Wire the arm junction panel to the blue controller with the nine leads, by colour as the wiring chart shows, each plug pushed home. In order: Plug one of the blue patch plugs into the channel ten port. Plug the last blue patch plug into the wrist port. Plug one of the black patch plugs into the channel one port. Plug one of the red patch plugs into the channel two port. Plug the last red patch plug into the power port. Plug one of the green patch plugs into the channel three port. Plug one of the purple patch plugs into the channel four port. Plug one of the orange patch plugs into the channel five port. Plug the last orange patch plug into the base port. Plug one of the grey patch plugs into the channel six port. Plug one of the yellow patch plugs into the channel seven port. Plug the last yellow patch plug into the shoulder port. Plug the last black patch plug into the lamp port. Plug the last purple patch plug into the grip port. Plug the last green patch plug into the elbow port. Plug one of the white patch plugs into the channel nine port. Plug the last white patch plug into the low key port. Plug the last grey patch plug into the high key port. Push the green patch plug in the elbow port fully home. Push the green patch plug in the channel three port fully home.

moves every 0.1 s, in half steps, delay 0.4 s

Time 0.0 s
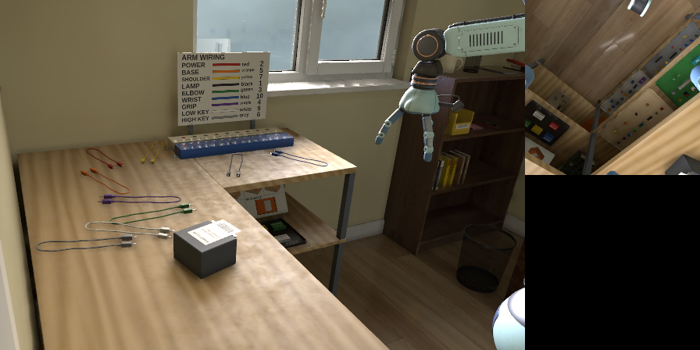C523 R603596532500600500425500433142t500418647i571541647m429541647e673522484

hold
R500496500
R500486500e500488500
R500474500e500474498
R500464500e500464498
R500456500e500462498
R500448500e500460498
R500456500e500460498
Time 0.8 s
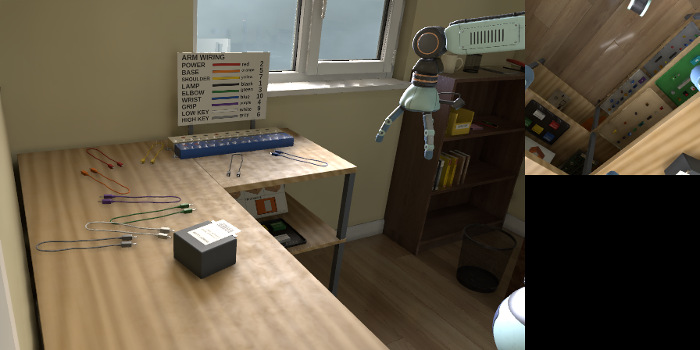C523 R603594532500600500425500433142t500418647i571541647m429541647e673521484

R498456502e500460500
R498456502e500460500
R500460500e500460500
R500462500e500460500
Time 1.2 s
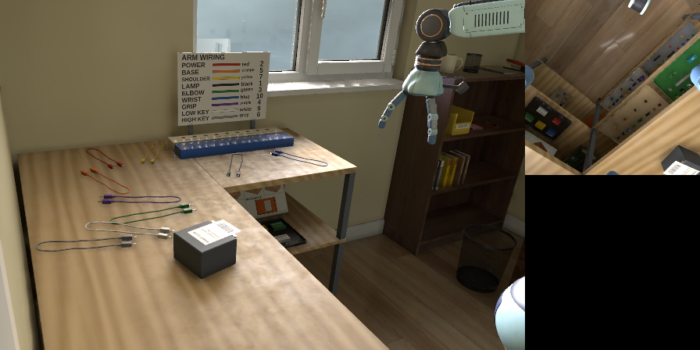C523 R603585532500600500425500433142t500418647i571541647m429541647e674513484

R498460500e500458500
R498458500e500456500
R500456500e502454498
R500456502500500502500e502454498
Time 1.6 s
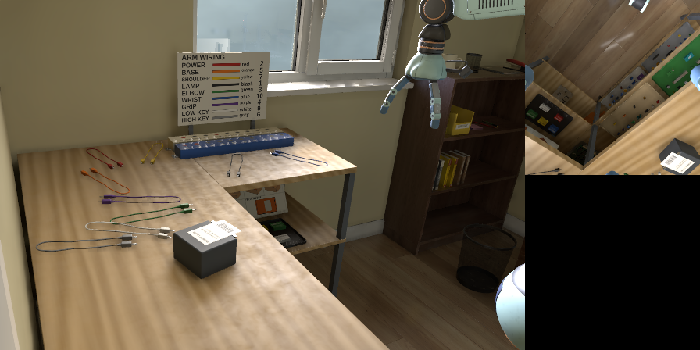C523 R603575533500600500425500433142t500418647i571541647m429541647e673504483

R500460502e500454498
R498460500e498454500
R498462500e498454500
R500468500500500498500e498454500
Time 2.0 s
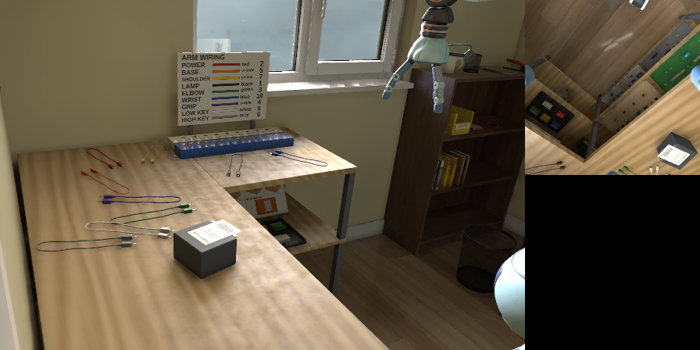C523 R603565533500600500425500433142t500418647i571541647m429541647e673495483

R502482500e496462501
Re498480500
R502502498
hold
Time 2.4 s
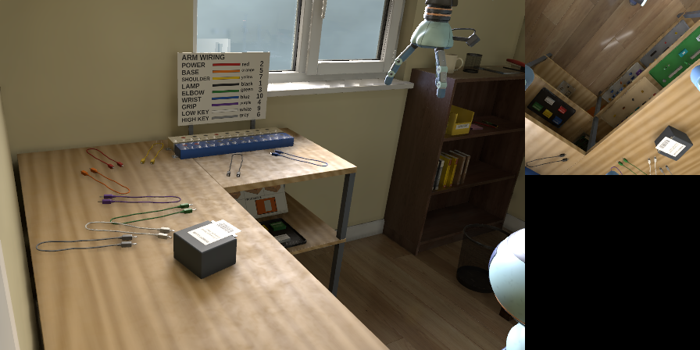C523 R602556533499600501425500433142t500418647i571541647m429541647e673485483

hold
hold
R506506511498506498500
R522516516495514497500t500502500i499499500m501499500
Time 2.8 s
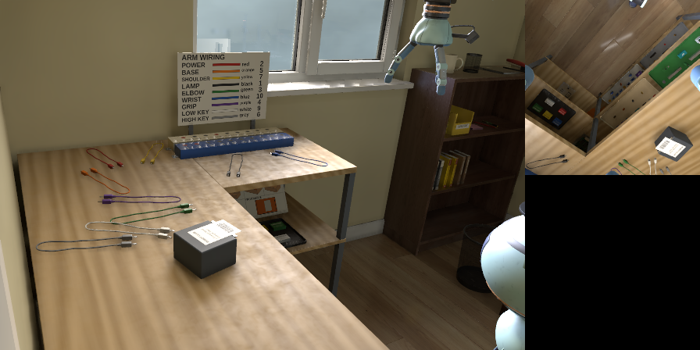C523 R602556533500600500425500433142t500418647i571541647m429541647e673480483

R541528522491528496500t500507502i491495503m509495503
R556540531488538492500t500504500i496498500m504498500
R563546538486544491500t500507502i491495503m509495503
R564548540486546491500t500516503i479488504m521488504
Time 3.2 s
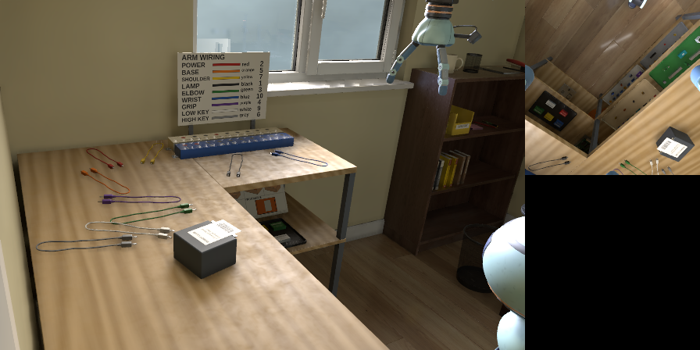C523 R604557533501600499423500436142t500418647i571541647m429541647e673480483

R564546540486546493500t500501500i499499500m501499500
R565546537486546493500t500508501i488493501m512493501
R565546537486546493500t500494497i509505496m491505496
R565548537484546493500t500503499i498499499m502499499
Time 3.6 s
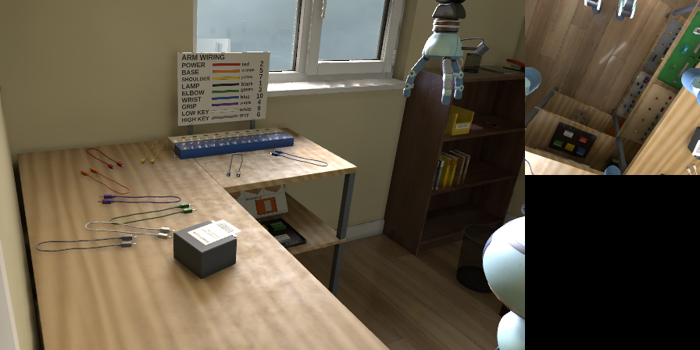C523 R615564539504599490410499457134t500424648i565537648m435537648e670480485

R563548538484546493500t500516500i483490499m517490499
R563548538484548493500t500504499i501501499m499501499
R565546535486546493500t500510499i492495499m508495499
R565546535487546495500t500493498i510506497m490506497
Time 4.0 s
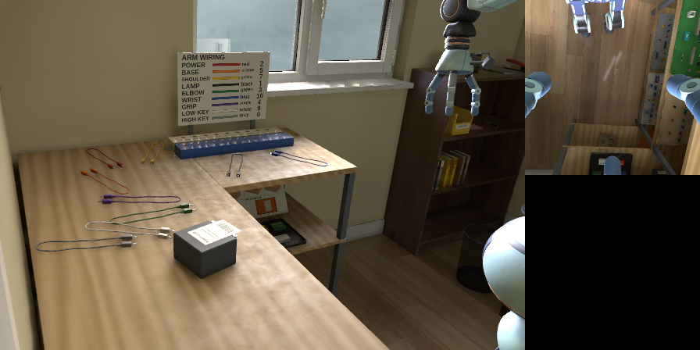C523 R629574547503597477400501491112t500432649i554531650m446531650e666481491

R567548537485548497500
R569550538485548497500t500496499i506503498m494503498
R569550538487546497500i502501499m498501499
R569550538487546499500t500504500
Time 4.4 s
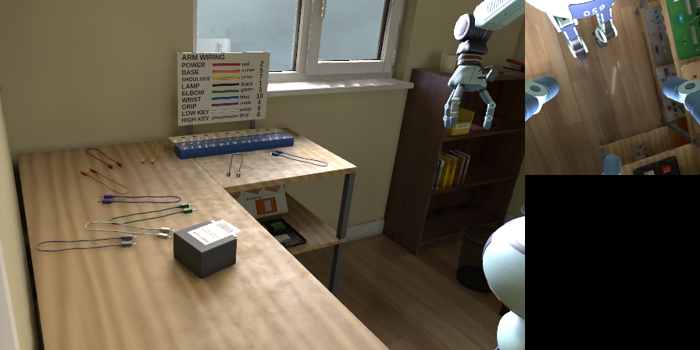C523 R645586555495593464405507530099t500441648i549528649m451528649e664483503

R573552538487546499500i498499500m502499500
R576554539489546498500t500505500i496498500m504498500
R578556541492546500500t500503500i495497500m505497500
R578558541492546500500t500513500i483491500m517491500
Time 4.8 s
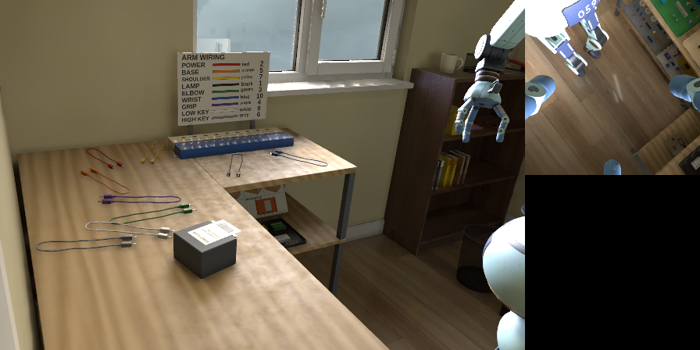C523 R659597563482589458422513561110t500437647i555531647m445531647e668488519

R580560542492546500500t500501500i496498500m504498500
R580558542494544499500t500500499i497498500m503498500
R582560542496544499500t500497500i502501500m498501500
R584562541496542501500t500501500i498499500m502499500
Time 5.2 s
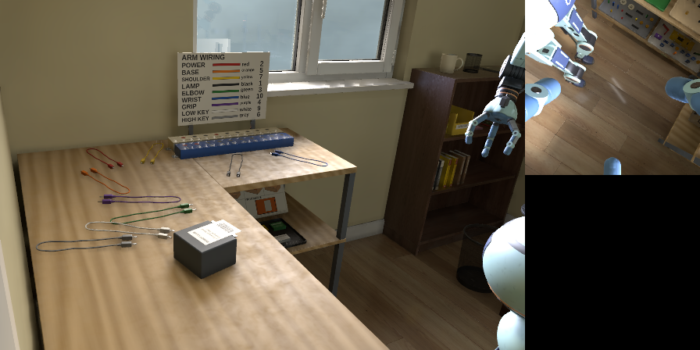C523 R675609572466585459448519583101t500442647i551529647m449529647e678496534

R582560542498540500500t500504500
R576556541500538498500t500505500i497498500m503498500
R558542531500528498500t500505500i498499500m502499500
R537528521502518500500i496497500m505497500
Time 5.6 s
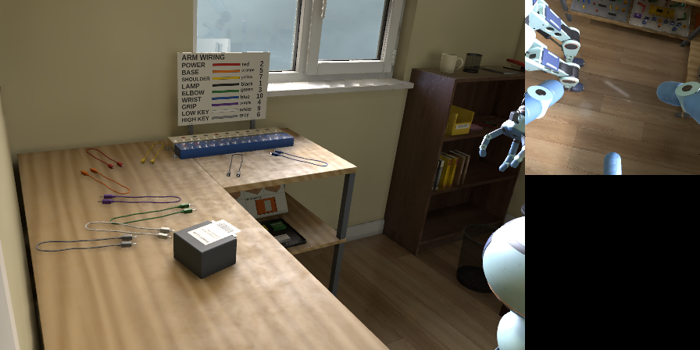C523 R693622581453582468478525594091t500444646i545526647m455526647e693508545

R517512511t500510499i486492498m514492498
Rt500504499i495497499m505497499
Rt500499500i503502500m496502500
hold
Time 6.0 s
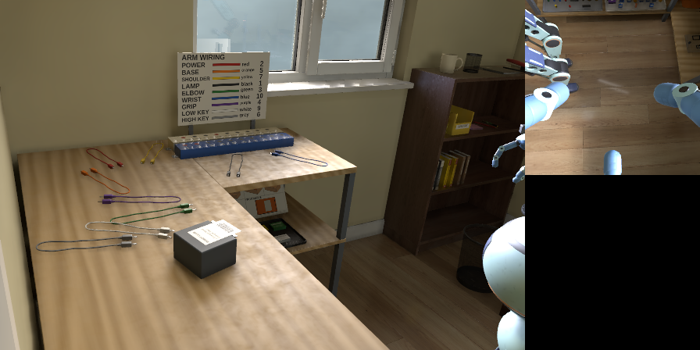C523 R708632589446582479502526596083t500450647i542525647m457525647e707520550

R500500500
hold
B503500501
B509499504
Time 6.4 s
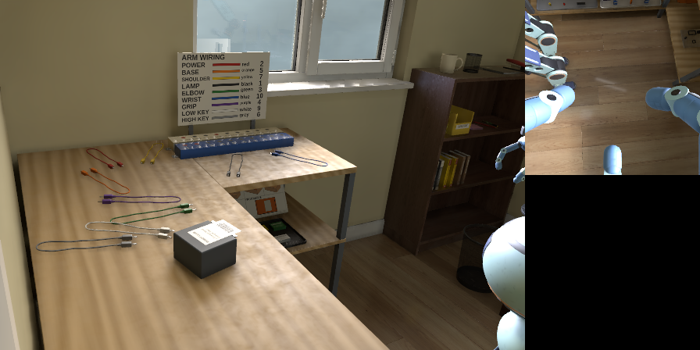C523 R709633590446582480504525597070t500454646i536521646m464521646e708522551

B517498506
B524497509
B530497511
B536496513
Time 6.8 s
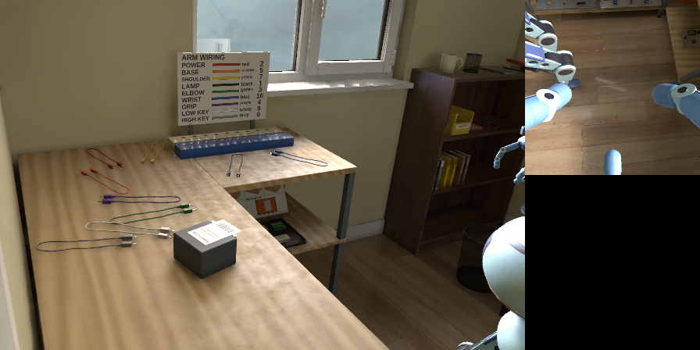C523 R708633590446582481503525597081t500451646i541524647m458524647e708521551

B541496515
B547495518
B552495520
B556495521
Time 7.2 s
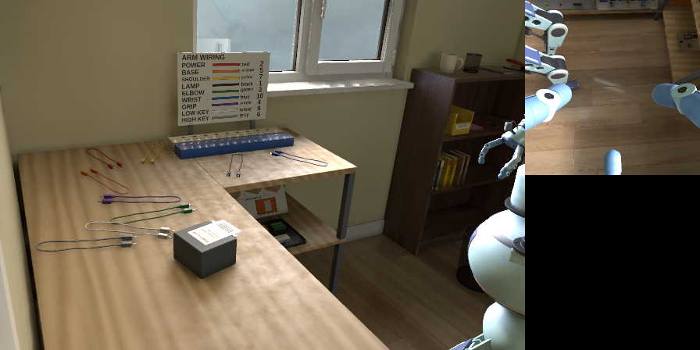C523 R700633599447582479501525597081t500451646i541524647m458524647e700521560

B560495523
B564494524
B566494524
B569493526
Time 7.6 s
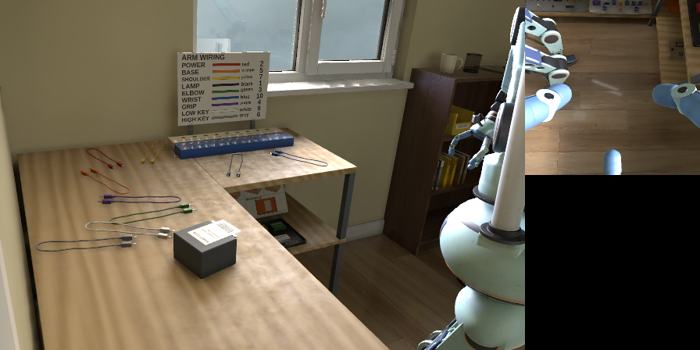C523 R679633619448582476495525597081t500451646i541524647m458524647e684521577

B570493526
B572494527
B571494527
B572494527
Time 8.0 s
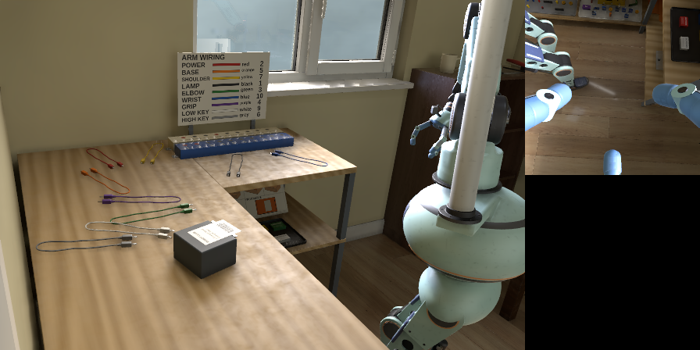C523 R652633642450582472488525596081t500451646i541524647m458524647e660521600

B571493526
B570493526
B566494525
B563495524
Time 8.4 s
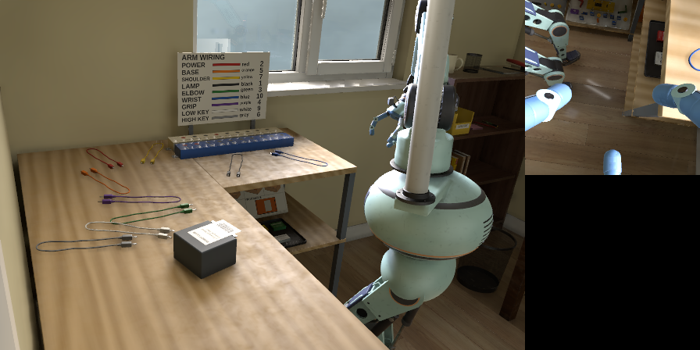C523 R619633664453582468480525595081t500451646i542524647m458524647e632521623

B561494523
B556494521
B553495520
B548496518
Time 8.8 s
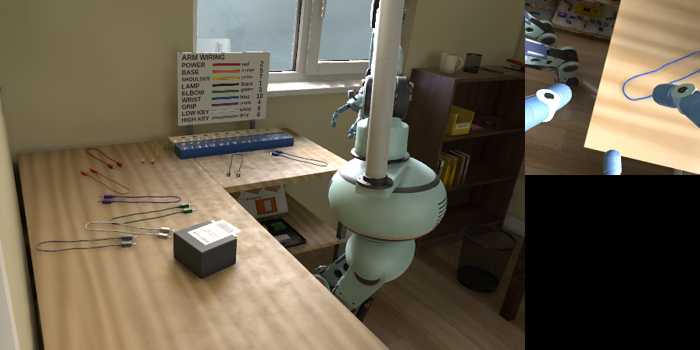C523 R586634684455582464473525593081t500451646i542524647m458524647e602521644

B543496516
B536496514
B530497511
B524497509
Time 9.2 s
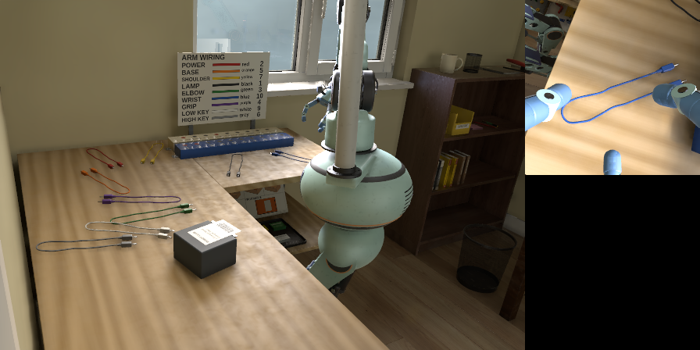C523 R559634697458582462467525591081t500451646i542524647m458524647e576521659

B517498507
B511499504
hold
hold
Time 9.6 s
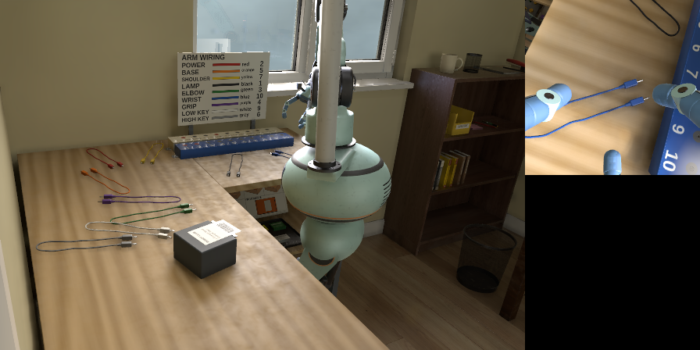C523 R542634705459582460463525590081t500451646i542524647m458524647e559521668

hold
R502502500498506500500
R500506502494516499500i501501500
R503512503490528500500
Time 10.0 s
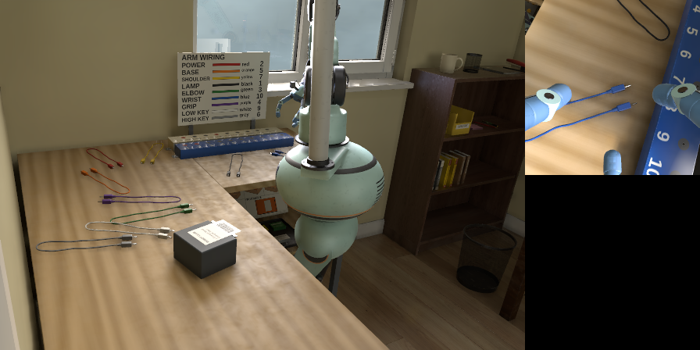C523 R537633707460582460462525589081t500451646i542524647m458524647e553521671

R507516503488538501500t500499500m499501500
R507518503484544499500i501500500
R507516503482546500500t500499500i501500500
R507518503482548500500
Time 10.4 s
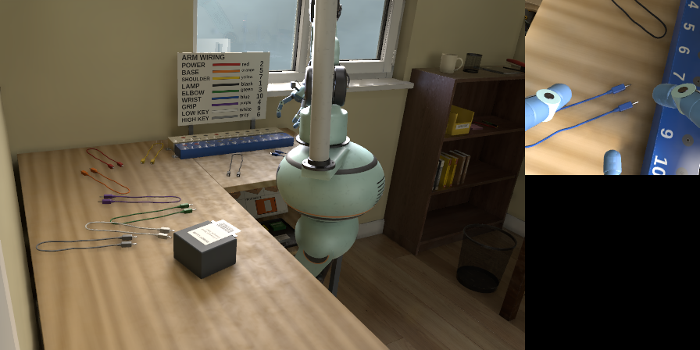C523 R537634707456581461470528591081t500451646i542524647m458524647e554522671

R507518503480546500500t500499500i501501500m499501500
R507518503478546503500i501501500
R507518503478546503500t500499500i502501500m499501500
R507518503478546501500t500499500
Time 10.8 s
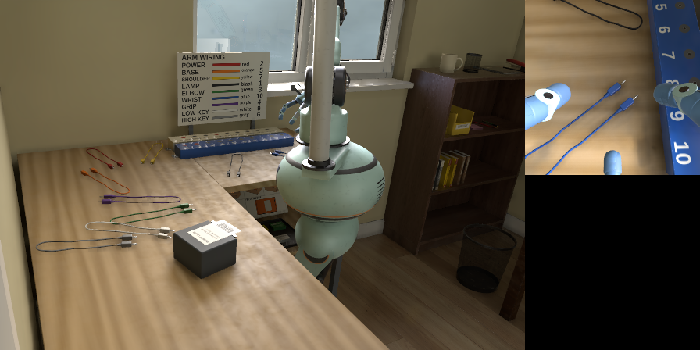C523 R538637707446577466497538592083t500450646i542525647m457525647e559525672

R505518503478544503500t500499500m499500500
R505518503476542503500t500499500
R506518501474544503500t500499500m498501500
R506518501474544503500t500499500
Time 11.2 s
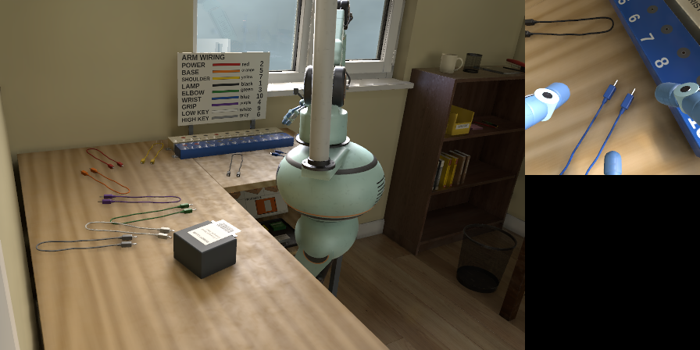C523 R539642708434571477531555578085t500449646i544525647m457525647e564528673

R505516503474542503500t500499500i501501500
R505518503473542506500
R505518503473542506500t500499500
R505518503473540506500
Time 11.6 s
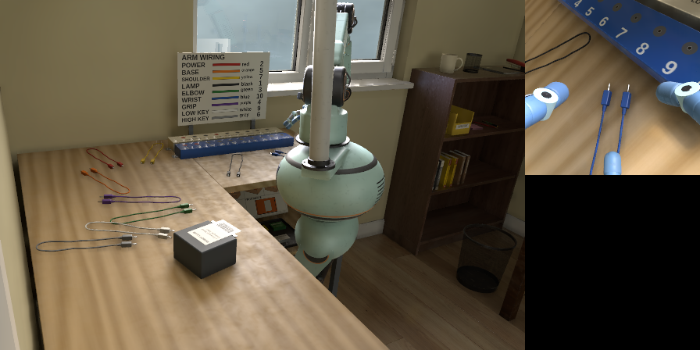C523 R540645709426566487552568552087t500448646i544526647m455526647e569531674

R504516501475536505500i501500500
R504512501480528504500
R502506502488518502500
hold
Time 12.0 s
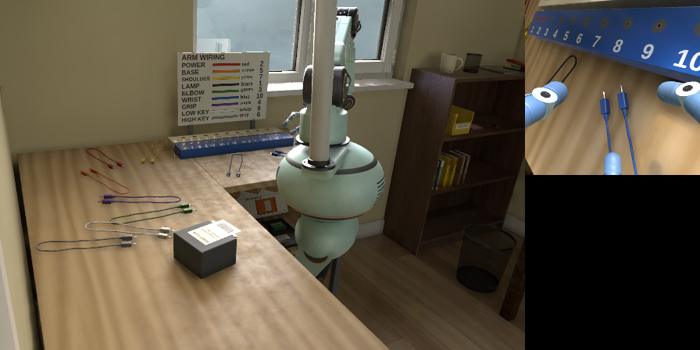C523 R541649710421562498560578518089t500448646i545526647m455526647e573534675

R500502500
R500502500500500500500
hold
hold
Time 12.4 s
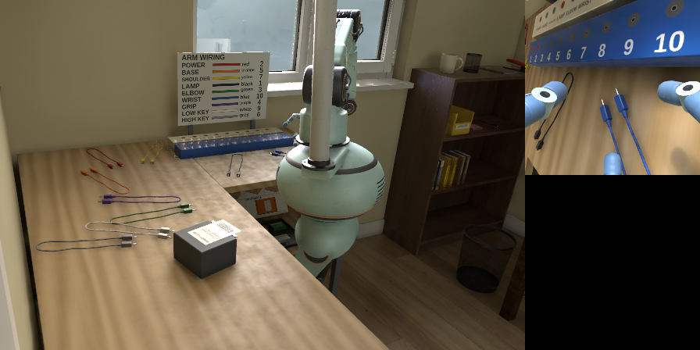C523 R542651711420560505559580497089t500447646i546526647m455526647e575536675

hold
hold
R498500500
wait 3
R495504497t500512500i489494500m510494500
R489512494
R477520488500502502500t500512500i489494500m510494500
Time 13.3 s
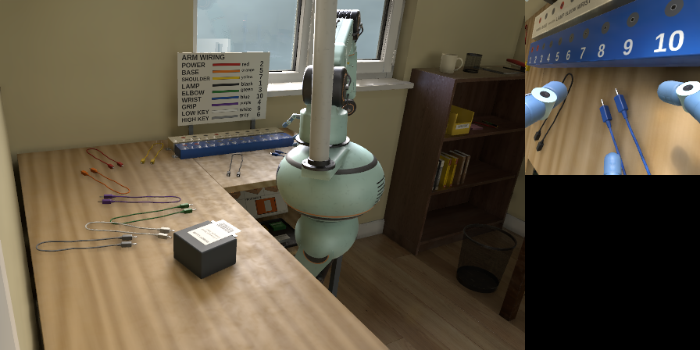C523 R541652711420560505559580497089t500447646i546526647m455526647e575536675

R470528486t500512500i490494500m510494500
R468532484t500512500i490494500m510494500
R468530484t500512500i489494500m510494500
R471530488t500512500i489494500m511494500
R476530493t500505500i494497500m509495500
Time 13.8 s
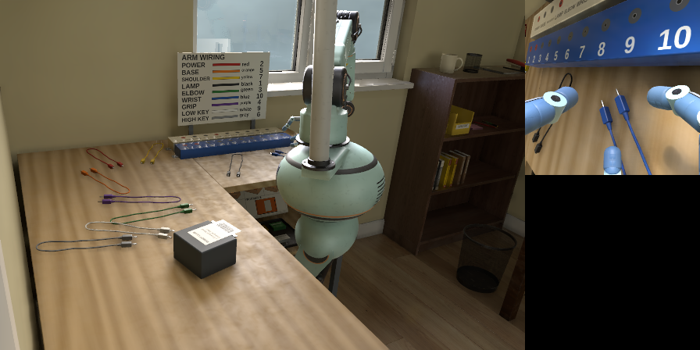C523 R539654709419559505559581497067t500459647i536521647m463521647e574537676

R483526497t500505500i495497500m505497500
R488522501t500501499i498499499m501499499
R492514502t500508498i491495497m507496497
R497508503t500501500i499499500m501500500
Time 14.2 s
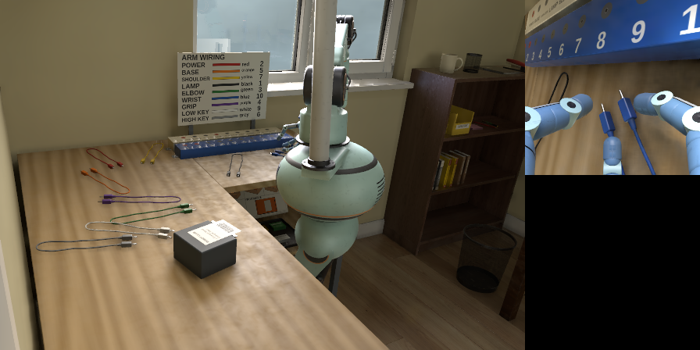C523 R532661706419559505559581497040t500473647i525514647m475515647e570542679

Rt500506498i492495497m508495497
R500502500t500498501i502501501m498501501
Ri502501501
Rm497502502
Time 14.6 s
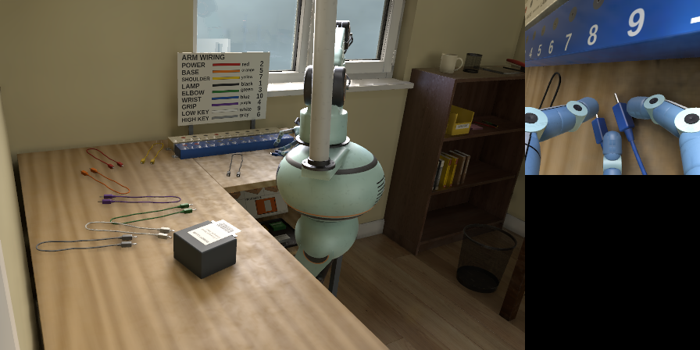C523 R529665706419559505559581497028t500478646i519511646m480511646e568546681

Rt500503501i498499501m502499501
hold
R500502500t500506500i492496500m508496500
R500504500t500506500i496498500m504498500
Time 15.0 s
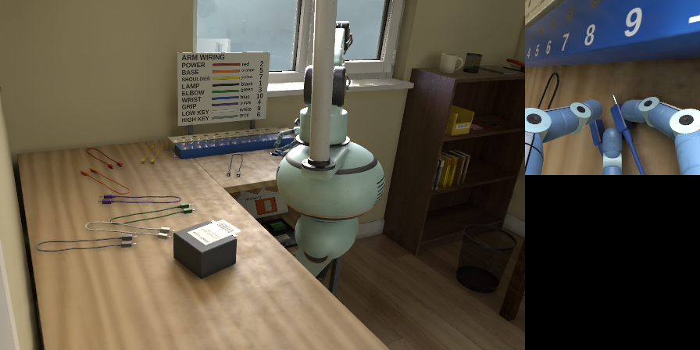C523 R529666706419559505559581497023t500480646i517509645m483510645e568546681

R500504500t500505500i496498500m504498500
Rt500501499i497499499m502499499
R500504500t500505496i491496495m509496495
Rt500510494i483492490m516492491
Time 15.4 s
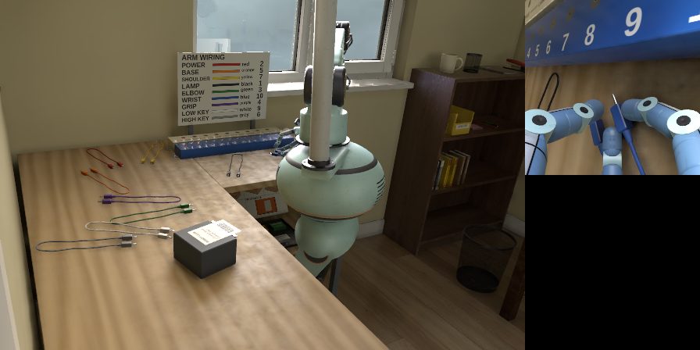C523 R529666706419559505559581496020t500482647i516509647m484509646e568546681

R500500500t500514492i479489486m521490486
R502490500m520491488
R503480497t500507496i479493487
R505466497
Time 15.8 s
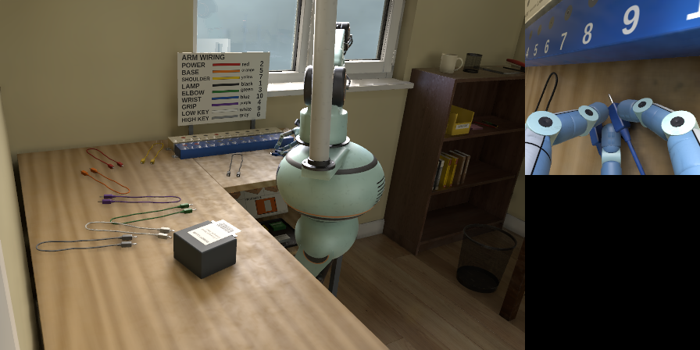C523 R529667706419559505559581496011t500488645i513506647m487506646e568547681

R509456496
R509458496
R505468497
R504484499m519493488
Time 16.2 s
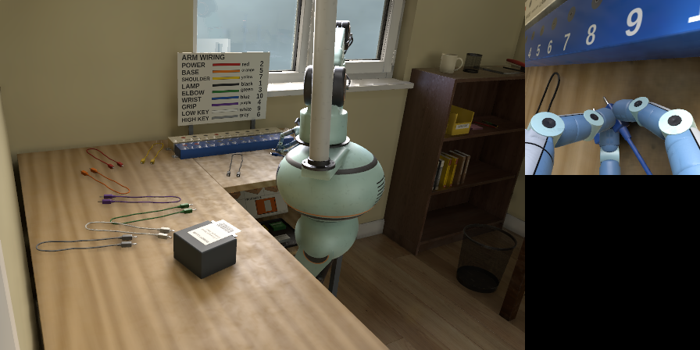C523 R529665706419559506559581497003t500494642i512502645m489503644e568545680

hold
R500500500i478494487
hold
R498498500i478495487
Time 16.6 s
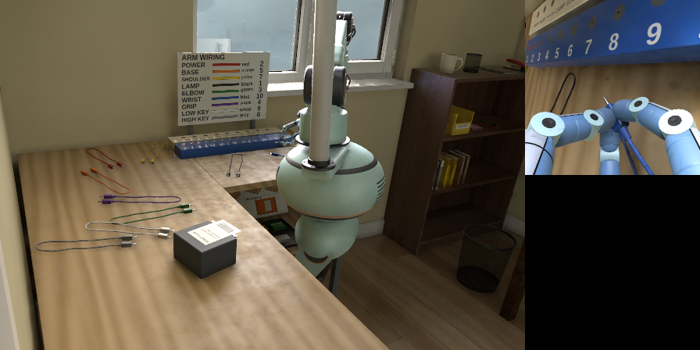C523 R531656705419559506559581497003t500494642i512502645m489503644e569537677

R498482500502498500500
R498460498507492496500
R495422495515484493500
R492388490522476489500
R487366486528468486500
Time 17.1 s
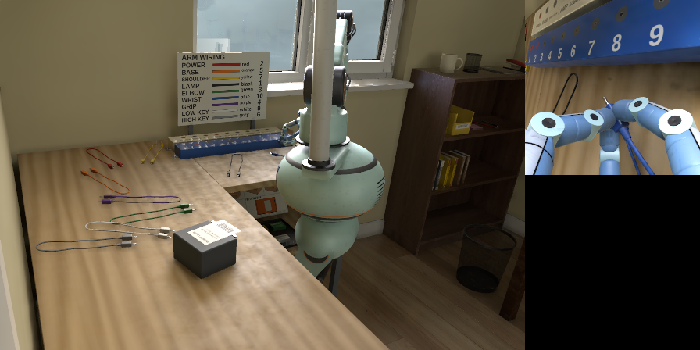C523 R531656705419559506559581496003t500494642i512502645m489503644e569537677

R482356483532464485500
R477348480536460484500
R477348480535458482500t500506497
R480348484535458482500
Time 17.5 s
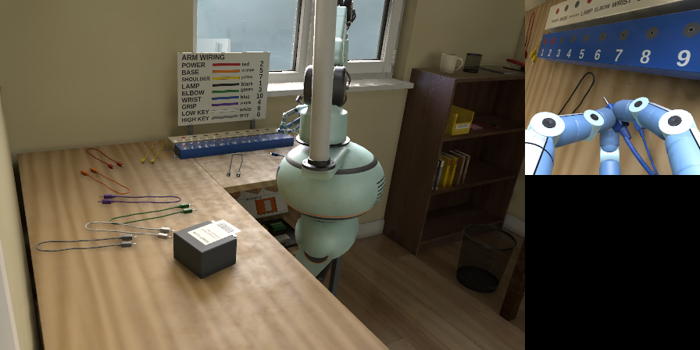C523 R530643704421562504562578508003t500494642i512502645m489503644e565521669

R479348490535458482500i477495487
R476346501533458483500m520494488
R470352511529458482500
R457372517523458481500i477495486
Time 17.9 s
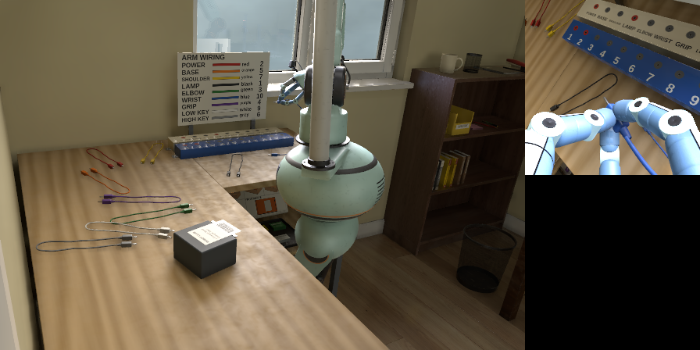C523 R526608700430572500563561548003t500495642i512502645m489503644e555497646

R443400522516458478500
R428438519507456476500
R418470507500454473500
R417490473496454472500
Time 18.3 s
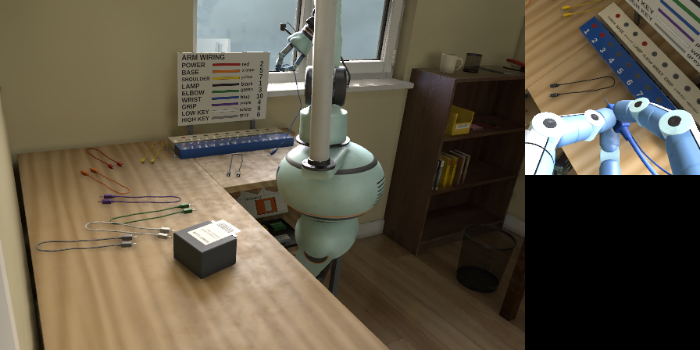C523 R521576700441581499550537578003t500495642i511503645m489503644e548486624

R427496434496452472500t500505497
R451498396499450474500
R475498372503448477500i477495486m520495488
R494498366506446482500
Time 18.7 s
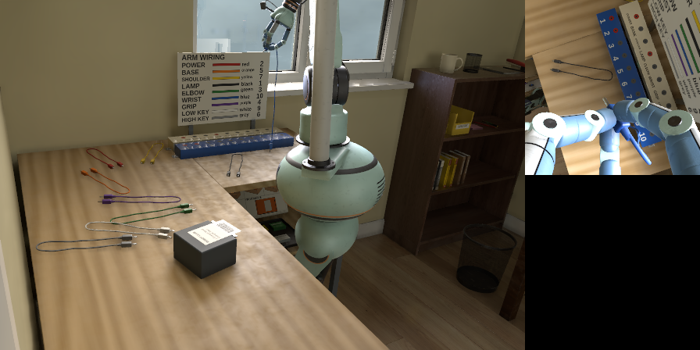C523 R510562703456590490531525592002t500495642i511503645m489503644e541487626

R507498368509444486500
R514498381512444487500
R515502395512444489500m521495488
R516512411510446490500
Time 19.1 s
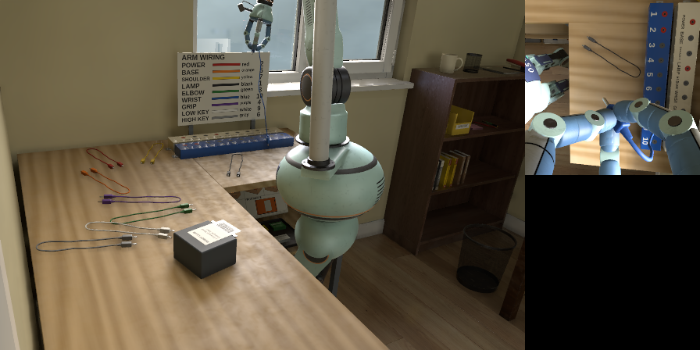C523 R497561686483596478500522597002t500495642i511503645m489503644e536484617

R517524427507446492500
R522548459502454498500t500504498i476495486
R525572493498466502500
R530594535496480509500
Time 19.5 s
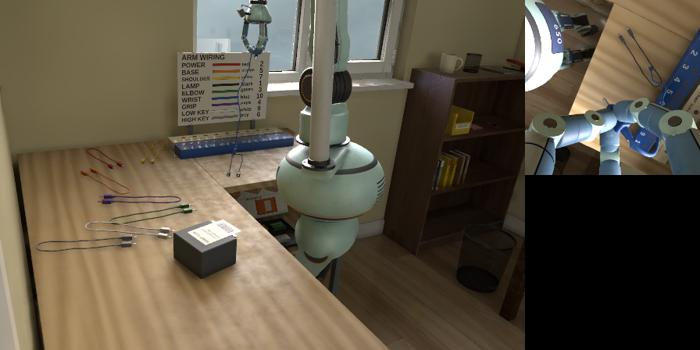C523 R499561656504599485457515589002t500495642i511503645m489503644e544480596

R535606570491492514500i476495485
R540610600492502518500
R542612622494508522500m521496488
R544612630503508524500
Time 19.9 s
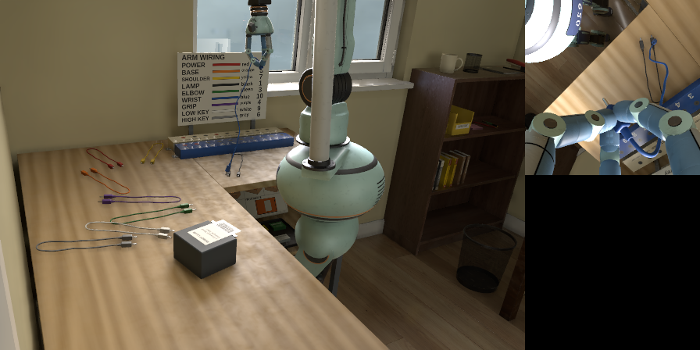C523 R504571647510599491430514570002t500495642i511503645m489503644e549480590

R546614631512508526500t500503498
R545612627524506526500i476496486
R543606624532504524500m522496487
R538592613535504521500
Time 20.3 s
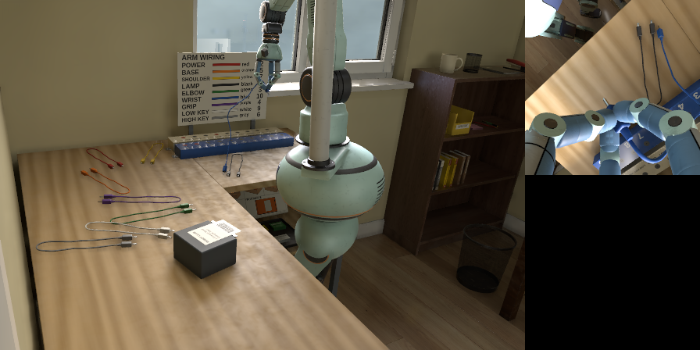C523 R511592662500599485427510567002t500495642i511503645m489503644e538483610

R536576601534504517500
R534558595533504513500
R532542593533502511500t500502499
R531528598535502511500
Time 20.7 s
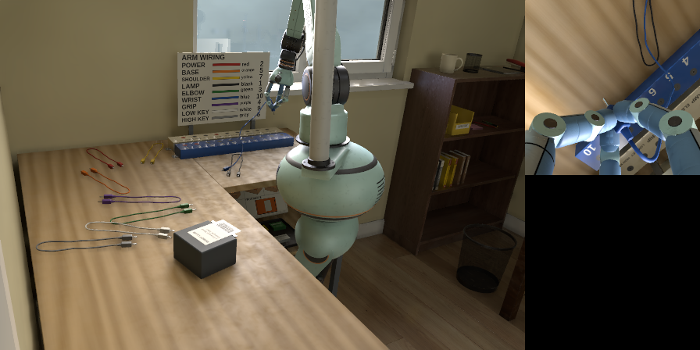C523 R521619694478598497430487570002t500496642i511503645m489503644e539493639

R533520599535502509500
R529520590530502508500
R522524573526502505500i476496485
R512534549519502504500
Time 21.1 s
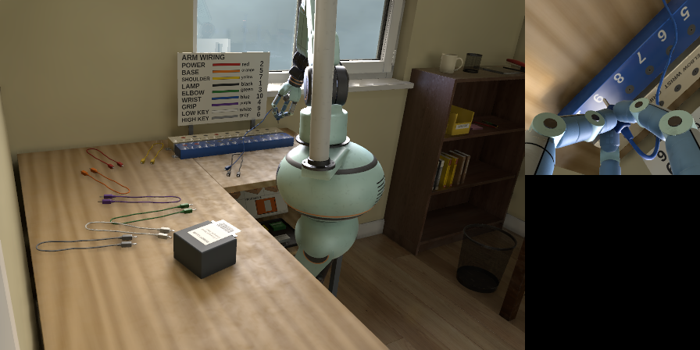C523 R527633715468593519433464565002t500496642i511503645m489503644e544503654

R504542528513502503500
R499544516509502502500
R498540509
R499528504t500501499
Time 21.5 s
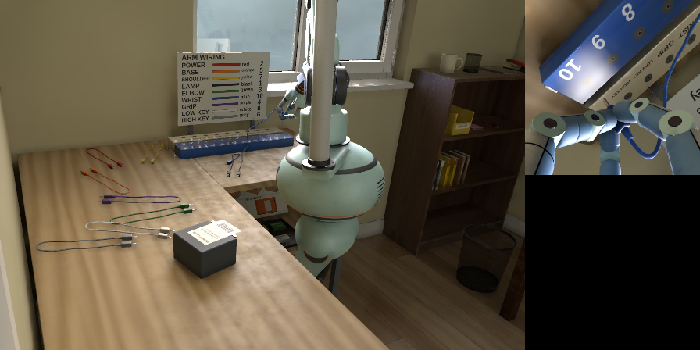C523 R533638734463585537436448556002t500496642i511503645m489503644e549512663

R500516502m522497487
hold
hold
Rt500501500m522497488
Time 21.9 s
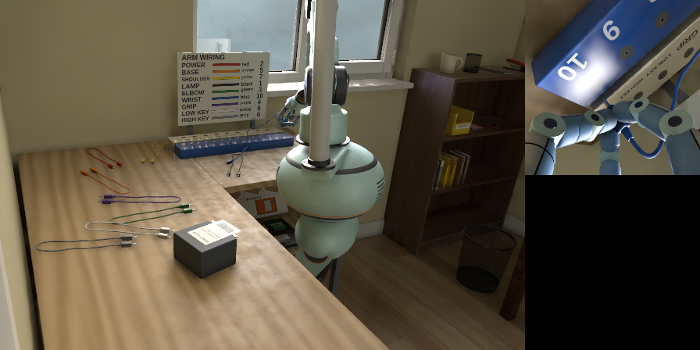C523 R534647738462582543437444553002t500496642i511503645m489503644e550520670

hold
R500502500
R500508500501500504500
R502514500502500508500m523497487
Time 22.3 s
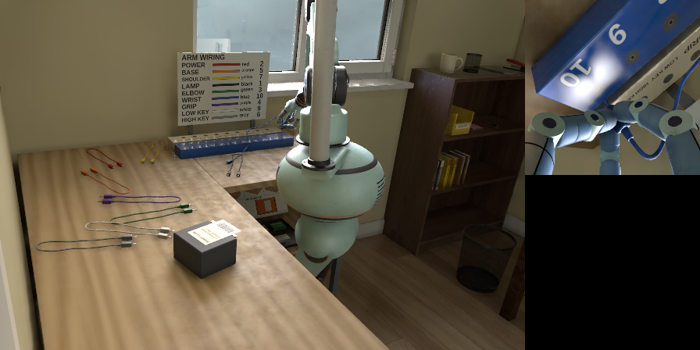C523 R534650738462582543437443553002t500495642i511503645m489503644e550522671

R504518499502500508500
R503518497501500506500
R502514498
R500510500
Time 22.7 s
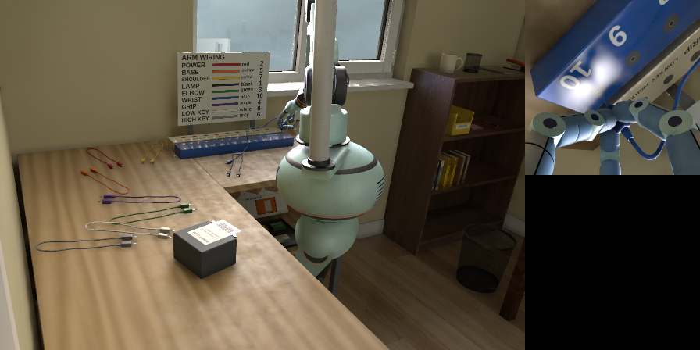C523 R534651738461581543438442553002t500495642i511503645m489503645e551523671

Rm522497488
hold
hold
R500506500m523497487
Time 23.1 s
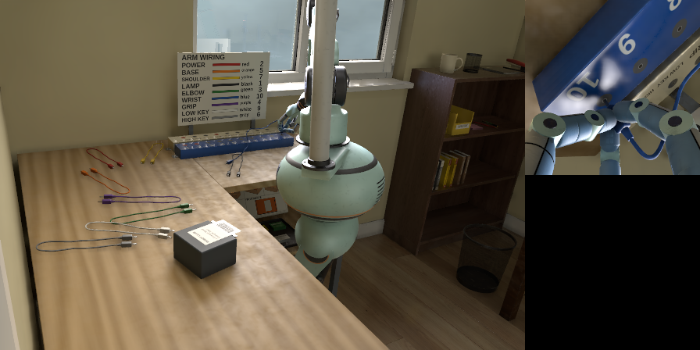C523 R534654737458580544440440552002t500495642i511503645m489503645e552526673

R500512500i475497485
R498514502
R498514502t500500501
R498516500
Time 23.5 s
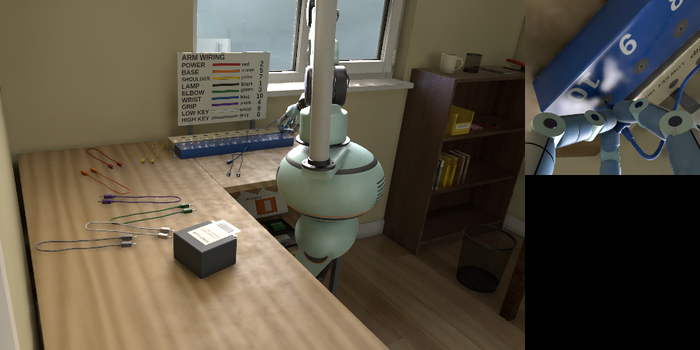C523 R534654738458579544440439552002t500495642i511503645m489503645e553526674

R498518500
R498520502t500499500
R498520502500500500500
hold
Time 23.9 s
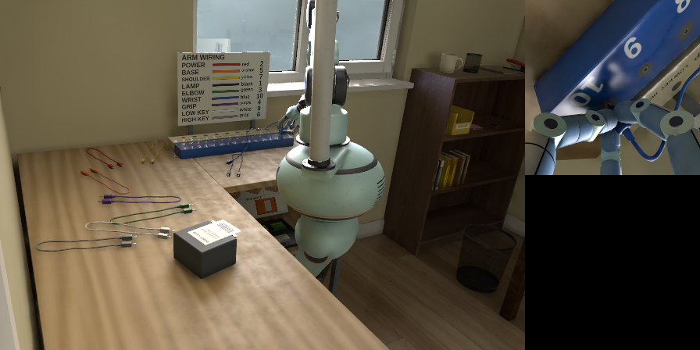C523 R534656738458579544440439552002t500496642i511504645m489504645e553528674

Rt500506496i480490488m518491489
R497508503
R497504503t500505497
R498504502i480492488
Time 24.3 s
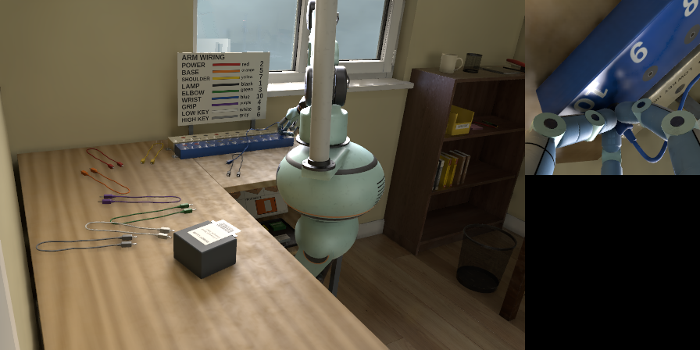C523 R534657737458579545440439552003t500495642i511505645m490505644e553529675

R498504502m519493489
Ri479493488
hold
hold
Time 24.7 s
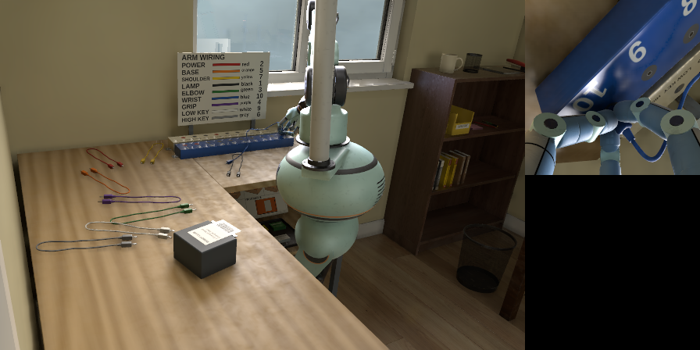C523 R534657737458579544440439552002t500496641i512503645m489503644e553529675

R498502502m519494489
R498498502t500503498i484495492m515495492
Rt500501500i494498498m505498498
Rt500499500i501501500m499501500
Rt500498500i502502500m498502500
hold
R500502500
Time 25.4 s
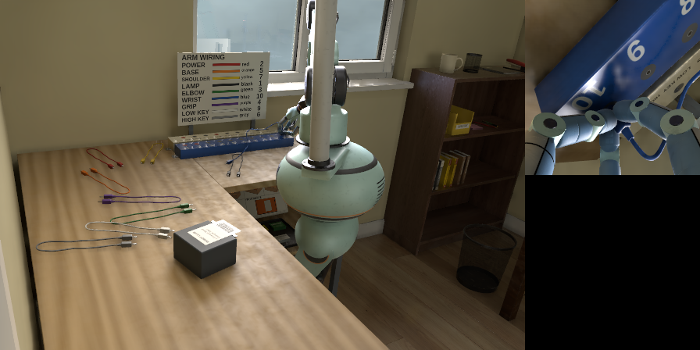C523 R534657738458579544440439552002t500495642i512503645m489503644e553528675

R500502500t500497500i502502500m498502500
R500500500
Rm499501500
R500498500t500495502i500502501m498502501
Rt500491503i502504501m497504501
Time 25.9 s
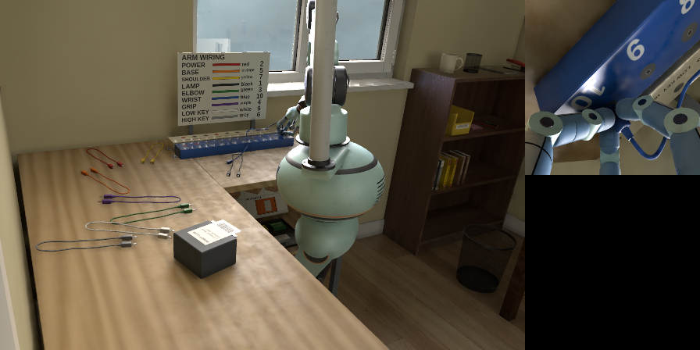C523 R534657738458579544440439552007t500493642i515504645m487504644e553528675

R503494495t500490504i502504501m496504502
R508484490i502503501
R517466484t500494503i501502501m498502501
R524446477t500497501
R528426468498502500500
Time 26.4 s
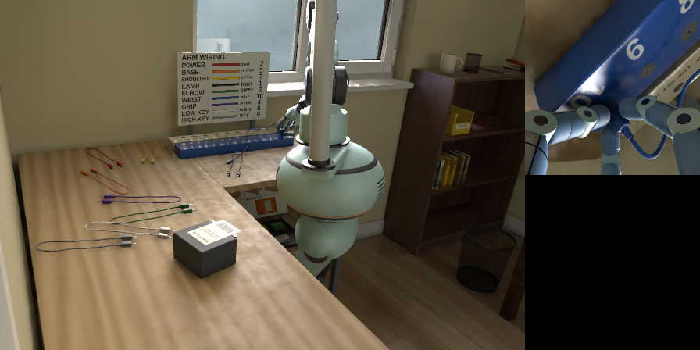C523 R534656738458579544440439552015t500487643i516507646m485507645e553528675

R525414462495504505500t500498500i502502500m498502500
R507418458488510513500t500498500
R487434456482518520500t500496500i504502500m496502500
R473450459477522525500m497502500
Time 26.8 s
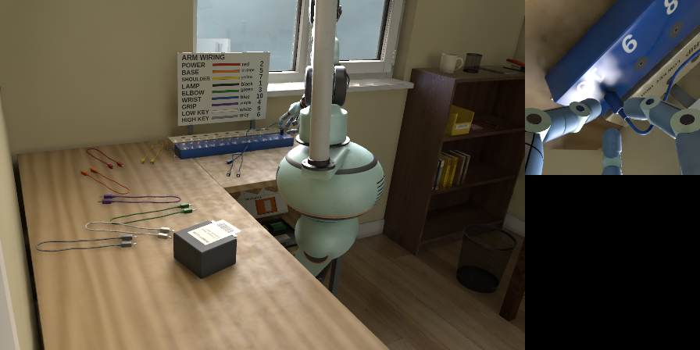C523 R537649734458579544440439552025t500479647i518510647m482510646e555521670

R465460460473522528500t500496500i504502500m496502500
R461466459469524529500t500497500
R461468461469524529500t500496500i504502500m496502500
R460470464469522527500i503502500
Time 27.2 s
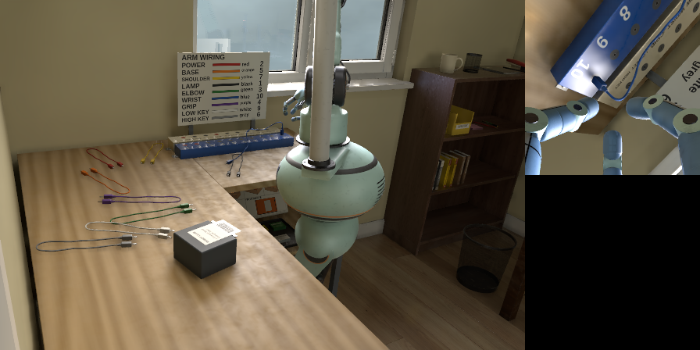C523 R539632725455579542450439561030t500477647i520512647m480512646e556507658

R459474462467520525500t500496500i504502500m496502500
R462480463464520522500i503502500
R464486463461520520500t500496500i504502500m496502500
R464494465461518520500t500497500
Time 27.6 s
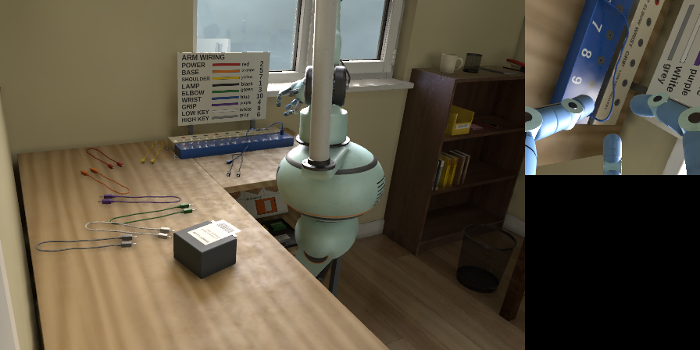C523 R532625717447577536473444579038t500473647i523513647m477513646e554501652

R462500467461518518500t500496500i503502500m496502500
R464508467458518515500
R466512466456516513500t500496500i503502500m497502500
R467516468453516512500m498502500
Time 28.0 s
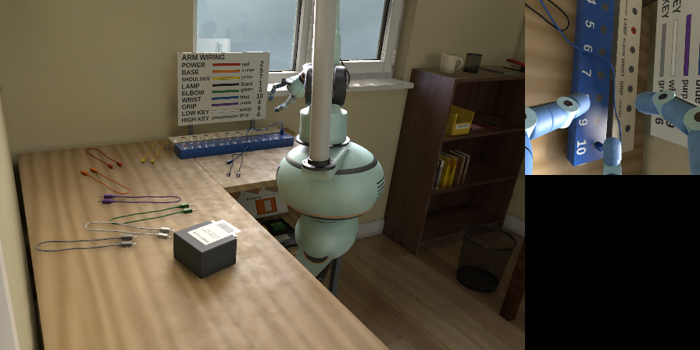C523 R522619708438574525498467594048t500468647i528516647m472516646e551498648

R467522470453516510500t500496500i504502500m497503500
R468526472454514506500
R468530472454512504500t500496500i504502500m496502500
R468534472451512502500
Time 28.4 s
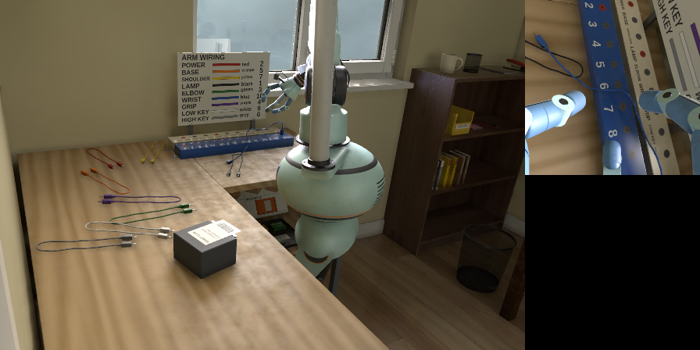C523 R514620700432572511514498599056t500464647i531518647m469518646e549500650

R469538472451512498500t500496500i503502500m496502500
R469540472452510496500
R467540470452510494500t500496500i504502500m496502500
R467540470453510491500i503502500
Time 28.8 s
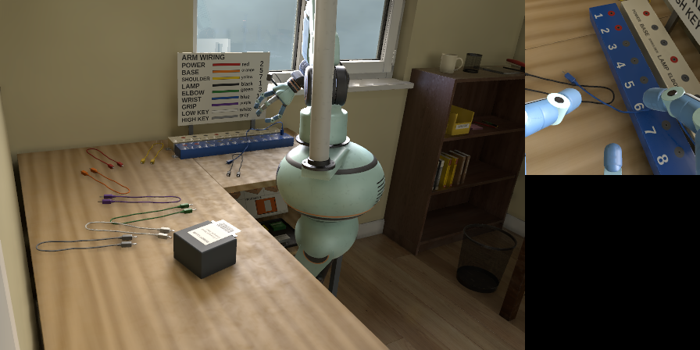C523 R507626693428570494524533591064t500460647i535520647m466520646e546505657

R468542472455508489500t500496500i504503500m497502500
R467548470454506485500
R465556471458506484500t500497500m498502500
R466566473469504488500m498501500
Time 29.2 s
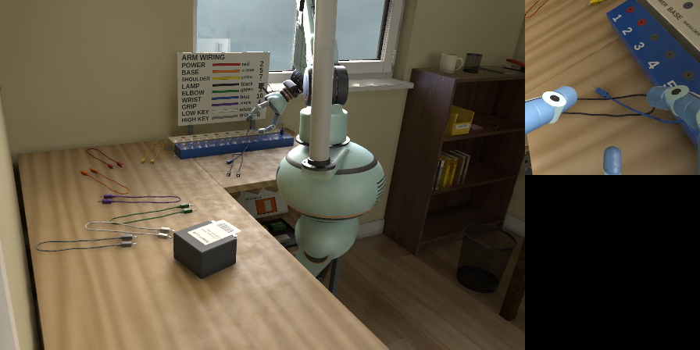C523 R500634686429566474533563571071t500456647i538521647m462522646e542515665

R472572475479502490500t500499500i501500500
R482558483489502494500
R490534492
R495516497
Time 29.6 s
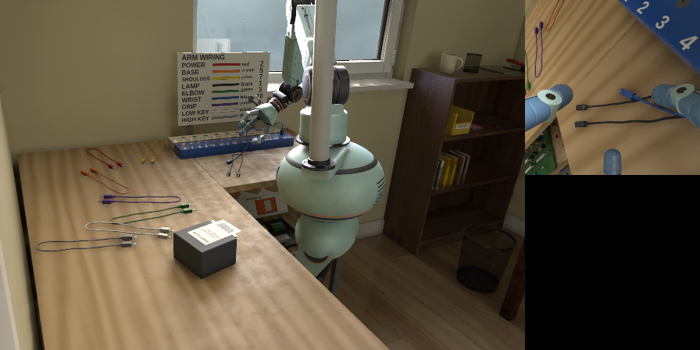C523 R492644679434561456543579544079t500452647i541524647m459524646e534527672

hold
hold
hold
R495504497t500512500i490494500m510494500
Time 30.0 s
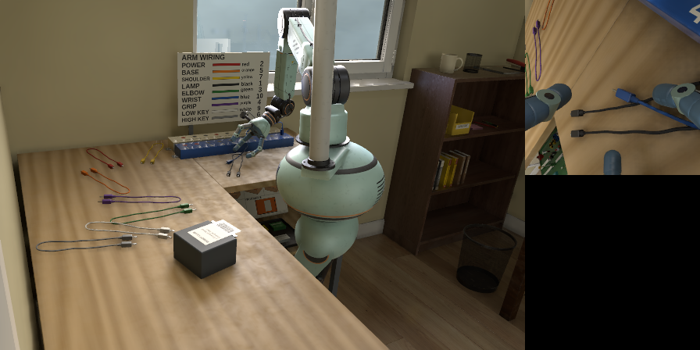C523 R488656675436559451547581535081t500451647i542524647m458524646e530538677

R487510495
R477516488500502500500t500512500i489494500m510494500
R470520486t500512500i489494500m510494500
R472522485500502500500t500512500i489494500m510494500
R479524488t500512500i489494500m510494500
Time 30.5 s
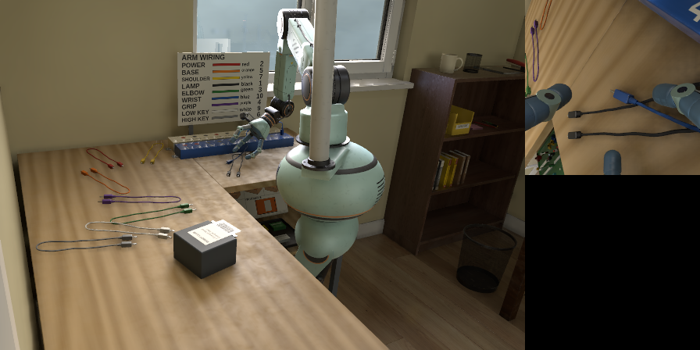C523 R487657675436559451547581536077t500453647i540523647m459524646e529539677

R487522488t500505500i495497500m509495500
R492520491t500505500i495497500m504498500
R497514495t500501500i498499499m501500500
R497508497t500506498i492495497m505497498
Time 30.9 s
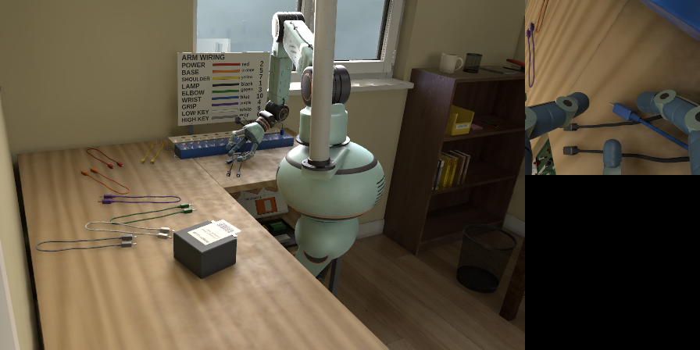C523 R482661673435559452548581535050t500468647i528516647m470517647e525542677

Rt500501499i498499499m500501500
R498504498t500505498i494496497m506499498
Rt500508497i491495495m510496496
Rt500509496i489494494m512495495
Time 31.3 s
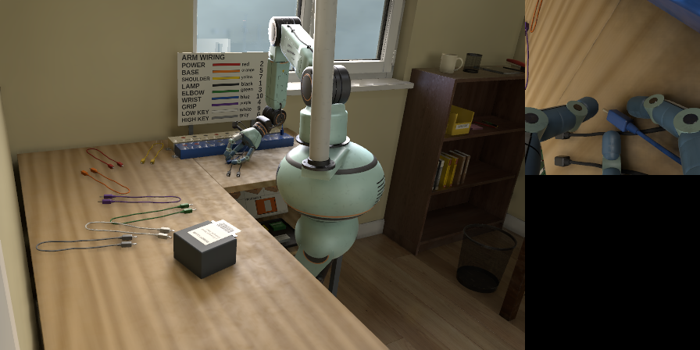C523 R480665670435559452548581535029t500477647i520512647m480510646e523545677

Rt500496502i505503503m497503503
Ri509506505m493505504
Ri510507505m492507504
Ri505503502m492507504
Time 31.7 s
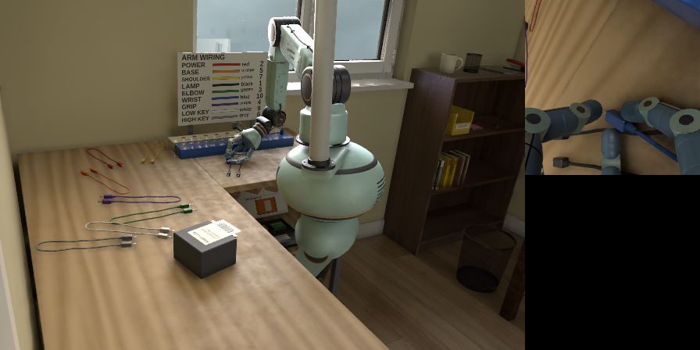C523 R479666670435559452548581535017t500483645i514507644m485508644e522546677

Ri502502501m492507504
Rm492507504
Rt500502500i498500500m497504502
R502504500t500505498i493497497m504499498
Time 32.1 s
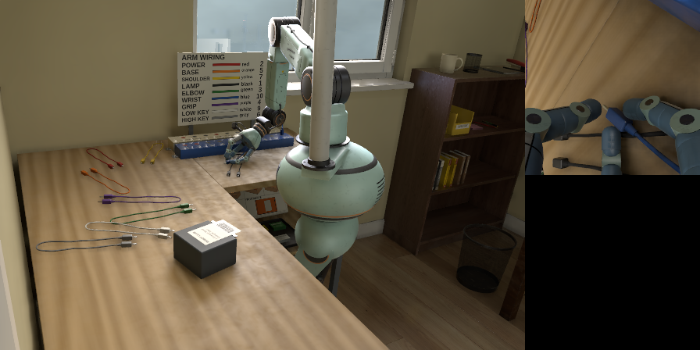C523 R479666670435559452548581535022t500479646i518510646m485507645e522545677

R502506498t500510496i487493494m511495495
R500506500t500514494i482490490m517492491
R498504500t500513494i483491490m518492490
R500502500t500509496i484492491
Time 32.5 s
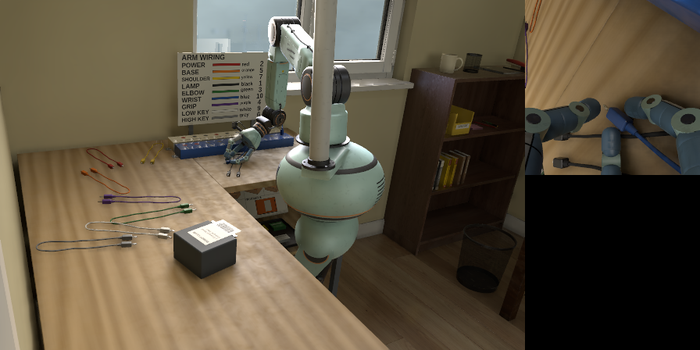C523 R479666670435559452548581535023t500480646i519510647m484508646e522545677

R500502500
hold
R500498500
R500490502
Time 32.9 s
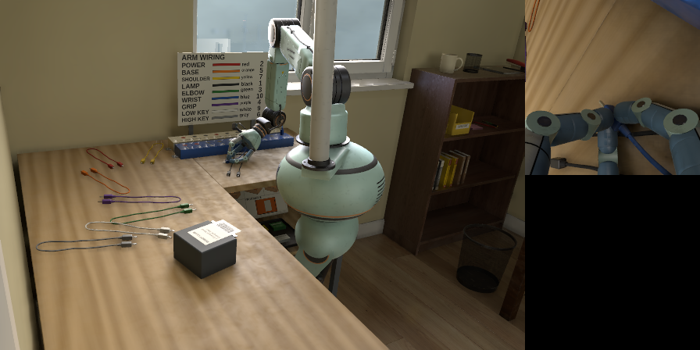C523 R479667670435559452548581535004t500493641i512503643m489501643e522546678

R503480503
R506464507
R506454509
R506460507
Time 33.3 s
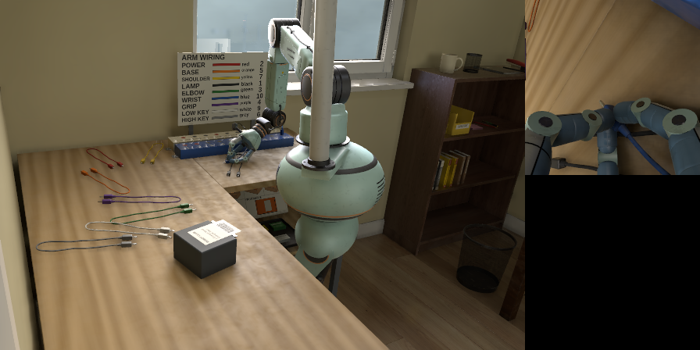C523 R479667670435559452548581535004t500494641i511503643m489501643e522546678

R503472505
R501484504
hold
hold
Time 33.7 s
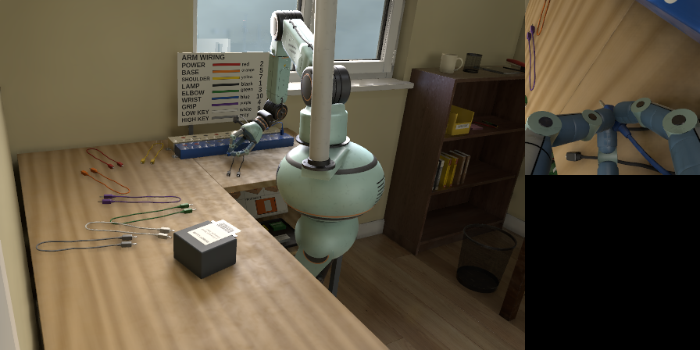C523 R481659672435559452548581535004t500494641i511503643m489501643e524540676

R500500500502500502500
R503494503507498503500
R504486511513496505500
R505474522526492509500
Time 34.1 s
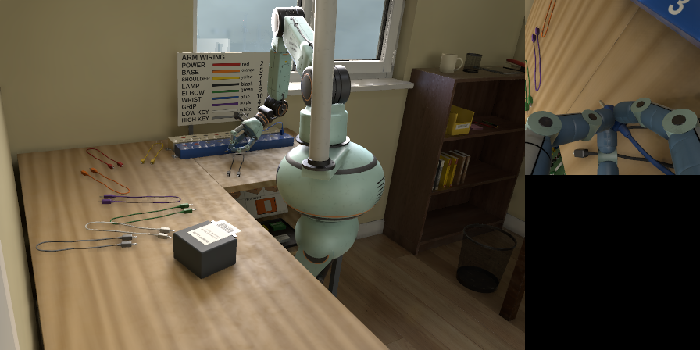C523 R481656672435559452548581535004t500494641i511503643m489501643e524537675

R506462527539488510500
R509456531545486509500
R511456532545484509500i484495491
R509458535545482509500
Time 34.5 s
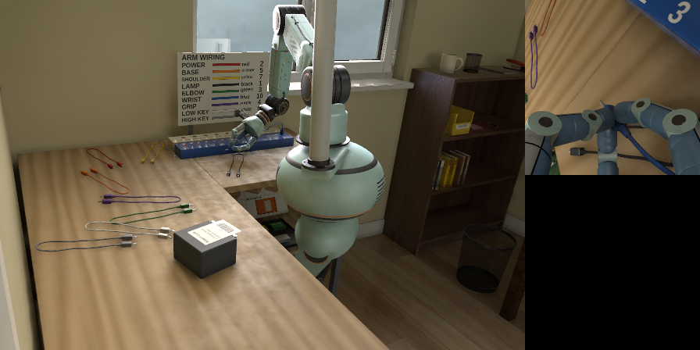C523 R481654674434561456544579542004t500494641i511503643m489501643e525535674

R507458535546480507500
R507460535546480505500
R508464537546480505500i484494491
R506468540546478503500m516497492
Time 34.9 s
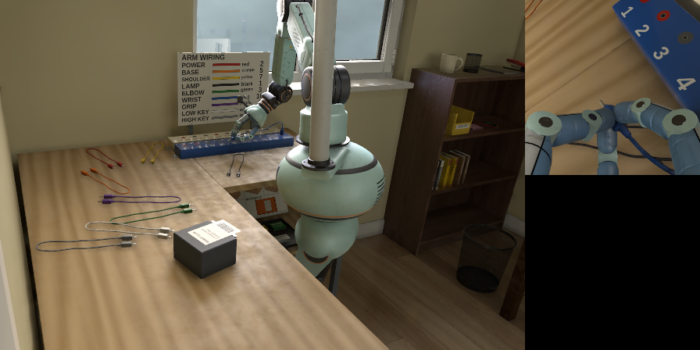C523 R483645681434568470533563571004t500494641i511503643m489501643e528523668

R506470540545478501500
R504472540547478498500
R505478542546476496500
R503482544544476495500
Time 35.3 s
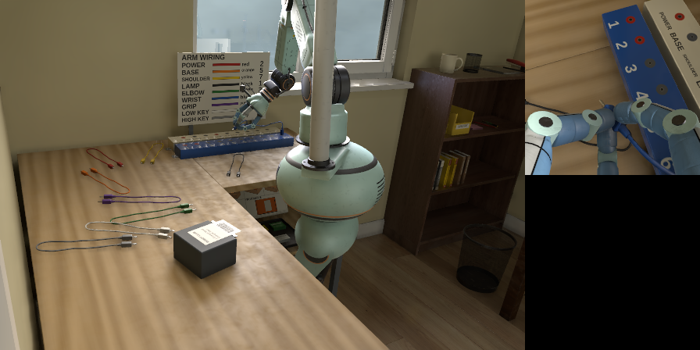C523 R485637690435574484518535592003t500494641i511503643m489501643e530514662

R504484548543476493500
R502490549541474491500
R500496549541474491500
R499502553541474489500
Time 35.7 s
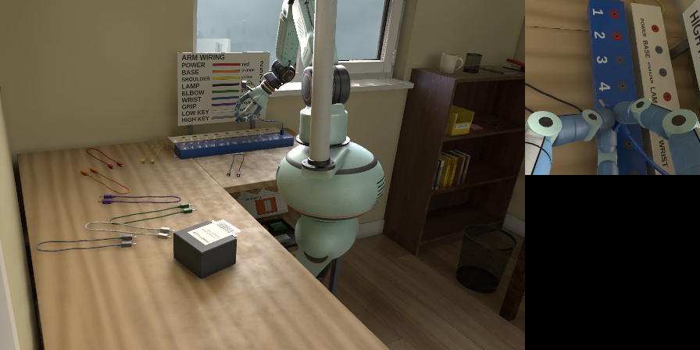C523 R486631699437578499500501600003t500494641i511503643m489500643e531508657

R499506555540474487500
R498510558540474485500
R498514558537472484500
R498518558536472484500m517498491
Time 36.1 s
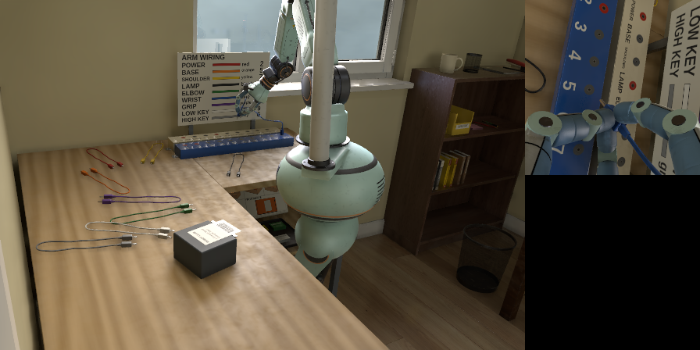C523 R487630711441580512480471594003t500494641i511503643m489500643e531507656

R496524558536474484500
R495538552530480486500
R495550544522484487500
R494556532514490491500
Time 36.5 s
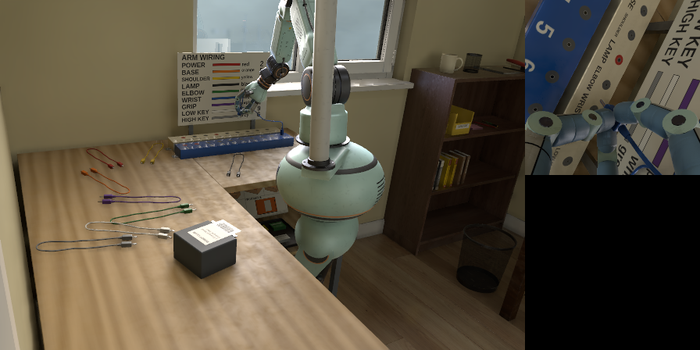C523 R487632723446581523457451575003t500494641i511503643m489500643e529511659

R494554518
R496542509
R499526504
hold
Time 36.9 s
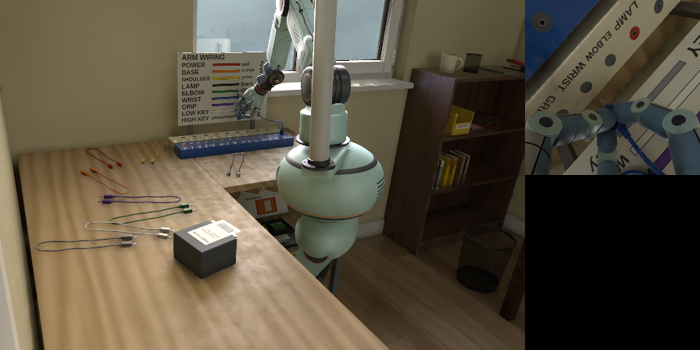C523 R486640733450581530442443559003t500494641i511503643m489500643e527519665

R500502500
hold
hold
R499508504499500496500
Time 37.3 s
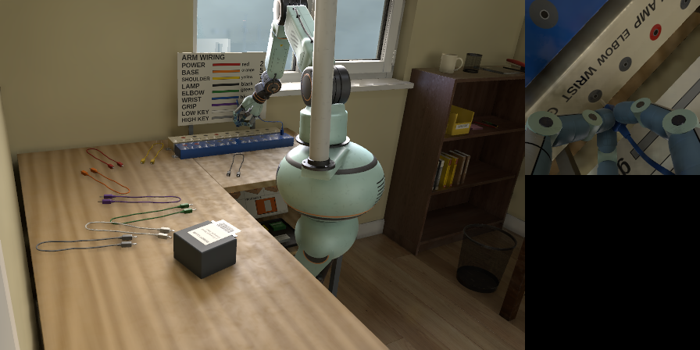C523 R485649736451581531440443556003t500494641i511503643m489500643e525526669

R497514507498500492500
R497516507501500494500
R499514504501500496500t500505498i483493491m518496491
R500512502
R500508500
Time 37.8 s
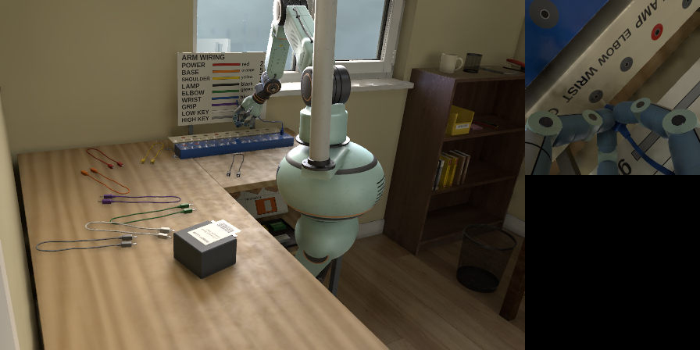C523 R485650737452582531440443556003t500494641i511503643m489500643e525527670

Rt500506497i482493490m518496490
hold
R500504500m519495490
hold
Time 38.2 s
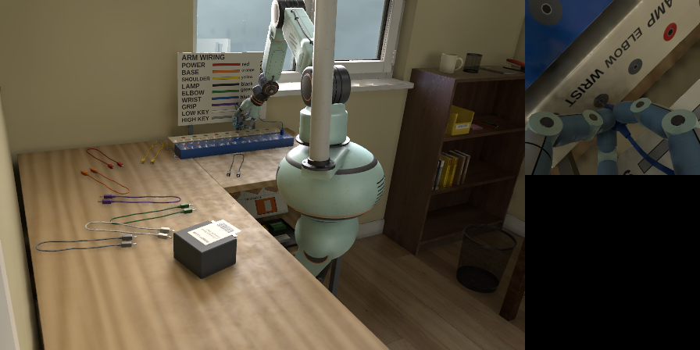C523 R485653738455584531438445556003t500494641i511503644m489500643e524529671

hold
R500508500i481492489
R500512500t500506497
R500514500
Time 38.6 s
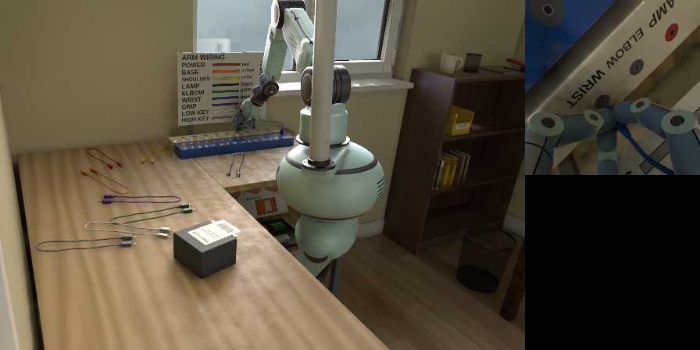C523 R485653738455584531438445556003t500495641i511503644m489500643e524529671

R500514500
R498518500
R498520500
R498522500
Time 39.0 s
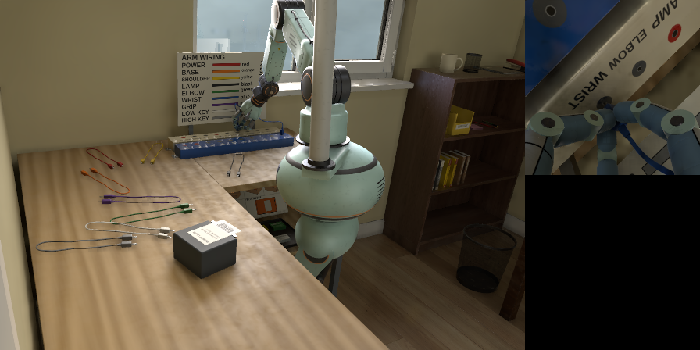C523 R485654738455584531438445556002t500495641i511503644m489500644e524530671

R498518502
R498518502
hold
R497512503m519494489
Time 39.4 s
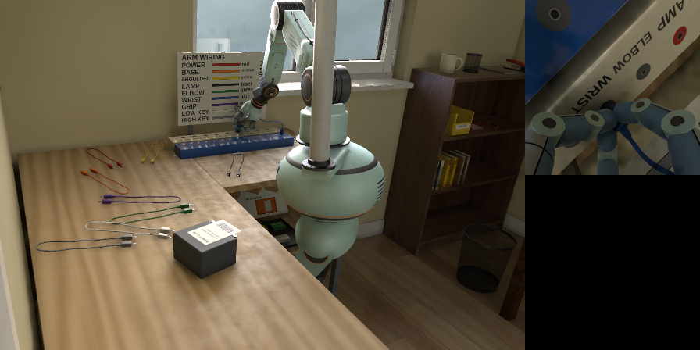C523 R485656737455583532438445556002t500495641i511504644m489500644e523531672

R497506503
hold
R498506502
hold
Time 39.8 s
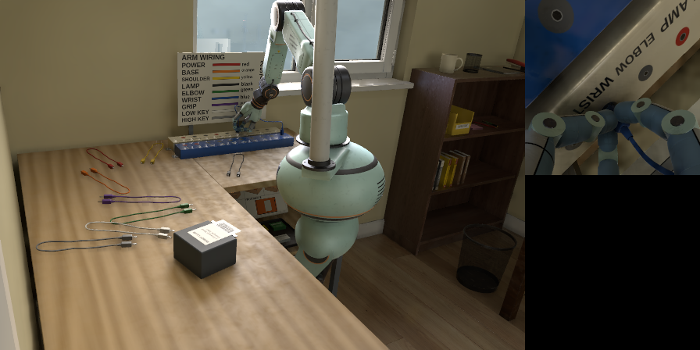C523 R485656737455583532438445556001t500496641i511504644m489501644e523532672

hold
R498510500
R500512500
R500516500
R500518500
hold
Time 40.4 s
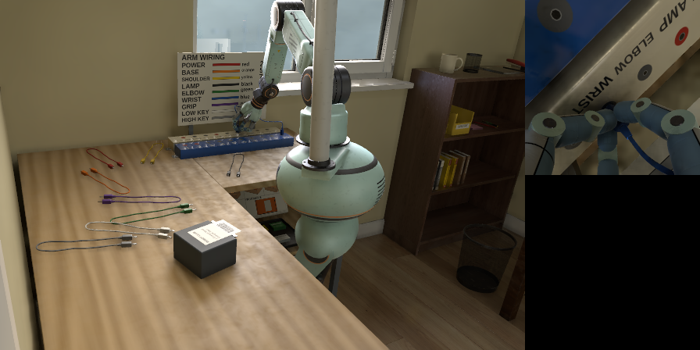C523 R485656737455584532438445556002t500496641i512503644m489500644e523531672

hold
R498510500
R498504500
hold
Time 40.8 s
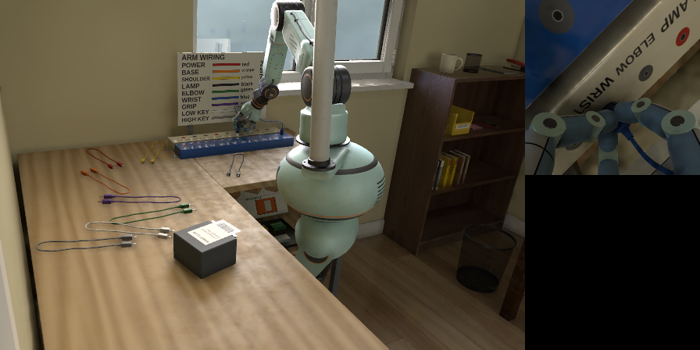C523 R485656737455583532438445556001t500497640i511504644m490501644e523532672

hold
R500502500
R500498500m518493490
Rt500501500i486495493m513496493
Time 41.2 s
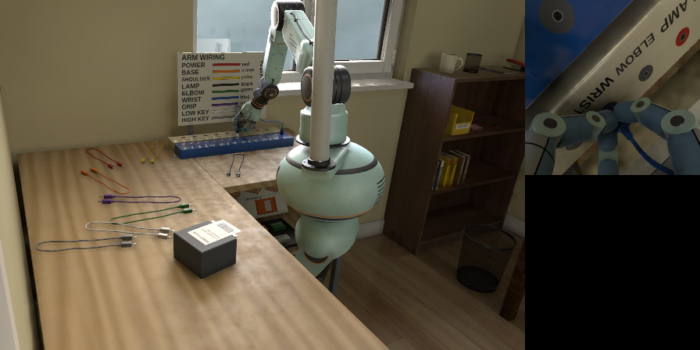C523 R485656737455583532438445556001t500497641i512504644m490501644e523531672

Rt500493503i496501498m503502499
R500502502t500487505i503505502m496506502
Rt500487505i504506502m495507502
Ri503506502m495508503
Rt500493502i504506501m495507502
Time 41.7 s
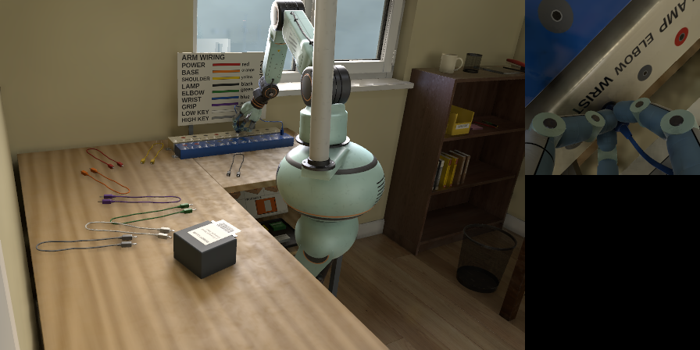C523 R485656737455584531438446556002t500496641i512503645m489500644e523531671

Rt500493502i503502500m498504501
R500500500t500492502i502500500m499501500
Rt500491503i500499500
R502500498t500490503i501500500m499500500
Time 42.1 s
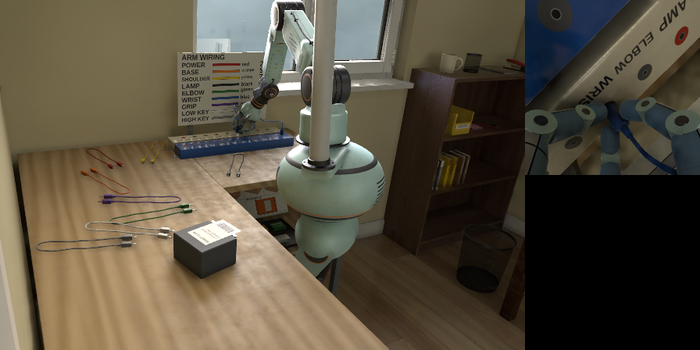C523 R485656737455584531438445556016t500486645i515508647m485507646e523531672

R503496495t500490503
R509488494t500490503
R518468488t500491502
R525446482
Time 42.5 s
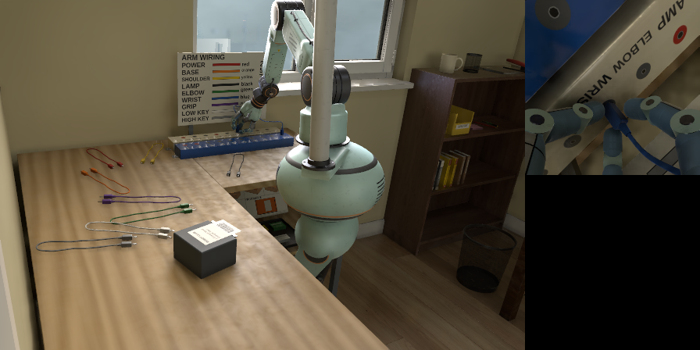C523 R485656738455584532438445556022t500483645i518510647m483510647e523531671

R530424477498500500500t500503499
R530412469495500503500i502501500m498501500
R521414455488502509500t500504499
R508424439478506513500t500499499i504503500m495503499
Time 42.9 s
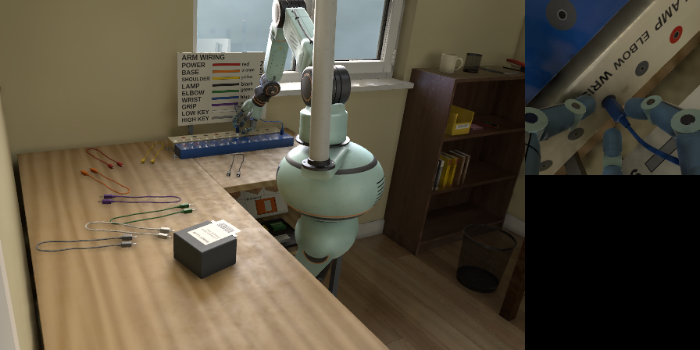C523 R487652736455584531438446556030t500473648i518510647m482510647e525527670

R495440429468508515500
R486454425463508516500t500496500i504503500m495503500
R484462424460506513500t500496500i504502500
R482464424457504509500t500495500i505503500m495503500
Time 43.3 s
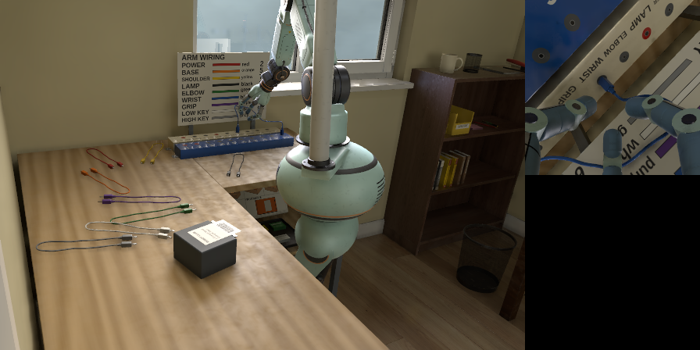C523 R493634729453583529440446559030t500476647i520511647m481511647e530512661

R480472425454504506500t500496500
R480480426453504500500t500495500i504502500m496503500
R481492430454502493500t500496500i504502500m496502500
R482502432453498490500t500495500i505502500m495502500
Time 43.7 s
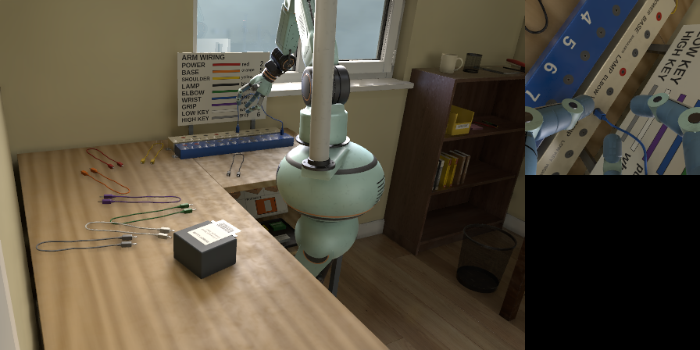C523 R490623713445583511450456575039t500472647i524514647m476514647e533504652

R482514434452498486500i504502500m496502500
R483520438453498481500t500495500i504503500m496503500
R482528443456494477500i503502500m497502500
R482534444459492472500t500495500i504503500m496502500
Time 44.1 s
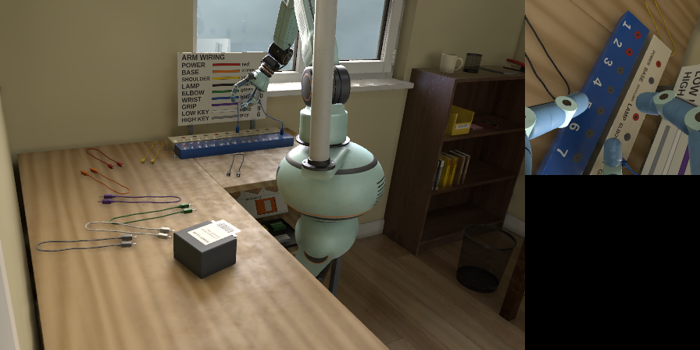C523 R486618696445582486453483587050t500467647i528516647m472517647e532502649

R483540446462492467500
R483544448466492464500t500496500i504502500m496502500
R483546448467490462500m497502500
R483546448473488461500t500496500i504502500m496503500
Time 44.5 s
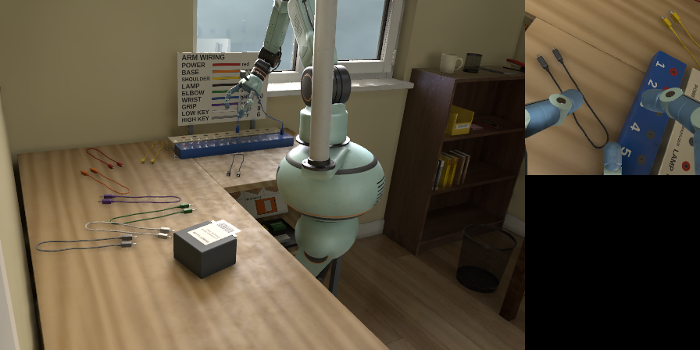C523 R483621683454580461452515586059t500462647i533519647m467519647e525507654

R483546448477486460500m497502500
R483548448481484457500t500496500i504502500m496502500
R485552450487484456500
R487560450491484457500t500497500m497501500
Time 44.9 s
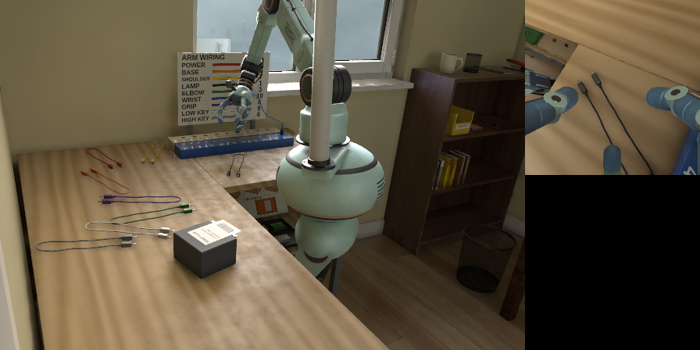C523 R480631669481573435456553573069t500457647i537521647m463521647e514519659

R492568455495486468500i502501500
R498570462498490480500m499501500
R501554475498496490500
R503536487
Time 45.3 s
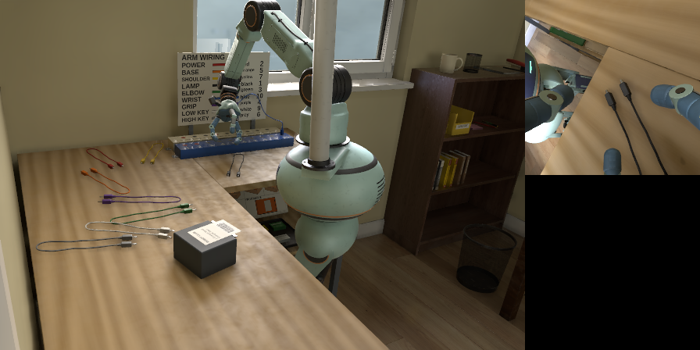C523 R477642658511564424470575559078t500453647i541523647m459523647e500534660

R503518495
hold
hold
hold
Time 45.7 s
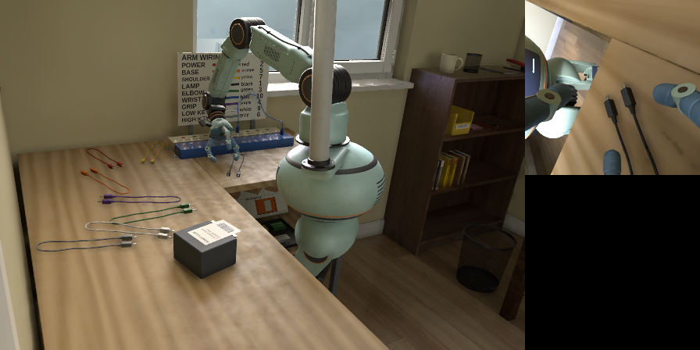C523 R477655650528558424480581555081t500451647i542524647m458524647e490548659

R503504495502502500500t500512500i490494500m510494500
R508508488
R512512479502504502500t500512500i489494500m510494500
R513518473502506502500t500513500i489494500m511494500
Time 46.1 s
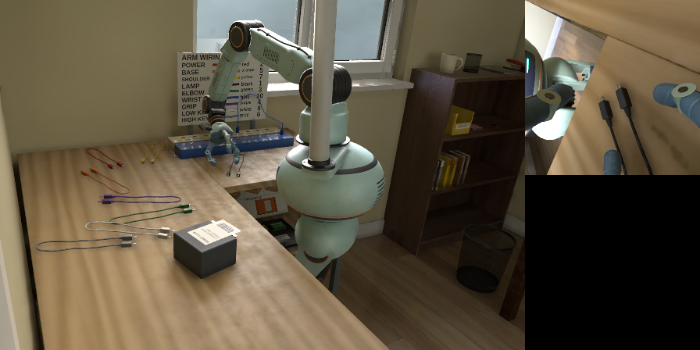C523 R477657649528558424480581555081t500451647i542524647m458524647e490549660

R511522475502506502500t500513500i489494500m511494500
R508522480t500513500i489494500m511494500
R503520487500502500500t500506500i495497500m505497500
R502518489t500504500i495497500m505497500
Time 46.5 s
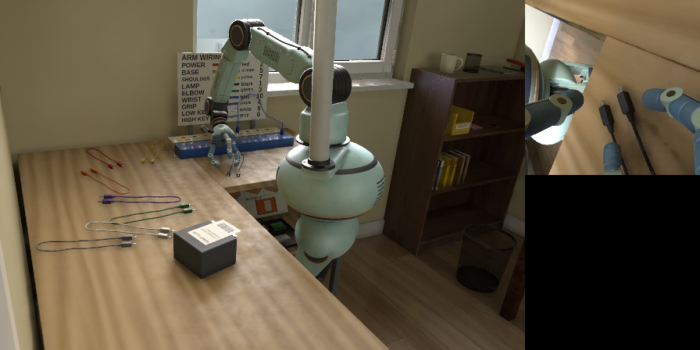C523 R479660646526560424481580556058t500464647i532518647m468519647e490548659

R501514494t500503499i496497499m504498499
R499508496t500508497i490494496m510494496
R500504498t500500499i499499500m501499500
Rt500498501
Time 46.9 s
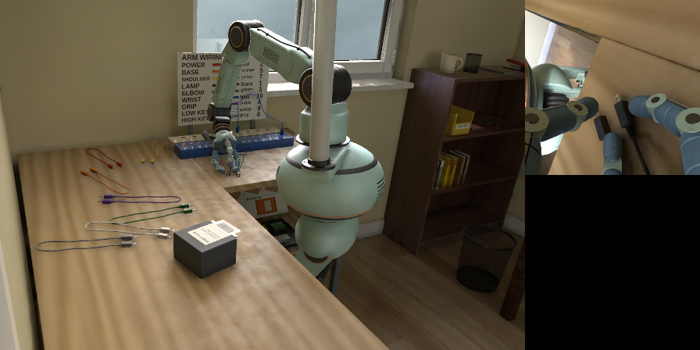C523 R480664642524560424482580557033t500477647i522513647m478513647e490549659

Rm497502502
hold
Rt500504500i497499500m503499501
R500502500t500505498i494497498m505498498
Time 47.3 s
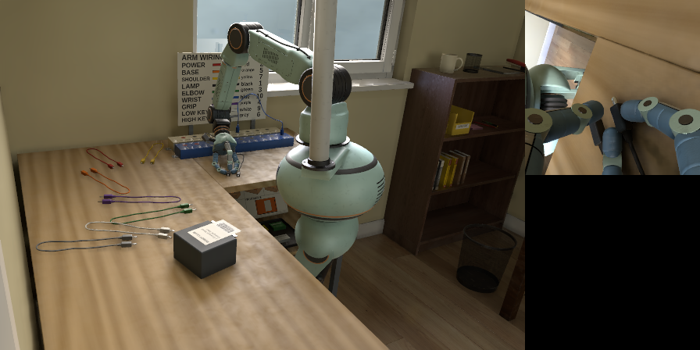C523 R480666641524560424482580557021t500481645i516509646m484509645e489551659

R500504500t500510496i487494494m512494494
R500504500t500514493i482490490m517490490
R500504500t500514493i482490489m518490489
hold
R500502500t500505498i484495491
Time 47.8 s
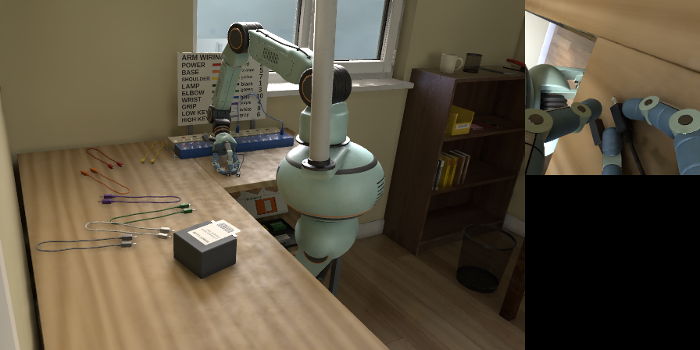C523 R480666641524560424482580557020t500482646i516509646m484509646e489551659

hold
Rt500504498
R498490502i483495490
R499480504m517495491
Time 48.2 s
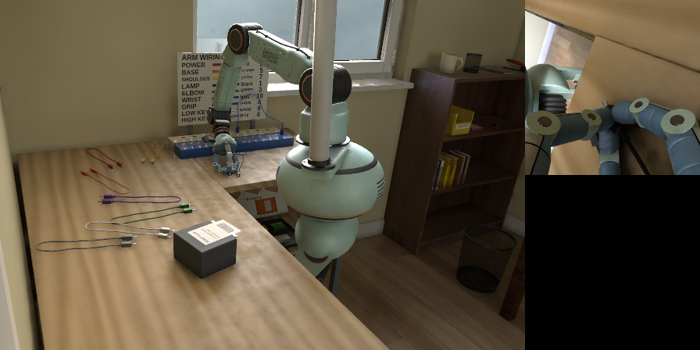C523 R480667641524560424482580557003t500493641i511502643m489503643e489551659

R502466508i482496490
R502456510
R500458510
R499468506
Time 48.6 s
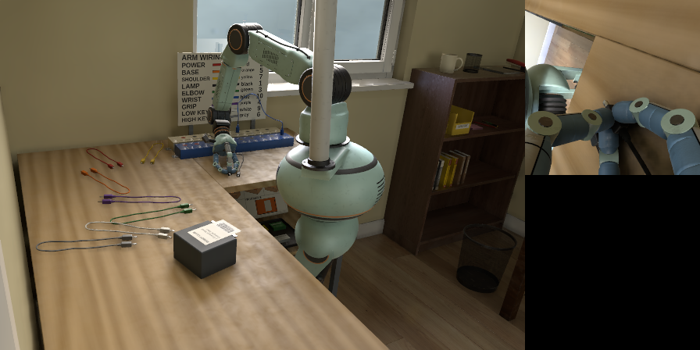C523 R480666641524560424482580557004t500493641i511502643m489502643e489551659

R501484504m518496490
hold
R500500500
Ri482497490
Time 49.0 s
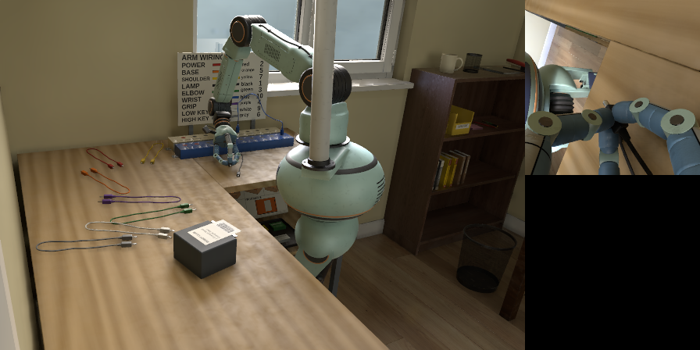C523 R481658643523560424482580558004t500493641i511502643m488503643e491544659

R500496500
R500482500502500502500t500503498
R502460500
R507424496505502505500i481497490
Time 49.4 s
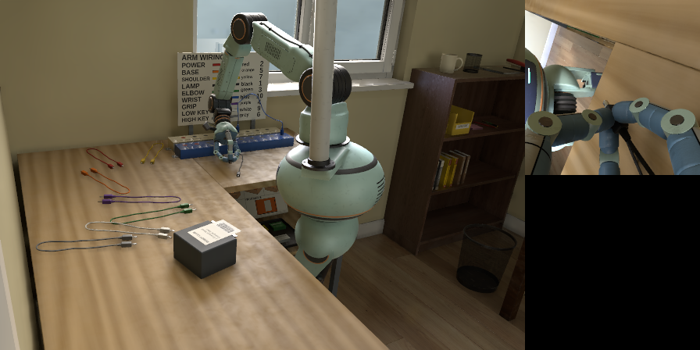C523 R481656644524560424482580557004t500493641i511502643m489503643e492543658

R513388493508502507500
R519362492512502510500
R524354489515504513500t500503499m519496490
R528348486520506516500
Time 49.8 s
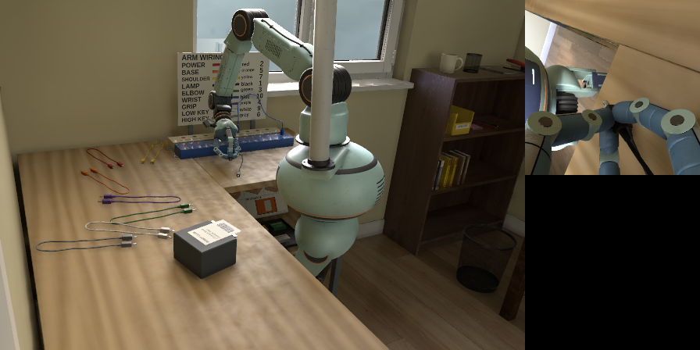C523 R481652644523561424482579558004t500493641i511502643m489503643e493538657

R528346486524504517500i481497489
R521348485529502522500
R511348485532500526500m519496489
R498348480537494529500i480497489
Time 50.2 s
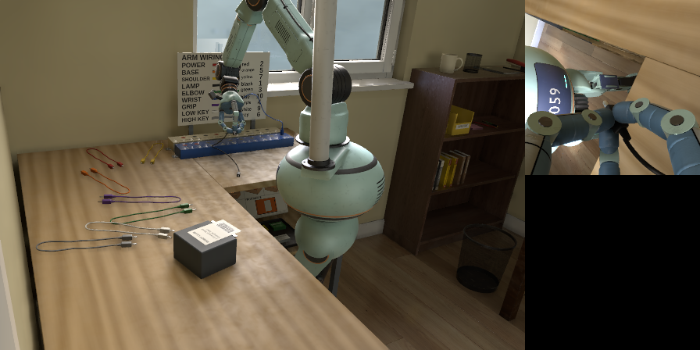C523 R484624642516570430477572566004t500493641i511503644m489503643e505511645

R482352475538488533500
R471374467531482532500
R459402462525478531500
R443442455514470530500t500502499m520497489
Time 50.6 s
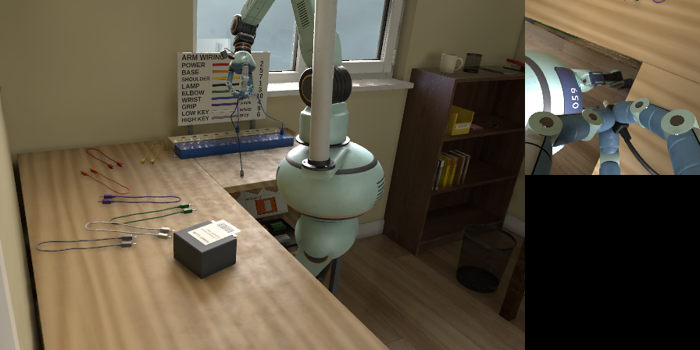C523 R488592639501585447468550581003t500494641i511503644m489503643e528486617

R434472449504462530500
R424492442499456533500
R417500434498452539500i480498489
R411502427497450542500
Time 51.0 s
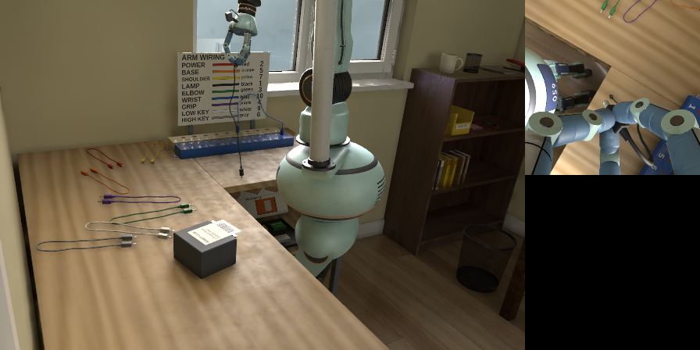C523 R482565633484594470450519584003t500494641i511503644m489503643e548480592

R404502422497448544500
R402504423499450543500t500501499
R404504424499454543500i479497488
R409502427501460545500m520496488
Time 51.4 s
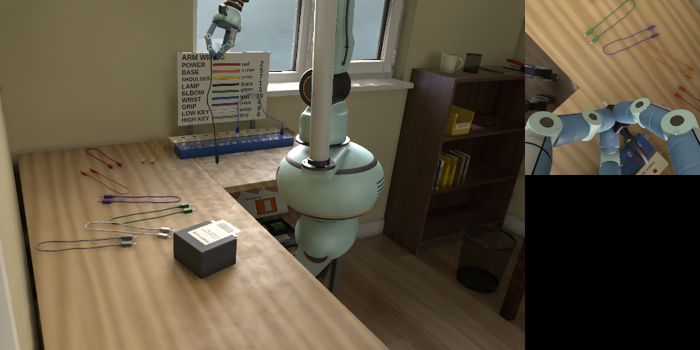C523 R468561622473590466426504567003t500494641i511503644m489503643e549480592

R419506435503466544500
R432518449504472540500t500501500
R441534463505478536500
R455558491506488527500
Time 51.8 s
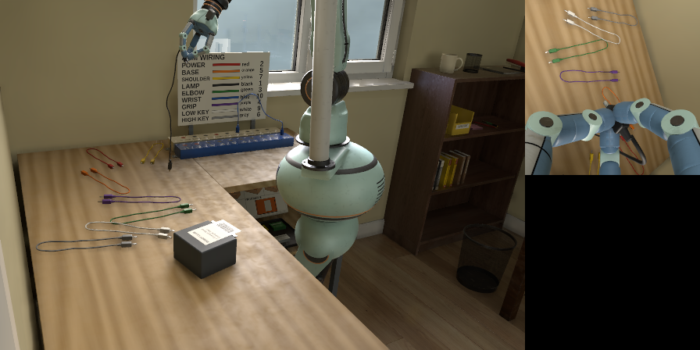C523 R445561603462579452409475532003t500494641i511503644m489503643e541481597

R468582523507498521500
R484602559509508514500m521497488
R496612589512516510500
R508614613515520505500
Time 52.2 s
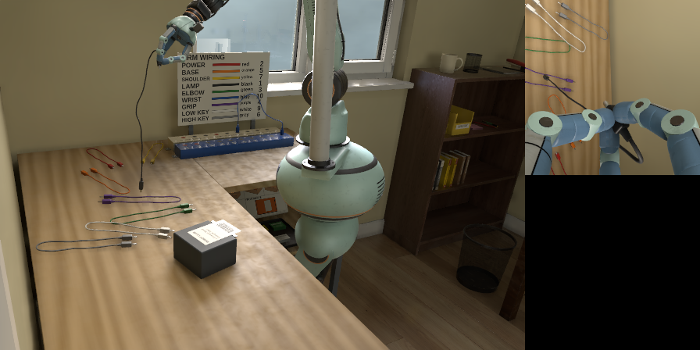C523 R429564591452568445415448510003t500494641i511503644m489503643e532482600

R517618629519522502500
R520616635522522499500
R521616637526522497500
R520616635528520496500t500500499
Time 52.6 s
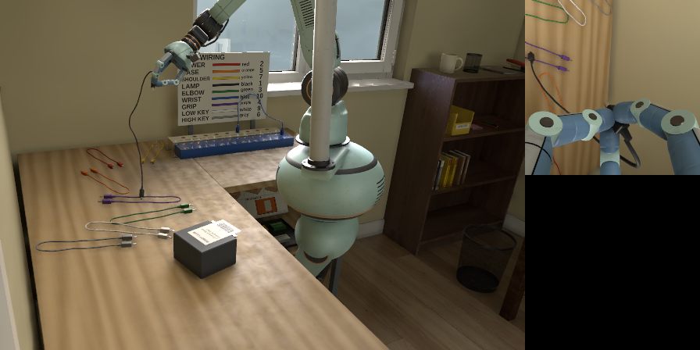C523 R425584602442566451422438509003t500494641i511503644m489503643e521486606

R521616637531516493500t500499500
R520602635533512493500i478498487
R520588633533512493500
R519566629531512493500t500505498i484494490m516494491
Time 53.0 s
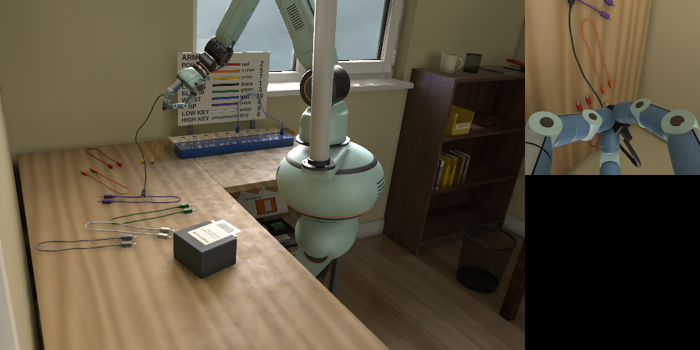C523 R428609631436571471424436510003t500494641i511503644m489503643e510494619

R519546619527510494500
R514534597522510495500
R512532577514508497500
R507540552505506497500
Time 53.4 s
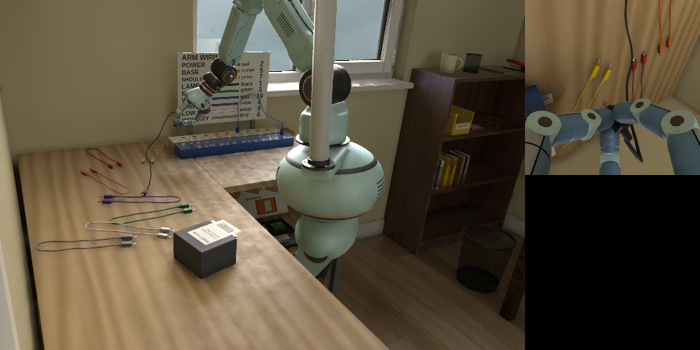C523 R432631660438578493422438503004t500493641i511503644m489503643e501506635

R502548530i483496490
R499548515500504498500
R497540507497502497500
R498528502m517496491
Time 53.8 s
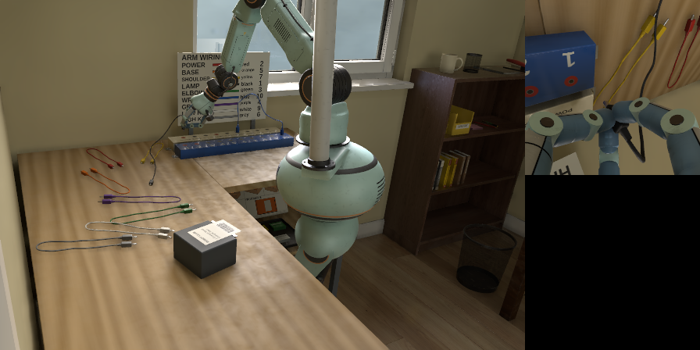C523 R436639681440580508420440498003t500494641i511502643m489502643e500514644

R500518502
R500508502i482496490
hold
hold
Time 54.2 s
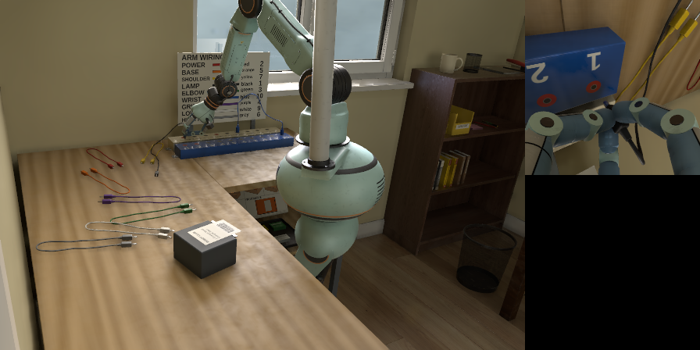C523 R436648686442581509419441500003t500494641i511502643m489502643e497521649

R500508502498502500500
R500516502i482497490
R500518502498500500500
R500514502
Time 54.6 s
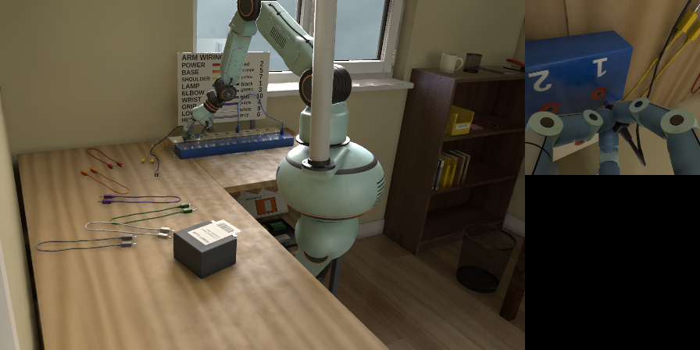C523 R435651686442581509419442500003t500494641i511502643m489502643e496523650

R500512502
R500508500t500503498
R500506500m518497490
hold
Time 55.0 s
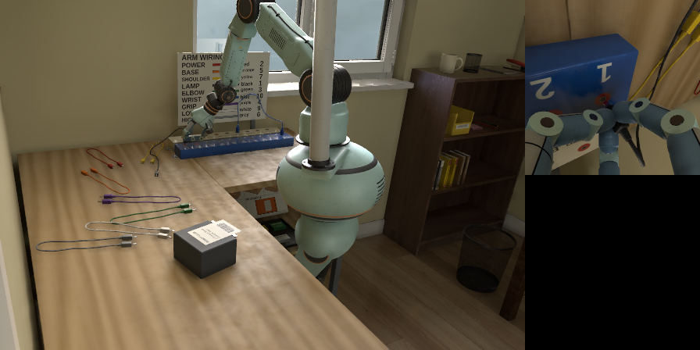C523 R435654686442581508419442501003t500494641i511502643m489502643e496525651

hold
R500508500
R500512500
R500514500
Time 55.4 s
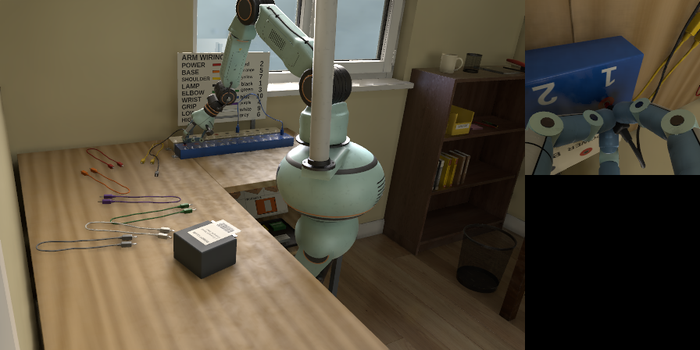C523 R436655686442581508419442501003t500495641i511503643m489503643e495527652

R498516500t500502499
R498520500
R498520500t500501499i481496490
Ri482496490
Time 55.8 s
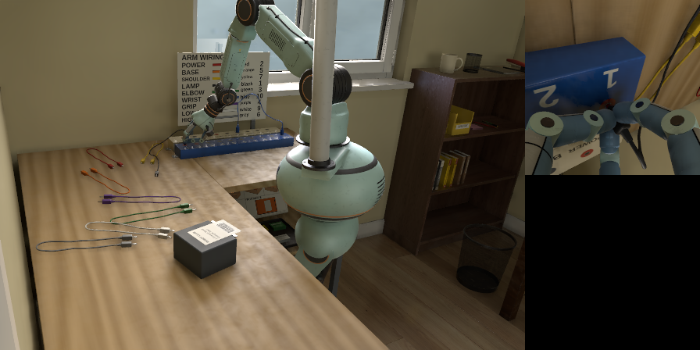C523 R436656686442581508419441501003t500495641i511503643m489503643e495527652

hold
R498508500
R498502500
Ri481495490
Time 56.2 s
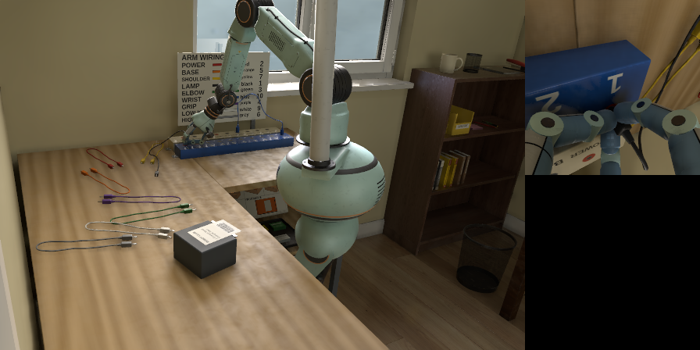C523 R436657686441581508419441501002t500496640i511504643m489504643e495528653

Rt500501500
hold
hold
R498502500
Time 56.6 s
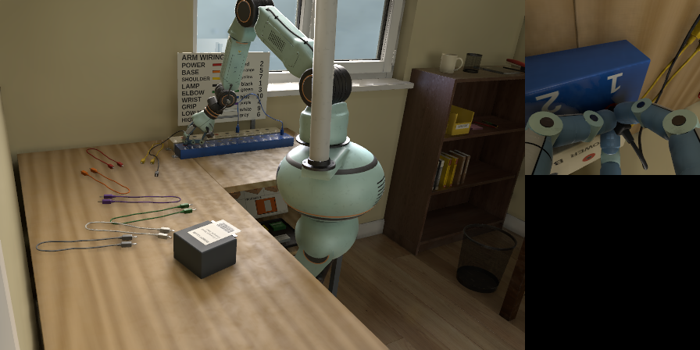C523 R436657686442581508419442501003t500495640i511504643m489504643e495528652

R498500500i486496492m513496493
Rt500501500i495499498m505499498
Rt500499500i501501500m499501500
Rt500498500i502502500m498502500
R500500502t500499500i500501500m500501500
R504494501t500498500i501502500m499501500
R510484498t500498500i501502500m499501500
R522464497t500498500
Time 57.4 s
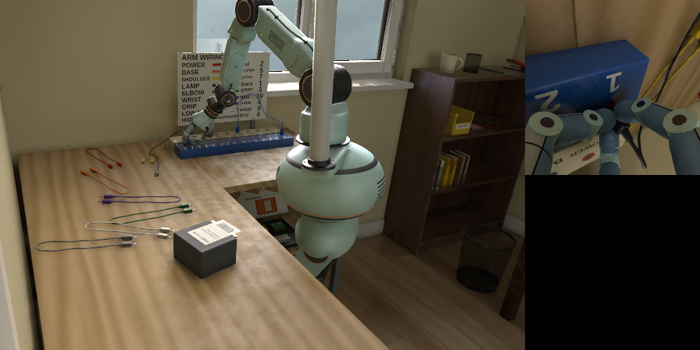C523 R436657686442581508419442501005t500494641i513504644m487504643e495528652

R532444495m499501500
R537424492498498500500t500495502i501502501m499502501
R534412489496496501500t500488504i505504502m495505502
R505422476496486499500t500487505i506505503m494506503
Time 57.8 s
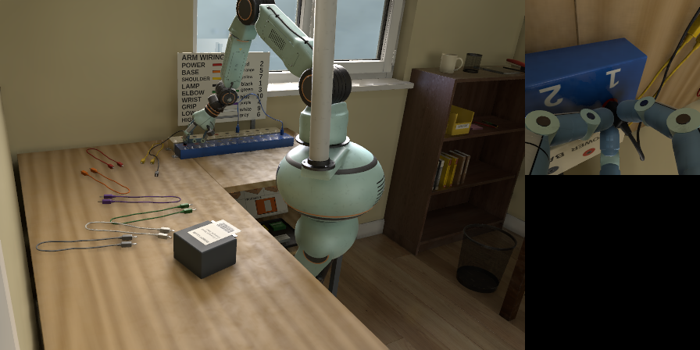C523 R437654686442581508419442501009t500492641i514506644m486505643e496526652

R468442464494476499500t500487503i508506502m492506502
R440462458493470497500t500491502i506505501m494505501
R427474454495466495500t500493501i506504500m494504501
R422482451496464493500t500494501i505503501m495504501
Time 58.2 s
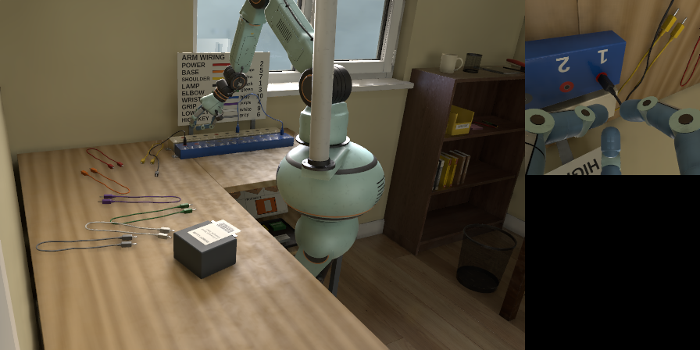C523 R444637684441581506419441500019t500484643i516508645m484508644e504513647

R422486451498464490500t500494500i506503500m494503500
R423492453503466485500t500494500i505503500m494503500
R423498453506468482500t500495500i505503500
R422504451510470481500t500494500i505503500m495503500
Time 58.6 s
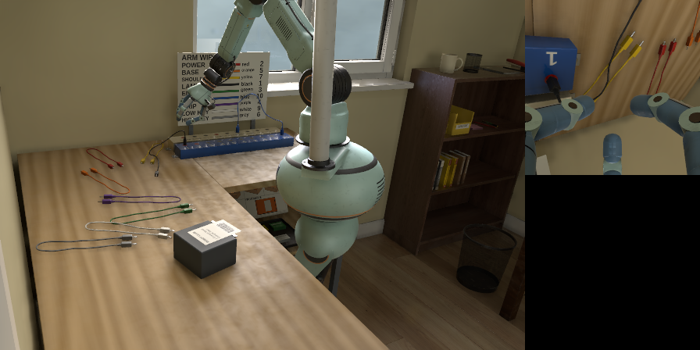C523 R431629674444582489419443483039t500472646i524514646m476514646e503510641

R427512452512472481500t500494500i505503500m495503500
R427518454516476480500t500494500i505503500m495503500
R427524452523478481500t500495500i505503500m495503500
R428530452527482482500t500495500i505503500m495503500
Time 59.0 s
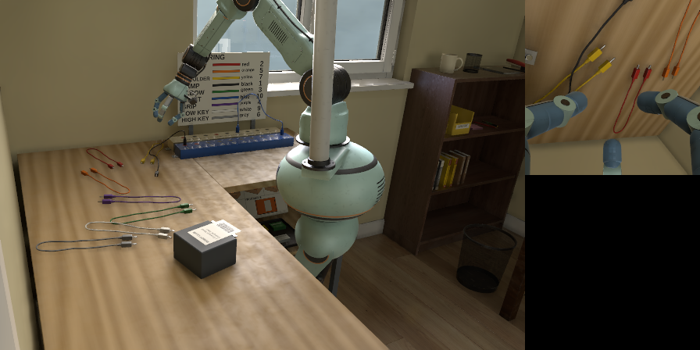C523 R414628664459589479420454462052t500466646i530517647m470517646e493515637

R428532452529484482500t500495500i505503500m495503500
R431534455532488485500t500494500i505503500m495503500
R436540458532490489500t500495500i505503500m495503500
R452556465527492492500m497502500
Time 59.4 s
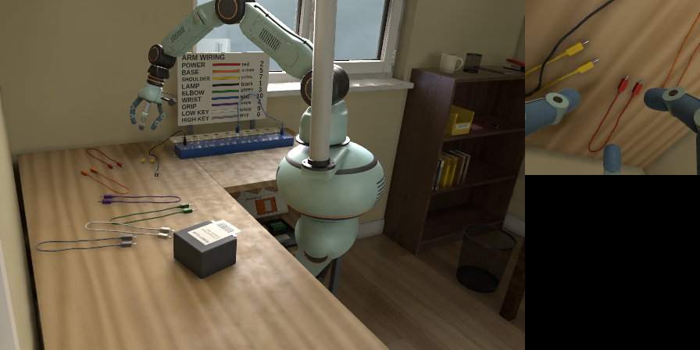C523 R400632655474595484423470444064t500459646i535520647m465520646e480525630

R468568476520496496500i502501500
R485558489
R498538498
R500518502500500502500
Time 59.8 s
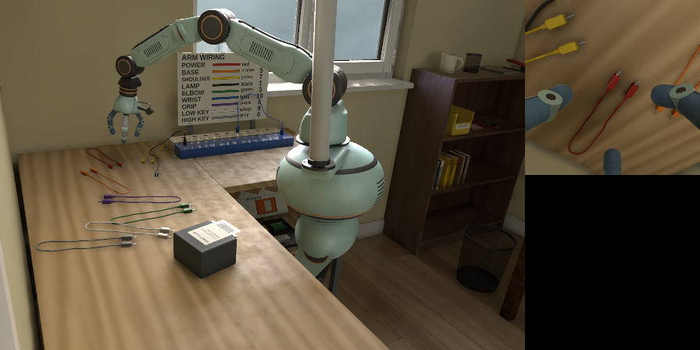C523 R386640646487599504427493432077t500453646i540523647m460523646e468539619

R500506500
hold
hold
R500506502t500506500i495497500m505497500
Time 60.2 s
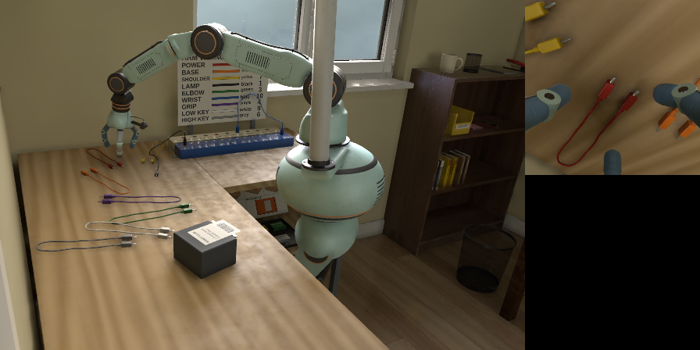C523 R381652643489599512428500431080t500452646i542524647m458524646e463550616

R499516506t500512500i490494500m510494500
R496528509500502500500t500512500i490494500m510494500
R492536512t500512500i490494500m510494500
R493540514500502500500t500505500i496498500m504498500
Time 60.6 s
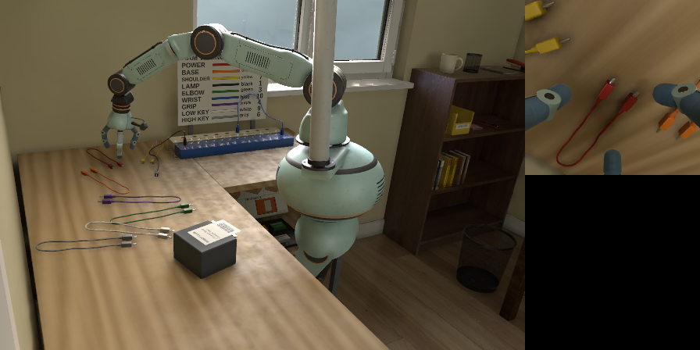C523 R381652643488598513428500431080t500452646i542524647m458524646e463550616

R492540512t500505499i493496498m507496498
R495534507500502502500t500504500i496498500m504498500
R497528505t500504500i496498500
R498518502t500500501i500500501m500500501
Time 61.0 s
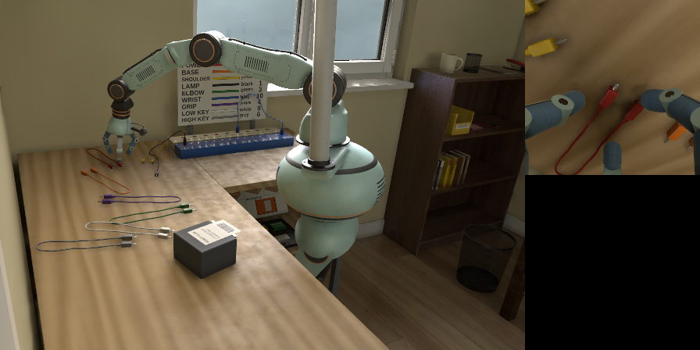C523 R380657645488599513427500431057t500464647i532518647m468518647e462556617

R500512500t500506498i491495497m508495497
R500506500t500501500i499500500m501500500
Rt500507498i492496498m508495498
Rt500498501i503501502m498501502
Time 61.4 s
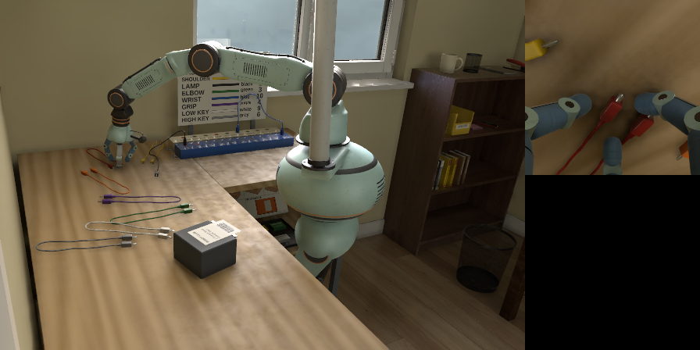C523 R379666647488598513427500432044t500471646i526515646m474515646e461564618

Rt500503501i499499501m502499501
Rt500502501i499499501m502499501
Ri498499501
Rt500505500i497498501m504498500
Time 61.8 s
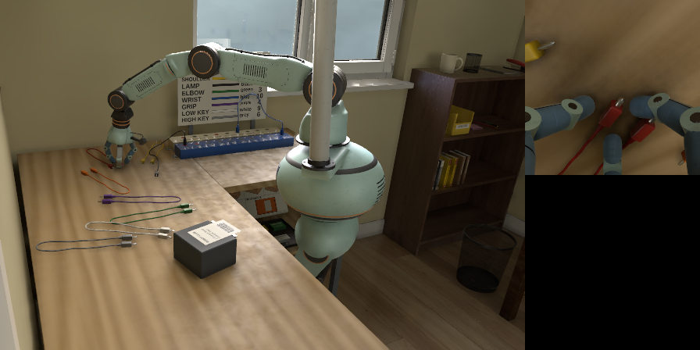C523 R379667647488598513427500432034t500475645i521513645m478513645e461565618

Ri497498500m503498500
Rt500502499i497498499m503498499
Rt500508497i490494496m511494496
Rt500513494i484491492m517490491
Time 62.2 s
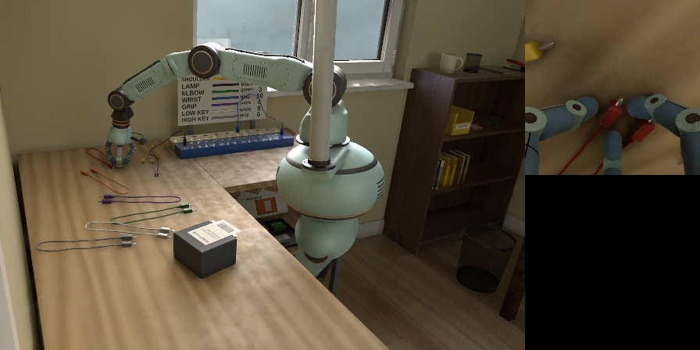C523 R379666647488598513427500432031t500476646i521512646m480512646e461565618

Rt500510496i488493494m513493493
Rt500513494i487491492m512492493
Ri490492493m509492493
Rt500514494i490492493m510491493
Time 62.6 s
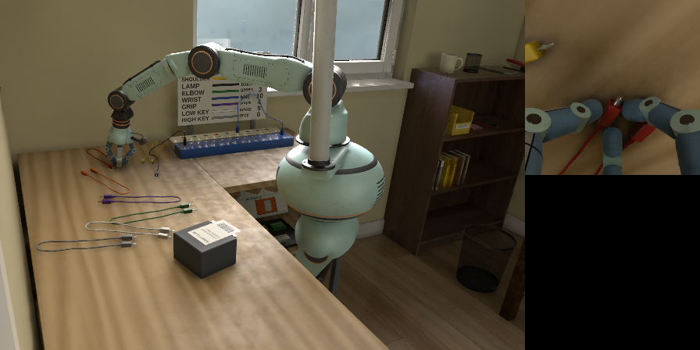C523 R379667647488598513427500432021t500481645i516509645m484509645e461565618

Rm511490493
Ri491491493
Rm511490492
hold
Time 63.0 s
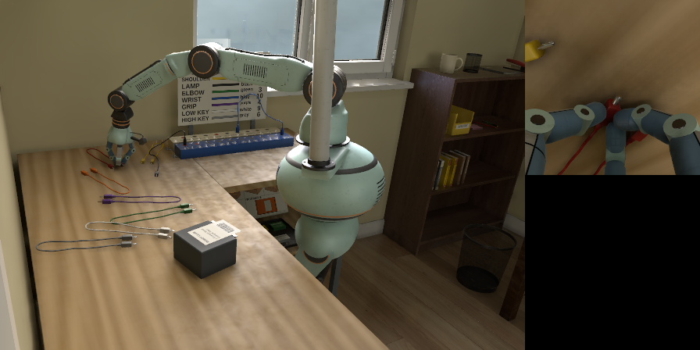C523 R379666647488598513427500432006t500485644i506507641m494507642e461565618

hold
R500494500
R502482500
R505464495500508498500m511489491
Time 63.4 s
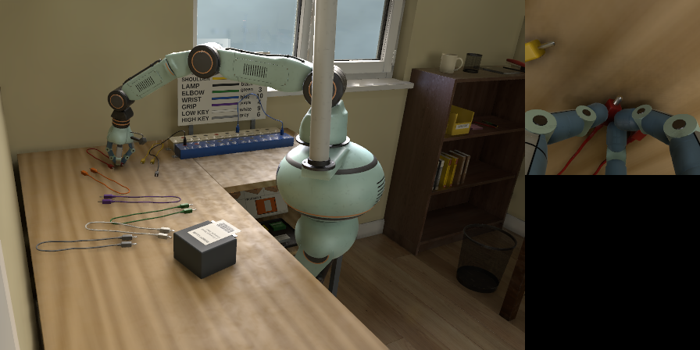C523 R379666647488598513427500432005t500487644i506507642m495508643e461565618

R510452488498518498500
R518462478498530498500
R524478470498538498500
R527492466497542497500
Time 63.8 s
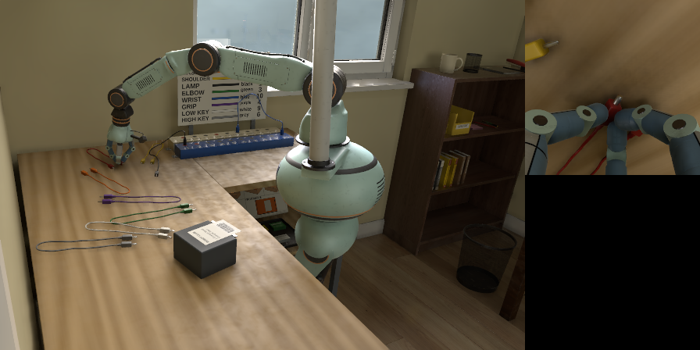C523 R380664647488598513426500433005t500487644i506507642m495508643e461563618

R527496466497544497500
R526498468500544498500
R527500466500544498500
R527502466500544498500
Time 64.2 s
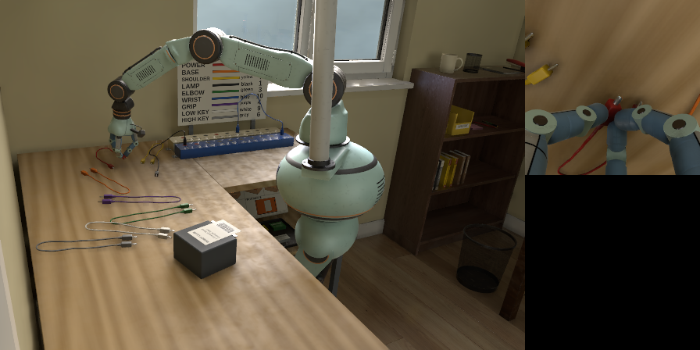C523 R384657641492599514412500452005t500487644i506507642m495508643e462553615

R528500468502544500500
R529502465502544500500
R527504466502544500500t500510495m511488490
R526514470502542500500
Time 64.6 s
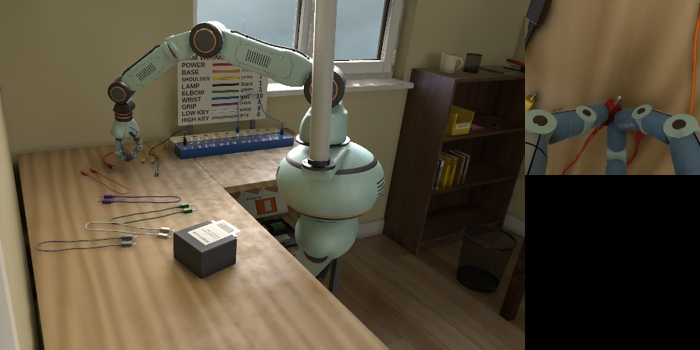C523 R390657634498599514401501484005t500487644i506507642m495508643e463548611

R523524473502536500500
R517534482502522500500
R508538490502510500500
R502530498
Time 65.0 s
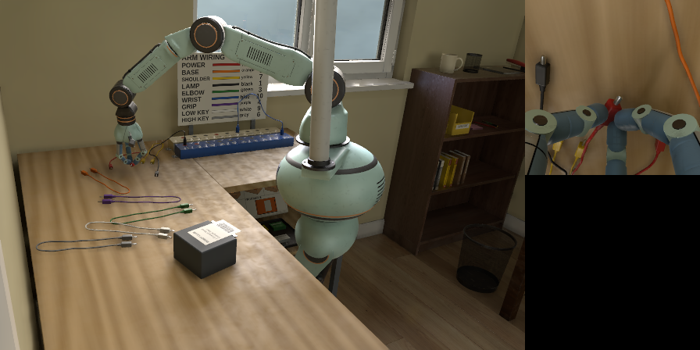C523 R396657627503599516401500517005t500487644i506507642m495508643e463544607

R500518500t500508497i492493495m509491493
Rt500503499i497498499m503497498
R500502500t500499500i501501500m499501500
Rt500498500i502501500m498501500
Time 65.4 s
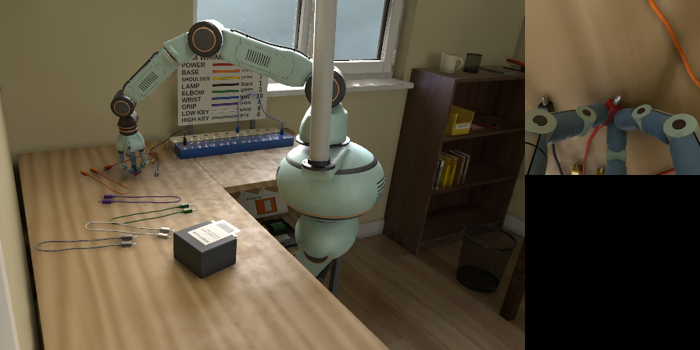C523 R399664623505598517405500531005t500487644i506507642m495508643e462547605

hold
hold
Rt500495500i505503501m495503501
Rt500487501i514506503m487505502
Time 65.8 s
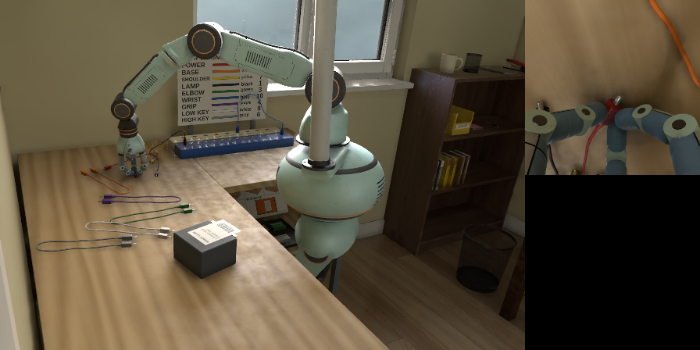C523 R399666623505598517405500531008t500486644i507508642m493508643e461548605

Rt500486502i517506504m486505503
Rt500492501i512504503m488504502
Rt500498501m493502502
Rm496501501
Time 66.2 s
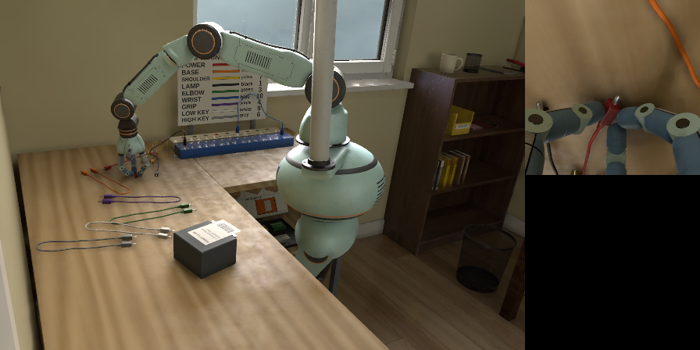C523 R399666623505598517405500531014t500482645i510510643m491510643e461548605

Rt500498501i503501501m496501501
Rt500498500
Rm497501500
Ri503501500
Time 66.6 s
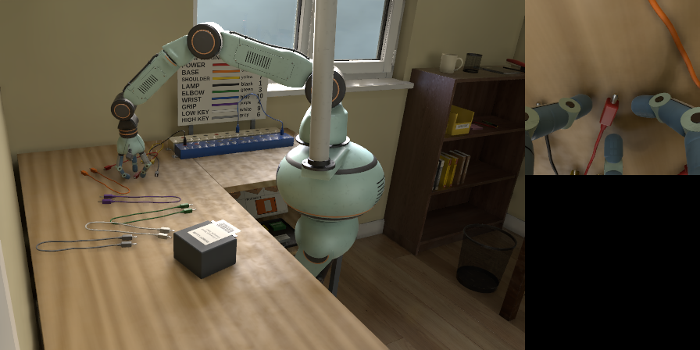C523 R399666623505598517405500531040t500471646i524515646m476514646e461548605

hold
Ri503501500
hold
Ri503501501
hold
R500498500t500498500i504502501m498501500
R500488498i504502501
R500474500498502500500t500494500i507504500m495503500
R500454502494512499500i504502500
R501440506490524500500t500494500i503502499m495503500
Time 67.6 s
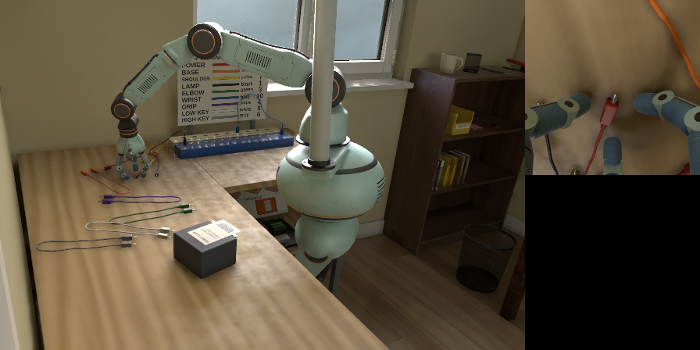C523 R399666623505598517405500531045t500469646i527515646m473515646e461548605

R502448512484534499500t500496500i502501500m496502500
R506464517479542498500t500495500i503502500m496502500
R506476517475548497500t500497500
R504480518475548497500t500497500i503502500m497502500
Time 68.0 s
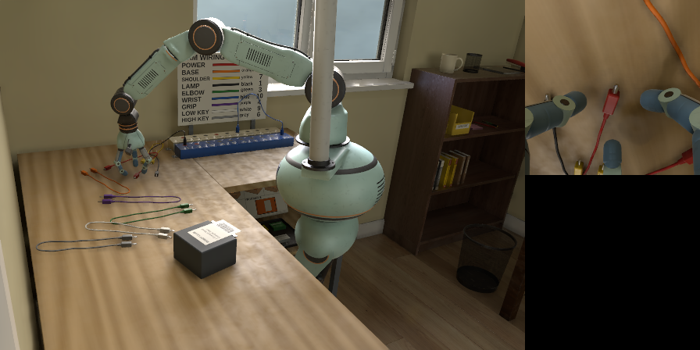C523 R399660623506599515406500535056t500464646i533519647m469518647e463544605

R506486519473546498500
R506488519471544496500t500497500i502501500m497502500
R506492519471544496500t500498500m498501500
R506494517471544496500t500498500i502501500m498501500
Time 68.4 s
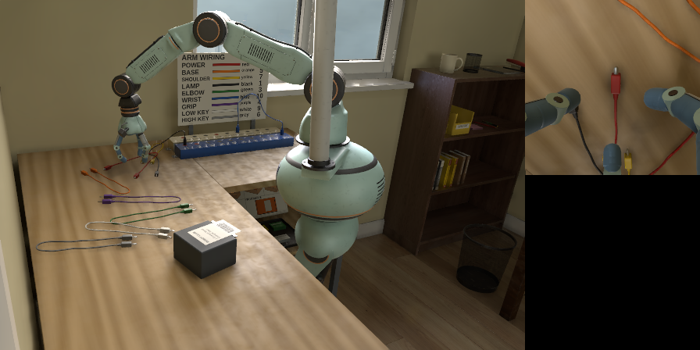C523 R400652625508600501418506557064t500460646i535520647m465520647e465541612

R508496517470544494500
R508496519468542493500t500498500i502502500m498501500
R508496519466540493500i502501500
R508500517466540495500t500498500i502501500m498501500
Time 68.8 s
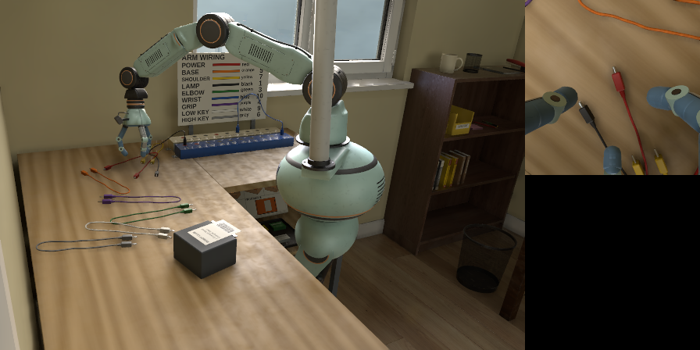C523 R402649629506597475446524581070t500457646i537521647m462522647e467542621

R507502515466540493500t500498500
R507504515464540493500t500498500i502501500m498501500
R507508515464538493500t500498500
R507512513464536493500t500498500i502501500m498501500
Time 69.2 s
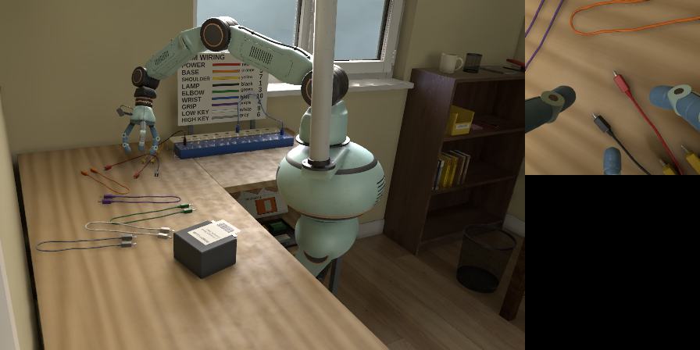C523 R403647632499588452475547585074t500455646i539523647m461522647e470546631

R503528505466532493500
R502542500472526494500m499501500
R499542494483516497500
R498532492
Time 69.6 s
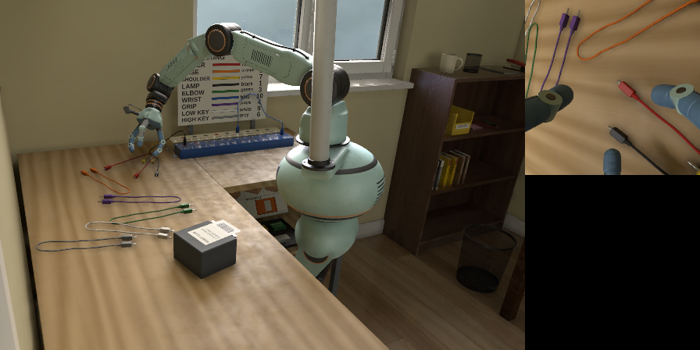C523 R404648635486573433503568573078t500453646i541523647m459523646e473552640

R499516494
R500506498
hold
hold
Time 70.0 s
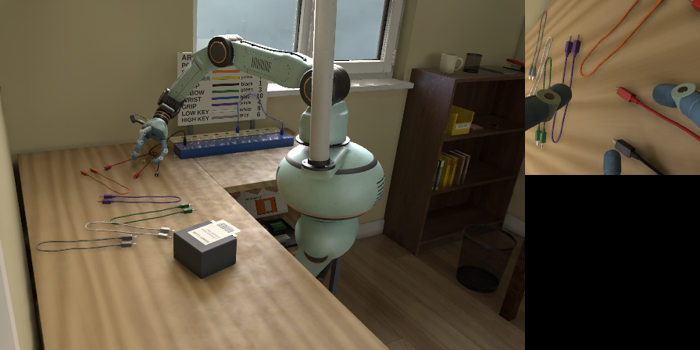C523 R404655635475559423519581556080t500452646i542524647m458524646e474561645

R498504492t500506500i495497500m505497500
R495510485500498500500t500512500i490494500m510494500
R491518475498496500500t500512500i490494500m510494500
R488524470498496500500t500512500i489494500m510494500
R488526470t500512500i489494500m510494500
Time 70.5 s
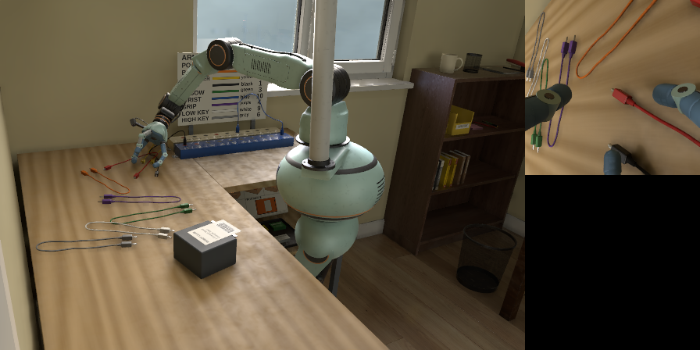C523 R404657634474559423519581556081t500451646i542524647m458524646e473563645

R490524473500498500500t500512500i489494500m510494500
R496524480t500511500i490494500m510494500
R498522488t500503499i496498499m504498499
R499514494t500508497i489494495m511494496
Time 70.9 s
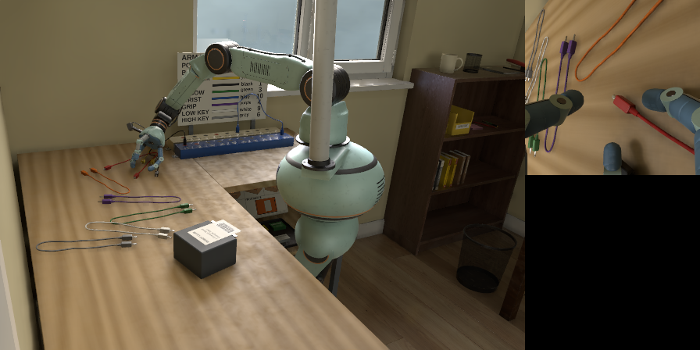C523 R402660629476558422517581556057t500464646i532518647m468518647e472567642

R499510496t500502500i496498499m503498499
Rt500508497i490494496m510495496
Rt500512495i486492493m514493493
Rt500514494i484491491m516492491
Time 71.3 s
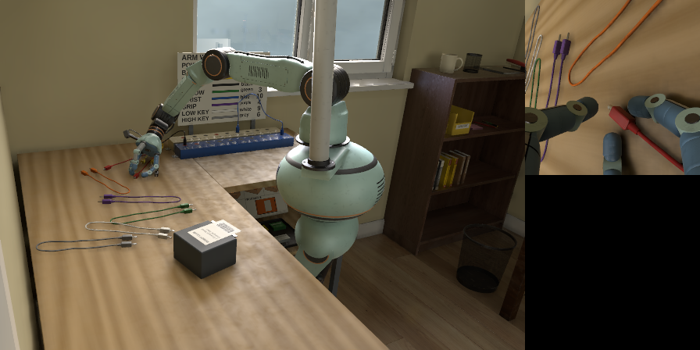C523 R401665625477558422517581556033t500477647i521512647m478513647e470571640

Rt500494503i507505504m494505504
Rt500488506i509509506m492508506
Ri511510506m491510506
Ri506505503m494506503
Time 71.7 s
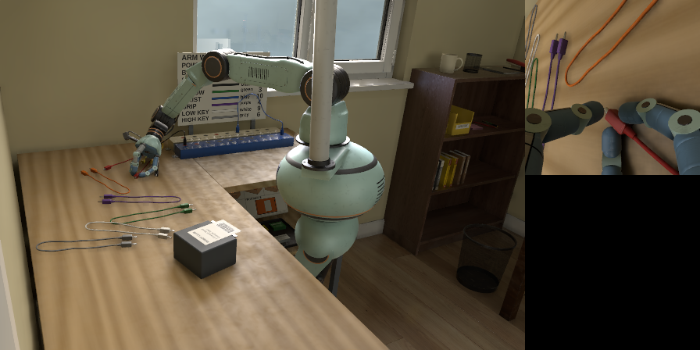C523 R401667624477558422517581556016t500483644i513507644m486507643e470572640

Rt500501500i501502501m499502501
Rt500506498i493497497m507497497
R502506498t500511496i487494494m513494494
R502506498t500514493i481490489m519491489
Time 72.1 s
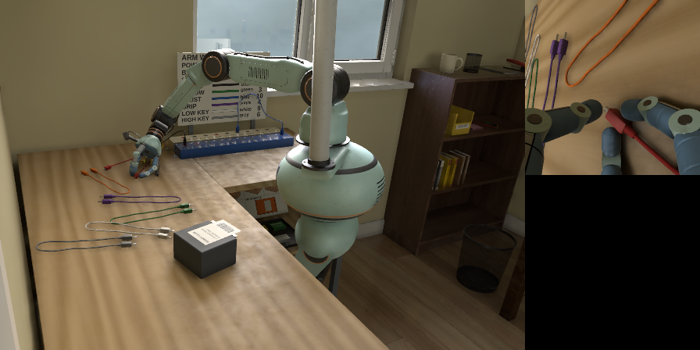C523 R400666624477558422517581556022t500480646i517509646m483508646e470572640

R500504500t500513494i483491490m517491490
Ri483493491m517493491
R500502500m517495491
Ri483495491
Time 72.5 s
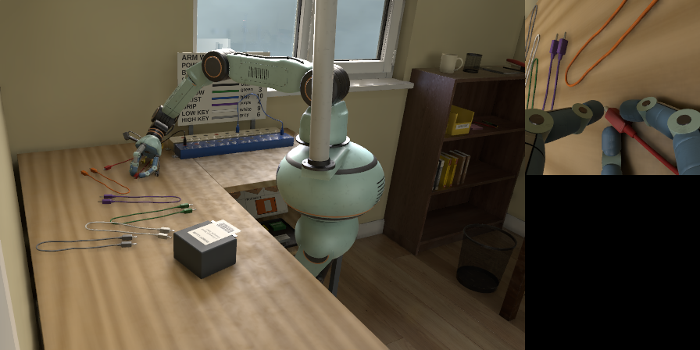C523 R401667624477558422517581556018t500482646i515508645m485507645e470572640

R500498500
R501488504
R499478506m518495490
R500464508t500504498
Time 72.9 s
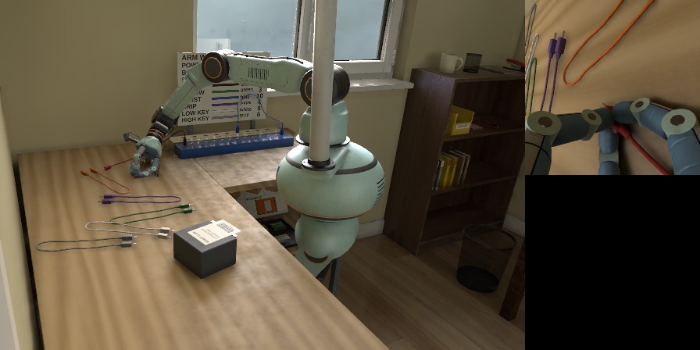C523 R401668624477558422517581556004t500493641i511502643m488502643e470572640

R502456510
R502458510
R501472506m518496490
hold
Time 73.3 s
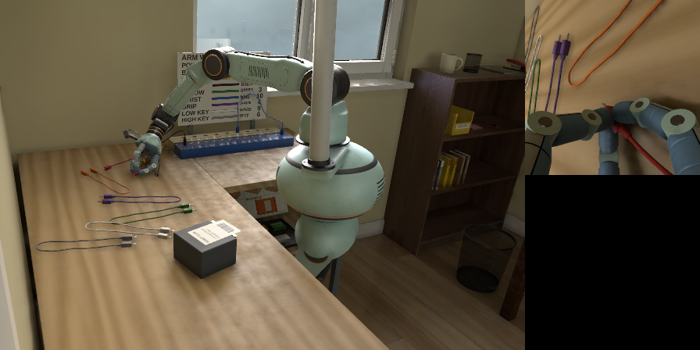C523 R401664625477558422517581556004t500493641i511502643m489502643e470570640

hold
R500500500i482495490
hold
R498494500
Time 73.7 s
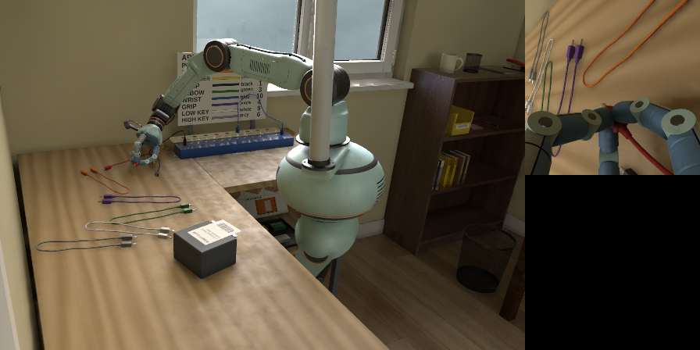C523 R401657627477558422517581556004t500493641i511502643m489502643e471564641

R496478501500500502500i482496490
R491450504501500506500
R476412513506500511500
R458378523512498518500m519496490
R441360531516498525500
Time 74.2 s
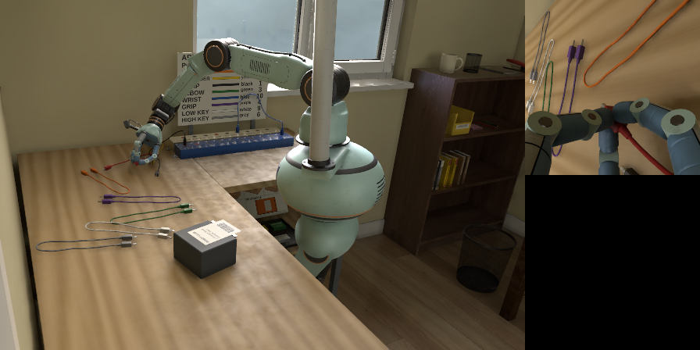C523 R401656627477558422517581556004t500493641i511502643m489502643e471563641

R428350538517498531500
R425348540520500535500
R428346538520500535500t500503498m519497489
R446348526519500531500
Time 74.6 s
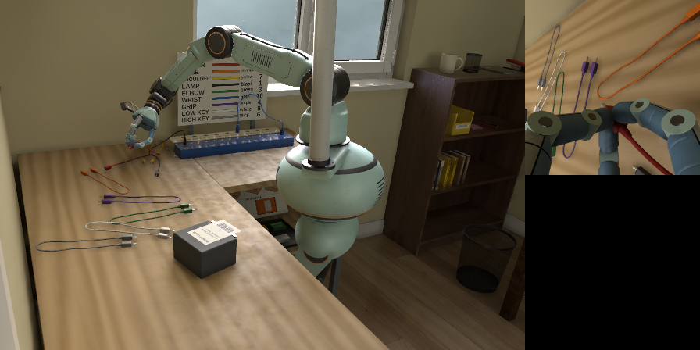C523 R397642629473559424512580559004t500493641i511503643m489502643e473551639

R470350512516500527500
R500350498510500520500
R523362485507500513500
R539388473504498509500
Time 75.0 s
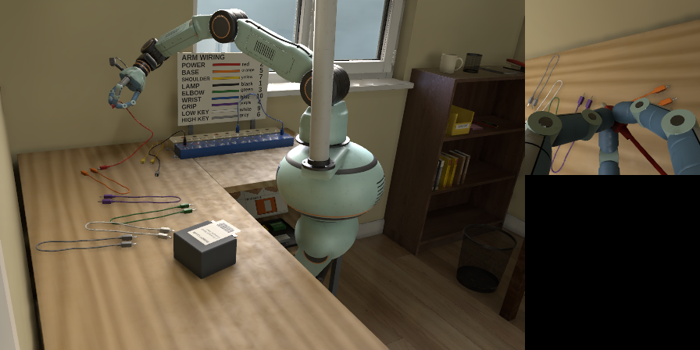C523 R379605638458562434491570571004t500493641i511503643m489502644e476539637

R552418465501496506500
R566452455503494505500i481496490m520497489
R577482449506490509500t500503499
R590496442509484514500
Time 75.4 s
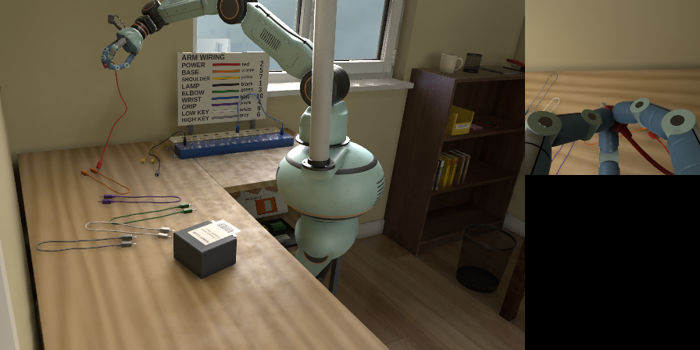C523 R378573639448560439480561577004t500493641i511503643m489502644e483522632

R601500436512482518500i481496489
R613500425517482521500
R620500419519480524500m520497489
R620500421524480528500
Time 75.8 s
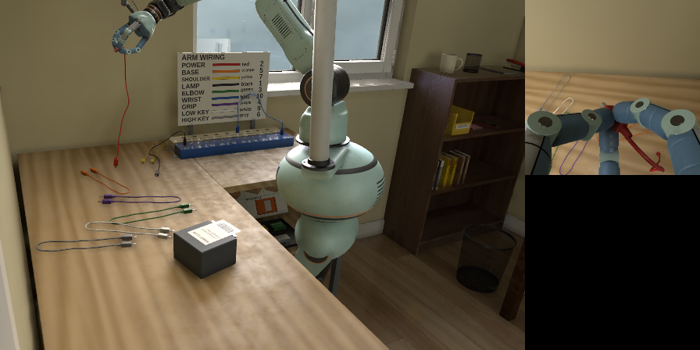C523 R389561631447559439475558578004t500493641i511503643m489503644e497504624

R613500427527480529500
R602500431531480530500m520498489
R590504440533478530500t500502499
R578514451535478529500i480496489
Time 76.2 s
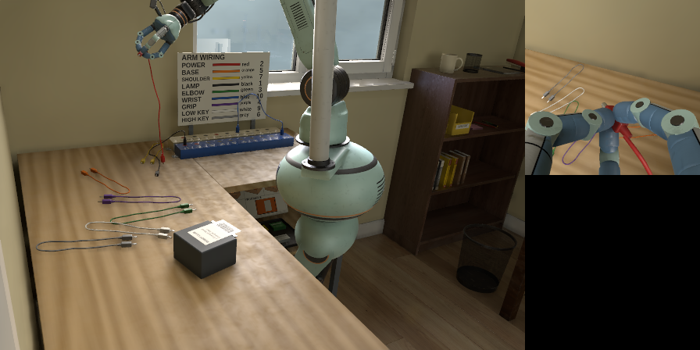C523 R415561613445557439455541579004t500493642i511503644m489503644e517488612

R566528466534480527500
R554554493533486520500
R538578525531492512500m520497488
R523598561529498504500i480496488
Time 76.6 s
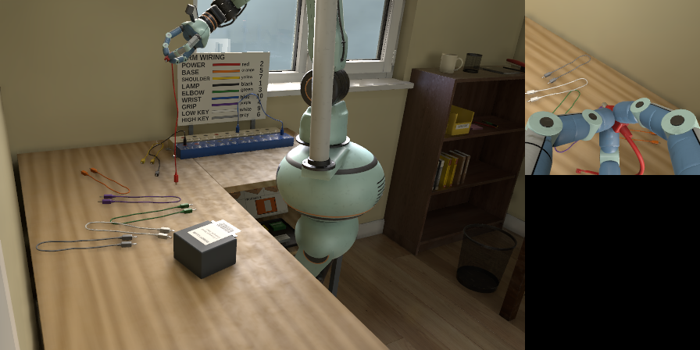C523 R438561599440556444438511578003t500493642i511503644m489503644e540481598

R511610592528502498500
R500614616530504496500t500501499
R495616632532504495500
R493618639534500495500
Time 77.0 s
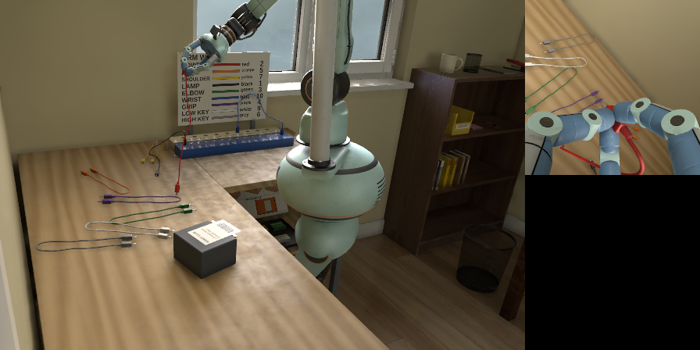C523 R450573597436559452431481569003t500493642i511503644m489503644e548480594

R491616641536498495500
R489616641538494494500m521498488
R491614639540490496500
R491600639542486497500t500501500
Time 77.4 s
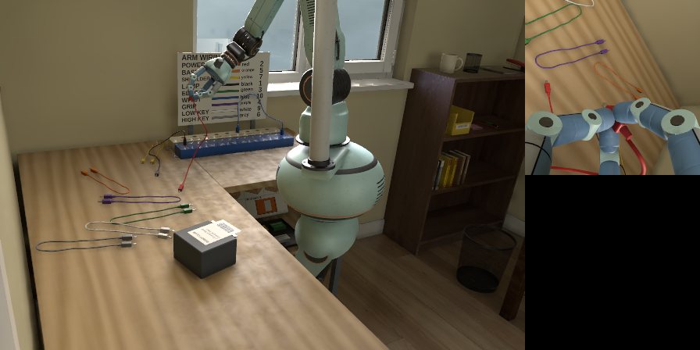C523 R451597620436569466431468565004t500493641i511503644m489503643e529484608

R491582639544486497500
R491556631543488499500
R493536620537492500500i479497488
R492526600529496500500
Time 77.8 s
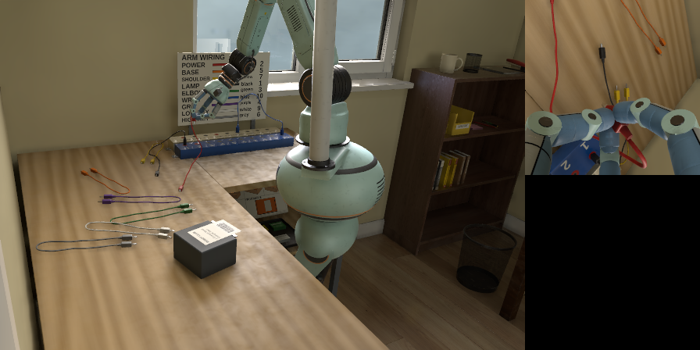C523 R449622651440578482426455550004t500493641i511503643m489503643e513497631

R492528577518500500500
R493538553
R494544530502502500500
R495544515500502498500
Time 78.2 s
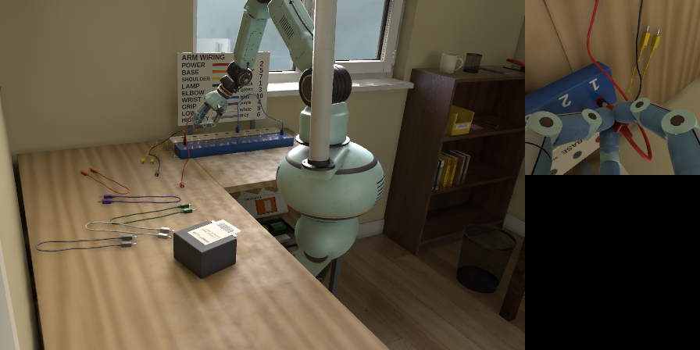C523 R448636679442581499421444527004t500493642i511503644m489503643e508509645

R495538507498502498500
R497526503498500498500
R498516500
R498506500
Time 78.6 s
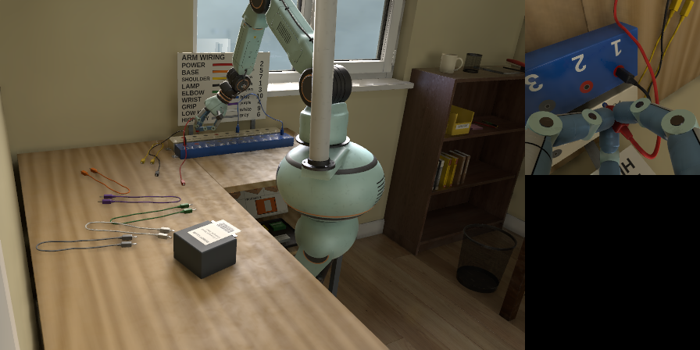C523 R447644691442582504421443523004t500493642i511503644m489503643e505518652

R500502500t500500499
Rt500500499
Rt500500501
R500502500t500500501
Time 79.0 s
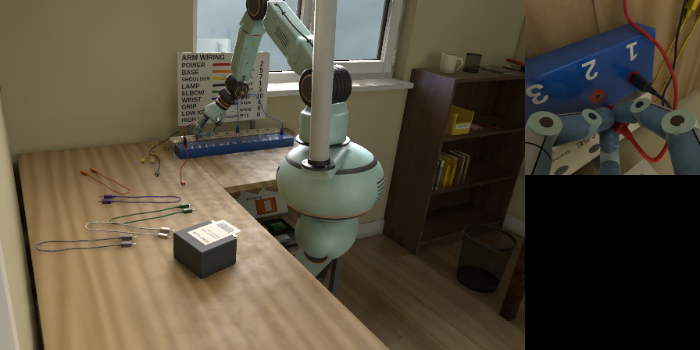C523 R447651692443582503420444524004t500493642i511503644m489503643e503523655

R500508500503500497500
R498514498505500495500
R498516498
R500514500502502500500
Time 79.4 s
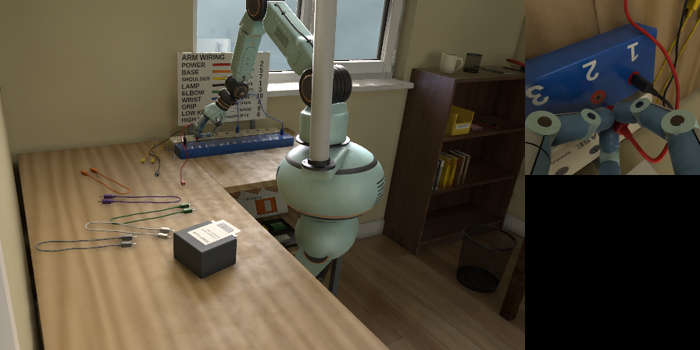C523 R447651692443582503420444524004t500493641i511503643m489503643e503523655

R500510502
R500508500
hold
hold
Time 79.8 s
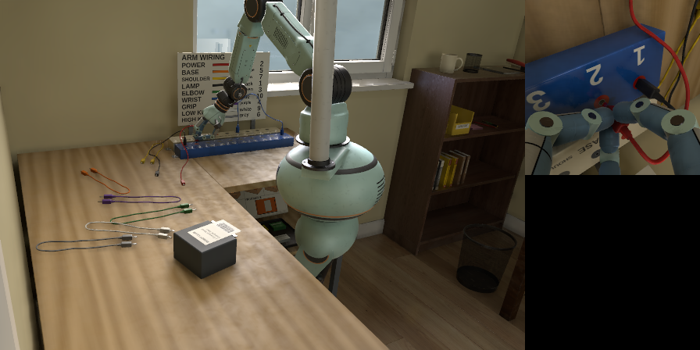C523 R446654692445584505419446523004t500493642i511503644m489503643e502524655

hold
hold
hold
R500508500i479498488
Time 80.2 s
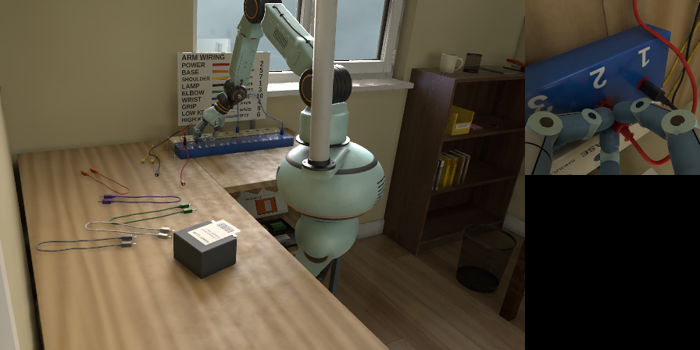C523 R446655692445583506419445523004t500493642i511503643m489503643e501525656

R500512500
R500516500m520498489
R500518500i480497489
R500520500
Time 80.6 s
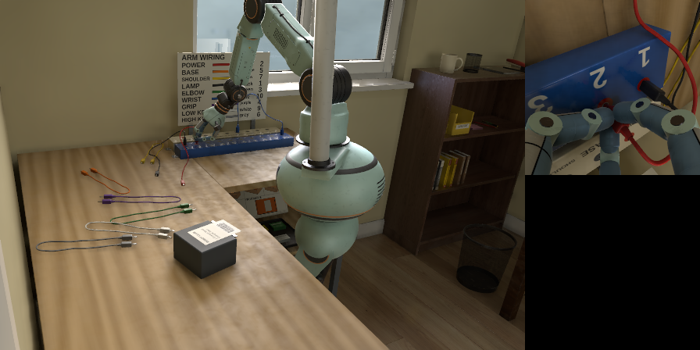C523 R446655692445583506419445523004t500493642i511503643m489503643e501525656

R498518500t500505497i484493491m516493491
R498514500
Rt500504497
R498508500
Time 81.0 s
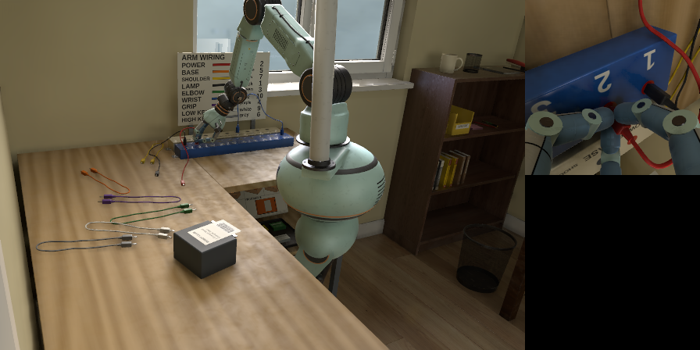C523 R447657692445583506420445523004t500493642i511504643m489504643e501526656

R498502500i482494490
R498500500
Ri482495490
Ri482496491m516495491
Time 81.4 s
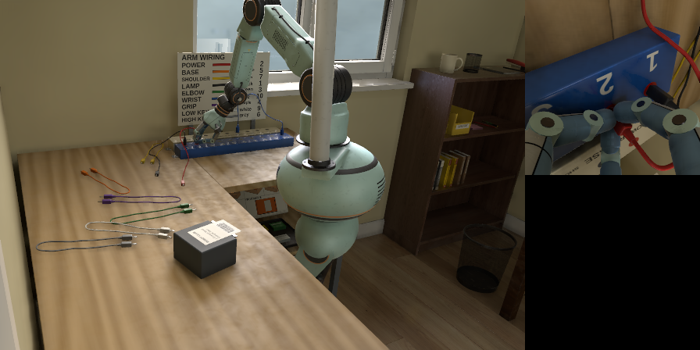C523 R447657692445583506420445523003t500495641i512503643m490504643e501527657

hold
Rt500503498
R500500500
R500498500t500502499i487496493m513496494
Rt500501500i495499498m505499498
Rt500499500i501501500m499501500
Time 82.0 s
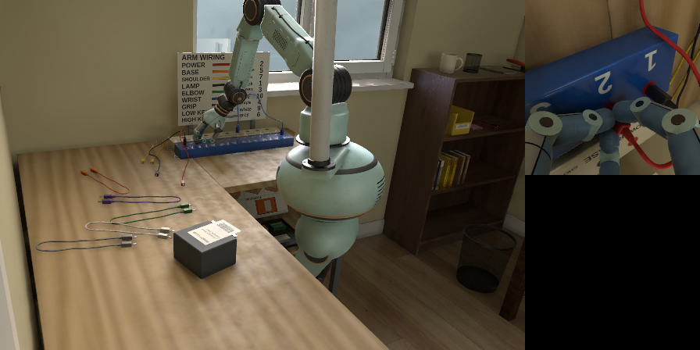C523 R447657692445583506419445523003t500494641i512502643m489503643e501527656

Rt500498500i502502500m498501500
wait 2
R500498500t500498500i501501500m499501500
R504494501
R510484500
R520466498
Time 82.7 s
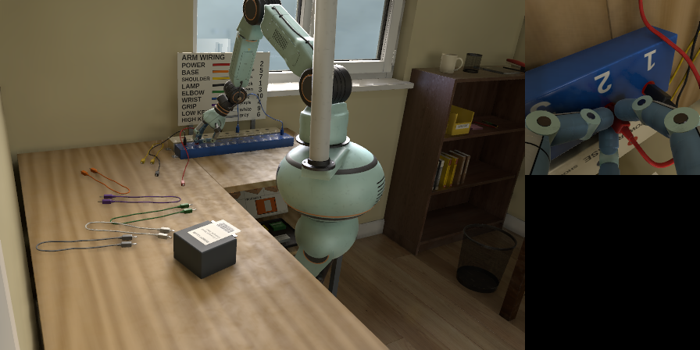C523 R447657692445583506419445523008t500492641i514503644m487503643e501526656

R530448496
R536428495498500500500t500495502i501502501m498503501
R537416490494502501500t500490504i504506502m495506502
R528424480484508503500t500489504i505506502m494506502
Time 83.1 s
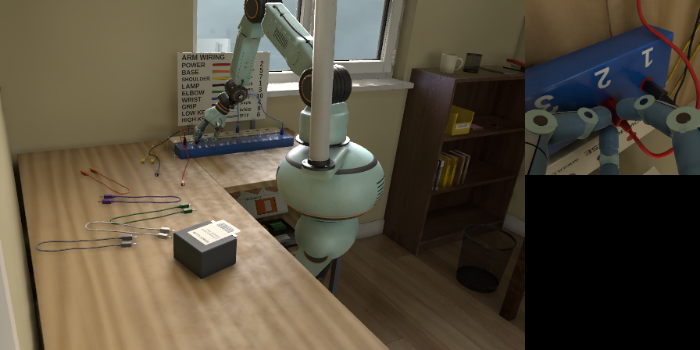C523 R448654692445583506419445523011t500490641i515504644m486504644e502525656

R516442468472514504500t500489503i507507502m493506502
R502462461464518504500t500492502
R493474458460520504500t500492501i506505501m494504501
R489482457458520503500
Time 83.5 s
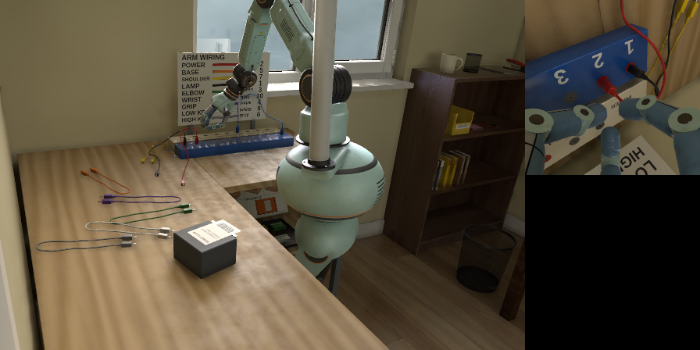C523 R455638690444583505421445526019t500484644i517507645m484508645e510513650

R487484458457518501500t500494500i505503500m495504500
R485486458456518497500m496503500
R487490458458516495500t500495500i505503500m495503500
R487492460457516491500
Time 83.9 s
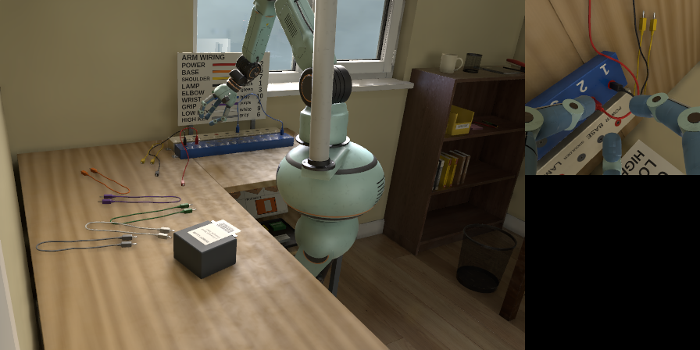C523 R456630682442581493427451547035t500474646i523513646m478512646e514506646

R487494460459514488500t500495500i505503500m495503500
R487498460458512486500
R487502460457512482500t500495500i505503500m495503500
R487504460459512480500t500496500
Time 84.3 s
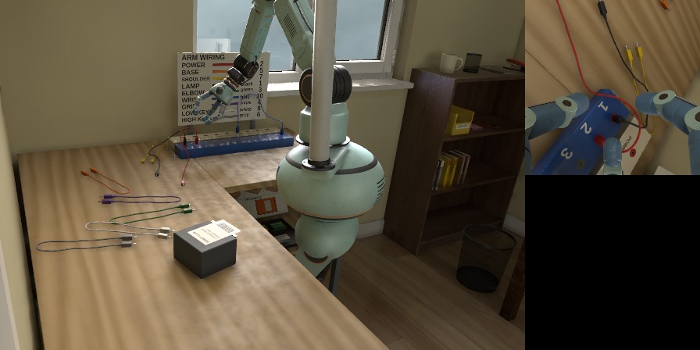C523 R453627671441577474435474572049t500467646i528516647m472516646e513507646

R486508462462510477500t500495500i505503500m495503500
R485510460464508473500t500496500i503502500
R485514460463506471500t500495500i504503500m495503500
R486516462467506468500i503502500m497502500
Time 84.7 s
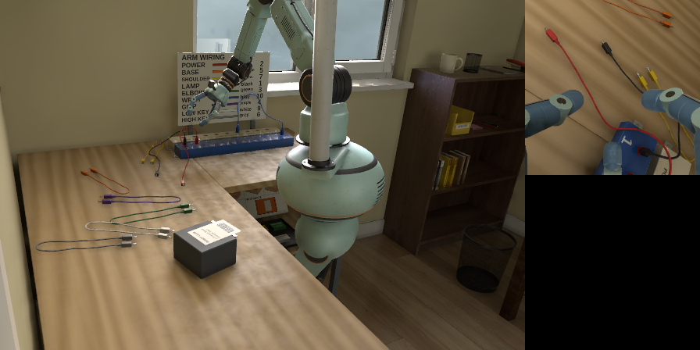C523 R450626663446573459441502581059t500463646i532519647m468519646e510509647

R486518462468506466500t500495500i505503500m496502500
R488518462472504463500
R488522462473502461500t500495500i505503500m495503500
R485524460477502460500
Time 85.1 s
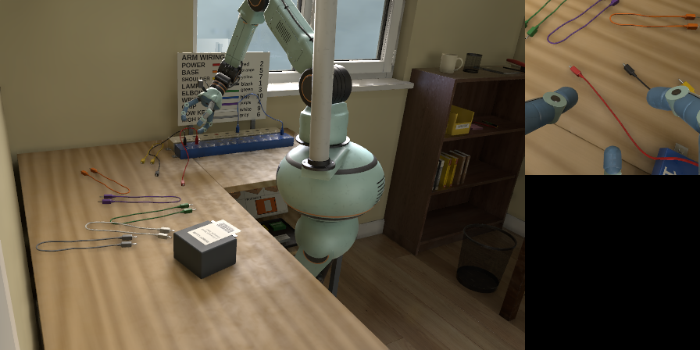C523 R447629653458568440452540578071t500456646i537522647m462522646e504515649

R485524460481500459500t500495500i505502500m495503500
R485530458483498457500
R485540456487498456500t500496500i503502500m497502500
R489554457493500465500m498501500
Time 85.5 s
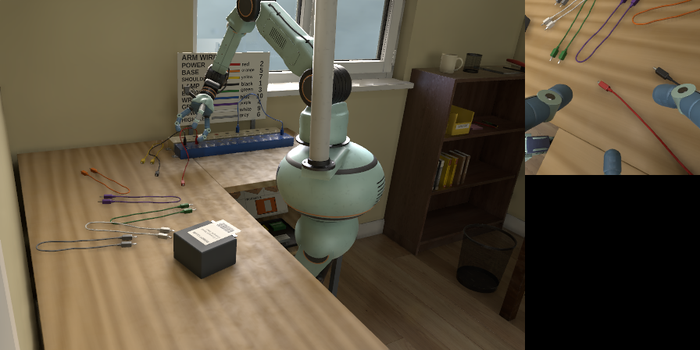C523 R445633644476564427470566568081t500451646i542525647m458524646e496524650

R492560463495500477500
R497552476498500488500
R499534488
R501516496
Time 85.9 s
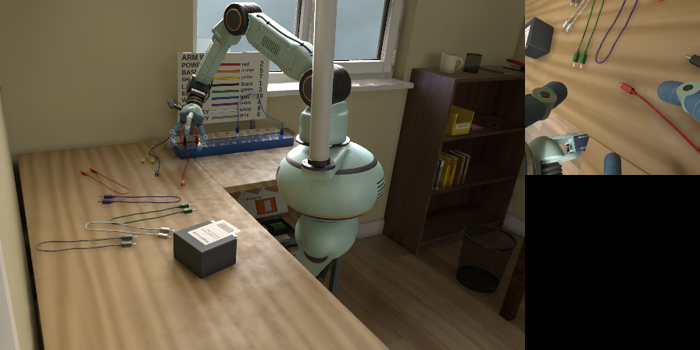C523 R442640635496560420493580560090t500447646i546526647m454527646e486535648

R502506498
hold
R500500500
Rt500506500i495497500m505497500
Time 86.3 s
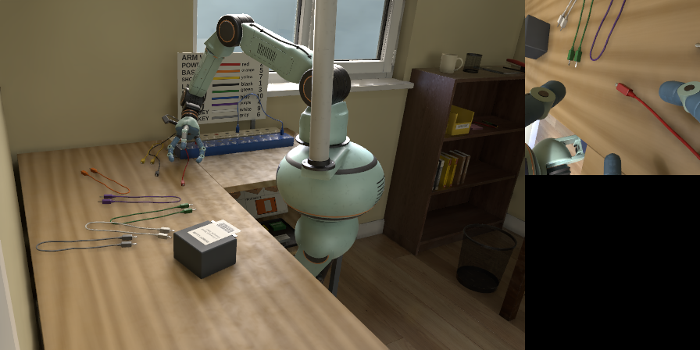C523 R442650630501559419499581559091t500446646i546527647m454527646e481544647

R499506494500496500500t500512500i490494500m511494500
R499512484500494500500t500512500i490494500
R500522471500490500500t500512500i490494500m510494500
R500530463500486500500t500512500i490494500m510494500
R500534459500484500500t500512500i490494500m510494500
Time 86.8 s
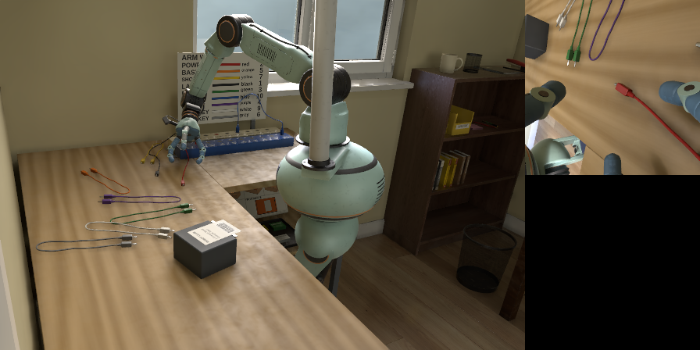C523 R442650630501559419499581559091t500446646i546527647m454527646e481544647

R500534459500484500500t500512500i490494500m510494500
R499532465500486500500t500512500i490494500m510494500
R500532469500488500500t500502500i495497500m505497500
R501528477t500505498i493496497m507496497
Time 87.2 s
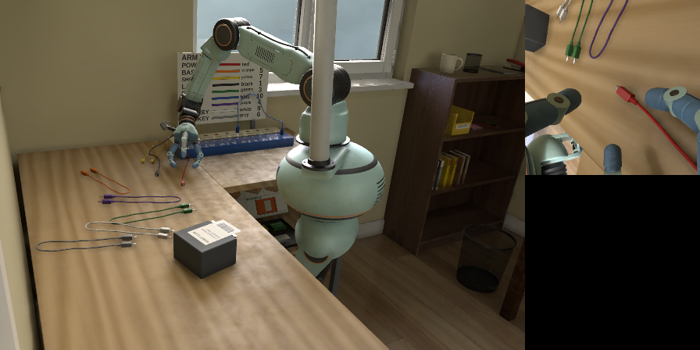C523 R442655625507559419495581558061t500462647i534520647m466520647e477548645

R503524485502498500500t500503500i496498500m504498500
R502516491t500506499i494496498m506497498
R501510496t500510496i488493495m512493495
R500506498t500500501i499499501m501500501
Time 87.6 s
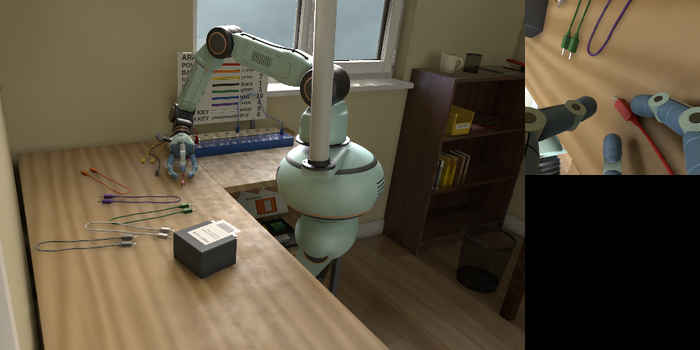C523 R442662617516559420488581557035t500476647i523513647m477513647e473554640

Rt500503499i496498499m504498499
Rt500506498i492495496m508495496
Rt500497501i503502502m496502502
Ri506504503
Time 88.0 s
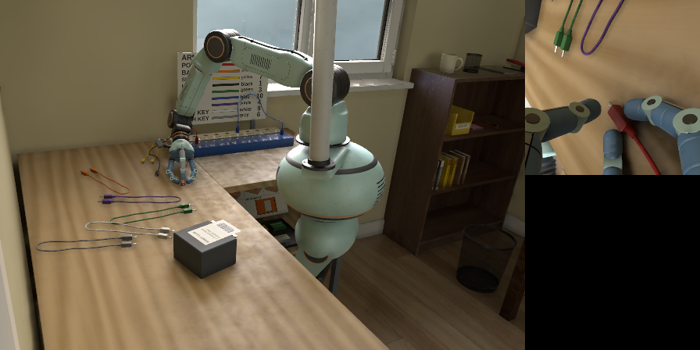C523 R442666615517559421488581558025t500480646i518510645m482510645e471556639

Rt500493503i507506504m493505504
Ri504503501
Ri500501500m500501500
R500502500t500505498i493497497m507497497
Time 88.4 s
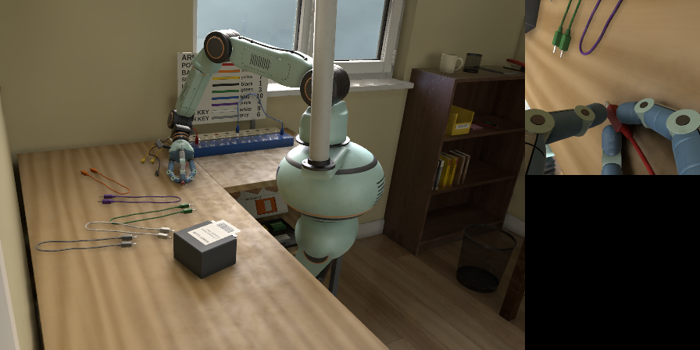C523 R442666615517559421488581558012t500486644i513506644m487506643e471556639

R500504500t500510496i487493494m513493494
R500504500t500515493i482490490m518490490
R500504500t500513494i484491490m517491490
Rt500509496i483493491m517493491
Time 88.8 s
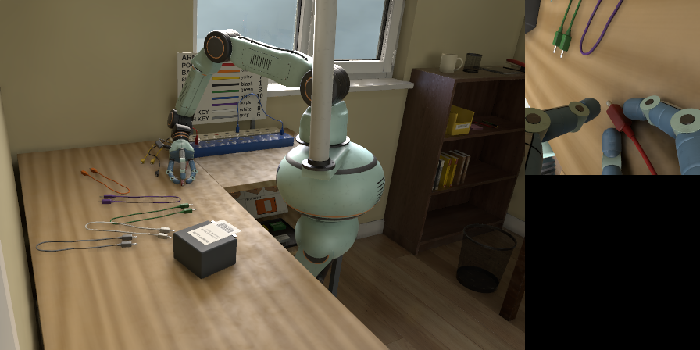C523 R442666615517559421488581558024t500479646i517509646m483509646e471556639

R500502500t500504498m516495491
Rt500503499
R500498500m517495491
R500488502
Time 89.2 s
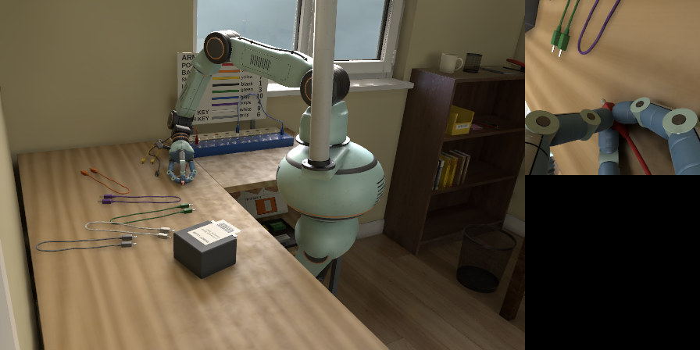C523 R442667615517559421488581558004t500493640i511502643m489502643e471557639

R499478504
R498464509i483496490m517496490
R498454511
R498460509
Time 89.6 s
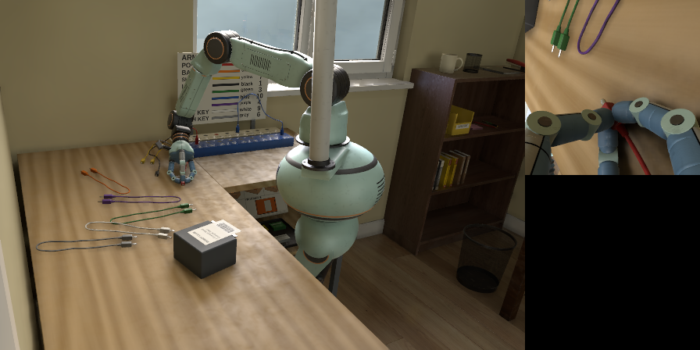C523 R442667615517559421488581558004t500493641i511502643m489502643e471557639

R499472506
hold
R498496502
hold
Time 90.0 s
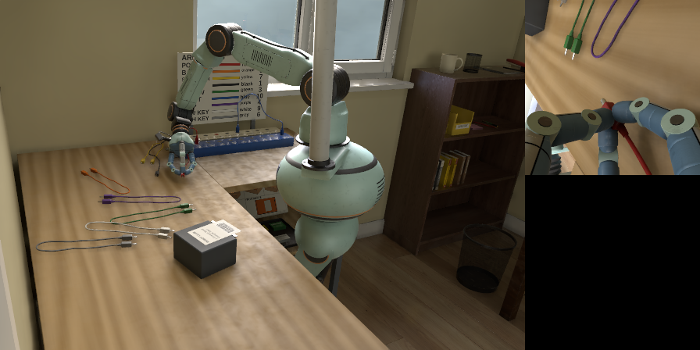C523 R442659617516559421488580558004t500493641i511502643m489502643e473551639

R500500500m517497490
R500498502500498500500
R498490509508496498500
R498480521518496498500
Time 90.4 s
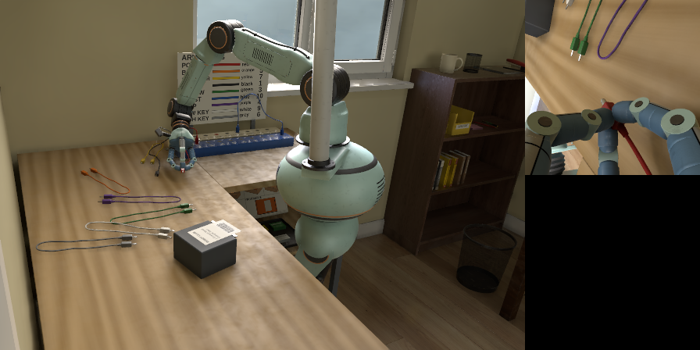C523 R442656617517559421488581558004t500493641i511502643m489502643e474549639

R497468535532492497500
R496456548542490495500
R495448554548490496500
R496448558551492497500
R494452560551494497500
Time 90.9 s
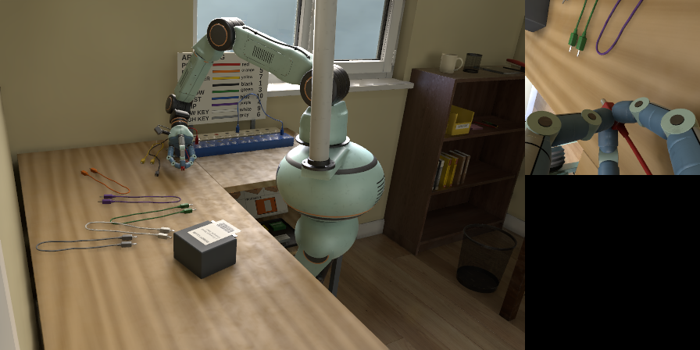C523 R442654620519564425487577563004t500493641i511502643m489502643e474545638

R493454563551494499500
R494458567551494501500i482497490
R494460569550496504500
R493464571551498508500
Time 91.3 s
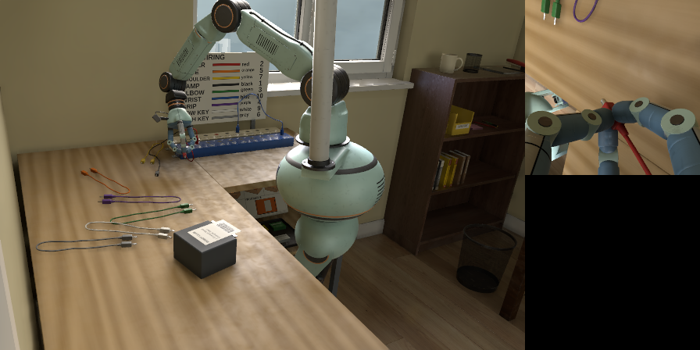C523 R441644632524584452484552584004t500493641i511502643m489502643e478530632

R492470577551498510500
R489478582547498510500m518498490
R488484586545500511500
R487494593544500513500
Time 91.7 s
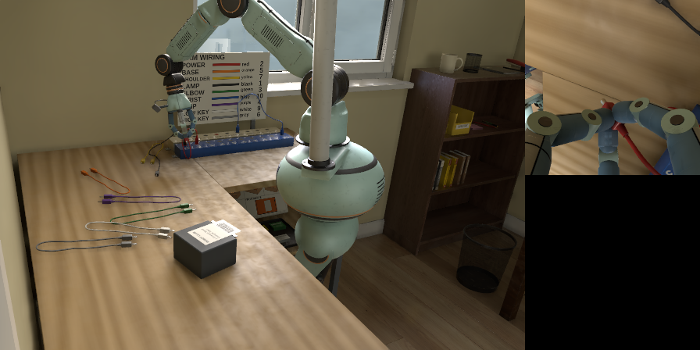C523 R440637645525595482481523596003t500493641i511502643m489502643e483519626

R485504595540498514500
R486512599536498517500
R485516601532498518500
R483522602528498519500
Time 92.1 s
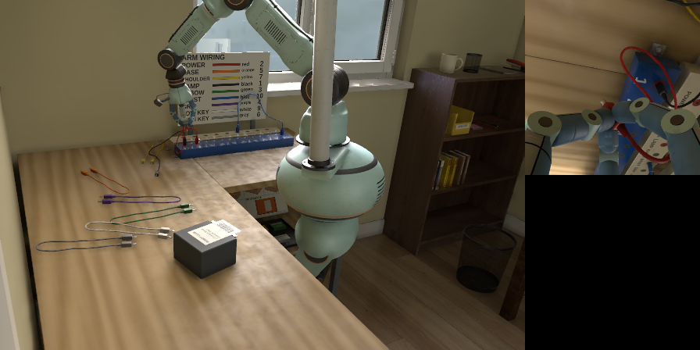C523 R438631663518597517480487597003t500493641i511502643m489502643e486514624

R483530594525498519500
R486544577518496517500
R490556557511496512500
R491562537
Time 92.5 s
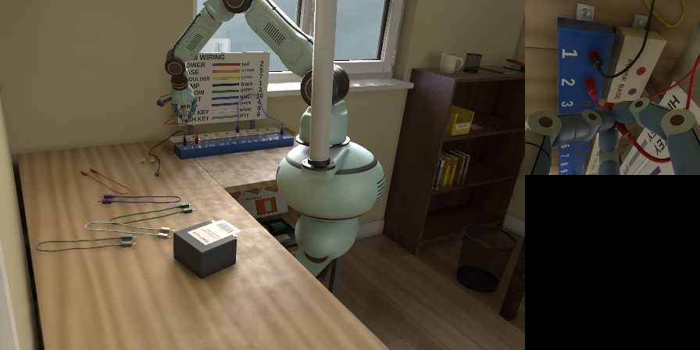C523 R434632688506589545483456589003t500493641i511502643m489502643e485517628

R494556518i481497490
R496540509502500502500
R499524504t500502499
Rt500505498i482494490m518494490
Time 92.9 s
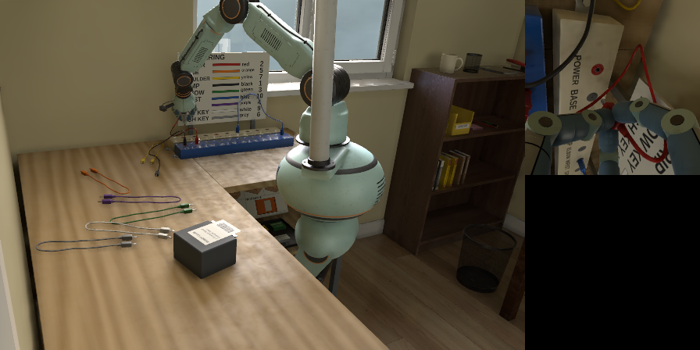C523 R431639704496583555487445582003t500494641i511502643m489502643e483526636

hold
hold
Rt500506498m519494490
R498502500t500506497
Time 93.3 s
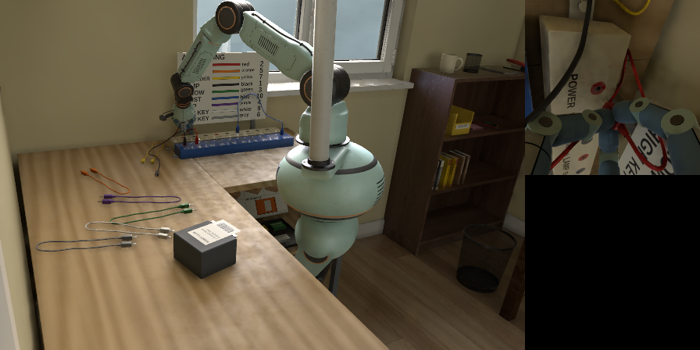C523 R429650708494582557488443581003t500494641i511502643m489502643e480533639

R496508501498500500500i481494489m519494489
R496514499498500502500t500506496i480493489
R496516499498500502500m520493488
R498514498
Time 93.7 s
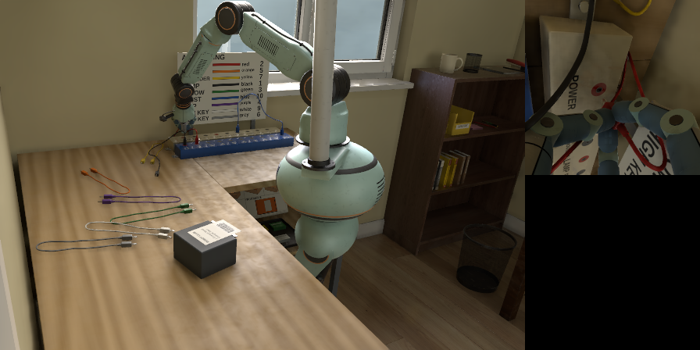C523 R429650708494582557488443581003t500494641i511502644m489502644e480534639

R500510500
R500508500t500506497
hold
hold
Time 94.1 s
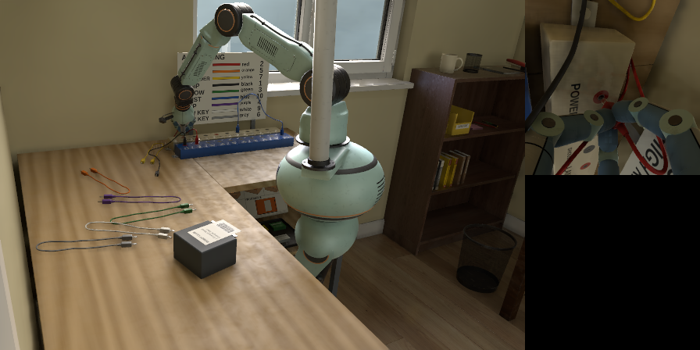C523 R429652708493583556489444582002t500495642i511502644m489502644e479535640

R500508500
R500514500
R500516500
R500518500t500506497
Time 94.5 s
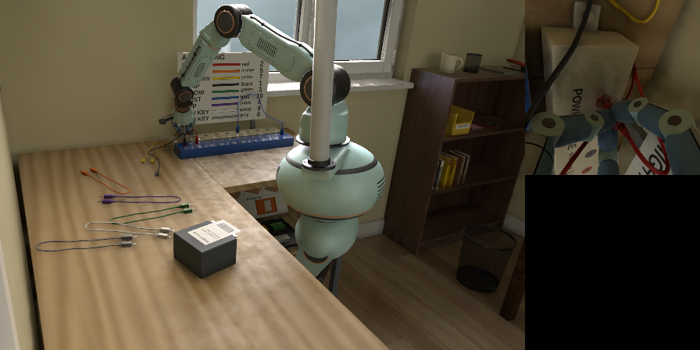C523 R428653707493583556489444582002t500495641i511502644m489501644e479536640

R500522502
R500522502
R500516502
Ri480492488
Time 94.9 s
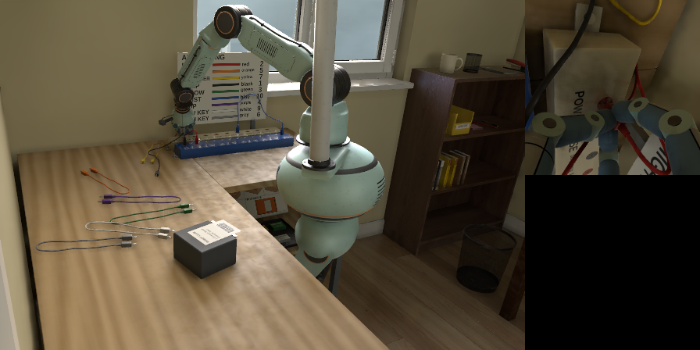C523 R428654707493583556489444582002t500496641i511502644m489502644e479537640

R500510502
R500504502
hold
hold
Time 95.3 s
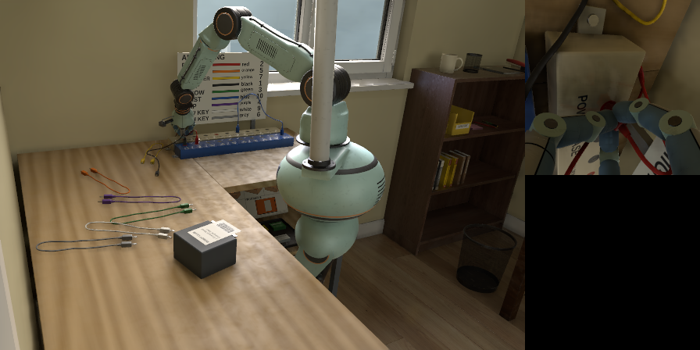C523 R428656707493583556489444582001t500497641i511503644m489503644e478538640

R498502502
R498500502
Rt500501499i485495492m515495492
Rt500493503i496501499m504501499
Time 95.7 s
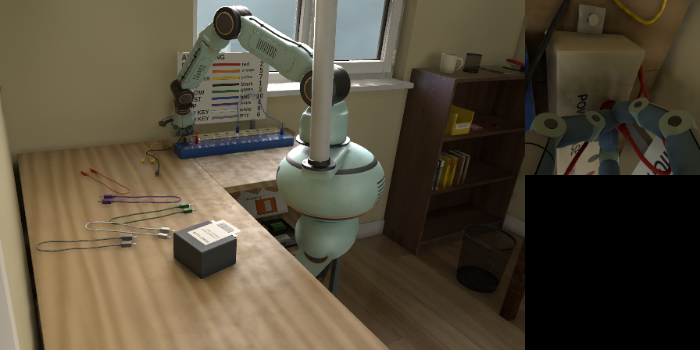C523 R428655707493583555489444582001t500496641i511502645m489502644e479538640

Rt500488505i504506502m497506502
Rt500487505i505507502m496507502
Rt500489504i505508502m496507502
Rt500493502i503504501m497506501
Rt500495501i500501500m499503501
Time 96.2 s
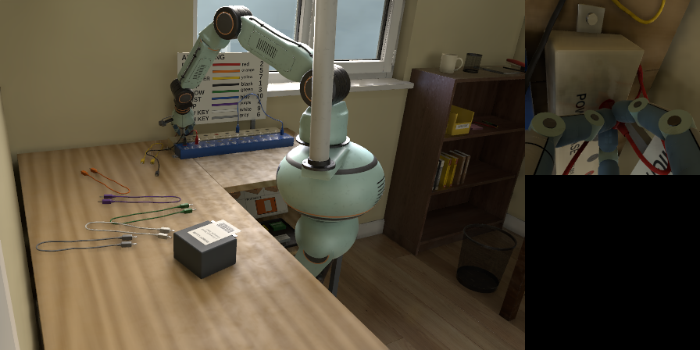C523 R428655707493583555489444582003t500494642i511502645m488502645e479537640

Rt500493501i501500500m498501500
Rt500493501m499500500
R502500498t500491501i502501500m498500500
R501494494
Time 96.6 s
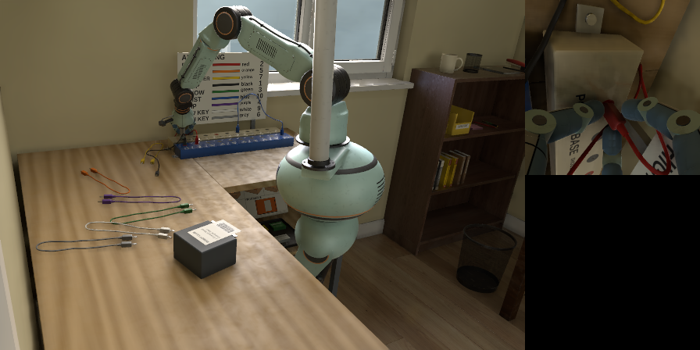C523 R428655707493583555489444582019t500483647i516509647m485508647e479538640

R502486489
R504466479
R504444469
R505424458500500498500t500501500
R505414446499498494500t500499500i502501500m498501500
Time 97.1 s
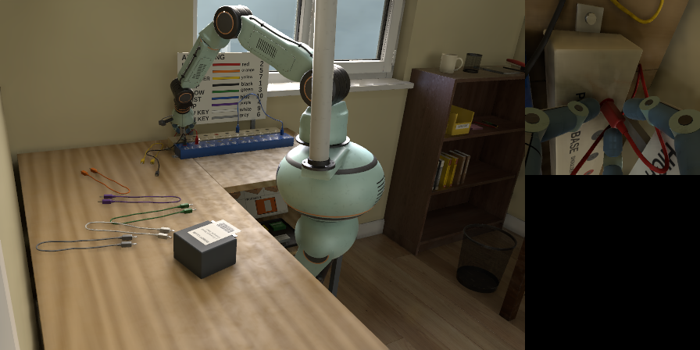C523 R428654707493583555489444582026t500477647i517510647m482510647e479537640

R505426427499494486500t500502500
R505446409497488474500t500500499i504502500m496502500
R505470399495484466500
R504486395494480462500t500497500i505503500m496503500
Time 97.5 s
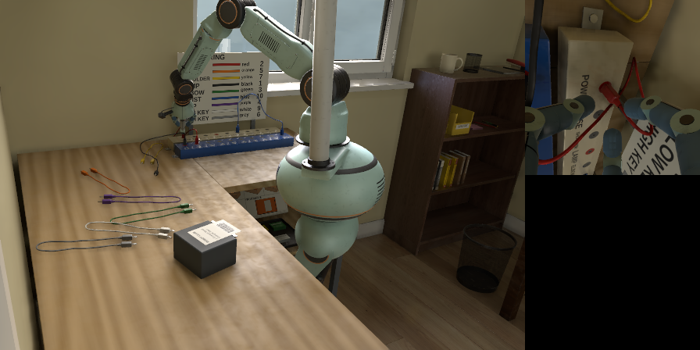C523 R429643701493583556489444582029t500473647i518510647m482510647e482526635

R504494395492480461500t500498500
R503492397490480461500t500496500i504503500m496503500
R503494397488480462500
R504496395485478460500t500495500i504502500m495502500
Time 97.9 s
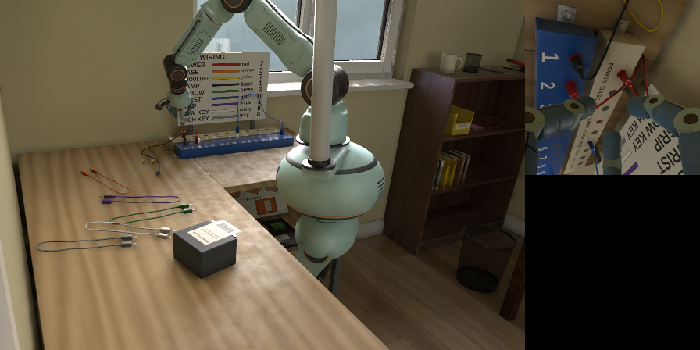C523 R431631682502584554473448581034t500474647i521512647m479512647e484516623

R504500395483480461500t500497500
R503502399482480461500t500496500i504502500m496502500
R503508399480480461500t500497500
R504510401478480462500t500495500i504503500m496502500
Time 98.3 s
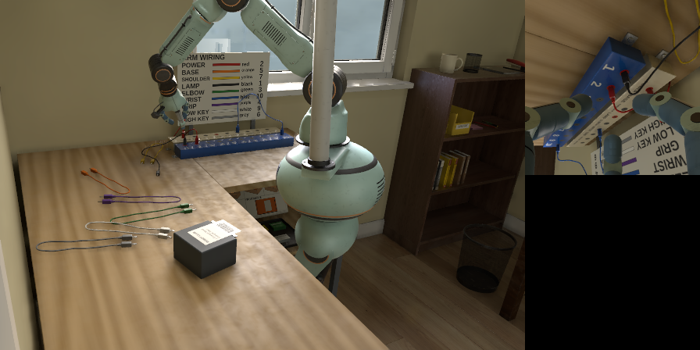C523 R432629660517585551448464577043t500470647i525515647m475515647e481515612

R504514401476482462500
R502516403474482463500t500496500i504502500m496503500
R502520405470482465500m497502499
R504522405468482466500t500496500i504502499m496503499
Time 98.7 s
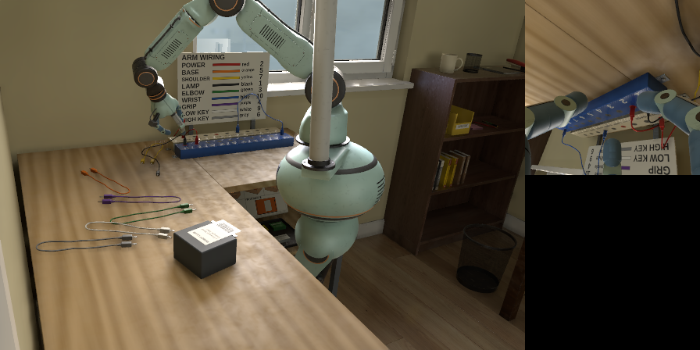C523 R433629638533583544429491570052t500466647i529517647m471517647e476518603

R503524409468484466500
R503528409468484466500t500496500i504503500m496502500
R504530411467484468500t500497500i503502500
R504530413465484469500t500496500i504502500m496502500
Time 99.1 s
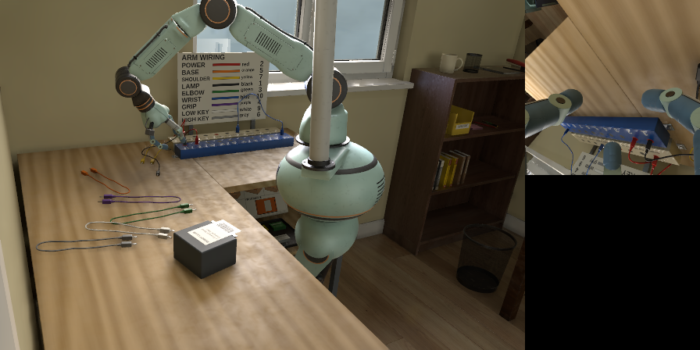C523 R434632617550580535422524558061t500461647i533519647m467519647e470527595

R505528415461484471500
R505530415459484472500t500496500i504502500m496502500
R507534417460484474500
R508542423462486477500t500497500
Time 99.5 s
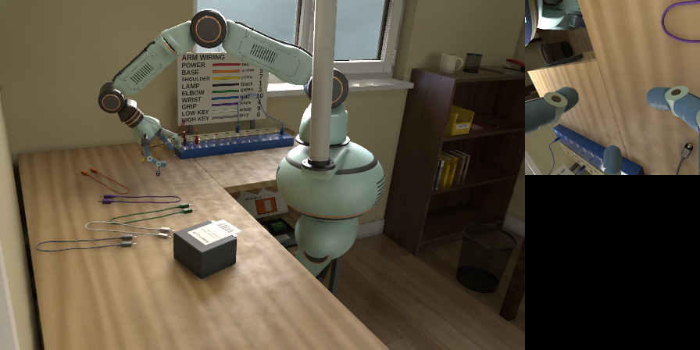C523 R435637597565572524425554538070t500457647i537522647m463521646e464540587

R514556442472490483500m499501500
R521568465481494490500
R519558484489498494500
R512536498496500499500
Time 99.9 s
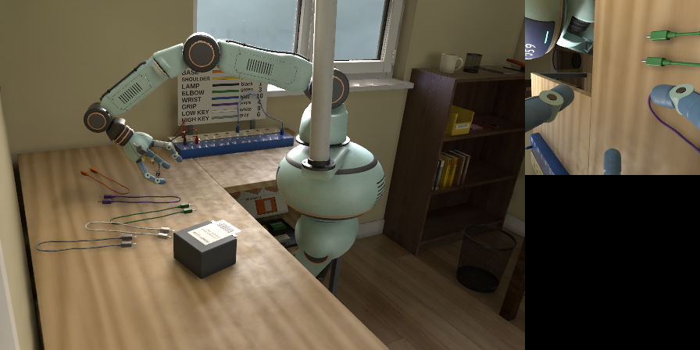C523 R436642580576564515435574514077t500454647i540523647m460523646e460556580

R504516501
hold
R500502500
hold
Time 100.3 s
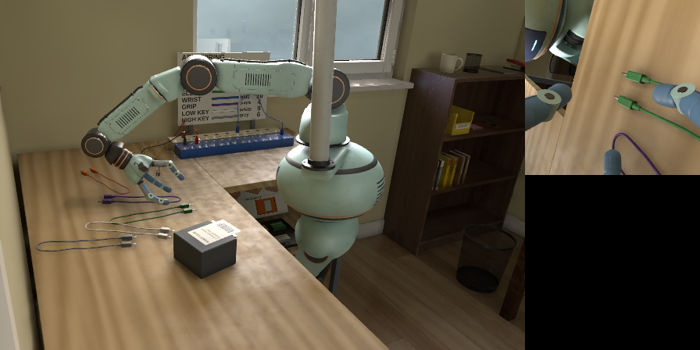C523 R440655569582557509443582494080t500452647i542524647m458524646e459570576

Rt500506500i495497500m505497500
R506504501t500512500i490494500m510494500
R513508503t500512500i490494500m510494500
R522514506t500512500i490494500m510494500
R528520506t500512500i489494500m510494500
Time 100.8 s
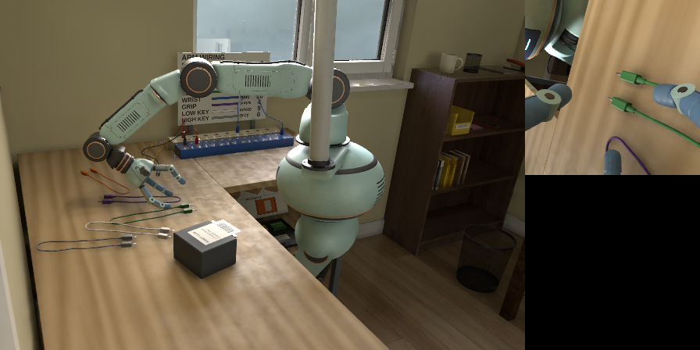C523 R441658569582557509443582494080t500452647i542524647m458524646e458571577

R526522507500500502500t500512500i489494500m510494500
R522522506t500510500i490494500m510494500
R515522505t500505498i494497498m506497498
R509518504t500503500i496498500m503498500
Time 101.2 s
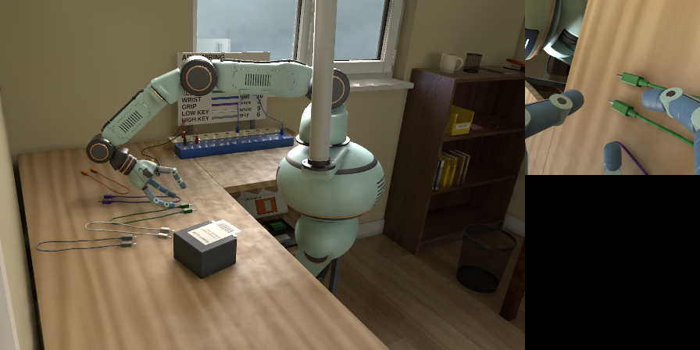C523 R444659569582557509443582494057t500464647i532518647m468518647e458569577

R505514503t500505499i494496498m506497498
R502508502t500511496i487492494m513493494
Rt500501500i498499500m502500500
R502502500t500496501i504503502m497502502
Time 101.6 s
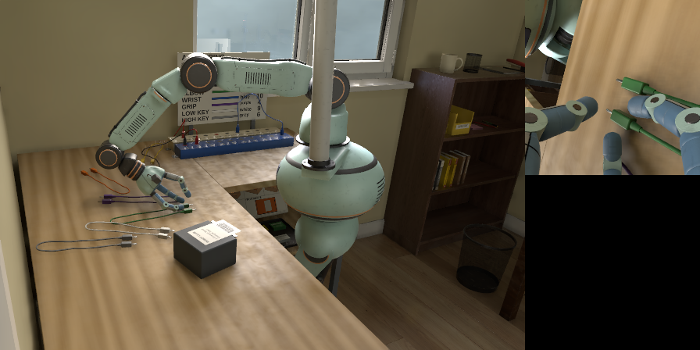C523 R449664571581558509443582494031t500477646i520512647m479512646e458568577

Rt500494503i507505504m494504504
hold
Rm496503503
Rt500504500i499501501m501500501
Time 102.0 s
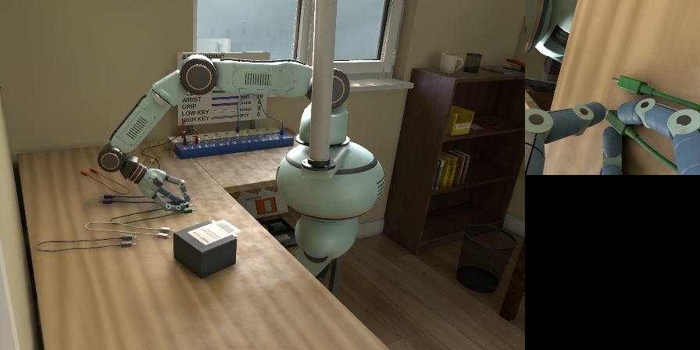C523 R449666571581558509442582494014t500485644i513506643m487507643e458569577

Rt500505498i495499498m504499498
R500504500t500511496i487494494m513494494
Rt500515493i480490489m520490489
Rt500514493i482490489m518490489
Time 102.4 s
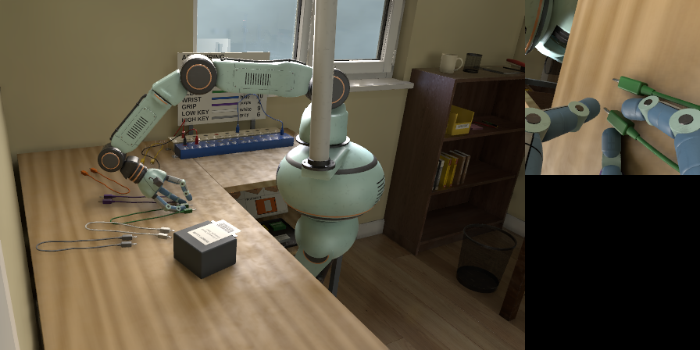C523 R450666571581558509442582494024t500479647i517509646m483509646e458568577

Rt500508496i484493491m516494491
Rt500501500i489497495m512498495
Rt500503499i485495492m516496492
R500502500t500504498i484495491m517496491
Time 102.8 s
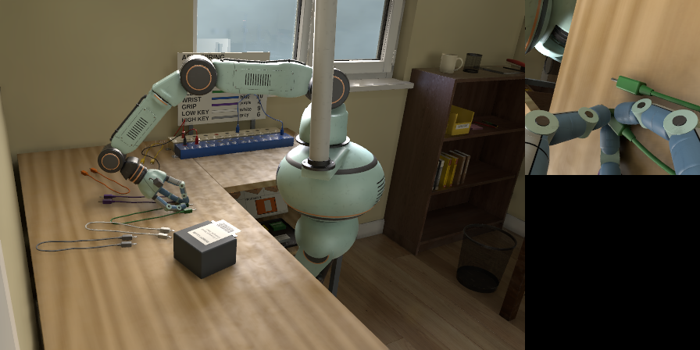C523 R450667571581558509443582494008t500489643i511504643m488504644e458569577

R500504500m517496490
hold
Rm518496490
hold
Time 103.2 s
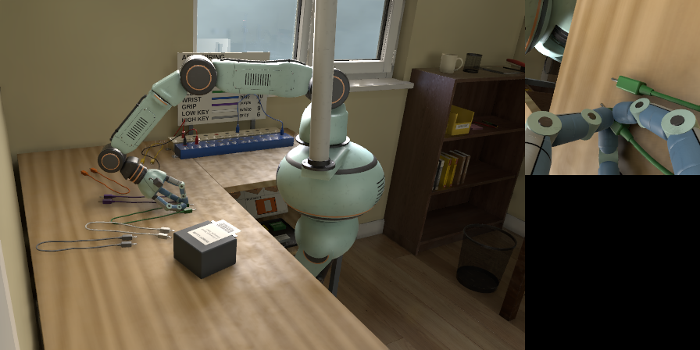C523 R450667571581558509442582494005t500493642i511503643m488502644e458569577

R498492498
R496480499i483495490
R493464497
R491456496
R493460495
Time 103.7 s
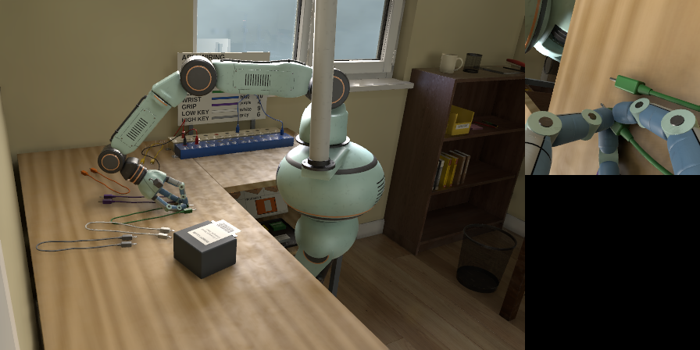C523 R449667571581558509442582494004t500493642i511503643m488502644e458569577

R495470495
R495484497m518497490
R498494500i483496490
Rt500503498
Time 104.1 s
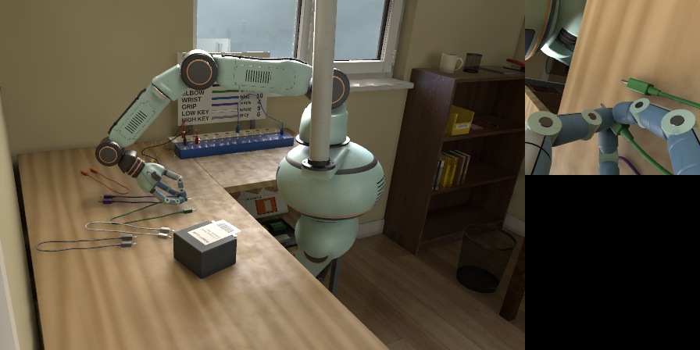C523 R448660570581558509442581494004t500493642i511503643m488502644e459564577

hold
R500498500
R500484500494502501500
R502460498488502502500
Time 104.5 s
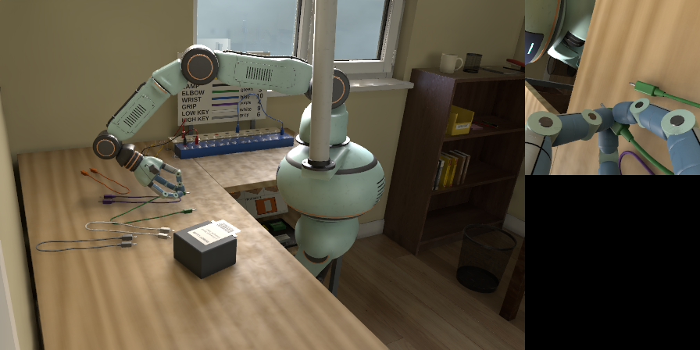C523 R447656570581558509442582494004t500493642i511503643m488502644e459562577

R505422497479502507500
R509388494470504512500m519497490
R514366491459506519500
R520352488454504526500
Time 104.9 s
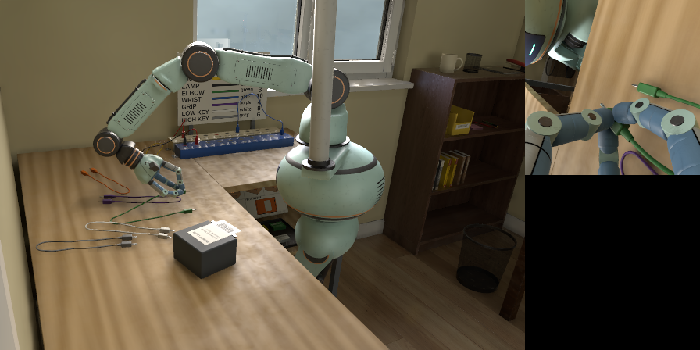C523 R447654570581559506442581492004t500493641i511503643m488502644e459560578

R521346485454504532500i482496490
R521346485455504538500
R519348492457504546500
R514352499462504551500
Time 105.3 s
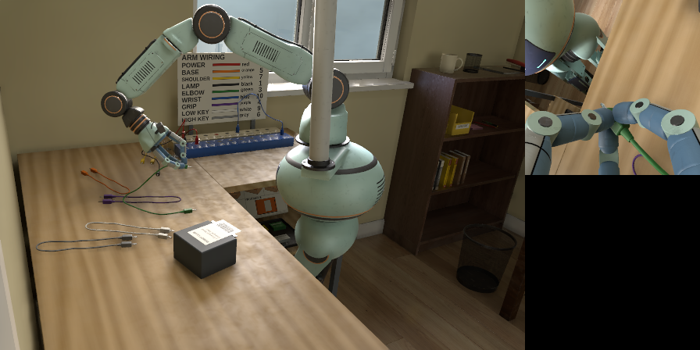C523 R450629567573567488432569475004t500493641i511503643m488503644e466534583

R508356510467506556500t500502499
R503366524471508557500i482497490m519498489
R497378535477510558500
R491396545481514557500
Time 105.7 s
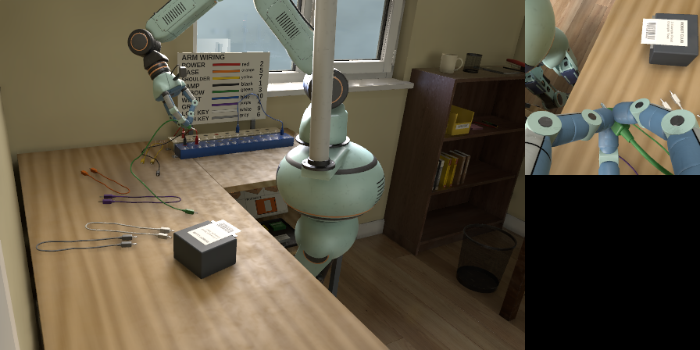C523 R453596564548579463415533460004t500493641i510503643m488503644e491502591

R488430552486516550500
R487462554489516543500
R486486552491514537500m520498489
R485500554494516532500
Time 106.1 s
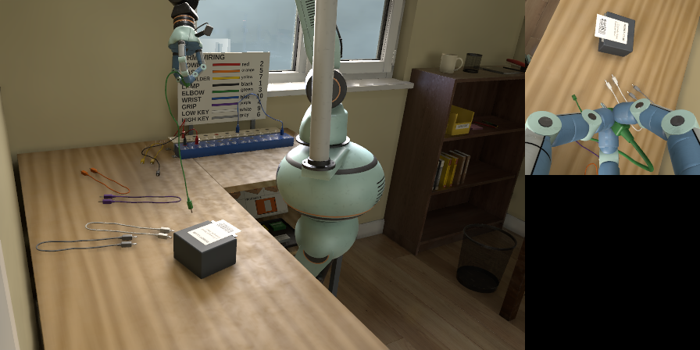C523 R452569569508583445408485464004t500493641i510503643m488503643e523484597

R485516556496518528500
R489534562499520523500
R492558577499524516500
R494582597500530510500
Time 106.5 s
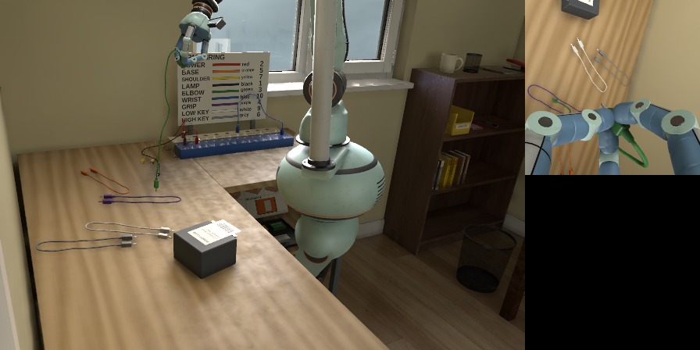C523 R449561581476576439414454477004t500493641i510503643m488503643e540481597

R502600614500534502500
R510610623502536498500t500501500i481497489
R515614630505536497500
R518616635507536496500
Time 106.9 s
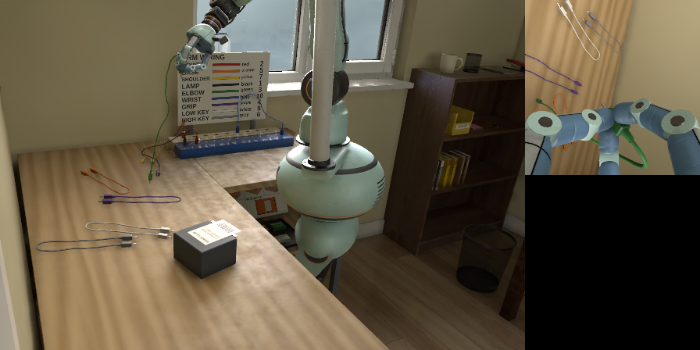C523 R446571596455569444420441492004t500493641i510503643m488503643e540481597

R520614633511534496500
R518616633513530493500
R518616635517526492500
R518610633519524494500
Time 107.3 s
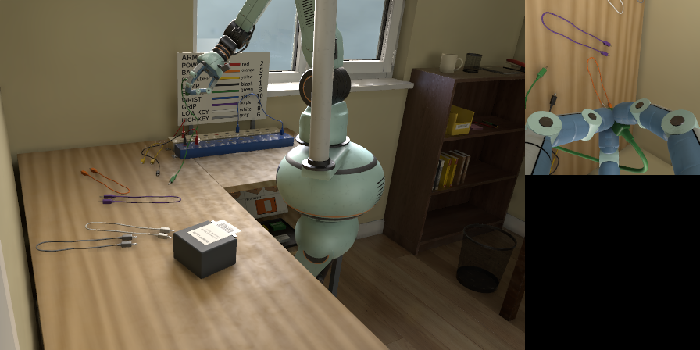C523 R448594624443570458420441512004t500493642i510503643m488503643e528484609

R520598633523520493500
R519582631527518494500m521498489
R516558623528516496500
R514538616526514497500
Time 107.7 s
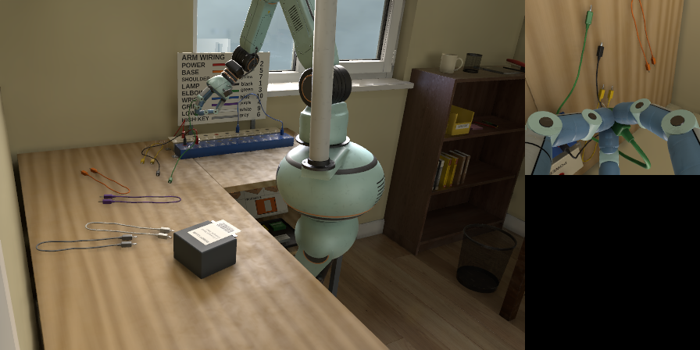C523 R452619654439576477421443523004t500493642i510503643m488503643e517495630

R512528596520512498500
R507528574512508499500m521498488
R500536549506506499500
R498544527500504498500
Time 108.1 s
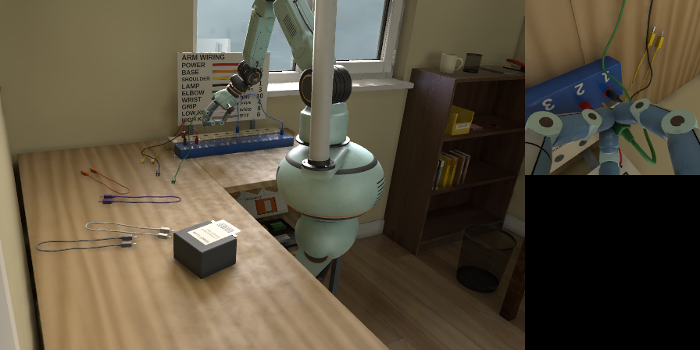C523 R456635682440580498422441522004t500493642i510503643m488503644e513507646

R497546513497502497500t500500499
R497540507
R498528502498500498500t499500500i480497489
R498518500
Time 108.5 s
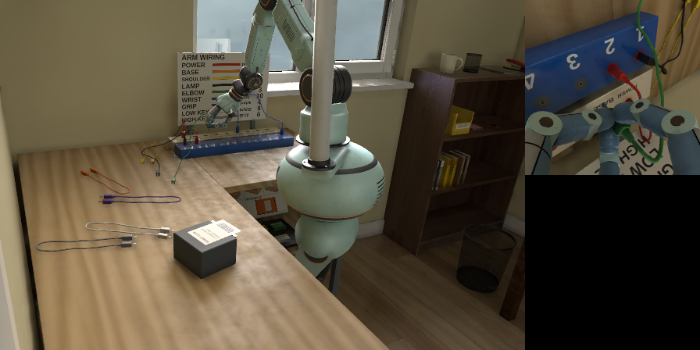C523 R458642696441580507422441522004t500493642i510503643m488503644e512514654

hold
hold
hold
Ri480497488
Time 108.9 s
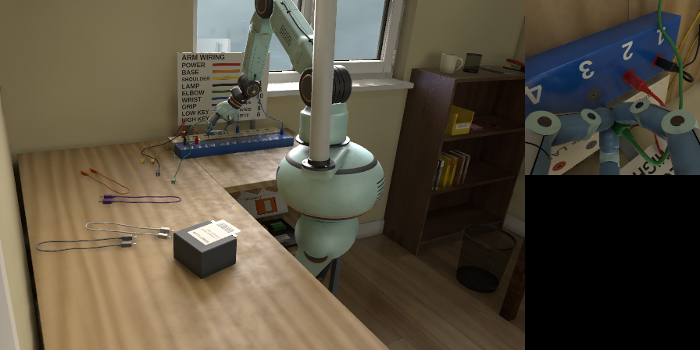C523 R458650697442581505421443523004t500493641i510503643m488503643e510521658

R500502500
R500508500502500498500
R500514502501500496500
R500516502
R502516500502500498500
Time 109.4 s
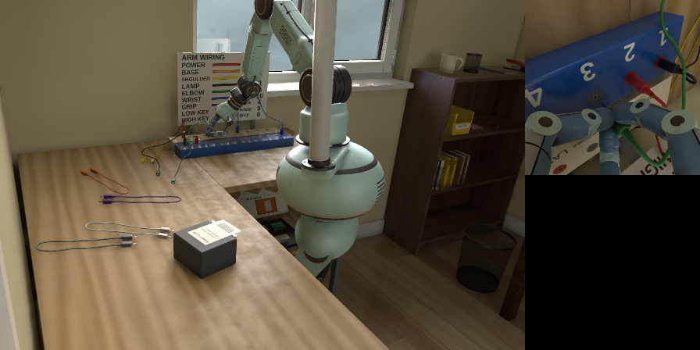C523 R457650697442581505421443523004t500493642i510503643m488503643e510522659

R502512500
R500508500
Rt500499500
Rm522498488
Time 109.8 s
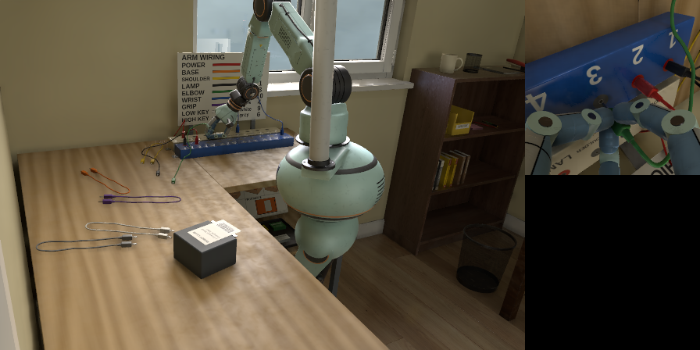C523 R458653698444583506420444523004t500493642i510503643m488503643e509523660

hold
Rt500505497i485494491m516494490
R500502500m516494491
R500506500
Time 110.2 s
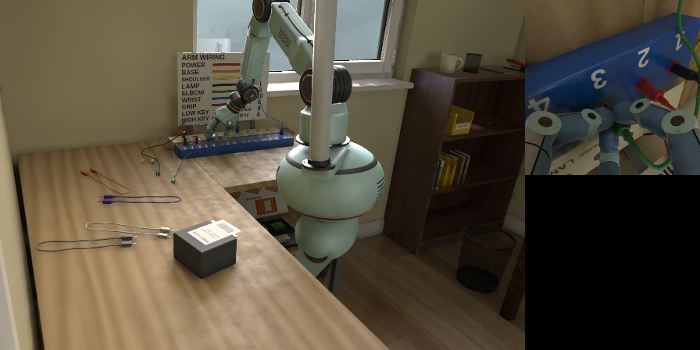C523 R458654698444583506420444523004t500493641i510503643m488503643e508524660

R500510500m517496491
R500514500t500503499
R500514500i484496491
R500514500
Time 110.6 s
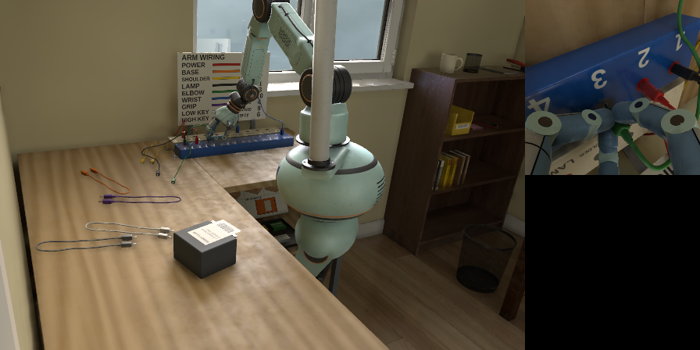C523 R458655698444583506420444523003t500494641i511502643m488502643e508524660

R500518500t500502499
R498520500
R498520500i483494490m516494490
R498516500
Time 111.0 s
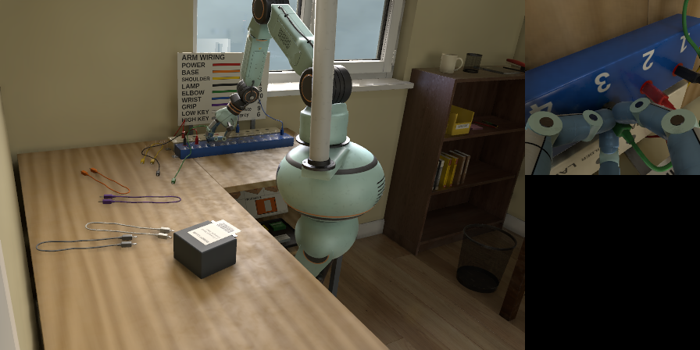C523 R458656698444583506420444522003t500495640i511503643m489503643e508526661

R500512500
R500506500t501500500i482495490m516493491
R500502500
R500502500
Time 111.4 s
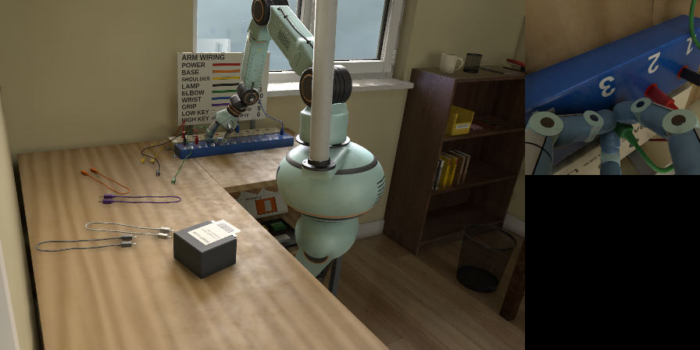C523 R458658698444583507420444522002t500495640i511503643m489504643e508527662

R500502500m516494491
Ri482496490
hold
hold
R500500500
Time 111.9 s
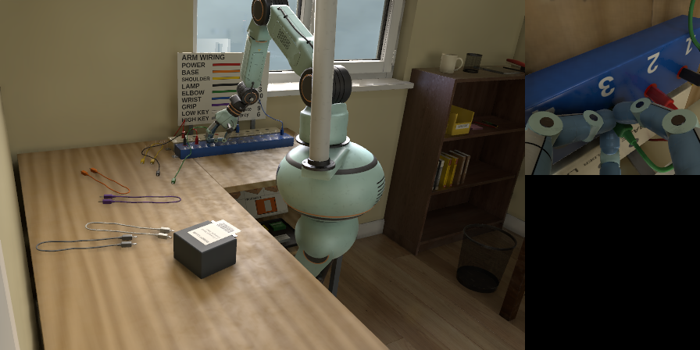C523 R458658698444583506420444522003t500495640i511503643m489504643e508527661

R500498500i487496493m513495494
Ri495499498m505498498
R500500502t500499500i501501500m499501500
Rt500498500i501502500
R500498500t500499500i499501500
R504492499t500498500i501501500m499501500
R510484500t500498500m499501500
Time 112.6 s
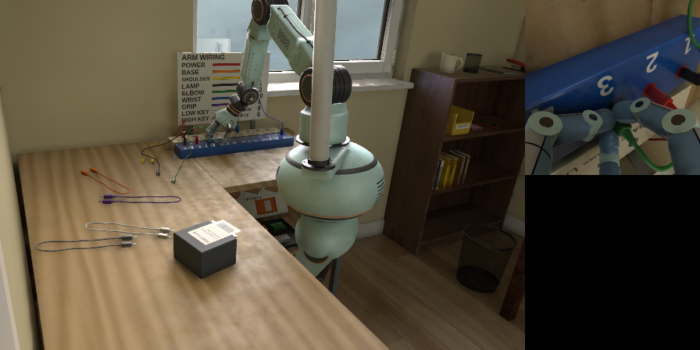C523 R458657698444583506420445523004t500494641i512503643m488503644e508527661

R520466498i501501499m499501500
R530446496498500500500i500501499m500500499
R538424494498502500500t500496502i501502501m499502501
R538412488494504501500t500490504i504505502m496504502
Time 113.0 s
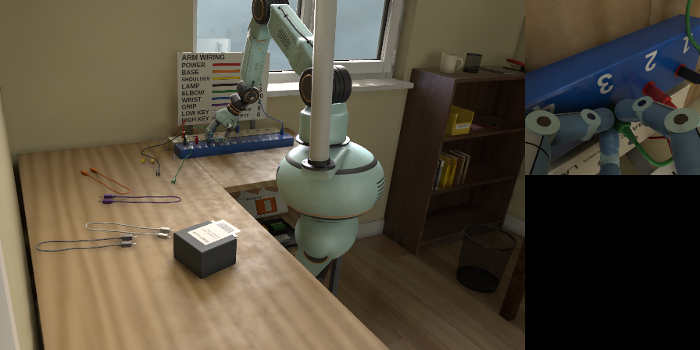C523 R458656698444583506420444523008t500492641i514504644m486505643e508526661

R518426468484514503500t500489505i505505503m495505503
R493448446475524505500t500489503i506506502m494505502
R472468434468530505500t500493502m495504501
R461484433464532505500t500494501i505504501m495504501
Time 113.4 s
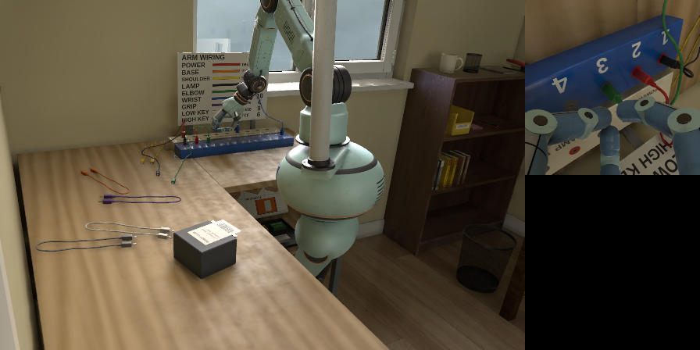C523 R465643697444583506421444524011t500489642i514505644m486506644e514516657

R457492431464532505500t500496501
R458492429462532506500t500495501i504502501m496503501
R458492429462530506500
R458492429464528504500t500496500i504502500m496502500
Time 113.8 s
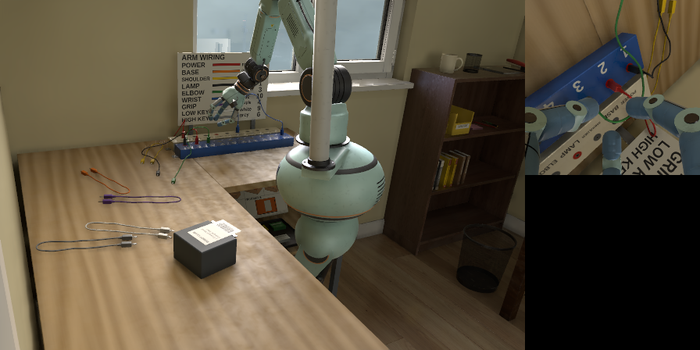C523 R463632685442581502429449549030t500477646i520511646m480511646e517506647

R456492429464530502500t500497500
R456496429464530502500t500496500i504502500m497502500
R458498429462528502500
R458500429461528500500t500496500i503502500m497502500
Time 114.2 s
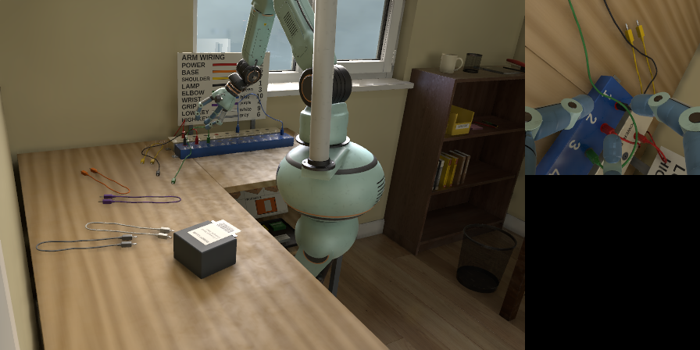C523 R453631669438578494447464576040t500472647i524514647m476514647e512504642

R458502429463528498500
R456504428461526498500t500496500i503502500m496502500
R456506428460526496500
R458508429462526496500t500496500i504502500m496502500
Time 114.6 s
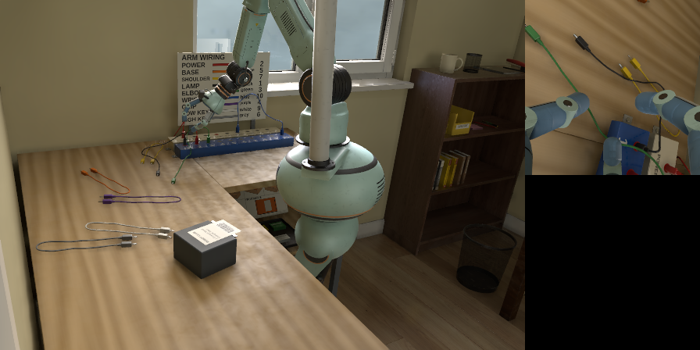C523 R445630655436576488464484592047t500468647i528516647m473516647e507503636

R459510431462526494500i503502500
R458514429461526492500t500496500i504502500m497502500
R458516429461526492500t500498500
R456516429461526492500t500497500i503502500m497502500
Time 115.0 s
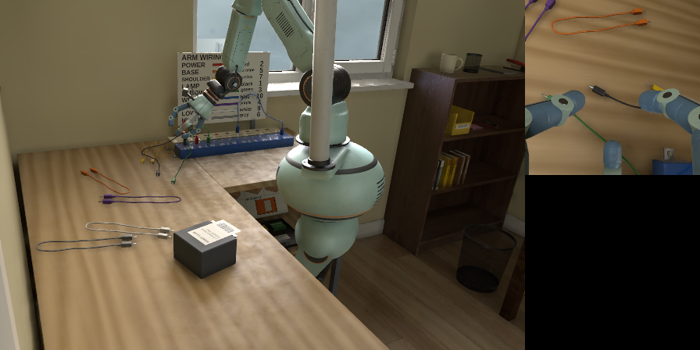C523 R434631637435573479487516598056t500464647i531518647m469518647e501504630

R458520429461524492500
R458522429461526490500t500496500i503502500m496502500
R459522431463526487500
R458522429463524489500t500496500i504502500m496502500
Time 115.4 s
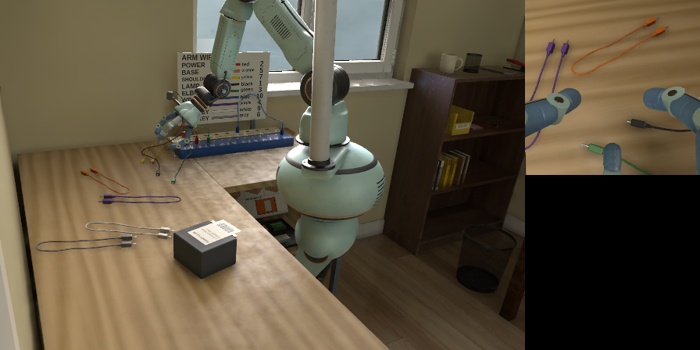C523 R425634622434570472508544590063t500460647i535520647m466520647e493508625

R458522429463524489500i503502500
R458524429463526487500t500496500i504502500m496502500
R458530429465524487500i503502500
R459538433467522489500t500497500m498502500
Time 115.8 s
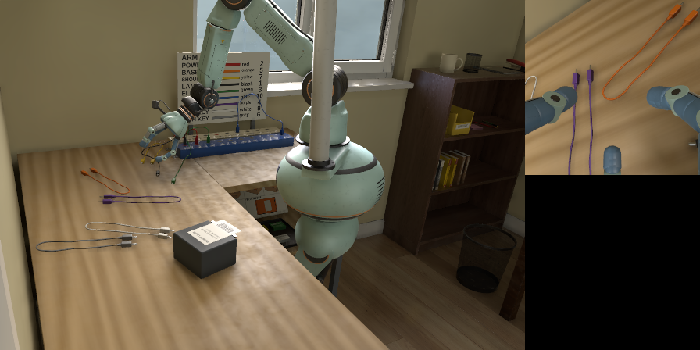C523 R417638608434567466527563573070t500457647i537521647m463521647e484514619

R462552447476516491500m499501500
R470562463485510495500
R482552481
R490536492498502500500
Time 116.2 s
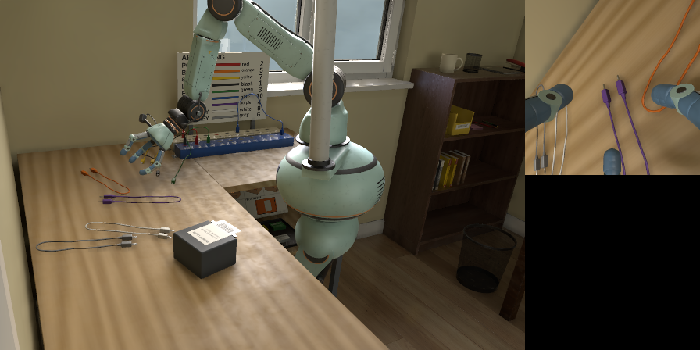C523 R407643593433563461545576546078t500453647i541523647m459523647e475521611

R495516497
hold
hold
R494504499t500506500i495497500m505497500
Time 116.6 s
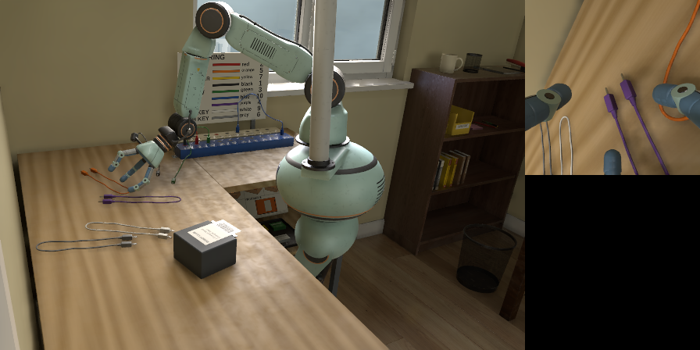C523 R401655584433561459552579532080t500451647i542524647m458524647e467534607

R487508495t500512500i490494500m510494500
R478516490500500502500t500512500i490494500m510494500
R471522488t500512500i489494500m511494500
R471524488t500512500i489494500m511494500
R476524491t500513500i489494500m511494500
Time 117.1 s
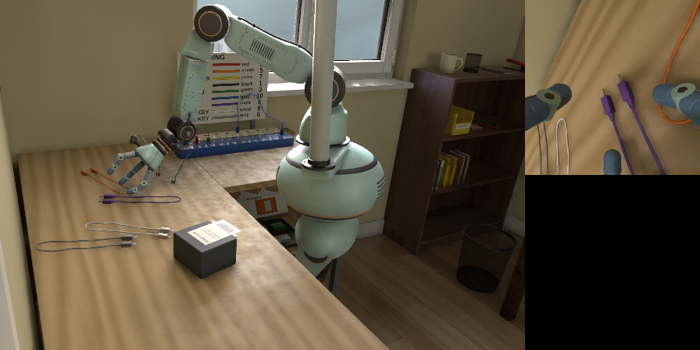C523 R399657583432561459552579531079t500452647i541524647m459524647e466536606

R483522495t500506500i495497500m505497500
R489518498t500506498i492496497m508495497
R494514499t500504500i496497500m504497500
R496510499t500506498i493496497m507496497
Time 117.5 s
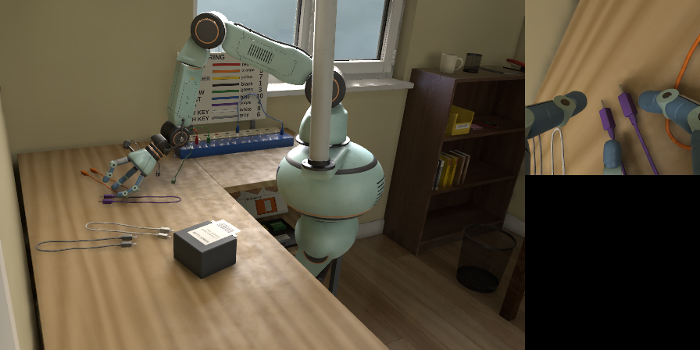C523 R394662581432560459552580531049t500468647i529517647m471517647e464542604

Rt500511496i487492494m513493494
Rt500502499i497499499m503499499
Rt500505499i493496498m507496498
Rt500494503i506504504m494504504
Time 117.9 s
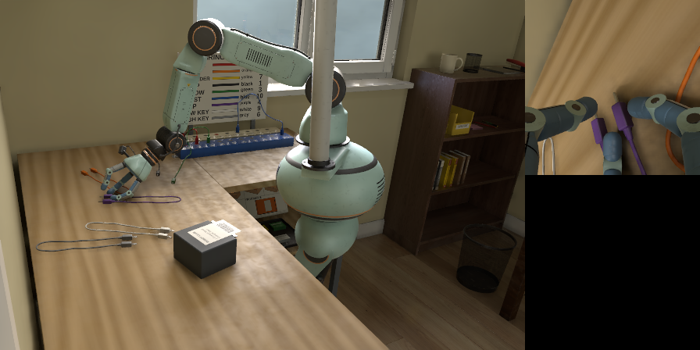C523 R391666580432560459552580532030t500477646i520512646m480511646e462546604

Ri507504504m493504504
Ri508505504m492505504
R500500500498500500500i503502501m497502501
Rt500500501i499500500m501500500
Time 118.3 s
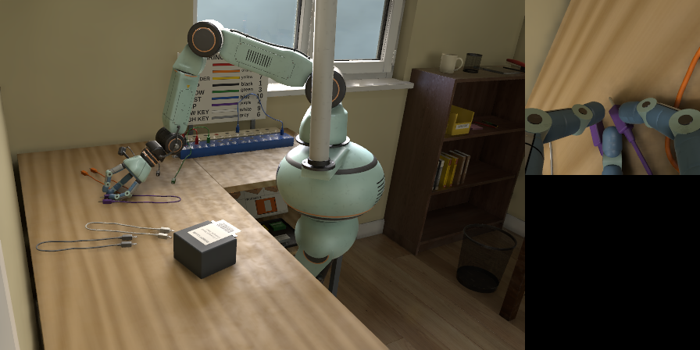C523 R391666580432560459551580532016t500483644i514508644m486508644e462547604

Rt500505498i492496496m508496496
R500504500t500510495i486493493m514493493
R500504500t500515493i480489489m519489489
Rt500513494i483491490m517491490
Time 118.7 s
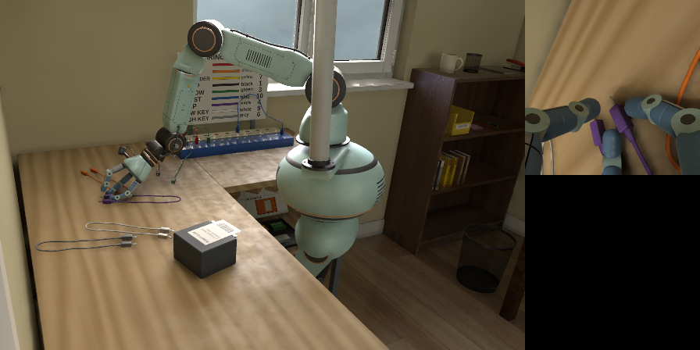C523 R391666580431560459551580531027t500479646i519510647m481510647e462547604

R500502500
R500504500t500503499m515496492
hold
R502498500
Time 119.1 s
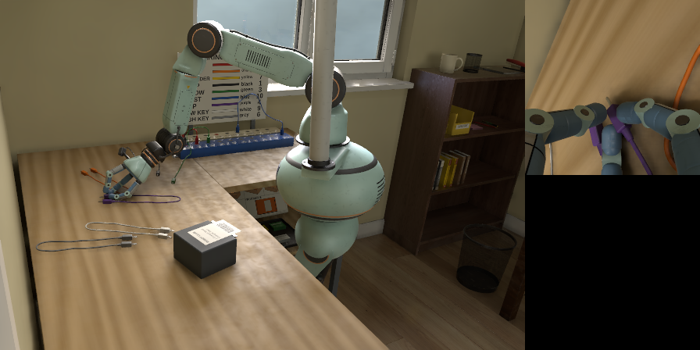C523 R391667580432560459551580531009t500488642i512504643m488505643e462547604

R504488499
R504478501
R507462503
R511454502
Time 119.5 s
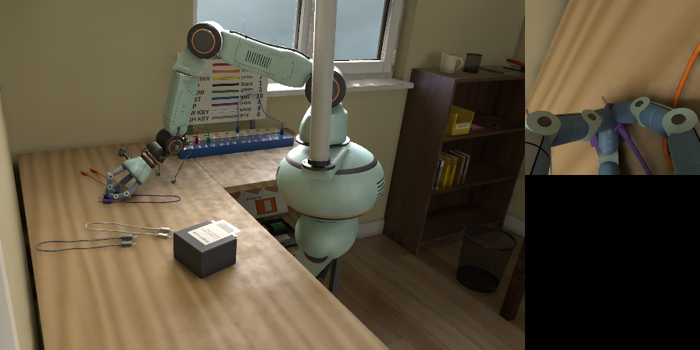C523 R391667580431560459551580531004t500493640i512502643m489502642e461548604

R508460500
R506474501
R502488500
R500496500
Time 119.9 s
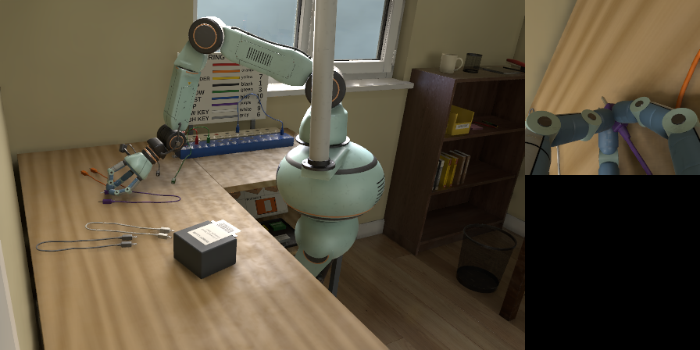C523 R391664580431560459551580531004t500493641i512502643m489502642e463543604

Ri484497492
hold
R500494500502500500500
R500478498504496501500
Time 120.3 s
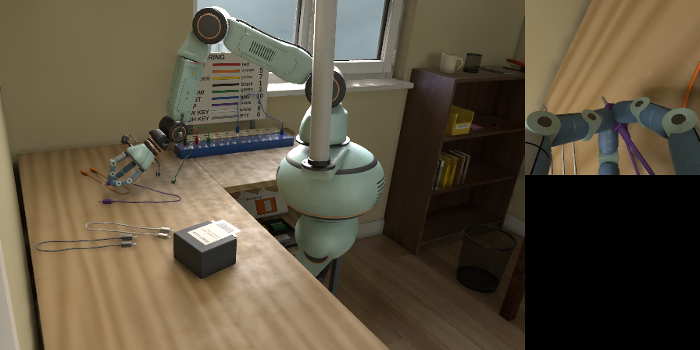C523 R393656581431560459551580531004t500493641i512502643m489502642e465537604

R499454496509492502500
R498416492515486503500
R499382486521478504500
R497358478526472507500m516497492
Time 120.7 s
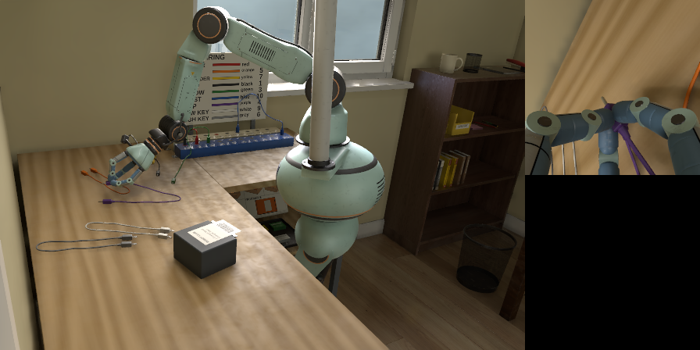C523 R393656581432560459551580531004t500493641i511502643m489502642e466536604

R497354474530470506500
R496362472530470506500
R495370477528472504500
R498384482526474505500
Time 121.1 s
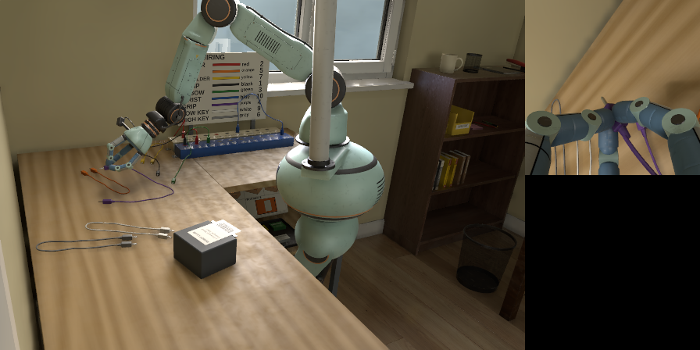C523 R393639579434563458545577545004t500493641i511502643m489502642e473522602

R498394488524476505500
R500394490523476503500i483497491
R503384495526474505500
R509376504530472506500
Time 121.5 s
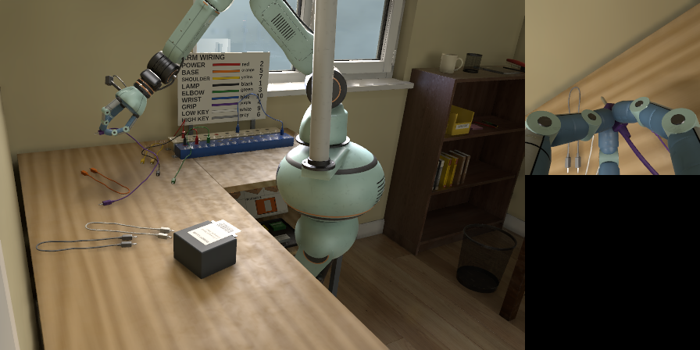C523 R392609573440569459529567569004t500493641i511502643m489502642e490503597

R513376512532470506500
R517398515532468506500
R522428518534466505500
R526464519534466507500
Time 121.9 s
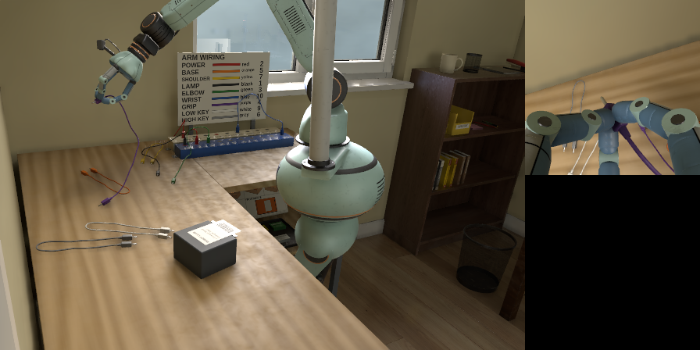C523 R392585571444574461513553584003t500493641i511502643m489502643e502494595

R531486522532466507500
R538496525532468506500
R545500527532468506500
R549500528534468507500i483498491
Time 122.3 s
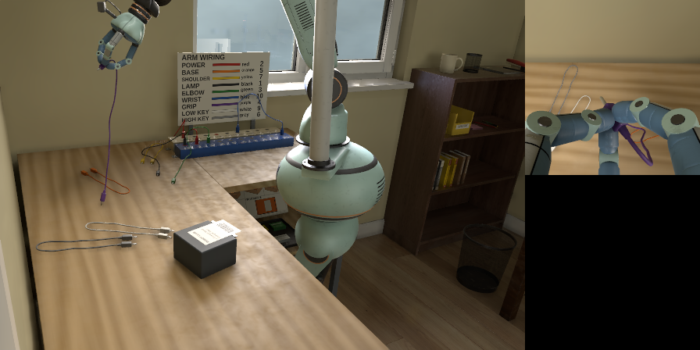C523 R396563575449580468489531594003t500493641i511502643m489502643e511489595

R553500530534468507500
R557500529532468506500
R560500530534468505500
R560500530534466507500
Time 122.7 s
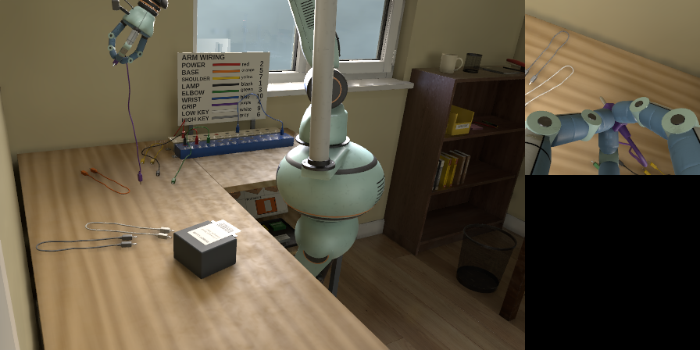C523 R405561580452584475464507593003t500493641i511502643m489502643e518486595

R561500528534466505500
R561500526532468506500m517497491
R560500524532468506500
R560500524534468505500
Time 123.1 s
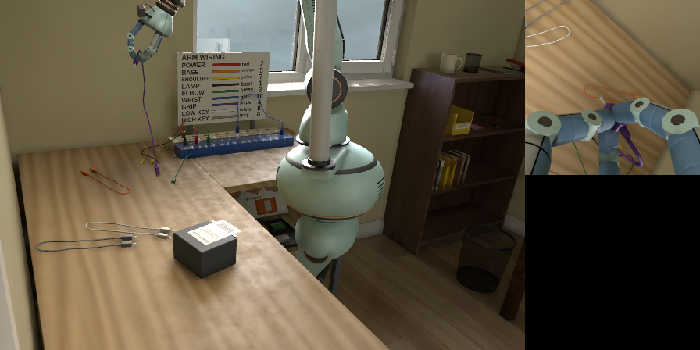C523 R417561587452586485443482580003t500494640i511502643m489502643e530482595

R558500524533468503500
R558500523531468502500t500501499
R554498521531468500500
R549498518530470498500
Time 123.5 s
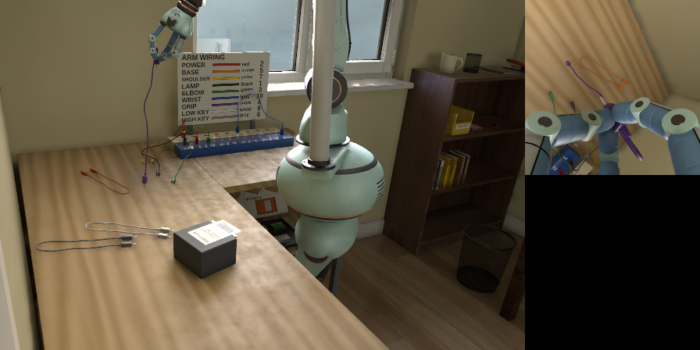C523 R429561592450586493428464559003t500494640i511502643m489502643e544480595

R542502516525472495500m517498491
R536510515518476490500
R533522520512482487500
R529546533506490489500
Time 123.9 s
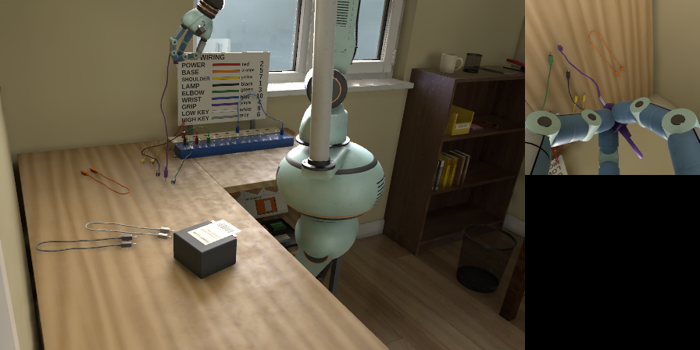C523 R443561598448586502417450525003t500493640i511502643m489502643e558480595

R525570552500496490500
R521586571
R519590582497502497500t500501500
R518584586496502499500
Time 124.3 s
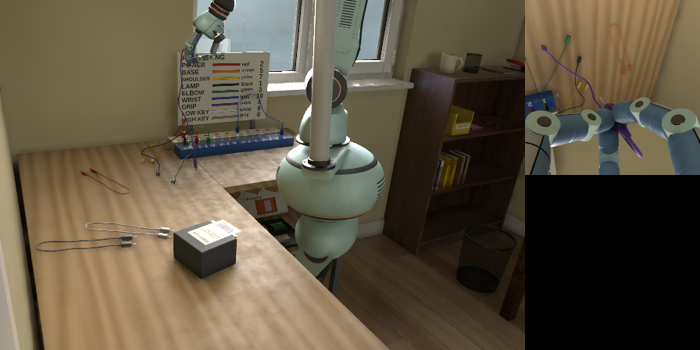C523 R452564602453588506412452502003t500493640i511502643m489502643e563481594

R514574585496500501500
R511568581498500500500
R511564580498502500500
R511566581498502502500
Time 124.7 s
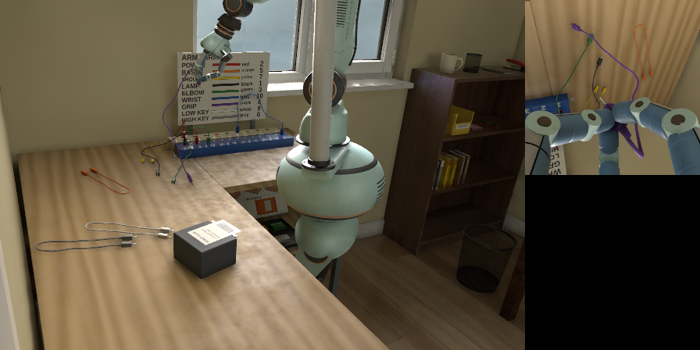C523 R457581616457590503410457501003t500493640i511502643m489502643e555480592

R510570584498502502500
R510574588498502502500
R512580596499500504500
R515588607501500506500
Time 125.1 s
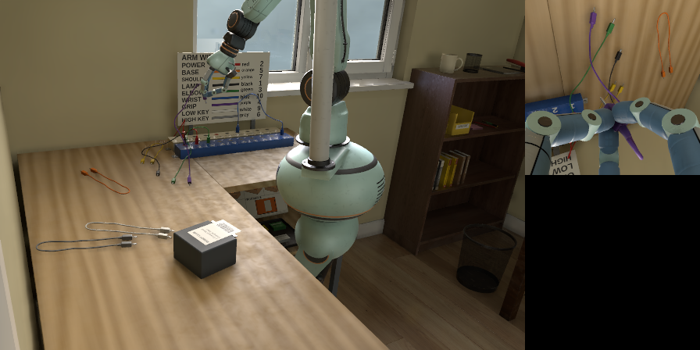C523 R460596633457590500410457503003t500493641i511502643m489502643e540481598

R517594619502502508500
R517588627504502511500
R518574633509500512500
R519552627511500512500
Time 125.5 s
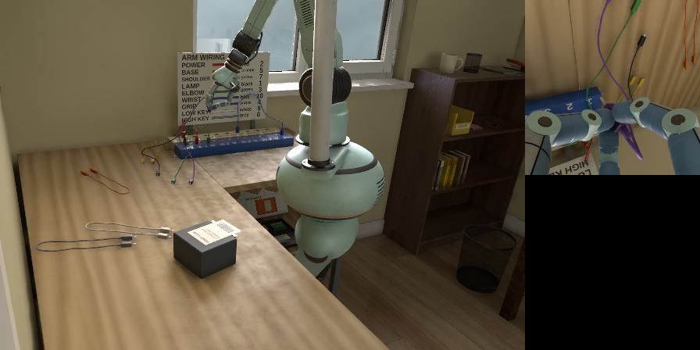C523 R463612652455589498411455504003t500493641i511502643m489502643e525487615

R516534613511502512500
R512526594510502510500
R507528570510500508500m518498491
R501538545507500505500
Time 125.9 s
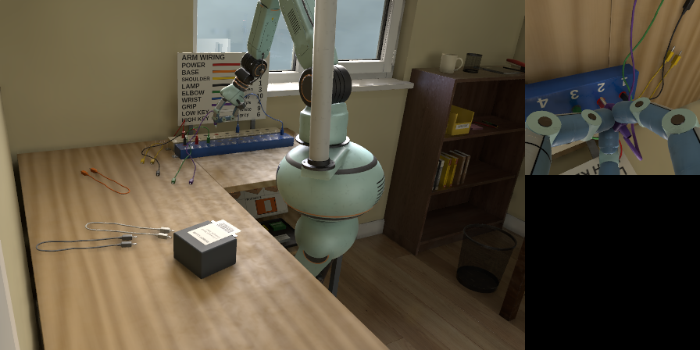C523 R466631680449586500414449503003t500493641i511502643m489502643e517502642

R499546525505502503500
R498544511
R497536505502500502500
R498526502i482498491
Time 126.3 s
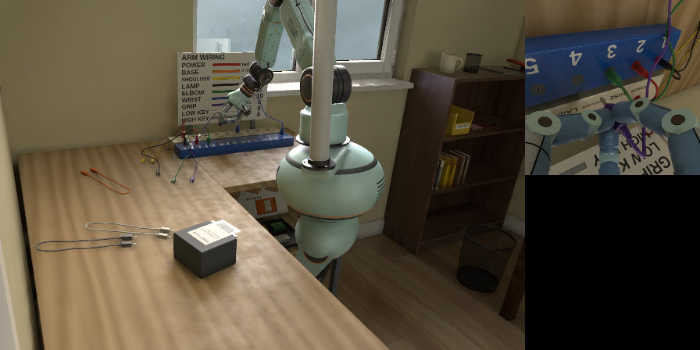C523 R469638700443582506418442500003t500493641i511502643m489502643e519512656

R500516500
hold
Rt500502499i485496492m515495492
hold
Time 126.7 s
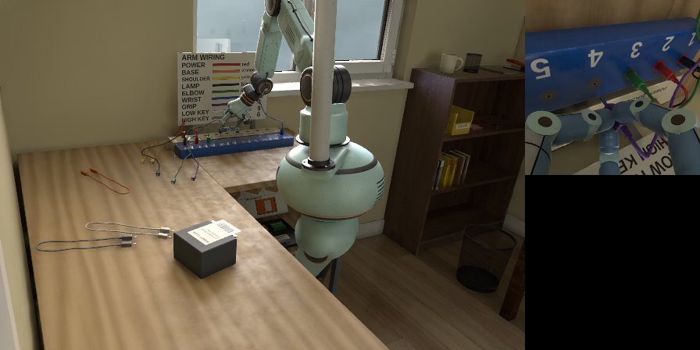C523 R469648704441581507419441499003t500494641i511502643m489503643e518520662

Ri485496491
R498502500
R498510500497500505500m515497492
R498516502495500507500
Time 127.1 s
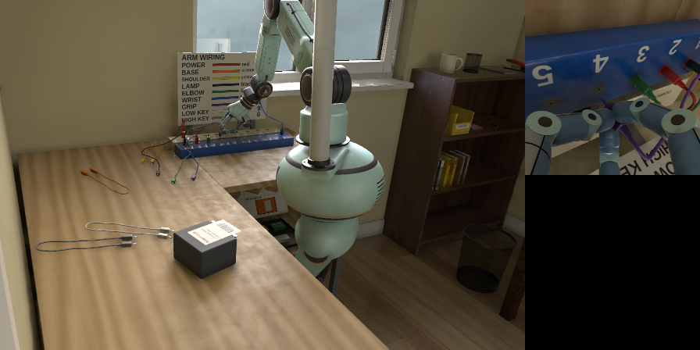C523 R469650704441580508419441499003t500494641i511502643m489503643e517521663

R498516502i485497492
R498514500498500502500
R500512498
R500508500
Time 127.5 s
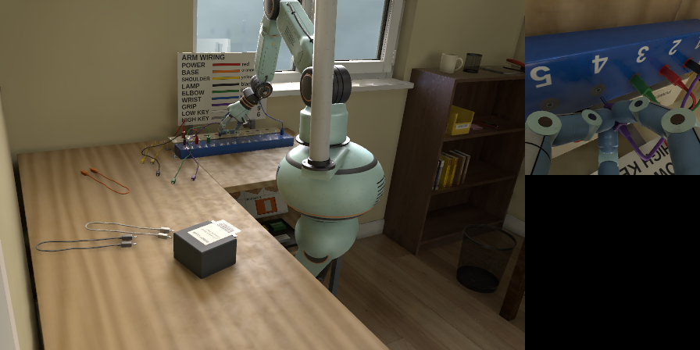C523 R469650704440580507420440500003t500494641i511501643m489502643e517523664

hold
hold
R500506500
R500512500
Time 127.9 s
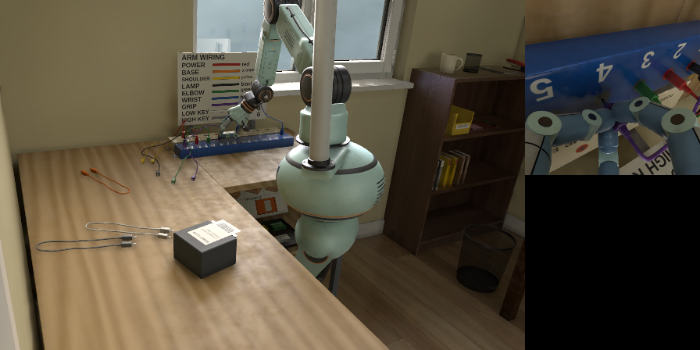C523 R468653704438578506421438501003t500494641i511501643m489502643e517526666

R500514500
R500514500
R500516500
R498518500i484497492
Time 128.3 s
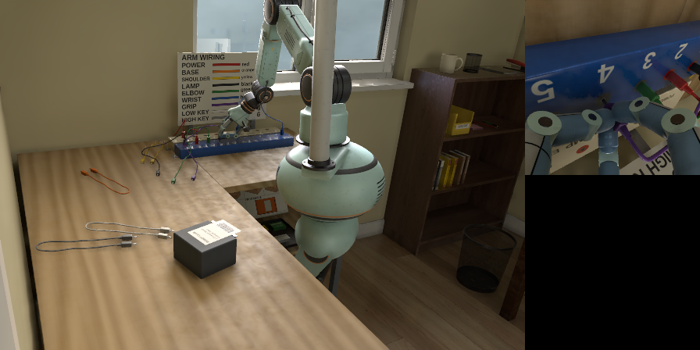C523 R468654704438578506422438501003t500494641i511501643m489502643e517526666

R498520500
R498518500
Rm516496492
Ri485495492m516496491
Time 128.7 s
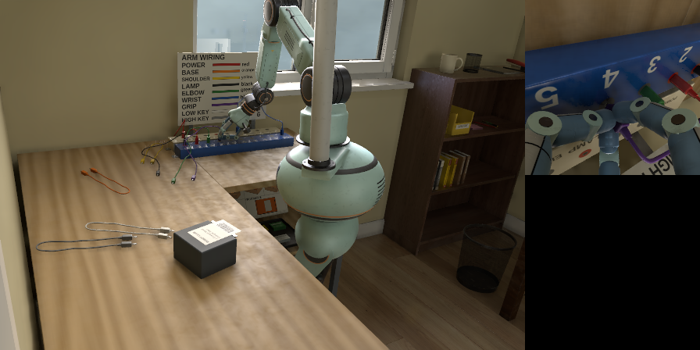C523 R469656704438578506422438500003t500495640i511502643m489502643e517528667

R497506503
R496500501
R498500500
hold
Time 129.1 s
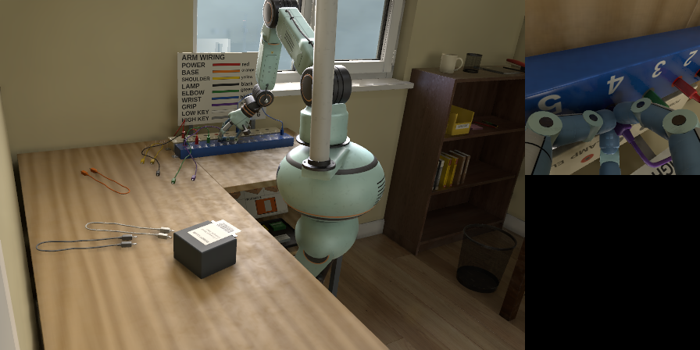C523 R469657704438578506422438500003t500495640i511503643m489503643e517529668

hold
R498500502
Ri488497494m512497494
Rt500501500i496499498m504499498
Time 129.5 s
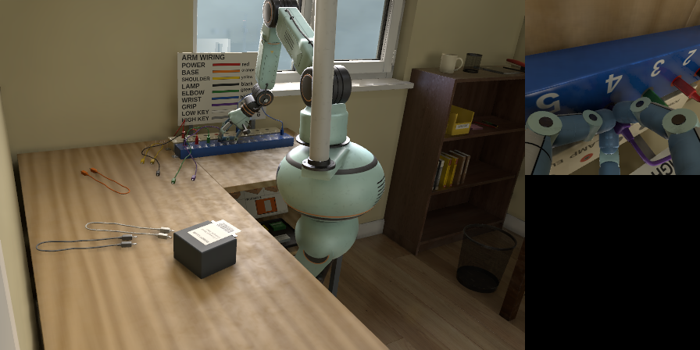C523 R469657704438578505422438501003t500494640i512502643m489502643e517528667

Rt500499500i501501500m499501500
Rt500498500m499501500
R500498500t500499500
R504494499t500498500i501501500m499501500
R510484500m499501500
R524466499i500501500m499501500
R536446496i500501500
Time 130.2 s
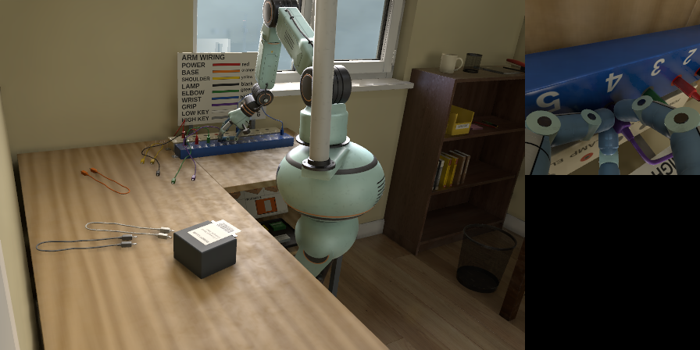C523 R469657704438578506421438501006t500493640i514503643m488503643e517528667

R540424494498498500500t500495503i501503502m498503502
R536414488498494498500t500490504i504506502m495505502
R504428472499478494500t500488505i505506503m495506503
R468452456500464490500t500489503i506506502m494506502
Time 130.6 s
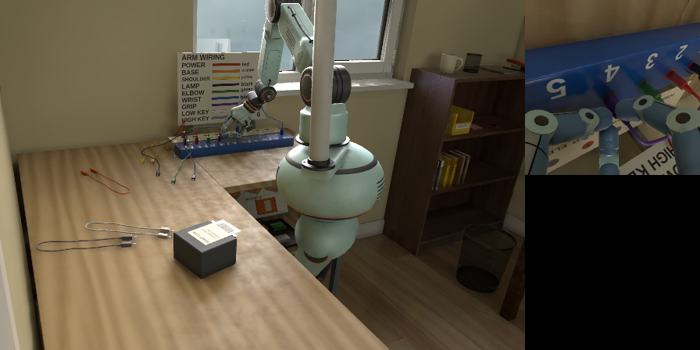C523 R472651704438578506421438501009t500491640i514504643m486504643e519525666

R442472449499456488500t500493502
R432486447501454487500t500494501i504503501m495504501
R430492447505454485500
R430492447507454484500t500496500i504502500m496502500
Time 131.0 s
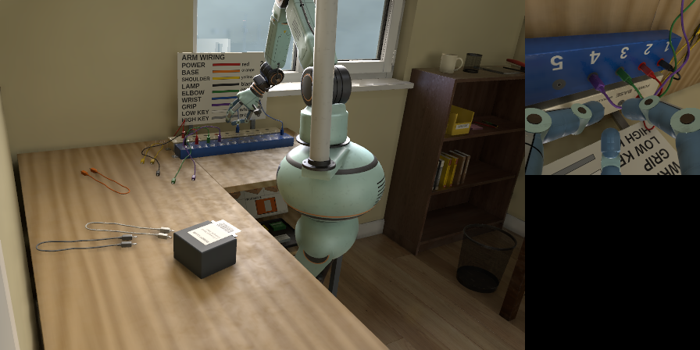C523 R476635699440580499420440492023t500481645i518509646m482509645e525512658

R429490445509454484500
R429492445509456484500t500497500i503502500m497502500
R429492445513456485500
R431494445515458485500t500496500i503502500m497502500
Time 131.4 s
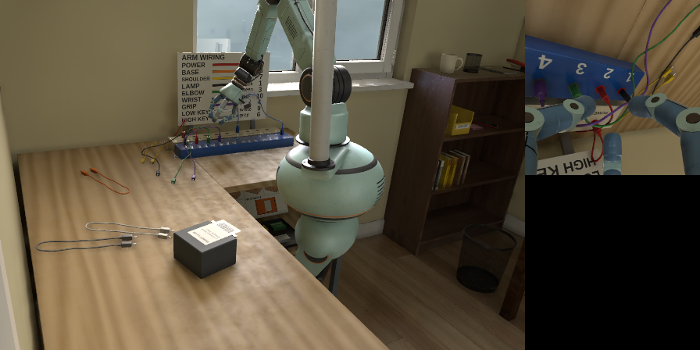C523 R464632689450585484421448467035t500474646i522512647m478513646e516509651

R431494445517458484500t500497500
R431496445519458484500t500496500i503502500m497502500
R429498445521460485500
R431502443521462485500t500497500i503502500m497502500
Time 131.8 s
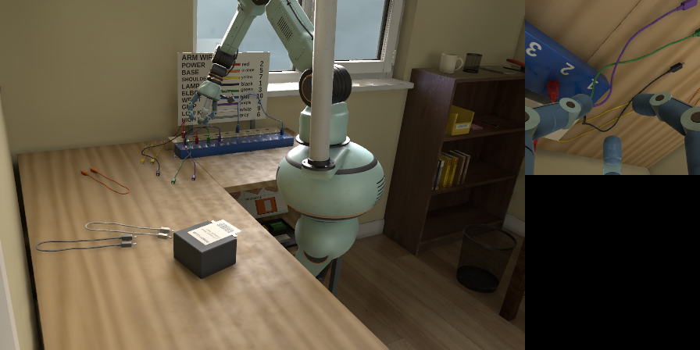C523 R449631677468592477432461438042t500471646i525514647m475515646e505510644

R430504441526462486500
R428504442528462488500t500497500i504502500m497502500
R430506441528464488500
R430510441530466489500t500496500i503502500m497502500
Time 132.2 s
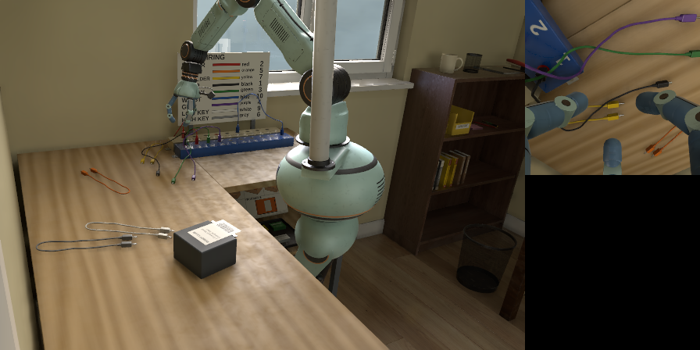C523 R432630664488598485454481413050t500467646i528516647m471517646e494512635

R430512441531466493500
R430512441532466495500t500496500i503502500m497502500
R430516439534468497500
R430520439536470498500t500497500i503502500m497502500
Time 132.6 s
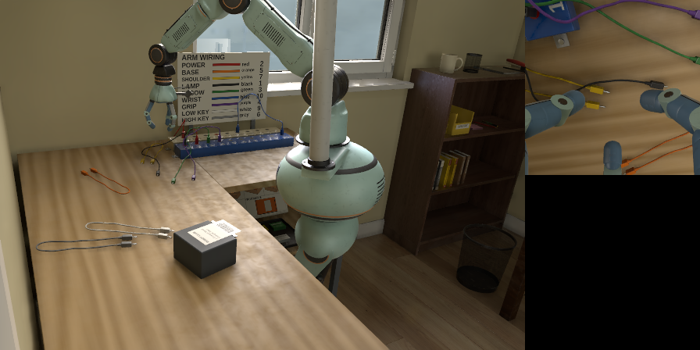C523 R417631652500600504480504402057t500464646i532518647m468518647e483517623

R430520439535472501500m497501500
R430522439535470503500t500497500i504502500m496502500
R430524439536472507500t500497500
R430526439537472511500t500496500i504502500m496502500
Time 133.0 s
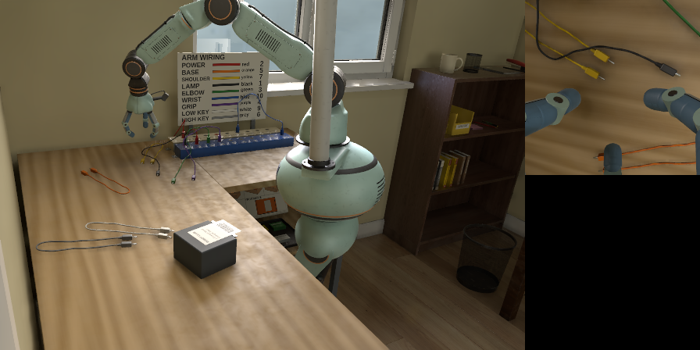C523 R402634640500596528505528404064t500459646i535520647m466520647e473524610

R432526441535472513500
R432526441534474515500t500496500i503502500m497502500
R431530443532474518500
R434538449530476518500i502501500m498501500
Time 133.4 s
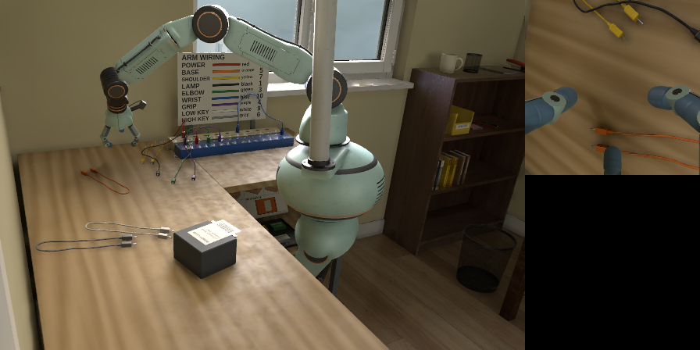C523 R386638627489585552524553418071t500456646i538522647m462522646e465535596

R447556470522482516500
R463568491513488512500
R479558507508494507500
R490538510
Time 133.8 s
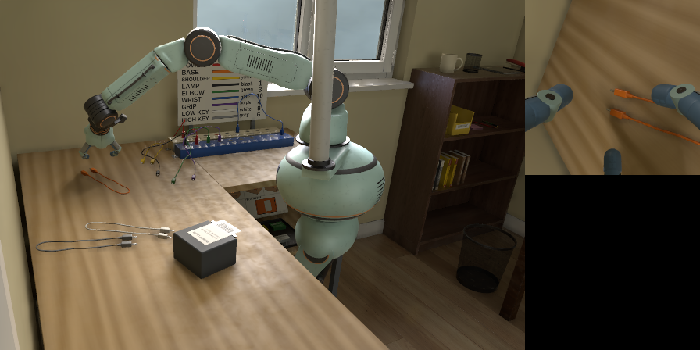C523 R370644615469568567531574440079t500452646i541524647m459524646e460550584

R498520509
hold
hold
hold
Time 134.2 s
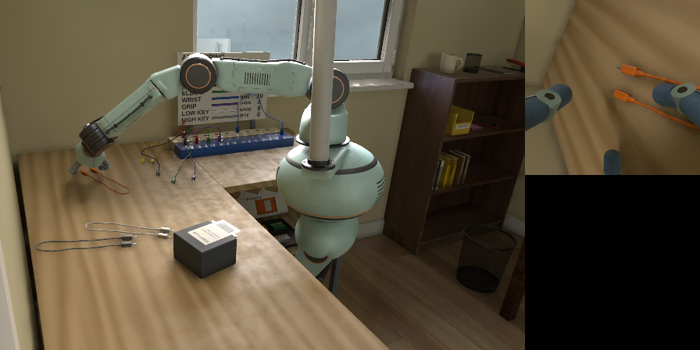C523 R362655613460559570530581449080t500452646i541524647m458524646e458568580

R501502506502494502500t500506500i495497500m505497500
R503504514506486501500t500512500i490494500m511494500
R503506522508476500500t500512500i490494500
R504508528509468502500t500512500i489494500m510494500
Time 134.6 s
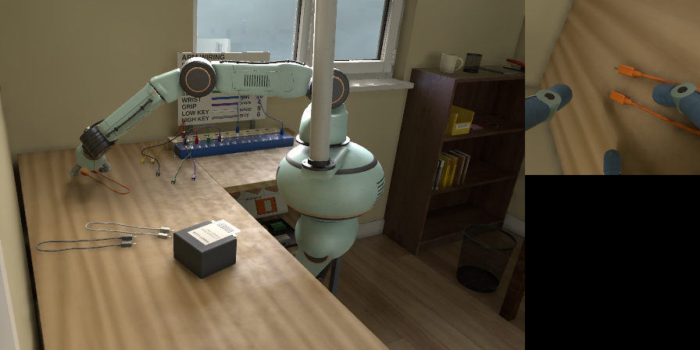C523 R362657613460559570530581449080t500452646i541524647m458524646e458571580

R505510532506466501500t500512500i489494500m510494500
R505510532502466500500t500512500i489494500m510494500
R505510532498466498500t500510500i490494500m510494500
R505510532493466497500t500504499i494496498m506497498
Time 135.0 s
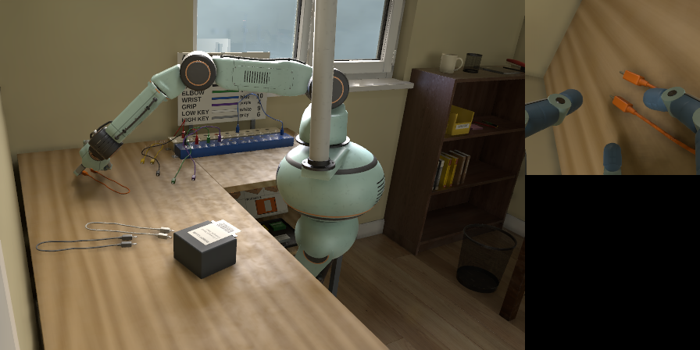C523 R362658617450555567535583458059t500463646i533519647m467519647e458567582

R501512533491470498500t500503500i496498500m504498500
R500516531491476496500t500505498i493496497m506497497
R497520523495484497500t500511496i487492494m513493494
R495522513498492498500t500502499i497498499m503498499
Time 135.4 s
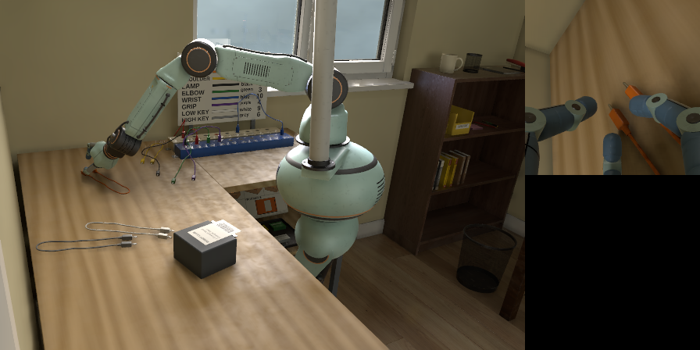C523 R363660623435555552545583468032t500477646i521512647m478512647e458559591

R495518507t500505498i493496497m507496497
R495508505t500494503i508505504m493504504
R498508502i509508505
Ri512510506m493505504
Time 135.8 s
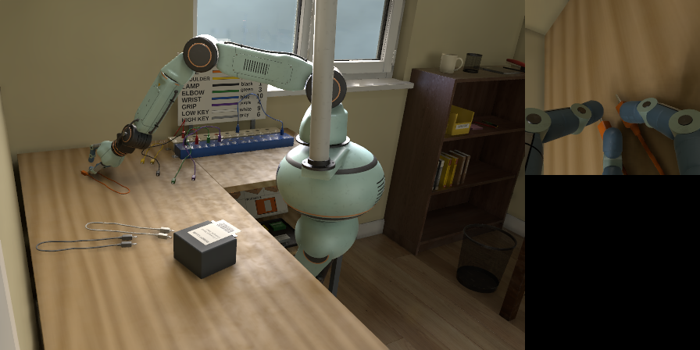C523 R363664628429559539552581472013t500484644i512506643m487507643e459557600

Ri512512506m497502502
Ri509512505
Ri501503501
hold
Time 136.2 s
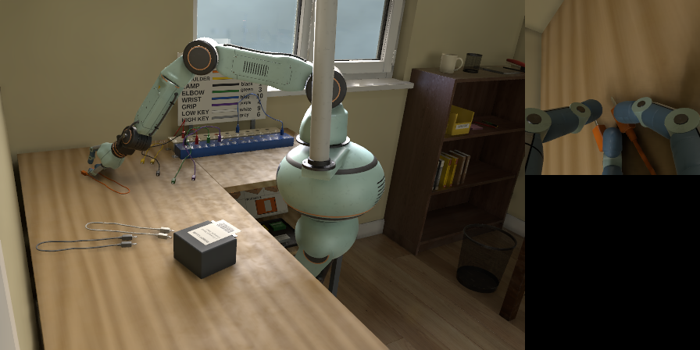C523 R362666629429559538552581472019t500480646i513503643m483510646e459559601

hold
Rt500501500i497500499m503499499
R498504500t500506497i491496496m509495496
Rt500511495i485492492m515492492
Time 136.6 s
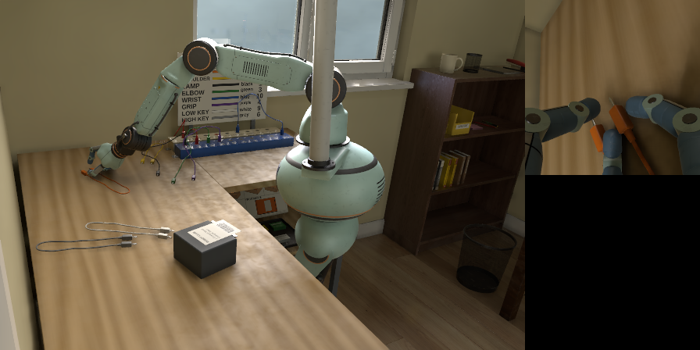C523 R362666629429559538552580472027t500479646i520511647m481511647e458560601

R500502498t500516493i480489489m520489489
R500502498
hold
hold
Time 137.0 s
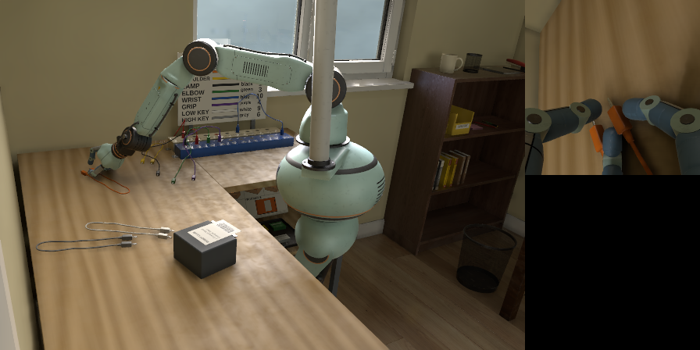C523 R362667629429560538552580472018t500482645i515508645m486508645e458560601

Ri484496492
R502490500
R503480497
R505466495m515496491
R509456494
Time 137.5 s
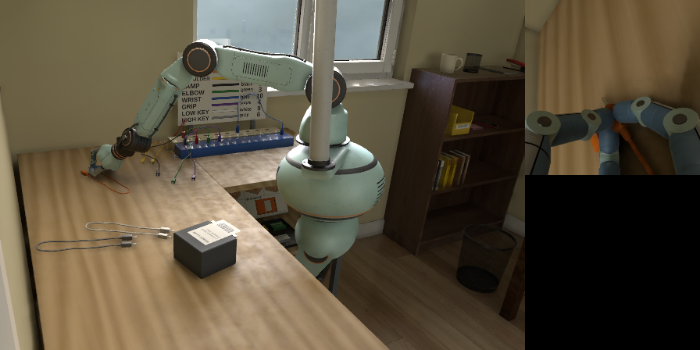C523 R362667629429559538552580472004t500493641i512502643m489502643e458561601

R507458494
R505470497i484496491
R502484498
hold
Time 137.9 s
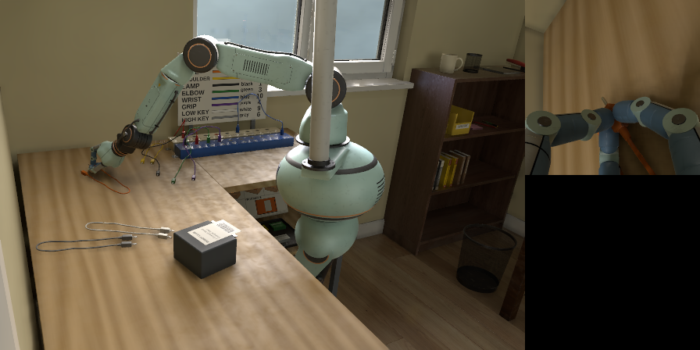C523 R363663628429559538552581472004t500493641i512502643m489502643e459556601

hold
hold
R500482500498502500500
R498458500494506501500t500503499
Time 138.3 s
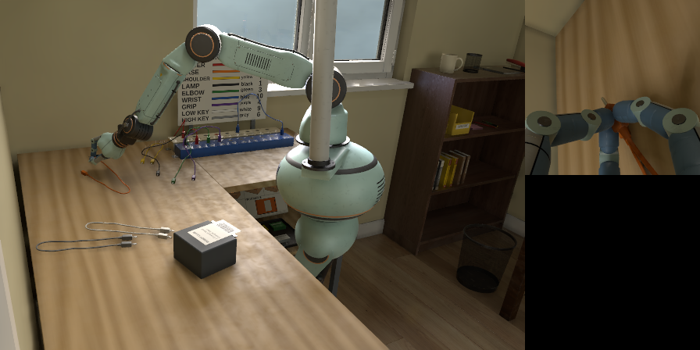C523 R364656627429559538552581472004t500493641i512502643m489502643e460550600

R493422497491510504500
R490392492485514505500
R485370489481520506500t500503498
R481366488479522507500
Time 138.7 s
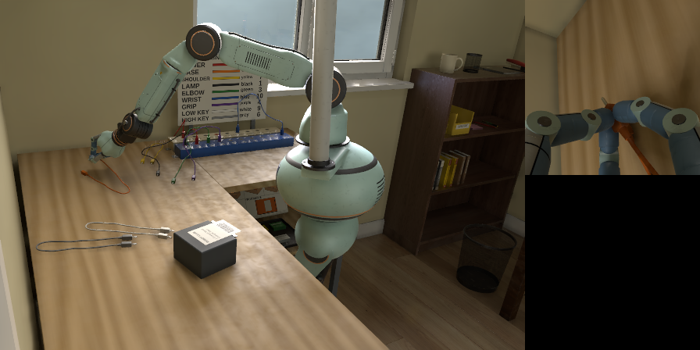C523 R364653627429560538552580470004t500493641i512502643m489502643e461549600

R477370488479522508500
R479378490479522508500i483497491
R483372489479524507500m515497492
R487362488477524507500
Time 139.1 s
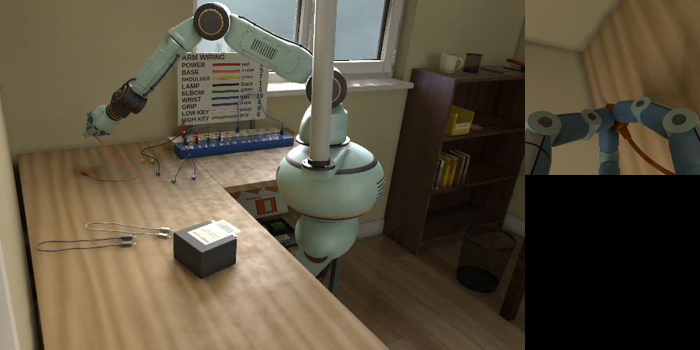C523 R361629626431561540543578455004t500493641i512502643m489502643e466534598

R500356492475526509500
R516356497473526510500
R532366497475526507500t500502499
R545382499475526507500m516497492
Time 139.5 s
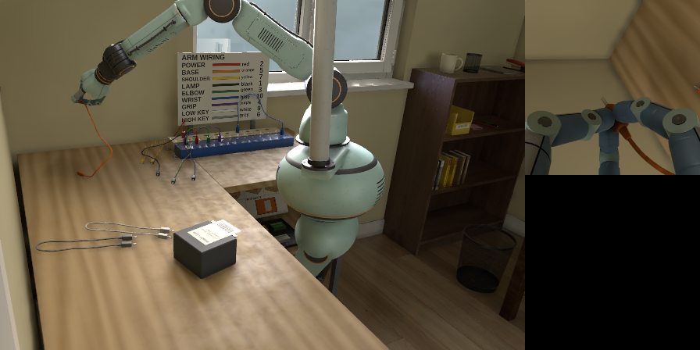C523 R357601623434563542529572437004t500493641i512503643m489502643e473521596

R561418499475526509500
R576450500475528509500
R588478500473528510500m516497491
R602494499473528510500
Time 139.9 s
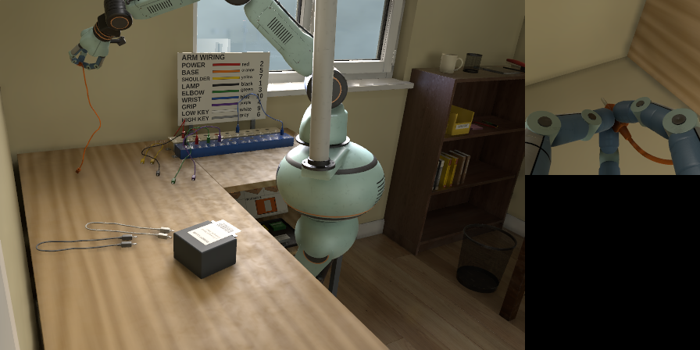C523 R362570622438566542510560421004t500493641i512503643m489502643e483509595

R616500500475526507500
R631502499475528507500
R641502499475528505500
R649502499474528503500
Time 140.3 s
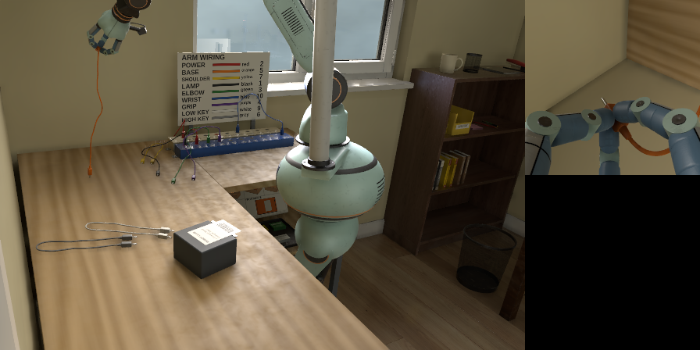C523 R379561622441569541489543411004t500493641i512503643m489503643e498497595

R655502500474528501500
R655502498473528498500
R651502499472528494500
R649502499471530488500
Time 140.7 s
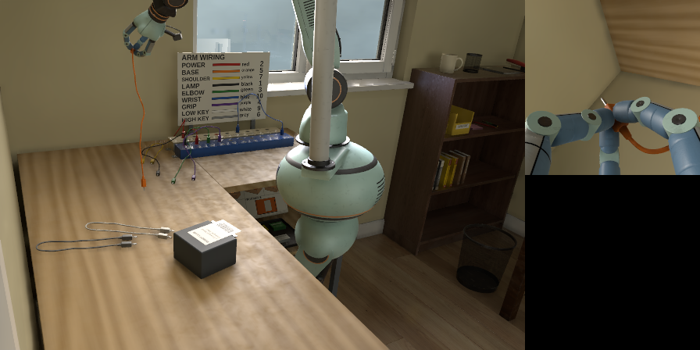C523 R408561621444573539468525408004t500493641i512503643m490503643e520485596

R637500500470530484500
R624500498470532482500i482497490
R610502499472532481500
R598506500472534481500
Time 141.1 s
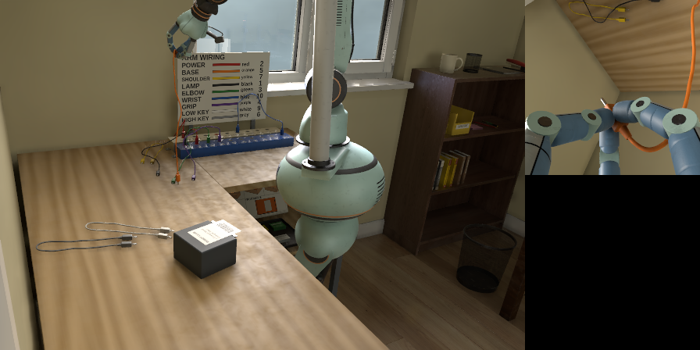C523 R441561621452581535450507414004t500493641i512502643m490503643e549480595

R581520507472534485500
R569540518473536489500
R555566539474536495500
R540588563475536499500i482498490
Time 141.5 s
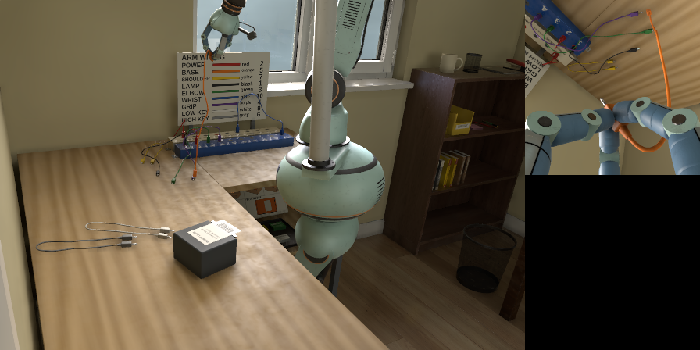C523 R468561620468591525432496427004t500493641i512503643m489502643e569482592

R523602591474536503500
R510612616475536507500m517497491
R501614633477538509500
R497616640480538510500
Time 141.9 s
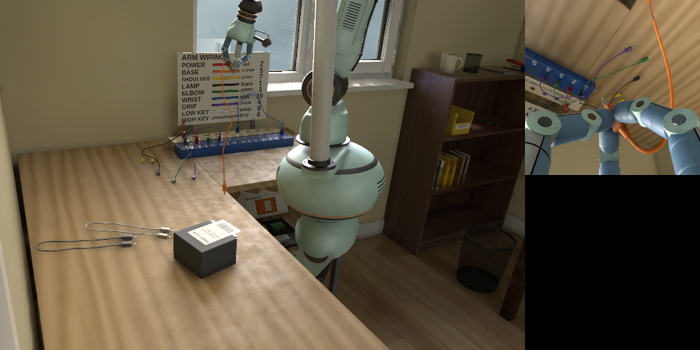C523 R481570624477596514416488446004t500493641i512503643m489502643e572483585

R495614640483536514500t500501499
R495616640487536515500
R495616640492534518500
R494612636496532519500
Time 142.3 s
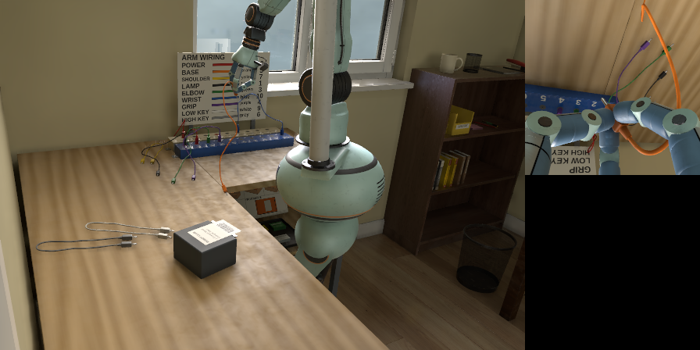C523 R484596650474596500406474479004t500493641i512503643m489503643e546480594

R495598630501528522500t500501500m517498491
R494580618507524523500
R496560595514516519500
R495550575518508517500
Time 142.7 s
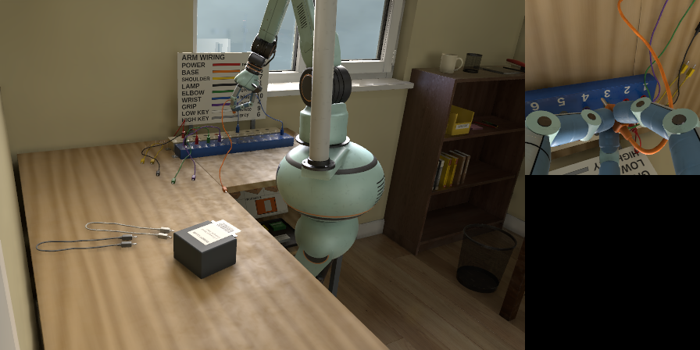C523 R482620680462592497408462507004t500493641i512503643m489502643e527491629

R494548548517504515500
R493548526515502511500
R494546511509500506500
R495540505505500503500
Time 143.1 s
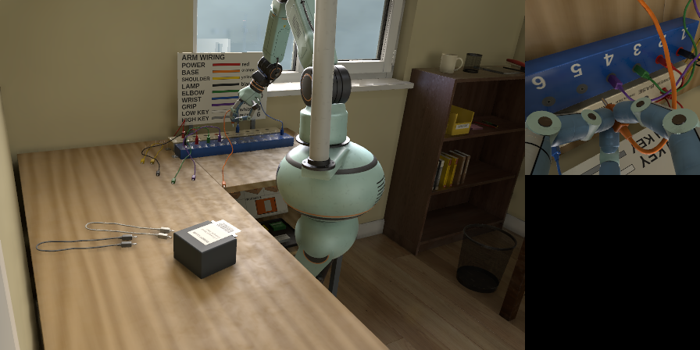C523 R481636704449585508416448517004t500493641i512503643m489503643e525507653

R497528503
R498518500
R498510500502500500500m518498490
hold
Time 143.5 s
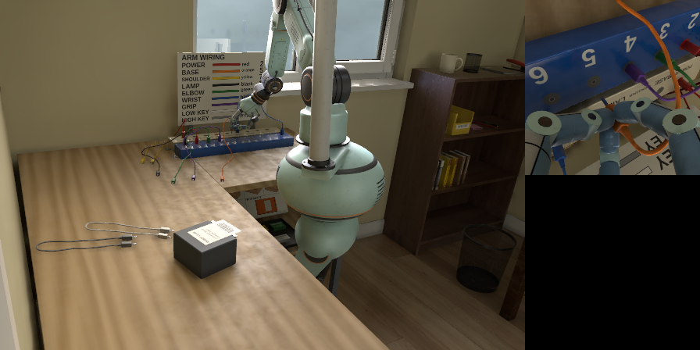C523 R480646709443581515420441514004t500493641i512503643m489503643e524517662

hold
hold
R498506498496500501500
R496514499494500501500
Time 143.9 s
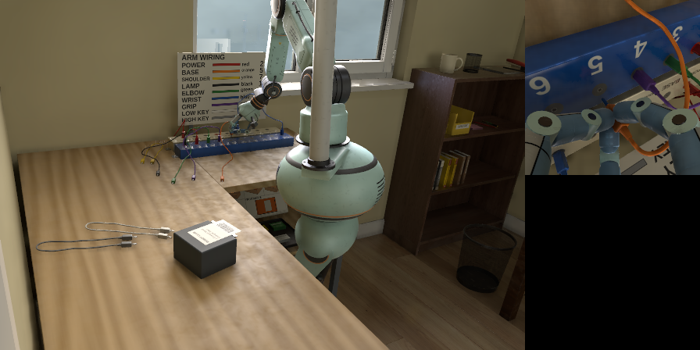C523 R480650710443581516420441513004t500493641i512503643m489503643e523521665

R498516500
R498516500498500500500
R500512500
R500508500
hold
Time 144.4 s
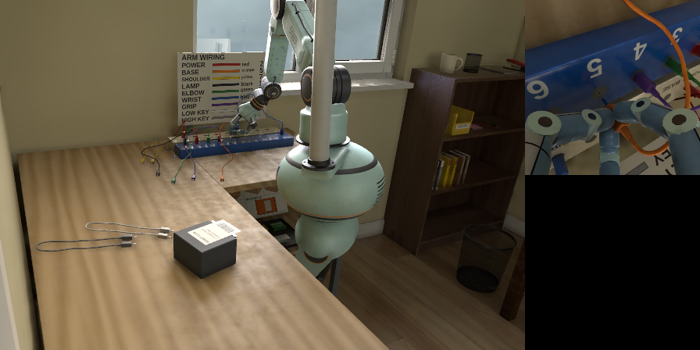C523 R479651710443581515421441515004t500493641i512503643m489503643e523522665

hold
hold
R500506500
R500510500
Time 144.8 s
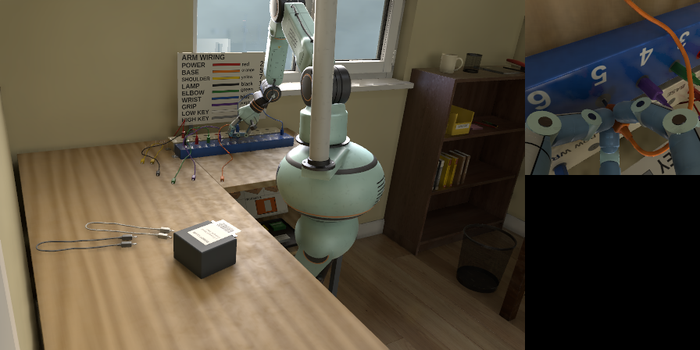C523 R479654710443581514421441515004t500493641i512503643m490503643e522524667

R500514498
R500514498i481498490
R500514500
R498516500
R498518500
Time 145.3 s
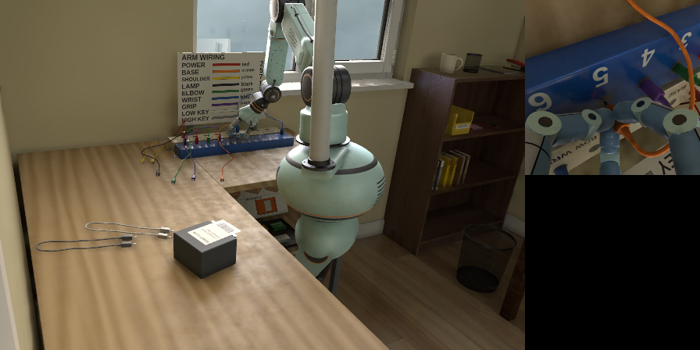C523 R479655710443581514421441515003t500493641i512503643m490503643e522525667

R498518500500500500500t500499500i482496490
R498514500
hold
R498508500t500503498i485494492m514494492
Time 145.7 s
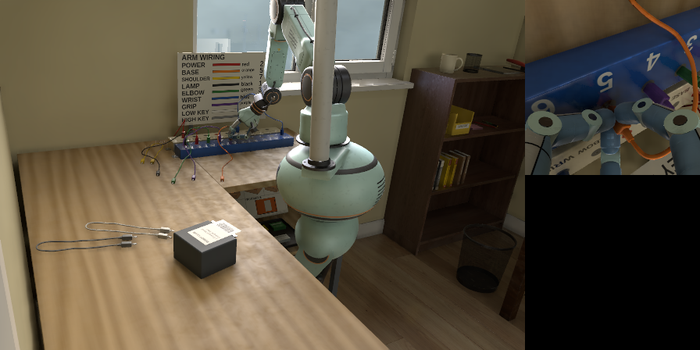C523 R480656709442580514421441515003t500494641i511504643m489504643e522526668

R498502498
R498502498i485494492
hold
R498504500
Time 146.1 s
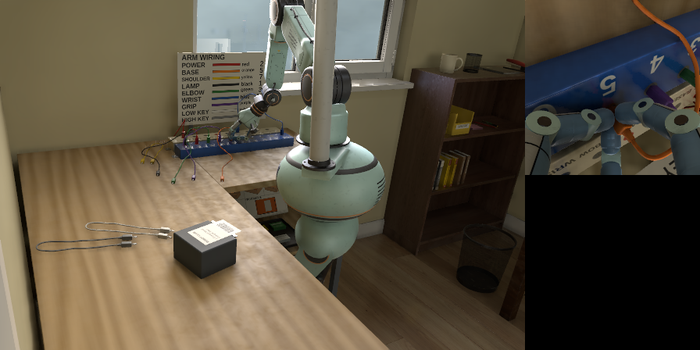C523 R480657709442580514421440515004t500493641i512505643m490504642e522527669

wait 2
R500500500
R500498500t500501500i486497493m513497493
Rt500499501i489498495m511498495
Ri492499497m508499497
Ri497500499m503500499
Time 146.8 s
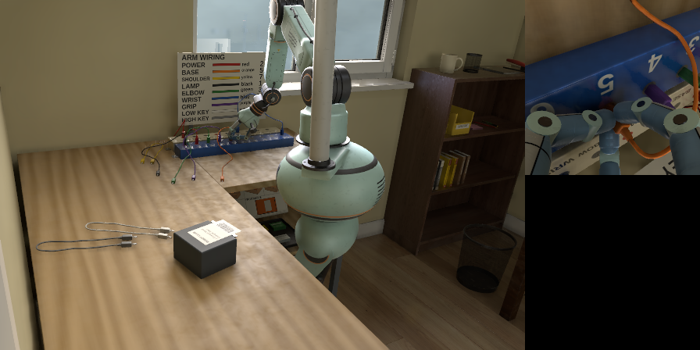C523 R479657710442580514421441515003t500494640i512503642m489503642e522526668

R500498500t500500499i501500500m499500500
R504492499t500498500i502501500m498501500
R510482498
R522464495t500499500
R533446491498500500500t500499500
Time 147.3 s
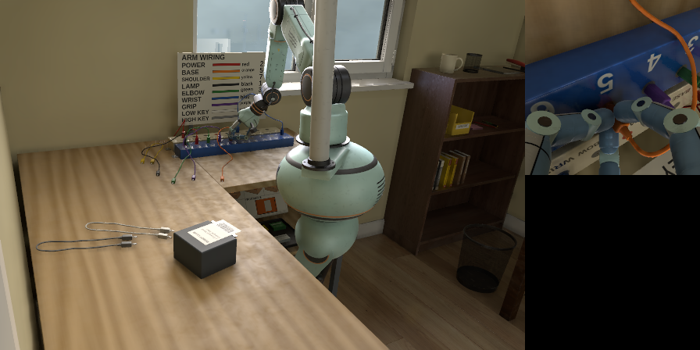C523 R479656709442580514421441515005t500493641i513503643m488503643e522526668

R538428488494502501500t500493503i502503502m497504502
R539420483491504504500t500488505i505506503m494507503
R526438478479510507500t500488505i506507503m493507503
R511466473465516509500t500488503i507507502m492506502
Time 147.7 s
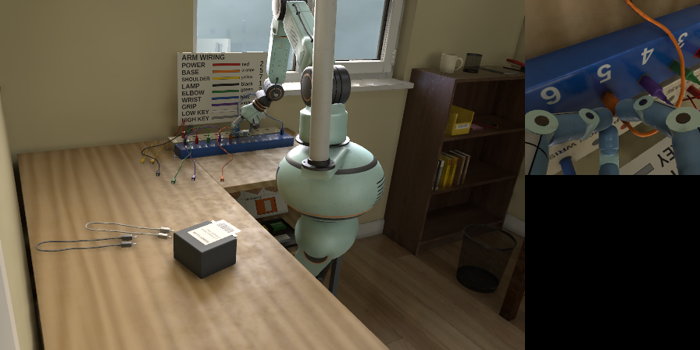C523 R483650709442580514421441515008t500492640i514504643m487503643e524522666

R500486471459520511500m495504501
R494494473457520509500t500493501i505504501m495504501
R490498471456518505500t500495500i504503500m496503500
R490502471456516503500t500494500i505503500m495503500
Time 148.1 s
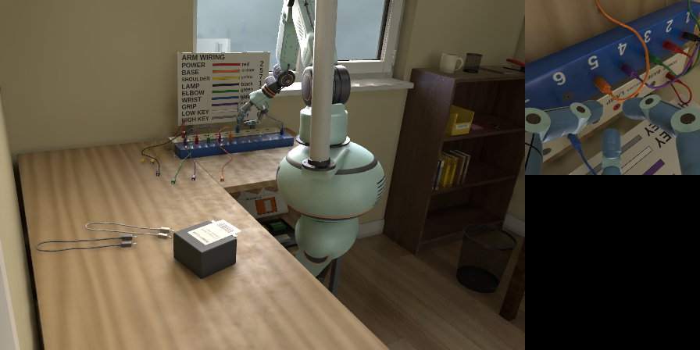C523 R489636704440579509425440527025t500480645i519510646m481510646e531510659

R488504472455516501500
R488504472454514497500t500495500i505503500m495503500
R488504472454512495500
R488504472453512491500t500495500i505503500m495503500
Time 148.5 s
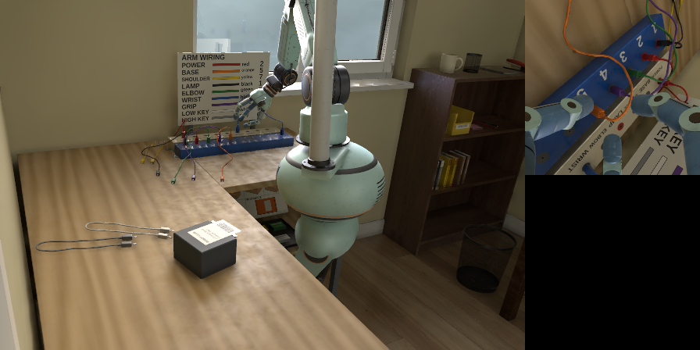C523 R488635698436576493434450556040t500471646i524514647m476514646e532511660

R486506472454512487500
R486504472456510485500t500495500i505503500m495503500
R486504472457508482500
R486504472459508478500t500495500i505503500m495503500
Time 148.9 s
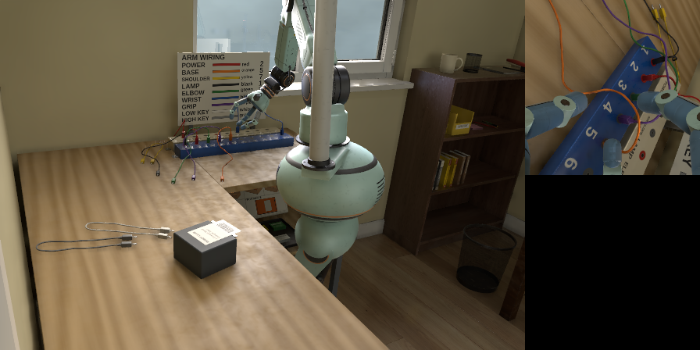C523 R485635692435573477440470574051t500466646i529517647m471516646e531515663

R488504472460506474500i503502500m497502500
R486504472461504471500t500495500i504502500m496503500
R486504472463504469500i503502500m497502500
R484504473466502466500t500495500i505503500m495503500
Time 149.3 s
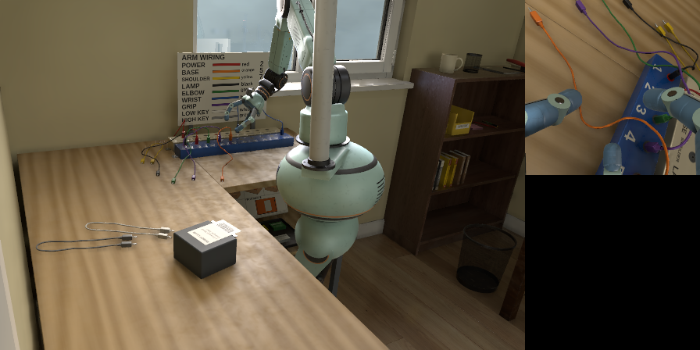C523 R482636684442569456445508583063t500461646i534520647m466520646e528520666

R486504472469500462500
R486504472473500459500t500495500i505503500m495503500
R484506473477498458500
R484510471480498455500t500495500i504502500m496502500
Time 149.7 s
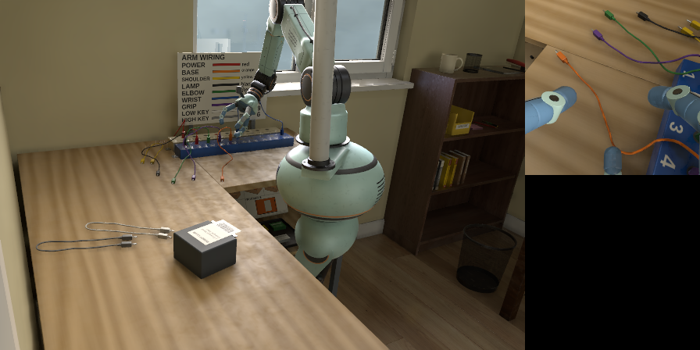C523 R480637678455565438454543578072t500456646i538522647m462522646e522525667

R485514468484498454500
R485520468486496454500t500496500i503502500m496502500
R487536468489496459500
R491552467493498467500i502501500m498501500
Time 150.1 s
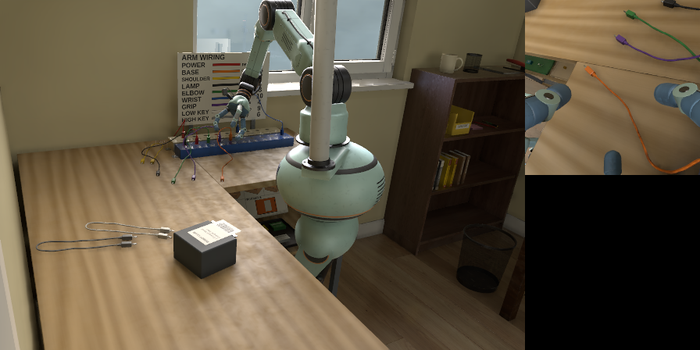C523 R477637672473563427469566568082t500451646i543525647m457525646e514531667

R495546477498500482500
R499532486
R501516494
R500506498500500500500
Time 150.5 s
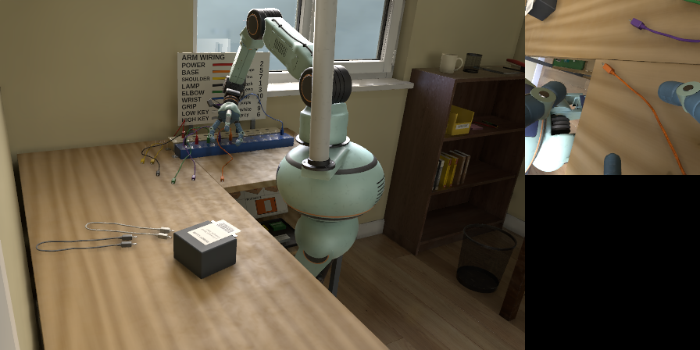C523 R475644664498559419495580559091t500446646i546527647m453527647e504539666

hold
hold
R495492505t500498500i502501500m498501500
R488482511t500494500i505503500m495503500
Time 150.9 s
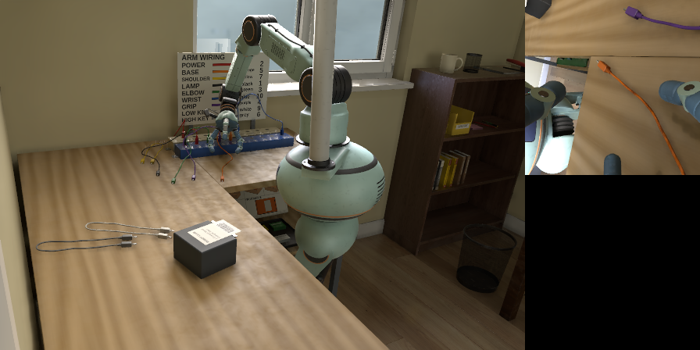C523 R475650661501559419499581559092t500446646i547527647m453527647e501544666

R478466521t500493500i506503500m494503500
R469454527t500495500m496502500
R465450530t500493500i506504500m494504500
R467452527t500496500i504502500m496502500
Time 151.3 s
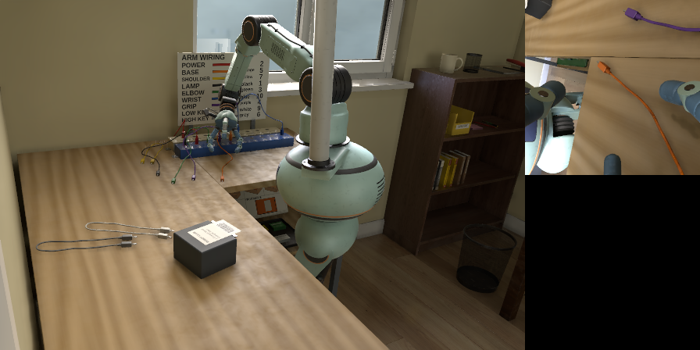C523 R474649662501559419499581559093t500445646i547527647m452527647e500545666

R474462522t500494500i505503500m495503500
R483476514
R493490508
R498496502
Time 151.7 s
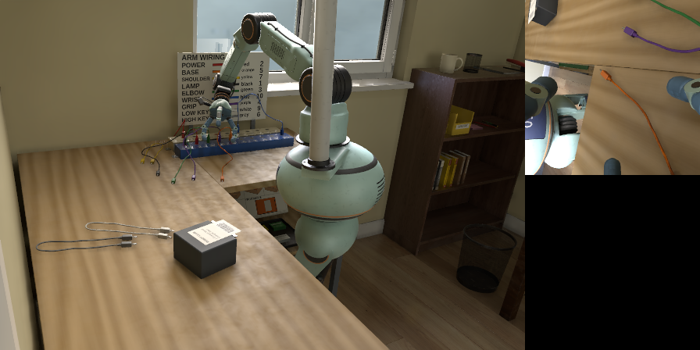C523 R467639668501559419499581559109t500437646i554531647m446531647e500543665

hold
hold
R504508491t500501500i499500500
R508516480498500500500t500505500i497498500m504498500
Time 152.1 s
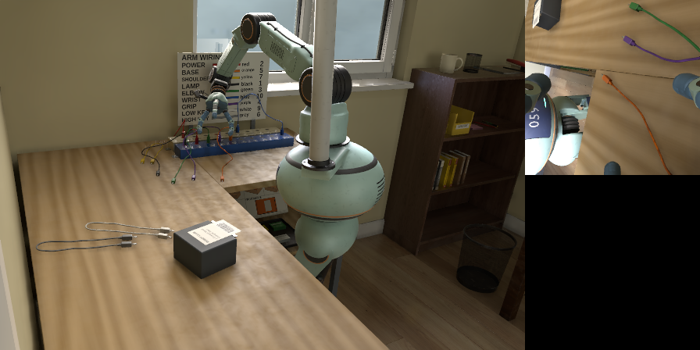C523 R464635671501559419499581559117t500433646i558533647m443533647e499543665

R513526463
R517536447498500500500t500505500i497498500m504498500
R520542441i496498500m504498500
R524544438498498500500t500508500i492495500m504498500
R523544436500496500500t500508500i496498500m504497500
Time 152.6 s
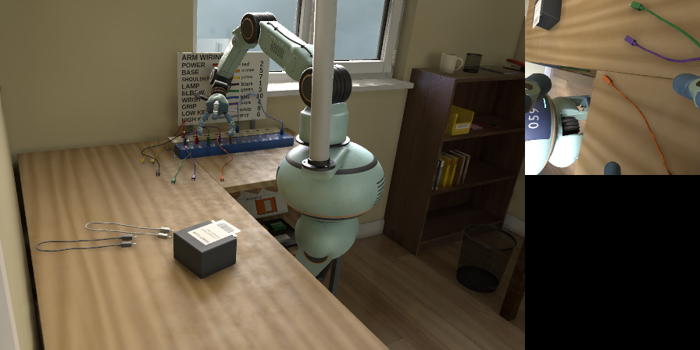C523 R465636669501558419499581558115t500434646i557533647m443533647e499542664

R521544436t500509500i492496500m509495500
R522542438502496500500t500506500i496498500m504497500
R521538443502494500500t500505500m504498500
R515528456i496498500m504498500
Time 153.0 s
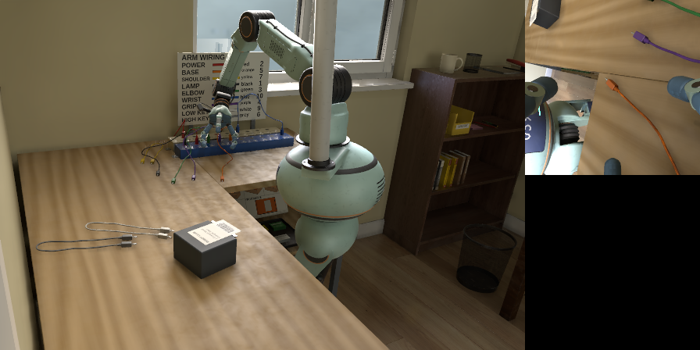C523 R469645656501557418499582557104t500440646i552530647m448530647e498541663

R511518473502498500500t500499500i496498500
R505510487t500502500m503498500
Rt500509499i490494499m510494499
Rt500504500i496497500m504497500
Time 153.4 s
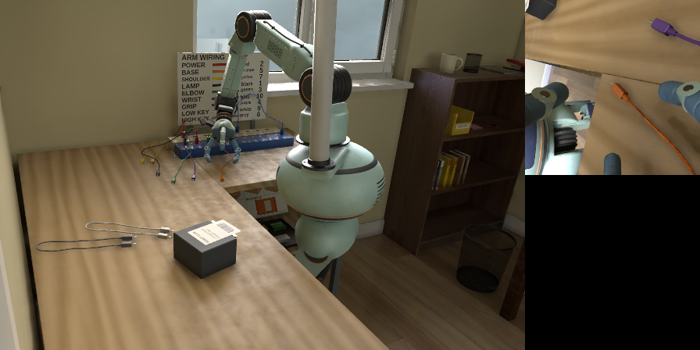C523 R474654642504558419497582558088t500449646i546527647m454527647e494541660

Rt500499500i501500500m499501500
hold
Rm496502500
Rt500506500i494497500m506496500
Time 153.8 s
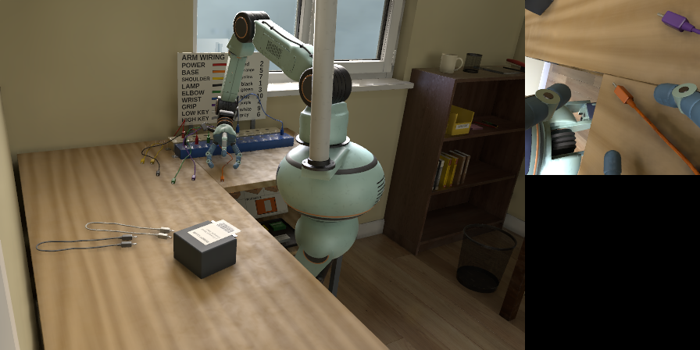C523 R475657638505559419496581558079t500453646i541524647m459524647e493541659

R499504494t500512500i490494500m510494500
R499510486t500512500i490494500m510494500
R499516474t500512500i489494500m511494500
R499522465t500512500i489494500m511494500
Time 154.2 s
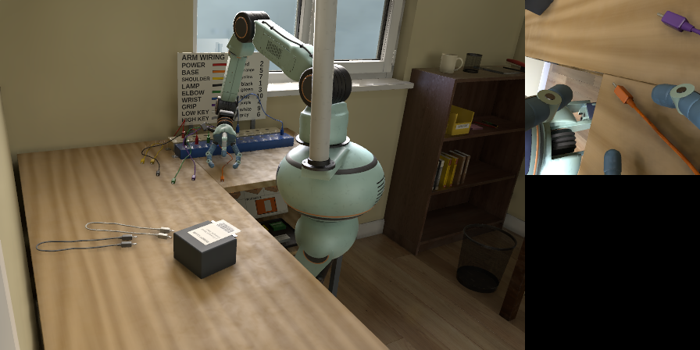C523 R475656639505559419496581558079t500452646i541524647m459524647e493541659

R500524469t500511500i489494500m511494500
R501524475t500508500
R500524482t500505499i493496498m507496498
R501520487t500504500i496498500m504498500
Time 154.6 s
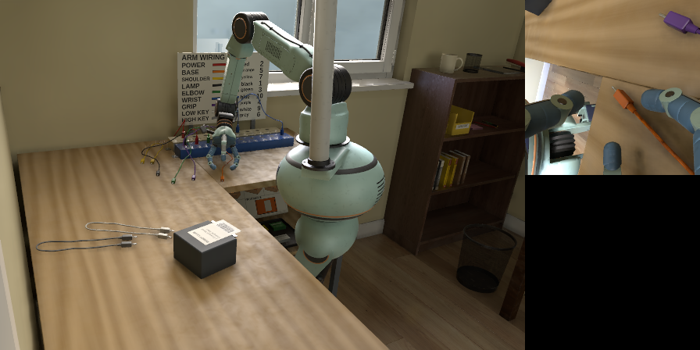C523 R475659635505558419496581558055t500465646i531518647m469518647e492542659

R501514494t500504498i493496497m506496497
R499508496t500510496i487492494m513493494
R500504498t500502500i497498499m503498499
Rt500505498i493496497m507496497
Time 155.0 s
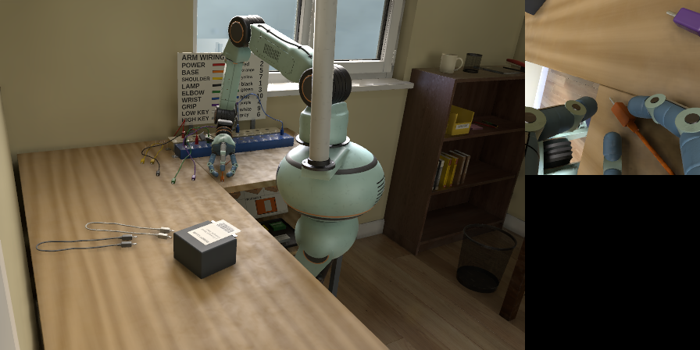C523 R475664630505558419496581558031t500476646i520512647m479512646e489546658

Rt500508497i489494494m511494494
R500500500500498500500t500496502i506505503m494504503
Ri509507505m492506505
Ri510509505m491508505
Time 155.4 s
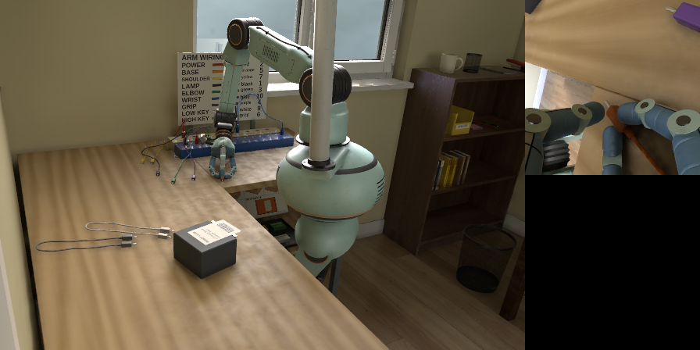C523 R475666629505559419496581558013t500484644i512506643m487507643e489547658

Ri504504502m496503502
Rt500503500i498500500m502500500
R500504500t500504499i493497498m506497498
Rt500509496i487493494m513494494
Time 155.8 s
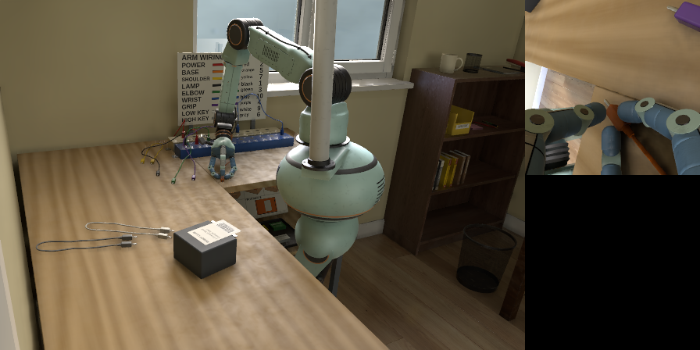C523 R475666629506559419496581558014t500485644i514506644m486507644e488547657

R500504500t500513494i482490490m518491490
R500504500t500514493i482490489m518490489
hold
R500502500t500504498
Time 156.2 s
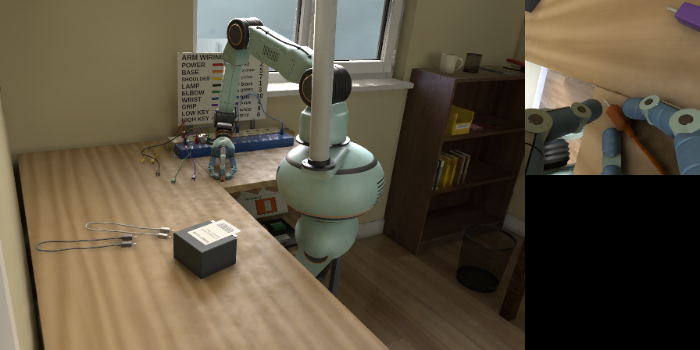C523 R475666629506559419496581558021t500482646i516509646m484509646e488547658

Rm517495491
hold
R498490502
R499480504i483496490
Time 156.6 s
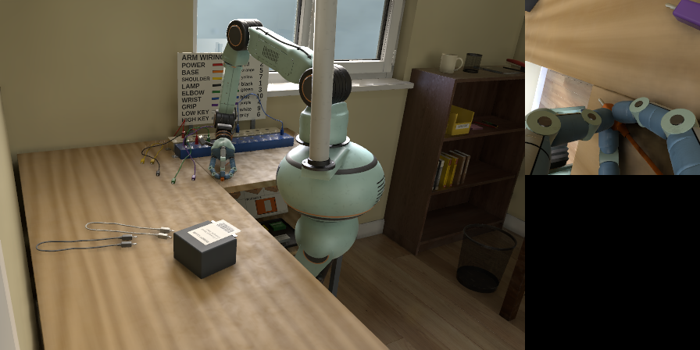C523 R475667629506559419496581558004t500493641i511502643m489502643e488548658

R500466508
R500456510m517496490
R500458508
R499468506
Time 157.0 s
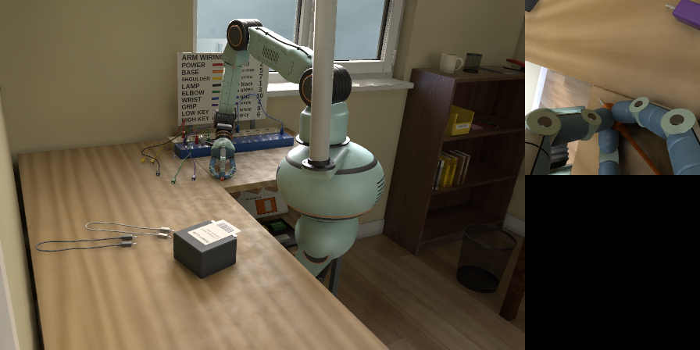C523 R475667629506559419496581558004t500493641i511502643m489502643e488547658

R499484504
R500496502
Ri482496490
hold
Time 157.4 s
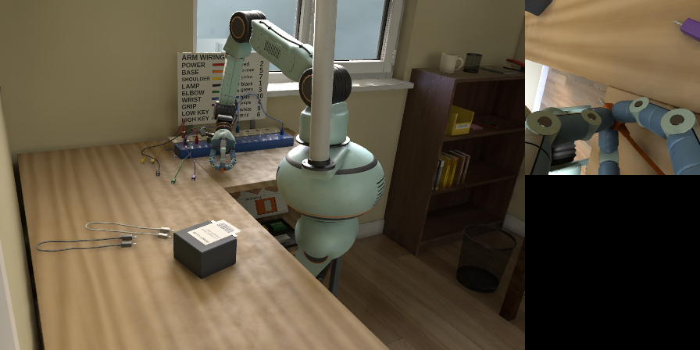C523 R475658631505559419496581559004t500493641i511502643m489502643e491540656

R498498502
R497494507503502505500
R495486515507504513500
R492472528511504524500m518497490
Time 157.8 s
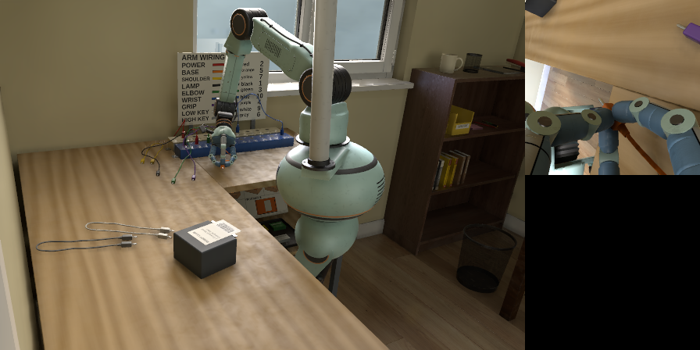C523 R475656631506559419496581558004t500493641i511502643m489502643e491539656

R488460541518504535500
R486456548523504540500i482497490
R484456548525502540500
R482456551528500537500
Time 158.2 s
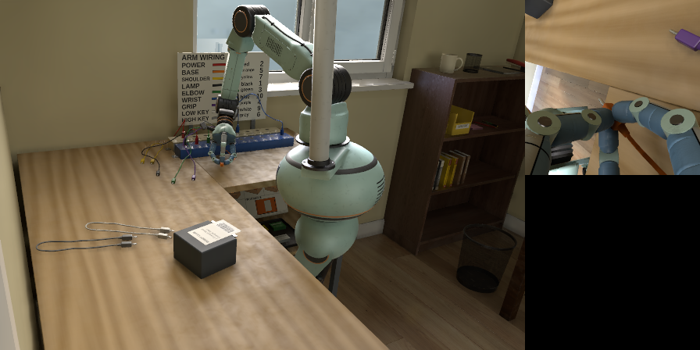C523 R474654634500562421491578561004t500493641i511502643m489502643e493536656

R482456551530498537500
R482460551532496534500
R481464553535494531500
R479466556537492529500
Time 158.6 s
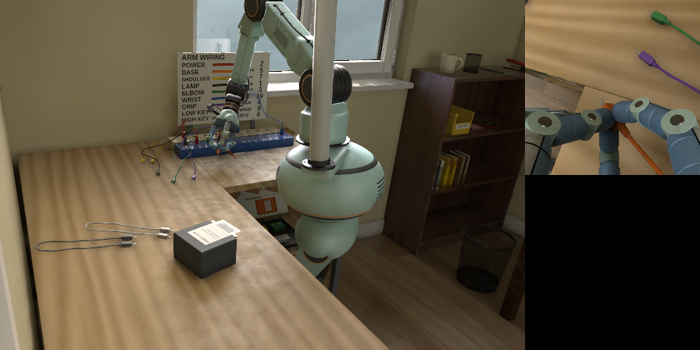C523 R470645644479571433472561574004t500493641i511502643m489503643e502524655

R479470556538492527500
R477474556538490525500
R476476558539488522500
R476482562541488520500t500503499
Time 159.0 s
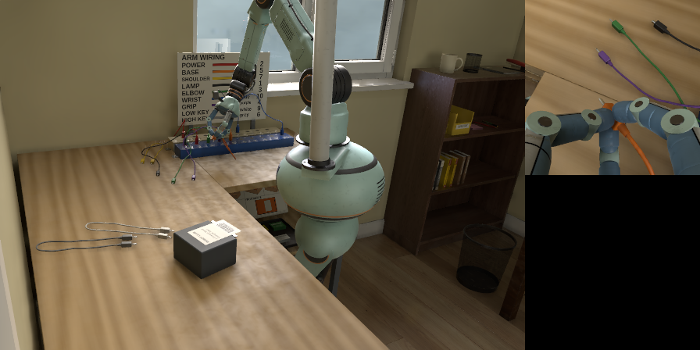C523 R466636656462579451457532584004t500493641i511502643m489503643e509513650

R475486565543488518500
R473492565542486514500m519497490
R471498565541486510500i481497490
R469504568540486508500
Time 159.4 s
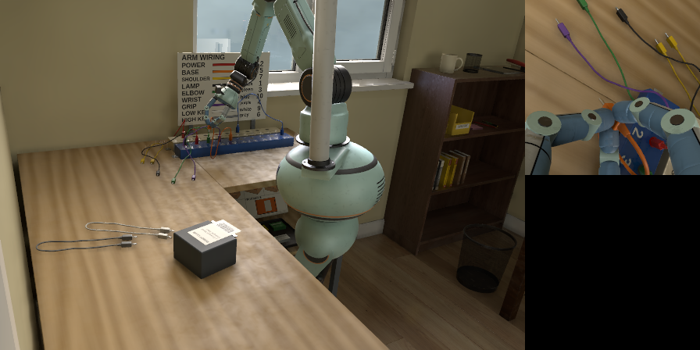C523 R460631670451582471447498585004t500493641i511502643m489503643e513507647

R470508570542484505500m519497489
R470512572542484503500
R468514570541486500500
R468516570538486498500
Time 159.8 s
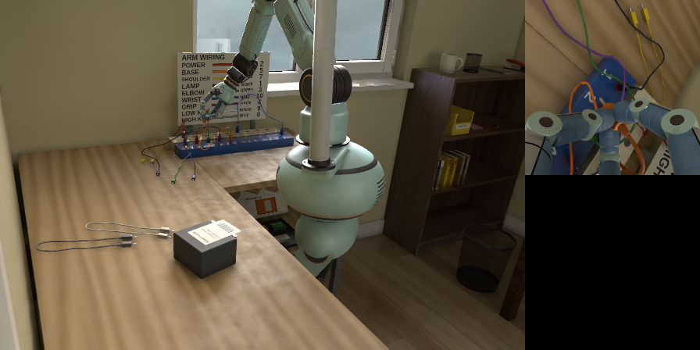C523 R454630685445583491440468573003t500493641i511502644m489503644e513507646

R469524568536486496500
R473538557530490498500t500506497i481493490m518493490
R479552543520494498500
R486556530512496498500
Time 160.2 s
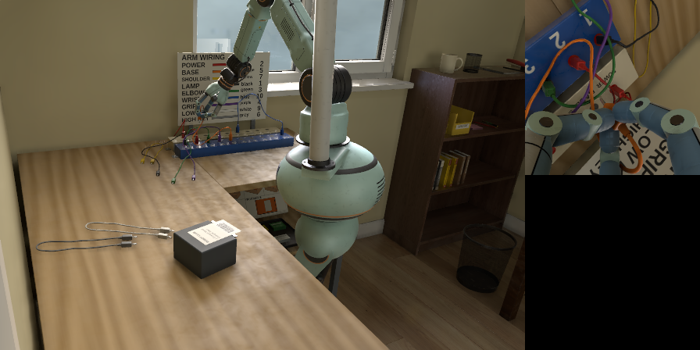C523 R447632701445583509432448552003t500494641i511502644m489503643e510511649

R492552518t500506497i481494489m519493489
R496540509
R497524505
R498510500t500507497i480494489
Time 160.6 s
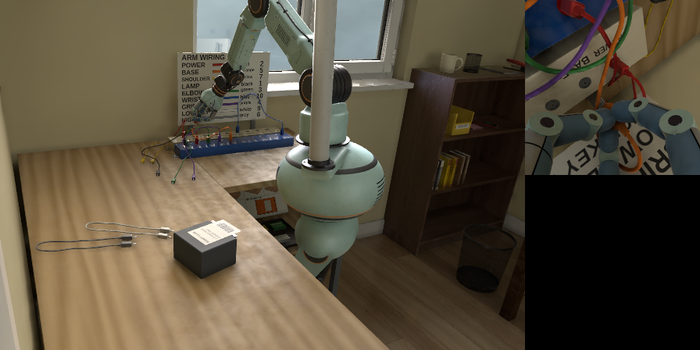C523 R442642713446581520427442536003t500494641i511501644m489502644e505520654

R500504498
hold
Rt500507496i480493488m520493489
R502500502i479493488
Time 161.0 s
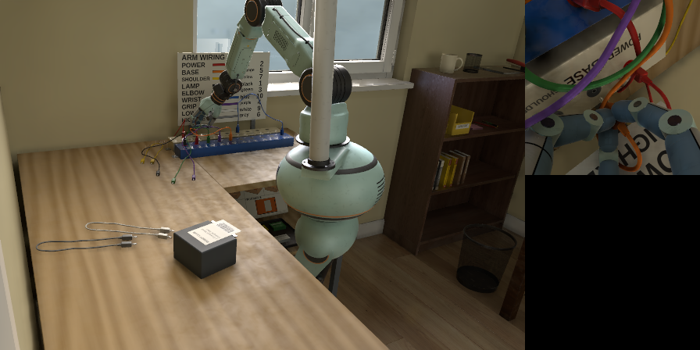C523 R441649715446581521427442535003t500494642i511501644m489502644e502528658

R506502509
R507506515498500498500m521493488
R504512509t500508496i479493487
R498516498500500498500
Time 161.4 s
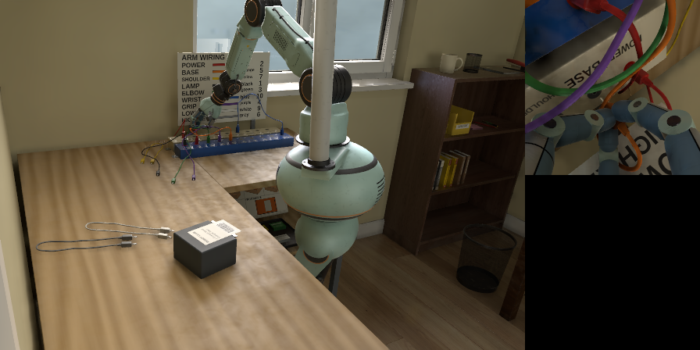C523 R441649714446581521427442535002t500495642i511501645m489502645e502528658

R490512484
R484504473m521492487
R481502469
R477500468
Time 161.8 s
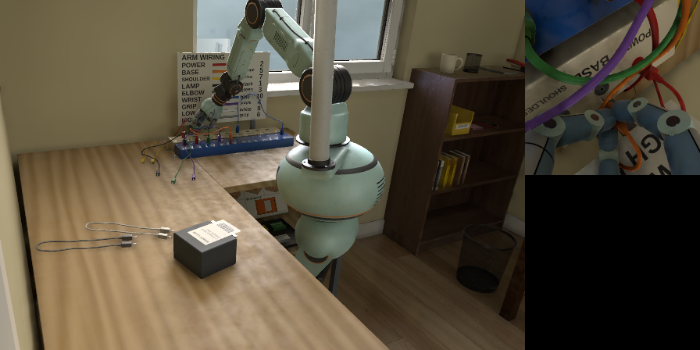C523 R442651716446582520426443536002t500495642i511501645m489502645e503530660

R477500468i478493487
R479502470
hold
R500502498
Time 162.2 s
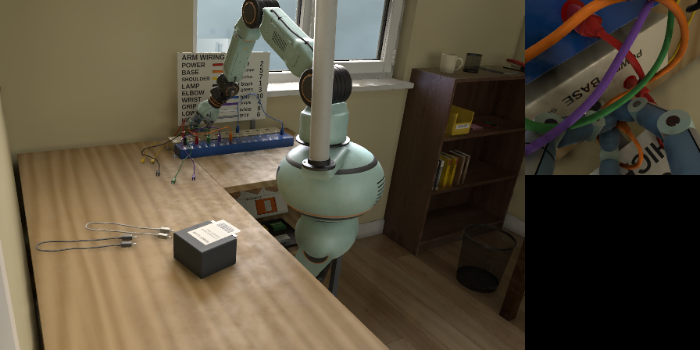C523 R439652711447582521426443536002t500496642i511501645m489503645e500529658

R509502514
R518500527
R521496532
R521490532
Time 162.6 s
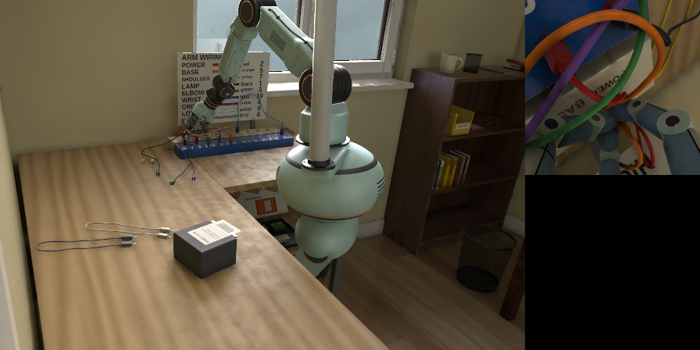C523 R436652706447582521426443536002t500496642i511501645m489503645e497528655

R516486525m522492487
R510486518
R504492507t500508496
R502498502
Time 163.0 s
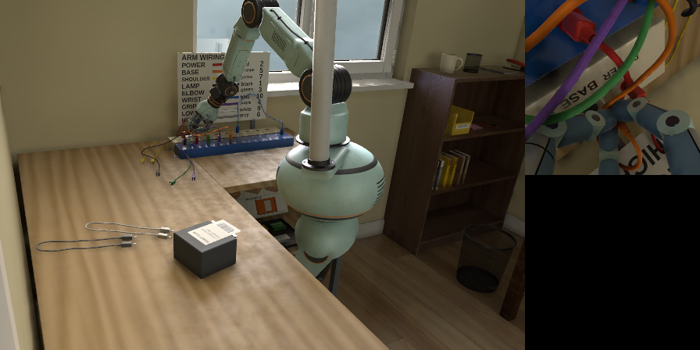C523 R440651712447582520426443536002t500496642i511501645m489502645e500529657

hold
Rt500507496i479493488m521492488
Rt500506497i481494489m519493489
R498506500500500498500t500505497i481494490
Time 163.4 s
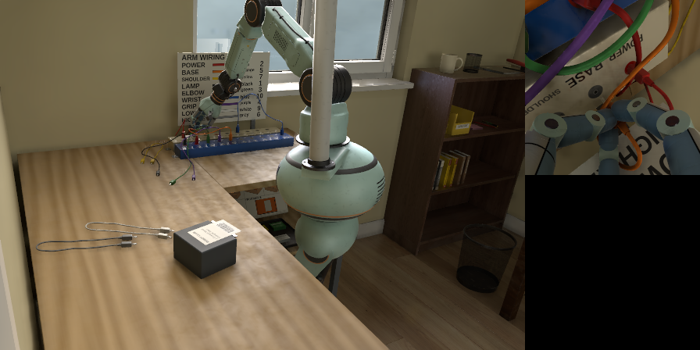C523 R441649715447582520426443536002t500496642i511501645m489502646e502528658

R498512500501500496500i482495490m518494490
R500516500t500504498i483495491m517495491
R500514500i484496492m516495492
R500510500t500503498m515495492
R500506500t500503499i485496493
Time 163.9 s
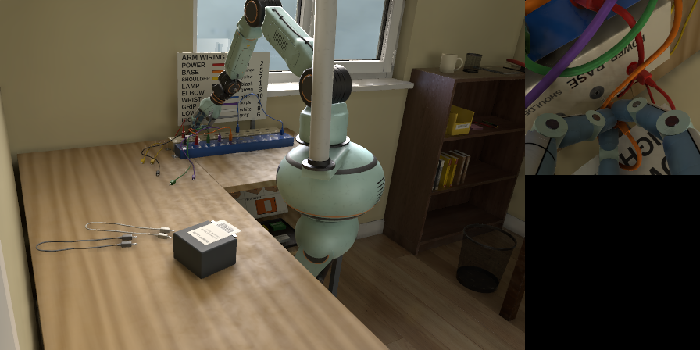C523 R441650715447583520426444536002t500496643i511501646m489502646e502528658

R500506500t500502499i486497493m514496493
hold
Ri487497494
Rt500501500m513497494
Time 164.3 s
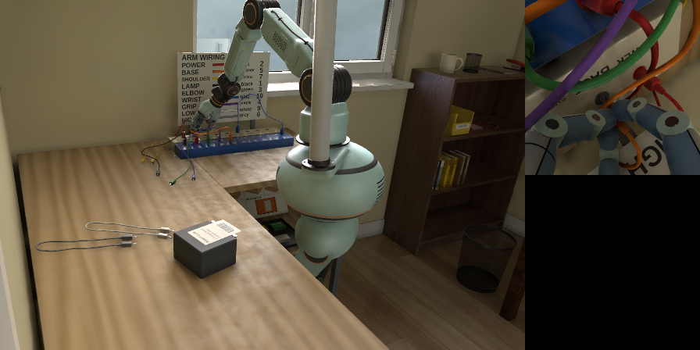C523 R442652715448583521425444536002t500495643i511502646m488502646e501530659

Ri488497495m512497495
R500508500i488498495
R500512500t500501500m512497495
R500514500t500499500i489498495m511498495
R500514500t500498501i491499496m509498496
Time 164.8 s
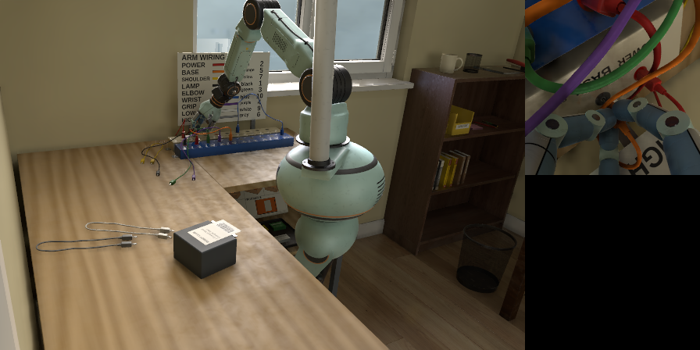C523 R442653715448583521425444536003t500495643i511502646m488503646e501530659

R498518500t500497501i492499497m508499497
R498520500t500498501i491499497
R498516500t500500501i490498496m510498496
R500514500t500502499i488497495m511497495
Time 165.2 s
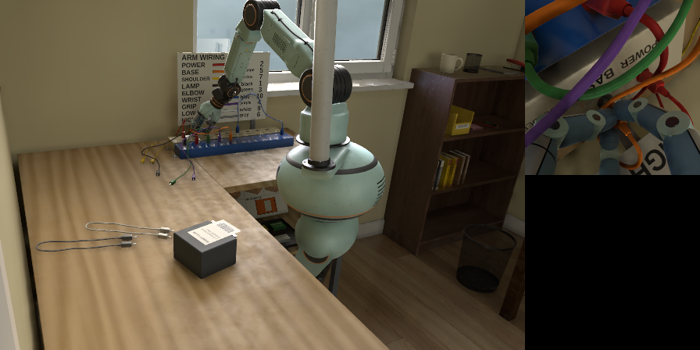C523 R442654715448583521425444536003t500495643i511503646m488503647e501531659

hold
Rt500501500i489498496m510497496
R498504500t500499501i490498496m509497496
R498500500
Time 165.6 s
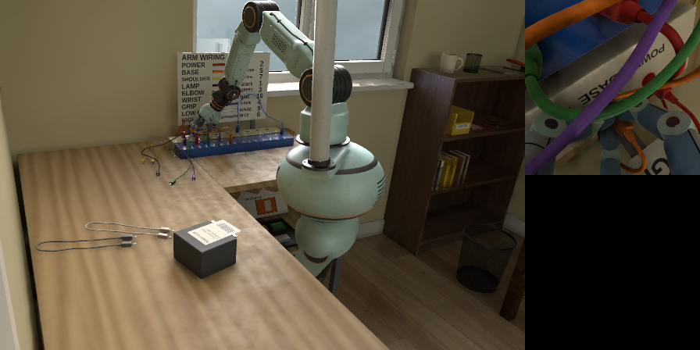C523 R442656715448583521425444536004t500494644i512503647m489504647e500533660

R498500500
Rt500499500i491499497m507498497
Rt500498501i492500498m507499498
Ri493500498m506500498
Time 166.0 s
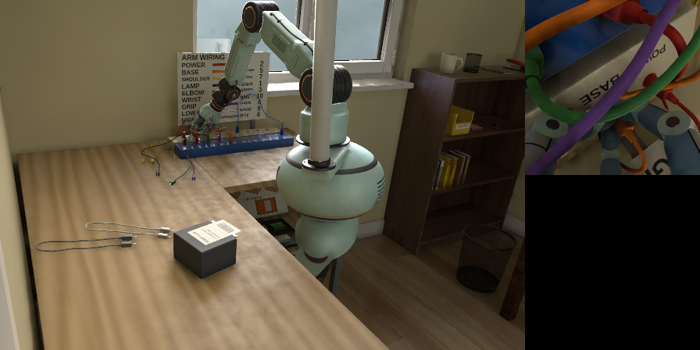C523 R442656715448583521425444536004t500494644i512503647m489504647e500533660

Rt500498501
R498506502
R500510502i494501498m505500498
R500514502t500498501
R498518500m504500499
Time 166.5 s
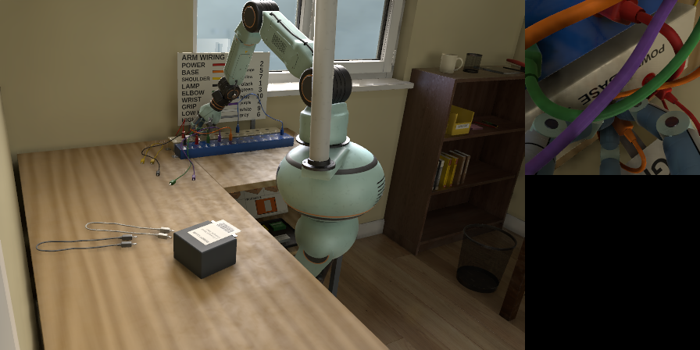C523 R442656715448583521425444536005t500493645i512503647m488504647e500533660

R498518500t500498501i493499497m505499498
R498520502t500498501i492498497m506498497
Rt500497502i491497497m507497497
Rt500497502i490496496m508496496
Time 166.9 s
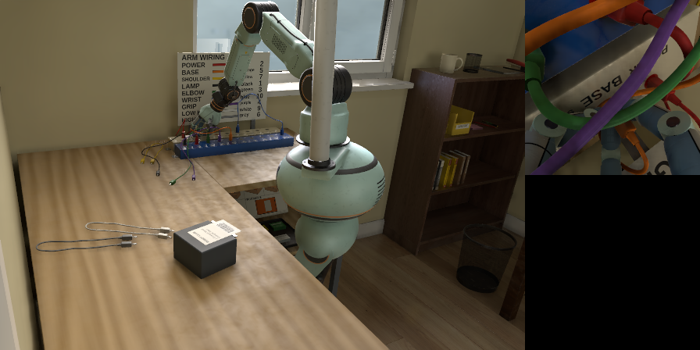C523 R442657715448583521425444536005t500493644i513504648m489505647e500533661

R497508503t500498501i488495494m510495495
R497504503t500498502
R497504503i489496495m509495496
hold
hold
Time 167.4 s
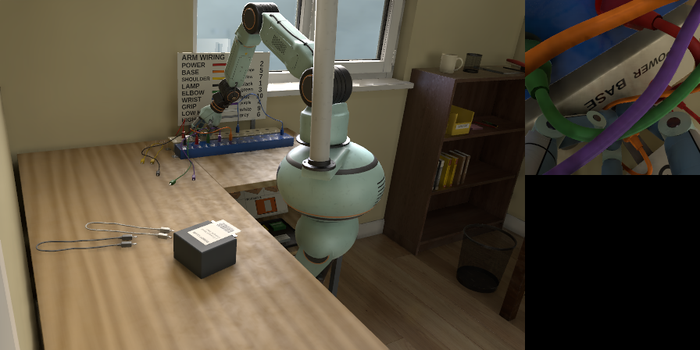C523 R442658714448583521425444536003t500497642i513505648m489506647e500534661

Rt500497502i490498496m507497497
Rt500496502i491498497m507498497
Rt500494502i494500497m504499497
Rt500489503i499503498m499502499
Rt500486504i503505499m496504500
Rt500485504i503505499m495505500
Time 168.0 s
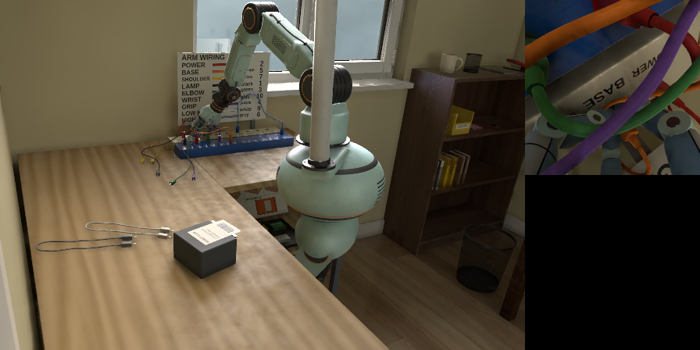C523 R442658715448583521425444536003t500496643i513504648m489505647e500534661

Rt500483506i503505500m495505501
Rt500482507i501503500m494506501
Rt500480507i500501500
R502506500t500476508i502501500m492507501
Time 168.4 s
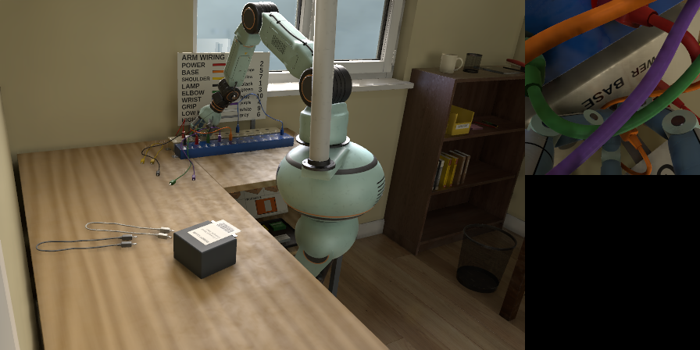C523 R442658715448583521425444536007t500494642i515507647m488505646e500534661

Rt500473508i502500500m491507501
Rt500472508m491507502
Rt500471508m492506502
Rt500470508m493505503
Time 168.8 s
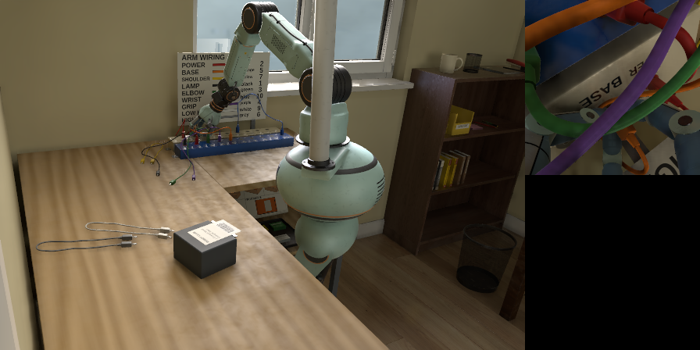C523 R441657715448583521425444536013t500491642i516510647m486508645e500534661

R505508497t500469508m493505503
R507502496t500468508
R507500496t500467508
R507500496t500490504i496498498m500501500
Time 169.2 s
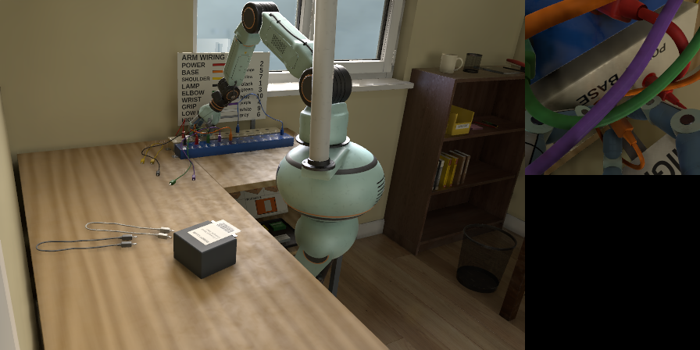C523 R441657715448583521425444535019t500487643i518510647m483510645e500534660

R507498496t500503500i491495496m507498498
R505496497t500510497i487493494m512495495
Rt500510496i489493494m511494494
Rt500504499i496498499m503498499
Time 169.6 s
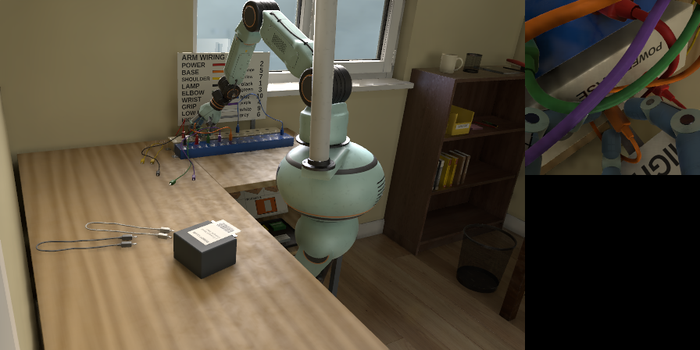C523 R442655715448583521425444535025t500479645i518510647m481509646e500532660

Rt500499501i497500500m501500500
Rt500497502i498502500m500501501
Rt500497502i499502501m500501501
hold
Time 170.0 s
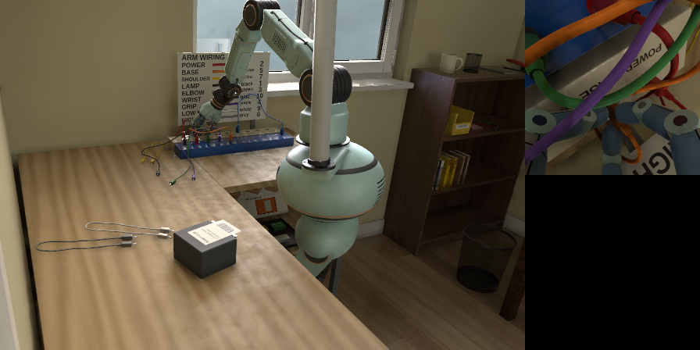C523 R443654714448583521425444536010t500487643i512505644m487506644e501531659

Ri500501500m500501500
Rm500501501
Ri498500500m501500500
Rt500505498i493497497m506497497
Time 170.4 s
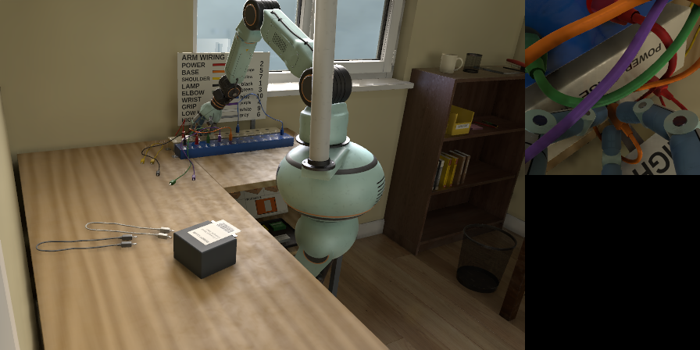C523 R443654714448583521425444536013t500486645i512506645m486507645e501531660

Rt500510496i487493493m513493493
Rt500511495i485492491m515492492
Rt500508496i484493491m515493492
Rt500507496i482493489m517492490
Rt500508496i478491486m521490487
Rt500510494i474489482m524489483
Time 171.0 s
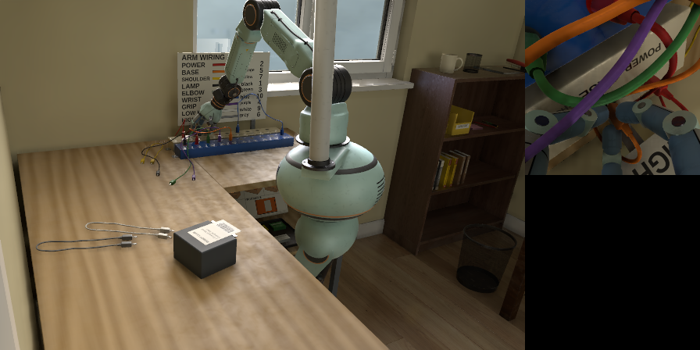C523 R443654714448583521425444536008t500489644i511505645m487506644e501531660

Rt500511493i471488479m527487480
Rt500514491i468486475m531485476
R504500501t500516488i466485470m533484471
R504498501
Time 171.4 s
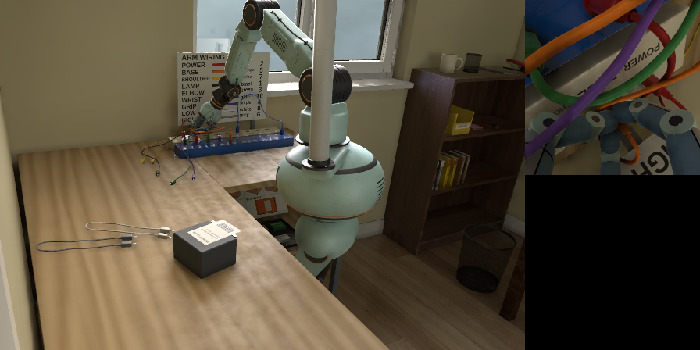C523 R442654714448583521425444536001t500498640i511502644m489504644e501531660

R502496500t500515489i466485471m533485473
R502490500t500512491i467489473m531486474
R502484500t500512492i468490475m530486476
R502480500i469491476m529487476
R500480500t500511493i470492478m528487478
R500486500t500488507i498508503m499503502
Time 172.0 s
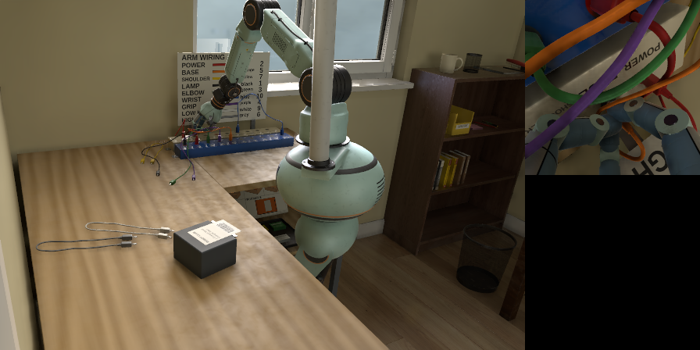C523 R443654714448583521425444536000t500500639i510498643m490502643e501531659

R500494500t500495504i490503497m508498497
Rt500503499i480497489m518492489
Rt500493504i494504499m504500499
Rt500499501i485500494m511496494
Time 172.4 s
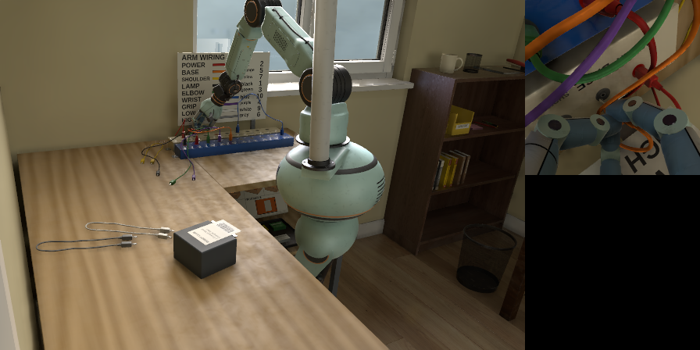C523 R443651714448583521425444536000t500501639i510497643m491503644e502528658

R500500500t500490506i501504502m500502502
Rt500490505i501504501m500503501
R502496500t500490505
R505490497t500489503i503506500m497503500
R510484492498506500500i502507500
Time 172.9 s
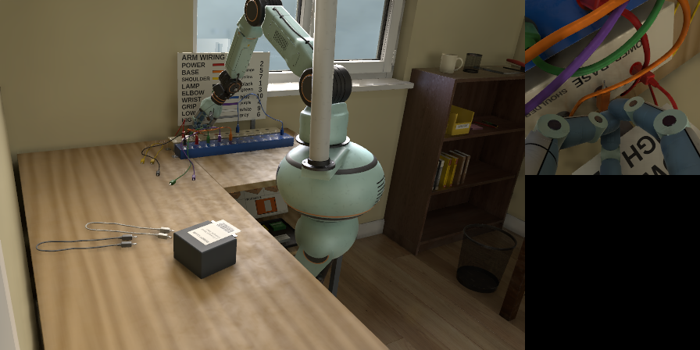C523 R443649714448583521425444536000t500499641i511498645m490503645e502527658

R514482487498510502500t500494500i503506500m495503500
R511486483501516504500t500495500i504505500m495503500
R507490484501520504500t500495500i504503500m495503500
R505496483500522502500t500494500i505503500m494503500
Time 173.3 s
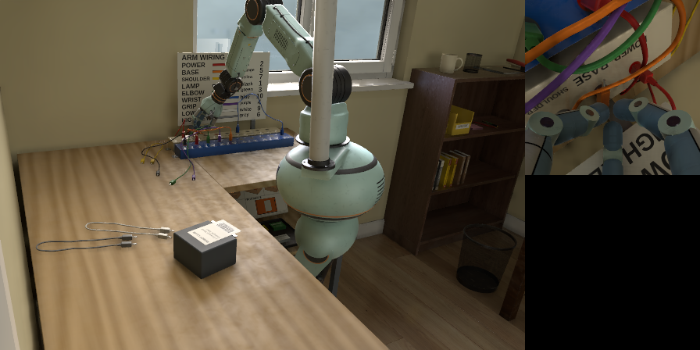C523 R444648714448583521425444536010t500486646i513504646m489507647e503526658

R502498481502522500500t500495500i505503500m495503500
R502500481502522500500t500495500i505503500m495503500
R503500483500520498500t500495500i505503500m495503500
R503500485499520496500t500495500i505503500m495503500
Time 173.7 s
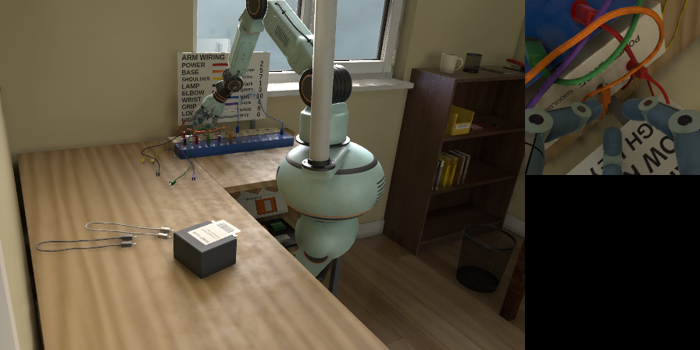C523 R446645711449582528432442545023t500480647i517509646m483510647e503522654

R501500485498518498500t500495500i504503500m496502500
R501500487498514498500t500495500i503502500
R500500492498510498500
Rt500497500
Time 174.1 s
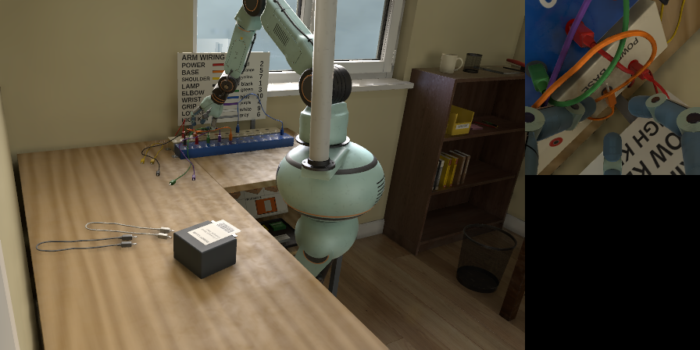C523 R447645707455582536439443555036t500474646i522513646m477513647e501519650

R500500498
hold
hold
R500500500500498500500m501499500
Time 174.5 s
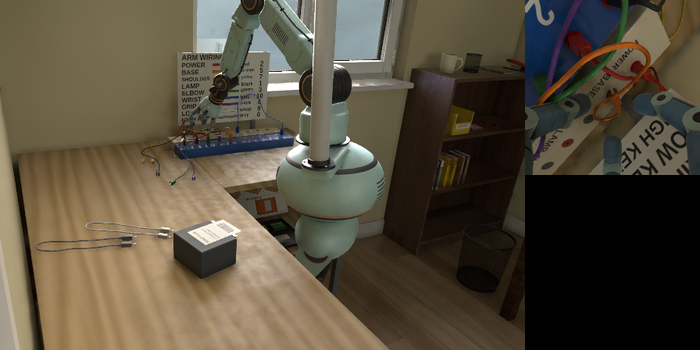C523 R447645705459583538444444561044t500470646i526515646m474515647e499518647

R498502502500496500500t500504499i494497498m506497498
R497504505498494502500t500503500i499499500m501499500
R495506507497490503500t500506498i492495497m509495497
R493508508494488501500t500501501i500500501m499500501
R493508508494488501500t500504499i493496498m507496498
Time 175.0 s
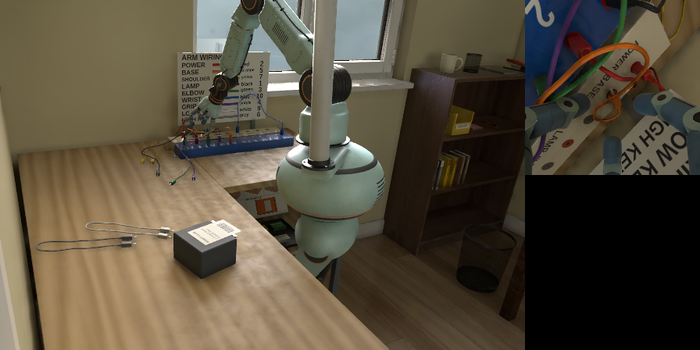C523 R447645705459583538444444561044t500469646i526515646m474515647e499518647

R493506508496488499500t500500502i501501502m498501502
R493506508496486499500t500504499i494496498m507496498
R493508508495486497500t500500501i502501501m498501501
R493508508497486495500t500504499i494497498m506497498
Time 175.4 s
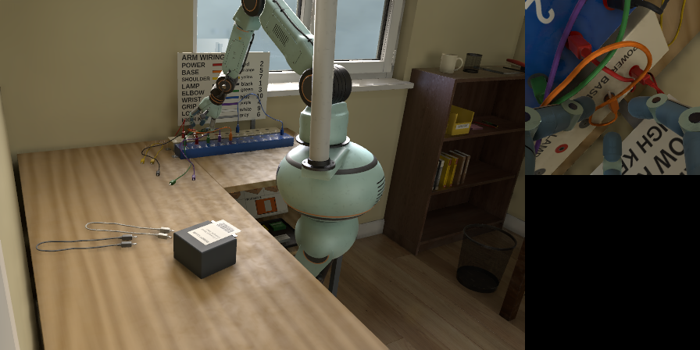C523 R446646706456584533440445559032t500474645i521512645m480511645e500520650

R491506508499486494500t500501501i501501502m498502502
R493508508498486492500t500505499i494497498m507496498
R493510508498488490500t500501501i501501502m498501502
R491510508499488488500t500505498i494496497m507496497
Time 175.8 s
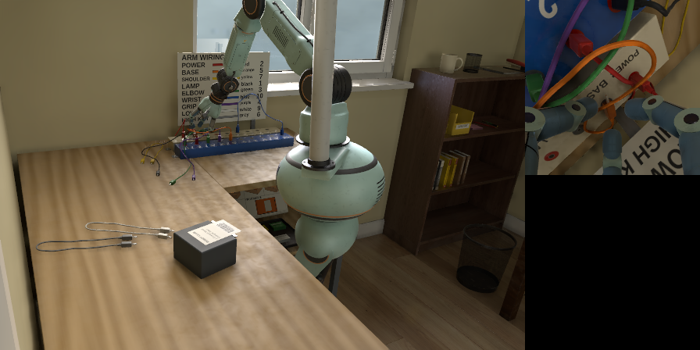C523 R444648707454585526434448555026t500477645i518510645m483510645e500522652

R491514506502492489500t500498501i503501502m498501501
R491520506503494493500t500499501i502501501m497502501
R491520504
R493518504500500500500
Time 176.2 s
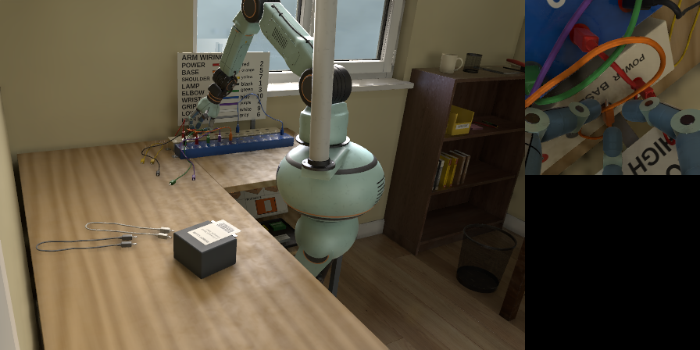C523 R443649709457588520426453548020t500480645i515509645m485508645e500525654

R495514503
R494508501
hold
hold
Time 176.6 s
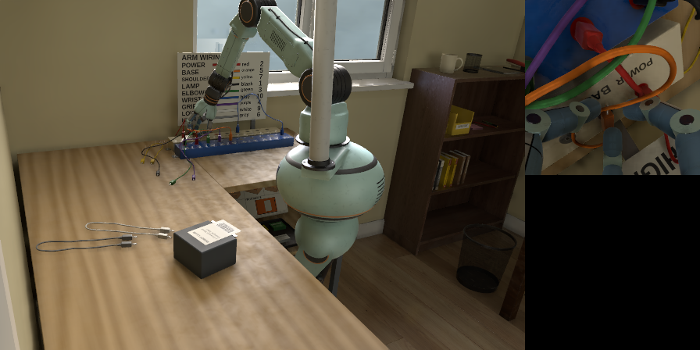C523 R441653710461590519421457544024t500479646i517510646m483510646e497529655

hold
Rt500505500i496498500m504497500
hold
Rt500505500m504497500
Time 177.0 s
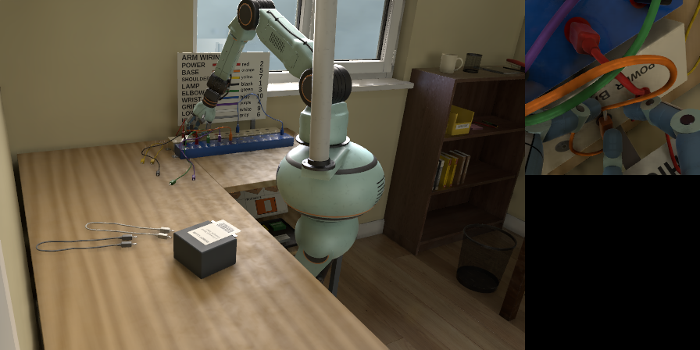C523 R440655710461590519422457544025t500479647i517510646m482511646e496531656

R500502500t500501500i499499500m502499500
Rt500507497i491495496m509494495
Rt500514493i483490490m517489490
R500502500t500517491i480488487m521487487
Ri485491490m514492491
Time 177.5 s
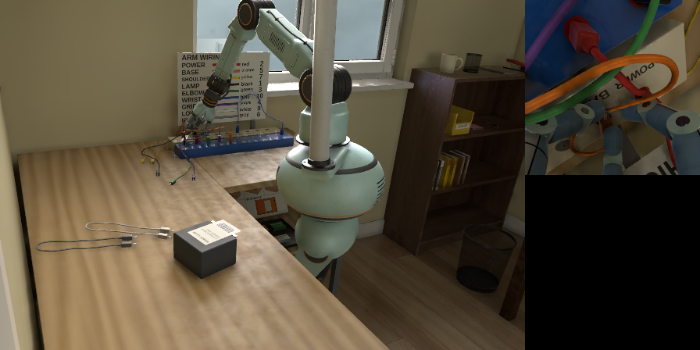C523 R440655710461590519422456544018t500484647i514509646m485509647e496531656

Rt500510495m512494492
Ri488492492
Rm512493492
Rt500510495i487491491
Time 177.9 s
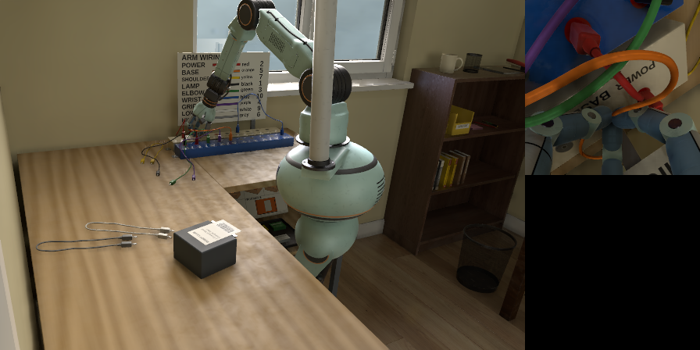C523 R440655710461590519422457544000t500491643i506504643m494503642e496531656

R500494500
R500486500t500511494m513493491
R500480500i486491490m514493491
R500478500
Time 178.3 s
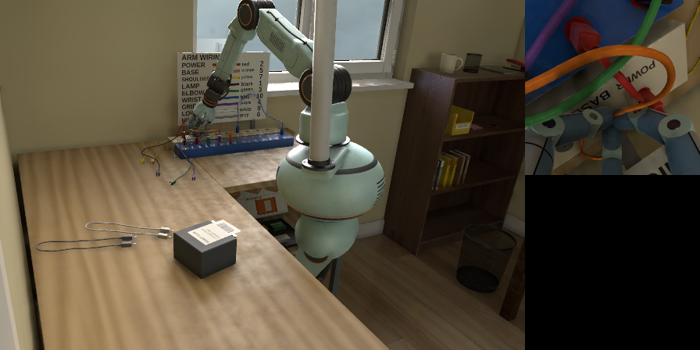C523 R440655710461590519422457544000t500493643i505504643m495502642e496531656

R500476500
R500478500
R500482500
hold
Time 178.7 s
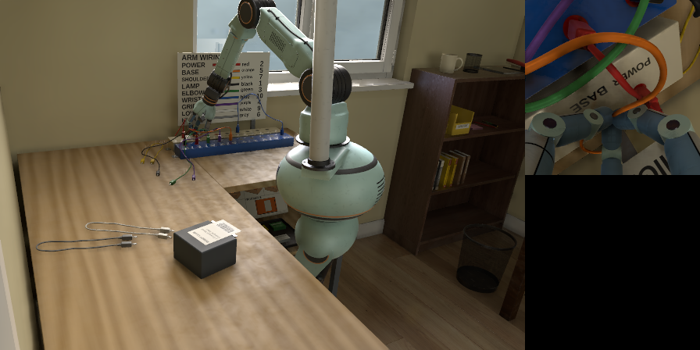C523 R440653710461590519422457544000t500493644i505504643m495502642e497529655

hold
hold
hold
R504490499
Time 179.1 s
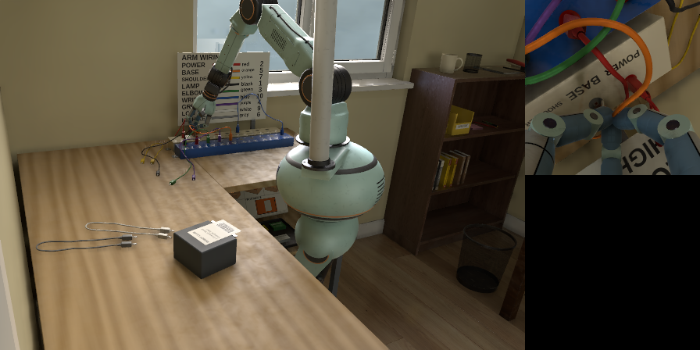C523 R440648710461590519422456544000t500493644i505504643m494502642e498526654

R508478498
R512462499
R516448501
R522438497
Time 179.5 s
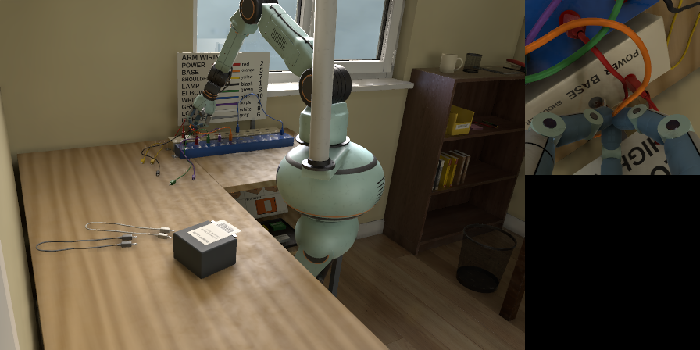C523 R440648710461590519422457544000t500493644i505504643m494502642e498526654

R524434497
R526434499
R529432500
R533432499498500500500
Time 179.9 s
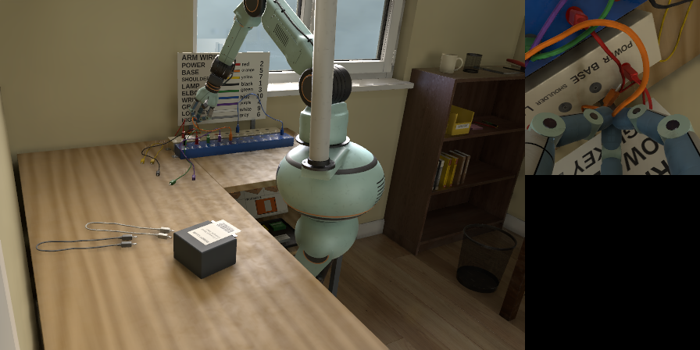C523 R443638710461590519422456544000t500493644i505504643m494502642e501520651

R537430500
R537428500
R538428498
R541434489
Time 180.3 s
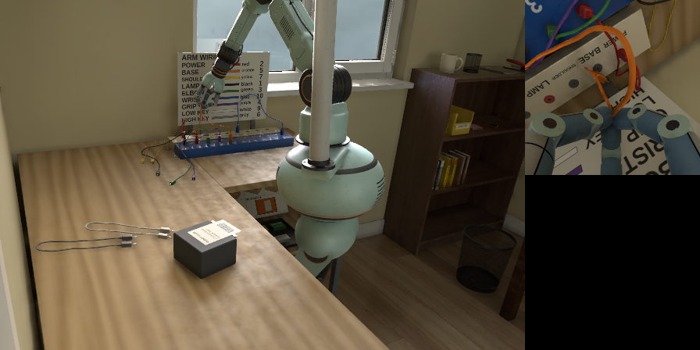C523 R449623710460590519422456544000t500493644i505504643m494502642e508509646

R541442481
R542458465
R541478452
R538492447
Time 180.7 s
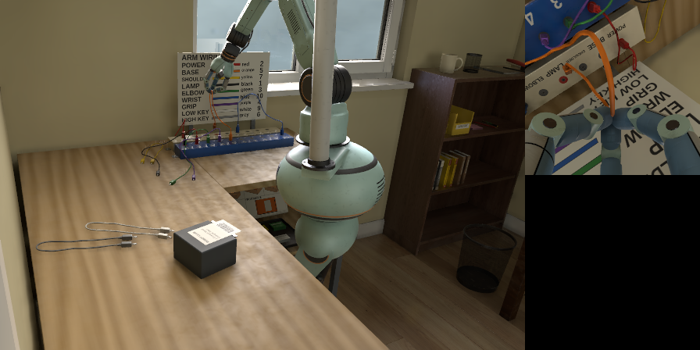C523 R457608709460590519422456545000t500493644i505504643m494502643e517500639

R533502444
R531510442
R527514443
R525516446498500502500
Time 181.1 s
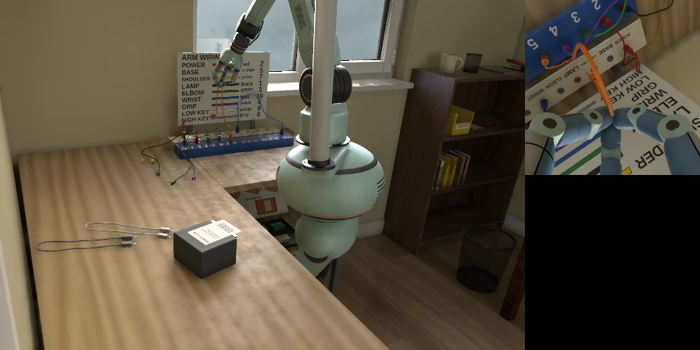C523 R466600701460590519422456544000t500493644i505504643m494502643e524492630

R521520446
R518526451498500502500
R513530454499500504500
R510532459
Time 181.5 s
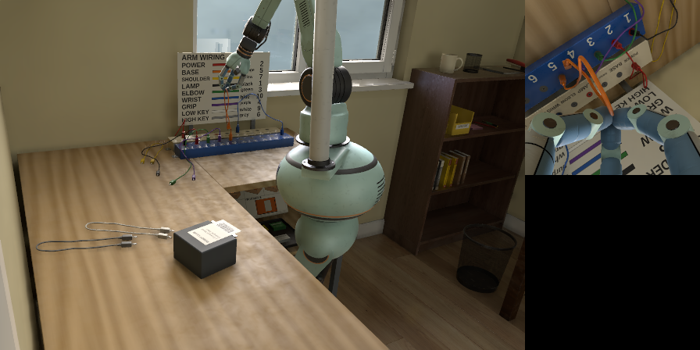C523 R473602688460590519422456545000t500493644i505504643m494502643e529488622

R508532460
R506534462t500512493
R505534464500500498500
R505534464499500496500
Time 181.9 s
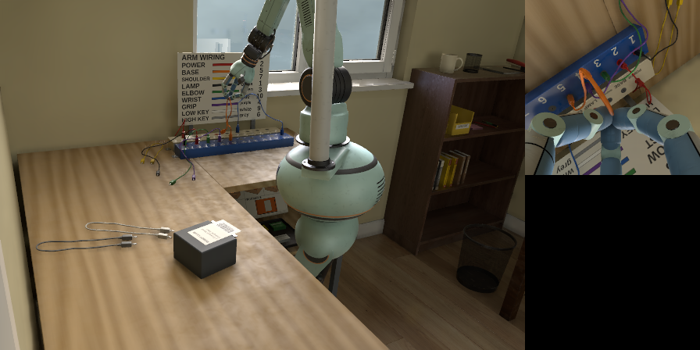C523 R476608678457589519424454545000t500493644i505504643m494502643e530486618

R506532468501500496500
R503524477501498496500
R503514485
R500506492500500498500
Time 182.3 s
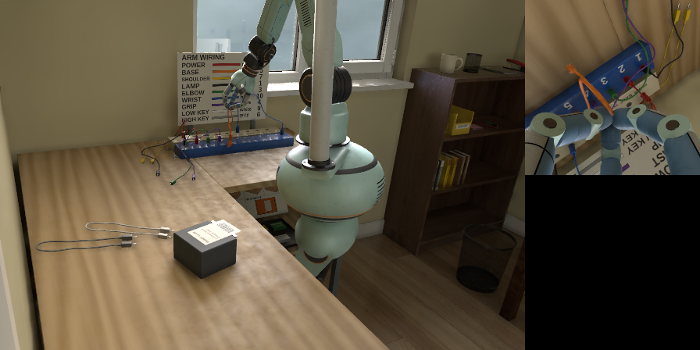C523 R478615669458589518423455545000t500493644i505504643m494502643e529486618

hold
hold
hold
hold
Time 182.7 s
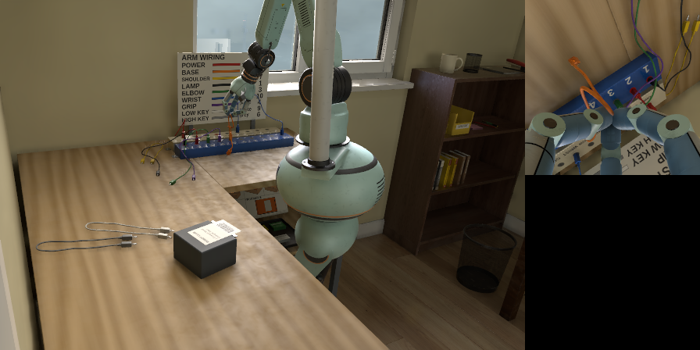C523 R479620665460590519422456544000t500493644i505504643m494502643e527487619

hold
hold
hold
hold
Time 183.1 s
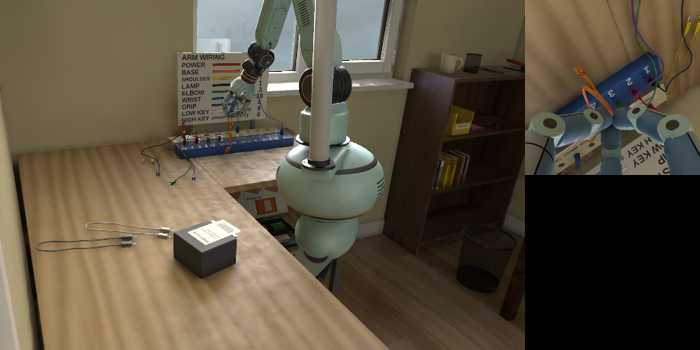C523 R478620665461590519422457544000t500493644i505504643m494502643e526487619

hold
hold
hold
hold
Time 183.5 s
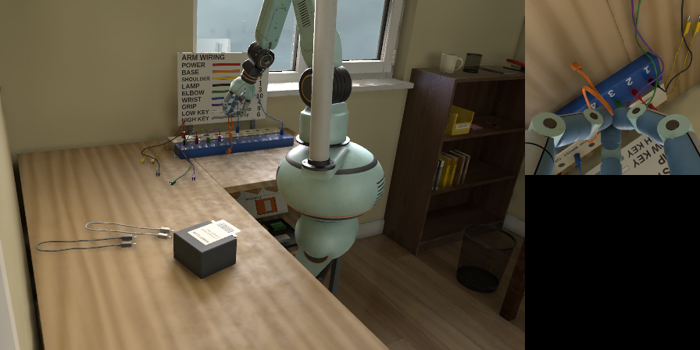C523 R478620665461590519422457545000t500493644i505504643m494502643e526487619

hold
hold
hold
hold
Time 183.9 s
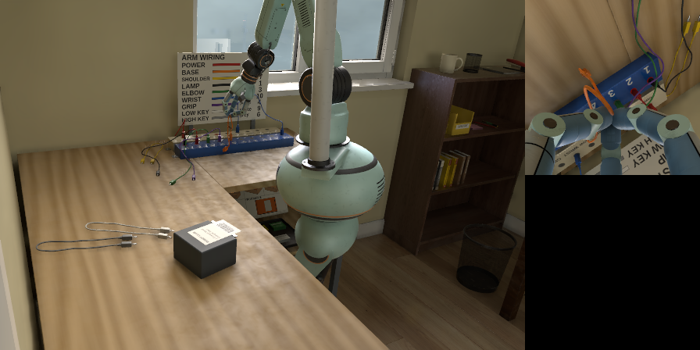C523 R478620665461590519422457545000t500493644i505504643m494502643e526487619

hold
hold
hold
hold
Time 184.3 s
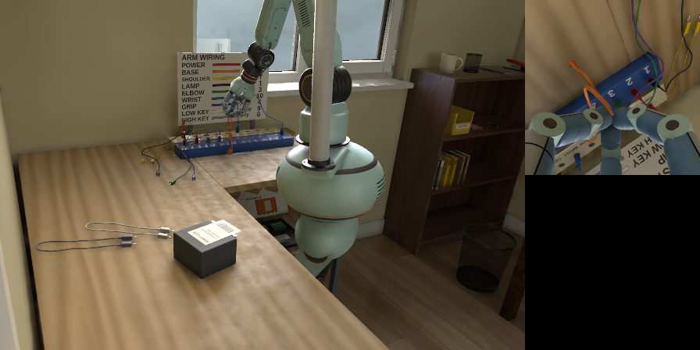C523 R478620665461590519422457545000t500493644i505504643m494502643e526487619

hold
R501504496502492500500
R501508494502482500500
R500512490500470500500
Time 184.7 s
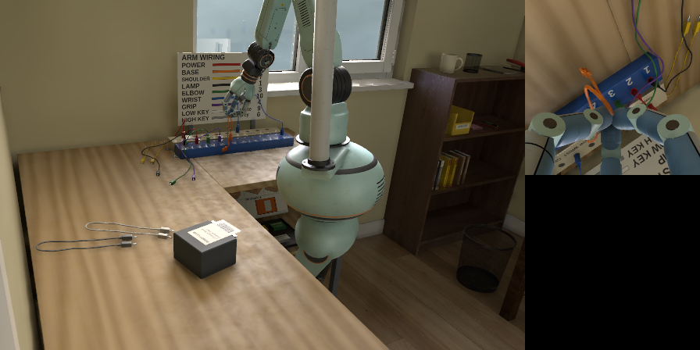C523 R478620665461590519422457545000t500493644i505504643m494502643e526487619

R499518484500460498500
R500522482500452498500
R501524484500448500500
R504528489500450500500
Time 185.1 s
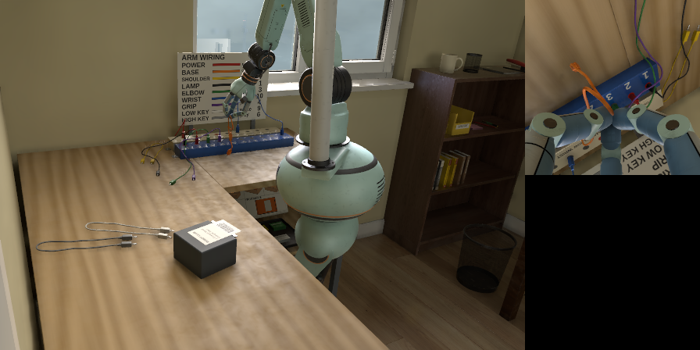C523 R478621664459590516418457537000t500493644i505504643m494502643e526488620

R507532494498450500500m515493490
R513538505498452500500
R520546516500458498500
R523548522500460498500
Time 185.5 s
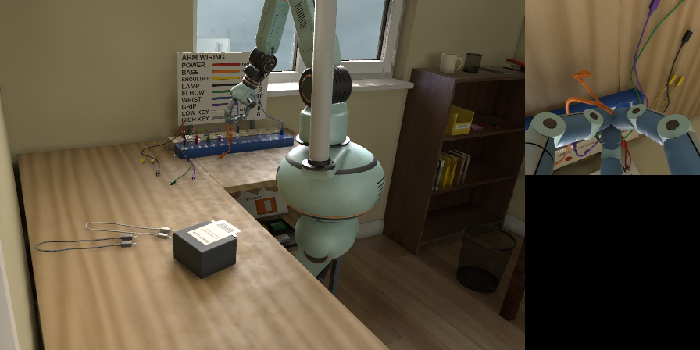C523 R478626660457590500410457505000t500493644i505504643m494502643e524490626

R524548526500462500500
R524548526500466500500
R524548526500470500500
R526544527500476500500
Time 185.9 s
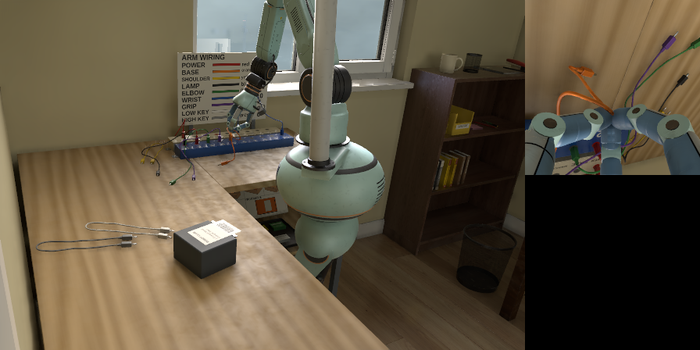C523 R481633660460590487412457478000t500493644i505504643m494502643e521497637

R526544527500482500500i486491490
R526542527500488500500
R526540527500494500500
R526538525
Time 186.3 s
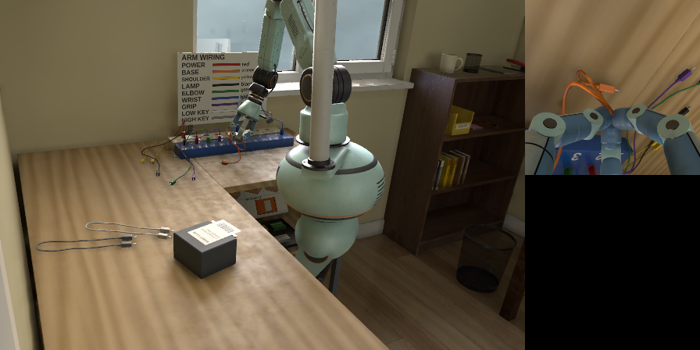C523 R487645666465590475422457454000t500493644i505504643m494502643e519507650

R528538527502500500500
R528538525
R523534524
R518526519
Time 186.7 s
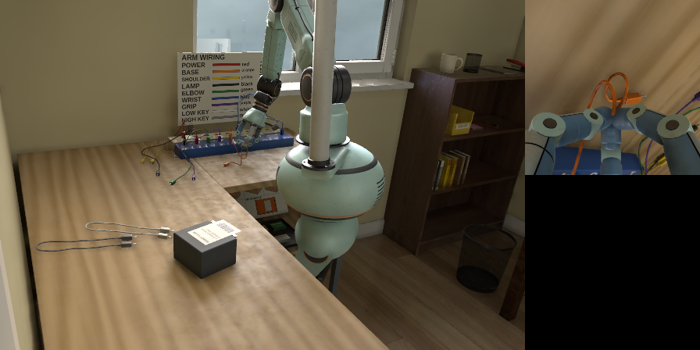C523 R493654672467590471427456448000t500493644i505504643m494502643e520516660

R513516512
R505508505
hold
hold
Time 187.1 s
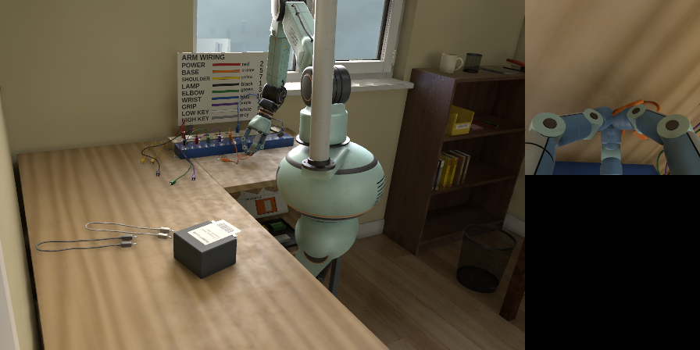C523 R498661677467590472427457448000t500493644i505504643m494502643e523523666

hold
hold
Rt500510495i488492492m513494492
Rt500501499i497497498m504499498
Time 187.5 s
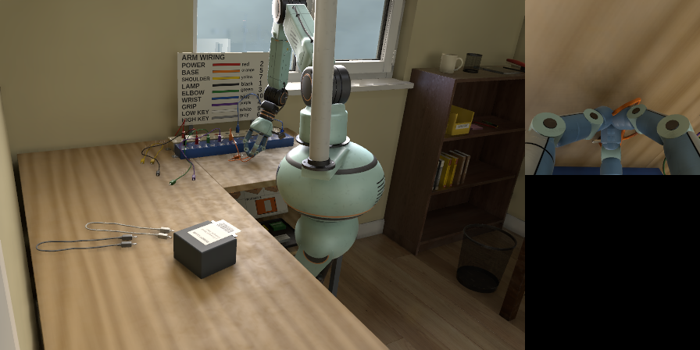C523 R499663679467590472427457448000t500493644i505504643m494502643e524525668

Rt500492501i508503502m494505502
Rt500489502i511505503m490508503
Rt500489502i512506503m491507503
Rt500494501i507504502
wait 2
Rt500489500i509505500m490506500
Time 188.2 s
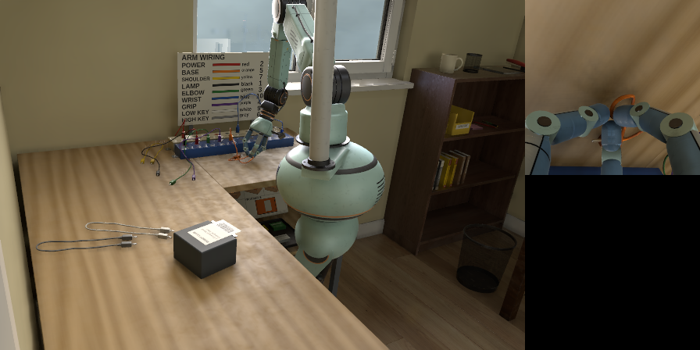C523 R499663679467590472426457448008t500486645i510506644m490505644e524525668

hold
hold
Rt500497500i504502500
hold
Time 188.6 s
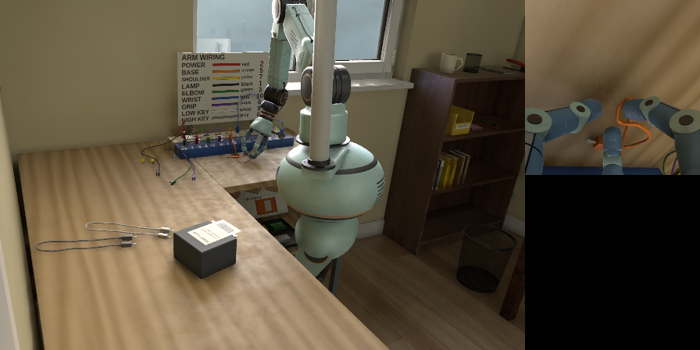C523 R499663679467590472426457448022t500480646i517510646m484509646e524525668

hold
Rt500494500i506503500m494503500
hold
hold
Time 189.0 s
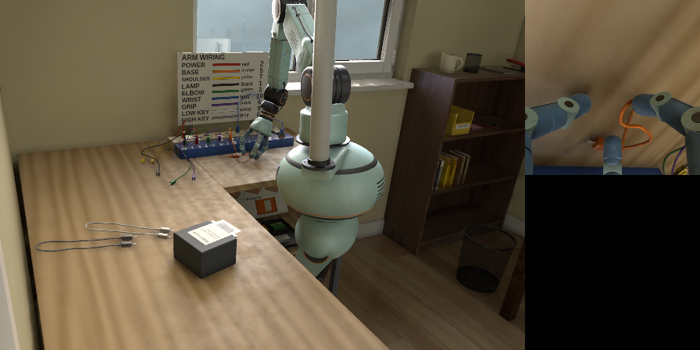C523 R499663679467590472426457448043t500470646i525515646m475515646e524525668

hold
R503488503t500498500i502501500m498501500
R510468508
R515456511i501501500
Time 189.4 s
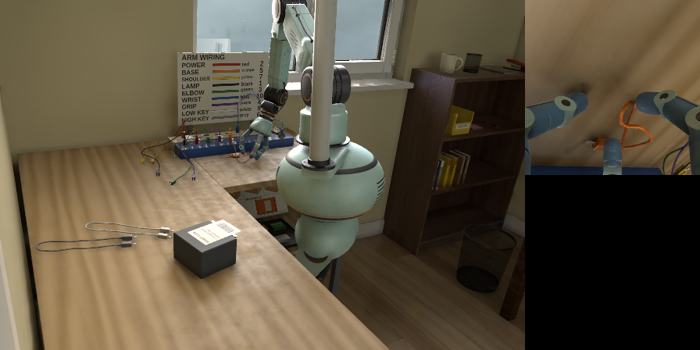C523 R499663679467590472426457448052t500465646i529517646m471517646e524525668

R517452513
R517452513
R515450511
R512462508
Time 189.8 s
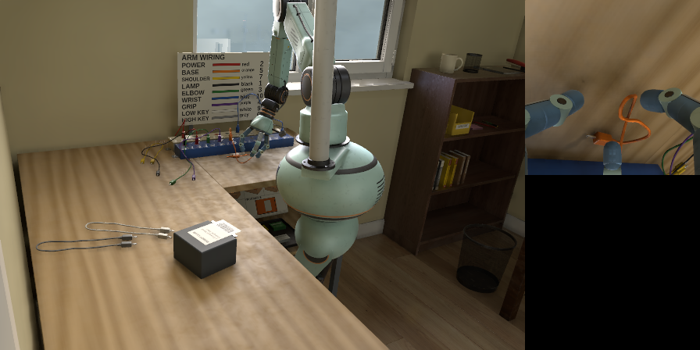C523 R500660679467590472426457448058t500463646i532518646m468518646e525522667

hold
R500498502
hold
hold
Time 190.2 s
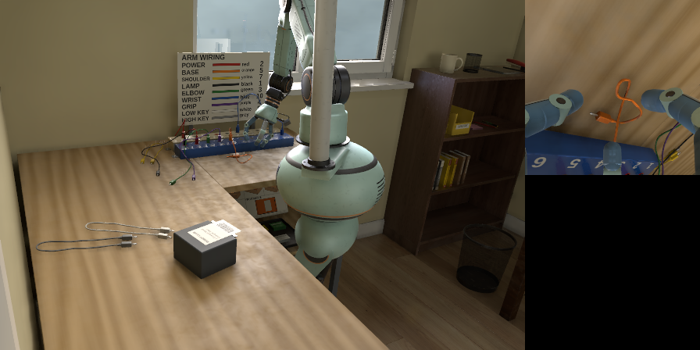C523 R504649682467590473426457448059t500462646i532519646m468519646e529515662

R494504501t500502500i497498500m503498500
R487510505t500507499i491495498m509495498
R477518507t500505500i496498500m504498500
R469526509t500509500i496498500m503498500
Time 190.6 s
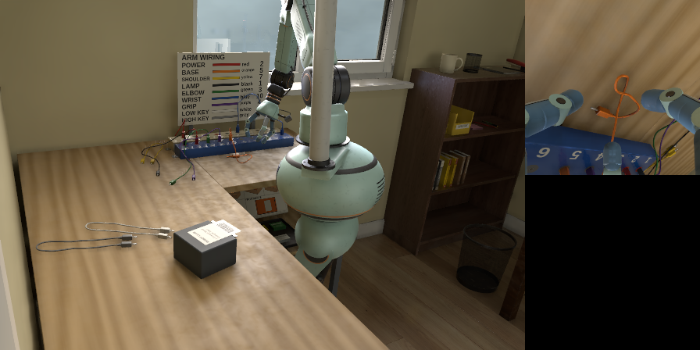C523 R505647683467590472426457448059t500462646i532519646m468519646e530513661

R466530511t500503501i498499501m502499501
R464530512t500509501i492495501m508496501
R463530510t500502499i496498499m504498499
R461528508t500509497i490494496m510494496
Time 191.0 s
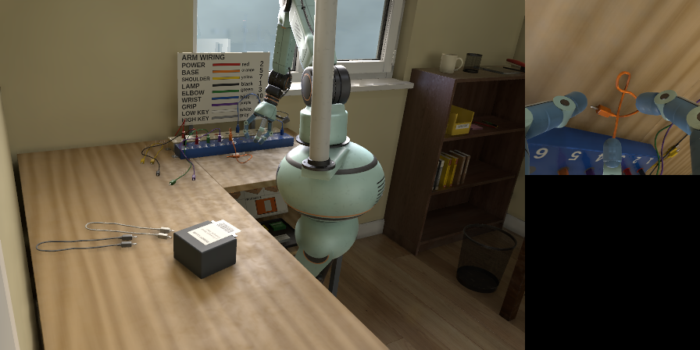C523 R503649683467590472426457448049t500466646i528516646m472516646e528516663

R462522502t500506500i495497500m504497500
R464514493t500503501i498499501m502499501
R467506487t500501501i500500502m500500502
R466502483t500502499i497498499m503499499
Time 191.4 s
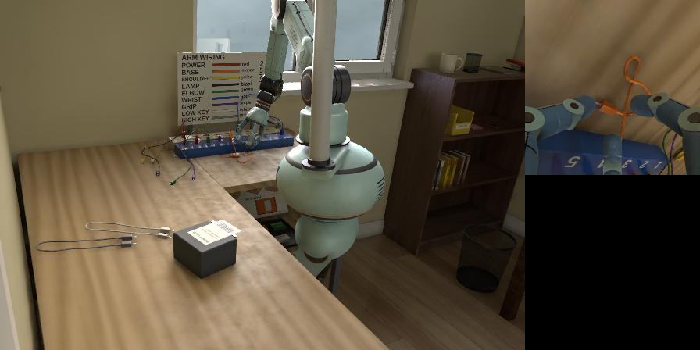C523 R495655686467590472426457448037t500474647i523513647m476514647e523522666

R466502483t500509496i489494495m511494495
R468502482t500502499i497498499m503498499
R468502482t500506498i492496497m508496497
R467500480t500495503i506503503m495503503
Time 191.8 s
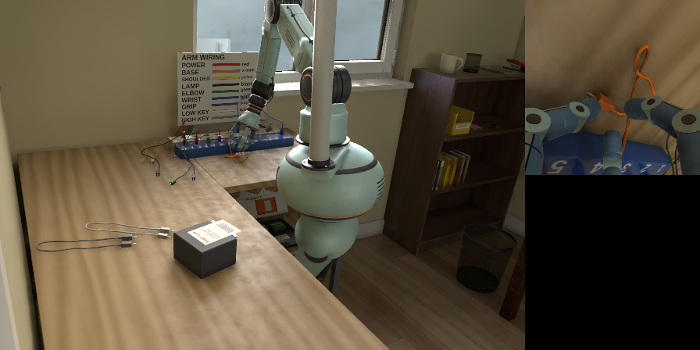C523 R486659685467590472426457448026t500479646i518511646m481511646e517525666

R467500480i505503503
R468500482500500502500i507504503
R470498486
R478488490t500496500i504502500m496502501
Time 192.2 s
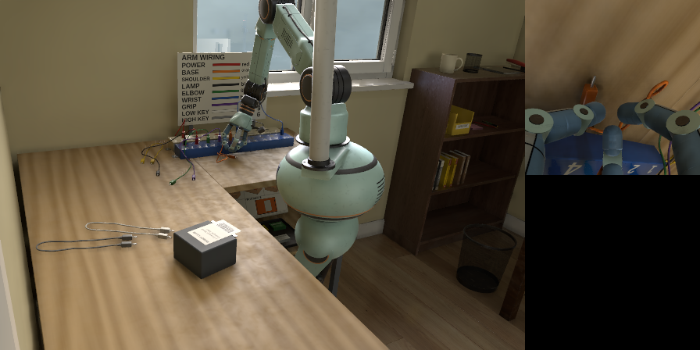C523 R479660681467590472426457448013t500484644i512507644m487507644e513525663

R492470500
R508452507t500495500i504503500m495503500
R515446511i503502500
R512450510t500497500i503502500m497502500
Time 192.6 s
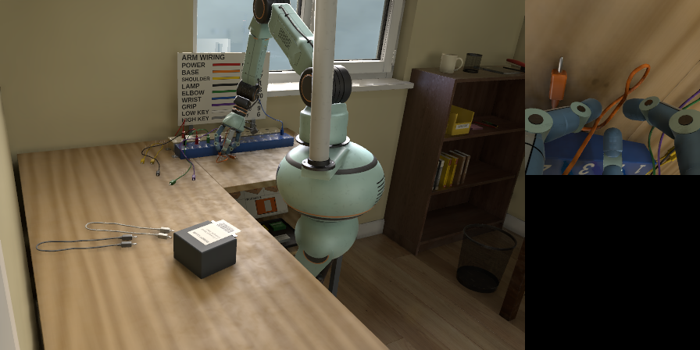C523 R472660677467590473427457448023t500480647i517510647m483510646e508525661

R510462508m498501500
R507478505
R503490503
hold
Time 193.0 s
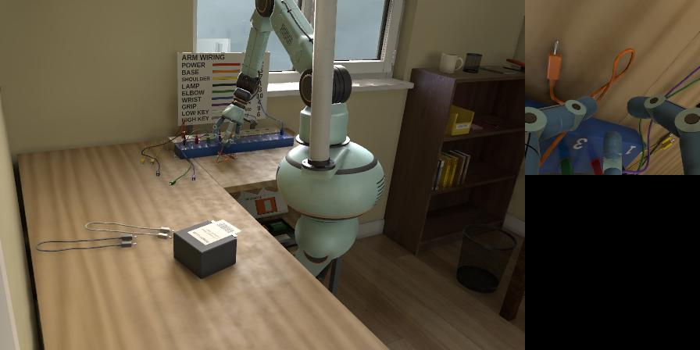C523 R472651678466590473427457448033t500475647i521512647m479512646e511519657

hold
hold
R502498500503496495500t500498500i502501500m498501500
R504498501506492491500t500494500i505503500m495503500
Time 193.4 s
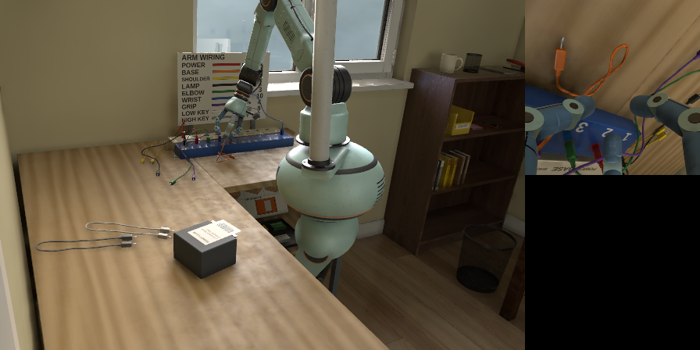C523 R474645679466590473427457448037t500474647i523513646m477513646e513515655

R507494505511488485500t500493500i506503500m494503500
R510492510519486482500
R512492510522482479500t500492500i508504500m492504500
R516496509524482477500t500495500i505503500m495503500
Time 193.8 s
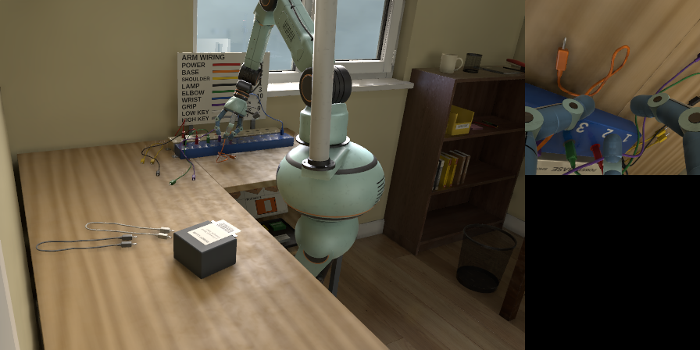C523 R474645680469591473427459446038t500473647i524514646m476514646e513515655

R516500509524482477500t500489500i510506500m490506500
R514508509523482481500t500495500i504503500m496503500
R512526508519486486500t500490500i509505500m492505500
R509542506514490489500
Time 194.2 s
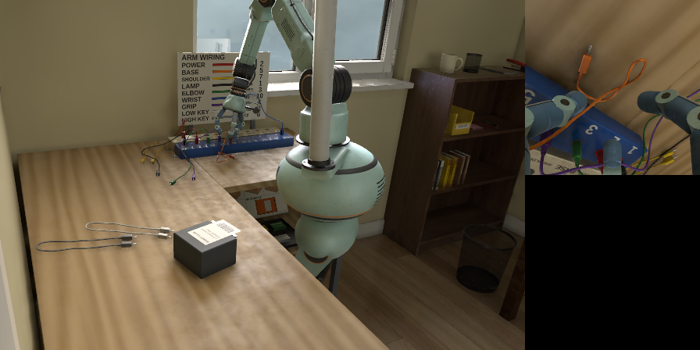C523 R477644682485597483430477433055t500464647i531518647m469518647e511512650

R505540503509494494500t500495500i505503500m495503500
R502528502
R502516500
hold
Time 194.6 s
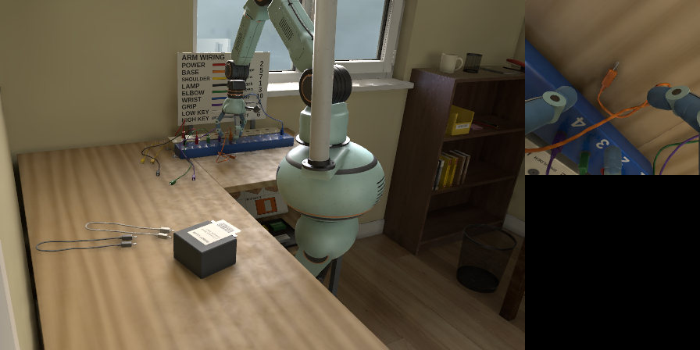C523 R480647684498600498436497423073t500455647i539522647m462522647e507511647

hold
hold
R502506498t500512500i490494500m510494500
R502514498500502500500
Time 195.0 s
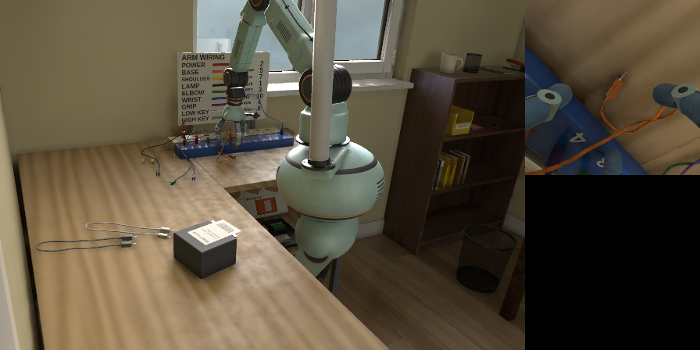C523 R481653685500600500438500422080t500452647i542524647m458524647e505515649

R503526497t500512500i490494500m510494500
R503536495500504500500t500511500i489494500m511494500
R505542495t500504499i496498499m504498499
R503540495500502500500t500510497i489493496m511493496
R502534498t500503499i497498499m503498499
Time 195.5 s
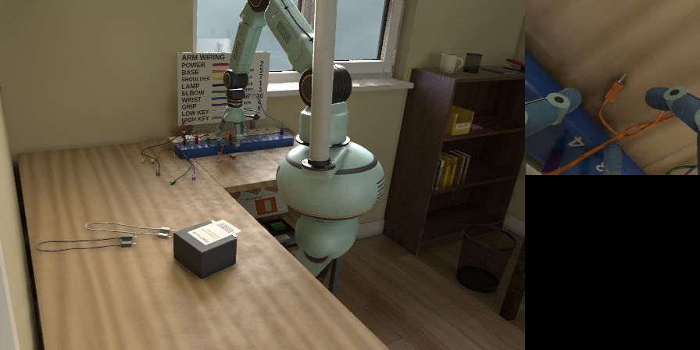C523 R481655684500600500437500422062t500462647i534520647m466520647e504516649

R502526500t500508498i491494497m510494497
R502518500t500499502i501501502m499501502
R500512500t500503499i495497499m505498499
Rt500497502i504502503m496503503
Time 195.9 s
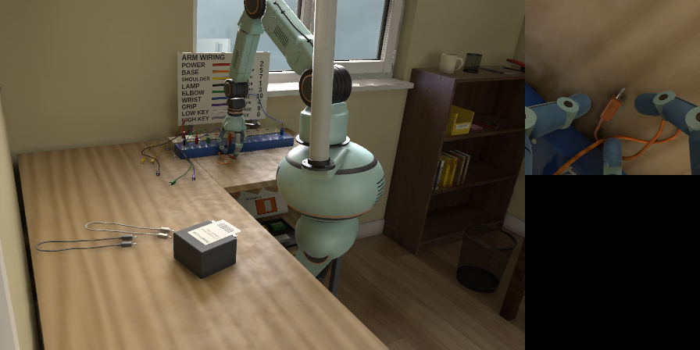C523 R482663683500600500436500423041t500471645i525514645m475514645e502521653

hold
Rt500502501i499499501m500500502
Rt500505500i496498500m503499501
hold
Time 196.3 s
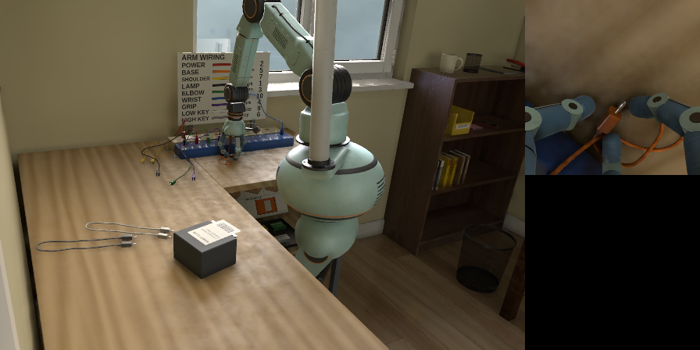C523 R482667683500600500436500424033t500474645i521512645m479512645e500525655

Rt500505500i496498500m504499500
Rt500502499i497499499m503499499
Rt500507497i491495496m510495496
Rt500503499i496498499m504498499
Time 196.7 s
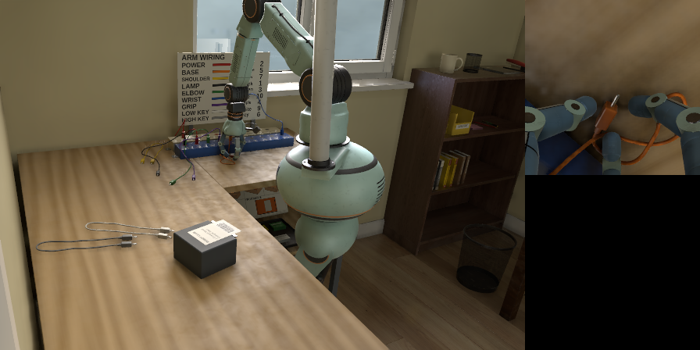C523 R482667683500600500436500424032t500476646i521512646m479512646e500524654

Rt500508498i490494496m510495496
Rt500512495i485492492m514492492
Rt500513494i484491491m516491491
Rt500513494
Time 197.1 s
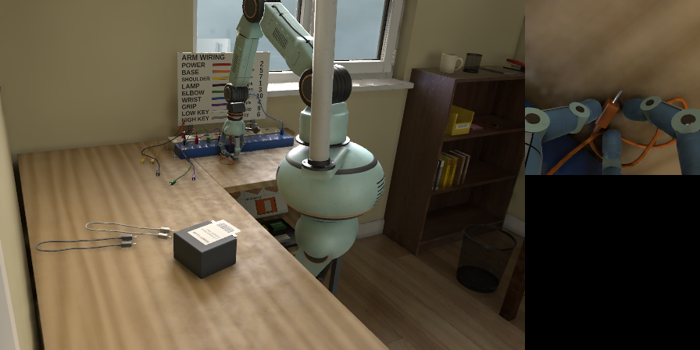C523 R482667683500600500436500424020t500481645i515509645m484509645e500525654

Rt500514493i491492493m513491492
Ri492491494
Ri492491494m513490492
Rt500514493
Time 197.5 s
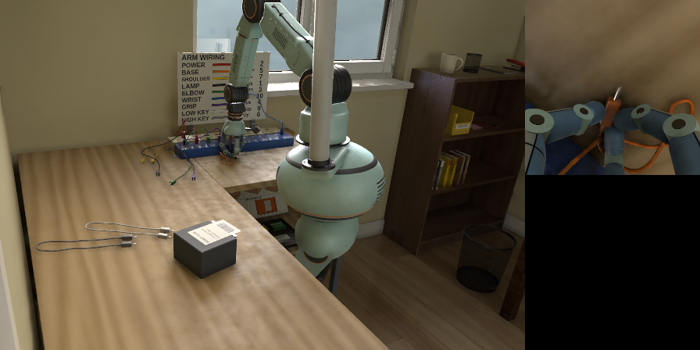C523 R482667683500600500436500423009t500484645i505507641m490508643e500525655

hold
hold
hold
R500492500
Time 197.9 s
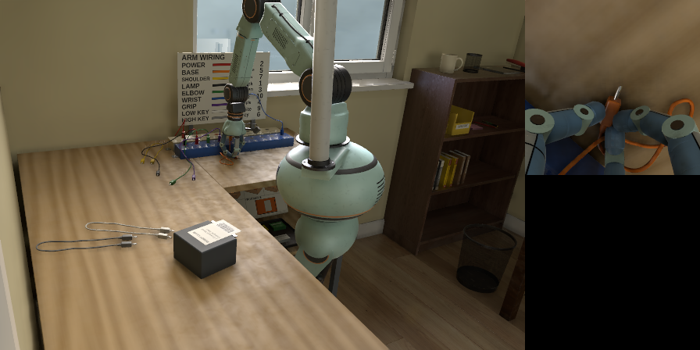C523 R482667683500600500436500423008t500484645i505507641m491508643e500525655

R502480498
R504464491502502498500
R508454482505504495500
R514462470507506492500
R518478461509510492500t500513494i490490492
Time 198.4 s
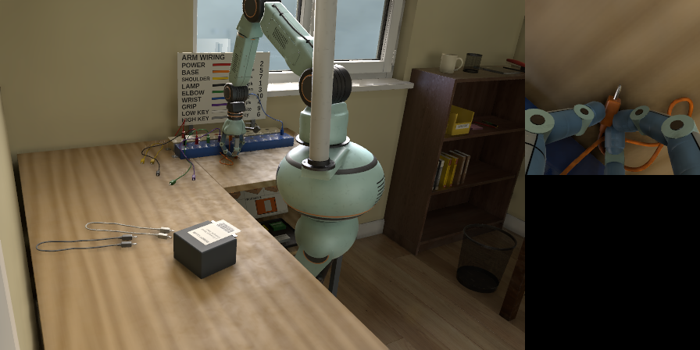C523 R482666683500600500436500423008t500484645i505507641m491508643e501524654

R519492455509510492500
R521498455509510494500
R521500455507510496500
R523502454504512499500
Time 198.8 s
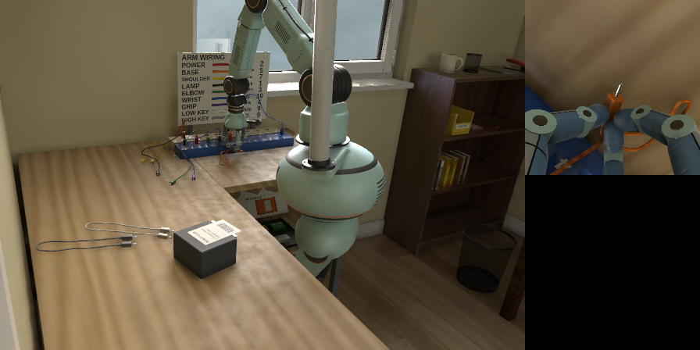C523 R484657678504600504433505426002t500489643i506508643m495503641e502516649

R523500454503514503500
R523500456501514504500
R523502456497516505500
R521502457495518507500
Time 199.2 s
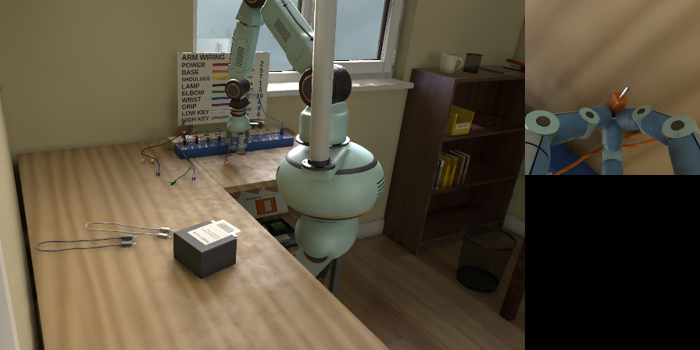C523 R489657668507599510428512432001t500490643i506509644m495502640e501512643

R525504454493520508500
R527508451489520506500
R522518459489520506500
R518526468489518506500
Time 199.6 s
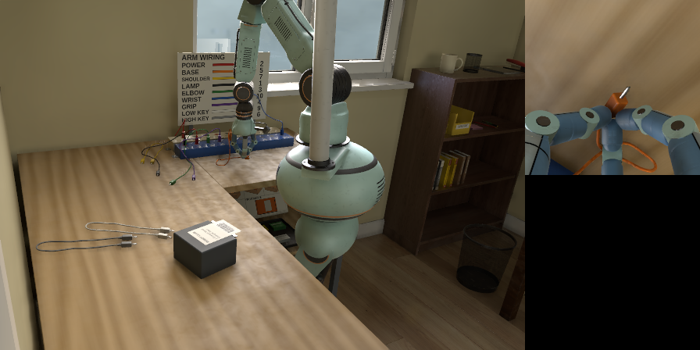C523 R494657659505600508420509441001t500490643i506509644m495502640e501510640

R512530479493510504500
R506528491496504501500
R501524496
R502520498502498500500
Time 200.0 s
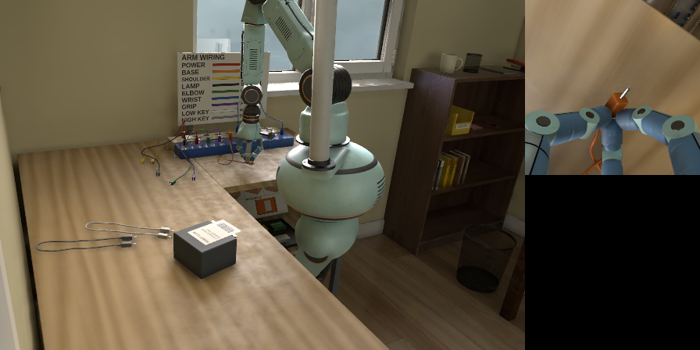C523 R498659649500600501412501453001t500490643i506509644m495502640e502510640

R500516500
R500510500502498500500t500509496i488489491m508496495
Rt500504498i493492494m503498498
Rt500496502i503498500m494504504
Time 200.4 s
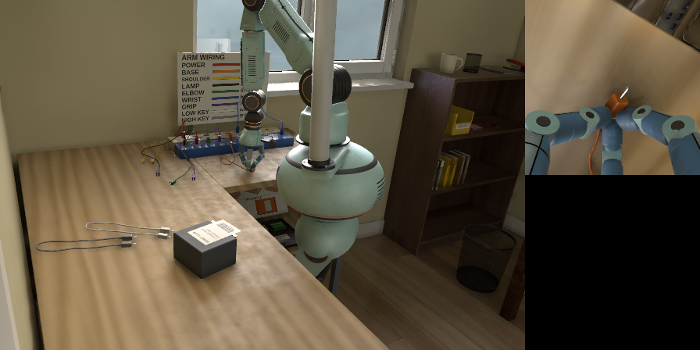C523 R499665647499600498410499456001t500490643i506509644m495502640e500515645

Rt500490504i510502503m488507506
Rt500489504i512503504m488508506
Rt500490503i513503505m488508506
Rt500492501i512503502m491506502
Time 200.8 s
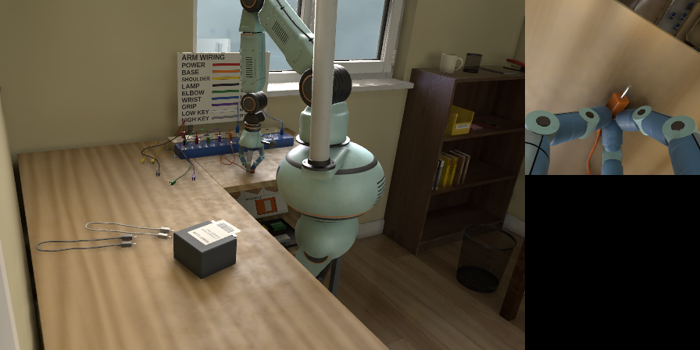C523 R499665647500600500411500455001t500490643i506509643m495503640e498516645

Rt500492500i510503500m491505501
Ri506502500
Ri503502500m496502500
hold
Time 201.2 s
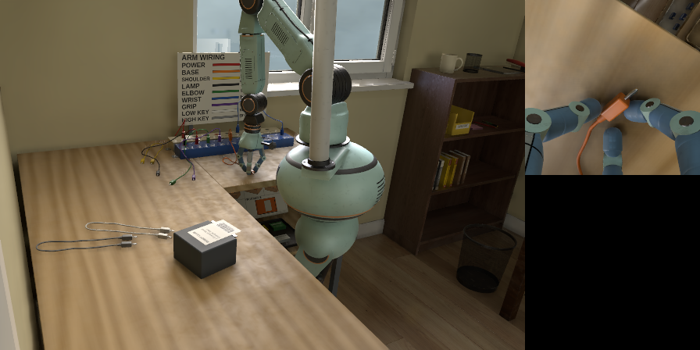C523 R499667647500600500411500455026t500478647i517512647m483510647e498517645

hold
Rt500497500i502501500m498501500
hold
Rt500498500
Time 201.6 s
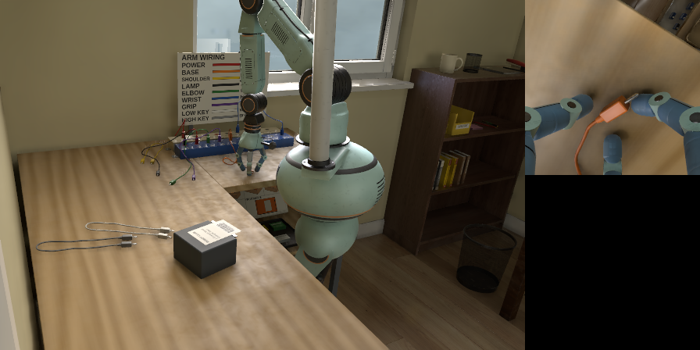C523 R499667648500600500411500455040t500472647i524514647m475514647e498517645

hold
hold
hold
R500494500502500498500t500499500i501501500m499501500
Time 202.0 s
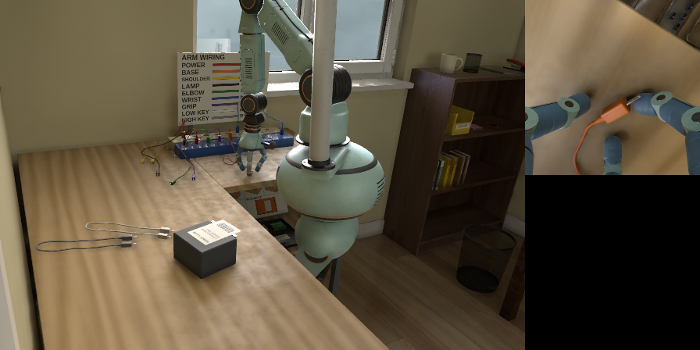C523 R499666648500600500411500455044t500469647i526515647m474515647e498517645

R500486500502498498500t500497500i504502500m497502500
R500474498502498498500
R500464500501500496500t500495500i505503500m495502500
R501462504499510496500t500496500m496502500
R499466506493520497500
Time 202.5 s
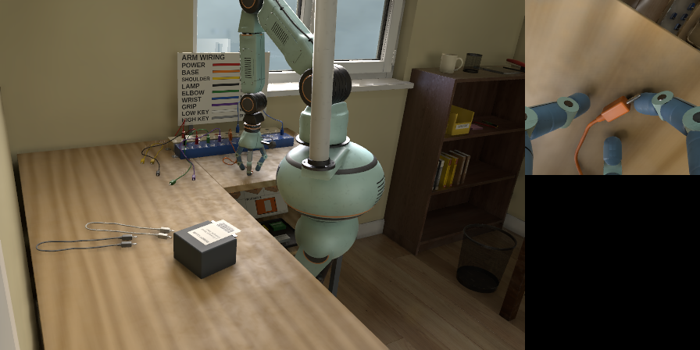C523 R499666648500600500411500455045t500469647i526515647m473516647e498517645

R500472508487528499500t500497500i503501500m497502500
R500476508484538499500
R501478512481546498500t500497500i503501500m497502500
R503484514479548496500
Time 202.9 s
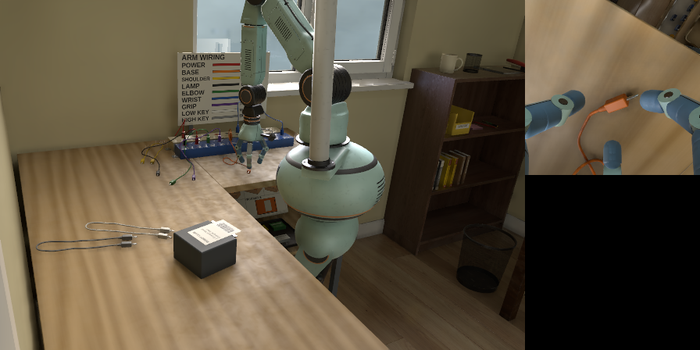C523 R500658648503600501409503459057t500463647i532518647m468518647e501510640

R503488514478546494500t500498500i502502500
R503490514478546494500t500498500m499501500
R503492514478546492500t500498500i502501500m498501500
R503492514476544491500
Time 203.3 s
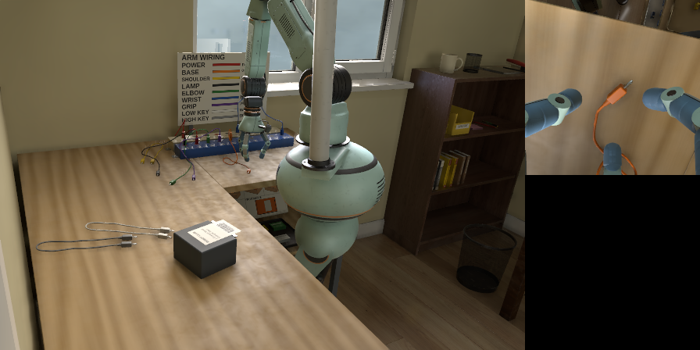C523 R500653650503599487401501487063t500461647i534519647m466520647e507506641

R503494514476544491500t500498500i502501500m498501500
R503496514475544489500
R503496514474542485500t500498500m498501500
R503496514474540483500
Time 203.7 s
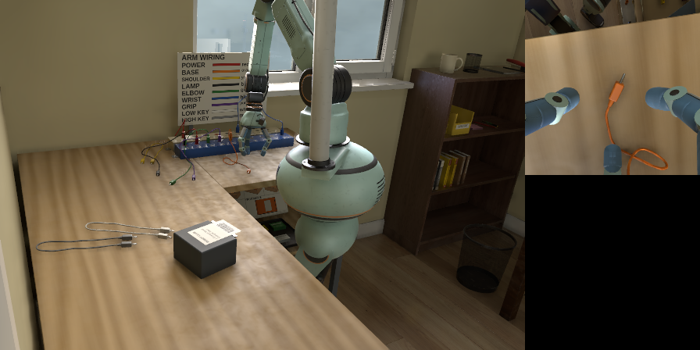C523 R500651652500595470403507522067t500458647i536521647m464521647e511508646

R503498514474540483500t500498500i501501500
R503500514474538481500
R503500514473536477500i502501500m499501500
R503500514472534475500t500499500
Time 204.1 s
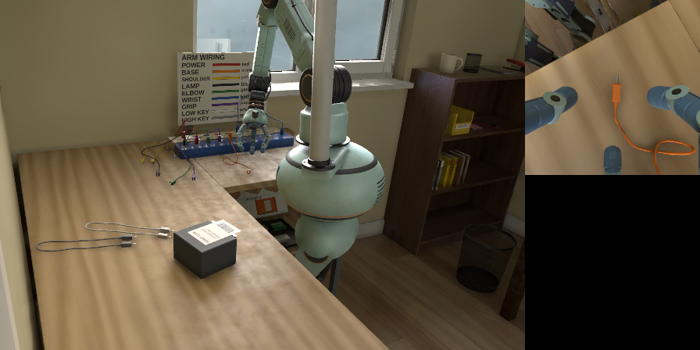C523 R501649655497588453416523549070t500457647i537521647m462522647e514513653

R503500514470534476500t500498500i502501500m498501500
R503502514470532474500
R502504512469528472500t500498500i502501500m498501500
R502506510469524470500
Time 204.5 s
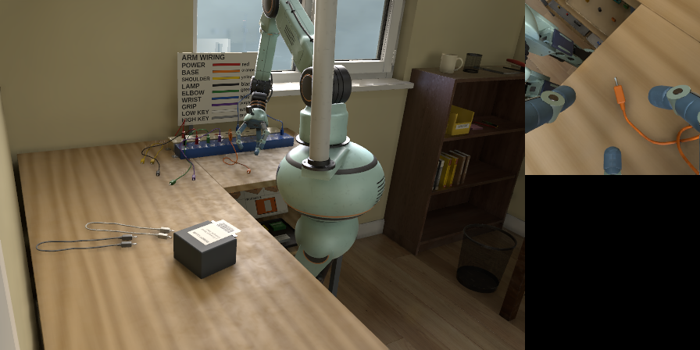C523 R501649657494578438438546563073t500455647i538522647m462522647e516520661

R502508510471522467500t500499500i502501500m498501500
R502512510471522467500t500499500
R503520505471520467500t500499500
R502534498473514471500t500499500i501501500
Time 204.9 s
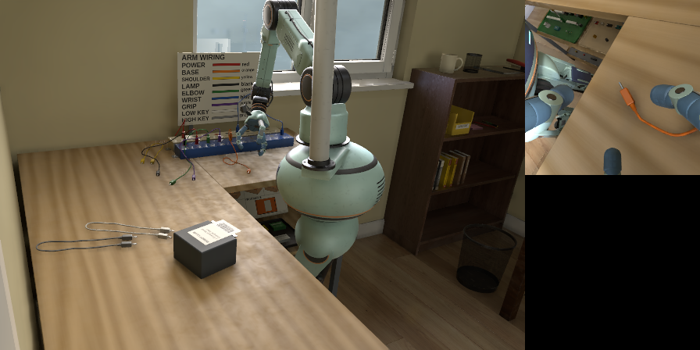C523 R502648660493563423465571561077t500453647i540523647m460523647e517531669

R500540492481510476500
R500536490
R500526490
R499512494500500500500
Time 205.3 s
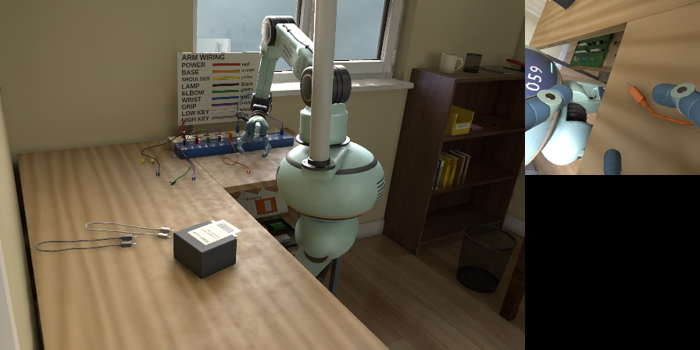C523 R502651661494546411494588546079t500452647i541524647m459524647e517545675

hold
R500500502
hold
R500502498t500510500i492495500m508495500
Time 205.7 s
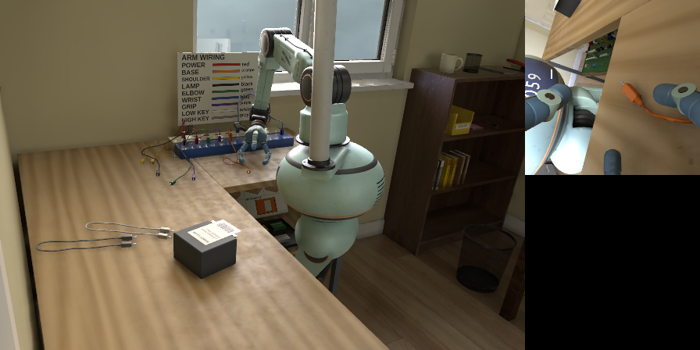C523 R502658659495541409502591541080t500452647i542524647m458524647e516555678

R496504491t500512500i490494500m510494500
R492508483502502500500t500512500i490494500m510494500
R490512473504504501500t500512500i489494500m511494500
R489516470t500512500i489494500m511494500
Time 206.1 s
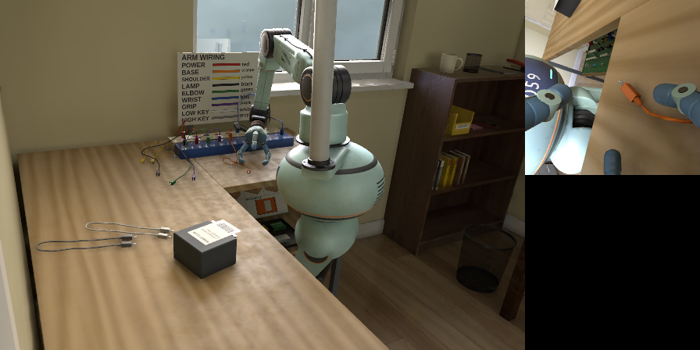C523 R502658659495541409503591541080t500452647i542524647m459524647e516556678

R490518471504502499500t500512500i489494500m511494500
R491520477t500503499i497498499m502499499
R495518485t500507498i491495497m509495497
R498518490t500502500i497498500m503498500
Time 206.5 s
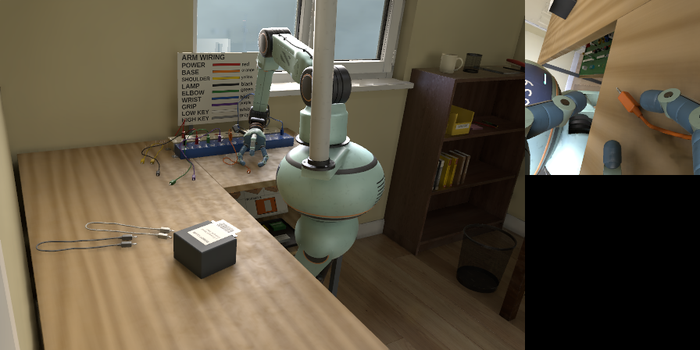C523 R500660655493542410503591542051t500468647i530517647m471517647e515555677

R501512494t500507498i491495497m509494497
R501506496t500511496i486492493m514492493
Rt500516493i480489489m520489489
R500502500i485492492
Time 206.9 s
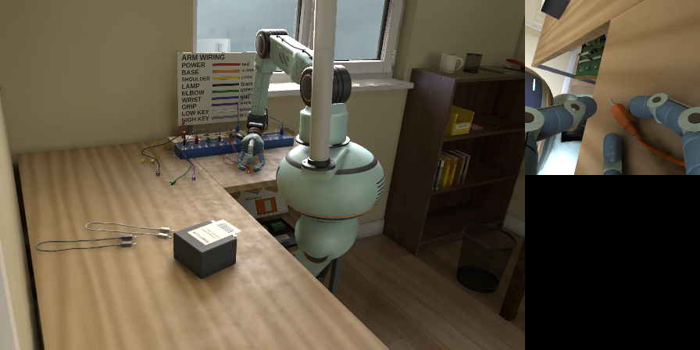C523 R499664650493543410504590543035t500475646i522513646m478513646e512556676

Rt500491505i507506505m493506505
Ri509509506m491510506
Ri509510506m490511506
Rm495506503
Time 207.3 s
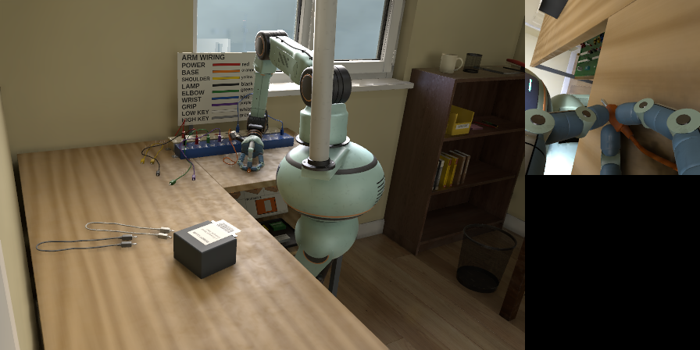C523 R499666649493544410504590543006t500491641i512503642m489503641e512557676

Rt500499500i504505502m496505502
Ri503505501
Rt500503499i497500499m503501499
R500504500t500508497i489496495m510496496
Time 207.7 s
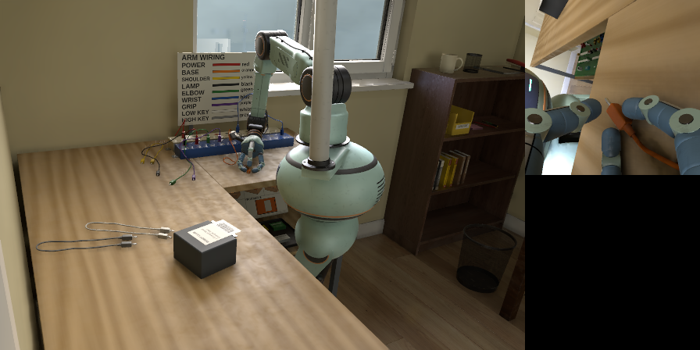C523 R499666649493544410504590543024t500479647i518509647m482509646e512557676

R500506500t500512495i484492492m516493492
Rt500515493i480490489m520490489
R500504500i484492490m516492490
Rt500507497i483494491m516494491
R500502500t500504498
hold
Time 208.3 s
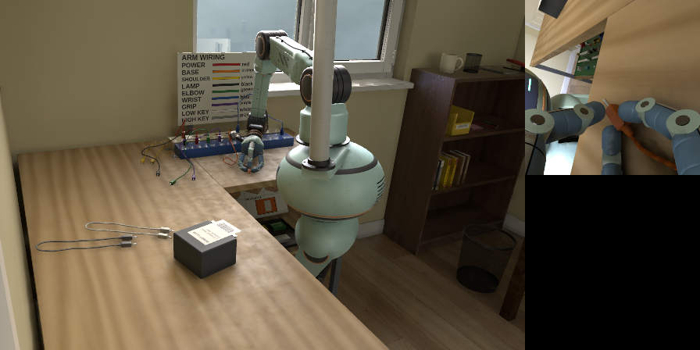C523 R499666649493544410504590544011t500486644i512506644m488506644e512558676

R500496500m517495491
R500488502
R499476506
R500462510i483495490
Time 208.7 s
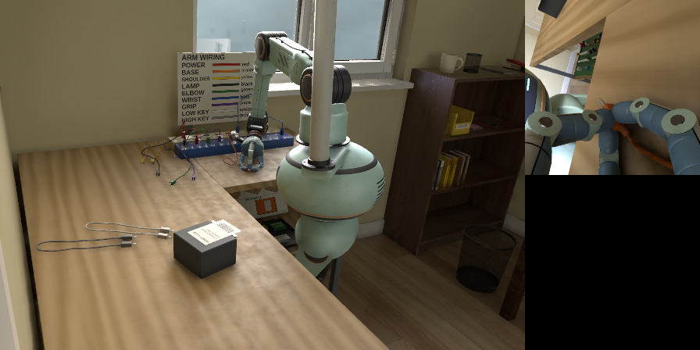C523 R499667649493544410504590543003t500494641i511502643m489502643e512558677

R502456510
R502464508
R499476506m517496490
Ri483496490
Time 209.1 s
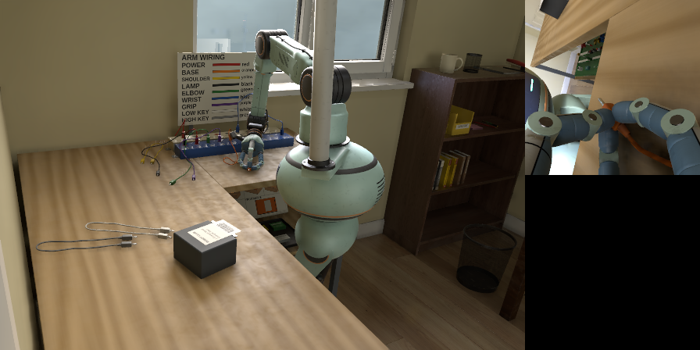C523 R499664650493544410504590544003t500494641i511502643m489502643e512556676

hold
hold
R495492503503496497500
R488482509511490494500
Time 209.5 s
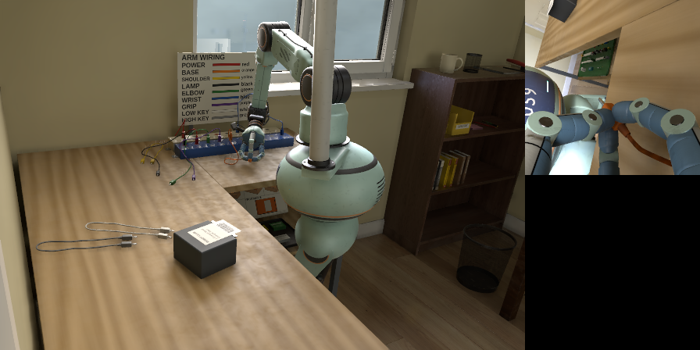C523 R499656652493544410504590544003t500494641i511502643m489502643e513550675

R479468517522484489500
R470454525531480483500
R465446530537478482500
R464444532539478483500
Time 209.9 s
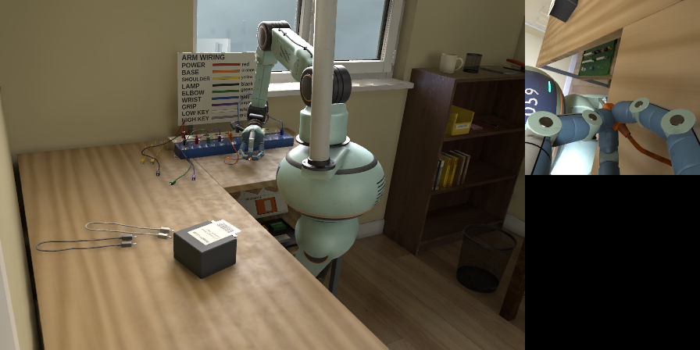C523 R499656652494545411504589544003t500494641i511502643m489502643e513549675

R464442532541482483500t500503499m518497490
R462440533544484485500
R462440531545486489500i482496490
R462442533545490490500
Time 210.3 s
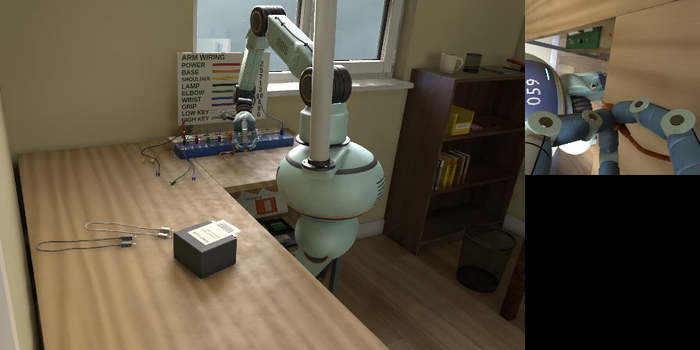C523 R493647658512563423505577563003t500494641i511502643m489502643e506534665

R460440535547492492500
R458442535546494494500
R458446535547496498500
R459448537547498500500
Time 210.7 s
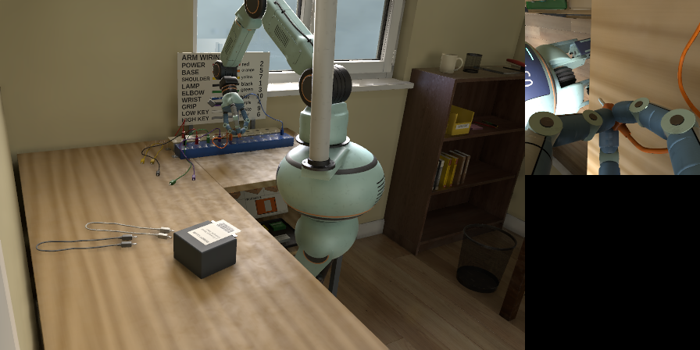C523 R486635666528581449503552585003t500494641i511502643m489503643e502519651

R457450540547500502500i482497490
R456454542548500506500
R454462542547502509500
R452468545545504511500
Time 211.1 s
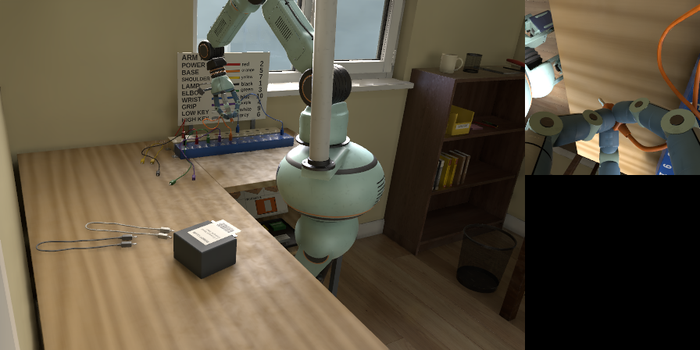C523 R478624673533592477501524597003t500494641i511502643m489503643e502508639

R451478547543504511500
R449492550542504514500
R450518552538504514500
R450542552533504513500
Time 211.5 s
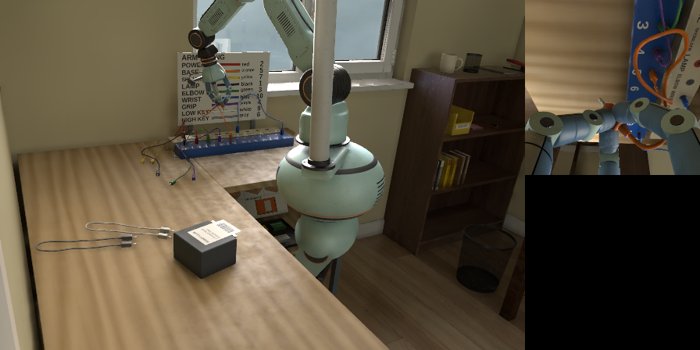C523 R467613685530594515502484599003t500494641i511502643m489503643e502503630

R451564549528502515500
R455580546523502513500m519497490
R460590543519502512500
R466590540515500513500i481497490
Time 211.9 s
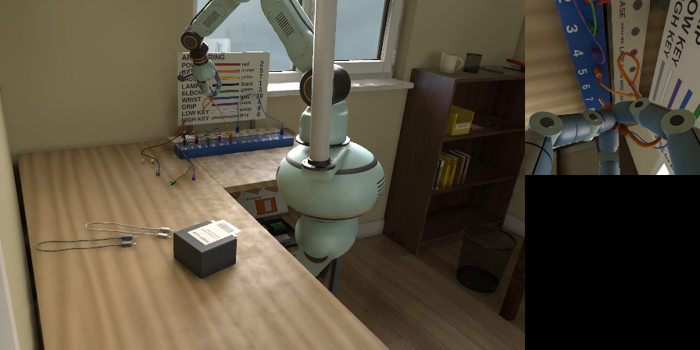C523 R456611696522588542508456589003t500494641i511502643m489503643e499505629

R474584532510500510500
R483578524506500507500
R491570516m519498490
R496560511
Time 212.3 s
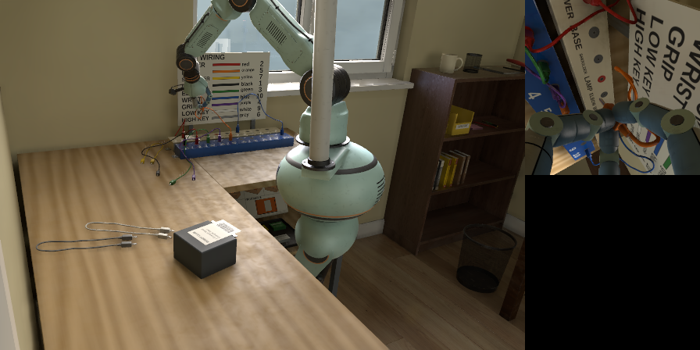C523 R446626707515581556515442580003t500494641i511502643m489503643e489517634

R498544509
R499526506i481497489
R500512502t500505497i482493490m518493490
hold
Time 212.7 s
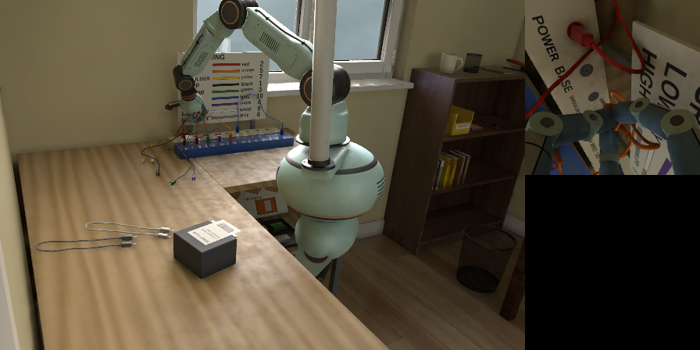C523 R441641712511579560519439577003t500494641i511502643m489503643e482530640

hold
R500500500500500502500t500505498
R498504500i481494489
R496510499498500502500t500506497
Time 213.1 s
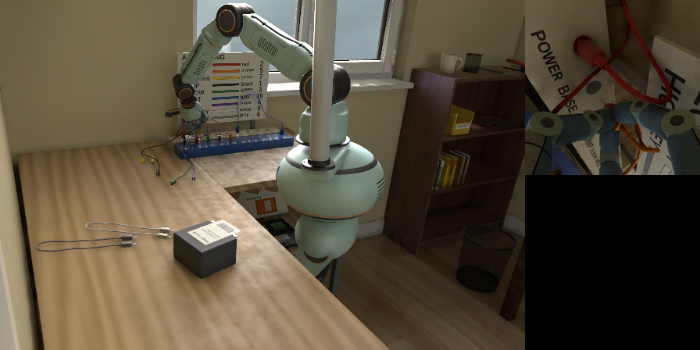C523 R440649714511579560519439577003t500495641i511502643m489503644e480536641

R494514499m519494489
R496516501498500500500t500506497
R498516498
R500510500
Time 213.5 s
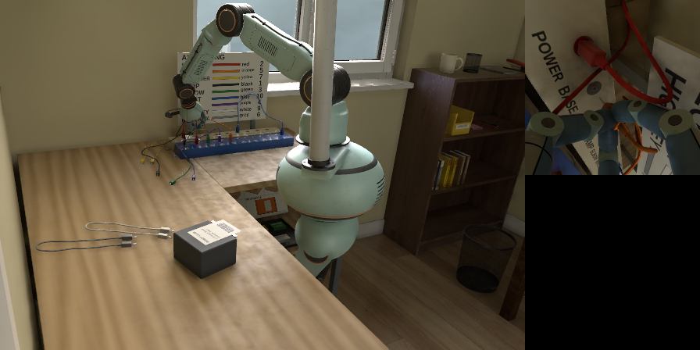C523 R440649714510579560519439577002t500495641i511501644m489502644e480536641

R500506500
Rt500506497
R500504502i481493489
hold
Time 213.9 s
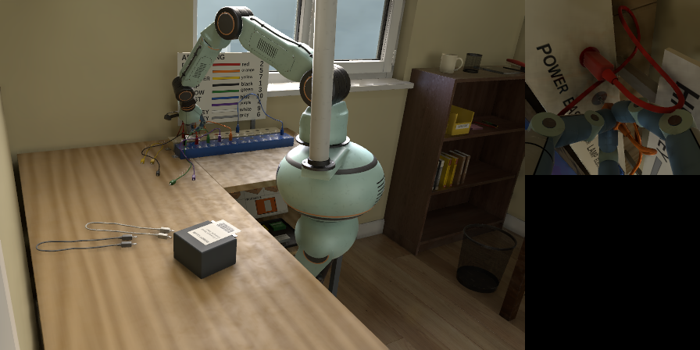C523 R439652714509580559520440578002t500495641i511501644m489502644e480538642

hold
hold
R500508500
R500512500
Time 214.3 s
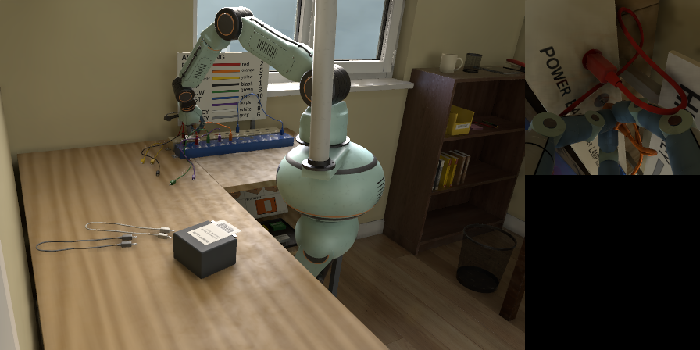C523 R439653713509580559520441578002t500496641i511502644m489502644e479538642

R500514500
R502514500
R502516502
R500518502
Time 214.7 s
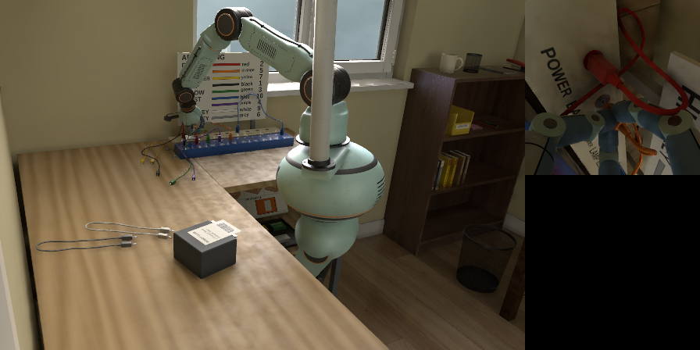C523 R439654713509580559520441578002t500496641i511502644m489502644e479539642

R500522502
R502522502i480492488
hold
hold
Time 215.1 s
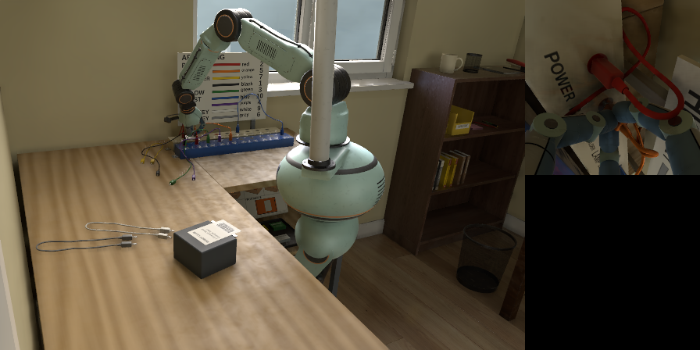C523 R439655713509580559520440578001t500497641i511502644m489503644e479540642

R503510503i480492488m519492489
R503504503
hold
Rt500505497
hold
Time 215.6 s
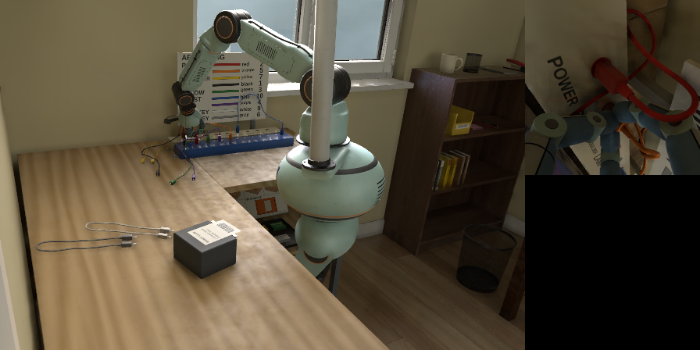C523 R439656713509580559520440578001t500498641i511503644m489504644e479541642

hold
R502502502
R502498502m519492489
Rt500501500i485495492m514495493
Rt500493503i496501498m504502499
R500502502t500487505i503506502m496506502
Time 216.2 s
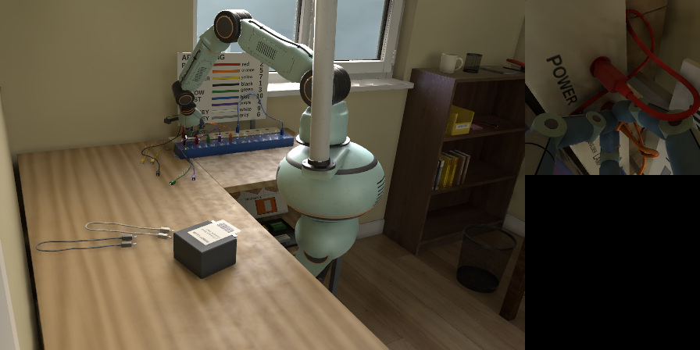C523 R439656713509580559520440578001t500497641i511502645m489503644e479540642

Rt500486505i504506502m495507502
Rt500488504i504507502m495507502
Rt500490502i504507501m495505501
Ri502504500m497502500
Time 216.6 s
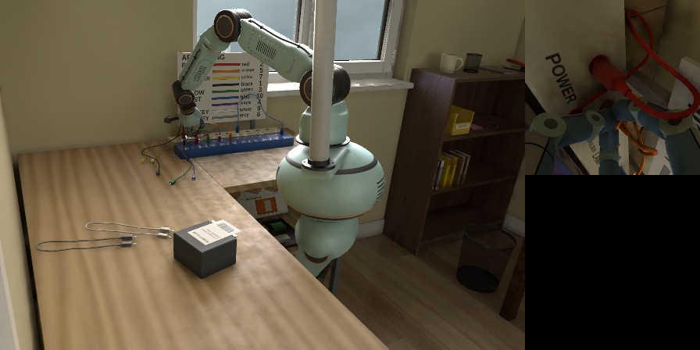C523 R439655713509580559520441578002t500496642i512501645m489502644e479540642

R500500498t500489502i502502500m498501500
R501494494t500489502
R499486488t500490502m499500500
R495470478
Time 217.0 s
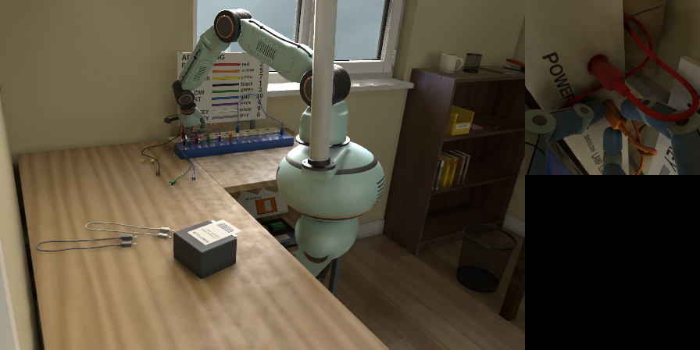C523 R439655713509580559520440578020t500483646i516509647m484510647e479540642

R493450467
R493428457t500504498i495497498m504497498
R493418446498500498500t500508497i492495496m507496497
R493426426495498497500t500507498i495497498m505497498
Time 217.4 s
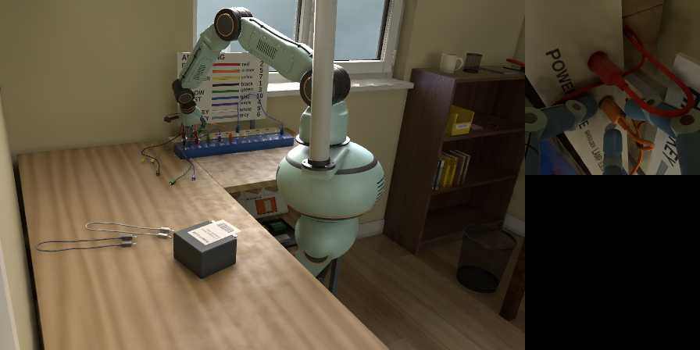C523 R439654712509580559520440578029t500474647i518511647m482511647e479538642

R492446406491496498500t500501500i503501500m497502500
R491468389489496498500t500497501i509505502m492505502
R489484382487496497500t500495501i510506502m491506502
R490490377487494497500
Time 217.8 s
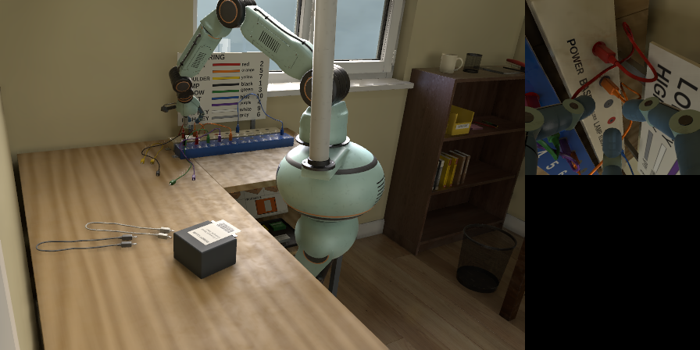C523 R437639703509580559519441578023t500475646i514509645m485509645e482526634

R492490377487492497500t500496501i505503501m495503501
R492490377487492497500t500497500
R491490379487492499500t500496500i504502500m496502500
R491492379487490499500
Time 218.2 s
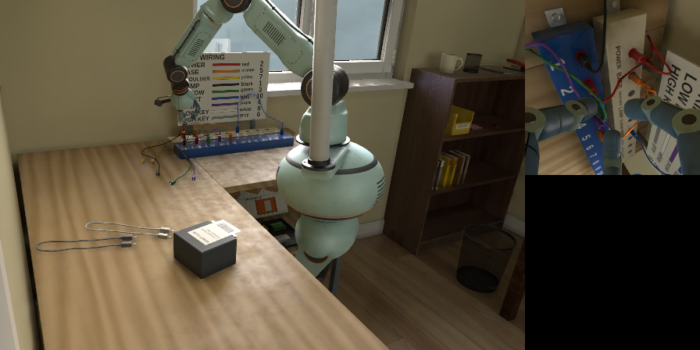C523 R436631680508584554516446583030t500476646i519511646m481511646e484515622

R493494379487490499500t500496500i504502500m496502500
R491496381487490499500
R491498381487490499500t500497500i503502500m497502500
R491500379487490497500t500498500
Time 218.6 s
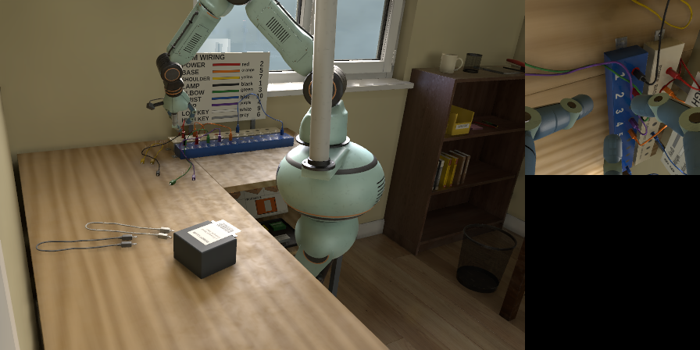C523 R434629657507588548510452587039t500472647i524514647m476514647e486509610

R491502381487490497500t500497500i503502500m497502500
R492504385487490499500
R492506383487490499500t500496500i504502500m496502500
R492508383487490499500
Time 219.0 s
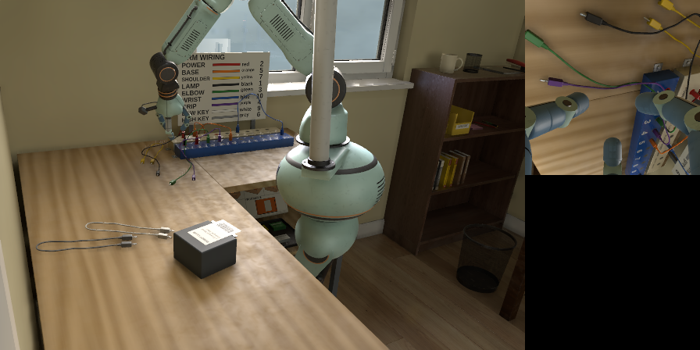C523 R432628631504591541503459591048t500468647i527516647m473516647e487506599

R492510385487490499500t500496500i503502500m497502500
R492510387487492499500i502501500m498501500
R492514387487492499500t500497500i503502500m497502500
R493516389487492499500
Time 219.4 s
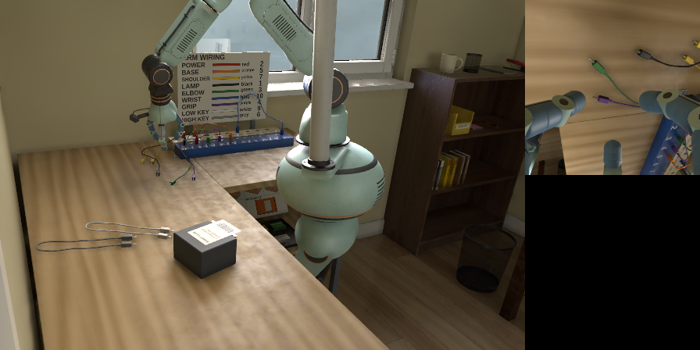C523 R430628602502594533494467594055t500464647i531518647m469518647e487505589

R493516389487492499500t500497500i503502500m497502500
R491518391487494499500
R491520391488494501500t500496500i503502500m497502500
R492520393486494501500
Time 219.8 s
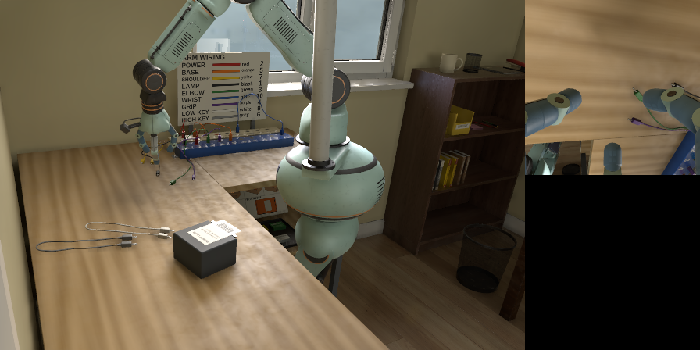C523 R429630581501596526489474596062t500461647i534519647m466520647e486508579

R494520393485494499500t500496500i504502500m496502500
R494518393485496499500i503501500
R492520395486496501500t500497500i504502500m497502500
R492522395486496501500i502501500m498501500
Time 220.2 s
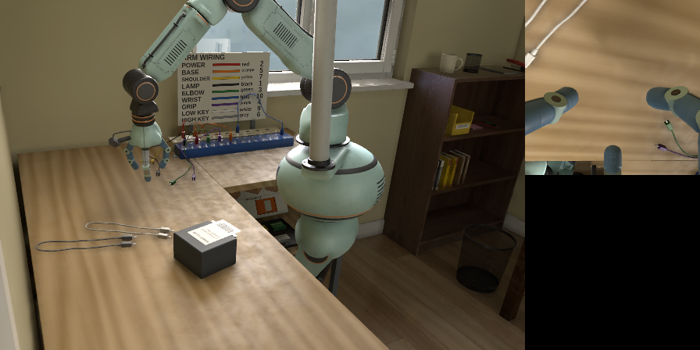C523 R427634554501598518483483597069t500457647i537521647m463522647e484513569

R493526401486496501500t500498500i502501500m498501500
R494546426490498500500
R497562456492500502500
R498554482
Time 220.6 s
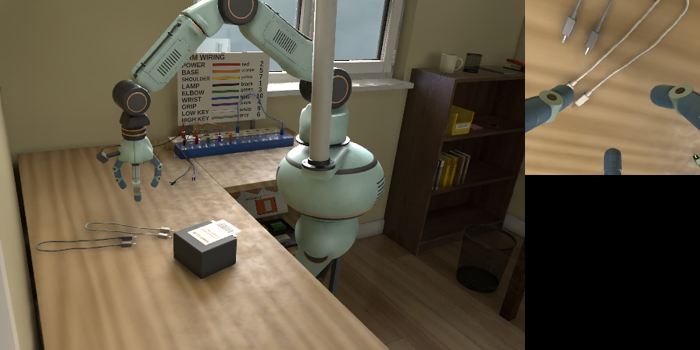C523 R425638530501600508479492598077t500453646i540523647m460523647e482520559

R499536496
R500518500
hold
hold
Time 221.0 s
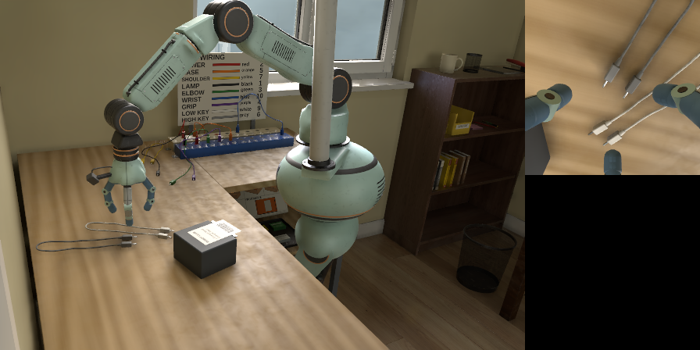C523 R424648514500600501478499597080t500452646i542524647m458524647e479531551

hold
R498508500t500512500i490494500m510494500
R498516500
R496528501t500512500i490494500m510494500
R494538499500502500500t500511500i489494500m510494500
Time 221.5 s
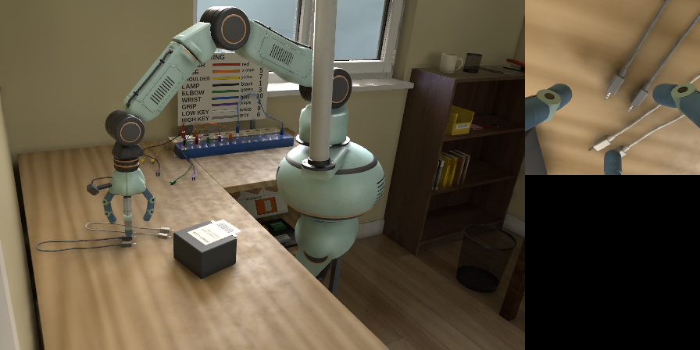C523 R424653513500600500478500597080t500452646i542524647m458524647e478533550

R494542499t500503499i496498499m504498499
R496542499t500509498i489494497m511493497
R498536500t500502499i497498499m502499499
R498528500t500508498i490494497m509495497
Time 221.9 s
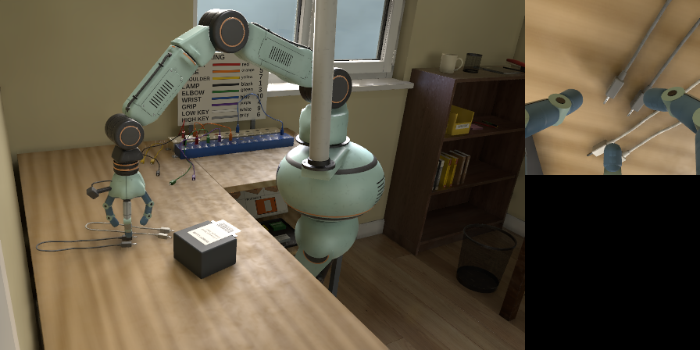C523 R423656513500600500478500597060t500463647i533519647m467519647e477536549

R500520500t500500502i501501502m499500502
R500512500t500503500i495497499m505497499
Rt500497502i503502502m497502502
Ri503502501
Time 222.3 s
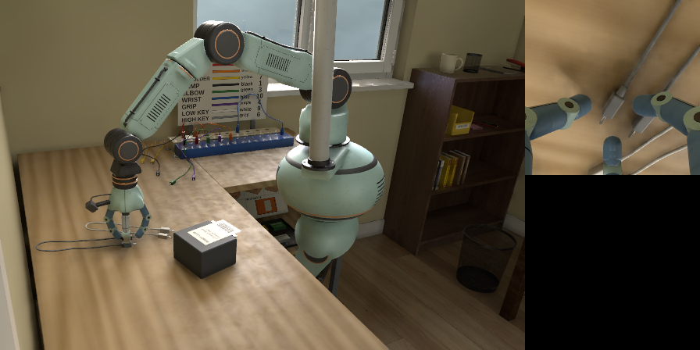C523 R422664513500600500479500598042t500470645i525514645m475514645e474543548

Rt500503501i498499501m501499501
hold
Rt500510501i492495501m508495501
Rt500512500i490494500m510495500
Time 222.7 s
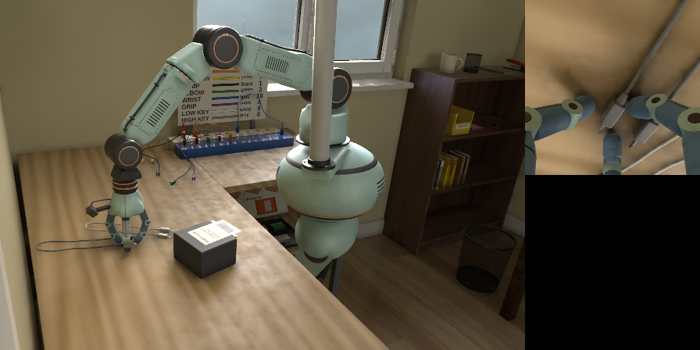C523 R422667513500600500479500598035t500474646i521512646m478513645e474545547

Rt500512499i494496500m510495500
Rt500508497i491495496m509495496
Rt500512493i484491490m515491491
Rt500517490i479487486m520488486
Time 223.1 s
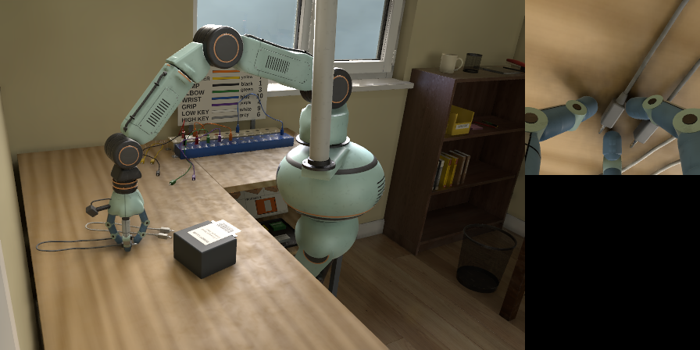C523 R422667512500600500479500598027t500478647i518510647m481511647e474545547

Ri484489490m516488489
Ri490489492m514488490
Rt500516492i490489493
Ri491488493m513487491
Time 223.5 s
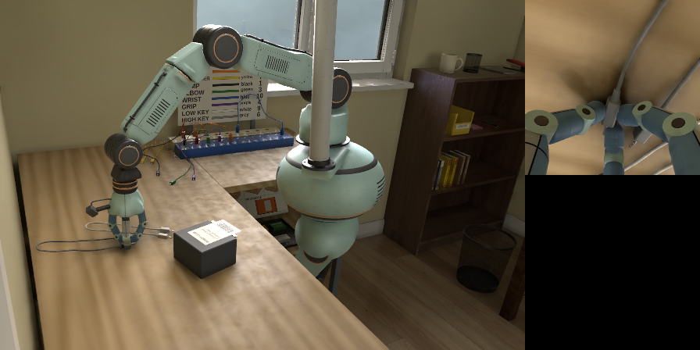C523 R422667512500600500479500598009t500485646i508507644m490508645e474545547

hold
hold
R500494500m512486490
R500482500
R499468496500486500500t500516492i495489495m509488493
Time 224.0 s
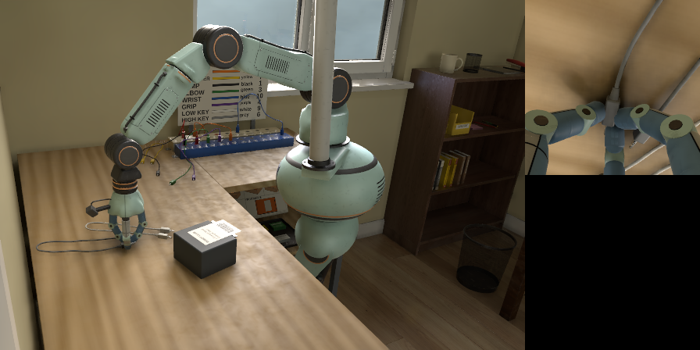C523 R422667513500600500479500598008t500485646i506507644m491508644e474545547

R500462492500472500500t500514493i499491497m506490495
R502470489502460500500
R499480488502454500500t500515492m505490494
R499488486500452498500t500516492m506489494
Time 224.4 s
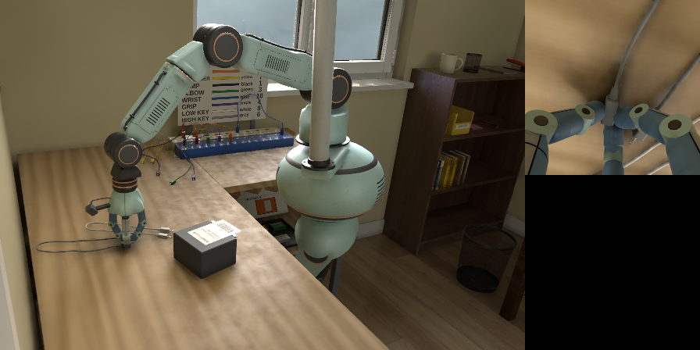C523 R422666513500600500479500598008t500484646i506506644m491506645e474543548

R501492485500450498500t500518490i495489495m508488492
R501496485500450500500t500519489i494488494m510486491
R501496485500450500500t500520488i493487493m511486490
R499498488500450500500t500516491i497489495m507488493
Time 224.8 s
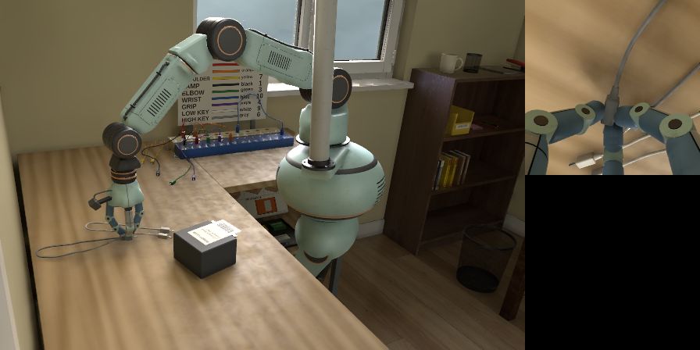C523 R422659511500600501453499588008t500484646i507506644m490506645e476540547

R499498488500450500500t500517491i495487494m509486492
R501500485500450500500t500516492i497489496m507488494
R501500485500452500500t500518490i495488495m509487492
R499500486500452498500t500517491i498489496m506488494
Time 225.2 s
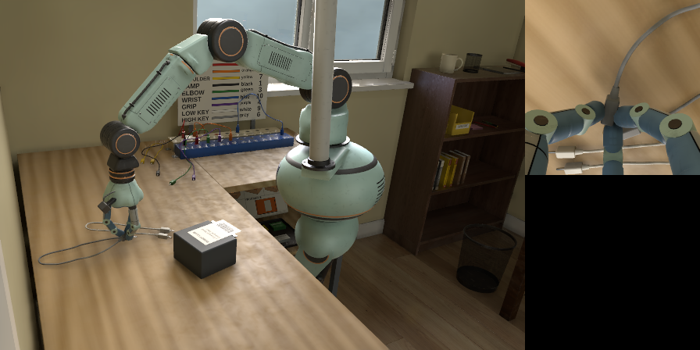C523 R422658507500600501423500564008t500484646i507506644m491506644e477540546

R499500488500450498500t500519490i496488495m508487493
R501502487498450500500t500517491i498489496m506488494
R501502485498450500500t500515492i500491497m504489495
R501502487500452500500t500517491i498489496m506488494
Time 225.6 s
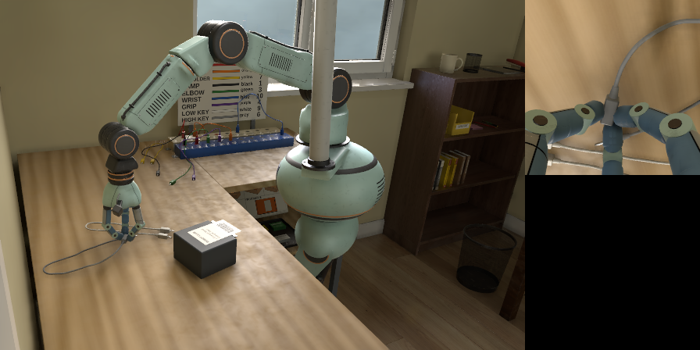C523 R422658505500600501406500535008t500484646i507505644m490506644e477542544

R499504488500452500500i500491497m505489495
R499506486500450500500
R499508486500450500500t500519490i497489496m506488494
R501512485500452500500t500521488i495488495m508487492
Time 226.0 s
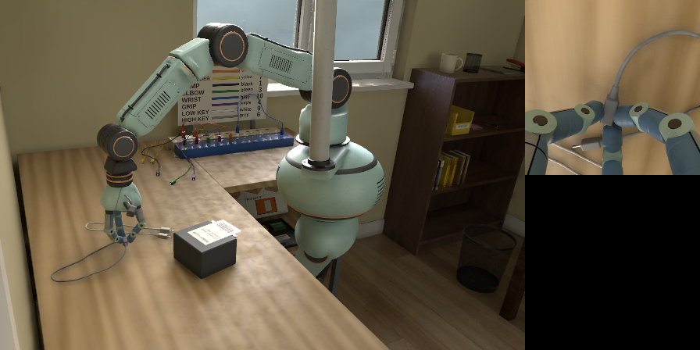C523 R422658501500600500400500494008t500484646i508505644m490506644e477543543

R501518487500454500500t500519490i498489497m506488494
R500528492500464500500t499516492i500491498m504490496
R499534494498478500500t499515492
R499528496498488500500t499517491
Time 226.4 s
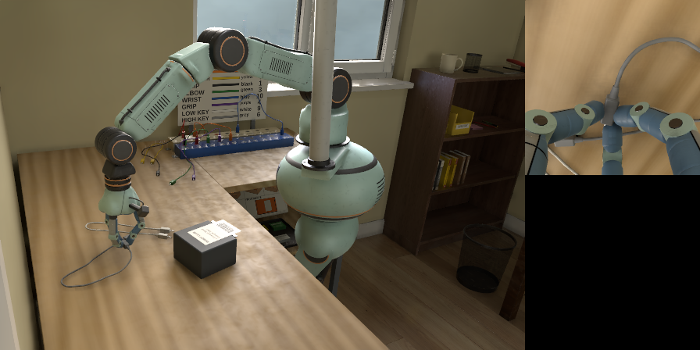C523 R422659499500600500408500462008t500484646i508505644m490506644e477546541

R500518500t500513493i499496498m504494497
R500508500t500505498i500498500m501497499
Rt500499500i501500500m499500500
Rt500496500i503501500m497501500
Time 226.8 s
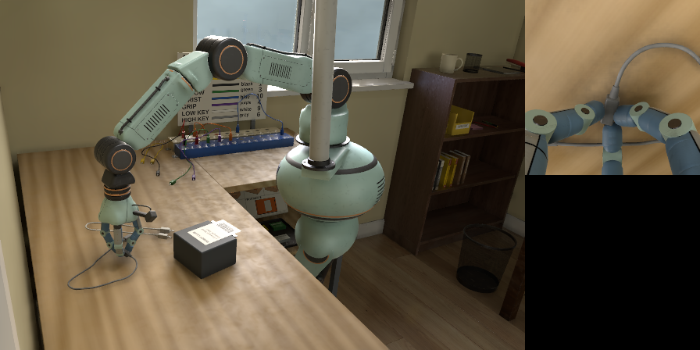C523 R422665496500600500424500435008t500484646i508505644m490506644e477551540

Rt500496500i504501500m497501500
hold
hold
hold
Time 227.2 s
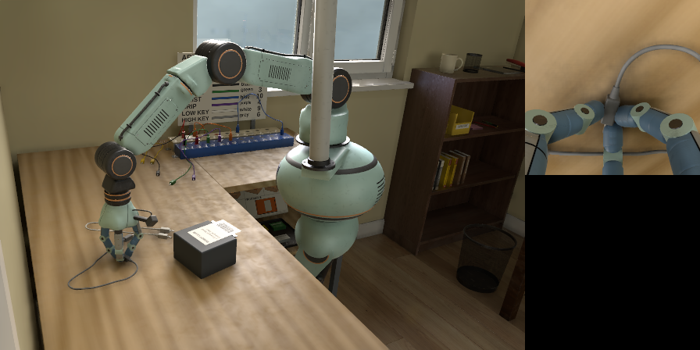C523 R422667496500600500426500433010t500483646i508506645m490507645e476553539

Rt500494500i507504501m494503500
Rt500489500i511506501m490506501
Rt500488500i511506501m490506501
Rt500494500i508504501
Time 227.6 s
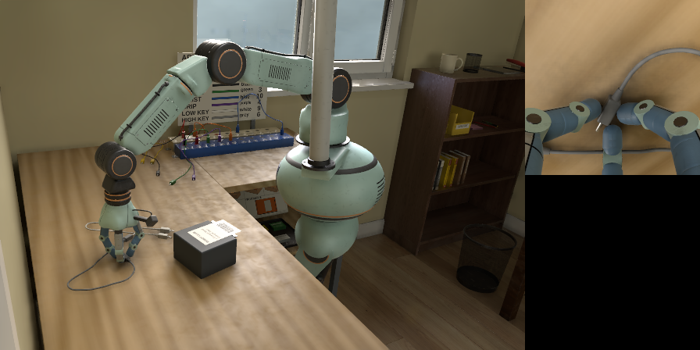C523 R422667496500600500426500433017t500480646i511507645m487508645e476553539

Rt500497500i506503501m494503501
Rt500501500i504502501
hold
hold
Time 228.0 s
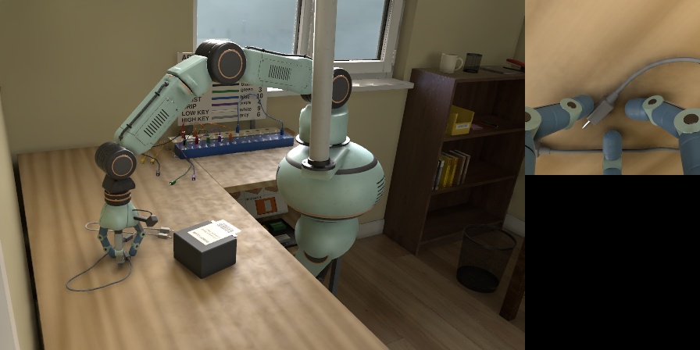C523 R422667496500600500426500433035t500470646i520512645m479512646e476553539

R500488500t500499500i503502500m496502500
R500474500502498500500t500494500i507504500m492505500
R502454498506490501500m494504500
R505440495509480502500t500495500i505503500m496503500
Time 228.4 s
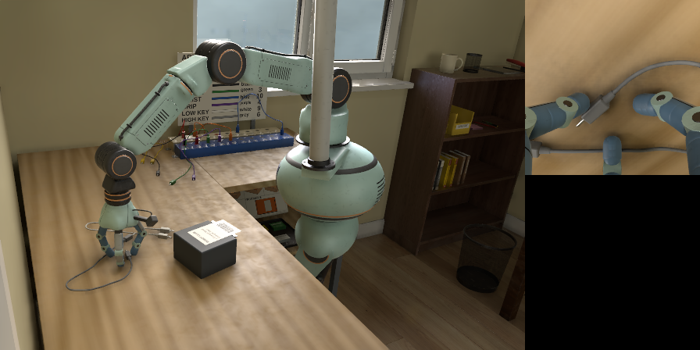C523 R422667496500600500426500433044t500469646i526515646m474515646e476553539

R508446490515468503500t500496500i504502500m497502500
R512462489521458504500t500496500i504502500m497502500
R512474487523454503500
R511480485523454503500t500497500i503502500m497502500
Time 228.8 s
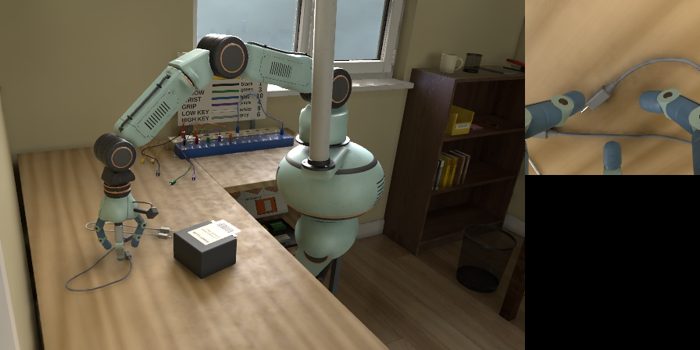C523 R422660496500600503429501429057t500464646i531518647m468518646e478549539

R512486487526456505500
R514488487528456504500t500497500i502502500m497501500
R514492487529456502500i502501500m498501500
R512492487529458502500t500497500i502501500m498501500
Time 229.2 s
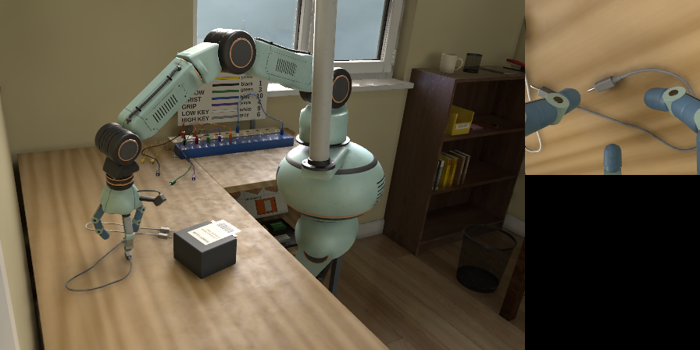C523 R425652494494599516454512412065t500460646i535520647m465520646e482545535

R512494487529458504500
R514496487531460504500t500498500i502501500m498501500
R514496489533460501500
R512496489533462501500t500498500i502501500m498501500
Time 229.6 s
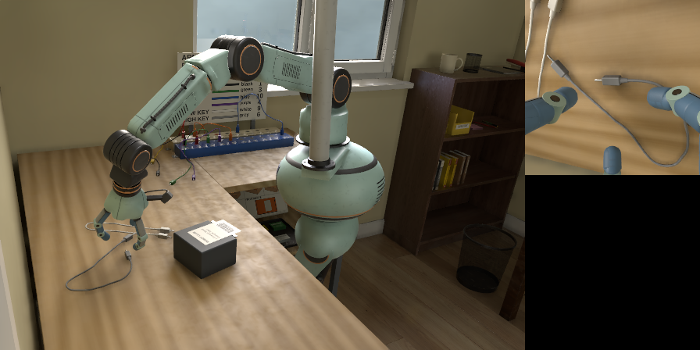C523 R427649492485594530481527406070t500457646i537522647m463521646e487548529

R512500489535462503500i502501500
R512502489535462503500t500498500i502501500m498501500
R512508489537464502500i502501500
R510514492537466502500t500498500i502501500m498501500
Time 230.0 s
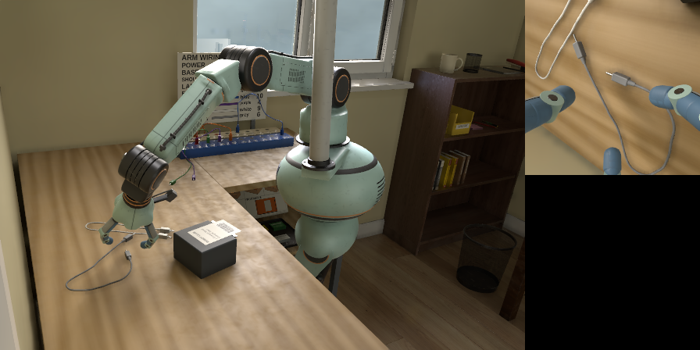C523 R429648489471584546513551415074t500455646i539523646m461522646e492553522

R505528497535472503500
R501540504529478502500
R497542507517486503500
R495530505
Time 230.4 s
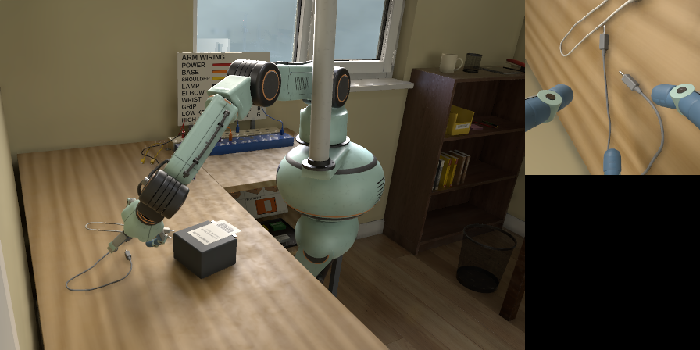C523 R431648487455569556533572438078t500453646i541524646m459523646e498560516

R497516503
hold
R500500500
hold
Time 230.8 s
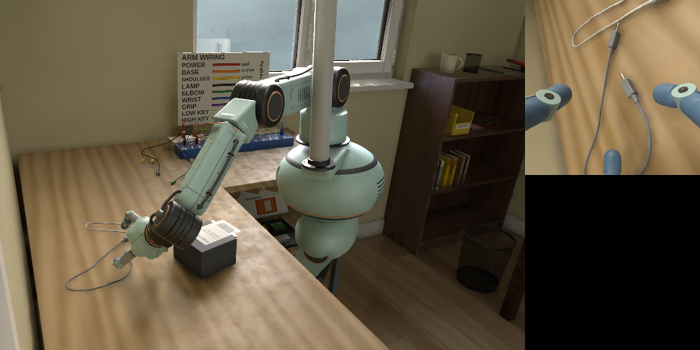C523 R431655488446558561539581457080t500452646i542524646m458524646e501571513

R500500502t500506500i495497500m505497500
R497504507500502500500t500512500i490494500m510494500
R493508514t500512500i490494500m510494500
R487514523498504498500t500512500i490494500m510494500
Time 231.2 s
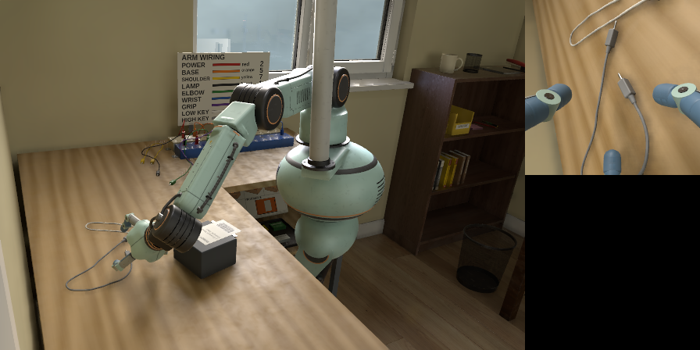C523 R431657488446558561539581457080t500452646i542524646m458524646e501573513

R484518530498506498500t500512500i490494500m510494500
R484522530500506498500t500512500i490494500m510494500
R487524525500504500500t500511500i490494500m510494500
R492524518t500502499i496498499m503498499
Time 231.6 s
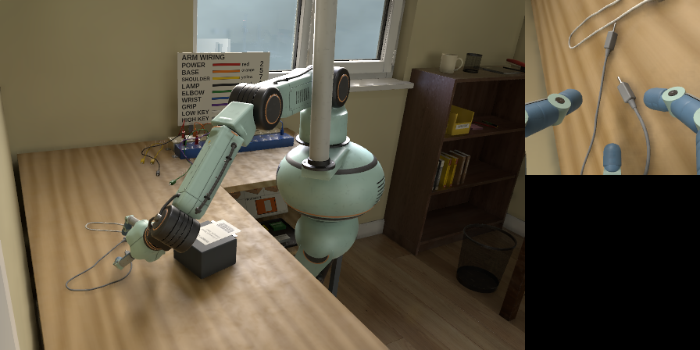C523 R430658490447558561539581456062t500461646i534520647m466520646e500573514

R495522513500502500500t500508497i489494496m510494496
R497514507t500502499i497498499m503499499
R498508502t500509497i490494496m510495496
R498504500t500512496i486492493m514492493
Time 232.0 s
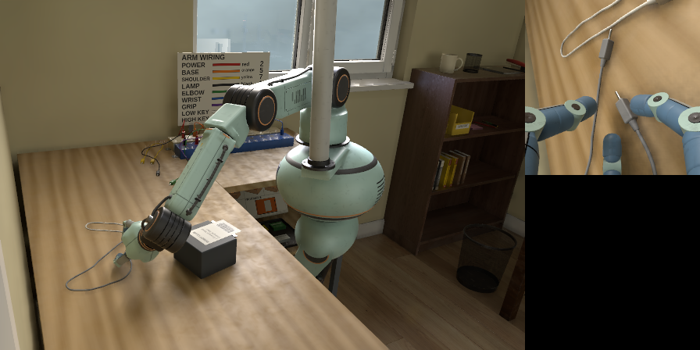C523 R427663497449559563537580454033t500477646i522512647m478512647e497574516

Rt500499501i500500501m500500501
R500500500t500501500i496498499m504498499
Rt500491504i507507505m493506505
Ri507506504m493505504
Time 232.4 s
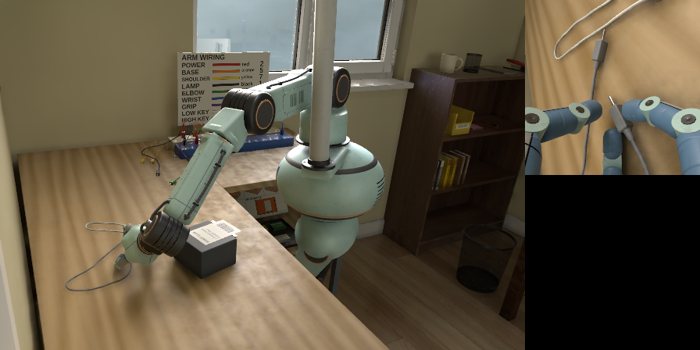C523 R426666498450559563537580454022t500481645i516509644m483510644e496577516

Rt500499502i506505503
R500502500t500502499i496497498m504498498
Rt500508497i488493494m512493494
R500504500t500512494i481489490m519489490
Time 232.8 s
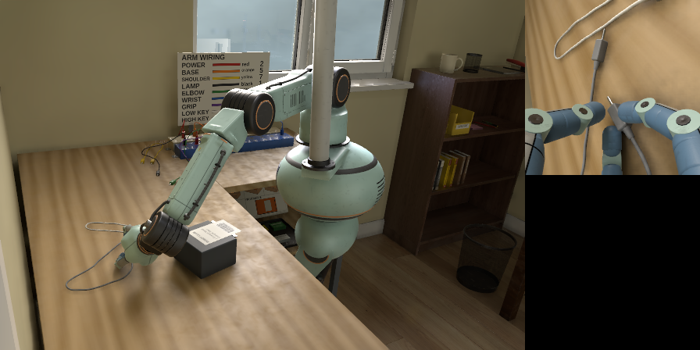C523 R426666498450559563537580454015t500484644i513507644m487507644e496577516

Rt500513494i482490490m518490490
R500502500t500510495i483492490
R500502500t500505498
R500502500t500503499
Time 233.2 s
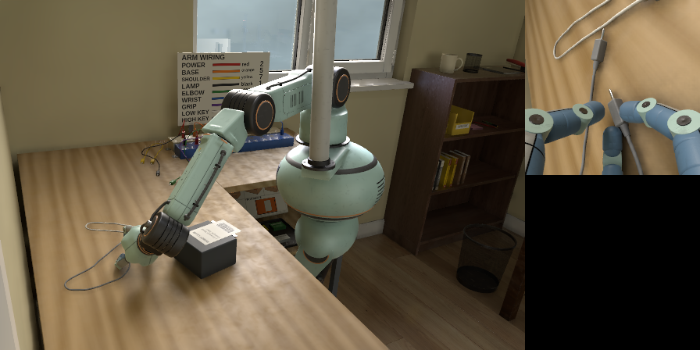C523 R426666498450559563537580454013t500485644i512507644m487507644e496577516

R500500500t500502499m516496492
R502492498
R503480495
R505464493
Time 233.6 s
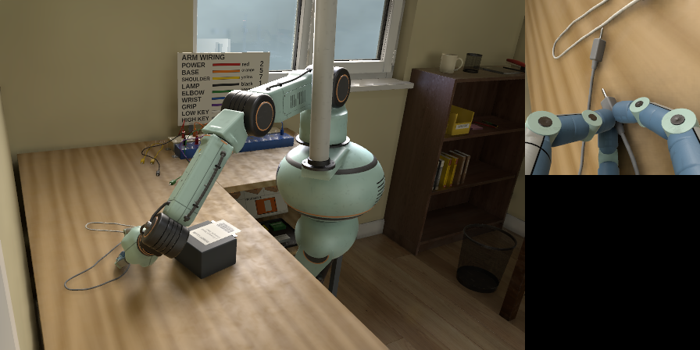C523 R426667498450559563537580454003t500494640i511502643m489502643e496578516

R504454491
R505458493
R503470495
R501484496m516497491
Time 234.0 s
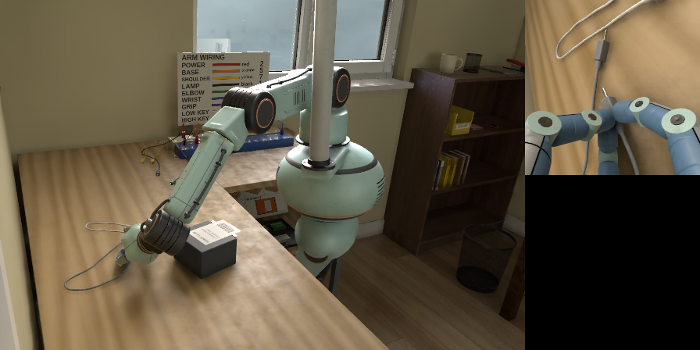C523 R426665498450559563537580454003t500494641i512502643m489501643e496576516

hold
hold
hold
R498504502
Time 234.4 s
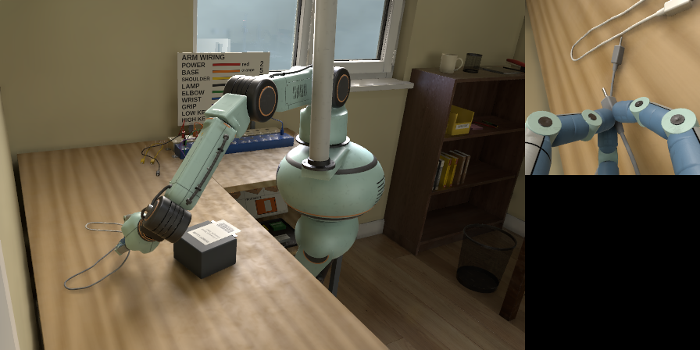C523 R427656496450560563537580454003t500494641i512502643m489501643e497569516

R499510504
R497520505i483496491
R497528507
R495530507
R495530507
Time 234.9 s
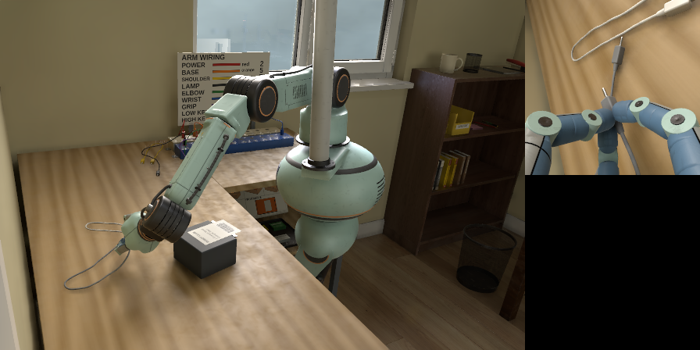C523 R427656496450559563537580454003t500494641i512502643m489501643e497569516

R497522505
R498514502t500502499i487496493m512497494
R500508502t500501500i495499498m504499498
R500502500t500499500i501501500m499501500
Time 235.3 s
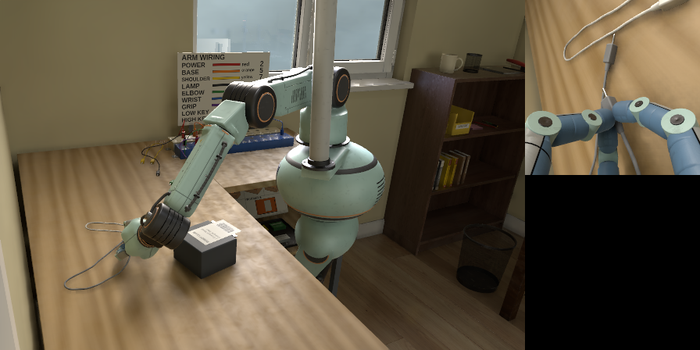C523 R426661497450559563537580454003t500494641i511502643m489501643e496573516

Rt500497500i503502500m497502500
R500496500t500499500i500500499m501500500
R500492500t500498500i501501500m499501500
R500490500t500491502i506505501m494505501
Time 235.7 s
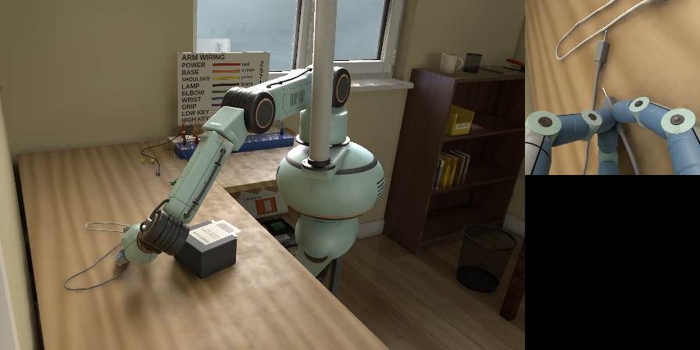C523 R426665498450559563537580454004t500493641i512502644m488501643e496576516

R500492500t500487504i508507502m492507502
Rt500487504i507508502m493508502
Rt500491503i504506502m495506502
Rt500495502
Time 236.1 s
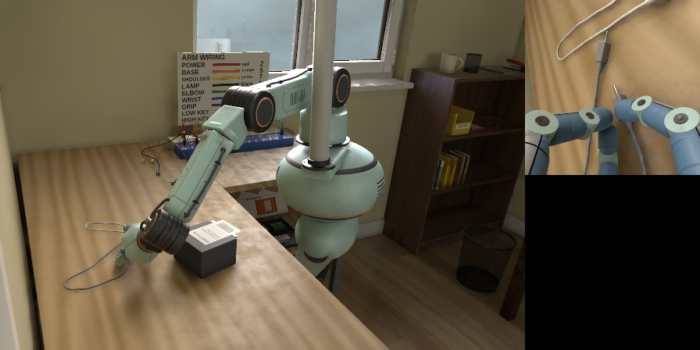C523 R426664498450559563537580454007t500492641i513503643m487502643e496575516

Rt500495501i504503501m496504501
R502490498t500496501
R503476497t500493501i506504501m495504501
R507454492t500491500i507505500m493504500
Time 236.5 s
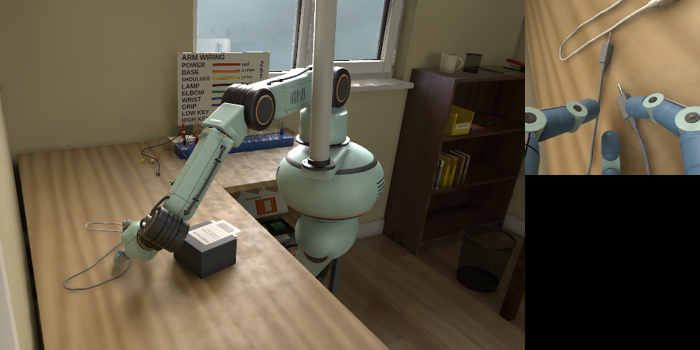C523 R426663498450559563537580454030t500477645i521511646m480510645e496574516

R513436485t500494500i505503500m495503500
R528434468t500486500i513507500m487508500
R540450455t500495500i505503500m495503500
R531496465t500487500i512507500m488507500
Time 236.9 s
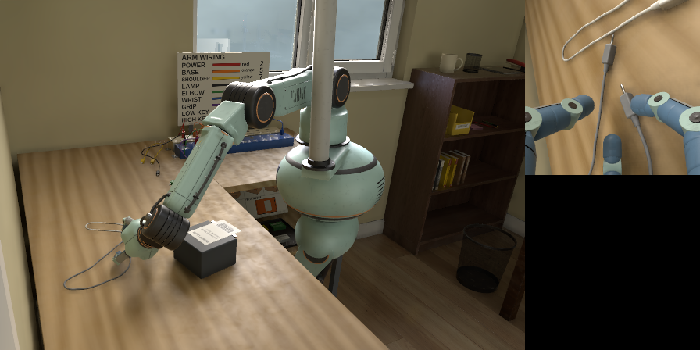C523 R426661498450559563537580454040t500472647i525514647m476514646e496572516

R514540487t500492500
R500548500
R495534505
hold
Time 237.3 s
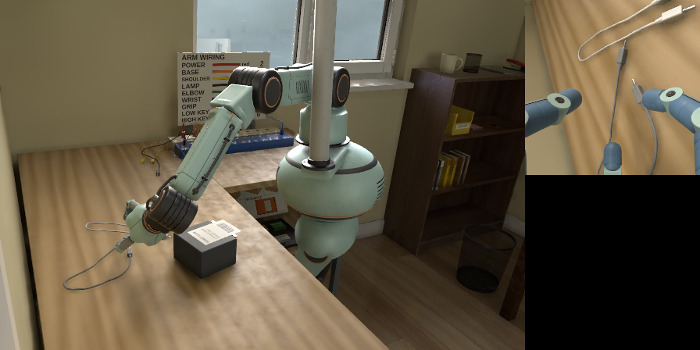C523 R432648491450560563537580454064t500459647i535520647m466520647e500563514

R500504502
hold
hold
R495504507t500506500i495497500m505497500
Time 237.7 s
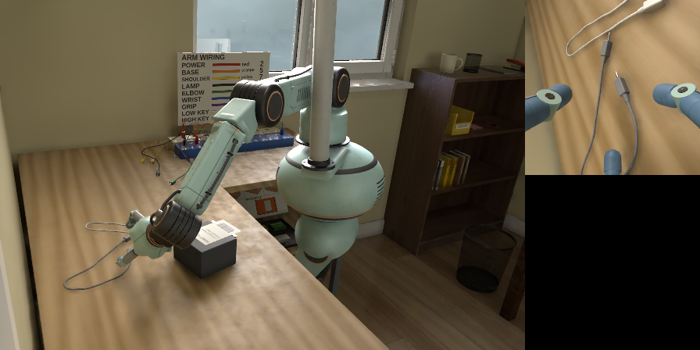C523 R433656490450559563537581454081t500452647i542524647m458524646e501571513

R489510515t500512500i490494500m510494500
R481516525500498500500t500512500i490494500m510494500
R474520532t500512500i489494500m510494500
R474522534t500512500i489494500m510494500
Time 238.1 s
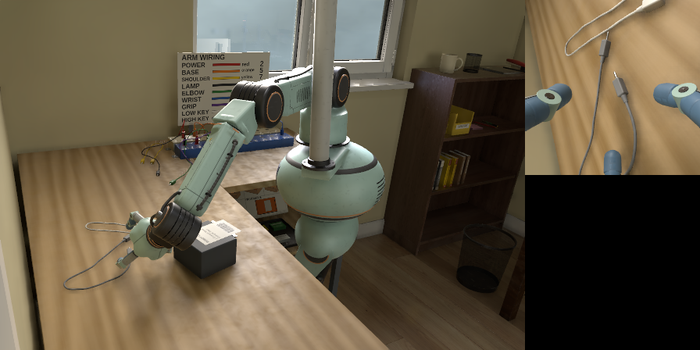C523 R433656490450559563537580454081t500451647i542524647m458524646e501571513

R480524531t500513500i489494500m510494500
R487526523t500508500i489494500m510494500
R493522514t500506500i495497500m504497500
R497516507i496497500m504497500
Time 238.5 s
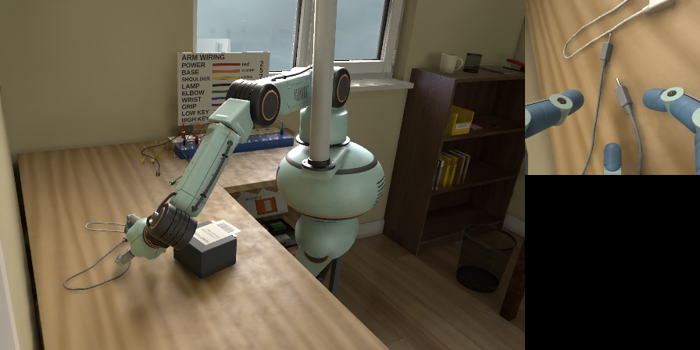C523 R429659495449559563538581454058t500464647i532519647m468519647e498571515

R499510504t500504499i496498499m503498499
Rt500508497i490494496m510495496
Rt500501500i499500500m502500500
Rt500498501
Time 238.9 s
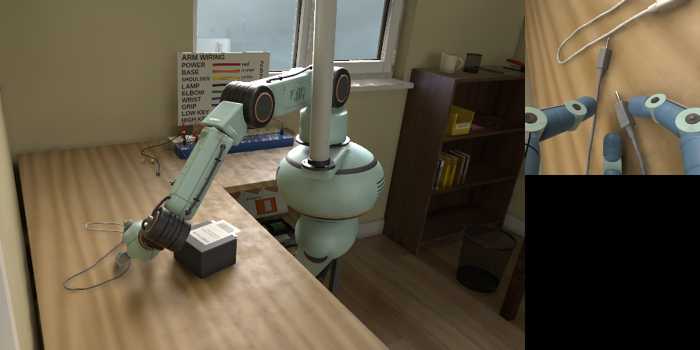C523 R426665500449559563538581454032t500476647i521512647m478512647e495573517

hold
R500500500t500503501i498499501m502499501
R500502500t500504498i495497498m504498498
R498504500t500510496i488494495m511494495
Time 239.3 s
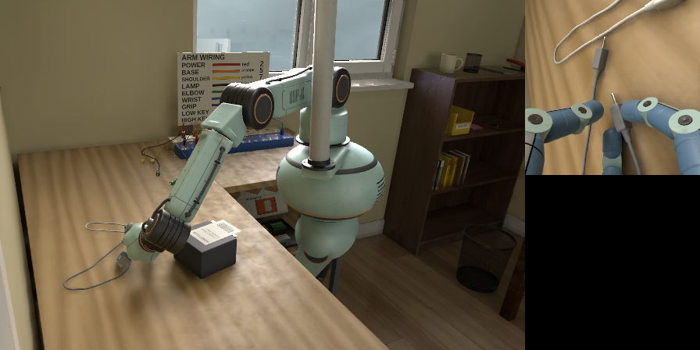C523 R426666501449559563538580454018t500483645i514508645m484509645e495574517

R498504500t500514493i482490490m517490491
R500504500t500515493i482490489m518490490
Ri483492490
R500502500t500505497i483494490m516495491
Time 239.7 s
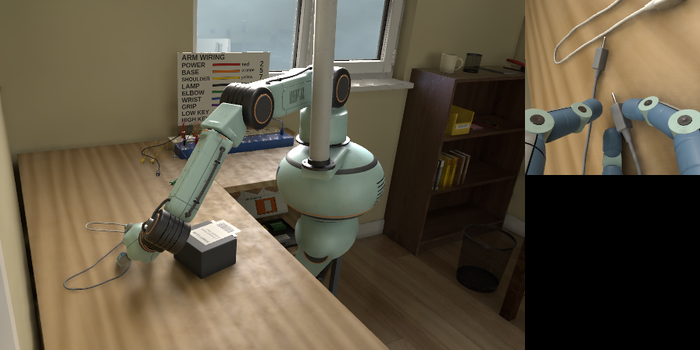C523 R426666501449559563538580454020t500482647i515509646m484509646e495574517

R500502500t500504498
R500500500
R502492498i482495489
R503480495m517495491
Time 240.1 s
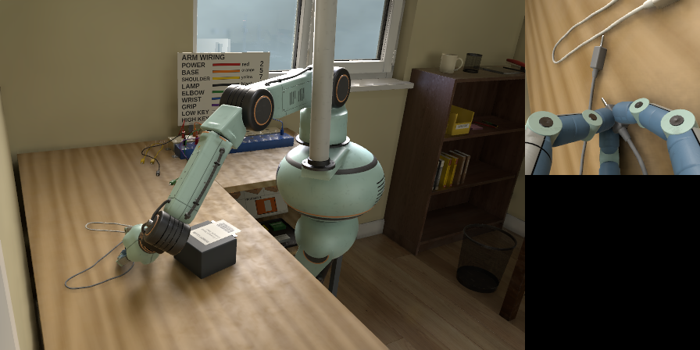C523 R426667501449559563538580454003t500494641i511502643m489503643e495575517

R503464493
R502454491m517496491
R504460491i481496489
R502470491
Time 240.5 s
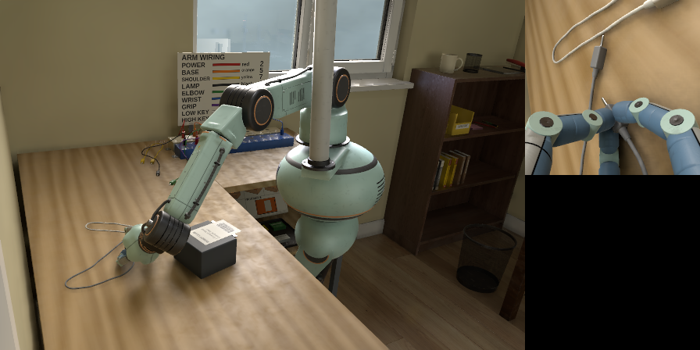C523 R426666501449559563538580454003t500494641i511502644m489503643e495574517

R501484496m518496490
hold
hold
Ri481496489
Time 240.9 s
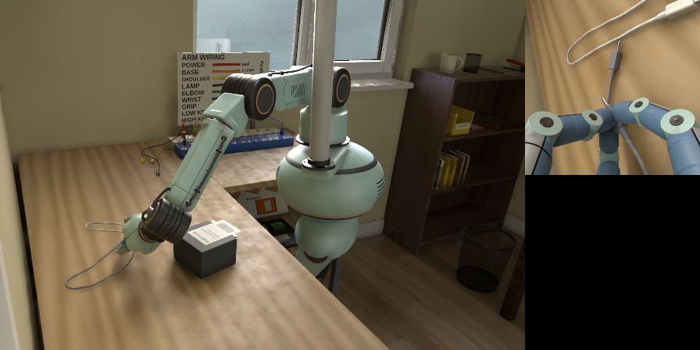C523 R426659499449559562538580454003t500494641i511502644m489503643e496567517

R500496500
R498482502498502500500
R497460505495504503500i480497489
R493420516491508506500m518497490
R492386528487514507500t500502499m519497490
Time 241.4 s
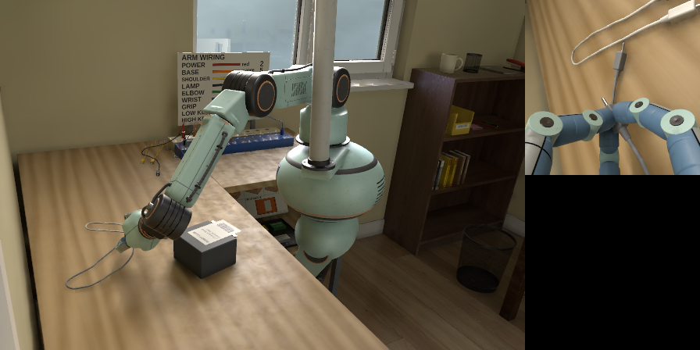C523 R427656499449559563538580454003t500494641i511502644m489503643e496566517

R487362546484520510500
R481352557482522512500
R480348561481524514500m519497489
R480346561481526514500
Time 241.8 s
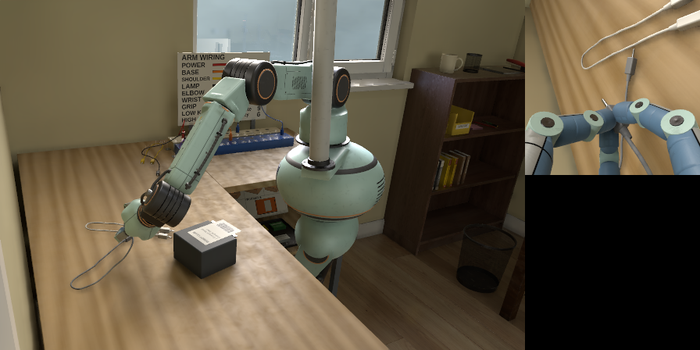C523 R426647500450560562534580450002t500495641i511503644m488503643e496556519

R483348553480526512500m520497489
R483346545480524512500
R484348538481524514500
R479352537481524514500t500501500i479497488
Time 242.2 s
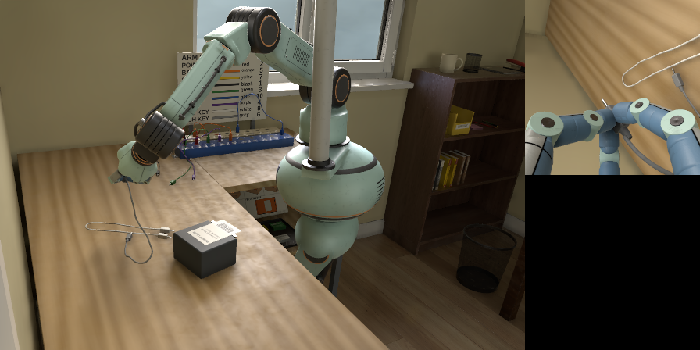C523 R423616511453565560518574435003t500495641i511503644m488503643e496528531

R474378542480524512500
R470406553481524514500
R469446568483524514500
R475476583481524514500m521497488
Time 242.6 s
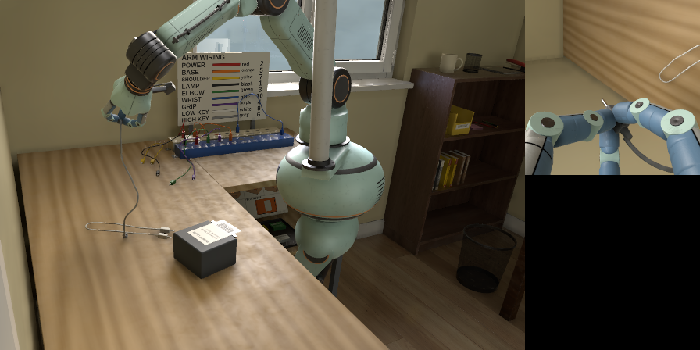C523 R419582522457569558498563423002t500495641i511503644m489503643e501510546

R486494599481524514500
R500496615481524514500
R521496626481522514500
R543498634481522514500i478498488
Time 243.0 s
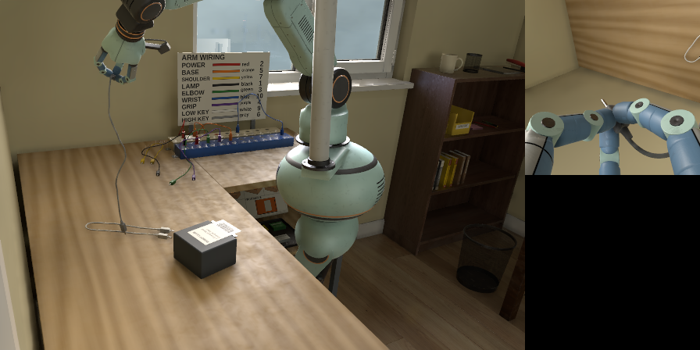C523 R413562533460574554478550416003t500495641i511503644m489503643e502502556

R565498631480522512500t501500500
R580498628480524512500
R594496623480524510500m521497488
R602496615479524508500
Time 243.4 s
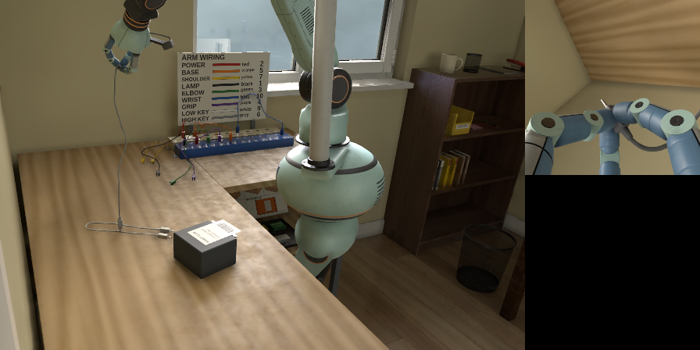C523 R413561558461577550458533415003t500495641i511503644m489503643e509493572

R607496610479524507500
R610498604478526505500
R603498591480526500500
R595498580479526496500t500499500
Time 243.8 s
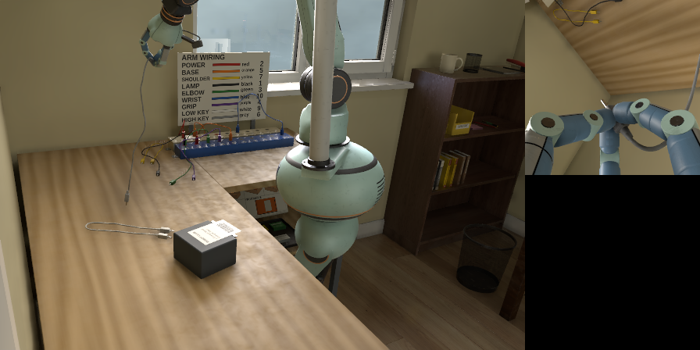C523 R430561586461581544442515420003t500495641i511503644m489503643e530482589

R582498569476526495500
R574502562476526495500m521498488
R566520560476526495500t500500501
R558542561475528499500
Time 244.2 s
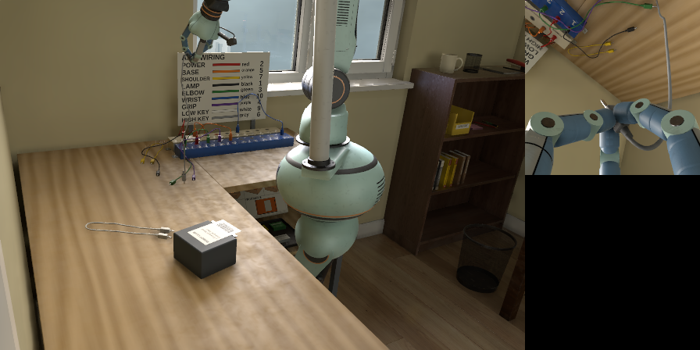C523 R454561608464586537427500431003t500495641i511503644m489503643e557480597

R549568578476530503500t500505497i483493490m516494491
R542590593477530507500
R533602608478528511500i483494490
R524600615480526512500
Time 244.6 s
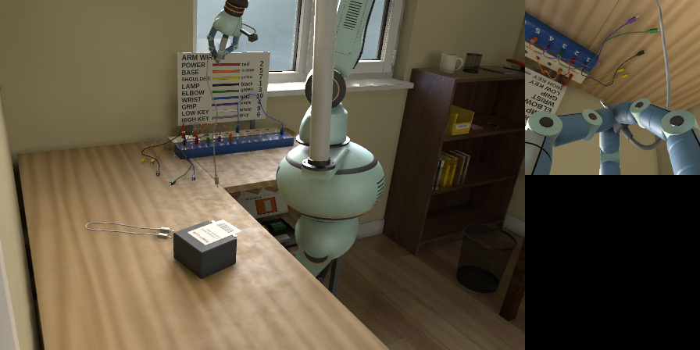C523 R471563622473592527416490447003t500494641i511503644m489503643e570482591

R522600622482526512500i483496490
R520604625484526514500
R519606627485528515500m517496490
R518610633487528515500
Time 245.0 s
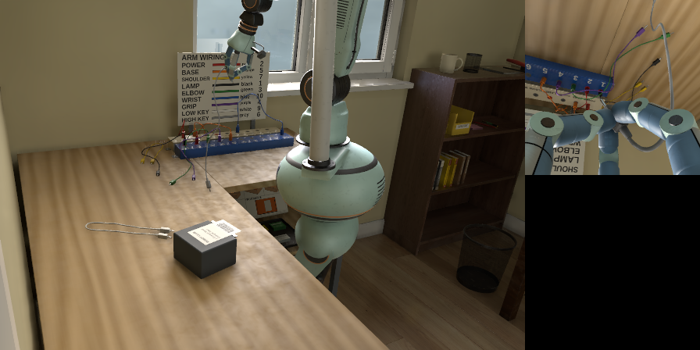C523 R481581640472595515407477470002t500495641i511502643m488502643e559481585

R518614635489528517500i482496490
R519614637492526520500t500503499
R517600629496522521500i482497490
R515584619502520520500
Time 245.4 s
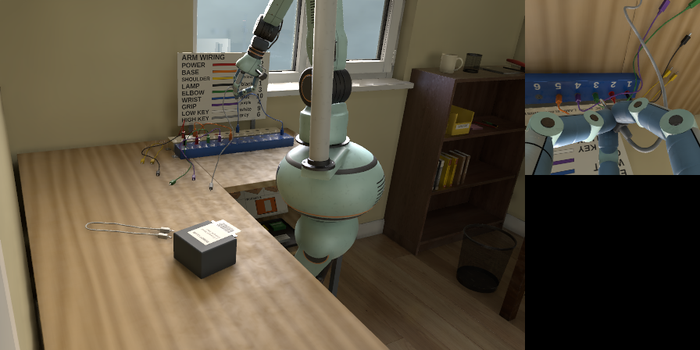C523 R485603667464593508407464493002t500495641i511502643m488502643e536483609

R511568600508514519500
R506556578513508514500m518496490
R501550551512504510500m518497490
R496550529511500506500
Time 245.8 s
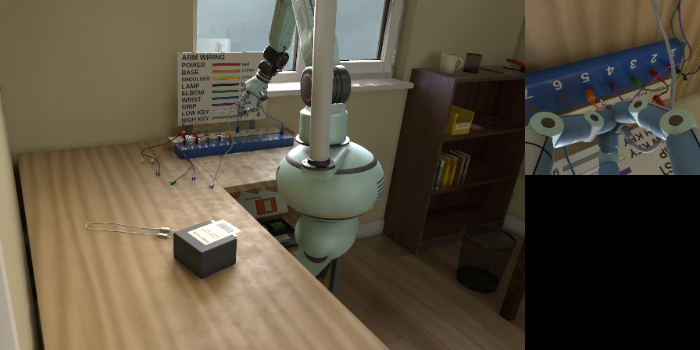C523 R489624692455589508412454512002t500495641i511502643m488502643e529499645

R495546513509500504500
R495542505i481498489
R496530501
R496518501
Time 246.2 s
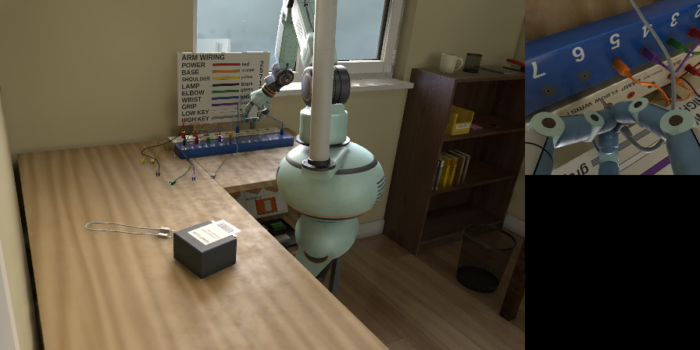C523 R492640713445582517420443517002t500495641i511502644m488502643e531512661

R498508500
hold
hold
R498508500495500503500m519497490
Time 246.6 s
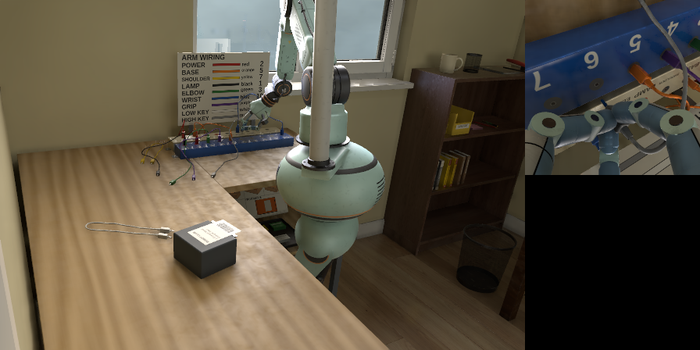C523 R491648715444580520421441515002t500496641i511502643m488503643e530519666

R498516500489500506500
R500520500487500507500i481498490
R500518500491498504500t500502499
R500514498
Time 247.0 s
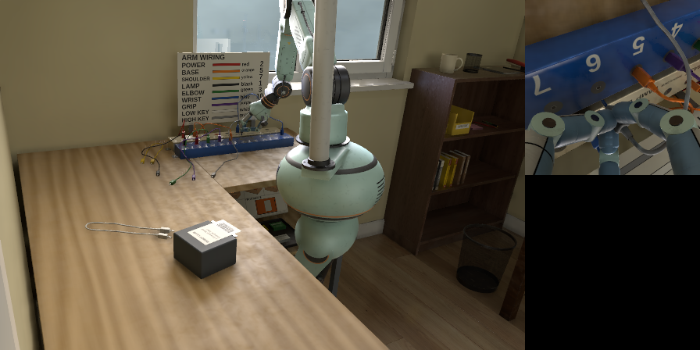C523 R491649715444580520421441515002t500496641i510502643m488503643e530520667

R500510498i480498489
R500506500t500501499
hold
Rm520497489
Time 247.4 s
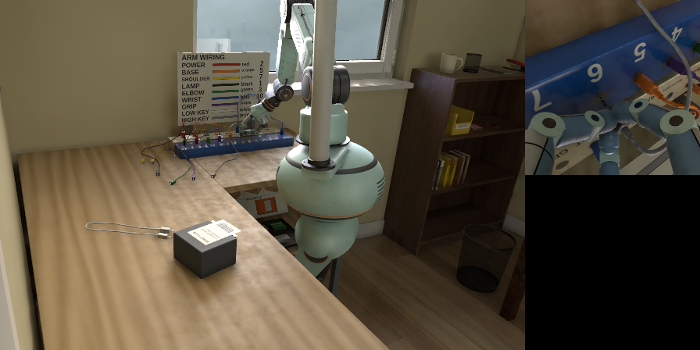C523 R490653715441579514423439519002t500496641i510502644m488503643e531525670

hold
hold
R500506500
R500512500
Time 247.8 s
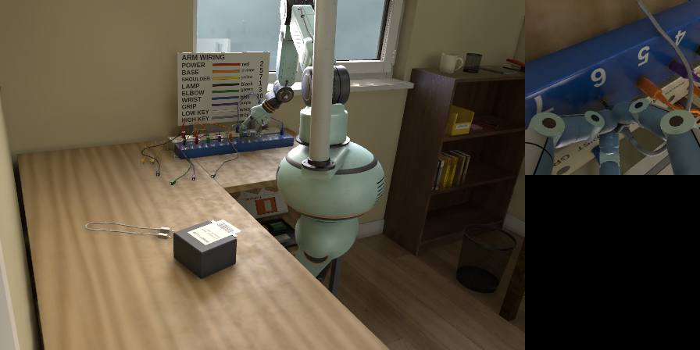C523 R491654715440579513423439519002t500496640i510503644m488503643e531526671

R500514500
R498514500t500500501i480498489
R498516500
R498518500i480498489
R498518500m519497490
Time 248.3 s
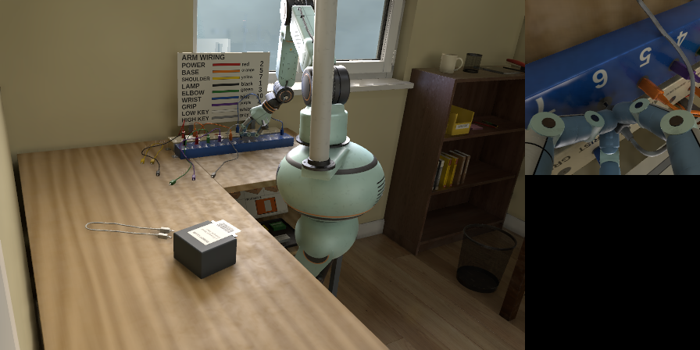C523 R491655715440579513423439519002t500496640i510503644m488503643e531526671

R496516501m519496489
R496516501m519496490
R496514501t500500499
R496508501t500502497i483492490m516492491
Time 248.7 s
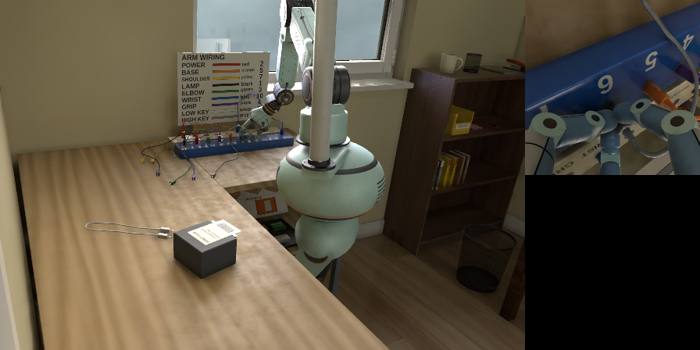C523 R491657715440579513423439519002t500496641i511504644m489504643e531528672

R496502501t500502498
hold
Rm516494491
Ri483495491
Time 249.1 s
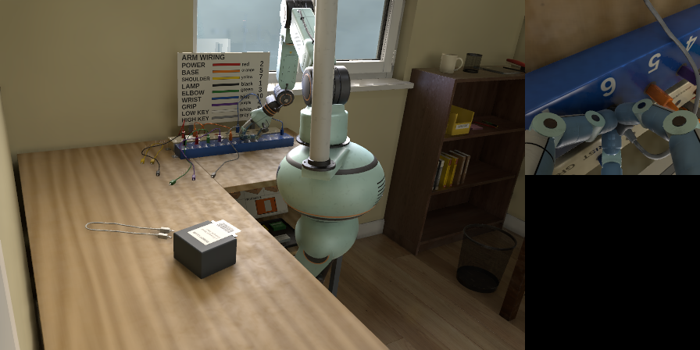C523 R491657715440579514423439519002t500496641i511505643m489505643e531529672

hold
R498504500
R498502500
R498498500i487496493m512496494
Rt500501499i495499498m504499498
Rt500499500i501501500m500501500
Rt500498500i502502500m498502500
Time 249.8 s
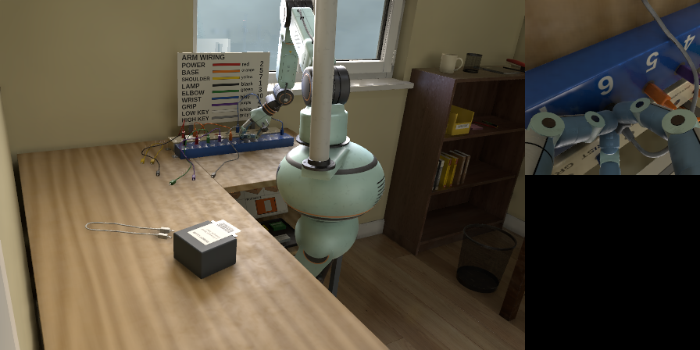C523 R491657715440579513423439519002t500497640i511503643m489503643e531528672

R500498500t500500499i500501500m500501500
R504492499t500498500i501502500m499502500
R510484498t500498500i501502500m498502500
R523466495i502502500
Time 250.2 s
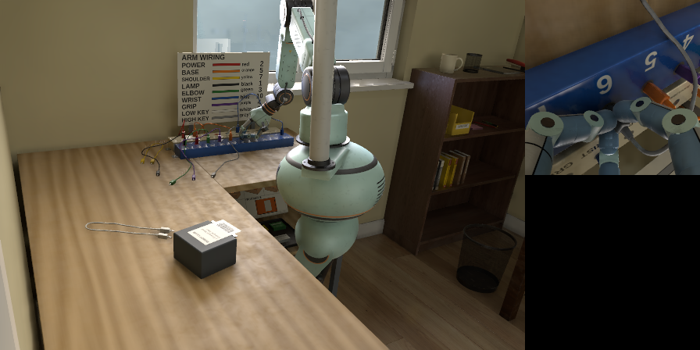C523 R491656715440579513423439519004t500495640i513503644m487503643e530528672

R533448491i501501500m500500499
R539426490498500500500t500493503i502502501m499502501
R534414485496498501500t500487505i505505502m496505503
R494426471490492500500t500487505i505506502m495505503
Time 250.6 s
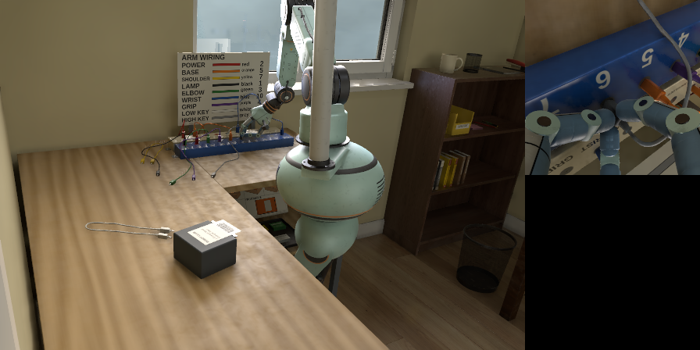C523 R492654715441579513423439519008t500493640i514505644m486505643e531526671

R449446460483486497500t500488503i507506502m493506502
R419466454478482494500t500492502
R404478453478480492500t500492501i506504501m494504501
R400484452479478490500
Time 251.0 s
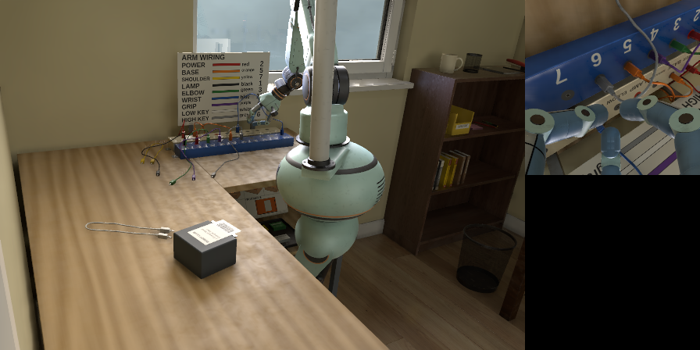C523 R499640712440579513423439520016t500487643i516507644m484507644e537514663

R400486452483478487500t500494500i505504500m494503500
R400488452486480484500
R400492452488482484500t500494500i505503500m495503500
R400496452492482481500
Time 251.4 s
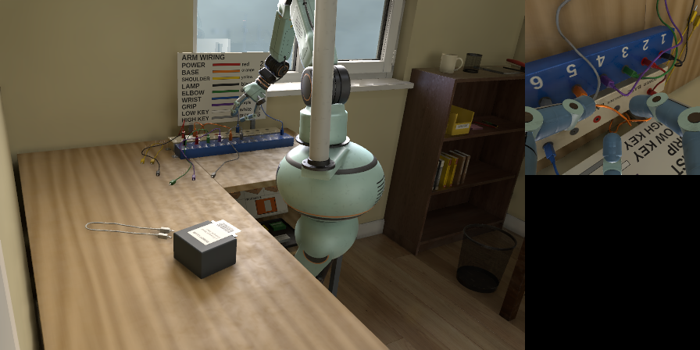C523 R481630701444582492418446518038t500473646i523513646m477513646e529509657

R402500451493484479500t500495500i505503500m495503500
R404504451497486478500
R404510453502488479500t500495500i505503500m495503500
R404514453506490478500
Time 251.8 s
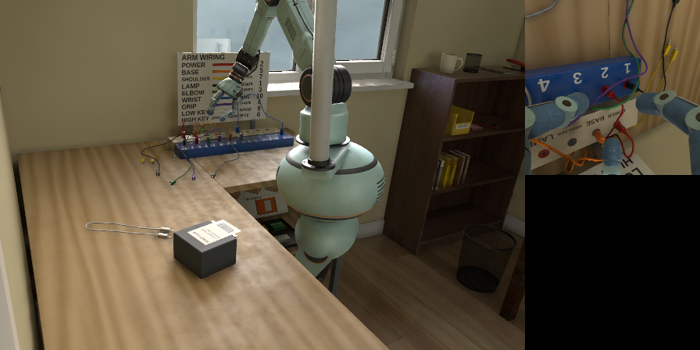C523 R462628692455586477411456511048t500468646i528516646m472516646e516511653

R406518452508492478500t500495500i505502500m496503500
R406520450512494479500m497502500
R408524452514496481500t500495500i505502500m495503500
R410526452517498484500i503502500
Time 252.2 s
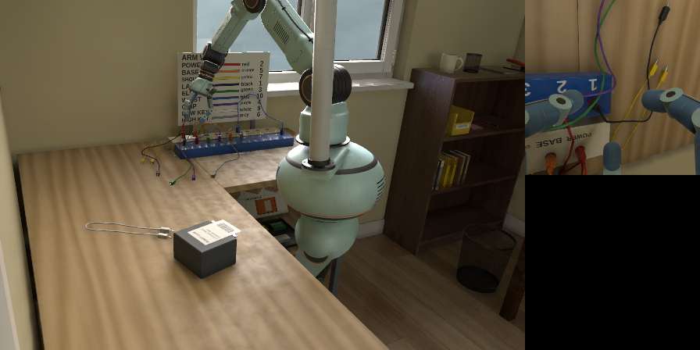C523 R439630680475593472404474500061t500462646i533519646m467519646e501517647

R410528452521500485500t500495500i504503500m495503500
R410528452524504489500
R417534456523506491500t500496500i503502500m497502500
R438550466519504494500
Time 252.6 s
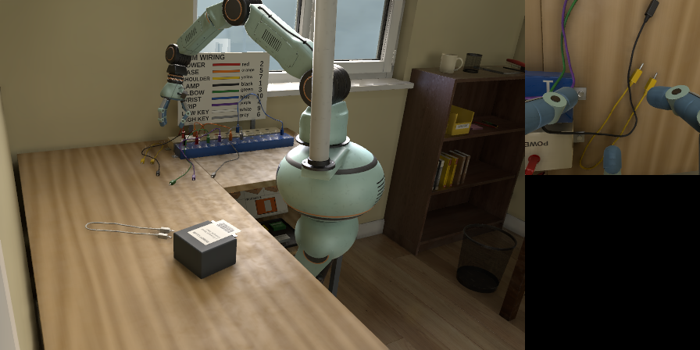C523 R421634671490597478401488495069t500457646i537521646m463521646e485526640

R461566478514502499500
R482556492
R495536497
R500518500
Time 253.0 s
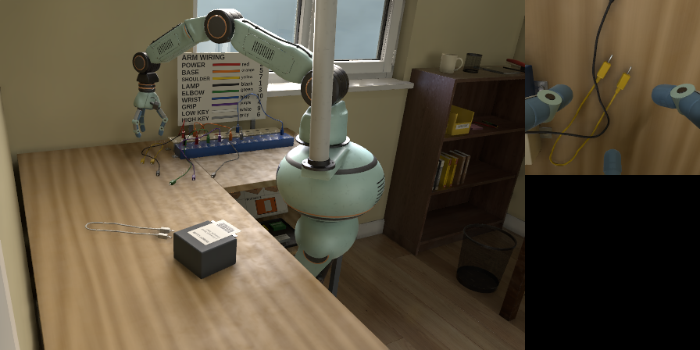C523 R400642660500600496400500496079t500452646i541524646m459524646e472540631

hold
hold
hold
R502508502t500512500i490494500m510494500
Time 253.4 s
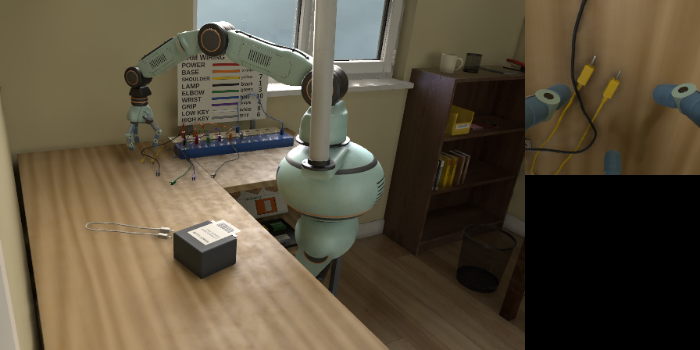C523 R397652659500600500400500496081t500451646i542524646m458524646e467549628

R500516502500496500500
R500530500500490500500t500512500i490494500m510494500
R500540500500488500500t500511500i490494500m510494500
R500544500500488500500t500502500i497498500m503498500
R500544502500490500500t500508498i489494497m510494497
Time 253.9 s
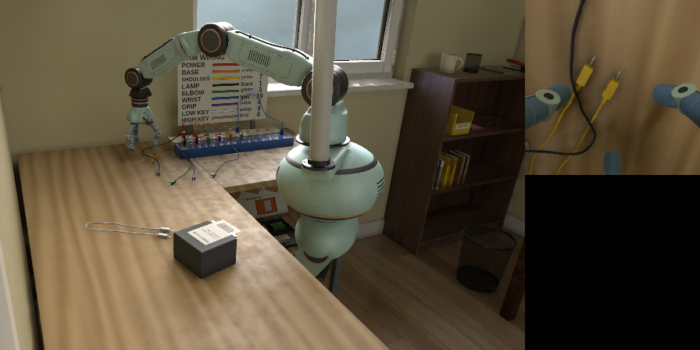C523 R397653659500600500400500496081t500451646i542524646m458524646e467550628

R500540502500492500500t500501500i498499500m502499500
R500532500t500508498i491495497m509495497
R500524498t500500502i501500502m500500502
R500512500t500503500i494497499m505497499
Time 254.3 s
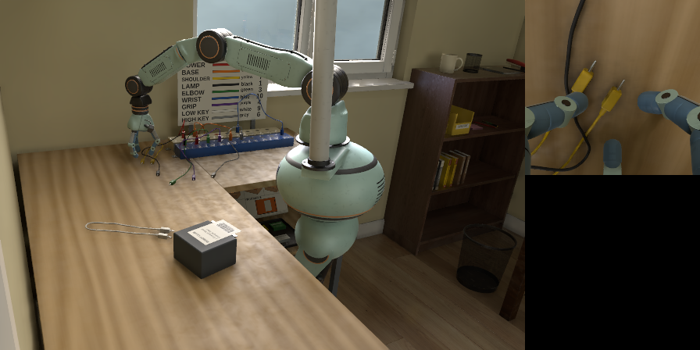C523 R397660659500600500401500489051t500467646i529517647m470517647e466556629

R500508500t500509498i488493496m511493496
Rt500516494i480489490m519489490
Ri483490491m517490491
Rt500511496i488493494m512493494
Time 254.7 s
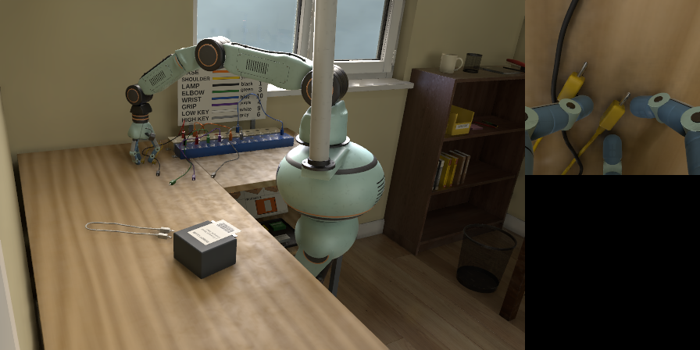C523 R397668659500600500401500485036t500473645i522513645m478513645e465561629

Rt500510497i495494498m505495499
hold
Rt500512496i495493497m505494498
Rt500513495i494492496m506493496
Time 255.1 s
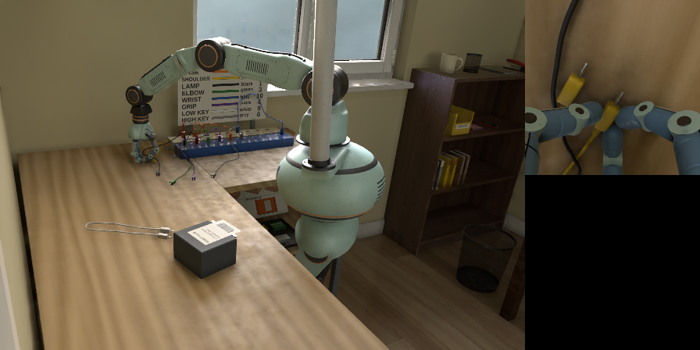C523 R397668659501600500401501485009t500482642i507506639m492506639e465562629

Rm506492496
hold
Ri493491495
hold
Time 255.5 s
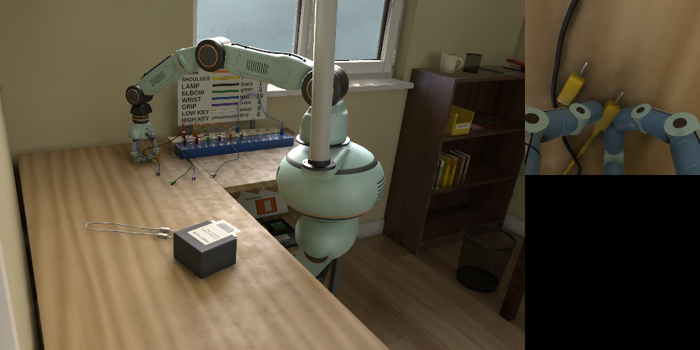C523 R397668659500600500401501485007t500482643i506506640m493506640e465562629

hold
R498498500t500513494i494490495m506491495
R500486498
R499466494500502500500t500514493
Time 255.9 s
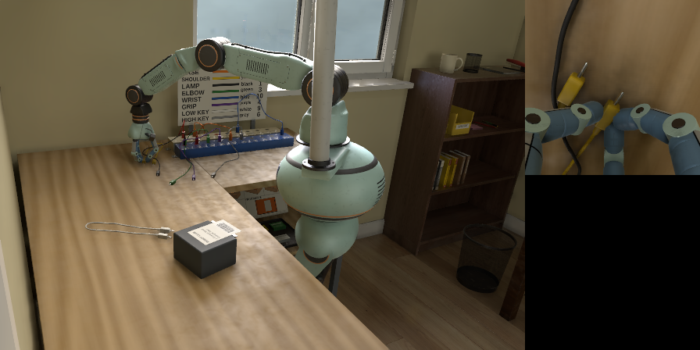C523 R397668659501600500401501485007t500483644i506506641m493506641e465562629

R499452486500508500500
R498458464500518500500
R498472443500526500500t500515493i495489494m505490495
R496488433500530498500
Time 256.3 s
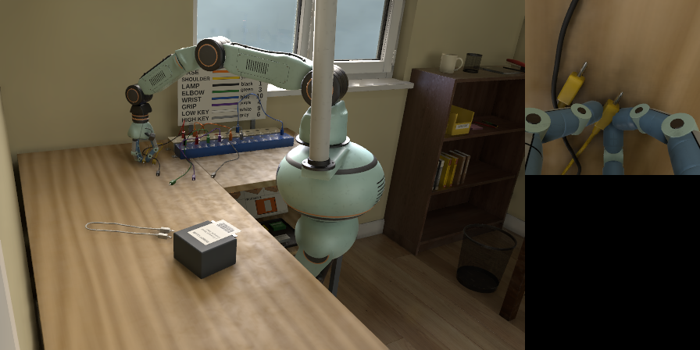C523 R397667659500600500401500485007t500482644i506505642m493505641e465560629

R495496429500532498500
R497500427500532500500
R497502429500532500500t500516492i496490495m504491496
R497516439500528500500
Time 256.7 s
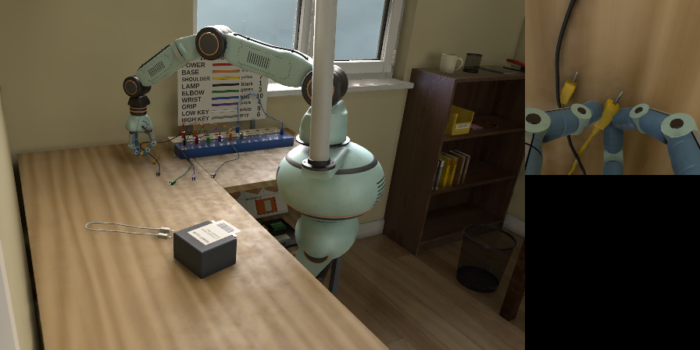C523 R397659651500600500400500497007t500482644i506505642m493505641e466551625

R498530451498520500500
R498536472498512500500
R500536490
R500526498i497489496m503490496
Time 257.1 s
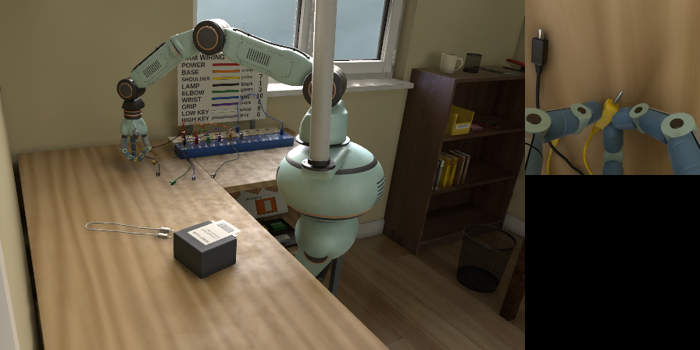C523 R396658636501600501402500521007t500482645i506505642m493505641e464547617

R500518500500500502500t500513494i497492497m503494497
Rt500504498i499497499m501497499
Rt500499500i501501500m499500500
Rt500497500i503502500m497502500
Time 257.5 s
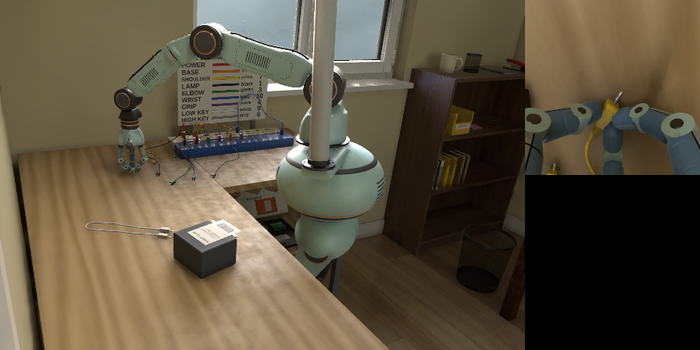C523 R395665629501600500405501531007t500482645i506505642m493505642e462550613

Rt500496500i504503500m495503500
Rt500490501i515508503m486507503
Rt500490501i514507504m486507504
Rt500496501i512506503
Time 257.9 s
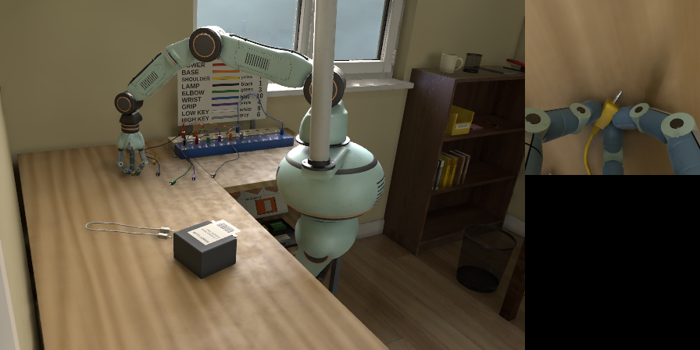C523 R395667629500600500405500531008t500481645i507505642m493505642e462552613

Rt500497501i508504502m492504502
Rt500498501i506502501m495503501
R500502500t500497501m496502501
Rt500497501i502501501
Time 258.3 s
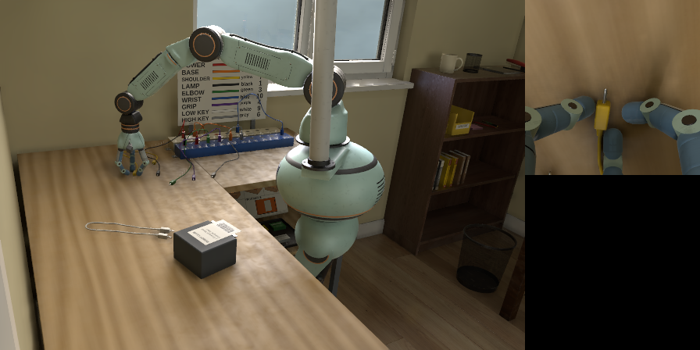C523 R395667629500600500405500531030t500472646i518511644m482511644e462552614

Rt500497501
Rt500497501
Ri501501500
R500500500t500495500i503502500m498501500
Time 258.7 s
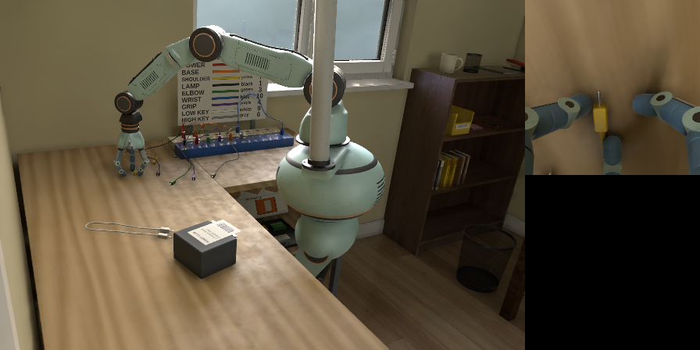C523 R395667629500600500405500531044t500470646i526515646m474515646e462552614

R500490500i504502500
R500476500500502498500t500492500i506503500m495503500
R501454504498510498500t500496500m495503500
R501440506493520497500t500496500i505503500m494504500
R502444512487532495500
R503458516482542494500t500497500i504503500m496502500
R503472516478546492500
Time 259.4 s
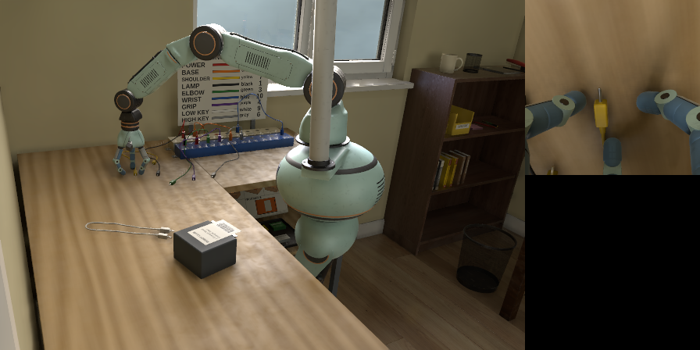C523 R395666629500600500405500531051t500465647i529516647m472516646e463550613

R503478516478546490500t500497500i503502500m497502500
R505484515477544488500
R506484517477544488500t500497500i502501500m497502500
R506488517475542489500i502501500m498501500
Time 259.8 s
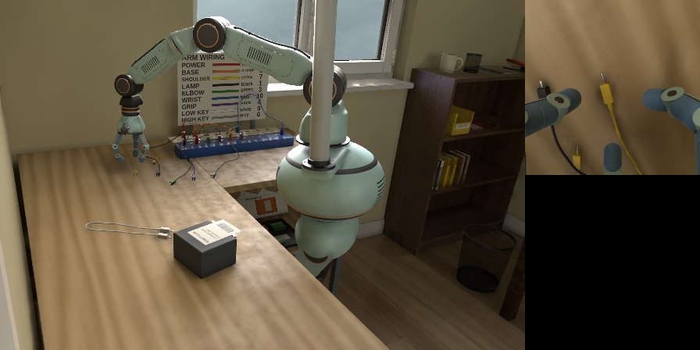C523 R396654631502600493413505548062t500460647i534519647m466520646e465545617

R506490517475544489500t500498500i502501500m498501500
R506492519473542487500i502501500
R506492517472540485500t500498500i502501500m498501500
R506496517470540486500i502501500m498501500
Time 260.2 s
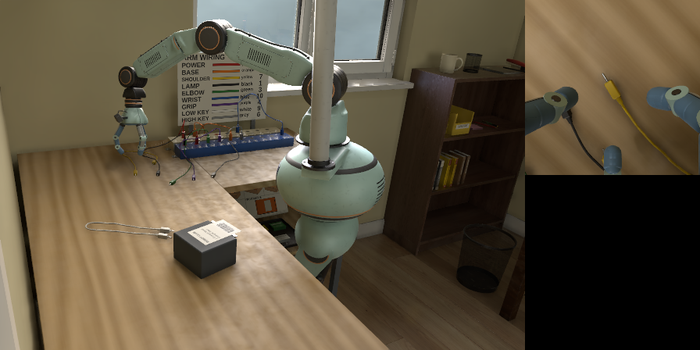C523 R397649634504597476435521573069t500457647i537521647m463521646e466548624

R506498517470540486500t500497500i503501500m497501500
R508502517468538484500i502501500m498501500
R507508513468534484500t500498500i502501500m498501500
R506526507471528488500
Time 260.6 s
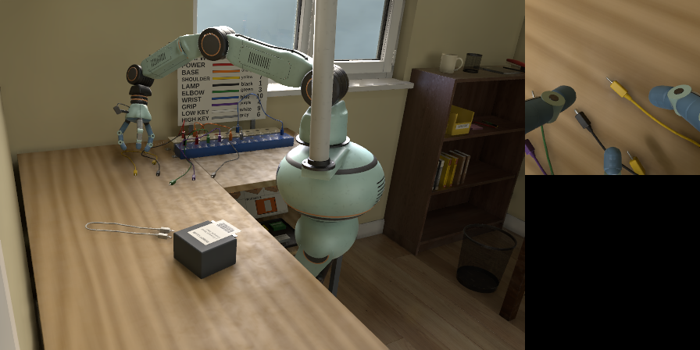C523 R398647637501589455467543584073t500455647i539522646m461523646e468554632

R504542499475524489500t500499500i501501500
R501542496484514493500
R499532494
R499516496
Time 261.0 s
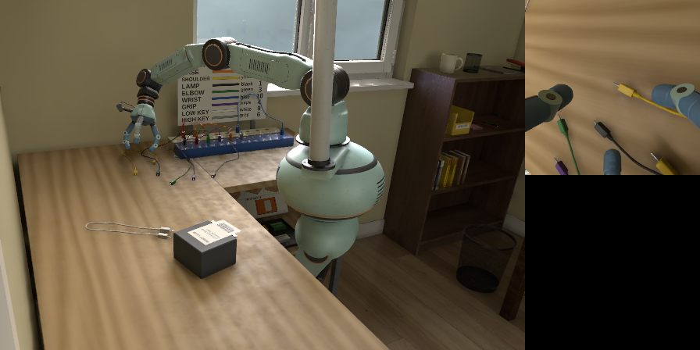C523 R399647640495577436497564577079t500452647i541523646m459524646e470564639

R500506498
R500500500
hold
hold
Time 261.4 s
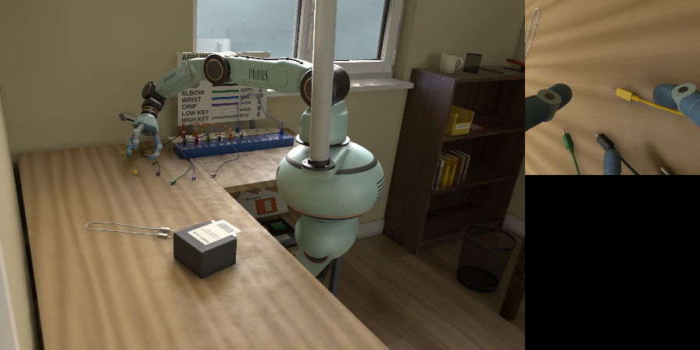C523 R399654639491569428509573568080t500452647i542524646m458524646e471575642

R497506495t500506500i495497500m505497500
R496514489t500512500i490494500m510494500
R493522479502500500500t500512500i490494500m510494500
R490528471t500512500i490494500m510494500
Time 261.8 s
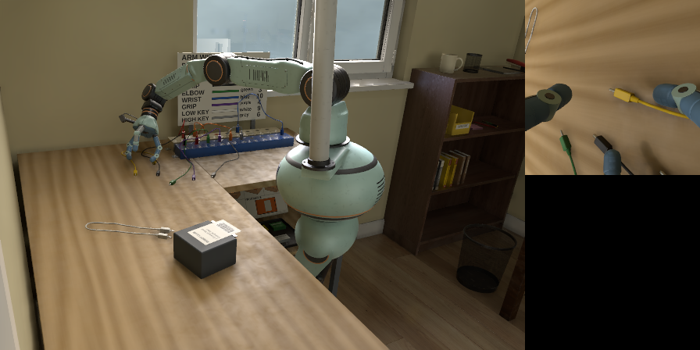C523 R399655639491569428509573568080t500452647i542524646m458524646e471575642

R492530471t500512500i490494500m510494500
R495530477t500512500i490494500m510494500
R497526484t500508500i490494500m510494500
R499522488t500506500i496498500m504498500
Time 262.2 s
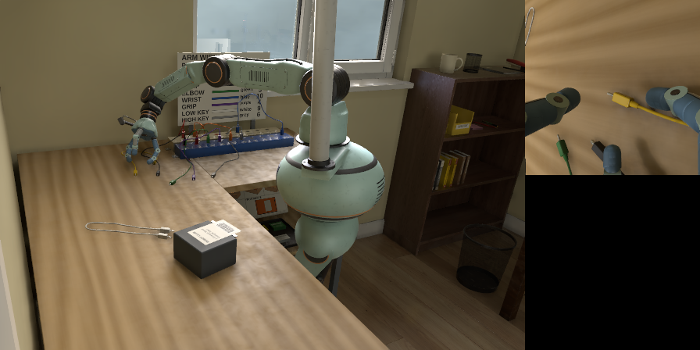C523 R398658637491569428509572569062t500461647i534520647m466520647e470577641

R502516491i495498500m504498500
R501508496t500505498i495497498m505497498
Rt500510496i487494495m513493495
Rt500515493i483491491m517491491
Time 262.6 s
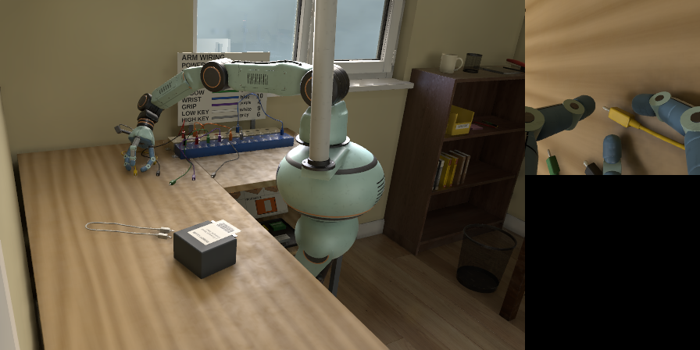C523 R397664631492569428509572569036t500475647i523513647m477513647e469580638

Rt500497502i502502502m498502502
R500500500i507505504m493506504
Ri508507505m492508505
Rt500496501i504503502m496504502
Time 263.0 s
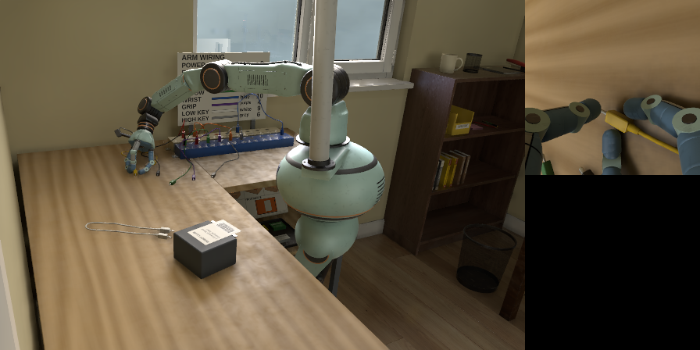C523 R397666630492569428509572569021t500481645i516509645m484509645e469581638

Ri504503502m497503502
Rt500502499i501501500m500501500
R500504500t500507498i494497498m506497498
Rt500512495i486493493m514493493
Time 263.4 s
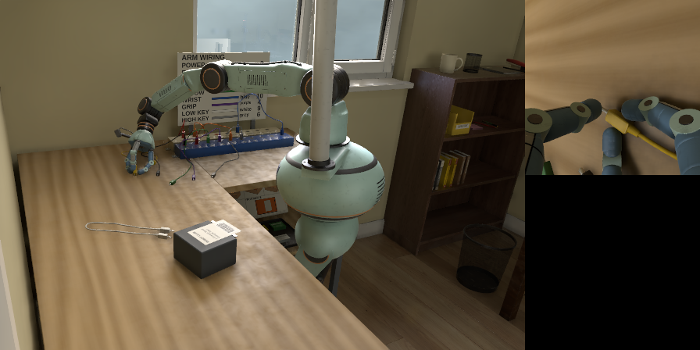C523 R397666630491569428509572569021t500480646i516509646m484509646e469581638

Rt500516492i480489488m520489488
Rt500513493i483491489m517491489
Rt500508497i484493491
Rt500504499m517495491
R500502500
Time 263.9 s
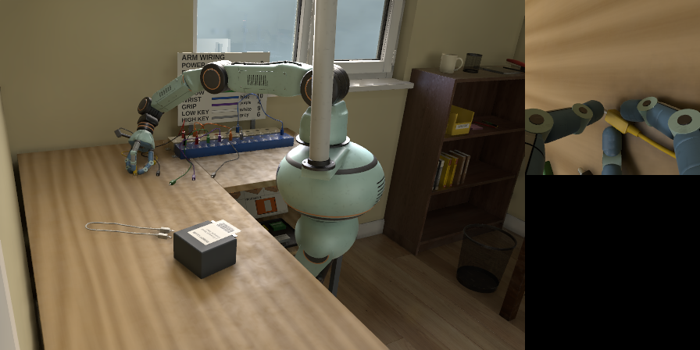C523 R397667630492569428509572569014t500485645i513507645m487507645e469581638

Ri484495491
R500504500
hold
hold
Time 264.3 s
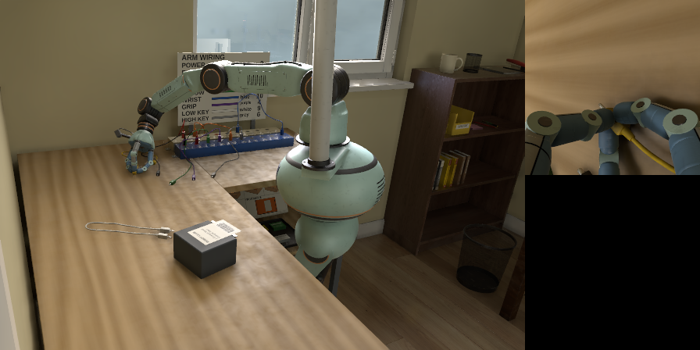C523 R397667630492569429509572569004t500493641i511503643m488503643e469581638

R500498500i483495491m518496490
R498490502
R499478504
R498464509
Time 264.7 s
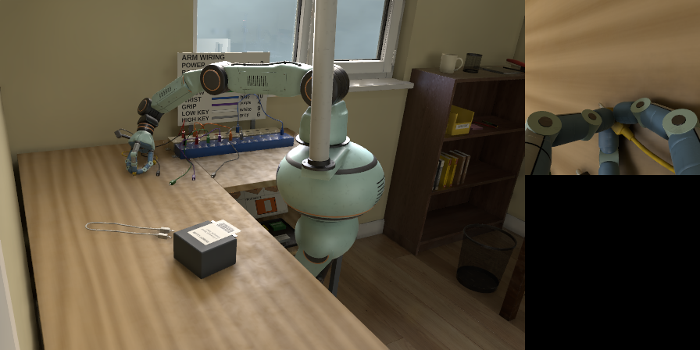C523 R397667630492569429509572569004t500493641i511503643m488503643e469582638

R498456511i483496490
R498460509
R499472506
R500486502
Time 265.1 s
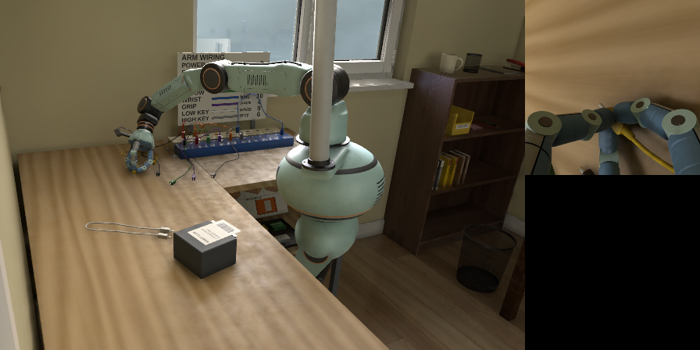C523 R397665631491569429509572569004t500493641i511503643m488503643e469580638

R500496500
hold
Rm519497489
R500496500502500502500
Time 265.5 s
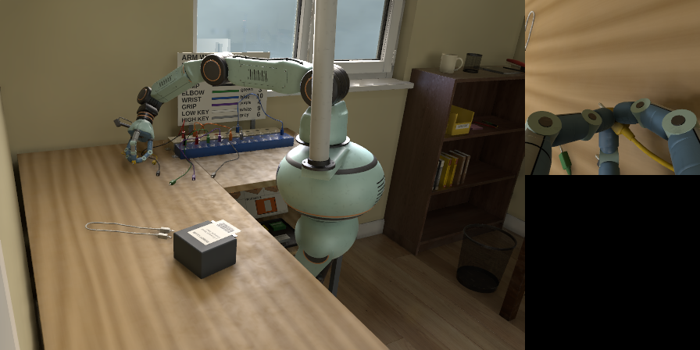C523 R397657633491569429509572569004t500493641i511503643m488503643e469574639

R500480502505498503500
R499454504507496505500i482496490
R496418511512492508500
R494384520517486511500
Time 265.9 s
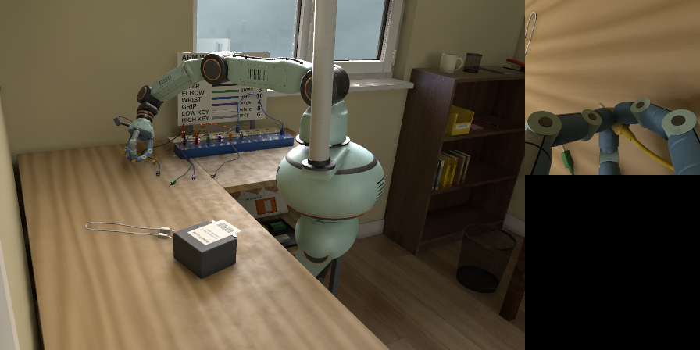C523 R397656633491569429509572569004t500493641i511503643m488503643e469574639

R494360530523482513500t500503499
R492352539526480517500i482497490
R490350541526478519500m519497489
R492350539528478519500
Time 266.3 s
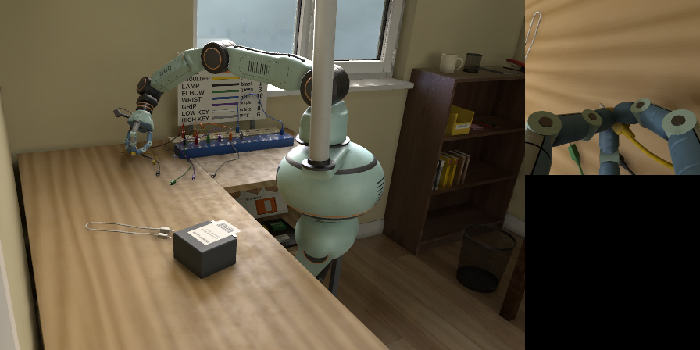C523 R396646634491573432504568573004t500493641i511503643m488503643e469562638

R496346531528478519500
R504348520528480517500m520498489
R518348506528480519500
R532358497528478519500t500502499
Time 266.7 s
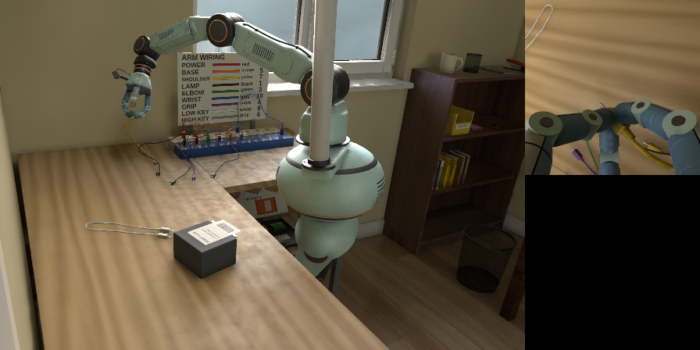C523 R395615642490583445485553584004t500494641i511504643m488503643e474541635

R547378492528478519500
R559406490528480519500
R573444487528480517500
R587476484526480517500i481496489
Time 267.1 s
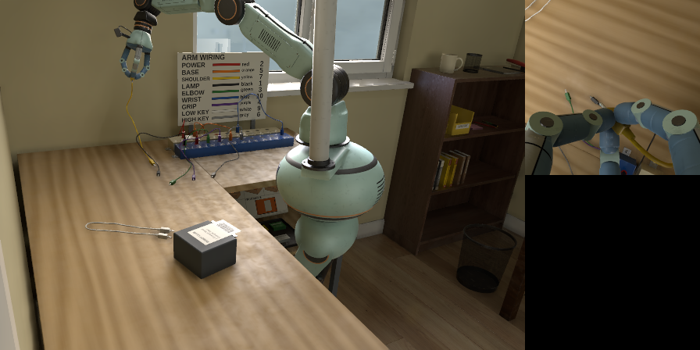C523 R395582647484591463465530589004t500494641i511504643m489503644e482522629

R602492480526478517500t500501499
R616496479528478515500
R628500479524480509500
R640500476521480504500
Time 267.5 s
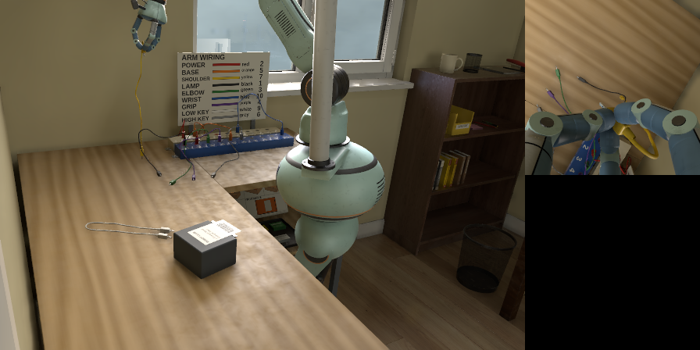C523 R408562646475595480448505586004t500494641i511504643m489504644e500499618

R644500476518478498500m520498488
R638500477512476489500
R626500479504476481500t500501500m521498488
R613502482497476474500
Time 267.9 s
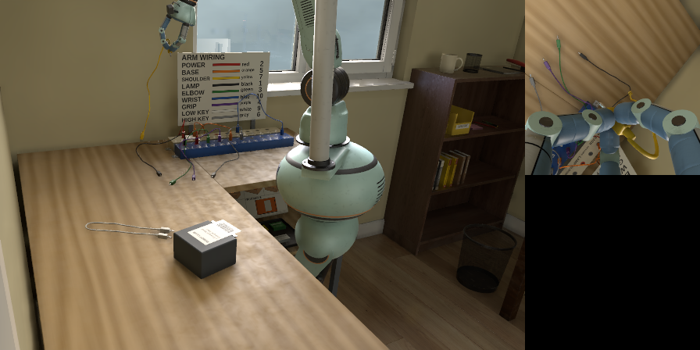C523 R432561642466594494436482575004t500494641i511504643m489503643e528484605

R597506486490478471500
R584512492484480471500
R573534507481486476500
R563558526478492482500i480496489
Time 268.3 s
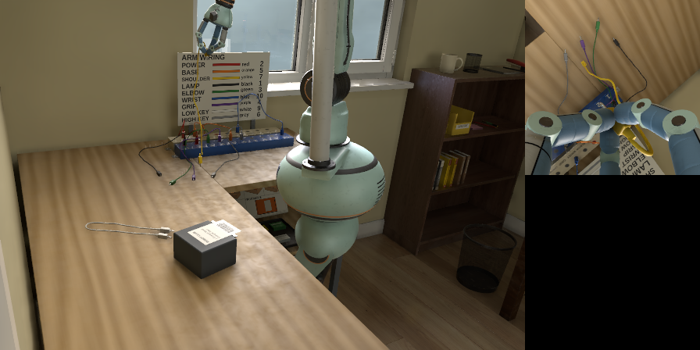C523 R459561637469595498425477562004t500494641i511504643m489503643e550480592

R552584552478500490500
R544604581478506501500
R535614609482508512500
R529616629490508521500t499500500
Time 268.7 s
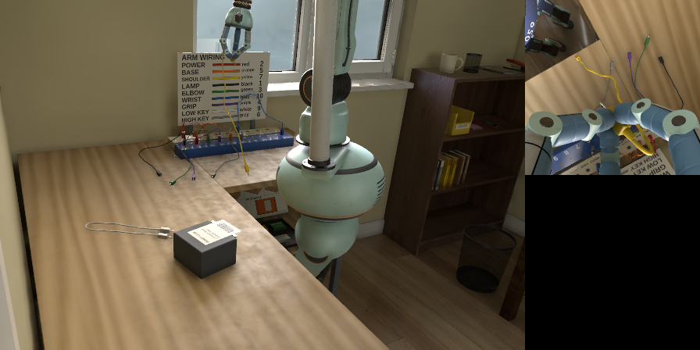C523 R480563634487598487414495550004t500494641i511504643m489504643e552480589

R525614636502508528500
R525616636513508532500
R521608628524506534500
R519604621532504534500i480497488
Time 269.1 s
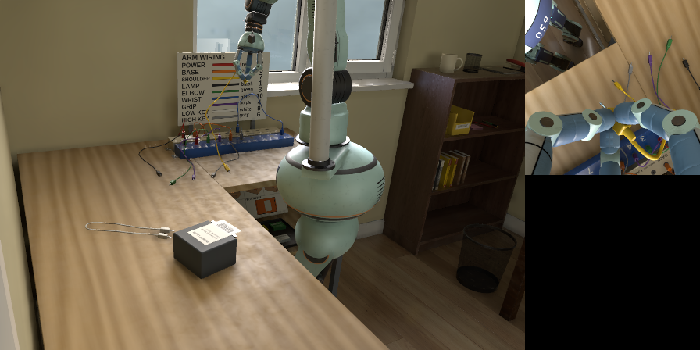C523 R491582647489595471414506550004t500494641i511504643m489504643e538482606

R518594613535504531500
R519588608536504527500
R517582609538502523500m522498488
R515574607537502521500
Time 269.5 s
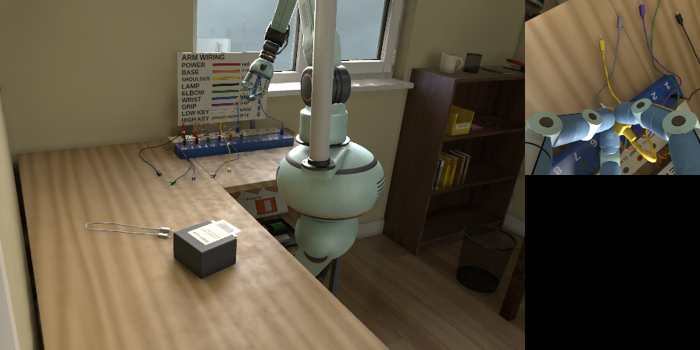C523 R497610679465590476418482554004t500493641i511504643m489504643e533492634

R512562594532502518500
R509552574525502513500t500499500
R504550548518502508500
R500550529513502505500
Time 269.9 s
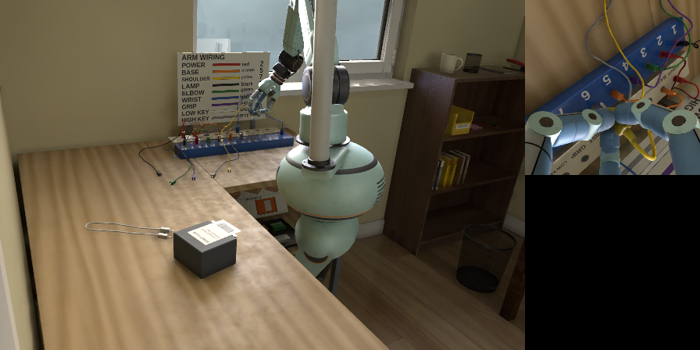C523 R500628703447584498425454546004t500493641i511504643m489504643e537505654

R497546515
R495540507
R497528505
R498516502
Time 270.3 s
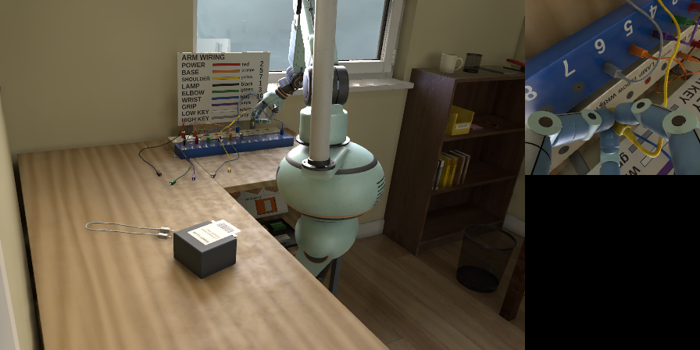C523 R502641719439578512430439537004t500493641i511504643m489504643e540517667

R500508500
Rt500500501
hold
hold
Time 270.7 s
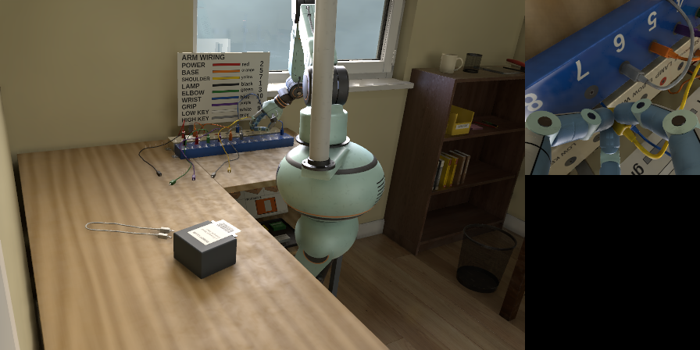C523 R502649721438577515431437535004t500493641i511504643m489504643e540524672

R498506498502500498500
R496514499503500495500
R498518498503502495500
R500518498
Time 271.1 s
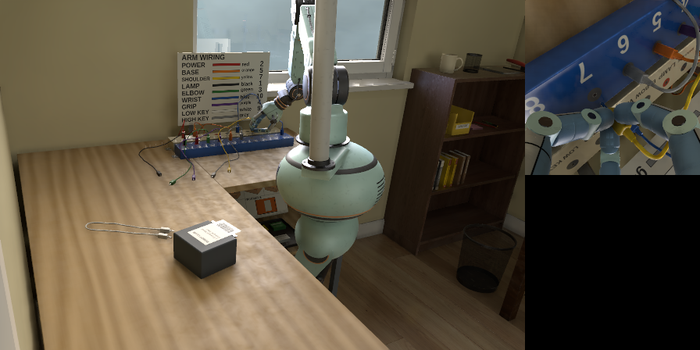C523 R502650721438577515431437535004t500493642i511504643m489504643e540525672

R500514498502500500500
R498508500
R498504500m521499488
hold
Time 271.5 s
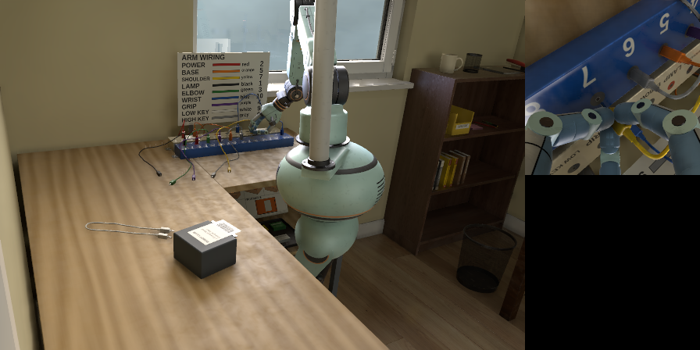C523 R501653721440578517430438535004t500493642i511504643m489504643e538526672

hold
R500506500
R500510500i480498489
R500512500m520498489
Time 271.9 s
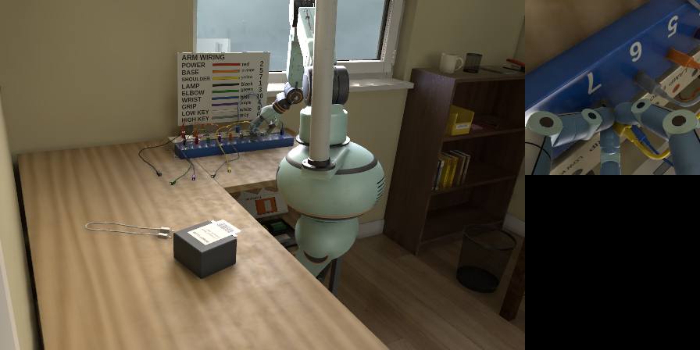C523 R501655721440578518429438534004t500493642i511504643m489504643e538527673

R498514500
R498516500i481498490m520498489
R498518500
R498518500
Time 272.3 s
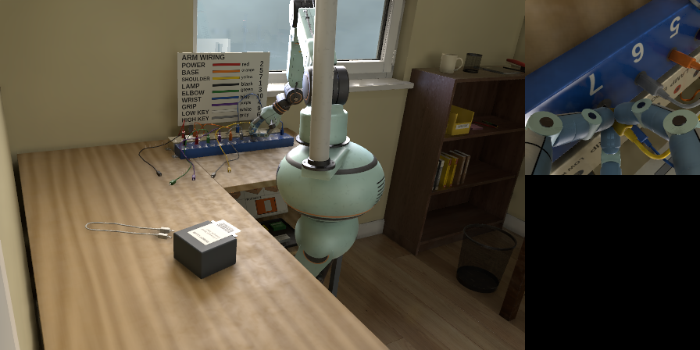C523 R501655721440578518429438534004t500493642i511504643m489504643e538528674

R496520501t500505496i484492491m515492491
hold
R496512501
R498504500t500501499i483494491
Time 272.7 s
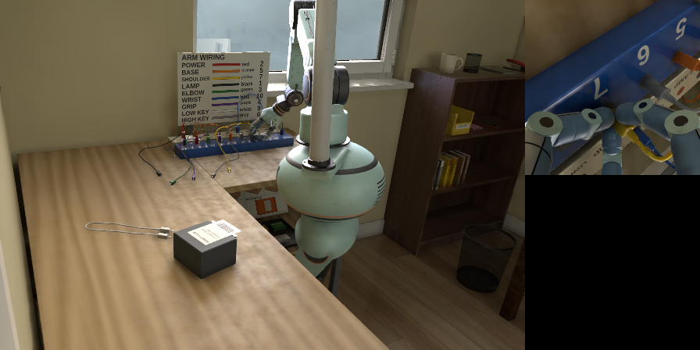C523 R501657721440578518430438534005t500493642i511506643m489506643e538529674

R498500500
R498500500
Rt500502499i482496491m515495492
hold
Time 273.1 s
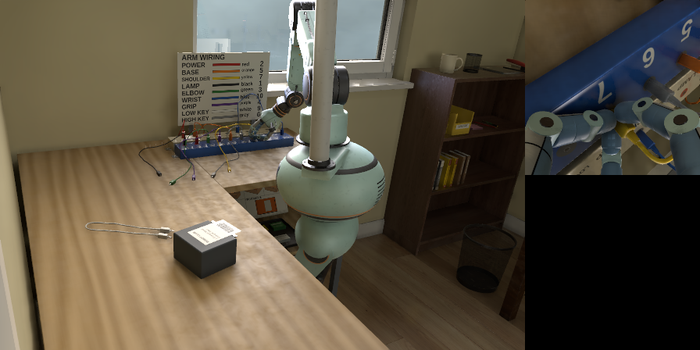C523 R501658721440578518430438534003t500495640i512504643m490505642e538530675

Ri482497491
hold
R498500500
R498498500t500502499i487496493m512497494
Rt500501500i495499498m504499498
Rt500499500i501501500m499501500
Rt500499500
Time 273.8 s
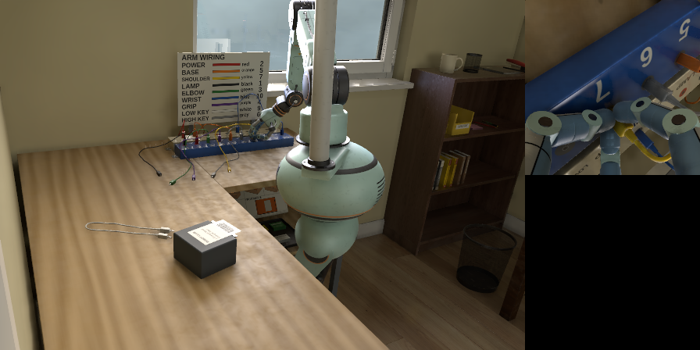C523 R501658721440578518429438534003t500494640i512503643m489504643e538530675

R500498500
R504494499t500498500i501502500m499501500
R512486498m499501500
R523468493m499501500
R533448491498500500500m500501500
R540428487496500501500t500496502i501502501m499502501
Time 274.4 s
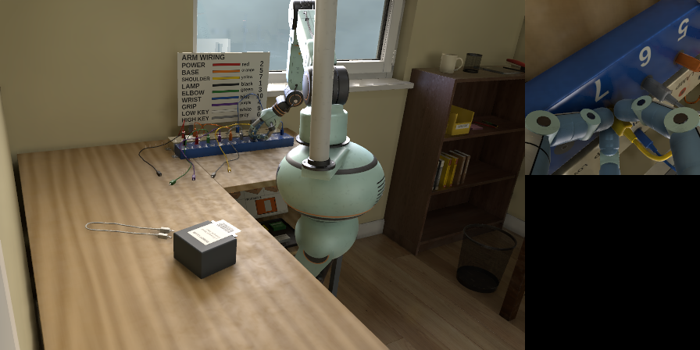C523 R501657721440578518429438534007t500492641i514503643m487504643e538530674

R539416482494502501500t500490504i505505502m495505502
R523428473483506506500t500489504i505506502m494505503
R504446462470510511500t500488503i507506502m493506502
R487466460461512510500t500492502m495504502
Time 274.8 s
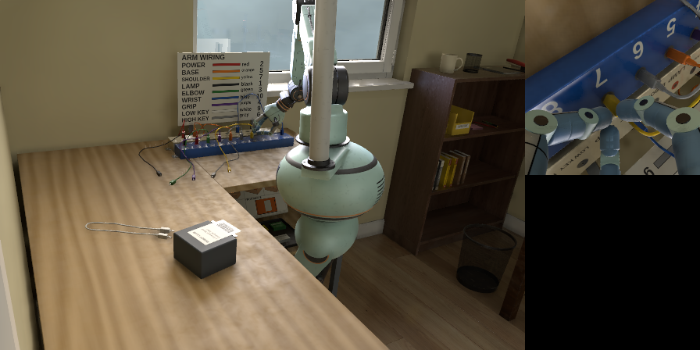C523 R506650720440578517430438534010t500491641i514504644m486505643e541524671

R477480460457512509500t500493501i505504501m494504501
R471486461457512507500
R471488461456510503500t500495500i505503500m495503500
R471490461455508501500
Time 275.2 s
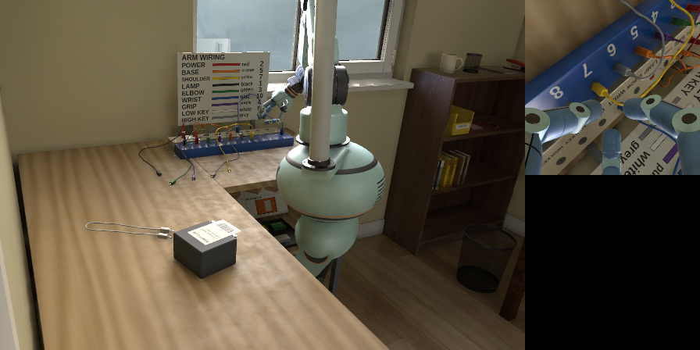C523 R511635713437577511434440545026t500479645i519510645m481510646e545512663

R471494461454508497500t500495500i505503500m496503500
R471498461456508493500
R472500463457506489500t500495500i504503500m496503500
R472502463456504487500
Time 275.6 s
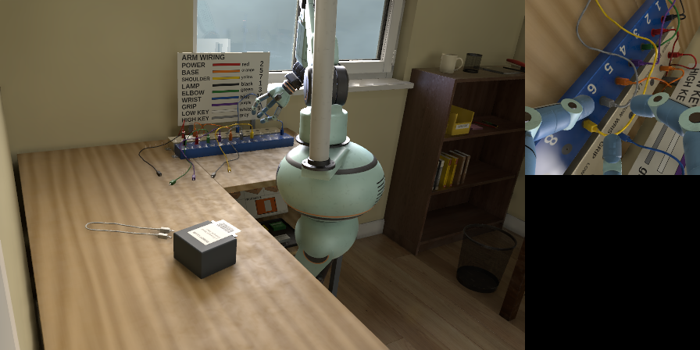C523 R505631704434575493442455568039t500472646i524514646m476514646e544511662

R472506463457502482500t500496500i504502500m496502500
R472510465459502480500
R473512467460502476500t500496500i504502500m496502500
R472514465461500471500
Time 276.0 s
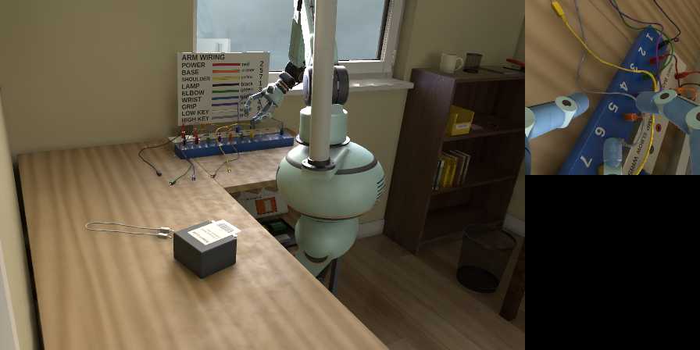C523 R499630695436572472445483582050t500467646i529516646m472517646e539514664

R472516465465498469500t500495500i504502500m496502500
R473518467468498466500
R473522467470496463500t500496500i504502500m496502500
R473522467474496463500
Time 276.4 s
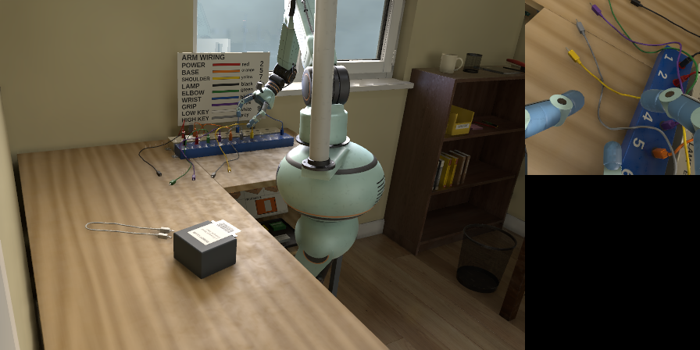C523 R493632687447569451447518583058t500463646i533518646m468519646e532519666

R473524467477496460500t500496500i504503500m496502500
R473524467481494457500m497502500
R475526467485492456500t500496500i503502500m496502500
R474532465488492453500
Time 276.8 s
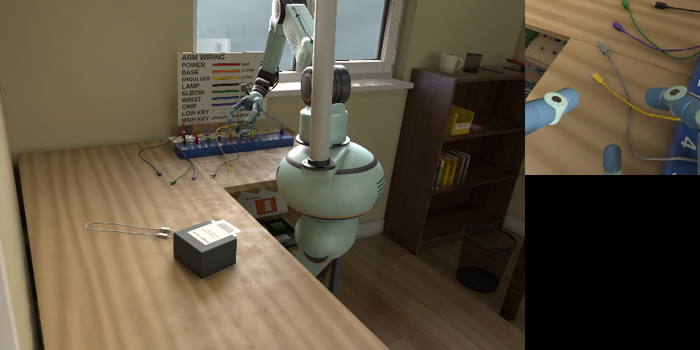C523 R488636679465566433455550574067t500458646i536520646m464521646e523527669

R476540464492494455500t500497500i502501500m497502500
R482554465496494464500i502501500
R489562466499496474500m499501500
R495552477499498488500
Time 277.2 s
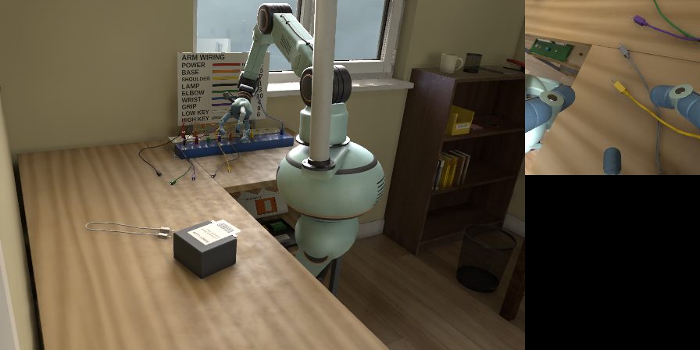C523 R483641671489562423472573563075t500454646i540523646m460523646e511536669

R499534488
R501516496500500500500
hold
hold
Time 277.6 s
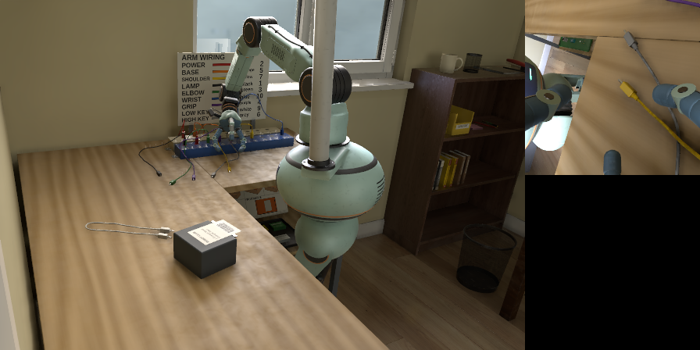C523 R479652664510559420491581559081t500451646i542524646m458524646e500547667

hold
R500504492t500512500i490494500m510494500
R501510484
R502516471t500512500i490494500m510494500
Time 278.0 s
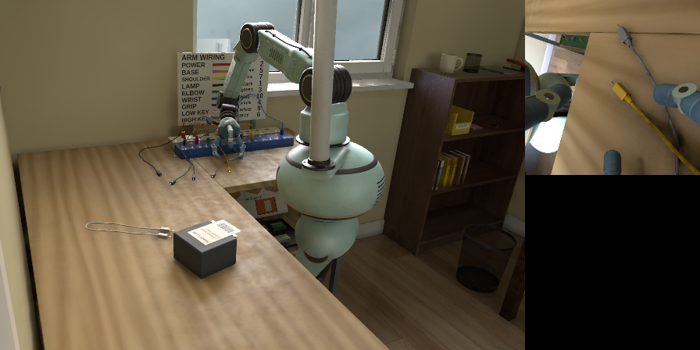C523 R479656662511559420492581558081t500451646i542524646m458524646e499551667

R502520463t500511500i490494500m510494500
R503522465t500511500i490494500m510494500
R502524471t500511500i490494500m510494500
R502524479i493496500m507496500
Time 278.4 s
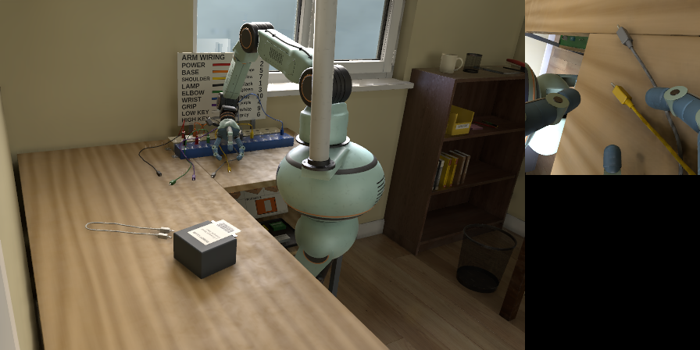C523 R479658660511559420492581558062t500461646i534520646m466520647e498551667

R501522485t500504499i494497498m506497498
R500516492t500503500i496498500m504498500
R501510496t500504499i494497498m506497498
Rt500510496i487493494m513493494
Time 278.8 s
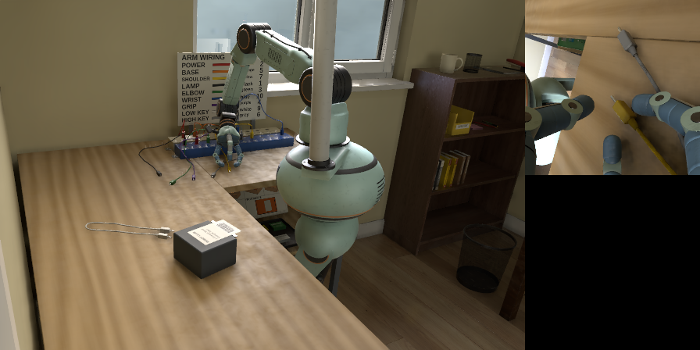C523 R480662653511559420492581558040t500473646i525514647m475514647e496551666

Rt500516493i480489489m520489489
Rt500514494i482491491
Rt500508497i488495494m512494494
Rt500488507i509509506m492509506
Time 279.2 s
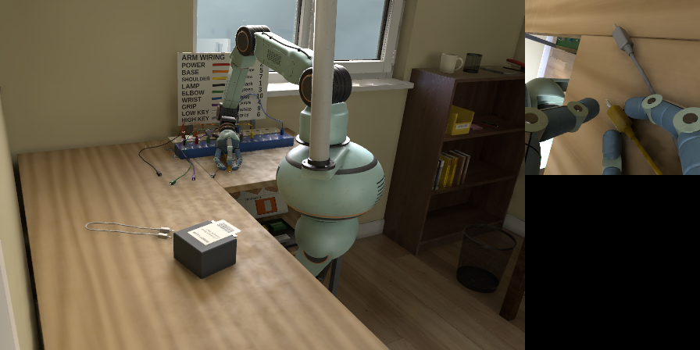C523 R480666651511559420492581558025t500479646i518509645m482510645e495553666

Rt500486507i510511507m490510507
Ri511512506m490511506
Ri505506503m496504502
Ri503505501m497504501
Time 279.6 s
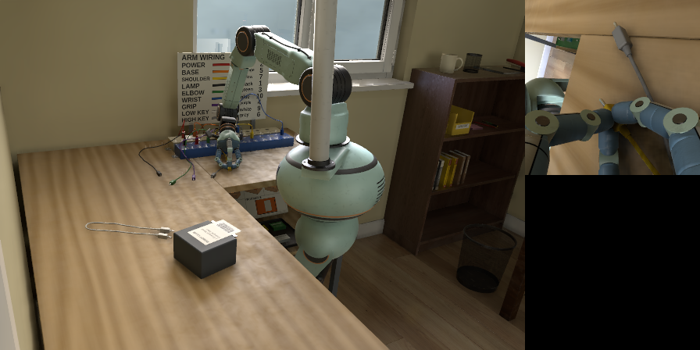C523 R480666651511559420492581558004t500493640i511502642m488503642e495553666

Rt500501500i499501500m501501500
R498504500t500506498i492497497m508496497
R498506500t500511495i486493493m514493493
R500506500t500515493i480490489m520489489
R502504500t500513493i482491489m517490489
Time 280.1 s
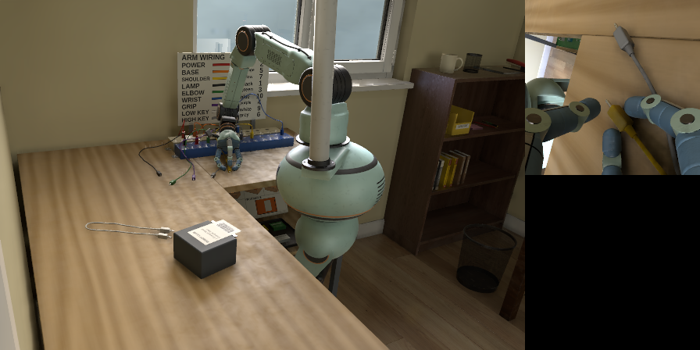C523 R480666651511559420492581558026t500479647i519510647m482510647e495553666

R500502500t500508496
R500502500t500505498i483495491m517494491
hold
R500500500
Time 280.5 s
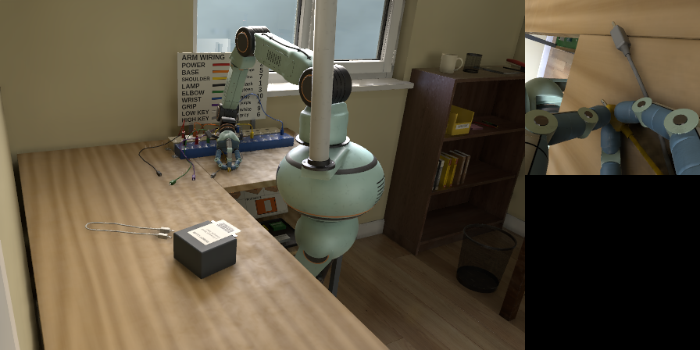C523 R480667651511559420492581558007t500489642i512504643m489504643e495554666

R500490502t500505498i482495491
R499478504m518494490
R498464509
R498456511i482495490
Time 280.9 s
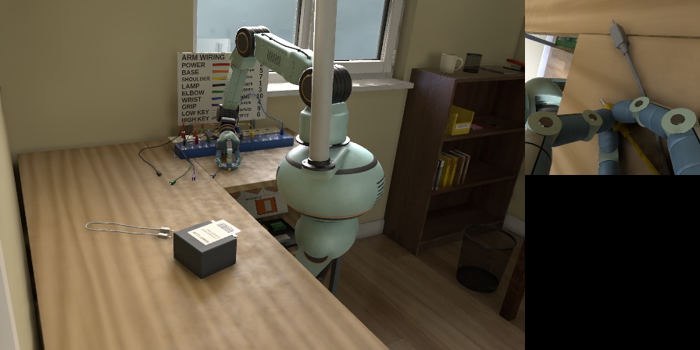C523 R480667651511559420492581558003t500494641i512502643m489502643e495554666

R500460508t500505497
R501472504
R500486502
R498496502
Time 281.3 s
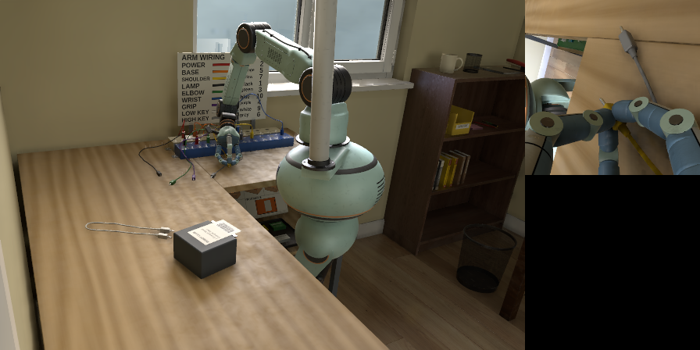C523 R480662652511559420492581558003t500494641i512501644m489502644e496551665

hold
R500500500
hold
R500498500502500500500
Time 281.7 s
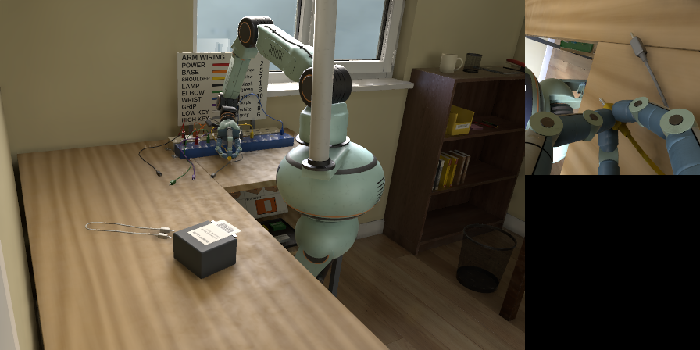C523 R480656653511559420492581558003t500494641i512501644m489502644e497546664

R495490507507498496500
R491476514515496495500
R485458526529492490500
R483442534538490486500
R480432539544490485500
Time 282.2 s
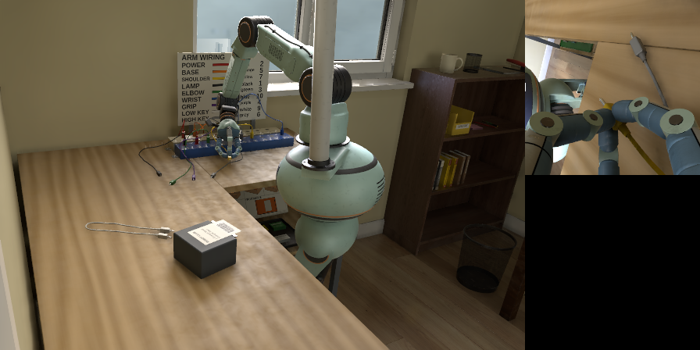C523 R480656653512560421493580559003t500494641i512501644m489502644e497546664

R478430541549492488500
R478430541549496490500
R479430543549498492500
R477430546550500496500
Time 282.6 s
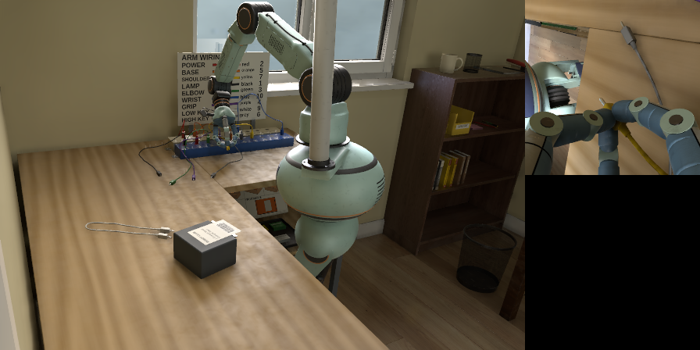C523 R477646660521575437495565576003t500494641i512501644m489502644e496534657

R477432546549502498500
R475436546549502500500
R475440548549504502500
R476444550550506506500
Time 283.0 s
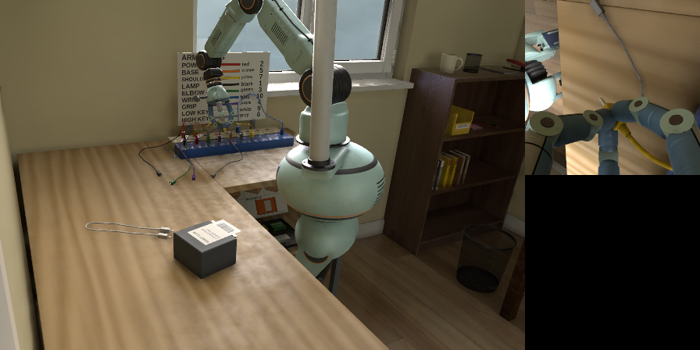C523 R473633669528589465496538593003t500494641i512501644m489501644e497517645

R476452552549508508500
R475460556547508510500m518495489
R474472561546508513500
R473494565544508515500
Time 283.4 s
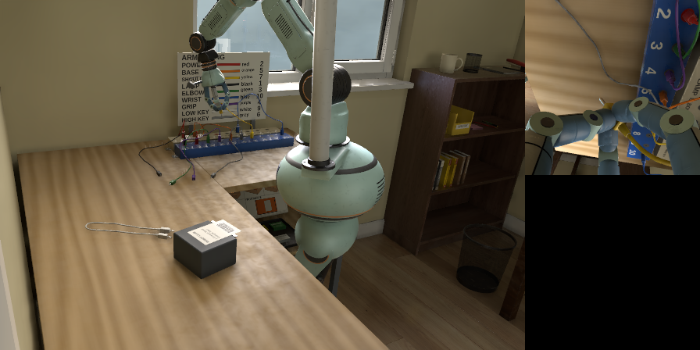C523 R467617682527596503499497600003t500494641i512501644m489501644e501507635

R471520565538508514500
R470556563530508514500
R474584561523506513500
R479596556519504510500
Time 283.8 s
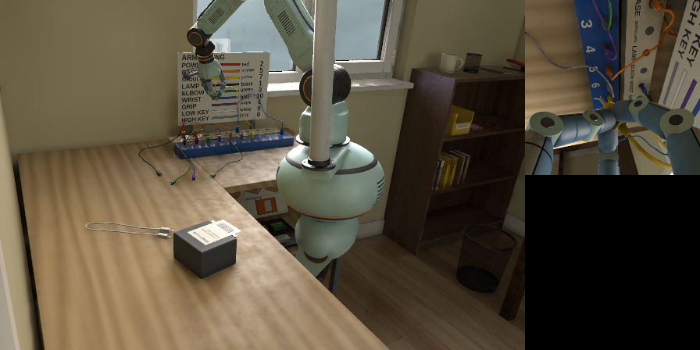C523 R461610696520592535507463593003t500494641i512501644m489501644e503502629

R482598549515504511500
R486590538508502510500
R490582529506500507500
R492574520t500504498
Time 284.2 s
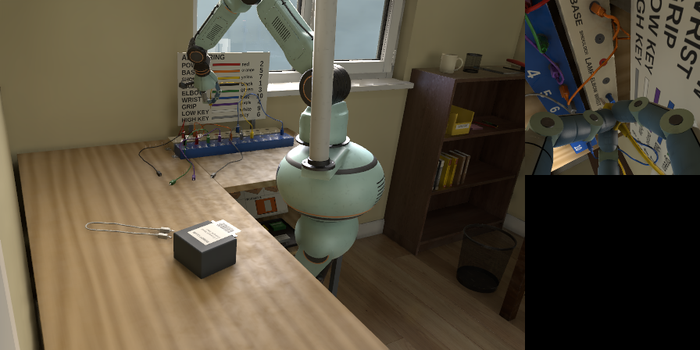C523 R455622710514584552517447583002t500495641i512501644m489501644e497510634

R497564513
R499546506
R499528504
Rm519496489
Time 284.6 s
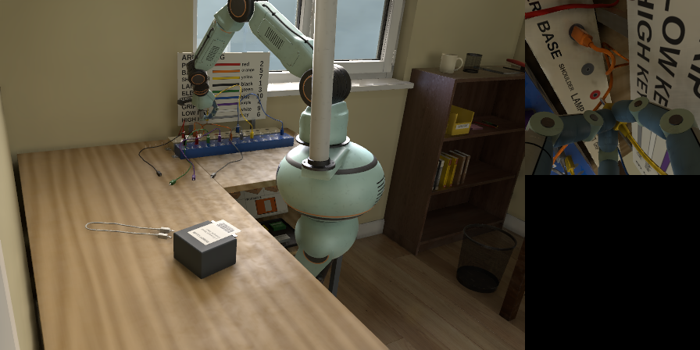C523 R451638717510582556521443579002t500495641i512501644m489501644e489524643

hold
hold
hold
R500508500i481495489
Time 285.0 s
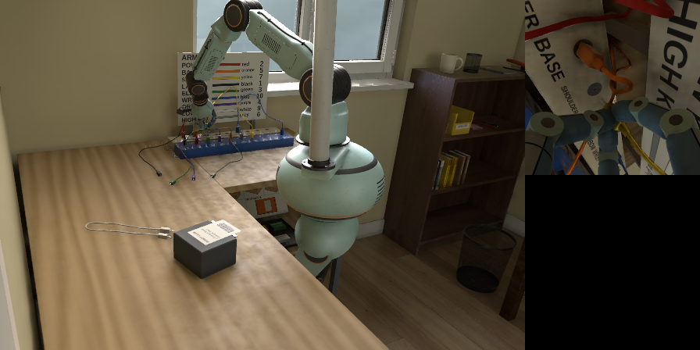C523 R450648719510582557521443579002t500495641i512501644m489501644e486532646

R498516500502500498500
R498518498
R498516498
R500514500
R500510500
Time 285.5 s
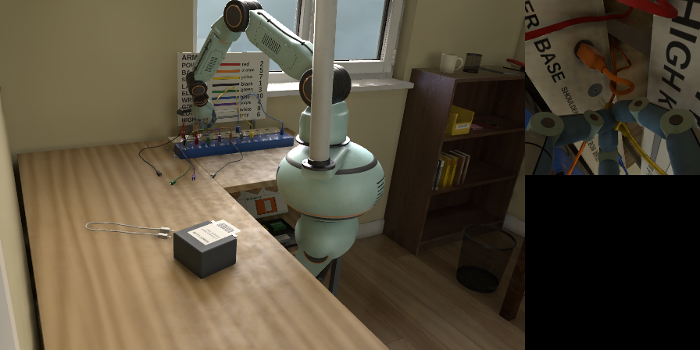C523 R451649719510582557521443579002t500495641i512501644m489501644e486532646

Rt500506497i481494489m519494489
hold
hold
R500506500
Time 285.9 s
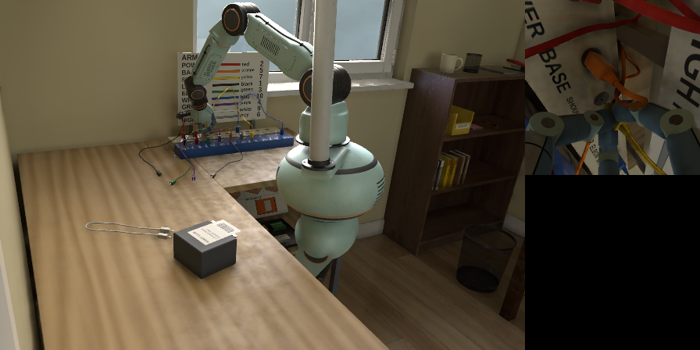C523 R450653719510581557520442579002t500495641i512501644m489502644e485535647

R500512500
R500514500
R500514502
R502516502
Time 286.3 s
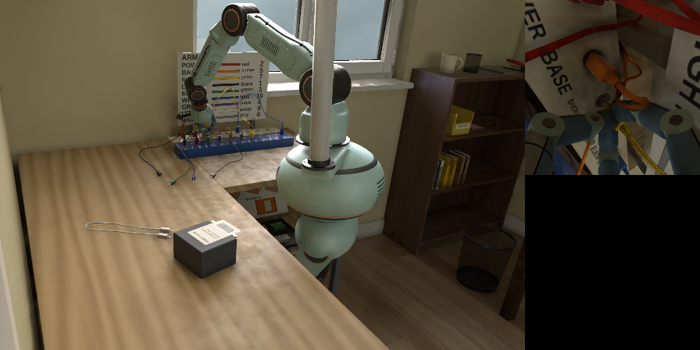C523 R450653719510581557520442579002t500496641i512502644m489502644e485535647

R502518502
R502522502
R500522502
hold
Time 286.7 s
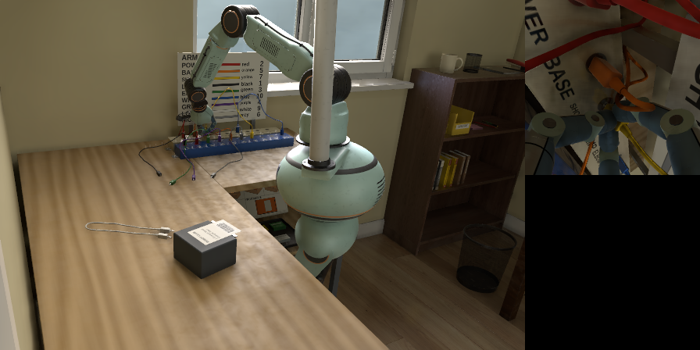C523 R450655719510581557521442579001t500496641i512502644m489502644e484537647

Rt500504498
R503510503
R503504503
hold
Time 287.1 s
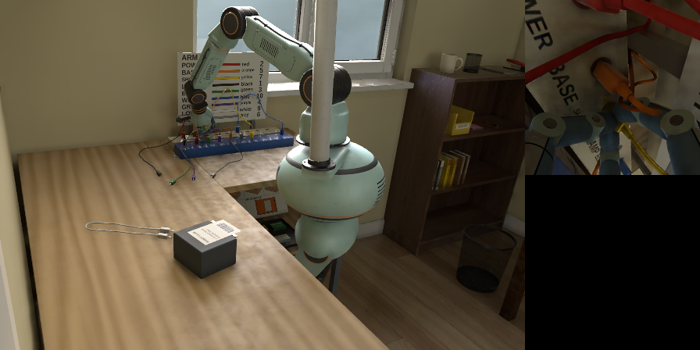C523 R450656719510581558521442579001t500497640i512502644m490503644e484538647

Ri480493489
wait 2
R502502502
R502500502i481493489
Rt500501500i486496493m513496493
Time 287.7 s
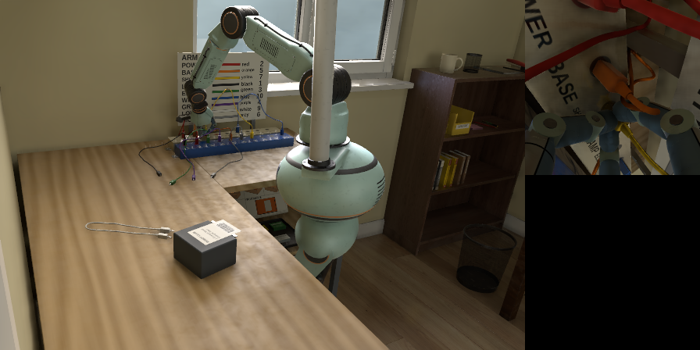C523 R450656719510581557520442579001t500496641i512502644m490502644e484537647

Rt500493503i496501498m503502499
Rt500487505i503505502m496506502
Rt500486505i504506502m495507503
R500502502i503507502m495508503
Rt500494502i504508502m495505502
Rt500494502i502504501
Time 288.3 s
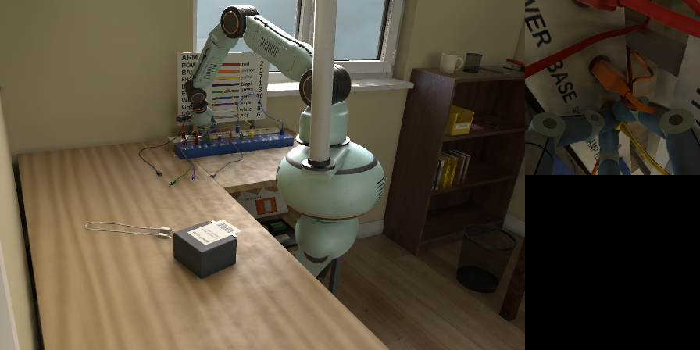C523 R450656719510581557520442579003t500495642i513502645m489502644e484537647

R500500500t500492502i502502500m497501500
R499494496t500491502
R498486488t500490502
R495466477i501500500
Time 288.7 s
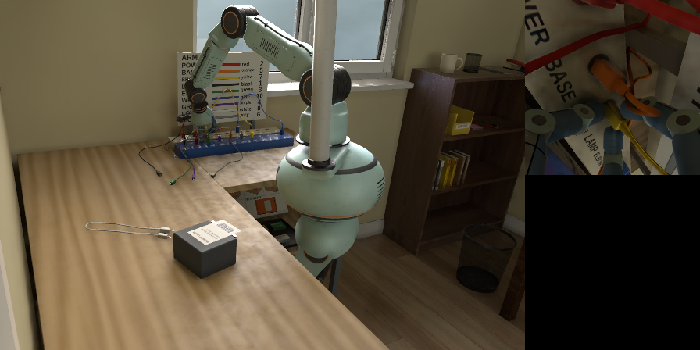C523 R450656719510581557520442579019t500484645i516509647m485510647e484537647

R493444467t500498501
R491424457t500503500
R489414449497502497500t500501499i503501500m497501500
R480424437491506494500
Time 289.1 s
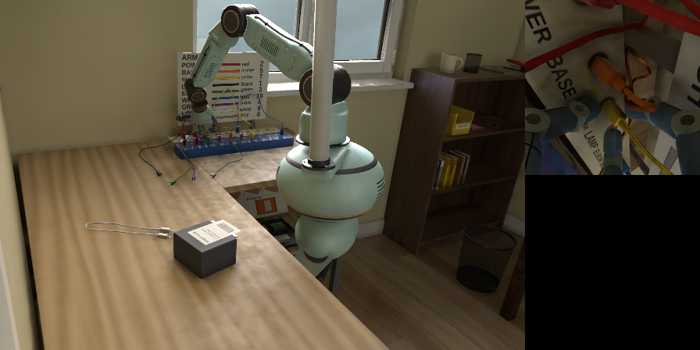C523 R450654718510581557520442579027t500477647i518511647m482511647e484536646

R470442427482508492500t500496500i505503500m495503500
R465462422473508489500t500496500i504503500m495503500
R463478424465508491500t500495500i505503500m495503500
R464488426460508494500t500495500i505503500m495503500
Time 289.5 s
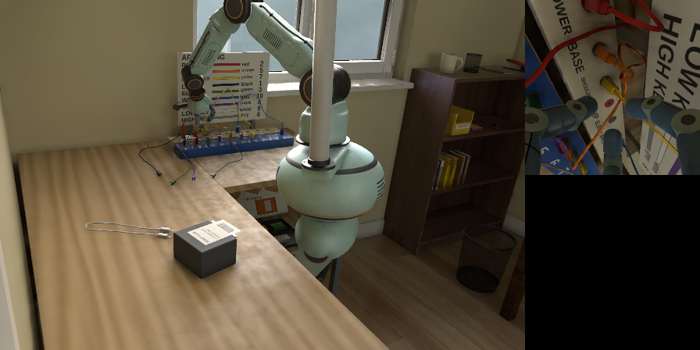C523 R448641711510581557520442579028t500476647i518511647m482511647e487523638

R467494429456508497500t500496500i505502500m496502500
R467500433453506500500t500495500i505503500m495503500
R469506439451504502500t500495500i504502500m496502500
R472512443448502507500t500495500i505503500m495503500
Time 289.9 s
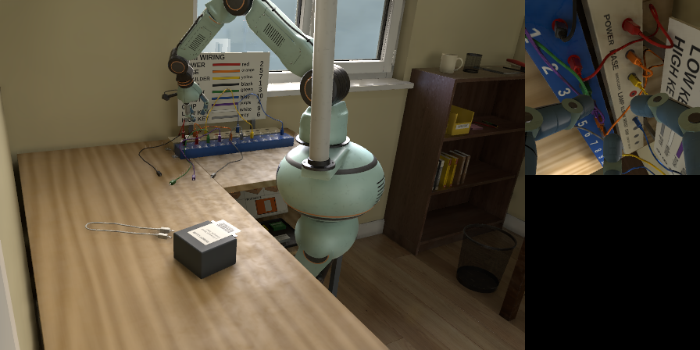C523 R442630693519589541522455587039t500472647i524514647m476514647e486518631

R474518444447500509500t500495500m496502500
R475522448447498511500t500495500i505503500m495503500
R476526452447498511500t500496500m496503500
R478530456448498515500t500496500i504503500m496503500
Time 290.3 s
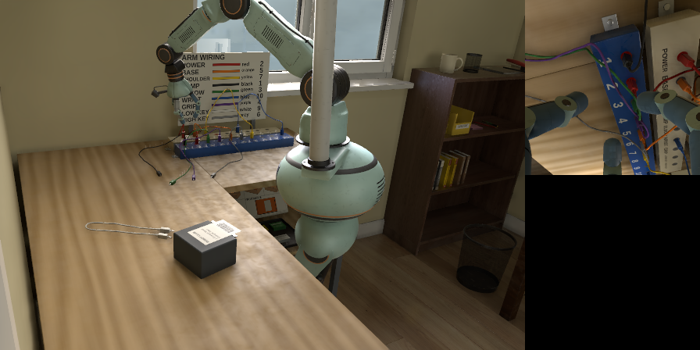C523 R435629677521597510525485596052t500466647i529517647m471517647e484522632

R478532456446500517500t500495500i504503500m496503500
R481530457449500519500i504502500m496502500
R481534457450500523500t500495500i505502500m495502500
R480540455450500525500i504502500
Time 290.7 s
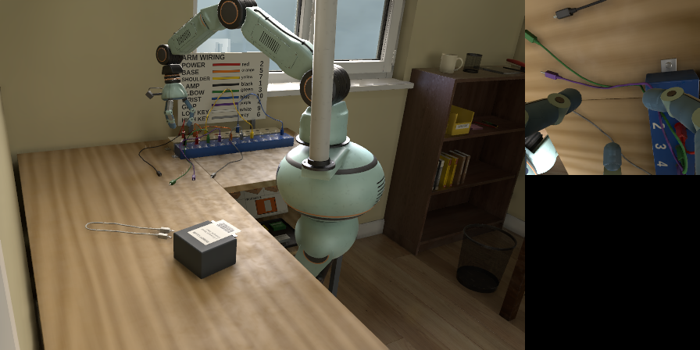C523 R429633665515595473524523594063t500460647i534520647m466520647e482531639

R483548457454500524500t500496500i504502500m496502500
R485562458463502520500
R490570463475502516500
R495556475486502509500
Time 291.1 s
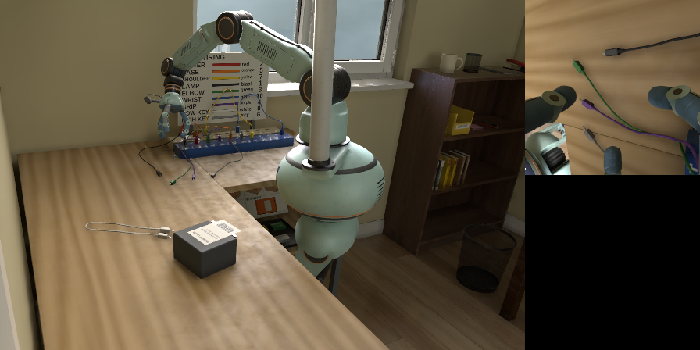C523 R424640654503580440518559579073t500455647i539522647m461522647e480543646

R497538486
R501520494
hold
hold
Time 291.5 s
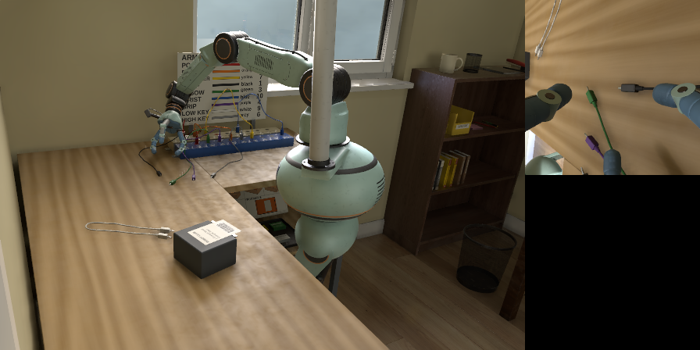C523 R421651644493561421508579560081t500451647i542524647m458524647e478560650

hold
R497504495504494501500t500512500i490494500m510494500
R493510485506488501500
R488518474510478500500t500512500i489494500m511494500
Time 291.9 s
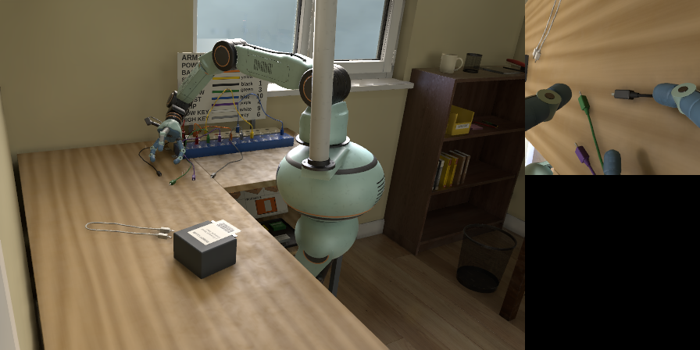C523 R420656642491559419507581558081t500451647i542524647m458524647e477564650

R486522464512472499500t500513500i489494500m511494500
R488524462512472499500t500513500i489494500m511494500
R491526467510476500500t500513500i489494500m511494500
R497526476506486501500t500504499i495497499m505497499
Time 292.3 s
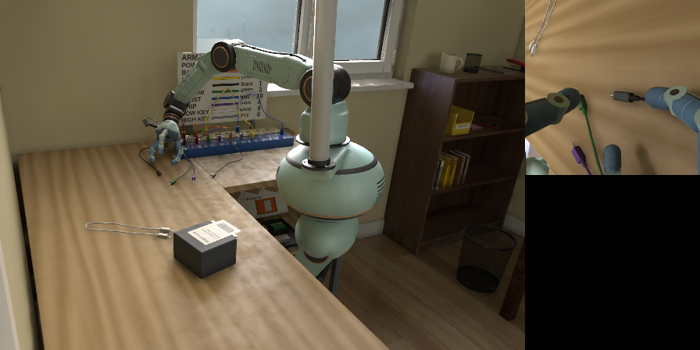C523 R420657641494561421504580560066t500460647i536520647m464521647e476565649

R501524485504494501500t500509496i488493495m512493495
R503516493t500503499i496498499m504498499
R501510496t500509497i490494496m510494496
Rt500512495i486492493m514492493
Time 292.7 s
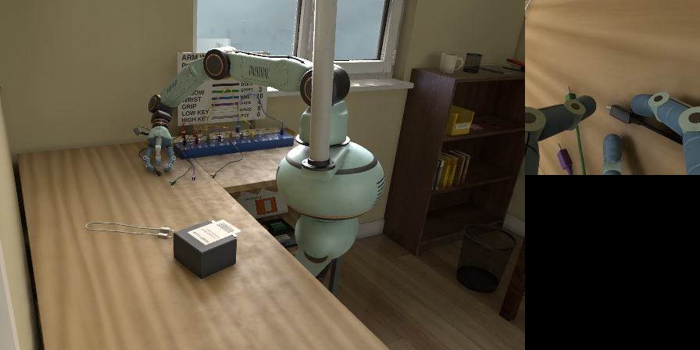C523 R418664633511567427490574567035t500476647i523513647m477513647e471570642

Rt500514494i484491491m516491491
R500500500t500493503i507505504m493505504
Rt500487506i509508506m491509506
Rt500491505i505506504m496506504
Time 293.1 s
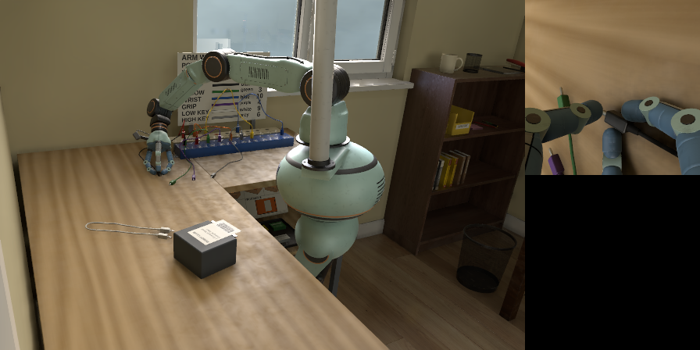C523 R418667631512568428489573568017t500483644i514508644m486508644e470572640

R500504500t500506499i492497497m508497497
Rt500511496i488494494m512495494
R502508500t500514493i483492490m517492490
R500504500t500511494i484492490m516492490
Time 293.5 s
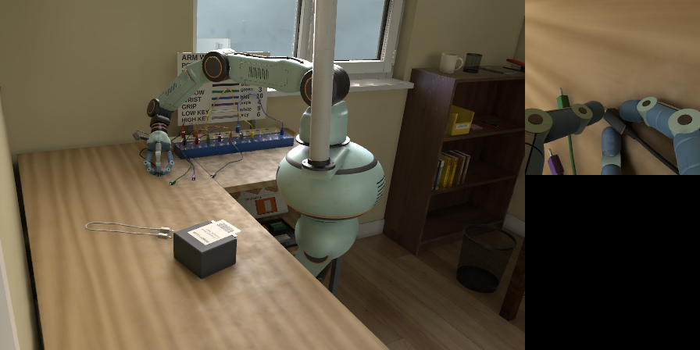C523 R418667631511568428489573568021t500481646i516508645m484508646e470572640

R500502500t500508496i484493491m517493491
R500502500t500506498
Ri484495492m517495491
hold
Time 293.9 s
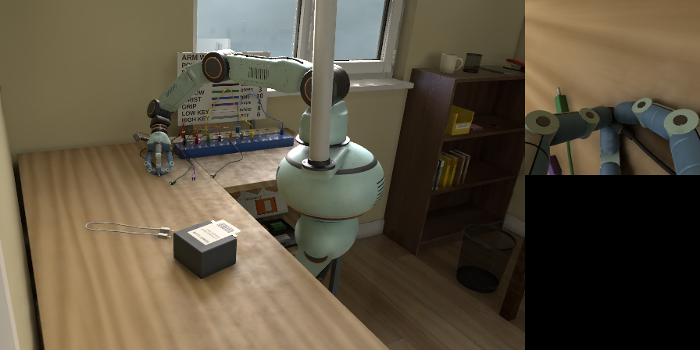C523 R418668631512568428489573568005t500492641i511504643m488503643e470573640

R498494500t500506497i484495491
R497484503
R495466507m518495490
R496456509i483495490
R495460507m518496490
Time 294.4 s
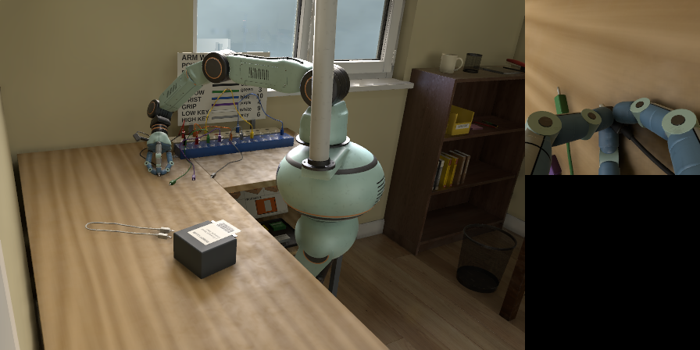C523 R418668632511568428489573568005t500492642i511503643m488503644e470573640

R497470505
R499482504
Rt500505497i483496490
hold
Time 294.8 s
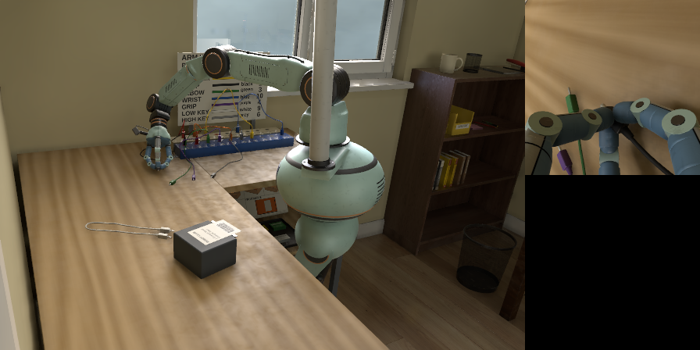C523 R417661633511569428489573568004t500493642i511503643m489503644e470568641

hold
R506492507497500505500
R512480518497500513500
R522462534497502523500t500504498m519496489
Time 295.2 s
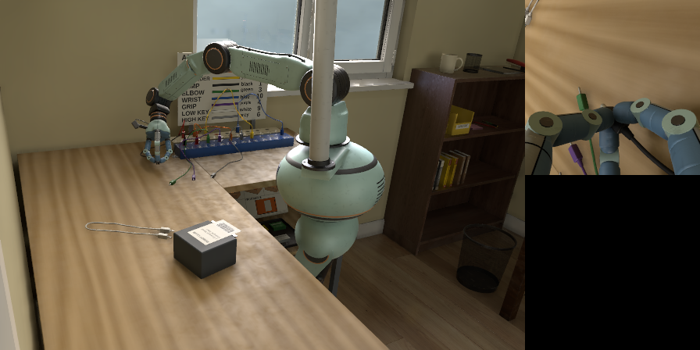C523 R417657634511569428489573568004t500493642i511503643m489503644e471565641

R532446546497504533500i482496490
R538438555498504539500
R539436557503502542500
R538440553509502541500
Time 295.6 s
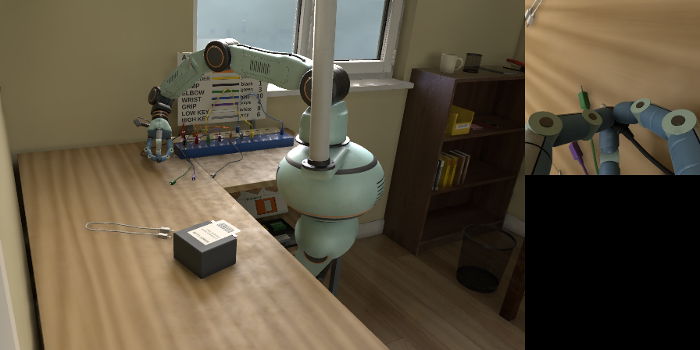C523 R418655635508568427486573567004t500493642i511503643m489503644e472562642

R538440553513502540500
R538442553518502539500m519497489
R538442553522502538500
R538444553524500536500
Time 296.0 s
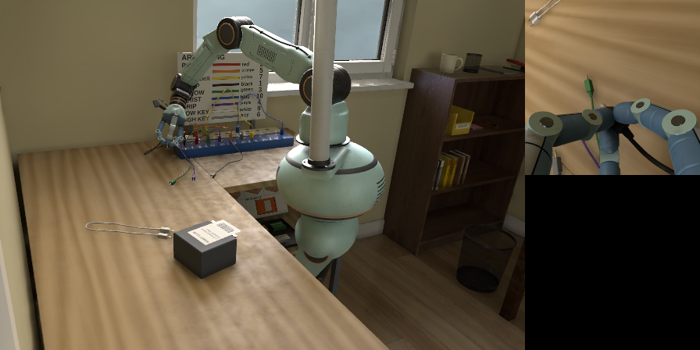C523 R425642646487567427468567567004t500493642i511503643m489503644e482544649

R536450554527500533500
R536454554531500532500i482497490m520497489
R538454553535500531500t500503498
R538460553536498527500
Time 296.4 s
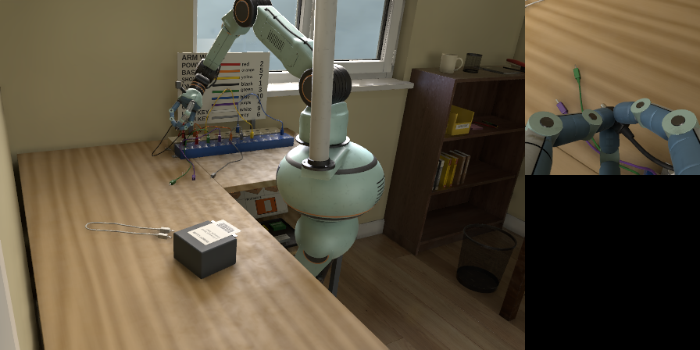C523 R433630658465569437452545575004t500493642i511503643m489503644e495526651

R538464555540498524500i481496489
R536470554541498520500
R538476555543496518500t500503499
R539484557544496513500
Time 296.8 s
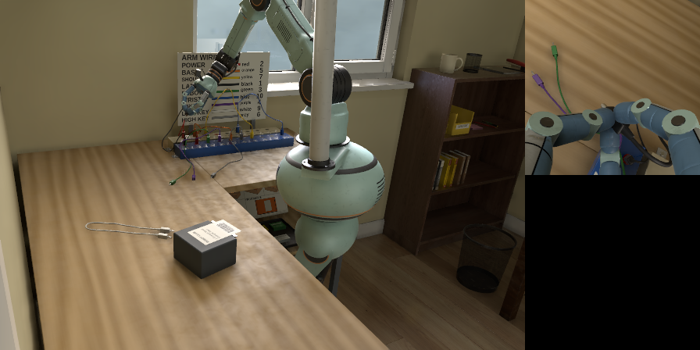C523 R439620669449570450445518581004t500494642i511504643m489503644e507513649

R539494557543496511500t500502499m520497488
R540508561544494505500
R540522563543494501500
R540538561540492498500
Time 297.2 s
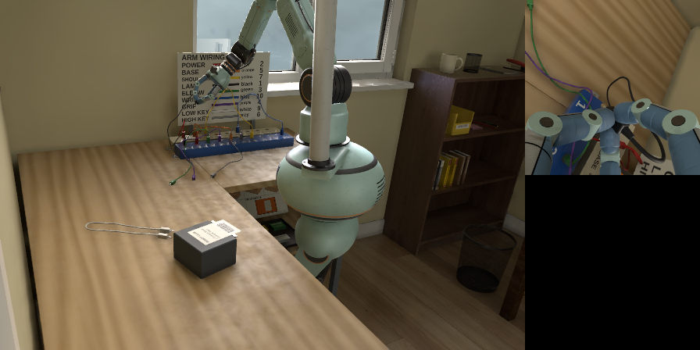C523 R449613683436572474443479579004t500494642i511504643m489503644e516505646

R540548561537492492500
R538554564537492490500i480497489m521497488
R534560564534492489500
R523568563526492488500
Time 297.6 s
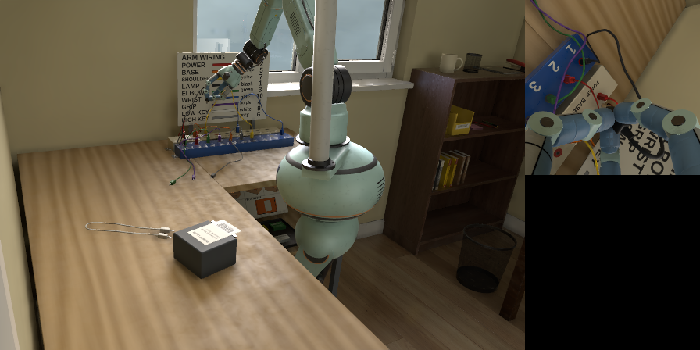C523 R457614697433574495442452565004t500493642i511504643m489503644e521503647

R509572561520494490500
R493572555511496494500t500501500
R483572546
R483566534502500500500t500507496i483493490m518493490
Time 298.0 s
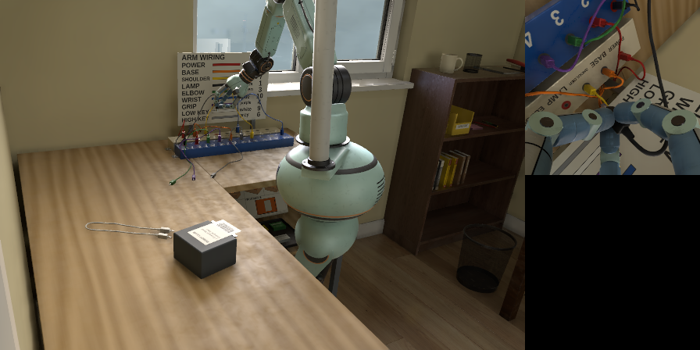C523 R466626711438578511434441546004t500493642i511504643m489503644e522509654

R486554521502502502500
R490538512
R495524505
hold
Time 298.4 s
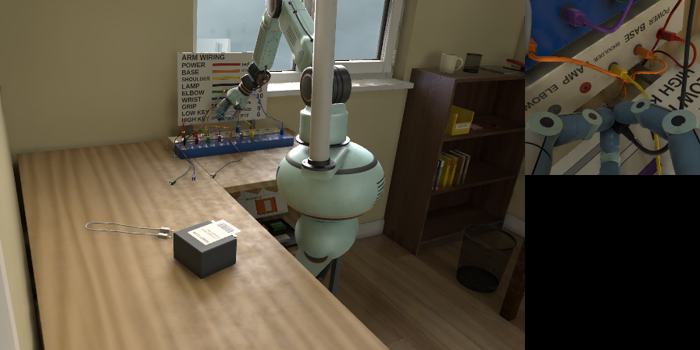C523 R466639722441580515429441538004t500493642i511504643m489503644e519522664

hold
R500500500
hold
R498502500
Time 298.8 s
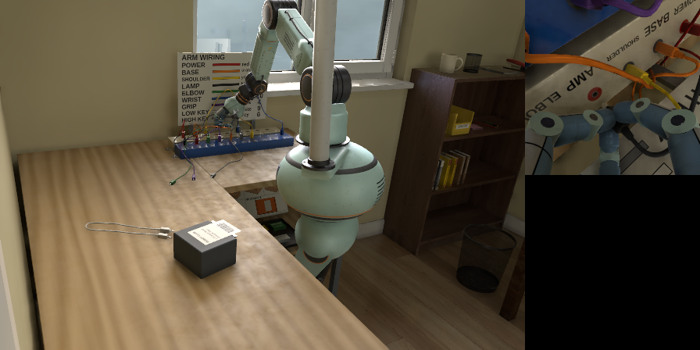C523 R464650727441579516430440538003t500494641i511503643m489503644e516531668

R498508500502500498500
R498514498503500495500
R498516498503500495500
R498518500
R498514500
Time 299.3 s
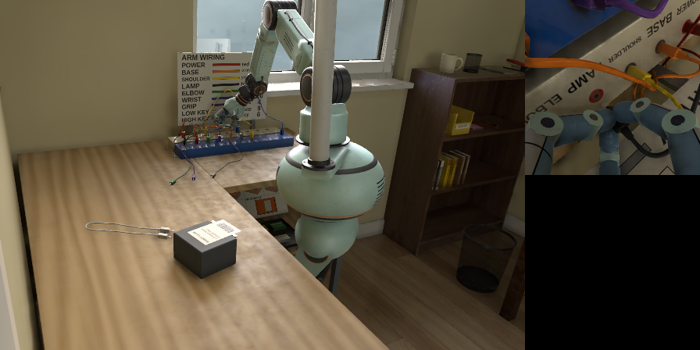C523 R463651727441579516430440538003t500494641i511503643m489503644e516531669

R500510500i482493490
Rt500506497
Rm518493489
hold
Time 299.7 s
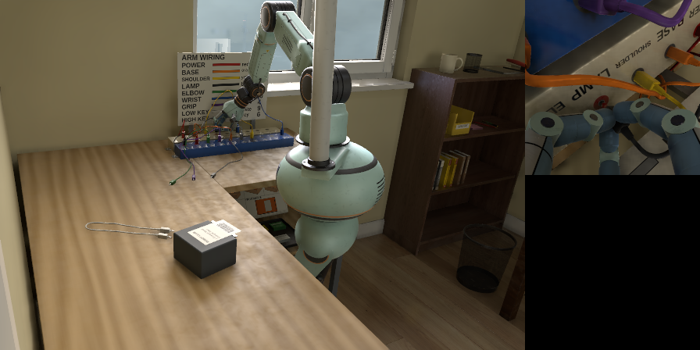C523 R463654726443580518428441537003t500494641i511503643m489503644e515533669

hold
R500508500
R500512500
R500516502
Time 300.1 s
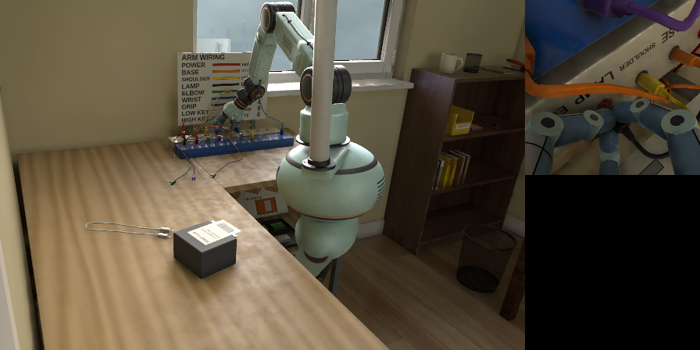C523 R463655726443580518428441537003t500495641i511503644m489503644e515533669

R498518502
R498520500t500505498
R498520500
hold
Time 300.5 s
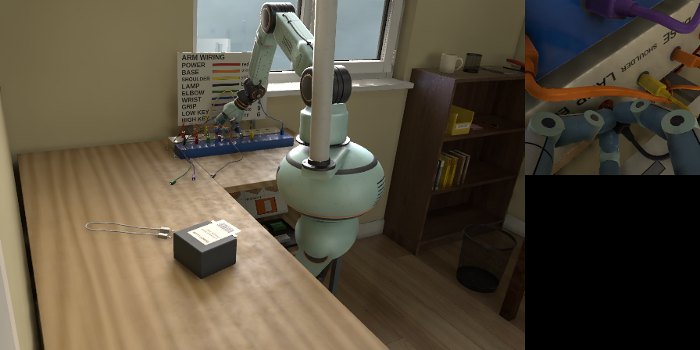C523 R463656726443580518428441537002t500495641i511503644m489503644e515534669

Rt500504498i481492489
R497510503t500503498
R497504503
hold
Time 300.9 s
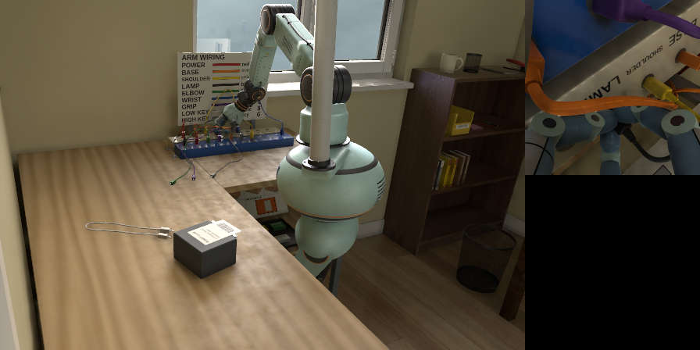C523 R464657726443580518428441537002t500496641i511503644m489504644e515535670

Ri480494489
hold
hold
R498502502
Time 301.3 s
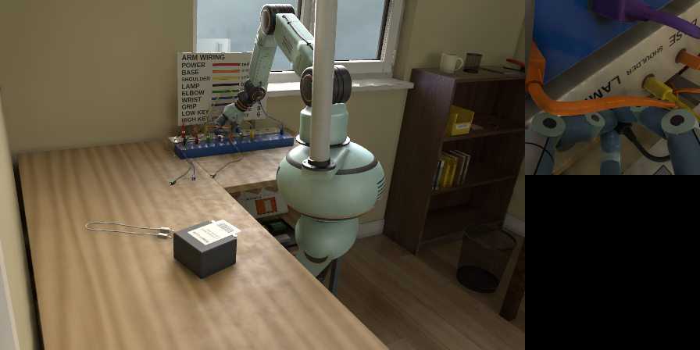C523 R464657726443580518428441537002t500496641i512503644m489503644e515535670

R498498502t500503499i485495492m513494493
R498500502t500501500i495499498m505498498
Rt500499500i501501500m499501500
Ri501501500
Rt500499499
hold
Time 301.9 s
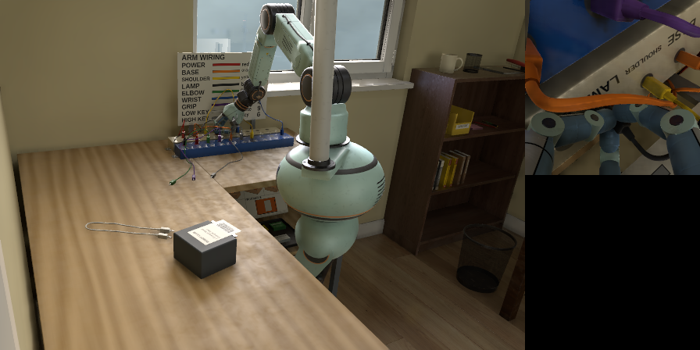C523 R463657726443580518428441537003t500495641i512502644m489503644e515534670

Rt500497500i502502500m498502500
hold
R500498500t500496501i503503500m497503500
R503492497m498501500
R509484496t500495502i501502501m498502501
R521466493t500493503i501503501m498503502
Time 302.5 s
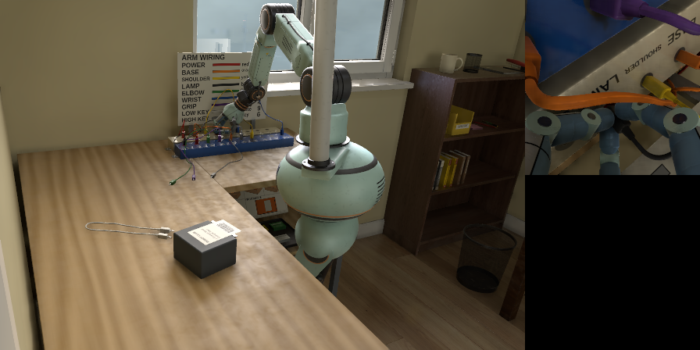C523 R463657727443580518428441537008t500492641i515503644m487504644e515535670

R530448489t500492504i501504502m498504502
R538426486t500494503m498503501
R539414480496502501500t500494502i503504501m496503501
R527416464485506505500t500495501
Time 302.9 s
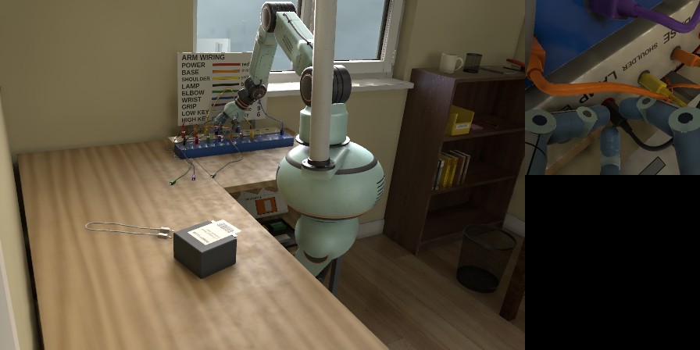C523 R465654726443580518428441537015t500488643i517506645m484506644e515533669

R509430447471510508500t500494500i505503500m495503500
R493446438463512510500t500496500m497502500
R482458434459512509500t500495500i505503500m496503500
R478464433457512507500i503502500
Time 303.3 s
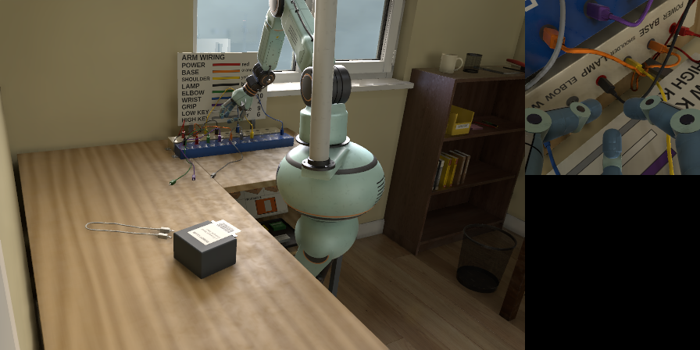C523 R472640723443580518429441538024t500480646i518510646m482510646e521519663

R478466433456510505500t500495500i504503500m496503500
R478468433455510501500
R476476436454510497500t500495500i504502500m495502500
R476484436454508493500t500497500
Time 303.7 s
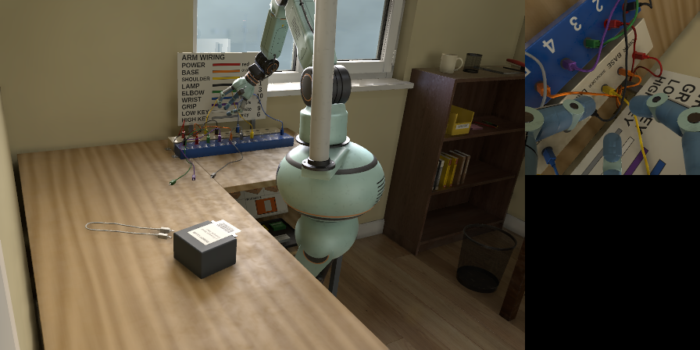C523 R471626708438579502438450561037t500473646i523513646m477513646e524510656

R477492437455506491500t500496500i504502500m496502500
R477498439454504487500t500497500m497502500
R477506439455504483500t500496500i504503500m496503500
R480514443457502479500t500497500i503502500
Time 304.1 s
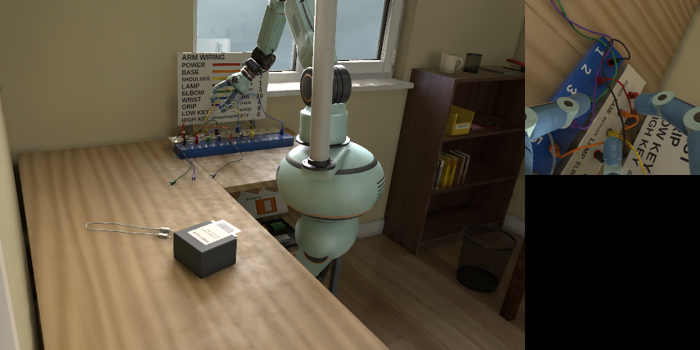C523 R466620693437576482445473579047t500468646i527516646m473516646e523506652

R480520443458502474500t500496500i504502500m496502500
R478526445461500471500t500497500
R479530447463500469500t500496500i504502500m496502500
R479536447464498467500t500497500
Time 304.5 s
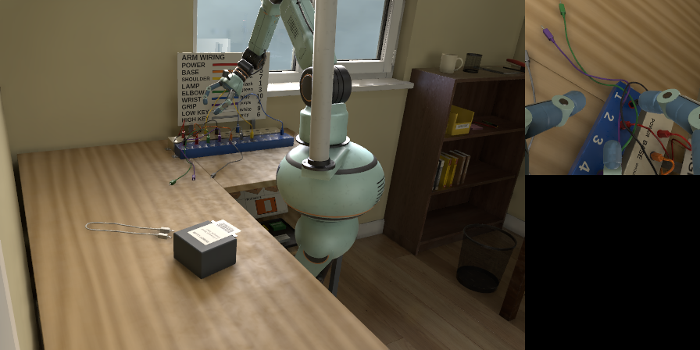C523 R461620679445573460447506585056t500464646i531518647m469518646e519509652

R481540449468498464500t500496500i504502500m496502500
R481544447471496461500t500497500i503502500
R479544447475494460500t500496500i504502500m496502500
R479546447479494457500t500497500i503502500
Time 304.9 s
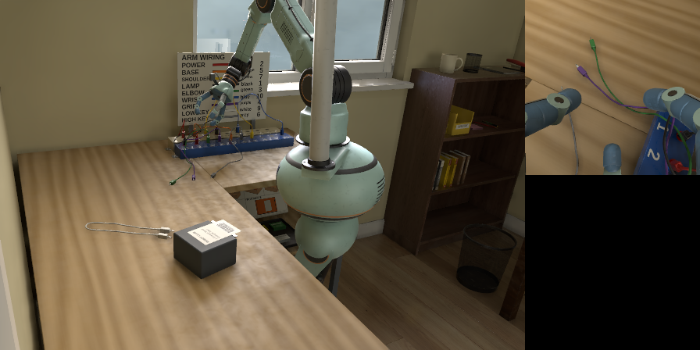C523 R457626667460569439453542578064t500460646i535520647m465520646e510516655

R479546449483494457500t500496500i504502500m497502500
R481552447487492456500t500497500
R483558446491490457500t500497500i502502500m498502500
R486566452495492468500
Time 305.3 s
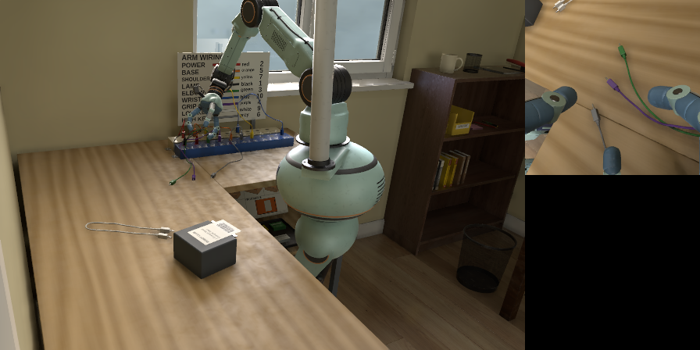C523 R453635655483563424467569565072t500456646i538522647m461522646e499528656

R492570461498496482500i501501500
R499556474498498492500
R503536487500500498500
R501516496
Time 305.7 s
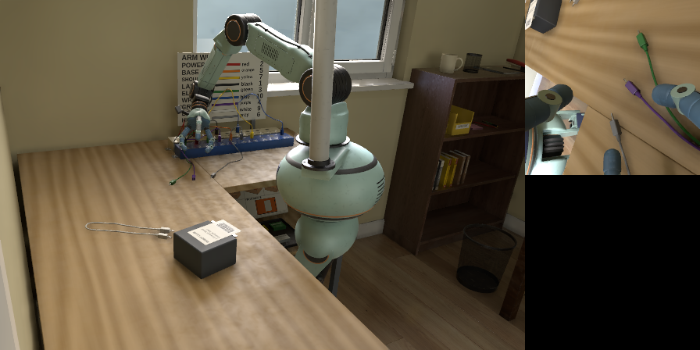C523 R450647644508558419488582557079t500452646i541524647m459524646e487544654

hold
hold
hold
R501504494502502500500t500512500i490494500m510494500
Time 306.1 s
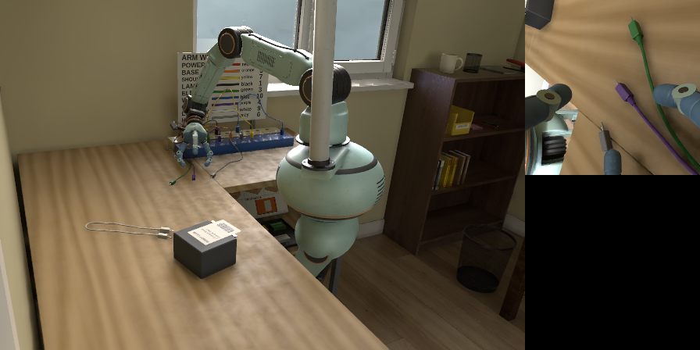C523 R450657639512556418492583556080t500452646i542525647m459524646e482554653

R501508484
R500514471502504500500t500512500i490494500m510494500
R501518465502506502500t500512500i490494500m510494500
R503520467504504501500t500512500i490494500m510494500
R502522473t500512500i490494500m510494500
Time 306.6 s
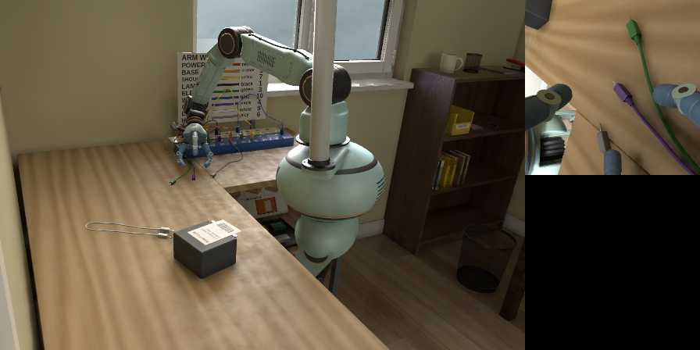C523 R450658638511557419493582556077t500454647i541524647m460523646e481554653

R500522480502502500500t500505500i491494500m509495500
R499520488t500505500i495497500m504497500
R501516494t500501500i499499500m501499500
R501510496t500506498i494497497m506497497
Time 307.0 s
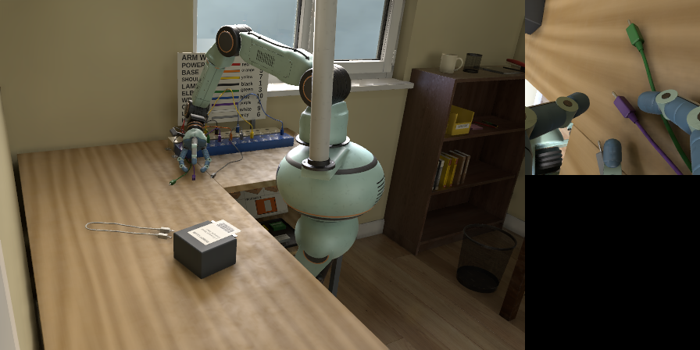C523 R450661632509558419494581558050t500468647i529517647m471517647e480552650

Rt500501500i499500500m501500500
Rt500506498i492497497m508496497
Rt500509496i487494494m512493494
Rt500512495i484492492m515491492
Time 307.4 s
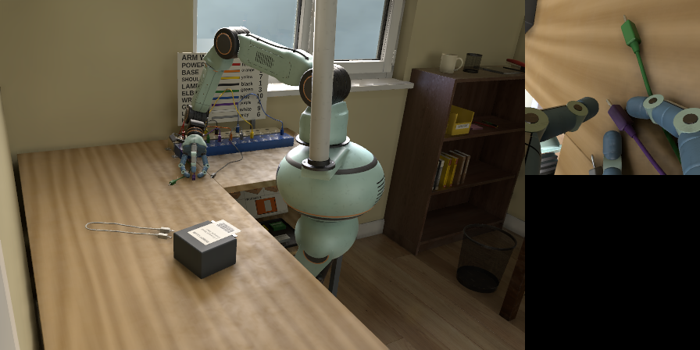C523 R450665628508559420495581559029t500478647i520511647m480511647e479555649

Rt500495502i505503503m495503503
Rt500491504i508507505m493507505
Ri509508505m492508505
Ri505504502m496504502
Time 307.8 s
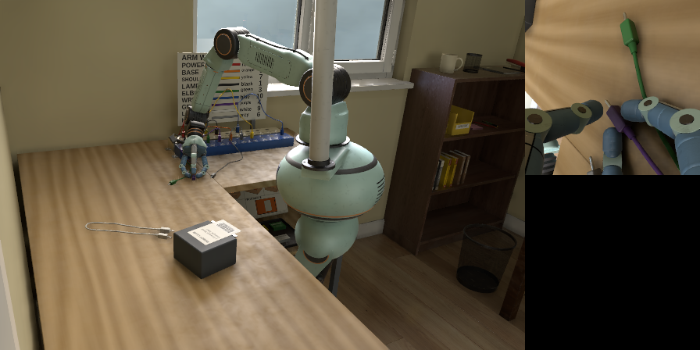C523 R450666628508559420495581559015t500484644i513507644m487507644e479555649

Ri503503501m498502500
hold
R500502500i499501500m501500500
R500504500t500505498i493497497m507496497
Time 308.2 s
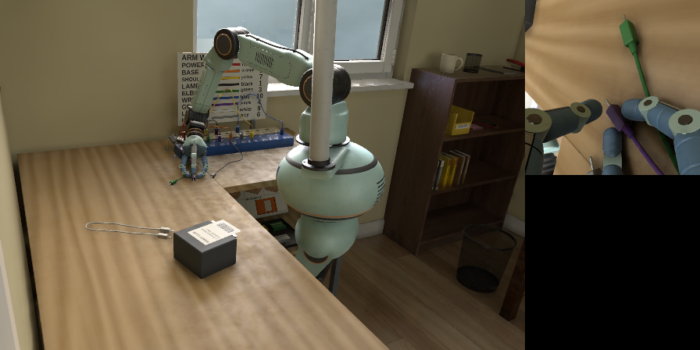C523 R450666628508559420495581559023t500480646i517509646m483510647e479555649

R500506500t500510496i487493494m513492494
Rt500515493i481490489m519490489
R500504500t500513494i482491490m517491490
Rt500509496m516493491
R500502500i483495491
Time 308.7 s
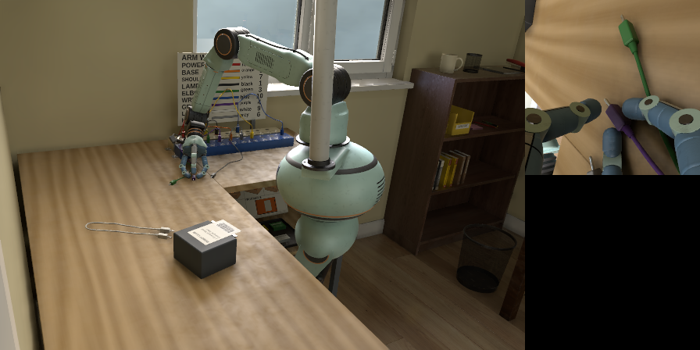C523 R450666628508559420495581559019t500481646i516508645m485508645e479555649

Rm517495491
R500498500t500505498i483495491m517494491
R500490502
R499478506
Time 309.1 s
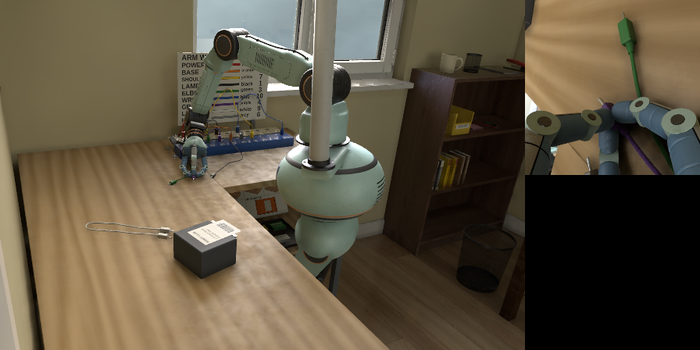C523 R450667628508559420495581559003t500493641i511502643m489502643e478556649

R498462509t500506497i482494490m518494490
R500454510
R500460508
R499474506
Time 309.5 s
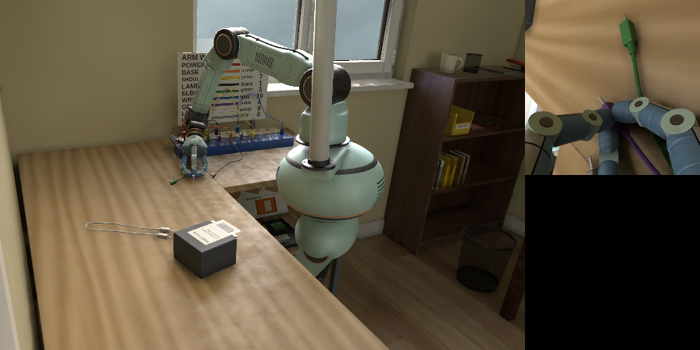C523 R450665629508559420495581559003t500494641i511502644m489502643e479555649

R499486504
hold
R500500500
hold
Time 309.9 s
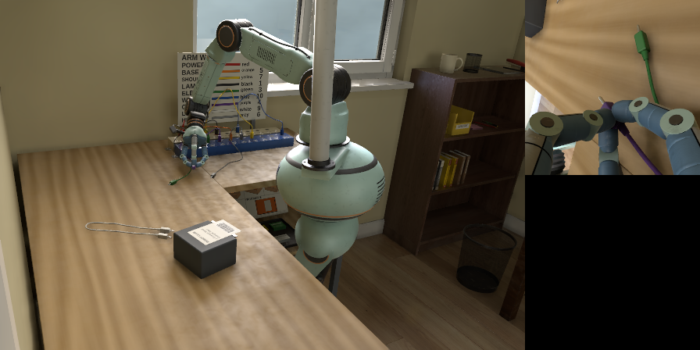C523 R450657630508559420495580559003t500494641i511501644m489502644e480548649

R504500501498500502500
R514494509499504506500
R531486520498508511500
R552474534498512521500
R569466545501516526500
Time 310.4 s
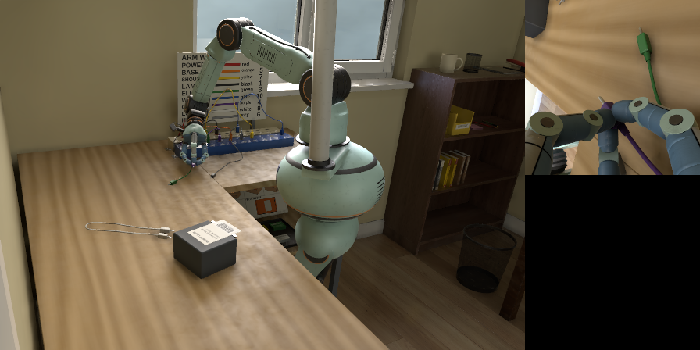C523 R450656631508559420494581559003t500494641i511501644m489502644e481547649

R578460549504520530500
R582462550509522531500
R583462552514522530500
R578462549518518529500
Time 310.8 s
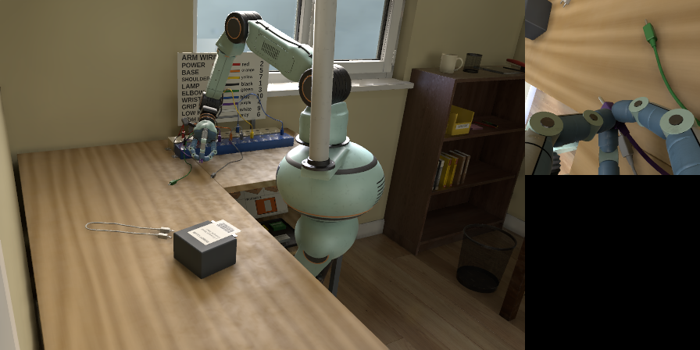C523 R458652636495559419489580559003t500494641i511501644m489502644e487542653

R574462552524518528500
R572464552528516525500
R568466553532514524500
R565468554537512521500
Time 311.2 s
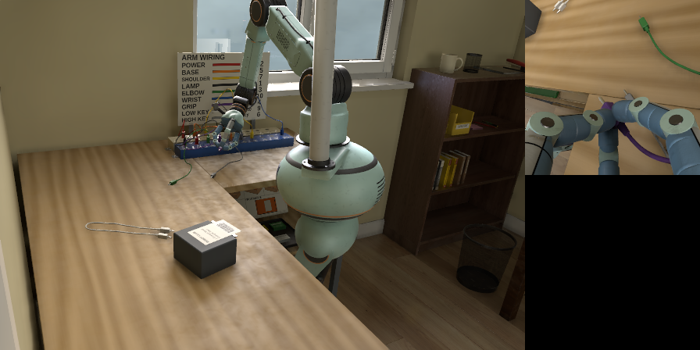C523 R475643647468561427482571568003t500494641i511501644m489502644e506528661

R561468555540510516500t500505498
R557470557542506514500
R549474559543502511500i481495489
R545476560546498507500t500503498m518495490
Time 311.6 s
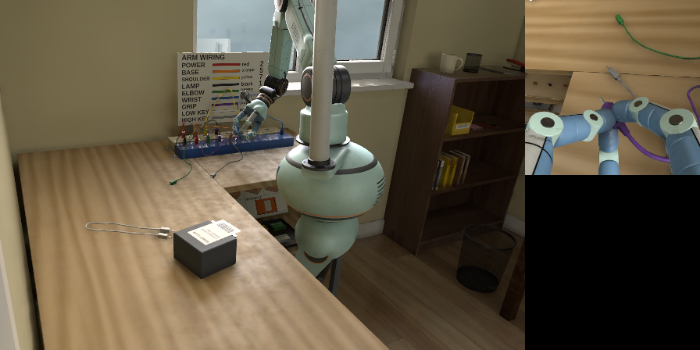C523 R490636659447567447479550584003t500494641i511501644m489502644e525515661

R540478563548496504500
R532480565547492502500
R527482568547488498500m519495489
R519486572546486496500m519496489
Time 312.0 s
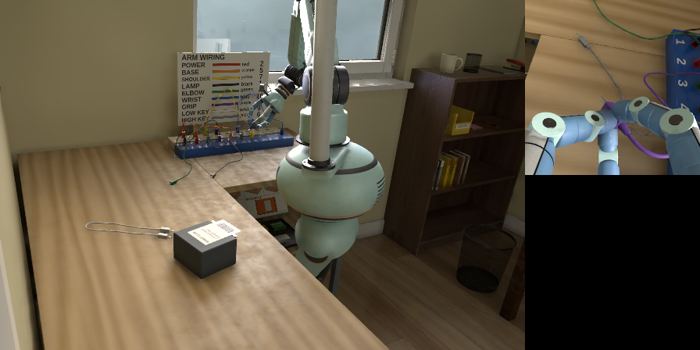C523 R502630673439574472479518596002t500496641i512501644m489501644e538505656

R509492574544482495500
R500496578543480493500
R492500579541478491500i480495488
R487504583541478491500
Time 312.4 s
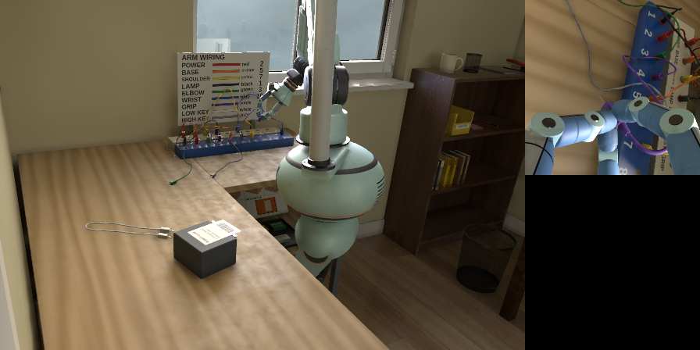C523 R508626686439579493473488595002t500496641i512501644m489501644e543500650

R481506582541478489500
R481506584541476489500m519497489
R479508584538478488500
R477516587534480489500
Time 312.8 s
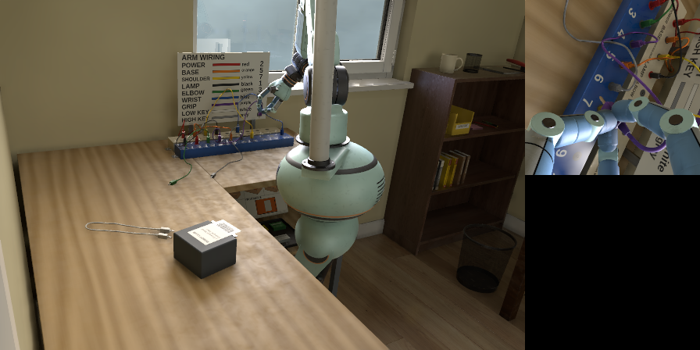C523 R508625706443581511455458579002t500496641i512501644m489501644e543501651

R475532583529482490500
R475546575521488492500
R474558561511496496500
R477566546506500499500
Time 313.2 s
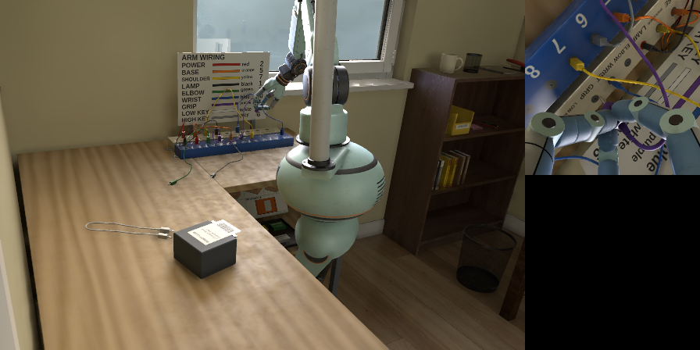C523 R504627724447581525439443555002t500496641i512501644m489501644e540506657

R482564530t500502499
R488552519t500505498i480494489m519494490
R494536509
R497522505m519494489
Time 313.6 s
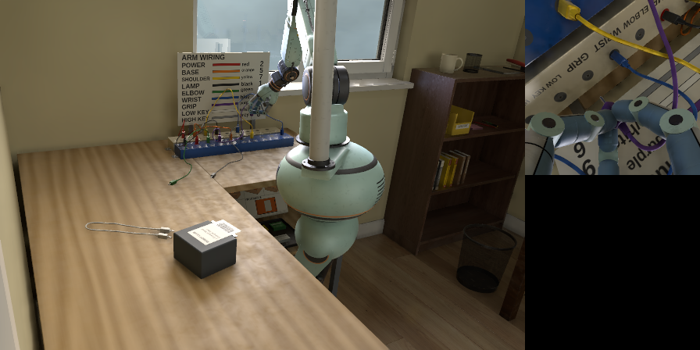C523 R499638740449580531432440542002t500496641i512501644m489501644e536518666

R498510502t500506497i479493488m520494488
hold
hold
R499506496
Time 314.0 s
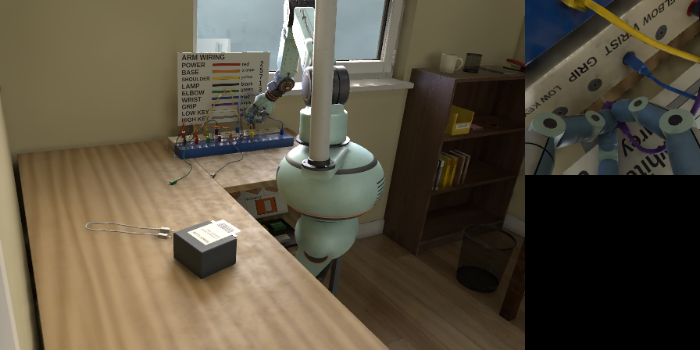C523 R497647744449580531432440542001t500496641i512501644m489501644e534528673

R497514497
R498518498
R498516498
R500512498
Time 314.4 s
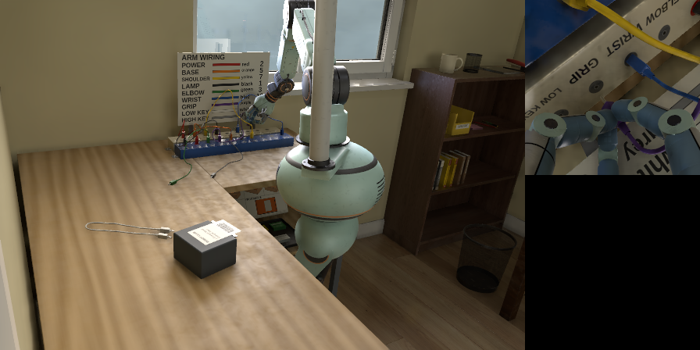C523 R497649744449580532432440542001t500496641i511501645m489501644e533529673

R500508500
R500506500
hold
hold
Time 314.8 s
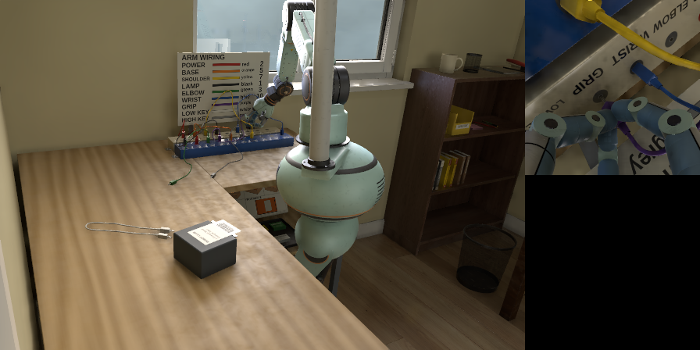C523 R496652743449580531432440542001t500496641i511501645m489501644e533531674

hold
R500506500
R500510498
R500514498
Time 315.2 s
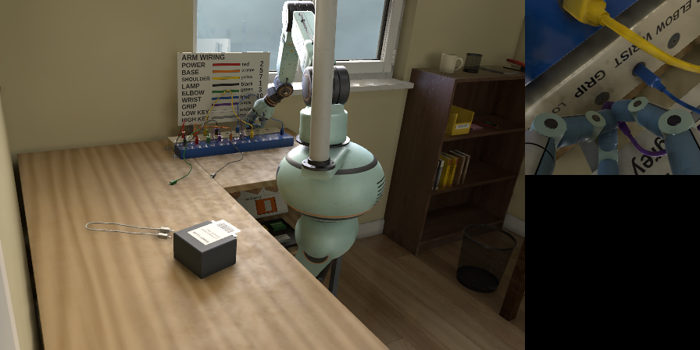C523 R497653743449580532432440542001t500496641i511501645m489501644e533532675

R500514500
R500516500
R498518500
R498520500
R498520500
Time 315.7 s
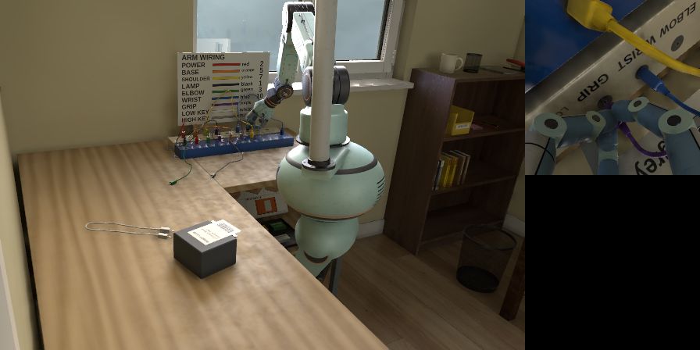C523 R497654743449580532432440542001t500497641i511501645m489501644e533532675

hold
R498514500
R498510500
R498504500
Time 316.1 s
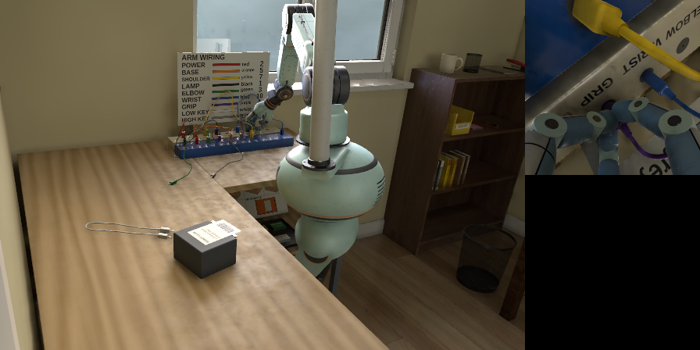C523 R497656743449580532432440542001t500497641i511502645m489502644e533534676

R498504500
hold
hold
R498502500
R498498500t500504498i484494492m516494492
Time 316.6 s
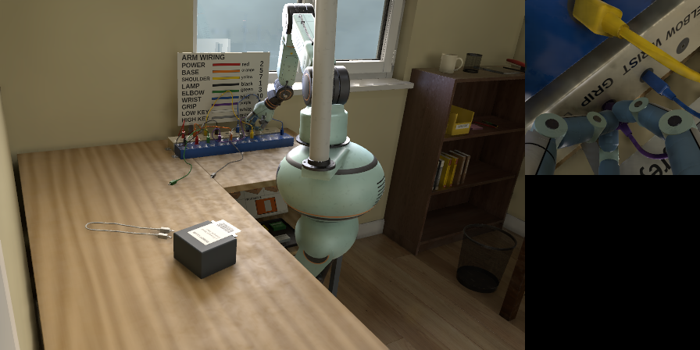C523 R497656743449580532432440542001t500497641i511502645m489502645e533534676

Rt500501499i494498497m506498497
Rt500499500i501501500m499501500
R500502500t500497500i502502500m498502500
Ri502502500m498502500
hold
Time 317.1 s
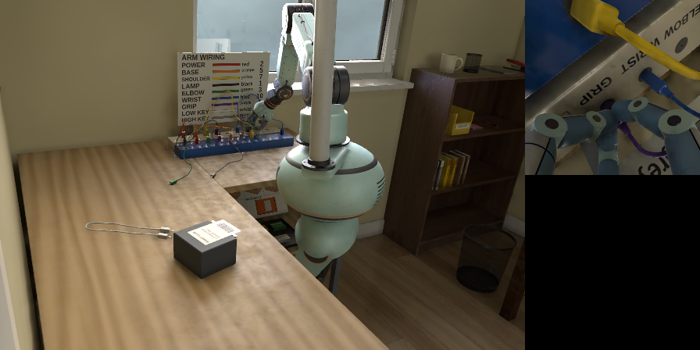C523 R497655743449580531432440542001t500497642i512501645m489501645e533533675

hold
Rt500498501i500501500m500501500
Rt500492503i502504501m498504501
R500498500t500490504i503505501m497505501
Rt500489503i504506501m496506501
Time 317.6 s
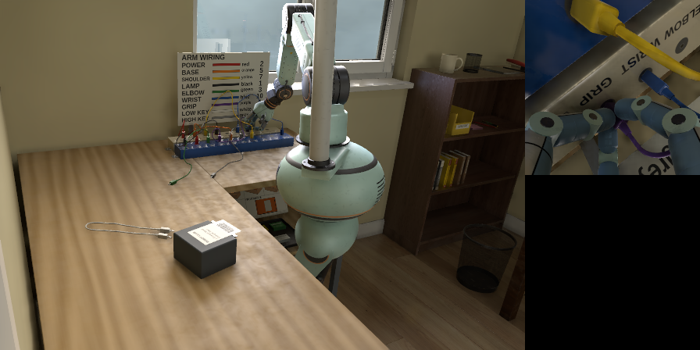C523 R497655743449580531432440542008t500494642i514503645m486503645e533533675

R503492497t500492502
R511484494
R520466490
R527448484
R534426476498500500500
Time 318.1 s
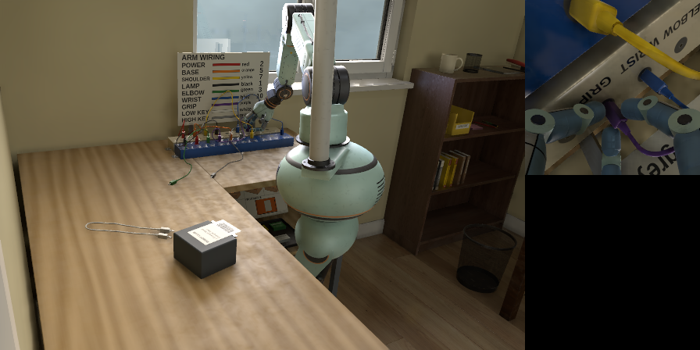C523 R497655743449580531432440542021t500483645i517509646m483509646e533533675

R532416467495502503500t500497500i502502500m498502500
R512426452485510507500
R487446437474516514500t500495500i504503500m496503500
R467466431466520515500
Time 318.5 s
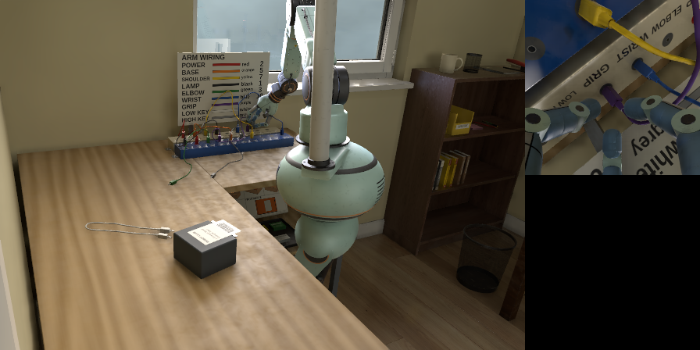C523 R501646740449580532432440542025t500479646i518510646m482510646e535526672

R456482429463520516500t500495500i505502500m495502500
R452488428461520517500
R453488430460520515500t500495500i505502500m495502500
R455488432460520513500i503502500
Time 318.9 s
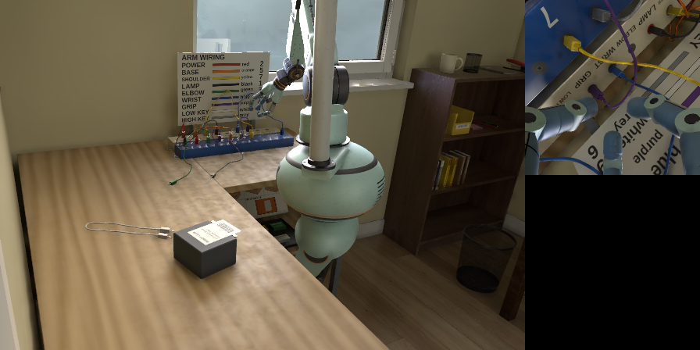C523 R503632730446580528439441553031t500476646i520512646m480512646e538512662

R455488430459520511500t500495500i504503500m496503500
R452490428459518509500
R453492430458518507500t500496500i504503500m496503500
R455496430456518505500
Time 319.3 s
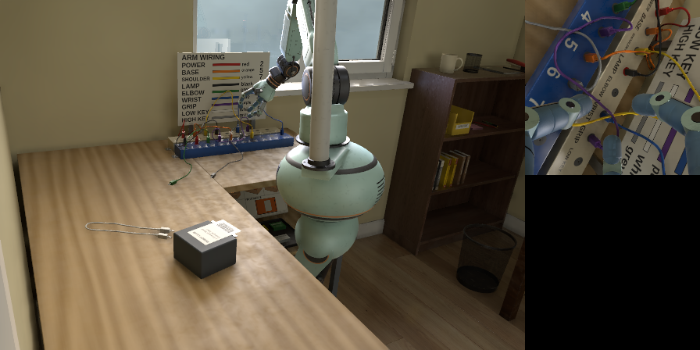C523 R493629715441579514456453576041t500471646i525514646m475514646e535508657

R455498432456516503500t500495500i505502500m495502500
R453500430457514501500
R453502430457514499500t500495500i505502500m495503500
R453506430456514495500i503502500m497502500
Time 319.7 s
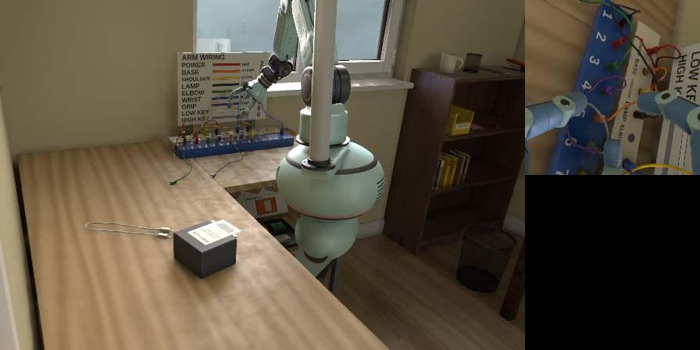C523 R482626697436577498473480594052t500465646i529517646m471517646e530505653

R455508434456512493500t500495500i504503500m496503500
R453510432455510491500
R453514432457510489500t500495500i504503500m496503500
R453516430458510484500
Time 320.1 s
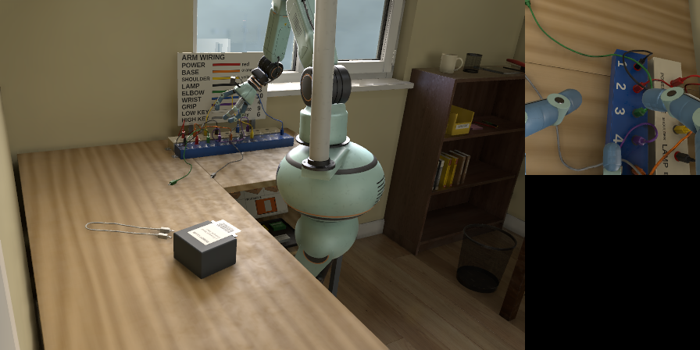C523 R471626681435574481485512598063t500460646i534519646m466520646e525505651

R453518432457508482500t500495500i505503500m495502500
R453520432459506482500
R455522430461506480500t500495500i505502500m495502500
R453520430462506477500m497502500
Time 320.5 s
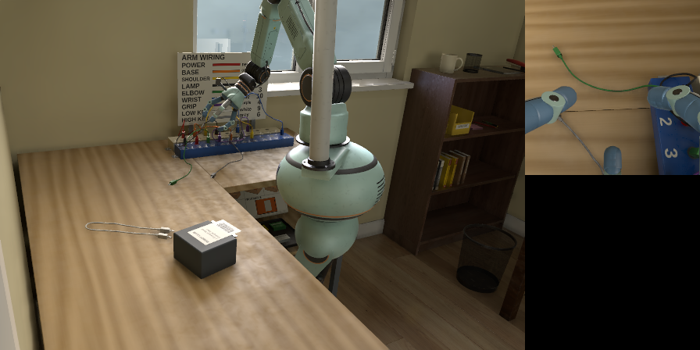C523 R461629666439570463496544590072t500455646i538522646m462522646e517509651

R453522430464504475500t500495500i504502500m496503500
R453528430468502472500i503502500
R453536432470502474500i503502500m497502500
R461550443479502480500
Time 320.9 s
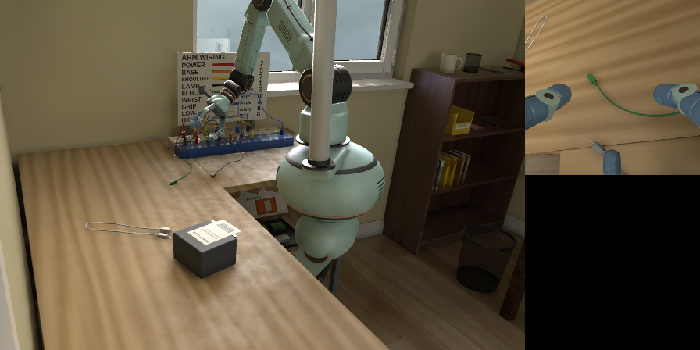C523 R451633650447565445509569572082t500450646i543525646m457524646e507515651

R472562457487502488500
R484552473
R493534487
R497516497502500500500
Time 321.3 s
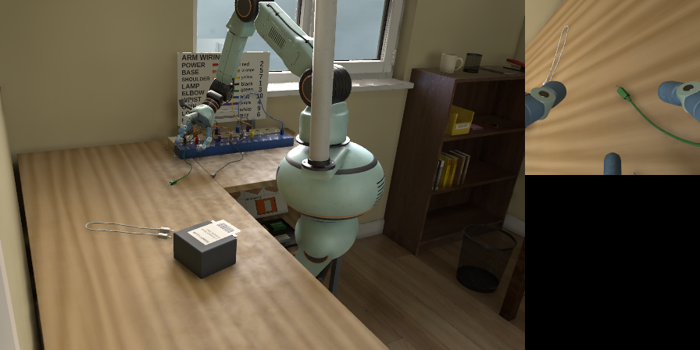C523 R441640635458560431525580554090t500446646i546526647m454527647e495524649

hold
hold
hold
R501506494t500513500i490494500m510494500
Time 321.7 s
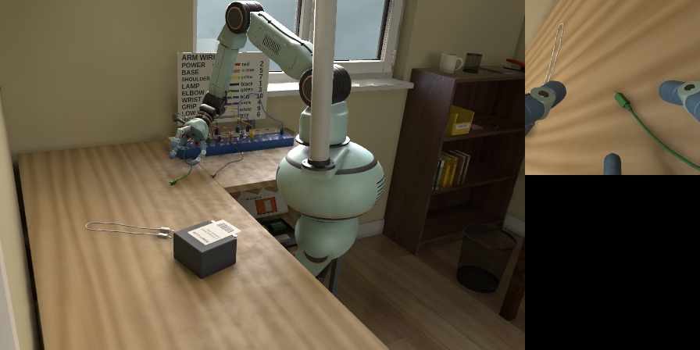C523 R438650630460558429529581551091t500446646i547527646m454527646e487533649

R499514486i489494500
R497524474t500512500i489494500m510494500
R495532464t500512500i490494500m510494500
R494534460t500511500i490494500m510494500
R496534462t500511500i490494500m510494500
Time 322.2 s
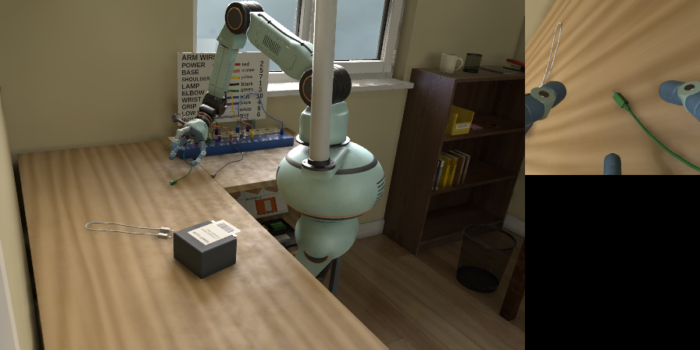C523 R438650629460559430529581551088t500449646i545526647m455526647e487534649

R495534466t500512500i489494500m511494500
R496534470500498500500t500510500i490494500m511494500
R495530478t500502500i496498499m504498499
R495524487t500508497i489494495m511494495
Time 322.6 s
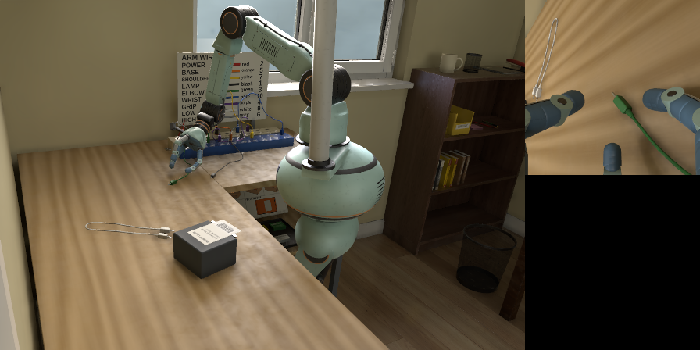C523 R437657622461559429529581551056t500466646i532518647m468518647e483538647

R496516493t500502500i497498499m503498499
R497510497t500509497i490494496m510494496
R498506498t500512495i486492493m514492493
Rt500501500i500500501m500500501
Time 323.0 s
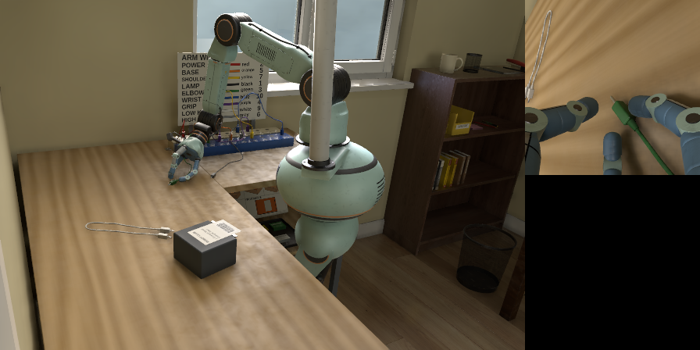C523 R436663616461559429528581552032t500477646i522512647m478513647e479544645

Rt500502500i496498499m504498499
Rt500491505i507506505m493506505
Ri507506504m493506504
Rt500496502i505504503m495504503
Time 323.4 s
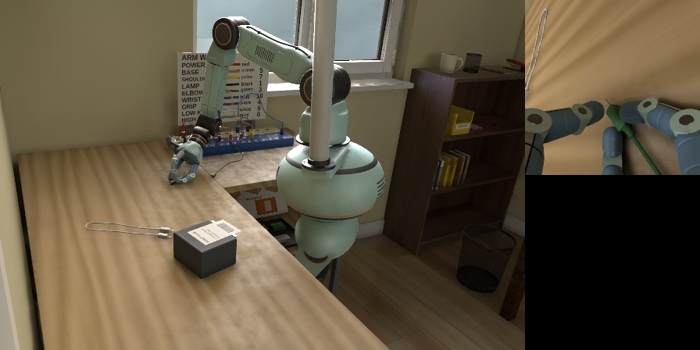C523 R435666615461559429528581552012t500485643i512507643m488507643e478546644

R502502500t500504499i496498499m504498499
R500506500t500510496i488494495m511494495
R500506500t500514493i482491490m517491490
R500504500t500514493i482490489m518490489
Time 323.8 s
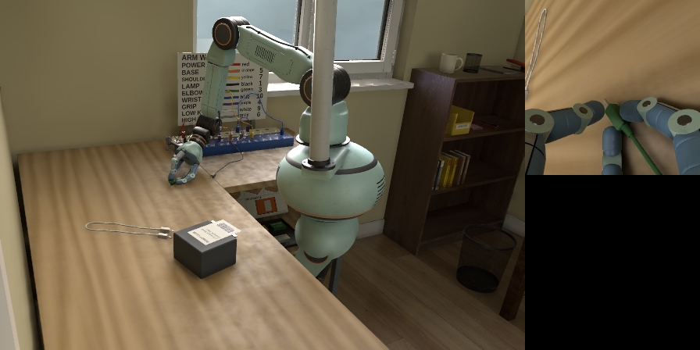C523 R435666615461559429528581552020t500481646i516509646m484508646e478546644

Ri483492490
R500502500
Rt500505498m517495491
R500500500
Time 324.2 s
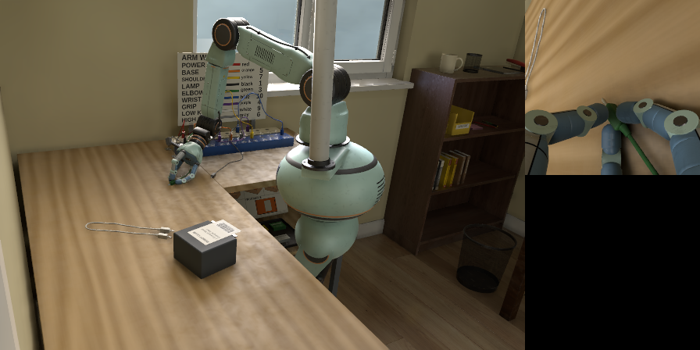C523 R435667615461559429528581552008t500490643i512505644m488505644e477547644

R500492502i483495490
R503480503
R506464507
R506454509
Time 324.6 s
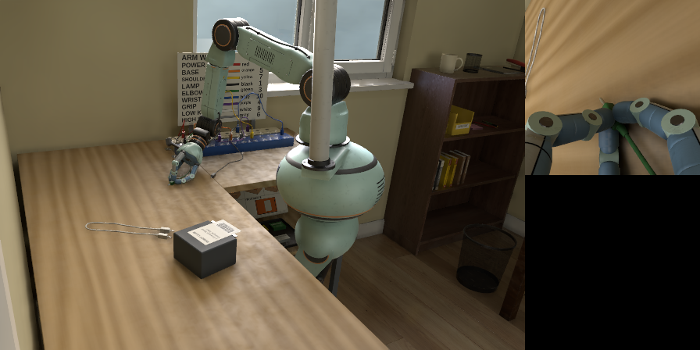C523 R435667615461559429528581552004t500493642i511502643m489503643e477547644

R504458507m518495490
R501470506i482495490
R500486502
R500496500
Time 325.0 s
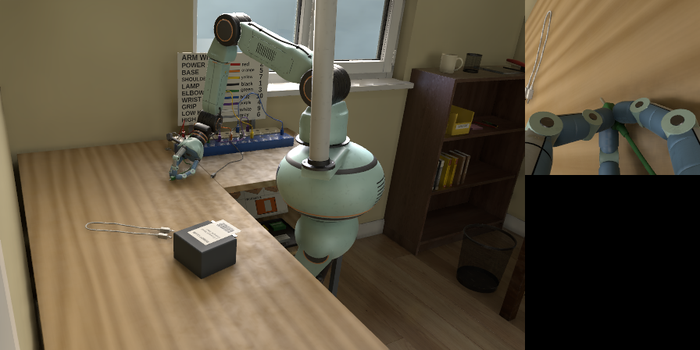C523 R436663616461559429528581552004t500493642i511503644m489503643e479543644

hold
Ri482496490m518496490
R502498502
R510492510505500503500
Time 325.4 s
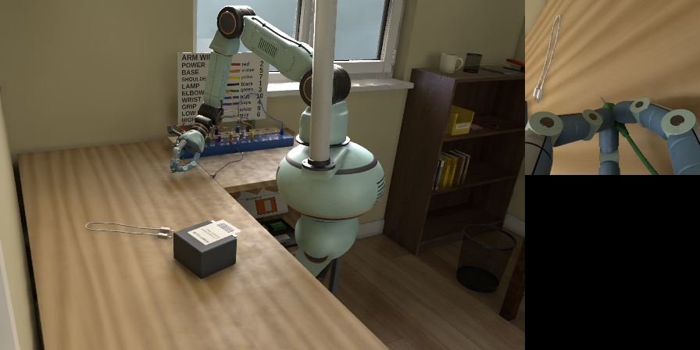C523 R436656617461559429528581552003t500494642i511503644m489503643e481537644

R523482520509500506500
R544468534517498513500
R561456546524496517500
R568450553528496519500
R571448556530494518500
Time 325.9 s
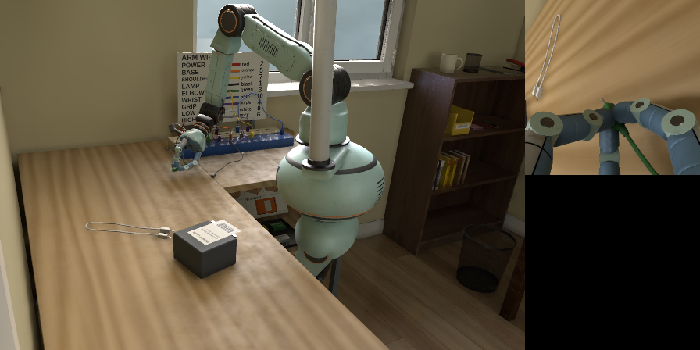C523 R438655618460560431527580554003t500494642i511503644m489503644e482536644

R570448559534494517500
R568450559536492517500
R566452560538492516500
R562456562540490514500i481496489
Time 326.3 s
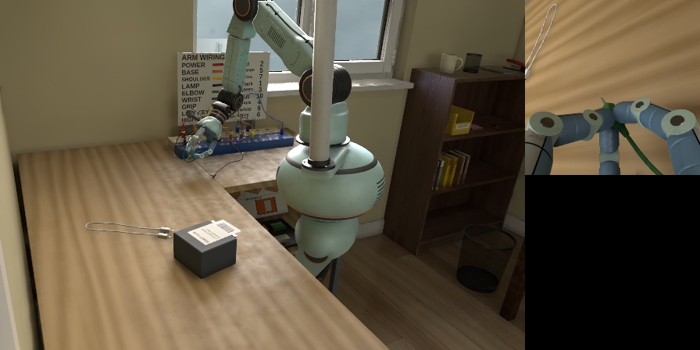C523 R451646629453566441516571568003t500494642i511503644m489503644e493523646

R556458564541490512500m519496489
R552462565543488511500
R547466568543486509500
R544468571544484505500
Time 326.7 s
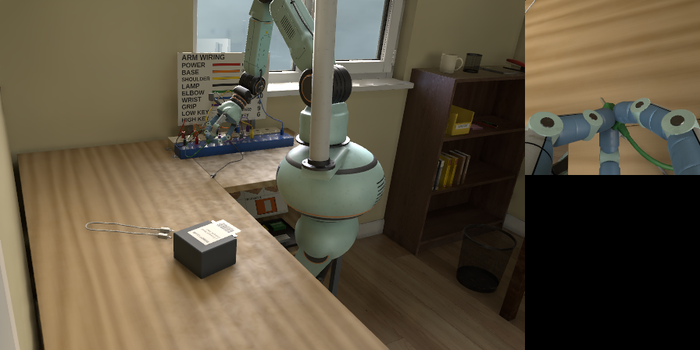C523 R466635642447574458504551586003t500494642i511503644m489503644e509508645

R538472572544482503500
R530478573543482501500m519497489
R524484577545480499500
R519488578543478499500
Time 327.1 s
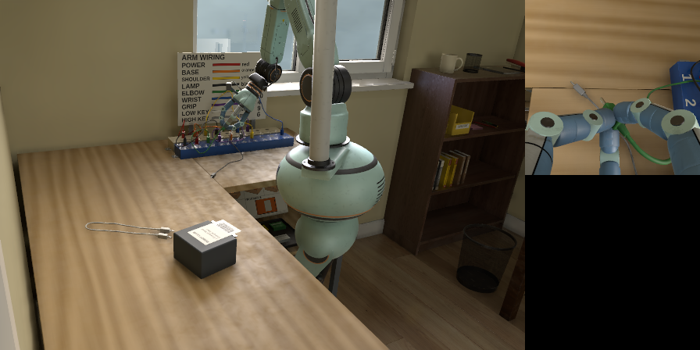C523 R477627657443579477492522597003t500494642i511503644m489503643e522499640

R510492584540476498500t500504498i481497489
R504500585540474494500
R495506585539474492500
R490508586537474492500
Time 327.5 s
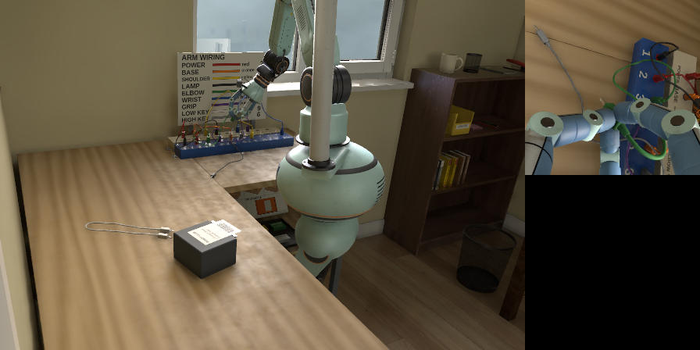C523 R483623674445583496476489597003t500494642i511503644m489503643e528494637

R488510588537472492500
R486514591537472490500m520497489
R484516589536472488500t500503498
R484518587534474489500i480496489
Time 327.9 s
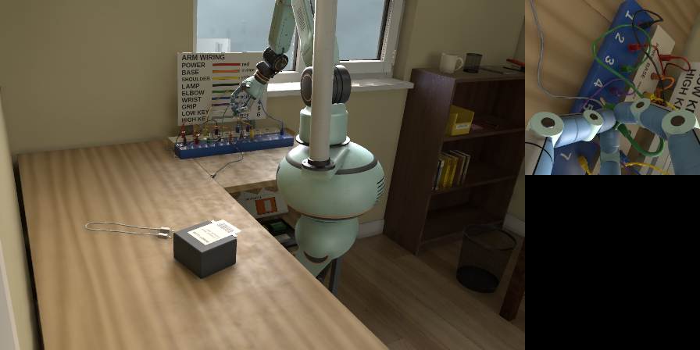C523 R483623693448585509457464583003t500494642i511504644m489503644e529497641

R483532585530478489500
R480546580525482491500
R478560562513490495500
R479570545506498499500
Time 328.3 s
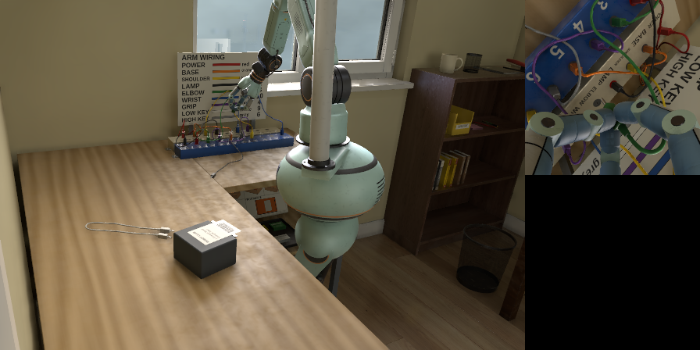C523 R481626713451585521438449560003t500494642i511504644m489504644e526503649

R484566530t500506497i482492490m518492490
R488558519
R492540510
R497524505t500507496i481493489
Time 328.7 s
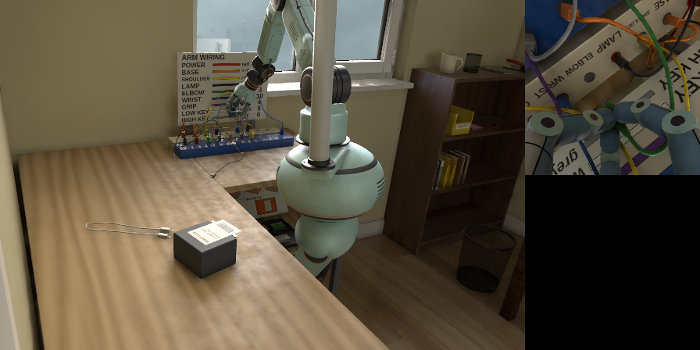C523 R477637728453584527429446545003t500494641i511504644m489504644e522515659

R498510502
R500504500m519493489
hold
R500500500
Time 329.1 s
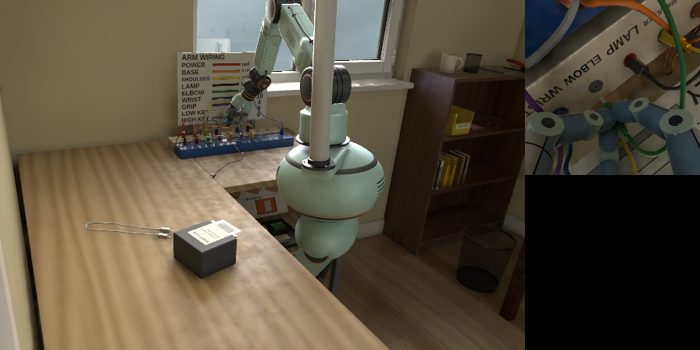C523 R475648732453584527429446545003t500494642i511502644m489502644e519525666

hold
R498506500500500502500
R496514501498500502500
R498518500498500502500
R498518500
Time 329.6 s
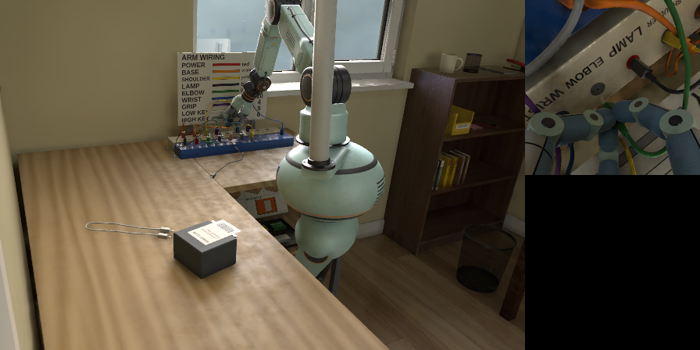C523 R475649732453584528429446545003t500494642i511502644m489502644e519526667

R500512500
R500508498
R498508500
hold
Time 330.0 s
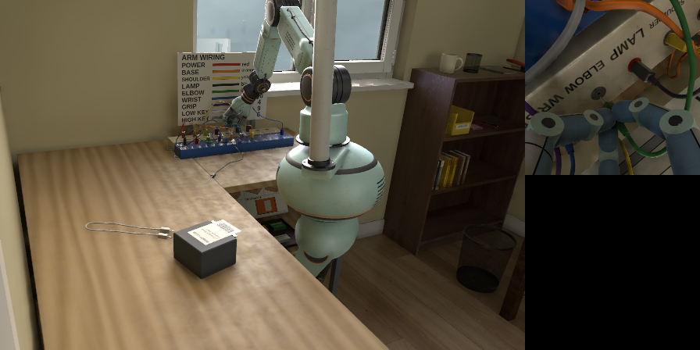C523 R474651732452584527430445545003t500494642i511502644m489502644e519528668

hold
R500508500
R500512500
R500516500
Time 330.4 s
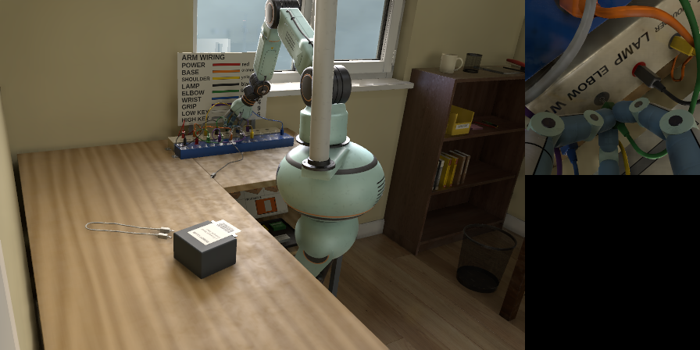C523 R474653732452583527430445545003t500495642i511502644m489502644e518529669

R500516500
R498518500
R498520502
R498522502t500506497
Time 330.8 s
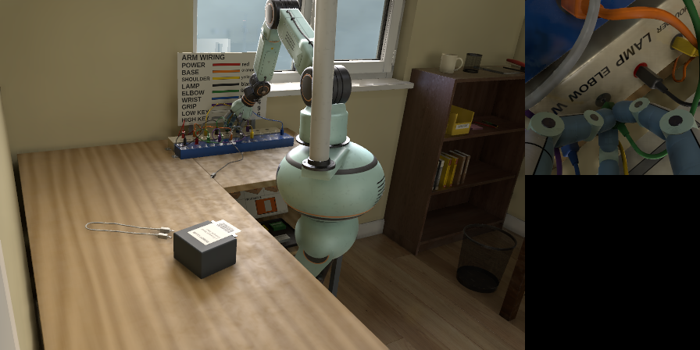C523 R474653732452583527430445545002t500495642i511502644m489502644e518530669

R498522502
R498518502
hold
R497510503
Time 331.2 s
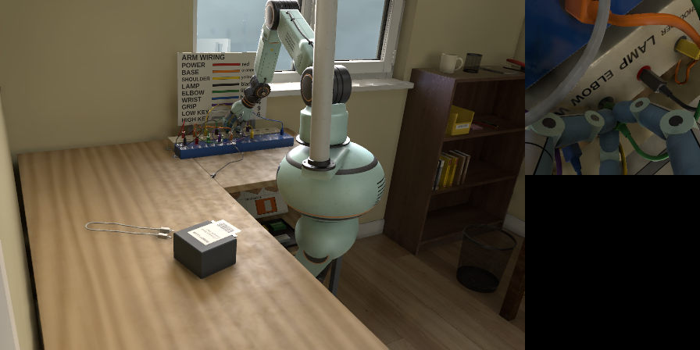C523 R474655732451583527430444545002t500495641i511503644m489503644e518531669

R497506503
R497506503
R497506503
hold
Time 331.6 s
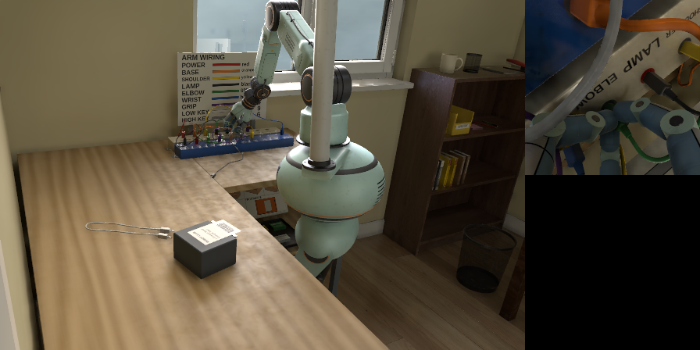C523 R475656732451583528430444545001t500497641i512503644m490503644e518532670

hold
R498502502
R498498502
Rt500502500i486495493m514496493
Rt500493503i496501499m503502499
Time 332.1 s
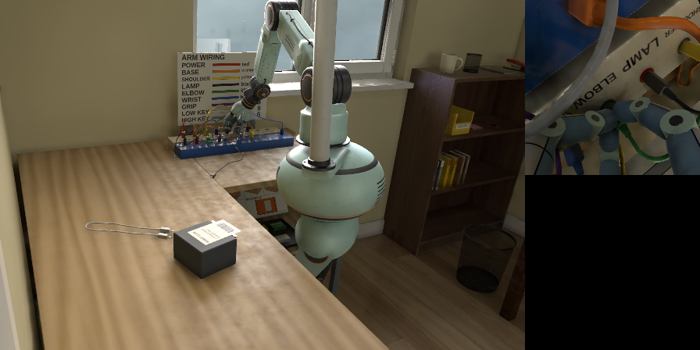C523 R474656732452583527430445545002t500496641i512503644m489503644e518531670

Rt500488505i503505502m496506502
Rt500487505i504506502m495507502
Rt500489503i504507501m495507502
Rt500491502i504507501m494507502
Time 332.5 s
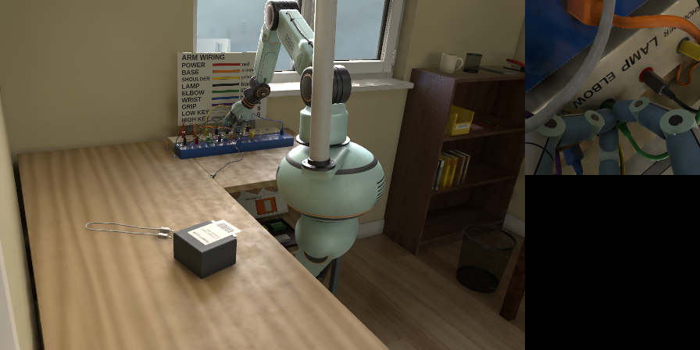C523 R474655732452583527430445545002t500495642i512502645m489502644e518531669

Rt500492501i502504500m495506501
R500500500t500491501i502502500m495506501
R503494497i501500500m496504500
R509486494t500492501
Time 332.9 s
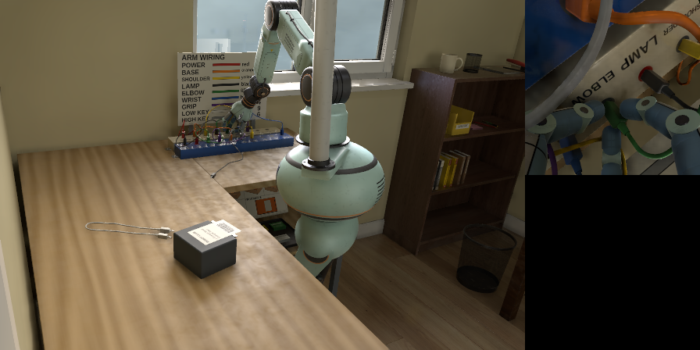C523 R474655732452583527430445545019t500483646i516508646m485508646e518531669

R516468490t500495501
R526448486t500502500
R533426481498500500500t500505500m502498500
R535416470496500501500t500503499i498499499m502497499
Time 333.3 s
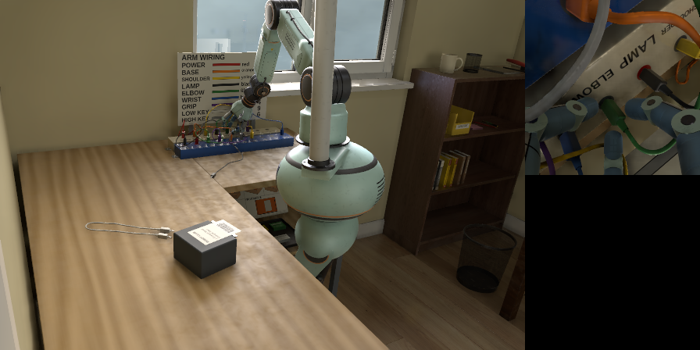C523 R474654732452583527430445545029t500477646i518511647m480513647e518530669

R521426444487502505500t500502500i501501500m501497500
R501448420475504509500t500499500i503501500m499499500
R484472407468504511500t500499500
R475490401463504510500t500498500i504502500m498502500
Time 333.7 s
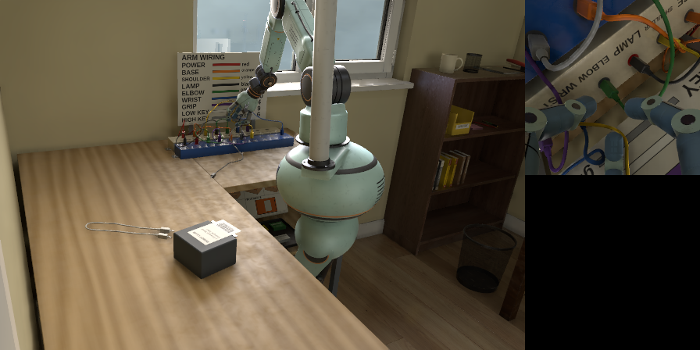C523 R479644729452583527430444545031t500475647i518511647m479514647e522520664

R472496398459504509500t500498500
R470494396457502507500t500497500i503502500m497502500
R470494398458500505500
R470496398459500500500t500497500i503502500m497502500
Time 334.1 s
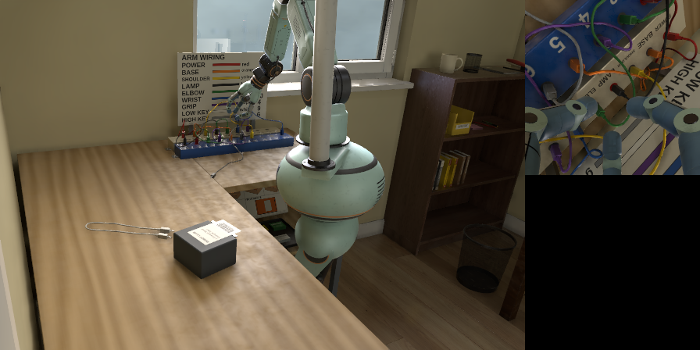C523 R480631711446583514436449557032t500476647i520512647m479512647e526508655

R470496396457498499500m498501500
R470496398456498497500t500497500i503502500m497502500
R470498398458496493500m498501500
R470498398459494490500t500497500i503502500m497501500
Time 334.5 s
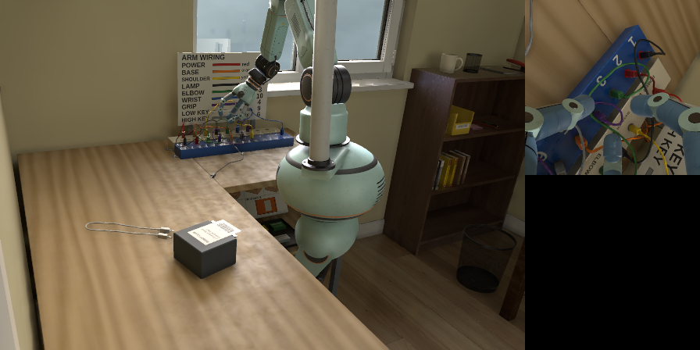C523 R474630688443582491439466571038t500473647i523514647m476514647e524505651

R468500398459490488500i502501500m498501500
R468502398460488486500t500497500i503501500m497502500
R469506400463486481500i502501500
R469506402465486479500t500497500i503502500m497502500
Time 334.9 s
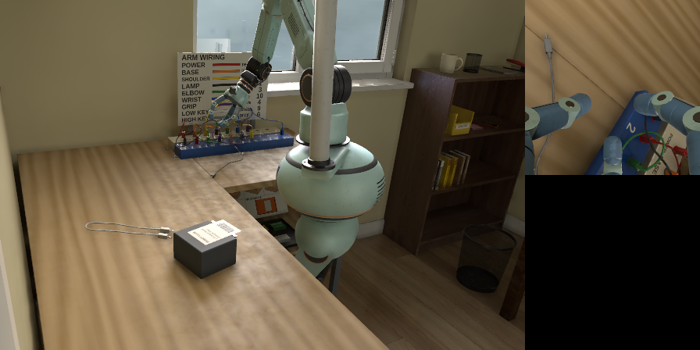C523 R467629665446577466437491577045t500470647i526515647m474515647e519505648

R469506402466484476500
R469508402470480474500t500496500i503502500m497501500
R469510402474476473500i502501500
R470512404478476472500t500497500i503501500m497501500
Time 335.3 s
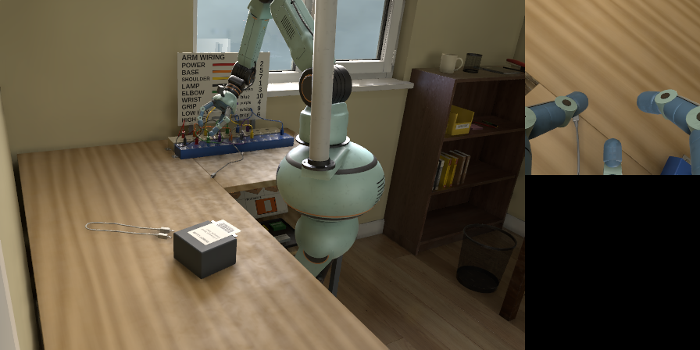C523 R461629643460570441432520570051t500467647i529517647m471517647e510508646

R469514402482474471500i502501500
R469514402486474470500t500497500i503502500m497502500
R469514402489472470500i502501500
R469516402492470471500t500497500i503502500m497502500
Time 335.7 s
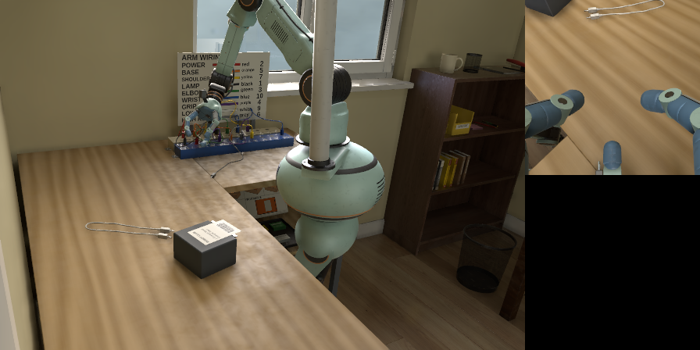C523 R455631621484561423429547553058t500463647i532519647m468518647e496515641

R469518400498470472500i502501500
R469520400502468473500t500497500i503502500m497502500
R468520398507468474500
R468520398510470478500t500496500i503502500m497502500
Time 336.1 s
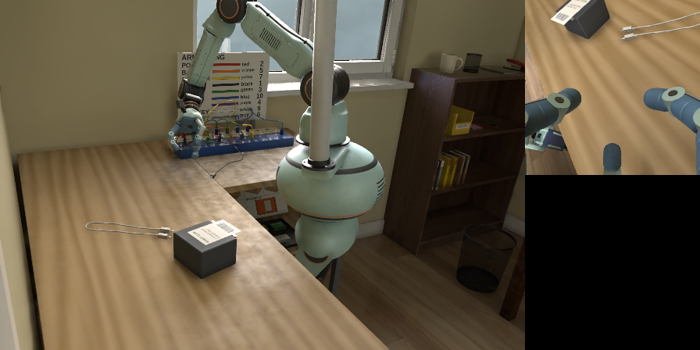C523 R450633602510555417433565535063t500460647i534520647m466520647e481524632

R471518400514470481500i502501500
R473520399517470482500t500497500i503502500m497502500
R472520398519472486500i502501500
R472520398523474491500t500497500i503502500m497502500
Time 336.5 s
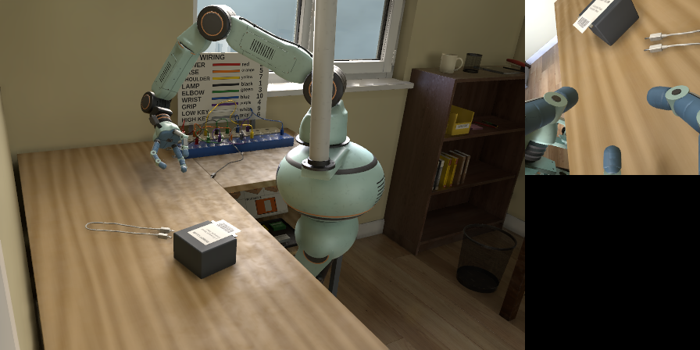C523 R443637578545550426443580520070t500457647i537522647m463522647e468536615

R475524401525476495500i502501500m498501500
R481532408524480499500i502501500
R493550426516486501500
R504562452511494502500
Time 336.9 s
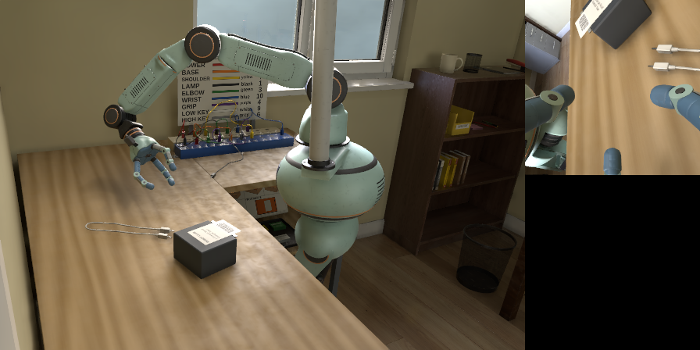C523 R437642556566553446449584519076t500454647i540523647m460523647e460550595

R510554478
R506534491500500502500
R503516497
hold
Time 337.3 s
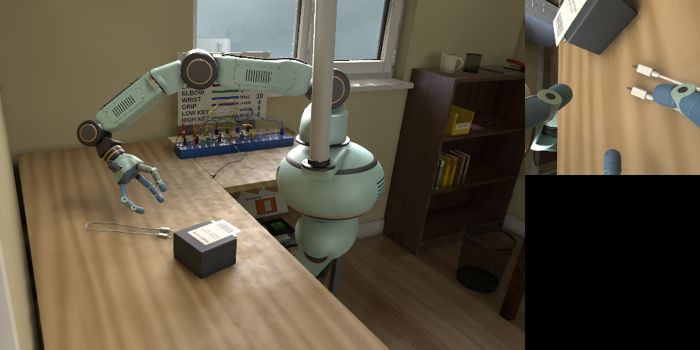C523 R434651539573558465447581525080t500452647i542524647m458524647e459565577

R500500502
hold
hold
hold
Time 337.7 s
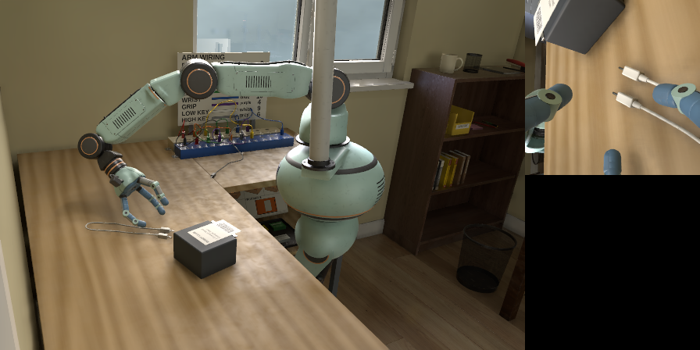C523 R435657537573559466447580526080t500452647i542524647m458524647e459571574

R503504495t500512500i490494500m510494500
R508508490500502500500
R516516486500504498500t500512500i490494500m510494500
R519520484500504498500t500513500i489494500m511494500
R519524486500504500500t500513500i489494500m511494500
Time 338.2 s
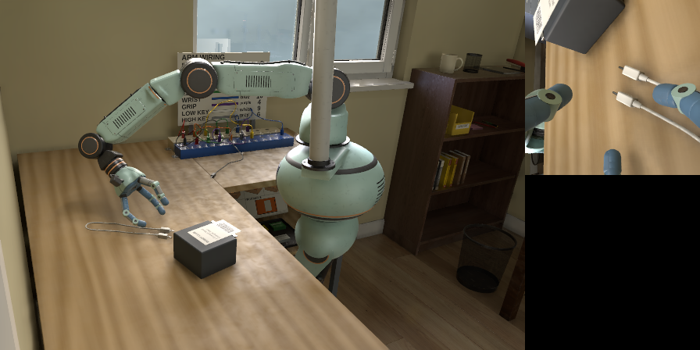C523 R435657537573559466447580526080t500452647i542524647m459524647e459570574

R514522489t500512500i489494500m511494500
R511520494i495497500m505497500
R510518498i495497500m505497500
R506512499t500504498i496497498m504497498
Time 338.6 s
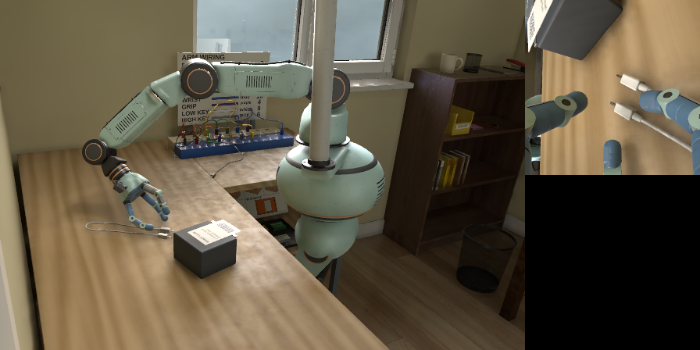C523 R439661534572559464448581527049t500469647i529517647m471517647e459571573

R504508499t500500499i497498500m503498500
hold
Ri499501501
hold
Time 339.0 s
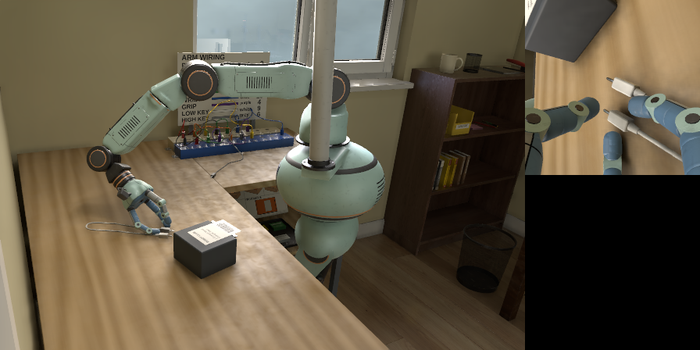C523 R441665533572559463448581528030t500478647i521512647m480512647e459571572

Rm499501500
Ri499502500
Rt500504501i495499500m503499500
hold
R500502500t500504500i496499500
R500502500t500504498i493497497m506497497
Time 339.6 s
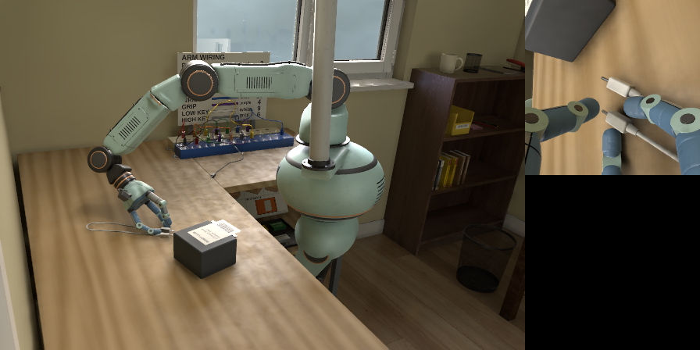C523 R441666533572559463448581528026t500478646i519509647m482510647e459572572

Rt500509496i488494494m512493494
R500502500t500513494i483491490m517490490
R500502500t500514493i481490488m519490488
R500504500m519492489
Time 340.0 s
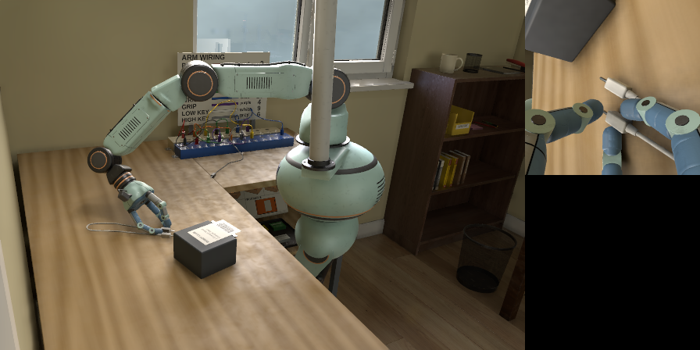C523 R441666533572559463448581528019t500482647i515508647m484509647e459572572

Rm519493489
Ri482494490
Rt500506497m519494489
R498492500
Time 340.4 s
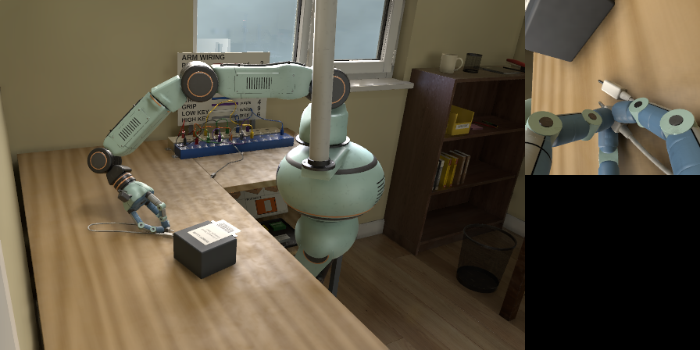C523 R441667533572559463448581528003t500494641i511502644m488502644e459572572

R496480501
R492464502i481494489
R490454502
R490460502m520494489
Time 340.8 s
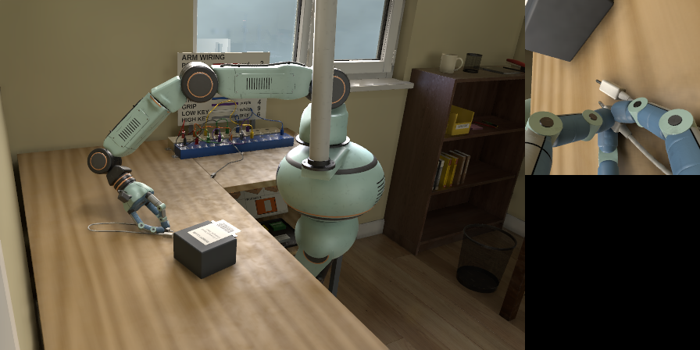C523 R441667533572559463448581528003t500494641i511501644m488502644e459573572

R494470499
R496484499500500498500
R498494500
hold
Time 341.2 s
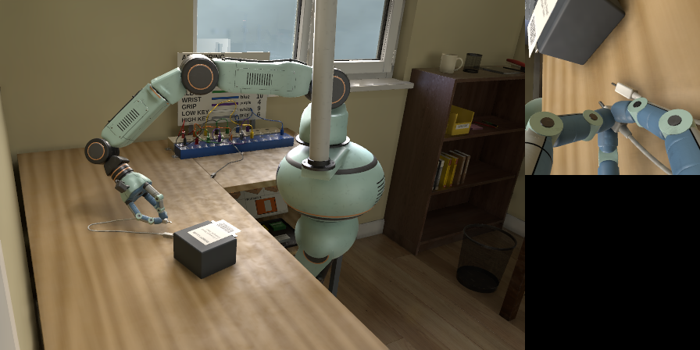C523 R439659533572559463448581528003t500494641i511501644m488502644e459567572

hold
R500482498500500502500
R502456498501500504500
R505418493502500508500
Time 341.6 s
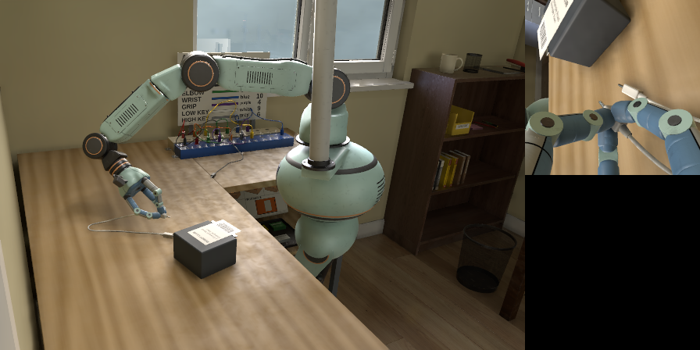C523 R439656533572559463448581528003t500494642i511501644m488502644e460565573

R508386488502500512500
R510360481505498513500
R512348477505498515500
R513344475505498515500
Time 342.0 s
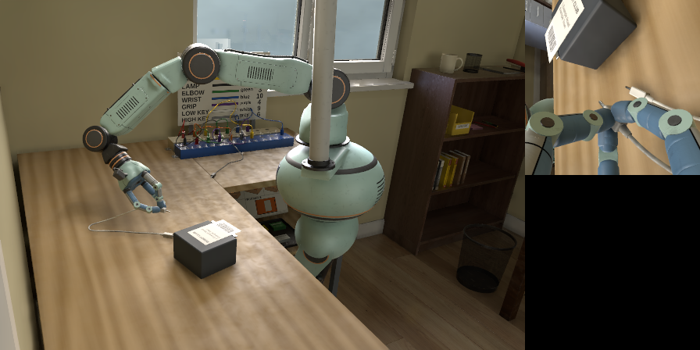C523 R439649533571560463447580528003t500494641i511501644m488502644e460560573

R513346477505498515500
R509346484505498515500
R500346492506498517500
R488348502506498517500
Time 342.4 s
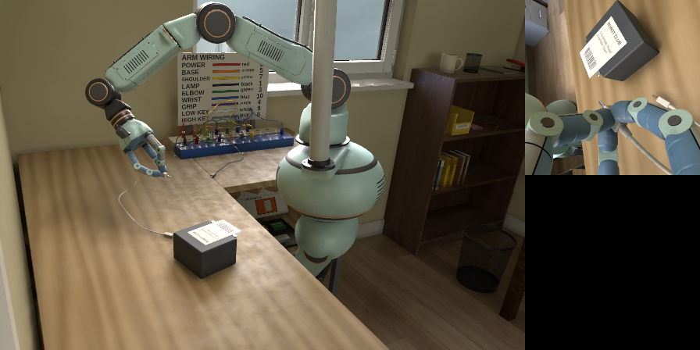C523 R441619528563569466437572530003t500494641i511501644m488502644e469533572

R474356514505498515500
R462384524505498515500
R450414535505498515500
R439452548505498515500
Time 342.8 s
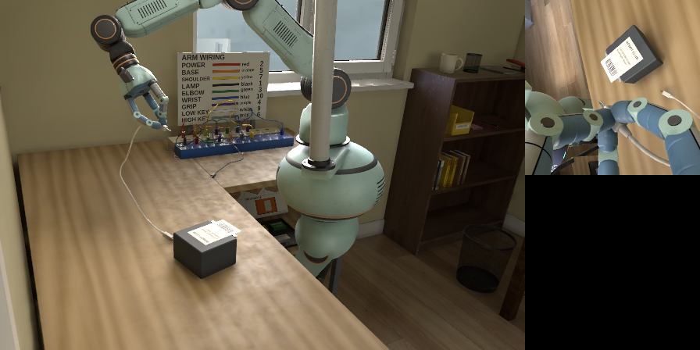C523 R442586526553579470428561532003t500494641i511501644m488502644e484511572

R431482560506498517500m520494488
R428496576506498517500
R434500594506498517500
R449502617506498517500
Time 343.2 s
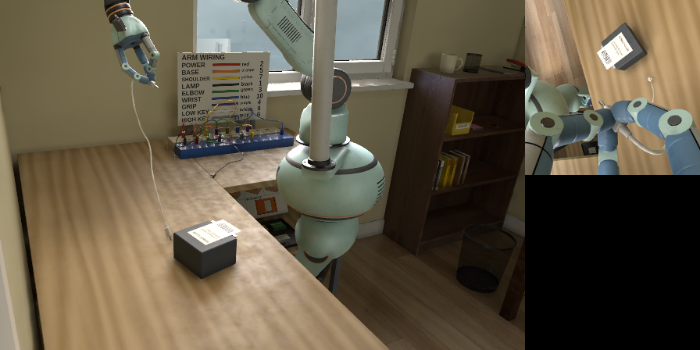C523 R433563532543586473421551534003t500494641i511501644m488502644e488506575

R471502635506498517500
R510498645508498519500
R545496644508498519500
R575496633506498519500
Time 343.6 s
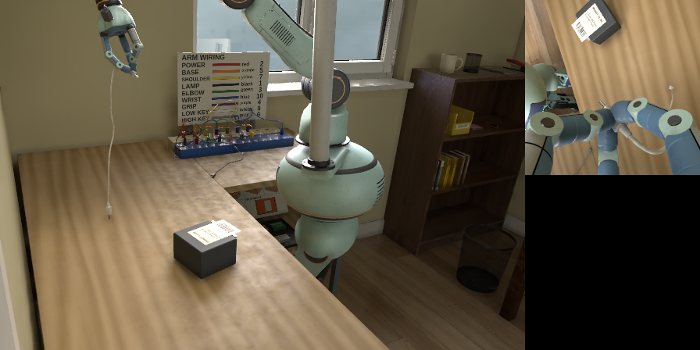C523 R418561550532592477414539534003t500494641i511501644m488502644e482511580

R594498627506498519500
R608498614508498517500t500505498
R618498606508498517500
R623498597507498515500
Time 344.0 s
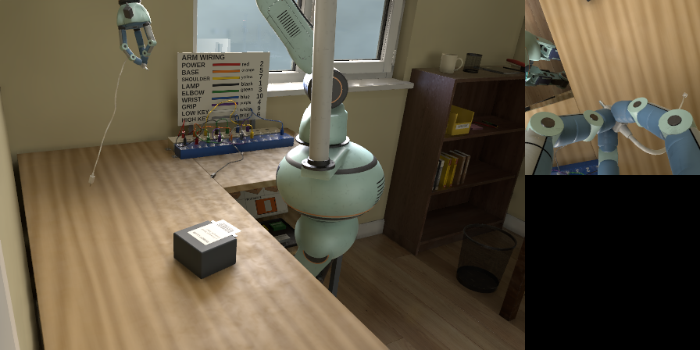C523 R422562581520596482410525534002t500495641i511501644m488502644e492500592

R625498590507500513500
R619498581506500509500m521494487
R614498574503498505500
R601500562500498500500
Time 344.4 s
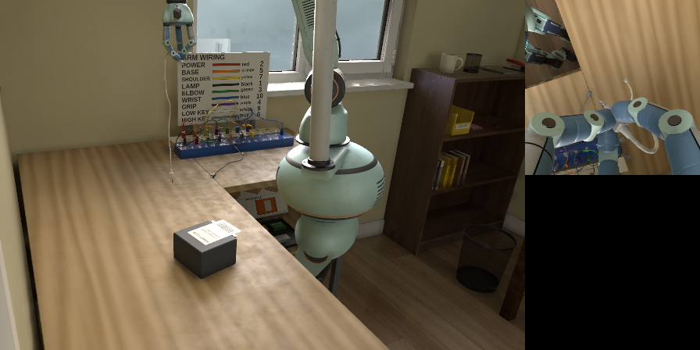C523 R442562603508599485407513534002t500495642i511501644m488502644e521485599

R592502556495498497500
R578514551493500495500
R570530551493500497500
R564556562493500504500
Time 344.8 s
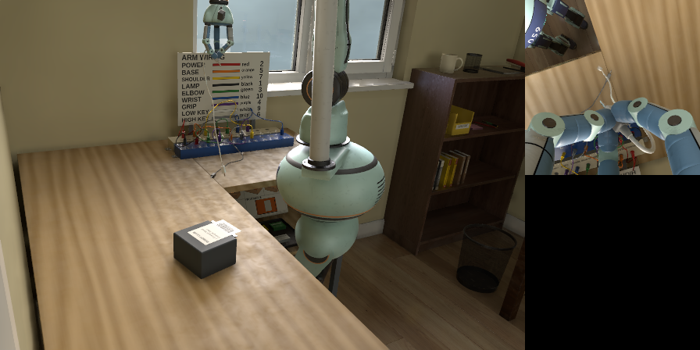C523 R471561623500599488406504533002t500495642i511501644m488502644e545480595

R561582577492500510500
R557600596495502515500
R555612615498502521500
R551616626503502526500
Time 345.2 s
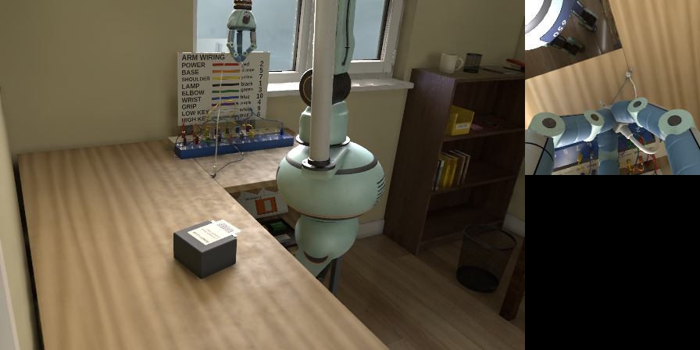C523 R488566635500598482406506533002t500495642i511501644m488502644e550480591

R548618631509502531500
R546614629515502532500
R545612627521502530500i480495488
R542606620524502528500i480495489
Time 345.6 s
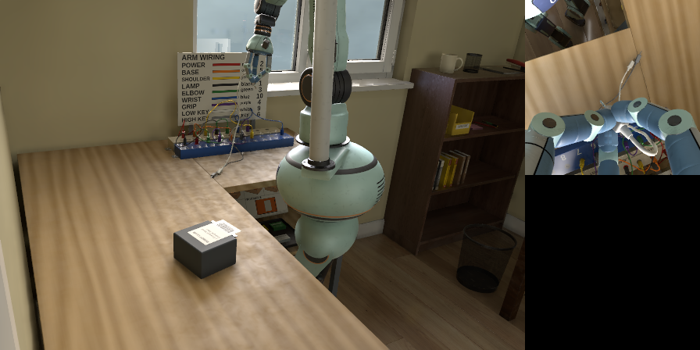C523 R500588656486596478406494534002t500495642i511501644m488502644e542481601

R541604618524502528500
R542598622524502526500
R543586628523502524500
R543562626519502521500
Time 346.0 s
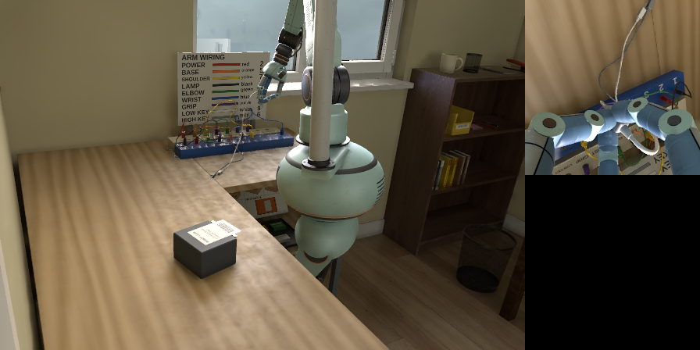C523 R509612684463592487411469532002t500495642i511501644m488502644e538489630

R539542618516502517500
R529532598511502512500m522494487
R521532579
R511538553503500503500t500504498
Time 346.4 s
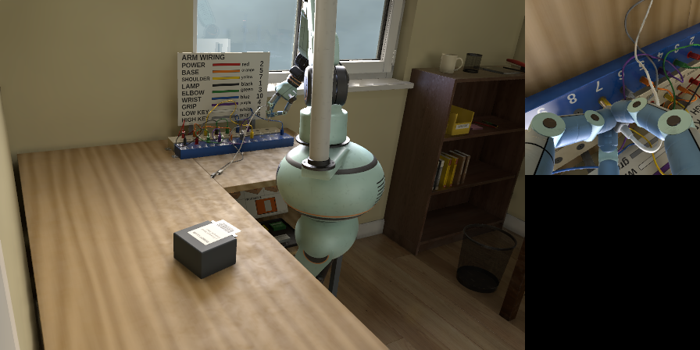C523 R518631710447585500418449526002t500495642i511501644m488502644e545506657

R502548530502500502500i480496488
R499548515
R497542507
R497530503
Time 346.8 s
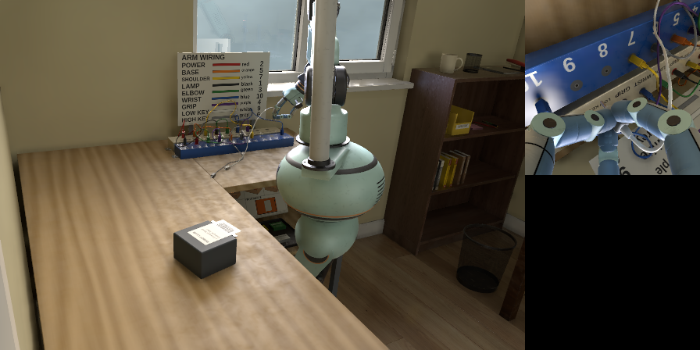C523 R524637729441581505422442524002t500495642i511501644m488502644e552521670

R498518502
R500508500t500506496i480493488m521493488
hold
R500500500
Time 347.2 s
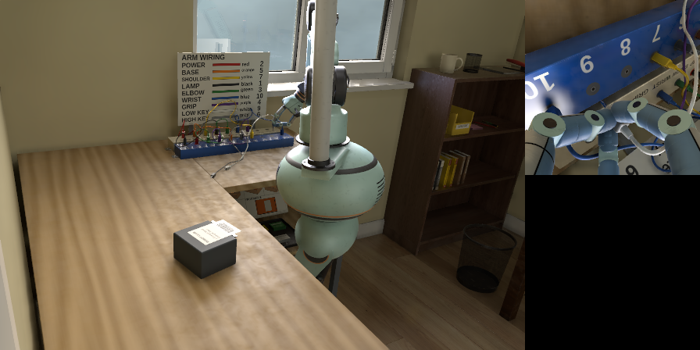C523 R524648733441580505422441523002t500495642i511501644m488502645e553530675

Rt500506497
R500502500
R498508498502500500500
R496514499503500497500
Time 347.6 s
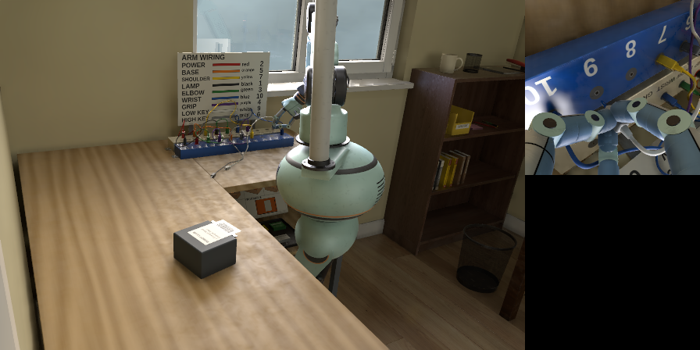C523 R524649733441580506422441523002t500496641i511500644m488502645e553531676

R496518499
R496518499502500500500
R498514500
R500510500
hold
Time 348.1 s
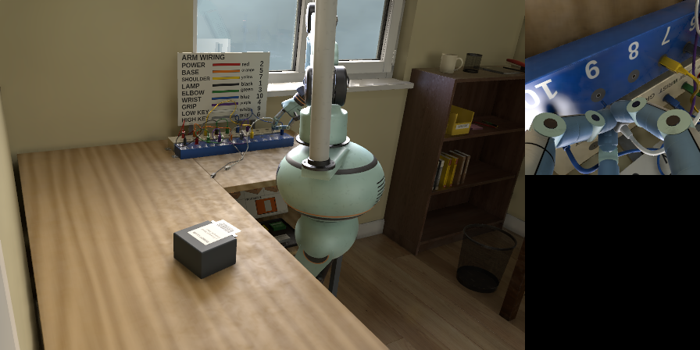C523 R524651733441581507422442522002t500496642i511500644m488502645e552532677

hold
hold
R498510500
hold
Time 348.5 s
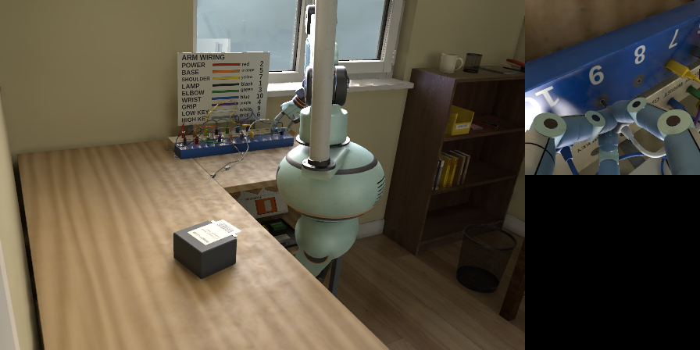C523 R523653733442581507422441522001t500496641i510501644m488502645e552533677

hold
R498504500
hold
hold
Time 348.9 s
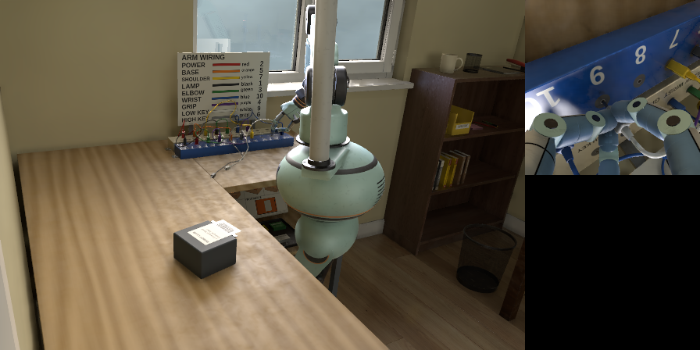C523 R524654733442581507422442522001t500496642i510501644m488502645e552534677

R500506500
R500510500
R500512500
R498514500
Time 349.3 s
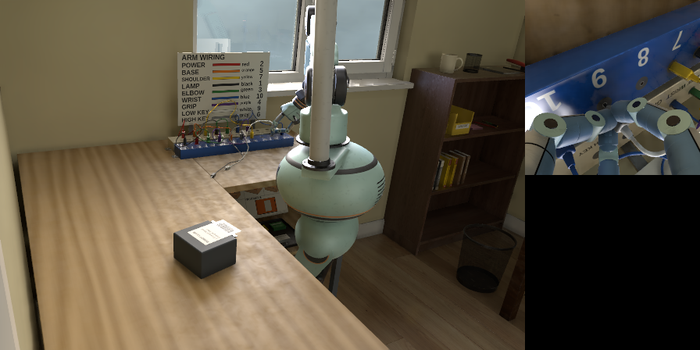C523 R523654733442581507422442522001t500496642i510501644m488502645e552534678

R498516500
R498518500
R498518500
R498518500
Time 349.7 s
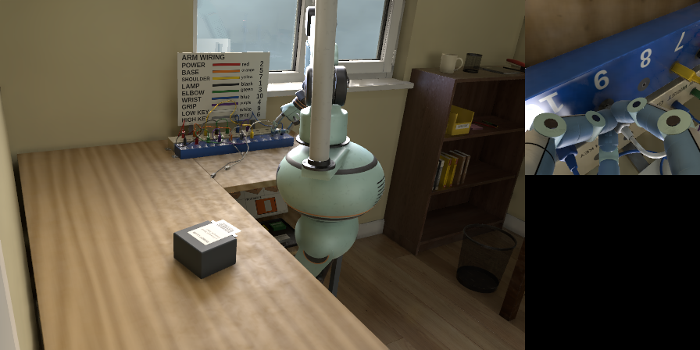C523 R524655733442581508422441522001t500496641i510501644m488502645e553535678

hold
Rm521491487
R496508501i479493488
R496504501
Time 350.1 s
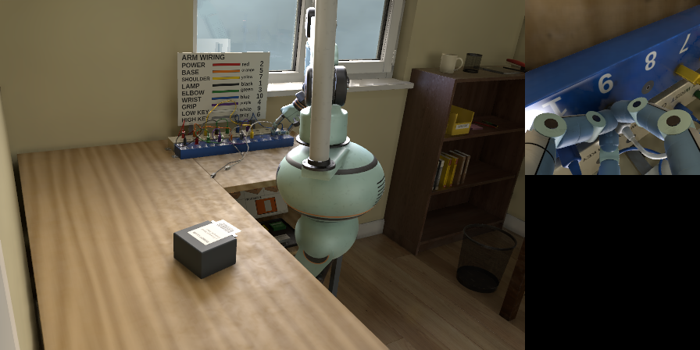C523 R524657733441581508422441522001t500497641i511501644m489503645e553536679

R496504499
hold
hold
R498502500
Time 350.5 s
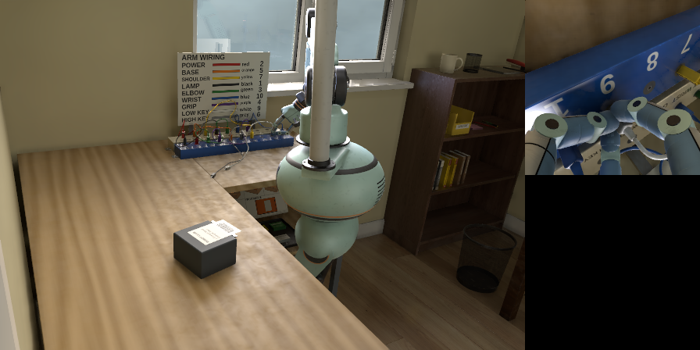C523 R524657733441581508422441522000t500498640i511501644m489504645e553536679

R498500500i480492488
Rt500500499i485495492m515494492
Rt500492503i496502498m504501498
Rt500487505i504506501m497506501
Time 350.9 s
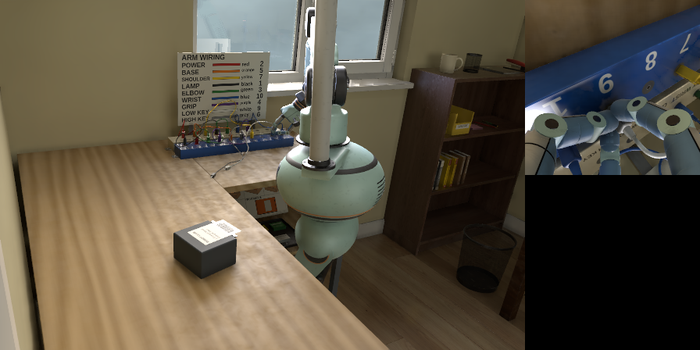C523 R524657733442581508422442522001t500497641i511500645m489503645e553536678

Rt500487506i505508502m495507502
Rt500492503i505508502m495507502
Rt500491502i504509501m494506501
Rt500490502i502505500m497502500
R500500500t500488503i502503500m497501500
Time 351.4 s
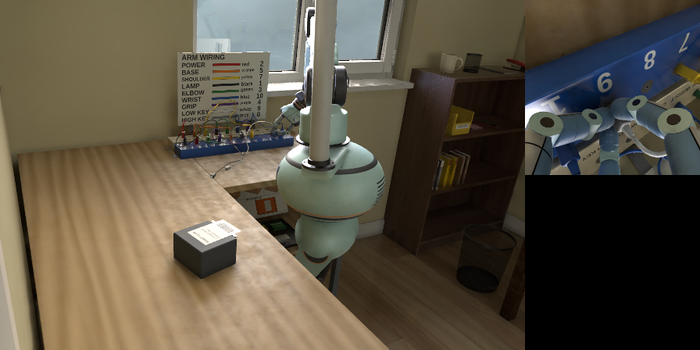C523 R524656733442581507422442522007t500491643i513501645m488504645e553536678

R506494499t500487504i501500500m499500500
R512486498t500487504m499500500
R522470497t500489504
R532448495
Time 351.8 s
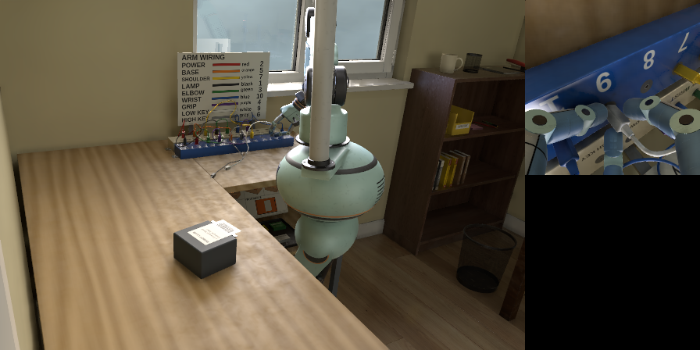C523 R523656733442581507422442522019t500486644i517510647m483511647e552535678

R540426494498502500500t500502500
R538412488496504501500t500504498i502501500m498501500
R519416475486512501500t500504498
R498428462474522503500t500500499i503502500m497502500
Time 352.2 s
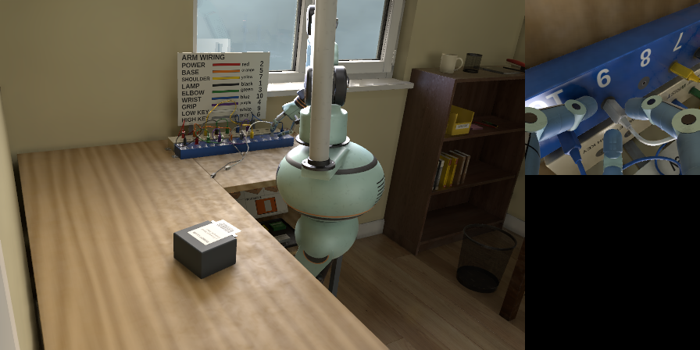C523 R526653733442581507422442522030t500473648i518511646m482511647e554533677

R478446454466528505500
R469460451464530505500t500497500i504502500m496502500
R463466451462532506500
R463468451464532504500t500496500i504502500m496502500
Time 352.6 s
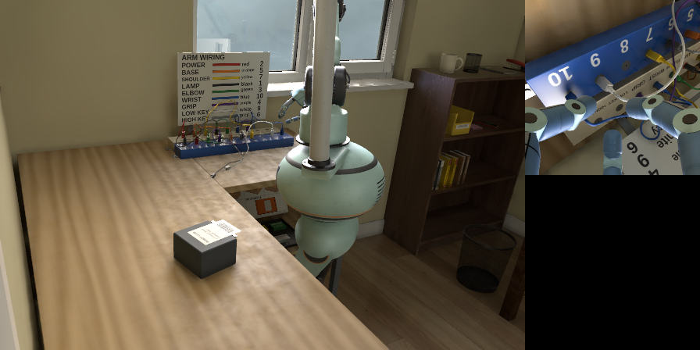C523 R533635730442581507423442528030t500475647i520511646m481511646e557520669

R463470451464530504500
R463472451462528504500t500496500i504502500m496502500
R465480452462528502500
R466488454461528500500t500496500i504502500m496502500
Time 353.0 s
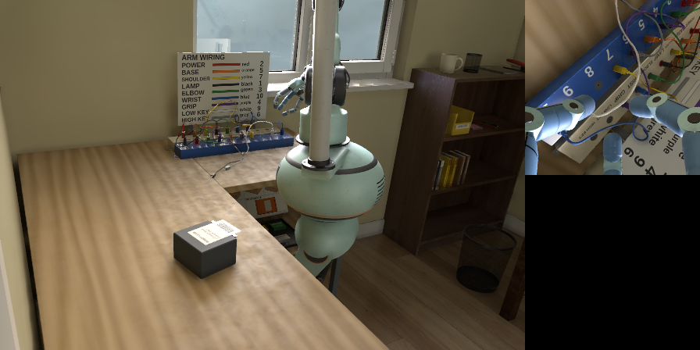C523 R527625719439579500436451559037t500473647i523513646m477513647e554511662

R466494454461526498500i503502500
R466500454458526497500t500496500i504502500m496502500
R466506456458526497500
R469512458458526495500t500496500i503502500m496502500
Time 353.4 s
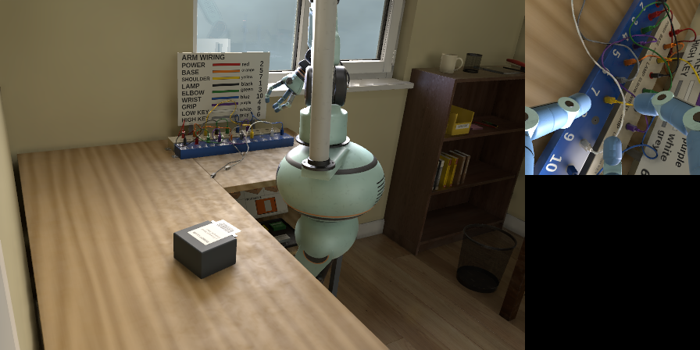C523 R519620708437578493453470583046t500469647i527515647m473515647e550505657

R469518458458524493500
R469522460458522493500t500496500i503502500m497502500
R469526460457522491500i503502500
R471530461457522489500t500496500i504502500m497502500
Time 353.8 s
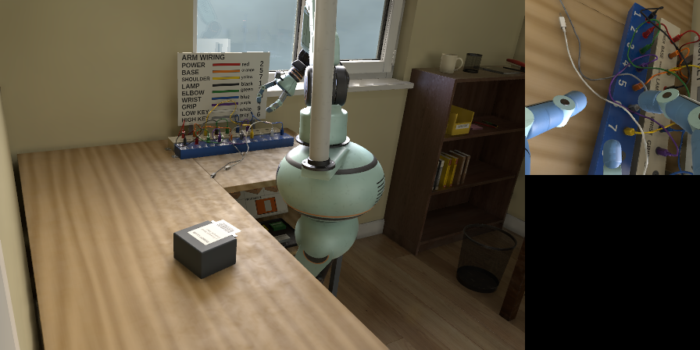C523 R512619699437576484469494595053t500465647i530517647m470517647e546504655

R471536461459520488500i503502500
R470538463458520486500t500496500i504502500m496502500
R470540463458520484500m497502500
R471542461457518482500t500496500i503502500m496503500
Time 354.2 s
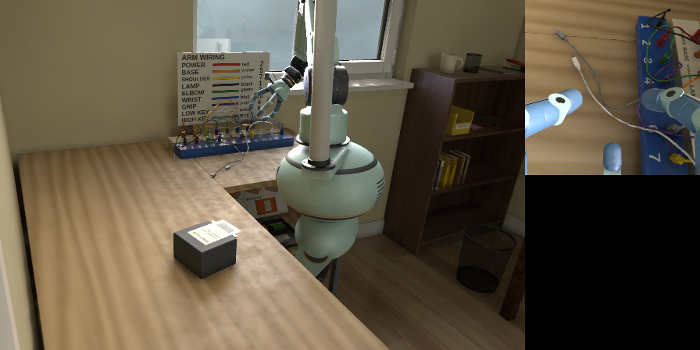C523 R504624688437572470490531595062t500461647i534519647m466519647e542507658

R471542461459516480500m497502500
R469544462461516480500t500496500i503502500m496502500
R469550460461516478500i503502500
R469556460462514477500t500497500i503502500
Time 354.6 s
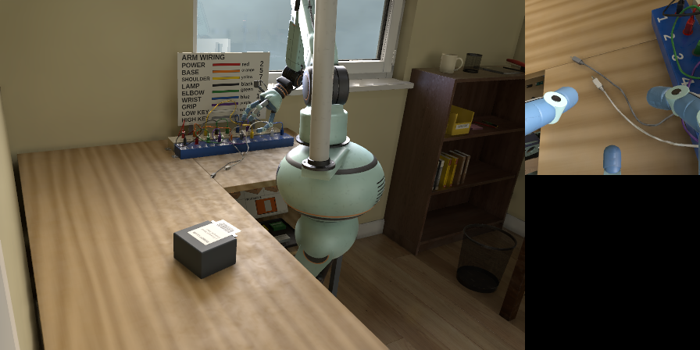C523 R498632679439567458509559580070t500457647i538521647m463521647e537514664

R472566465474510483500m499501500
R476570472485506489500
R486556481493504495500
R492534490
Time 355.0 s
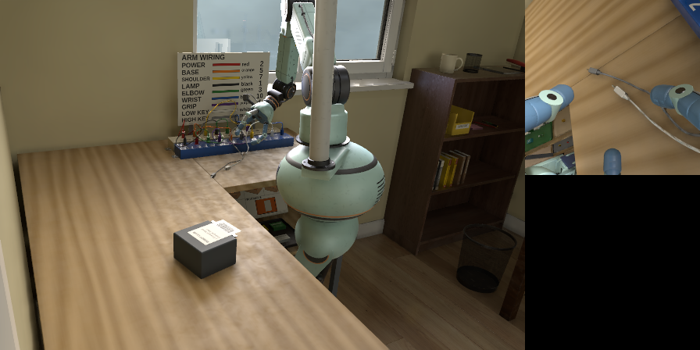C523 R491642670443561445529578556078t500453647i540523647m459523647e530524670

R497516497
hold
hold
hold
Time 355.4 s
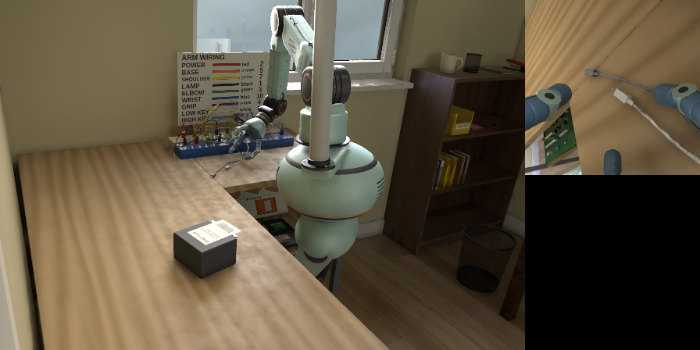C523 R486655664445558439539582543081t500451647i542524647m458524647e524537675

R494502493t500512500i490494500m510494500
R489506486
R483512479502502498500t500512500i490494500m510494500
R478518472t500513500i489494500m511494500
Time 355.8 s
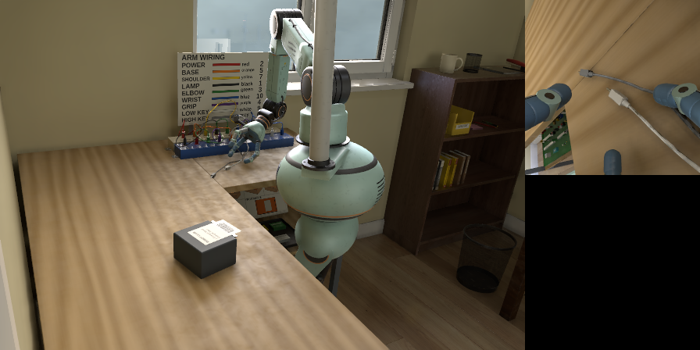C523 R486657663445558440539582543081t500451647i542524647m458524647e523539675

R478522472t500513500i489494500m511494500
R483522477502500500500t500513500i489494500m511494500
R488522484t500506500i494496500m505497500
R494520489t500504500i495497500m505497500
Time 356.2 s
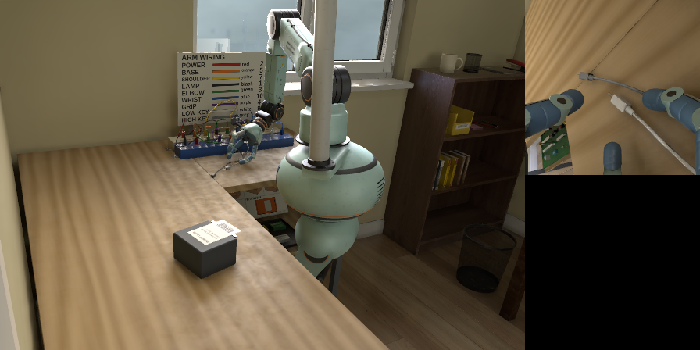C523 R483659660445559440540581543058t500464647i532519647m468518647e521539674

R497514495t500503499i497498499m503498499
R497508497t500509497i491495496m510494496
Rt500501500i498500500m501499500
hold
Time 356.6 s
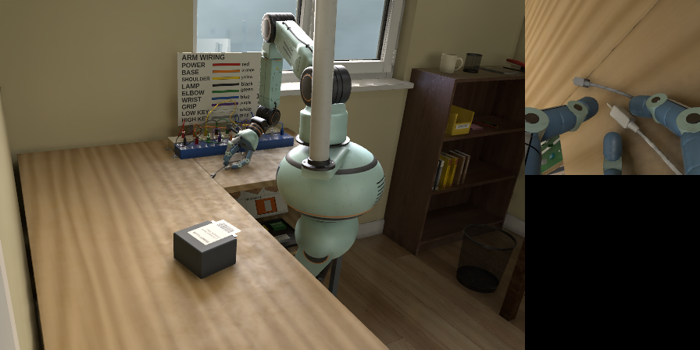C523 R480664655445559441540581544032t500477647i522512647m479513647e516542674

Rm497502502
Ri502501501
Rt500499500i502501501
Rt500504500i498499501m503498500
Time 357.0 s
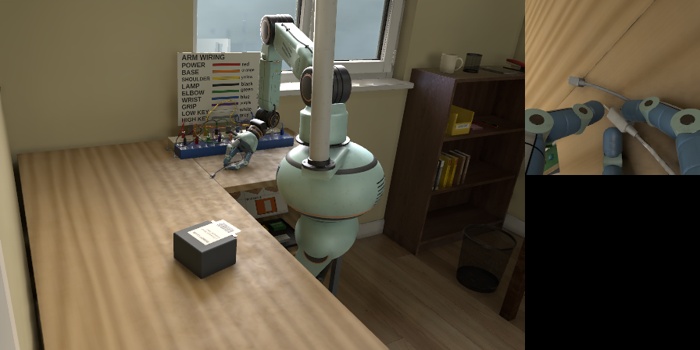C523 R479666655445559441540581544021t500482646i516509645m484509645e516544674

R500502500t500505498i495498498m506497497
Rt500511495i488493494m513492493
Rt500516492i480489488m520489488
Rt500501500i499500500m501500500
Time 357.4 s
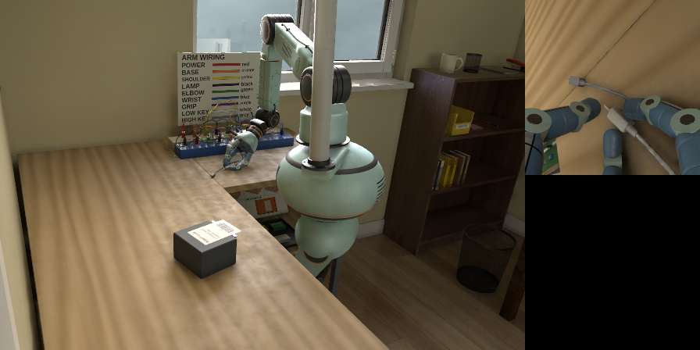C523 R479665655445559441540581544025t500479647i518510646m482511647e516544674

Rt500501500i493498497m507498497
Rt500503499i486496493m514496493
R500502500t500509495i483493490m516493490
Rt500508496i483493490m517493490
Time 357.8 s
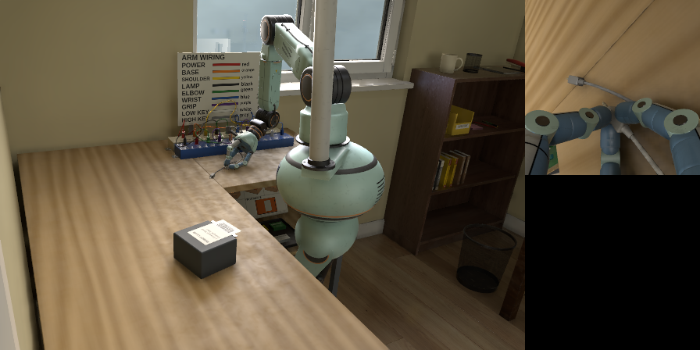C523 R479666655445559441540581544004t500493641i512503643m489503643e516544674

R500502502m517495491
R500502502t500504498i483495491
R500502500
R500500500
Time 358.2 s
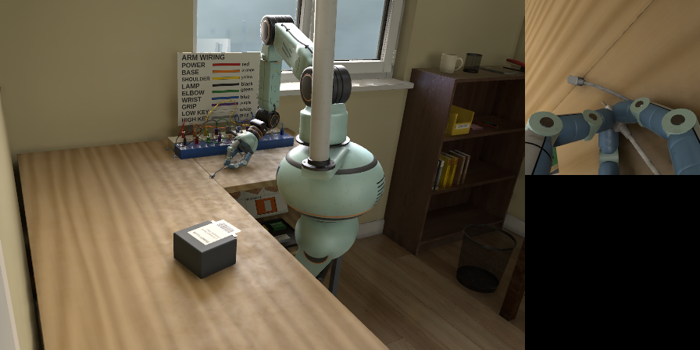C523 R479666655445559441540581544003t500495641i511502643m489502643e516544674

R500492502
R503480503
R503464505
R506454507
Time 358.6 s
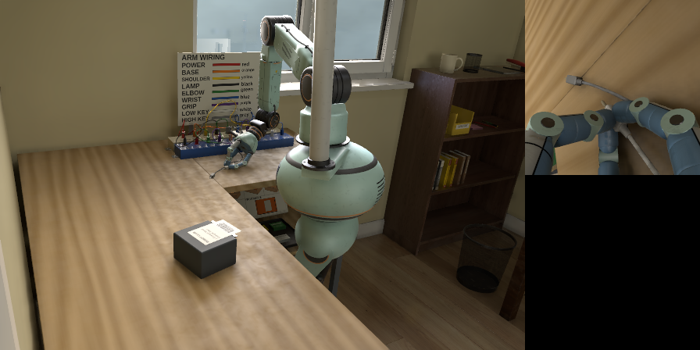C523 R479666655445559441540581544002t500495641i511502643m489502643e516545675

R506460507
R503470505
R501484504i482496490m518496490
hold
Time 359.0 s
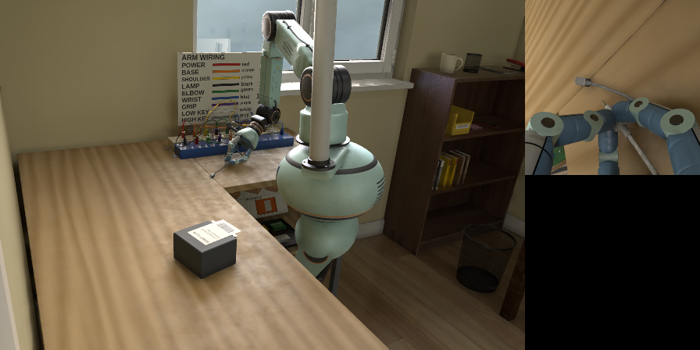C523 R480661656445559441540580544002t500495641i511502643m489502643e517541673

hold
hold
R511492506504502501500
R526480515511502504500
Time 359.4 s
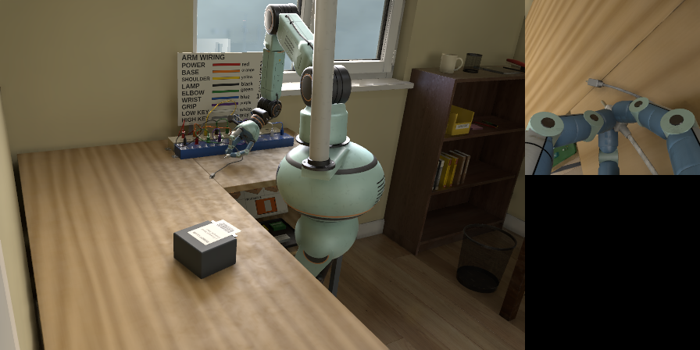C523 R480655657445559441540580544002t500495641i511502643m489502643e518535671

R545464527520502508500
R561452536527502511500t500503499
R568446543533502511500
R571444544537500509500
R569444545540498506500t500503498
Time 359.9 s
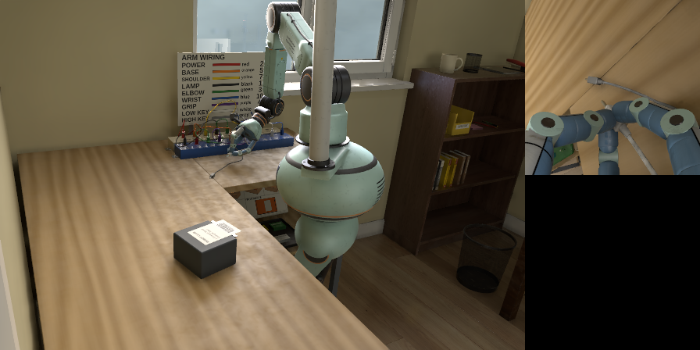C523 R483653658444561444539579546002t500495641i511502643m489502643e521532671

R566446543542496505500
R565448546542494503500
R561452546541492502500i482497490
R555454550544490497500
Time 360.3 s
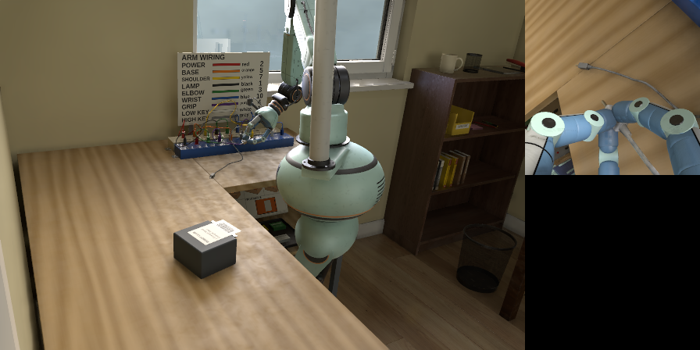C523 R495644666438567458535571561002t500495641i511502643m489502643e535517666

R552456550544486495500
R548460551543484493500
R542464554543482491500m519497490
R537468558543478491500
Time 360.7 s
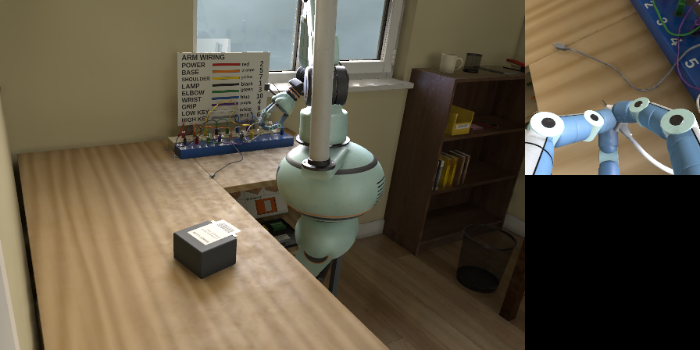C523 R510632677437574478530549582002t500495641i511502643m489502643e546505656

R528474557541476489500
R521480561538476488500i481497490
R514486565538472486500
R502494567536470486500
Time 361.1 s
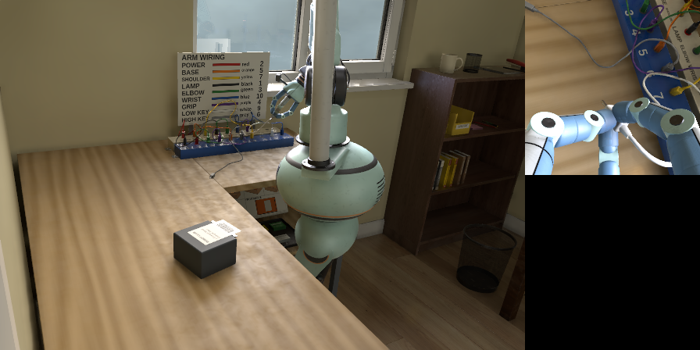C523 R521623688441581498522518596002t500495641i511502643m489502643e550497647

R490502570534468487500
R480510570532466485500t500502499i481496489
R470518572530466486500m519497489
R462524573528466488500
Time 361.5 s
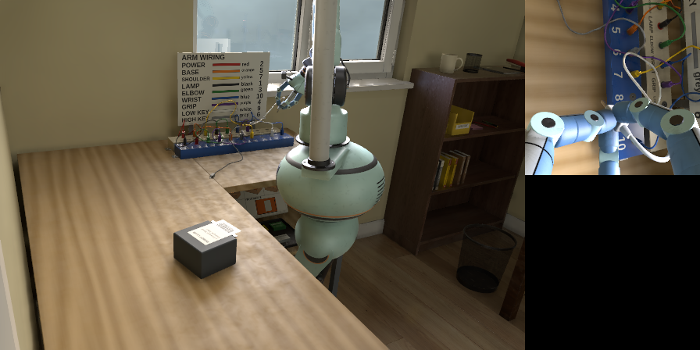C523 R527618704447584514500484599002t500495641i511502644m489502643e550496645

R458526572528466488500i481497489
R456528575528466488500
R458534574528468488500
R461544568522474489500
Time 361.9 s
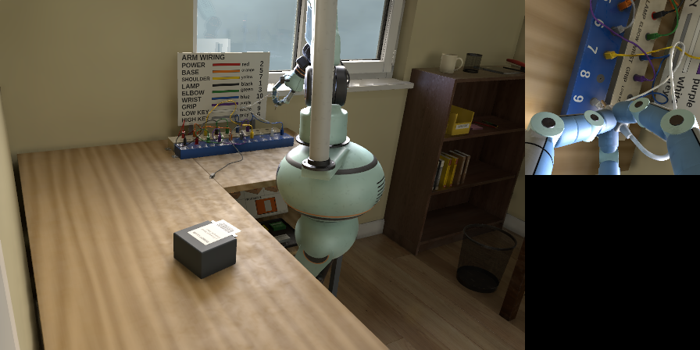C523 R525619717452585520475465590002t500495641i511502644m489502643e548501651

R466556560519480492500
R472566549511488496500
R479572537
R487566525
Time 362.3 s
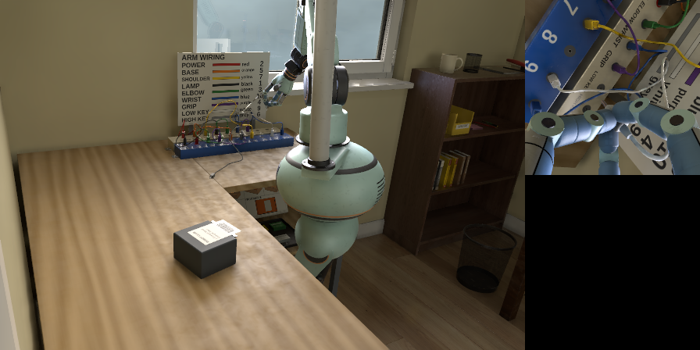C523 R515626736454585525447451569002t500495641i511502643m489502643e543510661

R491556516
R496538509
R497522505t500506497i482494490m518494490
R498510502
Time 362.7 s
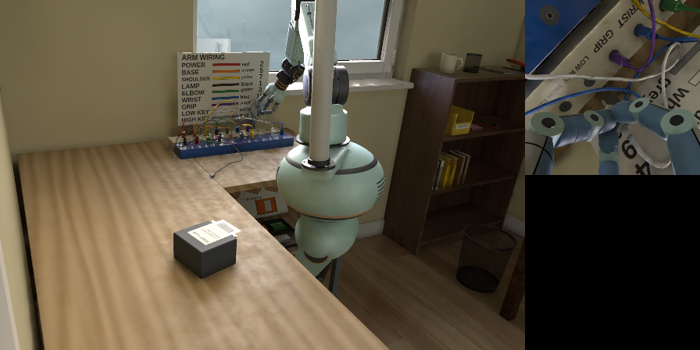C523 R509638746455585527438448559002t500495641i511502643m489502643e539523671

R500504500502500500500
hold
hold
R500508498
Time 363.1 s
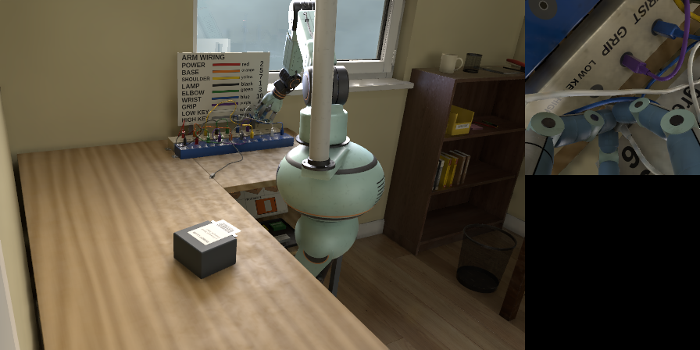C523 R507649750455585528438448559002t500496641i511502643m489502643e538531675

R498516498500500498500
R498518498499500496500
R500516498
R500512500m519494489
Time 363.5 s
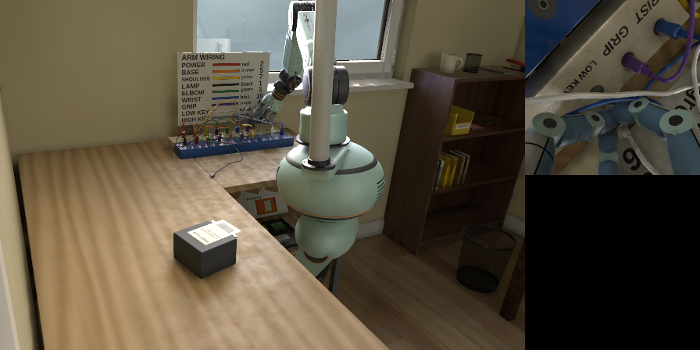C523 R507649750455585528438448559002t500496641i511502644m488502644e538531675

R500510500
hold
hold
hold
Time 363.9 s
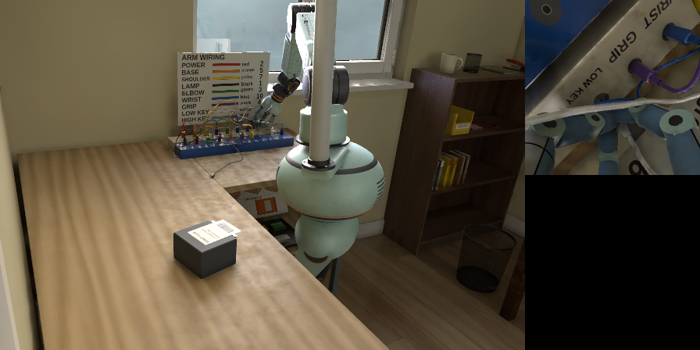C523 R507653749456586528437449559002t500496641i511502644m488502644e537533676

R500508500
R500512498
R500516500
R500516500
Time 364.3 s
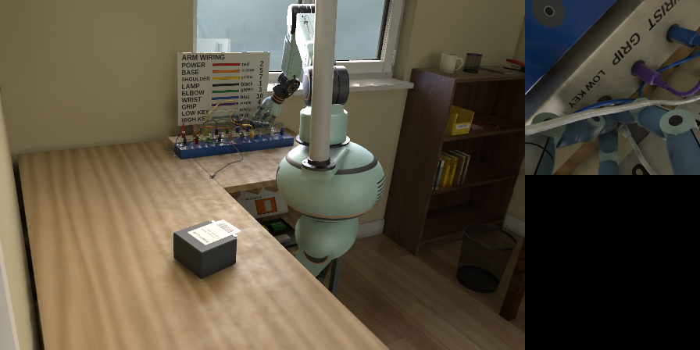C523 R507654749456585528437449559001t500496641i511502644m488502644e537534676

R500518500
R498520500
R498522502
R498520502
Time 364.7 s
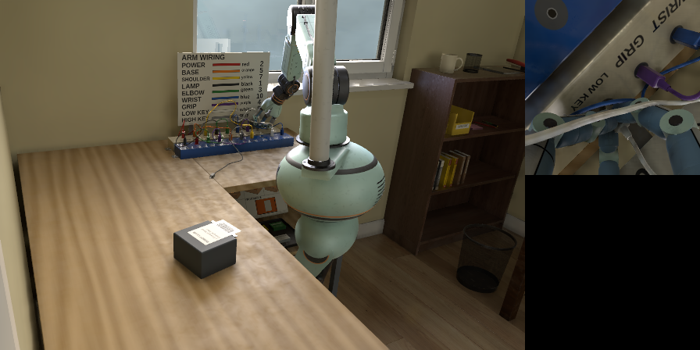C523 R507655749456585528437449559001t500497641i511502644m489502644e537534677

Ri481494490m518493490
hold
R498512500
R498506500
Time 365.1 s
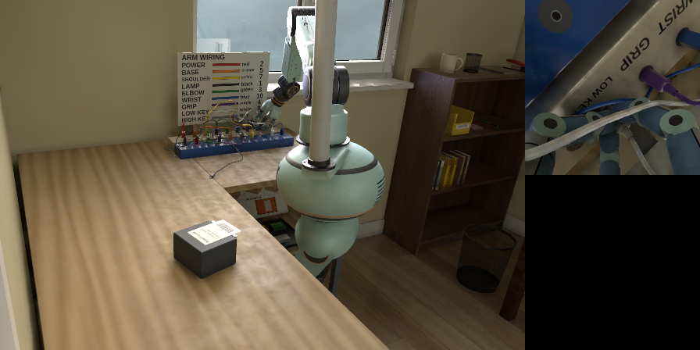C523 R507656749456585528437448559001t500497640i511502644m489503644e537536677

R497506503
Ri481494489
hold
hold
R498502500
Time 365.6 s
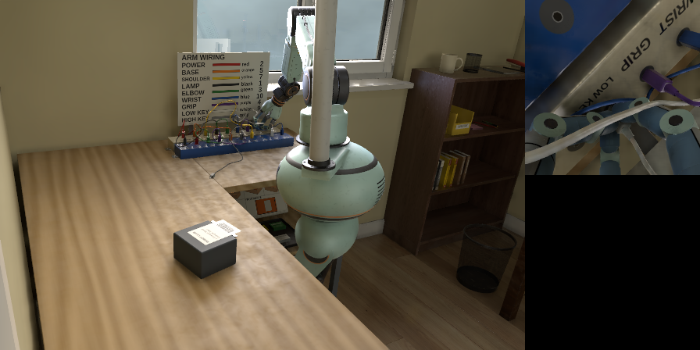C523 R508656749456585528437449559001t500497640i511502644m489503644e537535677

R498498500t500504498i482493489
Rt500500501i487496493m513496493
Rt500492504i497502499m504502499
Rt500487505i504506502m497506502
R498502502t500486506i505507503m496506503
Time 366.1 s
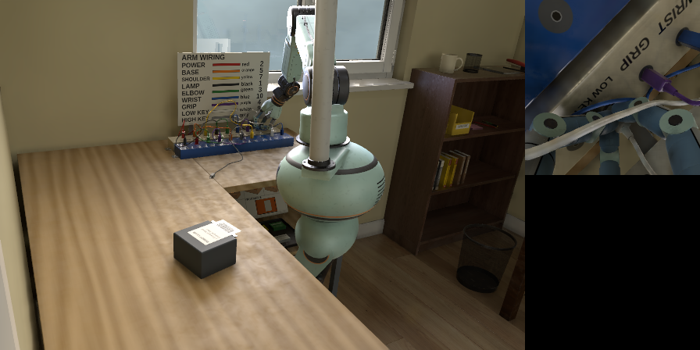C523 R507656749456585528437449559001t500497640i511501644m489503644e537535677

Rt500491503i504507502m496507503
Rt500494502i504508502m495505502
Rt500493501m497502500
R502500498t500491501i504505500m497501499
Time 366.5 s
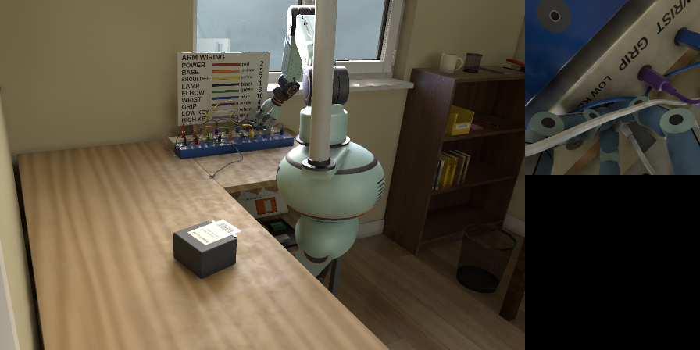C523 R507656749457586528437449559004t500494642i512501645m488503644e537535677

R505494497t500490502
R509484494t500490503i503502500m499500500
R516466490t500493502i502500500
R523448485t500499500i499498499m501500500
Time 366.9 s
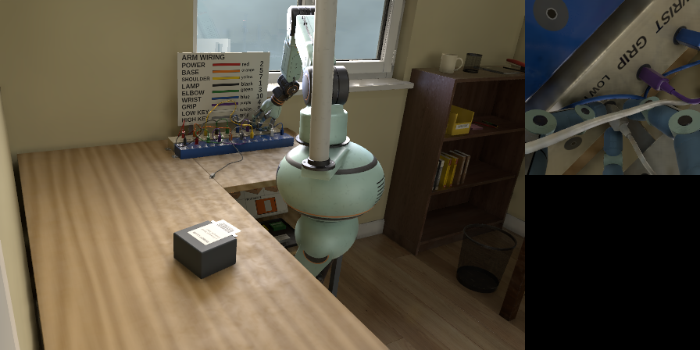C523 R507656749456586528437449559021t500485645i517511647m483511647e537535677

R528426480t500508497i493494497m506496497
R527410474496502501500t500511497i490493496m509495496
R509408457489506506500t500507498i494496498m505497498
R488416443482510510500t500497500i503502501m496502501
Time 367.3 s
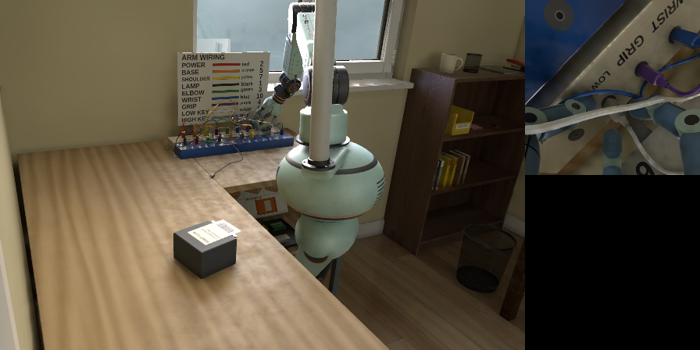C523 R509652748456586528437449559031t500474648i520513647m482511646e538531675

R467430433476512511500t500492502i509505503m490506503
R454440428470512514500t500491502i510506503m489506503
R449444423468512515500t500493501i508505501m492505501
R447446423468512513500t500494500i506503500m494504500
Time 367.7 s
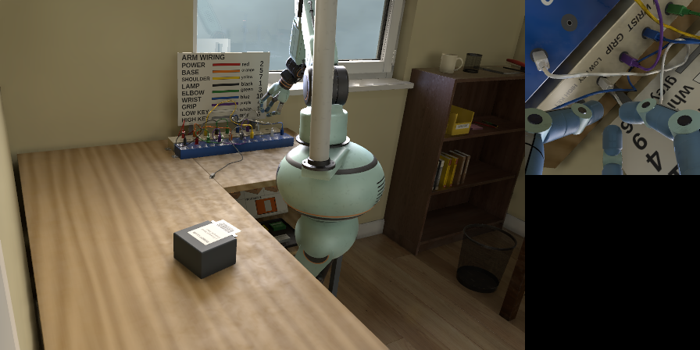C523 R513634742455585527440449562014t500483645i512507644m488507644e541517666

R447450423465512509500t500495500i505503500m495503500
R447454421463512508500t500495500i505503500m495503500
R449466421462512504500t500496500i504502500m496502500
R451478422459512500500t500495500i505503500m495503500
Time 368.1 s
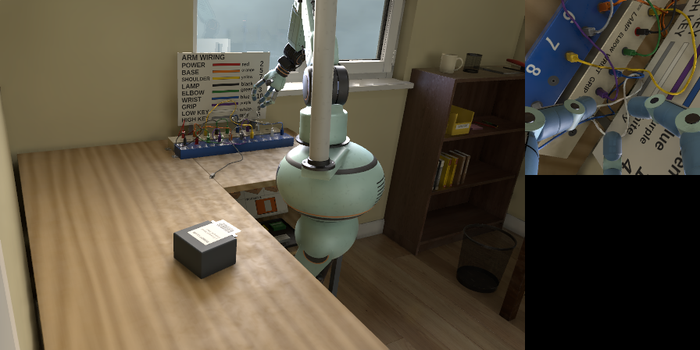C523 R505620726449585515451457576035t500474647i522513647m478513646e539505656

R455492422457510499500
R457504423454510495500t500495500i505503500m495503500
R460516427453508491500
R465528432454506487500t500496500i504502500m496502500
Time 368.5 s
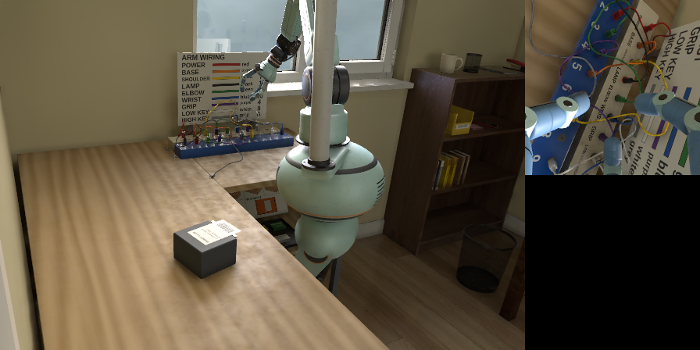C523 R493610709445584499462476589047t500468647i527516646m473516646e536499647

R470538435455506483500
R470544435455506481500t500496500i503502500m496502500
R473550438457506480500
R475558440458504476500t500496500i504502500m496502500
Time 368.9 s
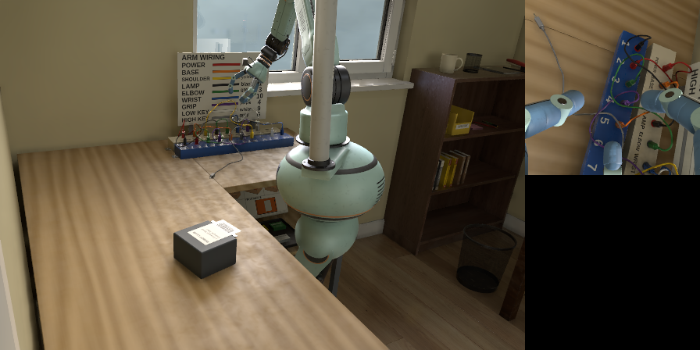C523 R484610691447582476469508595059t500462647i532519646m468519646e531499646

R477562441462502473500
R477562441463502471500t500496500i504502500m497502500
R477564439465500469500
R479564441467498468500t500496500i504502500m497502500
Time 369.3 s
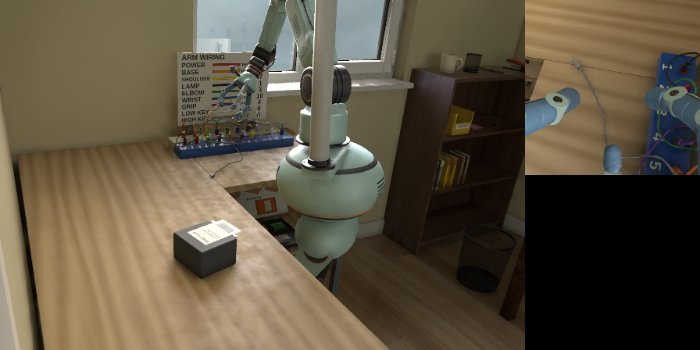C523 R478620677457576452477542588066t500459647i535521646m464521646e523507652

R479568441471498467500
R480574443475496469500m497501500
R484576452485496479500t500499500i501501500
R490574461491498488500t500499500
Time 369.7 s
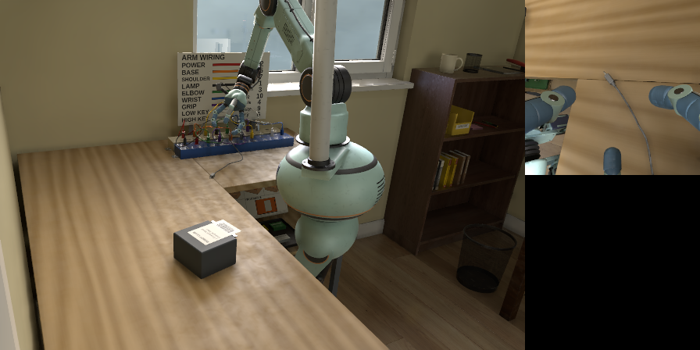C523 R473633663472568432491569572074t500455647i539522646m461522646e512521659

R495556475
R498536488
R501516496
hold
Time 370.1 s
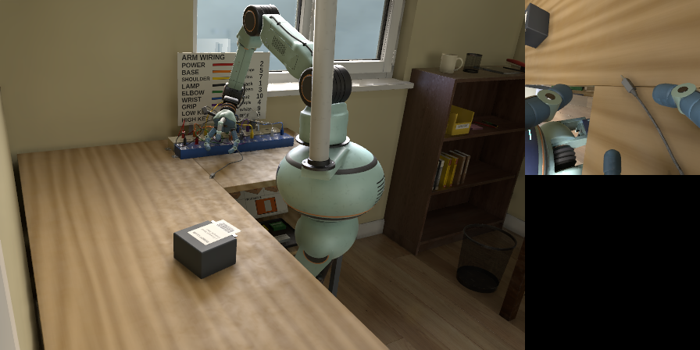C523 R470648651488558420506581558080t500452647i542524646m458524646e500538663

R500500500
hold
R500500498t500506500i495497500m505497500
R498502492502504500500t500512500i490494500m511494500
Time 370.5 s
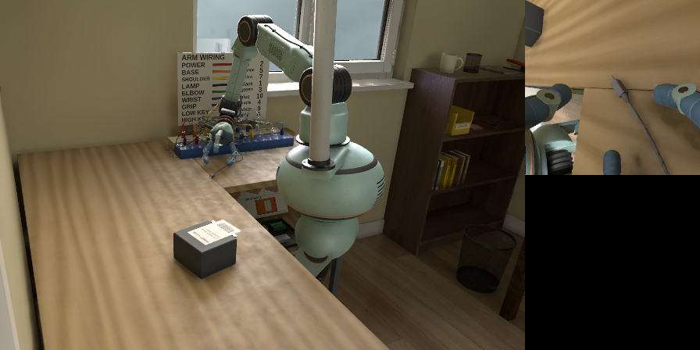C523 R469657647490557418507582557081t500451647i542524646m458524646e497545664

R497506484502506500500t500512500i490494500
R494512471502510500500t500512500i490494500m510494500
R492516461504514499500t500512500i490494500m510495500
R494520460504512499500t500512500i490494500m510495500
R493522465504510499500t500511500i490494500m510495500
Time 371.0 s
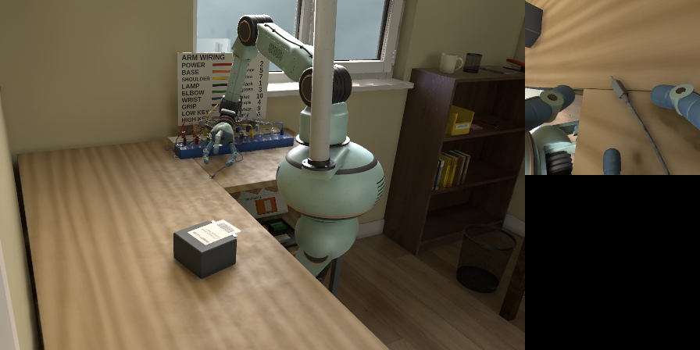C523 R469657647489557419507582557076t500454647i540523646m460523646e497544663

R495522475t500505500i496498500m504498500
R497520486t500504500i496498500m504498500
R498516492t500502499i498499499
R499510496t500507497i491495496m509495496
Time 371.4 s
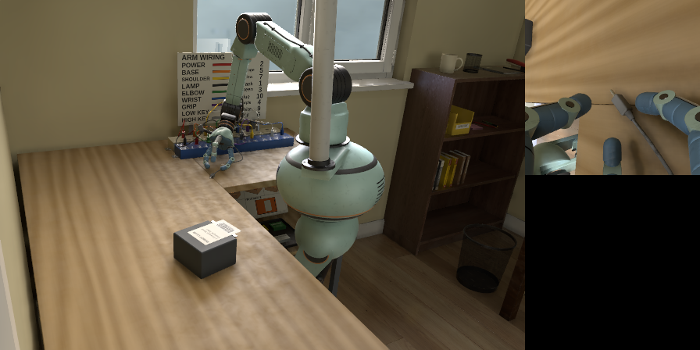C523 R467661639482559422513580558043t500472647i526515647m474515646e495543661

R500504498t500502499i497498499m503498499
Rt500507497i491495496m509495496
Rt500511496i487493494m512492494
Rt500496502i503502502m496502502
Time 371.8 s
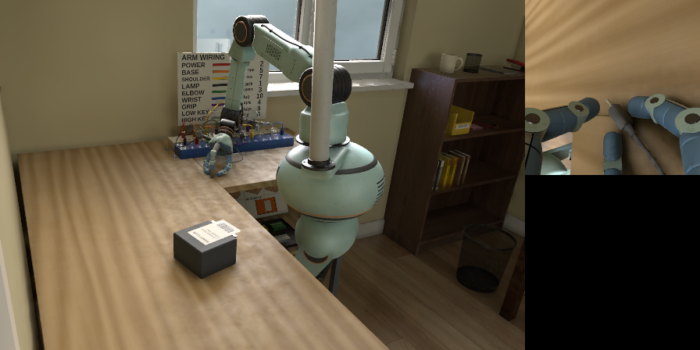C523 R466665635481560423515580558030t500479647i520512647m480512646e493545661

Rm494504504
Ri508506505m493506505
Rt500497501i504503502m497503502
Ri500500501m501500500
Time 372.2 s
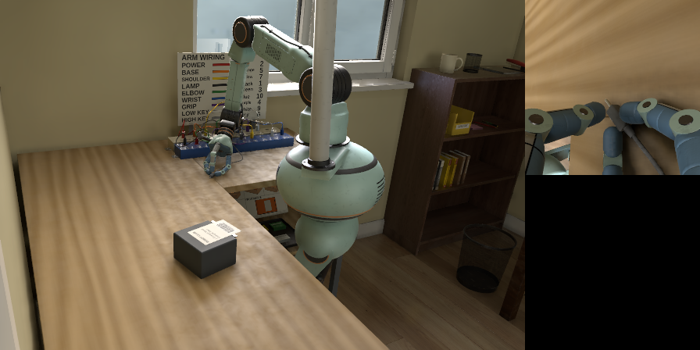C523 R466666635481560423515580558012t500487643i512507643m488507643e493546661

R500502500t500506498i493496497m508496497
R500504500t500511496i486492493m514492493
R500504500t500515493i481489489m519489489
R500504500t500514493i483490489m517490489
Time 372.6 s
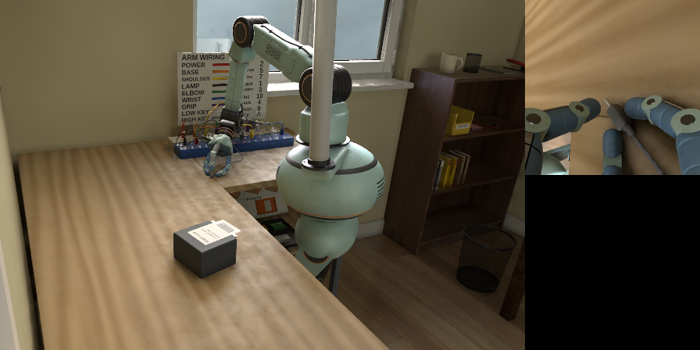C523 R466666635481560423515580558026t500479647i519511647m482511647e493545661

Rt500509496i483493491
R500502500m516495491
Rt500503499
R500498500m517495491
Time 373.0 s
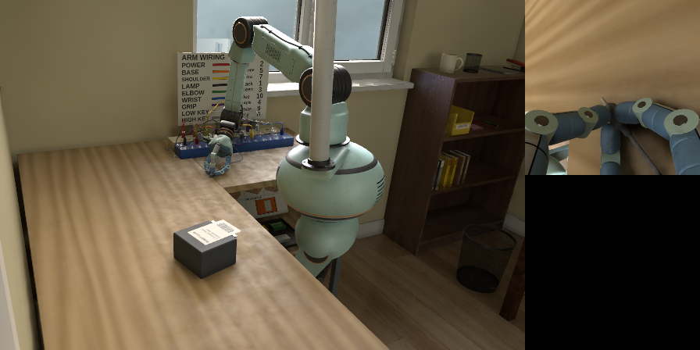C523 R466666635481560423515580558005t500492641i512503643m489503643e493546661

R500490502i483496490
R501478504
R502462508
R502454510
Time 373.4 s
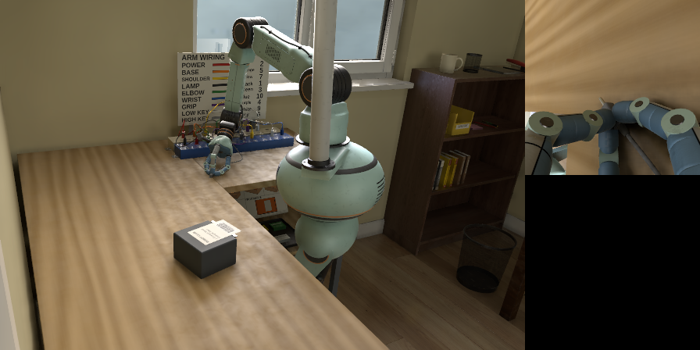C523 R466667635481560423515580558003t500494641i511502643m489502643e493546661

R502460510m517496490
R503474505
R501488504
hold
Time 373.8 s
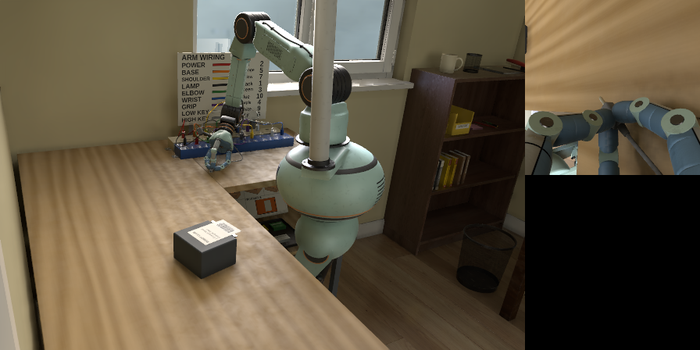C523 R466660636480561423515580559003t500494641i511502643m489502643e494542660

hold
hold
R510492508501502504500
R525484521504504509500
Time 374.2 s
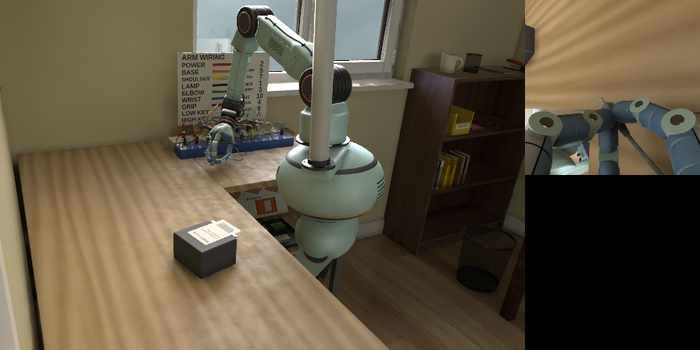C523 R467656637481560423515580559003t500494641i511502643m489502643e496537659

R545474540510508518500
R563466554516510525500
R572462562522510526500i483497490
R575460564526510525500
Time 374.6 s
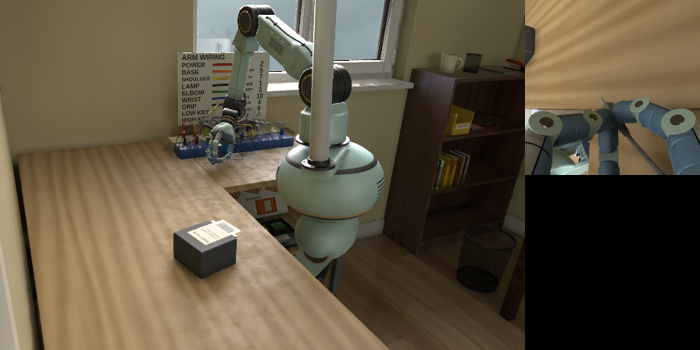C523 R468654639479561423514580559003t500494641i511502643m489502643e497537660

R573458564530508524500m518497490
R571460565531506522500
R569462565535504521500
R565464564539500518500
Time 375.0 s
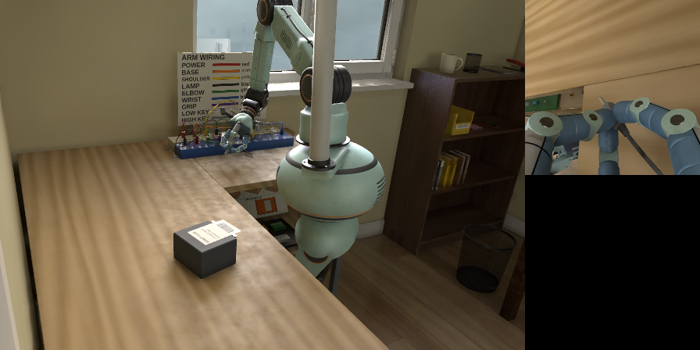C523 R481647651462565434505573569003t500494641i511502643m489502643e512527664

R561466565540498514500i482497490
R557468568541496512500
R555470568543494509500
R554470570544492507500
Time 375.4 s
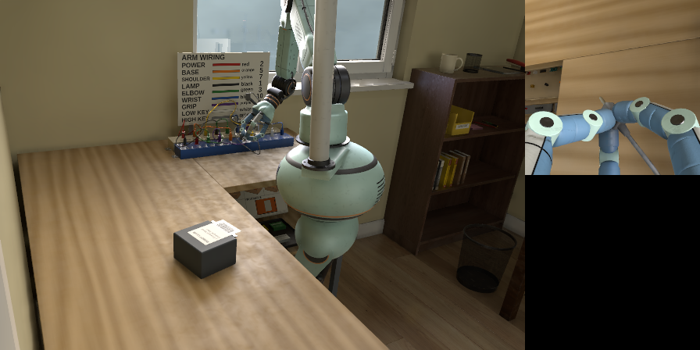C523 R496639665447571454497553585003t500494641i511502643m489502643e530515663

R547474570544488505500
R542476573544486503500
R538480576545484499500
R535482578544482497500
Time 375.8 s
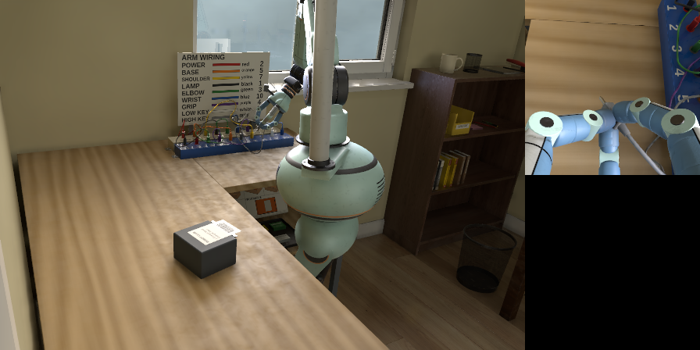C523 R509632681442577475490523597003t500494641i511502643m489502643e542507658

R529486580542480495500
R521490581542478495500
R513496583542476493500
R508500588541474491500i482498490
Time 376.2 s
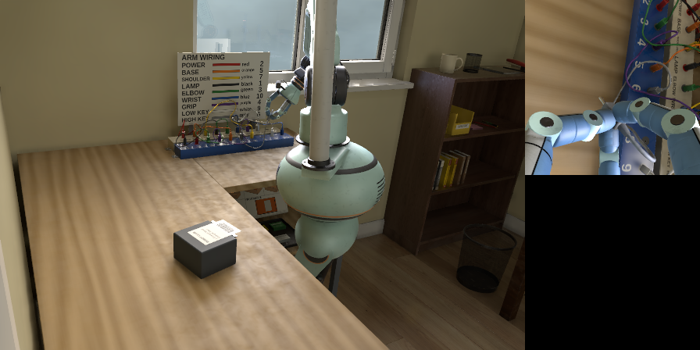C523 R517628695442581493480494598003t500494641i511502643m489502643e548503654

R503504589539474490500
R498504588539474490500
R496508589539474490500
R496512587536474488500m519497490
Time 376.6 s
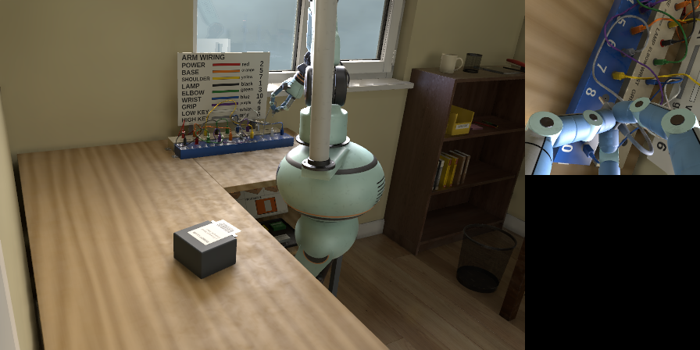C523 R523625716445583511460463584003t500494641i511502643m489502643e550505656

R492524586532478489500
R488540580527482492500
R485560564517490494500t500502499
R485570544508496498500
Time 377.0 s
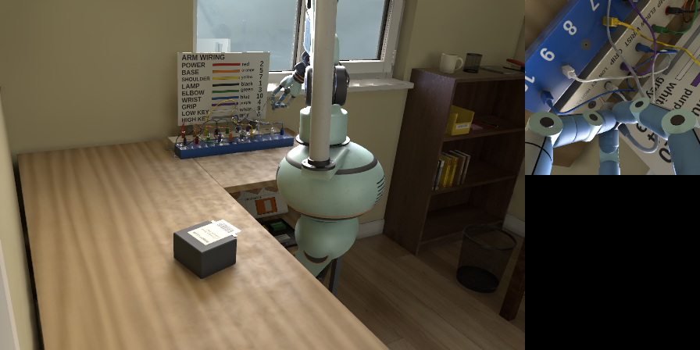C523 R523627736448582523441446561003t500494641i511502643m489502643e549511662

R485568528i481498490
R489560517502502500500
R492542510m519497489
R497524505
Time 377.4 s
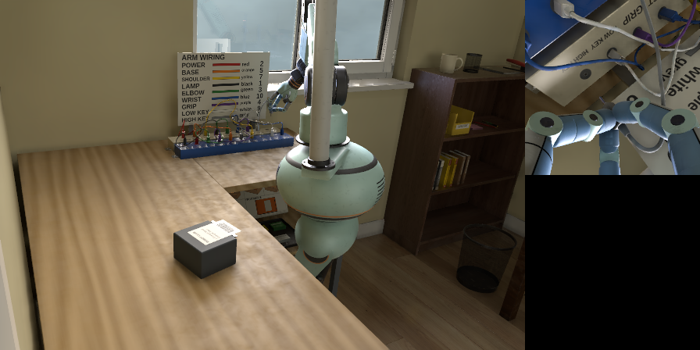C523 R521637752450581530432442544003t500494641i511502643m489503643e548523671

R498510500
hold
hold
R500500500
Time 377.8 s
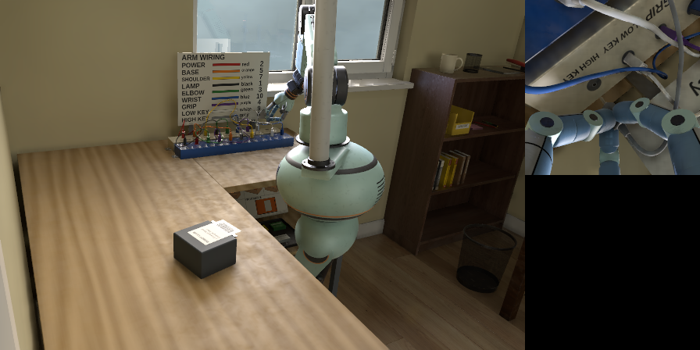C523 R519648756450581531432441543003t500494641i511503643m489503643e547534677

R500502500
R500508498
R498514498
R498518498
R498518498
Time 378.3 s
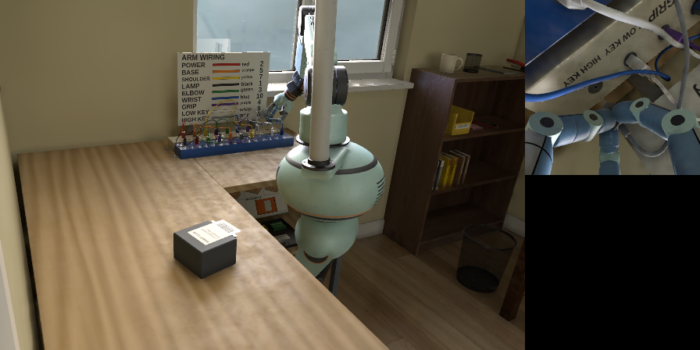C523 R518649756450581531432441544003t500494641i511503643m489503643e546534678

R500516498m520498489
R500510500
hold
Rt500501500
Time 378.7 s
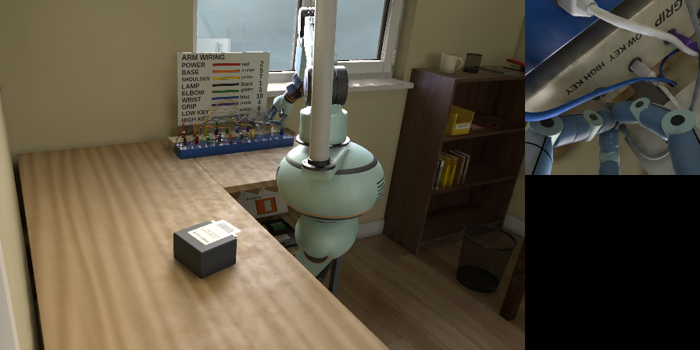C523 R518652756450581531432441544003t500494641i511503643m489503643e546536679

hold
hold
R500508500i481497489
R500512500t500501499
R500514500
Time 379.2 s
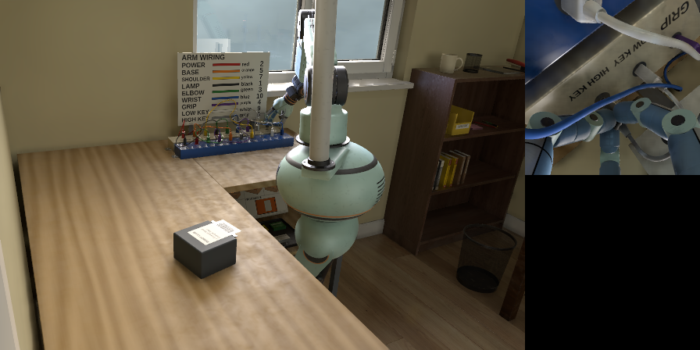C523 R518653756450581531432441544003t500495641i511503643m489503643e546538679

R500514500
R500516500
R500518500i481498490
R500522500500500500500m519496489
R498522500
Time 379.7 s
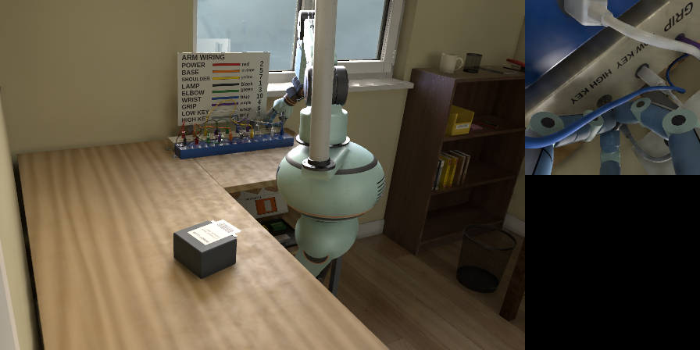C523 R518654755450581531432441543002t500495641i511503643m489503643e546538680

R498516502
Rt500500501m518496490
R498508500
R498504500
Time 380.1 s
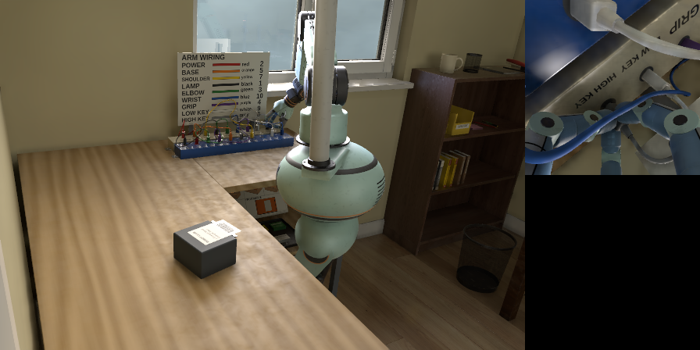C523 R519656755450580531432441543003t500495640i512504643m490504643e547540680

R496504501
Rt500500499
Ri479496489
hold
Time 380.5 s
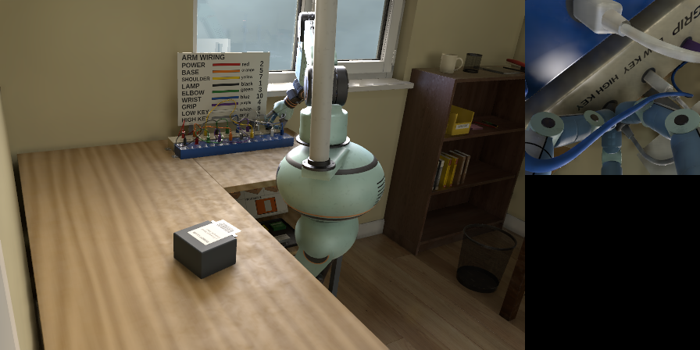C523 R519656755449580531432440543003t500495641i512505643m490505643e547540680

R498504502
R498502502i480497490
R498500502i486495493m513496493
Ri494499498m505499498
R500500500t500499500i501501500m499501500
Rt500498500i501502500m499502500
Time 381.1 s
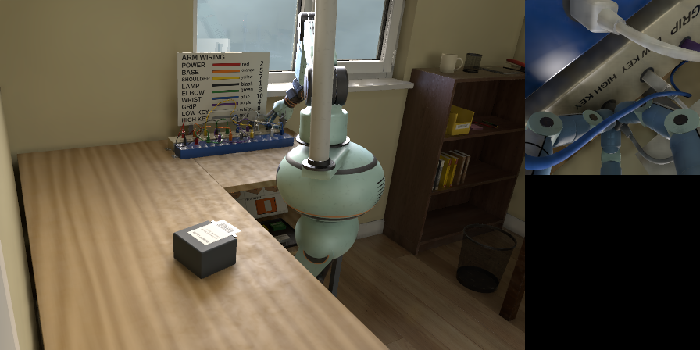C523 R518656755450581531432441543003t500495641i512504643m490504643e546540680

R500500500t500499500i500501500m500501500
R504494499t500498500i501502500m499502500
R509484496
R518464488i501502500
R527444482t500499500
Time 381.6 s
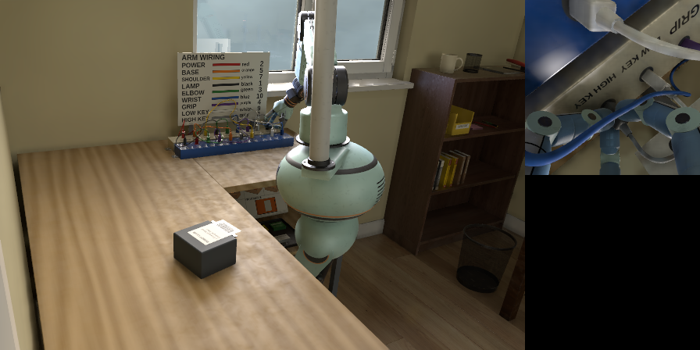C523 R518656755450581531432441543007t500493641i514504643m488504643e546539680

R534426476498500500500t500493503i501502501m497502501
R526414470t500491504i502503502m496504502
R487430460496500499500t500491505i502504503m495504503
R442454449t500494503i502503502
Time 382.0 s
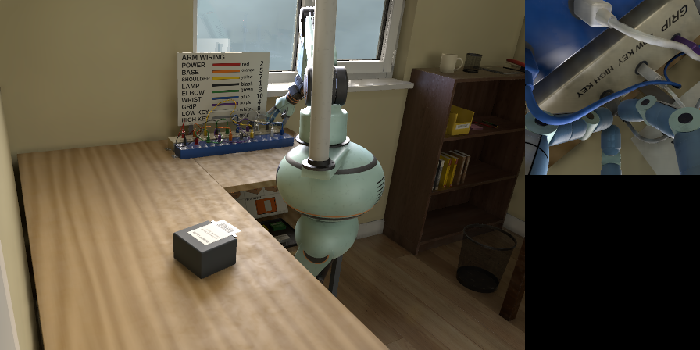C523 R521650754450581531432441543009t500492641i515506643m487506643e548535678

R413478445496500499500t500496502
R401490445496500499500m499501501
R401496447496498499500
R401498449498498498500t500499500
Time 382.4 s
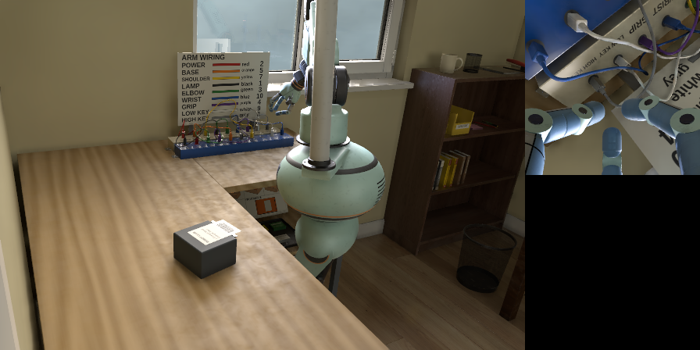C523 R522634746450581530432441545021t500482645i517509646m483509645e549521670

R405506455498498498500
R410516462500496498500
R430534478
R450550496
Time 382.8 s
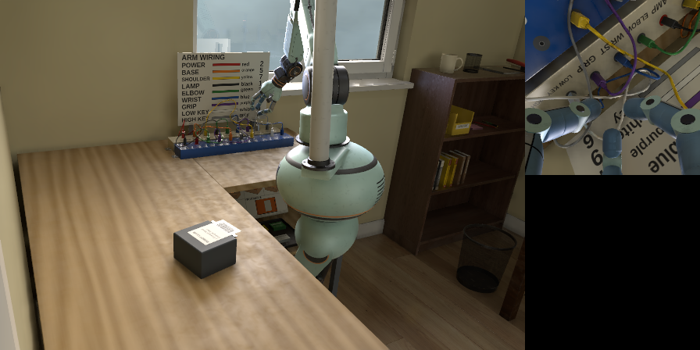C523 R501632734451582528431443546025t500480646i518510646m482510647e537513663

R467558507
R474556512500500500500
R478550513
R480544510
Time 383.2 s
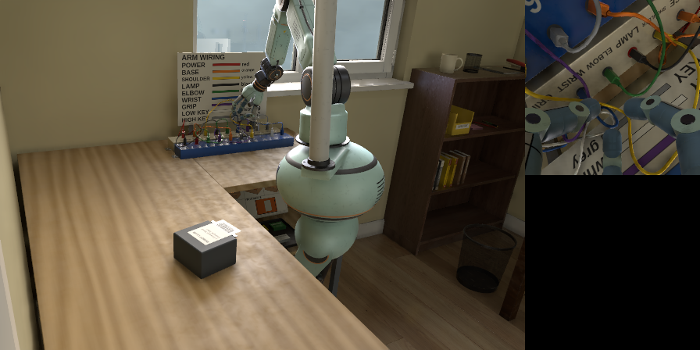C523 R484638728452583527430445545025t500479646i518510646m482510647e526514661

R484538510
R488530509
R491522506m499499499
R493514504
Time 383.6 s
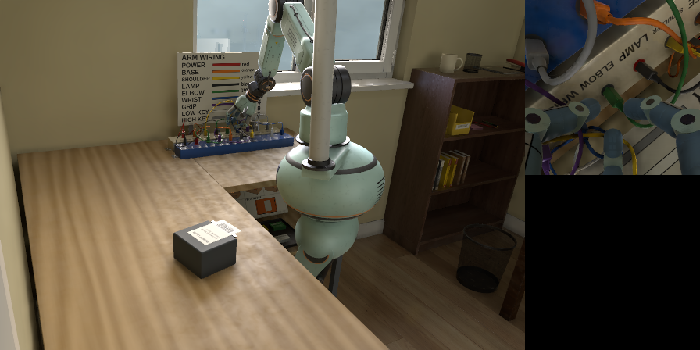C523 R478648730452583527430445545025t500479646i518510646m482511647e521524666

hold
Rt500498501m499500500
Rm499500501
Rm499501501
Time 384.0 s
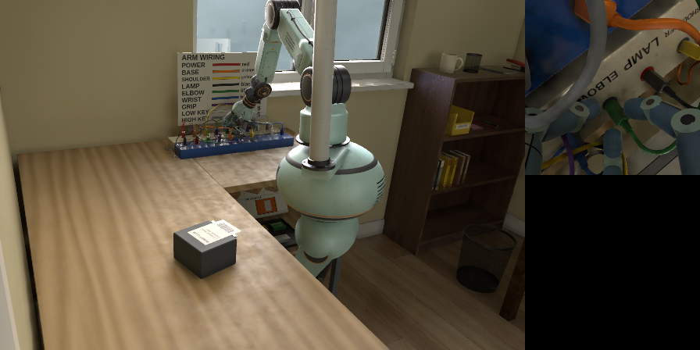C523 R475655732452583527430445545025t500479646i518510646m482511647e519530669

Rt500502501i496498500m503499501
Rm504498500
Rt500503501m504498500
Rt500504500i496498500m504497500
Rt500504498i494497497m506496497
Rt500512494i484491491m515491491
Rt500512494i483490490m516491490
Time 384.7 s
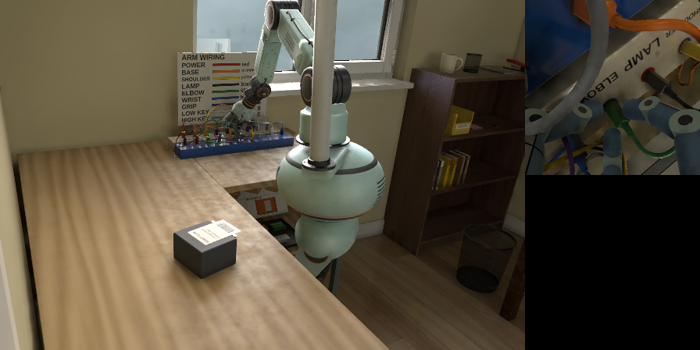C523 R475655732452583527430445545020t500483646i516509646m483510647e518531669

Rt500514493i478488486m520489487
R502502500t500511493i476488483m523489484
R504504499
Rt500510494i476489484
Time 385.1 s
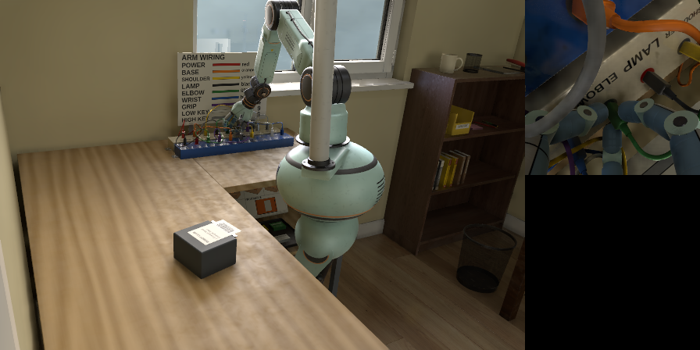C523 R475655732452583527430445545009t500489644i513506645m488506645e518531669

R502508500
R502510500
R502514500
R502516500
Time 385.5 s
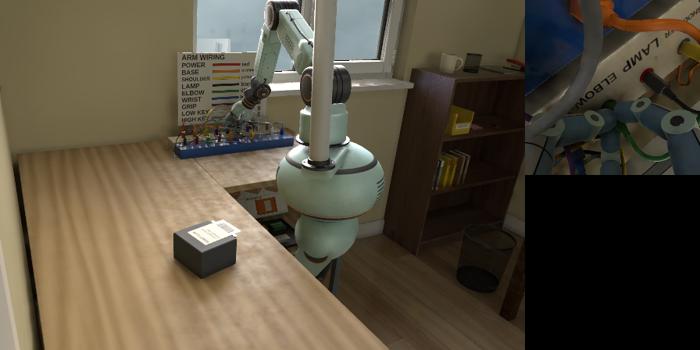C523 R475656732452583527430444545002t500495641i512504645m490504644e518531670

R502516500
hold
hold
R500510500t500506496i477489485m521488486
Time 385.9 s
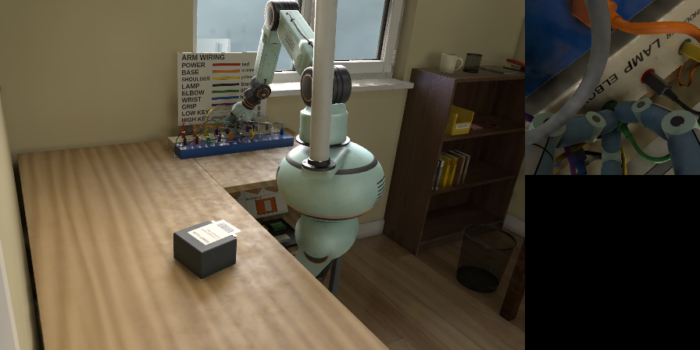C523 R475656732451583528430444544002t500497640i512504645m490505644e518531670

R500506500t500506497i477489486m520489487
Rt500501499i483493490m515492491
Rt500492504i494499498m504499499
Rt500486505i502504501m496503502
Rt500486506i503505502m495504503
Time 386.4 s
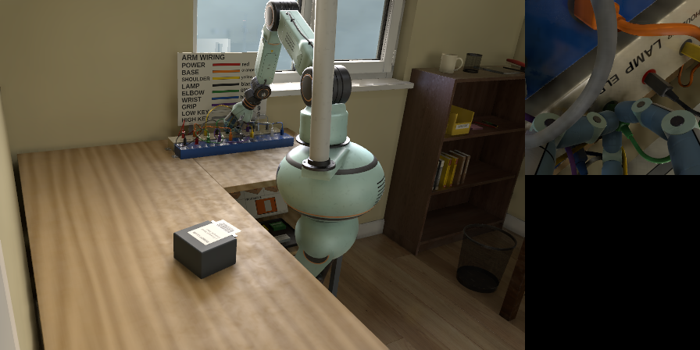C523 R475656732451583528430444544001t500498640i512504645m490505644e518531670

Ri503505501m495504502
R500502502t500491503i505506501m493505501
R500500502t500489503i504503500m493504501
R500498500t500487503m493504500
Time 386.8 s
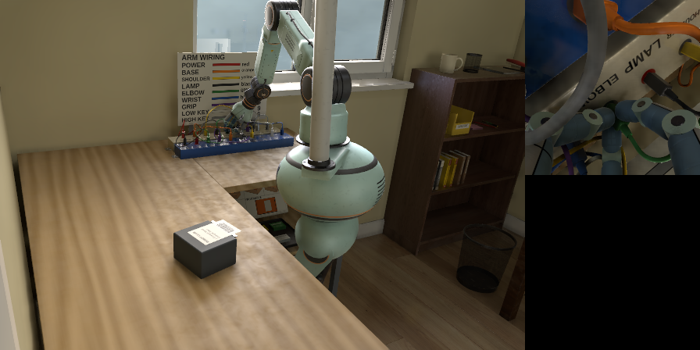C523 R475656732451583527430444545008t500491644i513505645m489506645e518531670

R502498500t500487503
R502498500t500488503
Rt500489503
Rt500490503m499501501
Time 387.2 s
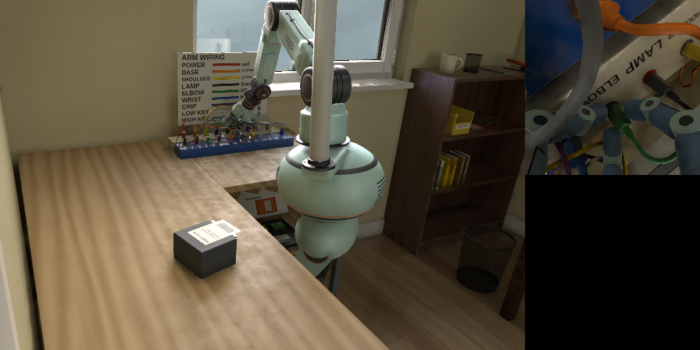C523 R475656732452583527430444545021t500485645i517511647m483510647e518531670

Rm500501501
hold
Rt500491503m501500500
R503496497t500491504m501500500
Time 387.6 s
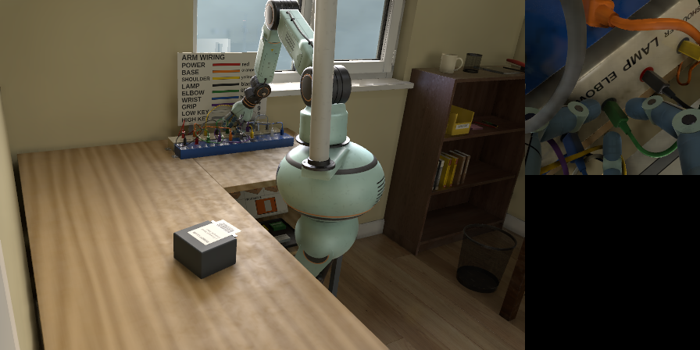C523 R475655732452583527430444545028t500479645i519511647m479512646e518531669

R509486496m501500500
R518468490m501500500
R527446484t500497501m501499500
R533424481t500506498
R531414471498496500500t500508498
R512428448496488501500t500507498
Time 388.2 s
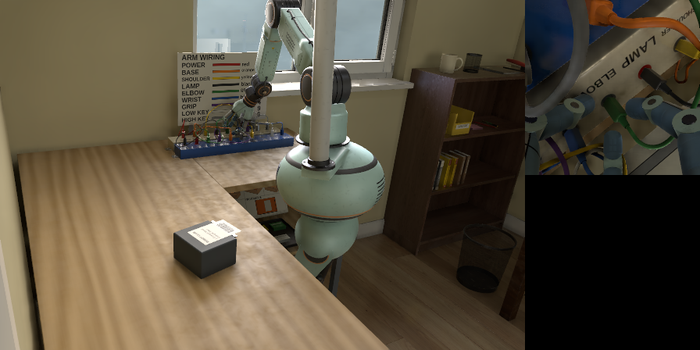C523 R476653731452583527430445545033t500472649i519511647m480512647e519529669

R488450425496480499500
R467474411496474499500
R456494409494470501500
R452512416495470503500
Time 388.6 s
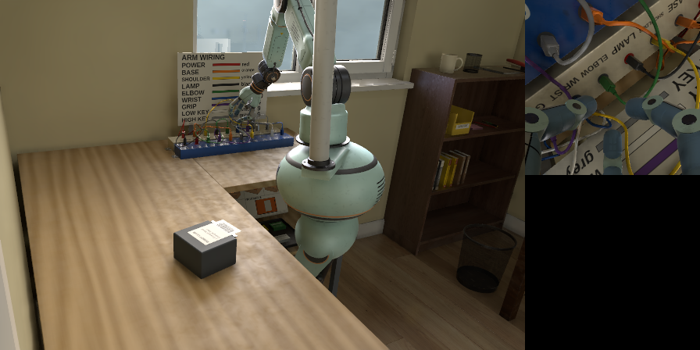C523 R482636725451583526429444543029t500476648i519511647m481511647e524516661

R450524427495474503500
R457540452497482503500
R462554475
R468560493498496500500
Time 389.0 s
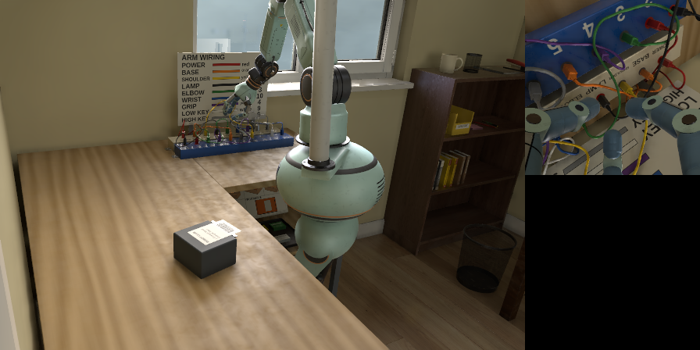C523 R476632709447584516423445533027t500478647i519511647m481511647e523507653

R473556500500498500500
R476550503
R478542503
R482536502
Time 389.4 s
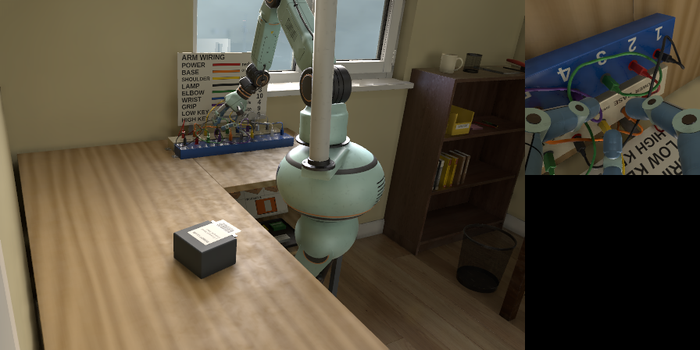C523 R466641697444583506420445523027t500478647i519511647m481511647e517512654

R484528501
R490520502
R494512501
Rt500499500
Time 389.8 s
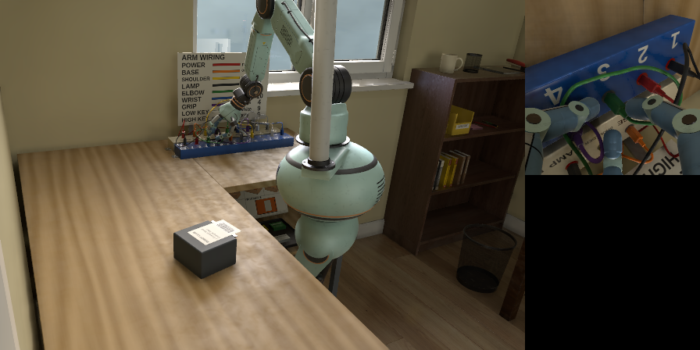C523 R461652698444583506420445523027t500478647i519511647m481511647e511521659

R498504500
R498504500t500497501
Rt500496502
Rt500501502i496497500m505497500
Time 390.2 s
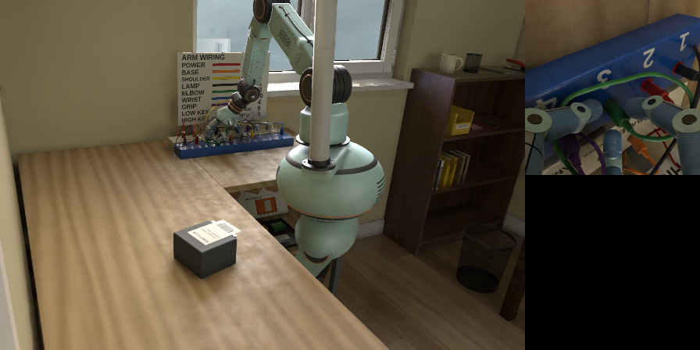C523 R459655698444583506420445523026t500481646i519511647m481511647e509525661

Rt500502501
Rt500503501i496497500m505497500
Rt500503501i496497500m504498500
Rt500504498i493496496m507496496
Rt500510494i485492491m515491491
Rt500510494i485492491m514491491
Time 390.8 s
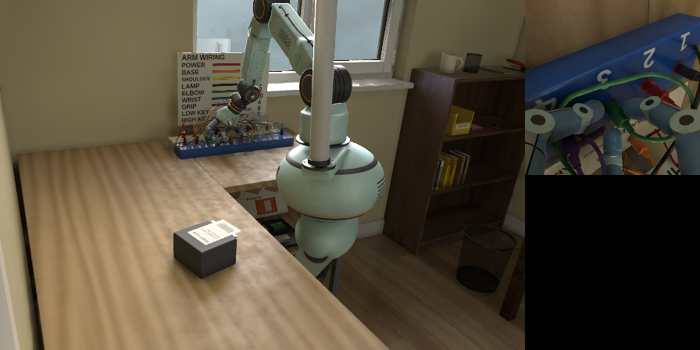C523 R459655698444583506420445523020t500483646i516510647m484509647e509525661

Rt500512493i480490487m519489487
R502502500t500510495i477489485m522489485
Rt500509495m522489484
R504504499t500507495i477490484
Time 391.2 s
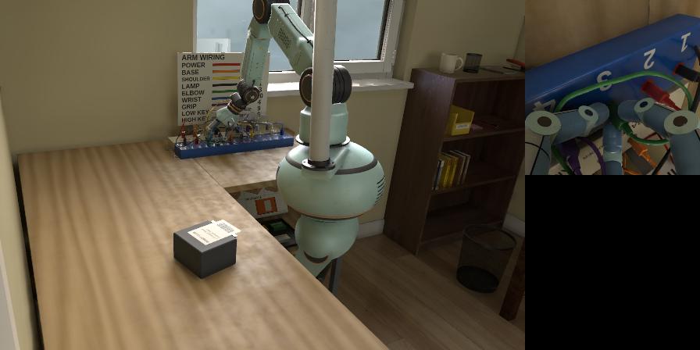C523 R458656698444583506420445523009t500489644i513506645m489506645e508525661

R504506499
R504510499t500507496
R502514500t500506496
R502516500t500505497m522489484
Rt500507497
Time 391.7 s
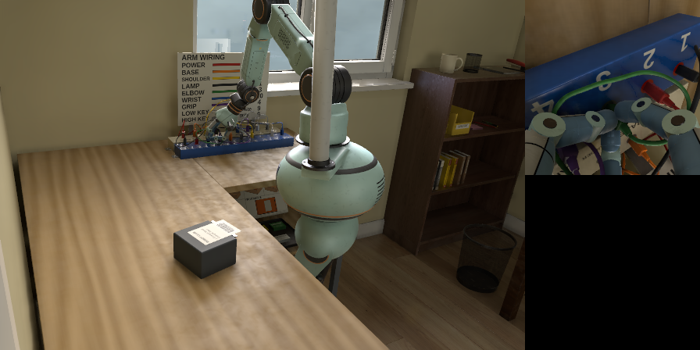C523 R458656698444583506420444522002t500496641i512504644m490504644e508526661

hold
Rt500506497m522487485
Ri476490485
hold
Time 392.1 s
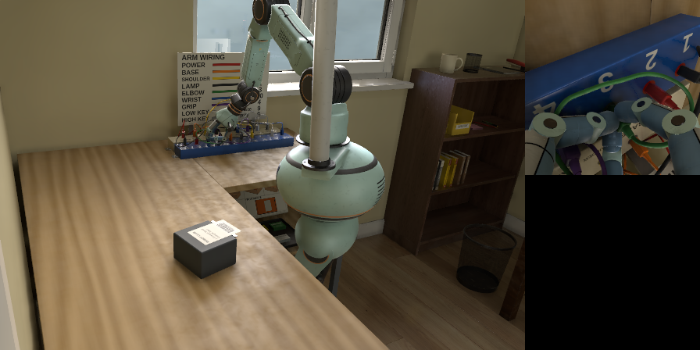C523 R458657698444582506420444522001t500498639i512504644m490505644e508526661

hold
R500508500i477490486m521487486
R500506500t500504498i478491487m520487487
Rt500499500i483494491m515491491
Rt500491504i494500498m504497498
Rt500485507i502505502m495502502
Rt500485506i503506502m494503502
Ri503506502m494503502
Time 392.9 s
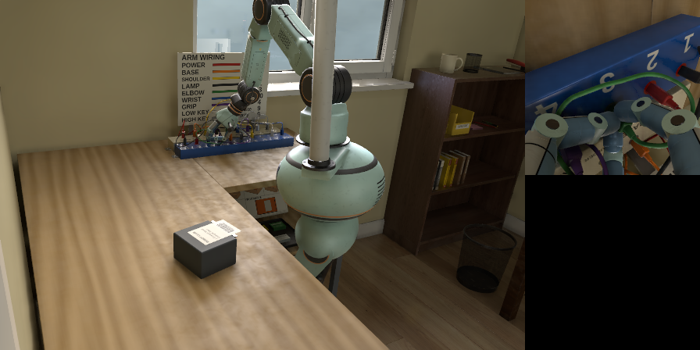C523 R458657698444583506420444522001t500499640i512503645m490506644e508526661

R498502500t500487504i505506501m494504501
R500500500t500485504i503503500m497502500
R502496500t500483505i503501500m498502500
R502496500t500483505
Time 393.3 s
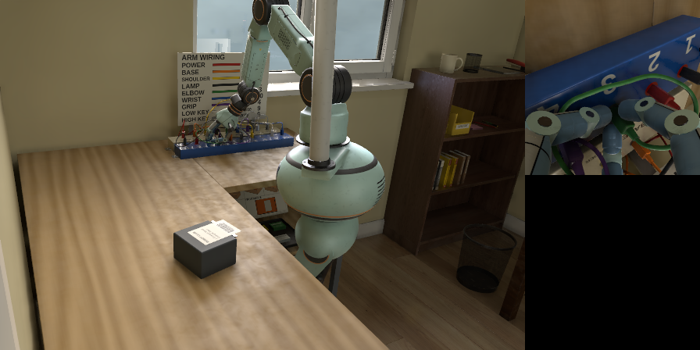C523 R459657698444583506420444523011t500490644i514507646m487507646e508527661

R502496500t500484505
Rt500485504
Rt500487504
hold
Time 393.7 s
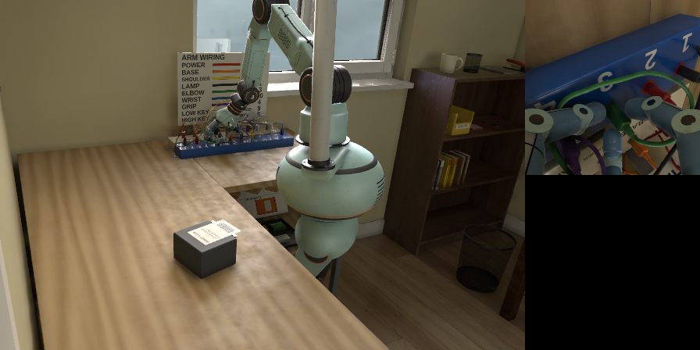C523 R458656698444583506420444522023t500483644i518511647m482510646e508526661

Rt500488504
hold
R506498499
R512488498t500488504
R522468497t500489504
R530446498m499500500
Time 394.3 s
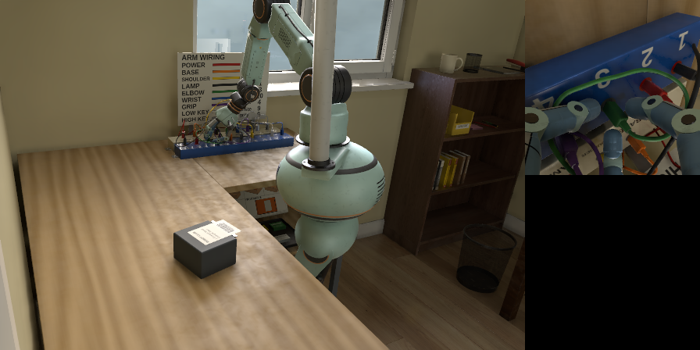C523 R458655698444583506420444522027t500479646i519511647m482511647e509525661

R538422494t500505499
R534410487498498500500t500504497i505503500m494503500
R508416461498492498500t500498497i511506500m489506500
R474428434500486498500t500501498i505503500m495503500
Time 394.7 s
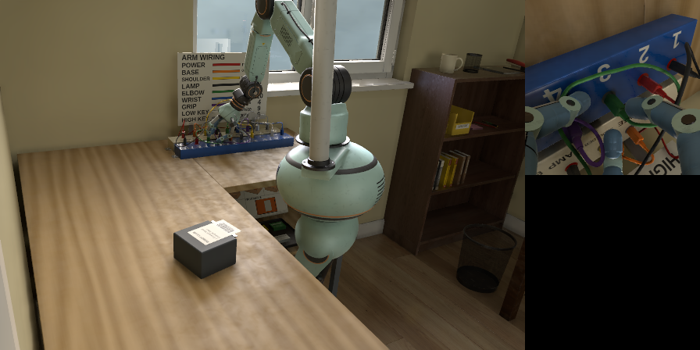C523 R462650698444583506420445523034t500468650i519511647m482511647e511522659

R445446414500482498500t500490499i512507500m488507500
R433462406498478498500t500496500i505503500m496503500
R432472408498478500500t500484500i514508500m486508500
R435472416500480502500t500496500i504502500m496502500
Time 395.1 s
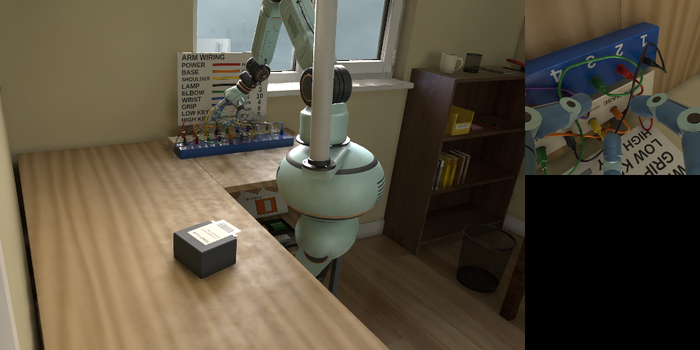C523 R466634694444583505419445521039t500470648i523513647m477513647e518507650

R452478437500484502500t500486500i512507500m488507500
R469488460498490500500t500479500i519511500m481511500
R486494483498494500500t500476500i521512500m479512500
Rt500484499
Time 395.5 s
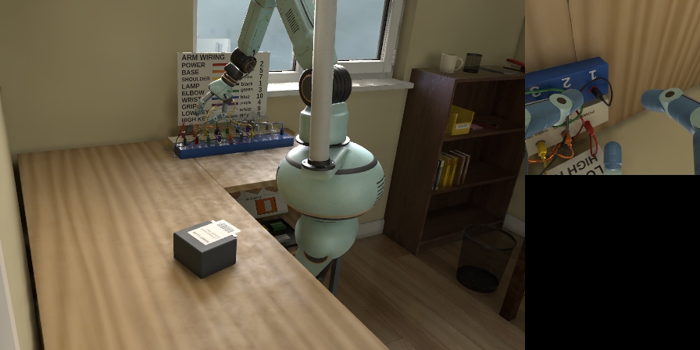C523 R451624672445583496417445508064t500459647i535520647m466520647e514500637

R500500500t500493499
Ri503502499
hold
hold
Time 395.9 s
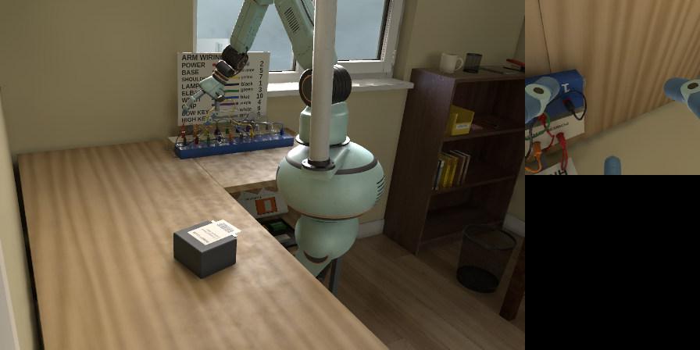C523 R446621664445583492417445502108t500437647i553531648m447531647e512498631

hold
hold
hold
hold
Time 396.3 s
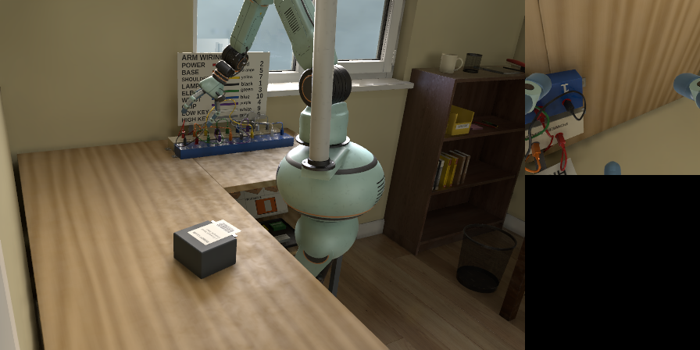C523 R446621664445583492417445502117t500433647i558534647m443533647e512498632

hold
hold
hold
hold
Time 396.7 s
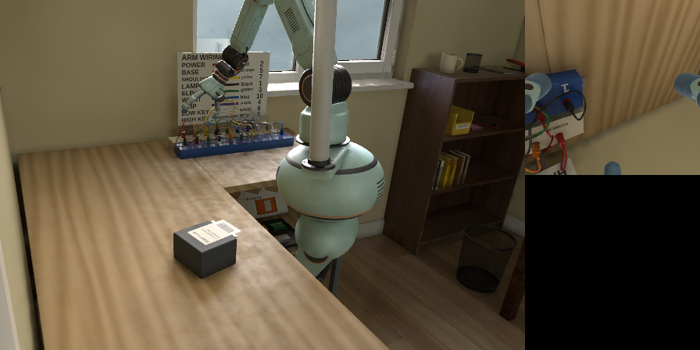C523 R446621664445583492417445502118t500433647i558534647m443533647e512498632

done
